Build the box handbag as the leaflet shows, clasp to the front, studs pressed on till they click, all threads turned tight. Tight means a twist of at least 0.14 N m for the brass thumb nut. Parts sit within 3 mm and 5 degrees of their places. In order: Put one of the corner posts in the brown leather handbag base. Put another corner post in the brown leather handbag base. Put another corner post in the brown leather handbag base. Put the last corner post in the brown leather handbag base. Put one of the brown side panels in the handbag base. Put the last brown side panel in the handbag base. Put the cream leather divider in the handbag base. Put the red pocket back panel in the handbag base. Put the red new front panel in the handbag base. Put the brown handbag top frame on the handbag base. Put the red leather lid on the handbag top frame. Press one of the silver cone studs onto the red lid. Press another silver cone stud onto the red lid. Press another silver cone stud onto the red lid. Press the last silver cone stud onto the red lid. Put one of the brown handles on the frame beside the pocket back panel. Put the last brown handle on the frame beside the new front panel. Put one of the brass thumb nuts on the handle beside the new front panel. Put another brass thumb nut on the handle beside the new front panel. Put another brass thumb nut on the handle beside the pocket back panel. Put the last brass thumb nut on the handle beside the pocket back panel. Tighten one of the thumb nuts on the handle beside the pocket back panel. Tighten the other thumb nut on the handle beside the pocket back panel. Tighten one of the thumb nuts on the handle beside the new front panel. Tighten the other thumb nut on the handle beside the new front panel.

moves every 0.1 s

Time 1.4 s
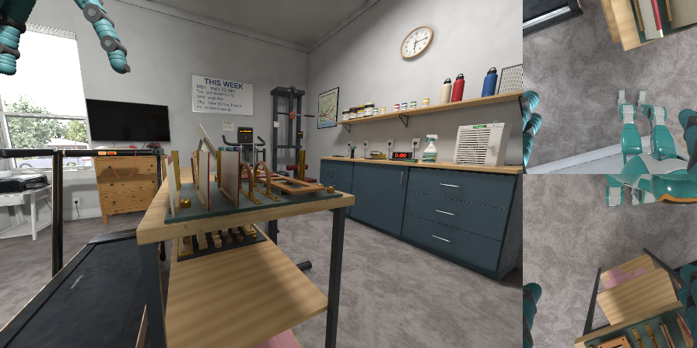C509 R535462268501600500400501496126t500425646i512574647m488574647e607420264 L438474306500600501600500505126t500575645i512426647m488426647e385430254 E497508

hold
R500496499e499502506 L500496499e498503503
R500488498501500500500e496503514 L500486498501500500500e497505506
R500479497e494499516 L500476499502500500500e497501506
R500474497501500500500e493495513 L500471499502500500500e500496506
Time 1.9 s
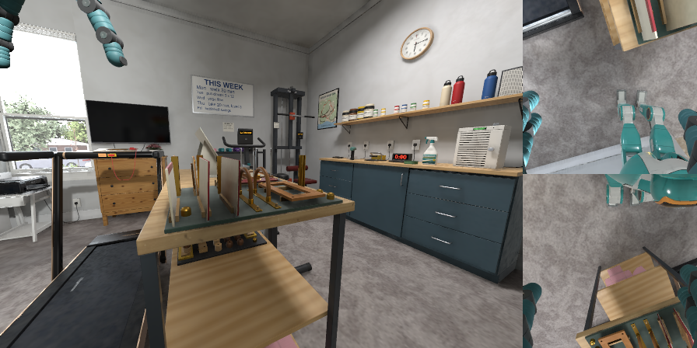C509 R535461266501600501400501496126t500425646i512574647m488574647e605427267 L438473305500600503600500505126t500575645i512426647m488426647e384437255 E497508

R500473498501500500500e492492509 L500471498e503493504
R500478499e494492504 L500478499e504492503
R500484500e496493501 L500485500e505493501
R500487502e496496500 L500489501e505495501
R500492504498500500500e497500499 L500494503499500500500e507498500
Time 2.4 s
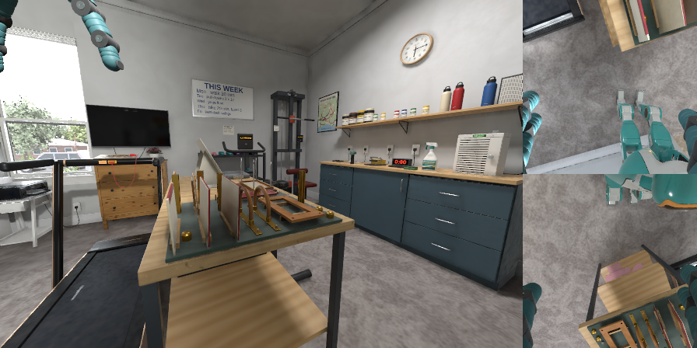C509 R535464265500600502400500496126t500425646i512574647m488574647e602437268 L438476303500600503600500505126t500575645i512426647m488426647e386447255 E497508

R500501505497500500500e496508504 L500504504497500500500e506507505
R500504504 L500507504
hold
hold
hold
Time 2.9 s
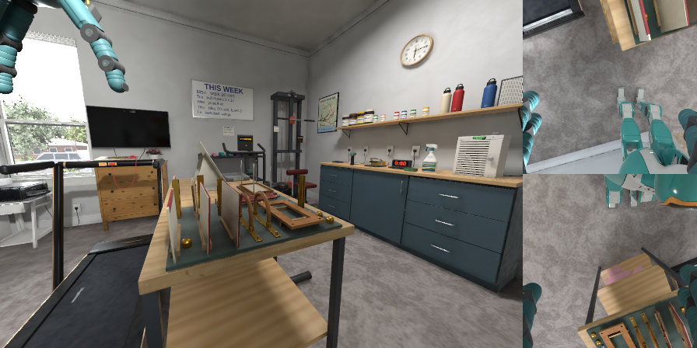C509 R535468266501600500400500496126t500425646i512574647m488574647e601442269 L438481304500600500600500505126t500575645i512426647m488426647e388452257 E497508

L500498498 E504502
E523510
E550522
E572532
E573533
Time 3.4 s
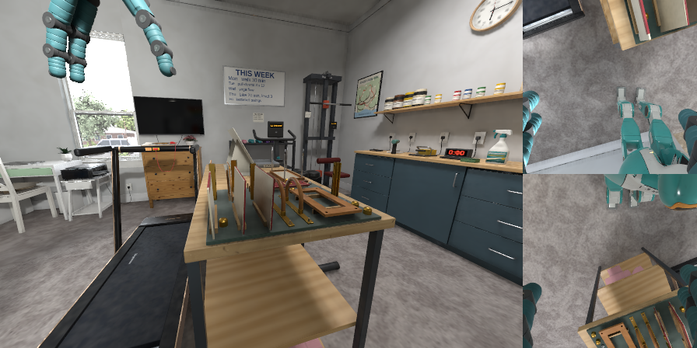C514 R543466258500600500401500517126t500425646i512574647m488574647e608439248 L456478315500600500599500484126t500575645i512426647m488426647e397449279 E509514

E552524
hold
hold
hold
hold
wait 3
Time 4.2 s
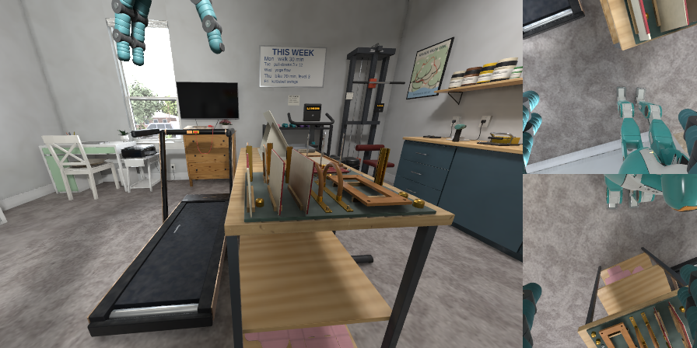C518 R547464252500600500405500530126t500425646i512574647m488574647e611438233 L468477320500600501596500471126t500575645i512426647m488426647e405447292 E517517

B500499500
B501498501
B502496503
B503493504
B503491504
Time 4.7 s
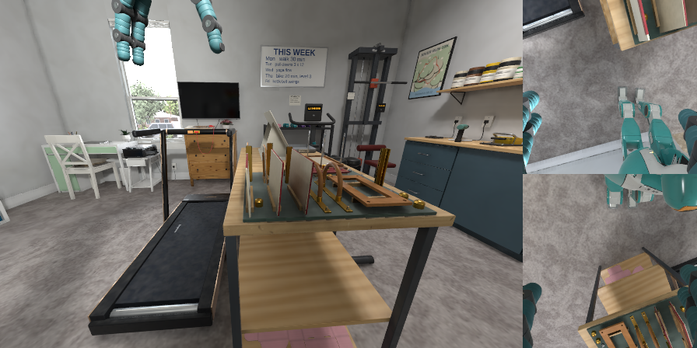C518 R547464252500600500405501530126t500425646i512574647m488574647e610438232 L468477320500600501596500471126t500575645i512426647m488426647e405447292 E517517

B504490505
B505488507
B506486508
B506484508
B507483509
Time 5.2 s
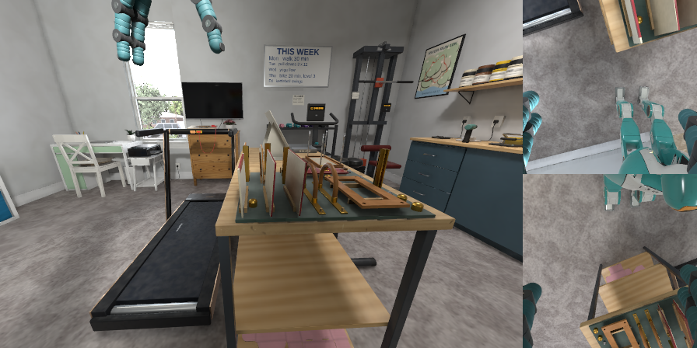C518 R547464252500600500405501530126t500425646i512574647m488574647e611438232 L468477320500600501596500471126t500575645i512426647m488426647e405447292 E517517

B508481510
B509479512
B509477513
B510476513
B511475513
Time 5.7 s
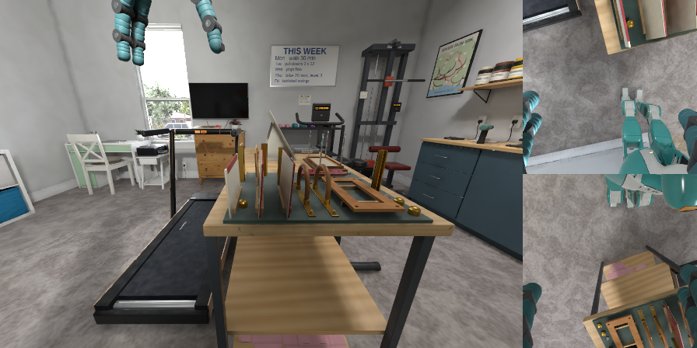C518 R547464252500600500405501530126t500425646i512574647m488574647e609438232 L468476320500600501596500471126t500575645i512426647m488426647e404447293 E517517

L500500500 B511473514
B512471516
B512470517
B513469517
B513468517
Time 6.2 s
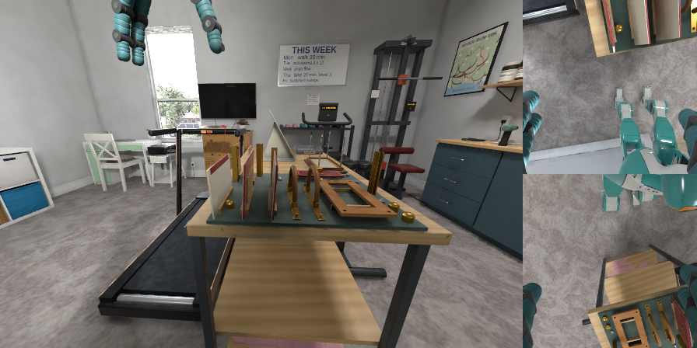C518 R547464252500600500405501530126t500425646i512574647m488574647e609438232 L468476320500600501596500471126t500575645i512426647m488426647e404447293 E517517

B514467518
B515465519
B515464520
B515463520
B516463520
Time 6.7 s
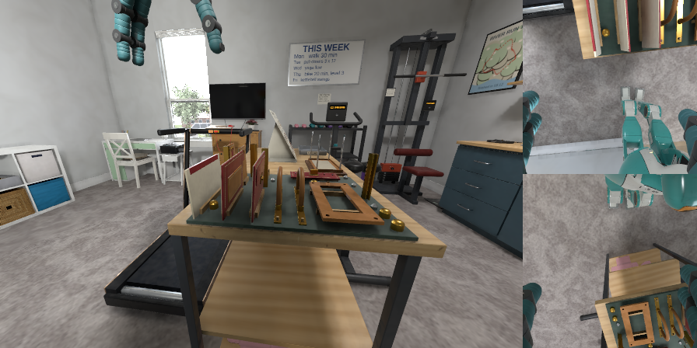C518 R547464252500600500405501530126t500425646i512574647m488574647e609438232 L468477320500600501596500471126t500575645i512426647m488426647e404447293 E517517

B516462520
B516461521
B517461522
B517460522
B517460522
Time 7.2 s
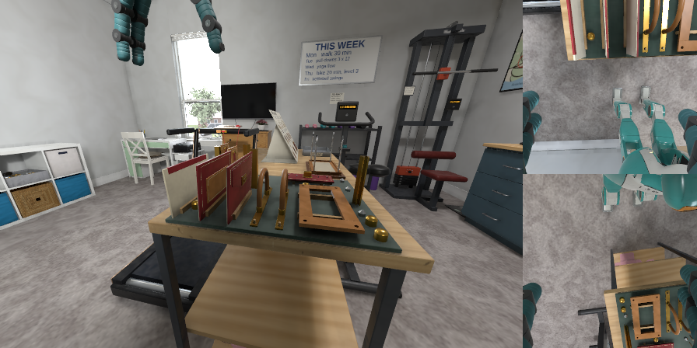C518 R547464252500600500405501530126t500425646i512574647m488574647e609438231 L468476320500600501596500471126t500575645i512426647m488426647e404447293 E517517

B517459522
B517459522
B517459522
B517459522
B518459523
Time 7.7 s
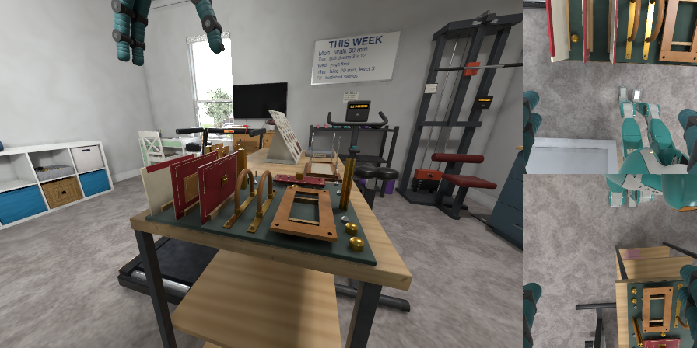C518 R547464252500600500405501530126t500425646i512574647m488574647e609438231 L468476320500600501596500471126t500575645i512426647m488426647e404447293 E517517

B518459523
B517459522
B517459522
B517460522
B517461521
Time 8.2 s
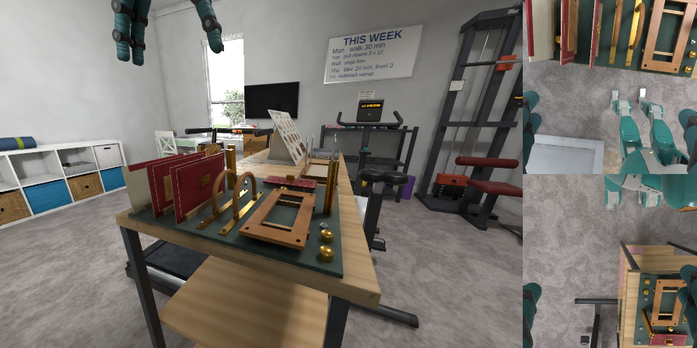C518 R547464252500600500405500530126t500425646i512574647m488574647e609438232 L468476320500600501596500471126t500575645i512426647m488426647e404447293 E517517

B516461521
B516461521
B516462521
B516463520
B515464519
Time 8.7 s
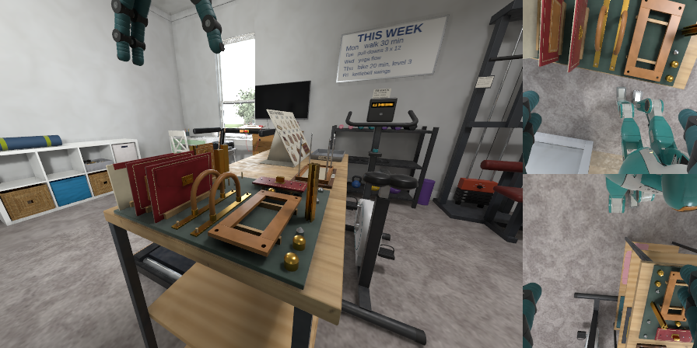C518 R547464252500600500405500530126t500425646i512574647m488574647e609438232 L468476320500600501596500471126t500575645i512426647m488426647e404447293 E517517

B514465519
B514466519
B514467518
B513468517
B513470516
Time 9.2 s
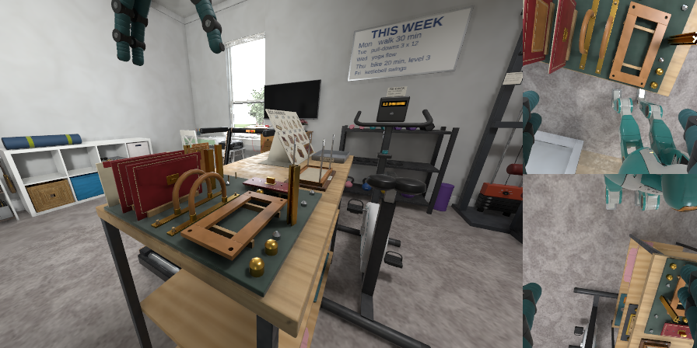C518 R547464252500600500405500530126t500425646i512574647m488574647e609438232 L468476320500600501596500471126t500575645i512426647m488426647e404447293 E517517

B512471516
B511472515
B511474514
B511475513
B510477513
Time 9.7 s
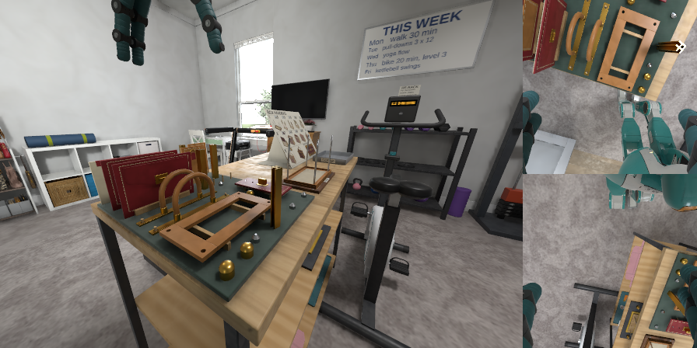C518 R547464252500600500405500530126t500425646i512574647m488574647e609438232 L468476320500600501596500471126t500575645i512426647m488426647e404447292 E517517

B509479512
B508480511
B507482510
B506483509
B506485508
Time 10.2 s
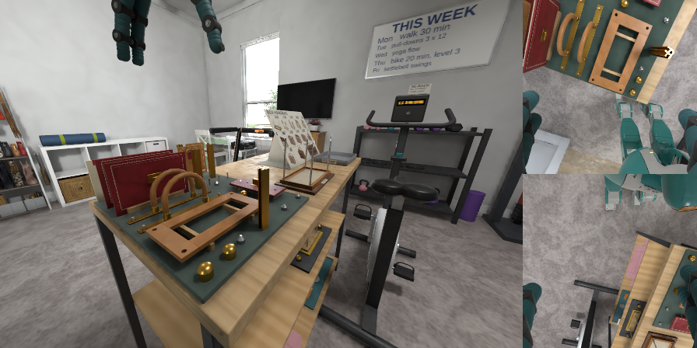C518 R547464252500600500405500530126t500425646i512574647m488574647e610438232 L468476320500600501596500471126t500575645i512426647m488426647e405447292 E517517

B505487507
B505489506
B504491505
B503493504
B502495503
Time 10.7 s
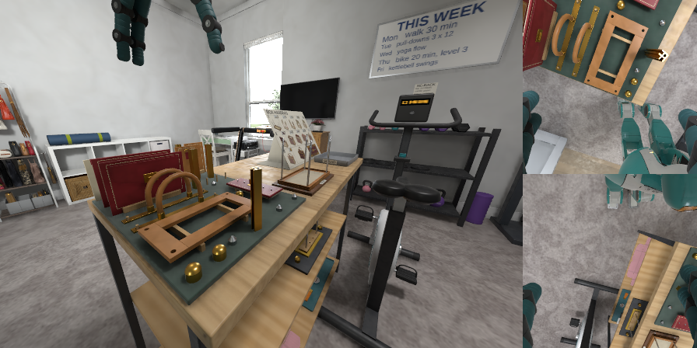C518 R547464252500600500405500530126t500425646i512574647m488574647e610438232 L468476320500600501596500471126t500575645i512426647m488426647e405447292 E517517

B501497501
hold
B501498501
B503496503
B505493506
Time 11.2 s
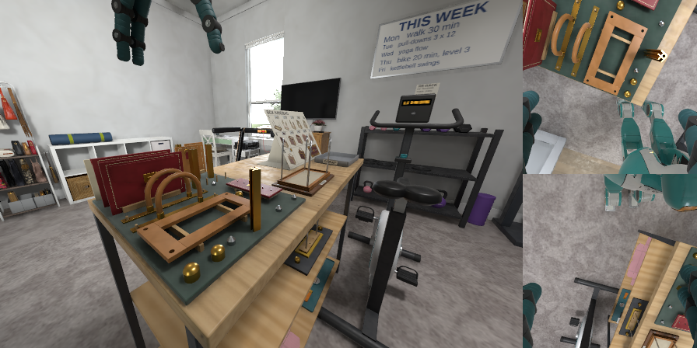C518 R547464252501600500405501530126t500425646i512574647m488574647e611438232 L468476320500600501596500471126t500575645i512426647m488426647e405447292 E517517

B507491508
B510488510
B512485512
B514482515
B516480517
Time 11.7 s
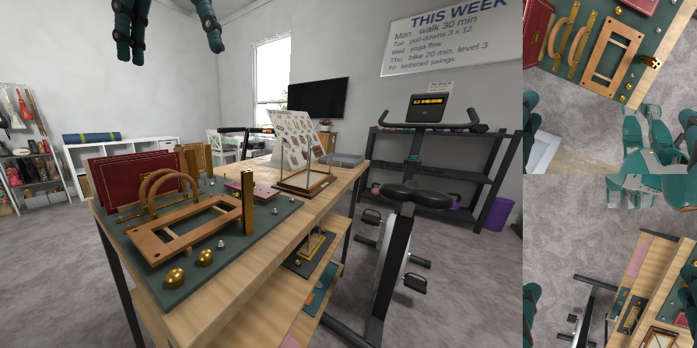C518 R547464252501600500405501530126t500425646i512574647m488574647e610438231 L468477320500600501596500471126t500575645i512426647m488426647e405447292 E517517

B517478518
B519476520
B521473522
B523471524
B525470526
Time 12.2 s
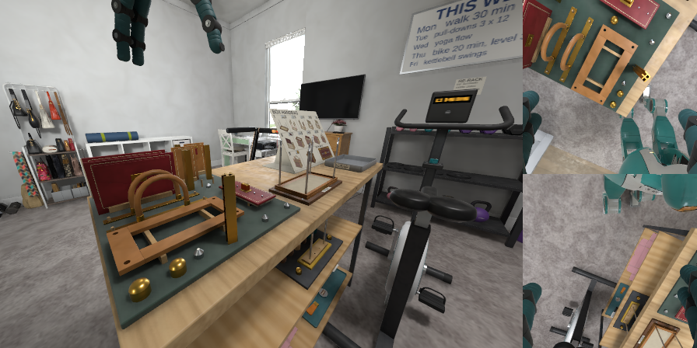C518 R547464252500600500405501530126t500425646i512574647m488574647e609438231 L468476320500600501596500471126t500575645i512426647m488426647e404447292 E517517

B526468527
B527466528
B528465529
B530464531
B531463532
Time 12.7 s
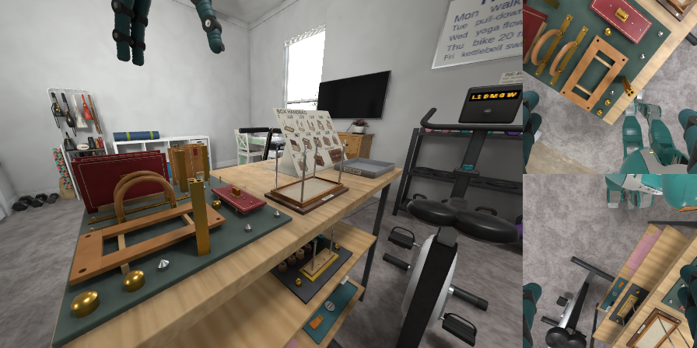C518 R547464252500600500405501530126t500425646i512574647m488574647e609438230 L468476320500600501596500471126t500575645i512426647m488426647e404447293 E517517

B531462532
B531461532
B532461533
B532461533
B532460533
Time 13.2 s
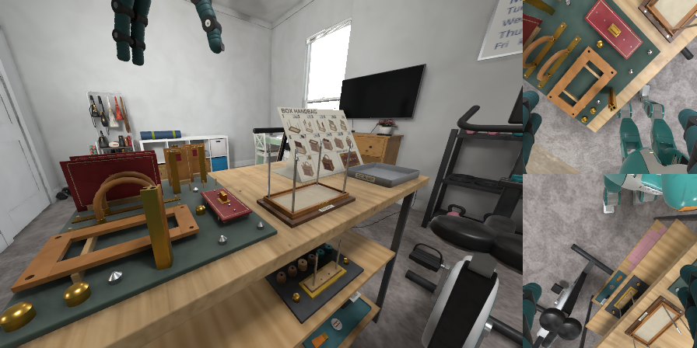C518 R547464252500600500405501530126t500425646i512574647m488574647e608438230 L468476320500600501596500471126t500575645i512426647m488426647e404447292 E517517

B532460533
B532461533
B531462533
B530463532
B530463531
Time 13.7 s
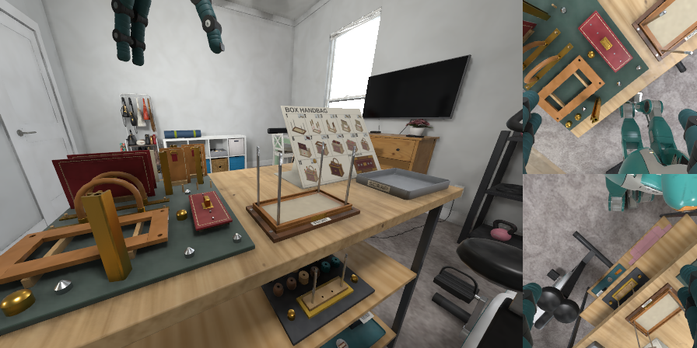C518 R547464252500600500405501530126t500425646i512574647m488574647e609438230 L468476320500600501596500471126t500575645i512426647m488426647e404447292 E517517

B529464530
B528466529
B526467527
B525469526
B524471525
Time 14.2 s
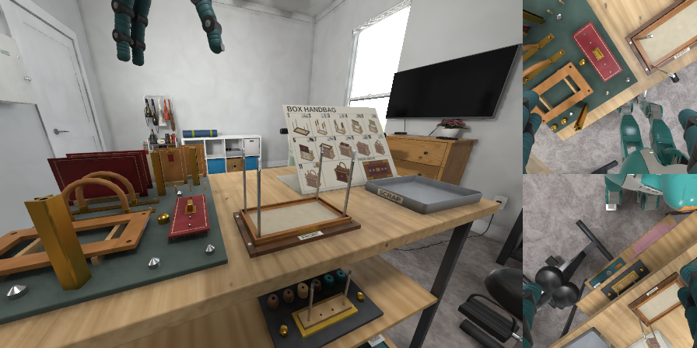C518 R547464252500600500405500530126t500425646i512574647m488574647e609438231 L468476320500600501596500471126t500575645i512426647m488426647e404447292 E517517

B522473523
B520474521
B518476519
B517479517
B515482515
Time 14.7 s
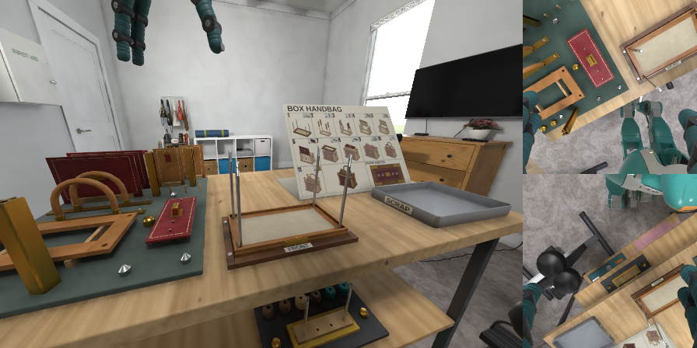C518 R547464252500600500405500530126t500425646i512574647m488574647e609438232 L468476320500600501596500471126t500575645i512426647m488426647e404447292 E517517

B513484513
B510487511
B508490509
B506492507
B504495504
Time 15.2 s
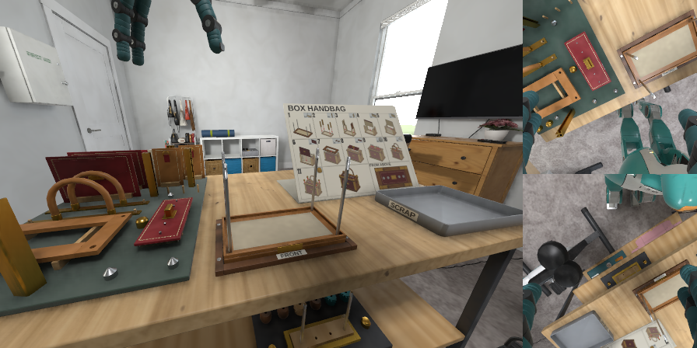C518 R547464252500600500405500530126t500425646i512574647m488574647e610438232 L468476320500600501596500471126t500575645i512426647m488426647e405447292 E517517

hold
hold
hold
hold
hold
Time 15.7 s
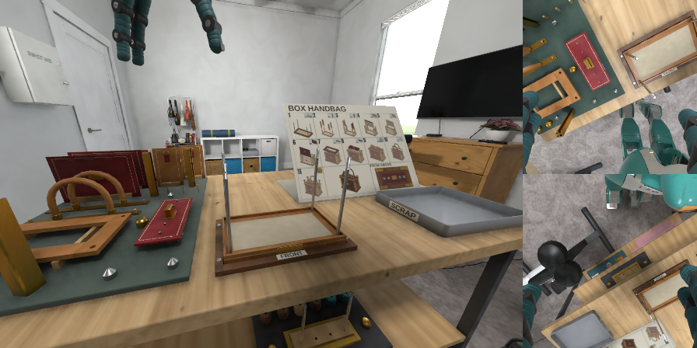C518 R547464252500600500405501530126t500425646i512574647m488574647e611438233 L468476320500600501596500471126t500575645i512426647m488426647e405447292 E517517

R505504509502493499500e503498495 L494505506500495500500t500497500i500503500m500503500e495498497
R509509518505484499500e506497489 L486511513500490501500t500488500i500512500m500512500e490495493
R513513525508477499500e510498484 L478517521500482501500t500488500i500512500m500512500e487493490
R516515530510473499500e512499480 L473522527500474501500t500490500i500511500m500511500e487498492
R518516533511471499500e514506482 L467527532500464502500t500493500i500511500m500511500
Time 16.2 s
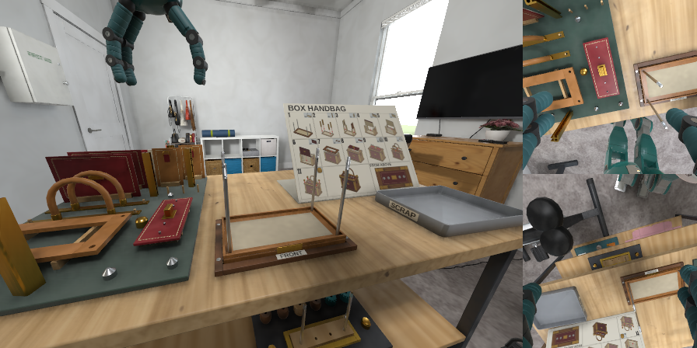C518 R553470264500599511400501494126t500425646i512574647m488574647e614437227 L458485330498600500600502503105t500562646i512440647m488440647e401446289 E517517

R518516534511470500500e515515487 L464529536500458503500t500494500i500511500m500511500
R518517534511470502500 L463530537499455503500t500494500i500511500m500511500
R519517534510470503500 L464531536499455502500t500494500i500511500m500511500
R519516533510470504500 L463529536499456502500t500493500i500511500m500511500
R519517533510470505500 L463529536499457502500t500492500i500511500m500511500
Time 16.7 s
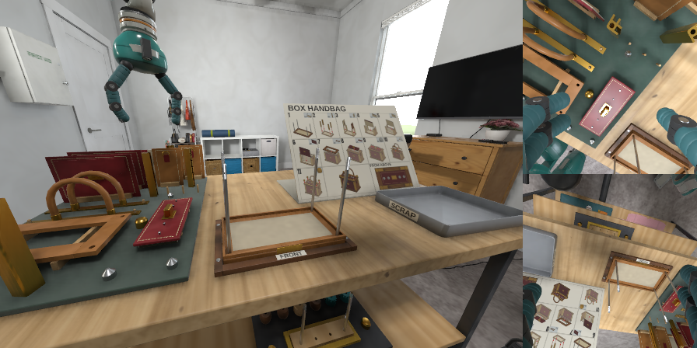C518 R562479282484595525418501442126t500425646i512574647m488574647e622448221 L438501350496600495565506576079t500553646i512456647m488456647e399452290 E517517

R519518534509470506500 L465528534499462502500t500491500i500512500m500512500
R519517535508470506500 L470524530499470501500t500491500i500512500m500512500
R519517535508470507500 L477519523499480501500t500491500i500512500m500512500
R519518534507470508500 L485513516500488501500t500492500i500512500m500512500
R519518534505471509500 L492507508500494501500t500489500i500506500m500506500
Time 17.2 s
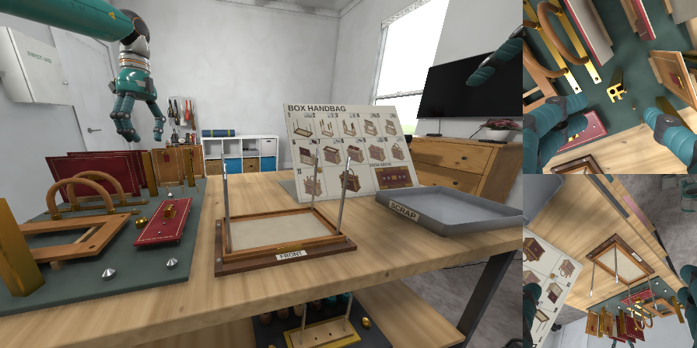C518 R572488300457588520461502408126t500425646i512574647m488574647e624463224 L424511362498600491528509596049t500540646i512473647m488473647e405459295 E517517

R517517533504472508500 Lt500488500i500506500m500506500
R514514529503476507500 Lt500488500
R510511522502481505500 Lt500497499i500503499m500503499
R505506511502490503500 Lt500491497i500508498m500508498
R502502503501497501500 Lt500497499i500502499m500502499
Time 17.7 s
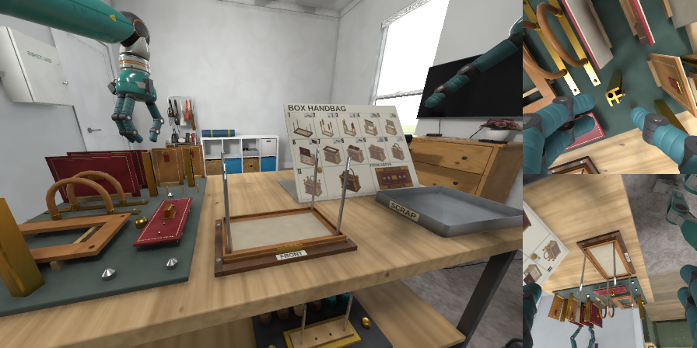C518 R577493311443582506493503400126t500425646i512574647m488574647e616470238 L424511362497600491527509596029t500526645i512480646m488480646e406459295 E517517

Lt500490498i500506499m500506499
Lt500500501i500497501m500497501
L500502500t500499500i500499500m500499500
L500508502t500502501i500496501m500496501
L499515503501501500500
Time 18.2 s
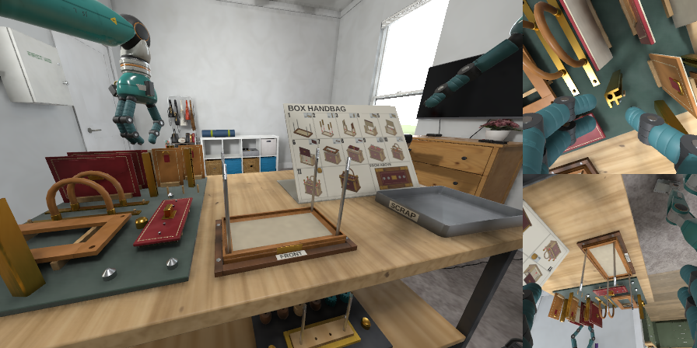C518 R577493311443582506493503400126t500425646i512574647m488574647e616470238 L424513362497600491527509596027t500523645i512479646m488479646e406459296 E517517

L499523503
L498527503
L499524502500501499500
L500518501t500497500i500504500m500504500
L501510500500500500500t500496500i500505500m500505500
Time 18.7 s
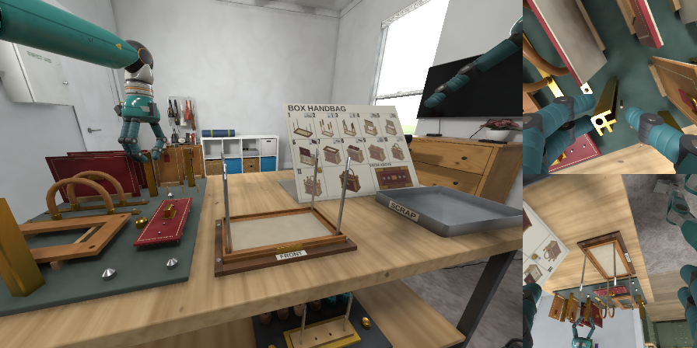C518 R577493311443582507493503400126t500425646i512574647m488574647e616470238 L424525363498600492529508595026t500523645i512479647m488479647e405465296 E517517

L501505500i500505500m500505500
L500501500t500496500i500505500m500505500
Lt500496500i500505500m500505500
Li500505500m500505500
Lt500496501i500505500m500505500
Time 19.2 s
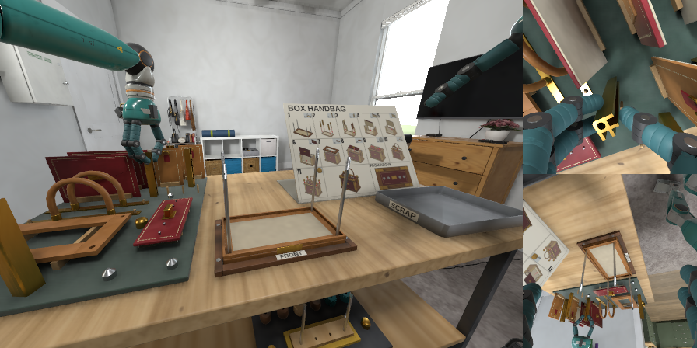C518 R577493311443582507492503400126t500425646i512574647m488574647e616470238 L424526363497600492529509595014t500517645i512486647m488486647e405465296 E517517

Lt500496501i500505500m500505500
Lt500501500i500505500m500505500
Lt500496498i500504498m500504498
Lt500487494i500509496m500508496
L500499500t500479490i500513493m500512494
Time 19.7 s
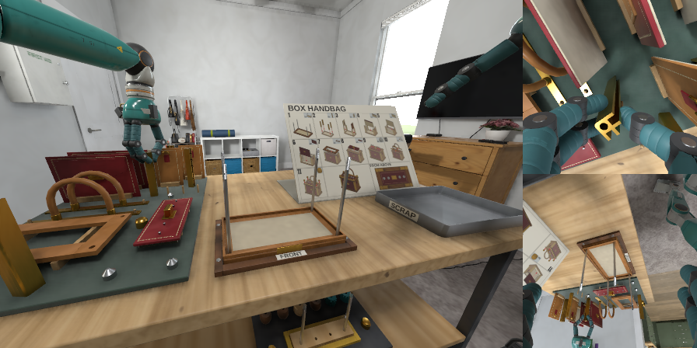C518 R577493311443582506492503400126t500425646i512574647m488574647e616470238 L424526363497600492529509595007t500515645i512490646m488491646e405465296 E517517

L500492500t500479490i500514493m500512494
L501484500t500486494i500511495m500509496
L502477499t500488495
L504472497
L513467492500501500500t500486494m500510496
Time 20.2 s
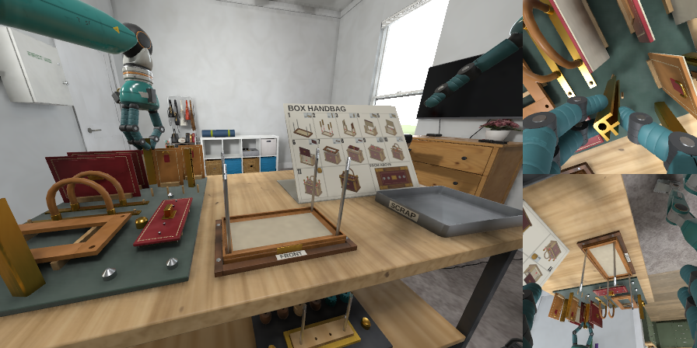C518 R577493311443582507493503400126t500425646i512574647m488574647e616470238 L425515363498600492529508595006t500514645i512490646m488491646e405461296 E517517

L524465486500502500500t500484492i500513494m500511495
L535466479500502500500t500482491i500515493m500513494
L543471474500502500500t500481491
L547476472500503500500e503484497
L548479472500503500500
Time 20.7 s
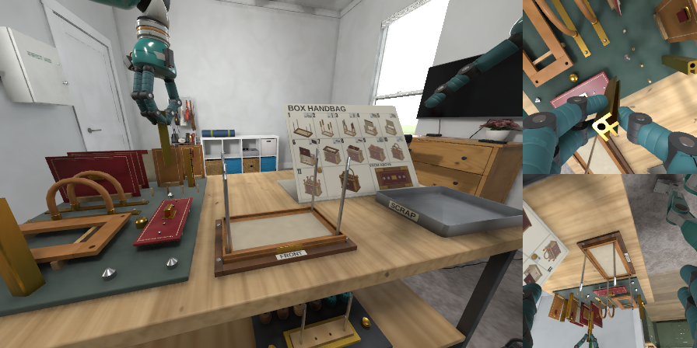C518 R577493311443582506493503400126t500425646i512574647m488574647e616470238 L446499350497600493533507594005t500513644i512490646m488491646e405453294 E517517

L549480471500503499500
L550480471500503499500
L549481471500503500500t500484493i500514494m500512495
L549481471500503500500t500482491i500516493m500514494
L549481472500503499500
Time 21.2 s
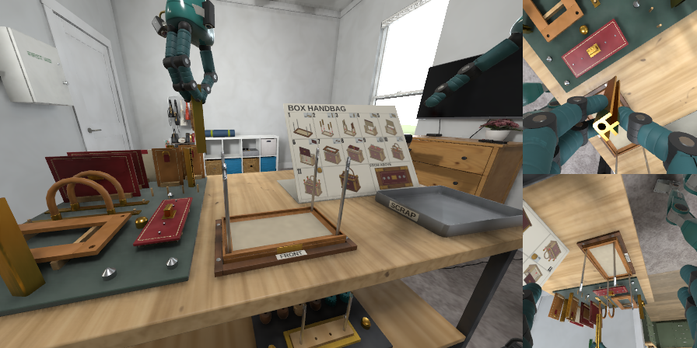C518 R577493311443582506493503400126t500425646i512574647m488574647e616470238 L473489335497600494538506592005t500513644i512490646m488491646e414447296 E517517

L549481471500503499500
L550484471500503499500m500513494
L548491472
L535513480500501500500e521501504
L519537489500501500500e507511505
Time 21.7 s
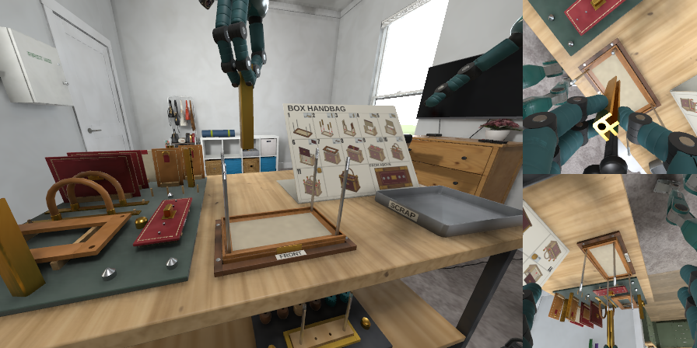C518 R577493311443582507492503400126t500425646i512574647m488574647e616470238 L496488322498600495542506591005t500513644i512490646m488491646e428443298 E517517

L507553496
L501557500
L500551500
L500543500
L500532500
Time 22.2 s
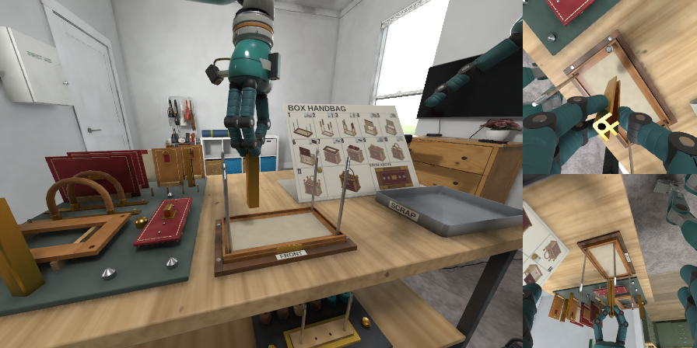C518 R577493311443582507493503400126t500425646i512574647m488574647e616470238 L497514321498600495542506591005t500513644i512490646m488491646e427455301 E517517

L500523500t500487494i500512495m500509496
L500512500t500488495i500511496m500508497
hold
Li500511495
hold
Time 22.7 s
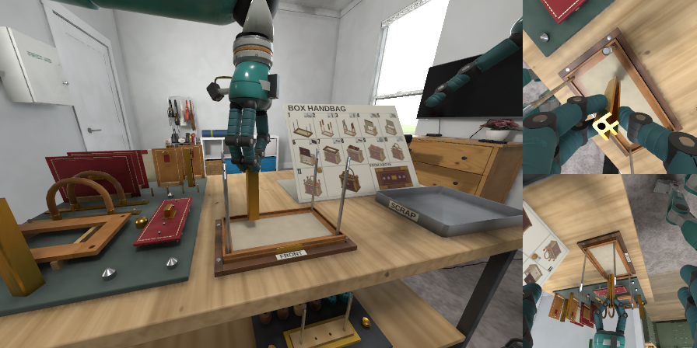C518 R577493311443582507492503400126t500425646i512574647m488574647e616470238 L497519321498600495542506590006t500513645i512490646m488491646e427458302 E517517

L500500500
L500503503499500500500
L500506505
L500508505498500501500
L500508505498500501500
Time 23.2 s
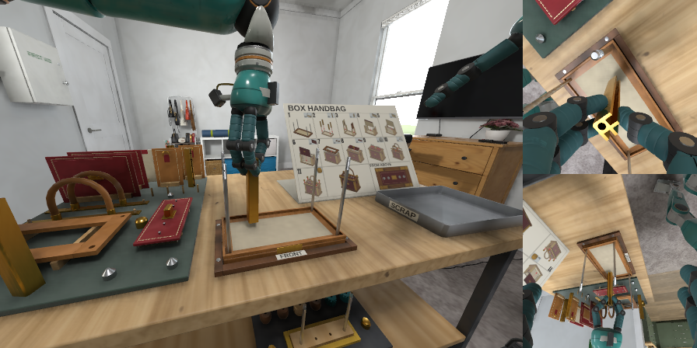C518 R577493311443582506492503400126t500425646i512574647m488574647e616470238 L497521323497600492542508590006t500513645i512490646m488491646e428460302 E517517

L500507503
L500505501
L500504500
L500504500t500490496i500509496m500507497
Lt500497499i500503499m500502499
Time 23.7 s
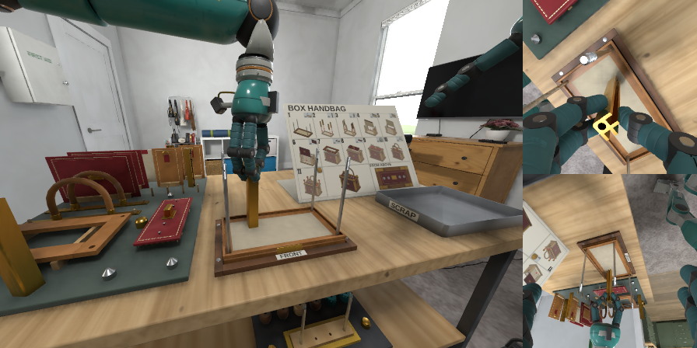C518 R577493311443582507493503400126t500425646i512574647m488574647e616470238 L497524324497600492542508590006t500513645i512490646m488491646e429461303 E517517

Lt500501500i500499500m500499500
Lt500502500i500498500m500498500
Lt500503500i500497500m500497500
Lt500504500i500496500m500496500
Lt500512500i500486500m500485500
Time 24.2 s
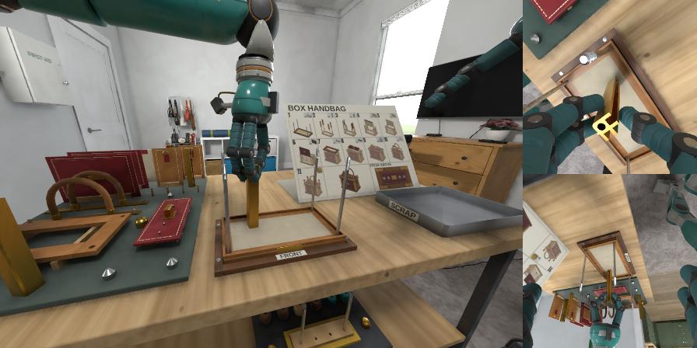C518 R577493311443582506492503400126t500425646i512574647m488574647e616470238 L497524324497600492542508590015t500518645i512486647m488487646e429461303 E517517

Lt500510500i500488500m500487500
Lt500506500i500491500m500490500
hold
hold
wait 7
L500493500
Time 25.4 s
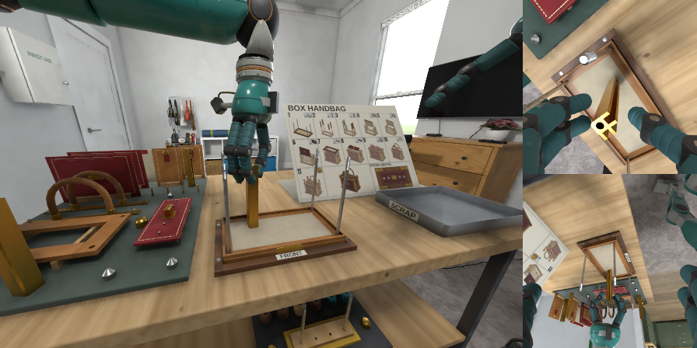C518 R577493311443582507493503400126t500425646i512574647m488574647e616470238 L497524324497600492542508590034t500526645i512475647m488475646e429461303 E517517

L500484500
L500476500500501500500
L500473501500503500500
L500475501500504500500
L499481501500503501500
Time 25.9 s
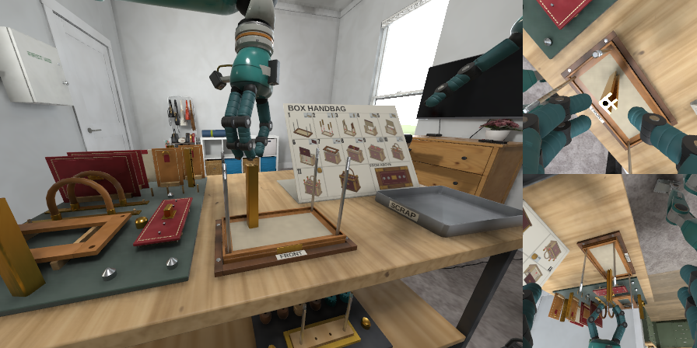C518 R577493311443582507493503400126t500425646i512574647m488574647e616470238 L497513324497600492545508589034t500526645i512475647m488475646e429456302 E517517

L500490501500502501500
L501496500
hold
hold
L499508499500499500500
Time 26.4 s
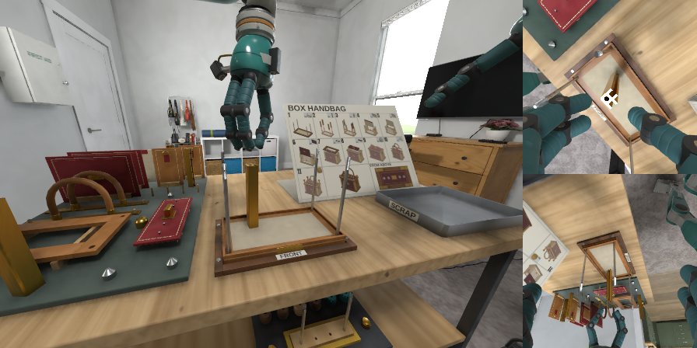C518 R577493311443582506492503400126t500425646i512574647m488574647e616470238 L497510324496600492547509588034t500526645i512475647m488475646e430455302 E517517

L499517499500498500500
L499525500500498500500
L499527500500498500500
L500524499
L500518499t500497500i500504500m500504500
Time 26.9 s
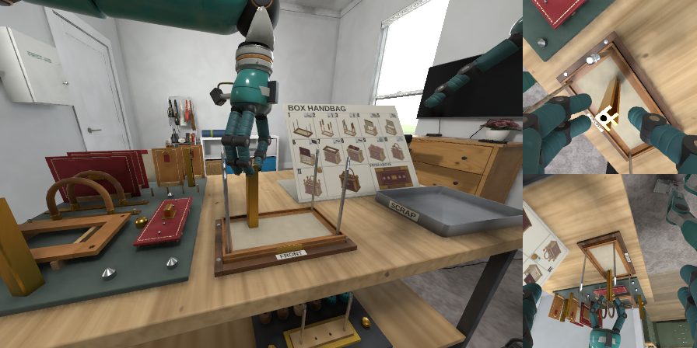C518 R577493311443582506493503400126t500425646i512574647m488574647e616470238 L497521324496600492544509589034t500526645i512475647m488475646e429460302 E517517

L500510500t500496500i500505500
L500504500t500496500i500505500m500504500
Lt500496500i500505500m500504500
L500501500t500496500i500505500m500504500
Lt500496500i500505500m500504500
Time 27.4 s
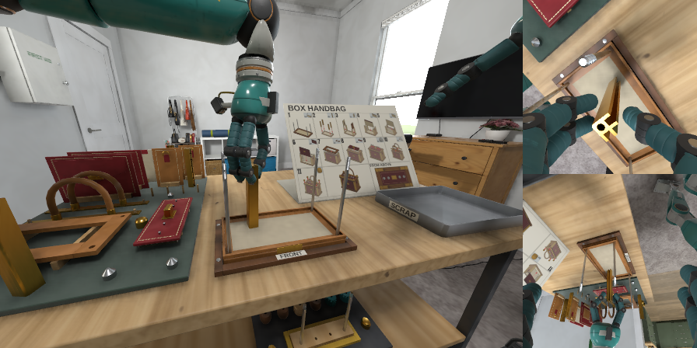C518 R577493311443582507493503400126t500425646i512574647m488574647e616470238 L497524324496600492544509589022t500520645i512481647m488480646e429462303 E517517

Lt500496500i500505500m500504500
Lt500496500i500505500m500504500
Lt500496500i500505500m500504500
Lt500496500i500505500m500504500
Lt500496500i500505500m500504500
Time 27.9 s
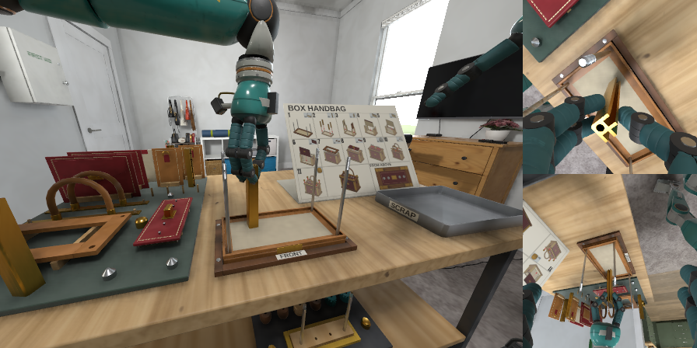C518 R577493311443582507492503400126t500425646i512574647m488574647e616470238 L497524324496600492544509589010t500515645i512488647m488486646e429462303 E517517

Lt500501500i500501499m500504500
Li500500499m500505500
L500499500t500494498i500506498m500503499
L500492500t500484493i500512495m500508496
L500483500t500481492i500514495m500509495
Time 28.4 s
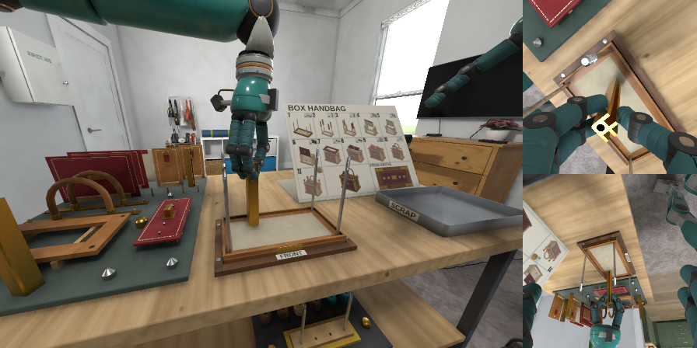C518 R577493311443582506493503400126t500425646i512574647m488574647e616470238 L497523324496600492544509589007t500514645i512490646m488489646e429461303 E517517

L500474500m500510495e500484497
L500468500i500514494
L499458499m500511496
L497451495500501500500i500515493m500511495
L493448483499503500500t500482491i500517492m500513494
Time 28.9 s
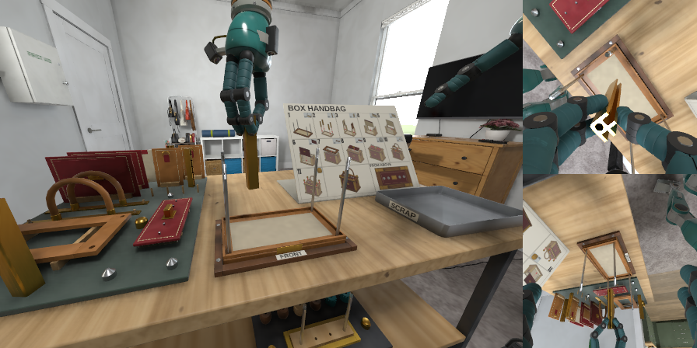C518 R577493311443582506492503400126t500425646i512574647m488574647e616470238 L496501322497600492545509589005t500512645i512490646m488489646e429451300 E517517

L489451471499505500500t500480490i500518492m500514494
L486459466500506501500t500479489i500519491m500515493
L486469468500505501500
L490485476
L494499485499501500500
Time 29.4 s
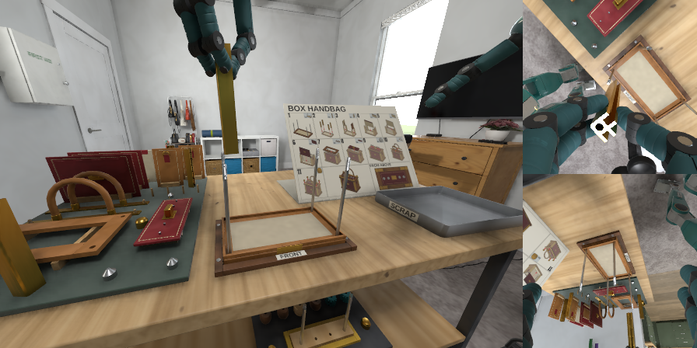C518 R577493311443582507493503400126t500425646i512574647m488574647e616470238 L490485307496600493551509585005t500512644i512490646m488489646e421442296 E517517

L498503493
hold
L500500500
hold
hold
L500501500500500502500
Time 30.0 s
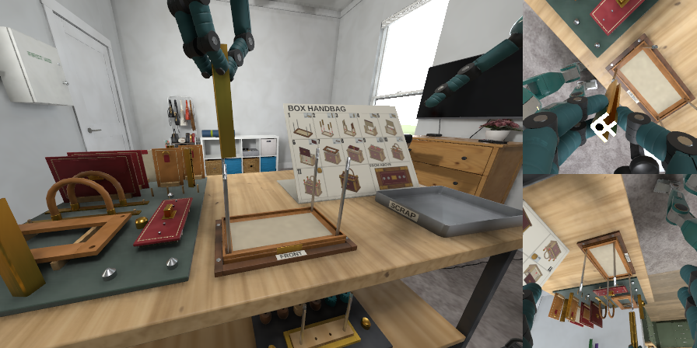C518 R577493311443582507493503400126t500425646i512574647m488574647e616470238 L489486306495600492552509585005t500512644i512490646m488489646e420442296 E517517

L501502500500501503500
L502503500500501503500
L502504500500501503500
L500504500
L500505500
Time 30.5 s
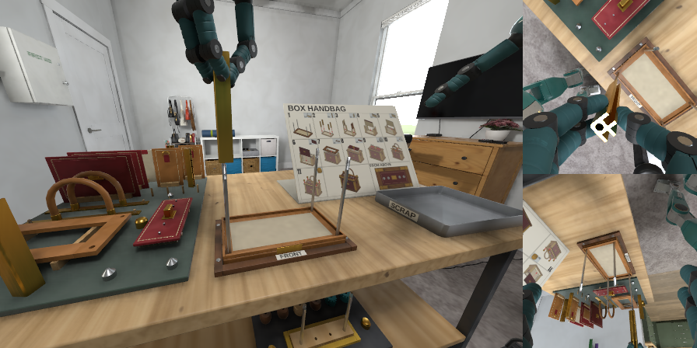C518 R577493311443582507492503400126t500425646i512574647m488574647e616470238 L490488306491599492552512584005t500512644i512490646m488489646e423442297 E517517

L500506500
L500506500
L500505500
L500504500
L500503500
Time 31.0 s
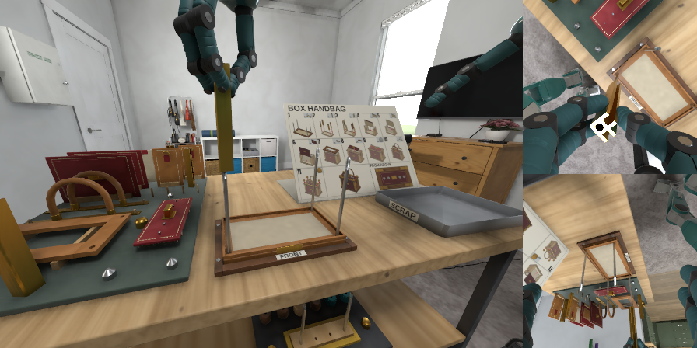C518 R577493311443582507493503400126t500425646i512574647m488574647e616470238 L490490306491599492552512584005t500512644i512490646m488489646e423444297 E517517

hold
hold
hold
L500507499t500480490i500520490m500514494
L500515499
L500522500
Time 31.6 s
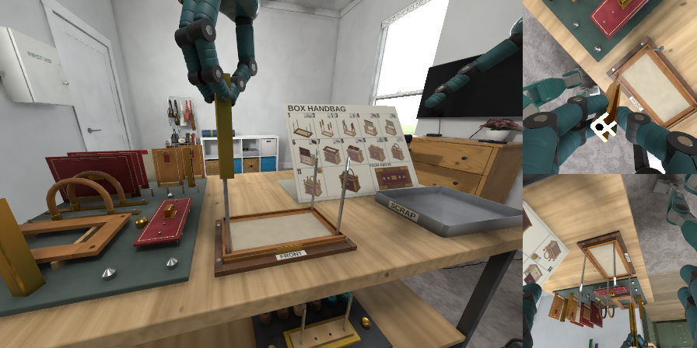C518 R577493311443582507492503400126t500425646i512574647m488574647e616470238 L490494305490599492552512584005t500512645i512490646m488489646e422445298 E517517

L500526500501499500500e497508502
L500529500e497509502
L500529500
L500529500
L500529500500500499500
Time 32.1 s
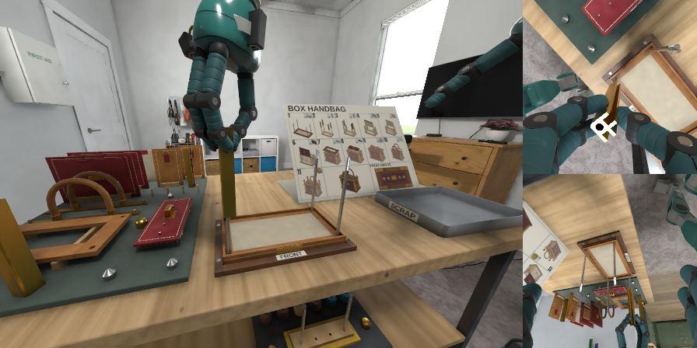C518 R577493311443582507492503400126t500425646i512574647m488574647e616470238 L490509306490599493552511585005t500512645i512490646m488490646e421451299 E517517

L500528500
L500527500
L500523500
L500519500
L500513500
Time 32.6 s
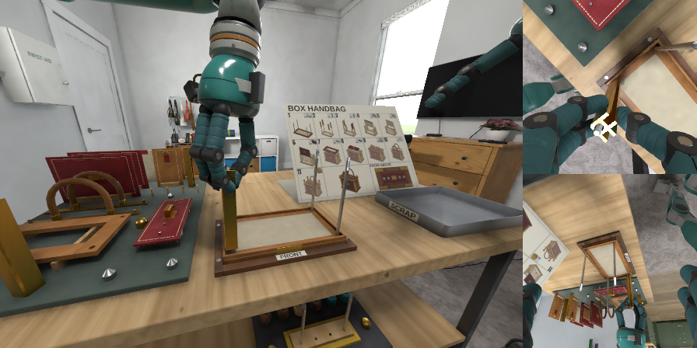C518 R577493311443582507492503400126t500425646i512574647m488574647e616470238 L490522306491599493552511585005t500512645i512490646m488490646e421458301 E517517

L500508500501500500500
L500503500
hold
L500500500
hold
Lt500485493i500516493m500510496
Lt500495498i500506498m500504499
Lt500501500i500499500m500499500
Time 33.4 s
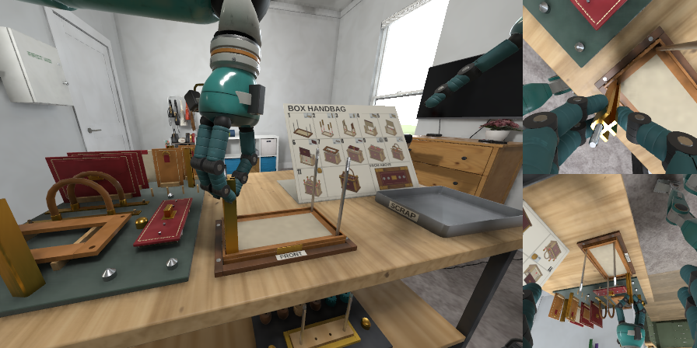C518 R577493311443582507492503400126t500425646i512574647m488574647e616470238 L490525306491599493552510585006t500513645i512490647m488489646e421459301 E517517

Lt500502500i500498500m500498500
Lt500503500i500497500m500497500
Lt500504500i500496500m500496500
Lt500511500i500487500m500488500
Lt500509500
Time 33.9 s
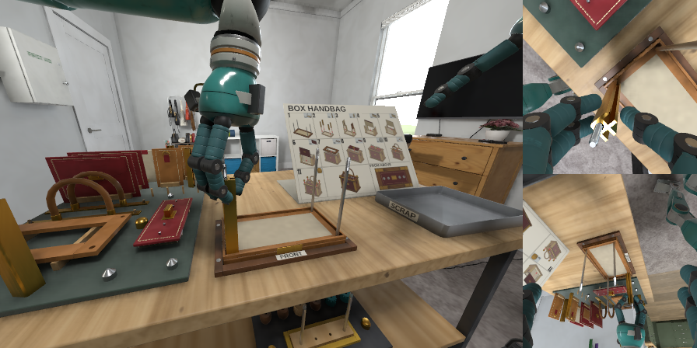C518 R577493311443582507492503400126t500425646i512574647m488574647e616470238 L490525306491599493552510585022t500521645i512481647m488481646e421459301 E517517

Li500491499m500493500
Li500497499
Li500499500
hold
L500498500
L500491500
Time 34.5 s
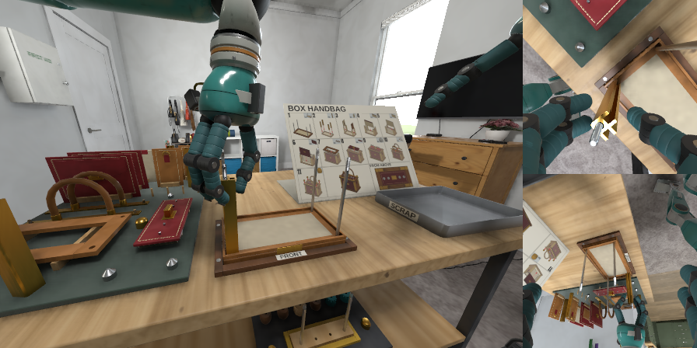C518 R577493311443582506493503400126t500425646i512574647m488574647e616470238 L490524306491599493552510585032t500525645i512475647m488477646e421459301 E517517

L499481500i500501500
L493471498500496500500
L485466496500491500500t500501500i500499500m500498500
L468470493500483500500i500499500
L453478490500475499500e452484477
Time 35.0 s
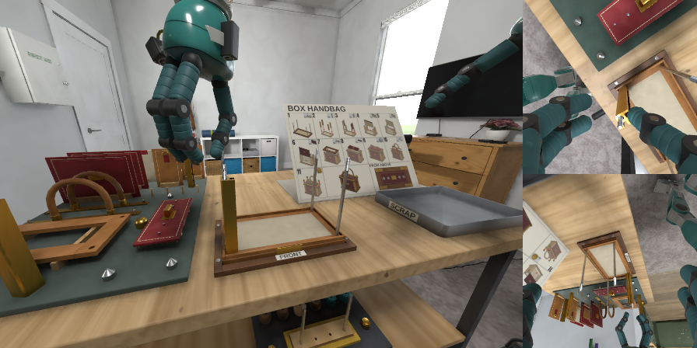C518 R577493311443582507492503400126t500425646i512574647m488574647e616470238 L480509303493599492535510593033t500526645i512475647m488475646e413452297 E517517

L443487487500468499500e441487468
L441494485499465499500e440492461
L441498485499464500500
L441499486500463500500
L441501486500464500500
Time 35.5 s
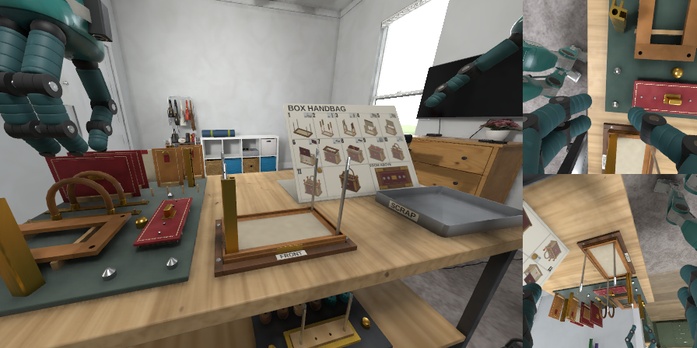C518 R577493311443582507492503400126t500425646i512574647m488574647e616470238 L449506296501600491471509595034t500526645i512475647m488475646e382448275 E517517

L443501486501467500500
L450504488501474500500
L459507490500481500500
L473510494500488500500
L485512497500494500500
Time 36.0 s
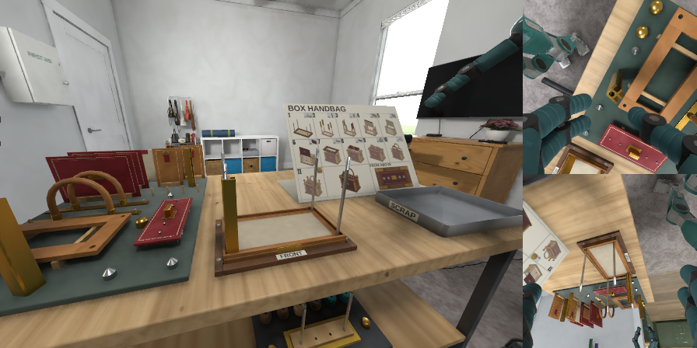C518 R577493311443582507492503400126t500425646i512574647m488574647e616470238 L427510290506600493437509577034t500526645i512475647m488475646e366447248 E517517

L494509499
hold
L500500500
hold
L500501500
L501508501500498500500
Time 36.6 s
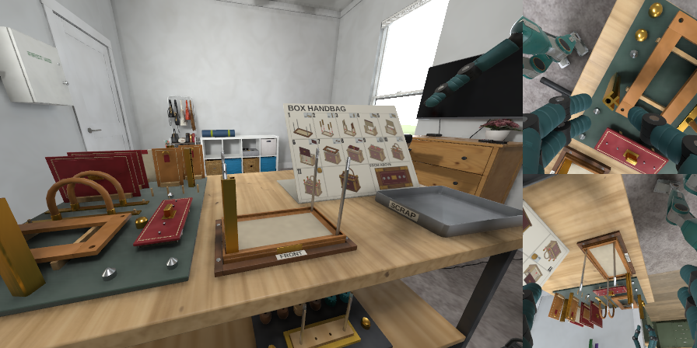C518 R577493311443582507493503400126t500425646i512574647m488574647e616470238 L426512290506600493437509577034t500526645i512475647m488475646e366448246 E517517

L501516501500497500500
L501523501500497500500
L500527500501497500500
L500524500
L500518500t500497500i500504500m500503500
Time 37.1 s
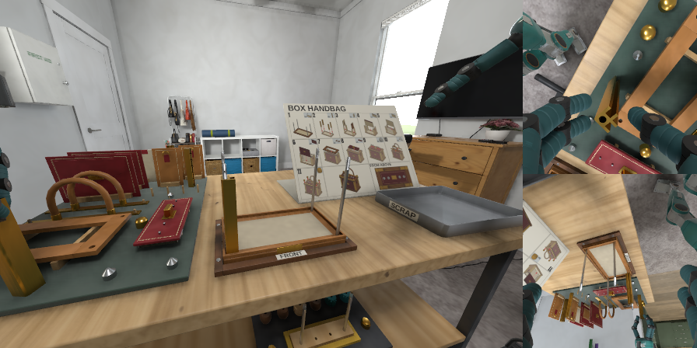C518 R577493311443582507492503400126t500425646i512574647m488574647e616470238 L426524291506600494433508574034t500526645i512475647m488475646e366448248 E517517

L500511500t500496500i500505500m500504500
L500505500
L500501500500500500500t500496500i500505500m500504500
Lt500496500i500505500m500504500
Lt500496500i500505500m500504500
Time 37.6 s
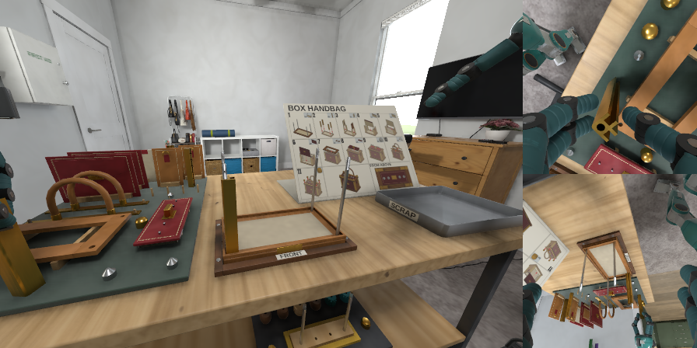C518 R577493311443582507493503400126t500425646i512574647m488574647e616470238 L426526290506600494433508574023t500520645i512481647m488480646e366449249 E517517

Lt500496500i500505500m500504500
Lt500496500i500505500m500504500
Lt500496500i500505500m500504500
Lt500496500i500505500m500504500
Lt500496500i500505500m500504500
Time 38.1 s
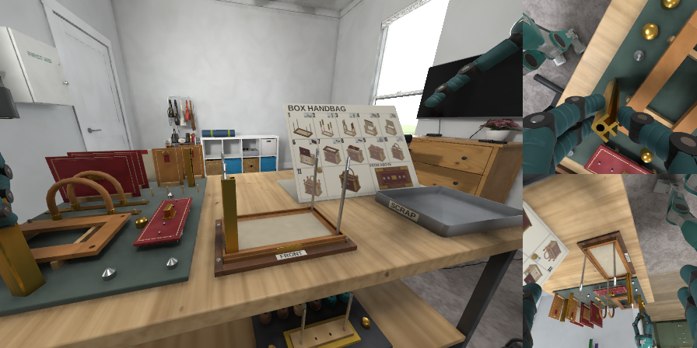C518 R577493311443582507492503400126t500425646i512574647m488574647e616470238 L426526290506600494433508574010t500515645i512488647m488486646e366449249 E517517

Lt500501500i500500499m500504500
Li500500499m500504500
L500498500t500499500i500503499m500499500
L500492500t500489496i500509497m500504498
L500484500t500481492i500515495m500510496
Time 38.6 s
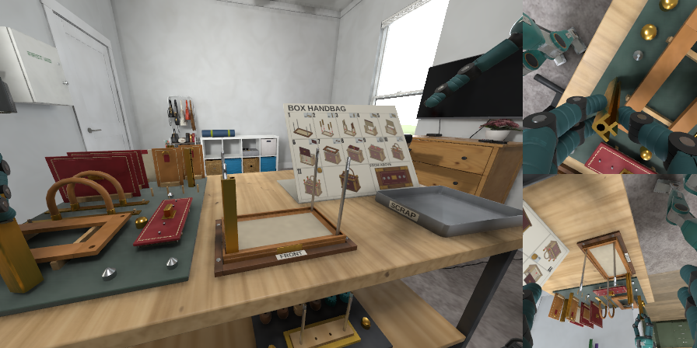C518 R577493311443582506493503400126t500425646i512574647m488574647e616470238 L426524290506600494433508574008t500514645i512489646m488488646e366449249 E517517

L500476500t500479490i500516493m500514493
L500469500i500517492m500515493
L500460500t500480489i500519491m500516493
L502452501
L512449504500499500500
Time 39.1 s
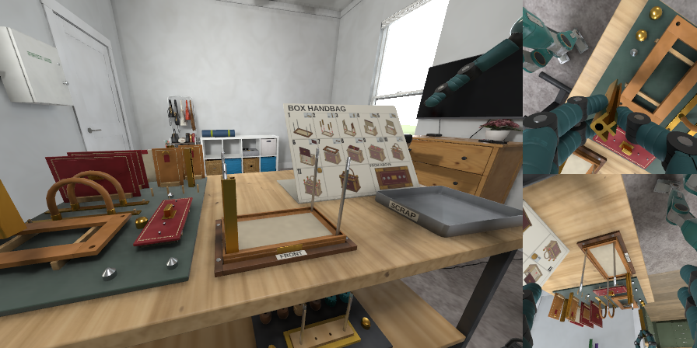C518 R577493311443582507493503400126t500425646i512574647m488574647e616470238 L427503291506600494433508574005t500512644i512490646m488490645e366447246 E517517

L526452507m500514493
L541464510499497501500e522495546
L553477513499496501500e531492554
L559487515500496500500
L560492514500495499500
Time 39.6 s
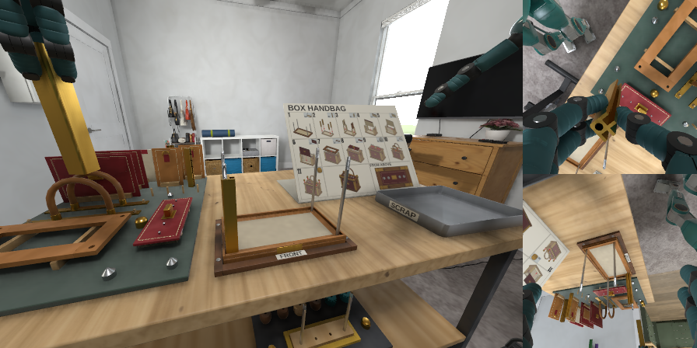C518 R577493311443582506493503400126t500425646i512574647m488574647e616470238 L452488297506600494429508570005t500512644i512490646m488490645e379444269 E517517

L560494514500495499500
L560494514500495500500
L561494514500495500500e553491534
L561494514500494499500
L560494514500494499500
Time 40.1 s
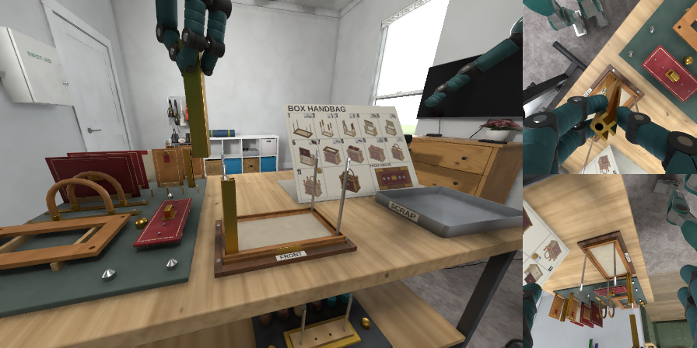C518 R577493311443582507492503400126t500425646i512574647m488574647e616470238 L485485305507600494422509562005t500512644i512490646m488490645e407440290 E517517

L560495515500495499500
L560494515501495499500
L560494514501495500500
L560494514500496500500
L558495514500496499500
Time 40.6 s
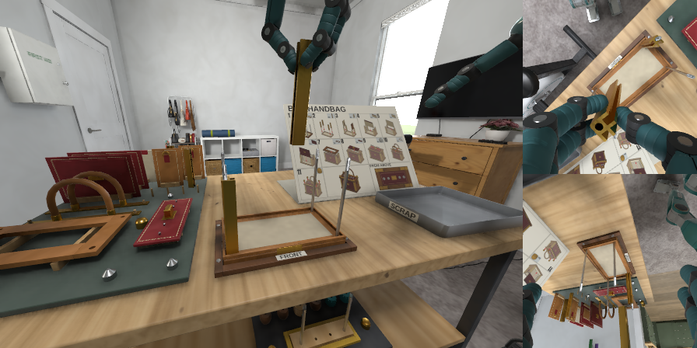C518 R577493311443582507493503400126t500425646i512574647m488574647e616470238 L517482312506600494417509555005t500512644i512490646m488490645e439438297 E517517

L552499513501497499500t500480490i500520490m500514494
L544503511501498499500
L529508507501498499500
L516511504
L506508503
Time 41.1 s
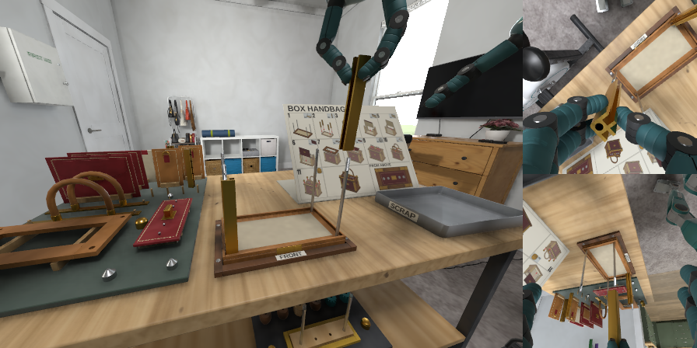C518 R577493311443582506493503400126t500425646i512574647m488574647e616470238 L535486316507600495415509552005t500512644i512490646m488489645e461441295 E517517

L501503502
hold
hold
hold
L499501500499500500500
L499502500497500499500
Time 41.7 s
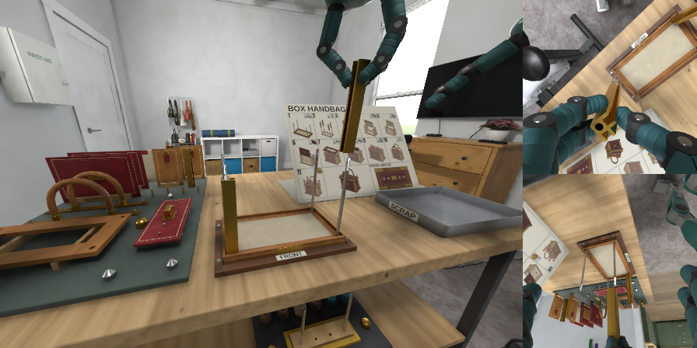C518 R577493311443582507492503400126t500425646i512574647m488574647e616470238 L534486317508600494415510552005t500512644i512490646m488489645e461441295 E517517

L499502500497501499500
L499503501497501499500
L499504500498500500500
L500505500
L500505500
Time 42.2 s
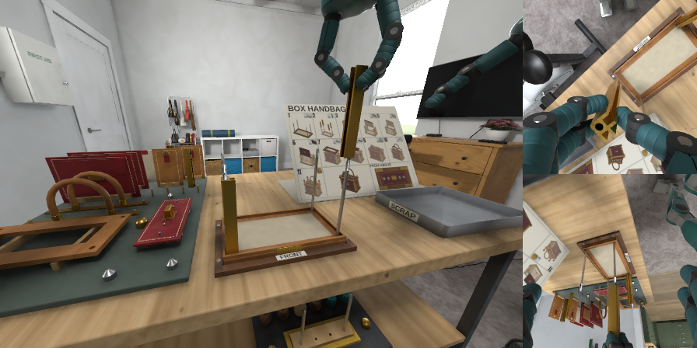C518 R577493311443582507492503400126t500425646i512574647m488574647e616470238 L534488317509599491415512552005t500512644i512490646m488489645e460443296 E517517

L500505500
L500505500
L500504500
L500503500
hold
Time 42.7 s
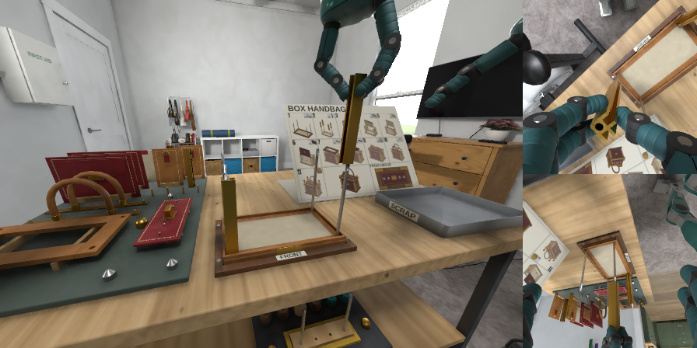C518 R577493311443582507492503400126t500425646i512574647m488574647e616470238 L534490317508599491415512552005t500512644i512490646m488489645e460444296 E517517

hold
hold
L500507500
L500515500t500481490i500521489m500513495
L500523500
L500526500
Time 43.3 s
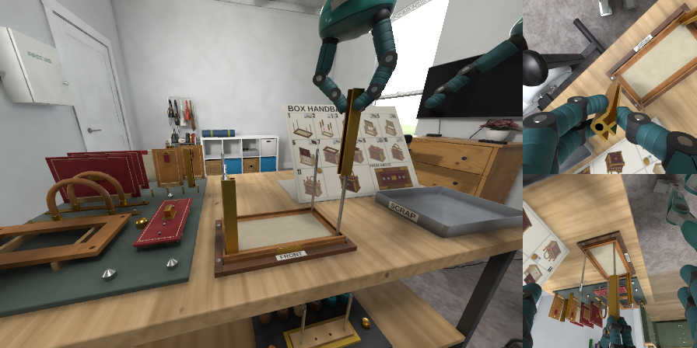C518 R577493311443582507492503400126t500425646i512574647m488574647e616470238 L534496317508599491415512552005t500512644i512490646m488489646e459447297 E517517

L500528500
L500529500
L500530500
L500530500
L500529500
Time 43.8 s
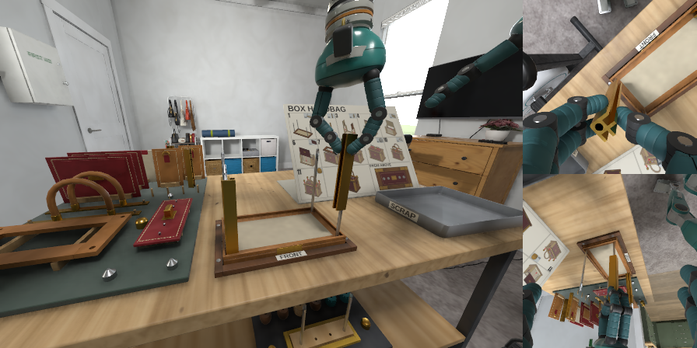C518 R577493311443582507493503400126t500425646i512574647m488574647e616470238 L534512317508599491415512552005t500512644i512490646m488489646e458455300 E517517

L500528500
L500524500
L501518500
L501512500
L500509500
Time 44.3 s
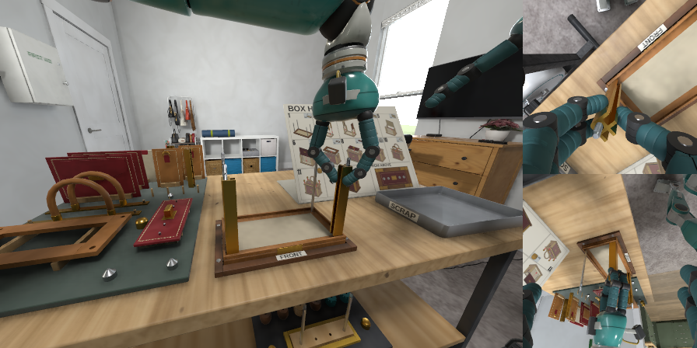C518 R577493311443582507493503400126t500425646i512574647m488574647e616470238 L534523317508599491415512552005t500512644i512490646m488490646e458460301 E517517

L500505500
hold
hold
Lt500485493i500516492m500510496
Lt500495498i500506498m500503499
Lt500501500i500499500m500499500
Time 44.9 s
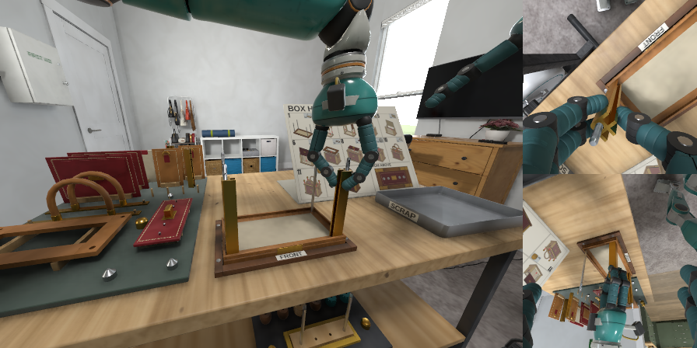C518 R577493311443582507492503400126t500425646i512574647m488574647e616470238 L534525317508599491415512552005t500512645i512490646m488489646e458461301 E517517

Lt500502500i500498500m500498500
Lt500503500i500497500m500497500
Lt500504500i500496500m500496500
Lt500511500i500487500m500488500
Lt500509500i500487499m500490500
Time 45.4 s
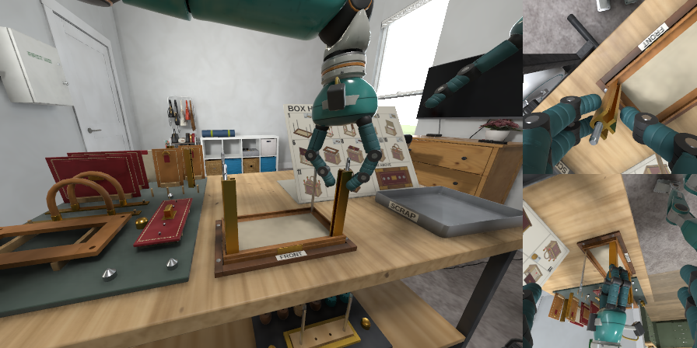C518 R577493311443582507492503400126t500425646i512574647m488574647e616470238 L534525317508599491415512552022t500521645i512481647m488481646e458461301 E517517

Li500491500
Li500497500
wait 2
L500498500
L500492500
L500485500
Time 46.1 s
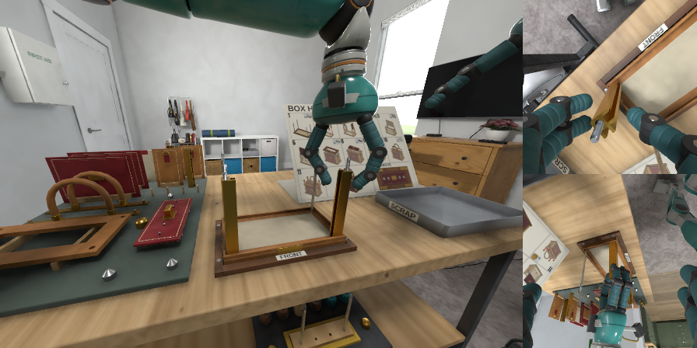C518 R577493311443582506493503400126t500425646i512574647m488574647e616470238 L534523317508599491415512552032t500525645i512476646m488476646e458460301 E517517

L500478500
L500472501t500497500i500504500m500503500
L500470501t500496500i500505500m500504500
L500471500
L500476500t500496500i500505500m500504500
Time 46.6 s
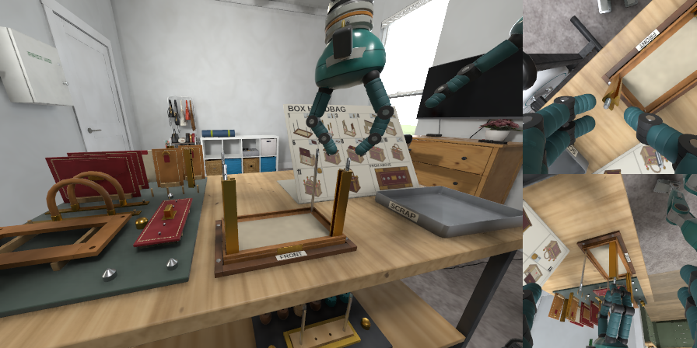C518 R577493311443582507493503400126t500425646i512574647m488574647e616470238 L534509317509599491415512552025t500522645i512480646m488479646e458453299 E517517

L500483500t500496500i500505500m500504500
L500492500
L500497500t500496500i500505500m500504500
Lt500496500i500505500m500504500
Li500505500
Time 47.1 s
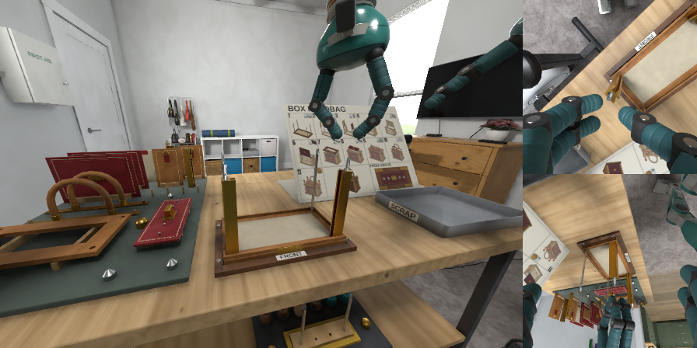C518 R577494311443582506492503400126t500425646i512574647m488574647e616470238 L534504317508599491415512552014t500516645i512486647m488484646e458451299 E517517

Lt500496500i500505500m500504500
Li500505500m500504500
Lt500496500i500505500
Lt500496501i500505500m500504501
Li500504500m500504501 B505503500
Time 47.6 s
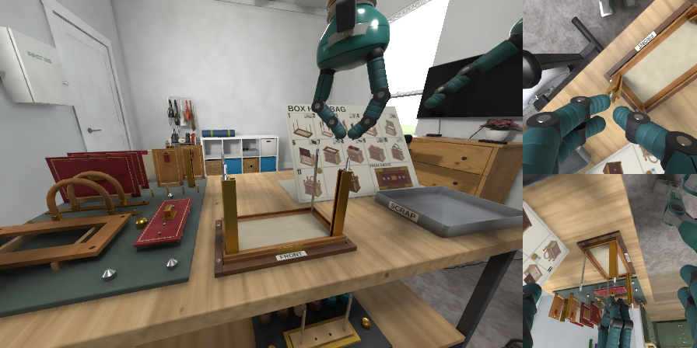C518 R577493311443582507493503400126t500425646i512574647m488574647e616470238 L534505317508599491415512552003t500511645i512493647m488489646e458451299 E517517

Lt500496500i500503500m500504500 B517508501
Lt500495500m500506500 B532514503
Lt500495498i500504498m500504498 B544519504
Lt500489495i500510496m500509496 B549522504
Lt500481489i500515492m500515492 B548521503
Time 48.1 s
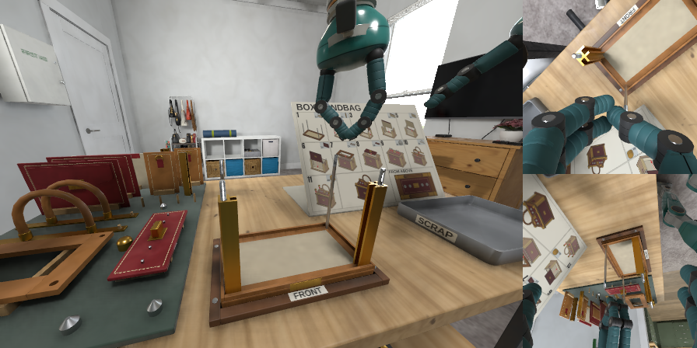C518 R577494311443582506492503400126t500425646i512574647m488574647e616470237 L534505317508599491415512552000t500505645i512497646m488496646e458451298 E517517

Lt500483491i500514493m500513494 B541518503
Lt500491495i500508496m500507497 B529513502
Lt500498499i500503499m500501500 B513506501
Lt500501500i500499500m500498500
Lt500501500m500499500
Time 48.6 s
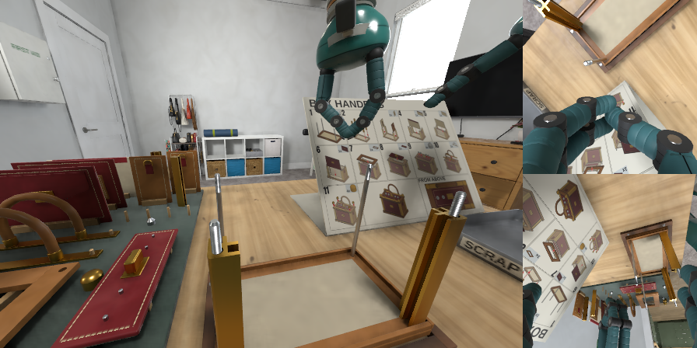C518 R577494311443582506493502400126t500425646i512574647m488574647e616470237 L534505317508599490415512552000t500504644i512497646m488496646e459451298 E517517

Lm500499500
hold
Li500501500
hold
Lm500501500
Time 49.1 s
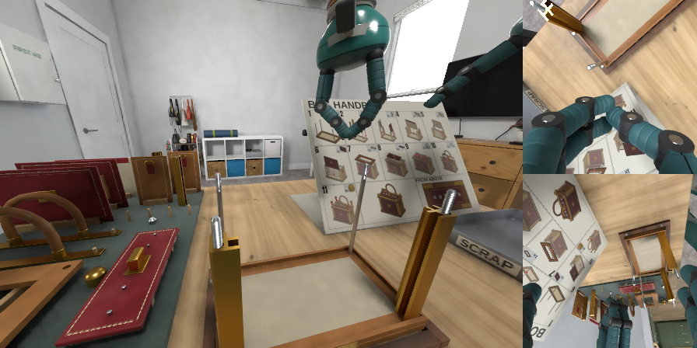C518 R577494311443582506493503400126t500425646i512574647m488574647e616470238 L534505317508599491415512552000t500505644i512497646m488496645e458451298 E517517

hold
hold
R502496493500498499500 L500490501
R505491484500497497500 L500478500t500503500i500497500m500497500
R509485474500495496500 L500465499t500512501i500487501m500488501
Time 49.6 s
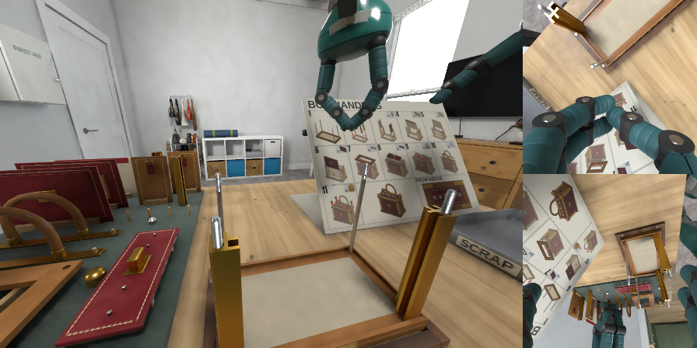C518 R578491308445583505495503400126t500425646i512574647m488574647e617469236 L534500317509599491415512552000t500506644i512496646m488496646e459449298 E517517

R511483468499493495500 L498458500t500517501i500480501m500483501
R512482466499493494500 L490454504500503500500t500518501i500481500m500482501
R511483468500493494500 L478458509500508500500i500488500
R509486474500494495500 L461474515501516500500
R506490482500496497500 L448490520501522500500
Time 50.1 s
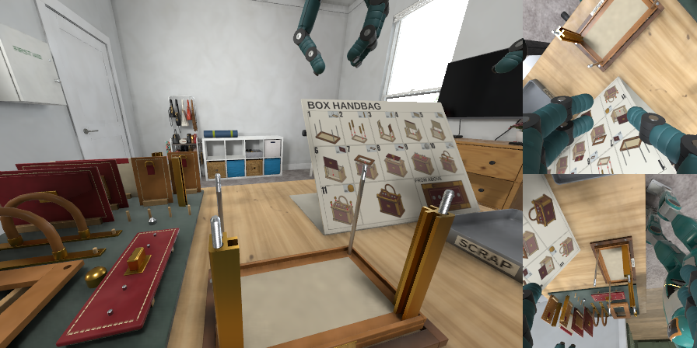C518 R584483292453588499507503400126t500425646i512574647m488574647e623465227 L525479320508599491423512562032t500526645i512476647m488476647e454440296 E517517

R503495491 L441500523501527500500
R501498497499499500500 L441503524501531500500
L441503523501533500500e461504502
R500500500 L441503522501534500500e463499498
L441503522501535500500e465497495
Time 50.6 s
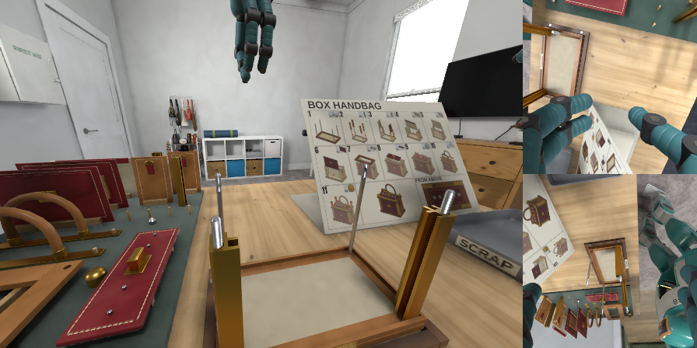C518 R585482289454589498509502400126t500425646i512574647m488574647e623464225 L493480332502599490468510594034t500526645i512476647m488475647e432442298 E517517

L442503522501535500500e467496493
L442504523501533499500e469500494
L442504523501531499500
L441507522501528499500
L446515520500524500500
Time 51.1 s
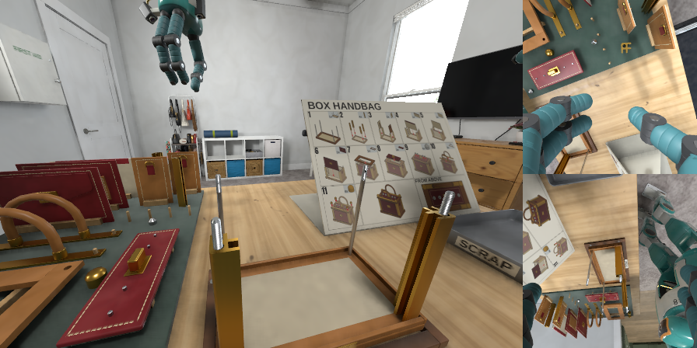C518 R585482289454589498509502400126t500425646i512574647m488574647e623464225 L461483344498600491525509596034t500526645i512476647m488475647e415443294 E517517

L463532514500516500500
L483548507
L495553503501502500500
L499547501
L500536499500500500500
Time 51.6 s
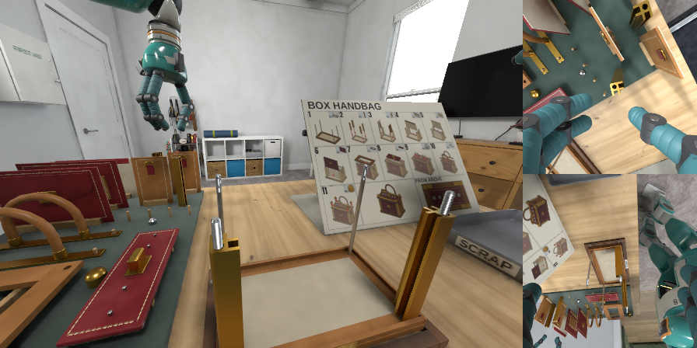C518 R585482289454589498509502400126t500425646i512574647m488574647e623464225 L451505348497600492540509591034t500526645i512476647m488475647e406453294 E517517

L500525499
L501513500
hold
hold
hold
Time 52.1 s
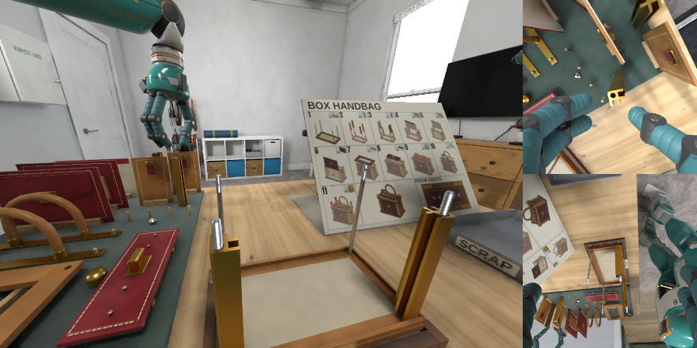C518 R585482289454589498509502400126t500425646i512574647m488574647e623464225 L451512348496600492539509591034t500526645i512476647m488475647e406456295 E517517

L500504501500506500500t500498500i500501500m500502500
L500508503501512500500t500494499i500505499m500505499
L500509504501514500500t500498500i500502500m500502500
L500509504501514500500t500494499i500506499m500505499e502501502
L500514503500510500500t500501500i500499500m500499500e502502502
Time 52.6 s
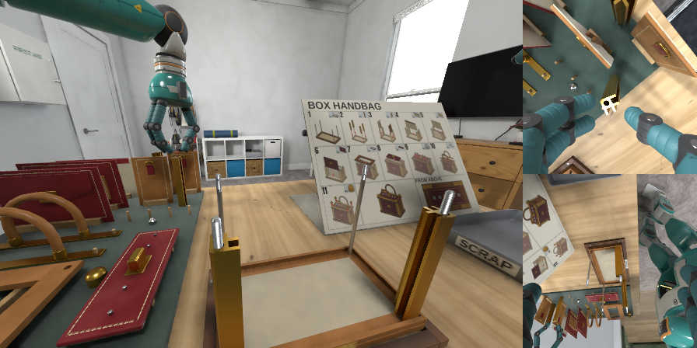C518 R585482289454589498509502400126t500425646i512574647m488574647e623464225 L451517350495600494558508581025t500521645i512480646m488479646e407457295 E517517

Re501497499 L500518501
L500517500500501500500
L500514500t500497500i500504500m500504500
L500508500i500504500
L500504500i500504500
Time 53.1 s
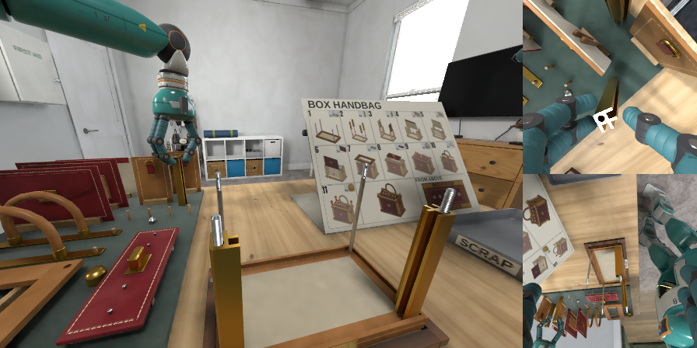C518 R585481289454589498509502400126t500425646i512574647m488574647e624463225 L451523350494600494559509580022t500520645i512481646m488481646e407460296 E517517

Lt500496500i500504500m500504500
Li500504500m500504500
Lt500496500i500504500m500504500
Lt500496500i500504500m500504500
Li500504500m500504500
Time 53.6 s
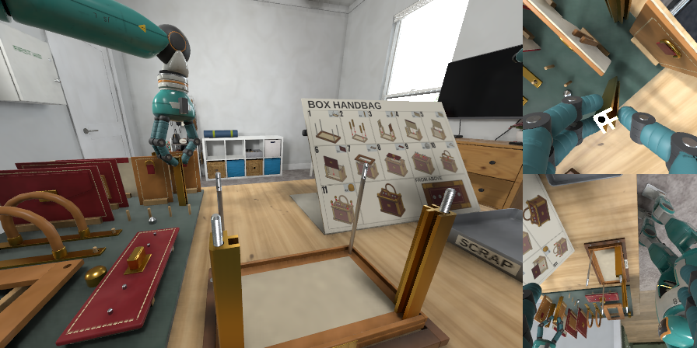C518 R585481289454589498509502400126t500425646i512574647m488574647e624463225 L451523350494600494559509580012t500516645i512486646m488486646e407460296 E517517

Lt500496500i500504500m500504500
Lt500500501i500501500m500501500
Lt500493497i500505498m500505498
L500499500t500485493i500511495m500510495
L500491500t500480489i500515493m500514493
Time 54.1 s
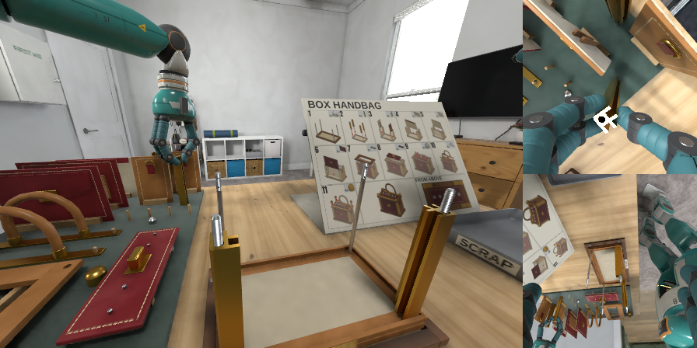C518 R585481289454589498509502400126t500425646i512574647m488574647e624463225 L451523350494600493559509580006t500512644i512488646m488489645e407460296 E517517

L500482500t500482491m500513494
L500474500i500515493m500514494
L500468500
L500456500t500483492
L502447498500502500500i500515494
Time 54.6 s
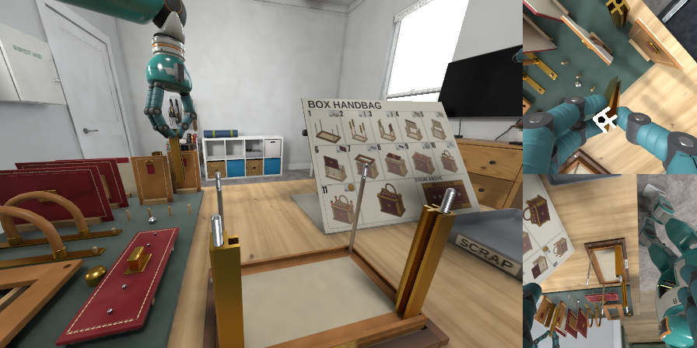C518 R585481289454589498509502400126t500425646i512574647m488574647e624463225 L451505350495600494559508580005t500512644i512489645m488490645e407454295 E517517

L509446486500510500500
L518452472500519500500
L525464460500528500500
L530476453500533501500e499486494
L532486452500535501500e501488495
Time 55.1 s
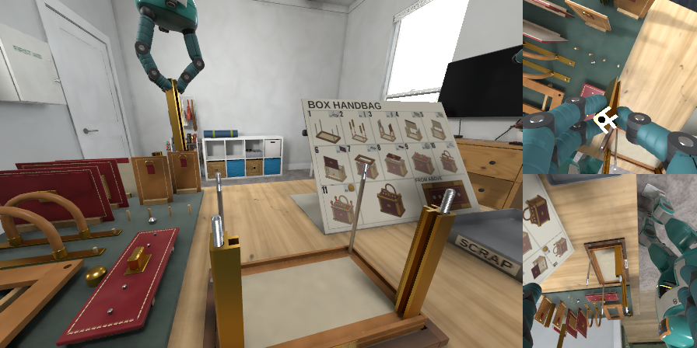C518 R585482289454589498509502400126t500425646i512574647m488574647e624463225 L463485332492600498588508546005t500512644i512489646m488490645e408444292 E517517

L531490453499536500500
L530492454499537500500e506489498
L531493453499536500500e510485498
L532492451499536500500e514485499
L533492450499535500500
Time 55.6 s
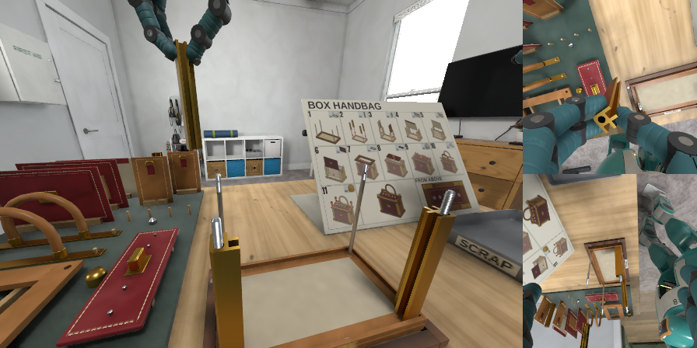C518 R585482289454589498509502400126t500425646i512574647m488574647e624463225 L480481306491600503598509481005t500512644i512489646m488490645e412437291 E517517

L530495454499529500500
L526500461499522500500
L518506473499514499500
L510511485499507499500
L504509494
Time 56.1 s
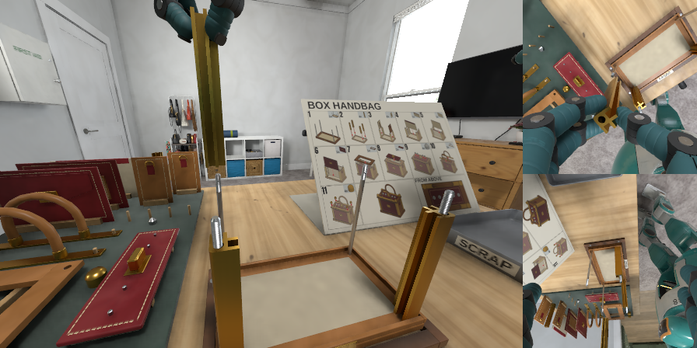C518 R585482289454589498509502400126t500425646i512574647m488574647e623463225 L490483291493600505588509453005t500512644i512489646m488490645e421436293 E517517

L501503498500501500500
L500500500500500500500t500485493i500513494m500510496
Lt500488495i500510496m500508497
hold
L500500502t500488495m500508497
L501501504501501500500
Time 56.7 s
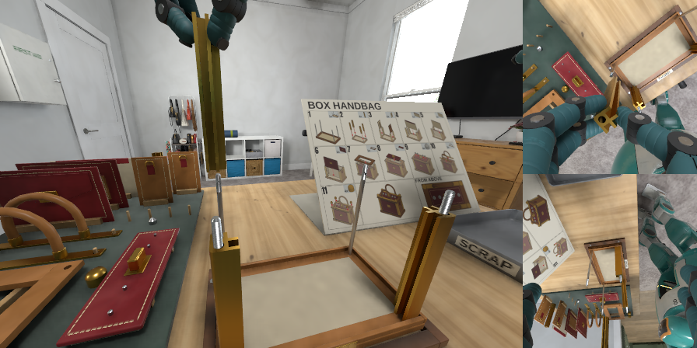C518 R585482289454589498509502400126t500425646i512574647m488574647e624463225 L490483291493600505588509453006t500512644i512489646m488490645e421436293 E517517

L501502504501501501500
L501502504501501501500
L501502504
L501502504501501500500
L501504502
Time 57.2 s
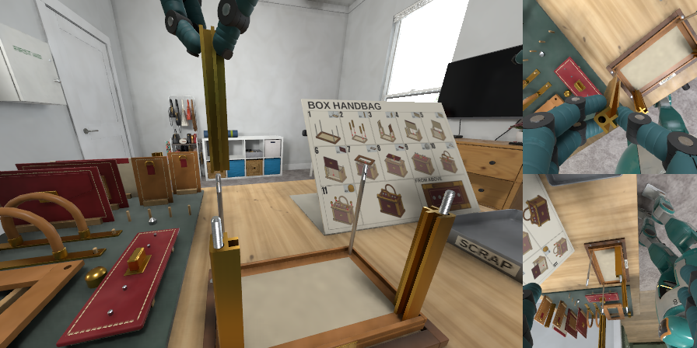C518 R585482289454589498509502400126t500425646i512574647m488574647e624463225 L491484293492599507587510451006t500512644i512489646m488490645e422437294 E517517

L501505500
L500505500
L500505500
L500506500t500487494i500512495m500509497
L500499500t500484492i500514494m500511496
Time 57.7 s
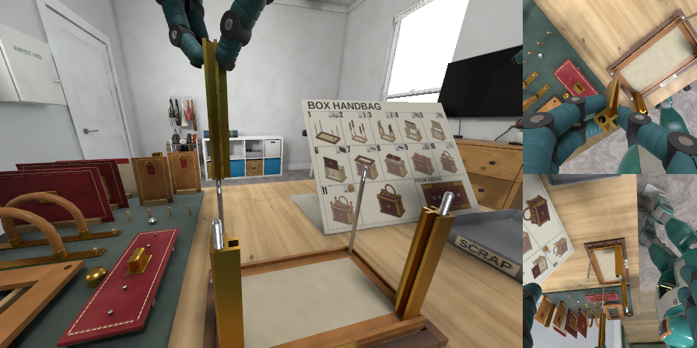C518 R585482289454589498509502400126t500425646i512574647m488574647e624463225 L491487293492599507586510451006t500512644i512489646m488490646e422438294 E517517

hold
hold
hold
hold
hold
Lt500488495i500511496m500508497
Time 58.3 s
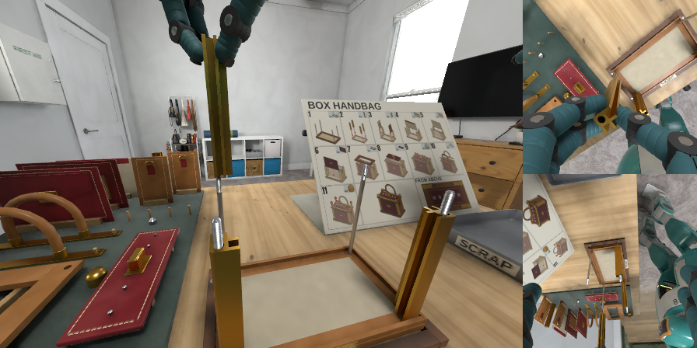C518 R585482289454589498509502400126t500425646i512574647m488574647e624463225 L491486293492599507587510451005t500512644i512489646m488490646e422438294 E517517

L500499500
L499498500
L499498500499500501500i500511495
hold
L500502500499500501500
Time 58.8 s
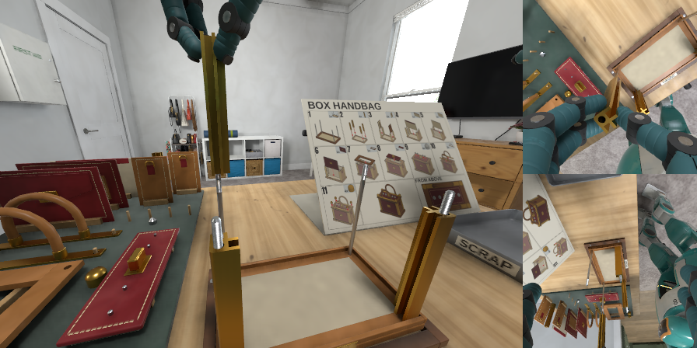C518 R585482289454589498509502400126t500425646i512574647m488574647e624463225 L491485293491599506586511451006t500512644i512489646m488490646e422437294 E517517

L500504500
L500505500
L500505500
L500505500
L500504500
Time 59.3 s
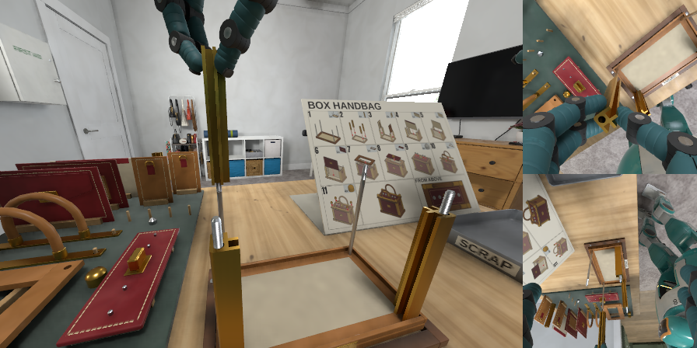C518 R585482289454589498509502400126t500425646i512574647m488574647e624463225 L491488293491599506586511451006t500512644i512489646m488490646e422439295 E517517

hold
hold
hold
L500507500
L500515500
L500522500
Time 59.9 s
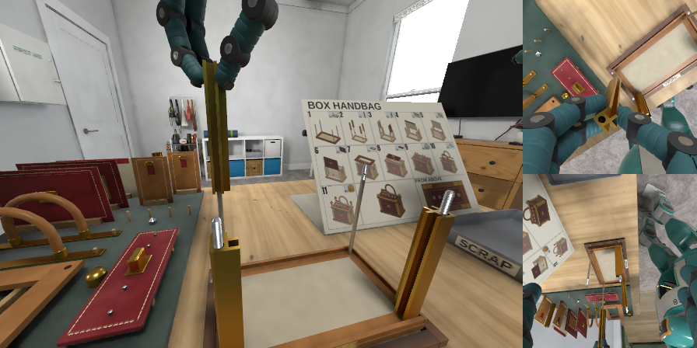C518 R585482289454589498509502400126t500425646i512574647m488574647e624463225 L491491293491599506586511451006t500512644i512489646m488490646e422440295 E517517

L500526500
L500529500
L500529500
L500529500500500499500
L500529500e499511503
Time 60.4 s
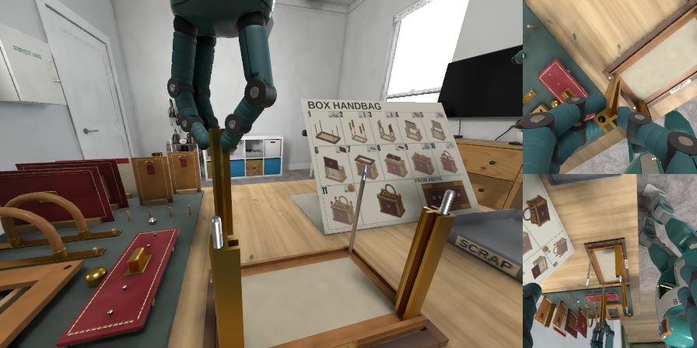C518 R585482289454589498509502400126t500425646i512574647m488574647e624463225 L491506293491599506586511451006t500512644i512489646m488490646e422448298 E517517

L500529500
L501527500t500487494i500512495m500509496
L500523500t500488495i500511496m500508497
L500518501
L500512500
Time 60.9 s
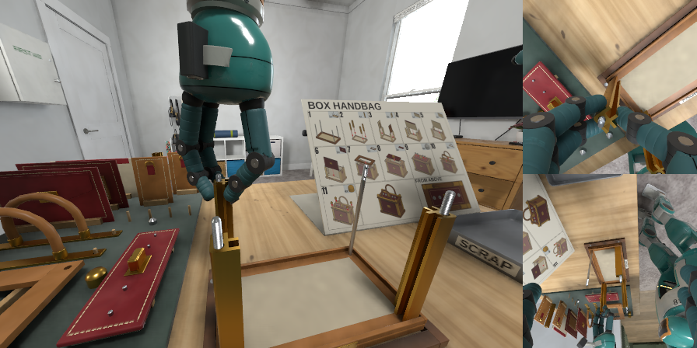C518 R585482289454589498509502400126t500425646i512574647m488574647e623463225 L491520293491599506586511451006t500512645i512489646m488490646e422454300 E517517

L501508500
L501504500
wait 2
Lt500490496i500509496m500507497
Lt500497499i500503499m500502499
Lt500501500i500499500m500499500
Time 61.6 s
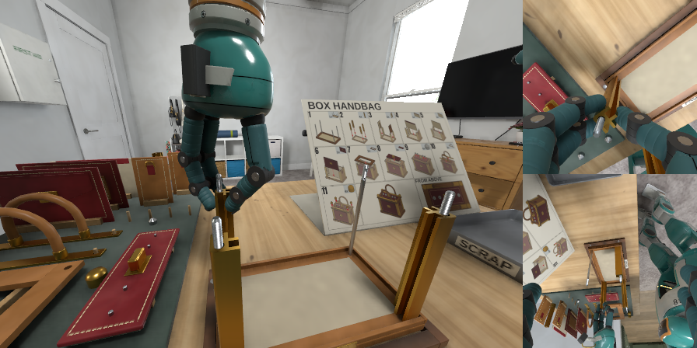C518 R585482289454589498509502400126t500425646i512574647m488574647e624463225 L491522293491599506586511451007t500512645i512488646m488489646e423455300 E517517

Lt500502500i500498500m500498500
Lt500503500i500497500m500497500
Lt500504500i500496500m500496500
Lt500511500i500489500m500488500
Lt500509500i500491500
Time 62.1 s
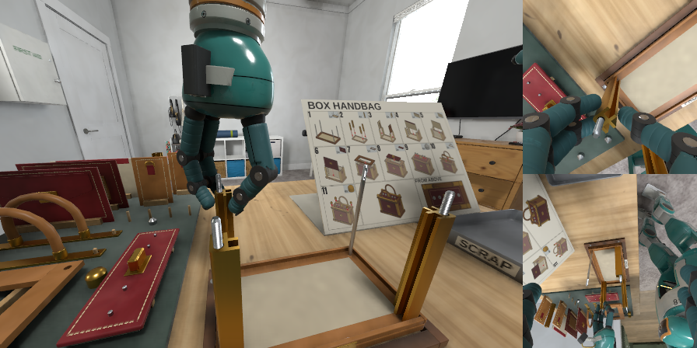C518 R585482289454589498509502400126t500425646i512574647m488574647e623463225 L491522293491599506586510451018t500518645i512482647m488483646e423455300 E517517

Lm500492500
Lm500497500
hold
hold
L500498500
L500490500
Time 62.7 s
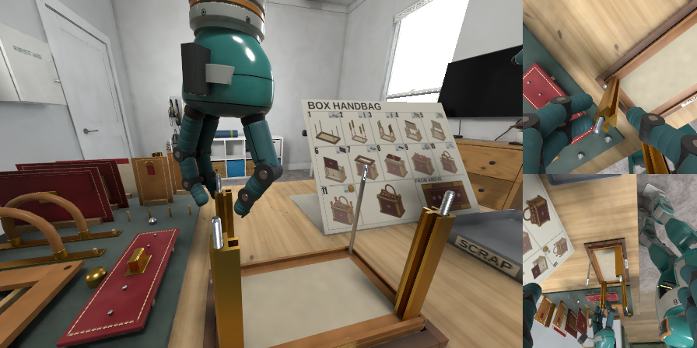C518 R585482289454589498509502400126t500425646i512574647m488574647e623463225 L491521293491599506586511451031t500524645i512476647m488476646e423455300 E517517

L498480501t500501501
L494469507
L487464515500499500500
L475469527t500496499i500503499m500503499
L464479539500498500500t500498500i500502500m500502500
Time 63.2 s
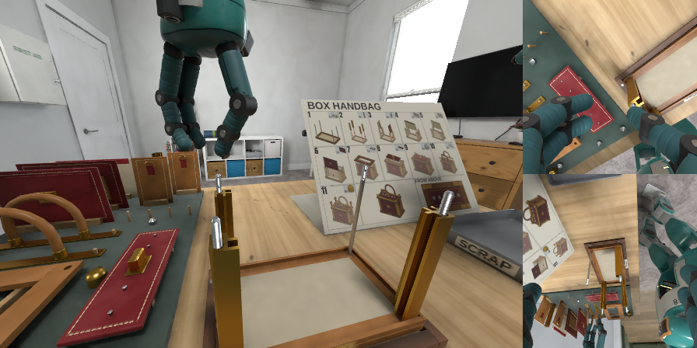C518 R585482289454589498509502400126t500425646i512574647m488574647e623463225 L483506302491599506587510452030t500524645i512477646m488477646e415449297 E517517

L458489546t500496499i500502500e464498485
L457495548500498500500t500501500i500500501
L457497547500498500500t500501500
L457499547500498500500
L458498548500498500500
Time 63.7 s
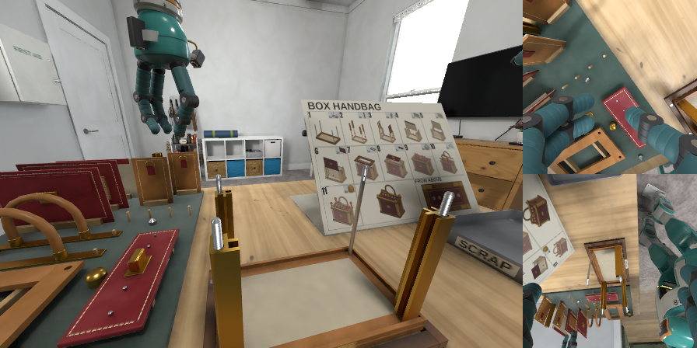C518 R585482289454589498509502400126t500425646i512574647m488574647e623463225 L460504327492600504589509455029t500523645i512477647m488478646e400451290 E517517

L458498548500497500500
L457499548
L457499548500498500500
L458500548501498500500e504502504
L460503546501498500500
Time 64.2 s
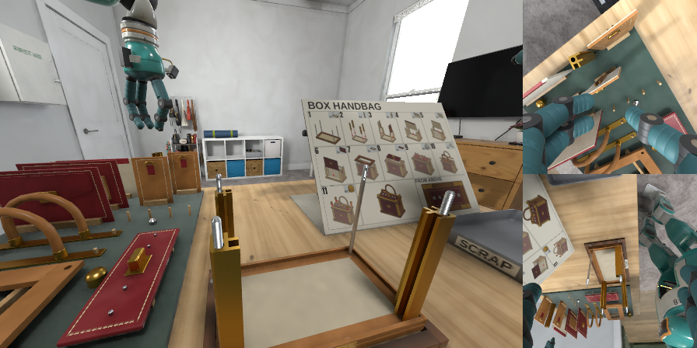C518 R585482289454589498509502400126t500425646i512574647m488574647e624463225 L436503353492600503591509459029t500524645i512477647m488478646e398453289 E517517

L465509540
L473513532501499500500
L486519518
L496521506
L500513501
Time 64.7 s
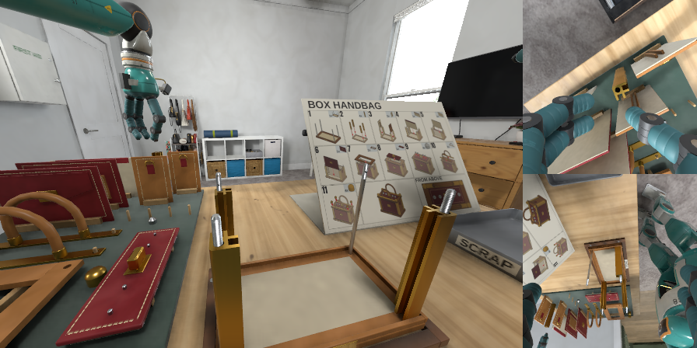C518 R585482289454589498509502400126t500425646i512574647m488574647e624463225 L426511364492600503591509460029t500524645i512477647m488478646e402457293 E517517

hold
L501500500
hold
hold
hold
L505507501500503500500
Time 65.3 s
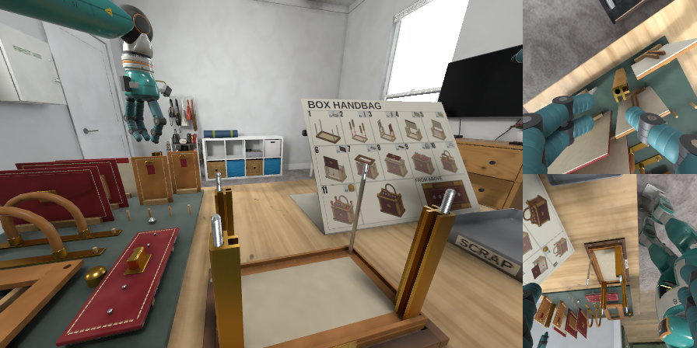C518 R585482289454589498509502400126t500425646i512574647m488574647e624463225 L427511364492600504591509460029t500524645i512477647m488478646e401458293 E517517

L509515501500505500500
L509523501500506500500
L507527501500506500500
L505525501
L502519501t500496500i500505499m500504500
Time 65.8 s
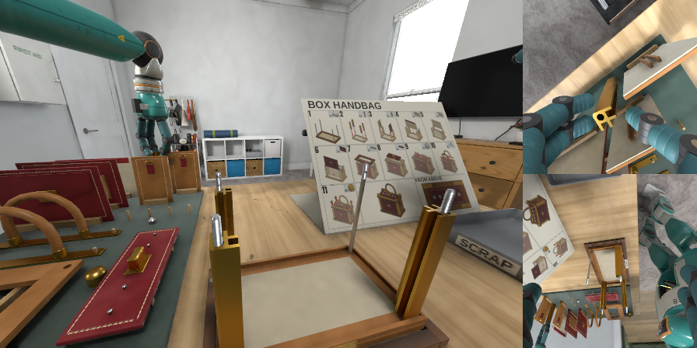C518 R585482289454589498509502400126t500425646i512574647m488574647e624463225 L430523364492600505587509452029t500524645i512477647m488478646e402463294 E517517

L500511500i500506499
Lt500495500m500505500
Lt500495500i500505500m500505500
Lt500496500i500504500m500504500
Lt500496500i500504500m500505500
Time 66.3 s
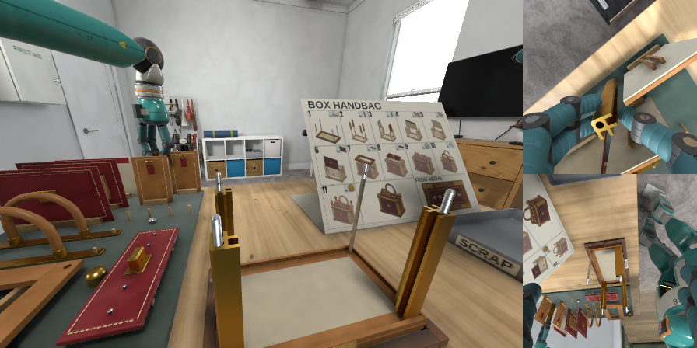C518 R585482289454589498509502400126t500425646i512574647m488574647e624463225 L430525364492600505587509452015t500517645i512485646m488484646e402464295 E517517

Lt500496500i500505500m500505500
Lt500495500i500505500m500505500
Lt500495500i500505500m500505500
Lt500497499i500503499m500502499
Lt500489495i500508496m500508496
L500499500t500482490i500514493m500514493
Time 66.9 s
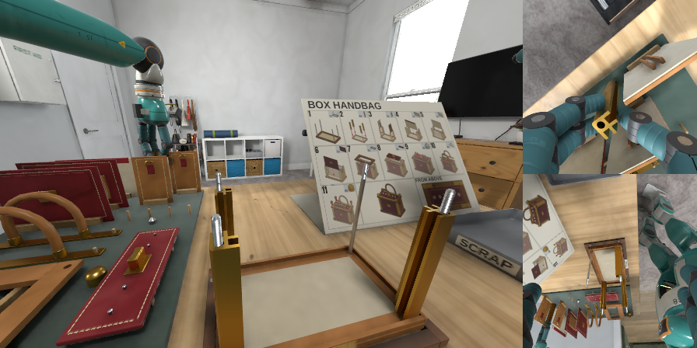C518 R585482289454589498509502400126t500425646i512574647m488574647e624463225 L430525364492600505587509452008t500513646i512488647m488488646e402464295 E517517

L500492500t500480489i500516492m500515493
L500483500t500480490m500515494
L500475500t500481491
L500469500
L501458501
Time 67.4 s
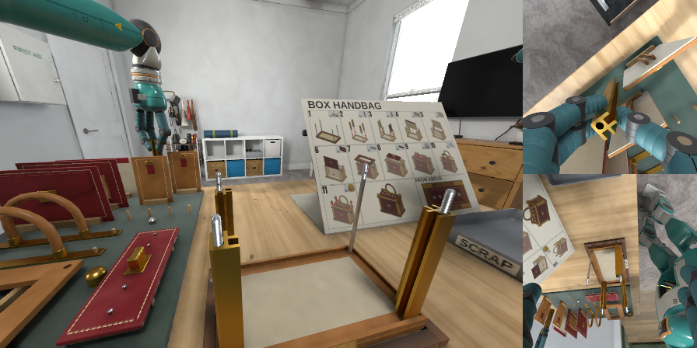C518 R585481289454589498509502400126t500425646i512574647m488574647e624463225 L430517364492600505587509452005t500511644i512489646m488490646e403460294 E517517

L501449499500501501500
L506444492500504501500
L513446484500507500500
L524459471500512500500e495478490
L533474460500517500500
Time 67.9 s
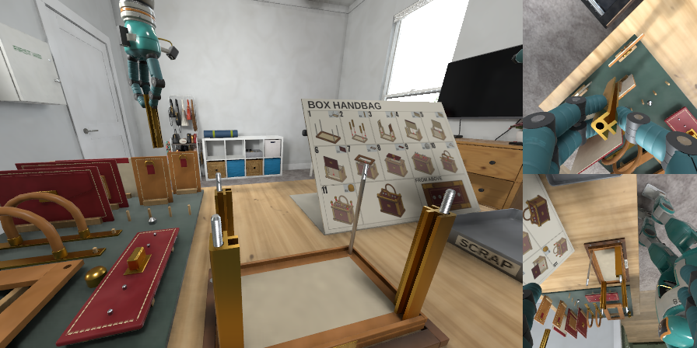C518 R585482289454589498509502400126t500425646i512574647m488574647e624463225 L436489358493600506582509443005t500511645i512489646m488490646e404449292 E517517

L540486455500520500500
L544494455499522500500
L546497458499524500500
L548497459499526500500
L551497461499527499500
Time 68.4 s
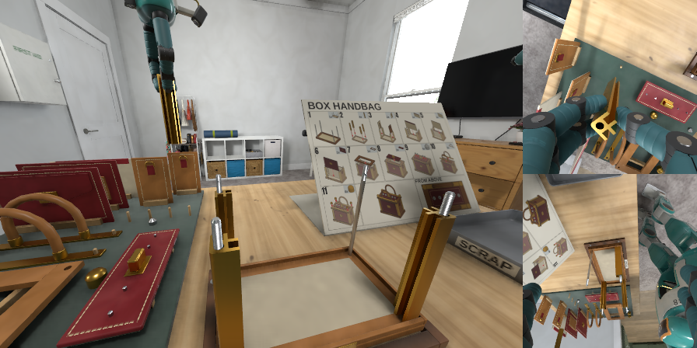C518 R585482289454589498509502400126t500425646i512574647m488574647e623463225 L460485335495599509551510415005t500511645i512489646m488490646e402446289 E517517

L552497463499527499500e521494509
L553497466499527499500e527493510
L554497469499527500500e534495512
L556495472499527499500e538495511
L558497474499527499500
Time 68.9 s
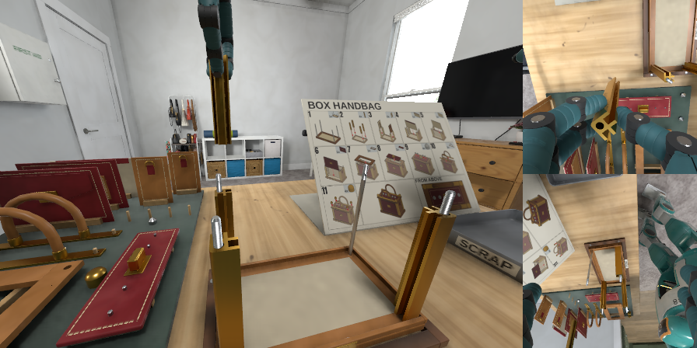C518 R585482289454589498509502400126t500425646i512574647m488574647e624463225 L489483317500600509504509400005t500511645i512489646m488490646e418442295 E517517

L559496477499526499500
L559496479499524500500
L559498482500523500500
L559499484500521499500
L554501488500517499500
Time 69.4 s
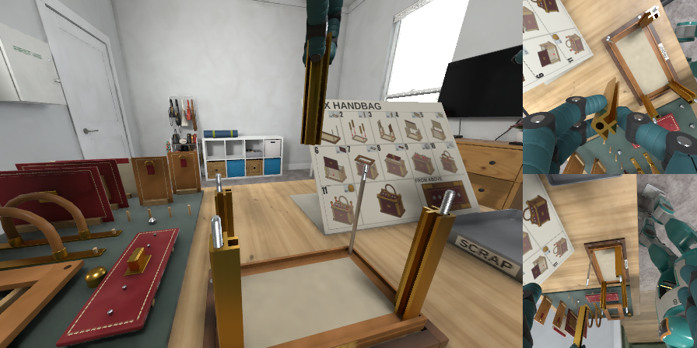C518 R585482289454589498509502400126t500425646i512574647m488574647e623463225 L521481306504600507460508409005t500511645i512489646m488490646e447442298 E517517

L545505491500513499500
L531510495500508499500
L517512498500504499500
L506509500
L501503500
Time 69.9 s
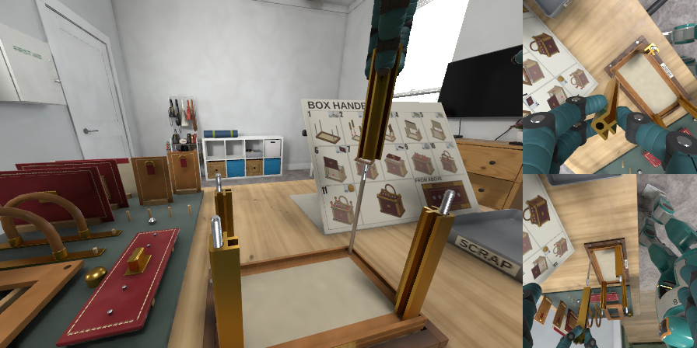C518 R585482289454589498509502400126t500425646i512574647m488574647e623463225 L536486304505600506448508415005t500511645i512489646m488490646e460445296 E517517

hold
hold
L500501499
L500502498501499500500
L500504499
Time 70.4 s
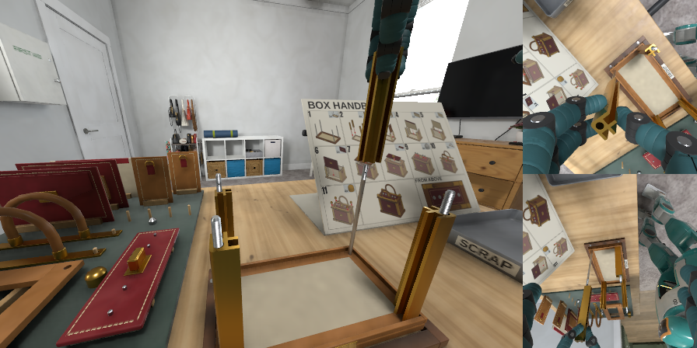C518 R585482289454589498509502400126t500425646i512574647m488574647e624463225 L536487303505600507449509415005t500511645i512489646m488490646e460445296 E517517

L500504500501500500500
L500505500
L500505499
L499505500
L500500500
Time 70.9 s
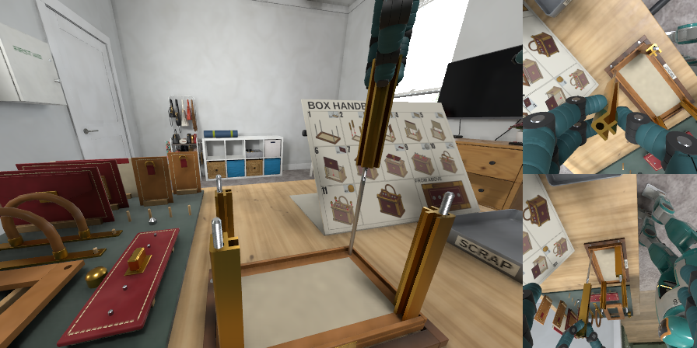C518 R585482289454589498509502400126t500425646i512574647m488574647e624463225 L536488303506600508448509415005t500511645i512489646m488490646e459446297 E517517

hold
hold
hold
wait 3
L499499500
L499498500
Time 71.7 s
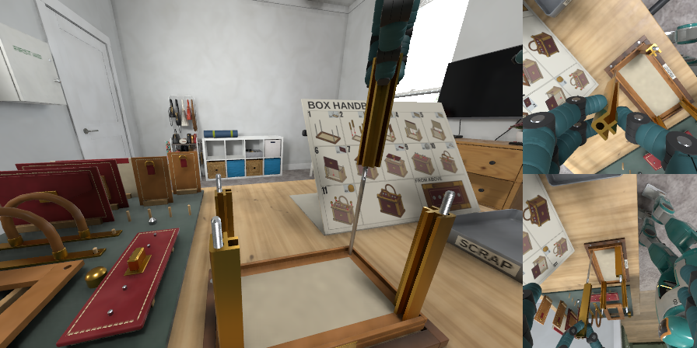C518 R585482289454589498509502400126t500425646i512574647m488574647e624463225 L536488303505600507448509415005t500511645i512489646m488490646e459445297 E517517

L500498501500500501500
L500498501
L500500500
L500503500
L500505500
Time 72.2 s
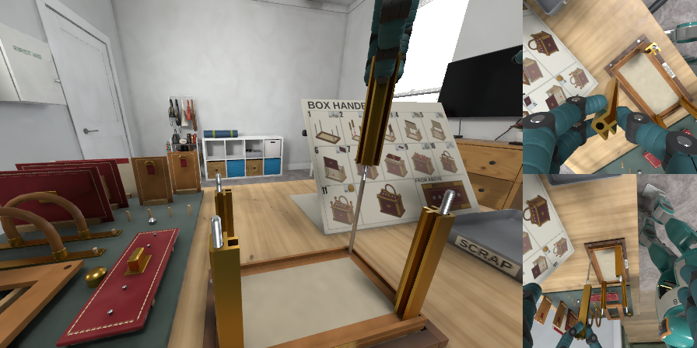C518 R585482289454589498509502400126t500425646i512574647m488574647e624463225 L536488303504600507448509415005t500511645i512489646m488490646e460445297 E517517

L500505500
L500504500
L500504500
L500503500
hold
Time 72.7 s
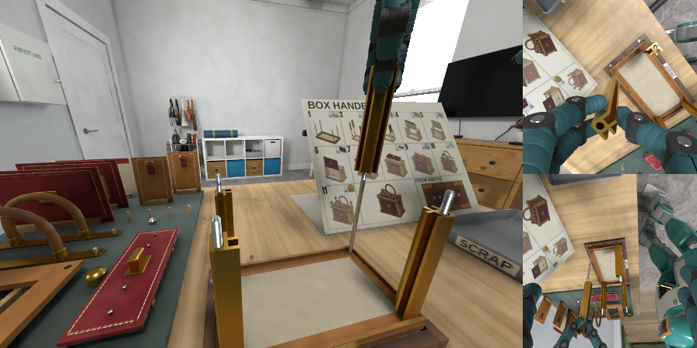C518 R585482289454589498509502400126t500425646i512574647m488574647e624463225 L536490303504600507448509415005t500511645i512489646m488490646e460446297 E517517

hold
L500507500
L500515500t500482491i500515494m500515493
L499523500
L500526500499500500500
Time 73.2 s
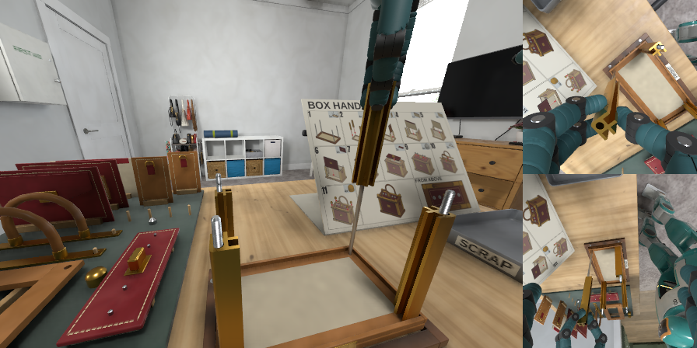C518 R585482289454589498509502400126t500425646i512574647m488574647e624463225 L536496303504600508448509415005t500511645i512489646m488490646e459449298 E517517

L500529500
L500529500
L500530499
L500529500
L500529499
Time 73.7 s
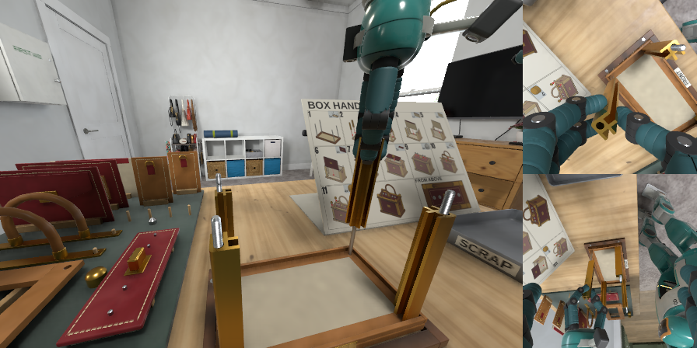C518 R585482289454589498509502400126t500425646i512574647m488574647e624463225 L535512303504600507448508415005t500511645i512489646m488490646e458458300 E517517

L500528500
L500523500
L500518500
L500513499
L500509500
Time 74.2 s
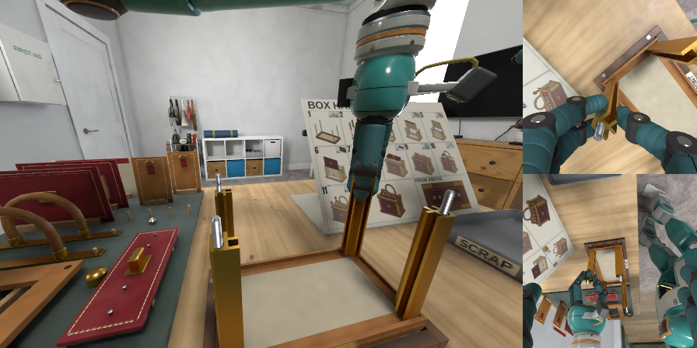C518 R585482289454589498509502400126t500425646i512574647m488574647e624463225 L535523303504600507448508415005t500512645i512489646m488490646e458464301 E517517

hold
L500501500
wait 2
Lt500491496i500508497m500508497
Lt500501500i500501500m500501500
Lt500501500i500499500m500499500
Lt500502500i500497500m500497500
L500500500t500503500i500496500m500496500
Lt500508500i500491500m500491500
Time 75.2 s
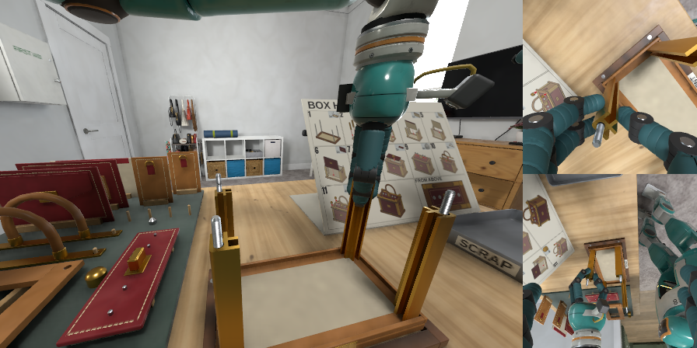C518 R585482289454589498509502400126t500425646i512574647m488574647e624463225 L535524303504600507448508415011t500515645i512486646m488487646e458465301 E517517

Lt500512500i500488500m500488500
Lt500508500i500491500m500491500
Li500495500
Li500499500
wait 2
L500494500
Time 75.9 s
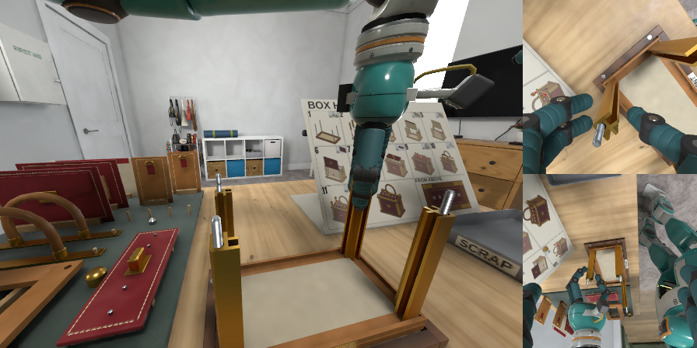C518 R585482289454589498509502400126t500425646i512574647m488574647e624463225 L535524303504600507448508415032t500525645i512476647m488476646e458465301 E517517

L500485500
L498474501
L495465503500499500500
L483462508500497500500t500498500i500501500m500501500
L468464515500494500500t500492498i500506499m500506499
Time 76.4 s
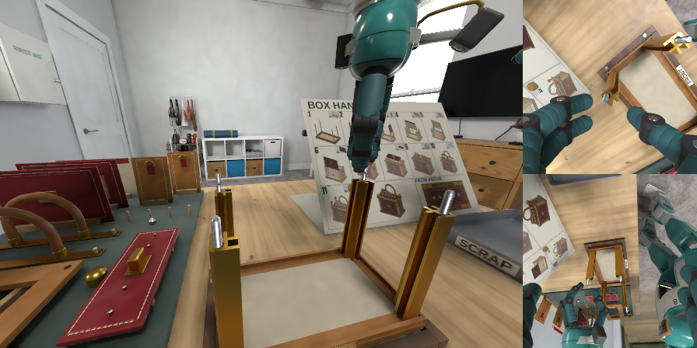C518 R585482289454589498509502400126t500425646i512574647m488574647e623463225 L532510305504600507450508414031t500525645i512476647m488476646e455457301 E517517

L455472521500491500500t500498500i500502500m500502500
L448481525500489500500t500491497i500508498m500507498
L445489527500488501500t500499500i500501500m500501500
L445491526499488501500t500502501i500499501m500499501e452494496
L445492526499487501500i500497501e454494493
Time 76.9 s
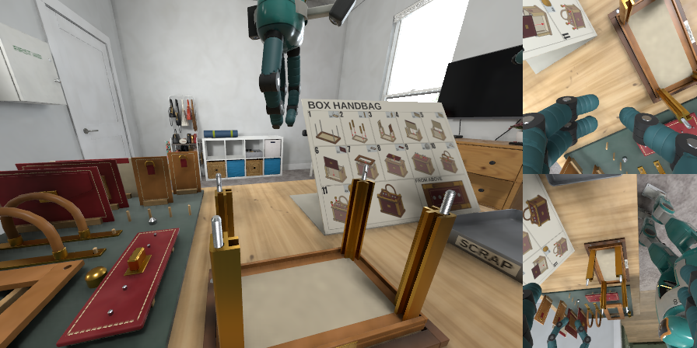C518 R585482289454589498509502400126t500425646i512574647m488574647e624463225 L505500317503600507468508406020t500519644i512481646m488481646e430452301 E517517

L445492526500487501500e456496491
L445493526500486500500e459498489
L445493527500486500500
L445492527500486501500
L445493527499487501500
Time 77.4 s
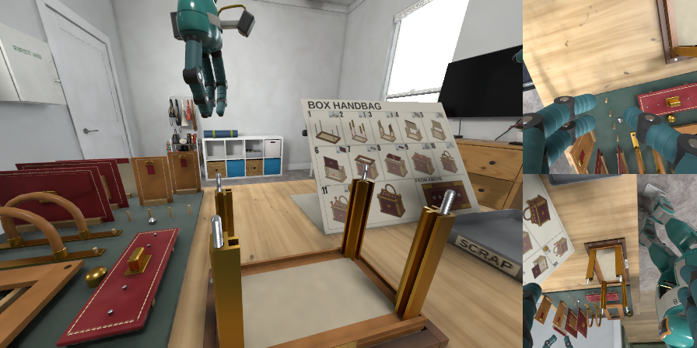C518 R585482289454589498509502400126t500425646i512574647m488574647e624463225 L475496332501600507493507401025t500522645i512479647m488479647e409451295 E517517

L445492527499487500500
L445492527500487500500
L445493526500488501500
L445495526500489501500
L449503525500491500500e486501491
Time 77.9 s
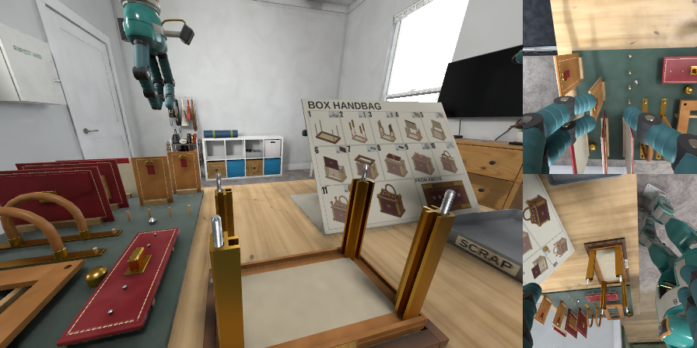C518 R585482289454589498509502400126t500425646i512574647m488574647e624463225 L445492346500600506516506401026t500522645i512479647m488479647e397452289 E517517

L457516521500494500500e488504493
L471529514500496501500e490509495
L487539507
L498538502
L501530500
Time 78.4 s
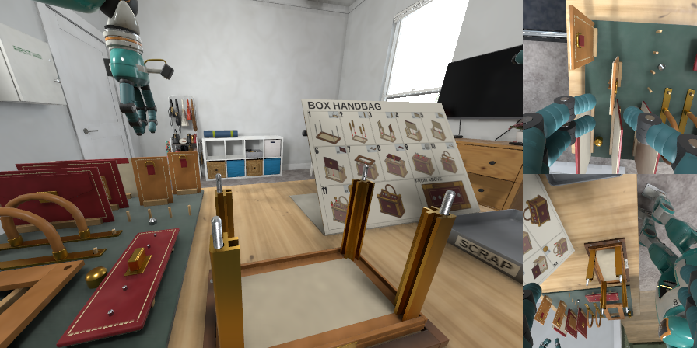C518 R585482289454589498509502400126t500425646i512574647m488574647e624463225 L432507352498600506522506403026t500522645i512479647m488479647e392457287 E517517

L501518499
hold
hold
hold
hold
L500506501
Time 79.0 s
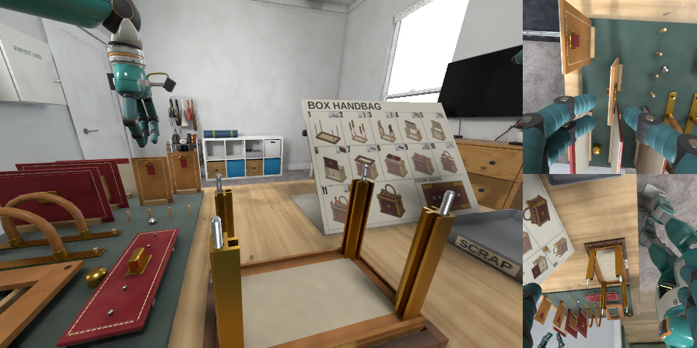C518 R585482289454589498509502400126t500425646i512574647m488574647e623463225 L432512352498600506522506403026t500522645i512479647m488479647e391458287 E517517

L501513501501500500500
L501519500
L500521500
L500519500500499499500
L500514500t500496500i500504500m500505500
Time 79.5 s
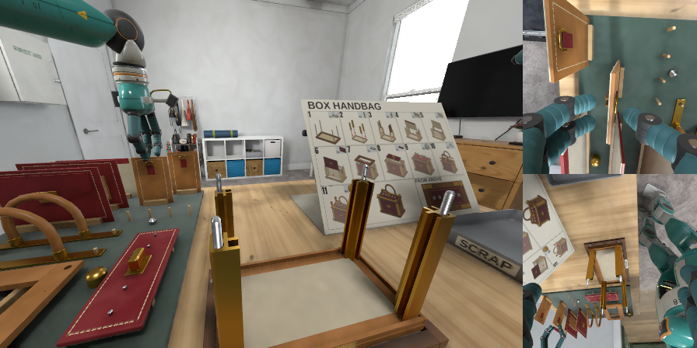C518 R585482289454589498509502400126t500425646i512574647m488574647e624463225 L432521352499600507523507403026t500522645i512479647m488479647e391462287 E517517

L500508500i500505500
Lt500495500m500506500
Lt500495500i500505500m500506500
Lt500496500i500505500m500506500
Lt500496500i500505500m500506500
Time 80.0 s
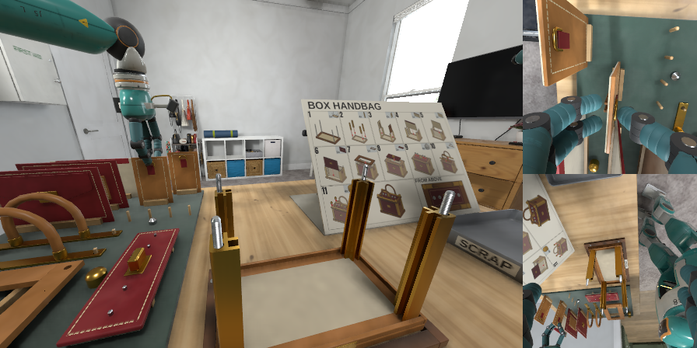C518 R585482289454589498509502400126t500425646i512574647m488574647e623463225 L432523352499600507523507403012t500515645i512485647m488486647e390462287 E517517

Lt500496500i500505500m500506500
Lt500496500i500505500m500506500
Lt500496500i500505500m500506500
Lt500500501i500505500m500501499
Lt500499500i500503500m500502499
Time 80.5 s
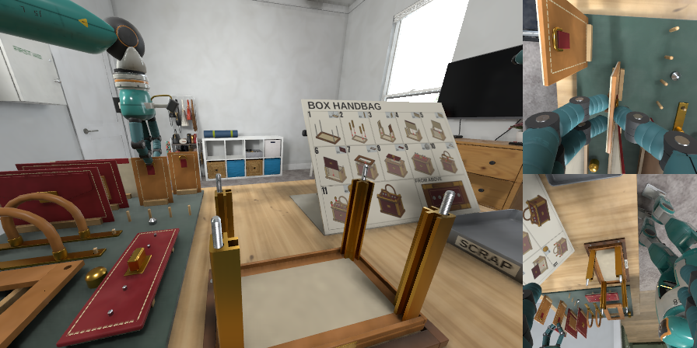C518 R585482289454589498509502400126t500425646i512574647m488574647e624463225 L432523352499600507523507403002t500512646i512492647m488492648e390462287 E517517

Lt500491496i500506497m500508496
Lt500482491i500511494m500515494
L500499500t500476486i500516491m500519490
L500492500t500478488m500518491
L501482500500501500500m500518491
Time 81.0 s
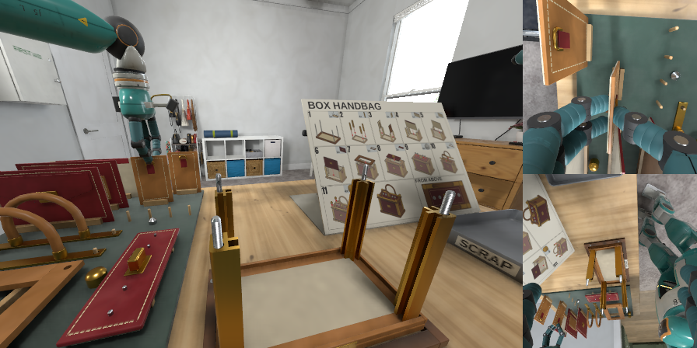C518 R585482289454589498509502400126t500425646i512574647m488574647e624463225 L432522352499600507523507403000t500509645i512494646m488494646e390462287 E517517

L503473496500503500500
L508467490500506501500
L517464479500513501500
L527464469501521500500
L533470460501526500500e496483492
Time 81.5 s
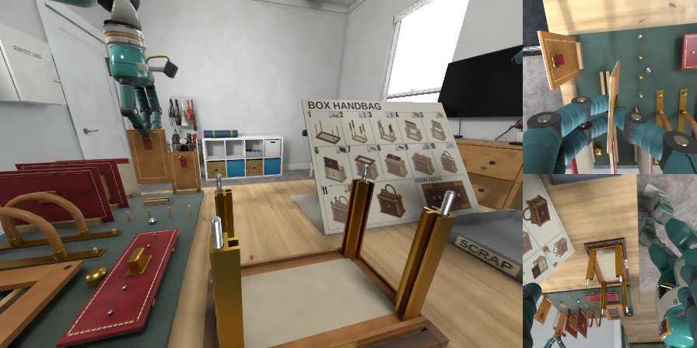C518 R585482289454589498509502400126t500425646i512574647m488574647e623463225 L439505344500600508504508400000t500509645i512494646m488494646e390456284 E517517

L537476455500529500500
L538479454500532500500
L539480454500534500500
L540482453500535499500
L540482453500535499500
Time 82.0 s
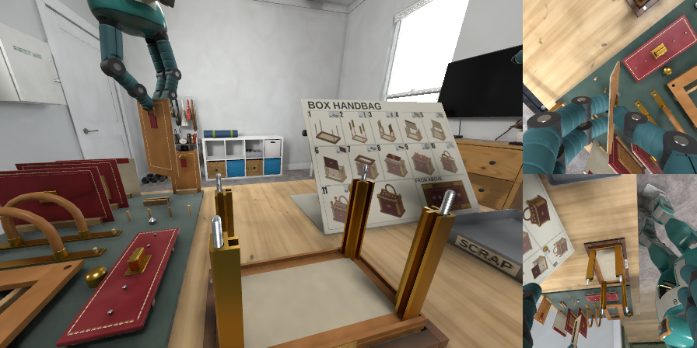C518 R585482289454589498509502400126t500425646i512574647m488574647e624463225 L460493320505600508447510416000t500509645i512494646m488494646e391450284 E517517

L540481453499535499500
L540481453499534499500e523490512
L539482454499531499500e526488512
L539483455500528499500
L536487459500524499500
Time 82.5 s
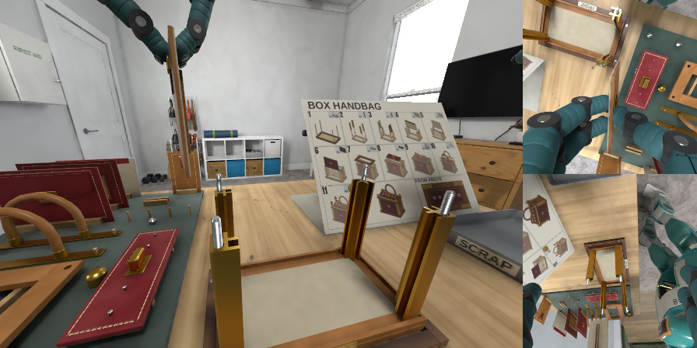C518 R585482289454589498509502400126t500425646i512574647m488574647e623463225 L482483295510599504409511460000t500509645i512494646m488494646e404445290 E517517

L530492464499518499500
L521501475499511500500
L512508486499506500500
L505507494
L501503499500500499500
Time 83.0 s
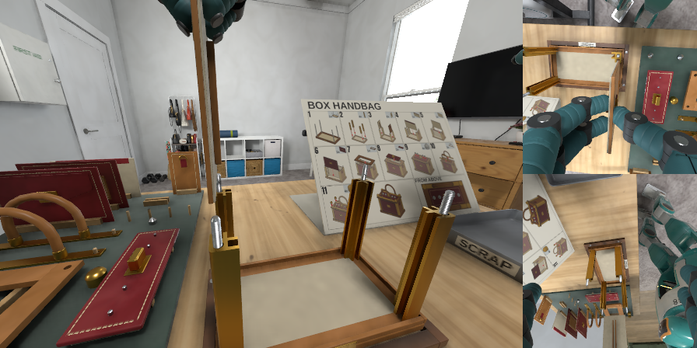C518 R585482289454589498509502400126t500425646i512574647m488574647e623463225 L492483283510599501403510478000t500509645i512494646m488494646e415444295 E517517

hold
hold
L501505500
L501510500500501500500
L501513500500502501500e501502501
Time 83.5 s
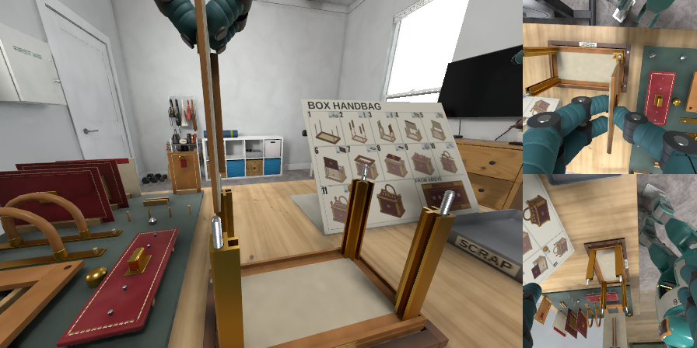C518 R585482289454589498509502400126t500425646i512574647m488574647e623463225 L492486283511599502403511479000t500509645i512494646m488494646e414445295 E517517

L501511500
L501506499
hold
hold
hold
L500501501
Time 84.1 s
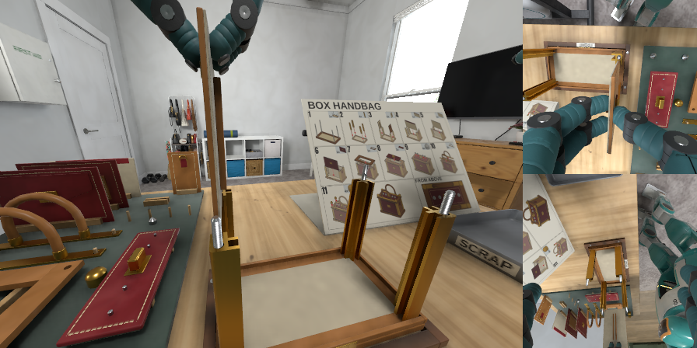C518 R585482289454589498509502400126t500425646i512574647m488574647e624463225 L493489282510599502403510480000t500509645i512494646m488494646e415445295 E517517

L500502501501501500500
L500502501
L500503500
L500504500
L500505500
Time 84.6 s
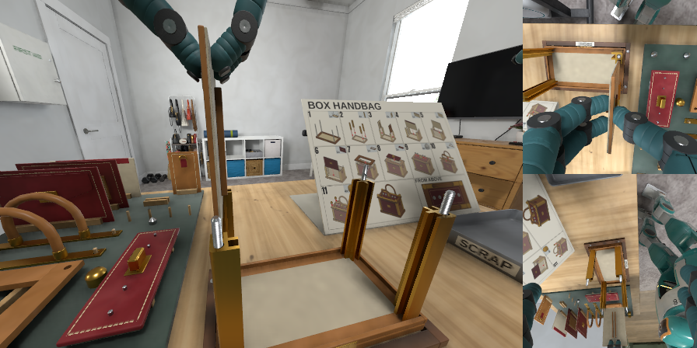C518 R585482289454589498509502400126t500425646i512574647m488574647e624463225 L493491283510599503402511481000t500509645i512494646m488494646e415446295 E517517

L500505500
L500505500
L500503500
hold
hold
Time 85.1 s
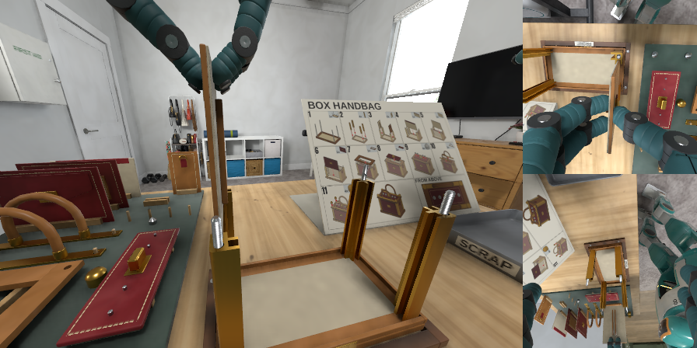C518 R585482289454589498509502400126t500425646i512574647m488574647e624463225 L493492283510599503402511481000t500509645i512494646m488494646e414447296 E517517

L500508500
L500516500
L500524500
L500527500500499500500
L500529499
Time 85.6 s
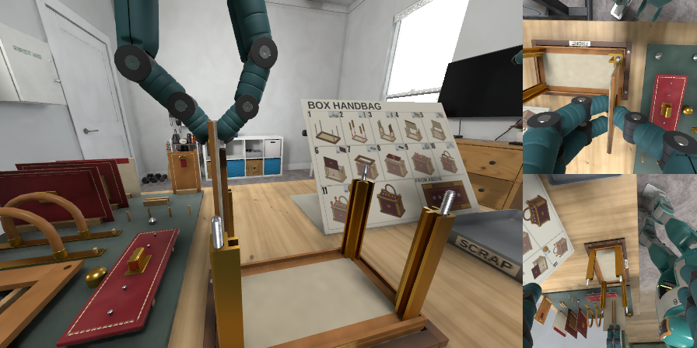C518 R585482289454589498509502400126t500425646i512574647m488574647e624463225 L493503283510599502403510480000t500509645i512494646m488494646e414452297 E517517

L499530499
L500530500e499513503
L500529500
L500524500
L500519499
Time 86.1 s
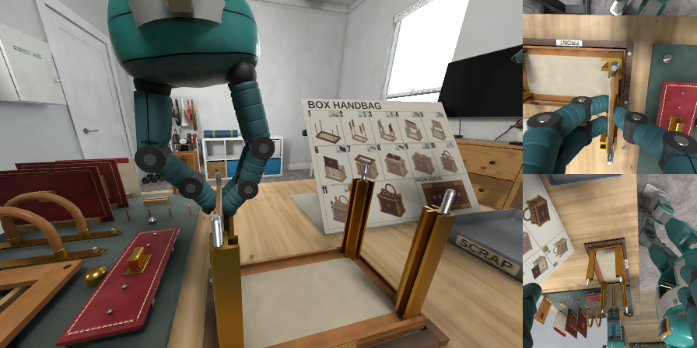C518 R585482289454589498509502400126t500425646i512574647m488574647e624463225 L492518283510599503403510480000t500509645i512494646m488494646e414459299 E517517

L500514499500499500500
L500509500
hold
L500501500
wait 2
Lt500489495i500508497m500509497
Lt500501500i500501500m500501500
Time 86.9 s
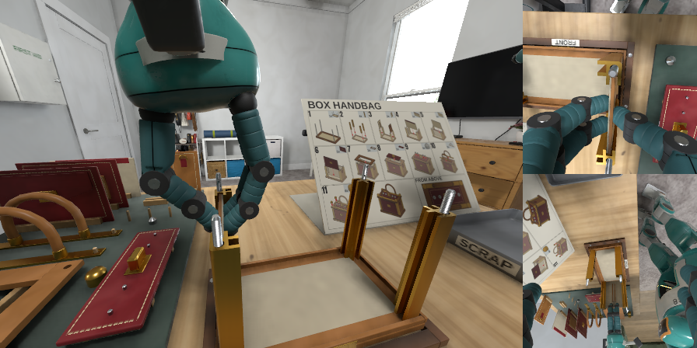C518 R585482289454589498509502400126t500425646i512574647m488574647e624463225 L493521283510599503403510479000t500510645i512493646m488494647e414462299 E517517

Lt500502500i500499500m500499500
Lt500502500i500497500m500497500
Lt500503499i500496499m500496499
Lt500507500i500491500m500489500
Lt500510500i500490500m500489500
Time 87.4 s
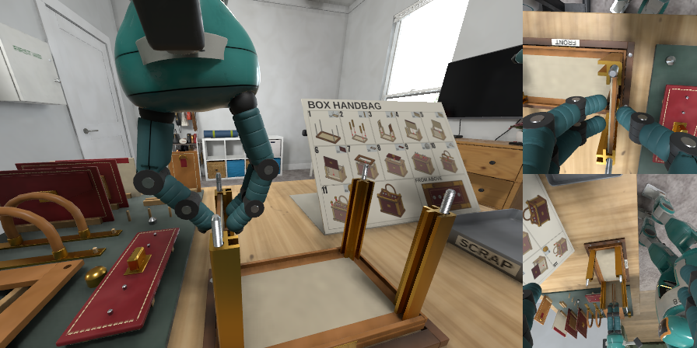C518 R585482289454589498509502400126t500425646i512574647m488574647e624463225 L493521283510599503403510479012t500516645i512487646m488487647e414462299 E517517

Lt500506501i500491501
hold
hold
hold
hold
L499494500
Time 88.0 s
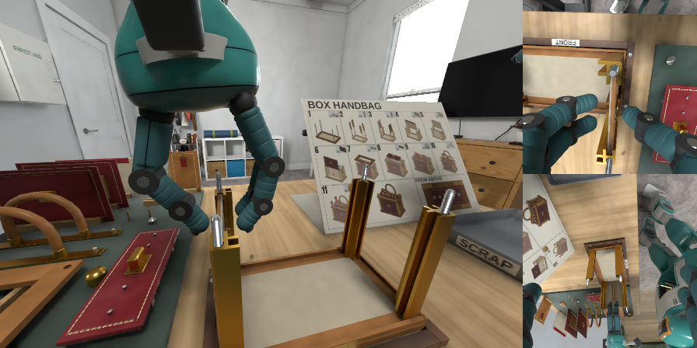C518 R585482289454589498509502400126t500425646i512574647m488574647e624463225 L493521283510599503403510479023t500521646i512480647m488480647e414462299 E517517

L499485500
L499473503500499500500
L497463507499497500500
L490459518499491500500t500501500i500499500m500499500
L481462533498483500500e477481486
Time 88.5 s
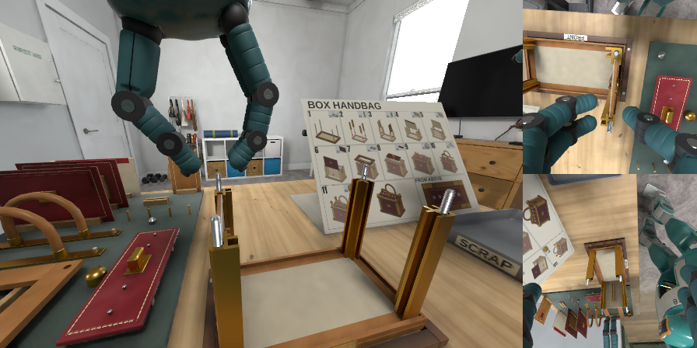C518 R585482289454589498509502400126t500425646i512574647m488574647e623463225 L490506286510599503404510473023t500521646i512480647m488480647e411455297 E517517

L474470545497477500500e472486484
L471479552497473499500t500501500i500499500
L470486555497471499500
L469488556497469499500
L469488555497467498500
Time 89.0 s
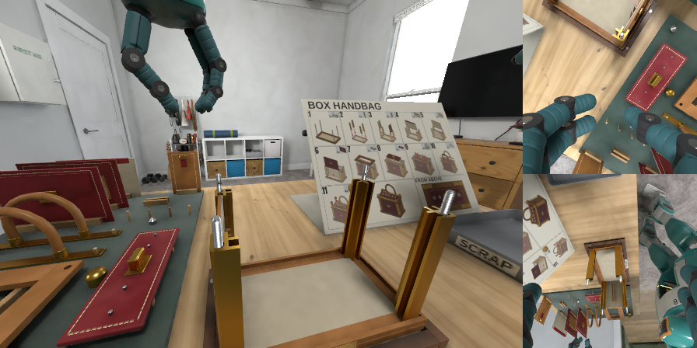C518 R585482289454589498509502400126t500425646i512574647m488574647e624463225 L475494314511599501429509430026t500522646i512479647m488479647e399451290 E517517

L469488555497466498500
L469488555498467498500
L469489555499467498500
L470489556499468497500e507496503
L470489556499470497500
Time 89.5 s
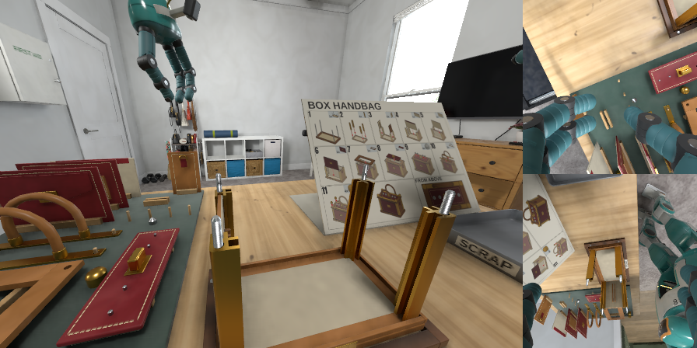C518 R585482289454589498509502400126t500425646i512574647m488574647e624463225 L459489340514599504478507403026t500522646i512479647m488479647e399451290 E517517

L471490555500473498500
L472494553501477498500
L476505546501481498500
L484529531501489499500
L493548516501495500500
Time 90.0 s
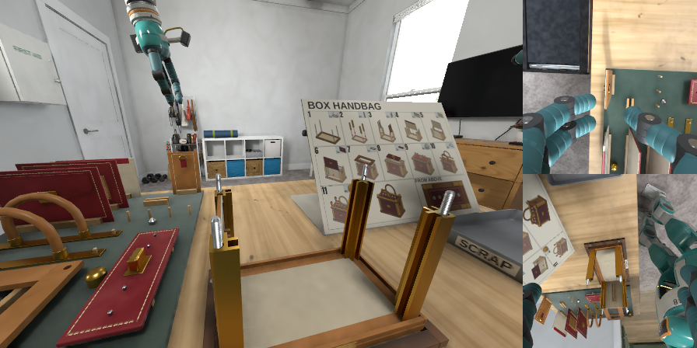C518 R585482289454589498509502400126t500425646i512574647m488574647e623463225 L443490368517598509522505403026t500522646i512479647m488479647e408453295 E517517

L498552506
L500544501
L501534500
L501522500
L501510500
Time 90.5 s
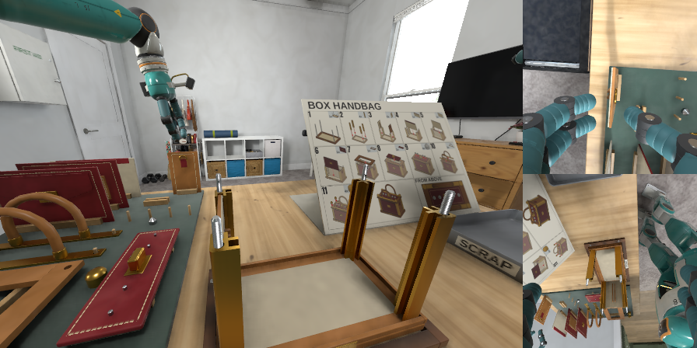C518 R585482289454589498509502400126t500425646i512574647m488574647e624463225 L443511369516598510523506403026t500522646i512479647m488479647e404462295 E517517

hold
hold
L500507499500500501500
L499513499
L499518500
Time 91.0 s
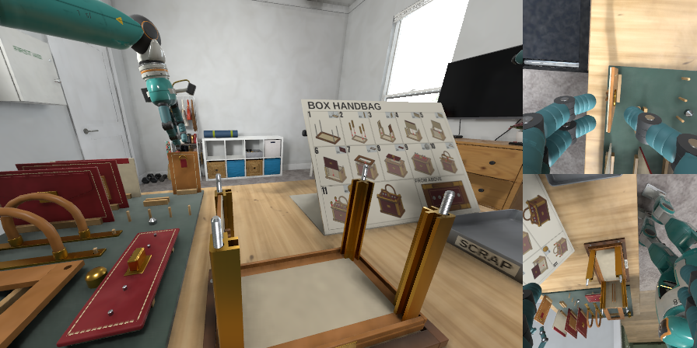C518 R585482289454589498509502400126t500425646i512574647m488574647e623463225 L443515369515598510523506403026t500522646i512479647m488479647e404464295 E517517

L499520500500499500500
L500519500
L500514500t500495500i500504500m500505500
L500508500t500494500i500505500m500506500
L500504500i500505500
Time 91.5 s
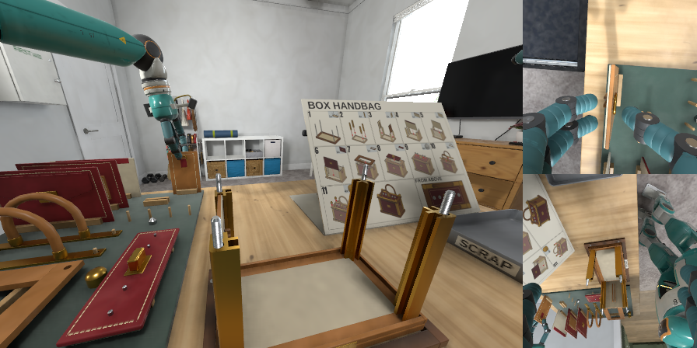C518 R585482289454589498509502400126t500425646i512574647m488574647e623463225 L443523369515598510524506403022t500520646i512480647m488481647e403467295 E517517

Lt500494500i500505500m500506500
L500500500t500494500i500505500m500506500
Lt500494500i500505500m500506500
Lt500494500i500505500m500506500
Lt500494500i500505500m500506500
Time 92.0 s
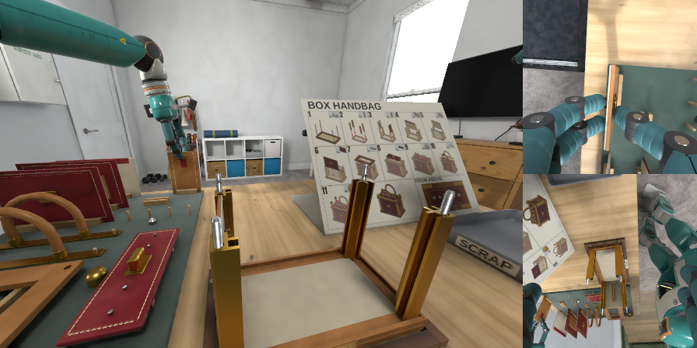C518 R585482289454589498509502400126t500425646i512574647m488574647e624463225 L443523369515598510524506403004t500511646i512488647m488490647e403467295 E517517

Lt500499500i500505500m500501500
Li500506500m500501499
Lt500490495i500506497m500509496
Lt500481490i500511494m500515493
Lt500474485i500516491m500520490
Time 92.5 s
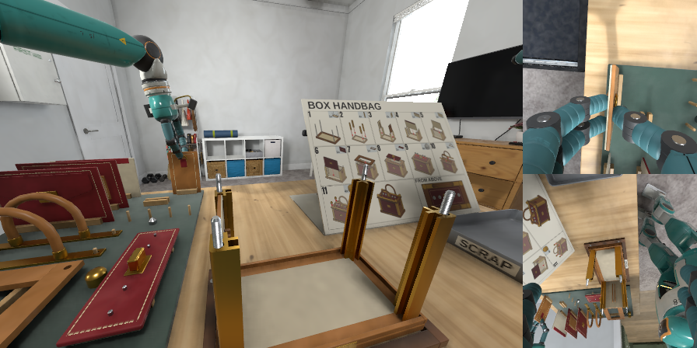C518 R585482289454589498509502400126t500425646i512574647m488574647e624463225 L443523369515598510524506403000t500509646i512492647m488492647e403467295 E517517

L500498500t500476487m500519491
L500491500
L500483500
L500474500
L500467500
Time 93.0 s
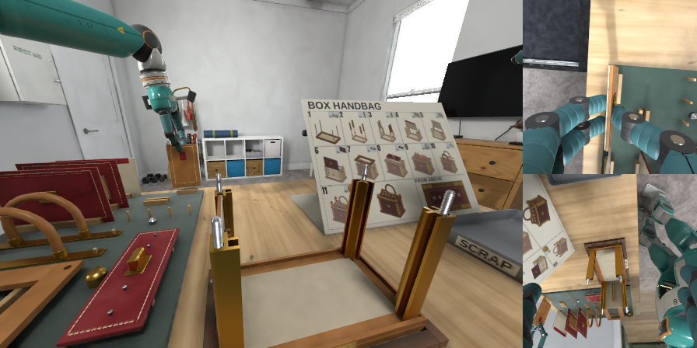C518 R585482289454589498509502400126t500425646i512574647m488574647e624463225 L443517369515598510524506403000t500507645i512492646m488492647e403465295 E517517

L500456500
L500448498
L501446488500498501500e501472495
L501451476500494501500
L502463461500490500500
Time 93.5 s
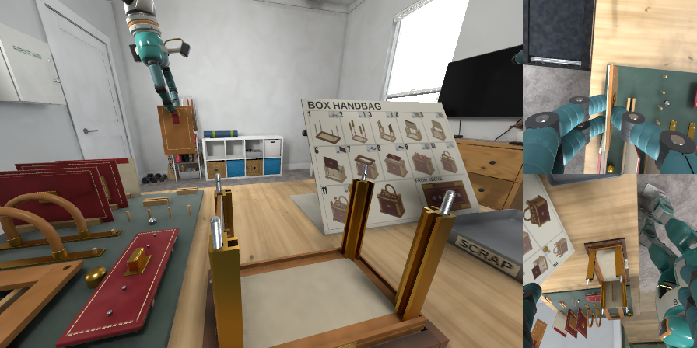C518 R585482289454589498509502400126t500425646i512574647m488574647e623463225 L443491364514598511528507404000t500507645i512492646m488492647e403452292 E517517

L503476449500487500500
L506486442500485501500
L510491440500484501500
L514495439499482500500
L518497439499480500500
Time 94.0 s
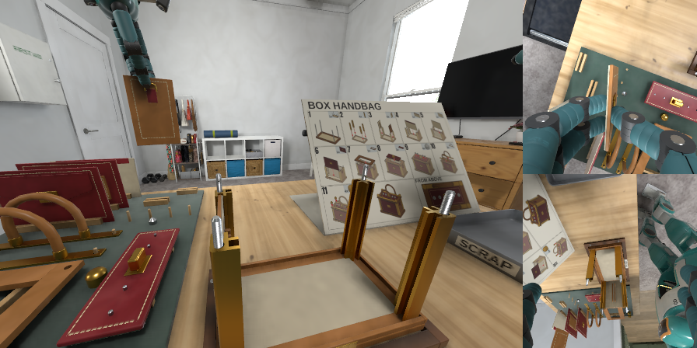C518 R585482289454589498509502400126t500425646i512574647m488574647e624463225 L447483334510598516553508416000t500507645i512492646m488492647e387447279 E517517

L523498442500479500500
L528498444500479500500e503488497
L533498448500479500500e514485505
L539498451499478501500
L545496457500478501500
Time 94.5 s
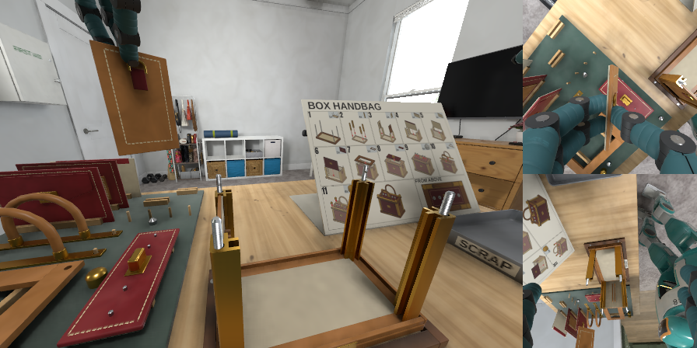C518 R585482289454589498509502400126t500425646i512574647m488574647e623463225 L463481306502598520581509443000t500507645i512492646m488492647e391441279 E517517

L549498463499478501500
L554497470500478500500t500478488i500517491e557479523
L557497475500478500500
L559497481500478500500
L561497487500479500500
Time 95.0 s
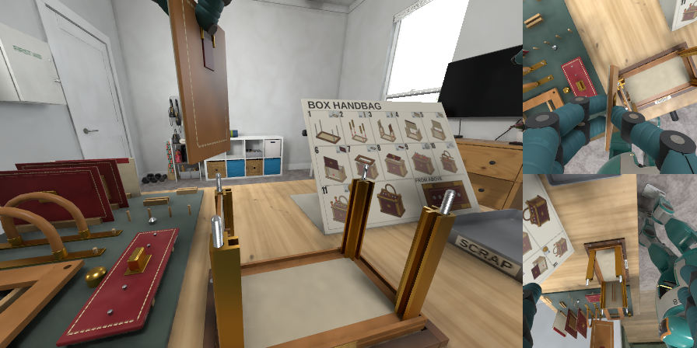C518 R585482289454589498509502400126t500425646i512574647m488574647e623463225 L492480290493598519597511479000t500507645i512492646m488492647e423430291 E517517

L562497493500480500500
L562498497500481500500
L561499501500483500500e564495491
L560501504501485500500e562499487
L554503506501487500500e555504486
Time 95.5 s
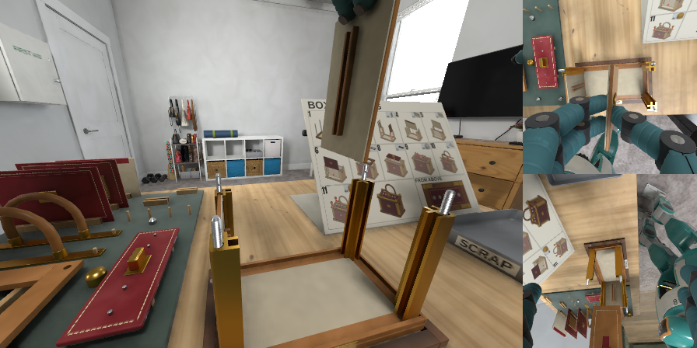C518 R585482289454589498509502400126t500425646i512574647m488574647e623463225 L525479289486598515598512513000t500507645i512492646m488492647e459427288 E517517

L546506507500490500500e546508487
L532509506500494499500
L518512504501497499500
L507508503
L501503502500500499500
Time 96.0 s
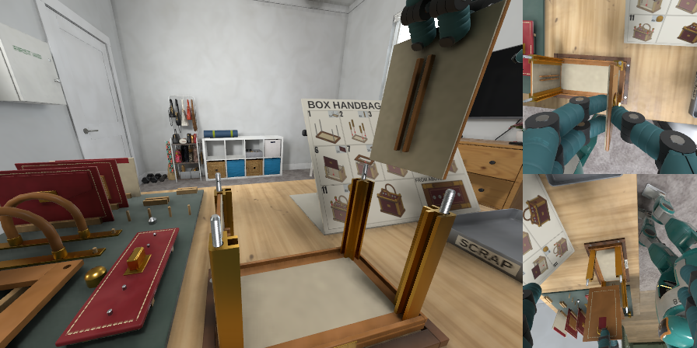C518 R585482289454589498509502400126t500425646i512574647m488574647e624463225 L540483291484598514596512524000t500507645i512492646m488492647e475431284 E517517

hold
L500500500
L500501500
L500505500
L499511501499500499500
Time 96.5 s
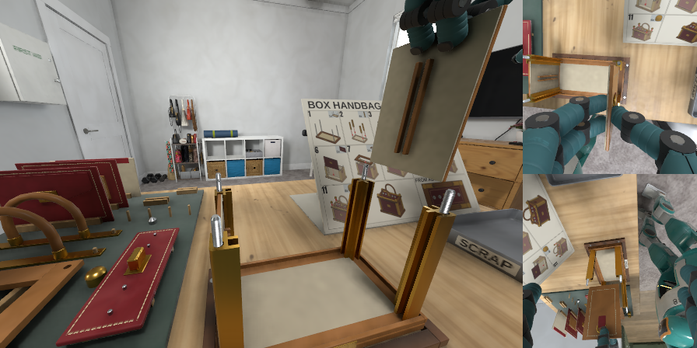C518 R585482289454589498509502400126t500425646i512574647m488574647e624463225 L540484291485598514596512524000t500507645i512492646m488492647e474432284 E517517

L499514501
L500513501499500499500
L500508500
hold
L500500500
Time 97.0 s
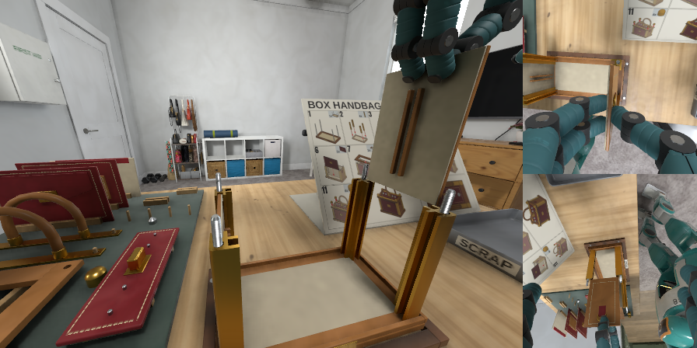C518 R585482289454589498509502400126t500425646i512574647m488574647e624463225 L540489291486598513597511523000t500507645i512492646m488492647e473434286 E517517

hold
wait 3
L500502500500499500500
L500504500
L500505500
L500504500
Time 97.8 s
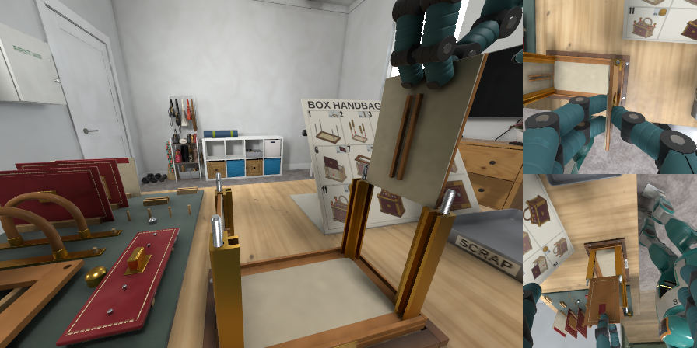C518 R585482289454589498509502400126t500425646i512574647m488574647e624463225 L540491292486598512596511524000t500507645i512492646m488492647e473435287 E517517

L500504500
L500504500
L500503500
hold
hold
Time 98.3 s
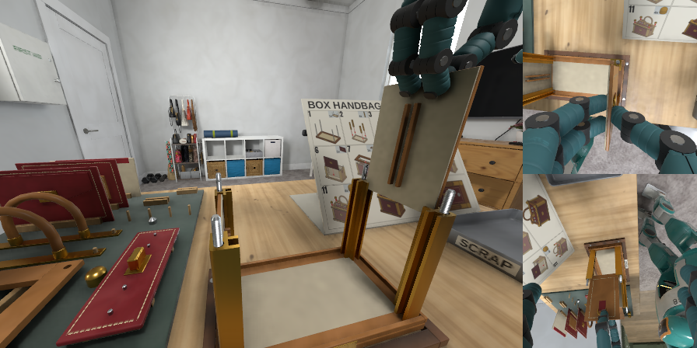C518 R585482289454589498509502400126t500425646i512574647m488574647e624463225 L540492292486598513596511524000t500507645i512492646m488492647e473435287 E517517

L500507500
L500516500
L500524500500501500500
L500528500
L500530500
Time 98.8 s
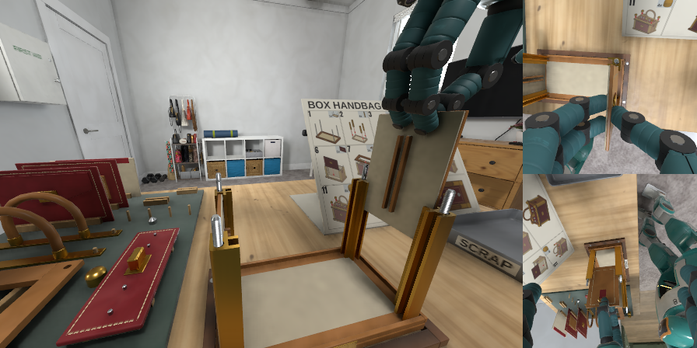C518 R585482289454589498509502400126t500425646i512574647m488574647e624463225 L540502292486598513597511523000t500507645i512492646m488492647e474440289 E517517

L500530500
L500530500500501499500
L500529500
L500525500500501500500
L500520500
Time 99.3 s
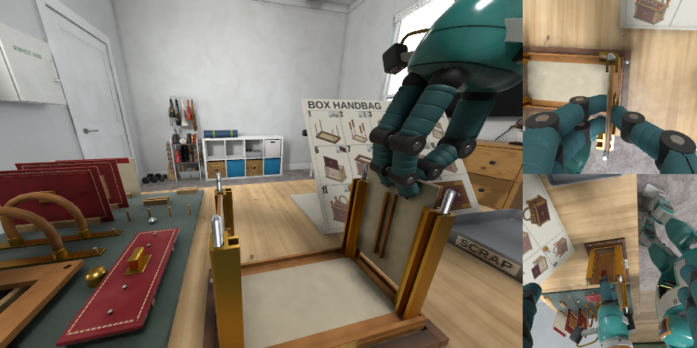C518 R585482289454589498509502400126t500425646i512574647m488574647e624463225 L540517292486598513597511522000t500507645i512492646m488492647e475447292 E517517

L500514500
L500509500
hold
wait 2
Lt500489495i500509496m500510496
Lt500501500i500501500m500501500
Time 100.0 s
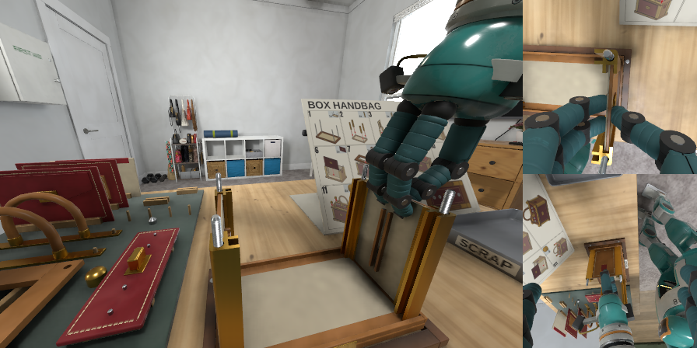C518 R585482289454589498509502400126t500425646i512574647m488574647e624463225 L540521292486598513597511522000t500508645i512492646m488492647e475450292 E517517

Lt500502500i500499500m500499500
Lt500502500i500497500m500497500
Lt500503499i500496499m500496499
Lt500508500i500492500m500492500
Lt500511500i500490500m500490500
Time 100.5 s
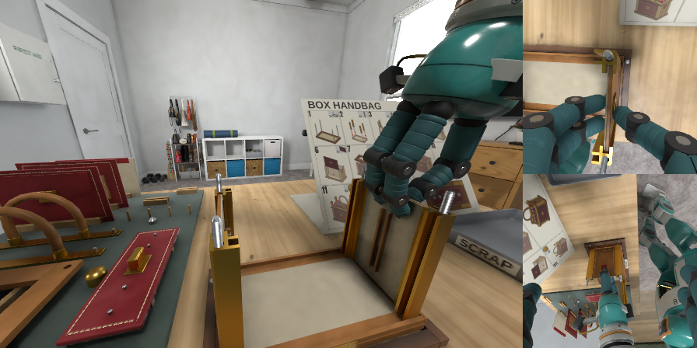C518 R585482289454589498509502400126t500425646i512574647m488574647e624463225 L540521292486598513597511522008t500513645i512487646m488488647e475450292 E517517

Li500493501m500492500
Lt500504500
Lt500501500
hold
hold
L500495500
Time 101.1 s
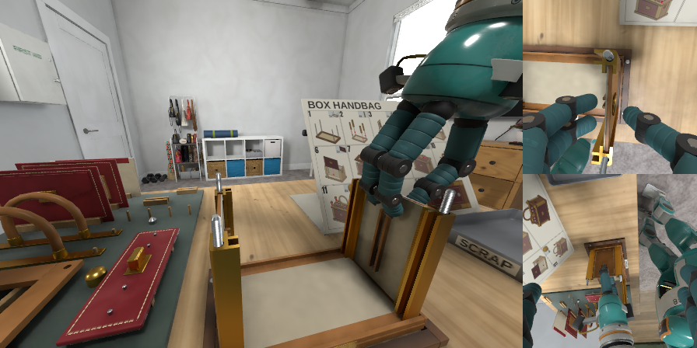C518 R585482289454589498509502400126t500425646i512574647m488574647e624463225 L540521292486598513597511522024t500521646i512480647m488480647e475450292 E517517

L500486500
L494477503500502500500
L484473508500504500500
L469477514499507500500t500501500i500499500m500499500
L456485520499510499500
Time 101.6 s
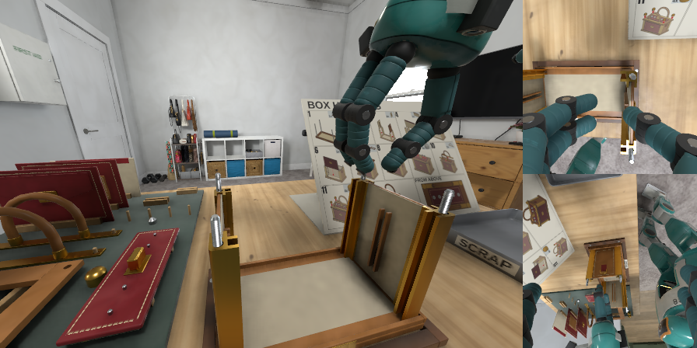C518 R585482289454589498509502400126t500425646i512574647m488574647e623463225 L530510296488598514598510514024t500521646i512480647m488479647e466444294 E517517

L447492524499513499500e442494513
L444497525498514500500e440496509
L444499525498516500500
L444500525498517500500
L444500525498518500500
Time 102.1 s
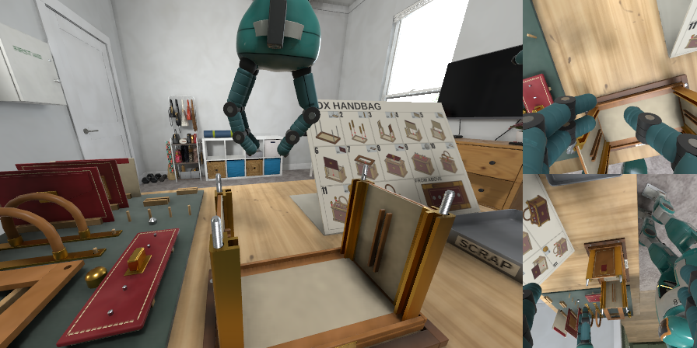C518 R585482289454589498509502400126t500425646i512574647m488574647e624463225 L501509309493599513598509485026t500522646i512479647m488479647e434443298 E517517

L444500525498518501500
L445500525498519501500
L445500526498520500500e449504484
L445500526498520500500e452503481
L444500525498520501500e457505480
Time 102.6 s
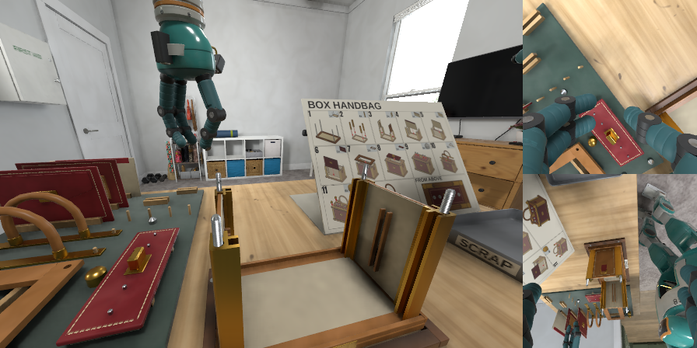C518 R585482289454589498509502400126t500425646i512574647m488574647e624463225 L471509323497599512587508451026t500522646i512479647m488479647e405446291 E517517

L444500525498520501500e462506479
L445499525498520501500e467505479
L445499526499520501500e473505481
L445501526499520502500e477505483
L445500526499520502500e481505485
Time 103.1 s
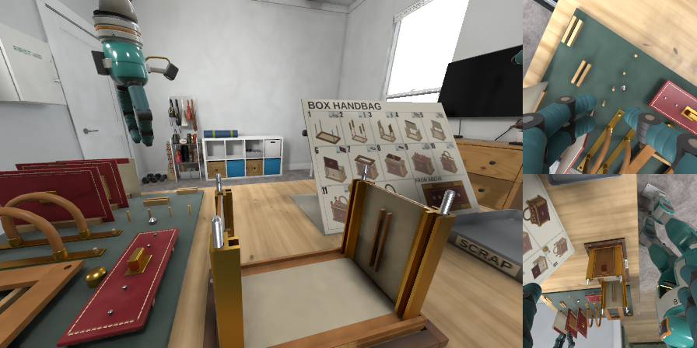C518 R585482289454589498509502400126t500425646i512574647m488574647e624463225 L440509336499600509563508423026t500522646i512479647m488479647e387449281 E517517

L445500525498519502500e485504487
L445499525499518501500e489503490
L445500526499518501500e493503494
L445501526500517501500
L445502525500515502500
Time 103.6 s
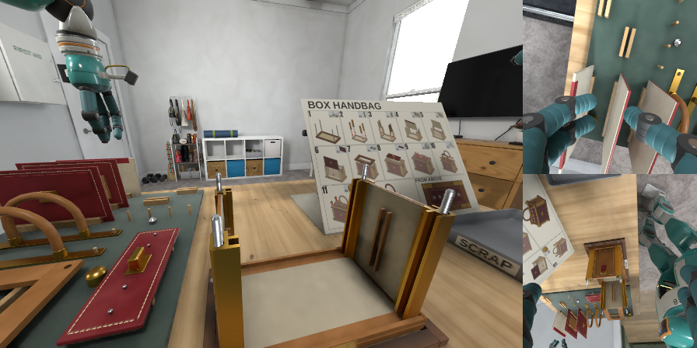C518 R585482289454589498509502400126t500425646i512574647m488574647e624463225 L410509350500600507536507407026t500522646i512479647m488479647e382451276 E517517

L449502523500513502500
L457506520500511502500
L468510516500508501500
L481513510
L491511505501502501500
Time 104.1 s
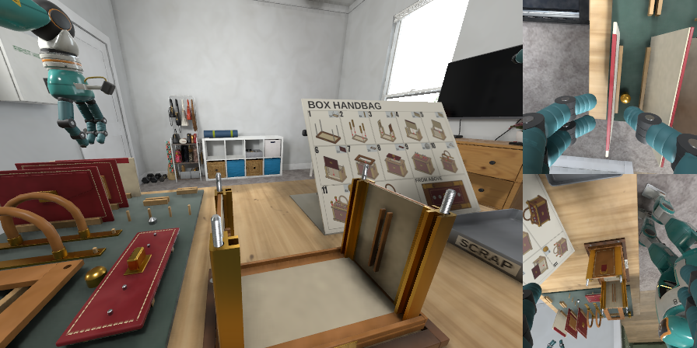C518 R585482289454589498509502400126t500425646i512574647m488574647e624463225 L392513358499600507522507403026t500522646i512479647m488479647e384455279 E517517

L497506501
hold
L500500500500500500500
hold
hold
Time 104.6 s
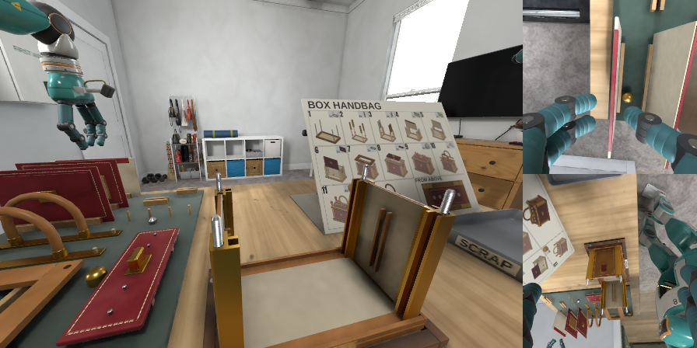C518 R585482289454589498509502400126t500425646i512574647m488574647e624463225 L392514358498600507521507403026t500522646i512479647m488479647e384456280 E517517

L500507500
L499514499500499500500
L499521499
L499523499500499500500
L499522499
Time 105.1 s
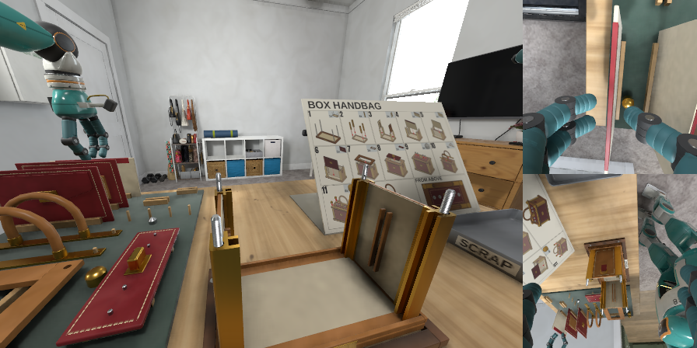C518 R585482289454589498509502400126t500425646i512574647m488574647e624463225 L391523358498600507522507403026t500522646i512479647m488479647e383458280 E517517

L500516500t500495500i500505500m500505500
L500510500i500506500
Lt500495500m500505500
L500501500t500495500i500506500m500506500
Lt500495500i500506500m500505500
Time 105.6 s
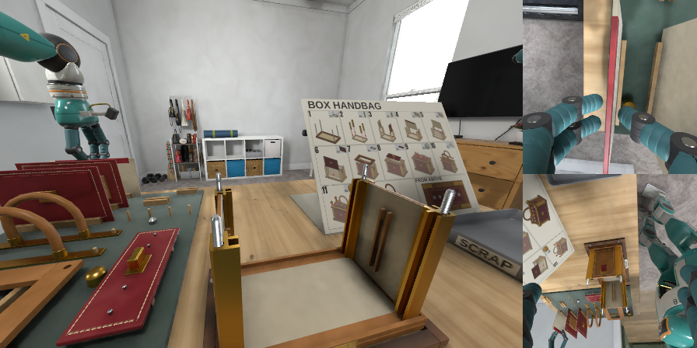C518 R585482289454589498509502400126t500425646i512574647m488574647e624463225 L391527358498600507522507403013t500516646i512486647m488485647e383460280 E517517

Lt500495500i500506500m500506500
Lt500495500i500506500m500506500
Lt500495500i500506500m500506500
Lt500495500i500506500m500506500
Lt500496498i500504498m500503498
Lt500488494i500510495m500509496
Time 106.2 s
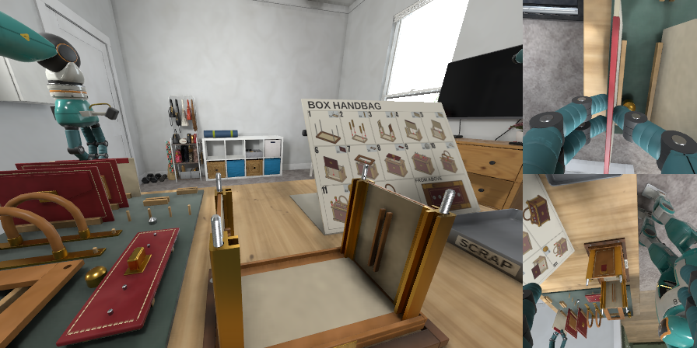C518 R585482289454589498509502400126t500425646i512574647m488574647e624463225 L391527358498600507522507403001t500510646i512493647m488492647e383460280 E517517

Lt500480488i500516491m500515492
Lt500478487i500518490m500517491
L500498500t500478488
L500491500i500518491
L500483500
L500473500
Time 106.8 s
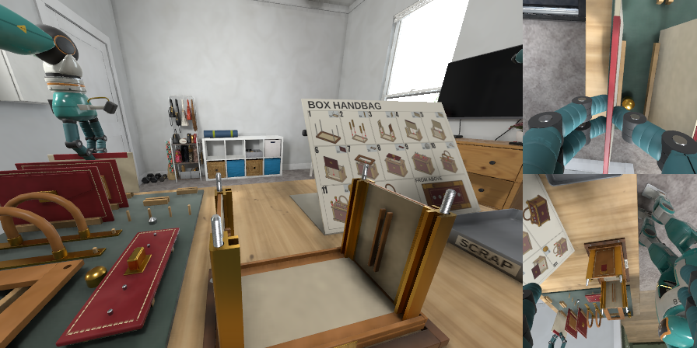C518 R585482289454589498509502400126t500425646i512574647m488574647e624463225 L391522358498600507522507403000t500508645i512494646m488493646e383459280 E517517

L500465500
L500454500e505483500
L502447498
L515447491
L530456483
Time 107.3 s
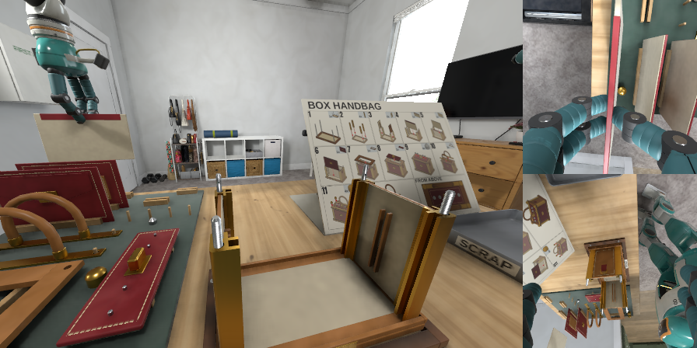C518 R585482289454589498509502400126t500425646i512574647m488574647e624463225 L396497355499600507523507403000t500508645i512494646m488493646e384451278 E517517

L543469476
L550482471
L553490469500500500500
L554494469500500500500
L555496469500500500500e504493501
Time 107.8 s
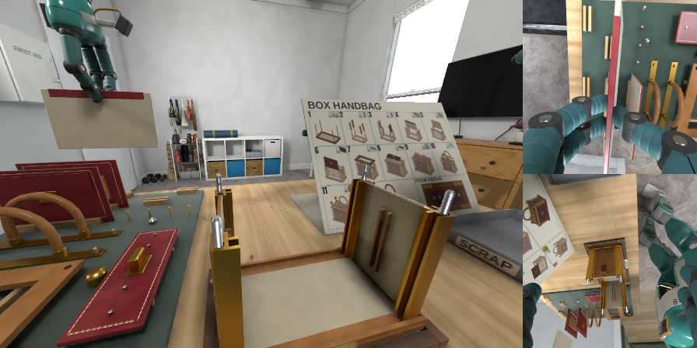C518 R585482289454589498509502400126t500425646i512574647m488574647e624463225 L423489340498600508523509403000t500508645i512494646m488493646e383447275 E517517

L555496469e508491504
L555495469500500500500e512491508
L555495469
L555496469
L554495469
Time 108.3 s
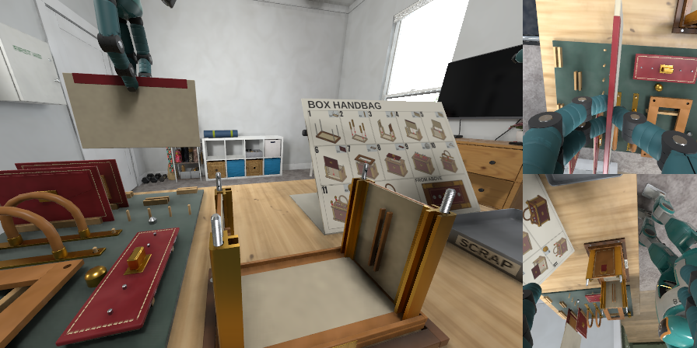C518 R585481289454589498509502400126t500425646i512574647m488574647e624463225 L453486323498600509522509403000t500508645i512494646m488493646e390442280 E517517

L554496469500500500500
L554495469e531488516
L554495469e536486515
L554495470501500499500e541487515
L555496470e544488514
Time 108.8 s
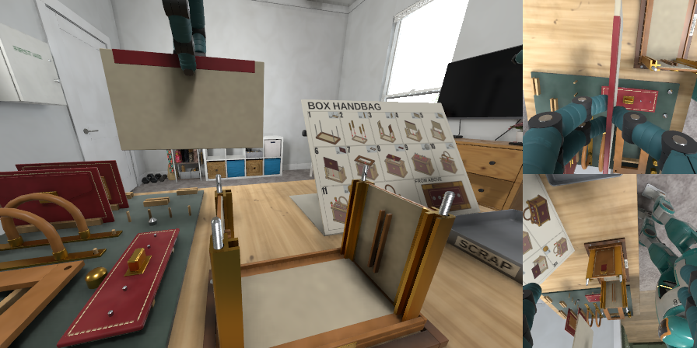C518 R585482289454589498509502400126t500425646i512574647m488574647e623463225 L482484307498599510522511403000t500508645i512494646m488493646e408436288 E517517

L555496470e548488512
L554495470500500500500e551487508
L552497470e552489505
L548500473e548492502
L540504477e540495500
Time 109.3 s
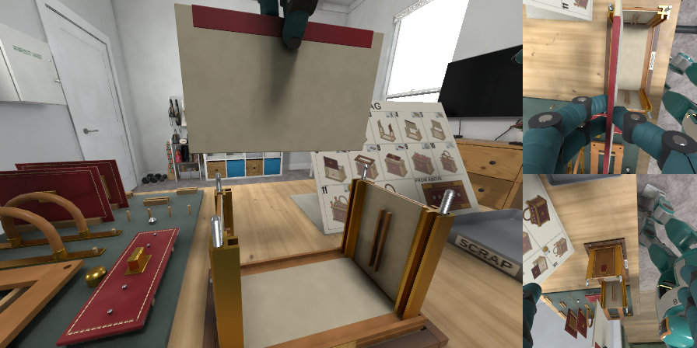C518 R585482289454589498509502400126t500425646i512574647m488574647e623463225 L508482293497599510522511403000t500508645i512494646m488493646e435430292 E517517

L527509485
L514512492
L505509497
L501503499
hold
hold
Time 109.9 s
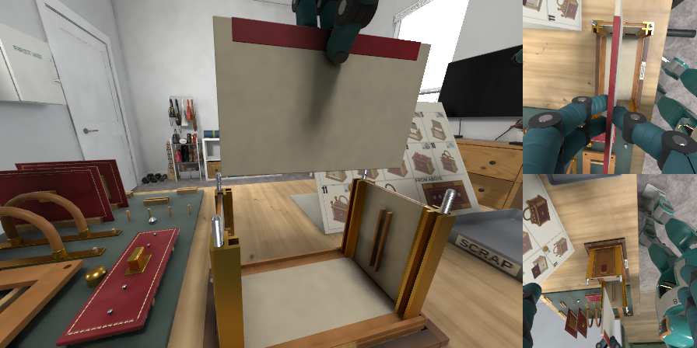C518 R585482289454589498509502400126t500425646i512574647m488574647e624463225 L516486288498599510522511403000t500508645i512494646m488493646e443430293 E517517

L500506500501500499500
L499513500
L499516500
L499514500501499500500
L500509500
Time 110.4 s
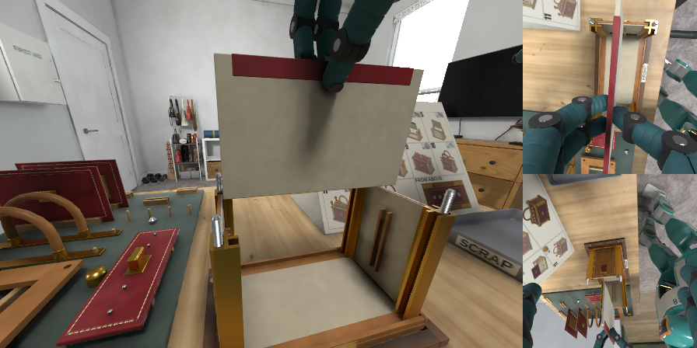C518 R585482289454589498509502400126t500425646i512574647m488574647e624463225 L515492288498599512523512403000t500508645i512494646m488493646e443433294 E517517

hold
hold
hold
L499500500
L499501500499501499500
L499502500
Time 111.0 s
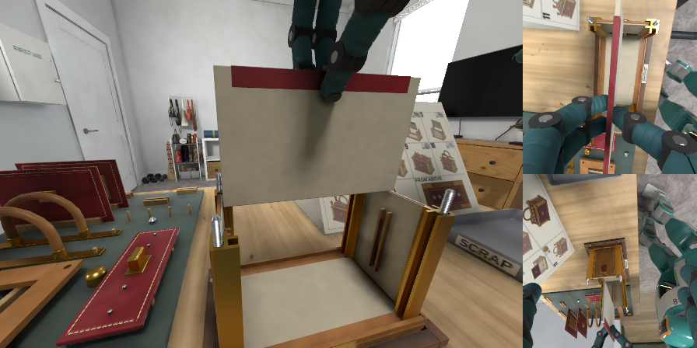C518 R585482289454589498509502400126t500425646i512574647m488574647e624463225 L515493288499599511523511403000t500508645i512494646m488493646e442433294 E517517

L500503500
L500504500
L500505500
L500505500
L500505500
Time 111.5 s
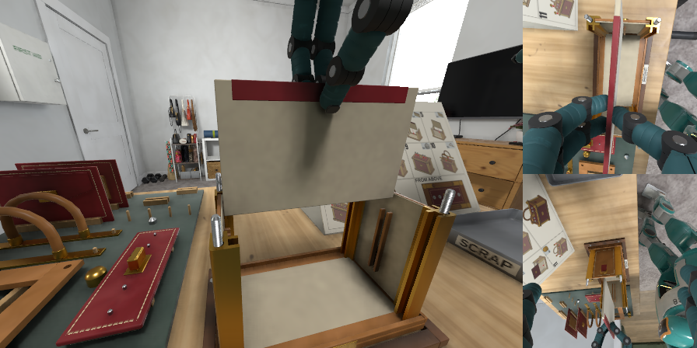C518 R585482289454589498509502400126t500425646i512574647m488574647e624463225 L515496288499599511523511403000t500508645i512494646m488493646e442434295 E517517

L500505500
L500505500
L500505500
L500505500
L500505500
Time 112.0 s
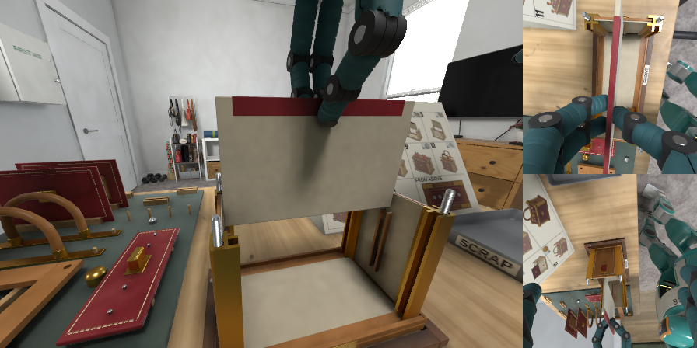C518 R585482289454589498509502400126t500425646i512574647m488574647e624463225 L515499288499599511523511403000t500508645i512494646m488493646e442436296 E517517

L500505500
L500505500
L500505500
L500505500
L501504500
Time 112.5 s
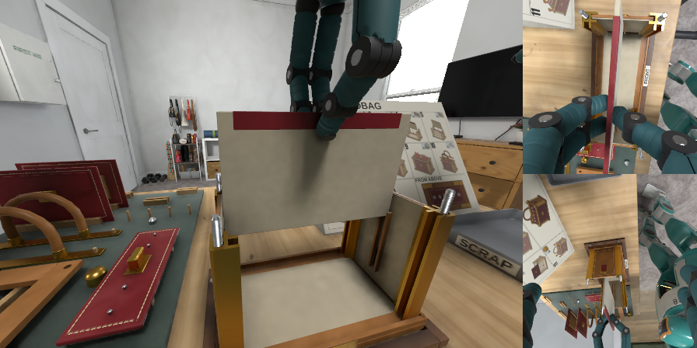C518 R585482289454589498509502400126t500425646i512574647m488574647e624463225 L515501288499599511523511403000t500508645i512494646m488493646e443437296 E517517

L501503500
L500502500
hold
hold
hold
L500507500
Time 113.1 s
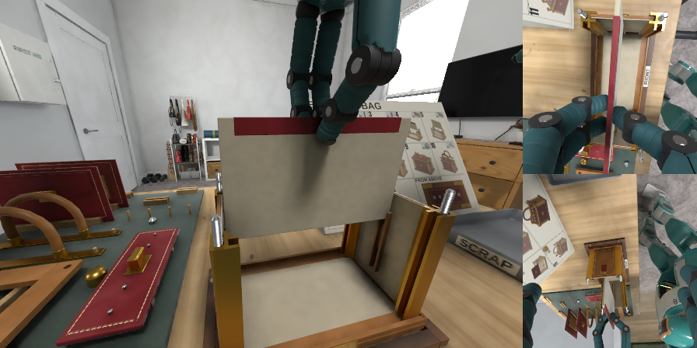C518 R585482289454589498509502400126t500425646i512574647m488574647e624463225 L515502288499599511523511403000t500508645i512494646m488493646e443438296 E517517

L500516500
L500524500500499501500e504509503
L500528500e505510504
L500530500e504512504
L500531500
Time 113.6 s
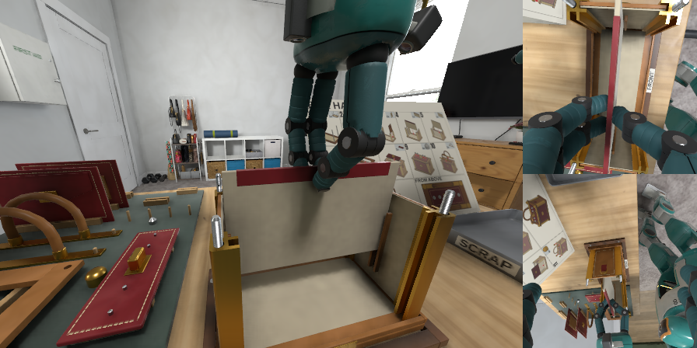C518 R585482289454589497509502400126t500425646i512574647m488574647e624463225 L515515288498599511523511403000t500508645i512494646m488493646e445443299 E517517

L500524500
L499522499
L500515499
L500509500
L500504500
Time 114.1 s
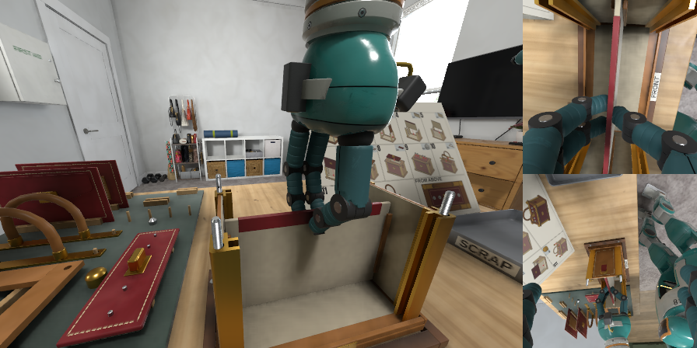C518 R585482289454589498509502400126t500425646i512574647m488574647e623463225 L515525288498599511523512403000t500508645i512494646m488493646e446449300 E517517

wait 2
Lt500484492i500514493m500512495
Lt500494498i500505498m500504499
Lt500501500i500499500m500499500
Lt500502500i500498500m500498500
Lt500503499i500497499m500497499
Lt500504499i500496499m500496499
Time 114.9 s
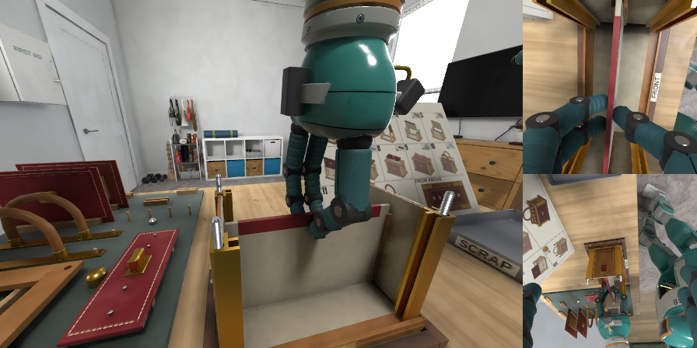C518 R585482289454589498509502400126t500425646i512574647m488574647e623463225 L515526288498599511523512403003t500511645i512491647m488491646e446449300 E517517

Lt500511500i500488500m500490500
Lt500509501i500490501
hold
Li500497500m500496500
hold
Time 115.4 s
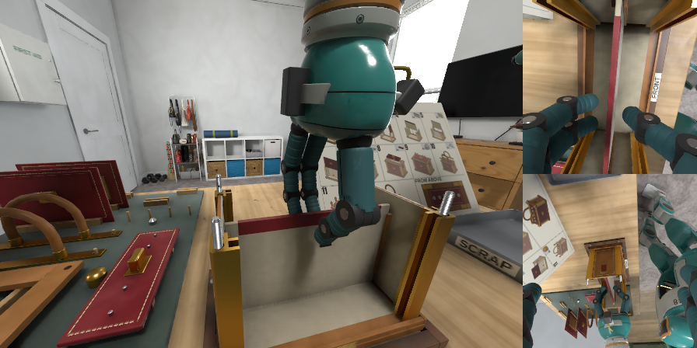C518 R585482289454589498509502400126t500425646i512574647m488574647e623463225 L515526288498599511523512403022t500521645i512481647m488481646e446449300 E517517

Lm500499500
L500498500
L500490500
L499481501
L494471503
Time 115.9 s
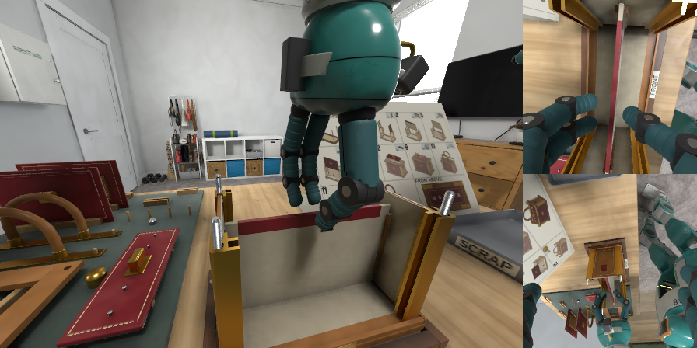C518 R585482289454589498509502400126t500425646i512574647m488574647e623463225 L515520288498599511523512403024t500521646i512480647m488480646e445447299 E517517

L486467506t500501500i500499500m500499500
L470470512501500500500
L456478519e451488493
L448487523e444493490
L445494524500500501500
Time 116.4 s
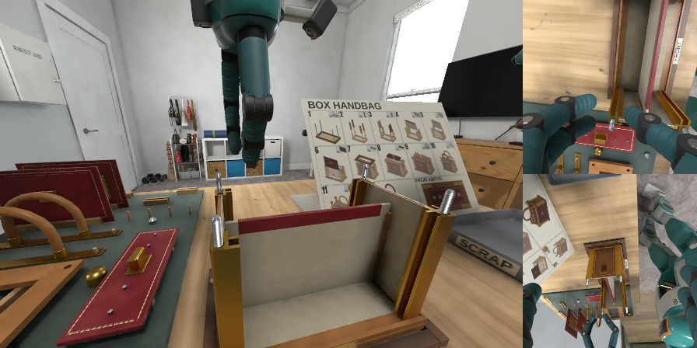C518 R585482289454589498509502400126t500425646i512574647m488574647e624463225 L495508297499599512524512404025t500522646i512479647m488479646e425440296 E517517

L444498523
L445500523
L445499524501500501500
L445499524
L445500524501500501500e456504471
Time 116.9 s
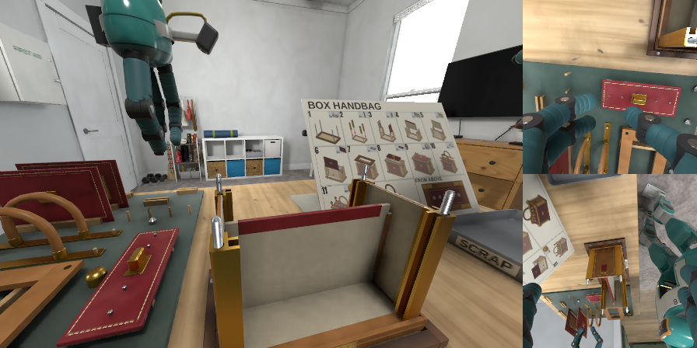C518 R585482289454589498509502400126t500425646i512574647m488574647e624463225 L464507310498599513523513404025t500522646i512479647m488479646e396444285 E517517

L445499524e462503470
L445499524e465505470
L445500524501500501500e471505472
L445500524
L446498524
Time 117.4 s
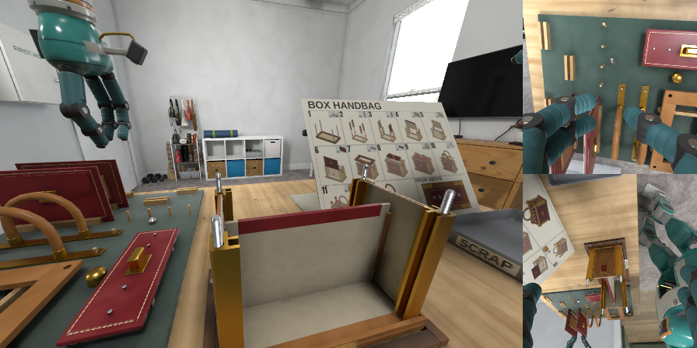C518 R585482289454589498509502400126t500425646i512574647m488574647e624463225 L434507323497599514523515404025t500522646i512479647m488479646e378446269 E517517

L446499524501501500500
L445500524
L445500524501500501500
L447501524
L454504521
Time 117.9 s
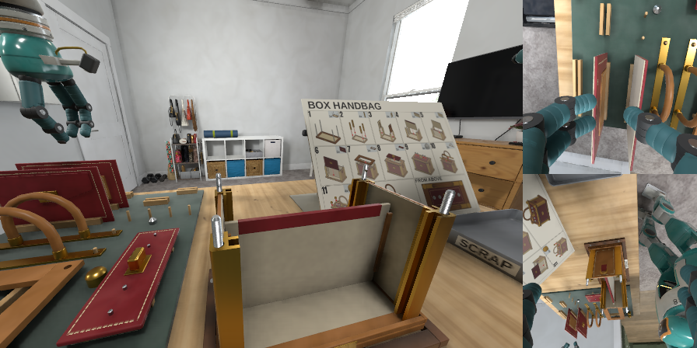C518 R585482289454589498509502400126t500425646i512574647m488574647e624463225 L405507335497599515523515404025t500522646i512479647m488479646e372449261 E517517

L462507517
L474510511501500500500
L486513506
L495509502
L499503501
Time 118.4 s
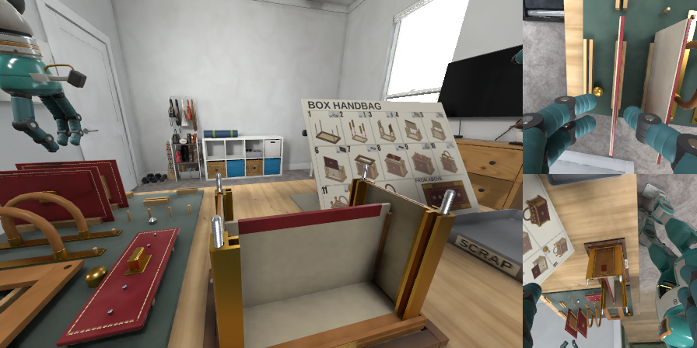C518 R585482289454589498509502400126t500425646i512574647m488574647e624463225 L395512339497599516522516404025t500522646i512479647m488479646e371450260 E517517

hold
hold
L501507499502501500500
L501515499504501500500
L500521499504501500500
L500523499503500499500
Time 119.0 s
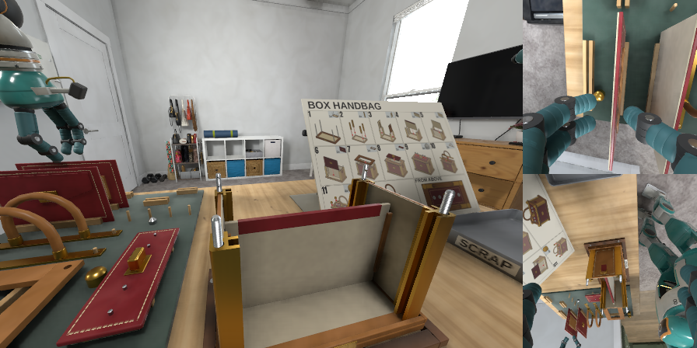C518 R585482289454589498509502400126t500425646i512574647m488574647e624463225 L395518339497598520521521404025t500522646i512479647m488479646e370451259 E517517

L500521500502500499500
L499516500t500495500i500504500m500504500
L500510500i500505500m500505500
Lt500495500i500505500
L500501500t500495500i500505500m500505500
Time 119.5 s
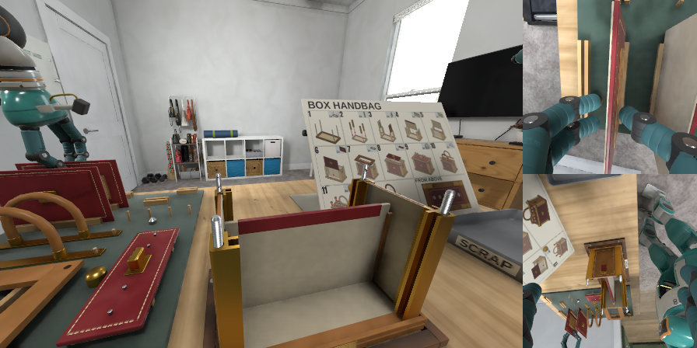C518 R585482289454589498509502400126t500425646i512574647m488574647e624463225 L395524339497598522521522405016t500517646i512484647m488483646e370452259 E517517

Lt500495500i500505500m500505500
Lt500495500i500505500m500505500
Lt500495500i500505500m500505500
Lt500495500i500505500m500505500
Lt500495500i500505500m500505500
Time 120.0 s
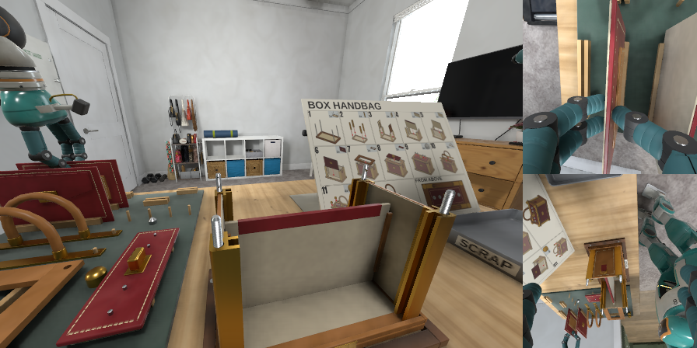C518 R585482289454589498509502400126t500425646i512574647m488574647e624463225 L395524339497598522521522405003t500510646i512490647m488490647e370452259 E517517

Lt500499500i500503500m500505500
Lt500495497i500504498m500503498
Lt500486493i500510495m500509495
Lt500478488i500516492m500515492
L500499500t500477487i500517491m500516492
L500491500m500517492
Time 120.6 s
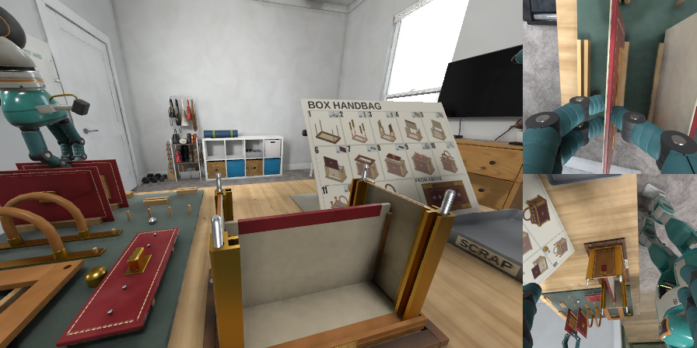C518 R585482289454589498509502400126t500425646i512574647m488574647e624463225 L395524339497598522521522405000t500508645i512492646m488492646e370452259 E517517

L500481500i500517491
L500471500
L501463500i500517492
L501453500
L505445499500498501500
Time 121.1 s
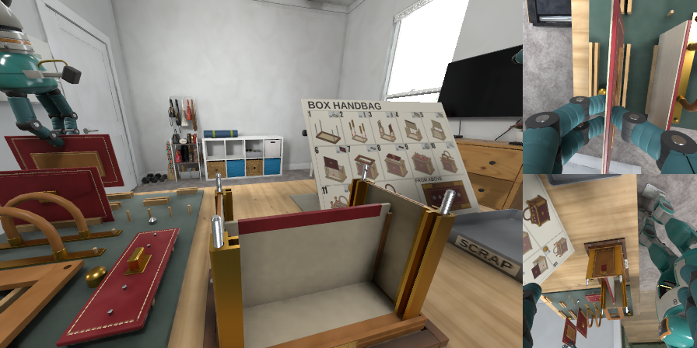C518 R585482289454589498509502400126t500425646i512574647m488574647e624463225 L395508339498598522521522405000t500508645i512492646m488492646e370449257 E517517

L520447493500487501500
L536457488499475500500e512490514
L547472485498468500500e516488520
L551483483498465500500
L550492483499463500500
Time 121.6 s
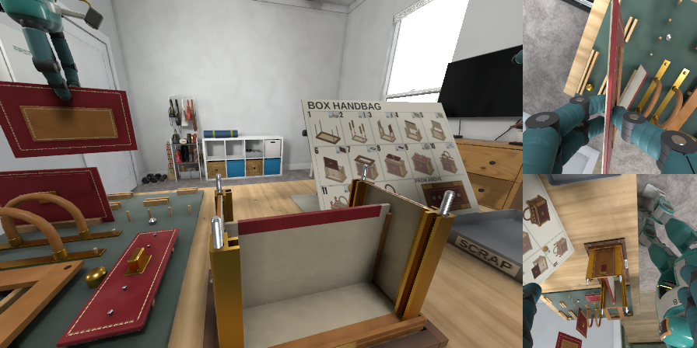C518 R585482289454589498509502400126t500425646i512574647m488574647e623463225 L414488333489598517560521423000t500508645i512492646m488492646e376445265 E517517

L547495484499463500500
L545496486499463499500
L543496486499463499500
L542496486499463499500
L541497487499464498500e528489519
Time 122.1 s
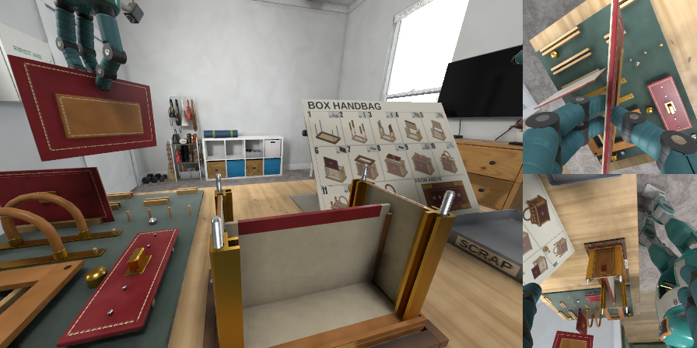C518 R585482289454589498509502400126t500425646i512574647m488574647e623463225 L436486325482598507594519471000t500508645i512492646m488492646e389441278 E517517

L540496487500464498500e527489516
L540496487500463499500
L540497487500463499500
L539497487500464499500
L539496487501464499500
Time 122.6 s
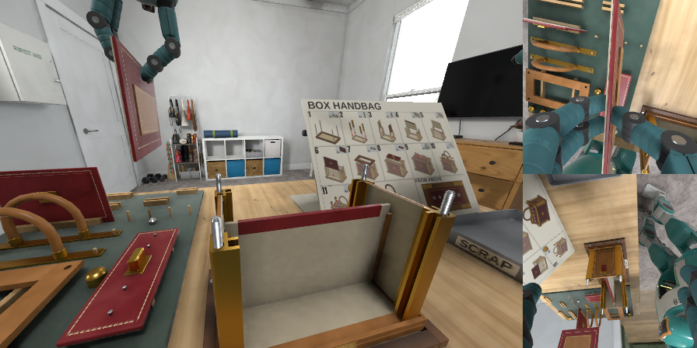C518 R585482289454589498509502400126t500425646i512574647m488574647e623463225 L460484317485599494589516542000t500508645i512492646m488492646e404436286 E517517

L540496486501463499500
L541496486501463499500e524489505
L542496486501464499500e526488504
L544496485501464499500e527488503
L545496484501463499500
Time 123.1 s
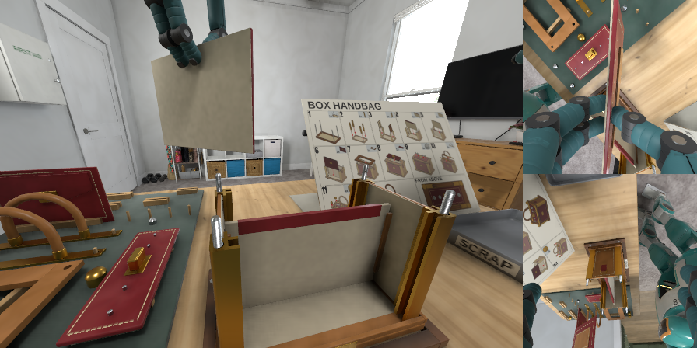C518 R585482289454589498509502400126t500425646i512574647m488574647e624463225 L483482310493599488544514589000t500508645i512492646m488492646e418431289 E517517

L548496483501463499500
L550496482501464499500
L549499482501469500500
L544503485501474500500
L531509489501483500500
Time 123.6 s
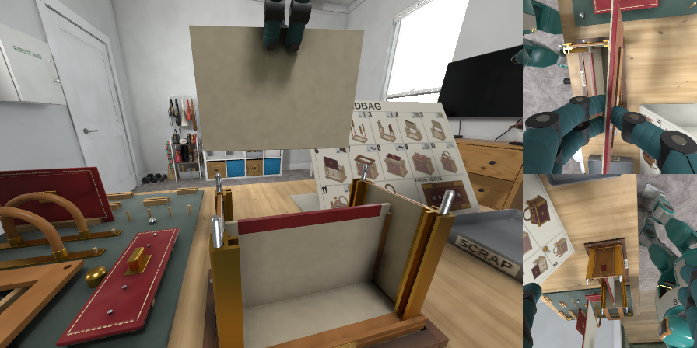C518 R585482289454589498509502400126t500425646i512574647m488574647e623463225 L509481301501599488486512598000t500508645i512492646m488492646e436426290 E517517

L517512494501491499500
L506508498500496499500
L501503500
hold
hold
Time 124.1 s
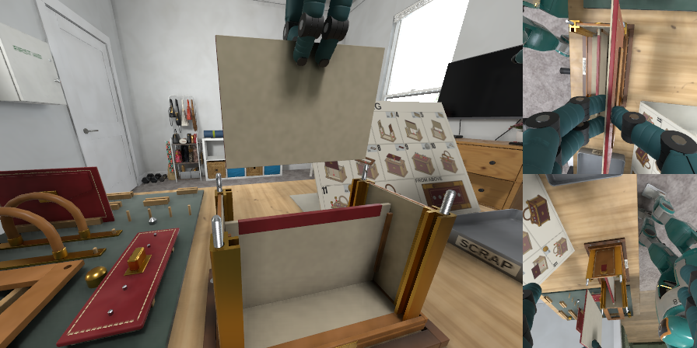C518 R585482289454589498509502400126t500425646i512574647m488574647e624463225 L513485299502599489478511597000t500508645i512492646m488492646e439426290 E517517

L500505500
L500511501499501501500
L500514501
L501512501499500501500
L500507501
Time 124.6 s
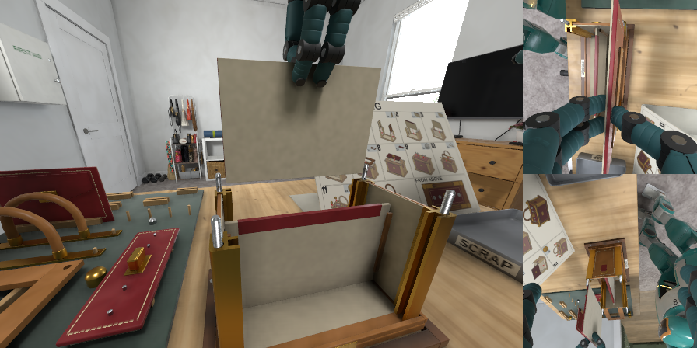C518 R585482289454589498509502400126t500425646i512574647m488574647e624463225 L513490300501599488478512597000t500508645i512492646m488492646e440428291 E517517

hold
hold
hold
hold
L500500500499500500500
L500501500
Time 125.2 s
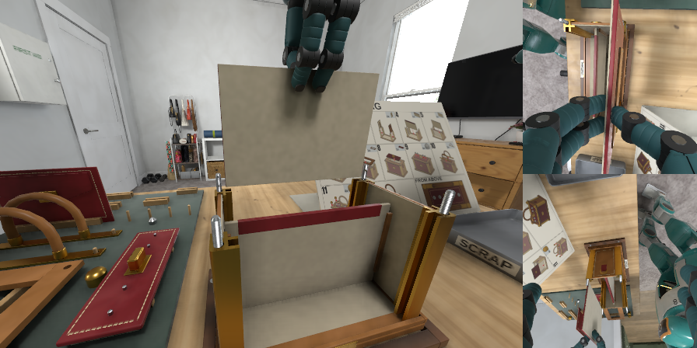C518 R585482289454589498509502400126t500425646i512574647m488574647e624463225 L513490300501599487478513597000t500508645i512492646m488492646e440429292 E517517

L501503500
L501504500
L500505500
L500505500
L500505500
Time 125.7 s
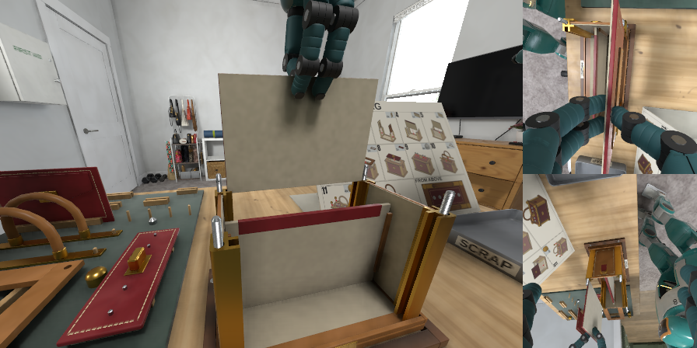C518 R585482289454589498509502400126t500425646i512574647m488574647e624463225 L513492300501599487478513597000t500508645i512492646m488492646e440430292 E517517

L501499500
hold
L500496500t500480489
hold
hold
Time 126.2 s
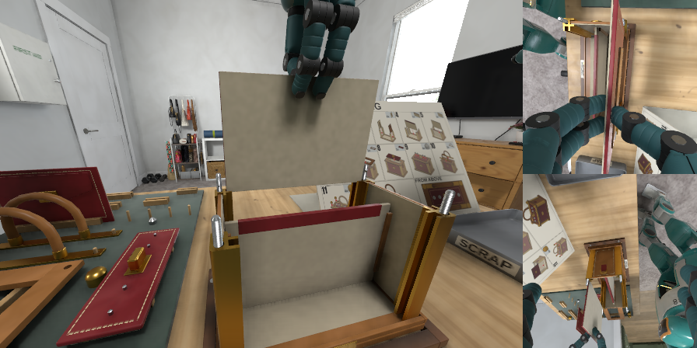C518 R585482289454589498509502400126t500425646i512574647m488574647e624463225 L513492300501599487478513597000t500508645i512492646m488492646e440429292 E517517

hold
L500499500
L500498500
L500497500
hold
L500500501
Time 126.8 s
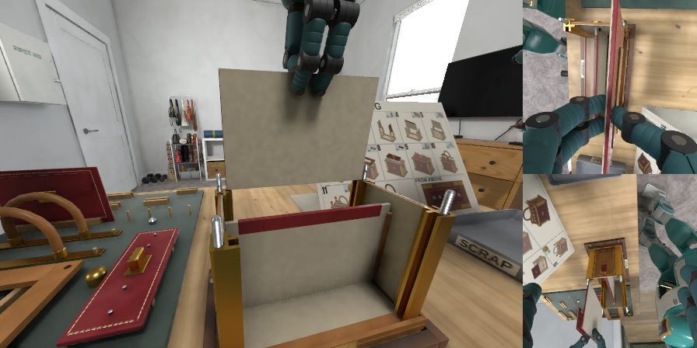C518 R585482289454589498509502400126t500425646i512574647m488574647e624463225 L513491300501599487478513597000t500508645i512492646m488492646e440429292 E517517

L500503501
L500505500
L500506499
L500504500
hold
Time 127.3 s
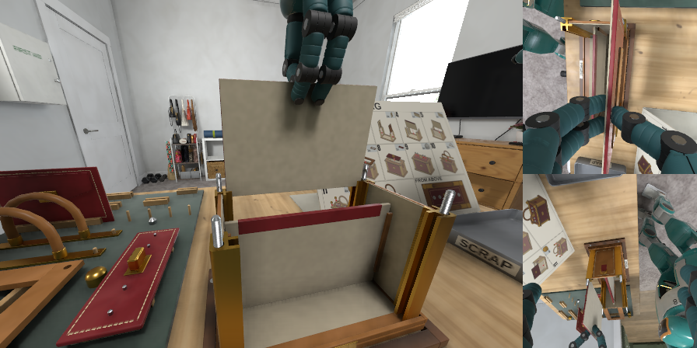C518 R585482289454589498509502400126t500425646i512574647m488574647e624463225 L513494300501599487478513597000t500508645i512492646m488492646e440430293 E517517

L500500500
hold
L500500500
L500504500
L500511500
L500519500
L500526500
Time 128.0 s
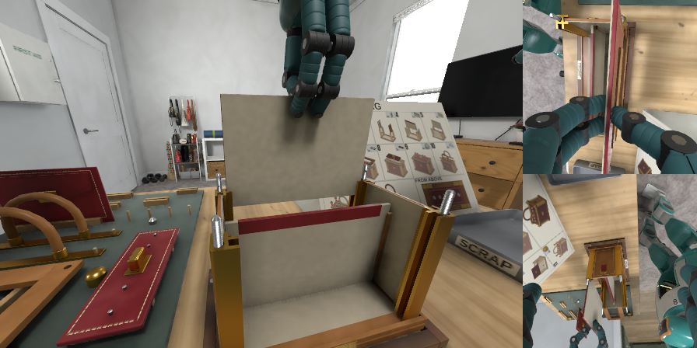C518 R585482289454589498509502400126t500425646i512574647m488574647e624463225 L513498300501599487478513597000t500508645i512492646m488492646e440432294 E517517

L500529500
L500530499
L500530499500499500500
L500530500
L500526500
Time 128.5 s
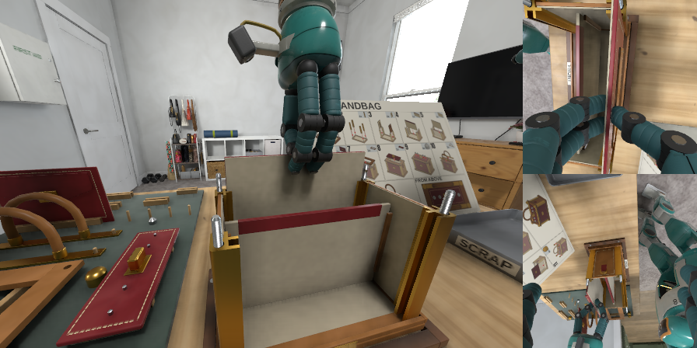C518 R585482289454589498509502400126t500425646i512574647m488574647e624463225 L513514300501599486477513596000t500508645i512492646m488492646e441439297 E517517

L500522500
L500516500
L500512500
L500506500
hold
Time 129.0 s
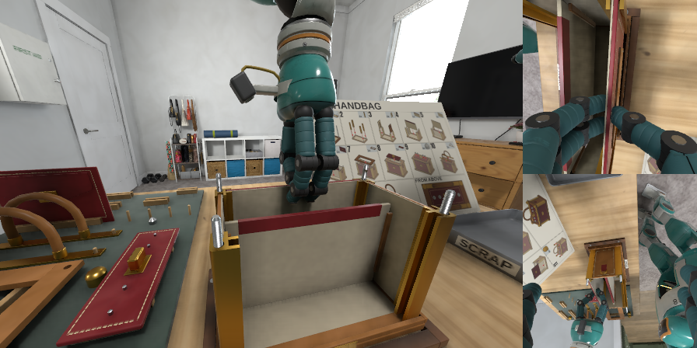C518 R585482289454589498509502400126t500425646i512574647m488574647e624463225 L513523300501599487478513597000t500508645i512492646m488492646e442443298 E517517

L500500500
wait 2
L500500500t500489495i500509496m500509496
Lt500501500i500501500m500501500
Lt500501500i500499500m500499500
Lt500502500i500497500m500497500
L500500500t500503500i500496500m500496500
Lt500508500i500492500m500492500
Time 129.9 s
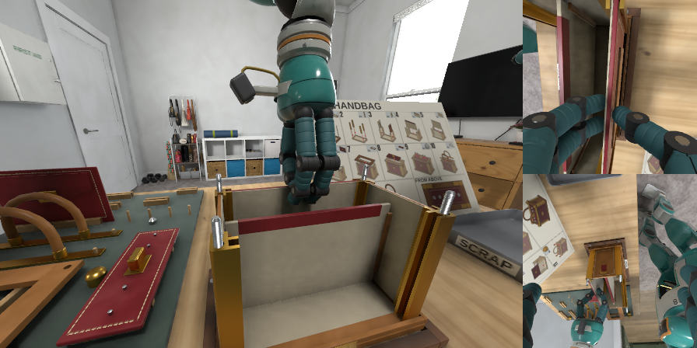C518 R585482289454589498509502400126t500425646i512574647m488574647e624463225 L513523300501599486477513597006t500512645i512488647m488488646e442443298 E517517

Lt500510500i500491500m500491500
hold
hold
hold
hold
hold
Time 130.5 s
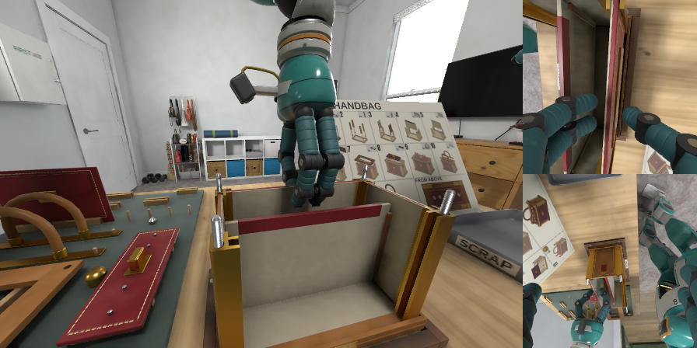C518 R585482289454589498509502400126t500425646i512574647m488574647e624463225 L513523300501599487477513597023t500521645i512480647m488480646e442443298 E517517

L500495500
L500486500
L500476500
L500468500
L500467500t500495500i500505500m500504500
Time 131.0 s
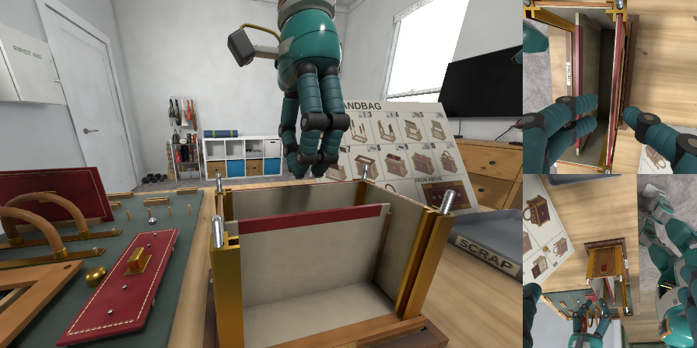C518 R585482289454589498509502400126t500425646i512574647m488574647e624463225 L513512300501599487477513596023t500521645i512480647m488480646e441439297 E517517

L500473500e500485493
L500483500t500495500i500505500m500504500
L500492500t500495500i500505500m500505500
Lt500495500i500505500
Lt500495500i500505500m500504500
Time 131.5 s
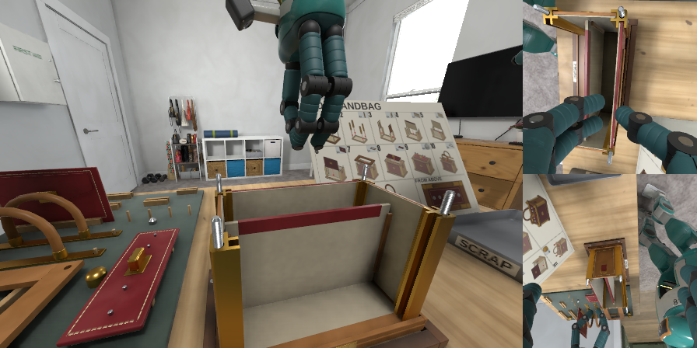C518 R585482289454589498509502400126t500425646i512574647m488574647e624463225 L513505300501599486477513596008t500513645i512488647m488486646e440435295 E517517

Lt500495500i500505500m500505500
Lt500495500i500505500
Lt500495500i500505500m500505500
Lt500496500i500505500m500505500 B496500500
Lm500505500 B485501500
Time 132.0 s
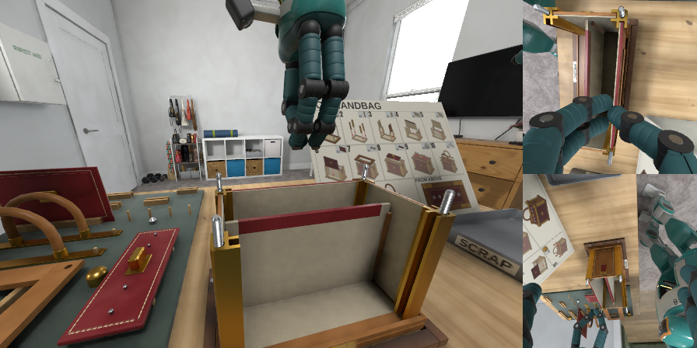C518 R585482289454589497509502400126t500425646i512574647m488574647e623463225 L513506300501599486477514596000t500506645i512494647m488493647e440434295 E517517

Lt500498499i500502499m500502499 B470502499
L499498495501500500500t500490496i500508497m500506497 B456504499
Lt500483491i500514493m500512494 B447504499
Lt500482490i500515493m500513494 B443504499
Lt500491495i500508496m500507497 B445504499
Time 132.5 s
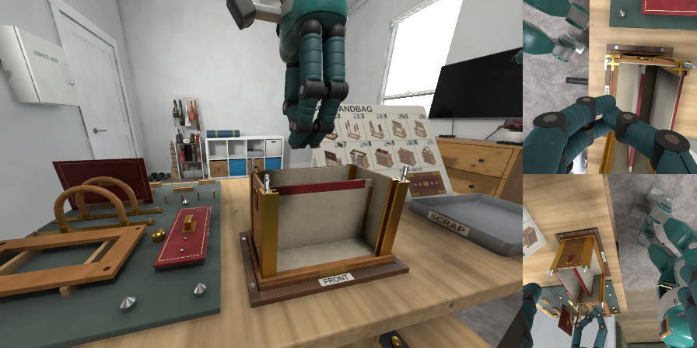C518 R585482289454589498509502400126t500425646i512574647m488574647e624463225 L514505300501599487477513597000t500502644i512497646m488496645e441435295 E517517

Lt500498499i500503499m500501500 B453504499
Lt500501500i500501500m500498501 B465503499
Li500501500 B480502499
Li500501499
hold
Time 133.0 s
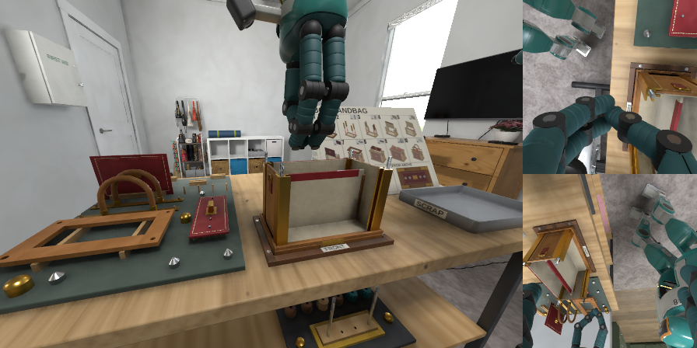C518 R585482289454589498509502400126t500425646i512574647m488574647e624463225 L514505300501599487477513597000t500504645i512496646m488495646e441435295 E517517

L501501504m500501500
hold
hold
hold
hold
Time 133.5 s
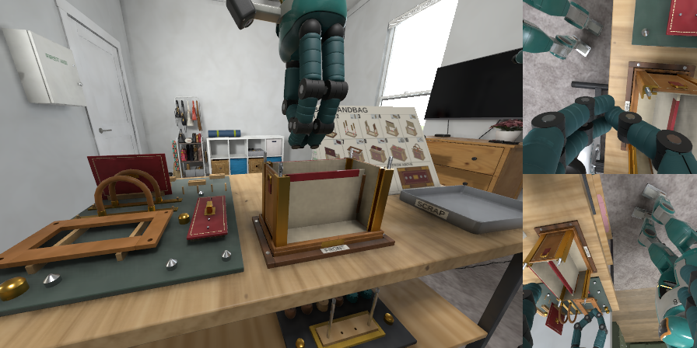C518 R585482289454589498509502400126t500425646i512574647m488574647e624463225 L513505300501599487477513597000t500504644i512496646m488495646e441434295 E517517

hold
hold
hold
R505500507500505500500 L492500504t500500499i500500499m500500499
R511500515500511500500 L483502510t500507500i500494500m500494500
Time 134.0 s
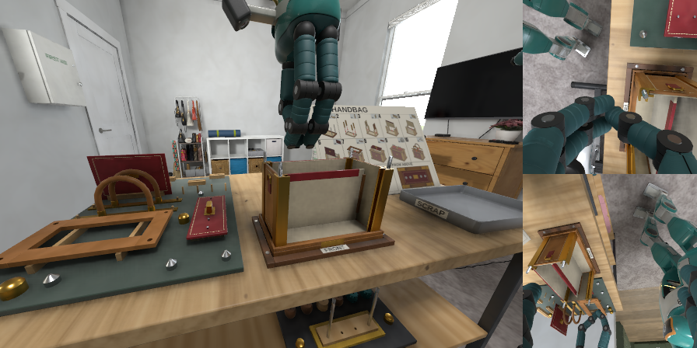C518 R586482291454589500504502400126t500425646i512574647m488574647e623463225 L511505301501599487477513597000t500504644i512496646m488495646e439435295 E517517

R516500523500517500500 L473503517t500515501i500486501m500487501
R519500526500520500500 L466502521501500500500t500517501i500486501m500486501
R517500523500517500500 L458502525t500513501i500487501m500488501
R512500517501513499500 L452503529501500500500t500506500i500493500
R507500510501508499500 L449504531
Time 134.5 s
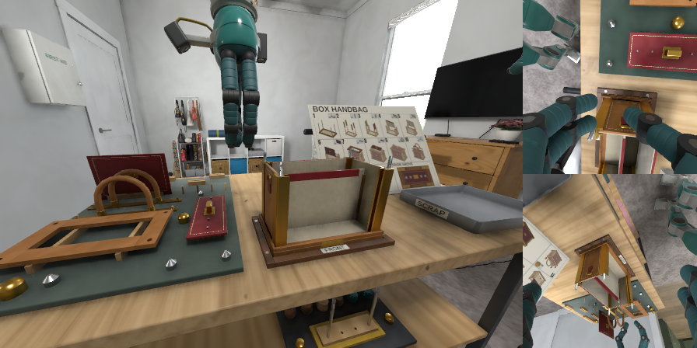C518 R594482302456589513477502403126t500425646i512574647m488574647e622462228 L493507312501599488477512597024t500522645i512480647m488480647e423437294 E517517

L449504531501500500500
R500500500500500500500 L449503530e468504490
L450503530502500500500
L450503531
R500501500 L449505531501501500500
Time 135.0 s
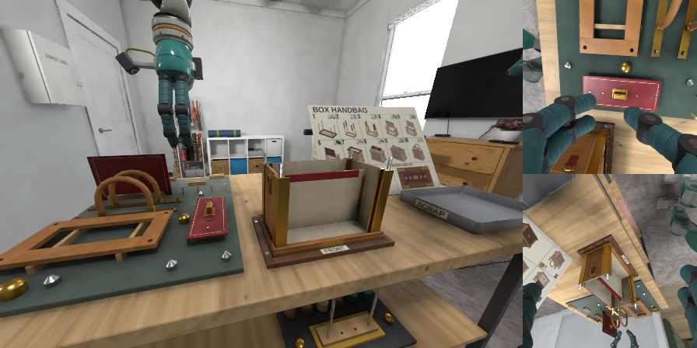C518 R595482303456589514475503403126t500425646i512574647m488574647e622462228 L462509331501599490477510597026t500522645i512479647m488479647e406441290 E517517

L449503531502501500500
L450503531502500500500
L450503530
L450504531502500500500
L450504531e495505499
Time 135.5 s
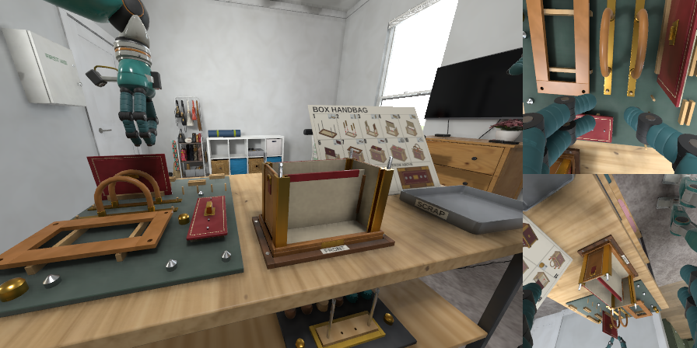C518 R595482303456589514475503403126t500425646i512574647m488574647e622462228 L435511347502600493478508597026t500522645i512479647m488479647e397446287 E517517

L451503530
L457502526501500500500
L464502522
L473502517
L481502512501500501500
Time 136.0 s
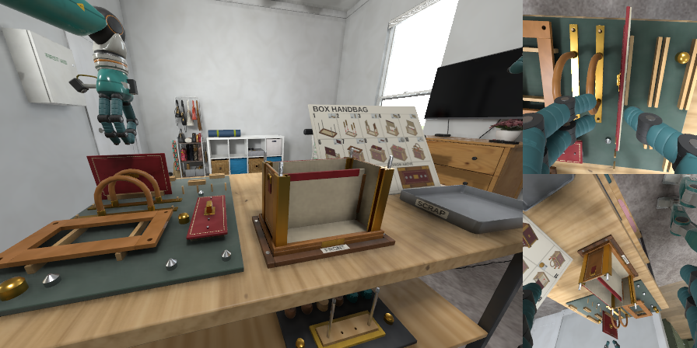C518 R595482303456589514475503403126t500425646i512574647m488574647e622462228 L416512358502600493478507597026t500522645i512479647m488479647e399450289 E517517

L490501507
hold
hold
hold
L500507500502500500500
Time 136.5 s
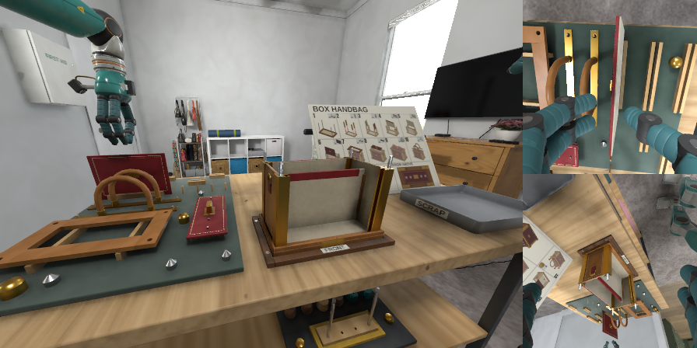C518 R595482303456589514475503403126t500425646i512574647m488574647e622462228 L413512360501600494478506597026t500522645i512479647m488479647e399451290 E517517

L499514501503499500500
L499520501502499500500
L500523500502500500500
L500521500
L500515500t500497501i500504500m500505500
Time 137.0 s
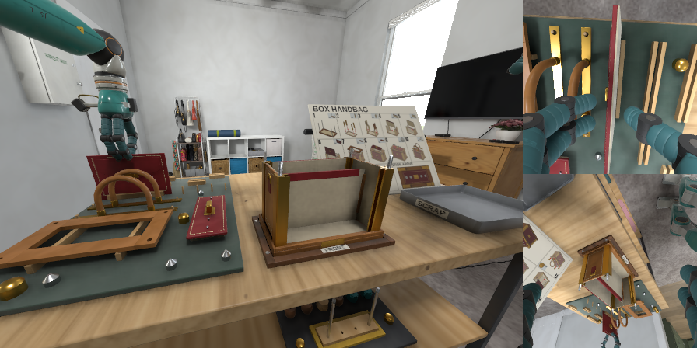C518 R595482303456589514475503403126t500425646i512574647m488574647e622462228 L413523360501600498478503597026t500522645i512479647m488479647e396454289 E517517

L500509500t500496501i500505500m500506500
L500504500t500495500i500505500m500506500
Lt500494500i500505500m500506500
Lt500494500i500505500m500506500
Lt500495500i500505500m500506500
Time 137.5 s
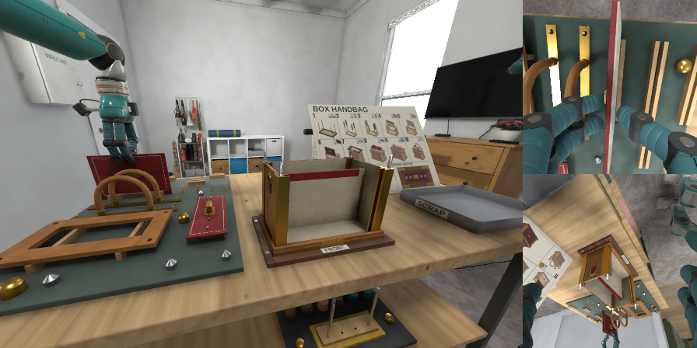C518 R595482303456589514475503403126t500425646i512574647m488574647e622462228 L413524360501600498478502597010t500514646i512486647m488488647e396455289 E517517

Lt500494500i500505500m500506500
Lt500494500i500505500m500506500
Lt500499500i500505500m500502499
Lt500498499i500501500m500503499
Lt500490495i500507497m500509496
Lt500480490i500512494m500515493
Lt500475486i500517491m500520490
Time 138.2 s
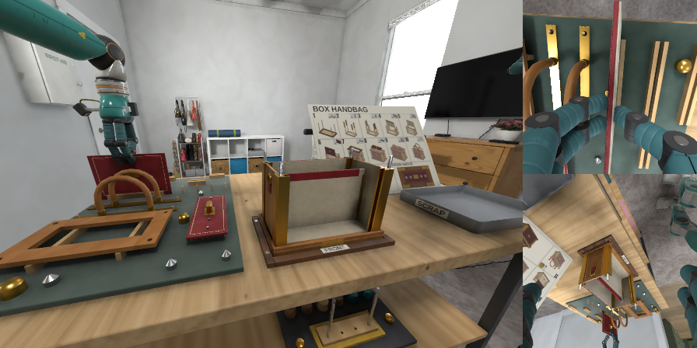C518 R595482303456589514475503403126t500425646i512574647m488574647e622462228 L413524360501600498478502597002t500510646i512491647m488491647e396455289 E517517

L500498500
L500491500t500478488
L500483500i500517492
L500474500
L501466500
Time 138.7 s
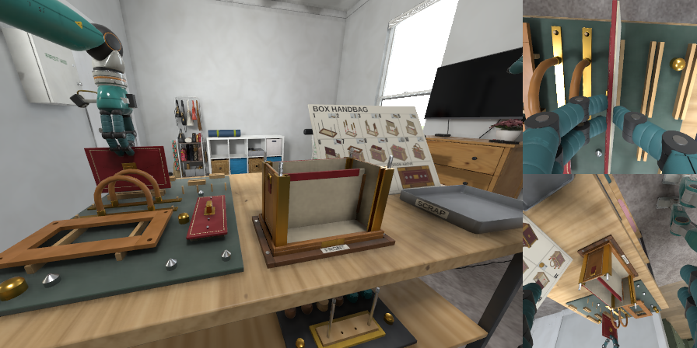C518 R595482303456589514475503403126t500425646i512574647m488574647e622462228 L413518360501600498478502597000t500509645i512492646m488492647e396453289 E517517

L506456498
L514451495
L529457488499500501500e508478496
L544467482e509479497
L552477479e510483500
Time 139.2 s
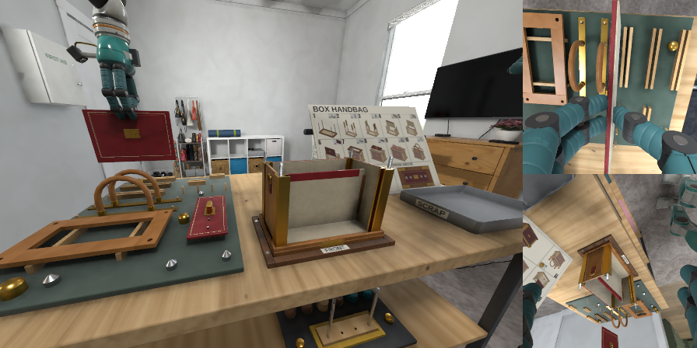C518 R595482303456589514475503403126t500425646i512574647m488574647e622462228 L425496356501600498477503597000t500509645i512492646m488492647e399443287 E517517

L555485478498500500500
L557488478
L557489478498500499500
L557489477
L556490477498500500500
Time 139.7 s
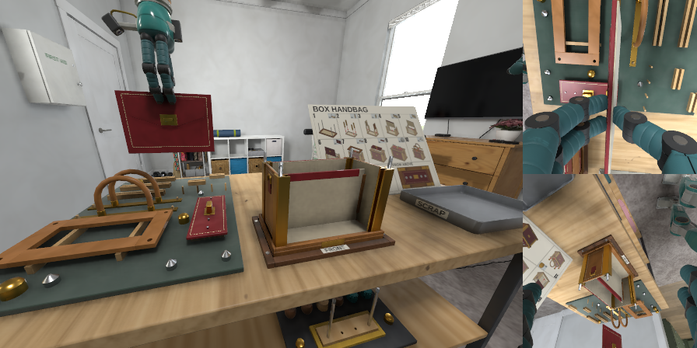C518 R595482303456589514475502403126t500425646i512574647m488574647e622462228 L455489344501600495477505597000t500509645i512492646m488492647e407437289 E517517

L557489478e529488506
L557489478498500499500e531488505
L557490478e533490505
L556489478499500499500
L556490477498500500500
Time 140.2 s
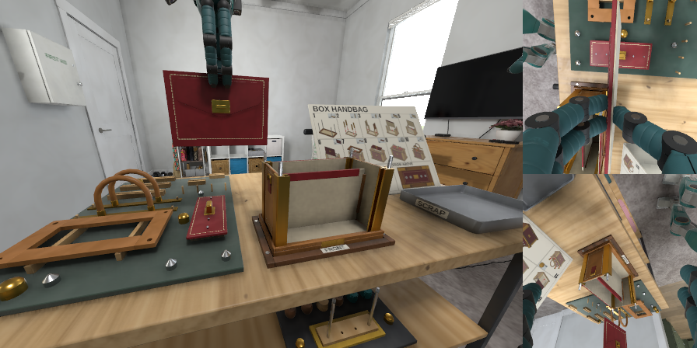C518 R595482303456589514475503403126t500425646i512574647m488574647e622462228 L486484332502600493477507597000t500509645i512492646m488492647e425432292 E517517

L556489477
L557489478499501499500
L557490478499501499500
L557491478499500499500
L555494479499500500500
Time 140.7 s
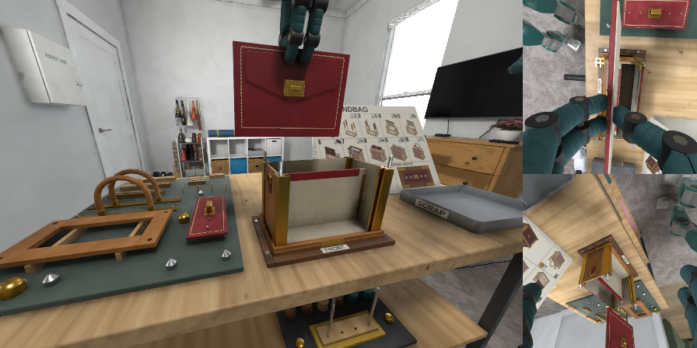C518 R595482303456589514475503403126t500425646i512574647m488574647e622462228 L516478320502600491478510597000t500509645i512492646m488492647e449429291 E517517

L547502481499500500500
L536510485
L520516493
L506518498
L499512500e497501502
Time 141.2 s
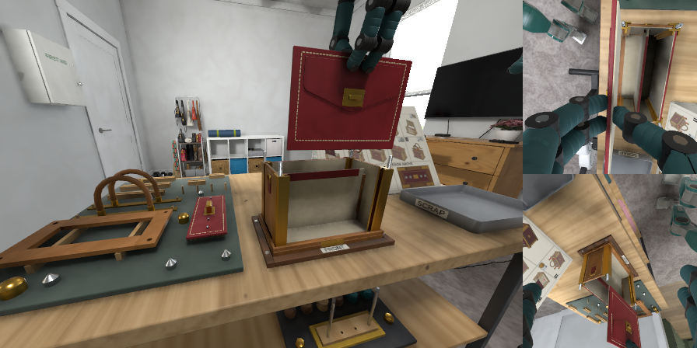C518 R595482303456589514475503403126t500425646i512574647m488574647e622462228 L532483314502599490478510597000t500509645i512492646m488492647e463433290 E517517

Le498498500
L500499500
hold
L500501501
L499506501500500499500
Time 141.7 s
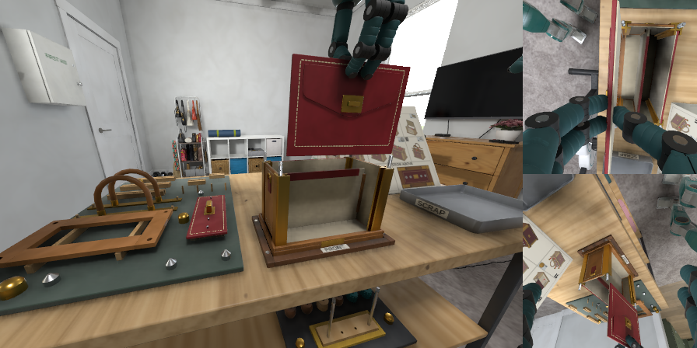C518 R595481303456589514475503403126t500425646i512574647m488574647e622462228 L532485314502599490478510597000t500509645i512492646m488492647e463432290 E517517

L499511501
L498513501500500499500
L499512501501500498500
L499507501
hold
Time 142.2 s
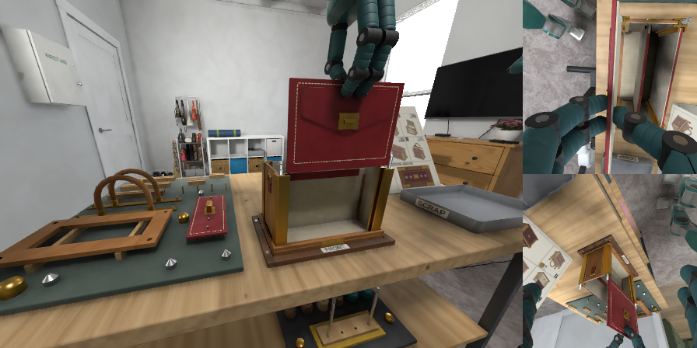C518 R595482303456589514475503403126t500425646i512574647m488574647e622462228 L532490314505599491478510597000t500509645i512492646m488492647e460434292 E517517

hold
hold
L500500500
L500501500
L500502499500501500500
L500504499
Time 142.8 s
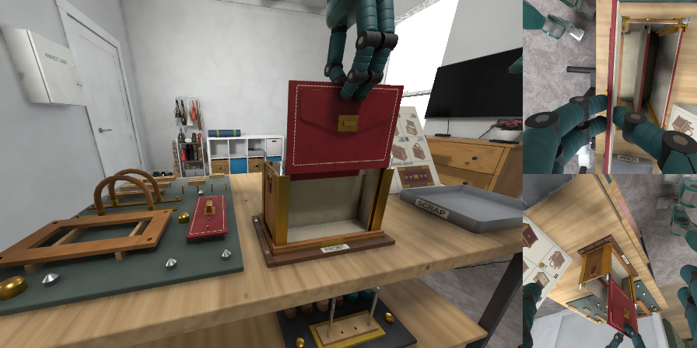C518 R595482303456589514475503403126t500425646i512574647m488574647e622462228 L532491314505599491479510597000t500509645i512492646m488492647e460434292 E517517

L500504500
L500504501
L500504500
L500504500
L499503500i500518491
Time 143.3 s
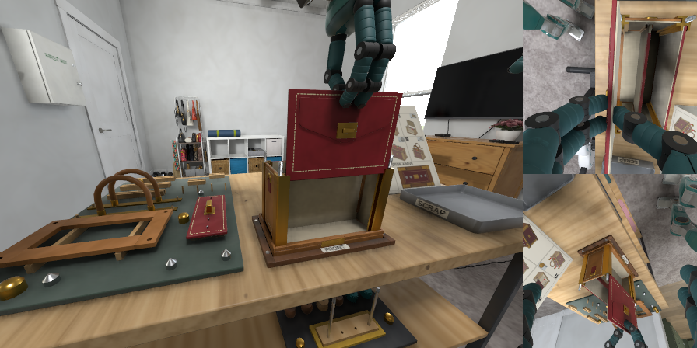C518 R595482303456589514475503403126t500425646i512574647m488574647e622462228 L532493314505599491479510597000t500509645i512492646m488492647e459435292 E517517

hold
L500500500
hold
hold
L500507499
L500516499
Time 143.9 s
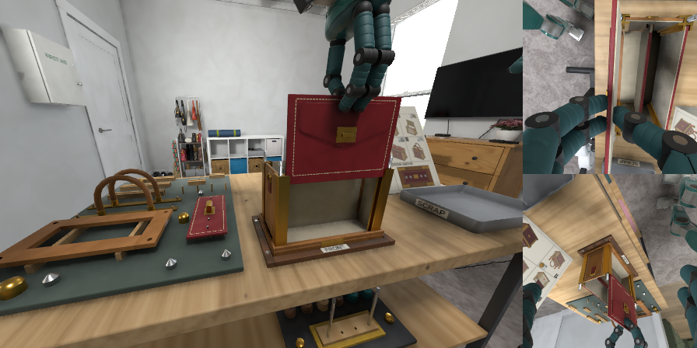C518 R595482303456589514475503403126t500425646i512574647m488574647e622462228 L532496314505599491479510597000t500509645i512492646m488492647e459436293 E517517

L500524500
L500527500500499500500
L500529500
L499530500
L499530499
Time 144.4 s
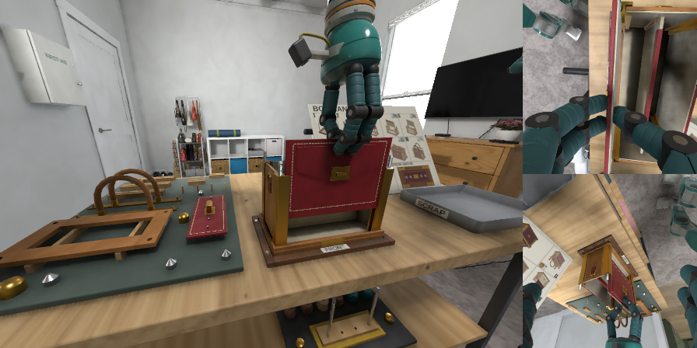C518 R595482303456589514475503403126t500425646i512574647m488574647e622462228 L531511314505599491479510597000t500509645i512492646m488492647e459442296 E517517

L500529499
L500524500
L500520500500499500500
L500513500
L500509499
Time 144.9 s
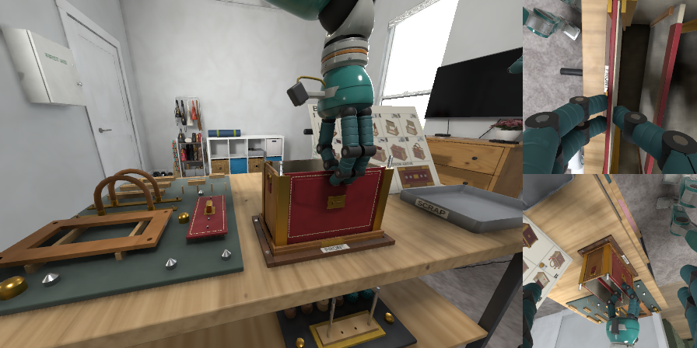C518 R595482303456589514475503403126t500425646i512574647m488574647e622462228 L531522314505599491478510597000t500509645i512492646m488492647e459447298 E517517

L500504500
hold
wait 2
Lt500489495i500509496m500510496
Lt500501500i500501500m500501500
Lt500502500i500499500m500499500
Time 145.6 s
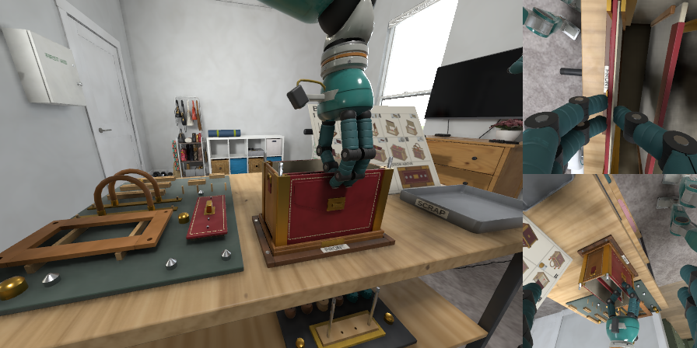C518 R595482303456589514475503403126t500425646i512574647m488574647e622462228 L531522314505599491478510597003t500511646i512491647m488491647e459448298 E517517

Lt500502500i500497500m500497500
Lt500503500i500496500m500496500
Lt500507500i500492500m500491500
Lt500510500i500491500m500490499
Lt500507500m500493499
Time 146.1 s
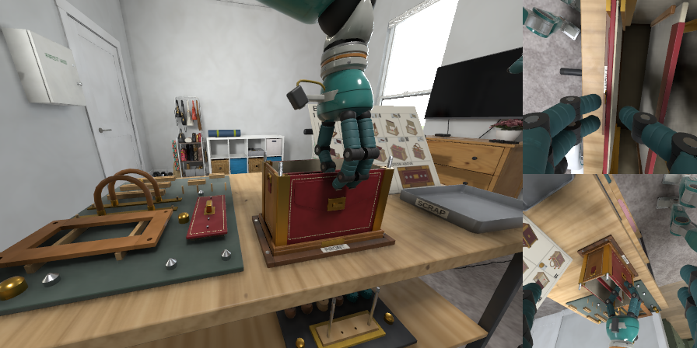C518 R595482303456589514475503403126t500425646i512574647m488574647e622462228 L531523314505599491478510597020t500519646i512483647m488482647e459448298 E517517

hold
hold
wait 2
L500494500
L500485500
L500474500
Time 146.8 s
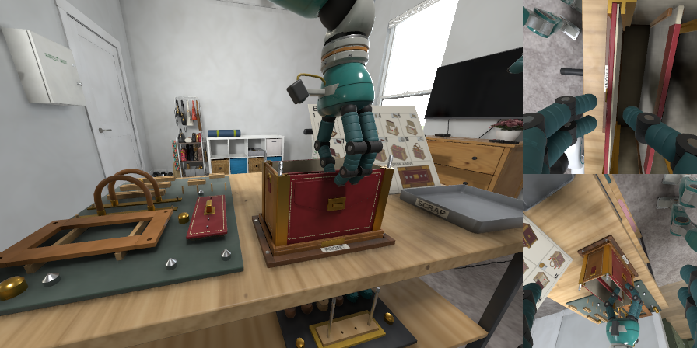C518 R595482303456589514475503403126t500425646i512574647m488574647e622462228 L531520314505599491478510597024t500521646i512480647m488480646e459446297 E517517

L500463500
L487465499t500508500i500492500m500491500
L465481496500500501500t500511500i500489500m500489500e466480498
L447498495
L440508494501500501500
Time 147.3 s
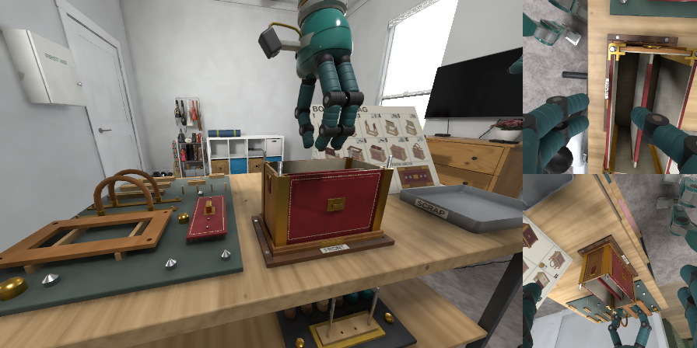C518 R595482303456589514475503403126t500425646i512574647m488574647e622462228 L519508313504600491478509597042t500530646i512471647m488471646e446437296 E517517

L438514494
L439515494
L440515494
L440515494500500501500
L440515494501500501500e449504483
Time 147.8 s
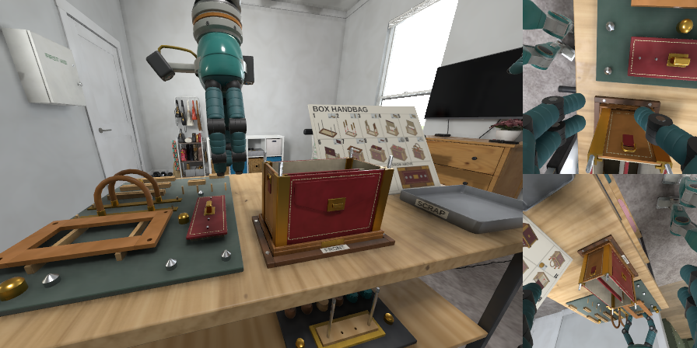C518 R595482303456589514475503403126t500425646i512574647m488574647e622462228 L486516309504600492477508597046t500532646i512469647m488469646e415438292 E517517

L440515493e450505479
L440515493500500501500e451508476
L440516494500500501500e453510473
L441515495501500501500e455510469
L441516494
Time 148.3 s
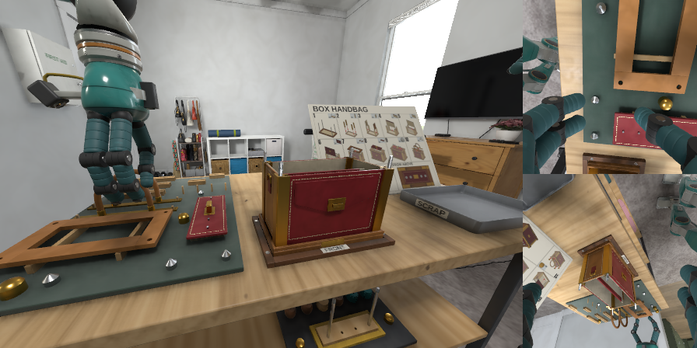C518 R595482303456589514475502403126t500425646i512574647m488574647e622462228 L454524306503600494477507597046t500532646i512469647m488469646e388442278 E517517

L445517494
L453518495500500501500
L466518497
L480518499
L491514499
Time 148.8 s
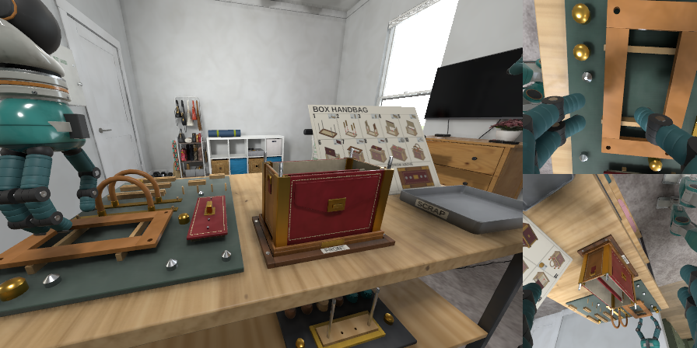C518 R595482303456589514475503403126t500425646i512574647m488574647e622462228 L432534303502600494478506597046t500532646i512469647m488469646e375448265 E517517

L497506500
hold
hold
hold
L501507500
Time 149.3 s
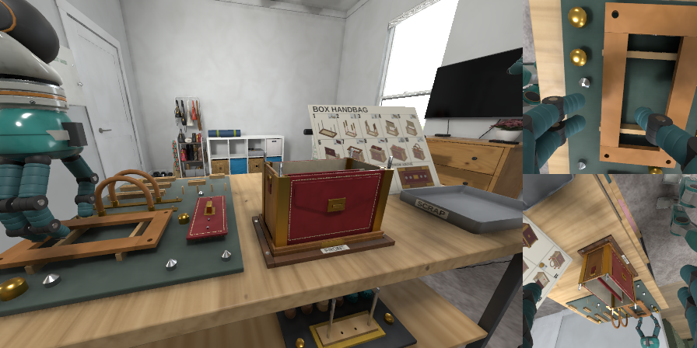C518 R595482303456589514475503403126t500425646i512574647m488574647e622462228 L431535304502600494477506597046t500532646i512469647m488469646e375449265 E517517

L501515501501500501500
L501521501
L501523500
L500521500
L500516500t500496500i500504500m500504500
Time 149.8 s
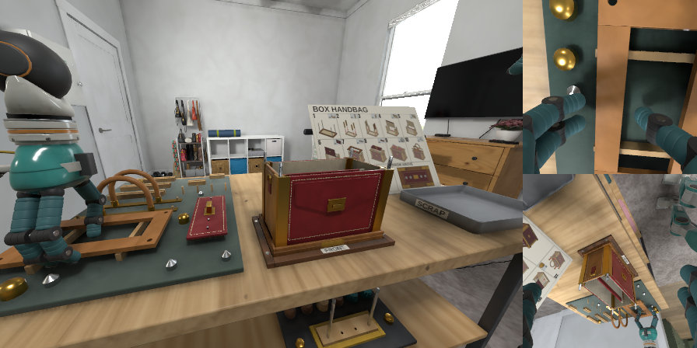C518 R595482303456589514475503403126t500425646i512574647m488574647e622462228 L431546304501600495478505597046t500532646i512469647m488469646e377451269 E517517

L500509500t500495500i500505500m500505500e503499504
Lt500495500i500505500
L500500501t500495500i500505500m500505500
Lt500495500i500505500m500504500
Lt500495500i500505500m500505500
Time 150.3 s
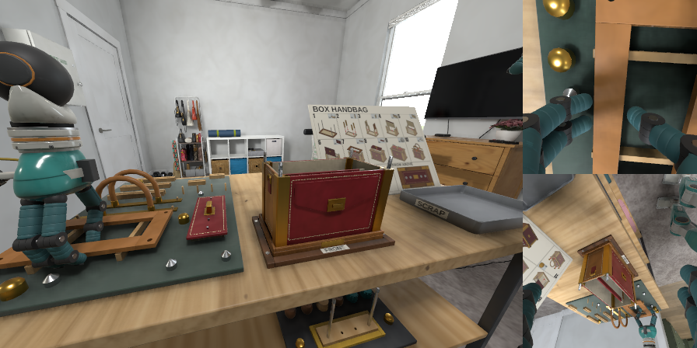C518 R595482303456589514475503403126t500425646i512574647m488574647e622462228 L431548304501600495478505597031t500524646i512476647m488476646e378451271 E517517

Lt500495500i500505500m500504500
Lt500495500i500505500m500504500
Lt500495500i500505500m500505500
Lt500499500i500501500m500500501
Lt500491496i500507497m500506498
L500499500t500482492i500514495m500513495
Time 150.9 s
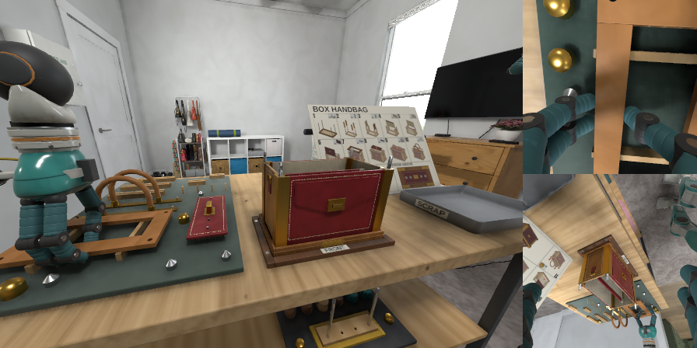C518 R595482303456589514475503403126t500425646i512574647m488574647e622462228 L431548304501600495478505597023t500520645i512480647m488480647e378451271 E517517

L500491500t500476489i500519493m500518493
L500481500
L500469500
L500459500i500518493
L501449500
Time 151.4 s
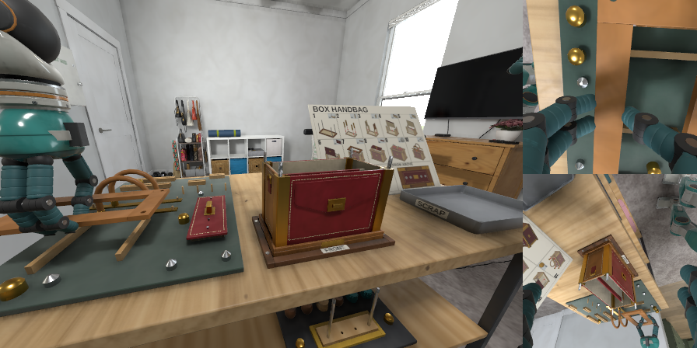C518 R595482303456589514475503403126t500425646i512574647m488574647e622462228 L431533304501600495477505597021t500519645i512481646m488481646e375448265 E517517

L506445500
L522451502
L539461505e522483521
L552475506e534480533
L558485507e541481536
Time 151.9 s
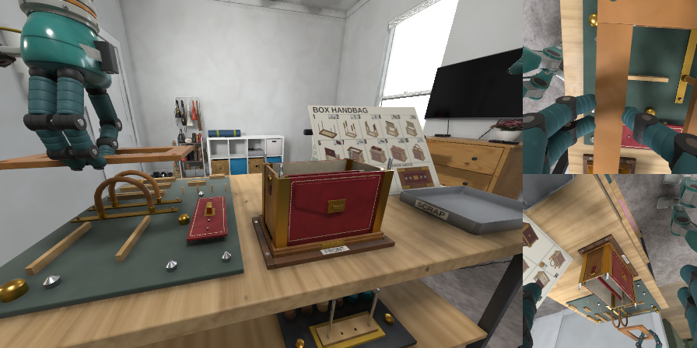C518 R595482303456589514475503403126t500425646i512574647m488574647e622462228 L449512306501600495477505597021t500519645i512481646m488481646e382441271 E517517

L560493507e546486537
L561493507e549488533
L561494507e551489529
L560496506e553493526
L560496507e554496522
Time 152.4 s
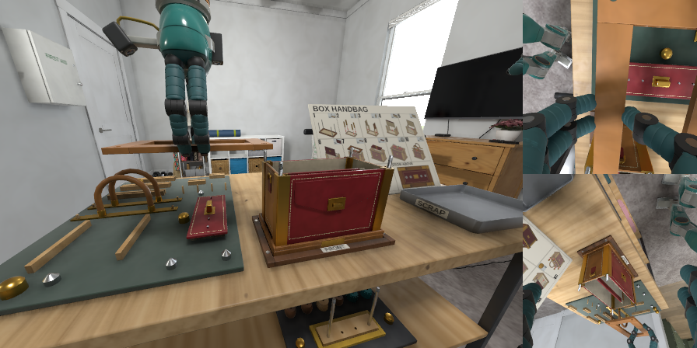C518 R595482303456589514475502403126t500425646i512574647m488574647e622462228 L482508310501600495477505597021t500519645i512481646m488481646e409435288 E517517

L561494507e555496517
L561495507e557499514
L560495507e557502510
L560494507500500499500e557503505
L559497506
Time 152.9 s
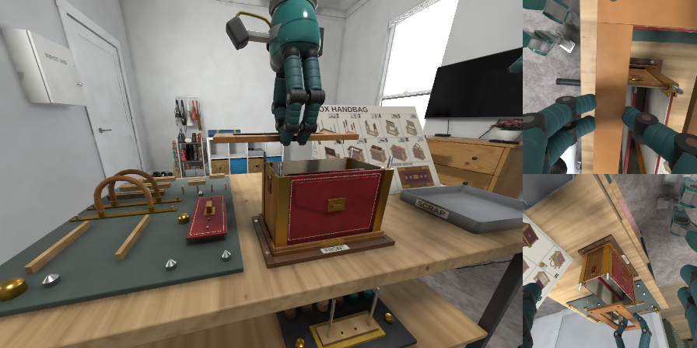C518 R595482303456589514475503403126t500425646i512574647m488574647e622462228 L514506314501600494477506597021t500519645i512481646m488481646e440435295 E517517

L552502506
L543504505
L528508504
L516512502
L506509501
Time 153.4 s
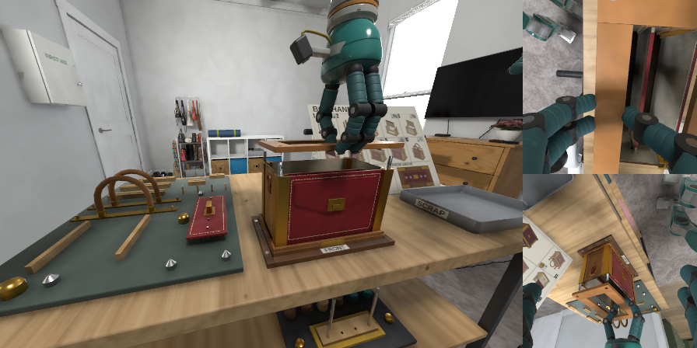C518 R595482303456589514475503403126t500425646i512574647m488574647e622462228 L531510315501600494477506597021t500519645i512481646m488481646e460441295 E517517

hold
hold
hold
L499501499501499500500
L499503499
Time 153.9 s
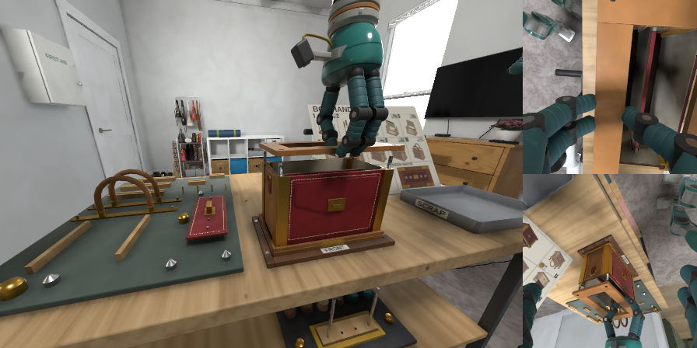C518 R595482303456589514475503403126t500425646i512574647m488574647e622462228 L531510315501600495477505597021t500519645i512481646m488481646e460441295 E517517

L499503499502500501500
L500504498502500501500
L500504498
L500504500
L500504501
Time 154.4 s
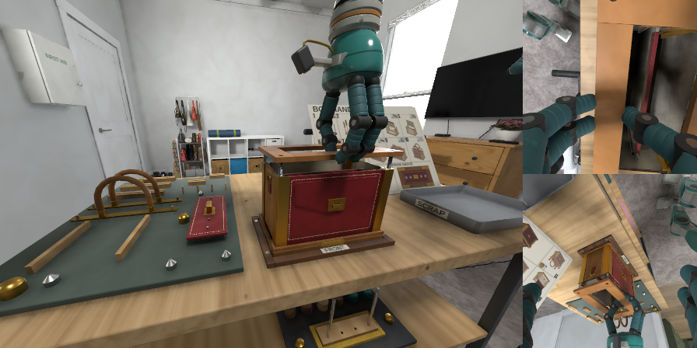C518 R595482303456589514475503403126t500425646i512574647m488574647e622462228 L531513315501600497477503597021t500519645i512481646m488481646e460441295 E517517

L500504500
L500504500
L500504500
L500503500
hold
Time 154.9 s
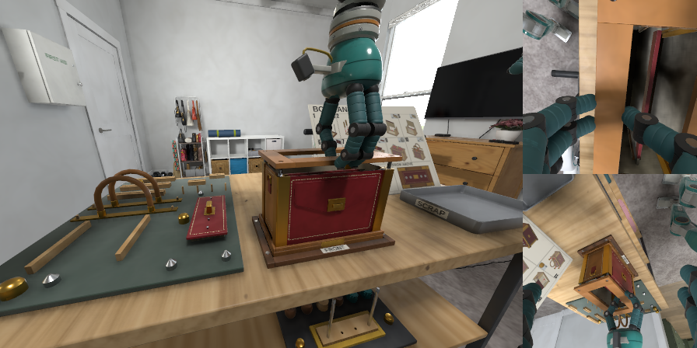C518 R595482303456589514475503403126t500425646i512574647m488574647e622462228 L531515315501600497477503597021t500519645i512481646m488481646e461442295 E517517

hold
hold
L500504499501500500500
L500508499
L500509500
L500506500
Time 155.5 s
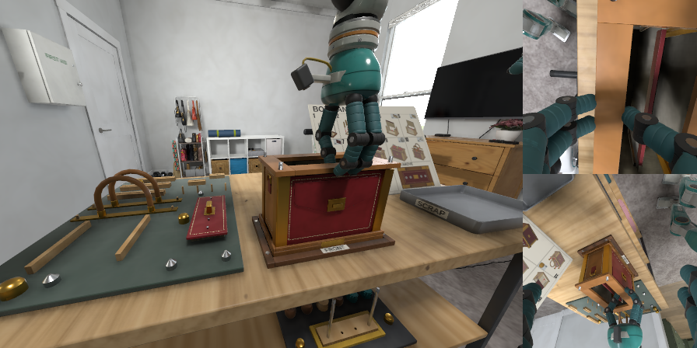C518 R595482303456589514475503403126t500425646i512574647m488574647e622462228 L531518315500600498476502597021t500519645i512481646m488481646e461443295 E517517

L500503500501500500500
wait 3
Lt500483493i500514495m500513495
Lt500494498i500505499m500505499
Lt500501500i500499500m500499500
Lt500502500i500498500m500498500
Lt500503500i500497500m500497500
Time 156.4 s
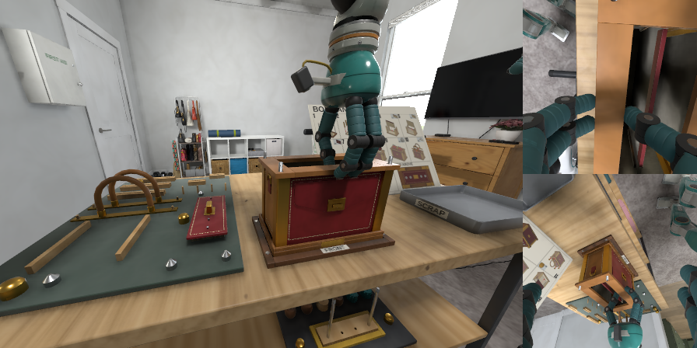C518 R595482303456589514475503403126t500425646i512574647m488574647e622462228 L531518315501600499476501597025t500521645i512479647m488479646e461443295 E517517

Lt500504500i500496500m500496500
Lt500509500i500491500m500491500
Lm500493500
Li500495500
Li500498500
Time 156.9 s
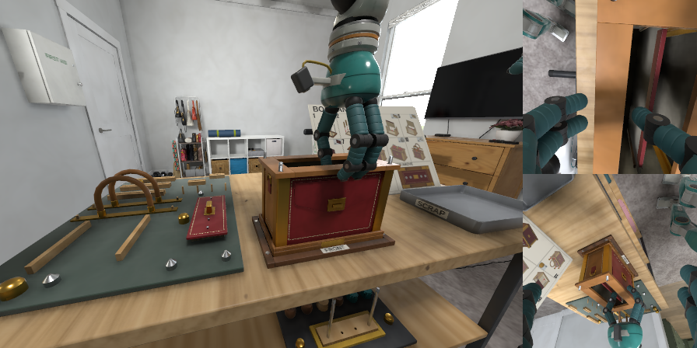C518 R595482303456589514475503403126t500425646i512574647m488574647e622462228 L531518315501600499476501597042t500530645i512471647m488471646e461443295 E517517

hold
hold
L501498500
L500490500
L498482500500499500500
L488477504500494500500
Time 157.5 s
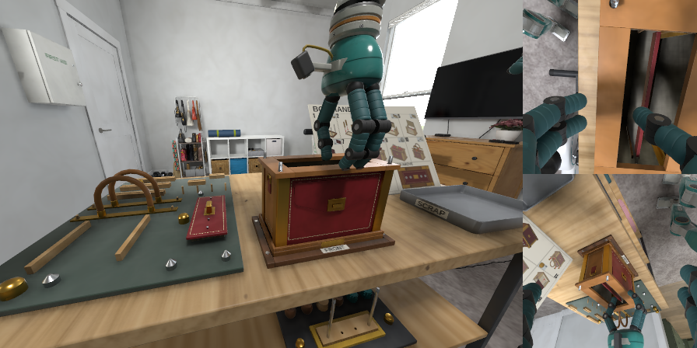C518 R595482303456589514475503403126t500425646i512574647m488574647e622462228 L530513315501600499475501597043t500531645i512470647m488470646e460441295 E517517

L476478507499487500500t500496500i500504500m500504500
L461486512498475500500t500495500i500505500
L450496515498464500500t500495500i500505500m500505500
L447501516498458500500t500499500i500501500m500501500
L450503515498456499500t500494499i500504499m500504499
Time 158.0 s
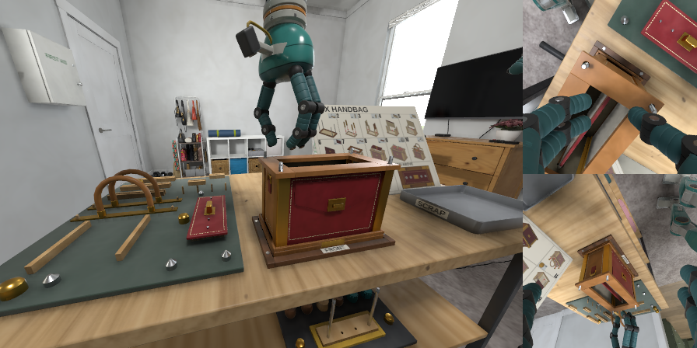C518 R595482303456589514475503403126t500425646i512574647m488574647e622462228 L507508322503600497426505567034t500526645i512475647m488475646e441435295 E517517

L452503514499456499500t500498500i500502500m500502500e459490493
L451504514499456499500t500495499i500504499m500503499e461490490
L449505515499456499500t500501501i500501501m500501501
L448507516499458499500
L453520514500466499500
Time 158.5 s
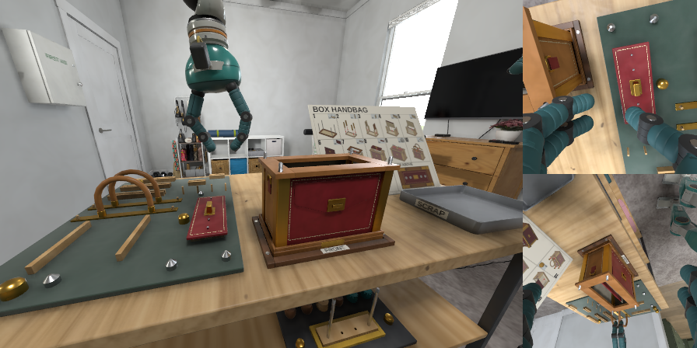C518 R595482303456589514475503403126t500425646i512574647m488574647e622462228 L481512330508600500401508494029t500524646i512477647m488477647e419431290 E517517

L463531511500475499500t500501500
L479539506500486500500
L493541502
L500534500
L500524500
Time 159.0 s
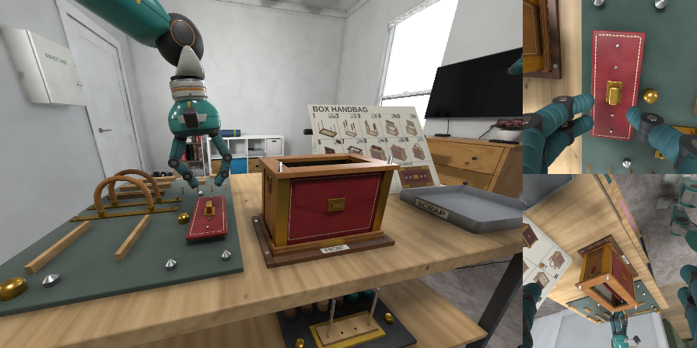C518 R595482303456589514475503403126t500425646i512574647m488574647e622462228 L473531332508600502403508477030t500524646i512477647m488477647e414438292 E517517

L500512500
hold
L500500500
hold
L500501500
L500506500
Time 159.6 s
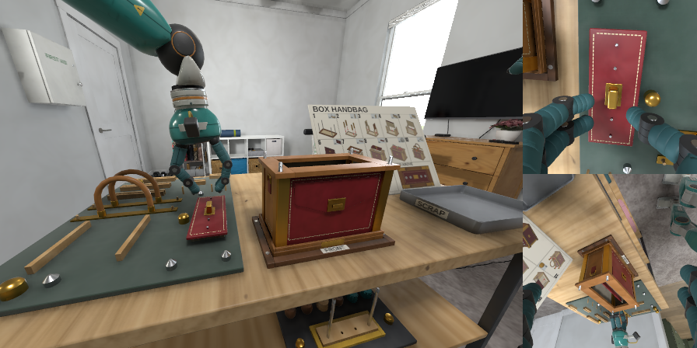C518 R595482303456589514475503403126t500425646i512574647m488574647e622462228 L473533332508600502403509477030t500524646i512477647m488477647e414440293 E517517

L500512500501500499500
L500518500
L500520499501500500500
L500518499
L500514500
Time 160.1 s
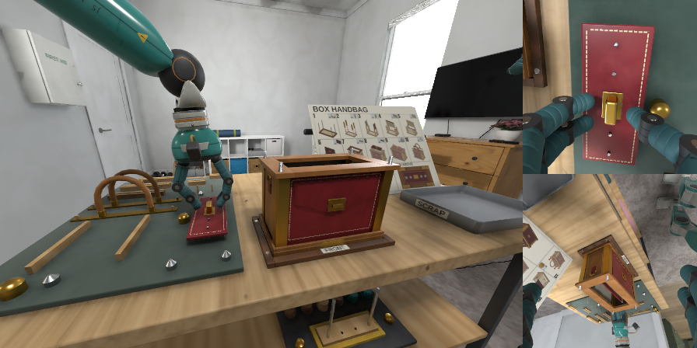C518 R595482303456589514475503403126t500425646i512574647m488574647e622462228 L473542332509600503403509478030t500524646i512477647m488477647e415443294 E517517

L500508500
L500503500
hold
hold
Lt500496500i500505500m500505500
Lt500495500i500506500m500506500
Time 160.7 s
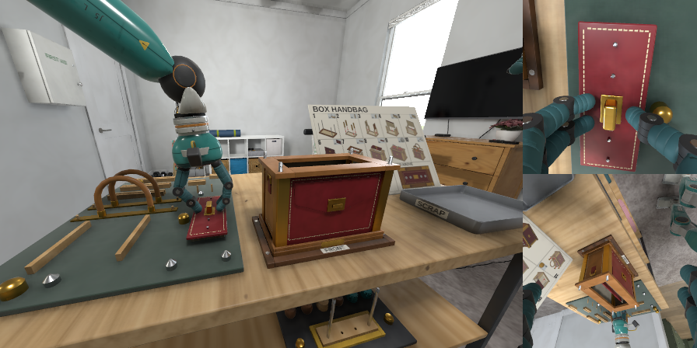C518 R595482303456589514475503403126t500425646i512574647m488574647e622462228 L473544332509600503403509478026t500523646i512479647m488479647e416444295 E517517

Lt500495500i500506500
Lt500495500i500506500m500506500
Lt500495500i500506500m500506500
Lt500495500i500506500m500506500
Lt500495500i500506500m500506500
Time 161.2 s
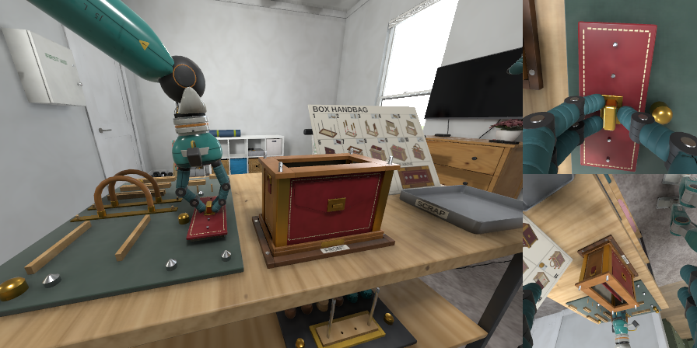C518 R595482303456589514475503403126t500425646i512574647m488574647e622462228 L473544332509600503403509478011t500515646i512487647m488487647e416444295 E517517

Lt500495500i500507500m500506500
Lt500499499i500503499m500502499
Lt500495498i500505498m500504498
Lt500493497i500506497m500505497
Li500505497
Lt500492497i500506497m500505498
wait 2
L500490500
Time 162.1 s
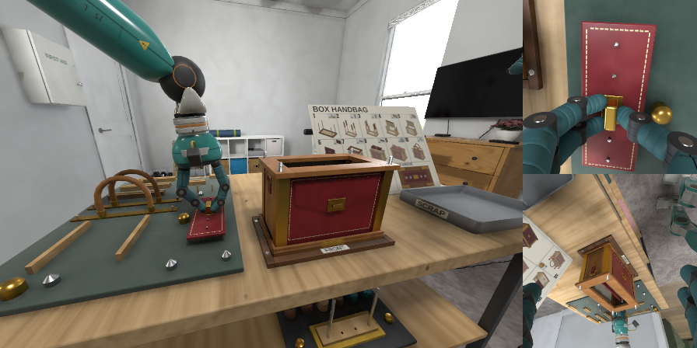C518 R595482303456589514475503403126t500425646i512574647m488574647e622462228 L473544332509600503403509478007t500514645i512489647m488489647e416444295 E517517

L500479500
L500465500
L500456500
L501445501e493476486
L504441500500503500500e496476486
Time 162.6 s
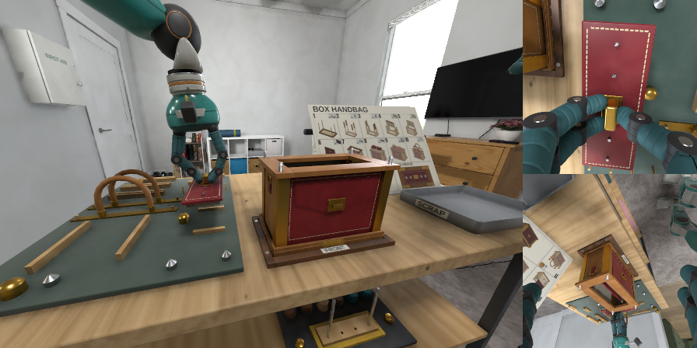C518 R595482303456589514475503403126t500425646i512574647m488574647e622462228 L473527332509600503403510478007t500514645i512490647m488489647e412436290 E517517

L517447497500514500500e506482492
L531457496500526500500
L540474495499533501500
L542487495499535501500
L542494496500535500500
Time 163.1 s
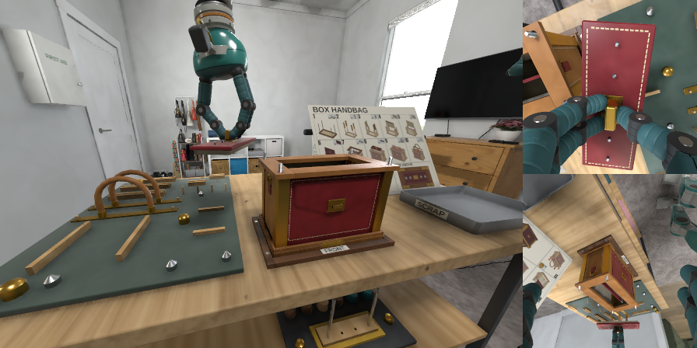C518 R595482303456589514475502403126t500425646i512574647m488574647e622462228 L488505330509600499403509523007t500514645i512490647m488489647e422431291 E517517

L540496496500535499500
L539498495500536500500
L540498495500536500500
L541499495500536500500
L542500495500535499500
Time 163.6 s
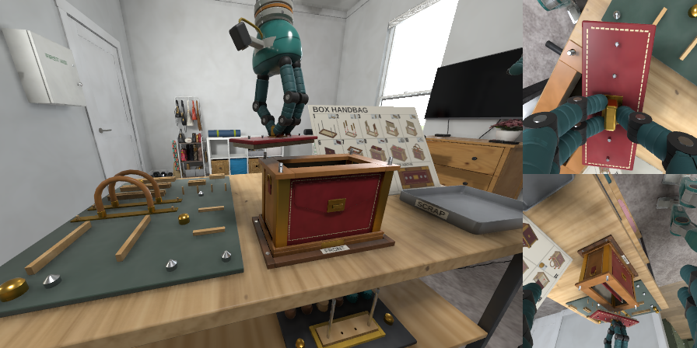C518 R595482303456589514475503403126t500425646i512574647m488574647e622462228 L510504327506600493438509578007t500514645i512490647m488489647e442437296 E517517

L544502495500533499500
L542505495500529500500
L531510496500519500500
L517512498501510500500
L506509499
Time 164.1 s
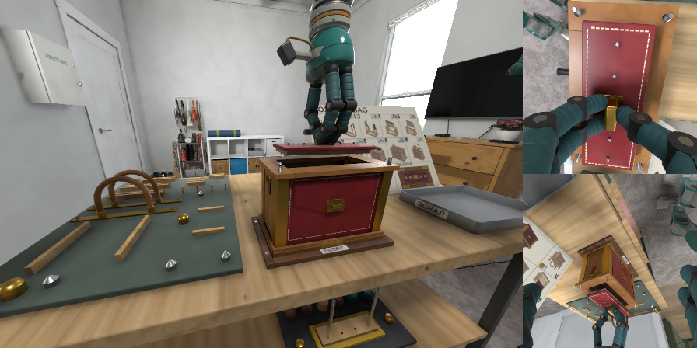C518 R595482303456589514475503403126t500425646i512574647m488574647e621462228 L528507325502600491476509597007t500514645i512490647m488489647e461444295 E517517

L501503500
L500500500500500499500
hold
hold
L500501500
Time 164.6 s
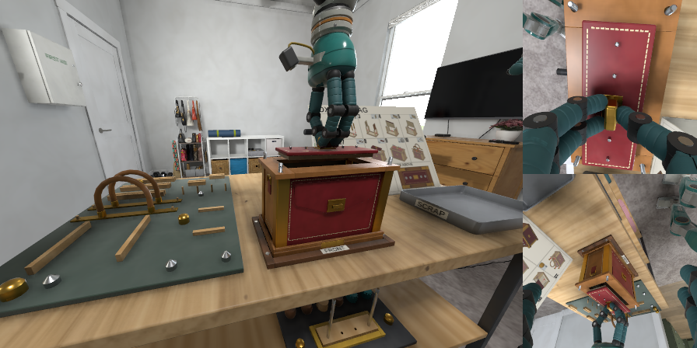C518 R595482303456589514475503403126t500425646i512574647m488574647e622462228 L529508325503600492477509597007t500514645i512490647m488489647e461445296 E517517

L499502501501499499500
L499504501
L499504501
L499504500
L500504500
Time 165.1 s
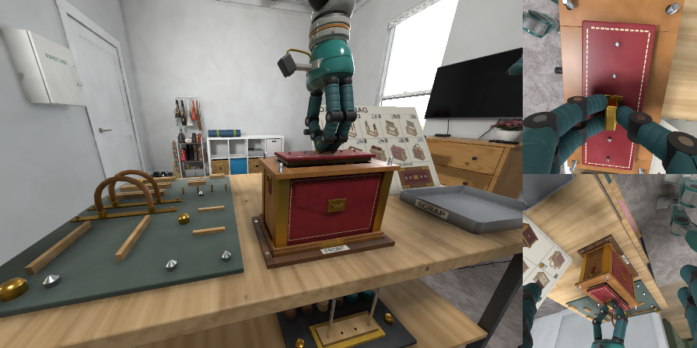C518 R595482303456589514475503403126t500425646i512574647m488574647e622462228 L528511325503600493476508597007t500514645i512490647m488489647e460445296 E517517

L500504500
L500504500
hold
hold
hold
L500502500501499500500
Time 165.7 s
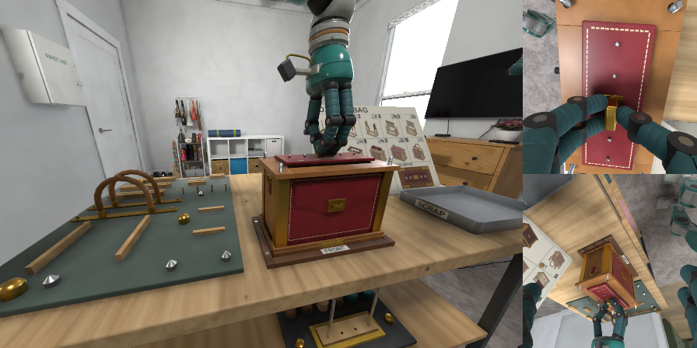C518 R595482303456589514475503403126t500425646i512574647m488574647e622462228 L528512325503600493476508597007t500514645i512490647m488489647e460446296 E517517

L500503499
L499502499
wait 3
L500501500t500496498i500502499m500503499
Lt500501500i500501500m500501500
Lt500502500i500499500m500498500
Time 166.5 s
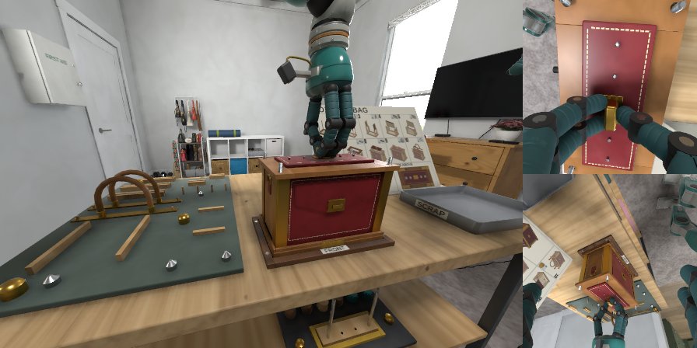C518 R595482303456589514475503403126t500425646i512574647m488574647e622462228 L528513325503600493476507597008t500514645i512489647m488489647e459446297 E517517

Lt500503500i500497500m500497500
Lt500504500i500496500m500496500
Lt500508500i500490500m500491500
Lt500510500i500491500m500491500
Lt500510501
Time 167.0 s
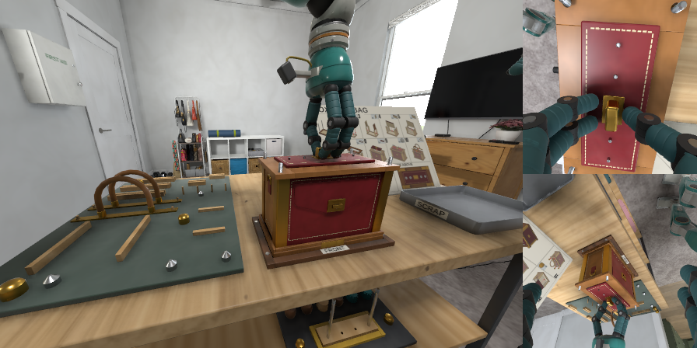C518 R595482303456589514475503403126t500425646i512574647m488574647e622462228 L528513325503600493476507597025t500522645i512480647m488480647e459446297 E517517

Lt500508501m500497500
L500500501t500506501
hold
hold
L500497500
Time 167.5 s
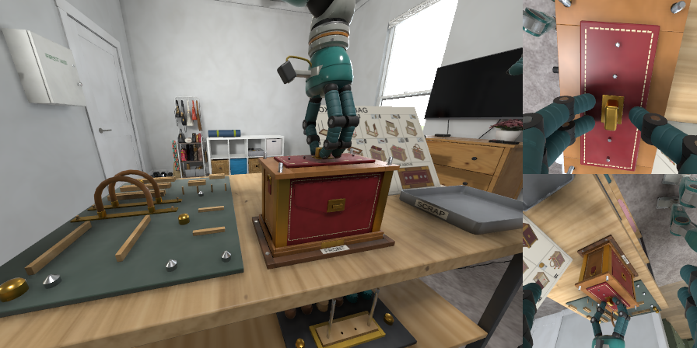C518 R595482303456589514475503403126t500425646i512574647m488574647e622462228 L528513325503600494476507597032t500527645i512478647m488478647e460446297 E517517

L500490500t500502501
L500487500t500496500i500506500m500505500
L500489500t500494500
L500494500t500494500m500505500
Lt500494500i500506500m500506500
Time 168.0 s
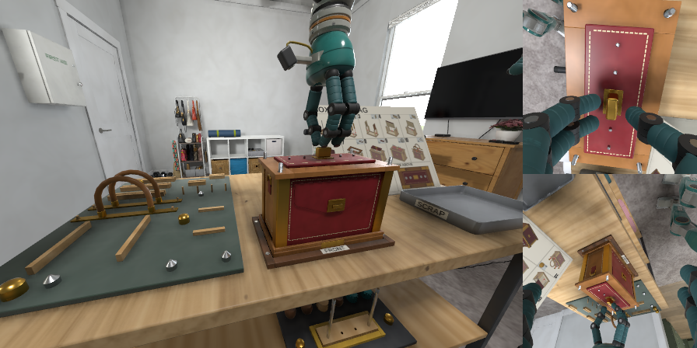C518 R595482303456589514475503403126t500425646i512574647m488574647e622462228 L528508325503600494476507597022t500523646i512484647m488483647e460444296 E517517

Lt500494500i500506500m500505500
Lt500494500i500506500m500506500
Lt500494500i500506500m500506500
Lt500494500i500506500m500506500
Lt500494500i500506500m500506500
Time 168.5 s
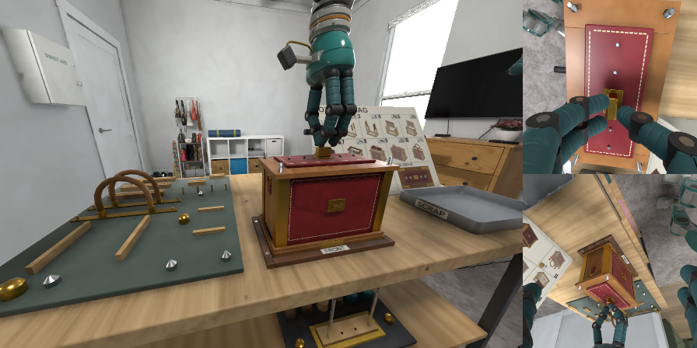C518 R595482303456589514475503403126t500425646i512574647m488574647e622462228 L528508325503600493476507597005t500514646i512492647m488491647e460444296 E517517

Lt500494500m500506500
Lt500499501i500500501m500501501
Lt500514504i500481505m500482505
Lt500537506i500459506m500466506
Lt500551502i500440500m500443501
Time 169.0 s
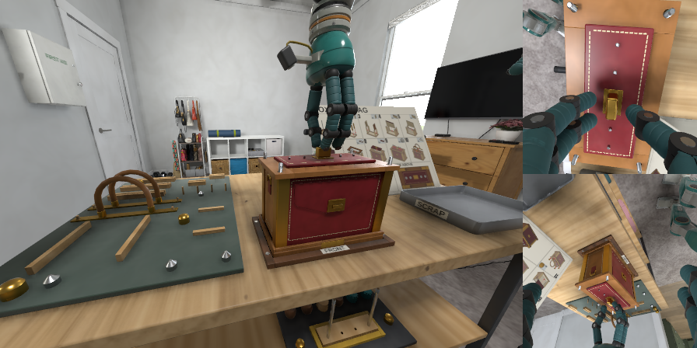C518 R595482303456589514475503403126t500425646i512574647m488574647e622462228 L528508325503600493476507597044t500533652i512470653m488473653e460444296 E517517

Lt500544498i500456498m500447496
Lt500532494i500473496m500465494
Lt500517495i500483495m500482495
Lt500510497i500489496m500493497
Lt500505498m500496498
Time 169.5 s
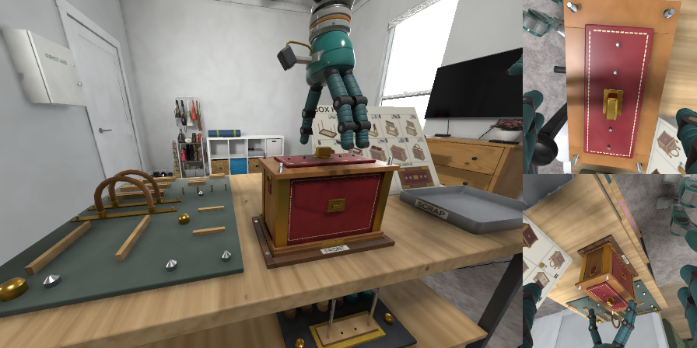C518 R595482303456589514475503403126t500425646i512574647m488574647e622462228 L528508325503600493476507597126t500574646i512428648m488427647e460444296 E517517

L500495500t500493499i500506498m500506499
L499487499t500488499i500511499m500511499
L490484495i500511499m500511499e488485498
L475491488501500500500t500491499i500511499m500511499
L461500481502500501500t500493500i500512500m500512500
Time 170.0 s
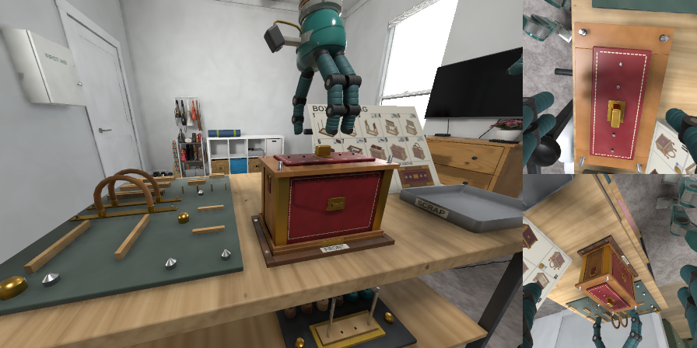C518 R595482303456589514475502403126t500425646i512574647m488574647e622462228 L523503323503600494475507597105t500562645i512440646m488440646e453438296 E517517

L452505477502501501500t500493500i500512500m500513500
L448512475502501501500t500494500i500513500m500513500
L447515474502501502500t500493500i500512495m500512495
L449518474502502502500t500493500i500512491m500513490
L451523476502502502500t500492500i500513485m500513485
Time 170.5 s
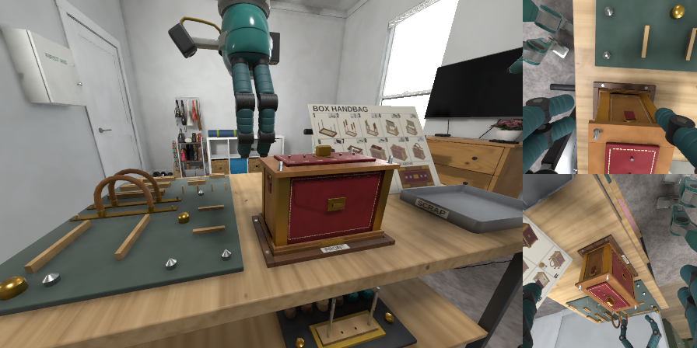C518 R595482303456589514475503403126t500425646i512574647m488574647e622462228 L494511309501600499478501597072t500551646i512462640m488463640e425433293 E517517

L462534481t500491497i500511488m500511488
L481547491t500490493i500511492m500510493e491515505
L496552498t500490490i500510498m500510498e507519511
L501548500t500487487i500505500m500505500e511520512
L501538500t500489490i500505500m500505500e509519510
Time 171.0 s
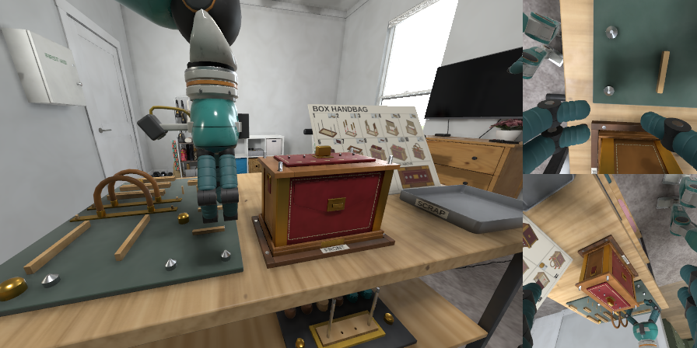C518 R595482303456589514475503403126t500425646i512574647m488574647e622462228 L486535305500600499478500598040t500534634i512476631m488476631e420441295 E517517

L500528499t500491494i500505500m500505500e507514507
L500517500t500494498m500504500e504507504
L500508500t500495500
Lt500493500
Lt500496499i500501499m500501499
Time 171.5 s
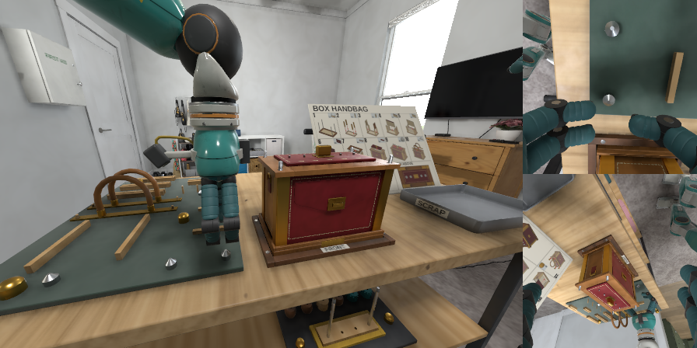C518 R595481303456589514475503403126t500425646i512574647m488574647e622462228 L487541305500600500478500598026t500523630i512480631m488480631e422445297 E517517

Lt500497500i500500499m500501500
L500504500t500500499i500501500
L501511501500499500500t500498499i500502499m500503499
L501518501t500499500i500500501m500501500
L501524501m500499500
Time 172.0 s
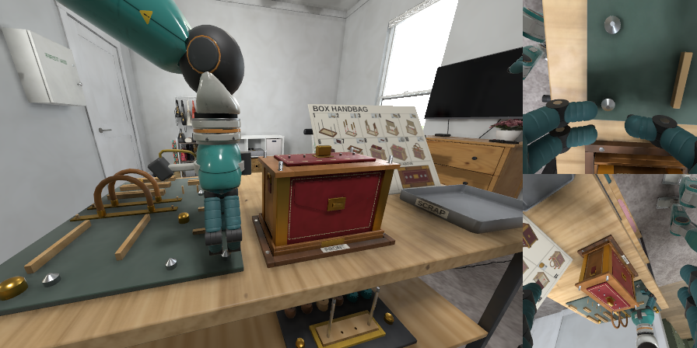C518 R595482303456589514475503403126t500425646i512574647m488574647e622462228 L487546305500600500478500597022t500521629i512482630m488482630e424447298 E517517

L500524501
L500520501i500499500
L500513500
L500506500
hold
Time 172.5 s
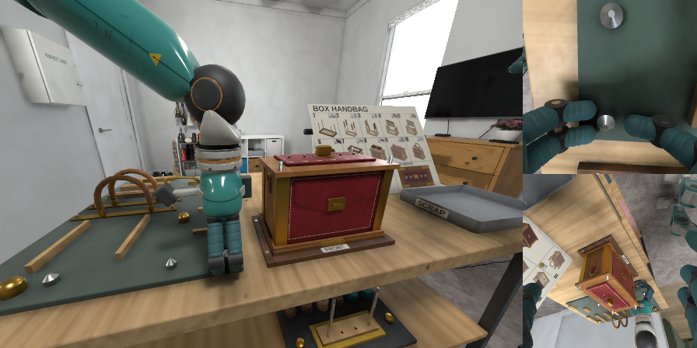C518 R595481303456589514475503403126t500425646i512574647m488574647e622462228 L487554305500600500478500597023t500521629i512481631m488480630e426453300 E517517

hold
hold
L500501500
hold
L500501500
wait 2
L500499499
L501498499t500496500i500504500m500504500
Lt500495500i500505500m500505500
L500499500t500495500
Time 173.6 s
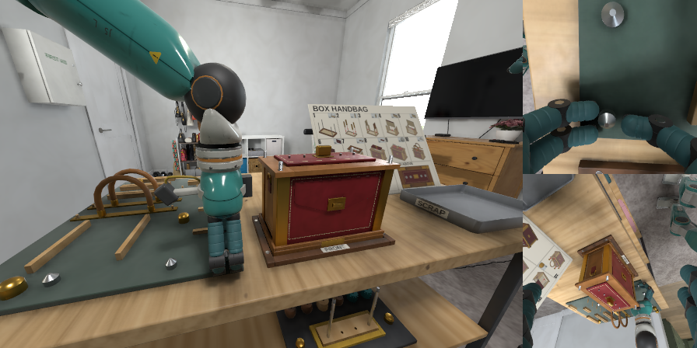C518 R595482303456589514475503403126t500425646i512574647m488574647e622462228 L487553305500600500478500597016t500517629i512484630m488484630e426452300 E517517

Lt500497500i500505500m500505500
Lt500497500i500505500m500505500
Li500505500m500505500
Lt500497500i500505500m500505500
Lt500496500i500505500m500505500
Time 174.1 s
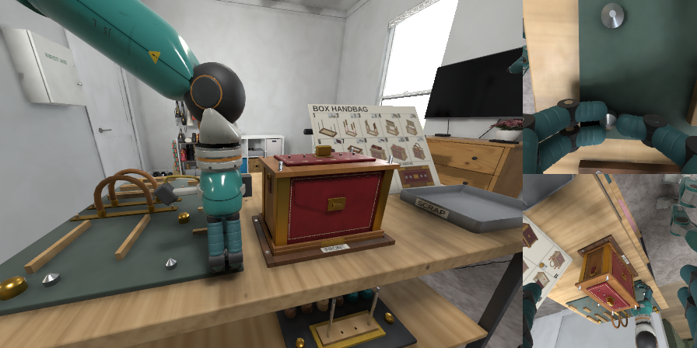C518 R595481303456589514475503403126t500425646i512574647m488574647e622462228 L487553305500600500478500597006t500514630i512490631m488490631e426452300 E517517

Lt500501500i500505500m500505500
Lt500499499i500501499m500501499
Lt500496497i500503498m500502498
Lt500492495i500504496m500503496
Lm500504497
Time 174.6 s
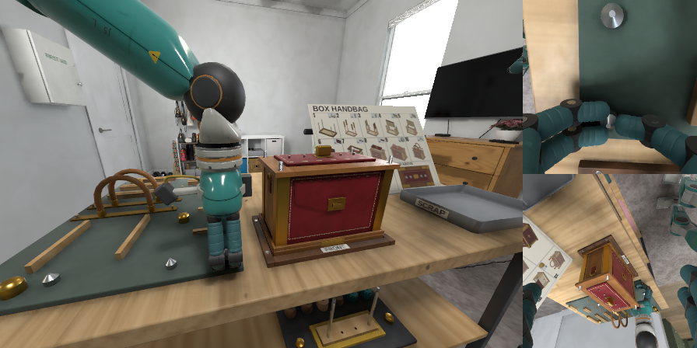C518 R595482303456589514475503403126t500425646i512574647m488574647e622462228 L487553305500600500478500597004t500513629i512492630m488492630e426452300 E517517

Lt500493497i500506497m500505498
Lm500506498
hold
hold
L500491500t500493496
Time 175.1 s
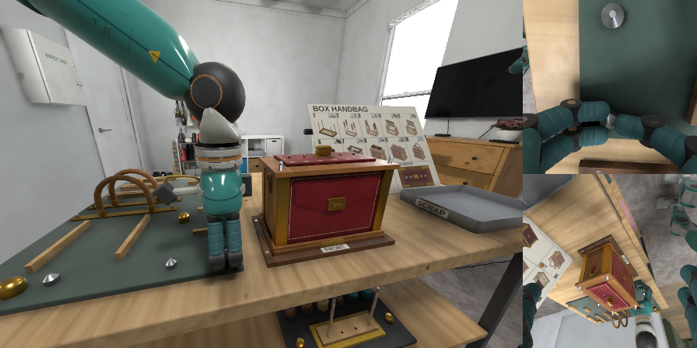C518 R595482303456589514475503403126t500425646i512574647m488574647e622462228 L487553305500600500478500597003t500512629i512492631m488492630e426452300 E517517

L500481500
L500469500
L499460500e491476490
L500450500e489471487
L502444501500500500500
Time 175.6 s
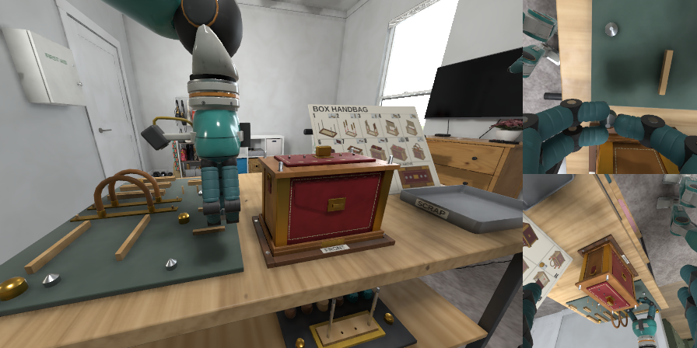C518 R595481303456589514475503403126t500425646i512574647m488574647e622462228 L487535305500600500478500597003t500512629i512492631m488492631e421442296 E517517

L512447508
L525453517499500500500
L537464524498500500500
L543474528498500500500
L542485528498500500500
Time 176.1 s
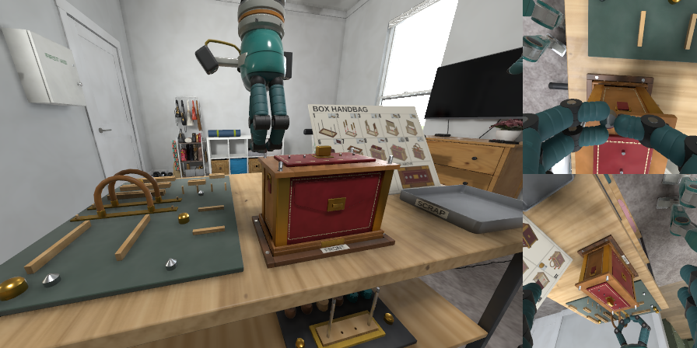C518 R595482303456589514475502403126t500425646i512574647m488574647e622462228 L504512316501600498477502597003t500512629i512492631m488492631e431436295 E517517

L536492524
L524502516
L513509509500500499500
L505509504
hold
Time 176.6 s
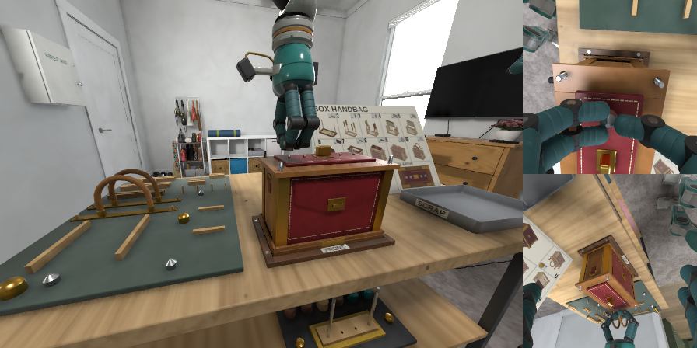C518 R595482303456589514475503403126t500425646i512574647m488574647e622462228 L513513322501600496477504597003t500512629i512492631m488492631e444441297 E517517

L500500500
hold
hold
L500503500
L500506499
L501508499
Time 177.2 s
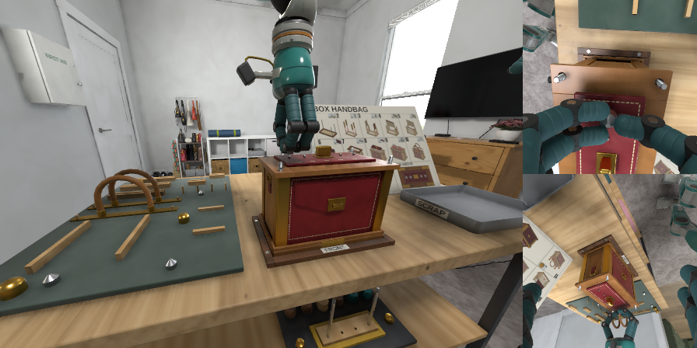C518 R595482303456589514475503403126t500425646i512574647m488574647e622462228 L513515322501600497477504597003t500512629i512492631m488492631e444441298 E517517

L501507500
hold
hold
hold
L499504500
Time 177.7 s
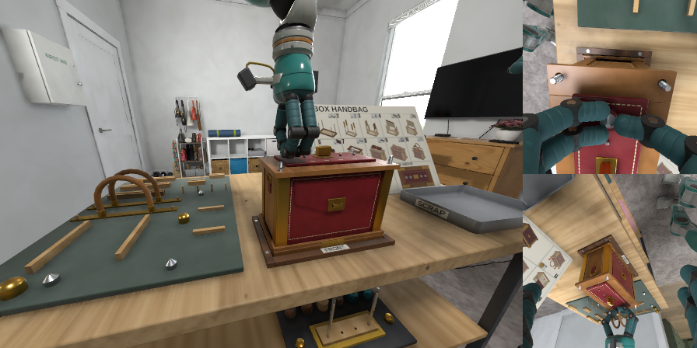C518 R595482303456589514475503403126t500425646i512574647m488574647e622462228 L513516322501600497477503597003t500512629i512492631m488492630e444442298 E517517

L500507500
L500509500
L500511500
L499511500
hold
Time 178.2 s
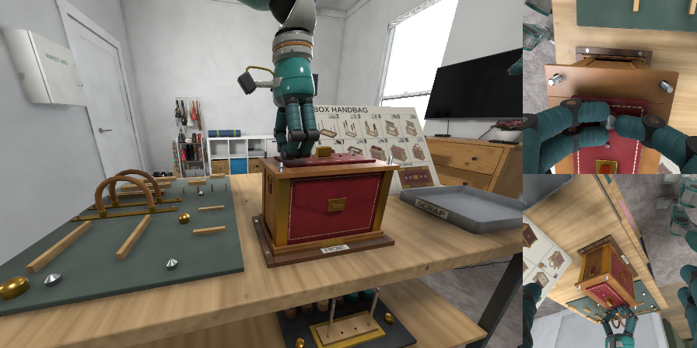C518 R595482303456589514475503403126t500425646i512574647m488574647e622462228 L513517322502600497477503597003t500513628i512492629m488492629e444443298 E517517

L499505500
L499501500t500494498i500505499m500504499
L500499500t500498499i500502499m500502499
Lt500501500i500499500m500499500
L500499500t500503499i500498499m500498499
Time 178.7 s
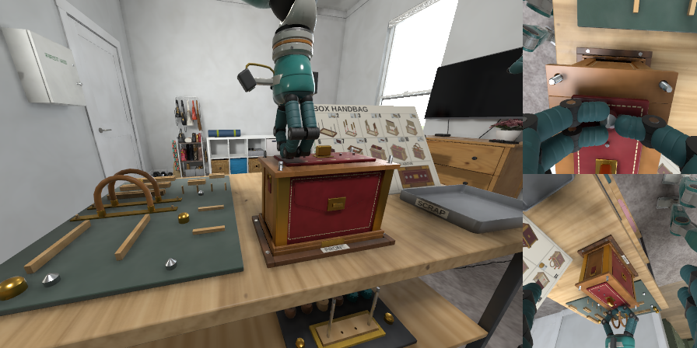C518 R595482303456589514475503403126t500425646i512574647m488574647e622462228 L513517322501600497477504597005t500513628i512491630m488491630e444442298 E517517

Lt500504500i500496500m500496500
Lt500505501i500495500m500495500
Lt500504501i500492501m500492501
Lt500503501
Lm500495501
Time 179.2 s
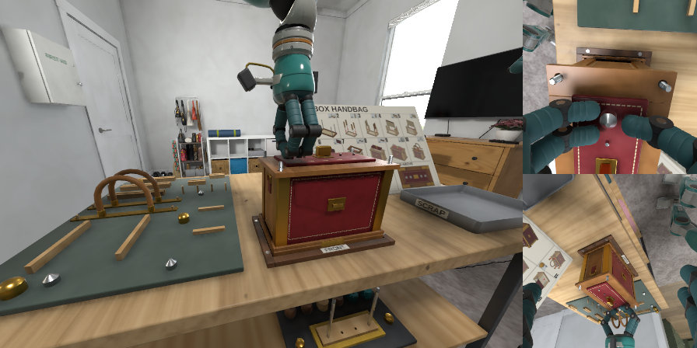C518 R595482303456589514475503403126t500425646i512574647m488574647e622462228 L513516322501600497477503597018t500519629i512483630m488483630e444442298 E517517

hold
L500499500i500499500
L500491500e501492497
L498482499
L488483494
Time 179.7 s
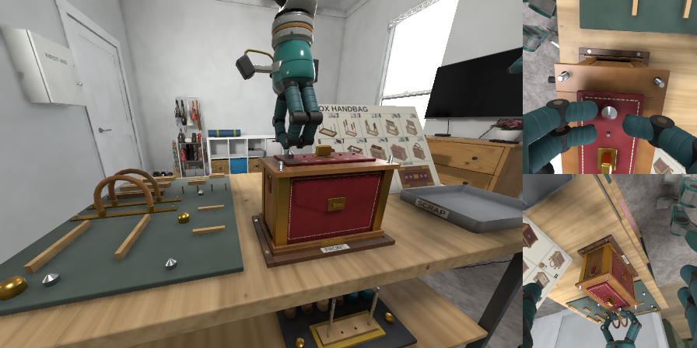C518 R595481303456589514475503403126t500425646i512574647m488574647e622462228 L512511322501600497477503597020t500519629i512482631m488482631e444439297 E517517

L475492489500502500500t500501500i500499500m500499500
L462509484501504500500
L454523479501505501500i500499500
L451531477501505501500m500499500
L451532477501506500500
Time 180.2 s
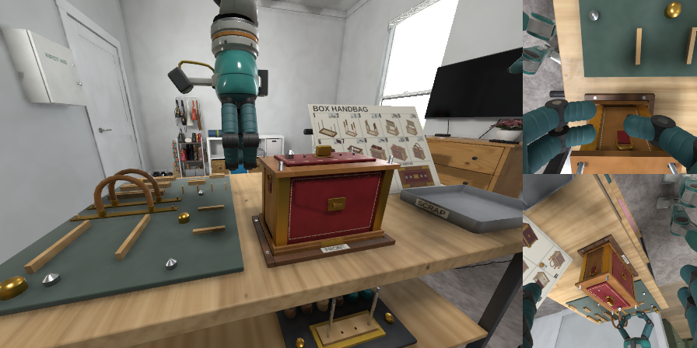C518 R595481303456589514475503403126t500425646i512574647m488574647e622462228 L490520312501600499485501599022t500520629i512481631m488481631e424437295 E517517

L452533477501506500500
L454533478501506501500
L460532481500505501500
L468529485500504500500e478510493
L479525491
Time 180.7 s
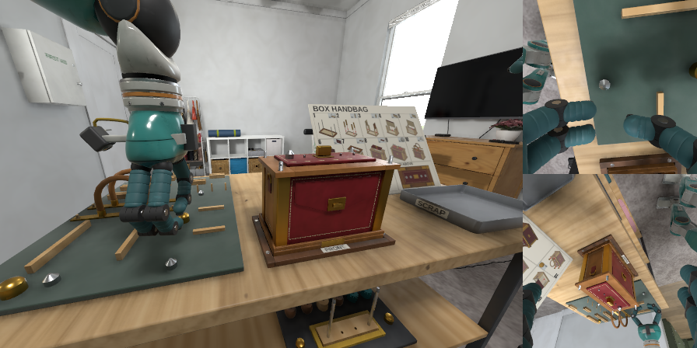C518 R595481303456589514475503403126t500425646i512574647m488574647e622462228 L469537302500600500494500600022t500520629i512481631m488480631e405443290 E517517

L489519495
L496512498
hold
hold
hold
L501507500
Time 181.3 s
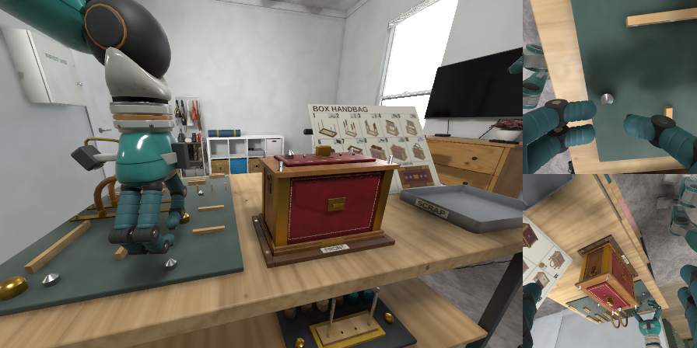C518 R595482303456589514475503403126t500425646i512574647m488574647e622462228 L467541301500600500494500600022t500520629i512481631m488480631e403445290 E517517

L501515500500501500500
L500522499
L500525500
L500522500
L500517500
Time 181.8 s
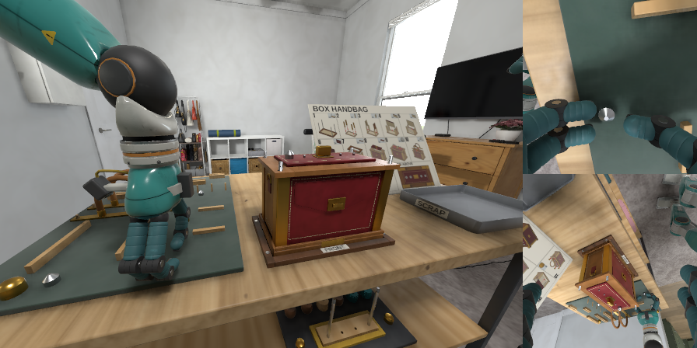C518 R595482303456589514475503403126t500425646i512574647m488574647e622462228 L468551301500600500495500600022t500520629i512481631m488480631e406451294 E517517

L500509500500500500500
hold
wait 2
L500499500
L500498500t500496500i500504500m500504500
Lt500495500i500505500m500505500
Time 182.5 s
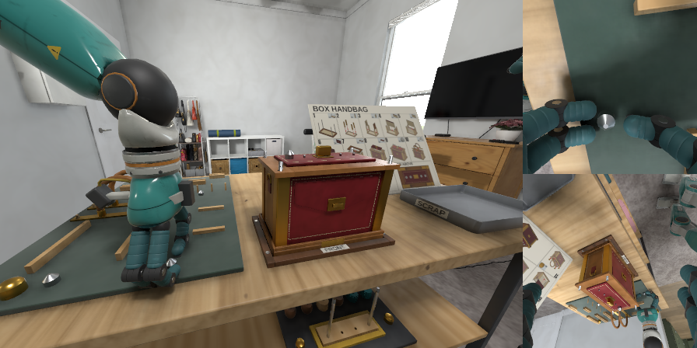C518 R595482303456589514475503403126t500425646i512574647m488574647e622462228 L468554301500600500495500600021t500520629i512481631m488481631e407452294 E517517

Li500505500m500505500
Lt500497500i500505500m500505500
Lt500497500i500505500m500505500
Li500505500m500505500
Lt500497500i500505500m500505500
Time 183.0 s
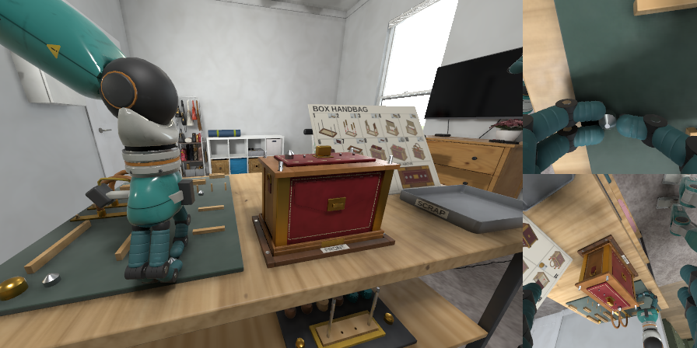C518 R595482303456589514475503403126t500425646i512574647m488574647e622462228 L468553301500600500495500600008t500514629i512489631m488489631e407452294 E517517

Lt500496500i500505500m500505500
Lt500501500i500501500m500501500
Lt500498498i500502498m500502498
Lt500495496i500504497m500504497
Lt500493495i500505496m500505496
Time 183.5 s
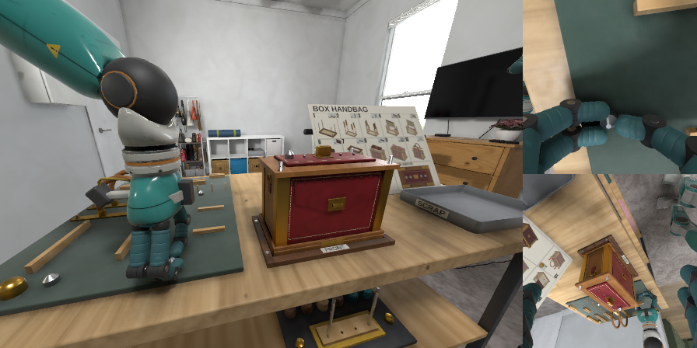C518 R595482303456589514475503403126t500425646i512574647m488574647e622462228 L468553301500600500495500600004t500513629i512491630m488491630e407452294 E517517

hold
Lt500493497i500506497m500506498
Lm500505498
hold
hold
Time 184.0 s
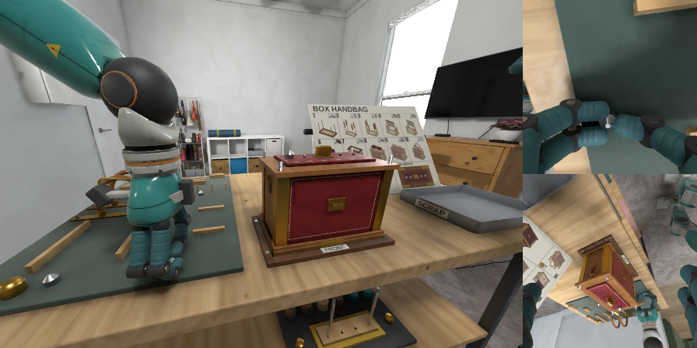C518 R595482303456589514475503403126t500425646i512574647m488574647e622462228 L468553301500600500495500600003t500512629i512491631m488492630e407452294 E517517

L500491499e499492497
L501479500e497486494
L504466502e495481491
L509459504e498480492
L521454510499501500500e510480497
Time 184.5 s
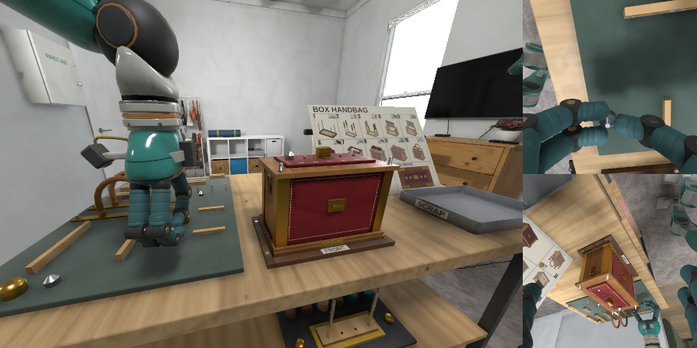C518 R595482303456589514475503403126t500425646i512574647m488574647e622462228 L471538302500600500495500600003t500512629i512491631m488492630e405445291 E517517

L534455515499502500500e523482503
L545459520499502500500
L550465522499503500500
L552470523498503500500
L553470523499502500500
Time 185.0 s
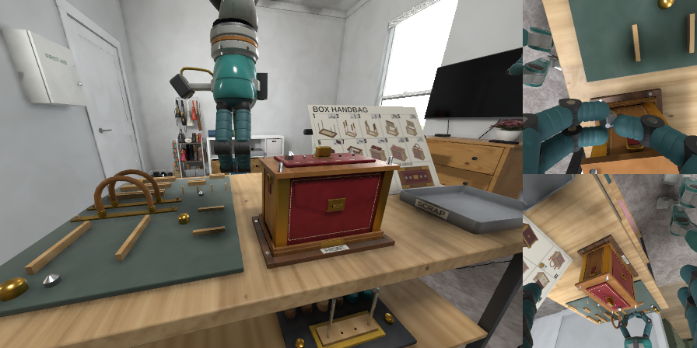C518 R595482303456589514475502403126t500425646i512574647m488574647e622462228 L495518313500600497500503600003t500512629i512491631m488492630e424439295 E517517

L553471524499502500500
L552474523500502500500
L547484521500502500500
L539495517
L522509511
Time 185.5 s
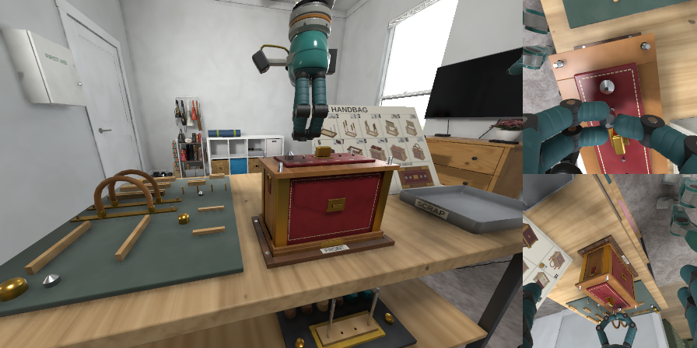C518 R595482303456589514475502403126t500425646i512574647m488574647e622462228 L520510324499600496503504600003t500512629i512491631m488492630e450441297 E517517

L507516505i500507495m500505498
L499513501
hold
hold
hold
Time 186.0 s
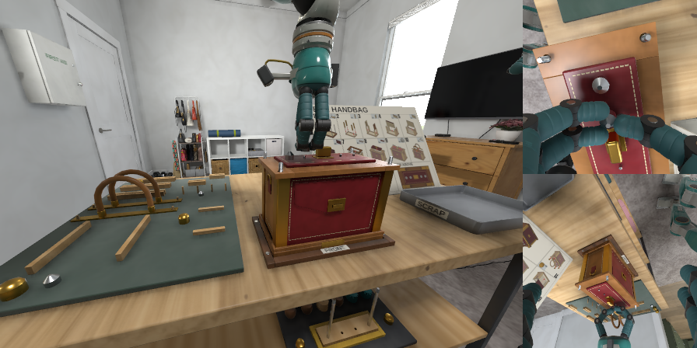C518 R595482303456589514475503403126t500425646i512574647m488574647e622462228 L520514324500600497503503600003t500512629i512491631m488492630e452444297 E517517

L500502499
L500505499
L500507499
L500506500
L500504500
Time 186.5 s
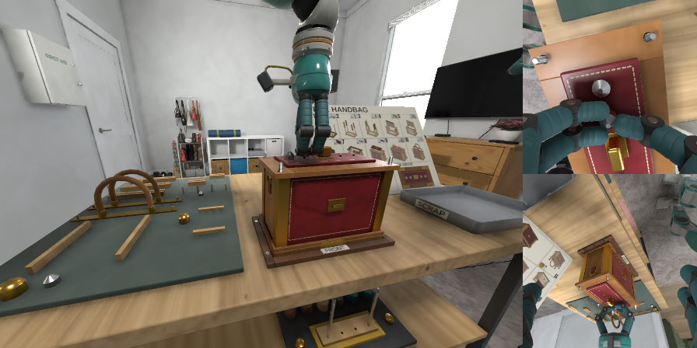C518 R595482303456589514475503403126t500425646i512574647m488574647e622462228 L520516324500600497503503600003t500512629i512491631m488492630e452444298 E517517

hold
L500501500
hold
L500500500
L500503500
L500507500
L500509500
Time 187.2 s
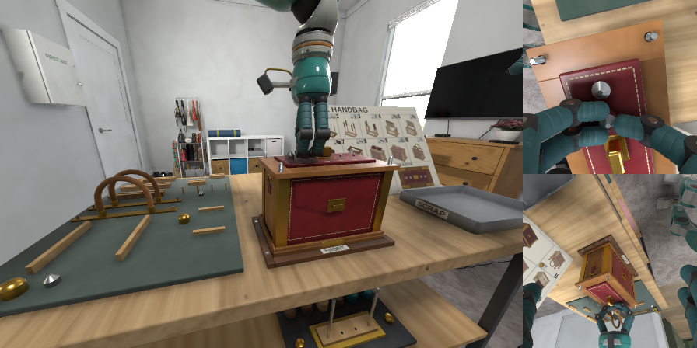C518 R595482303456589514475503403126t500425646i512574647m488574647e622462228 L520517324500600497503503600003t500512629i512491630m488492630e452445298 E517517

L500511500
L500511500m500504500
L500509500i500506498m500505498
L500504500
L500500500t500495498i500505499m500504499
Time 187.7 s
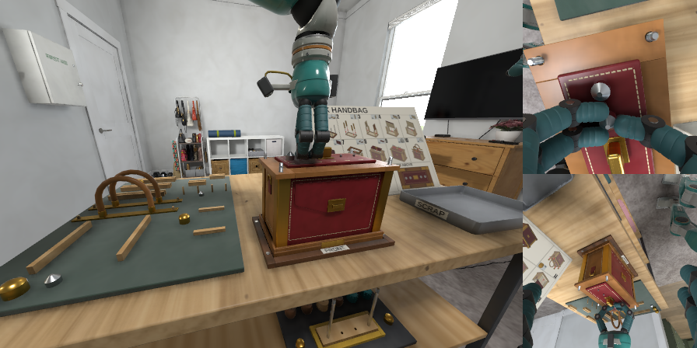C518 R595482303456589514475502403126t500425646i512574647m488574647e622463228 L520517324500600497503503600003t500512628i512491629m488492629e452445298 E517517

L500499500t500498499i500502499m500501499
L500499500t500501500i500499500m500499500
L500499500t500503499i500498499m500498499
L500499500t500504500i500496499m500497500
Lt500505500i500495500m500496500
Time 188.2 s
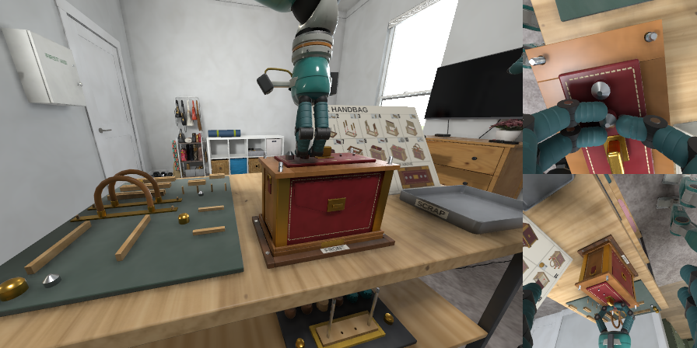C518 R595482303456589514475503403126t500425646i512574647m488574647e622462228 L520517324500600497503503600007t500514628i512489629m488490629e452445298 E517517

Lt500505501i500493501m500492501
hold
Li500496501
L500499500m500497501
L500490500e501493498
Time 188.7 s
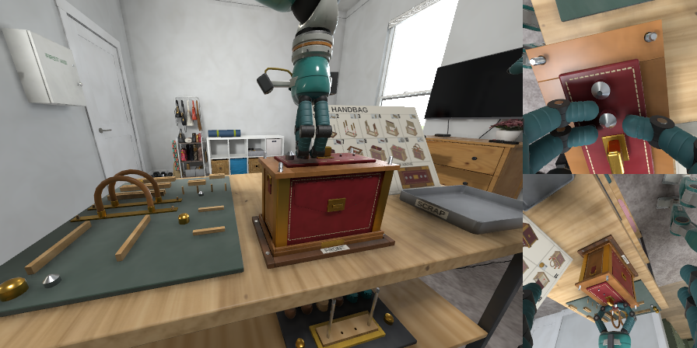C518 R595482303456589514475503403126t500425646i512574647m488574647e622462228 L520517324500600497503503600020t500519629i512482630m488483630e452445298 E517517

L499480501e499488496
L494473504e495487496
L487473509500501500500t500501500i500498500m500499500e490489497
L472490519e479498501
L458511529500502500500e470508506
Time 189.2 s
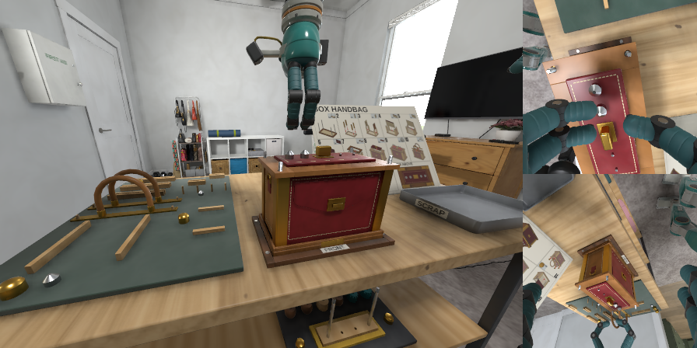C518 R595482303456589514475503403126t500425646i512574647m488574647e622462228 L514506328500600497503503600022t500520629i512481631m488481631e447440297 E517517

L451524533500502500500e467513507
L452527533500502500500
L453525532501502499500
L453527532501503500500
L452527532501503500500
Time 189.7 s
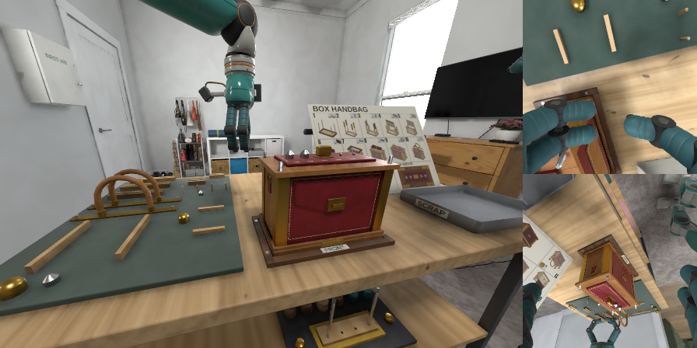C518 R595481303456589514475503403126t500425646i512574647m488574647e622462228 L488519345500600498508502600022t500520629i512480631m488481631e431448300 E517517

L453527533501502500500
L453527532501502500500
L455528531501502500500
L460527527501502500500
L468526522501501500500
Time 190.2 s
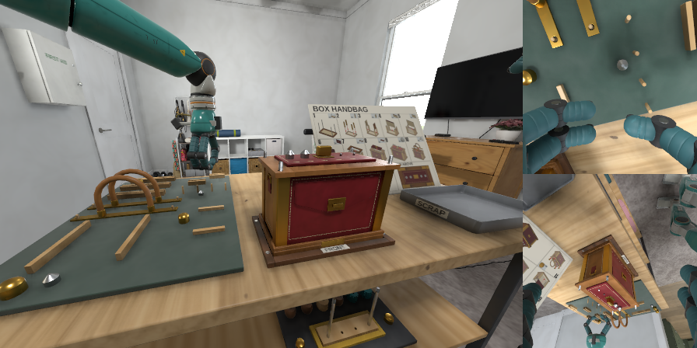C518 R595482303456589514475503403126t500425646i512574647m488574647e622462228 L463534362500600499512501599023t500520629i512480631m488481631e423459301 E517517

L480523514
L490519508501500500500
L496511503
hold
hold
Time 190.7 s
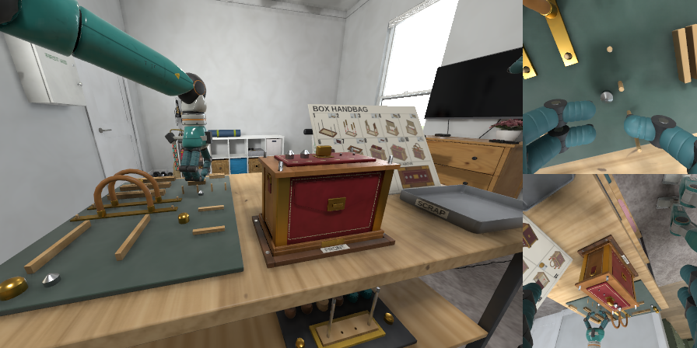C518 R595482303456589514475503403126t500425646i512574647m488574647e622462228 L457542366500600499512500599023t500520629i512480631m488481631e423465302 E517517

L500507500
L499515500501500501500
L499522499
L499524499501500501500
L499521499
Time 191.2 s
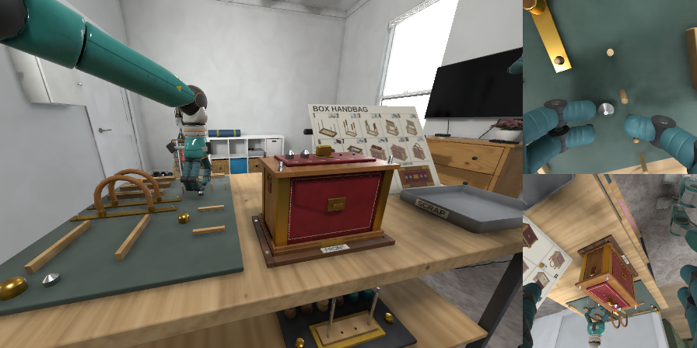C518 R595482303456589514475503403126t500425646i512574647m488574647e622462228 L457550366499600501512500599023t500520629i512480631m488481631e424469302 E517517

L500516500
L500509500
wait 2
Lt500500501
L500501500m500499501
L500500500i500500501
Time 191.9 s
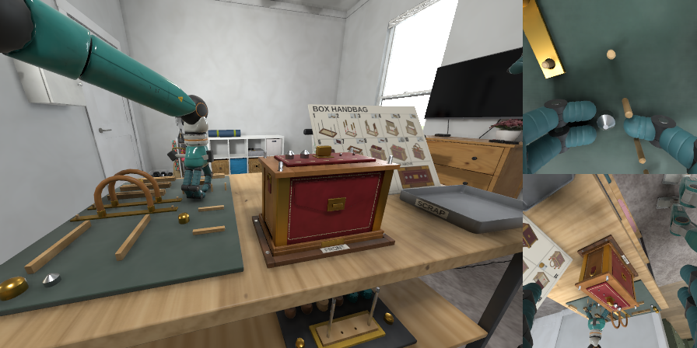C518 R595482303456589514475503403126t500425646i512574647m488574647e622462228 L457554366499600501512499599022t500520629i512480630m488481630e424471303 E517517

L500499500t500496501i500504501m500503501
Lt500495500i500505500m500505500
Li500505500
Lt500496500i500505500m500505500
Li500505500m500505500
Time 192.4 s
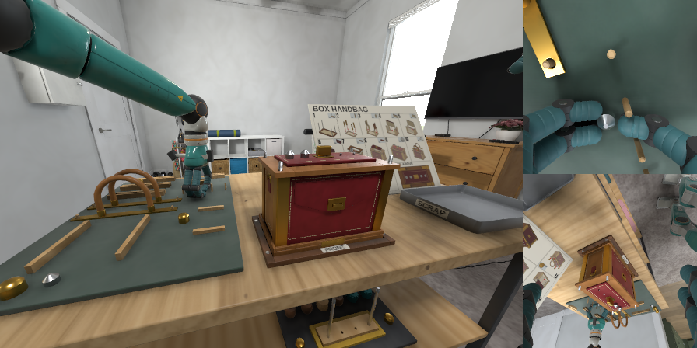C518 R595482303456589514475503403126t500425646i512574647m488574647e622462228 L457553366499600501512499599011t500515630i512486631m488486631e424471303 E517517

Lt500497500i500505500m500505500
Lt500497500i500505500m500505500
Lt500501500i500505500m500505500
Lt500500499i500501499m500501499
Lt500497497i500502498m500502498
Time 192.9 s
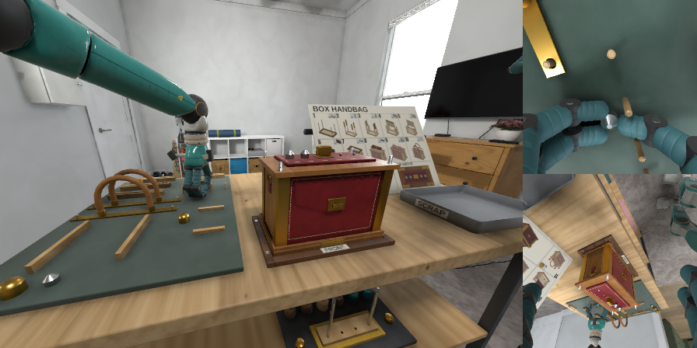C518 R595482303456589514475503403126t500425646i512574647m488574647e622462228 L457553366499600501512499599007t500515630i512490631m488491631e424471303 E517517

Lt500493496i500504497m500503498
Lt500492495i500505496m500504497
Lt500493496
Lt500493497i500507497m500505497
hold
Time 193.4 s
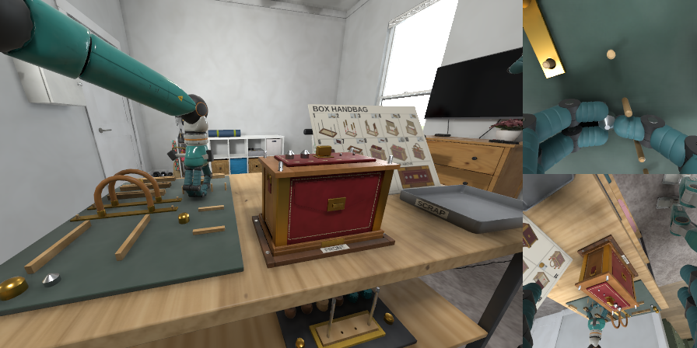C518 R595482303456589514475503403126t500425646i512574647m488574647e622462228 L457553366499600501512499599003t500512628i512490630m488491630e424471303 E517517

hold
L500491500t500494497
L500481500e499486499
L500469500
L503461498
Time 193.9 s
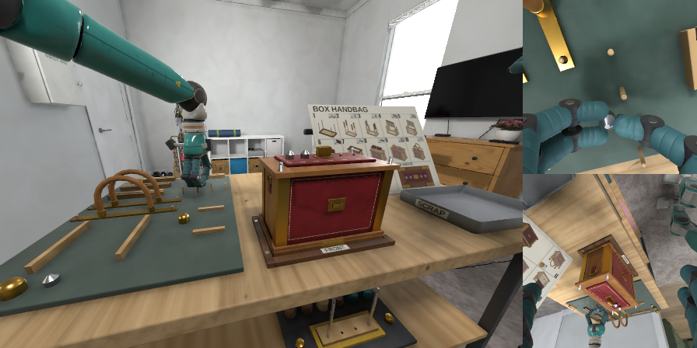C518 R595482303456589514475503403126t500425646i512574647m488574647e622462228 L457544366499600501512499599003t500512629i512491631m488491630e423466302 E517517

L513456494499499500500
L526455488499497500500
L538462482499495500500
L546470478499494500500
L551478476498494500500
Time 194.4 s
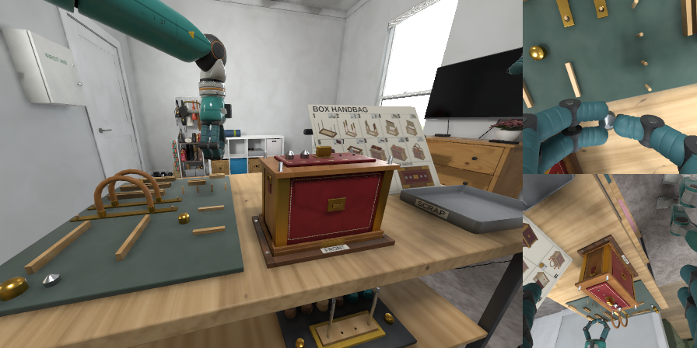C518 R595482303456589514475502403126t500425646i512574647m488574647e622462228 L475524357499600500505500600003t500512629i512491631m488491630e427454301 E517517

L552482476498493500500
L552484475499493500500
L552483475499493500500e532486497
L552483475499493500500
L552483476499492500500
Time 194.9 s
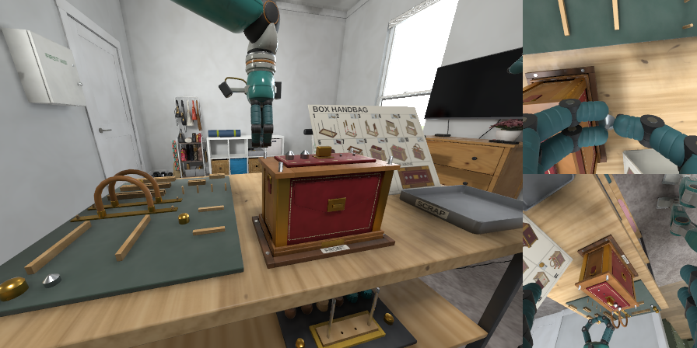C518 R595482303456589514475503403126t500425646i512574647m488574647e622462228 L503515344499600498491502600003t500512629i512491631m488491630e443447300 E517517

L552484475499493500500
L552484475499493499500
L552485475499494499500
L550488476499495500500
L543497480499496500500
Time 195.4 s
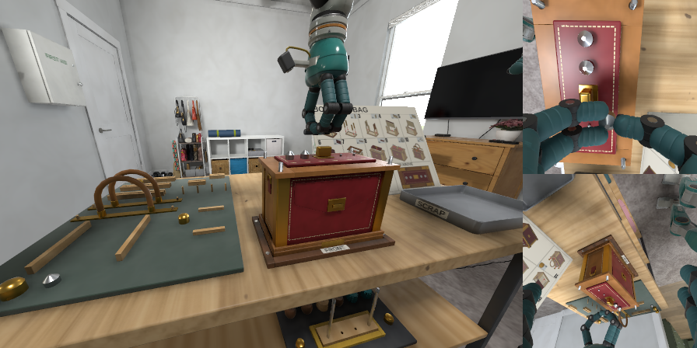C518 R595482303456589514475503403126t500425646i512574647m488574647e622462228 L530507331500600496480504598003t500512629i512491631m488491630e464445295 E517517

L533507485500497500500i500507495m500505498
L518515492
L506517497
L500511500
L500504500500500499500
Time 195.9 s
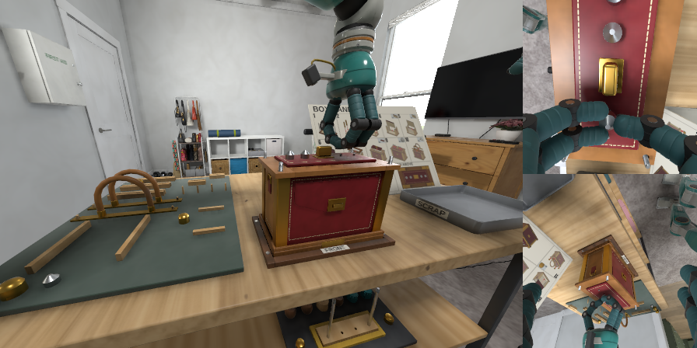C518 R595482303456589514475503403126t500425646i512574647m488574647e622462228 L537514328500600497478504597003t500512629i512491631m488492630e472449293 E517517

L500500500
hold
hold
L500503501
L500506500
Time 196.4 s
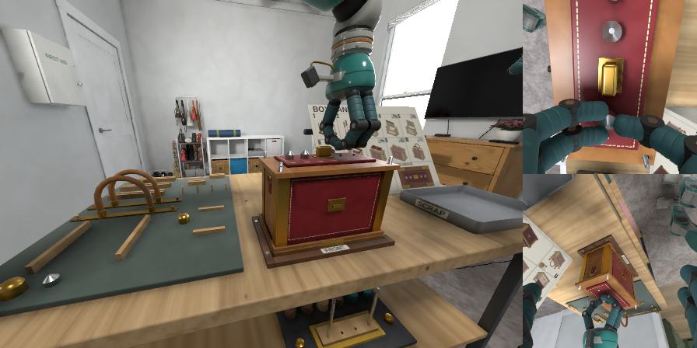C518 R595482303456589514475503403126t500425646i512574647m488574647e622462228 L537514328501600497478504597003t500512629i512490631m488492630e472450294 E517517

L500507500
L500506500
L500504500
hold
hold
L500504500t500495498i500508495m500506497
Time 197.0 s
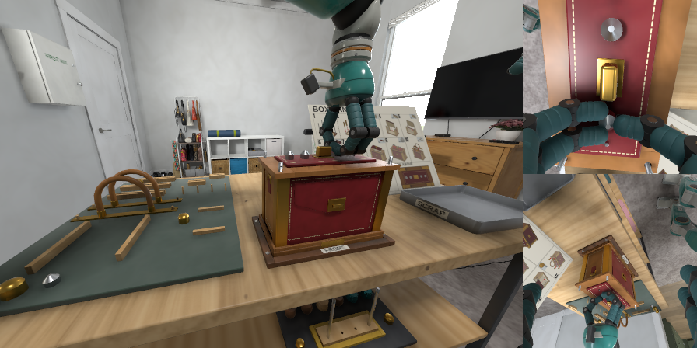C518 R595482303456589514475503403126t500425646i512574647m488574647e622462228 L537517328501600497478504597003t500512629i512490631m488491630e472451294 E517517

L500507500
L500509500
L500511500
hold
hold
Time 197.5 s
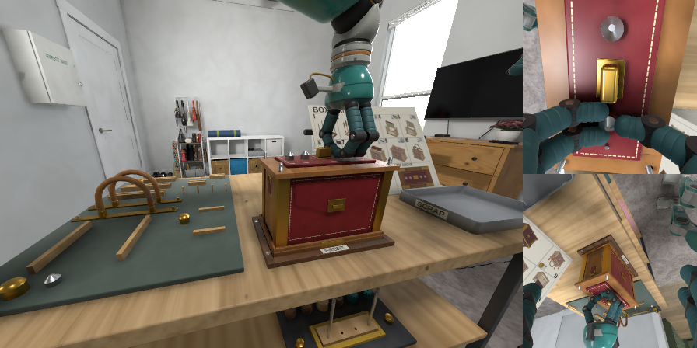C518 R595482303456589514475503403126t500425646i512574647m488574647e622462228 L538518328502600497478503597004t500512628i512491629m488492629e472452294 E517517

L500504500
L500500500499500501500t500496500i500505498m500503499
L500499500t500499500i500502500m500501500
L500499500t500501500i500499500m500499500
L500499500t500503499i500498499m500498499
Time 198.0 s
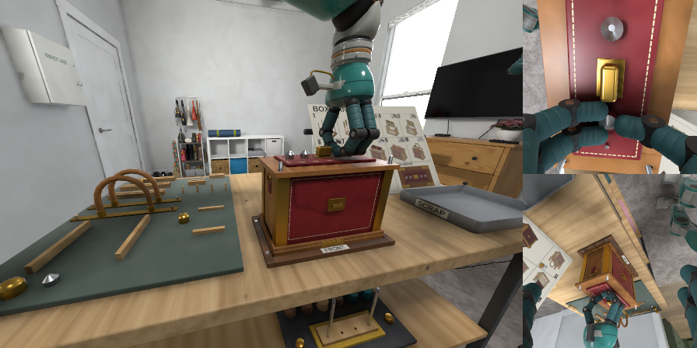C518 R595482303456589514475502403126t500425646i512574647m488574647e622462228 L537517328501600496478504597005t500513628i512490630m488491630e472451294 E517517

L500499500t500504500i500497499m500497499
Lt500505500i500496499m500496499
Lt500505501i500493501m500491501
Lt500503501
Lm500495501
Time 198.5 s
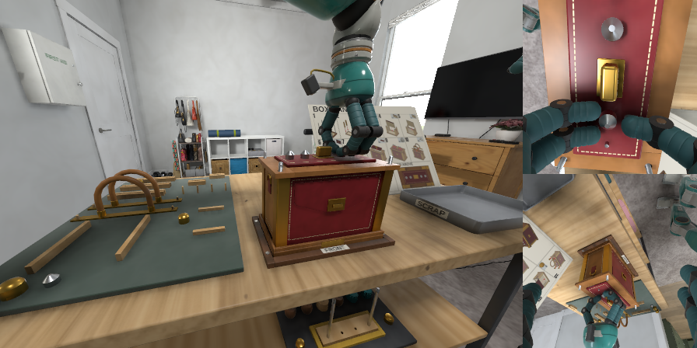C518 R595482303456589514475503403126t500425646i512574647m488574647e622462228 L537517328501600496478504597018t500519629i512484630m488483630e472451294 E517517

L500499500t500501501
L500491500
L499481500
L495472499
L488470497t500501500i500499500m500499500
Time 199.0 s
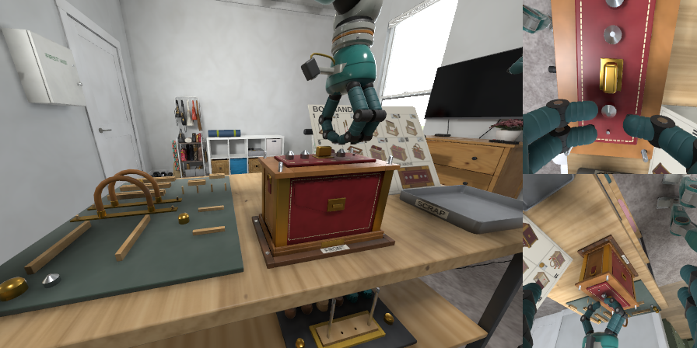C518 R595482303456589514475503403126t500425646i512574647m488574647e622462228 L537510328501600496478504597021t500520629i512482630m488482630e471447293 E517517

L473483491
L458500487501500500500
L448511484i500499500m500499500e442482507
L445515483
L445517482500500501500
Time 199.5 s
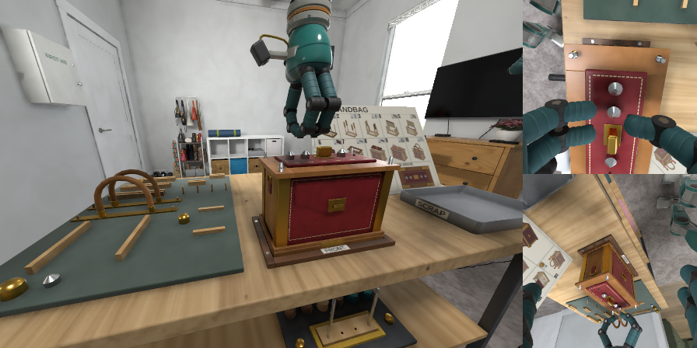C518 R595482303456589514475503403126t500425646i512574647m488574647e622462228 L515509321501600498478502597023t500521629i512481630m488481630e446438296 E517517

L444518482
L444517482
L444517482500500500500
L444518482
L444518482500500501500
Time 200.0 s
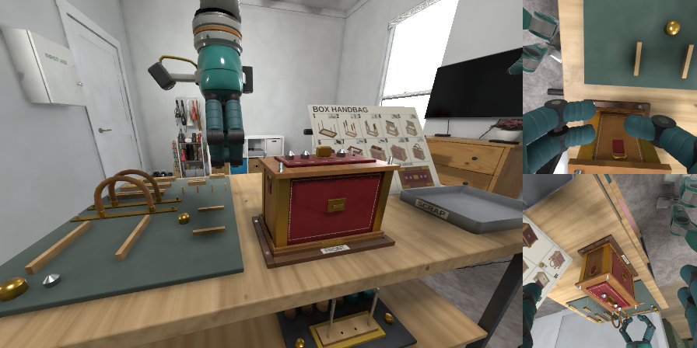C518 R595482303456589514475503403126t500425646i512574647m488574647e622462228 L485519311501600499478502597023t500521629i512480631m488481630e416437292 E517517

L444518483e452503481
L445517483501500501500
L445517482
L445516482
L445518483
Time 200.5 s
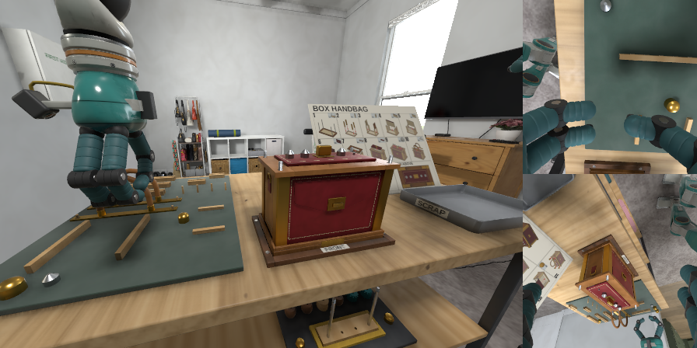C518 R595481303456589514475503403126t500425646i512574647m488574647e622462228 L455527302500600500478500597023t500521629i512480631m488481630e389441279 E517517

L446519484
L452519485
L460519487501500500500
L472519491
L484518495
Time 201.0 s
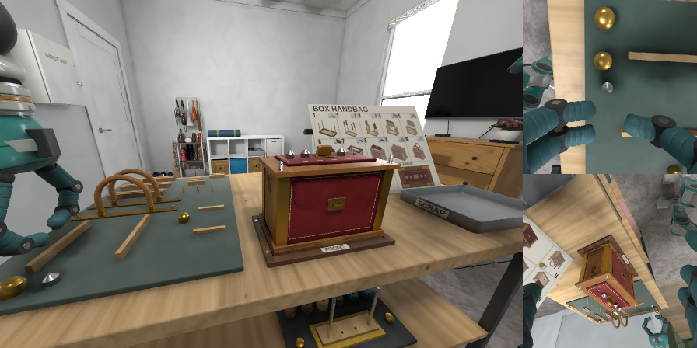C518 R595481303456589514475503403126t500425646i512574647m488574647e622462228 L432538294501600500478500597023t500521629i512480631m488481630e372449261 E517517

L494512498
L498505500
hold
hold
L501507500
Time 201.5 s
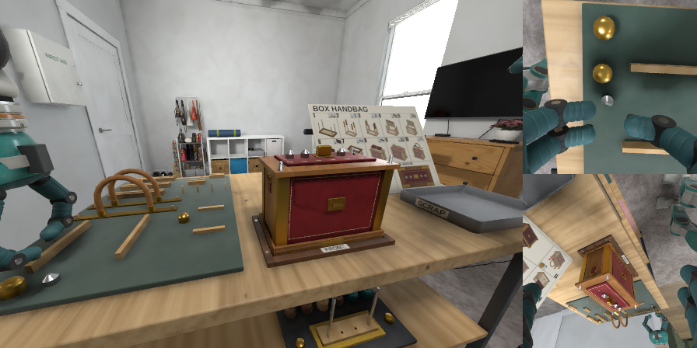C518 R595481303456589514475503403126t500425646i512574647m488574647e622462228 L430541294500600500478500598023t500521629i512480631m488481630e371450260 E517517

L502515500
L503522500e511500515
L502525501
L501522501500500500500
L500517499
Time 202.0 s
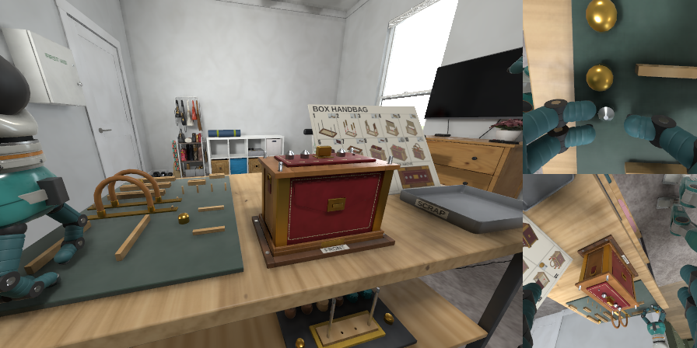C518 R595482303456589514475503403126t500425646i512574647m488574647e622462228 L431552294500600500478500598023t500521629i512480631m488481630e375451267 E517517

L500509499
L500503500
hold
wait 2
L500499499t500496500i500504500m500504500
Lt500495500i500505500m500505500
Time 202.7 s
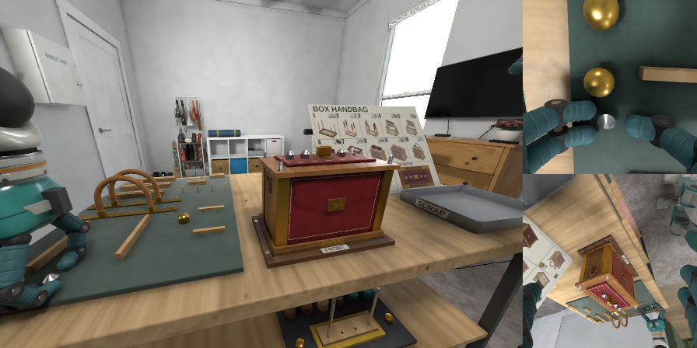C518 R595482303456589514475503403126t500425646i512574647m488574647e622462228 L431554294500600500478500598022t500520629i512481630m488481630e376451269 E517517

L500499500
Lt500497500i500505500m500505500
Lt500497500i500505500m500505500
Li500505500m500505500
Lt500497500i500505500m500505500
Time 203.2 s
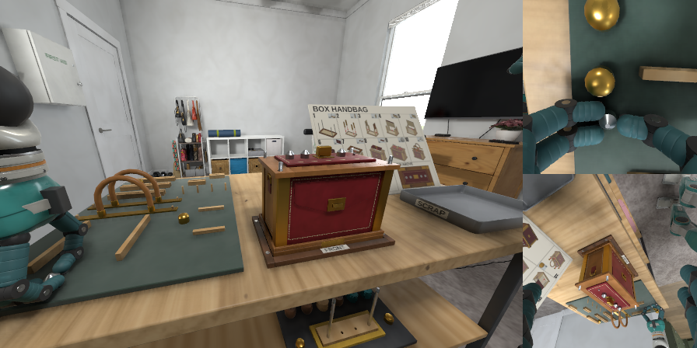C518 R595482303456589514475503403126t500425646i512574647m488574647e622462228 L431554294500600500478500598009t500514629i512488631m488489630e376451268 E517517

Lt500496500i500505500m500505500
Lt500501500i500499500m500505500
Lt500499499i500501499m500501499
Lt500496497i500504498m500502498
Lt500494496i500505497m500502497
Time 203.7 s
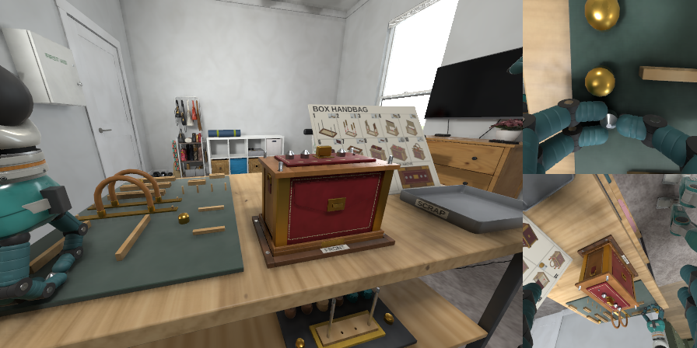C518 R595482303456589514475503403126t500425646i512574647m488574647e622462228 L431554294500600500478500598006t500514629i512490631m488491631e376451268 E517517

Lt500495497
Lt500495498i500505498m500504498
hold
hold
L500491500t500495498i500506497
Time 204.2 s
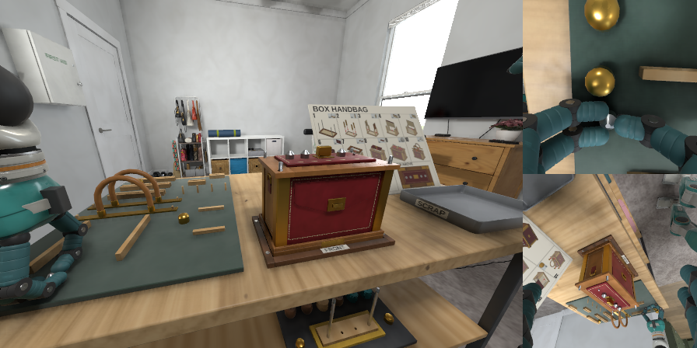C518 R595482303456589514475503403126t500425646i512574647m488574647e622462228 L431554294500600500478500598004t500512629i512491631m488492630e376451268 E517517

L502481500
L509471503t500494497
L518466506m500504498
L532466511i500507496
L544468514499500500500t500494497m500505498
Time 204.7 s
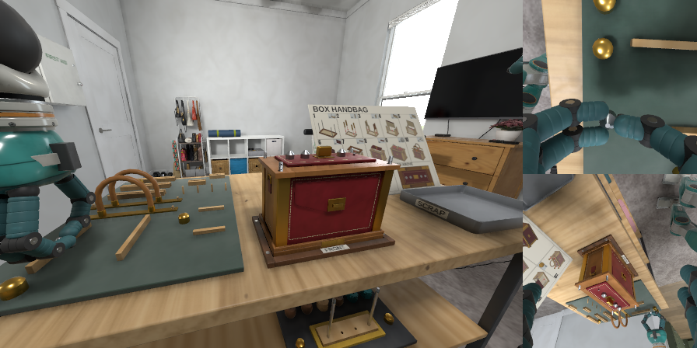C518 R595482303456589514475503403126t500425646i512574647m488574647e622462228 L438539296500600500478500597003t500512629i512491631m488492630e377447269 E517517

L551473517i500508496e539482535
L554478517499500500500t500493496e547482536
L556480517m500505498
L556481517499500500500i500508495
L555480518
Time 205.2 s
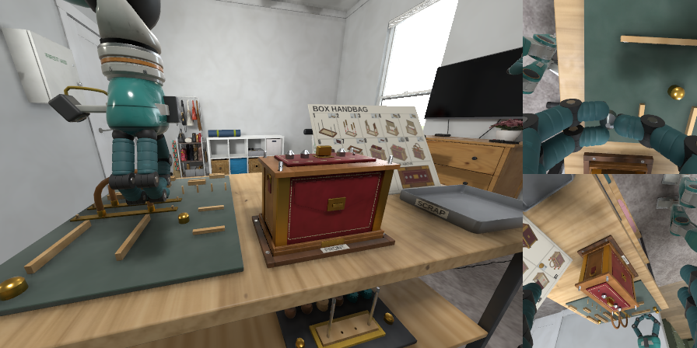C518 R595482303456589514475502403126t500425646i512574647m488574647e622462228 L467526305500600498478501597003t500512629i512491631m488492630e401439286 E517517

L555480518
L555481518
L555481517499500499500e551495513
L556481517
L556480518
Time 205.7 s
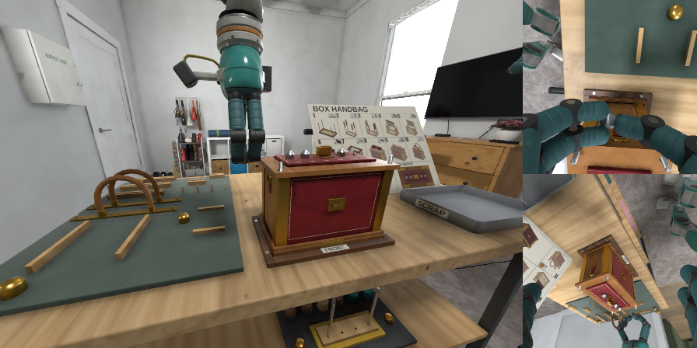C518 R595482303456589514475503403126t500425646i512574647m488574647e622462228 L497516315500600497477503597003t500512629i512491631m488493630e429437295 E517517

L555481518500500500500
L555481518
L556481518
L555482517500499499500
L547486515
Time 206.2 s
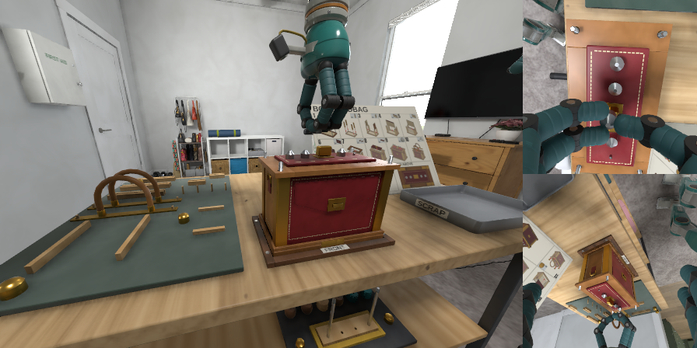C518 R595482303456589514475503403126t500425646i512574647m488574647e622462228 L527505324500600496477504597003t500512629i512491631m488493630e460440295 E517517

L538491513
L533493513
L527504510
L520521507500500500500
L511529504
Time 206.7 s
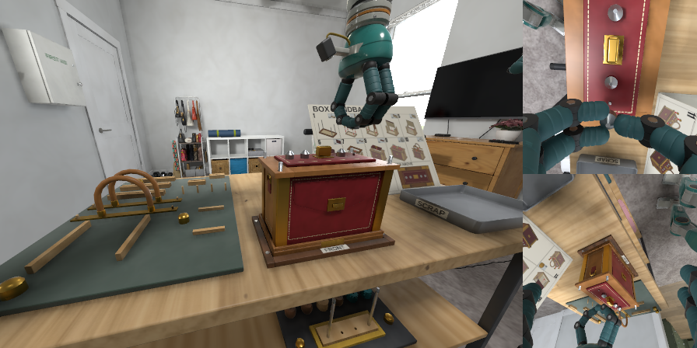C518 R595482303456589514475503403126t500425646i512574647m488574647e622462228 L543506330500600496477504597003t500512629i512491631m488493630e483451288 E517517

L504525502
L500515501
hold
hold
L500501500
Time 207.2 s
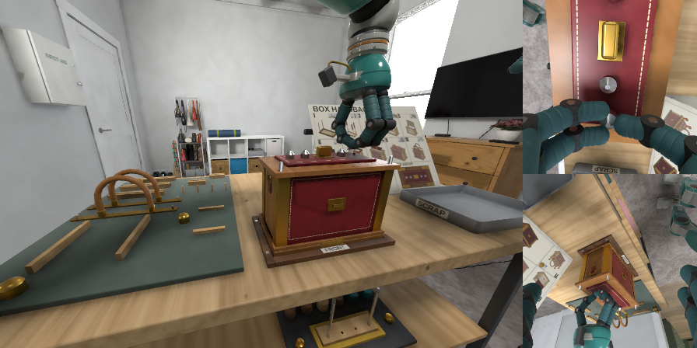C518 R595482303456589514475503403126t500425646i512574647m488574647e622462228 L544514330500600496477504597003t500512629i512491631m488493630e483455289 E517517

L501503500
L500505499
L500506498
L500506499
hold
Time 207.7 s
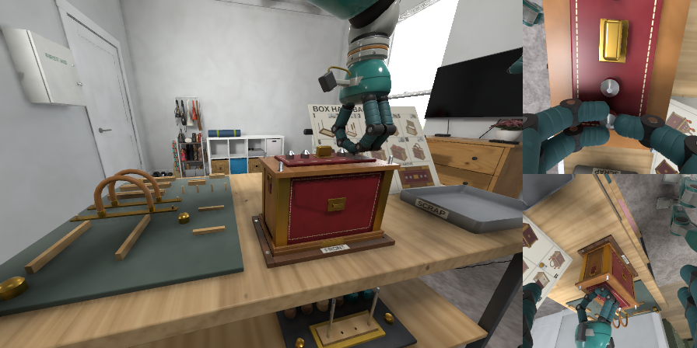C518 R595482303456589514475503403126t500425646i512574647m488574647e622462228 L544516330500600496477504597003t500512629i512491631m488493630e483455289 E517517

hold
Li500509494
hold
hold
L501501501
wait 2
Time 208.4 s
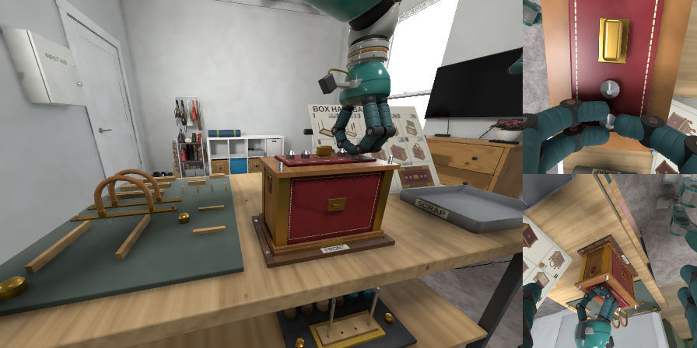C518 R595482303456589514475503403126t500425646i512574647m488574647e622462228 L545516330500600496477504597003t500512629i512491631m488493630e483456289 E517517

L501502501
L500502501
hold
L499501501
L499501500
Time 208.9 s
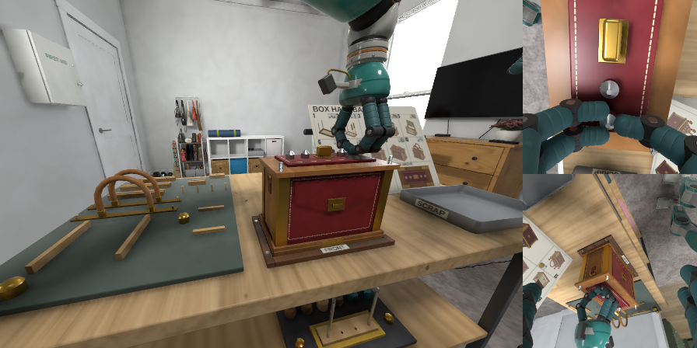C518 R595482303456589514475503403126t500425646i512574647m488574647e622462228 L544516330500600496477504597003t500512629i512491631m488493630e483456289 E517517

L499502500
L499502499
L500501499
hold
hold
L501501500
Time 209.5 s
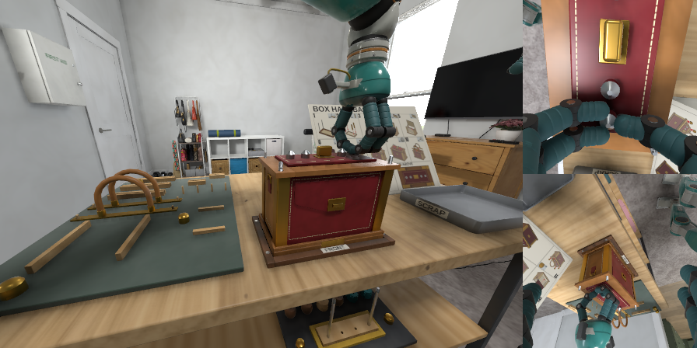C518 R595482303456589514475502403126t500425646i512574647m488574647e622462228 L544516329500600496477504597003t500512629i512491631m488493630e483456289 E517517

hold
L501501500
hold
L500502501t500493497m500504499
hold
hold
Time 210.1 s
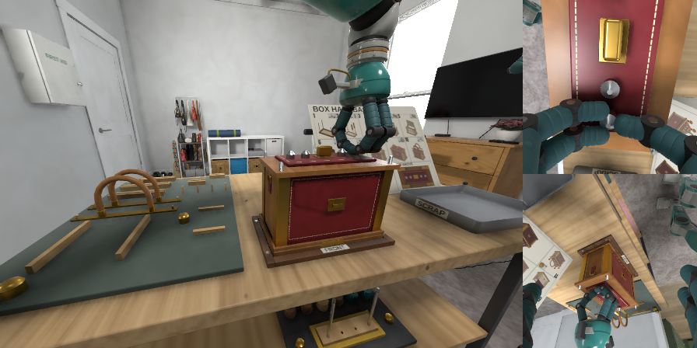C518 R595482303456589514475503403126t500425646i512574647m488574647e622462228 L545516330500600496477504597003t500512629i512491631m488493630e483456289 E517517

L500504500
L500507500
L500510500
L500512500500500500500
hold
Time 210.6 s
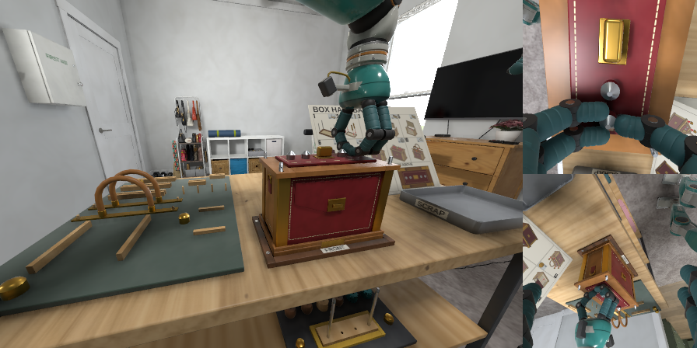C518 R595482303456589514475503403126t500425646i512574647m488574647e622462228 L545517330501600497477503597003t500512629i512491629m488493630e483456290 E517517

Lt500492496i500507498m500505497
L500505501
L500501501t500494497i500505498m500504498
L500500500t500498499i500502499m500502499
L500499500t500501500i500499500m500499500
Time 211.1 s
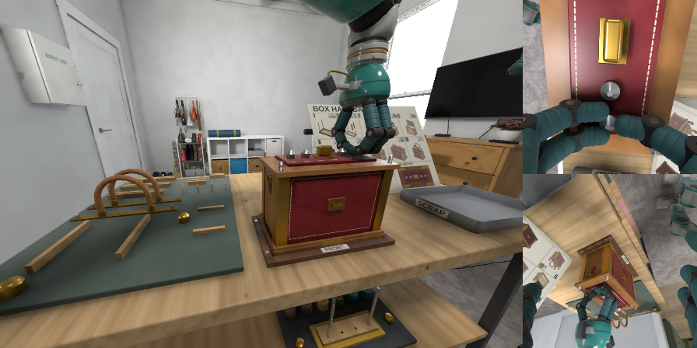C518 R595482303456589514475502403126t500425646i512574647m488574647e622462228 L544517330501600496477504597003t500512629i512491630m488493630e482456290 E517517

Lt500503500i500498500m500498500
Lt500504500i500497499m500497500
Lt500505501i500496500m500496500
Lt500506500i500492500m500489500
Lt500503500i500493501m500491501
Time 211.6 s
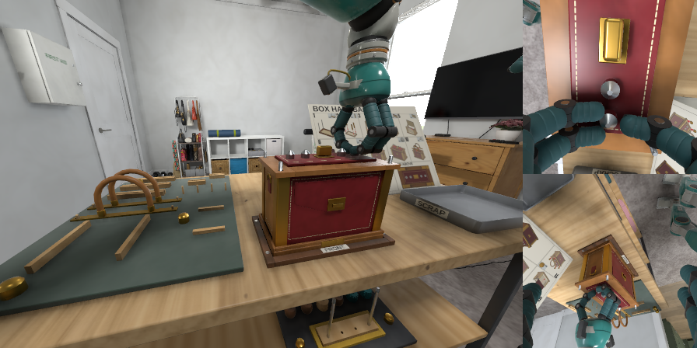C518 R595481303456589514475503403126t500425646i512574647m488574647e622462228 L545517330501600497477503597014t500518629i512486629m488488630e482456290 E517517

Lm500494501
L500499500i500498501
L500495500t500500501
L500490500
L500489500
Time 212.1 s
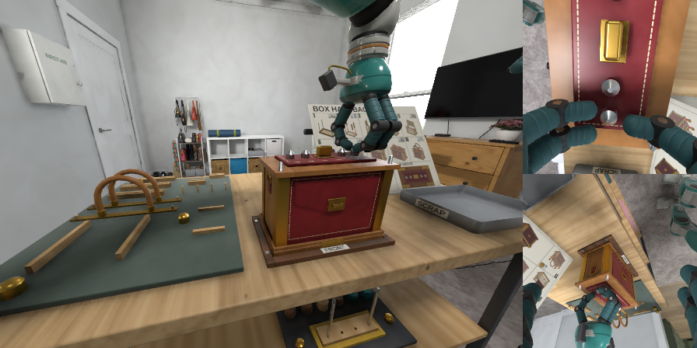C518 R595482303456589514475503403126t500425646i512574647m488574647e622462228 L544514329501600497477503597021t500520630i512481630m488482631e483455289 E517517

L500490501
L500495500
hold
L500500500
hold
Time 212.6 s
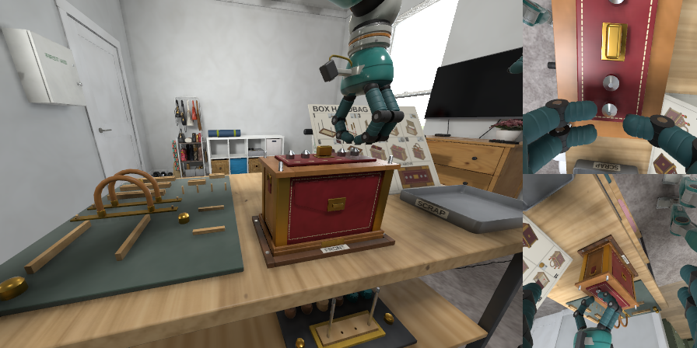C518 R595482303456589514475503403126t500425646i512574647m488574647e622462228 L544512330501600497477503597021t500520630i512481631m488482631e483454289 E517517

hold
Lt500506506i500494506m500493506
Lt500521514i500477515m500476515
Lt500542517i500457517m500457517
Lt500547510i500452510m500452510
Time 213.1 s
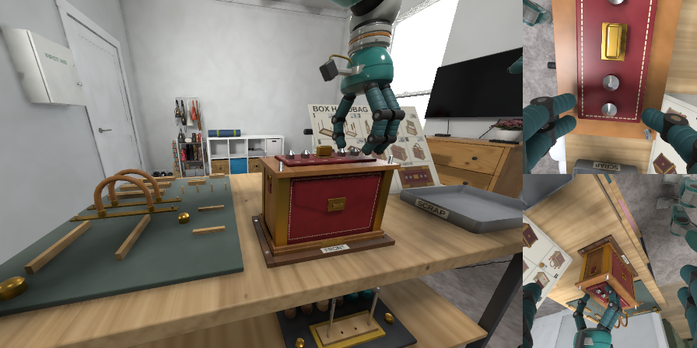C518 R595482303456589514475503403126t500425646i512574647m488574647e622462228 L544511330501600497477503597079t500548647i512452648m488451648e483454289 E517517

Lt500532503
Lt500518498i500483498m500483498
Lt500508498
Li500498499
L500499500t500497499i500503499m500504499
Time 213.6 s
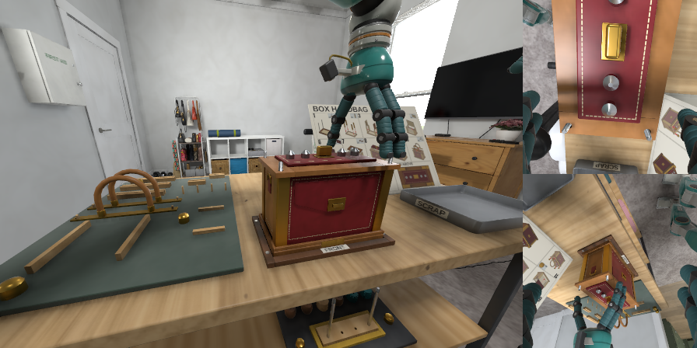C518 R595482303456589514475503403126t500425646i512574647m488574647e622462228 L544512330501600497477503597126t500575646i512426647m488426647e483454289 E517517

L498491500t500488500i500512500m500512500
L494483501
L479485502t500490499i500511499m500510499
L462493502t500493499i500510499m500510499
L447499504t500494500i500511500m500510500
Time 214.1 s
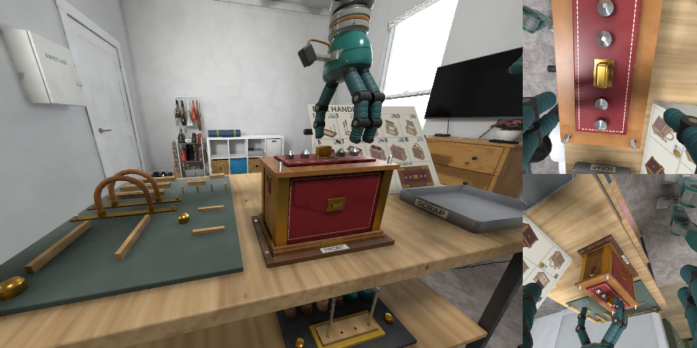C518 R595482303456589514475503403126t500425646i512574647m488574647e622462228 L533506330501600497477503597098t500559645i512444646m488444647e472447293 E517517

L440503505t500495500i500512500m500512500
L437506504t500494500i500512500m500512500
L437508504t500493500i500512500m500511500
L437508504t500492500i500512500m500512500
L437508504t500491500i500512500m500512500e446496497
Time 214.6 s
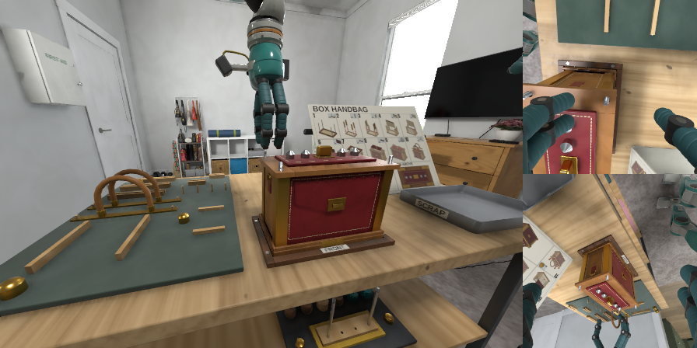C518 R595482303456589514475503403126t500425646i512574647m488574647e622462228 L499510333501600497477504597072t500550646i512461647m488460647e438441298 E517517

L437507504499500500500t500491500i500512500m500512500e447497493
L437507505t500491500i500512500m500512500e448500490
L437509505t500491500i500512500m500512500e451504488
L437508505t500489500i500505500m500505500e454504485
L437508504499501500500t500488500i500505500m500505500
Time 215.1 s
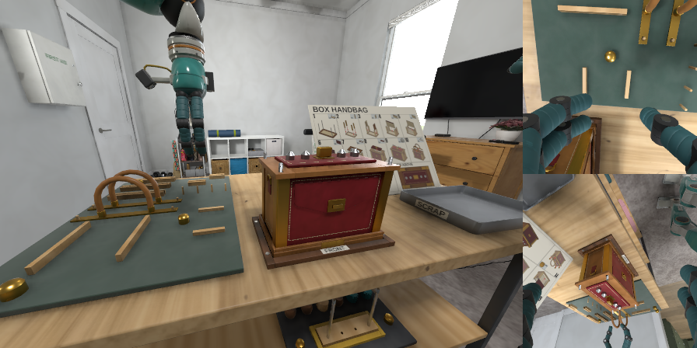C518 R595482303456589514475503403126t500425646i512574647m488574647e622462228 L465514335501600496477504597043t500536646i512475647m488475647e410442292 E517517

L437509504t500488500m500503500
L438507505t500498500i500501500m500502500
L439507505t500496499i500505499m500506499
L444507504t500495500i500501500m500501500
L451506503t500494499i500503499m500503499
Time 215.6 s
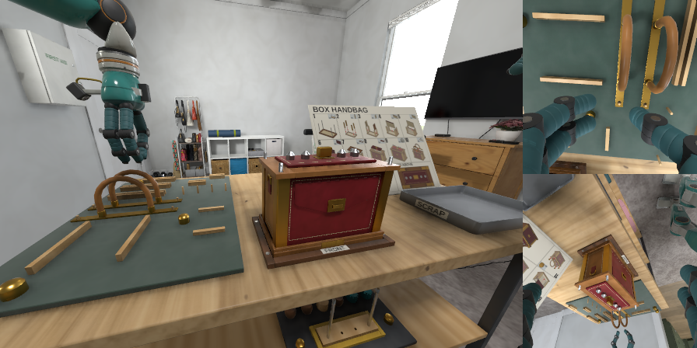C518 R595482303456589514475503403126t500425646i512574647m488574647e622462228 L433518337501600495478505597029t500526645i512479646m488479646e390446282 E517517

L463504503t500499500i500499500m500499500
L475503502t500498500
L487502502
hold
L500500500
hold
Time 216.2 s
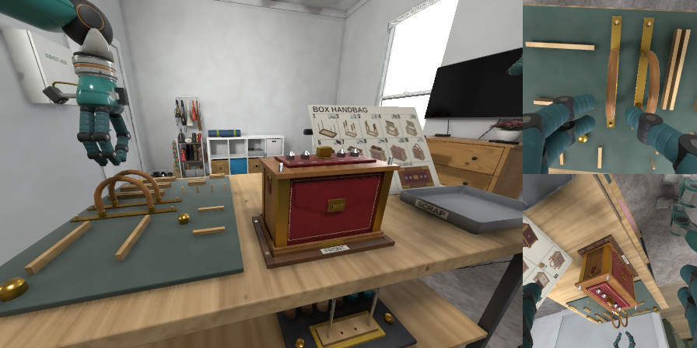C518 R595482303456589514475503403126t500425646i512574647m488574647e622462228 L424520338501600495478505597027t500523645i512479646m488479646e385448278 E517517

L500500500
L500505500e501498500
L500512499e501498500
L500517499501500500500e500502501
L500520499501499500500
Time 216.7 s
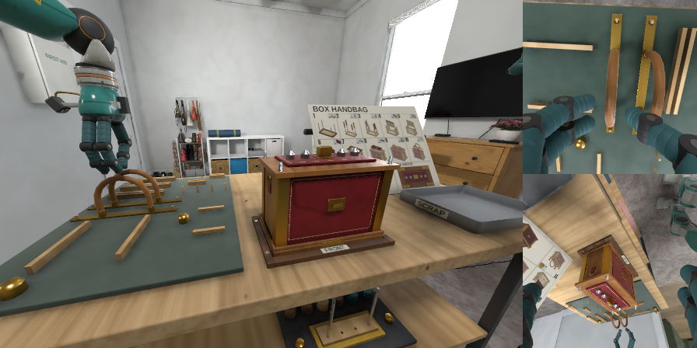C518 R595482303456589514475502403126t500425646i512574647m488574647e622462228 L424525337501600496478504597027t500523645i512479646m488479646e386447278 E517517

L500519499
L500515500t500497500i500502500m500503500
L500509500t500496500i500504500m500504500
L500504500t500496500m500504500
Lt500496500i500504500m500504500
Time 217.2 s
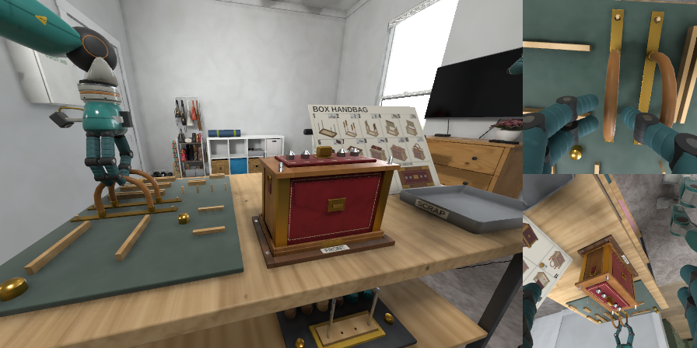C518 R595482303456589514475503403126t500425646i512574647m488574647e622462228 L424530337501600496477504597020t500519645i512482646m488482646e386450279 E517517

Lt500496500i500504500m500504500
Lt500496500i500504500m500504500
Lt500496500i500504500m500504500
Lt500496500i500504500m500504500
Lt500496500i500504500m500504500
Lt500501500i500504500m500500501
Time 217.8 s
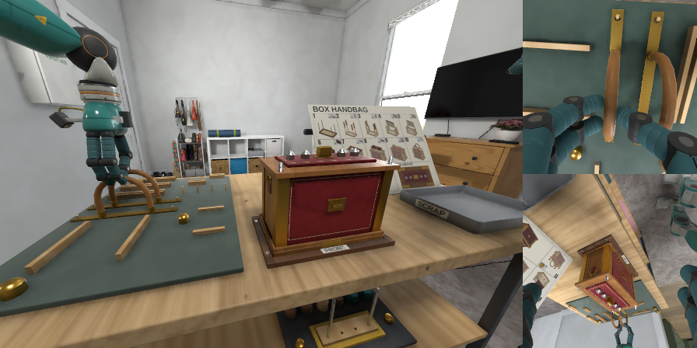C518 R595482303456589514475503403126t500425646i512574647m488574647e622462228 L424530337501600496477504597009t500514646i512487647m488487647e386450279 E517517

Lt500498500i500501500m500501500
L500499500t500495498i500502499m500504498
L500492500t500491496i500504498m500506497
L500483500t500491496i500506497m500507497
L502473500
L505466500i500507498
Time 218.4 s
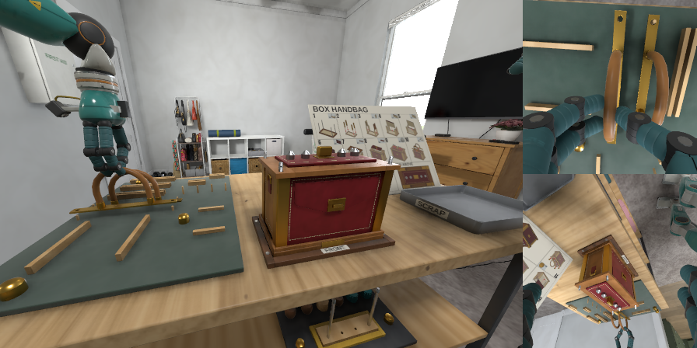C518 R595482303456589514475503403126t500425646i512574647m488574647e622462228 L424524337501600496477504597007t500512645i512488646m488488646e385448278 E517517

L518461500
L534460500
L549466500
L557475499e533484519
L561481499e537486520
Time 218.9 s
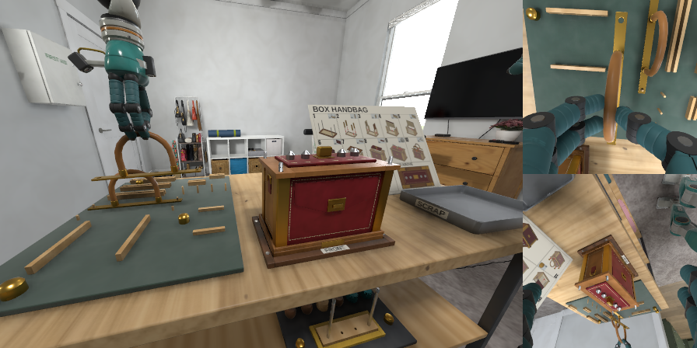C518 R595482303456589514475502403126t500425646i512574647m488574647e622462228 L443506337501600496477504597007t500512645i512488647m488488646e395441283 E517517

L562482499e540489520
L562484499e543491519
L562484499
L562484499500501500500
L562484499
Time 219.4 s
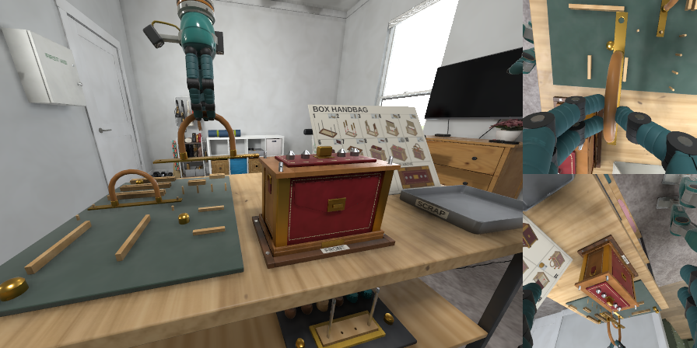C518 R595482303456589514475503403126t500425646i512574647m488574647e622462228 L477497337501600496477504597007t500512645i512488647m488488646e418436292 E517517

L562485499
L562484499500500499500
L562484499
L561486499
L557490500500500500500
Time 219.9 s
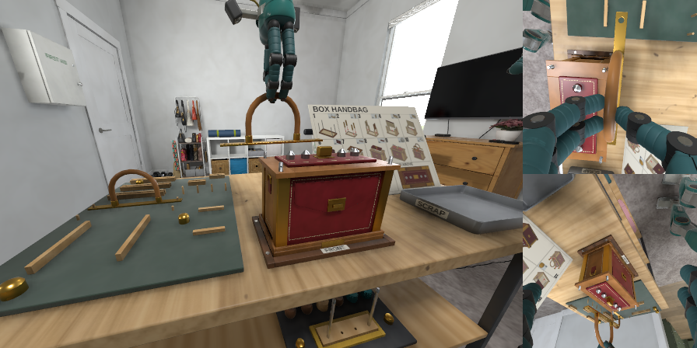C518 R595482303456589514475503403126t500425646i512574647m488574647e622462228 L510488336501600495478505597007t500512645i512488647m488488646e450436295 E517517

L549495500
L534502500
L519509500
L508508501
hold
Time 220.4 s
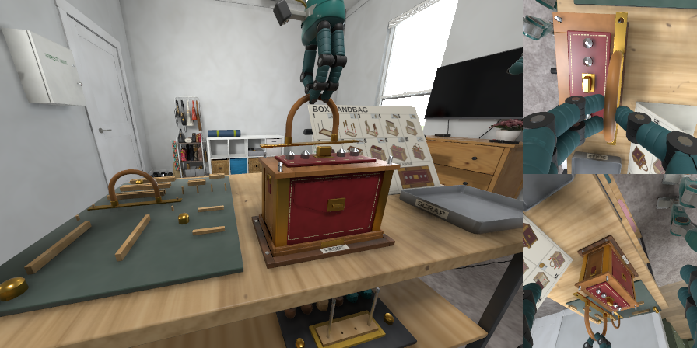C518 R595482303456589514475503403126t500425646i512574647m488574647e622462228 L526489336501600495478505597007t500512645i512488647m488488646e469441292 E517517

Li500507496m500506498
hold
L500500500499500500500
L500501502496500501500
L500502503493500501500
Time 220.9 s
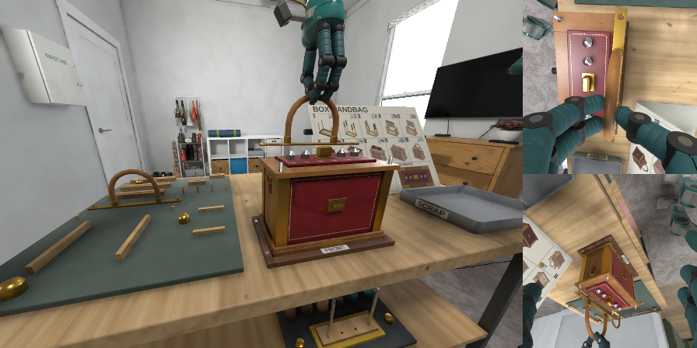C518 R595482303456589514475503403126t500425646i512574647m488574647e622462228 L527490337501600493477507597007t500512645i512488646m488488646e471443291 E517517

L501502502494500501500
hold
hold
hold
hold
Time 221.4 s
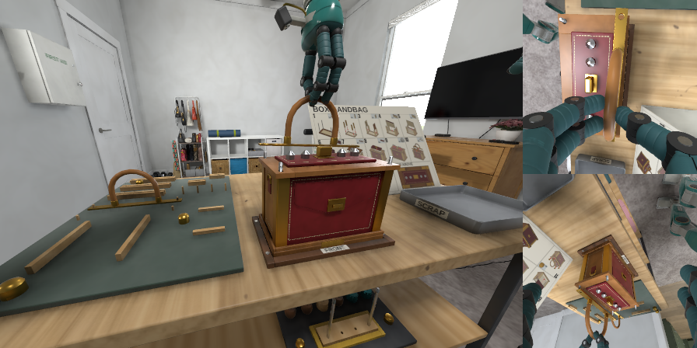C518 R595482303456589514475503403126t500425646i512574647m488574647e622462228 L527490337500599488477512597007t500512645i512488646m488488646e478447290 E517517

L499501501502499499500
L498503500504498497500
L497504498503498497500
L498504498
L500505499500500499500
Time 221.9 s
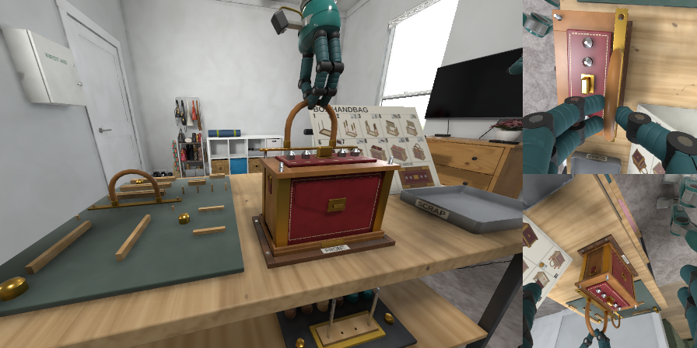C518 R595482303456589514475503403126t500425646i512574647m488574647e622462228 L526492337503600492476509597007t500512645i512488646m488488646e469443293 E517517

L501505500
hold
hold
hold
hold
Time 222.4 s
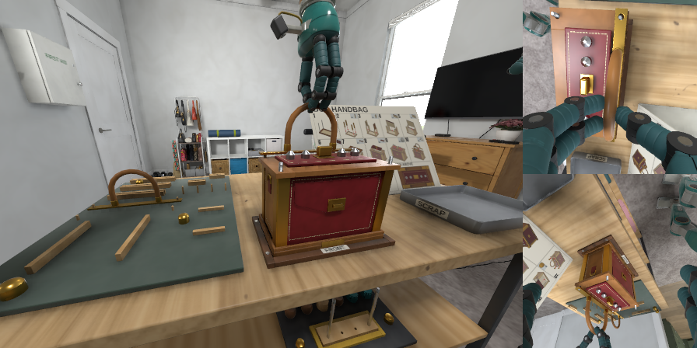C518 R595482303456589514475503403126t500425646i512574647m488574647e622462228 L526493337504600492476509597007t500512645i512488646m488488646e467444293 E517517

L501502500
L501505500
L500505500499501500500
L500503500
hold
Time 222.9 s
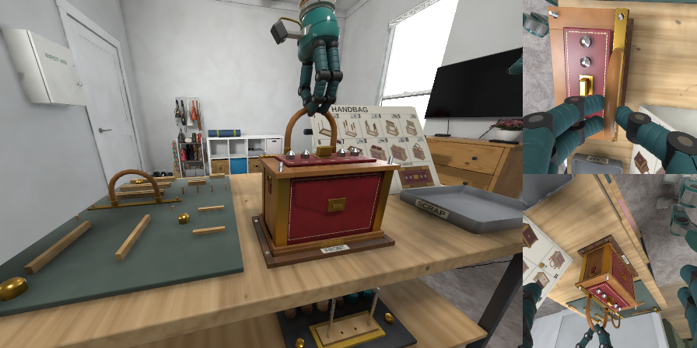C518 R595482303456589514475503403126t500425646i512574647m488574647e622462228 L526495337504600491477510597007t500512645i512488646m488488646e468445294 E517517

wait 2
Lt500496499i500503499m500503499
Lt500501500i500501500m500501500
Lt500502500i500499500m500498500
Lt500503500i500497500m500497500
Lt500503500i500496500m500496500
Lt500506500i500493500m500493500
Lt500506500i500494500
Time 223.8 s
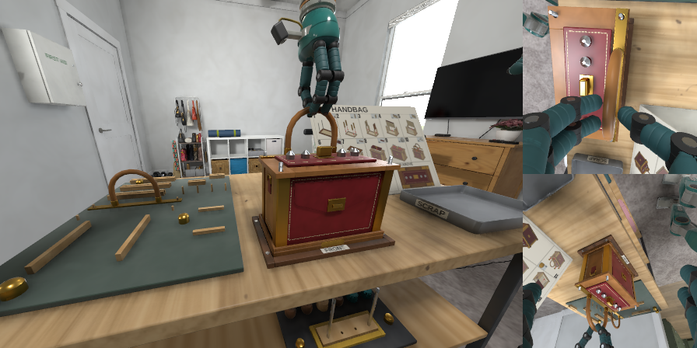C518 R595482303456589514475503403126t500425646i512574647m488574647e622462228 L526495337504600491477510597016t500517645i512484646m488483647e468445294 E517517

L500500500
Li500498501
Lt500501500
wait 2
L500495500
L500486500
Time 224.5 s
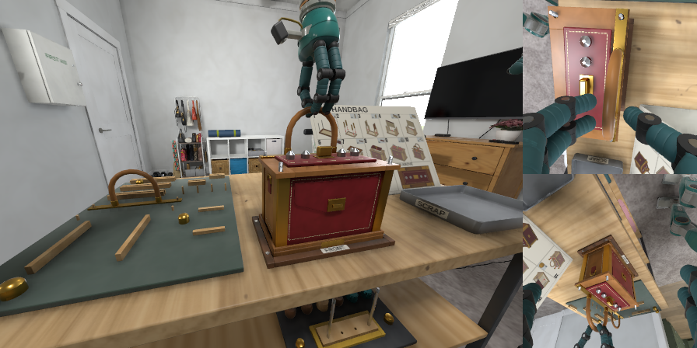C518 R595482303456589514475503403126t500425646i512574647m488574647e622462228 L526495337504600491477510597025t500522645i512479647m488479647e468445294 E517517

L494480501
L483481502
L467490504501500500500t500502500i500499500m500499500
L452503506e447486509
L443513507t500501500
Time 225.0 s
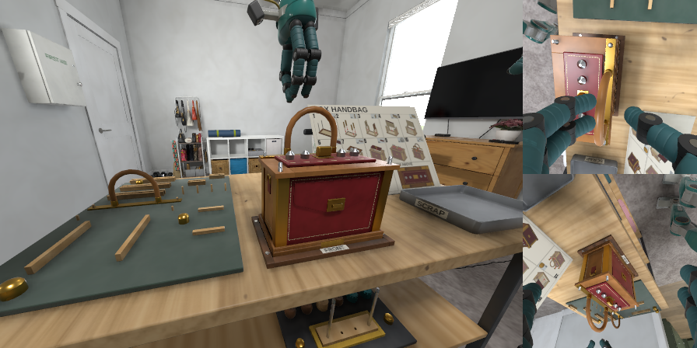C518 R595482303456589514475503403126t500425646i512574647m488574647e622462228 L513489339504600492477508597027t500523645i512479647m488479647e455439295 E517517

L442517507500500501500
L442520508
L442519508501500501500
L442519508
L443519507
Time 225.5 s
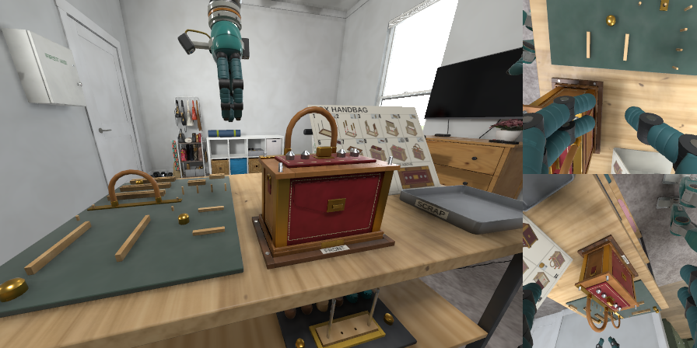C518 R595482303456589514475503403126t500425646i512574647m488574647e622462228 L482499343503600493477507597027t500523645i512479647m488478647e426440296 E517517

L443519507501501500500
L442519508501501501500
L443519508501500501500e465506489
L443519508e468506488
L443518507e470508488
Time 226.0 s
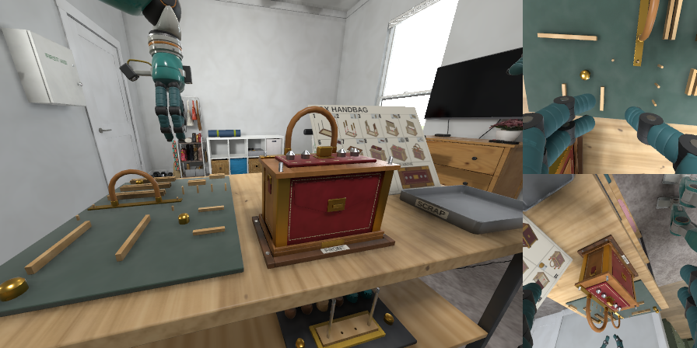C518 R595482303456589514475502403126t500425646i512574647m488574647e622462228 L451509347502600495477506597027t500523645i512479647m488478647e405444290 E517517

L443519507501500501500e472509488
L447518507
L454516506
L463511506501500500500
L473509504
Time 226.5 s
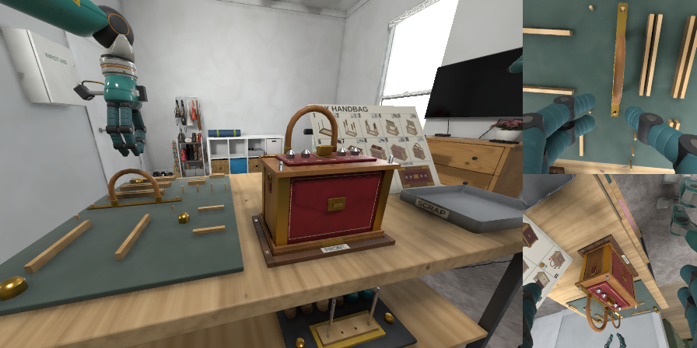C518 R595481303456589514475503403126t500425646i512574647m488574647e622462228 L426517349501600495477505597027t500523645i512479647m488478647e393448285 E517517

L483506503
hold
hold
hold
hold
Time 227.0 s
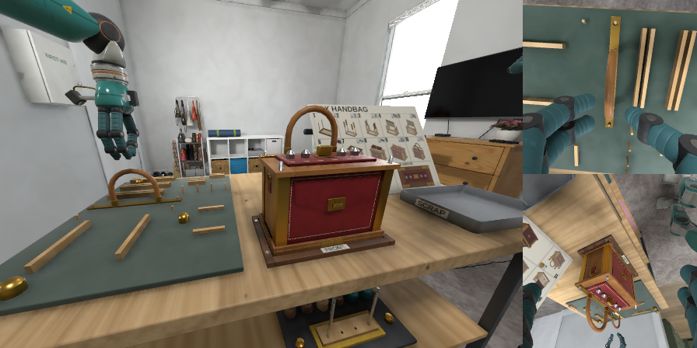C518 R595482303456589514475503403126t500425646i512574647m488574647e622462228 L420519350501600496477504597027t500523645i512479647m488478647e392449284 E517517

L500506499
L501513499500500501500
L501518498
L501520499
L500518499
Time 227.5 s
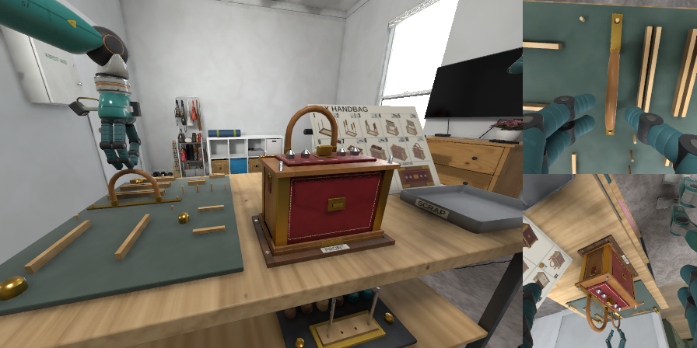C518 R595482303456589514475503403126t500425646i512574647m488574647e622462228 L421526350500600496477504597027t500523645i512479647m488478647e392451285 E517517

L500514500t500496500i500505500m500505500
L499508500i500506500
Lt500496500m500505500
L500501500t500496500i500506500m500506500
Lt500496500i500506500m500505500
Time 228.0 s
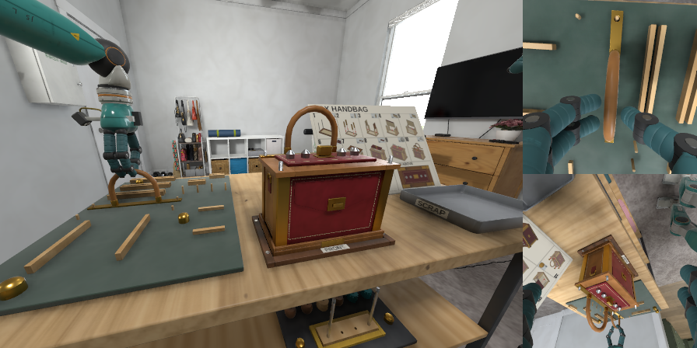C518 R595482303456589514475503403126t500425646i512574647m488574647e622462228 L420530350500600496477504597017t500518645i512484647m488484647e392453286 E517517

Lt500496500i500506500m500506500
Lt500496501i500506500m500506500
Lt500496500i500506499m500506499
Lt500499499i500502499m500501499
Lt500496498i500504498m500503499
Lt500492497i500506498m500505498
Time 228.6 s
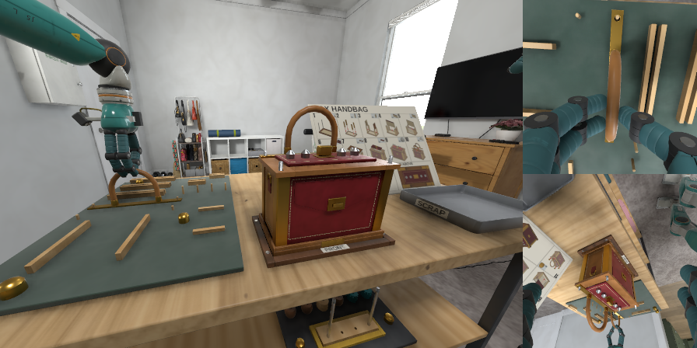C518 R595482303456589514475503403126t500425646i512574647m488574647e622462228 L421530350500600496477504597009t500516646i512490647m488489647e392453286 E517517

L500499500t500490496i500507497m500507497
L500492500
L500483500i500508497
L500474500
L500467500e501487496
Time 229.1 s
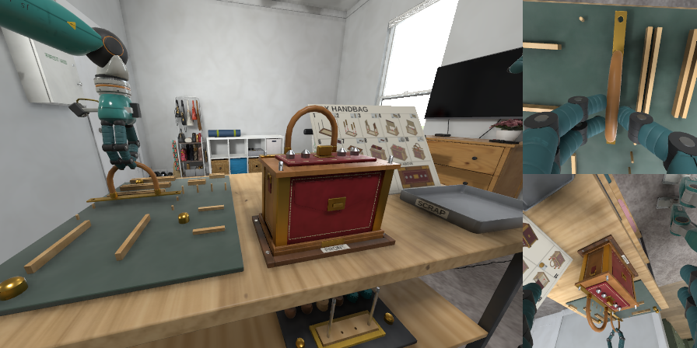C518 R595481303456589514475503403126t500425646i512574647m488574647e622462228 L420524350500600496477504597007t500514645i512490647m488490646e391451285 E517517

L501457499e502483495
L505450497
L516453487
L528460476
L539470469
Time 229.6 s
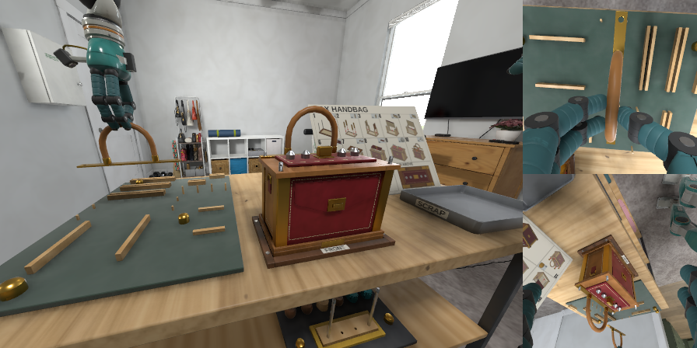C518 R595482303456589514475502403126t500425646i512574647m488574647e622462228 L427501344501600496477504597007t500514645i512490647m488490646e391442281 E517517

L545479467500500501500
L549486468e508488500
L551490469500500500500e513487503
L552491471e517488506
L553490473e522487508
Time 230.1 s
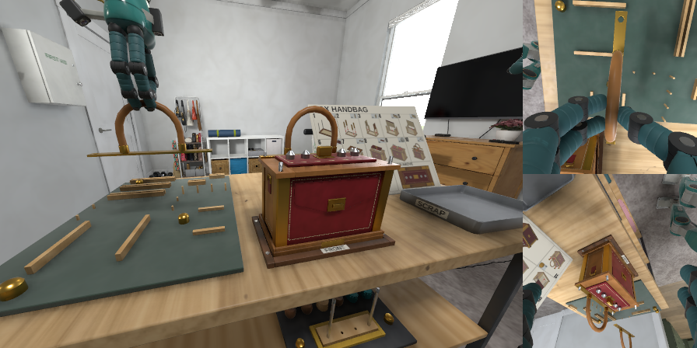C518 R595482303456589514475503403126t500425646i512574647m488574647e622462228 L453493328500600497477502597007t500514645i512490647m488490646e396436281 E517517

L554491476e529488512
L556490479e534487512
L557490482
L557490484501500500500
L558490487
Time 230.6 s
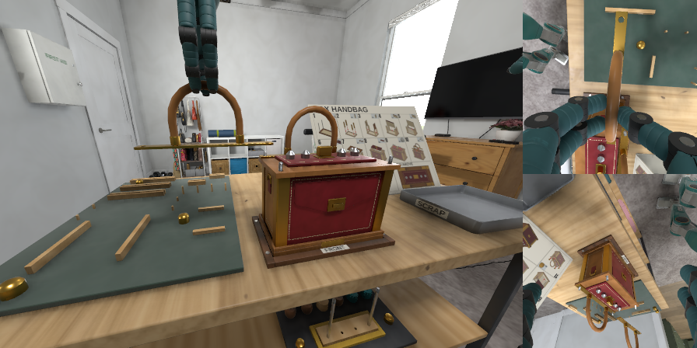C518 R595482303456589514475503403126t500425646i512574647m488574647e622462228 L484487317500600498477502597007t500514645i512490647m488490646e416429288 E517517

L559491489
L559491492500500499500
L559491495
L559492497e557498499
L558496499e557502496
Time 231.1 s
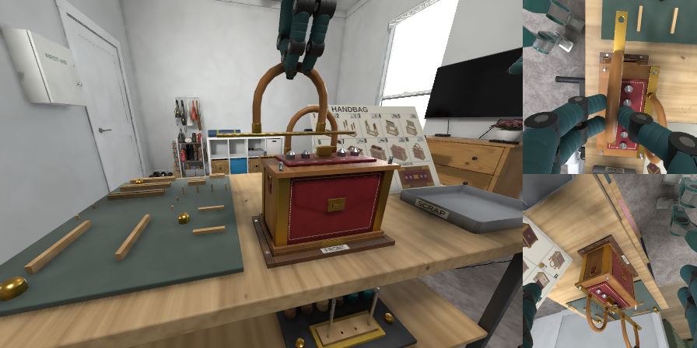C518 R595482303456589514475503403126t500425646i512574647m488574647e622462228 L516483313500600498477502597007t500514645i512490647m488490646e445427290 E517517

L549504501e549507496
L537511502
L519517502
L506518501
L500511500
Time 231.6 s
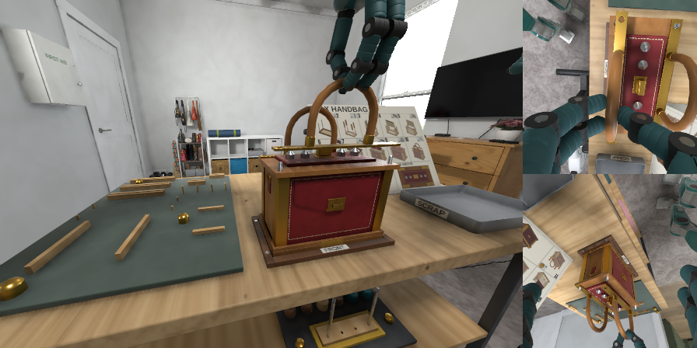C518 R595482303456589514475502403126t500425646i512574647m488574647e622462228 L532489314500600498477502597007t500514645i512490647m488490646e461431290 E517517

hold
hold
hold
L500502501497499500500
L500503501494499500500
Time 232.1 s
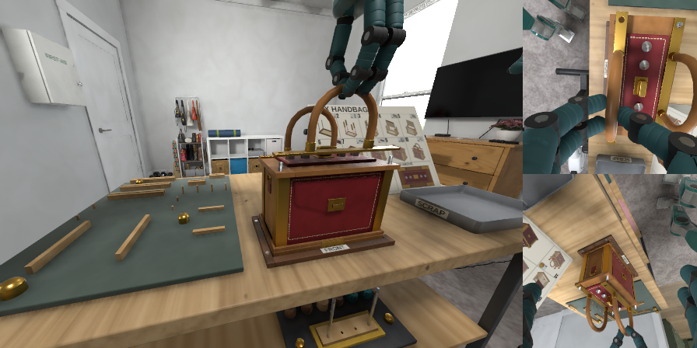C518 R595482303456589514475503403126t500425646i512574647m488574647e622462228 L532490314501600497476503597007t500514645i512490647m488490646e461432290 E517517

L500502500495499500500
hold
L500499500
hold
hold
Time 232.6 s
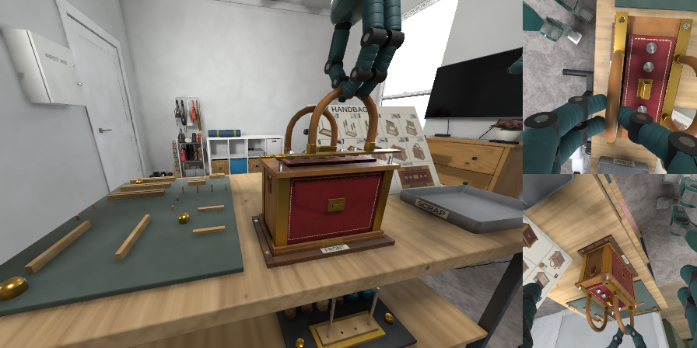C518 R595482303456589514475503403126t500425646i512574647m488574647e622462228 L532490314501600493476507597007t500514645i512490647m488490646e462434291 E517517

hold
L500501500499500500500
L500502500498501500500
L500503500
L500504500
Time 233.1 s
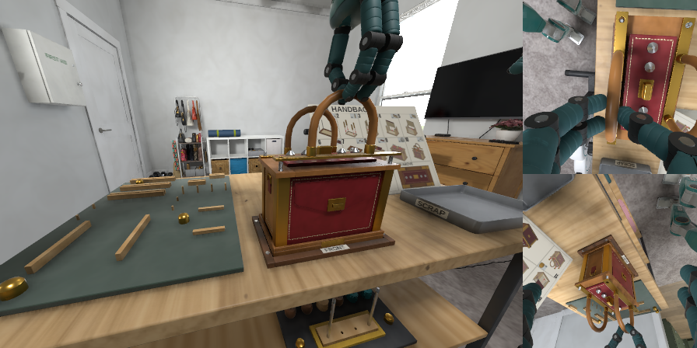C518 R595482303456589514475503403126t500425646i512574647m488574647e622462228 L532491314501600491476509597007t500514645i512490647m488490646e462435291 E517517

L500505500
L500506500
L500504500
hold
hold
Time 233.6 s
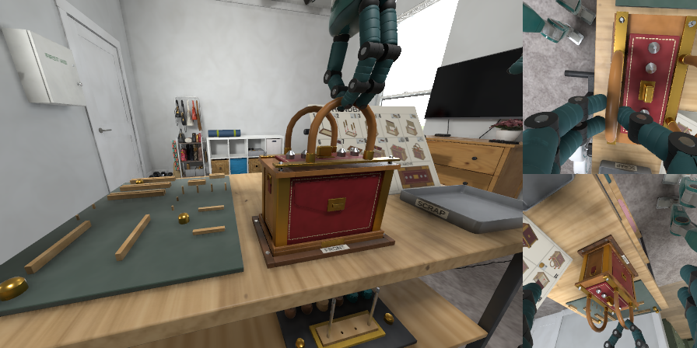C518 R595482303456589514475503403126t500425646i512574647m488574647e622462228 L532494314500600491476509597007t500514645i512490647m488490646e462436292 E517517

L500503500500499500500
L500506500
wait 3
Lt500494498i500506498m500505499
Lt500498499i500502499m500502499
Lt500501500i500499500m500499500
Lt500502500i500498500m500498500
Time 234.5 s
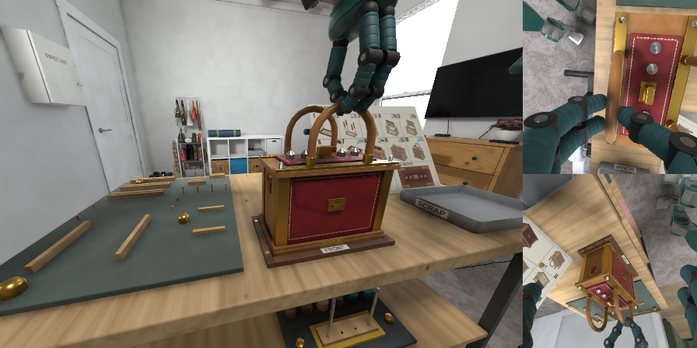C518 R595482303456589514475503403126t500425646i512574647m488574647e622462228 L532495314501600491476509597009t500515645i512489647m488489647e462436292 E517517

Lt500503500i500497500m500497500
Lt500504500i500496500m500496500
Lt500507500i500490500m500492500
Lt500504500i500492499
hold
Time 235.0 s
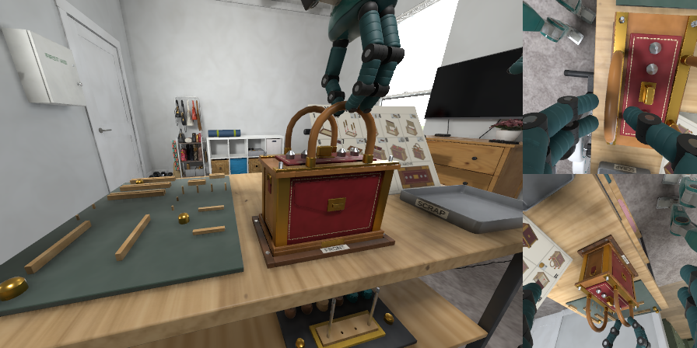C518 R595482303456589514475503403126t500425646i512574647m488574647e622462228 L532495314501600491476509597024t500522645i512481647m488481647e462436292 E517517

Lm500497500
Li500499500
hold
L500498500
L500490500
L499481500
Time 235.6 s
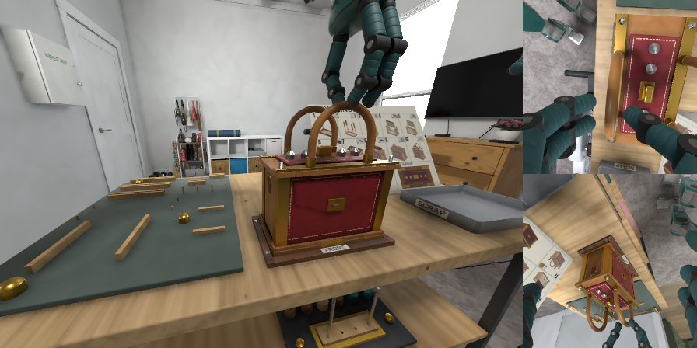C518 R595482303456589514475502403126t500425646i512574647m488574647e622462228 L532492314500600491476509597025t500522645i512479646m488479647e462436292 E517517

L494473502
L486474504t500501500i500499500
L469492508501499500500
L453514511502498500500
L445527513502497501500
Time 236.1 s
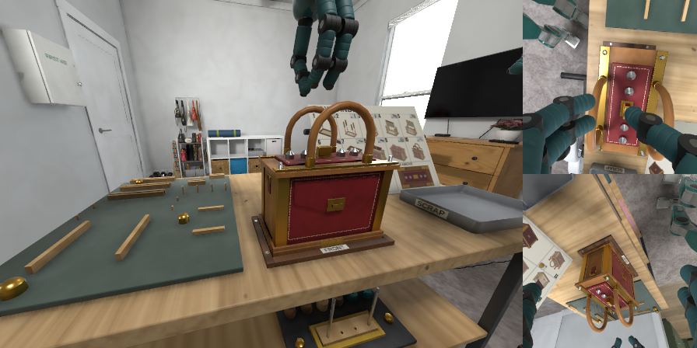C518 R595482303456589514475502403126t500425646i512574647m488574647e622462228 L516489318501600493474507596027t500523645i512478647m488479647e450432293 E517517

L445530512502496501500
L447531512502496500500e451506502
L447530512502496500500
L447530512502496500500
L447532512502496501500
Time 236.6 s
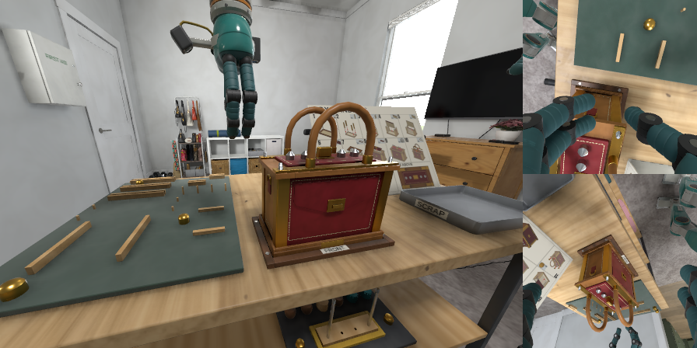C518 R595482303456589514475503403126t500425646i512574647m488574647e622462228 L487506324501600497467503594027t500523645i512478647m488479647e423436293 E517517

L447531512502497501500
L447530512502497501500
L449533512501497500500
L454536511501497500500e471513492
L468539508
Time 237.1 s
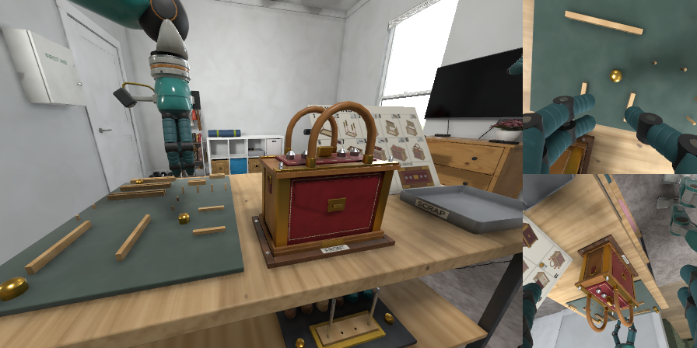C518 R595482303456589514475502403126t500425646i512574647m488574647e622462228 L461524330500600499462501592027t500523645i512478647m488479647e404443290 E517517

L483539504501499501500
L494532501
L499524500
L500513500
hold
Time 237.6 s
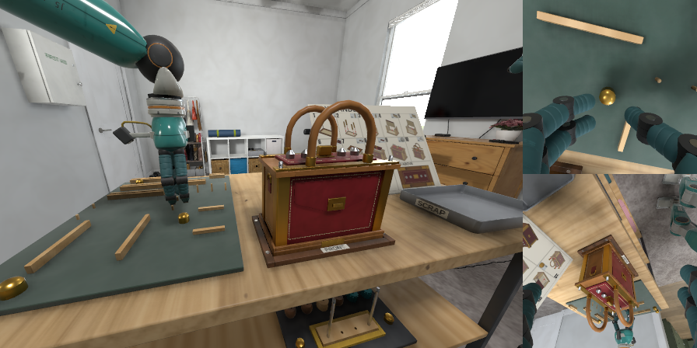C518 R595481303456589514475503403126t500425646i512574647m488574647e622462228 L458537331499600500461500592027t500523645i512478647m488479647e402449291 E517517

hold
L501506500
L502514500500500499500
L502521500
L501523500
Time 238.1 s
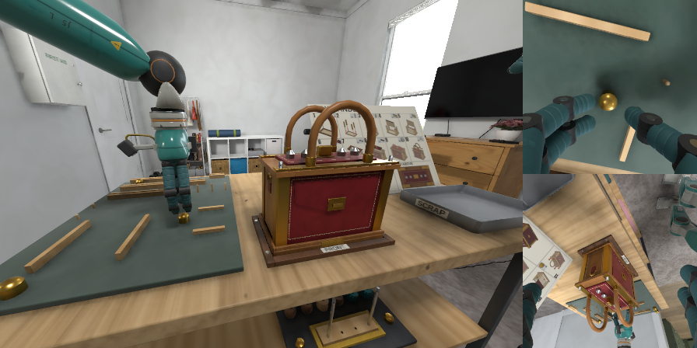C518 R595482303456589514475502403126t500425646i512574647m488574647e622462228 L459543331500600500461500592027t500523645i512478647m488479647e403452292 E517517

L501520500
L501515500t500496500i500504500m500505500
L500509500t500495500i500505500m500506500
L499504500
L500501500t500495500i500505500m500506500
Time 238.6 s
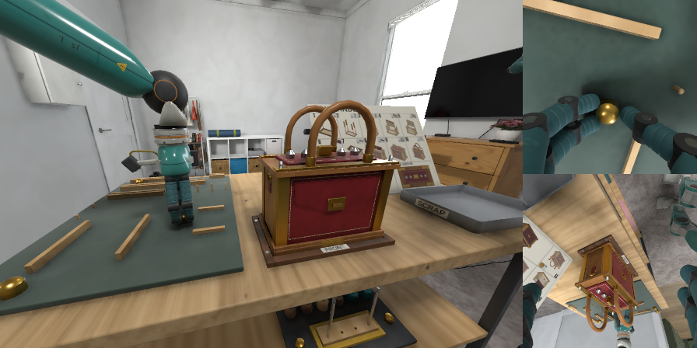C518 R595482303456589514475503403126t500425646i512574647m488574647e622462228 L459549331500600500461500592017t500518645i512483647m488484647e404455294 E517517

Lt500495500i500505500m500506500
Lt500495500i500505500m500506500
Lt500498499i500501499m500502499
Lt500494497i500504498m500504497
Lt500490495i500507497m500507496
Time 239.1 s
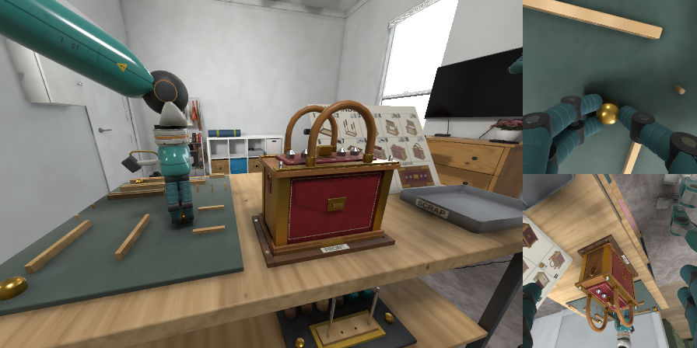C518 R595482303456589514475503403126t500425646i512574647m488574647e622462228 L459549331500600500461500592013t500516646i512485647m488487647e405455294 E517517

L500498500t500489495i500508497m500508496
L500490500t500490496m500508497
L500479500e497487495
L500466500
L500455500
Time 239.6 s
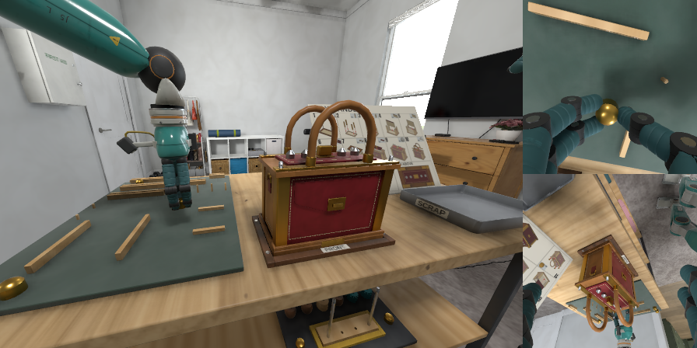C518 R595481303456589514475503403126t500425646i512574647m488574647e622462228 L459538331500600500461500592011t500515645i512485646m488487646e403451292 E517517

L499445500
L502440500500499500500
L512440498500497500500e505475492
L524445497499493501500
L540456496499489501500
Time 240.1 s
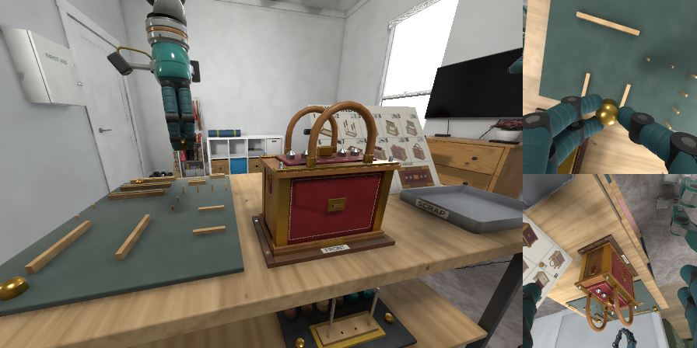C518 R595482303456589514475503403126t500425646i512574647m488574647e622462228 L464510330501600500456500590011t500515645i512485646m488487646e404439288 E517517

L552468494499486500500
L559476493499484500500
L561481493500482500500
L562484493500481500500
L562483493500480499500e554490502
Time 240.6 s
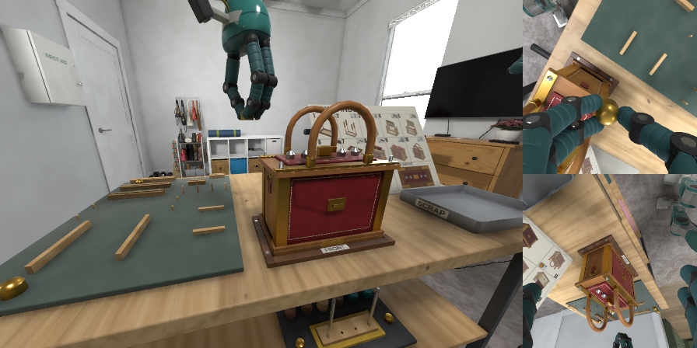C518 R595482303456589514475503403126t500425646i512574647m488574647e622462228 L498496327501600499428501570011t500515645i512485646m488487646e428432293 E517517

L562483493499480499500e556491498
L562483493499480499500
L562486493499481499500
L562483493500482499500
L558485493501484499500
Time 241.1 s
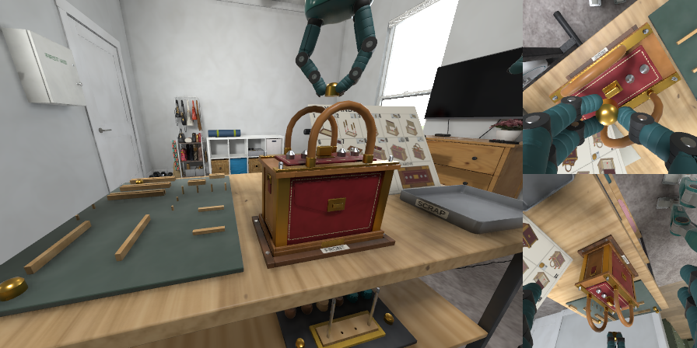C518 R595482303456589514475503403126t500425646i512574647m488574647e622462228 L531487323503600499409503541011t500515645i512485646m488487646e460431290 E517517

L554487494501486499500
L545494496500489499500
L536503497500492500500
L530509498500494500500
L525515498500496499500
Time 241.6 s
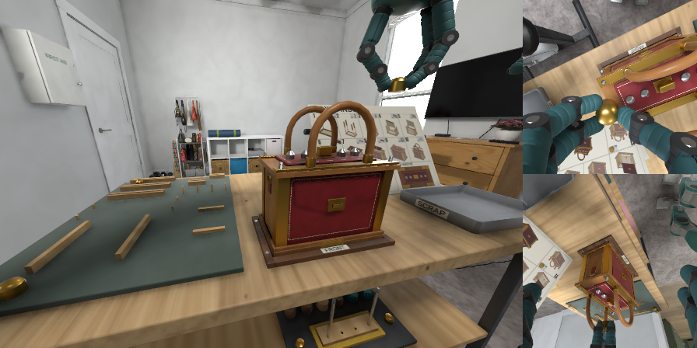C518 R595482303456589514475502403126t500425646i512574647m488574647e622462228 L553487320503600499403504525011t500515645i512485646m488487646e488441280 E517517

L514529499501498499500
L504539501
L499534501
L499523501
L500510500
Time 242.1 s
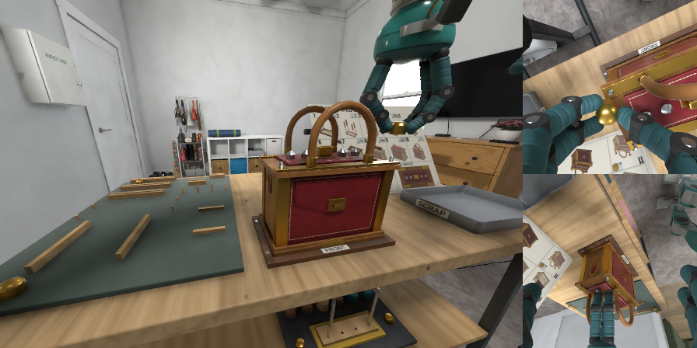C518 R595482303456589514475503403126t500425646i512574647m488574647e622462228 L555503320504600500403504524011t500515645i512485646m488487646e488446282 E517517

hold
hold
L500500500
L500502500
L499509499
L499515499t500491497i500509497m500507498
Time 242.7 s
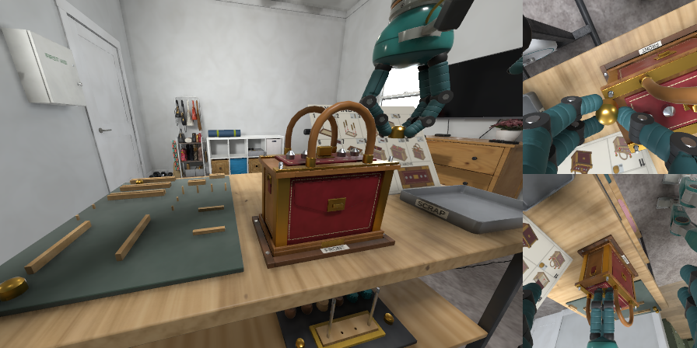C518 R595482303456589514475503403126t500425646i512574647m488574647e622462228 L554504320504600500403504524011t500515645i512485646m488487646e487447283 E517517

L499517499
L499515499
L499512500
L499508500
hold
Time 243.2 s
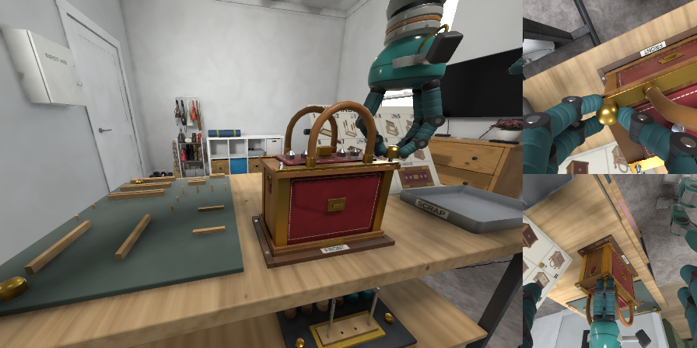C518 R595482303456589514475503403126t500425646i512574647m488574647e622462228 L554512320504600500403504524011t500515645i512486646m488488646e486449285 E517517

hold
L500500501500520500500
L501501502500542499500
L501502502499554499500
L501502502500558499500
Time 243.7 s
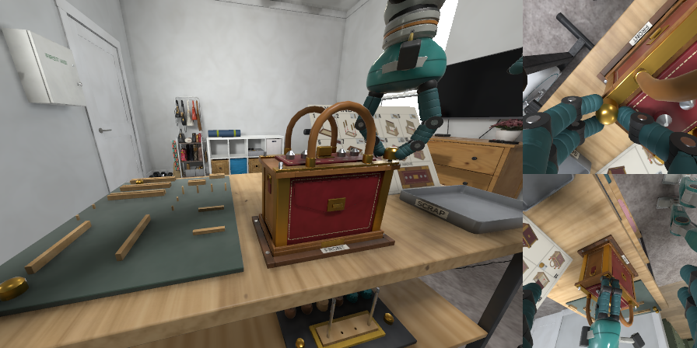C518 R595482303456589514475503403126t500425646i512574647m488574647e622462228 L554512320504600497426504568011t500514645i512485646m488487647e487452285 E517517

L501501501500560499500
L501501501500561499500
L501501501500559499500
L501501501500555499500
L501501501500544499500
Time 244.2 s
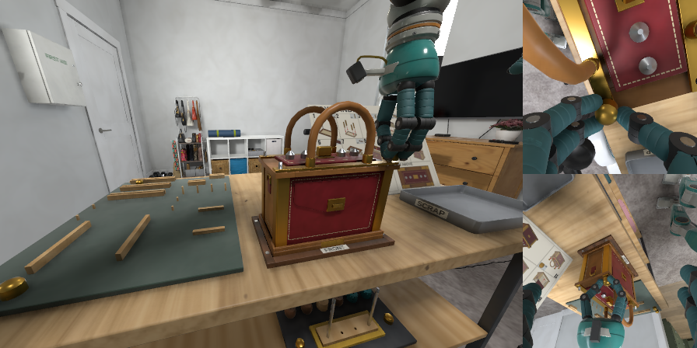C518 R595482303456589514475503403126t500425646i512574647m488574647e622462228 L555512320500600495525505597011t500514645i512485646m488487647e493457282 E517517

L500501501500530500500
L500501501501516500500
hold
hold
hold
L500500500500500500500
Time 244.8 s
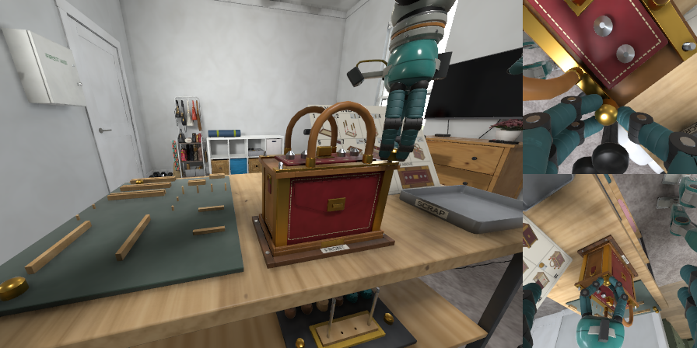C518 R595482303456589514475503403126t500425646i512574647m488574647e622462228 L555512320498600496551504586011t500514645i512485646m488487647e494458281 E517517

hold
hold
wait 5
Lt500495498i500507498m500506498
L500500501t500498499i500502499m500502499
L500500502t500501500i500499500m500499500
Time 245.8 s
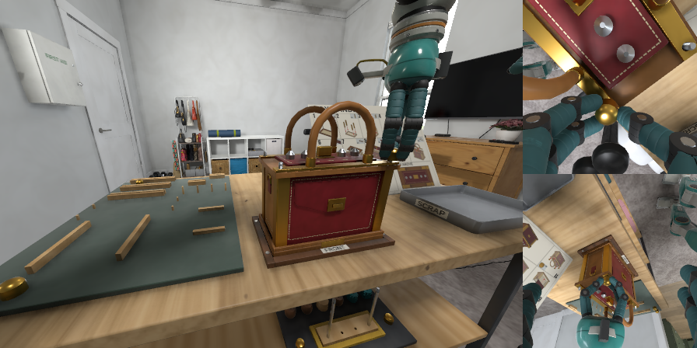C518 R595482303456589514475503403126t500425646i512574647m488574647e622462228 L555512320498600496551504586012t500515645i512485647m488487647e494458281 E517517

Lt500502500i500498500m500498500
Lt500504500i500497500m500497500
L499501501t500504500i500497500m500497500
hold
Lt500501500i500499500m500498500
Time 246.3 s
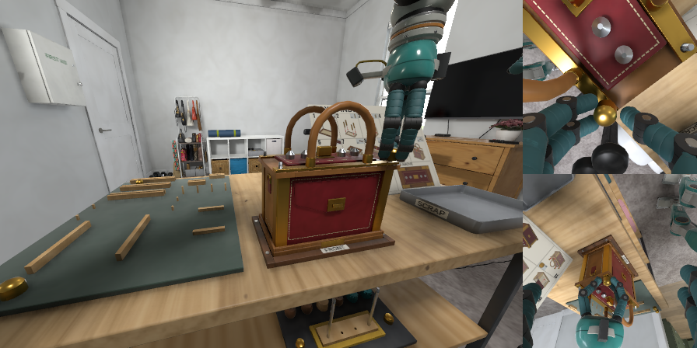C518 R595482303456589514475503403126t500425646i512574647m488574647e622462228 L555513320498600496551504586020t500519645i512480647m488482647e495458281 E517517

L500498500
L500489499i500501500m500499499
L500482496
L501482486500501500500
L501488476500503500500t500501500m500499500
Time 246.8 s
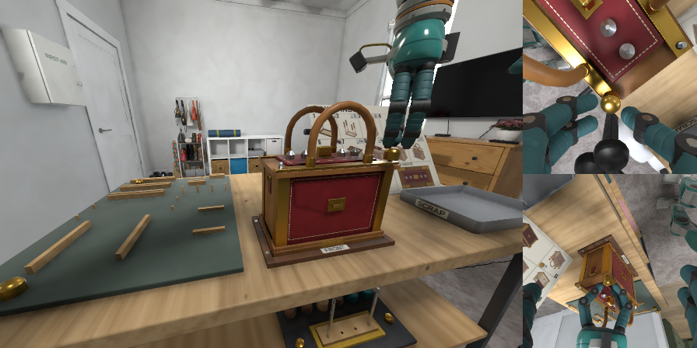C518 R595482303456589514475503403126t500425646i512574647m488574647e622462228 L555507318498600496552504586021t500519645i512481647m488481646e493454281 E517517

L499491471500503500500t500503500i500498499m500497500
L492494468500504500500i500498500
L485498464500505500500
L477500465500506500500
L460505475500508500500i500499500
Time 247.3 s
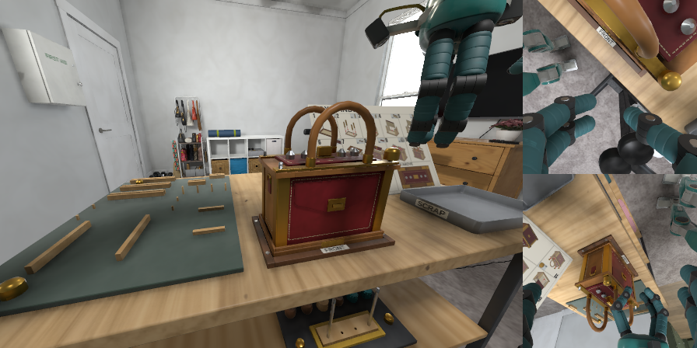C518 R595482303456589514475503403126t500425646i512574647m488574647e622462228 L550505301498600497559503581026t500522645i512479647m488479646e478443288 E517517

L445509486500509500500
L437511493499510500500
L436512495499510500500
L437512496499511500500e440497508
L437512496500511500500
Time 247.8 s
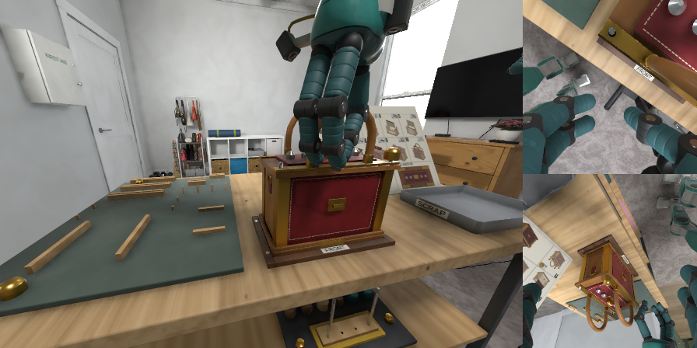C518 R595482303456589514475503403126t500425646i512574647m488574647e622462228 L519510296499600498572502569026t500522645i512479647m488478646e446438296 E517517

L437511496500511500500
L437512497500512501500
L438512497500512501500
L438511496500511500500e440504484
L438511496500511500500
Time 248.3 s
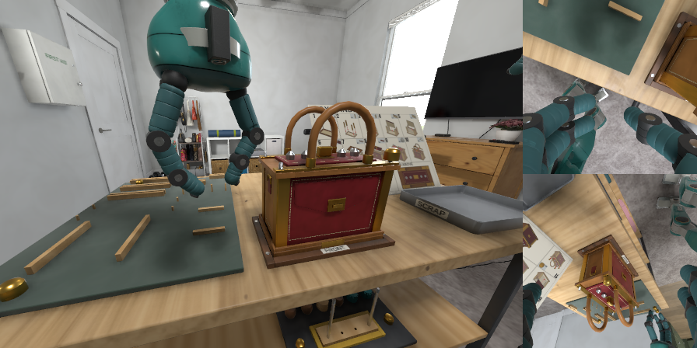C518 R595482303456589514475503403126t500425646i512574647m488574647e622462228 L485516294499600499585501553026t500522645i512478647m488478646e412441292 E517517

L438511496500511500500
L437512497500510500500
L438511497500510500500
L438511496500510500500
L438511496500509500500
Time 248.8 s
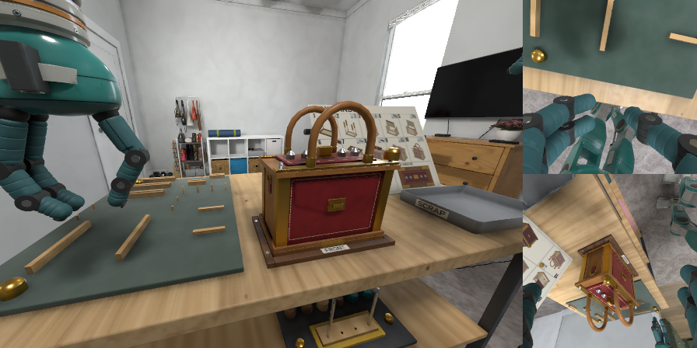C518 R595482303456589514475503403126t500425646i512574647m488574647e622462228 L451522292500600499594500535026t500522645i512478647m488478646e381447273 E517517

L439512496500508500500
L442514497500508501500
L452519497500506501500
L466523498500504500500
L483524499
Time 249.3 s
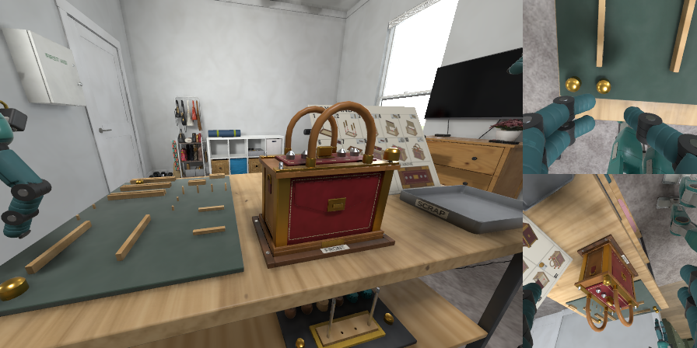C518 R595482303456589514475503403126t500425646i512574647m488574647e622462228 L424532290501600499597500524026t500522645i512478647m488478646e366450248 E517517

L495520500
L500512501
hold
hold
L500501499
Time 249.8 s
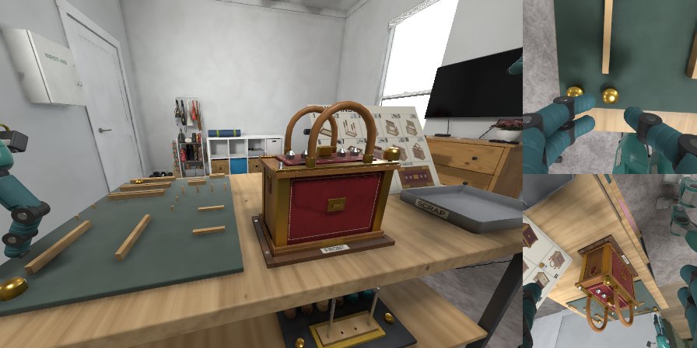C518 R595482303456589514475503403126t500425646i512574647m488574647e622462228 L422537290500600500597500523026t500522645i512478647m488478646e366451249 E517517

L501507500
L502514500
L502520500
L501522499501500500500
L501520500
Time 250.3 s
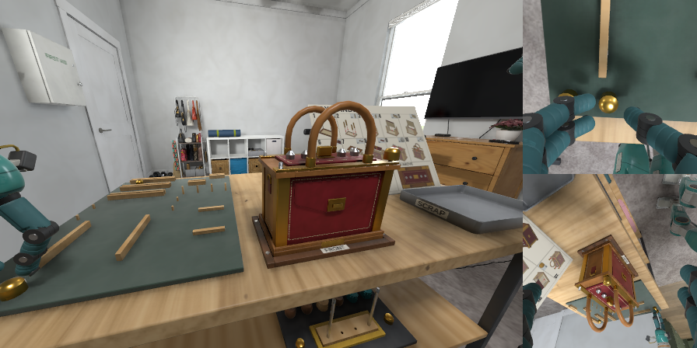C518 R595482303456589514475503403126t500425646i512574647m488574647e622462228 L423545290500600500597500523026t500522645i512478647m488478646e367452254 E517517

L501516500t500497500i500504500m500504500
L500509500t500496500i500505500
L500504500i500505500m500504500
Lt500496500i500505500m500504500
L500500500t500496500i500505500m500504500
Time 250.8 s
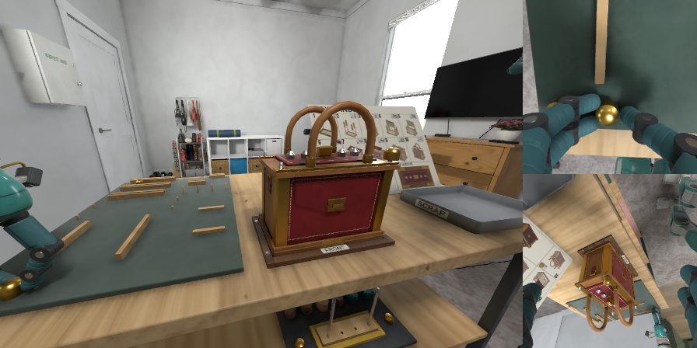C518 R595482303456589514475503403126t500425646i512574647m488574647e622462228 L423550290500600500597500523018t500518645i512483647m488483646e368453256 E517517

Li500505500m500504500
Lt500501500i500500499m500505500
Lt500498499i500503499m500502499
Lt500493497i500505497m500504498
L500499500t500491497i500506498
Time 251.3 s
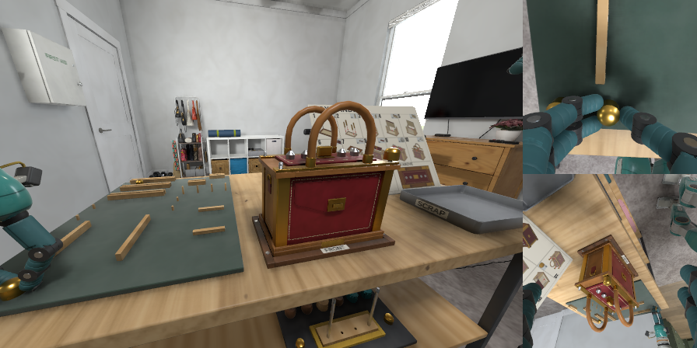C518 R595482303456589514475503403126t500425646i512574647m488574647e622462228 L423550290500600500597500523014t500517645i512486646m488485646e368453256 E517517

L501491500t500493498i500504499
L502482500t500493498i500505499m500504499
L508472502500502501500m500505498
L517467504500504501500i500507498m500506498
L531465507499505500500
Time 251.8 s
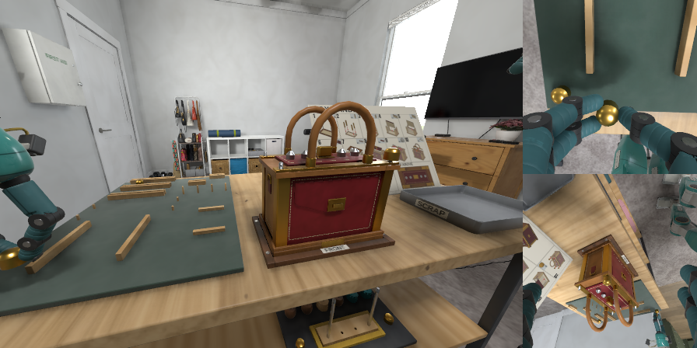C518 R595482303456589514475503403126t500425646i512574647m488574647e622462228 L428537291500600501598500519013t500516645i512486647m488485646e368451255 E517517

Re500500501 L542467509499506500500t500492497e521491534
L549472511500508501500t500491496i500507497m500507497
L553476513500509501500t500490496i500508497
L555479512499509501500m500508497
L555479512500510500500
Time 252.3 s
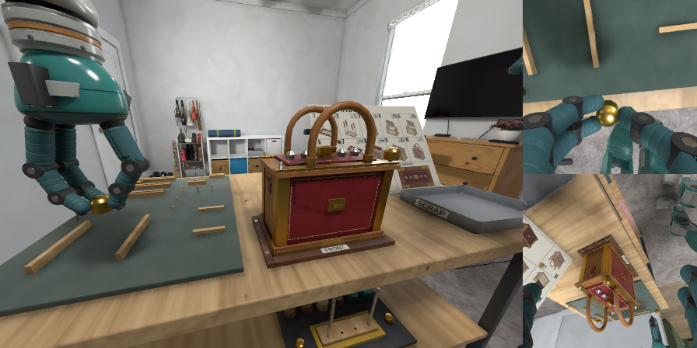C518 R595482303456589514475503403126t500425646i512574647m488574647e622462228 L456523297498600500600502504012t500515645i512486646m488485646e385446276 E517517

L555480512500510500500e546487534
L555480512500510500500
L555479512500510500500
L555479512500509500500
L554480512500509500500
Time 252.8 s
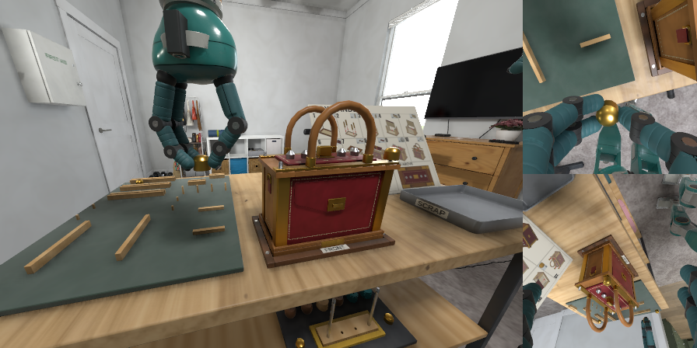C518 R595482303456589514475503403126t500425646i512574647m488574647e622462228 L486511304497600500599503486013t500515645i512486646m488485646e411441292 E517517

L553481512500508500500
L547482510501506500500e546493508
L540485508501505500500e540493503
L530489506500504500500
L521492505
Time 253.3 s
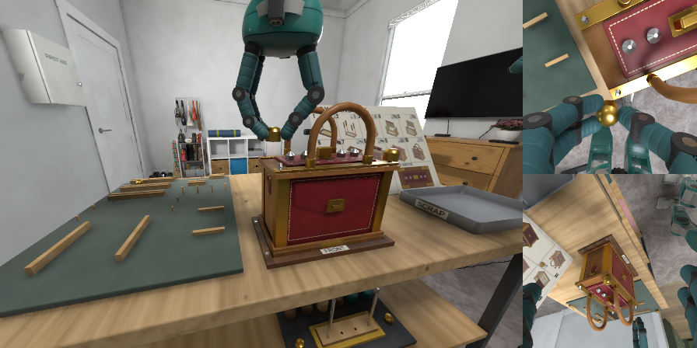C518 R595482303456589514475503403126t500425646i512574647m488574647e622462228 L507504308497600501597504476013t500515645i512486646m488485646e434439296 E517517

L510498503500501500500
hold
L500499500
hold
L500501500
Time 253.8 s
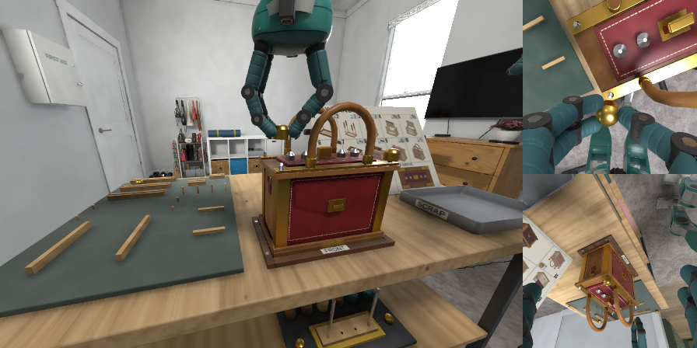C518 R595482303456589514475503403126t500425646i512574647m488574647e622462228 L509503309496600501597504476013t500515645i512486646m488485646e437439296 E517517

L500507500
L500515500
L500518500
L500516500
L500512499
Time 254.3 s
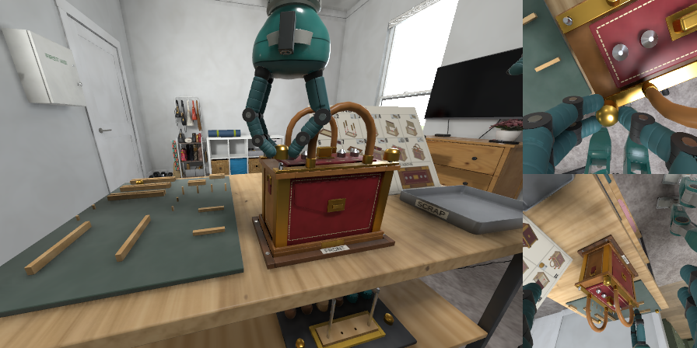C518 R595482303456589514475503403126t500425646i512574647m488574647e622462228 L509511309496600501597504476012t500515645i512486646m488485646e437442298 E517517

L500509499
hold
hold
hold
L500500500500520499500
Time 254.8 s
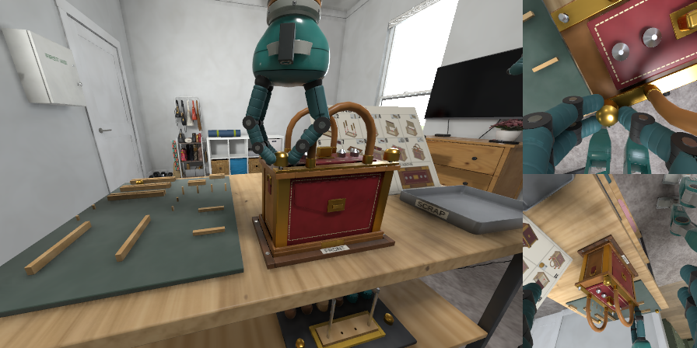C518 R595482303456589514475503403126t500425646i512574647m488574647e622462228 L509512308497600501596504473013t500515645i512486646m488485646e437443298 E517517

L500501500500542499500
L500502500500554500500e497506503
L500501499500558500500
L499500499501560499500
L499500500500561499500e493507501
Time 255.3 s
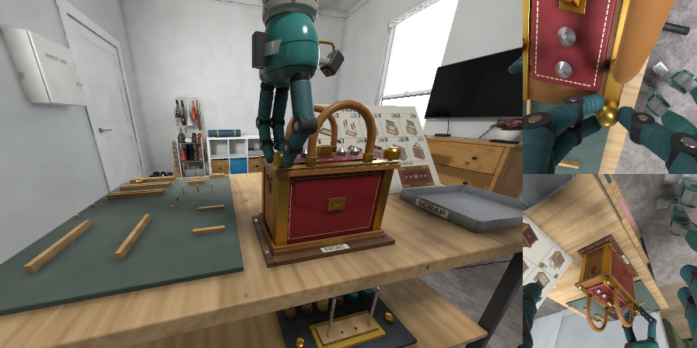C518 R595481303456589514475503403126t500425646i512574647m488574647e622462228 L508512308500600504527504404012t500515645i512487646m488485646e435446300 E517517

L499500500500559500500
L499500500500555500500
L500500501500543500500
L500500501500530500500
L500500501500516499500
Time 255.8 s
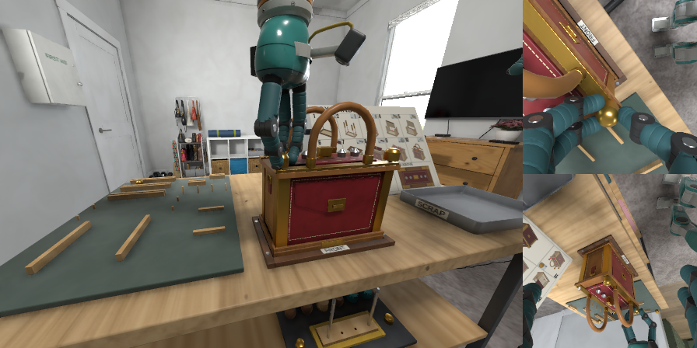C518 R595482303456589514475503403126t500425646i512574647m488574647e622462228 L508513308502600503450504413012t500515645i512487646m488486646e433451300 E517517

hold
L501500500500501500500
hold
Lt500493497i500505498m500505498
Lt500497499i500502499m500502499
Lt500501500i500499500m500499500
Lt500502500i500498500m500498500
L500500500t500503500i500497500m500497500
hold
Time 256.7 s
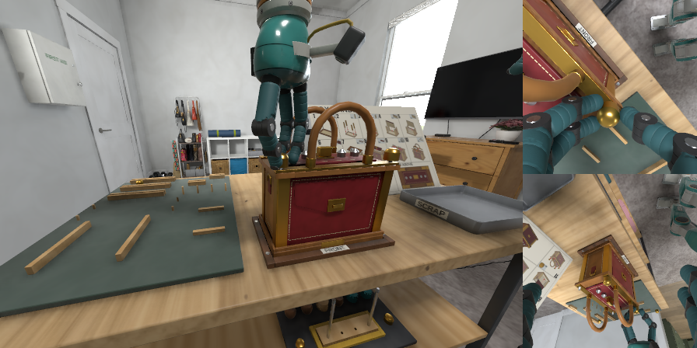C518 R595482303456589514475503403126t500425646i512574647m488574647e622462228 L508513308502600503448504414018t500519645i512485646m488483646e432451300 E517517

Li500498500
Li500497500m500499500
L500498500i500497500m500499500
L500490500t500501500
L498481500500499500500m500499500
L486481497500496500500
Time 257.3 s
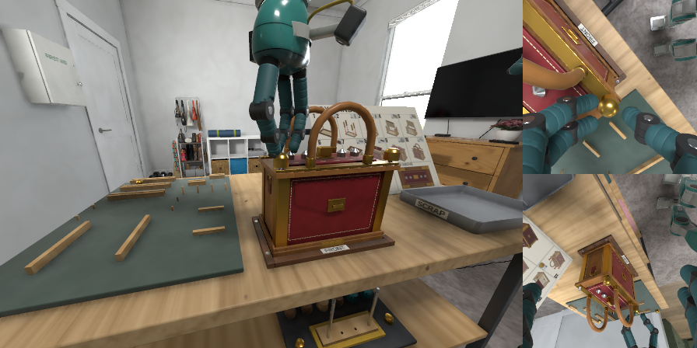C518 R595482303456589514475503403126t500425646i512574647m488574647e622462228 L507508308503600503450504414022t500520645i512481646m488481646e432449300 E517517

L471487494500492500500t500503500i500497500m500497500e473488493
L456500491500486501500e458492490
L445513488500480501500i500498500e449498486
L441519487500475500500
L441521487499473500500
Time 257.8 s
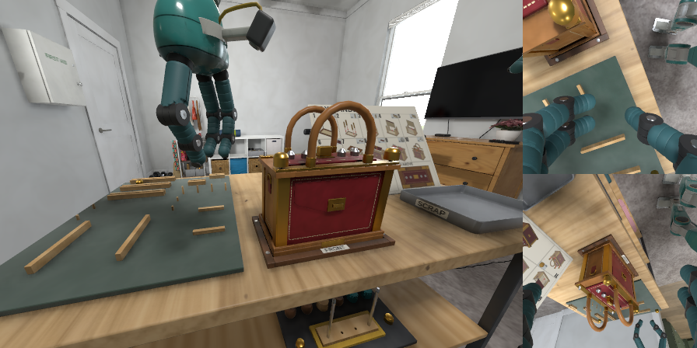C518 R595482303456589514475503403126t500425646i512574647m488574647e622462228 L481511302501600504481504402027t500523645i512479646m488479646e409446293 E517517

L442522487498471501500
L442522487498470501500
L442522487499470500500
L442522487499469500500
L442521487499469501500
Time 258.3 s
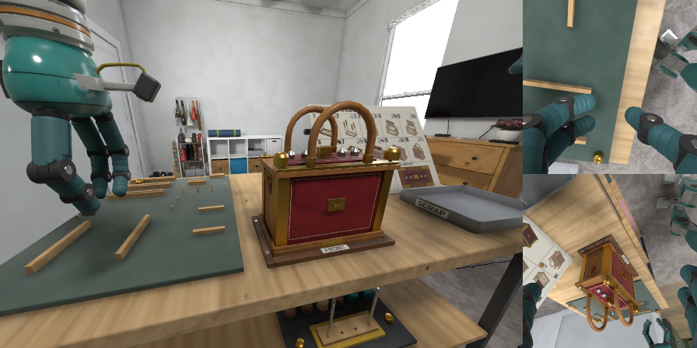C518 R595482303456589514475503403126t500425646i512574647m488574647e622462228 L450523295500600502537502407027t500523645i512479646m488479646e382450275 E517517

L442521488499471501500
L442521488499473500500
L444521488500474500500
L449519488500479500500
L456516490500484500500
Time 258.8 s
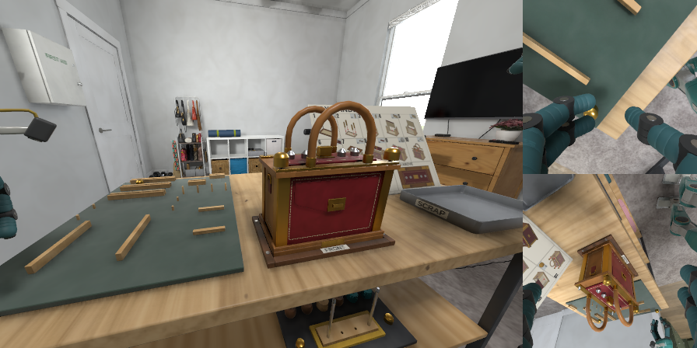C518 R595482303456589514475503403126t500425646i512574647m488574647e622462228 L420534288500600501574501433027t500523645i512479646m488479646e366449247 E517517

L467512494500489500500
L477508496499492500500e495500481
L488504498
hold
hold
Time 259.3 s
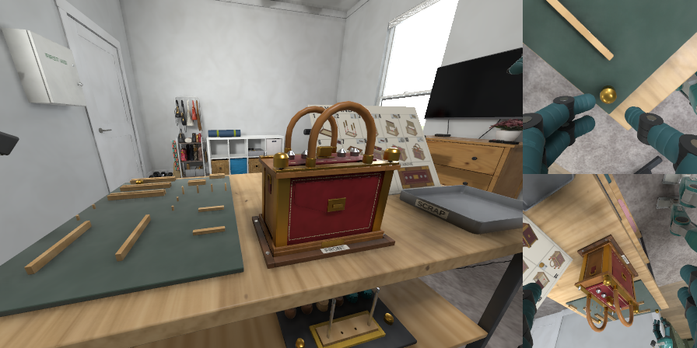C518 R595482303456589514475503403126t500425646i512574647m488574647e622462228 L412537287500600500580500440027t500523645i512479646m488479646e363449238 E517517

hold
L500507500
L500515500
L500521500
L500523500
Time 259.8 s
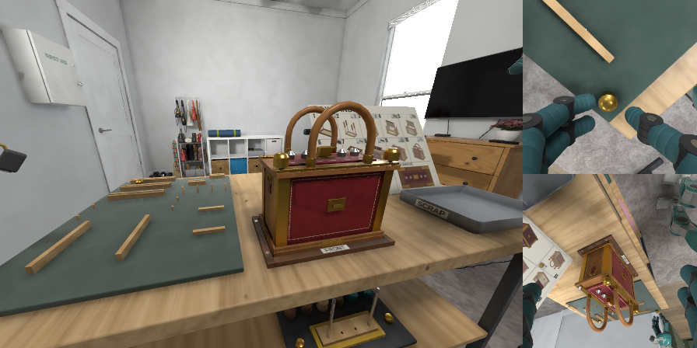C518 R595482303456589514475503403126t500425646i512574647m488574647e622462228 L412544287500600500580500440027t500523645i512479646m488479646e364449241 E517517

L500521500
L500516500501500500500t500497500i500504500m500503500
L500509499t500496500i500505500m500504500
hold
L500501500t500496500i500505500m500504500
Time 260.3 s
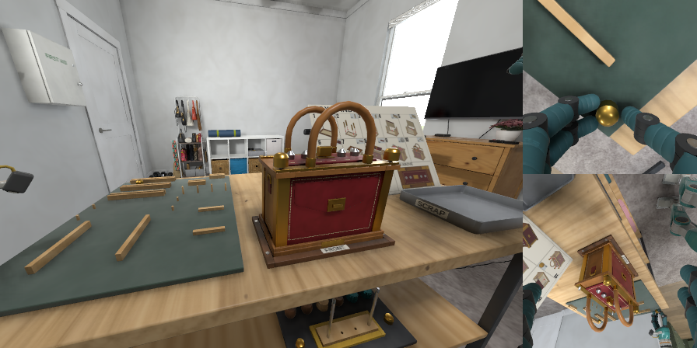C518 R595482303456589514475503403126t500425646i512574647m488574647e622462228 L412550287500600501580501440020t500519645i512483646m488482646e364451245 E517517

Lt500496500i500505500m500504500
Li500505500m500504500
Lt500499500i500505500m500504500
Li500501500m500501500
Lt500495498i500503498m500502499
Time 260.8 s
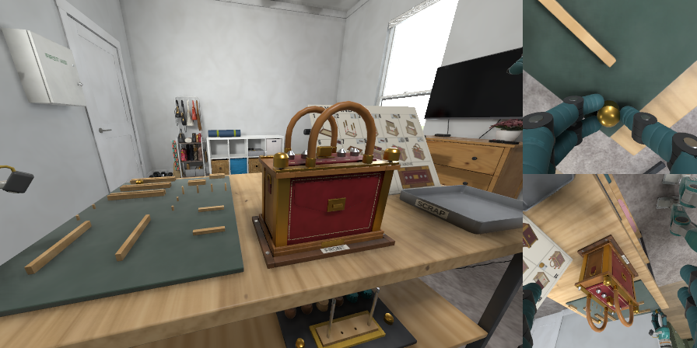C518 R595482303456589514475503403126t500425646i512574647m488574647e622462228 L412550287500600501580501440015t500518645i512486647m488485647e364451245 E517517

L501498500t500491497i500506498m500505498
L501490500t500489496i500508497m500507497
L502481501
L510471502m500508497
L519464505
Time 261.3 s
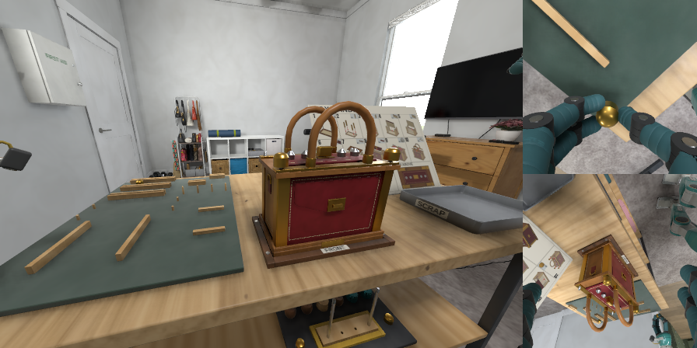C518 R595482303456589514475503403126t500425646i512574647m488574647e622462228 L415540287500600501580501440012t500515645i512487646m488485646e364449242 E517517

L533462508500499501500
L545464510
L552469512
L555473514
L556475514500499500500e534496555
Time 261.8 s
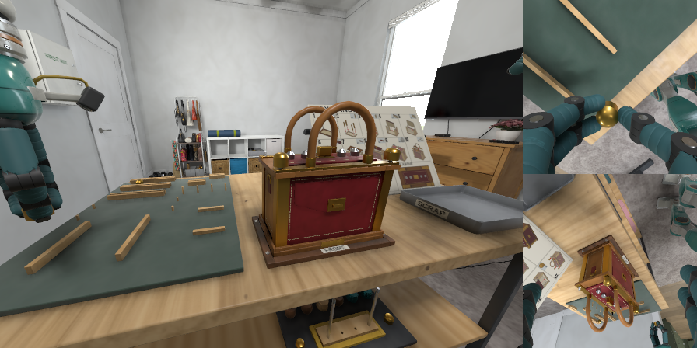C518 R595482303456589514475503403126t500425646i512574647m488574647e622462228 L437524293499600501581501441012t500515645i512488646m488485646e372450261 E517517

L556476513
L556475513
L557476513500500500500
L557476513500499501500
L557476513e553488531
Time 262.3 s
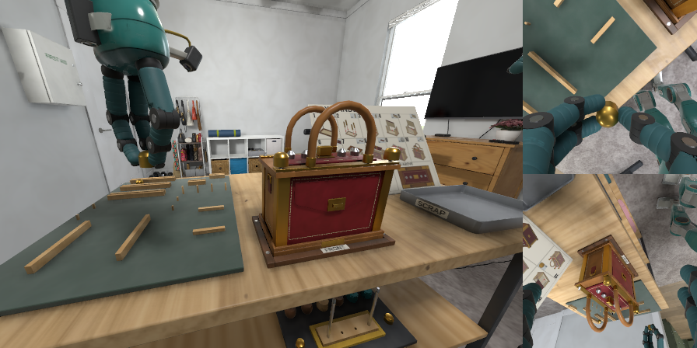C518 R595482303456589514475503403126t500425646i512574647m488574647e622462228 L471509301498600501582502442012t500515645i512488646m488485646e396446286 E517517

L557475514501499500500
L557475513
L557476513
L557475513
L557475513501499500500
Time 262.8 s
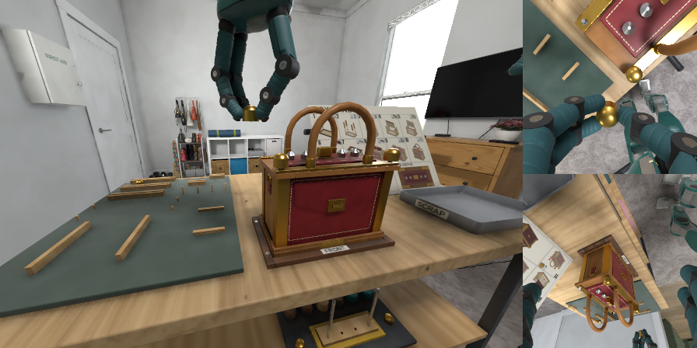C518 R595482303456589514475502403126t500425646i512574647m488574647e622462228 L502496308497600501582503443012t500515645i512488646m488485646e426441296 E517517

L557476513e559489501
L557476513e561490496
L556476514e562493491
L553477513
L549481512501499500500
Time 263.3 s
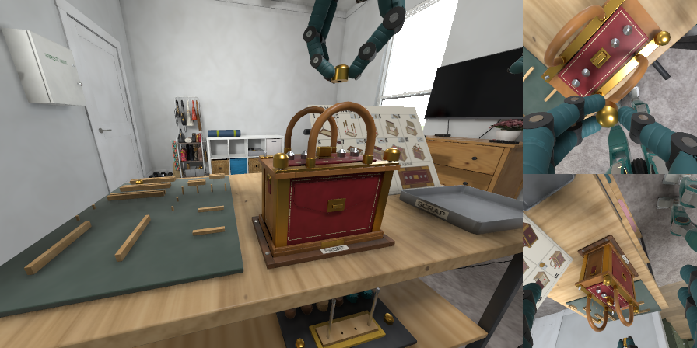C518 R595482303456589514475503403126t500425646i512574647m488574647e622462228 L531484315497600502583504444012t500515645i512488646m488485646e459437293 E517517

L546488511
L542496511
L529507508
L512516504
L501515502
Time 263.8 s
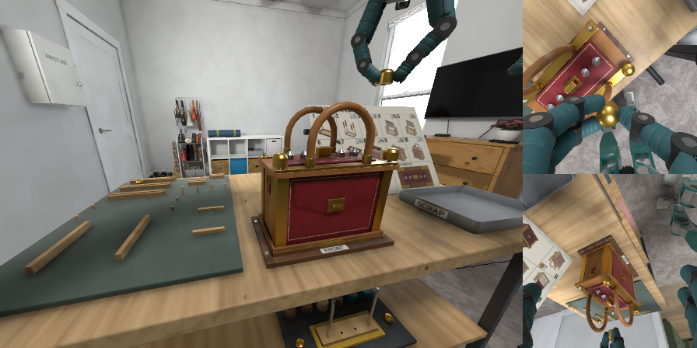C518 R595482303456589514475503403126t500425646i512574647m488574647e622462228 L546486318496600502583505444012t500515645i512488646m488485646e482442284 E517517

hold
hold
hold
hold
B505500500
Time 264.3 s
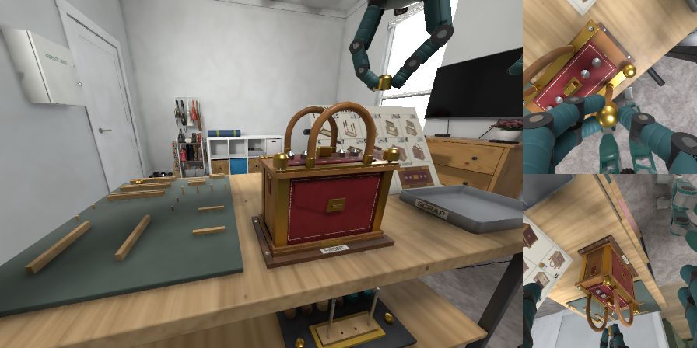C518 R595482303456589514475503403126t500425646i512574647m488574647e622462228 L546486318497600503583504445012t500515645i512488646m488485646e481442285 E517517

B518501501
L501501502 B534502503
B546502504
B548502504
L500501502499500500500 B541501503
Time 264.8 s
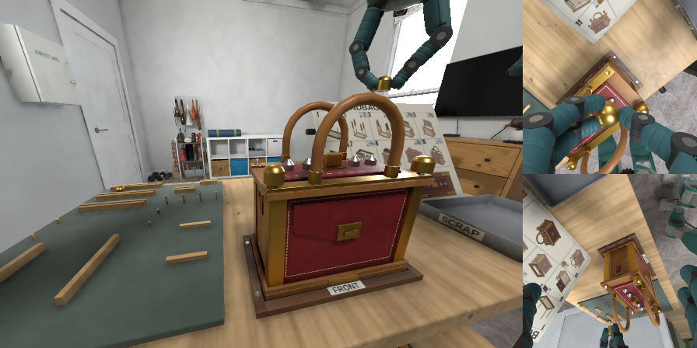C518 R595483303456589513475502403126t500425646i512574647m488574647e621462224 L546487319496600502583504445012t500515645i512488646m488485646e481442282 E517517

L499497496 B526501501
hold
hold
hold
hold
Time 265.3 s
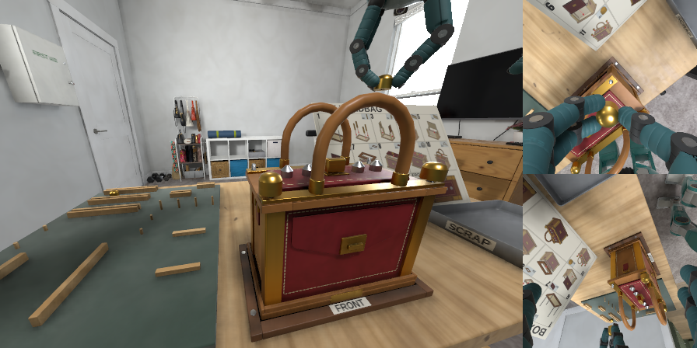C517 R595482303456589514475503403126t500425646i512574647m488574647e622462228 L546486318497600503583504445012t500515645i512488646m488485646e482442286 E517517

hold
hold
hold
hold
hold
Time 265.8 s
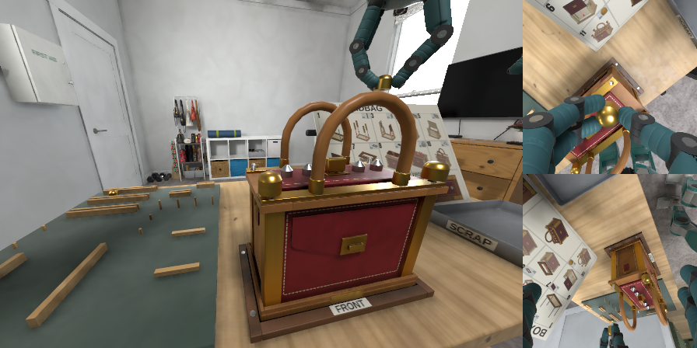C518 R595482303456589514475503403126t500425646i512574647m488574647e622462228 L546486318497600502583504445012t500515645i512488646m488485646e482442285 E517517

hold
R499500495500497500500 L500509499
R497500488500494500500 L500519497
R496501483500492500500 L499529497
R496501482500490500500 L499533497
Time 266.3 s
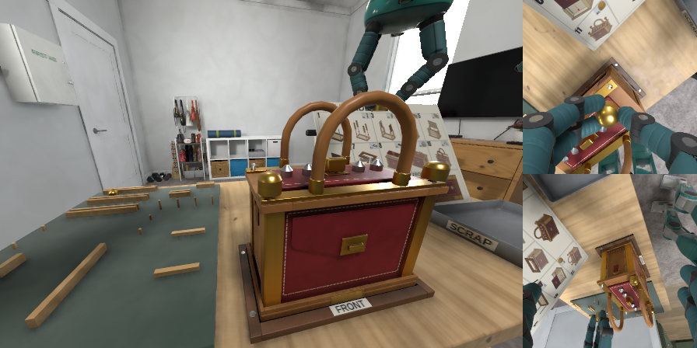C518 R593482297455589510484503401126t500425646i512574647m488574647e623463226 L546496317497600502583504445012t500515645i512488646m488485646e479445288 E517517

R497501484500491500500 L499530498
R497500487500493500500 L500522498
R498500492 L500511498
hold
L500500500
hold
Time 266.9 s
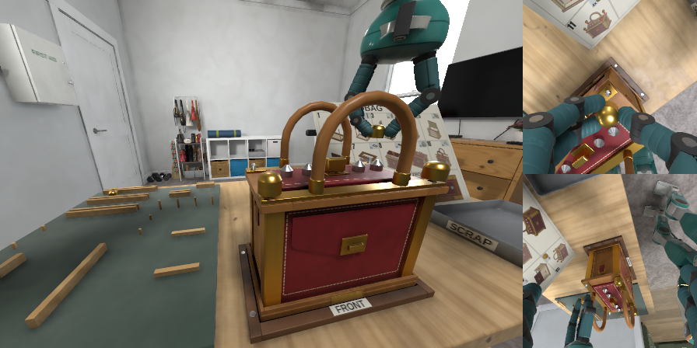C518 R592482293455589506492503400126t500425646i512574647m488574647e625464223 L546504317497600502583504445012t500515645i512488646m488485646e477449291 E517517

L500501500
L500507501
L500514503
L500517503
L500516503
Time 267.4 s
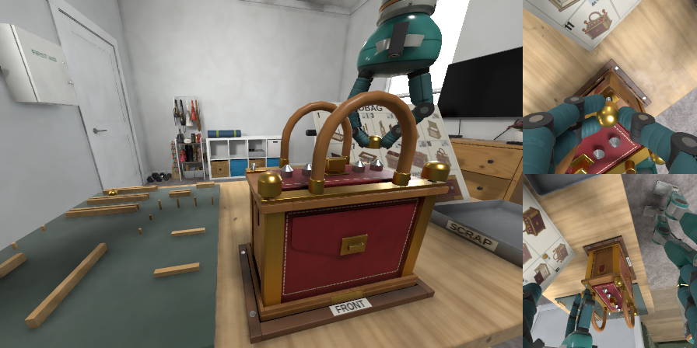C518 R592482293455589506492503400126t500425646i512574647m488574647e624464223 L546509318497600502583504445012t500515645i512488646m488485646e477452291 E517517

L501512502
R500500500 L500509501
hold
L500502500
hold
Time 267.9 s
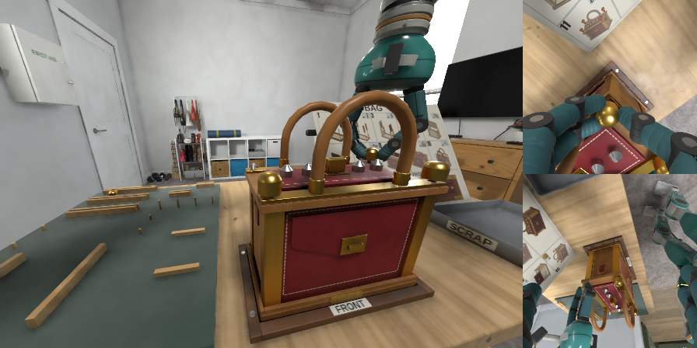C518 R592482293455589506492503400126t500425646i512574647m488574647e624464223 L546513318497600502583504444011t500515645i512488646m488485646e477454292 E517517

hold
L500500500501521500500
L499500499501542499500
L499500499500554499500
L499500500500558500500
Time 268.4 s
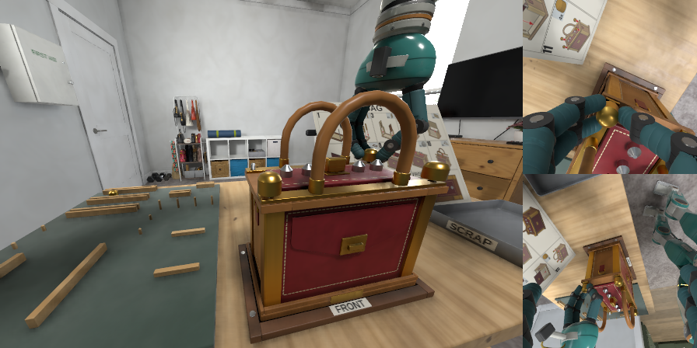C518 R592482293455589506492503400126t500425646i512574647m488574647e624464223 L546513317499600504546504411011t500515645i512488646m488486646e475454293 E517517

L499500500500560500500
L499500500500560500500
L499500500500559499500
L499500500500555499500
L500500500500544500500
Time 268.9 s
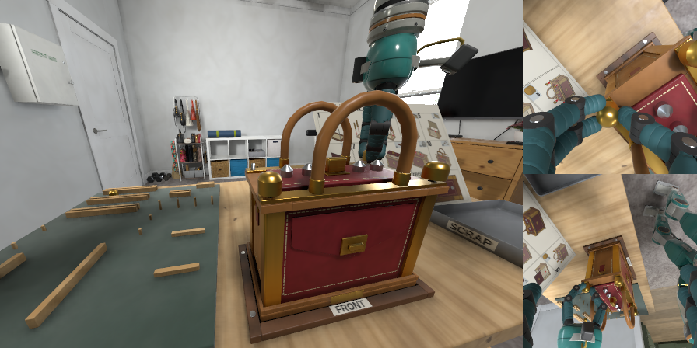C518 R592482293455589506492503400126t500425646i512574647m488574647e625464223 L545513317503600504444505417011t500515645i512488646m488486646e471457295 E517517

L500499500500530500500
L500500500500516500500t500492497i500504498
Lt500491497i500505498m500508497
Li500506498
hold
Lt500494498i500504499m500505498
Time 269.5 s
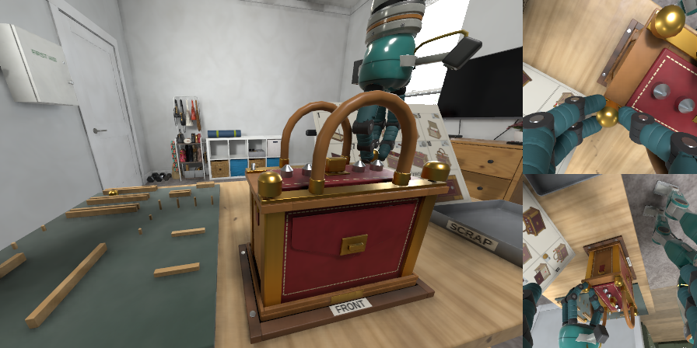C518 R592482293455589506492503400126t500425646i512574647m488574647e624464223 L545513317503600503423504437012t500516645i512488646m488486646e471458296 E517517

Lt500498499i500501499m500502499
L501499500t500501500i500499500m500499500
Lt500502500i500498500m500498500
Lt500503500i500496500m500497500
Li500497500m500497500
hold
Li500497500
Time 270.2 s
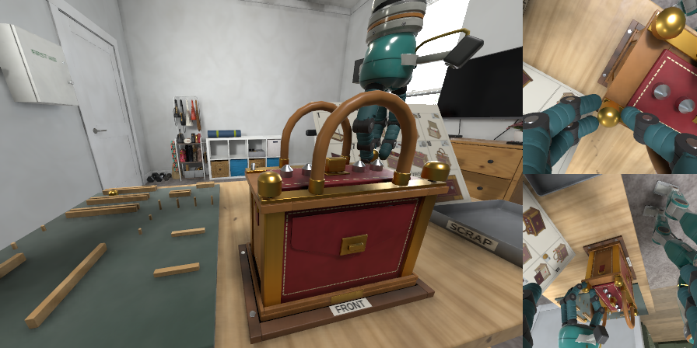C518 R592482293455589506492503400126t500425646i512574647m488574647e624464223 L545513317503600503423504437019t500519645i512484646m488482646e471457296 E517517

L500499500i500497500
L499491500t500501500i500497500m500499500
L500479500
L500466500
L500457500t500501500i500498500m500498500
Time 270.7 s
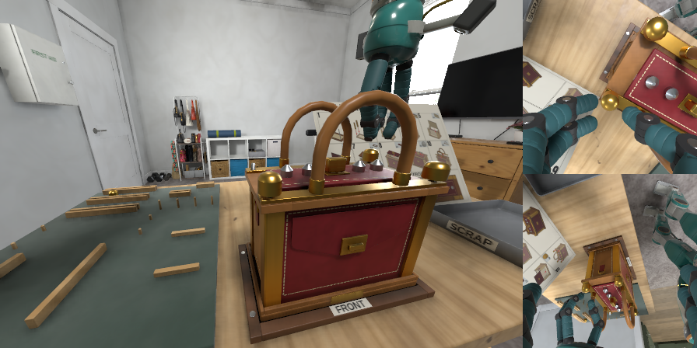C518 R592482293455589506492503400126t500425646i512574647m488574647e624464223 L545502317503600503423505437022t500520645i512481646m488481646e472453294 E517517

L496449502
L489450503500497500500m500499500
L470473509500489500500t500501500e475481504
L451500515500481501500
L441516518499475501500
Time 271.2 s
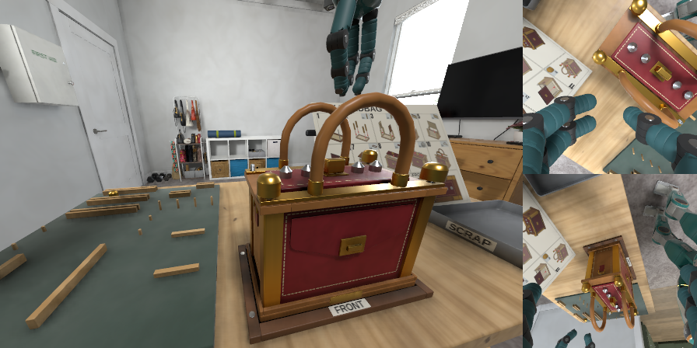C518 R592483293455589506492503400126t500425646i512574647m488574647e624464223 L530489322503600504437505423025t500521645i512479646m488480646e462444295 E517517

L441519517499472500500
L443520517499470501500
L444520517499468501500
L443521517499466501500
L443521517500465500500
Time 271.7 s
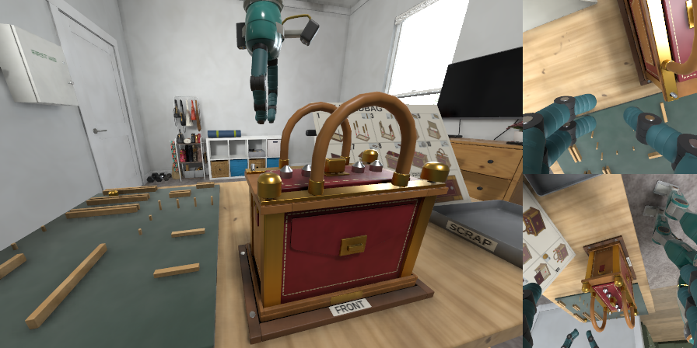C518 R592483293455589506492503400126t500425646i512574647m488574647e624464223 L499500331500600503491503400025t500522645i512479646m488480646e433448299 E517517

L443520517499464500500e455504495
L443520517499463500500
L443520517499462501500
L444520517499461501500
L444521517499461500500
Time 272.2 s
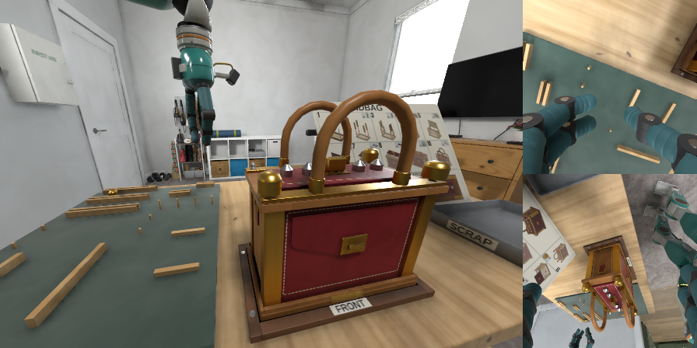C518 R592482293455589506492503400126t500425646i512574647m488574647e625464223 L468511340499600501557502418025t500522645i512479646m488480646e410451295 E517517

L443521517500462500500
L443520517500462500500
L443520517500462500500e475505487
L443521517500463500500e479505488
L444520517500465500500e482505489
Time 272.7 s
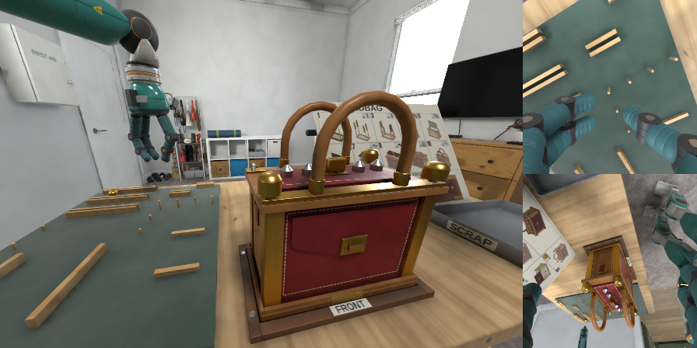C518 R592482293455589506492503400126t500425646i512574647m488574647e624464223 L437522349499600500597501475025t500522645i512479646m488480646e396455289 E517517

L444521517500466500500
L443522517500468500500
L443520518500470500500
L445520517500472500500
L451518515500477500500
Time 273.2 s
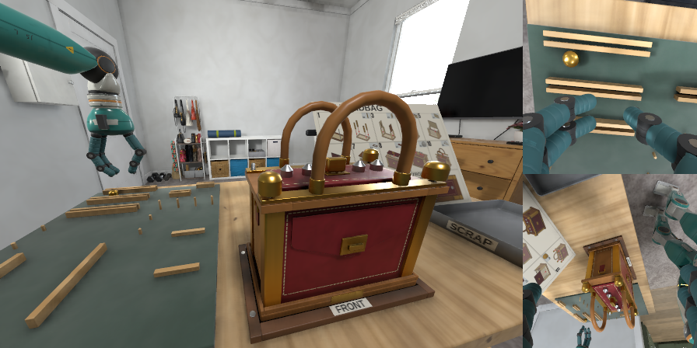C518 R592482293455589506492503400126t500425646i512574647m488574647e624464223 L407533358500600499595500531025t500522645i512479646m488480646e390461286 E517517

L458516513501482500500
L469512510501487500500
L478508507500492500500
L488504504500496501500
hold
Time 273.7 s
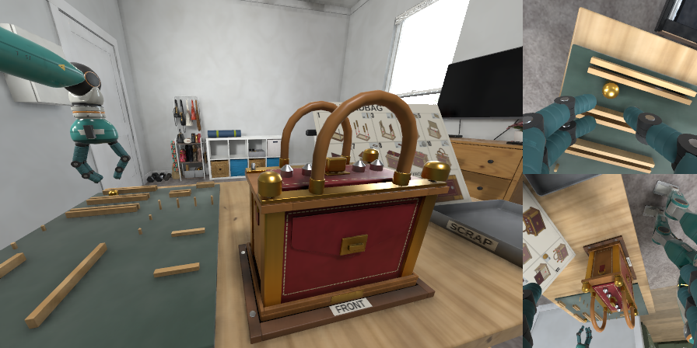C518 R592482293455589506492503400126t500425646i512574647m488574647e624464223 L394537361500600500588500547025t500522645i512479646m488480646e392466288 E517517

hold
hold
L501507501
L501514502501501500500
L501521502
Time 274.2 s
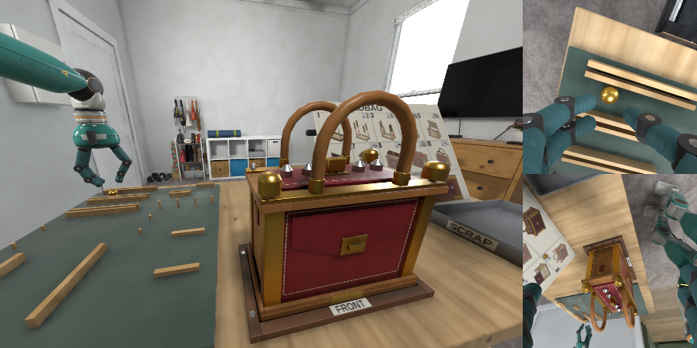C518 R592482293455589506492503400126t500425646i512574647m488574647e624464223 L394541362500600500589500546025t500522645i512479646m488480646e392467288 E517517

L500523501
L501521500
L500515500t500497500i500504500m500504500
L500508500t500496500
L500504500t500496500i500504500m500504500
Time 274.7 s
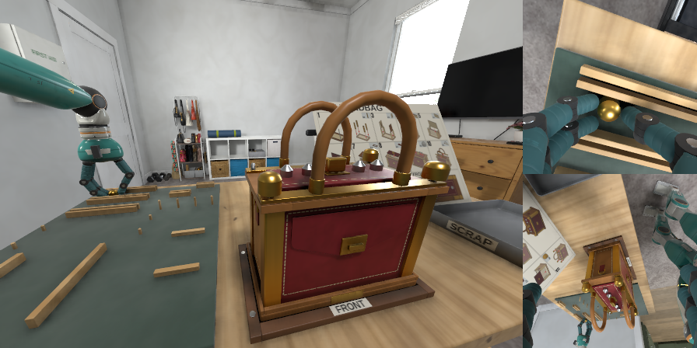C518 R592482293455589506492503400126t500425646i512574647m488574647e624464223 L394549362500600501589500546019t500519645i512482646m488482646e393472289 E517517

Lt500496500i500505500m500504500
Lt500496500m500504500
Lt500501500i500499500m500504500
Li500499500m500505500
Lm500505500
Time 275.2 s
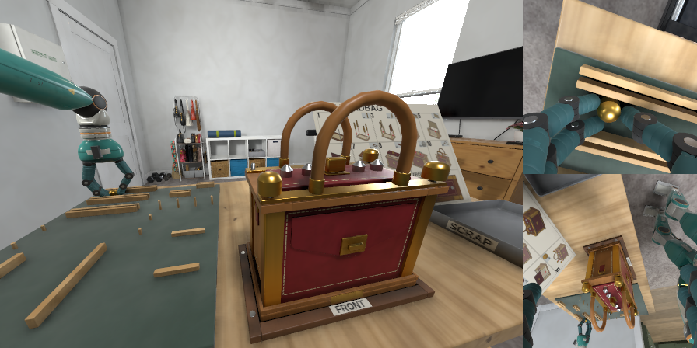C518 R592482293455589506492503400126t500425646i512574647m488574647e624464223 L394550362500600501589500546016t500518645i512483647m488488646e393472289 E517517

Lm500505500
Lm500505500
Lm500505500
Li500501500m500501500
Lt500496499i500504499m500502499
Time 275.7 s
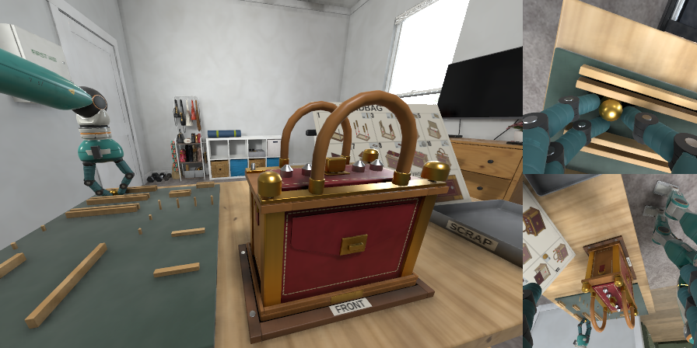C518 R592482293455589506492503400126t500425646i512574647m488574647e624464223 L394550362500600501589500546014t500519645i512483647m488493647e393472289 E517517

Lt500494498i500505498m500503498
Li500504499
Lt500496499i500504499
R499500501500501500500t500504500i500496500m500496500 L500499500i500505499
R492501504499507498500t500512500i500488500m500488500 L500491500
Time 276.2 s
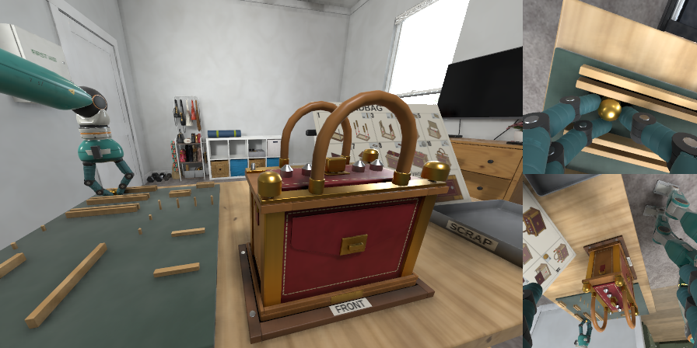C518 R592482293455589507490502401126t500427646i512571647m488571647e624464223 L394549362500600500589500546010t500517645i512484647m488495645e393472289 E517517

R483501508499515496500 L502481499t500496499
R474501512498525494500t500510499i500489499m500489499 L509472495500502500500i500506498
R469502514496533492500t500507499i500490499m500490499e494488507 L517466490500504500500m500502500
R467502515494538491500t500506500i500489500m500489500 L530466483500506500500t500495499
R469501515493540492500t500506500i500488500m500488500 L541470477500508500500i500507498e490475488
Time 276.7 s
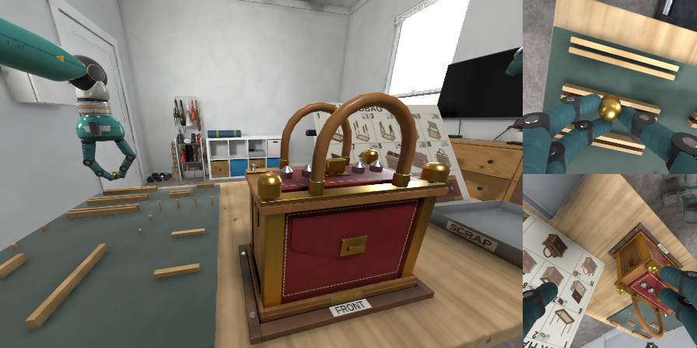C518 R578484300476595519440501420094t500442645i512553646m488553646e622459227 L404534357500600501592500540009t500516645i512484647m488496646e389463285 E517517

R470503515492541493500t500506500i500487500m500487500 L547477473499509500500t500494498m500502499e493479490
R471502514491541494500t500508500i500488500m500488500 L550480472499510500500t500493497i500509497m500503498
R472501514490541495500t500508500i500488500m500488500 L551483472499511501500t500492497
R472502515489541497500t500509500i500488500m500488500 L551484472499511501500t500492497i500511496m500503499
R472503515489541498500t500509500i500488500m500488500e463484530 L552484471499512500500t500492497
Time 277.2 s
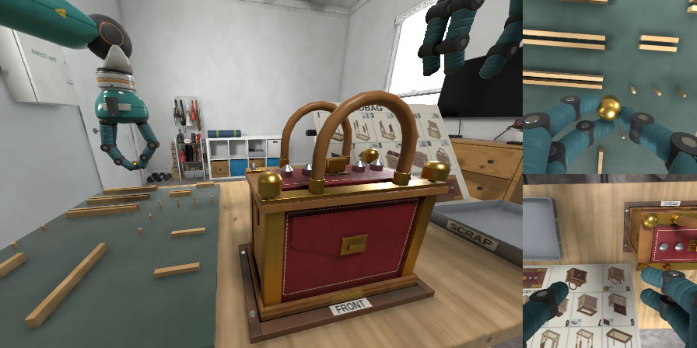C518 R563485308498599511401500483065t500453645i512535647m488535647e607452244 L431524342498600501598501521007t500515645i512484647m488497645e387455282 E517517

R471504515489541500500t500509500i500488500m500488500e462481526 L552484472500512500500t500491497i500512496
R470504517490541502500t500509500i500488500m500488500e461487525 L551483472500512500500m500503499
R470510517490539503500t500512500i500489500m500489500e462498525 L551484471499512500500
R473520516492532503500t500512500i500495500m500495500 L551484472499512500500
R477532513494524503500t500512500i500496500m500496500 L552484472499512501500
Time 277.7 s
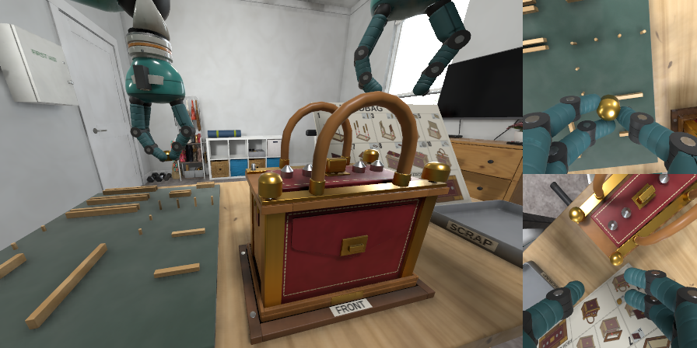C518 R548492316496600494413500549035t500469646i512521647m488521647e588449257 L459515327498600501600502499006t500514645i512484647m488498645e395451287 E517517

R487540507497513502500t500512500 L552484472499511501500e530490515
R496539502500505501500t500502499i500497499m500497499 L552483472500511500500i500513495m500501500e532488514
R501531499t500508497i500491497m500491497 L551484472500510500500e535489513
R501522499t500502500i500499500m500499500 L549485472499509500500e538491512
R500510500t500510498i500495499m500495499 L544485476500508500500e536490509
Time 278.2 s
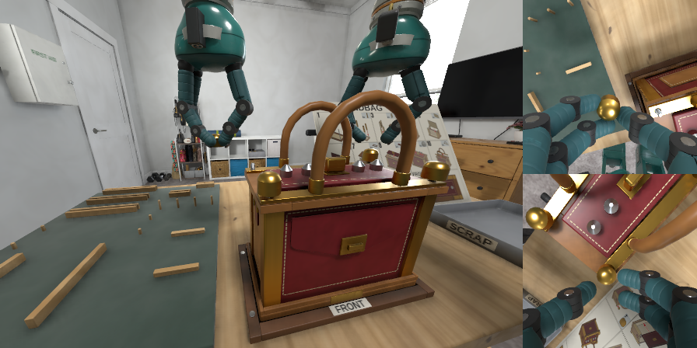C518 R545508317495600493417499556020t500479644i512516645m488516645e588458259 L486506312497600501598503480006t500514645i512484647m488498645e413445294 E517517

Rt500514496i500492498m500493498 L537489479500506500500
Rt500499501i500502501m500502501 L528492485500504500500
R500499501t500495503i500505502m500505502 L520493490500503500500
L510497494
Rt500497501i500504501 L503499498
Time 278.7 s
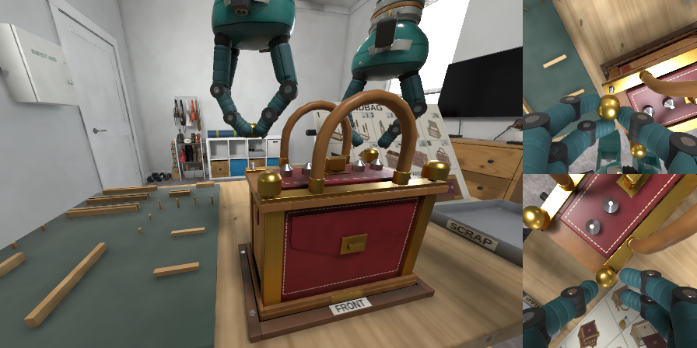C518 R545508317494600493417499555021t500480646i512518647m488518647e588459259 L498503306497600502597504474006t500514645i512484647m488498645e426442297 E517517

hold
hold
L500508500
L501516500
L501520500
L501518500
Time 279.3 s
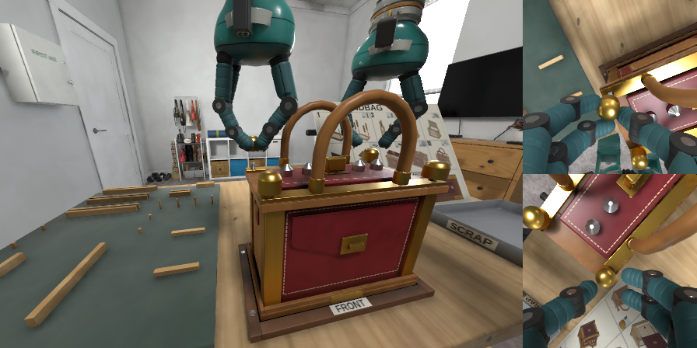C518 R545508317494600493417499555022t500480645i512519647m488518647e588459259 L498508306497600501597504474006t500514645i512484647m488498645e426445298 E517517

L500514499
L500509500
L500504500
hold
hold
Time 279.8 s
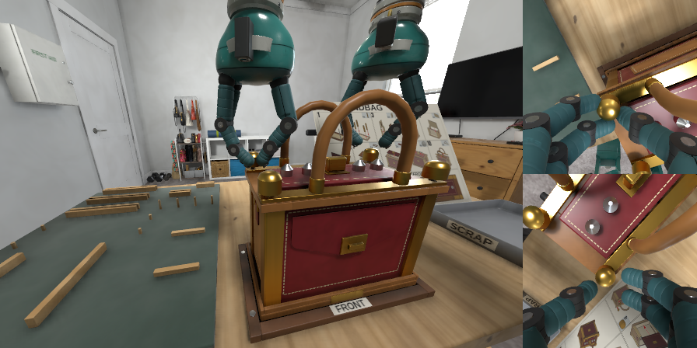C518 R545508317494600493417499555022t500480645i512519647m488518647e588459259 L498512306497600502597504474006t500514645i512484647m488498645e426447298 E517517

L499500500500520499500
L498501500500542499500i500514495m500499500e495504500
L497501501500554500500
L498501502500558500500
L498501502500560499500e493507501
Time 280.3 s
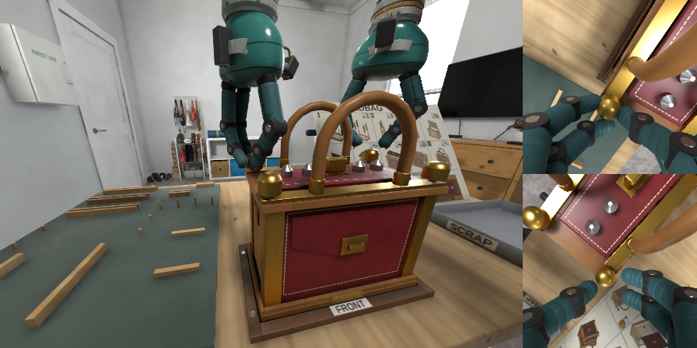C518 R545508317494600493417499555022t500480645i512519647m488518647e588459259 L497513306499600503556504417007t500515645i512484647m488498645e424450299 E517517

L498500503500561499500
L499500503500559499500
L500500503500555500500
L500500503500544500500
L501500502500531500500e499502500
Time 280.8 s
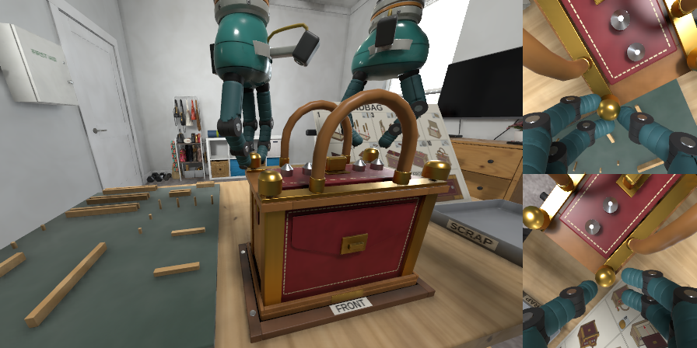C518 R545508317494600493417499555022t500480645i512519647m488518647e588459259 L497513308503600503460504408007t500515645i512484647m488498645e421453299 E517517

L501500501500516500500
hold
hold
hold
R502501496 L502499499497502497500t500493497i500510496
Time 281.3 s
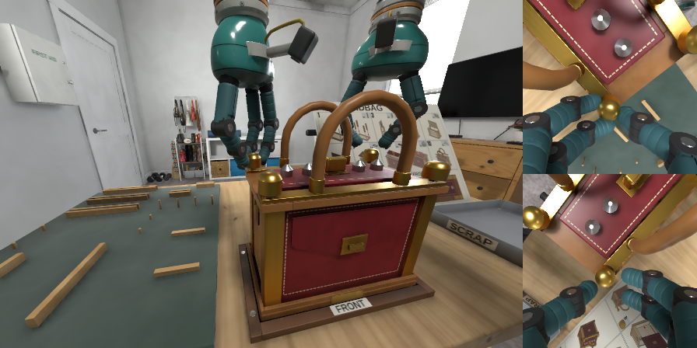C518 R545508317494600493417499555022t500480645i512519647m488518647e588459259 L497513308503600502448504415007t500515645i512484647m488498645e421454299 E517517

R503503492500502500500 L503498498493502495500t500498499i500504499
R502504494 L504498498494490496500t500501500i500499500m500499500
R501503498500502500500 L504498498496476499500t500502500i500498500m500497500
R501503500500502499500 L504498498497468501500t500502500i500496500m500496500
R501504500500502499500 L503498499497465501500t500503499i500495500m500495500
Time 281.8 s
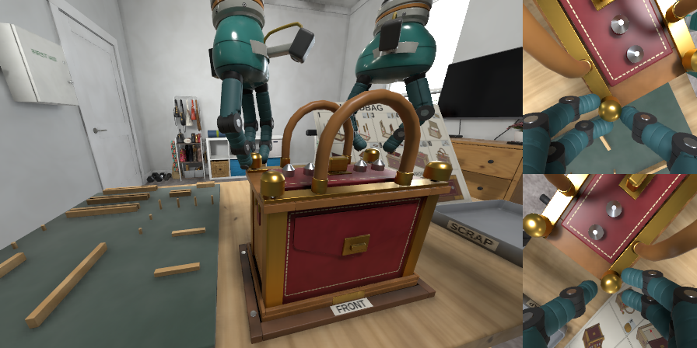C518 R546510315495600493418500558022t500480645i512519647m488518647e591459258 L498513307507600496466499406011t500518646i512483647m488496645e420454299 E517517

R501504500500502500500 L503499499497455502500t500504500i500498500m500486501e502491498
R501504500500502500500 L503499499496445502500t500504500m500484501
R501504500500502500500 L503498499496440503500t500501500m500485500
R500504500t500504500i500495500m500495500 L501500500495439503500t500499500i500501500m500489500
R499502500500497500500t500505500 L500501501495440503500m500499501e501490498
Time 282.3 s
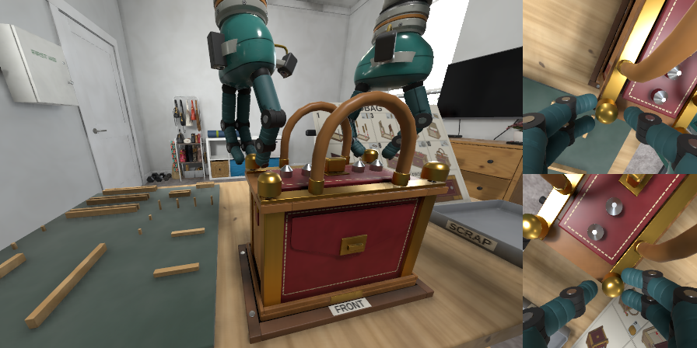C518 R546512315495600493421500561021t500480645i512518647m488518647e590460258 L499512307508600496564492423026t500522645i512480647m488477646e420451298 E517517

Ri500495500m500494500 L500501501496443503500t500496500i500505500m500503501
R500500500499517499500t500505500i500494500m500499500 L500501500497460502500t500495500i500506499
R500500500498541498500t500502499i500498499m500498499e500494498 Li500506500m500505500
R500501499497555497500t500506498i500496498m500494498 L500500500501515499500t500495500i500506500m500506500
R500500499497560496500t500509496i500494497m500491496 L500500500503541498500t500501500i500500499m500506500
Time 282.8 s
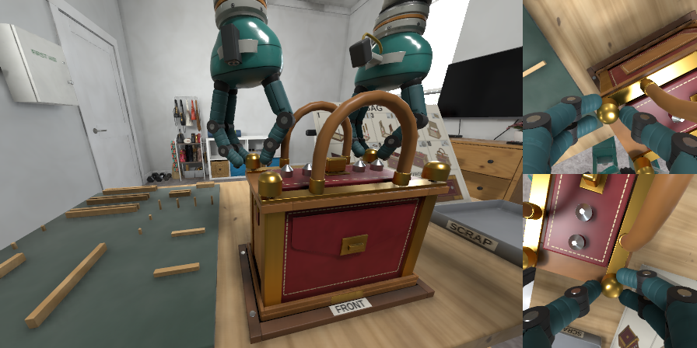C518 R546512315495600493456504590014t500484646i512514647m488516647e590459258 L499513307508600496592491462017t500517646i512484647m488481647e420448298 E517517

R500501500497561496500t500511496i500492497m500489496 L499501500504555497500t500501500i500500499m500506500e499507502
R500500500497561496500t500510496e499493499 L499501499505559497500m500506500
R500500500497561496500 L499500499505560497500m500506500
R500500500497557497500t500507497i500495498m500493498 L500500500505561497500t500497499i500501500m500502499
R500500500498542498500t500502499i500498499m500498499e499494500 L500500500505561497500t500493498i500505499m500504498
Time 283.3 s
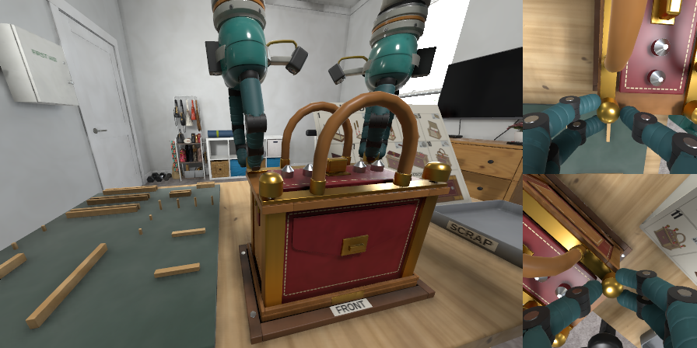C518 R546513315495600493561508579012t500485645i512514646m488514647e590457258 L498513307508600496510495401015t500518646i512483647m488488647e420453299 E517517

R501499500499520499500t500499500i500501500m500501500 L501500500504558497500t500491497i500507498m500504497
R501499500501486501500t500498500i500502500m500503500 L501499500503542498500t500495498i500505498m500502498
R501499499502456503500t500497500i500504500m500504500 L501499499502520499500t500501499i500500499m500496499
R501499499503442503500 L502498499499486501500t500504501i500497500m500493501e501494499
R500500499503440504500 L502498499496456502500t500505501m500493501
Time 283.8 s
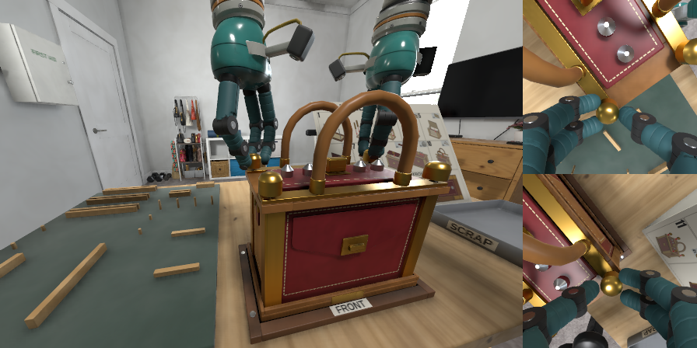C518 R546512315495600493530508595019t500481645i512517646m488518647e590457258 L498513307507600496461499408016t500517645i512483647m488485646e419455299 E517517

R500500500503439504500i500502500e500504501 L502498500496442502500i500498500m500494501
R501500500503439504500t500504500i500496500m500495500 L500500500495440503500t500502500m500497500
R500500501504440504500t500505500 L500499500495440503500m500499500e501490498
R501501500503443503500t500505500m500495500 L501500500495439503500t500495500i500505500m500505500
R501501500502460502500t500501500i500495500m500499500 L501500500496439503500
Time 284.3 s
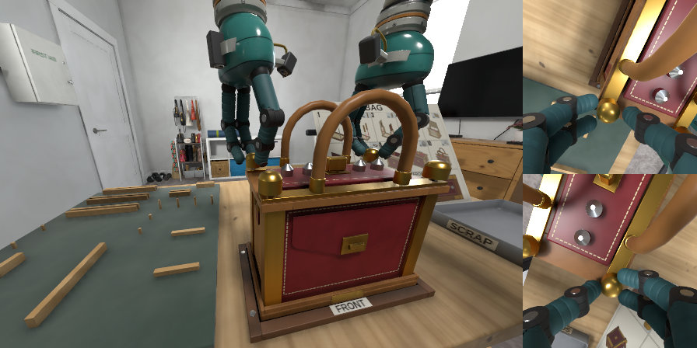C518 R546512315495600493429501570015t500484646i512515647m488515647e591460258 L498512307508600496564492423022t500520646i512482647m488481647e420450298 E517517

R500501500501483501500t500503499i500498499m500497499 L501501501496443503500t500495500i500505500m500505500
R500501500499515499500t500507497i500495498m500494497e499496499 L500501500497460502500t500497500i500500499m500506500e501493498
R500501499498541497500t500511496i500492497m500491497 Lt500499500i500499500m500506500
R500501499497555496500t500511496m500491497 L499500500501515499500t500495498i500504499m500503499
R500501500497559497500t500509496i500494497m500492497 L500501500503541498500t500491497i500508498m500504498
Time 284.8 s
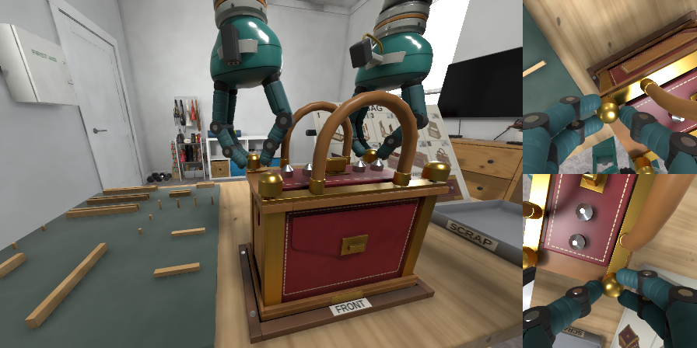C518 R546512315495600493457504590012t500485645i512514646m488515647e591459258 L498513307508600496592491462014t500517646i512484647m488487647e420448298 E517517

R499501500497561497500t500509496i500493497m500491497e499493499 L500501500504555497500t500490496
R500501500497561496500 L500500500505560497500i500508497m500504498
R500500500496561496500 L499500500505561497500t500490496i500509497m500505498e499506501
R500501501496558497500t500507498i500495499m500494498 L500500501505560497500t500489496i500510497m500506498
R500500500498542497500t500502499i500498499m500498499 L500500501505560497500t500488495i500511496
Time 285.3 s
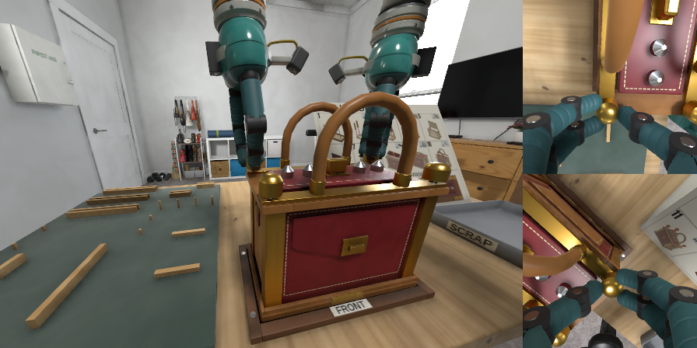C518 R546513315495600493561509579012t500485645i512514646m488514646e590457258 L498513307508600496510495401012t500515646i512485647m488487646e420453299 E517517

R500500500499520498500t500499500i500501500m500501500 L500500500504558497500t500491496i500508497m500505498
R501500500501486501500t500498500i500502500m500502500e501499500 L500500500503542498500t500497499i500503499m500501499e500503501
R501499499502456503500t500497500i500503500m500503500 L501499500502520499500t500501500i500499500m500499500
R501499499503442504500 L501498500499486501500t500503500i500498500m500498500
R500500500503439504500i500502500e501505500 L501498500497456502500t500504500i500497500m500497500
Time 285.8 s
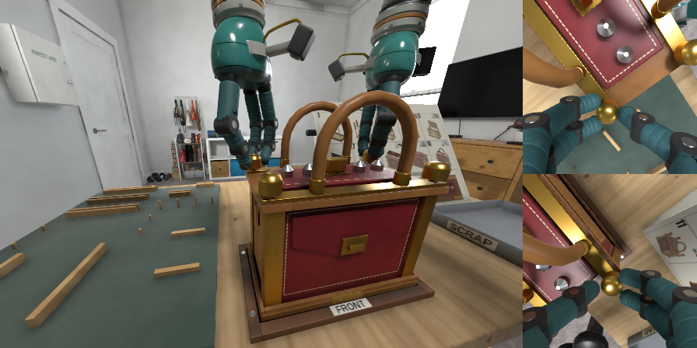C518 R546512315495600493530508595019t500481645i512517646m488517647e590457258 L498513307507600496461499408015t500517646i512483647m488486647e419454299 E517517

R501500500503439504500 L502499500496442502500i500497500m500497500
R501500500503440504500t500504500i500498501m500496500 L501500499495440503500t500502500i500498500
R501501500503440504500t500505500i500497501m500495500 L501500500495440503500m500497500e502490498
R501501501504443503500t500505500i500496501m500495500 L501500500495439503500t500496500i500506499m500504500
R500501500503460503500t500501500i500499500m500499500e500501500 L500500501496439503500t500495500m500505500
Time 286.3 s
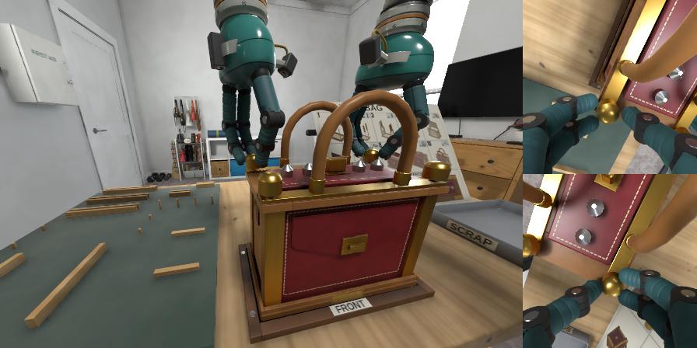C518 R546512315495600493429501570015t500484646i512517647m488515647e591461258 L498512307508600496564492423020t500519646i512481647m488483647e420450298 E517517

R499501500501483501500t500504498i500496498m500497498 L500501500496443503500t500495500i500506500
R499501499499515499500t500508496i500494497m500494497 L500501500497460502500t500499500i500501500m500502500
R499501499497541497500t500511496i500492497m500492497 Lt500495498i500503499m500503499
R499500499497555497500t500510496 L500501500501515499500t500492496i500506497m500505497
R499500500497559496500e500493499 L499500500503541498500t500488495i500508497m500508497
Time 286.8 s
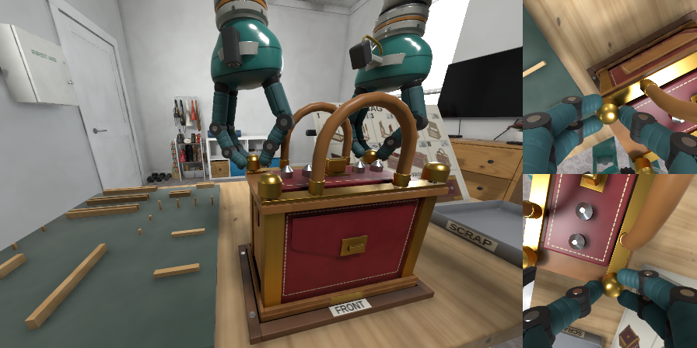C518 R546513315495600493457504590012t500485645i512515646m488514646e590460258 L499513307508600496592491462013t500516645i512485647m488486646e420449298 E517517

R499500500497560496500 L499500499504555497500t500489496i500508497m500507497e498506502
R499500500497561496500 L499500500505559497500i500508497
R500500500497561497500 L499500500505560497500
R500500501497558497500t500507497i500495498m500494498e498494499 L499500500505561497500
R500500501498542497500t500502499i500498499m500498499 L499500500505561497500
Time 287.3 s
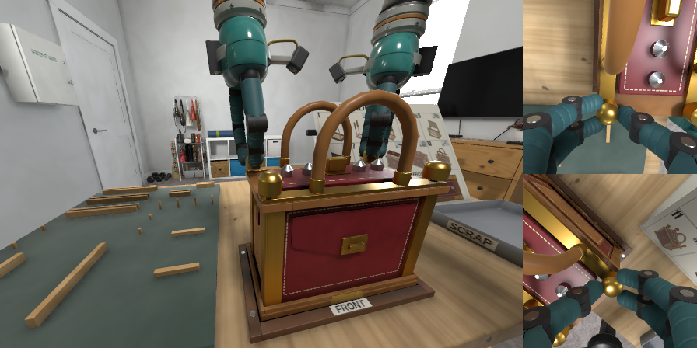C518 R546512315495600493561509579012t500485645i512515646m488514646e590456258 L498513307508600496510495401012t500515645i512485646m488487646e420453299 E517517

R500500500499520499500t500499500i500501500m500501500 L499500500504558497500t500493497i500506498m500505499e499505501
R500500500500486501500t500498500i500503500m500503500 L500500501503542498500t500498499i500502499m500502499
R501499500502456503500t500497500i500504500m500503500 L500499500501520499500t500501500i500499500m500499500
R501499500503442504500t500498500e501503500 L500499500499486501500t500502500i500498500m500498500
R501500499504440504500i500501500 L501498500497456502500t500504500i500497500m500497500
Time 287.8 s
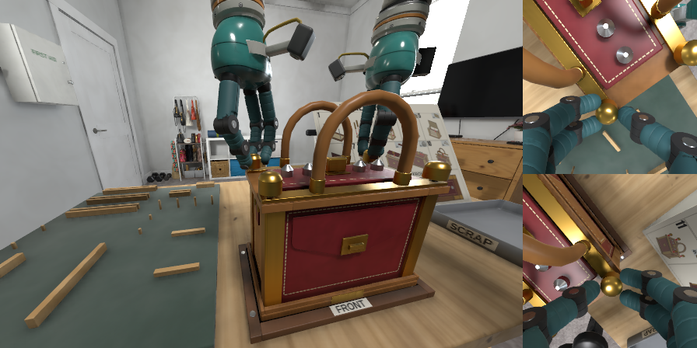C518 R546512315494600493530509595019t500482645i512518646m488517646e590457258 L498513307508600496461499408015t500516645i512483647m488485646e419454299 E517517

R501500500504440503500t500499500m500502500 L501499500496442503500t500503500
R501501500503439503500t500504500i500497501m500496500 L501500500495440503500
R500501500503439504500e499504501 L501500500495440503500m500498500e501490498
R500501500503443504500t500504500i500496500 L501500500496439503500t500496500i500505499m500503500
R500500500502460502500t500499500i500495500m500501500 L501500500496439503500m500504500
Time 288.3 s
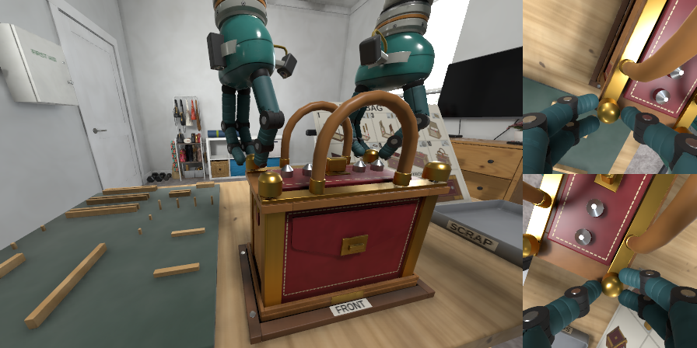C518 R546512315495600493429501570015t500484646i512516647m488515647e591460258 L498512307507600496564492423019t500519645i512482647m488483646e420450298 E517517

R500501500501479501500t500502499i500498499m500498499 L500502500495443502500t500496500i500506499
R500501500t500507497i500496498m500495498 L500501501497460502500t500500501i500501500m500499500e500493498
R500501500500498500500t500510496i500495497m500492497 L500500500499479501500t500496498i500502499m500502499
Rt500508497i500496498m500494498 Lt500491496i500504498m500505498
Ri500496499 L499500500500498500500t500490496i500505498m500506498
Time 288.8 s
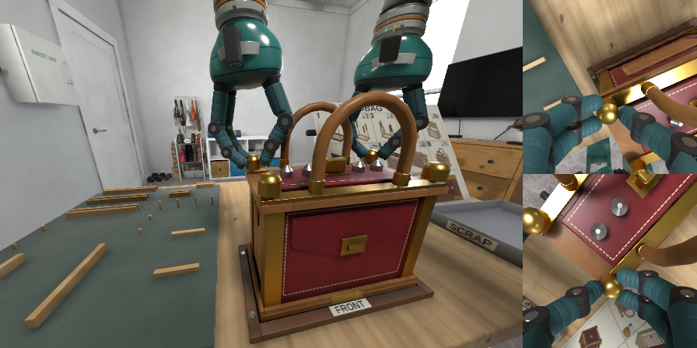C518 R546513315495600493416500555013t500485645i512515646m488515646e590461258 L499513307508600496596491474013t500516645i512485646m488486646e420448297 E517517

Rt500506498m500494498 Lt500493498i500504499m500504499
Lt500493497i500505499
R500501500500504500500 L499500500500504500500t500491496i500506498m500505498
R500501500499523499500 L500500500501523499500t500490496
R499502500498544498500 L500500500503544498500t500489496i500507498m500506498
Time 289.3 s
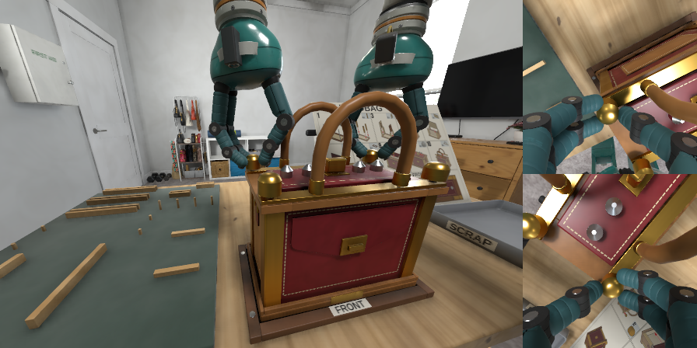C518 R546513315495600493425500566013t500485645i512515646m488515646e591461258 L499513307508600496592491462012t500516645i512486646m488487646e420449298 E517517

R499502500497556497500t500508498m500493498e500494499 L499500500504556498500e500507502
R500502500496560496500t500509497i500495499m500492498 L499500500504559497500
R500501500496561496500t500510496i500494498m500492497 L499500500504560497500
R499502500497561496500m500491497 L499500501505561497500e498507502
R500502501497561496500e500493499 L499500501505561497500
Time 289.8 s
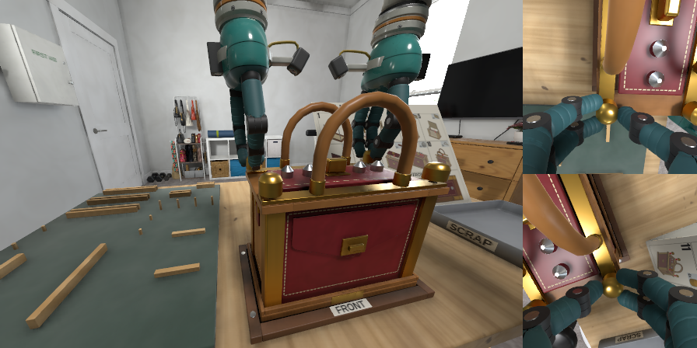C518 R546513315495600493522508597012t500485645i512514646m488514646e591458258 L498513307507600496510495401012t500515645i512485647m488487646e420453299 E517517

R500502501497558497500t500507497i500496499m500494498 L500499501504557497500t500493497i500506498m500504499
R500501501497542498500t500502499i500499499m500498499 L500499501503542498500t500498499i500502499m500501499
R501501500498520499500t500499500i500501500m500501500 L500499501501520499500t500501500i500499500m500499500
R501500500501486500500t500498500i500503500m500502500 L501499500499486500500t500502500i500498500m500498500
R501500499503457502500t500498500i500504501m500503500e501502500 L501498500497456502500t500503500i500497500m500497500e500492498
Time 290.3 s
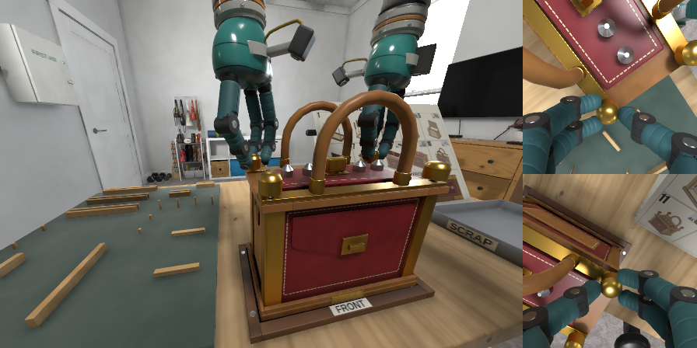C518 R546512316495600493567509574015t500483645i512515646m488515646e590457258 L498513307507600496461499408015t500517645i512484647m488486646e420455299 E517517

R501500499503443504500m500503500 L501498500496442503500
R501500500503440504500 L501500500495440503500
R500500500503439504500t500499500e500505501 L501501500495440503500m500498500e501491498
R500500500504439503500t500503500i500496500m500497500 L500500500496439503500t500497501i500505500m500503501
R501500500504439503500t500504500m500496500 L500500500496439503500t500496501i500506500
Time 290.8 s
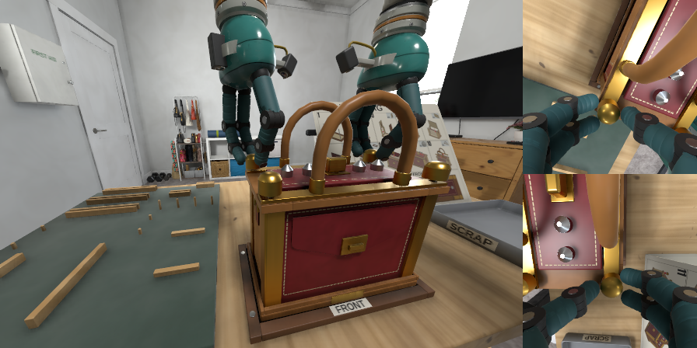C518 R546512315494600493465504594019t500482645i512517646m488518646e591459258 L498512307508600496564492423019t500519645i512482647m488483646e420450298 E517517

R501501500503443503500i500495500 L501501500496443503500t500496500
R500501501502460503500t500499500i500499500m500501500 L501501501497460502500t500500499i500501500m500505500
Rt500503498i500497498m500498499 L500501500t500498499i500502499m500501499
R500501500499515499500t500508497i500494497m500495498e500495499 L499501499501515499500t500494498i500505498m500505498e500500500
R500501499497541497500t500508497i500495498 L500501499503541498500t500489497i500508497m500507497
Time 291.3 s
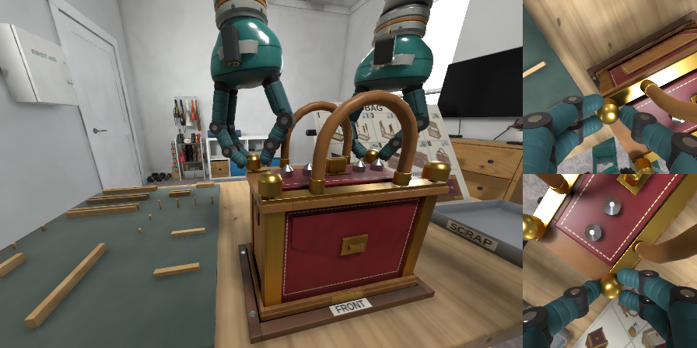C518 R546513315494600493426500567014t500484645i512515646m488515646e591461258 L499513307508600496592491462014t500517646i512486647m488486647e420449298 E517517

R500500499497555496500t500506498i500497499m500497499 L500500500504555498500t500487495i500510496m500508497
R499500500497559496500t500506498i500495499m500496499 L499500500504560497500m500508497e499508502
R499500500497561497500t500507498m500495499 L499500500504561497500
R499500501497561497500t500508497i500493498m500494498e499492499 L499500500505560497500t500489496
R500500501496561496500t500509497m500494498 L499500501505560497500
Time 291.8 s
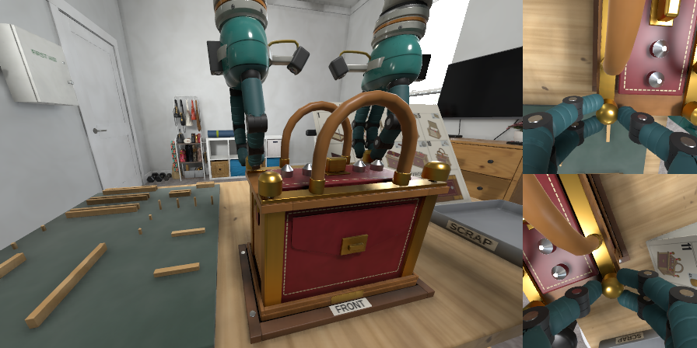C518 R546513315494600493523508597013t500484645i512514646m488514646e591458258 L498513307507600496510495401011t500515645i512486647m488487646e420453299 E517517

R500500501496558496500t500507497i500495498m500496498 L499500501504558497500t500492497i500508497m500506498e499506501
R500500501498542497500t500503499i500499499m500499499 L500500501503542498500t500497499i500503499m500502499
R500499500500520499500t500499500i500501500m500501500 L500499500501520499500t500501500i500499500m500499500
R501499500501486501500t500498500i500503500m500503500 L500499500499486500500t500502500i500498500m500498500
R501499500502456503500i500503500 L501499500497456502500t500503500i500497500m500497500
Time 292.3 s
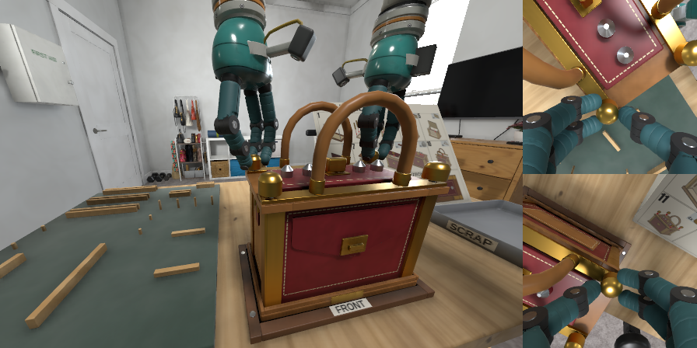C518 R546513316495600494567508574016t500482645i512515646m488515646e590457258 L498513307508600496461499408015t500517646i512484647m488485647e419455299 E517517

R501500499503442504500e501504501 L501499500496442503500t500503500m500497500
R501500500503440504500 L501500500495440503500i500498500e502490498
R501500500504439503500t500499500 L501500500495440503500i500498500m500498500
R500500500504439503500t500503500i500497501m500498501 L501500500496439503500t500495500i500506499m500504500
R500501500503439504500t500504500m500497501 L500500500496439503500m500505500
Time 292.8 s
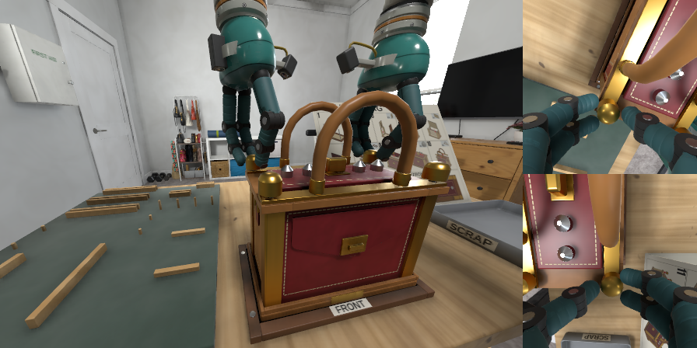C518 R546513315495600494465504593018t500482645i512517646m488517646e591460258 L498513307507600496564492423019t500519646i512482647m488483647e420451298 E517517

R500501500503443504500i500496501e500504501 L500500500496443503500t500495500e501490497
R501501500502460502500t500499500i500495500m500495500 L500501500497460502500t500498499i500501499m500501499
Rt500501499i500498499m500499499 Lt500494497i500503498m500503498
R500502500499515499500t500505498i500495498m500496498 L500501500501515499500t500490495i500507497m500506497
R500501500498541498500t500510497i500493497m500494498 L499501500503541498500t500489495i500508497m500508497
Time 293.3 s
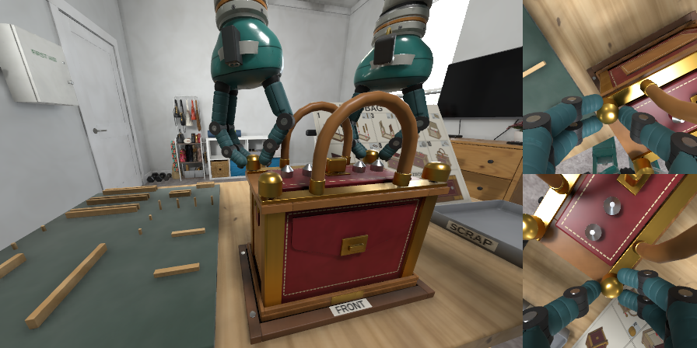C518 R546513316495600493421500561015t500483645i512515647m488515647e591461258 L499513307508600496594491468013t500516645i512485646m488486646e421449298 E517517

R500500499497555497500t500512496i500492497m500492497e500494499 L499501500504555498500t500490496m500507498
R499500500496560496500 L499500500504560497500
R499500501496561496500t500510496i500491497 L499500500504561497500m500506498e498506502
R499500501497561496500e500494500 L499500500505560497500
R500500501497561496500i500492497 L499500500505560497500
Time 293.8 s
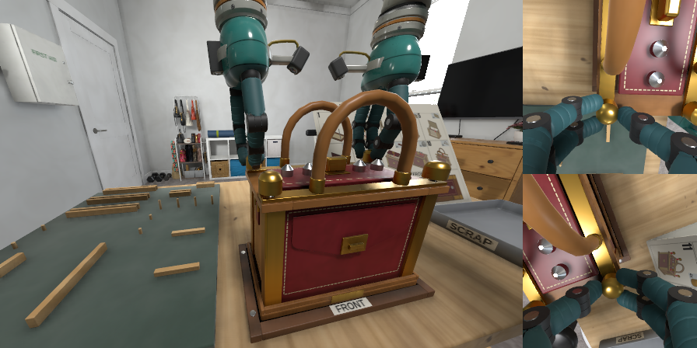C518 R546513315495600493523508597012t500485645i512514646m488514646e591458258 L498513307507600496510495401012t500515645i512485646m488487646e420452299 E517517

R500500501497557497500t500508497i500494498m500495498 L499500501504558497500t500493497i500506498m500504498
R500500501498542498500t500503499i500498499m500498499e499494499 L500500501503542498500t500498499i500502499m500502499
R501499501499520499500t500499500i500501500m500501500 L500500500502520499500t500501500i500499500m500499500
R501499500501486500500t500498500i500503500m500502500 L501499500499486500500t500502500i500498500m500498500
R501499500503456502500t500498500i500504500m500504500 L501499500496456502500t500503500i500498499m500497500e501492498
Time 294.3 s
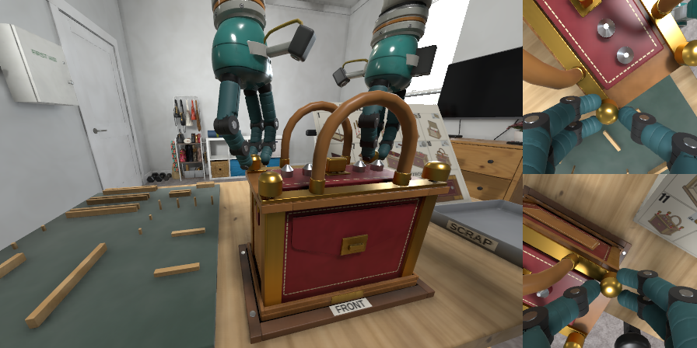C518 R546513316494600493567509574016t500482646i512515646m488515646e590456258 L498513307508600496461499408015t500517645i512484647m488485646e420455299 E517517

R500499499503442503500m500503500 L501499500496442503500t500502500
R501500499503440504500t500499499 L501499500496440503500i500499500m500499500
R500501500503440504500m500501500 L501500500495440503500m500499500
R501500501503439504500t500505500i500496500m500497500e501504501 L500500500495439503500t500497501i500503501m500503501e501490498
R500500500504439504500t500504500m500496500 L500501500496439503500i500504501
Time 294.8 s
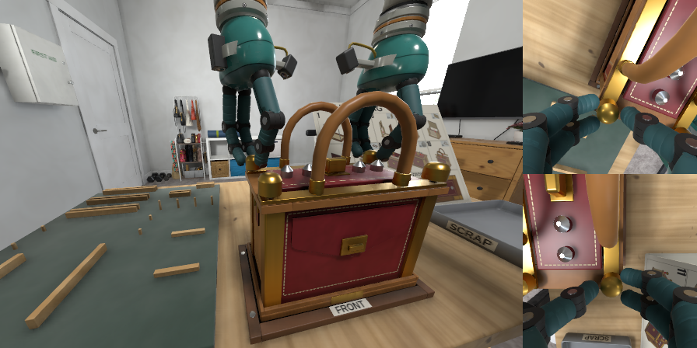C518 R546513315494600493465505593019t500481645i512518646m488517646e591460258 L498513307507600495564492423018t500518645i512482647m488483646e420450298 E517517

R501501500504443503500i500495500 L501501500496443503500t500496500i500505500m500504500
R501501500502460502500t500499500i500499500m500499500 L501500501497460502500t500501500i500501500m500505500
Rt500504499i500497499m500499500 L500501501m500503500
R499501500499515499500t500508497i500493497m500496498e499496499 L499501500501515499500t500495498i500504498m500503498
R499501499498541497500t500511495i500491496m500493497 L500500499503541498500t500490497i500507498m500505498
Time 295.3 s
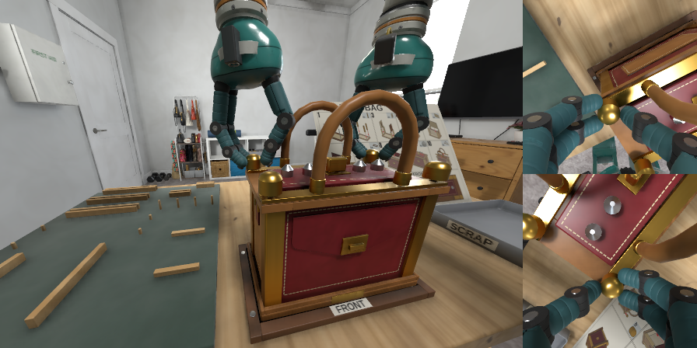C518 R546513316495600493421500561015t500484645i512516647m488515646e591461258 L498513307508600496595491468015t500518646i512485647m488487647e420449298 E517517

R499500499497555497500t500510496i500492497 L500500499504555497500t500492498i500505499m500502499e499506501
R499500500497559497500m500494498 L499500500504560497500t500493498i500506498m500503499
R499500500497561496500m500494498 L499500500505561497500t500493497i500507497m500505498
R499500501497561496500e499492500 L499500500505560497500t500492497i500508497
R500500501497561497500t500510496 L499500500504560497500t500491497i500509497m500506498e499506502
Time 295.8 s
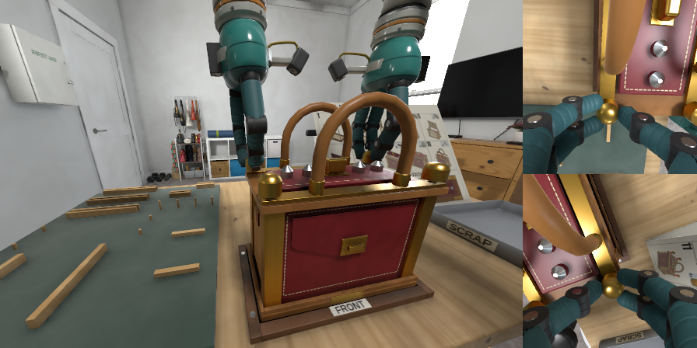C518 R546513315495600493523508597012t500485645i512514646m488514646e590458258 L498513307507600496510495401012t500516645i512486647m488487646e420454299 E517517

R500500501497558497500t500508497i500494498m500496498 L499500500504558497500t500493497i500507497m500505498
R500499501497542497500t500503499i500498500m500499500 L500499500503543498500t500498499i500502499m500502499
R500499501498520499500t500499500i500501500m500501500 L500499500501520499500t500501500i500499500m500499500
R501499500501486501500t500498500i500503500m500502500 L501499500499486500500t500503500i500498500m500498500
R501499500503456503500i500503500m500502500e501502499 L501499500497456502500t500504500i500497500m500497500e500492498
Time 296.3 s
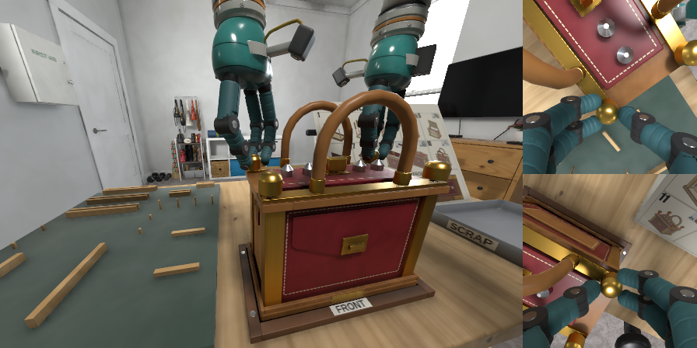C518 R546513315494600493567509574016t500482645i512515646m488515646e590457258 L498513307507600495461499408015t500517645i512484647m488485647e420455299 E517517

R501500500503442503500m500502500 L501499500496442503500m500497500
R501500500503440503500 L500499500496439503500
R500501500503439504500 L501500500495439503500i500498500m500498500
R501500500504439504500t500504500i500497500m500497500e502504500 L501500500495440503500t500496500i500506499m500504500e502490498
R501501500504440504500i500496500m500497500 L501501501496440503500m500505500
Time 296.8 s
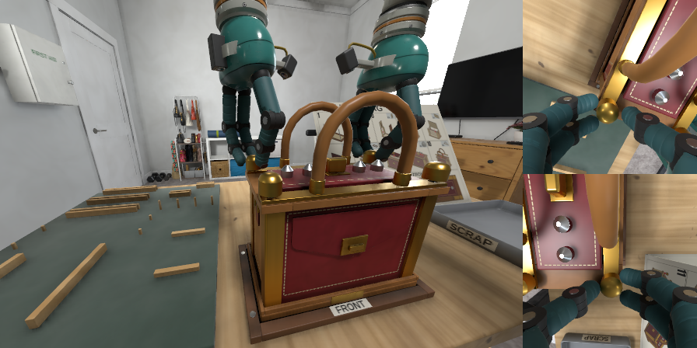C518 R546513315494600493465504593017t500482645i512517646m488516646e591460258 L498513307507600495564492423020t500519645i512482647m488483647e420451298 E517517

R501500500503443503500t500499500 L500501500496443503500t500496500
R500501500502460502500t500501500i500499500m500501501 L500501500497460502500t500499500i500501500m500501500
R500501500501479501500t500505499i500497499m500498500 L500501500498479501500t500496499i500503499m500503499
R500501500500492501500t500510497i500494498m500495499 Lt500492497i500506498m500505498
Rt500511496i500492497m500492497 L500500500500498500500t500491496m500506497
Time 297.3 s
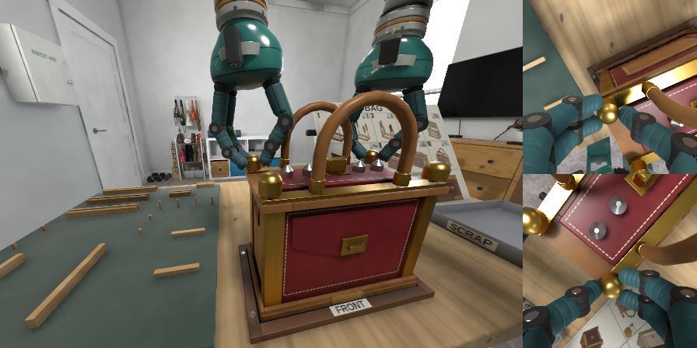C518 R546513316494600493417499556014t500485646i512516647m488515647e591462258 L499513307508600495596491474013t500516645i512486647m488486647e421449298 E517517

R499500500500500500500i500491497 Lt500492497m500506498
Rt500510496i500490497m500492497 Li500507498
R499500500500504499500 L499500500501504500500
R499500499499522498500i500491497e500495499 L500500500502523499500e501500500
R498499499498543497500t500511496 L500501500503543498500t500492497
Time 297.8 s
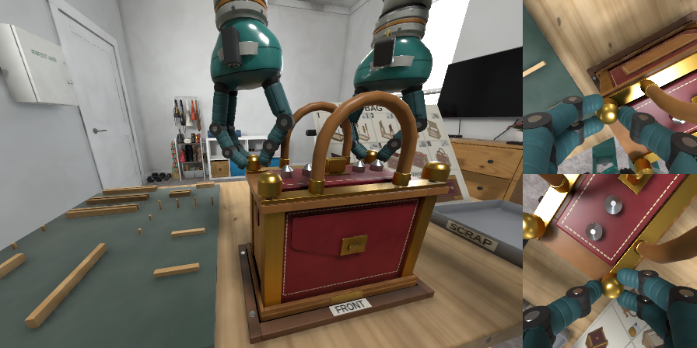C518 R546513316495600493425501566012t500485645i512515646m488514646e591461258 L499513307508600496592491462012t500516645i512486647m488487646e421449298 E517517

R498499499497555497500 L500501500504555498500
R498500499497559497500e500494499 L499501500505559497500t500491497i500508497m500506498
R498500500497560496500 L499500500505561497500t500490497i500509497
R498499500497561496500 L499500500504561497500t500490496m500507497e499506502
R498500501497561497500 L500501501504561497500
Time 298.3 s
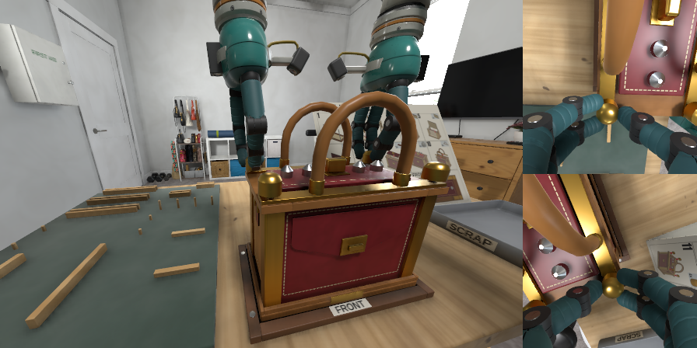C518 R546513315495600493522508597012t500485646i512515646m488514646e590458258 L498513307507600496510495401012t500515645i512486647m488487646e420453299 E517517

R499500501497558497500t500508497i500494498m500494498e499493499 L500500501504557497500t500492497i500507497m500505498
R499499501498542497500t500503499i500498499m500498499 L500500500503542498500t500497499i500502499m500501500
R499499501499520499500t500499500i500501500m500501500 L500500500502520499500t500501500i500499500m500499500
R500499500501486501500t500498500i500502500m500502500 L501499500499486501500t500502500i500498500m500498500
R501499500503456503500t500497500i500503500m500503500 L501499500497456502500t500503500i500497500m500496500
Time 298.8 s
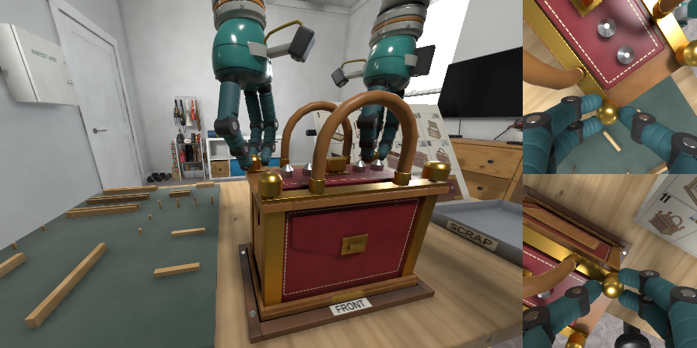C518 R545513315495600493567508574016t500483646i512516646m488516646e590457258 L498513307507600496461499408015t500517645i512484647m488486646e420455299 E517517

R501499500503442503500t500497500i500503500 L501499500496442502500t500503500i500497500e501490498
R501500500503439503500i500502500e500504501 L500499500496440503500
R500500500503439503500i500501500 L501499500496440503500t500501500i500498500m500498500
R501500500503440504500t500506499i500496500m500496500 L501500500496439503500t500496500i500506499m500504500
R501501500503440504500e501505500 L501501500495439502500
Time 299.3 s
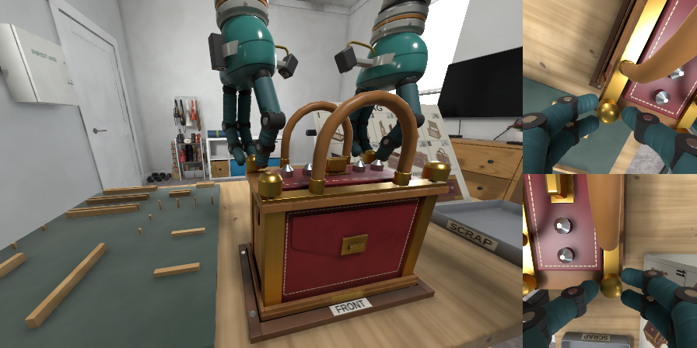C518 R546513315495600494465504593019t500481646i512518646m488517646e591460258 L498513307507600496564493423020t500519645i512482647m488483646e421450298 E517517

R501501500503443503500i500495500m500495500 L501501501496443502500t500496500
R500500500502460502500t500499500i500495500m500501500 L500500500497460502500t500499500i500501500m500501500
Ri500495500 L500501500t500496498i500502499m500504498
R500501500499514499500t500503499i500499500m500497499 L499501500501515499500t500492497i500504498m500507497e500500500
R500501500498541497500t500508497i500498498m500493498 L499501499503541498500i500505498
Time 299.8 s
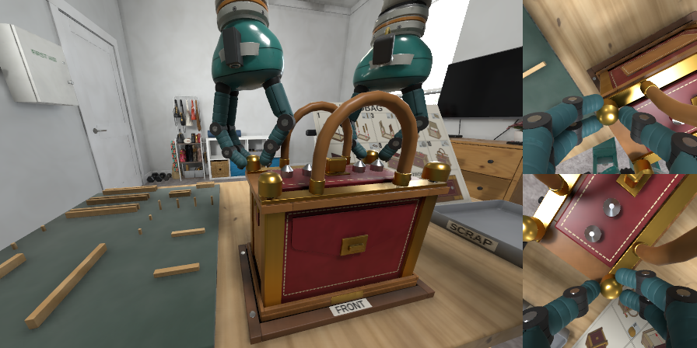C518 R546513315495600493425501566015t500482646i512513647m488516647e591461258 L499513307507600496592492462013t500516645i512486646m488486646e421449298 E517517

R500501500497555497500t500509497m500494498e500494499 L499500499504555498500m500505499
R500501500497559497500i500496498m500494498 L499500500504560497500
R500500500497561496500t500509497i500495499m500493498 L499500500505561497500t500492497i500506498m500505498
R500500500497561496500t500510497m500492498 L499500500505560497500t500491497i500507498m500507498e498506501
R500500501497561496500t500510496i500493498m500491497 L499500500504560498500t500490496
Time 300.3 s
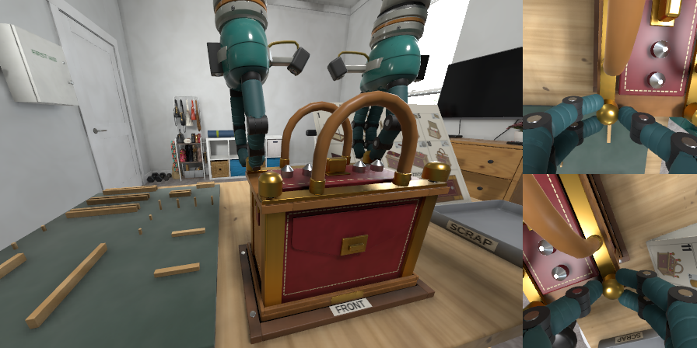C518 R545513315495600494522507597012t500485645i512514646m488515647e590459258 L498513307508600496510496401012t500516645i512486646m488487646e420453299 E517517

R500500500497558497500t500508497i500495498m500493498e499492499 L499500501504558498500t500493497i500506498m500505498
R500500500498542498500t500503499i500498499m500498499 L499500501503542498500t500498499i500502499m500502499
R501500500499520499500t500499500i500501500m500501500 L500500501502520499500t500501500i500499500m500499500
R501499499500486501500t500498500i500503500m500502500 L500499500499486500500t500502500i500498500m500498500
R501499499502456502500t500497500i500504500m500503500 L501498500497456502500t500503500i500497500m500497500e500492498
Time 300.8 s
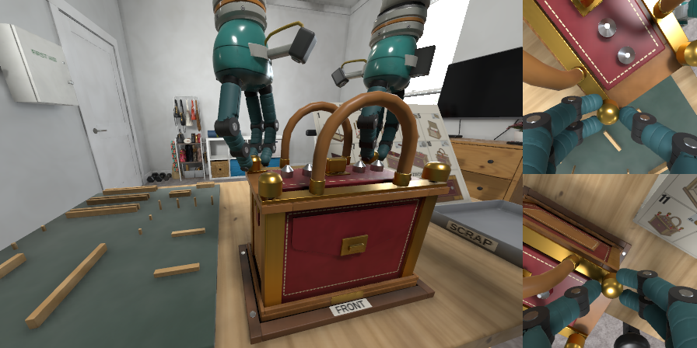C518 R545513315495600494567508574015t500483646i512515646m488516647e590457258 L498513307507600496461499408015t500517645i512484647m488485646e420455299 E517517

R501500499503442503500 L501499500496442503500
R500500500503439504500 L501499500496440503500m500498500
R500500500503439504500i500501500e501504501 L501500500496440502500m500498500e501491498
R500500500503440503500t500505500i500497501m500495500 L501500500496439502500t500497501i500505500m500503501
R501500500503440503500t500506500i500496501m500494500 L500500500495439503500t500496501
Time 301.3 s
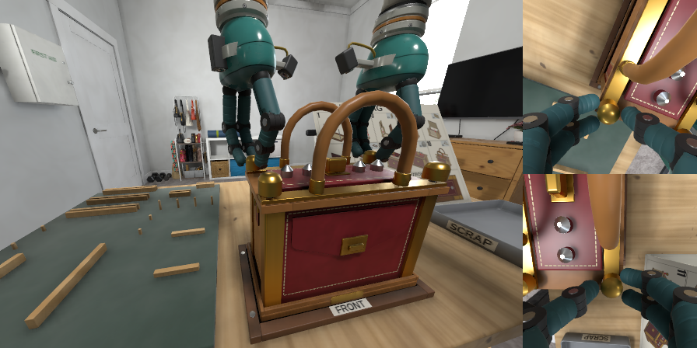C518 R546513315495600493465504593019t500482646i512518646m488518647e591460258 L498513307507600497564493423019t500519645i512483647m488483646e420450298 E517517

R500501500503443504500i500495500 L500501500495443503500t500496500i500506500m500505500
R500501501502460503500t500500499i500494500m500499500 L501501500497460502500t500499500i500500499m500506500e501493498
R500501501501483501500t500504498i500497499m500496498 L500501500t500497499i500502499m500502499
R500501500499515499500t500509497i500495498m500493498e500496500 L500501500501515499500t500493498i500506498m500505498
R500501500498541497500t500511496m500493497 L500501500503541498500t500489496i500509497m500507497
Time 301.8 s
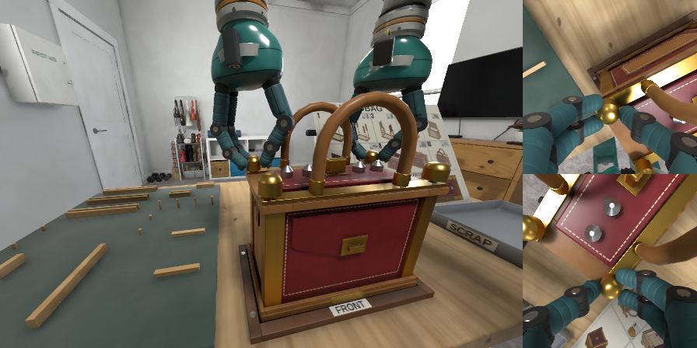C518 R546513315495600493425501567014t500484646i512514647m488515647e591461258 L499513307507600496592492462013t500517646i512486647m488487647e421449298 E517517

R499501500497555496500 L500500500504555497500t500491497i500507498m500505498
R499500500497559496500t500510496i500495498m500492497e500494499 L499500500505560497500i500507498m500506498e498506501
R500500500497560497500t500511496i500494498 L499500500505561497500t500490496i500508497
R500500500497561497500t500512496m500491497 L499500500504560497500i500509496m500507497
R500501500497561496500t500512495i500493497e499494499 L499500500504560497500t500489495i500510496
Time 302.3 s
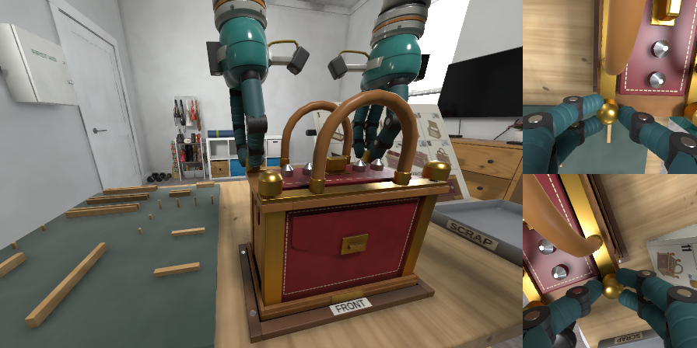C518 R545513315495600493522508597012t500485646i512513647m488515647e591459258 L498513307508600496510495401012t500516646i512486647m488487647e420453299 E517517

R500501500497558496500t500509497i500495498m500492498 L499500500504558498500t500492497i500507497m500506498
R500500500498542497500t500503499i500498499m500497499 L500500500503542498500t500497499i500502499m500502499
R501500500499520499500t500499500i500501500m500501500 L500499500502520499500t500501500i500499500m500499500e500499500
R501500500501486501500t500498500i500502500m500502500 L500499500499486500500t500503500i500498500m500498500
R501499499502457503500t500497499i500504500m500503499e501502500 L501499500497456502500t500504500i500497500m500497500
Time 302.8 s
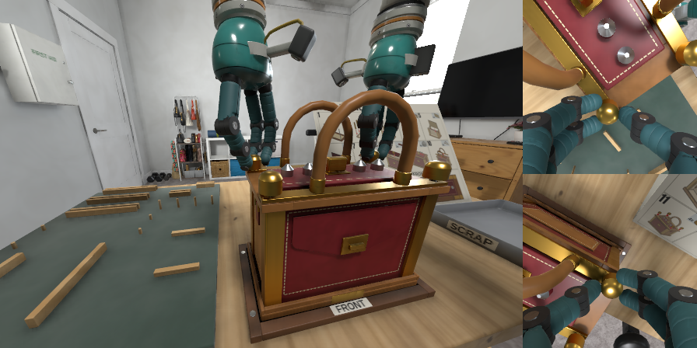C518 R545513316495600494567508574016t500483646i512515646m488516647e590457258 L498513307508600496461499408015t500517646i512484647m488485647e420454299 E517517

R501499499503442503500t500497499m500504499 L501499500496442503500t500504500i500497500m500496500
R500499500503439504500i500503500m500502500 L501499500496440503500i500497500m500497500
R500501500503439504500 L501500500495440503500t500501500m500497500e501491498
R501501500503440503500t500504500i500496500m500496500 L501500500495439502500t500495500i500506500m500505500
R501500500503440503500m500495500e500502500 L501500501496439503500m500505500
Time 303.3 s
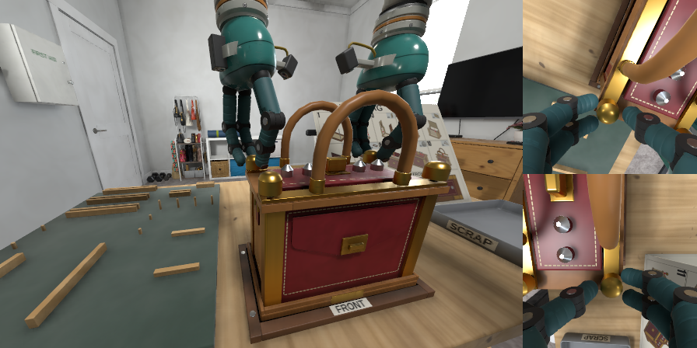C518 R546513315495600494465504593021t500481645i512518647m488519647e591460258 L499513307508600496564492423021t500520646i512482647m488482647e420450298 E517517

R500501500503443503500i500495500m500495500 L500501500496443503500t500495500m500505500
R500501501502460502500t500504500i500495500m500498500 L500501500497460502500t500499499i500502499m500501499
R500501500501483501500t500502499i500498499 Lt500495498i500504498m500504498
R500501500499515499500t500507497i500496498m500496498 L500501500501515499500t500492496i500506497m500506497
R500501500498541498500t500510496i500493497m500493497 L500500499503541498500t500492497i500505498e499504501
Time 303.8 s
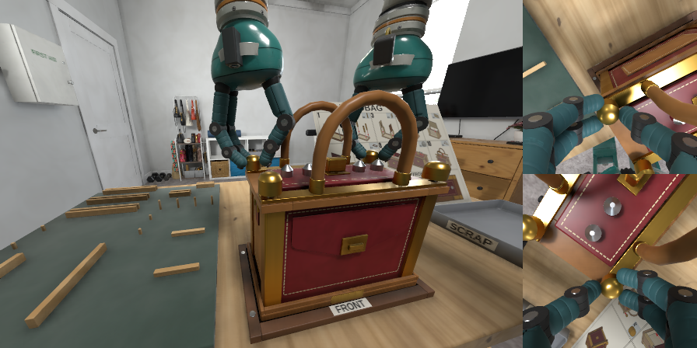C518 R546513315495600494425501567014t500484645i512514647m488516647e591461258 L499513307507600496592492462013t500517645i512486647m488486646e421449298 E517517

R499500500497555497500t500510496m500492497e500494499 L499500499504555497500i500506498m500505499
R499500500497559497500t500509497i500494498m500494498 L499500500505560497500
R499500500497560496500t500510496m500493497 L499500500505561497500t500492497i500507497m500506498
R500500500497561496500e499493499 L499500500505560498500t500490497i500508497m500506498e500506501
R500500500497561497500 L499500500504560498500i500509497m500507498
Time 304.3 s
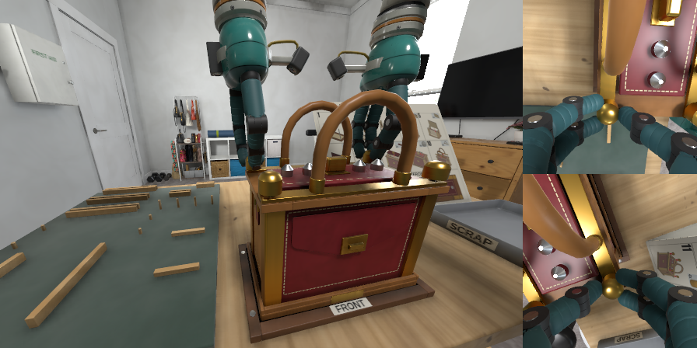C518 R545513315495600493522507597013t500485645i512514646m488515646e590458258 L498513307507600497510496401012t500516645i512486647m488487646e420453299 E517517

R500500500497558497500t500507497i500495498m500494498 L499500500504558498500t500493497i500507497m500505498
R500500500498542498500t500502499i500498499m500498499 L499500501503542498500t500498499i500502499m500502499
R500499500499520499500t500499500i500501500m500501500 L500500501501520499500t500501500i500499500m500499500
R501499500500486500500t500498500i500502500m500502500e499498500 L500499500499486500500t500503500i500498500m500498500e500495499
R501499499502456502500t500498500i500503500m500503500 L501499500497456502500t500503500i500497500m500497500
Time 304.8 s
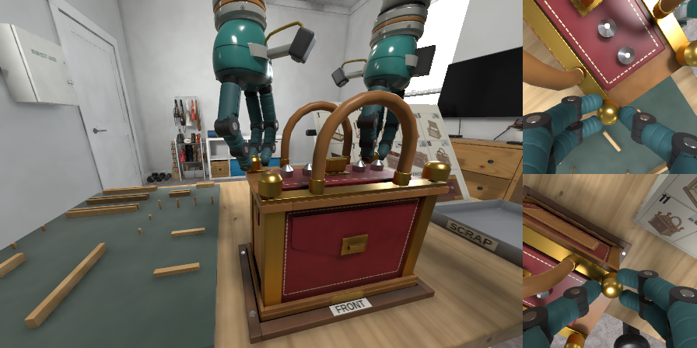C518 R545513316495600493567508574016t500483645i512515646m488516646e590457258 L498513307507600496461499408015t500517645i512484647m488485646e420455299 E517517

R501499499503442503500 L501499500496442503500
R501500500503440504500m500501500 L501499500496440503500
R500500500503440504500e500504500 L501499500496440502500i500498500m500498500e500490497
R500501500503439504500t500504500i500497500m500497500 L500500500496439502500t500497500i500505499m500503500
R500500500503439503500m500496500 L500500500496439503500t500496500m500504500
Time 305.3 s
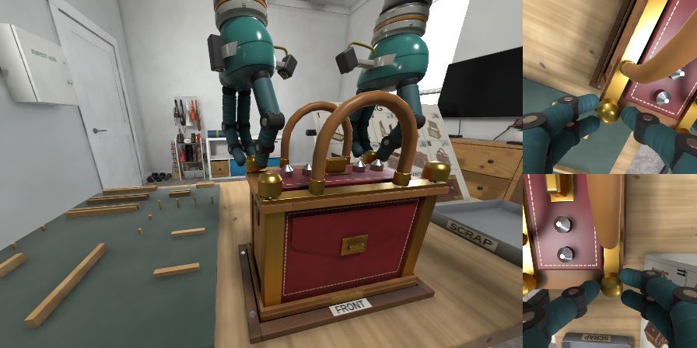C518 R546513315495600494464504593018t500482645i512517646m488518646e591460258 L498513307507600497564493423019t500519645i512482647m488483646e420450298 E517517

R500502500503443503500t500504500i500496500 L501502500495443503500i500506500e502492498
R501501501502460502500t500499500i500496500m500501500 L501501500497460502500t500501500i500501500m500504500
R500501501501479501500t500501500i500501500m500499500 L500501500499479501500t500498499i500501499m500501499
Rt500505498i500498499m500496499 L500501500t500494498i500504498m500504498
R500501500500498500500t500510496i500495498m500493498 L500500500500498500500t500489496i500507497m500506497
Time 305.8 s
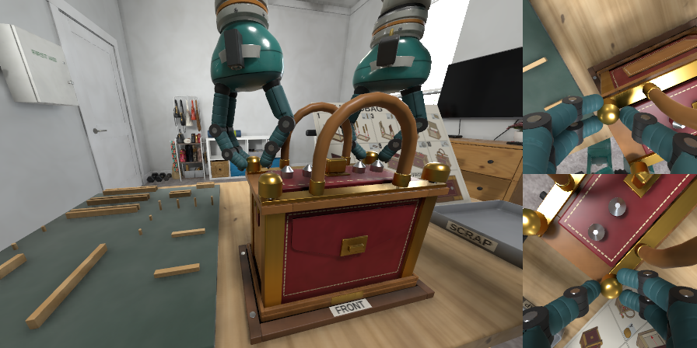C518 R546513316495600493417500556015t500483646i512515646m488516646e590462258 L499514307507600496596492474014t500517645i512486646m488486646e421448298 E517517

Rt500512496i500493498m500493498 Lm500507497
Rt500511496m500493498 Li500508497
Rm500493497 Lm500507498
hold
R500500501500513500500 L500500500500512499500
R499500501499534499500e501495499 L499500500502534498500
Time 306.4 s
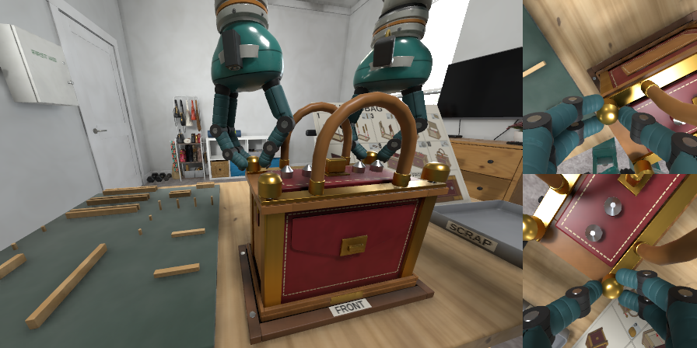C518 R546513315495600494425500566013t500485645i512514646m488515646e591462258 L499514307508600496592491462012t500516645i512486646m488487646e421449298 E517517

R499501500497551498500 L499500500503551497500
R499501500497559497500 L499500500504558497500t500492497i500506498m500505498
R500501501496561496500e499494500 L499500500505560497500t500491497i500507498e499506502
R500500501496560496500 L499500500505561497500i500508497
R500500501497560496500 L499500501505561497500m500506498
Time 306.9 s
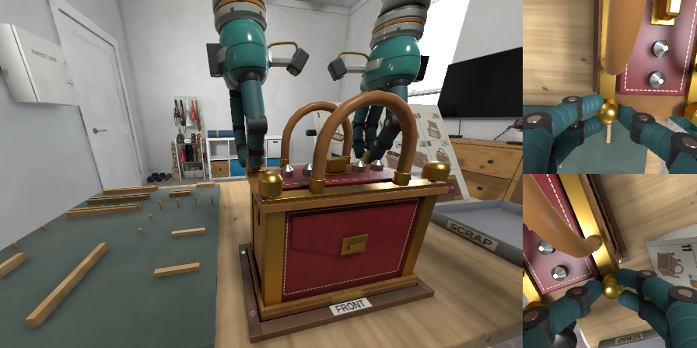C518 R545513316495600493522508597012t500485645i512513646m488515646e590459258 L498513307508600496510495401012t500516645i512486646m488487646e420453299 E517517

R500501501497561496500e500494499 L499500501504560497500
R500501501497551497500t500505498i500497499m500496499 L500500501504550497500t500495498i500504498m500503499e499504501
R501500500498533498500t500501500i500501500m500500501 L500500500503533498500t500500499i500501500m500500501
R501500500500504500500t500499500i500502500m500502500 L500499500500504500500t500502500i500498500m500498500
R501500499502469502500t500498500i500503500m500503500 L501499500497469502500t500503500i500497500m500497500
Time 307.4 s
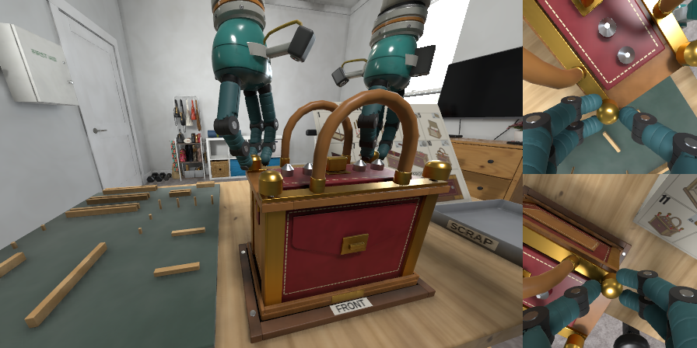C518 R545513316494600494567508573016t500483646i512515646m488516646e590457258 L498513307508600495460499408015t500518645i512484647m488486646e419455299 E517517

R501499499503447503500t500498499i500503500 L501498500496447503500
R501499500503440504500m500501500e500504500 L501499500496440503500e501490497
R500500500503439504500 L501500500495440503500
R500500500503439503500t500499500i500502500 L501500500495440503500i500499500m500498500
R500502500503440503500t500504501i500497501m500496501 L500501500495439503500t500497501i500505500m500504501
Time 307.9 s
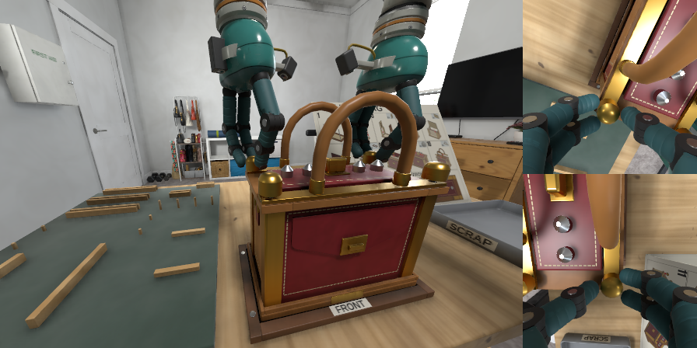C518 R546513315495600493464505593020t500481645i512517646m488518646e591460258 L498513307508600495563492423019t500519645i512482647m488483646e420451298 E517517

R500500501504440504500e501503500 L501500500496439503500e501490497
R501501500503450503500m500495500 L500501500497451502500t500496500i500505500m500505500
R501501500502470502500t500500499i500495500m500494500 L500501500498471501500t500500499m500501499
R500501500500499500500t500503499i500497499m500497499 L500501500499499500500t500496498i500503498m500504498
R499500500498530498500t500507497i500494498m500495498 L500500500502529499500t500492497i500505497m500506497
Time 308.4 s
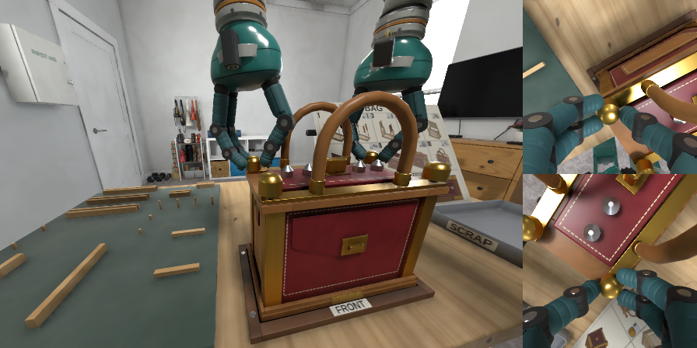C518 R546513316494600494425500566014t500483646i512514647m488514647e591462258 L499513307508600495592491462014t500517645i512486647m488487647e420449298 E517517

R500500500497550497500t500512496i500493497m500493497e500494500 L500500499504550498500i500505498e500506502
R500500500497558497500t500513495i500492497m500491496 L500500499505558497500
R500500500497560496500 L499500500505560497500t500492497i500506498
R499500500496561496500 L499500500505560497500t500492497i500508497m500507498e498507501
R499500500496561497500 L499500500504560497500t500491497i500509497
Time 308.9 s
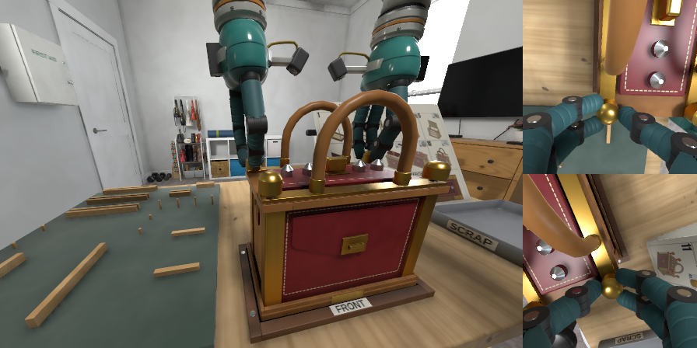C518 R546513315495600493523508597012t500484646i512513647m488513647e591460258 L498513307508600496510495401012t500516645i512486647m488487646e420453299 E517517

R500500500497560497500e499492499 L499500501504561497500t500490497m500508498
R500500500497550497500t500506498i500496499m500496499 L499500501504551497500t500495499i500505499m500504499
R500499500498533498500t500501500i500500501m500500501 L500500500503533498500t500500499i500499500m500499500
R500499500500504500500t500498500i500502500m500501500 L500499500501503500500t500502500i500498500m500498500
R501499500502469502500t500497500i500503500m500502500 L501499500498469502500t500503499i500497499m500497499e501493499
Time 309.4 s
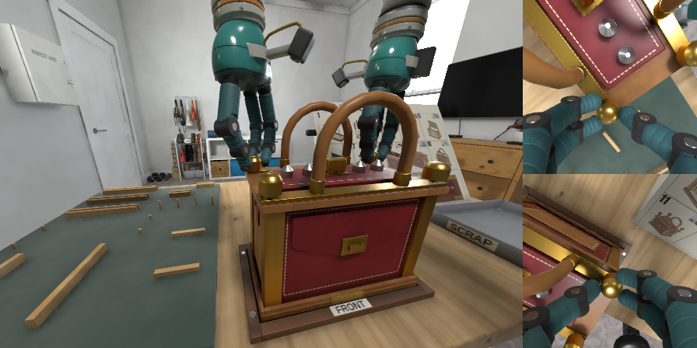C518 R546513316494600494567509574015t500482646i512515647m488515647e590457258 L498513307508600496461499408016t500518645i512484647m488486647e419456299 E517517

R501499500503447503500t500496499i500504499m500504499 L501499500496447503500t500503500m500497499
R500500500503440503500e500504501 L501499500495440503500
R500500499503440503500t500499500i500503500 L501499500495440502500t500501500i500498500m500498500
R501500500504440503500 L500500500495440503500t500499500m500498500e501490497
R501500500504439504500t500505500i500496500m500495500 L500500500495440503500t500496501i500504501m500503501
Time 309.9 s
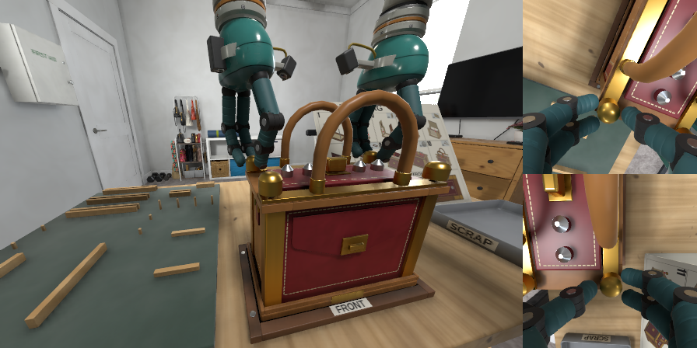C518 R546513316495600494465504594022t500480646i512519647m488519647e591460258 L498513307508600495563492423020t500519645i512481646m488483646e420451298 E517517

R500501500503439504500t500505500 L501500500496439503500
R500503500502451503500t500506500i500495500m500495500 L500502500496450503500t500496500i500505500
R500501501502470501500t500503500i500495500m500499500 L500501501498470502500t500500499i500506500m500505500
R500500500500499500500t500504498i500498499m500497499e500496500 L500501501500499500500t500500499i500501499m500506499
R500500500498530498500t500508497i500495498m500494498 L500501499502530498500t500496499i500503499m500503499e499502501
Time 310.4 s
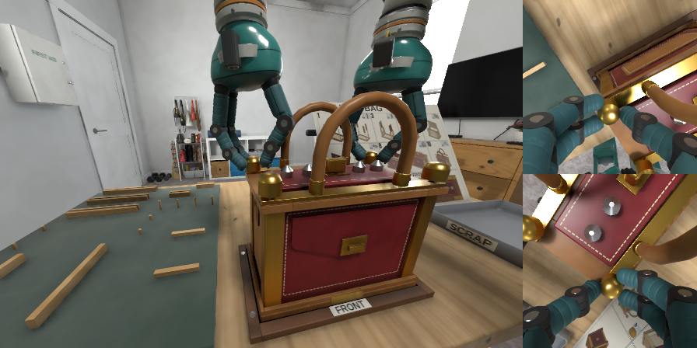C518 R546513316494600493425500567014t500484646i512515647m488515647e591462258 L498513308508600496592491462014t500518645i512486647m488487647e420449298 E517517

R500500500497550497500t500508496 L500501499504550497500t500491498i500505498m500504498
R499500500497558497500t500508497i500494498m500493498 L500500500505558497500t500487496i500508497m500505498
R499500500497560496500t500509497m500493498e500494499 L500500500505560497500t500490496m500504498
R500500501497560496500t500510496i500493497m500492497 L499500500505561497500t500490496i500509497m500506498e499506501
R500500501497561497500t500511496m500491497 L499500501505561497500t500489496i500510496m500507497
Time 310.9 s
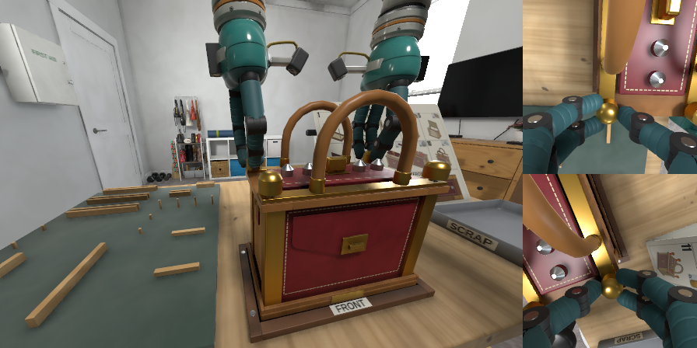C518 R546513316495600494522507597012t500484645i512513646m488514647e591459258 L498513307508600496510495401012t500515645i512485647m488488646e420453299 E517517

R500500501497561497500 L500500501504560497500
R500500500497551497500t500506498i500497499m500496499 L500500501503550498500t500495498i500505498m500503499
R500499500498533498500t500500499i500500501m500501500e498494500 L500499501503533498500t500501500i500500501m500500501
R500499500499503500500t500498500i500502500m500502500 L501499500501504500500t500502500i500498500m500498500
R501499500501469502500t500497500i500503500m500503500 L501499500498469501500t500503500i500497500m500497500e501492498
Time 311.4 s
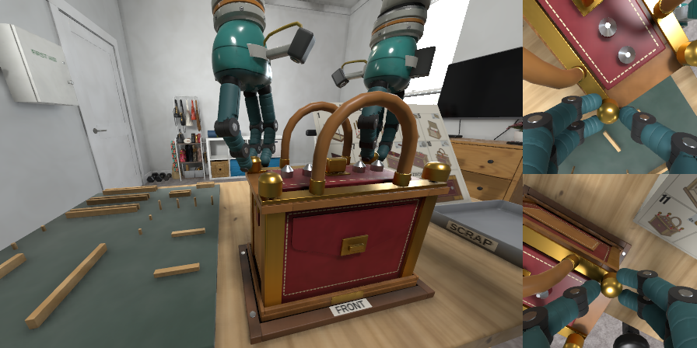C518 R545513316494600493567509574016t500482645i512515647m488515647e590457258 L498514307508600496460499408015t500517646i512484648m488486647e419456299 E517517

R501500500503447503500t500497500i500504500m500503500 L501499500496447502500t500503499i500496499m500496499
R501499500504440504500 L501499500495440503500t500502500
R500500499503440504500m500502500e502505500 L501500499495440503500t500502500m500498500
R501501500503440503500 L500500500495440503500t500500501m500498500
R501500500504439503500t500505500i500495500m500494499 L500500500495439503500t500495500i500506499m500504500e501488497
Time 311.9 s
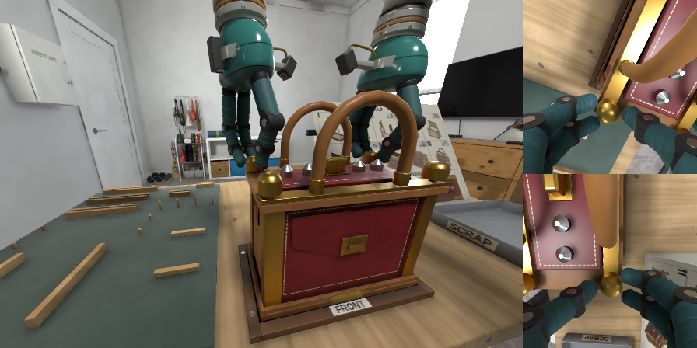C518 R546513316495600493465504594021t500480646i512518646m488518647e591460258 L498513307508600495563492423021t500520646i512481647m488483646e420452298 E517517

R500501500504439504500i500495500 L500500501495439503500t500495500i500506500
R501501500503451503500t500505500i500495500 L500500500496451503500t500494500
R500502500501470502500t500501500i500499500m500499500 L500502500498470502500t500500499i500505500m500501500
R500501500500499500500t500504498i500496498m500497499e499497500 L500501500500499500500t500496498i500502498m500501499
R499501500498530498500t500508497i500493497m500494498e500495500 L500501500502530498500t500492496i500505497m500504498
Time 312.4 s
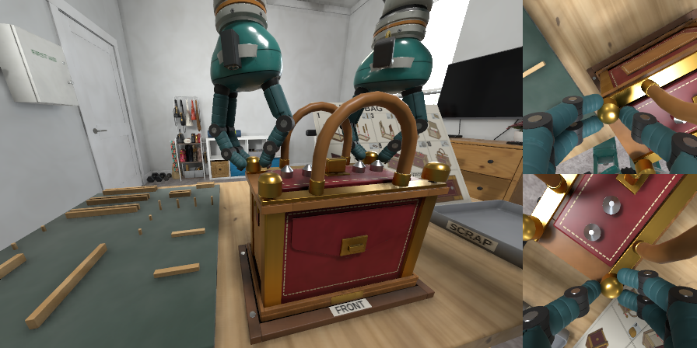C518 R546514316494600494425500567014t500483646i512515646m488514647e591462258 L498513307508600495592491462014t500517645i512485647m488486646e420449298 E517517

R499500500497550497500t500511496i500491497m500492497 L500501500504550497500t500491497
R500501500497558497500t500507497i500495498m500494498 L499501500505558497500
R500499500497560496500t500508497e499493499 L499499500505560497500i500505498m500504499e499506501
R499500500496560496500t500509496i500494498m500494498 L499500500505560497500t500491497i500507498m500505499
R499500500496561497500t500510496i500493498m500493497 L499500501505560497500t500490497i500508498
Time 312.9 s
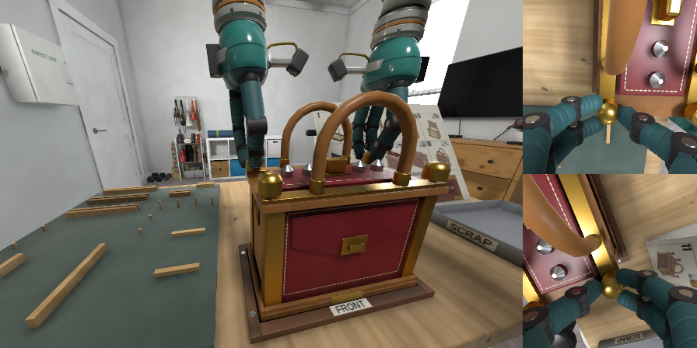C518 R546514315495600493522508597013t500484645i512514646m488514646e591460258 L498514307508600496510495401012t500515645i512485646m488487646e420453299 E517517

R500500501497561497500e499494499 L499500501505561497500m500506498e499507501
R500500501497551497500t500505498i500497499m500496499 L499500501504551497500t500495498i500504498m500503499
R500499501498533498500t500500501i500501500m500500501 L500500501503533498500t500501500i500500499m500499500
R500499500500503500500t500498500i500502500m500502500 L500499500500503500500t500502500i500499499m500498500
R501499500502469502500t500497500i500503500m500503500 L501499500497469502500t500503500i500498500m500497500
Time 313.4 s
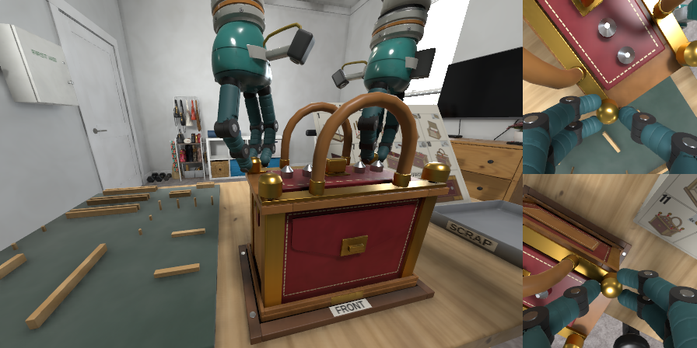C518 R546514316494600494567509574016t500482646i512515646m488515647e590458258 L498514307508600496461499408016t500517645i512483646m488485646e419456299 E517517

R501499500503447503500i500503500e501503501 L501499500496447503500i500498500e501491499
R500500499503440503500 L501499500496441503500
R501500499503440503500m500502500 L501499500496440503500
R501500500504439504500i500501500m500502500e501504500 L501500500495439503500e501490498
R500500501504439504500t500505500i500496501m500495500 L501501500495439503500t500496500i500505500m500503500
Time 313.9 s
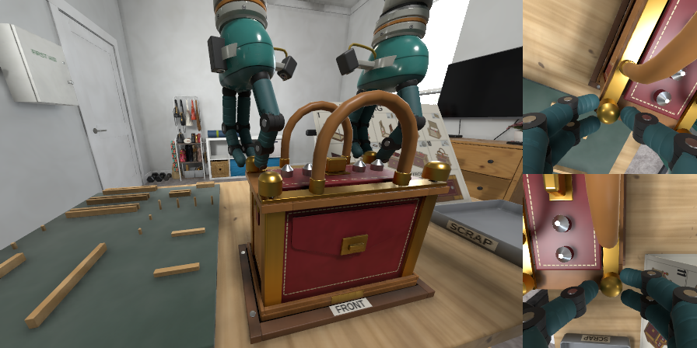C518 R546513316494600494464504593020t500480646i512518646m488518647e591460258 L498513307508600496564492423019t500519645i512482646m488484646e420451298 E517517

R500501500503440503500 L500500500496439503500
R500502500502451503500t500505500 L500501500496451502500t500496500
R501501500502470502500t500499500i500497500m500499500 L500501501498471501500t500499500i500501500m500499500
R500501500501486501500t500505498i500496498m500496498 L500501501499487501500t500496498i500503498m500502499
Rt500509496i500493497m500493497 Lt500491496i500506497m500505498
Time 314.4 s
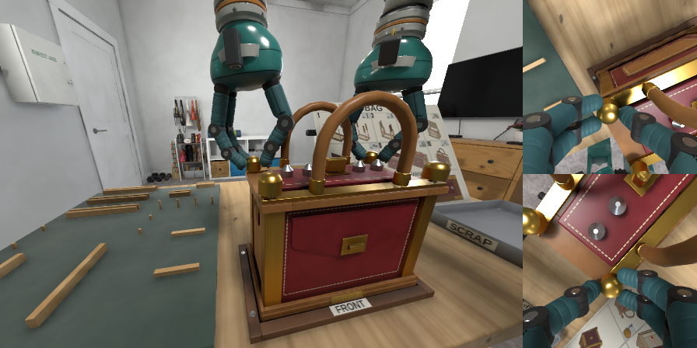C518 R546513316494600493417499556014t500483646i512515647m488514647e591463258 L499513308508600496596491474014t500517645i512486646m488485646e420449298 E517517

Rt500512495i500491496m500491496 L500501500500499500500m500506498
Rm500492497
Rt500509497i500493498m500493498 L499500500t500493498i500505499m500504499
Rt500512495i500490496m500491496 Lt500489496i500507498m500507498
R500501500500500499500t500516493i500488495m500488495 L500501501t500485493i500511496m500510496
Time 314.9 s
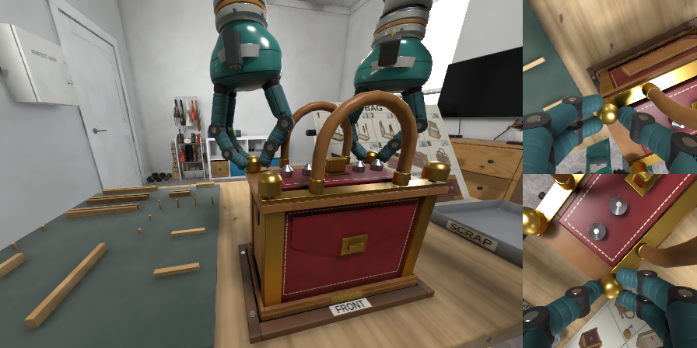C518 R546514316494600493417499556012t500485645i512514647m488514646e591463258 L499513307508600496596491474012t500516645i512486646m488487646e420449298 E517517

R500501500500505499500i500487495 L500501501500505500500
R500501500499512499500 L499501500501512500500t500483492i500513495m500511495
R500501500499518499500e500496500 L499501500501517500500t500481491i500514494m500513495
R500501500499520499500 L499501500501520499500t500479490i500516493m500514494
R500500500499520499500t500518492i500486494m500486495 L499501501501520499500e499500500
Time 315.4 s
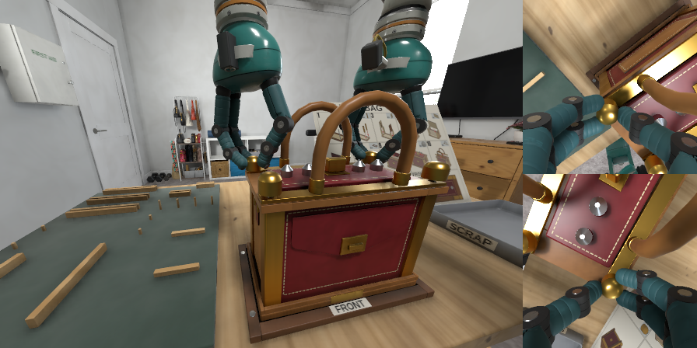C518 R546514316495600493435501576011t500485645i512513646m488513646e591462258 L499514307508600495586491450010t500515644i512487646m488488645e420450298 E517517

R500501500499519499500t500517493i500487495m500487495 L499500501502520499500
R500501500499519498500t500516493i500488495m500488495 L500500501502520499500m500513495
R500500500499520498500 L500501501502520499500
R500500500499520499500t500518492i500486494m500486494 L500500501502520499500
R500501500499519499500t500516493i500487495m500487495 L500500501501520499500
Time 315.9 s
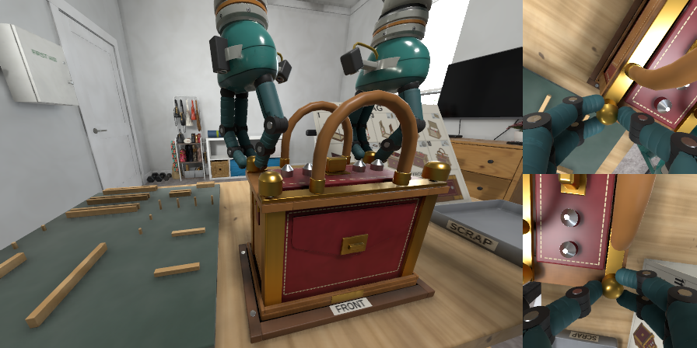C518 R546514315495600494466504594011t500485645i512513646m488513646e591461258 L499514307508600496563492423010t500515644i512487646m488488645e420451299 E517517

R500501500499519499500t500515493i500488495m500488495 L500500501501520499500
R500500501499519499500t500516493i500487495m500487495 L500500501502519499500
R500500501499520499500t500519491i500485494m500485494e499495500 L500500501502519499500
R500500500499520499500t500518492i500487495m500486495 L500500501502520499500
R500500500499519499500t500515494i500488496m500488496 L500500501502520499500
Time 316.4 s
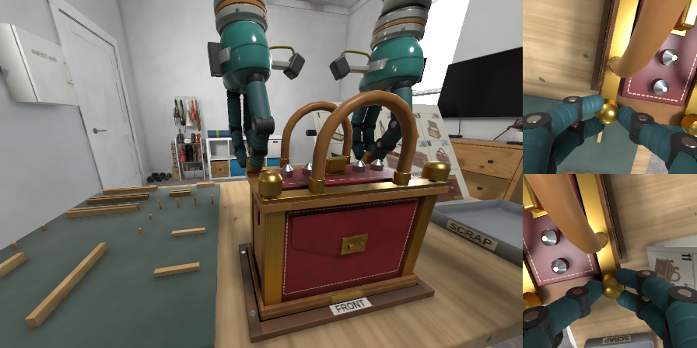C518 R546514315495600494501506600011t500485645i512513646m488513646e591460258 L498514307507600496531494405010t500515644i512487646m488488645e420453299 E517517

R500500501498519499500 L500500501502520499500e499500499
R500501501498519499500 L500500501502520499500
R500501500499520499500t500516493 L500500501501519498500
R500501500499520499500 L500500501501519498500
R500500500499519499500 L500500500502520499500t500481491i500515494m500511495
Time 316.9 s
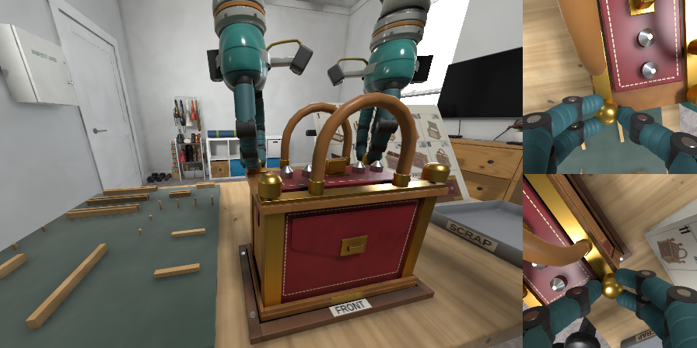C518 R546514315495600493537508593011t500485645i512513646m488513646e590459258 L498514307508600495495496400010t500515644i512486646m488488645e420454299 E517517

R500501500499519498500t500518491i500487494m500486494 L500500500502520499500t500480490i500516493m500512495
R500501500499519498500t500516493i500489495m500488495 L501500500502519499500t500482492i500515494m500511496
R500500500499515499500 L501500500501515499500t500486494i500512495m500508497
R501500500500508500500i500489496
Lt500484493i500514494m500510496
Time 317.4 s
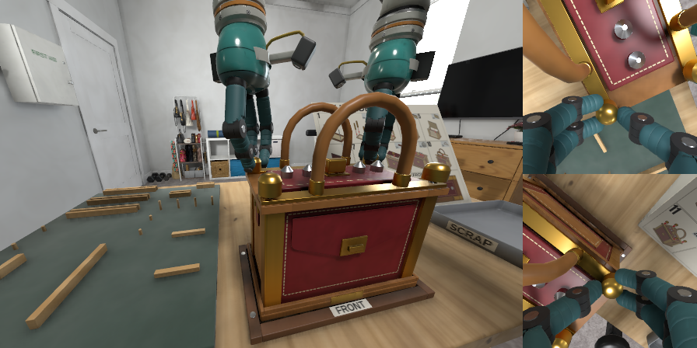C518 R546514315495600494559508581011t500485645i512513646m488513646e590459258 L498514307507600496471498404011t500514644i512486646m488487645e420455299 E517517

R501500500500500500500t500518492i500487495m500486494 L501500500t500482491i500516493m500512495
Rt500520490i500485494m500484493 Lt500480490i500518492m500514494
R501501500499501500500t500511496i500492497m500492497 L501500500500502499500t500490496i500509497m500507498
R501501500499504500500t500499500i500500501m500500501 L502500500501505499500t500501500i500500501m500500501
R501501500500492501500t500498500i500502500m500502500 L502500500500492500500t500502500i500498500m500498500
R501500500502467502500t500497500i500503500m500503500e501500500 L502500500498467501500t500502500i500497500m500497500e501493499
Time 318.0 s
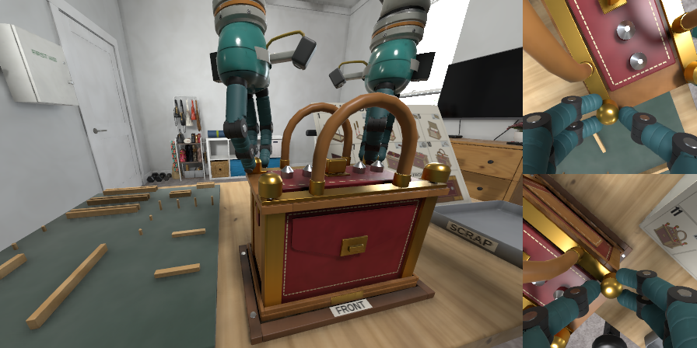C518 R546514315495600493550509586015t500482645i512515647m488514647e590459258 L498514307508600496480498402015t500517645i512484647m488486646e420455299 E517517

R501500500503450503500i500503499m500503499 L502500500496450502500i500498499
R501499500503446504500t500498500m500503500 L502499500495446502500
R501500500502447504500 L501500500496448502500
R500500500503448503500t500500499i500501500e500502500 L500500500496449503500e501491498
R500500500503448503500t500501500 L500500500496448503500m500502499
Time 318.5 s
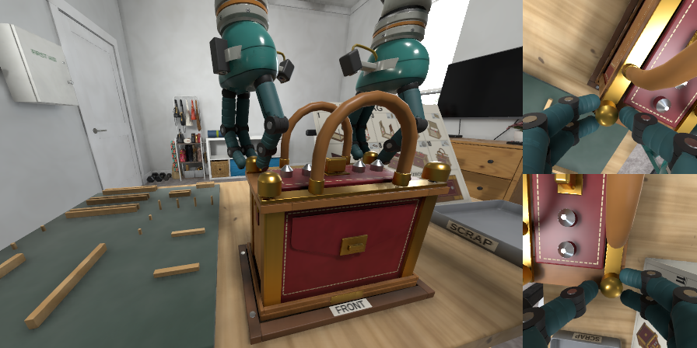C518 R546514315495600493457504590020t500481645i512517646m488517646e591461258 L499514307508600496569492428017t500517645i512483646m488483646e420451298 E517517

R501500500503448504500m500501500 L500500500496448502500
R500502500502458503500t500504500i500497500m500495500 L500502500496458502500t500497501i500504501m500499501
R500502500501474502500t500504500 L501501500498474501500i500504500m500498501
R500501500501488501500t500505500i500501500 L501501500499488500500t500497501i500505500
R500500500500496500500t500501500i500501500m500499500 L500501500500496500500t500498499i500503499m500502500
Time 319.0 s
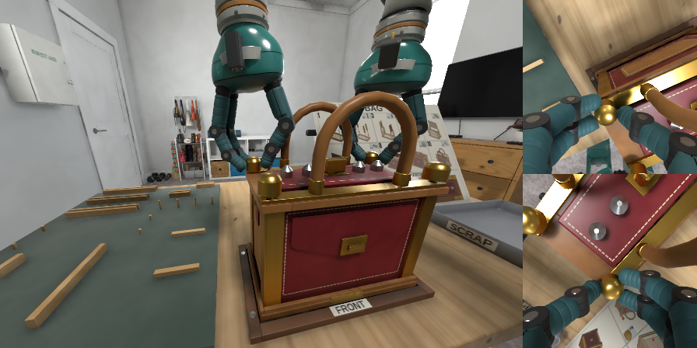C518 R546514316494600493417499555015t500484646i512517646m488515647e591463258 L499514308509600496596491474015t500515646i512484647m488482647e421449298 E517517

Rt500508496i500494498m500494497 Lt500491495i500509496m500509497
Rt500516492i500487495m500487494 Lt500483492i500515494m500514495
Rt500513495i500490497m500489496 Lt500483492i500515494m500513495
R500500500501502500500t500514494i500490497m500488496 L499499500500504500500t500486494i500513495m500510497
R500499500501506500500 L499499499500512500500e500498500
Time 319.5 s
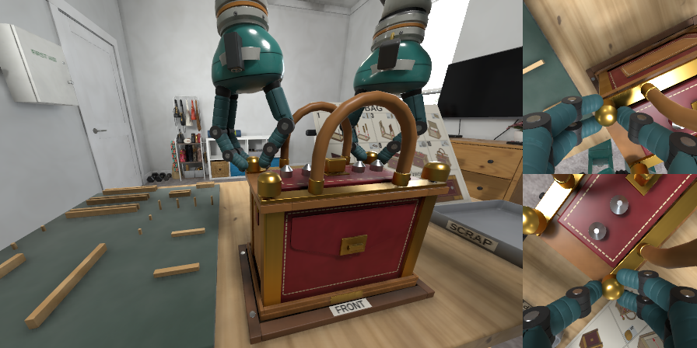C518 R546514315494600493418499557011t500486645i512514646m488514646e591463258 L499514308508600496595491470011t500514645i512486646m488486646e421449298 E517517

R500499500500509499500t500516493i500489496m500487495e501496499 L499499499501518500500m500509497
R499499500499511499500t500517492i500488496m500486494 L499500499501520499500t500483492i500515494m500510496
R499499500500513499500t500519491i500487495m500484493 L499500499501520499500t500481491i500516493m500512495
R499499500499516499500t500521489i500485494m500482492 L499500500501520499500t500479489i500518492m500514494
R500499499499518499500i500486494 L499499500502520499500
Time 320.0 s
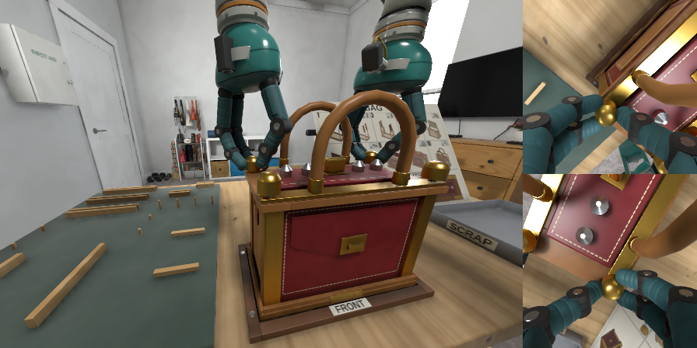C518 R546514315495600493434501575011t500486645i512513646m488513646e591462258 L499514307507600495578491438011t500514645i512486646m488486645e421450298 E517517

R500499500499520499500 L499499500502520499500m500513495
R500499500499520499500 L499499500502520499500
R500499500499520499500 L500499500501520499500
R500499500499517499500 L500499500501517499500
R500499500499512499500 L500499500501512499500
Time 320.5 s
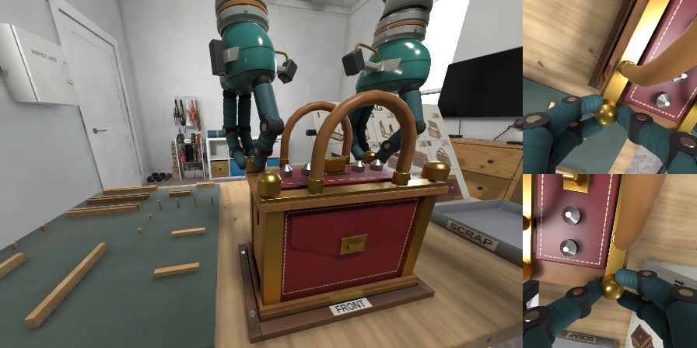C518 R546514315494600494462504592011t500486645i512513646m488513646e591462258 L498514307507600496554493416010t500514644i512485646m488487645e421452299 E517517

R500499500499508499500e498495500 L500499500501508499500
R500499500499507500500 L500499500500507499500
R500500500500498500500 L500500500500498500500
hold
hold
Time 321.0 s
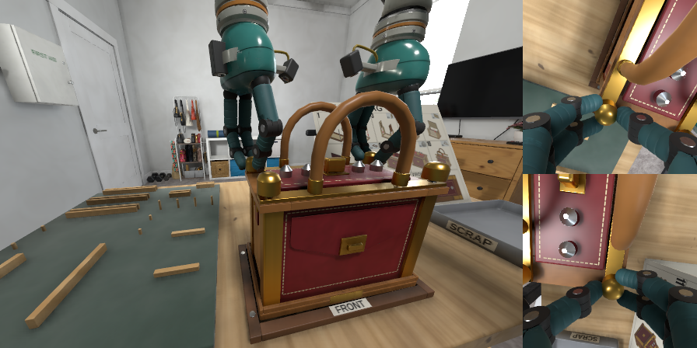C518 R546514315495600494463504593011t500486645i512513646m488513646e591461258 L498514307507600496553493415011t500514644i512485646m488487646e421452299 E517517

hold
hold
R500499501499508500500
R500498501498516500500
R499498501498520499500
R499499501499520499500
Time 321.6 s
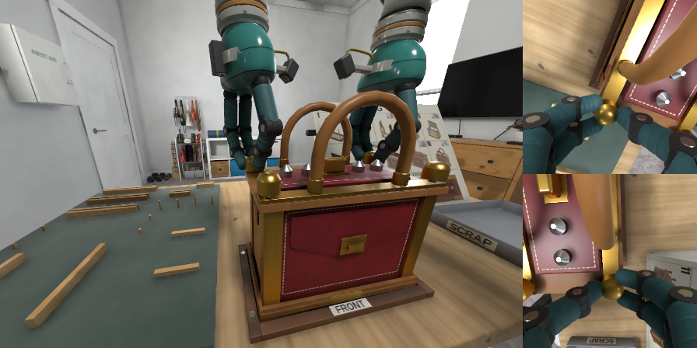C518 R546514315494600493484506599011t500485645i512513645m488514646e591461258 L498514307507600496553493415011t500514644i512485646m488487646e421452299 E517517

R500499501499515499500
R500499501499510499500
R500500500500497500500 L500500500500500500500
hold
Ri500489495
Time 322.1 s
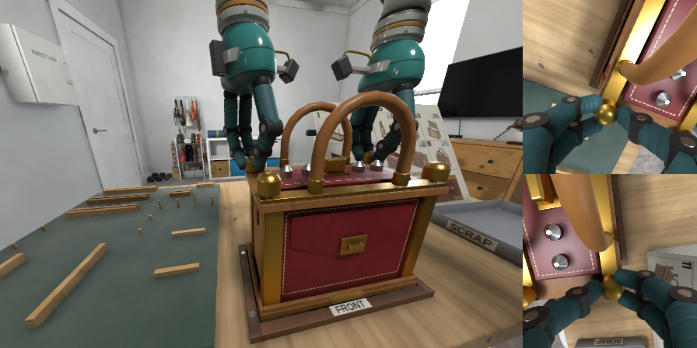C518 R546514315494600493488506599011t500485645i512512645m488514646e591461258 L498514307506600496553493415010t500514644i512485646m488487646e421452299 E517517

R500500500500500500500
hold
R500500500500504500500 L500500500500504499500
R501499501499512499500 L500500501500512498500
R501499501499518499500 L500499501501518498500
R501499501499520498500 L500499501501520498500i500520492m500511496
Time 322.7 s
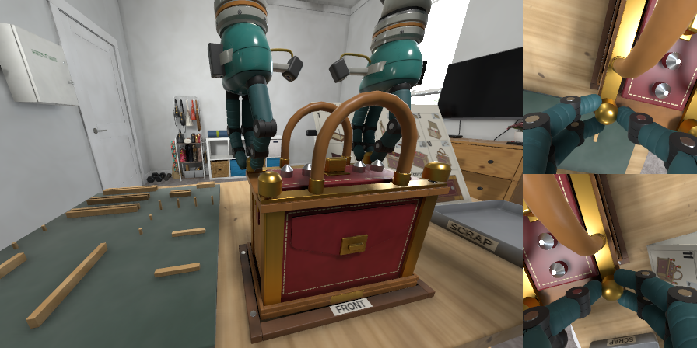C518 R546514315494600494506507600011t500485645i512512645m488514646e591461258 L498514307507600496537493407010t500514644i512484646m488488645e420453299 E517517

R501499500499520499500 L501499501501520498500
R501499501499520499500 L502499501502520498500
R501499501499517499500 L502499501502517498500i500522490m500507497
Ri500491496m500480491
R502499500499503500500 L503499500500503499500
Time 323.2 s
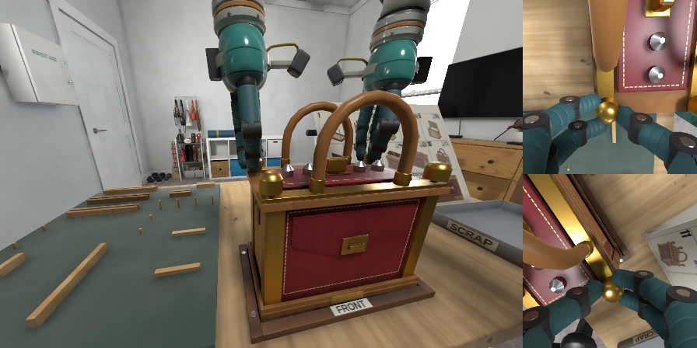C518 R545514315495600494531508595010t500485645i512510644m488515646e591461258 L498514307507600496513495401009t500514644i512484647m488491644e420455299 E517517

Lm500504498
hold
Ri500493497m500479491 L501500500500500500500
hold
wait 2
L501500500500500500500
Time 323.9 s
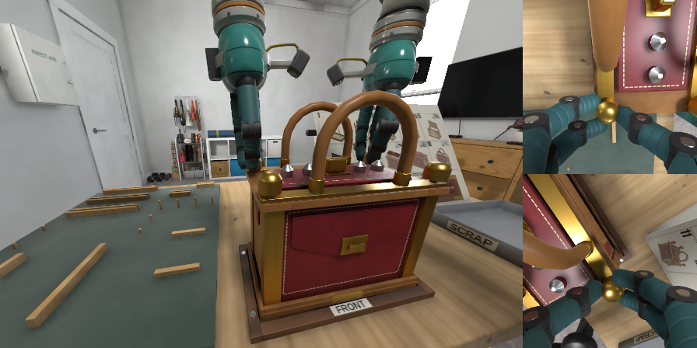C518 R545514315495600493531508595010t500485645i512510645m488515647e591461258 L498514307507600496513496401009t500513644i512484646m488491644e420454299 E517517

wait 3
Rt500517492i500495498m500483493 Lt500484492i500518493m500502499
Rt500506498i500498499m500494498 L502499500t500494498i500506498m500501500
Rt500499500i500501500m500501500 L503498501499502499500t500501500i500499500m500499500
Rt500498500i500502500m500502500 Lt500502500i500498500m500498500
R502499500t500497500i500503500m500503500 Lt500503500i500497500m500496500
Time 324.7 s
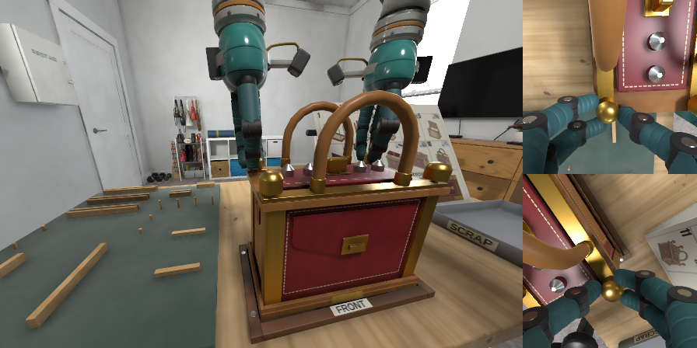C518 R546514315495600493532508595014t500483645i512512645m488517647e591461258 L498514307508600496512495401013t500516645i512481647m488490644e420455299 E517517

Rt500497500i500503500m500503500 Lt500503500i500497500m500496500
Li500499500
Ri500502499 Lm500499500
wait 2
Rt500501500
Ri500499501 Lm500500499
R500498500 L500498500
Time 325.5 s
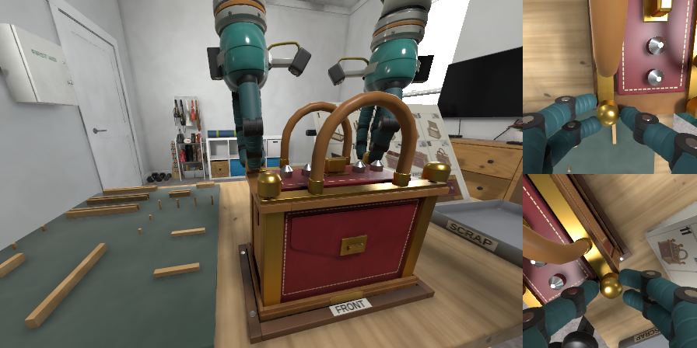C518 R546514315495600493532508594020t500481645i512516645m488520647e591461258 L498514307508600496512495401019t500519645i512480647m488485645e420455299 E517517

R500490500 L500490499
R500481498501498500500i500499500 L501480498500498500500
R501477492502485499500t500499500i500501500m500501500 L502475490500485500500m500501500
R503479484503471499500m500499500 L504475482500470500500i500501500m500499501
R505486480504463499500i500503501 L505481476501461501500t500501500m500498502
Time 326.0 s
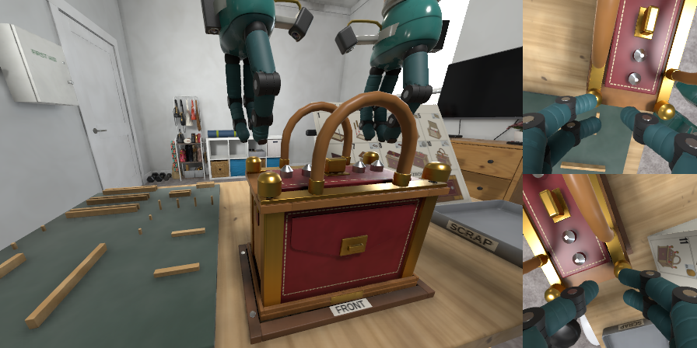C518 R547504311497600496504504600020t500481645i512516646m488520647e593457256 L500503302509600498540495409019t500519645i512480647m488484645e420449298 E517517

R506492478505459500500 L507488474501457501500m500497502e506479494
R506498478505458500500 L507493473500456501500e509479495
R506500478506458501500e523501483 L507496472500456500500m500498501e511481495
R507504477505458502500i500501500e524505482 L507505472500459500500
R507503478504459503500e522506481 L507510474501466500500
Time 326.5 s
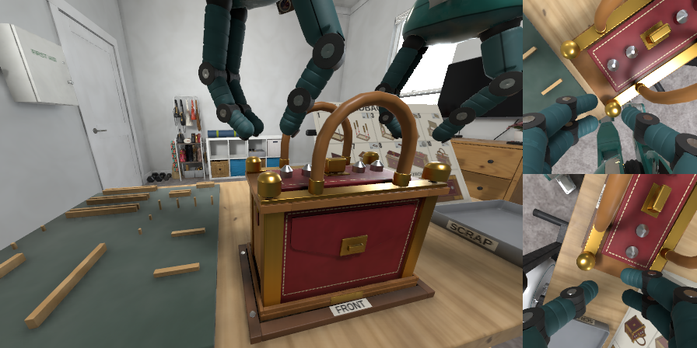C518 R550503300496600504438495579021t500480645i512518646m488519647e605457247 L503501289508600506590496457021t500519645i512481647m488482647e425439295 E517517

R505511482502470502500 L504518483500480501500
R503513489501483502500 L502519494
R501510496500492501500 L500513500499498500500
R500503499 Lt500501501
hold
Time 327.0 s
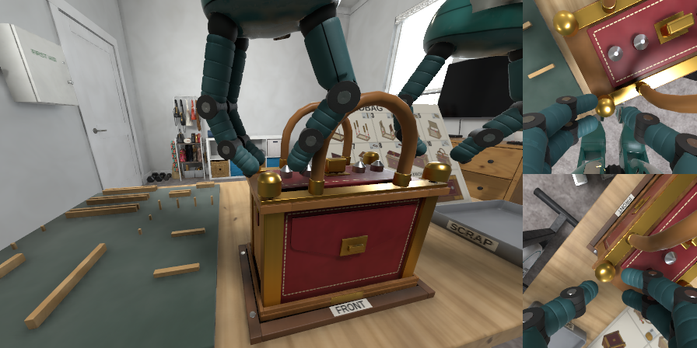C518 R551508295492600504417491555021t500480645i512519646m488519647e610461243 L504508285506600506596496474022t500520645i512481647m488481647e429440296 E517517

hold
R500503495500502500500 L499503500500502500500
R499506491500503500500 L498506500501503500500
R499507493500504500500 L498507500501503501500
R499507497500504500500 L500507500500503500500
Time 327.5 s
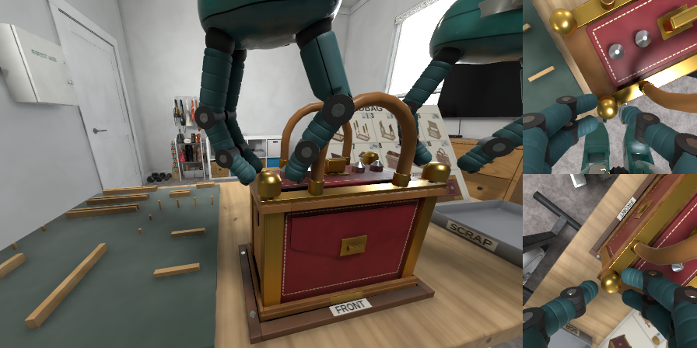C518 R551510292493600504420491559021t500480645i512519646m488519647e611462242 L504510285505600507595497470022t500521646i512481647m488481647e428441297 E517517

R500507500500503500500 L500507500500503500500
R500506501t500503500i500496500m500495500 L500507500t500495500i500504500m500504500
R500504500500497500500t500504500 L500504500500498500500t500494500i500505500m500505500
R500502499500498500500i500496500m500494499 Lt500494500i500505500m500505500
R500501499498518501500t500504500i500496500m500499499 L500500500501517501500t500494500i500506500m500505500
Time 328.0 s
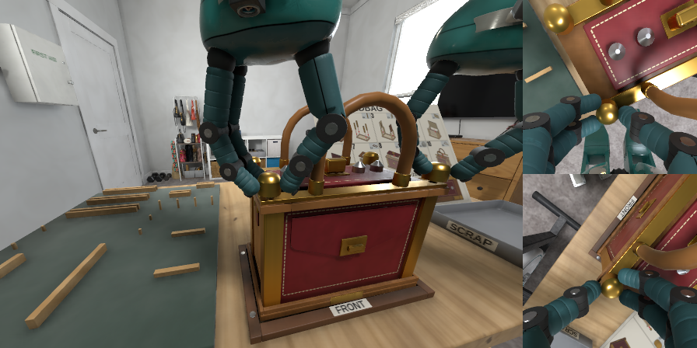C518 R551513292492600504422491561015t500483645i512516646m488516647e611463242 L504513285506600507595497468015t500516646i512484647m488485647e429443297 E517517

R500501500496541502500t500499500i500495500 L500500500502541503500t500497498i500502499m500502499
R500501500496554503500t500501500i500499500m500497499e500493499 L500500500503555504500t500493497i500505498m500505498e500506502
R500500500496559503500t500505498i500498499m500493498 L500501500503559504500t500489494i500508496m500508496
R500499500495561503500t500509497i500495498m500491498 L499500500503560504500
R500500500495561503500t500510496i500492497m500490497 L499500500503561503500t500488496i500508497m500509497e498506502
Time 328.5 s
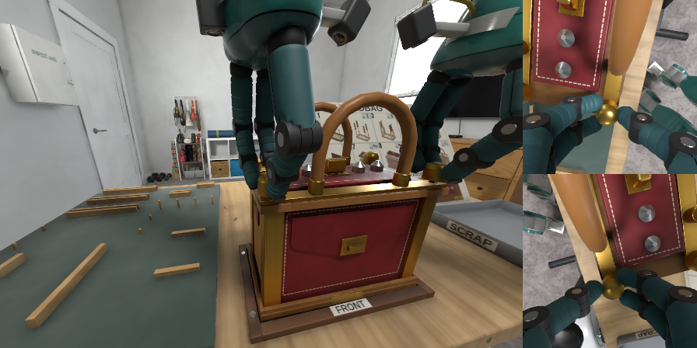C518 R550513292492600504512497599013t500485645i512514646m488516647e611461242 L503513284505600507522505403012t500515645i512485646m488486646e428447299 E517517

R501500500495561502500m500490497 L500499500503561503500t500489496i500508497
R501500500495558502500t500507498i500495498m500493498e499492499 L500499501503558504500t500492497i500506498m500506498
R501499500497542502500t500502499i500498499m500498499 L500499501503542503500t500497499i500502499m500502499
R501499499499520501500t500499500i500501500m500501500 L501499501502520501500t500501500i500499500m500499500
R501499498501486500500t500498500i500503500m500503500 L501499500499486499500t500502500i500498500m500498500
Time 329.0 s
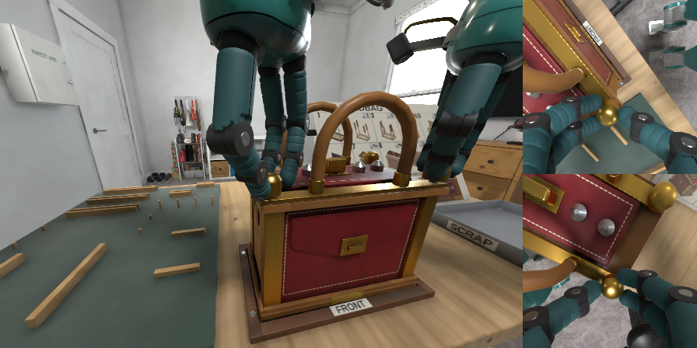C518 R550513292493600504573502569015t500483645i512515647m488517647e611458242 L503513284505600507454509412015t500516646i512484647m488485647e428449299 E517517

R502499498503456498500t500497500i500504500m500504500 L501498500498456497500t500503500i500497500m500497500
R502499499504442497500 L501499500497442496500t500502499i500497500e501490497
R501499500505440497500m500501500 L501499499497439496500i500498500
R500500500505440497500e500504500 L501500500497439496500
R500500500505439497500t500504500i500496500m500495500 L501500500497440496500t500496501i500504500m500505500
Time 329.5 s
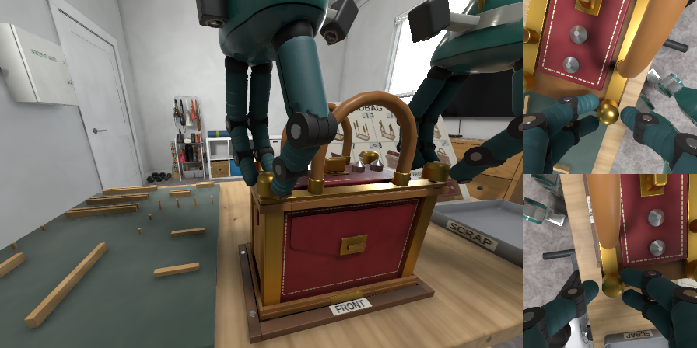C518 R551512292493600505476494597021t500481645i512518647m488519647e611461242 L504512285506600507555503416019t500519645i512482647m488482647e428445298 E517517

R501500501504439497500t500505500i500495500m500495500 L501500500496440496500t500497501i500505500
R501502501504443497500t500505500i500495500m500495500 L500502500496443496500t500496501m500506500
R500501500503460498500t500505500i500499500m500501500 L500501501498460498500t500499500i500501500m500502499e501493498
Rt500504498i500497499m500498499 L500501500499483499500t500495498i500502499m500505498
R500501499499515501500t500507497i500494498m500494498e500496499 L500500499501514501500t500490496i500505498m500507497
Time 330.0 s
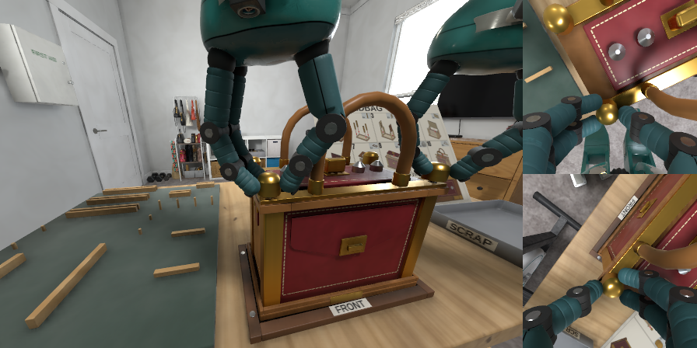C518 R551513292493600504421492561014t500485646i512516647m488516647e611464242 L504513285506600506595497468014t500516646i512485647m488485647e428442297 E517517

R499501500497541502500t500510495i500490496m500490496 L500500499503541502500t500489495i500508497m500509497
R499501500495555503500m500490497 L500500500503556503500
R499501500495559503500t500510496 L499500500503560504500t500489496i500509497m500509497e499507503
R499500500495560503500e500493499 L499500500503560504500
R499500500495561503500 L500499500503560504500
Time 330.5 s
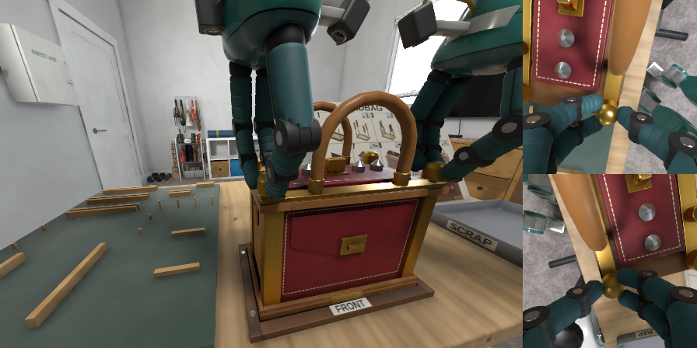C518 R550513292492600504512497599012t500485645i512514646m488515646e611461242 L503513284505600507522505402011t500514645i512485647m488486647e428446298 E517517

R500500500495561502500 L500499500503561504500
R500501500496558502500t500508497i500494498m500494498 L500500501503558503500t500492497i500507498m500507498
R500500500497542502500t500503499i500498499m500498499 L500499501503542502500t500498499i500502499m500502499e499503501
R501500500498520501500t500499500i500501500m500501500e500496499 L501499501502520501500t500501500i500499500m500499500
R501500499501486500500t500498500i500502500m500502500 L501499500499486499500t500502500i500498500m500498500
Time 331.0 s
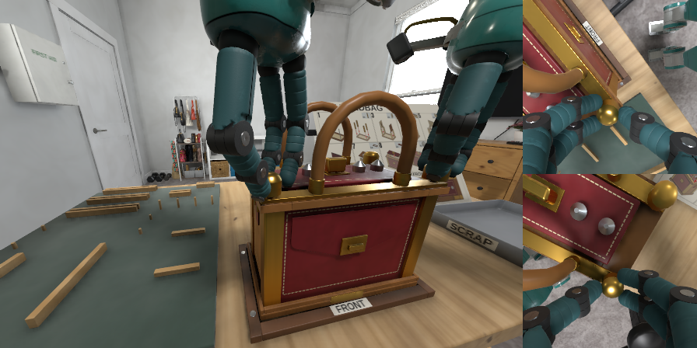C518 R550512292493600504573503569015t500484646i512515646m488516646e611459242 L503513284506600507454509412014t500516646i512485647m488485647e428449299 E517517

R501499499504456498500t500497500i500503500m500504500 L501498500498456497500t500503500i500496500m500496500
R501500499504442497500m500503500 L501499500497442497500i500496500
R501499500504440497500e500504501 L501499500497440496500t500502500i500498500e502490497
R501500500505440498500 L501500500497439496500i500499500m500498500
R500500500505439498500t500504500i500496500m500496500 L501500500497439496500t500495500i500505500m500506499
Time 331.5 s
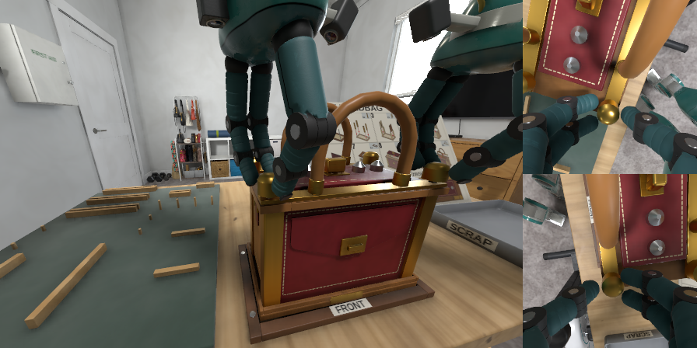C518 R551512292492600504476494597020t500481646i512518646m488519646e612461242 L504512285505600507555503417021t500519646i512481647m488481647e428445298 E517517

R501501500505439497500t500505500 L501501500496439496500e501492497
R501500501505443497500t500505500i500496500m500501500 L500501500497443496500t500495500i500505500
R500501500503460498500i500500499m500502500 L500501500498460498500t500499499i500501499m500502499
R499501500501483499500t500504498i500497499m500497499 Lt500495497i500503498m500505498
R499501500499515500500t500507497i500494498m500492498e499496500 L500501500501515501500t500491496i500506497m500507497
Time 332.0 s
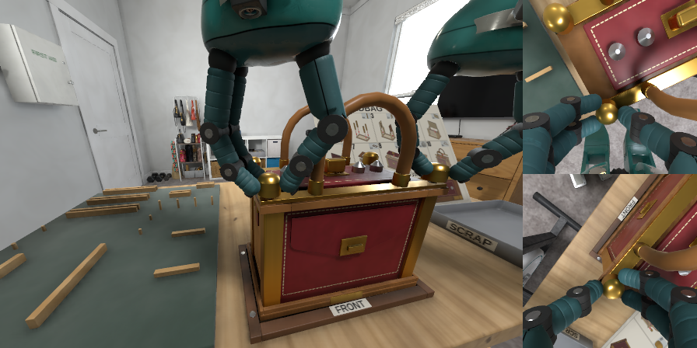C518 R551513292492600504420492559015t500485646i512516646m488518647e611464242 L504513285505600507596497471014t500516645i512484646m488485647e429442297 E517517

R499500500497541502500m500491498 L500500500502541502500t500492497i500506498m500506498
R499500500496555503500t500507497 L499500500503555503500
R500501500495559503500i500496499 L500500500503560504500e499506503
R500500500495561503500t500509497e500492500 L500500500503561504500t500492497i500507498m500507498
R500500500495561503500t500510496i500495498m500491497 L500500500503560504500t500490496
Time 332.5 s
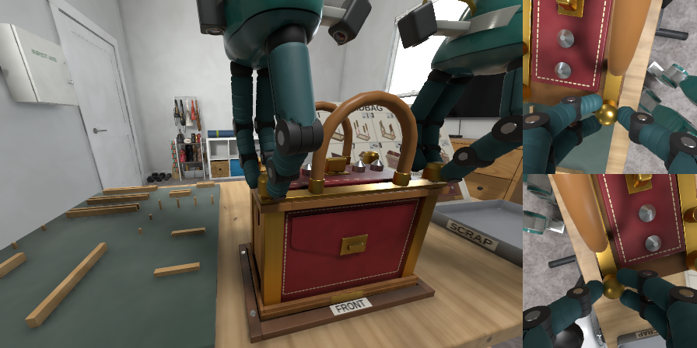C518 R550512292492600504512497599013t500486645i512514646m488517647e611461242 L504513284505600506521505402012t500515645i512485646m488485646e429445299 E517517

R500500500495561503500i500494498 L500499500503560503500i500508497m500508497e498507502
R501500500495558503500t500507497i500495499m500493498 L500499501503558503500t500493497i500506498m500506498
R501500500496542502500t500502499i500499499m500498499 L500499501503543502500t500498499i500502499m500502499
R501500500498520501500t500499500i500501500m500501500 L501499501502520501500t500501500i500499500m500499500
R502500499501486499500t500498500i500503500m500503500 L501499500500486499500t500502500i500498500m500497500
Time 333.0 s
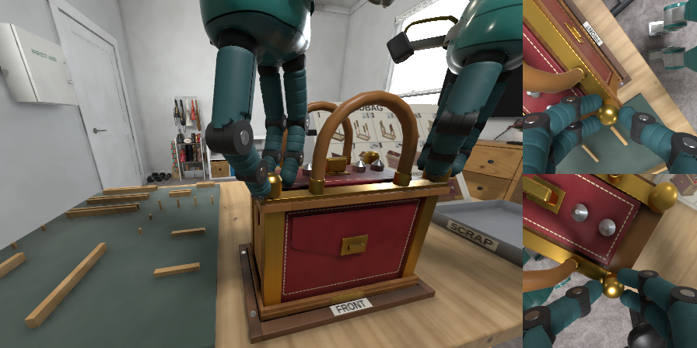C518 R550512292492600504573503569015t500484646i512515646m488517646e611459242 L503513285506600507454509412015t500517645i512484646m488485647e428449299 E517517

R502500499503456498500t500497500i500504500m500504500 L502499500498456498500t500502500i500497500m500497500e502492498
R502500499504442497500m500503500 L501499500497442497500
R501500499505440497500m500501500e501503500 L501499500497440496500
R500500500505439497500m500499500 L501500500497439496500m500499500
R500499501505439497500t500504500i500497500m500496500 L500500500497439496500t500497500i500504500m500504500e500491497
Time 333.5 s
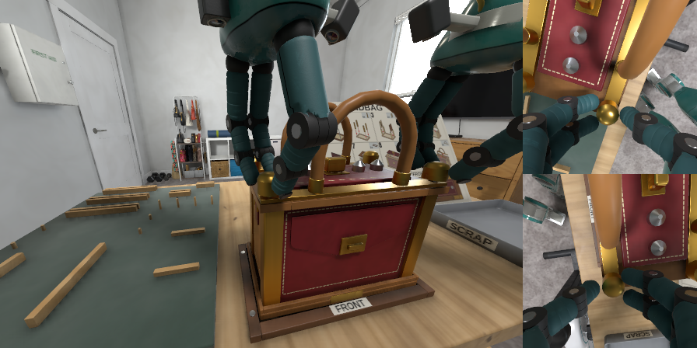C518 R551512292493600504476494597020t500482646i512519646m488520646e611461242 L504512285505600507555503417019t500518645i512482646m488482647e429445298 E517517

R501500501505440497500t500505500i500496500m500495500 L500501500497440496500t500496500m500505500
R501501500504443498500t500505500 L501501500497443496500i500505500m500505500
R500502500503460498500t500500499i500496500m500495500 L501501500497460497500t500501500i500500501m500501499e501494498
R499502500501479499500t500502499i500499500m500499500 L500501500499479498500t500497499i500503499m500504498
R499501500500492500500t500507498i500497499m500496499 L500501500500492499500t500493497i500506497m500507497
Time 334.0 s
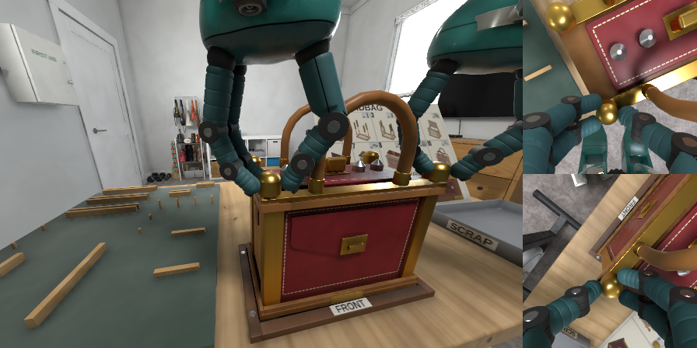C518 R551512292492600504418491556014t500484646i512515646m488515647e612463242 L504513285506600507596496474014t500516645i512485647m488485646e429442297 E517517

R500501499500498500500t500512496i500495498m500494498 L500500500500498500500t500489496i500509496m500508497
Rt500513495i500494497m500493497
Rt500511495
R499501500t500508497i500495499m500494498 Lm500507498
R499502500499503500500t500502499i500498500m500498500 L500499500
R498503501499506500500t500499500i500501500m500501500
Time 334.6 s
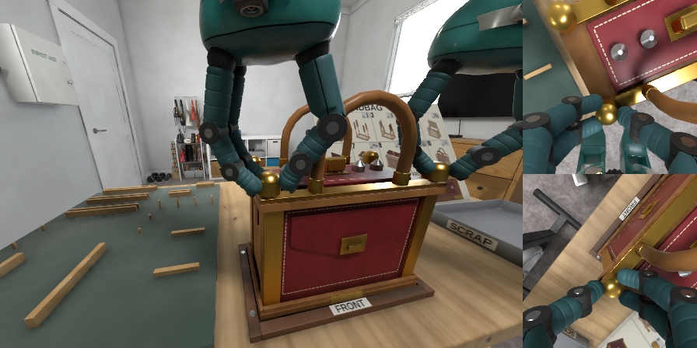C518 R551512292492600504418491557013t500486645i512515646m488516646e612464242 L504513285506600507597496474012t500515645i512485646m488486646e429442297 E517517

R498503501499506500500t500498500i500502500m500502500
Rt500502500i500500501m500499500
R500501500501497500500t500507498i500496500m500495499
R500500500501497500500t500509496i500494498m500493498 L500499500500504500500
R500500500499518501500t500510496i500494498m500493498e500495499 L499499500501523502500
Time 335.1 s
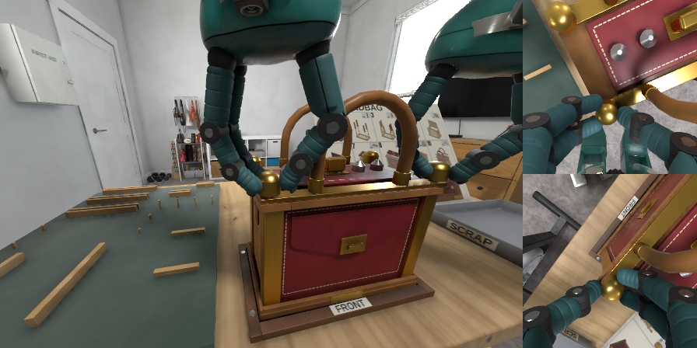C518 R551513292493600504419492559013t500485645i512515646m488516647e611464242 L504513285506600507596496472012t500515645i512485646m488486646e429442297 E517517

R499500500496542502500t500508497i500496498m500494498 L499499500503543503500
R499500500496555503500 L499499500503555503500
R499500500495559503500m500494498 L500499499503559504500e499507502
R499500500495560503500t500508497i500495498m500493498 L500500500503561504500
R499500501495560502500t500510496i500494498m500492497 L500499500503561504500e499505501
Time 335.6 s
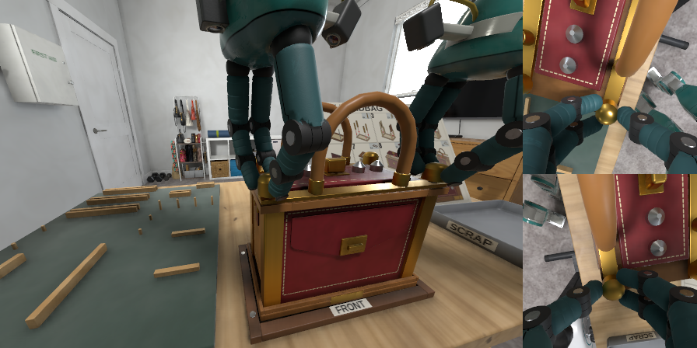C518 R550514292492600504501496600012t500486645i512514646m488515646e611462242 L503513284505600507532505405012t500515645i512485646m488486647e428446298 E517517

R499500500495560502500 L499500500503560504500
R500499500496558503500t500508497i500495498m500494498e500492499 L500499501503557503500t500493497i500506498m500505498
R500500500497542502500t500503499i500498499m500498499 L500499501502542502500t500498499i500502499m500502499
R500499500498520501500t500499500i500501500m500501500 L500498501502521501500t500501500i500499500m500499500
R501499500501486500500t500498500i500503500m500503500 L501498500500486499500t500502500i500498500m500498500e501494498
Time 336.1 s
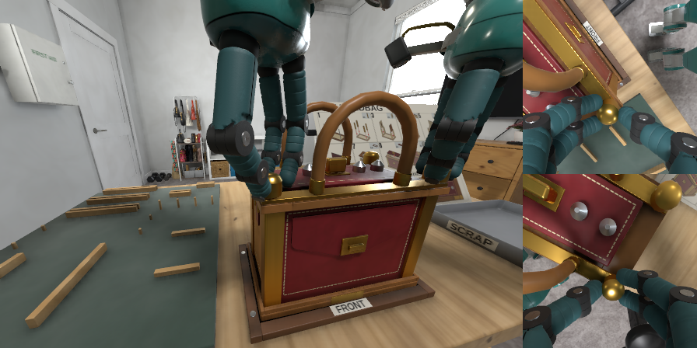C518 R550514292493600504574503567013t500485646i512514646m488516646e611459242 L503513284506600507452509413014t500516645i512485646m488486647e428449299 E517517

R501499499503457499500t500497499i500504500m500503500 L501499500498456498500t500502500i500497500m500497500
R501499499505442498500 L501499500497442497500i500497500
R501500500505440497500 L501500500497440496500i500498500m500498500e501492498
R501500500505440497500t500498500i500499500 L501500500497440496500
R500500500505439497500t500503501i500497501m500497501e500503501 L500500500497439496500t500496500i500504500m500505500
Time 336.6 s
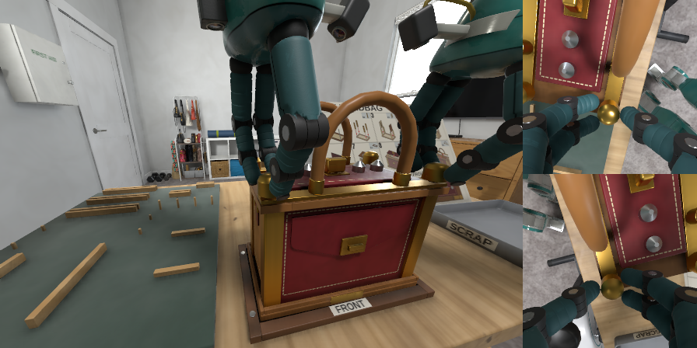C518 R550513292492600504487495599020t500482645i512518646m488519646e611462242 L504512285505600507545504411019t500518645i512482646m488482647e429445298 E517517

R501500500505439497500m500496501 L500500500497439496500
R501501501504443497500i500496500 L500500500497443496500t500496500i500504500e500491496
R500501501503460498500t500505500i500495500 L500501501498460497500t500501500i500505500m500500499
Rt500500499i500494500m500500499 Lt500496498i500502499m500503498
R499501500499515501500t500503499i500499500m500497499 L500502500501515501500t500492497i500505498m500507497
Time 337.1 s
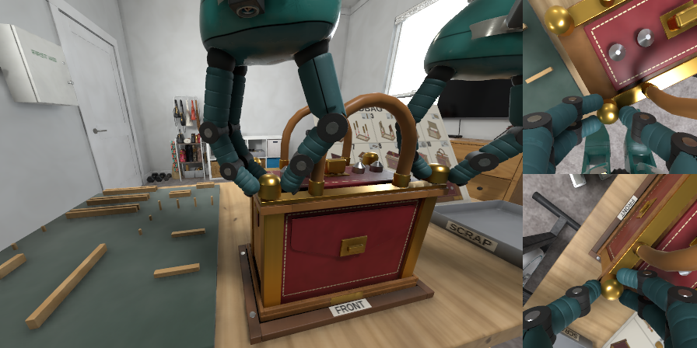C518 R551514292492600504420492559014t500484646i512514647m488516647e611464242 L504513285506600507595497470015t500517646i512486647m488485647e428442297 E517517

R499501500497541502500t500507497i500497498m500494498 L500501499502541503500i500503498
R500500499495555502500t500512496i500495497m500491497 L500501499503555504500i500504498e500506503
R499500500495559503500t500512495i500494497m500491497e500493499 L500500500503559504500t500492497i500505498
R499500500495560503500i500493497m500490497 L499500500503561504500t500491497i500507498m500508498
R499499500496561503500 L499500500503561504500t500490496
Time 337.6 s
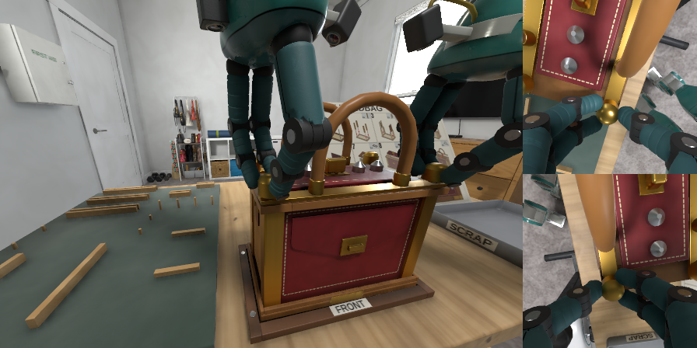C518 R550514292492600504500496600011t500486645i512513646m488515646e611462242 L504513284505600507532505405013t500515645i512485646m488486647e428446298 E517517

R500499501495561503500 L499501501503561504500e499507502
R500499500495558503500t500508497i500495498m500493498 L500500501503557504500t500493497i500505498m500506498
R500499500497542502500t500503499i500498499m500498499 L500500501502542503500t500497499i500502499m500502499
R500499500498520501500t500499500i500501500m500501500 L500500501501520501500t500501500i500499500m500499500
R501498499501486499500t500498500i500502500m500502500e500497500 L500499500499486499500t500502500i500497500m500497500
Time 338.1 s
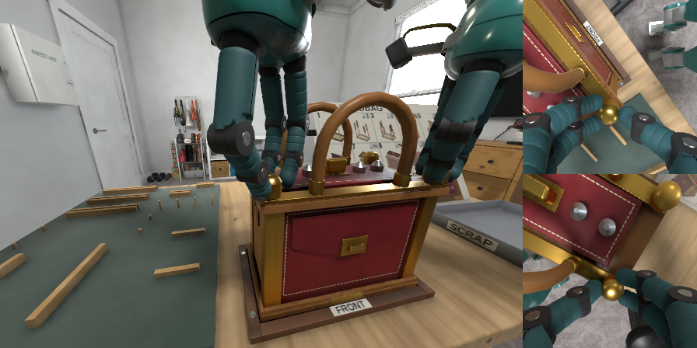C518 R550514292492600504574503567013t500485646i512514646m488515647e611460242 L503513284505600507452509413014t500517645i512485646m488486647e428449299 E517517

R501498499503456498500t500497499i500504500m500503500 L501499500498456497500t500502500i500496500m500496500
R501499499504442498500m500504500 L501499500497442496500i500497500e501490497
R501500500505440498500t500498500i500502500 L501499500497440496500t500501500i500499500
R500500500505440497500t500499500i500501500 L501500500497440496500
R500500500505439497500t500503500i500496500m500496500e500503500 L501501500497439496500t500496500i500503501m500505500
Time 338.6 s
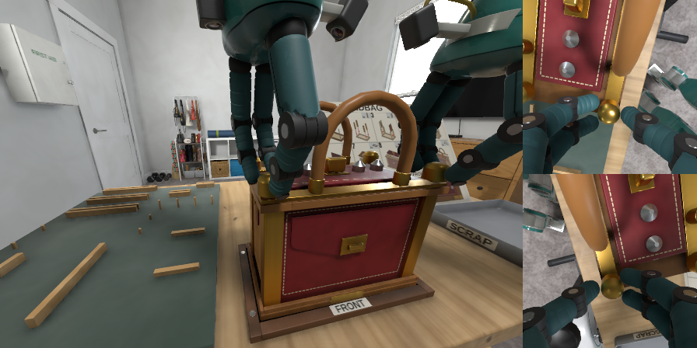C518 R550513292492600504487495599020t500481645i512518646m488519647e611462242 L504512285506600507545504411020t500519645i512482646m488482647e428445298 E517517

R501501501505439497500t500504500m500495500 L501500500497439496500
R501501500505443498500t500504500i500495500m500495500 L500500500497443497500t500495500i500504500m500506499e500491497
R500502500503460498500t500499500i500498500m500495500 L500502500498460498500t500501500i500505500m500501499
R500501500501483499500t500502499i500498499m500498499 L500501501499483499500t500498499i500502499m500503499
R499501500498515501500t500506498i500496498m500495498 L500501500501515501500t500494497i500504498m500505498
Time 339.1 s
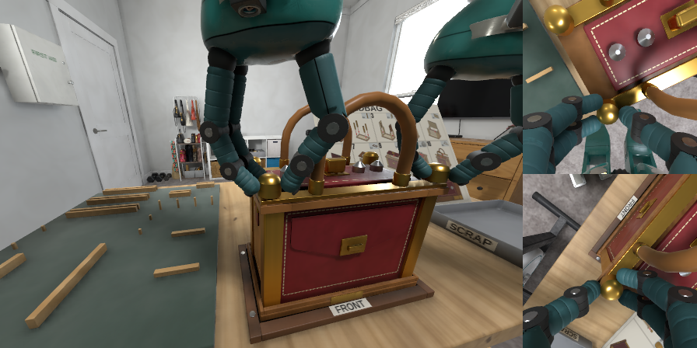C518 R551514292492600504419491559014t500483645i512514647m488515647e611464242 L504513285505600507596497470015t500517646i512485647m488485647e429442297 E517517

R500500499497542502500t500508497i500495498 L500500499502542502500t500489496i500506497m500508497
R500500499496555502500t500508497m500495498 L500500499503555503500t500491497i500505498m500506498e499506502
R499500500495559502500m500494498e499492499 L500500500503559504500i500506498m500506498
R499499500495560503500t500508497i500494498m500493497 L499500500503561504500t500491497i500507498m500507498
R499499500495561503500t500509497 L499500500503561504500t500490496m500508497
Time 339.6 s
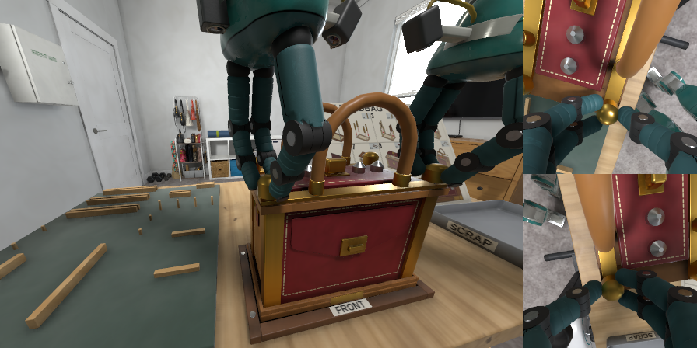C518 R550514292492600504501496600012t500485645i512513646m488515646e611462242 L504513284505600507532505405013t500515645i512485646m488486647e428446298 E517517

R500500500495561503500m500492497 L499500500503560504500i500508497m500509497e499507503
R500499500496557502500t500507497i500495498m500494498e500493499 L500500501503557504500t500492497i500506498m500506498
R500499500497542502500t500502499i500498500m500498500 L500499501502542503500t500497499i500502499m500502499
R500499500498521501500t500499500i500501500m500501500 L500499500501521501500t500501500i500499500m500499500
R501499499501486500500t500498500i500502500m500502500 L501499500499486499500t500502500i500497500m500498500
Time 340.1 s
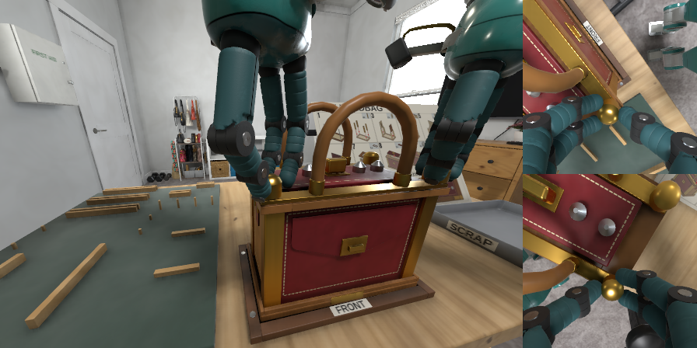C518 R550514293492600504574503567013t500484645i512513646m488515646e611459242 L503513284505600507452508413014t500516645i512485646m488485647e428449299 E517517

R501498499503456498500t500498500i500504500m500503500 L501499500498456497500t500503500i500496500m500497500
R501499499504442497500 L501499500498442496500i500497500e501491497
R500500500505440497500m500502500 L501500500497440496500
R500500500505439498500m500501500e501503500 L501500500497440496500m500498500
R501501500505439498500t500504500i500496500m500496500 L500500500497439496500t500496500i500504500m500505499e502491497
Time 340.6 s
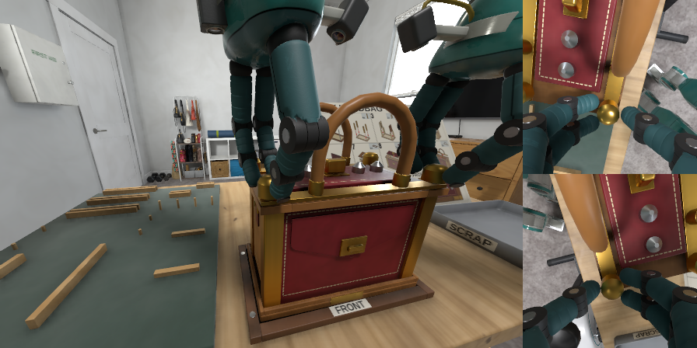C518 R550513292492600504487495599019t500482645i512517646m488518646e611462242 L504513285505600507545504411020t500519645i512482646m488482647e428445298 E517517

R501500500505440497500t500505500 L500500500497439496500
R501500500505443497500t500502500i500496500 L500500500497443496500t500496500i500505500m500506500
R500501500503460498500t500502499i500499499m500499499 L501501500497460497500t500501500i500505500m500500499
R500501501501479499500t500505497i500497498m500496498 L501501500499479499500t500497499i500501499m500502499
Rt500510496i500494498m500494498 L500501500500492500500t500493497i500504498m500505497
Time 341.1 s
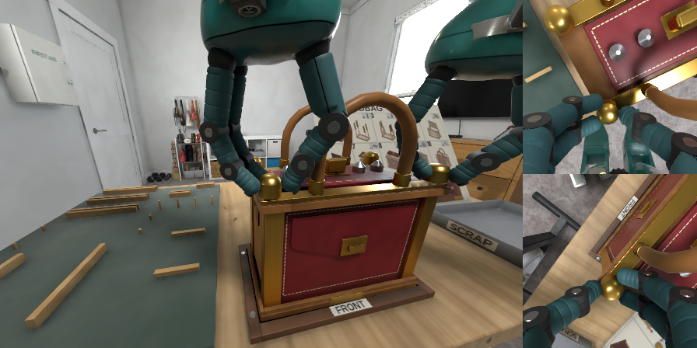C518 R551514292492600504418492557014t500484645i512515646m488515646e611464242 L504513285505600507596497473015t500517646i512486647m488484647e429443297 E517517

R500500500500498500500t500511496i500493498m500493498 Lt500489496i500506497m500509497
Lt500491497m500508498
Rt500506498i500497499m500496499 Lt500494498i500504499m500506498
R499499500500504500500 L500500500500504500500e500497499
R499499500499523501500 L500501499501523501500e499500500
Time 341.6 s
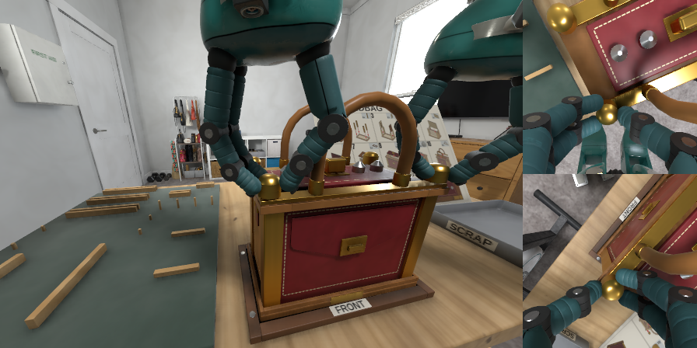C518 R551514292492600504418492557012t500485645i512514646m488515646e611464242 L504513285505600507596497472013t500515645i512486646m488485646e429442297 E517517

R500499500497543502500t500507497m500495498 L499501499502544503500
R499499501496555503500 L499501499502555503500
R499499501496559503500e500492499 L499501499502559504500t500493497i500506498m500506498e499508503
R500499500496560503500i500496498 L499501500503560504500t500492497m500507498
R500499500495561503500t500509497 L499501500503561504500t500491496i500507497m500508497
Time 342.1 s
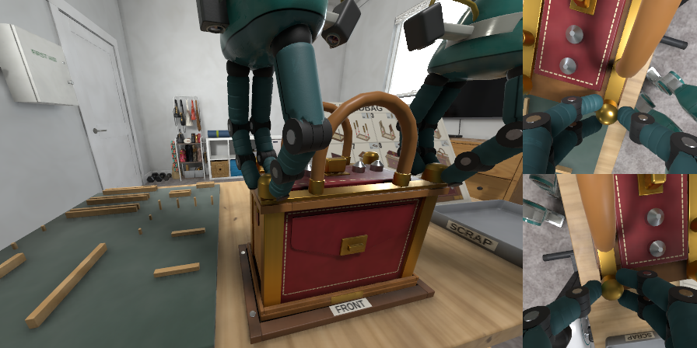C518 R550514292492600505500495600012t500485645i512514646m488515646e611462242 L504513284505600506532504405013t500515645i512485646m488485646e428446298 E517517

R500499501495561503500t500510496i500495498m500494498 L499501500503561503500e498507502
R500499501495558503500t500507497m500495498 L499501500503558503500t500493498i500506498m500506498
R501499500497542502500t500503499i500499500m500499500 L500500501503542502500t500498500i500502500m500502500
R501498500498520501500t500499500i500501500m500501500 L500500501501520501500t500501500i500499500m500499500
R501498500501486499500t500498499i500503500m500503500e500497499 L500499500499486500500t500502500i500497500m500498500
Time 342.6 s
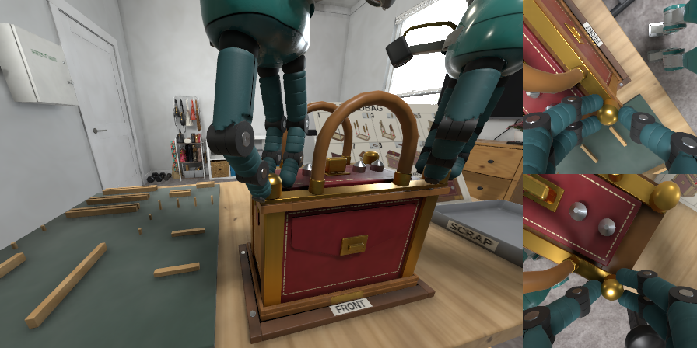C518 R550513293492600504574503567014t500484646i512514646m488515646e611460242 L503513284506600506452508413014t500516645i512485646m488485647e428449299 E517517

R501498499503456498500t500498499i500503500m500503500 L501499500498456498500t500502500i500497500m500497500
R501499499505442497500 L502499500497442497500
R501501500505440497500m500501500 L501500500497439496500e501491497
R500501500504440497500 L500500500497439496500
R500500500504439497500t500503501i500497501m500497501 L500499500497440496500t500496500i500503500m500505500
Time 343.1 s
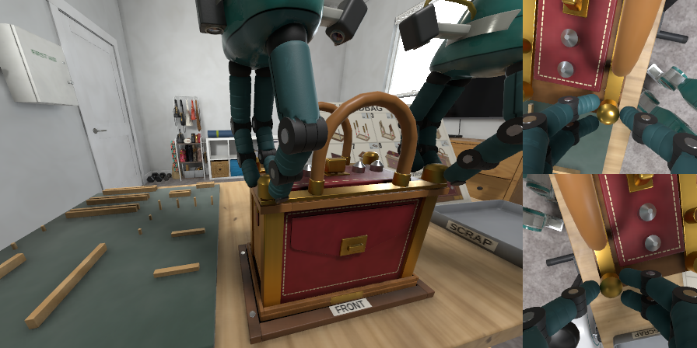C518 R551513292493600504487495599019t500482645i512517646m488518646e611462242 L503513284506600507545503411019t500518645i512482646m488482647e428445298 E517517

R500500500505439497500i500496501e501503500 L501501500497440496500i500504500e502491497
R501501500505443497500t500504500m500496500 L501501501497443497500t500496500m500505500
R501501500503460498500t500499500i500494500m500498500 L500501500498460498500t500498499i500501500m500502499
Rt500503498i500496498m500498499 L500501500499483499500t500494498i500503499m500505498
R499501500499515501500t500507497i500494497m500495498 L500500500501515501500t500490496i500506498m500507497
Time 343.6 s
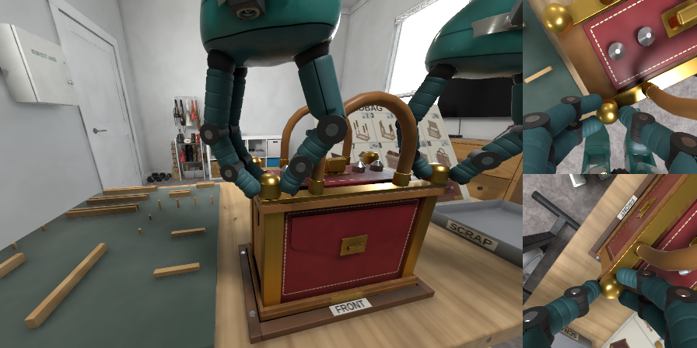C518 R551513293492600504419491559015t500483646i512514648m488515647e611464242 L504513285506600507595497470014t500516645i512485646m488485647e429442297 E517517

R500500500497541502500t500512496i500492496m500492497 L500500500502541502500i500507497m500507497
R500500500495555503500t500510497i500494498m500494498e500494499 L500500500503555503500t500489495i500508497m500508497e499506502
R499500500495559503500t500507498i500495498 L499500500503559504500t500490496
R499499500495561503500i500494498 L499500500503561504500
R500500500495561503500t500509497i500493497m500494498 L499500500503561504500e499507502
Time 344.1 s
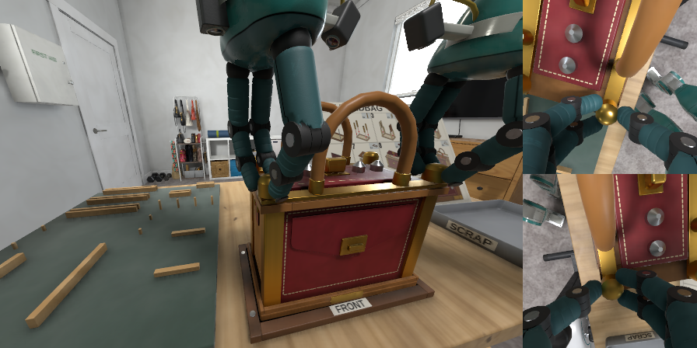C518 R550513292492600504501496600012t500485645i512514647m488514646e611462242 L503513284505600506532504405012t500515645i512485646m488486646e428446299 E517517

R500500500495561503500t500510496i500492497m500493498 L500500500503561503500
R500499500496557503500t500508497i500494498m500495498 L500500500503557503500t500492497i500506498m500506498
R500499500497542502500t500503499i500498499m500498499e499493499 L500499501502542502500t500497499i500502499m500502499e499503501
R500499500498520501500t500499500i500501500m500501500 L501499501501520501500t500501500i500499500m500499500
R501499500501486499500t500498500i500502500m500502500 L501499500500486499500t500502500i500498500m500498500
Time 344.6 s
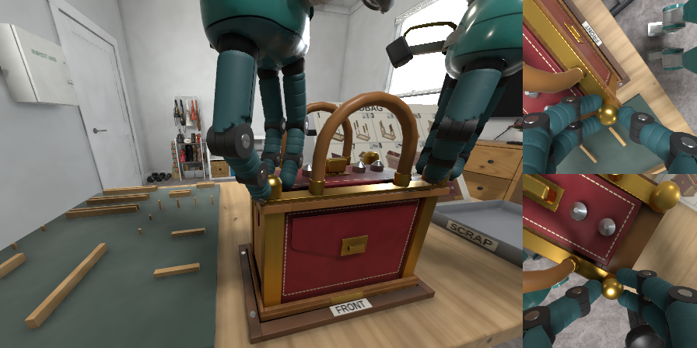C518 R550514292492600504574503567014t500484646i512514647m488515646e611459242 L503513284506600506452508413014t500516645i512484646m488485647e428449299 E517517

R501499499503456498500t500497500i500503500m500504500 L501499500498456497500t500503500i500497500m500497500
R501499499504442497500i500503500 L501499500497442497500
R501499500505440497500t500498500 L501499500497440497500i500499500e502490497
R500500500505440497500m500501500 L501500500497440497500
R500500500505439497500t500505500i500495500m500497501e501503500 L501500500497439496500t500496500i500503500m500505500
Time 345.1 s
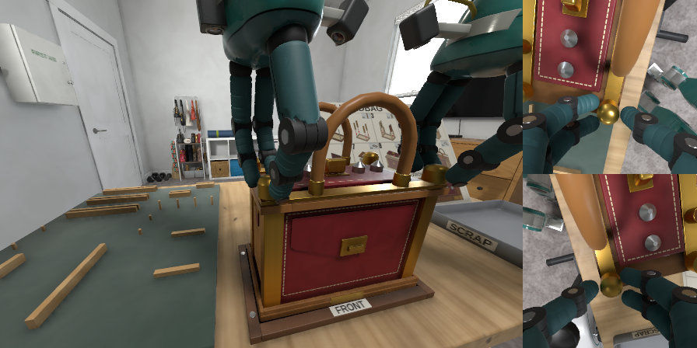C518 R551513292493600505487494599021t500480646i512518647m488519646e611462242 L504513285505600507545504411019t500519645i512482646m488483647e428445298 E517517

R500501500504439497500t500506500 L501501500497439496500i500504500
R501501501504443497500t500506500i500494500m500496501 L500500500497443497500t500496500i500504500m500505500e501491497
R501501501503460498500t500501500i500499500m500494500 L500500500498460497500t500501500i500501500m500500499
Rt500505498i500497499m500498499 Lt500496498i500502499m500504498
R500501500499515501500t500509496i500494497m500495497 L500501500501515501500t500492497i500505498m500507497
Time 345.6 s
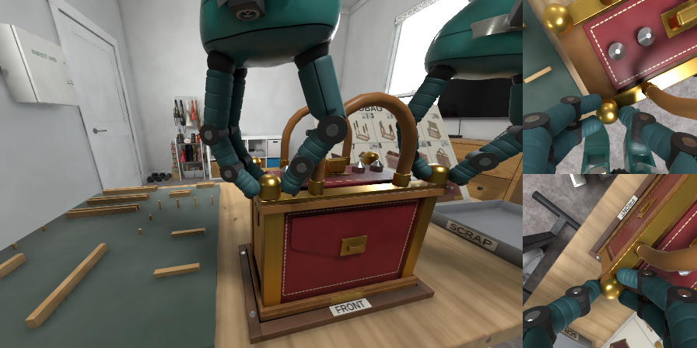C518 R551513293493600504419492559014t500484646i512515647m488515647e611464242 L504513285506600507595496470015t500517645i512484647m488485647e428442297 E517517

R500501500497541502500t500512495i500491496m500494497 L500501500502541503500
R499500500496555503500t500509496i500493497m500495498 L500500500503555504500m500505498e500506502
R499499500495560503500t500509496m500494498 L500500500503559504500i500505498m500506498
R499499500495561503500t500510496i500492497m500493498e500492499 L500500500503561503500t500492497i500506498
R500500500495560503500t500511496i500491497 L499500500503561503500t500491497i500507498m500508498
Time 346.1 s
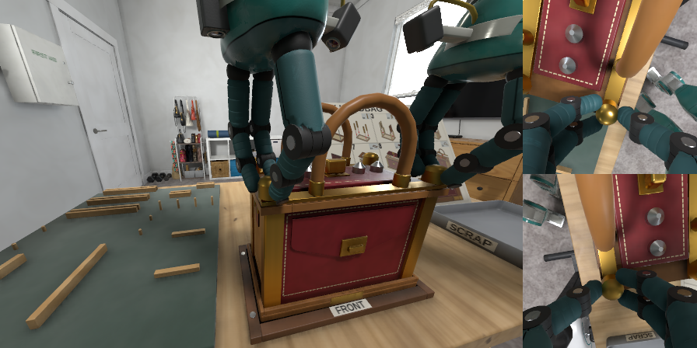C518 R550514292492600504501496600012t500485645i512514646m488514646e611462242 L504514284505600506532504405012t500515645i512485646m488486646e428446298 E517517

R500499500495560503500 L500500500503561503500t500491496i500507497e499505502
R500499501496558503500t500509497i500493498m500495499 L500500500503557504500t500493497i500506498m500506498
R500499501497543502500t500503499i500498499m500498499 L500499501502542503500t500498499i500502499m500502499
R501499500498520501500t500499500i500501500m500501500 L501499500501520501500t500501500i500499500m500499499
R501499499501486499500t500498499i500503500m500503500e500498499 L501499500500486499500t500502500i500497500m500497499
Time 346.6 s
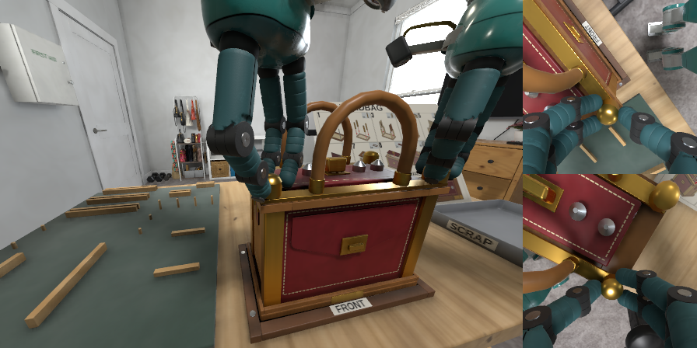C518 R550513293493600504574503567013t500484646i512514647m488515646e611460242 L503513284505600506452508413014t500516645i512484646m488486647e428449299 E517517

R501498499504456498500t500497499i500504500m500504500 L501499500498457497500t500503500i500497500m500497500
R501499499505442498500m500504500 L501499499497442496500m500498500
R501501500504440497500t500498500i500502500 L501500500497439497500t500501500i500499500e502491497
R500500500504440497500m500501500 L501500500497440497500
R500499500505439497500t500504500i500495500m500496500 L501500500497440496500t500497500i500503500m500504500
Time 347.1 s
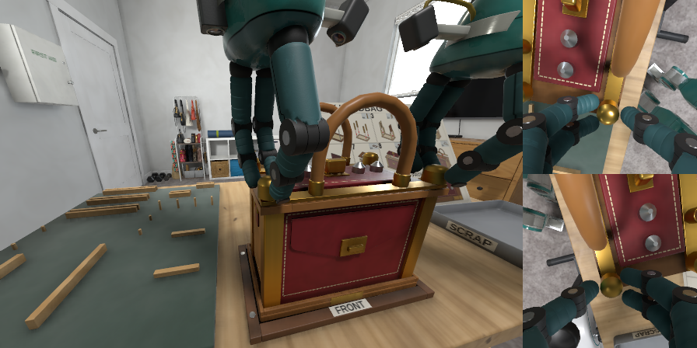C518 R551513292492600504487495599021t500481645i512518647m488519646e611462242 L504513284505600507545504411019t500519645i512482646m488482647e429445298 E517517

R500502500505439497500t500505500e501504501 L500501500496439496500t500496500i500504500m500505500e500492498
R501501500505443497500t500505500i500494500m500496500 L500500501497442497500
R501500500503460498500t500500499i500494500m500501500 L501500500498460498500t500501500i500499500m500501499
R500500500t500504498i500496498m500498499 L500500500t500497499i500501500m500503499
R500501500499515500500t500508497i500494497m500494498 L500501500501515500500t500493497i500505498m500506497
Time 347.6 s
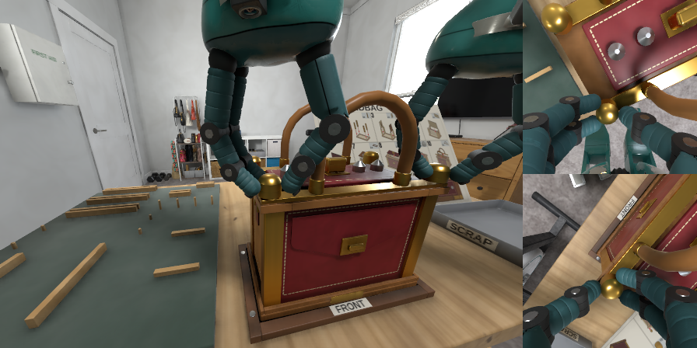C518 R551513292492600504419491559015t500483645i512514648m488516646e611464242 L504513285505600506595497470016t500517645i512483646m488485647e429442297 E517517

R500500500497541502500 L500501500502541502500t500490496i500508497m500509497e499505501
R500500500496555503500 L500500500503555503500t500492497i500506498m500506498
R500500500495559503500i500495498 L500500500503559504500t500494498
R500500500495561503500i500494498m500494498e500493500 L500500500503561504500t500493497i500506498m500506498e499507503
R500499501495561503500t500508497i500493497m500494498 L500500500503561503500t500492497i500507498m500507498
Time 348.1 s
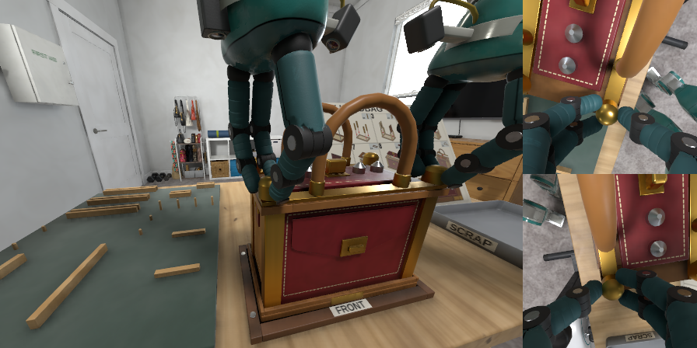C518 R550514292492600504500496600012t500485645i512513647m488515646e611462242 L504514284505600506532504405012t500515645i512485646m488486646e429446298 E517517

R500499500495561503500t500509496i500492497m500493498 L500499500503561503500t500491497
R500499500496558503500t500507497i500494498m500495498 L500499500504557503500t500494498i500505498m500506498e499505501
R501499500497542502500t500503499i500498499m500498499 L500499500503542502500t500498499i500502499m500502499
R501499500498520501500t500499500i500501500m500501500 L501499500501520501500t500501500i500499500m500499500
R501499499501486499500t500498500i500503500m500503500 L501499500499486500500t500502500i500498500m500498500
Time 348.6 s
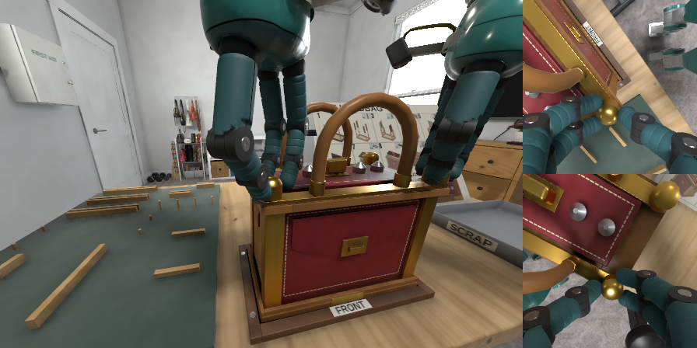C518 R550514293493600504574503567014t500484646i512514647m488515646e611460242 L503514284506600506452508413014t500516645i512485646m488486647e428449299 E517517

R501498499503456498500t500497500i500504500m500504500 L501499500498456498500t500502500i500497500m500497500
R501499499504442498500e501503500 L501499500497442497500i500498500e501491498
R500500500505440497500m500501500 L501499500497440496500i500499500
R501500500505439497500i500502500 L500500500497440496500
R501500500505439497500t500505500i500496500m500497501 L500500500497439496500t500497501i500503501m500505500e501491497
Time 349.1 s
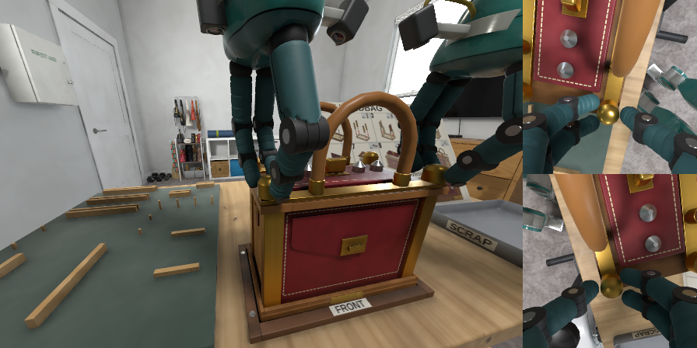C518 R551513292492600504486495599020t500481646i512518647m488519646e611462242 L504513284506600506545503411019t500518645i512482646m488483647e428445298 E517517

R500501500505440497500t500506500i500495500m500496501 L501500500497439497500i500504501
R500501500504443497500e500503501 L501500500497443497500t500496501m500505500
R500501501503460498500t500500499i500495500m500499500 L501501500498460497500t500501500m500501500
R500500501502479499500t500504498i500497499m500497499 L500501501499479498500t500496498i500504498m500505498
R500500500501492500500t500509497i500495498m500495498 Lt500492496i500506497m500508497
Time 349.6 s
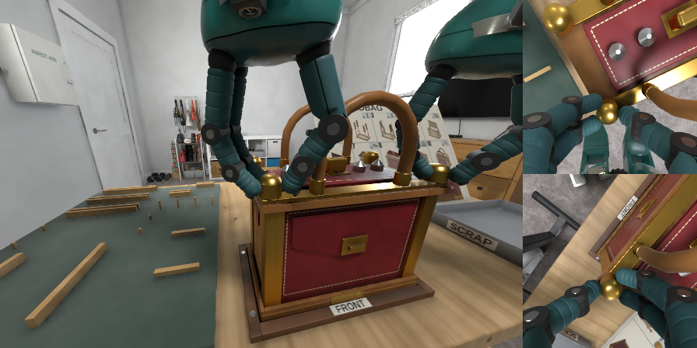C518 R551513292492600504418491557014t500483646i512514647m488516647e612464242 L504513285506600507596496473015t500517646i512485647m488485647e429442297 E517517

Rt500510497m500494498 L500500500500498500500
R500500500500500500500
Ri500495498
R500500501500504500500m500494498 L500500500500504500500
R500500501498523501500 L500500499501523502500
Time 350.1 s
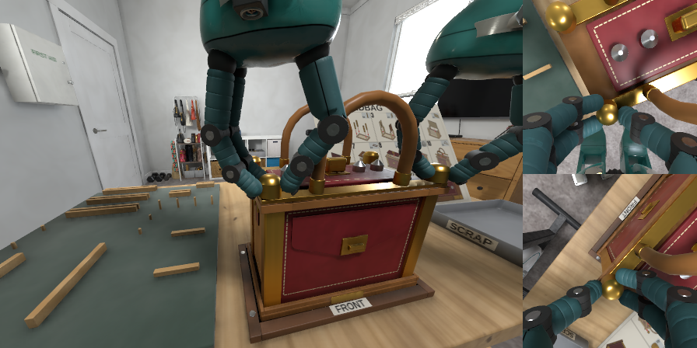C518 R551514292492600504418491557012t500485646i512513647m488515647e612464242 L504513285506600506596496472013t500516645i512486646m488486647e429442297 E517517

R500500501496544502500 L500500499502544503500e501503501
R500500501495555502500t500510496i500494497m500493497 L500500499503556504500
R500500501495560502500t500511495i500493497m500492497 L499500500503559503500t500492497i500506498
R500500501496561503500t500512495e499493499 L499500500503560503500t500491497i500507498m500508497e498508502
R500500501496561503500 L499500500503561504500t500490496i500508497
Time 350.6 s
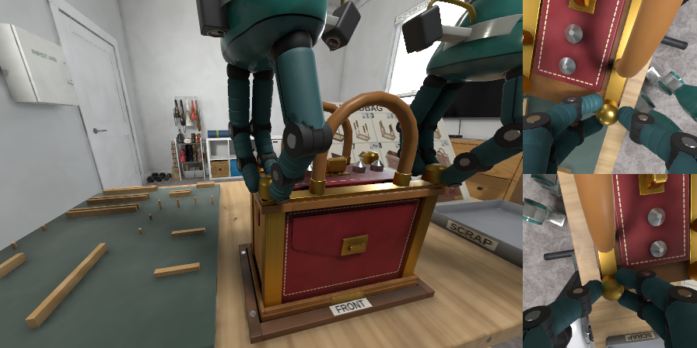C518 R550514292493600504500496600011t500485645i512513646m488514646e611462242 L504513284506600506532504405012t500515645i512485646m488487647e428446298 E517517

R500500501495562503500 L500500500503561504500
R500500501495559503500t500509497i500495498m500495498 L500500500503557504500t500493498i500506498m500506498e499506502
R501499501497543502500t500503499i500498500m500498500 L500499501502542502500t500498499i500502499m500502499
R501499500499521501500t500499500i500501500m500501500 L500499501501520501500t500501500i500499500m500499500
R501499500501486499500t500498499i500503500m500502500 L501499500499486499500t500502500i500497500m500498500
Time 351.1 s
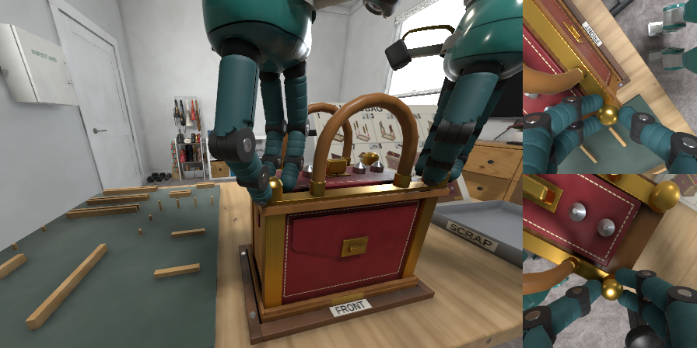C518 R550514293493600504574503567013t500484646i512513646m488515646e611461242 L503514284505600506452508413014t500516645i512485646m488486647e428449299 E517517

R501499499503456498500t500497499i500504500m500504500e501501500 L501498500498456498500t500503500i500496500m500496500
R501499499504442498500m500504500 L501499500497442497500e501490498
R501499499505440497500i500502500 L501500500497440496500
R501500500505440497500t500499500i500502500m500501500 L500499500498440496500m500498500
R500500500504439497500t500504500i500496500m500496500 L500500500497439497500t500497500i500504500m500505499e501491497
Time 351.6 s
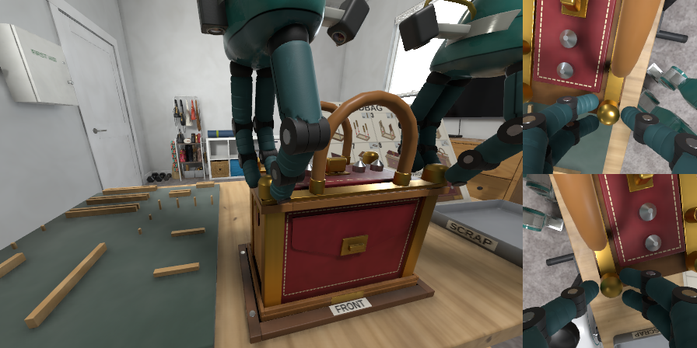C518 R551513292493600504487495599020t500481645i512517646m488519646e611462242 L504513284505600507545504411020t500519645i512481646m488482647e429445298 E517517

R500501501504439497500 L501501500497439496500t500496500
R501501501504443497500t500505500 L501501500497443496500i500505500
R501501500503460498500t500499500i500495500m500496500e500501500 L500501500498460498500t500501500i500505500m500501500
Rt500501499i500499499m500501500 Lt500498499i500502499m500502499
R500500500499515501500t500505498i500496498m500498499 L500500500501515501500t500494498i500503499m500504499
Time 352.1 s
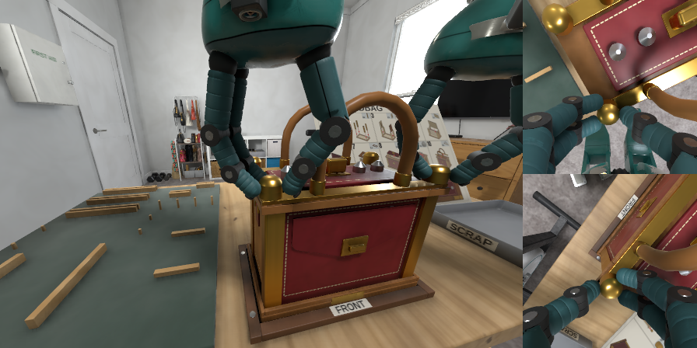C518 R551514293493600504419492559015t500482646i512514647m488515647e611464242 L504513284505600507595497470015t500518645i512486647m488485647e429442297 E517517

R500501499497541502500t500510496i500494497m500496498 L500500499502541502500t500494498i500501499m500503499e499504502
R500500500496555502500t500512496i500492497m500493497 L500500499503555503500t500494498i500503499m500503499
R499499500496559503500t500509497e499493499 L500500500503560504500t500494498i500504498m500504499
R499499500496561503500t500509497i500492497m500493498 L499500500503561504500t500493497i500506497m500505498
R499499500495561503500 L499500500503560504500t500492497i500507497m500506497e497506502
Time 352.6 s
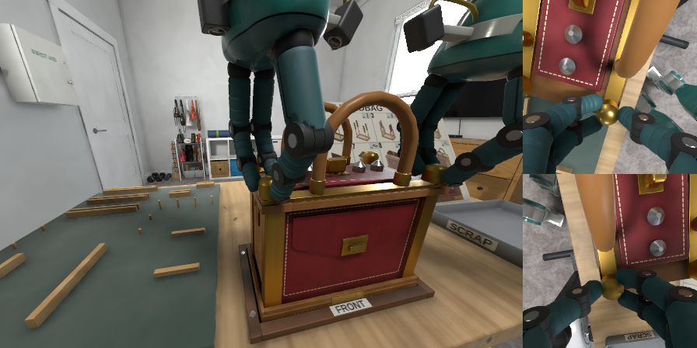C518 R551514292493600505500495600012t500485645i512514646m488514646e611462242 L504513284505600507532505405013t500516645i512485646m488486646e429446298 E517517

R500500500495561503500 L499500500503560504500t500491497m500507498
R500499501496558503500t500507497i500494498m500496499 L500499501503558503500t500493497i500505498m500505498
R500499500497542502500t500503499i500498500m500499500 L500499501502543502500t500498500i500502500m500502500
R500499500498520501500t500499500i500501500m500501500 L500499500501520501500t500501500i500499500m500499500e500499500
R501499500501486499500t500498500i500502500m500502500e500497499 L501499500499486500500t500502500i500497500m500497500
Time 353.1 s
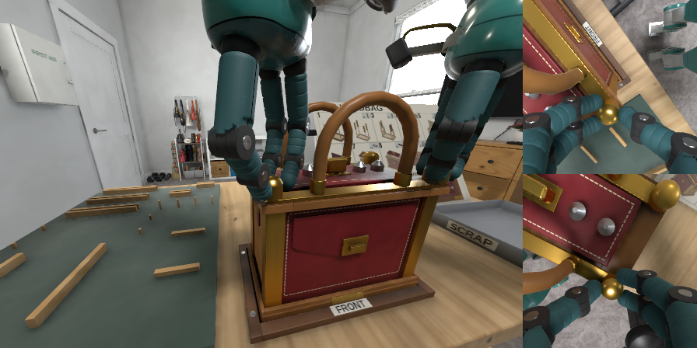C518 R550514293493600504574503567014t500484646i512514647m488515646e611461242 L503513284506600507452509413014t500516645i512485646m488486647e428449299 E517517

R501499500503456498500t500497500i500503500m500503500 L501499500498456498500t500502500
R501498499504442498500m500503500 L501498500498442496500
R500501499504440498500 L501500500497439496500
R500500500505439497500m500500499 L501500500497439496500e500492498
R501500500505439497500t500505500i500496500m500497501 L501500500497440496500t500496500i500503500m500504500
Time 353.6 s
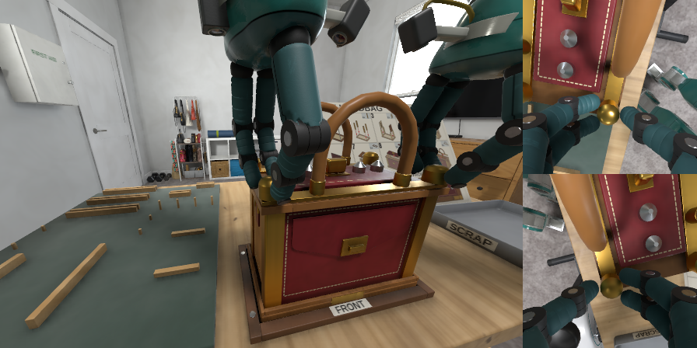C518 R551513292493600504486495599019t500481646i512517647m488517646e611463242 L504513284505600507545504411018t500518645i512483646m488483647e429445298 E517517

R501500500505439497500i500495500e500502500 L500500500497440496500m500505500
R501501500504443497500t500506500i500495500 L500501500497443497500t500496500i500504501m500502500
R500501501503460498500t500502499i500499499m500500499 L500501500498460498500t500499500i500499501
Rt500505497i500496498m500497498 L500501501499483499500t500495498i500502499m500504498
R500500500499515501500t500509496i500493497m500494497 L500501500501515501500t500492496i500505497m500507497e499499500
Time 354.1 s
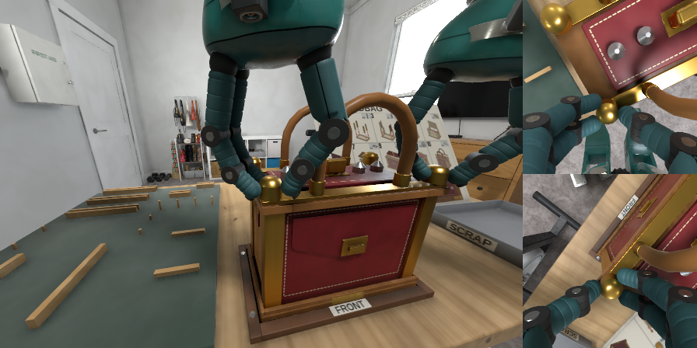C518 R551514293493600504419492559014t500484646i512515647m488515646e611465242 L504513284505600507595497470015t500516646i512484647m488485647e429443297 E517517

R499500500497541502500t500511496i500491497m500493498 L500500500502541502500t500493497m500506498
R499500500496555502500i500492497m500493498 L499500500503555503500t500493498i500506498
R499499500495559503500t500510496m500493498e500493500 L499500500503559504500t500493498e499507503
R499499500495561503500 L500500500503560504500t500492497i500507498m500506498
R500499500496561503500 L500500500503561504500t500491497
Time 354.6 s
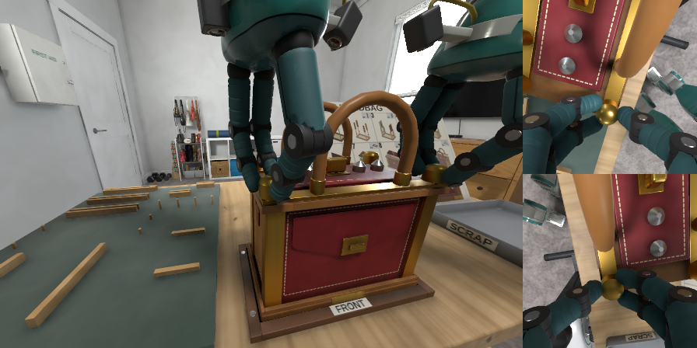C518 R551514292493600504501496600012t500485645i512514646m488514646e611462242 L504513284505600507532505405012t500515645i512485646m488486646e429446299 E517517

R500499501496561502500 L500499501503561503500t500490496i500508497m500507497e498506501
R500499501496558503500t500508497i500495498m500495498 L500499501503558503500t500493497i500506498m500506498
R500499500497542502500t500503499i500498499m500499499 L500499501502542502500t500498499i500502499m500502499
R501499499498520501500t500499500i500501500m500501500 L501500500501520501500t500501500i500499500m500499500
R501498500501486500500t500498500i500502500m500503500 L501499500500486499500t500502500i500497500m500498500
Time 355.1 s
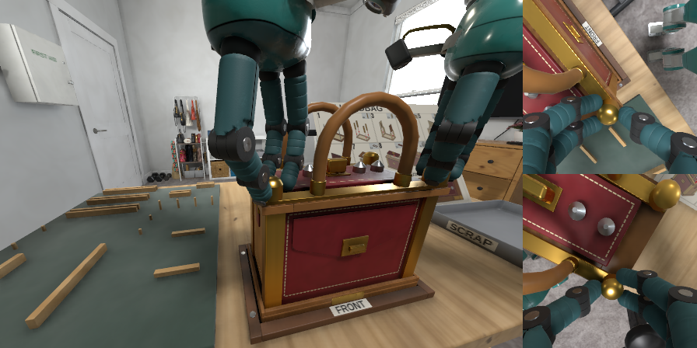C518 R550514293493600504574502567014t500484646i512514646m488515646e611461242 L503514284506600506452508413014t500516645i512485646m488486646e428449299 E517517

R501499500503456498500t500497499i500503500m500503500e501501500 L501498500498456498500t500502500i500496500m500497500e502491498
R501500499504442497500m500503500 L501499500497442497500i500497500
R501500499504440497500i500502500m500501500 L501500500497440496500i500499500
R500500500504439498500 L501500500497440496500m500499500e501492497
R500500500505439497500t500503501i500496500m500498501 L500500500497439496500t500496500i500503500m500504500
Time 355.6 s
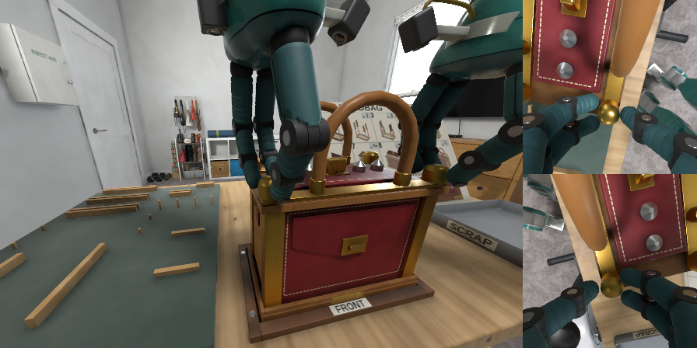C518 R551513292493600504486495599020t500481645i512518647m488518646e611463242 L504513284505600507545504411019t500518645i512481646m488483646e429445298 E517517

R500500500505440497500i500495500m500497501 L500500500497439496500i500504500m500505500
R501502500504443497500t500504500 L500501500497443497500t500496500e501492497
R501501501503460498500t500505500i500495500m500501500 L501501501498460498500t500501500i500504500m500500499
Rt500504498i500497499m500498499 L501501501499483499500t500497499i500501500m500502499
R500501500499515501500t500507497i500494497m500495498 L500501500501515501500t500493497i500503499m500505498
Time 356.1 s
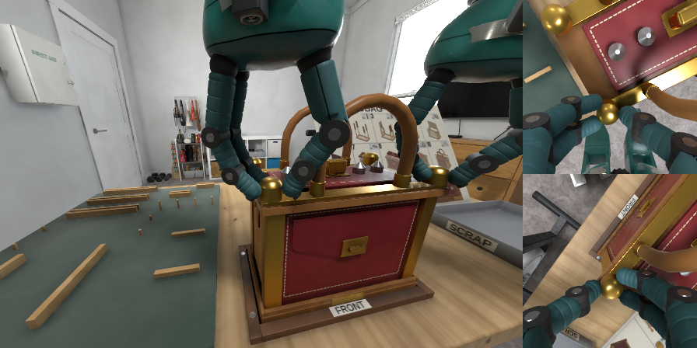C518 R551514293493600504420492559014t500484646i512514647m488517647e611465242 L504514285505600507595497470015t500517646i512485647m488485646e429442297 E517517

R499500500497541502500t500507497m500494498e500494500 L500500500502541502500t500488495i500506497m500509497
R499500500496555503500t500508497i500494498m500493498 L500500500503555503500t500490497i500506498m500507498
R499499500495559503500i500494498 L499500500503560504500t500493497i500505498m500506498e499506502
R500499500495560503500t500509497i500493498 L499499500503561504500t500492497m500506498
R500499501495561503500t500510496i500492497m500493498 L499500500503560504500t500491497i500506498m500508498
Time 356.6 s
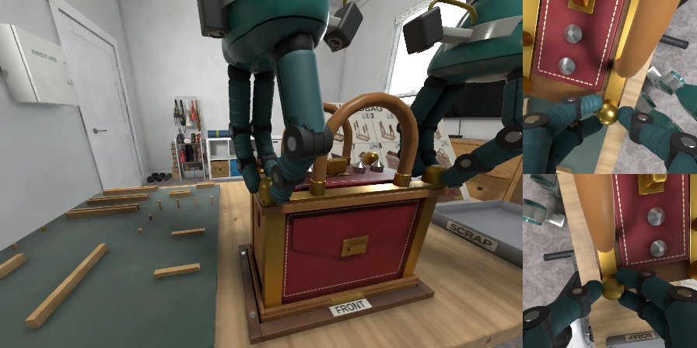C518 R551514292493600504500496600012t500485645i512514646m488515646e611463242 L504514284505600507532505405012t500515645i512485646m488486646e429446298 E517517

R500500500495561503500 L500500500503560503500t500490496m500508497e499507502
R500499500496558502500t500508497i500494498m500495498e500492500 L500500501503558503500t500493497i500505498m500506498
R500499500497542502500t500503499i500498499m500499499 L500499501502543503500t500498499i500502499m500502499
R500499500498520501500t500499500i500501500m500501500 L500499501501520502500t500501500i500499500m500499500
R501498500501486499500t500498500i500503500m500502500 L501498500500486499500t500502500i500497500m500497500
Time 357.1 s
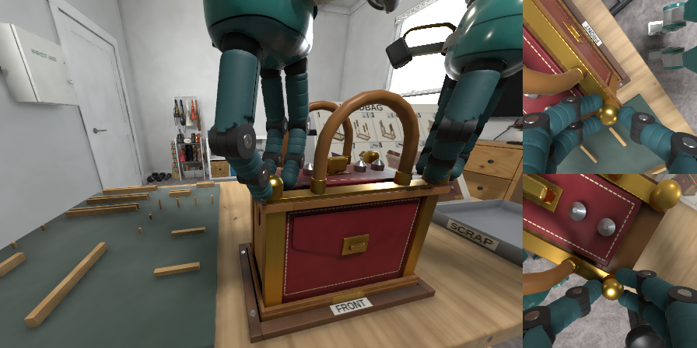C518 R550514293493600504574503567013t500484646i512514647m488515646e611460242 L503513284505600506452508413014t500516645i512485646m488486647e429448299 E517517

R501498499503456498500t500497500i500504500m500504500 L501498500498456497500t500502500i500497500m500497500e500492497
R501499499504442498500 L501499500497442496500i500497500
R501500500505440498500 L501500500497440496500t500501500i500499500
R501501500505440497500t500499500i500502500m500500501e501504500 L501501500497440496500e501492497
R500500500505439497500t500505500i500496500m500497501 L501500500497439496500t500496500i500503501m500505500
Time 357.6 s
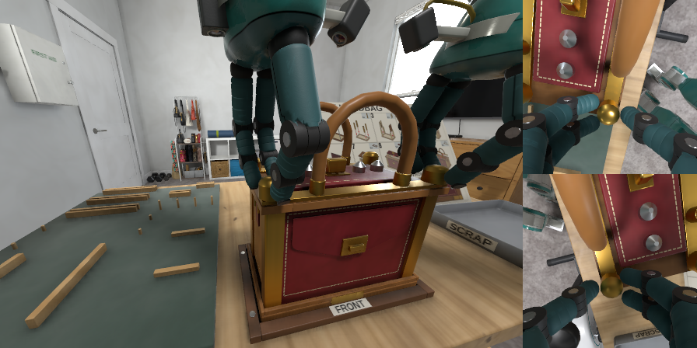C518 R551514292493600504487495599020t500481646i512518647m488519646e611463242 L504513284505600507545504411019t500519645i512482646m488483647e429445298 E517517

R500500500505439497500t500506500i500495500 L500500500497439496500i500504501
R500502500504443497500m500495500 L500501500497443497500t500495500m500506500e501492498
R501501501503460498500t500500499i500495500m500497500 L501501500498460498500t500501500i500506500m500500499
R501501501501479499500t500504498i500498499m500497499 L500501501499479499500t500497499i500503499m500503499
Rt500509496i500496498m500495498 L500500501499492499500t500493497i500505497m500506497
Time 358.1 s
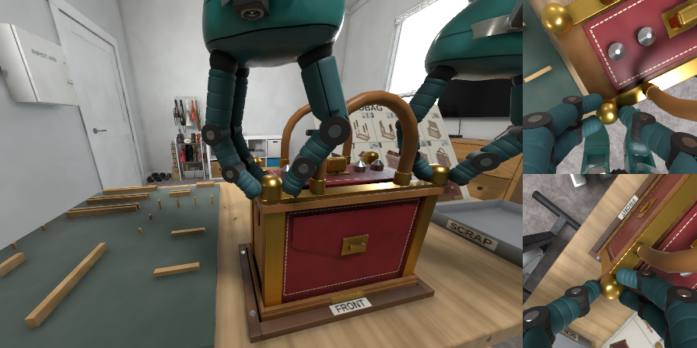C518 R551514293493600504418492557014t500484646i512514647m488516647e611465243 L504513285505600507596497472015t500517646i512485647m488485647e429441297 E517517

R500500500500498500500t500513495i500493497m500492497 L500500500t500489496i500506497m500509497
Ri500492497 Lt500491497i500504498m500507498
Lt500492497
hold
Li500505498
hold
R499499501
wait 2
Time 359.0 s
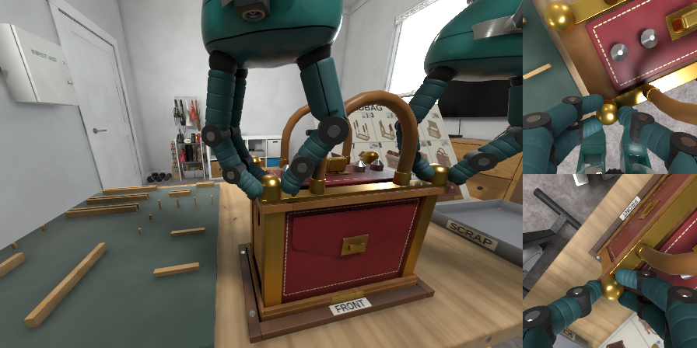C518 R551514293492600504417492555012t500485645i512514646m488515647e611465243 L504513285505600506597496474012t500516645i512486646m488486647e429442297 E517517

R499499500499523501500e500494499 L500500499502522502500
R499499500497546502500 L499500499503545503500
R500499501496557503500 L499500500503557503500e498507502
R500499501495559503500 L499500500503559504500t500492497i500507498
R500499501495560503500 L499500500503560504500t500491496m500508497
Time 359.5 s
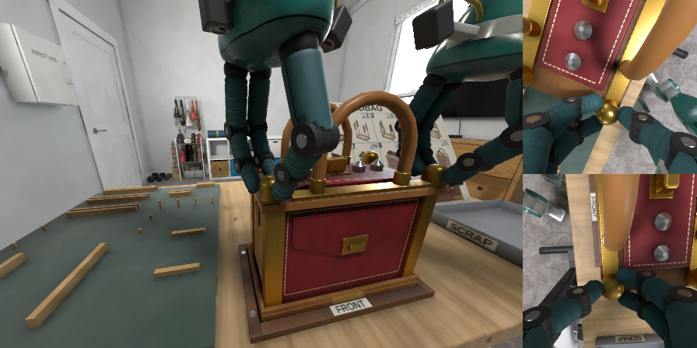C518 R551514293492600504489495599011t500485645i512513646m488514646e611463242 L504513284505600507543504410012t500515645i512485647m488486647e429444298 E517517

R500500500495561503500 L499500500503561504500t500490496i500508497e499507502
R500499500496561503500 L499500500503561504500m500509497
R500499500496558502500t500508497i500494498m500495498e499492499 L499500500503557504500t500493498i500506498m500507498
R501499501496542502500t500503499i500498499m500498499 L500500500502542503500t500498499i500502499m500502499
R501498501498520501500t500499500i500501500m500501500 L500499500501520501500t500501500i500499500m500499500
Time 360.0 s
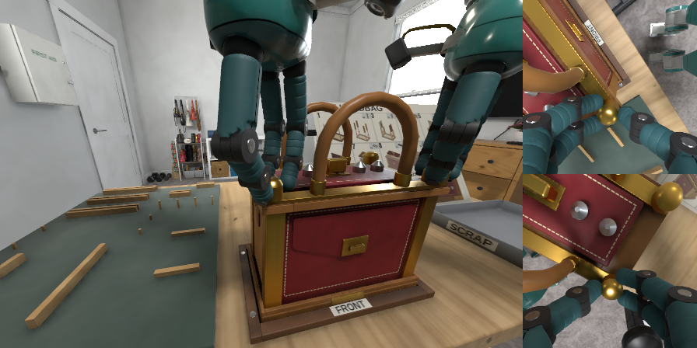C518 R550514293493600504573503568013t500484646i512513646m488514646e611461242 L503514284505600507453509412013t500516645i512485647m488486647e429448299 E517517

R501498500501486499500t500499499i500503500m500502500 L501499500499486499500t500502500i500498500m500498500
R501498499504456498500t500498499i500504500m500504500 L501498500498456497500t500503500i500496500m500497500e501491498
R501499499504442498500t500498499i500504500m500504500 L501499500497442496500
R501501499504440497500e500504500 L501500500497440496500m500498499
R500500500505440497500m500501500 L501500500497440496500m500497500
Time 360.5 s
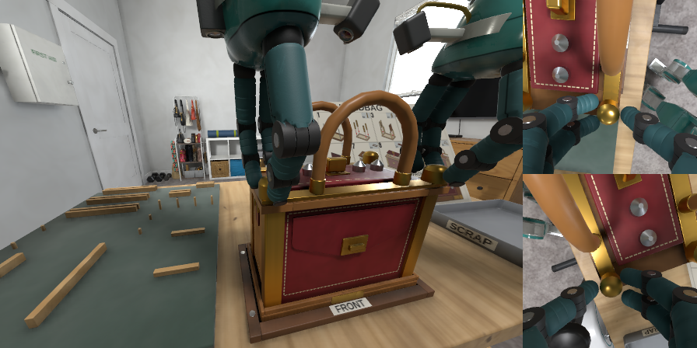C518 R551513293493600504498495600021t500480645i512518647m488519646e611463242 L504513284505600507535505406020t500519645i512481647m488483647e429446298 E517517

R500500500505439497500t500504500i500496500m500496500 L501499500497439496500t500496500i500504500m500506499
R501502500504439497500i500495500 L500501500497439496500i500505500m500505500e501492498
R501501501504443497500t500504500i500495500m500496500 L500500501497443496500t500496500i500505500m500506500
R500500501503460498500t500499500i500495500m500496500 L500501501498460497500t500501500i500505500m500500499
R500500500502479499500t500502499i500498499m500499500 L500500500499479499500t500497499i500502499m500503499
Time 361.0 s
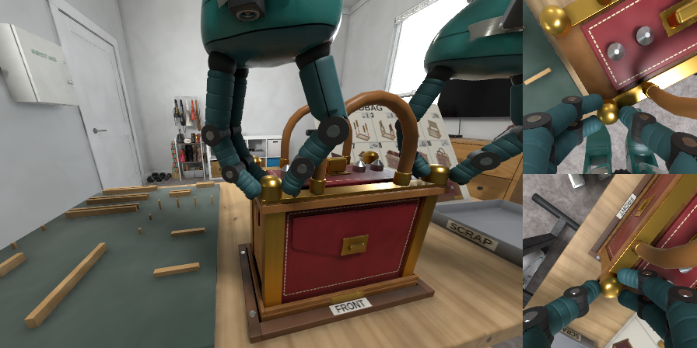C518 R551513293492600504419491558015t500482646i512515647m488514647e611465243 L504513285506600507596497471015t500518646i512486647m488485647e429442297 E517517

Rt500506498i500495498m500498499e500497499 Lt500492497i500504498m500506498
R500500500500498500500t500510496i500495497m500497498 L501500500500498500500t500489496i500505498m500508498
Rt500508497i500494498m500496498 Lt500492497i500504498m500506498
L500500500i500505498
Rt500509497i500493497m500495498 Lt500491497i500506498m500508497
R500500499t500514495i500489496m500491497 L499501500t500485494i500511496m500512495
R500501499500502500500t500516493i500487495m500489496 L499501500500502500500t500483492i500513495m500514494
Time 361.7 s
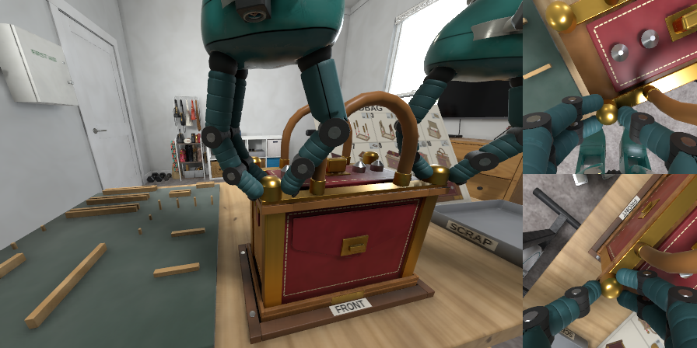C518 R551514293492600504417491555012t500485645i512514646m488514646e611465242 L504513285505600507597497475012t500515645i512486646m488486647e429442297 E517517

R500501499500508500500 L499501500500509501500t500482492m500515494
R500501499499515501500 L499501500500516501500t500481491
R500500499498519501500 L500501500501519501500t500480490i500514494m500515494
R500500500498520501500t500514494 L500500500501519501500t500478489i500515493m500516493
R500500500498520501500t500515494i500486495m500488496 L499500500501519501500i500516493m500517493e501499499
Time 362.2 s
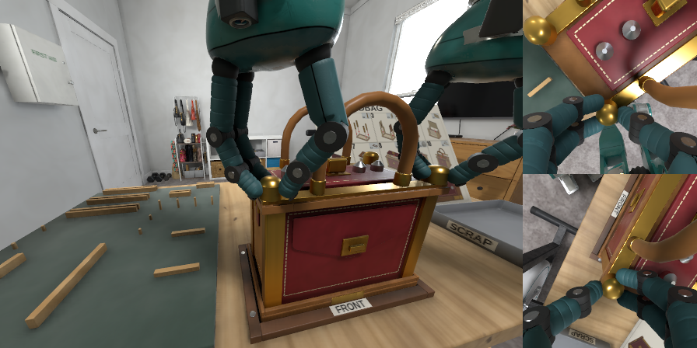C518 R551514293492600504435492575011t500486644i512514646m488514646e612465242 L504514284505600507587499450010t500515645i512487646m488487646e429444298 E517517

R500500500499520501500t500514494i500487495m500489496 L499500500501520501500t500480490i500514494m500515494
R500500500499519501500 L499500500501520501500t500481491i500513495m500514495
R500500500498519501500 L500500500501519501500
R500500500498520501500 L500500500501519501500t500480490i500514494m500514494
R500500500499520501500 L500500500501520501500t500478489i500516493m500516493
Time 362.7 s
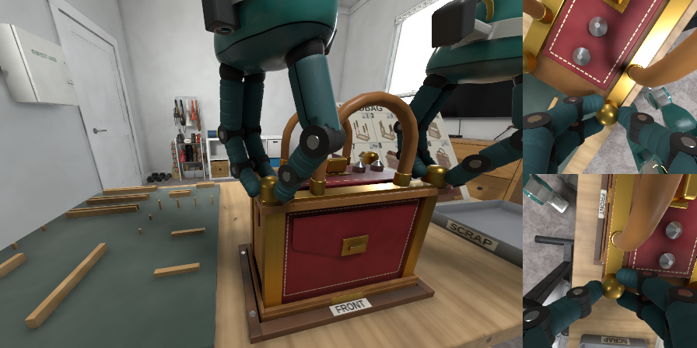C518 R551514292492600504466494594011t500486645i512514646m488513646e612464242 L504514284505600507563502423010t500515645i512487646m488488646e429444298 E517517

R500500500499519501500 L500500500501520501500t500483492i500512495m500512495
R500500500498519501500 L500500500501519501500t500485494i500511496m500511496
R500500500498519501500e499495500 L500500500501519501500
R500500500499519501500 L500500500501519501500
R500500500499519501500 L500500500501519501500
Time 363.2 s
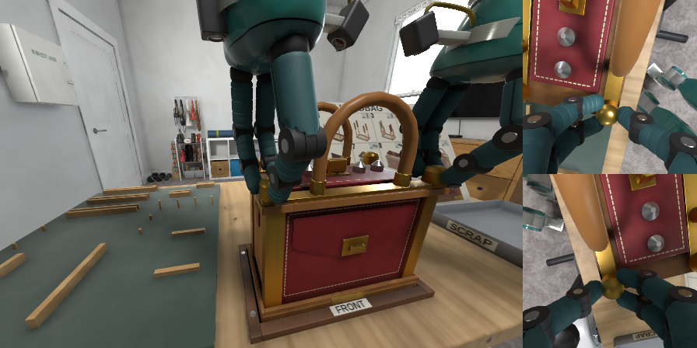C518 R551514292492600505501496600011t500486645i512514646m488513646e612463242 L504514284505600506532504405010t500514645i512486646m488487646e429446299 E517517

R500500500498520501500 L500500500501520501500e500499500
R500500501498520501500 L500500501501520501500
R500500500498519501500 L500500501501519501500
R500499500498519501500 L500500501501519501500
R500500500498519501500 L500500500502519501500
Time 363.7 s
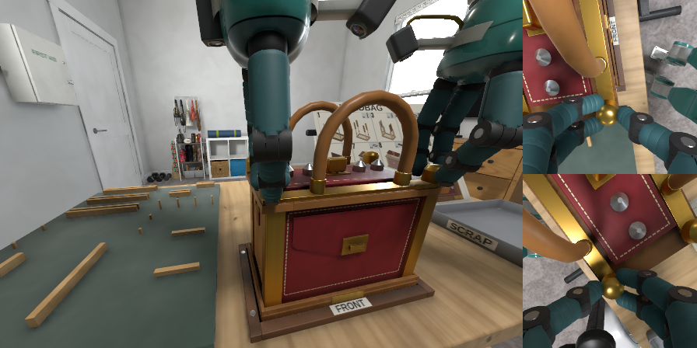C518 R551514292492600504537499593011t500486645i512514646m488513645e612462242 L504514284506600506496506400010t500514645i512486646m488487646e428447299 E517517

R500500500499520501500 L500500500502519501500t500482492i500513495m500513495
R500500500499518501500 L500500501501518501500t500481491i500514494m500514494
R501500500499511501500 L500500501500512501500t500482491
Lt500481490i500515493m500515493
R501500500500501500500 Lt500479489i500517492m500517492
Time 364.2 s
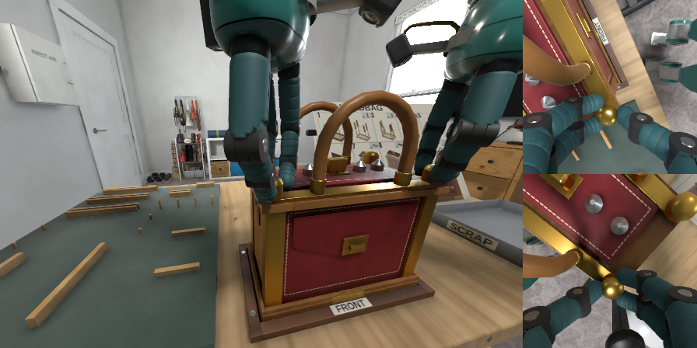C518 R551514292492600504558501581011t500485645i512514646m488512645e612462242 L503514284506600506471508405010t500514645i512486646m488487646e428448299 E517517

Rt500517492i500485493m500490496
Rt500519491i500483492m500488495 Lm500517493
Rt500515493i500487494m500490496 Lt500484493i500513495m500513495
R501499501499502500500t500505498i500496499m500497499 L501499501501502500500t500494498i500504499m500504499
R501499501499501500500t500499500i500501500m500501500 L502498501501501500500t500501500i500499500m500499500
R502499500501480500500t500498500i500503500m500503500e500498499 L502498501500480499500t500502500i500498500m500498500
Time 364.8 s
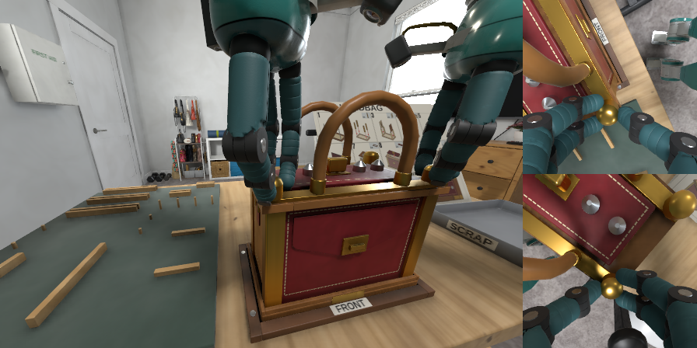C518 R551514293493600504560501580012t500484645i512514646m488512645e611462242 L503514284505600507469508405011t500515645i512486646m488487647e429448299 E517517

R502499500503456499500t500498500i500504500m500504500 L502498501498455497500t500502499i500497499m500497499
R501499500505446498500m500503500 L502499500497445496500t500501499e501490497
R500500500505447498500 L501500500497446496500i500498500
R501500500504448497500 L500500500498448497500
R501500500504448497500i500501500 L500500500497448497500
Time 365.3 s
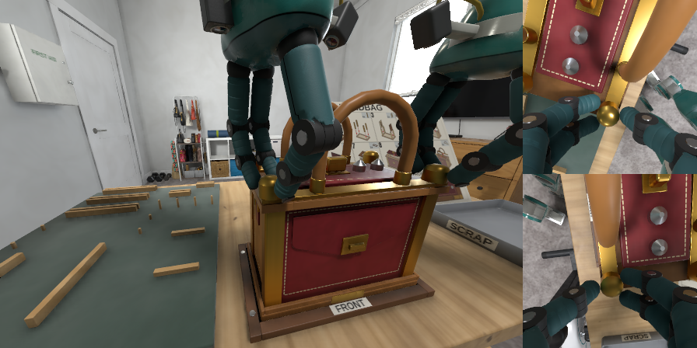C518 R551513293492600504475494597018t500482645i512518646m488516645e612463242 L504513284505600507556503417018t500518644i512483646m488483646e429444298 E517517

R500501500504448498500e500502500 L501500500497448496500e501493497
R500502500504451498500t500504500i500496500m500499501 L501501500498451497500t500499501i500503500m500503500
R500501500503465498500i500495500m500498501 L500501500499466498500t500498501i500504500m500499500
R500501500501481499500t500504500 L500501500499482499500m500499500
Rt500501500i500499500m500501500 L500500500499492499500t500496500i500499500
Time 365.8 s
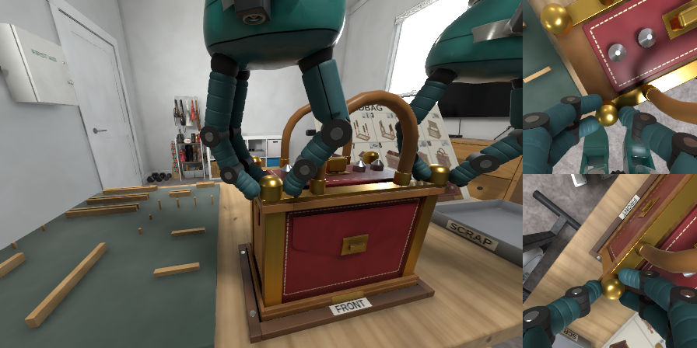C518 R551514293492600504419492558015t500484645i512516647m488516646e612465242 L504514285505600508596497471016t500517645i512485646m488483646e430442297 E517517

R500500500500498500500t500508496i500494497m500495498 Lt500501500i500499500
Rt500517492i500487494m500488495 Lt500494498i500505499m500505499
Lt500491496i500509497m500509498
R500500500500501500500t500516492i500486494m500488495 L500500500500501500500t500490496
R500499500500505500500t500518491i500485494m500487495 L500500500501505500500t500489495i500509496m500508497
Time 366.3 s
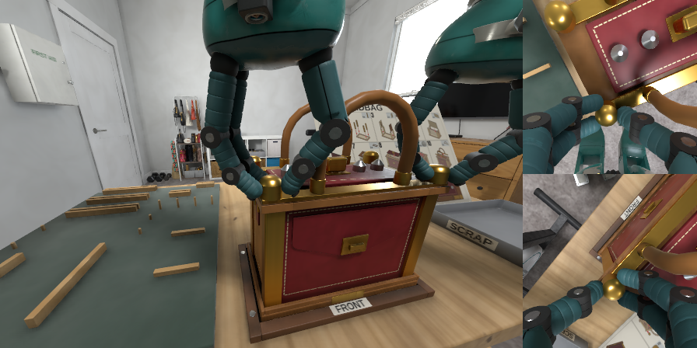C518 R551514293492600503417492555011t500487644i512515646m488514645e612465242 L504514285505600507597496475012t500515645i512486646m488485646e429442297 E517517

R500499500500508501500t500520490i500483493m500485494 L499500500501509501500t500487494i500510496m500509496
R499499500500510501500t500517492i500485495m500487495 L499500500500510501500t500486494i500511496m500510496
R499499500500511501500t500513494i500489496m500490496 L499500500500511501500t500484492i500513495m500510496
R499499500499514500500 L499500500501514501500t500482491i500514494m500512495
R499499500498518501500t500515493i500488495m500488496 L499500500501518501500t500480490i500516493m500513495e500499499
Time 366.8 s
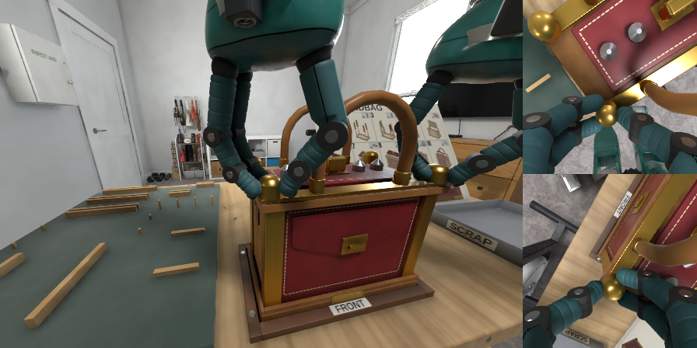C518 R551514292492600504429492570010t500487644i512514646m488514645e612465242 L504514285505600507590499457011t500514644i512486646m488486645e429443298 E517517

R500499500498520501500t500518492i500486494m500487495 L499500500501520501500
R500499500499519501500t500520490i500485493m500485494 L499499500501519501500
R500500500499514501500 L500500499501515501500
R500499501500509501500i500484493 L500500500501510501500
R500499501500507500500 L500500500500508500500
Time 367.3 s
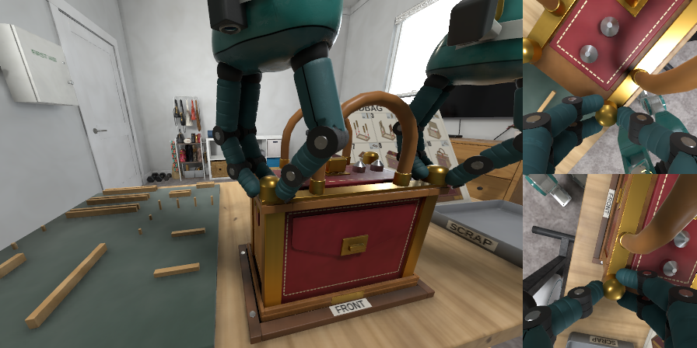C518 R551515292492600504452492587009t500487644i512514646m488513645e612465242 L504514284505600508574501433010t500514644i512486646m488486645e430444298 E517517

R500499501500507500500 L500500500500507500500
R500499501499507500500 L500500500500507500500
R500499501499507501500 L500500500501507501500
R500499501500507501500 L500500500501507501500
R500499501500507500500 L500500500500508500500
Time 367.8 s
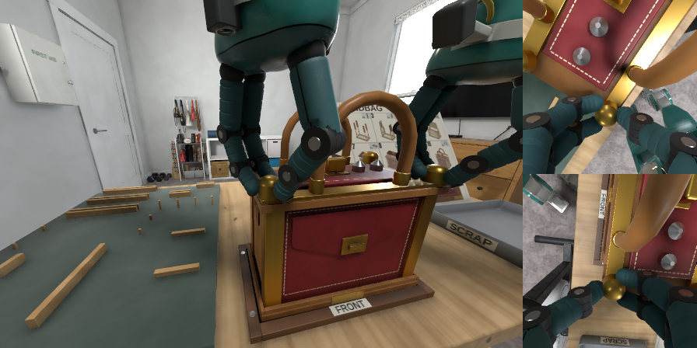C518 R551515292492600504463493593009t500487644i512514646m488513645e612465242 L504514284505600508566503425010t500514644i512486646m488486645e429444298 E517517

R500499501500507500500 L500500500500508500500
R500499501499507501500 L500500500500508500500
R501499501499507501500 L500500500501507501500
R501499501500507500500 L500500501501507501500i500519492m500512495
R500499501500507500500 L501500501500508500500
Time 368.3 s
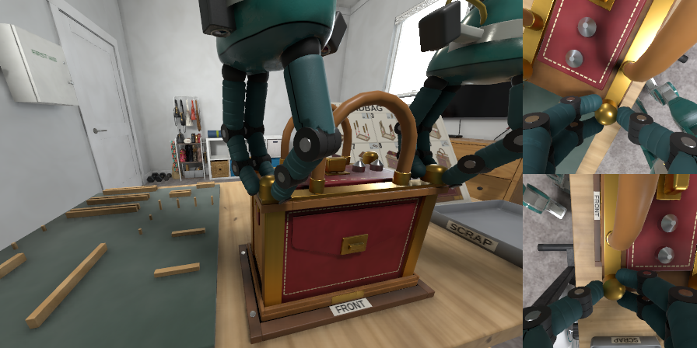C518 R551515292492600504475494597009t500487644i512514646m488513645e612465242 L504514284505600508556504417010t500514644i512485646m488487645e429445298 E517517

R501500500500507500500 L501500501500507500500
R501500501499507501500 L501500501500507500500
R501499501499507501500 L501500500501507501500
R501499501499507500500e500495499 L501500501501507501500
R501500500500507500500 L502500500500507500500
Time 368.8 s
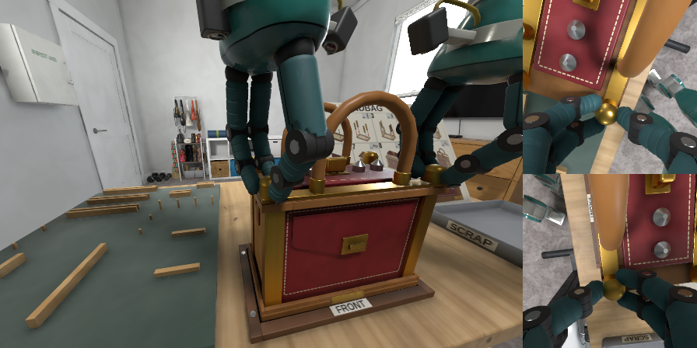C518 R551515292492600504486495599009t500487644i512513646m488514645e612464242 L504514284505600508546505411010t500514644i512485646m488488645e429445298 E517517

R501500500500507500500 L502500500500507500500
R501500500499507501500 L501500501500507500500
R501499501499507501500 L501499501500507500500
R501499501499507501500 L501499501500507500500
R501499501500507500500 L502499501500507500500
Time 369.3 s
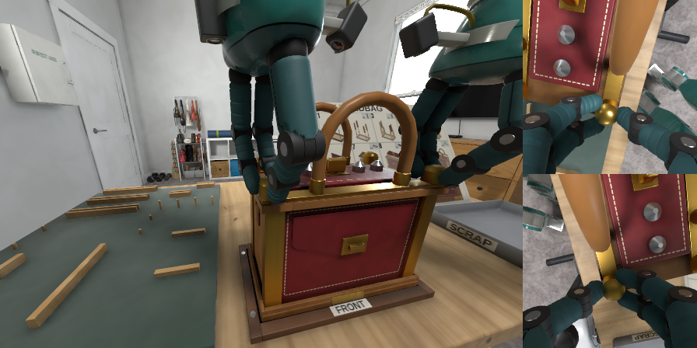C518 R551515292492600504498496600009t500487644i512513646m488514646e612463242 L503514284505600507534505406010t500513644i512485646m488488645e429446298 E517517

R501500500500508500500 L502499500500507500500i500520492m500510497
R501500500499508500500 L502499500501507500500
R502500500499507501500i500486494m500483493 L502499500501507501500e501497500
R502500501499507501500 L502499501500507501500
R502500501499508500500 L502499501500507500500
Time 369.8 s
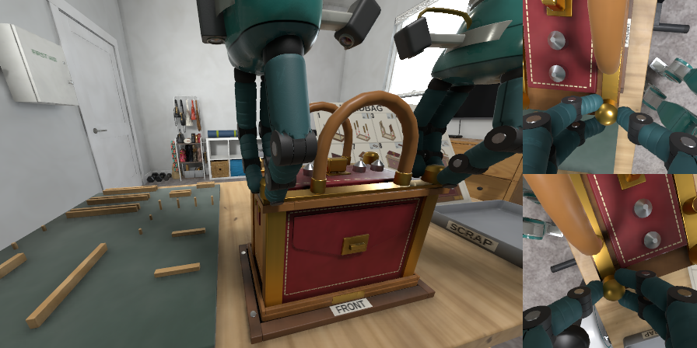C518 R551514292492600505510496599010t500487644i512512646m488515646e612463242 L504514284504600507523506403009t500513644i512485646m488489645e429446299 E517517

R501500501499508500500 L501500501500507500500
R501500500499507501500 L501500501500507500500
R502500500499507501500 L502499501501507500500
R502500500499508500500 L502499501501507500500i500521491m500507497
R502499501499508500500 L502499501500507500500
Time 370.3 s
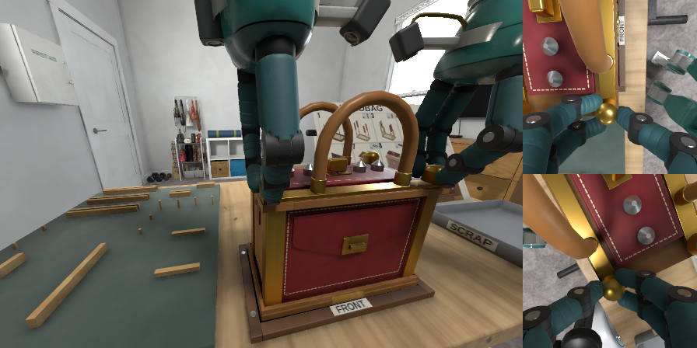C518 R551515292492600504522497598009t500487644i512512646m488514645e612463242 L503514284505600507511507401009t500513644i512485646m488490645e429446299 E517517

R501499501499507500500 L502500501500507500500
R501499501500507501500 L502500501501507500500
R502500500500508501500 L502500500501508500500
R502500500499508501500 L502499500500508500500
R501499501499508500500 L502499501500507500500
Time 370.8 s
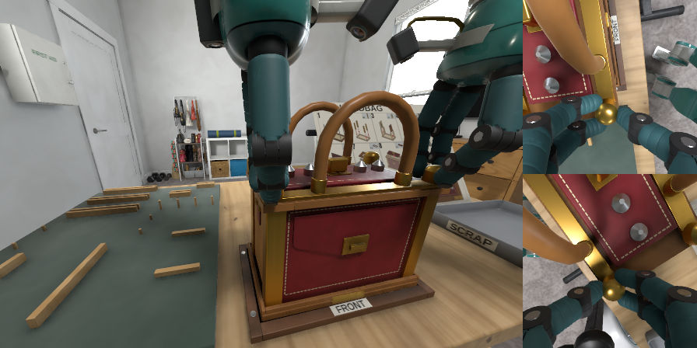C518 R551515292492600505533498594009t500487644i512512646m488514645e612463242 L503514284505600507499507400009t500513644i512485646m488490645e429447299 E517517

R501499501499507500500 L502500501500507500500
R501499500499507501500 L502500501500507500500
R501499500499508501500 L502500501500507501500
R502499500499508501500 L502500501501508501500t500481491i500522490m500506497
R502499501500507501500 L502500501501508500500e501497499
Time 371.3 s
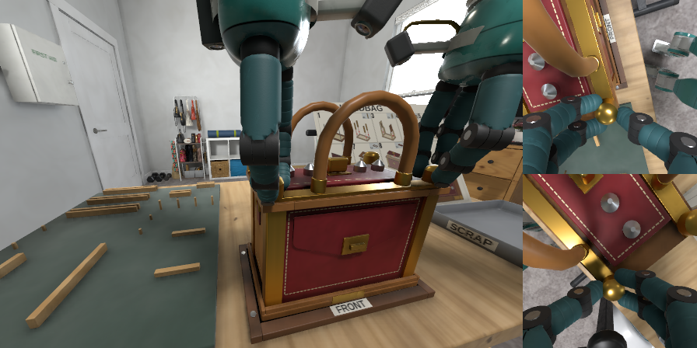C518 R551514292492600504544500590010t500487645i512512646m488514645e612463242 L503514284505600507487508401009t500513644i512485647m488490645e429448299 E517517

R501499501500508501500 L502500501500507500500
R501499501499508500500 L503500501500507500500
R501499500499508500500 L503500501501507500500
R501499500499508501500 L502500501501508500500i500523489m500503499
R501499500500507501500 L503500501500507500500
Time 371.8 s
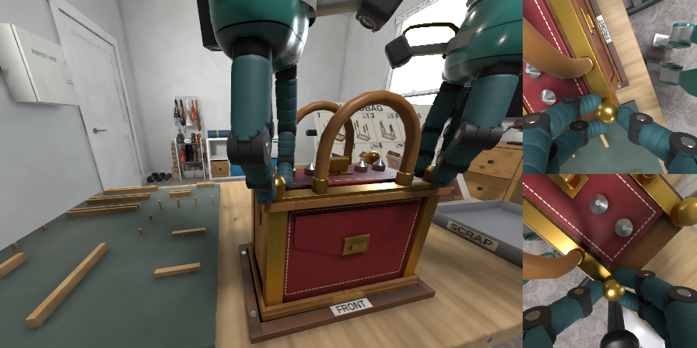C518 R551515292493600504555501583010t500487645i512512646m488515646e612462242 L503514284505600508475509404008t500513644i512484647m488492644e429447299 E517517

L503500500500504500500
Ri500488494
L503500500500501500500
R502499501
Li500524489m500500499
Lt500485494i500519492m500500499
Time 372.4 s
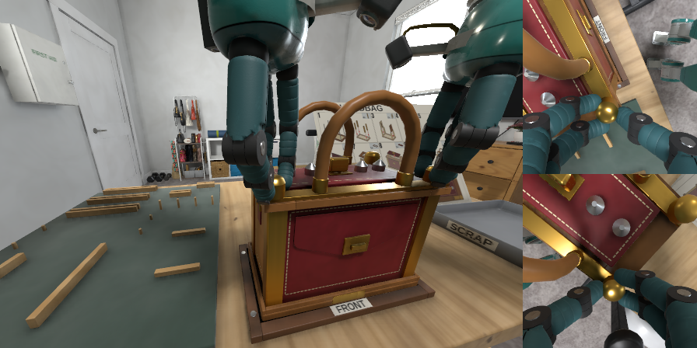C518 R551515292493600505557501582010t500487645i512512646m488515646e612462242 L503514284505600507471509405008t500513644i512484646m488493644e428447299 E517517

L505499500500503500500t500495498i500507498m500500499
L506499500499502500500t500501500i500499500m500499500
L506499500498480498500t500502500i500498500m500498500
L506499500498456497500t500503500i500497500m500496501
L505499500498447496500m500497500e505491497
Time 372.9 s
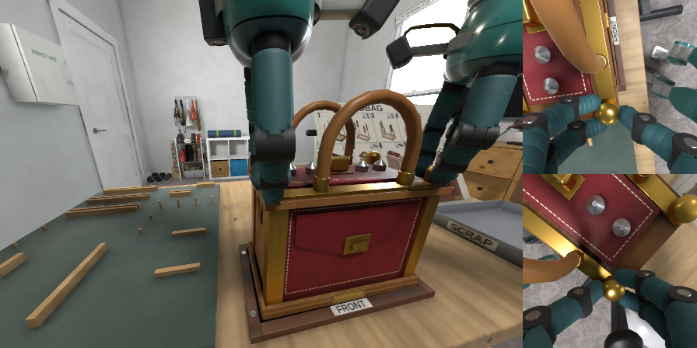C518 R551515293493600505558501582010t500487645i512512646m488515646e612462242 L504514284505600507509506401013t500517645i512484646m488489645e429447299 E517517

L504499500497446496500e503491497
L503500500497447496500i500495501e502492497
L502500500497447497500i500499500
R502499500500501500500 L503500500497448497500m500505498
L502501500497450497500t500498501i500504500m500498501
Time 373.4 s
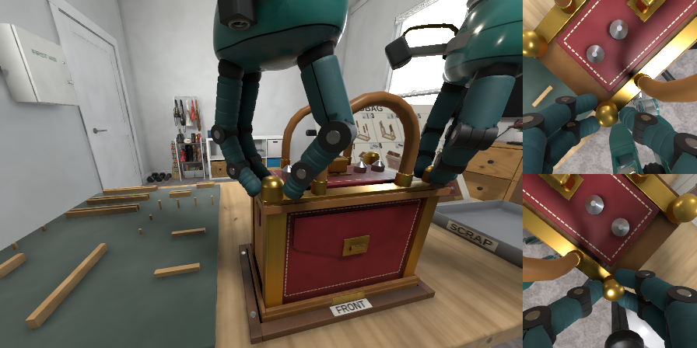C518 R550515292492600505558501582009t500486645i512512646m488514645e612463242 L505514284505600507582500442018t500518644i512480646m488484646e430443298 E517517

L502501500498464498500t500497501
R502499501 L502500500499480499500t500497501i500504500
L501500500500492499500t500496500i500505500
Lt500495500i500501500
Lt500499500
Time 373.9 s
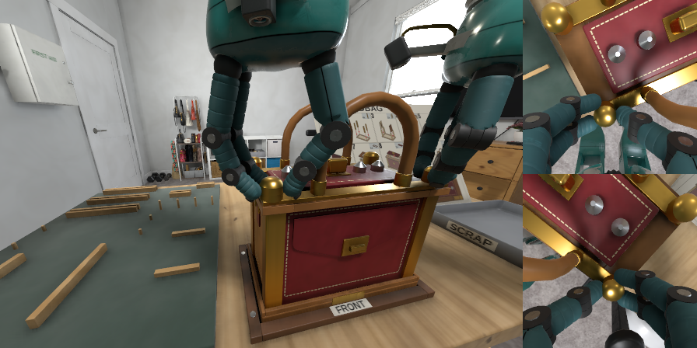C518 R550515292492600504558501582009t500486645i512512646m488514645e611463242 L505514285506600507597496474015t500514646i512483647m488481647e430442297 E517517

Lt500491496i500507497m500508497
L500501500500501500500t500483491i500514494m500515494
L499501500500508501500t500478488i500519492m500519493
L498501499500516502500i500517493e499499500
L498500499501519502500i500514495
L498500499501520501500
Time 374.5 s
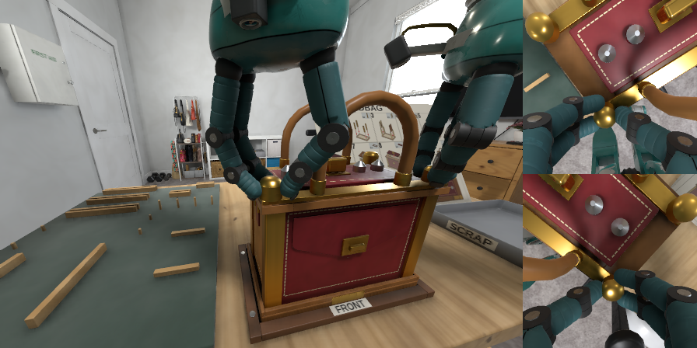C518 R550514292492600504558501582009t500486645i512512646m488514645e611462242 L505514284505600507590498457010t500512645i512487646m488484646e430442297 E517517

Ri500489495m500484493 L498500499501520501500t500479489i500514494
L498500500501520502500
L499500500501520502500
L499500500501519501500i500515494m500514495
L499500500501513501500
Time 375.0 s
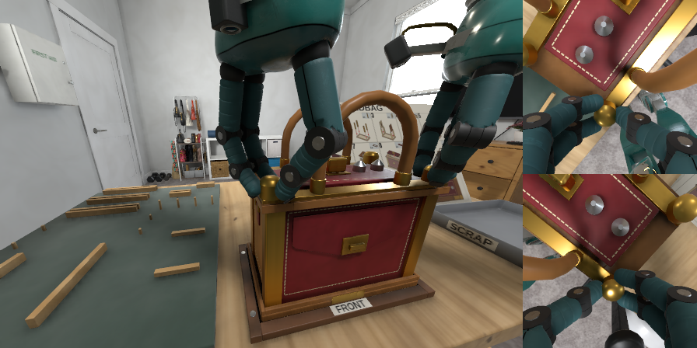C518 R550514293492600505558501582009t500486645i512512646m488514645e611462242 L504514284505600506570501429009t500512645i512486646m488486645e430444298 E517517

hold
hold
R500500500500500500500 Li500517493m500512495
hold
hold
hold
R500500500500500500500
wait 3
Rt500519490m500485493 Li500516493m500511496
R501500501t500510496i500495498m500492497 L500499501t500490495i500508497m500505498
R502499501500501500500t500499500i500501500m500500501 Lt500501500i500500501m500499500
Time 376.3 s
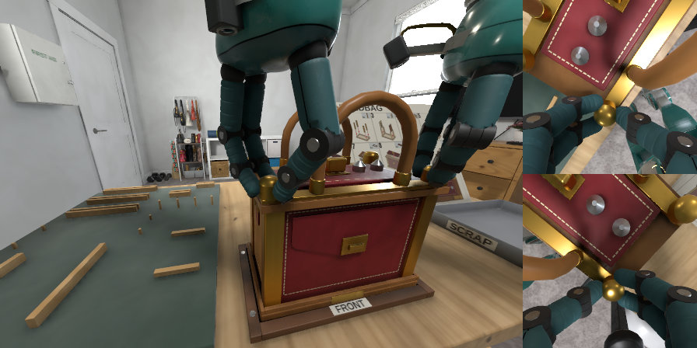C518 R550515293492600505557501582010t500486645i512512646m488514645e611462242 L504514284504600507567502426009t500512645i512485646m488486646e430444298 E517517

R503499500500502500500t500498500i500502500m500502500 L500499501500501499500t500502500i500499500m500498500
R502499500t500498500i500503500m500503500 Lt500502500i500497500m500497500
Rt500498500i500503500m500504500 Lt500502499i500496499m500496500
Rt500498499i500503500m500503500 Lt500505500i500495500m500495501
Ri500503500m500501500 Lt500506500i500497500m500494501
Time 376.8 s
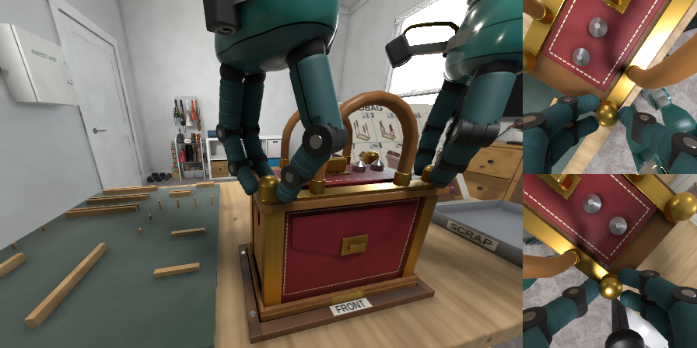C518 R551514293493600505559500581018t500481645i512516646m488518646e611462242 L504514284505600507567501425018t500517645i512481646m488482646e429444298 E517517

hold
Ri500501500 Lt500502500m500499500
Rt500499500i500501500m500501500 Lm500501500
Rt500498501i500502500m500502501
hold
R500493500m500502501 L500493500
R501483500 L500484499
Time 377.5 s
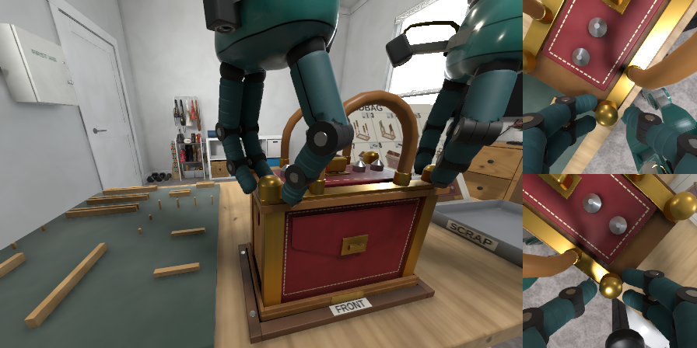C518 R551513292493600505559501581023t500479645i512520646m488519646e611462242 L504513284505600507566501425025t500522645i512480646m488480646e429444298 E517517

R509474499 L492475495
R522469497t500499500i500501500m500501500 L481470488t500501500i500498500m500499500
R534471494t500490500i500510500m500510500 L471471482t500510500i500490500m500490500
R540478493t500482500i500518500m500518500 L465479478t500517500i500482500m500482500
R538486494 L468486480500500501500m500484500
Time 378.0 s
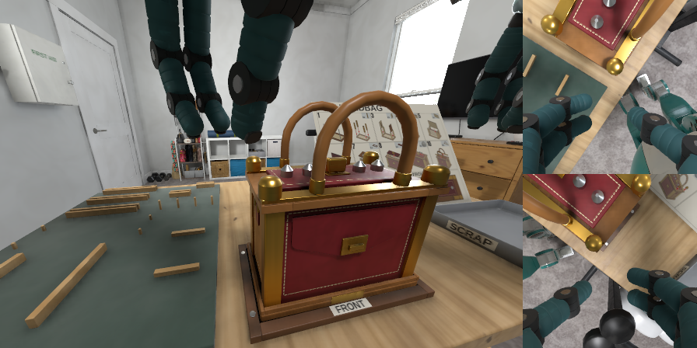C518 R564500291492600505559500581039t500471646i512527646m488527647e617456234 L493499277506600507566501425040t500530645i512472646m488472647e417437292 E517517

R529491496 L475491485e478492488
R517495498 L485495491t500504500e487493491
R507498499
L499500500
hold
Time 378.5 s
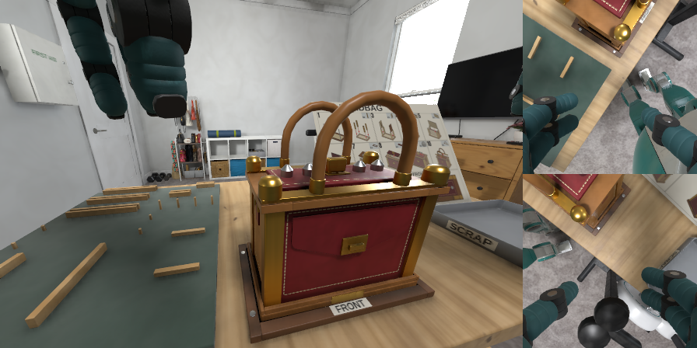C518 R572497289492600505559501581059t500461645i512538646m488538646e620455229 L486497273505600507567502425059t500539645i512462646m488462647e411435289 E517517

hold
hold
hold
hold
hold
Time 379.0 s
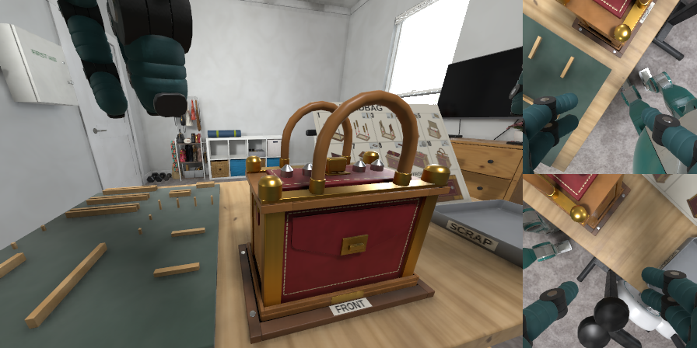C518 R572497289493600505559501581059t500461645i512538646m488538646e620455229 L486497273505600507566502425059t500539645i512462646m488462647e411434289 E517517

hold
hold
hold
hold
hold
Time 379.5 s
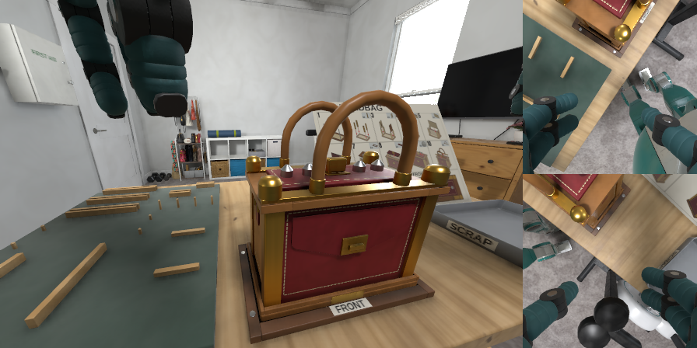C518 R572497289493600505559501581059t500461645i512538646m488538646e620455229 L486497273505600507567502425059t500539645i512462646m488462647e411435289 E517517

done
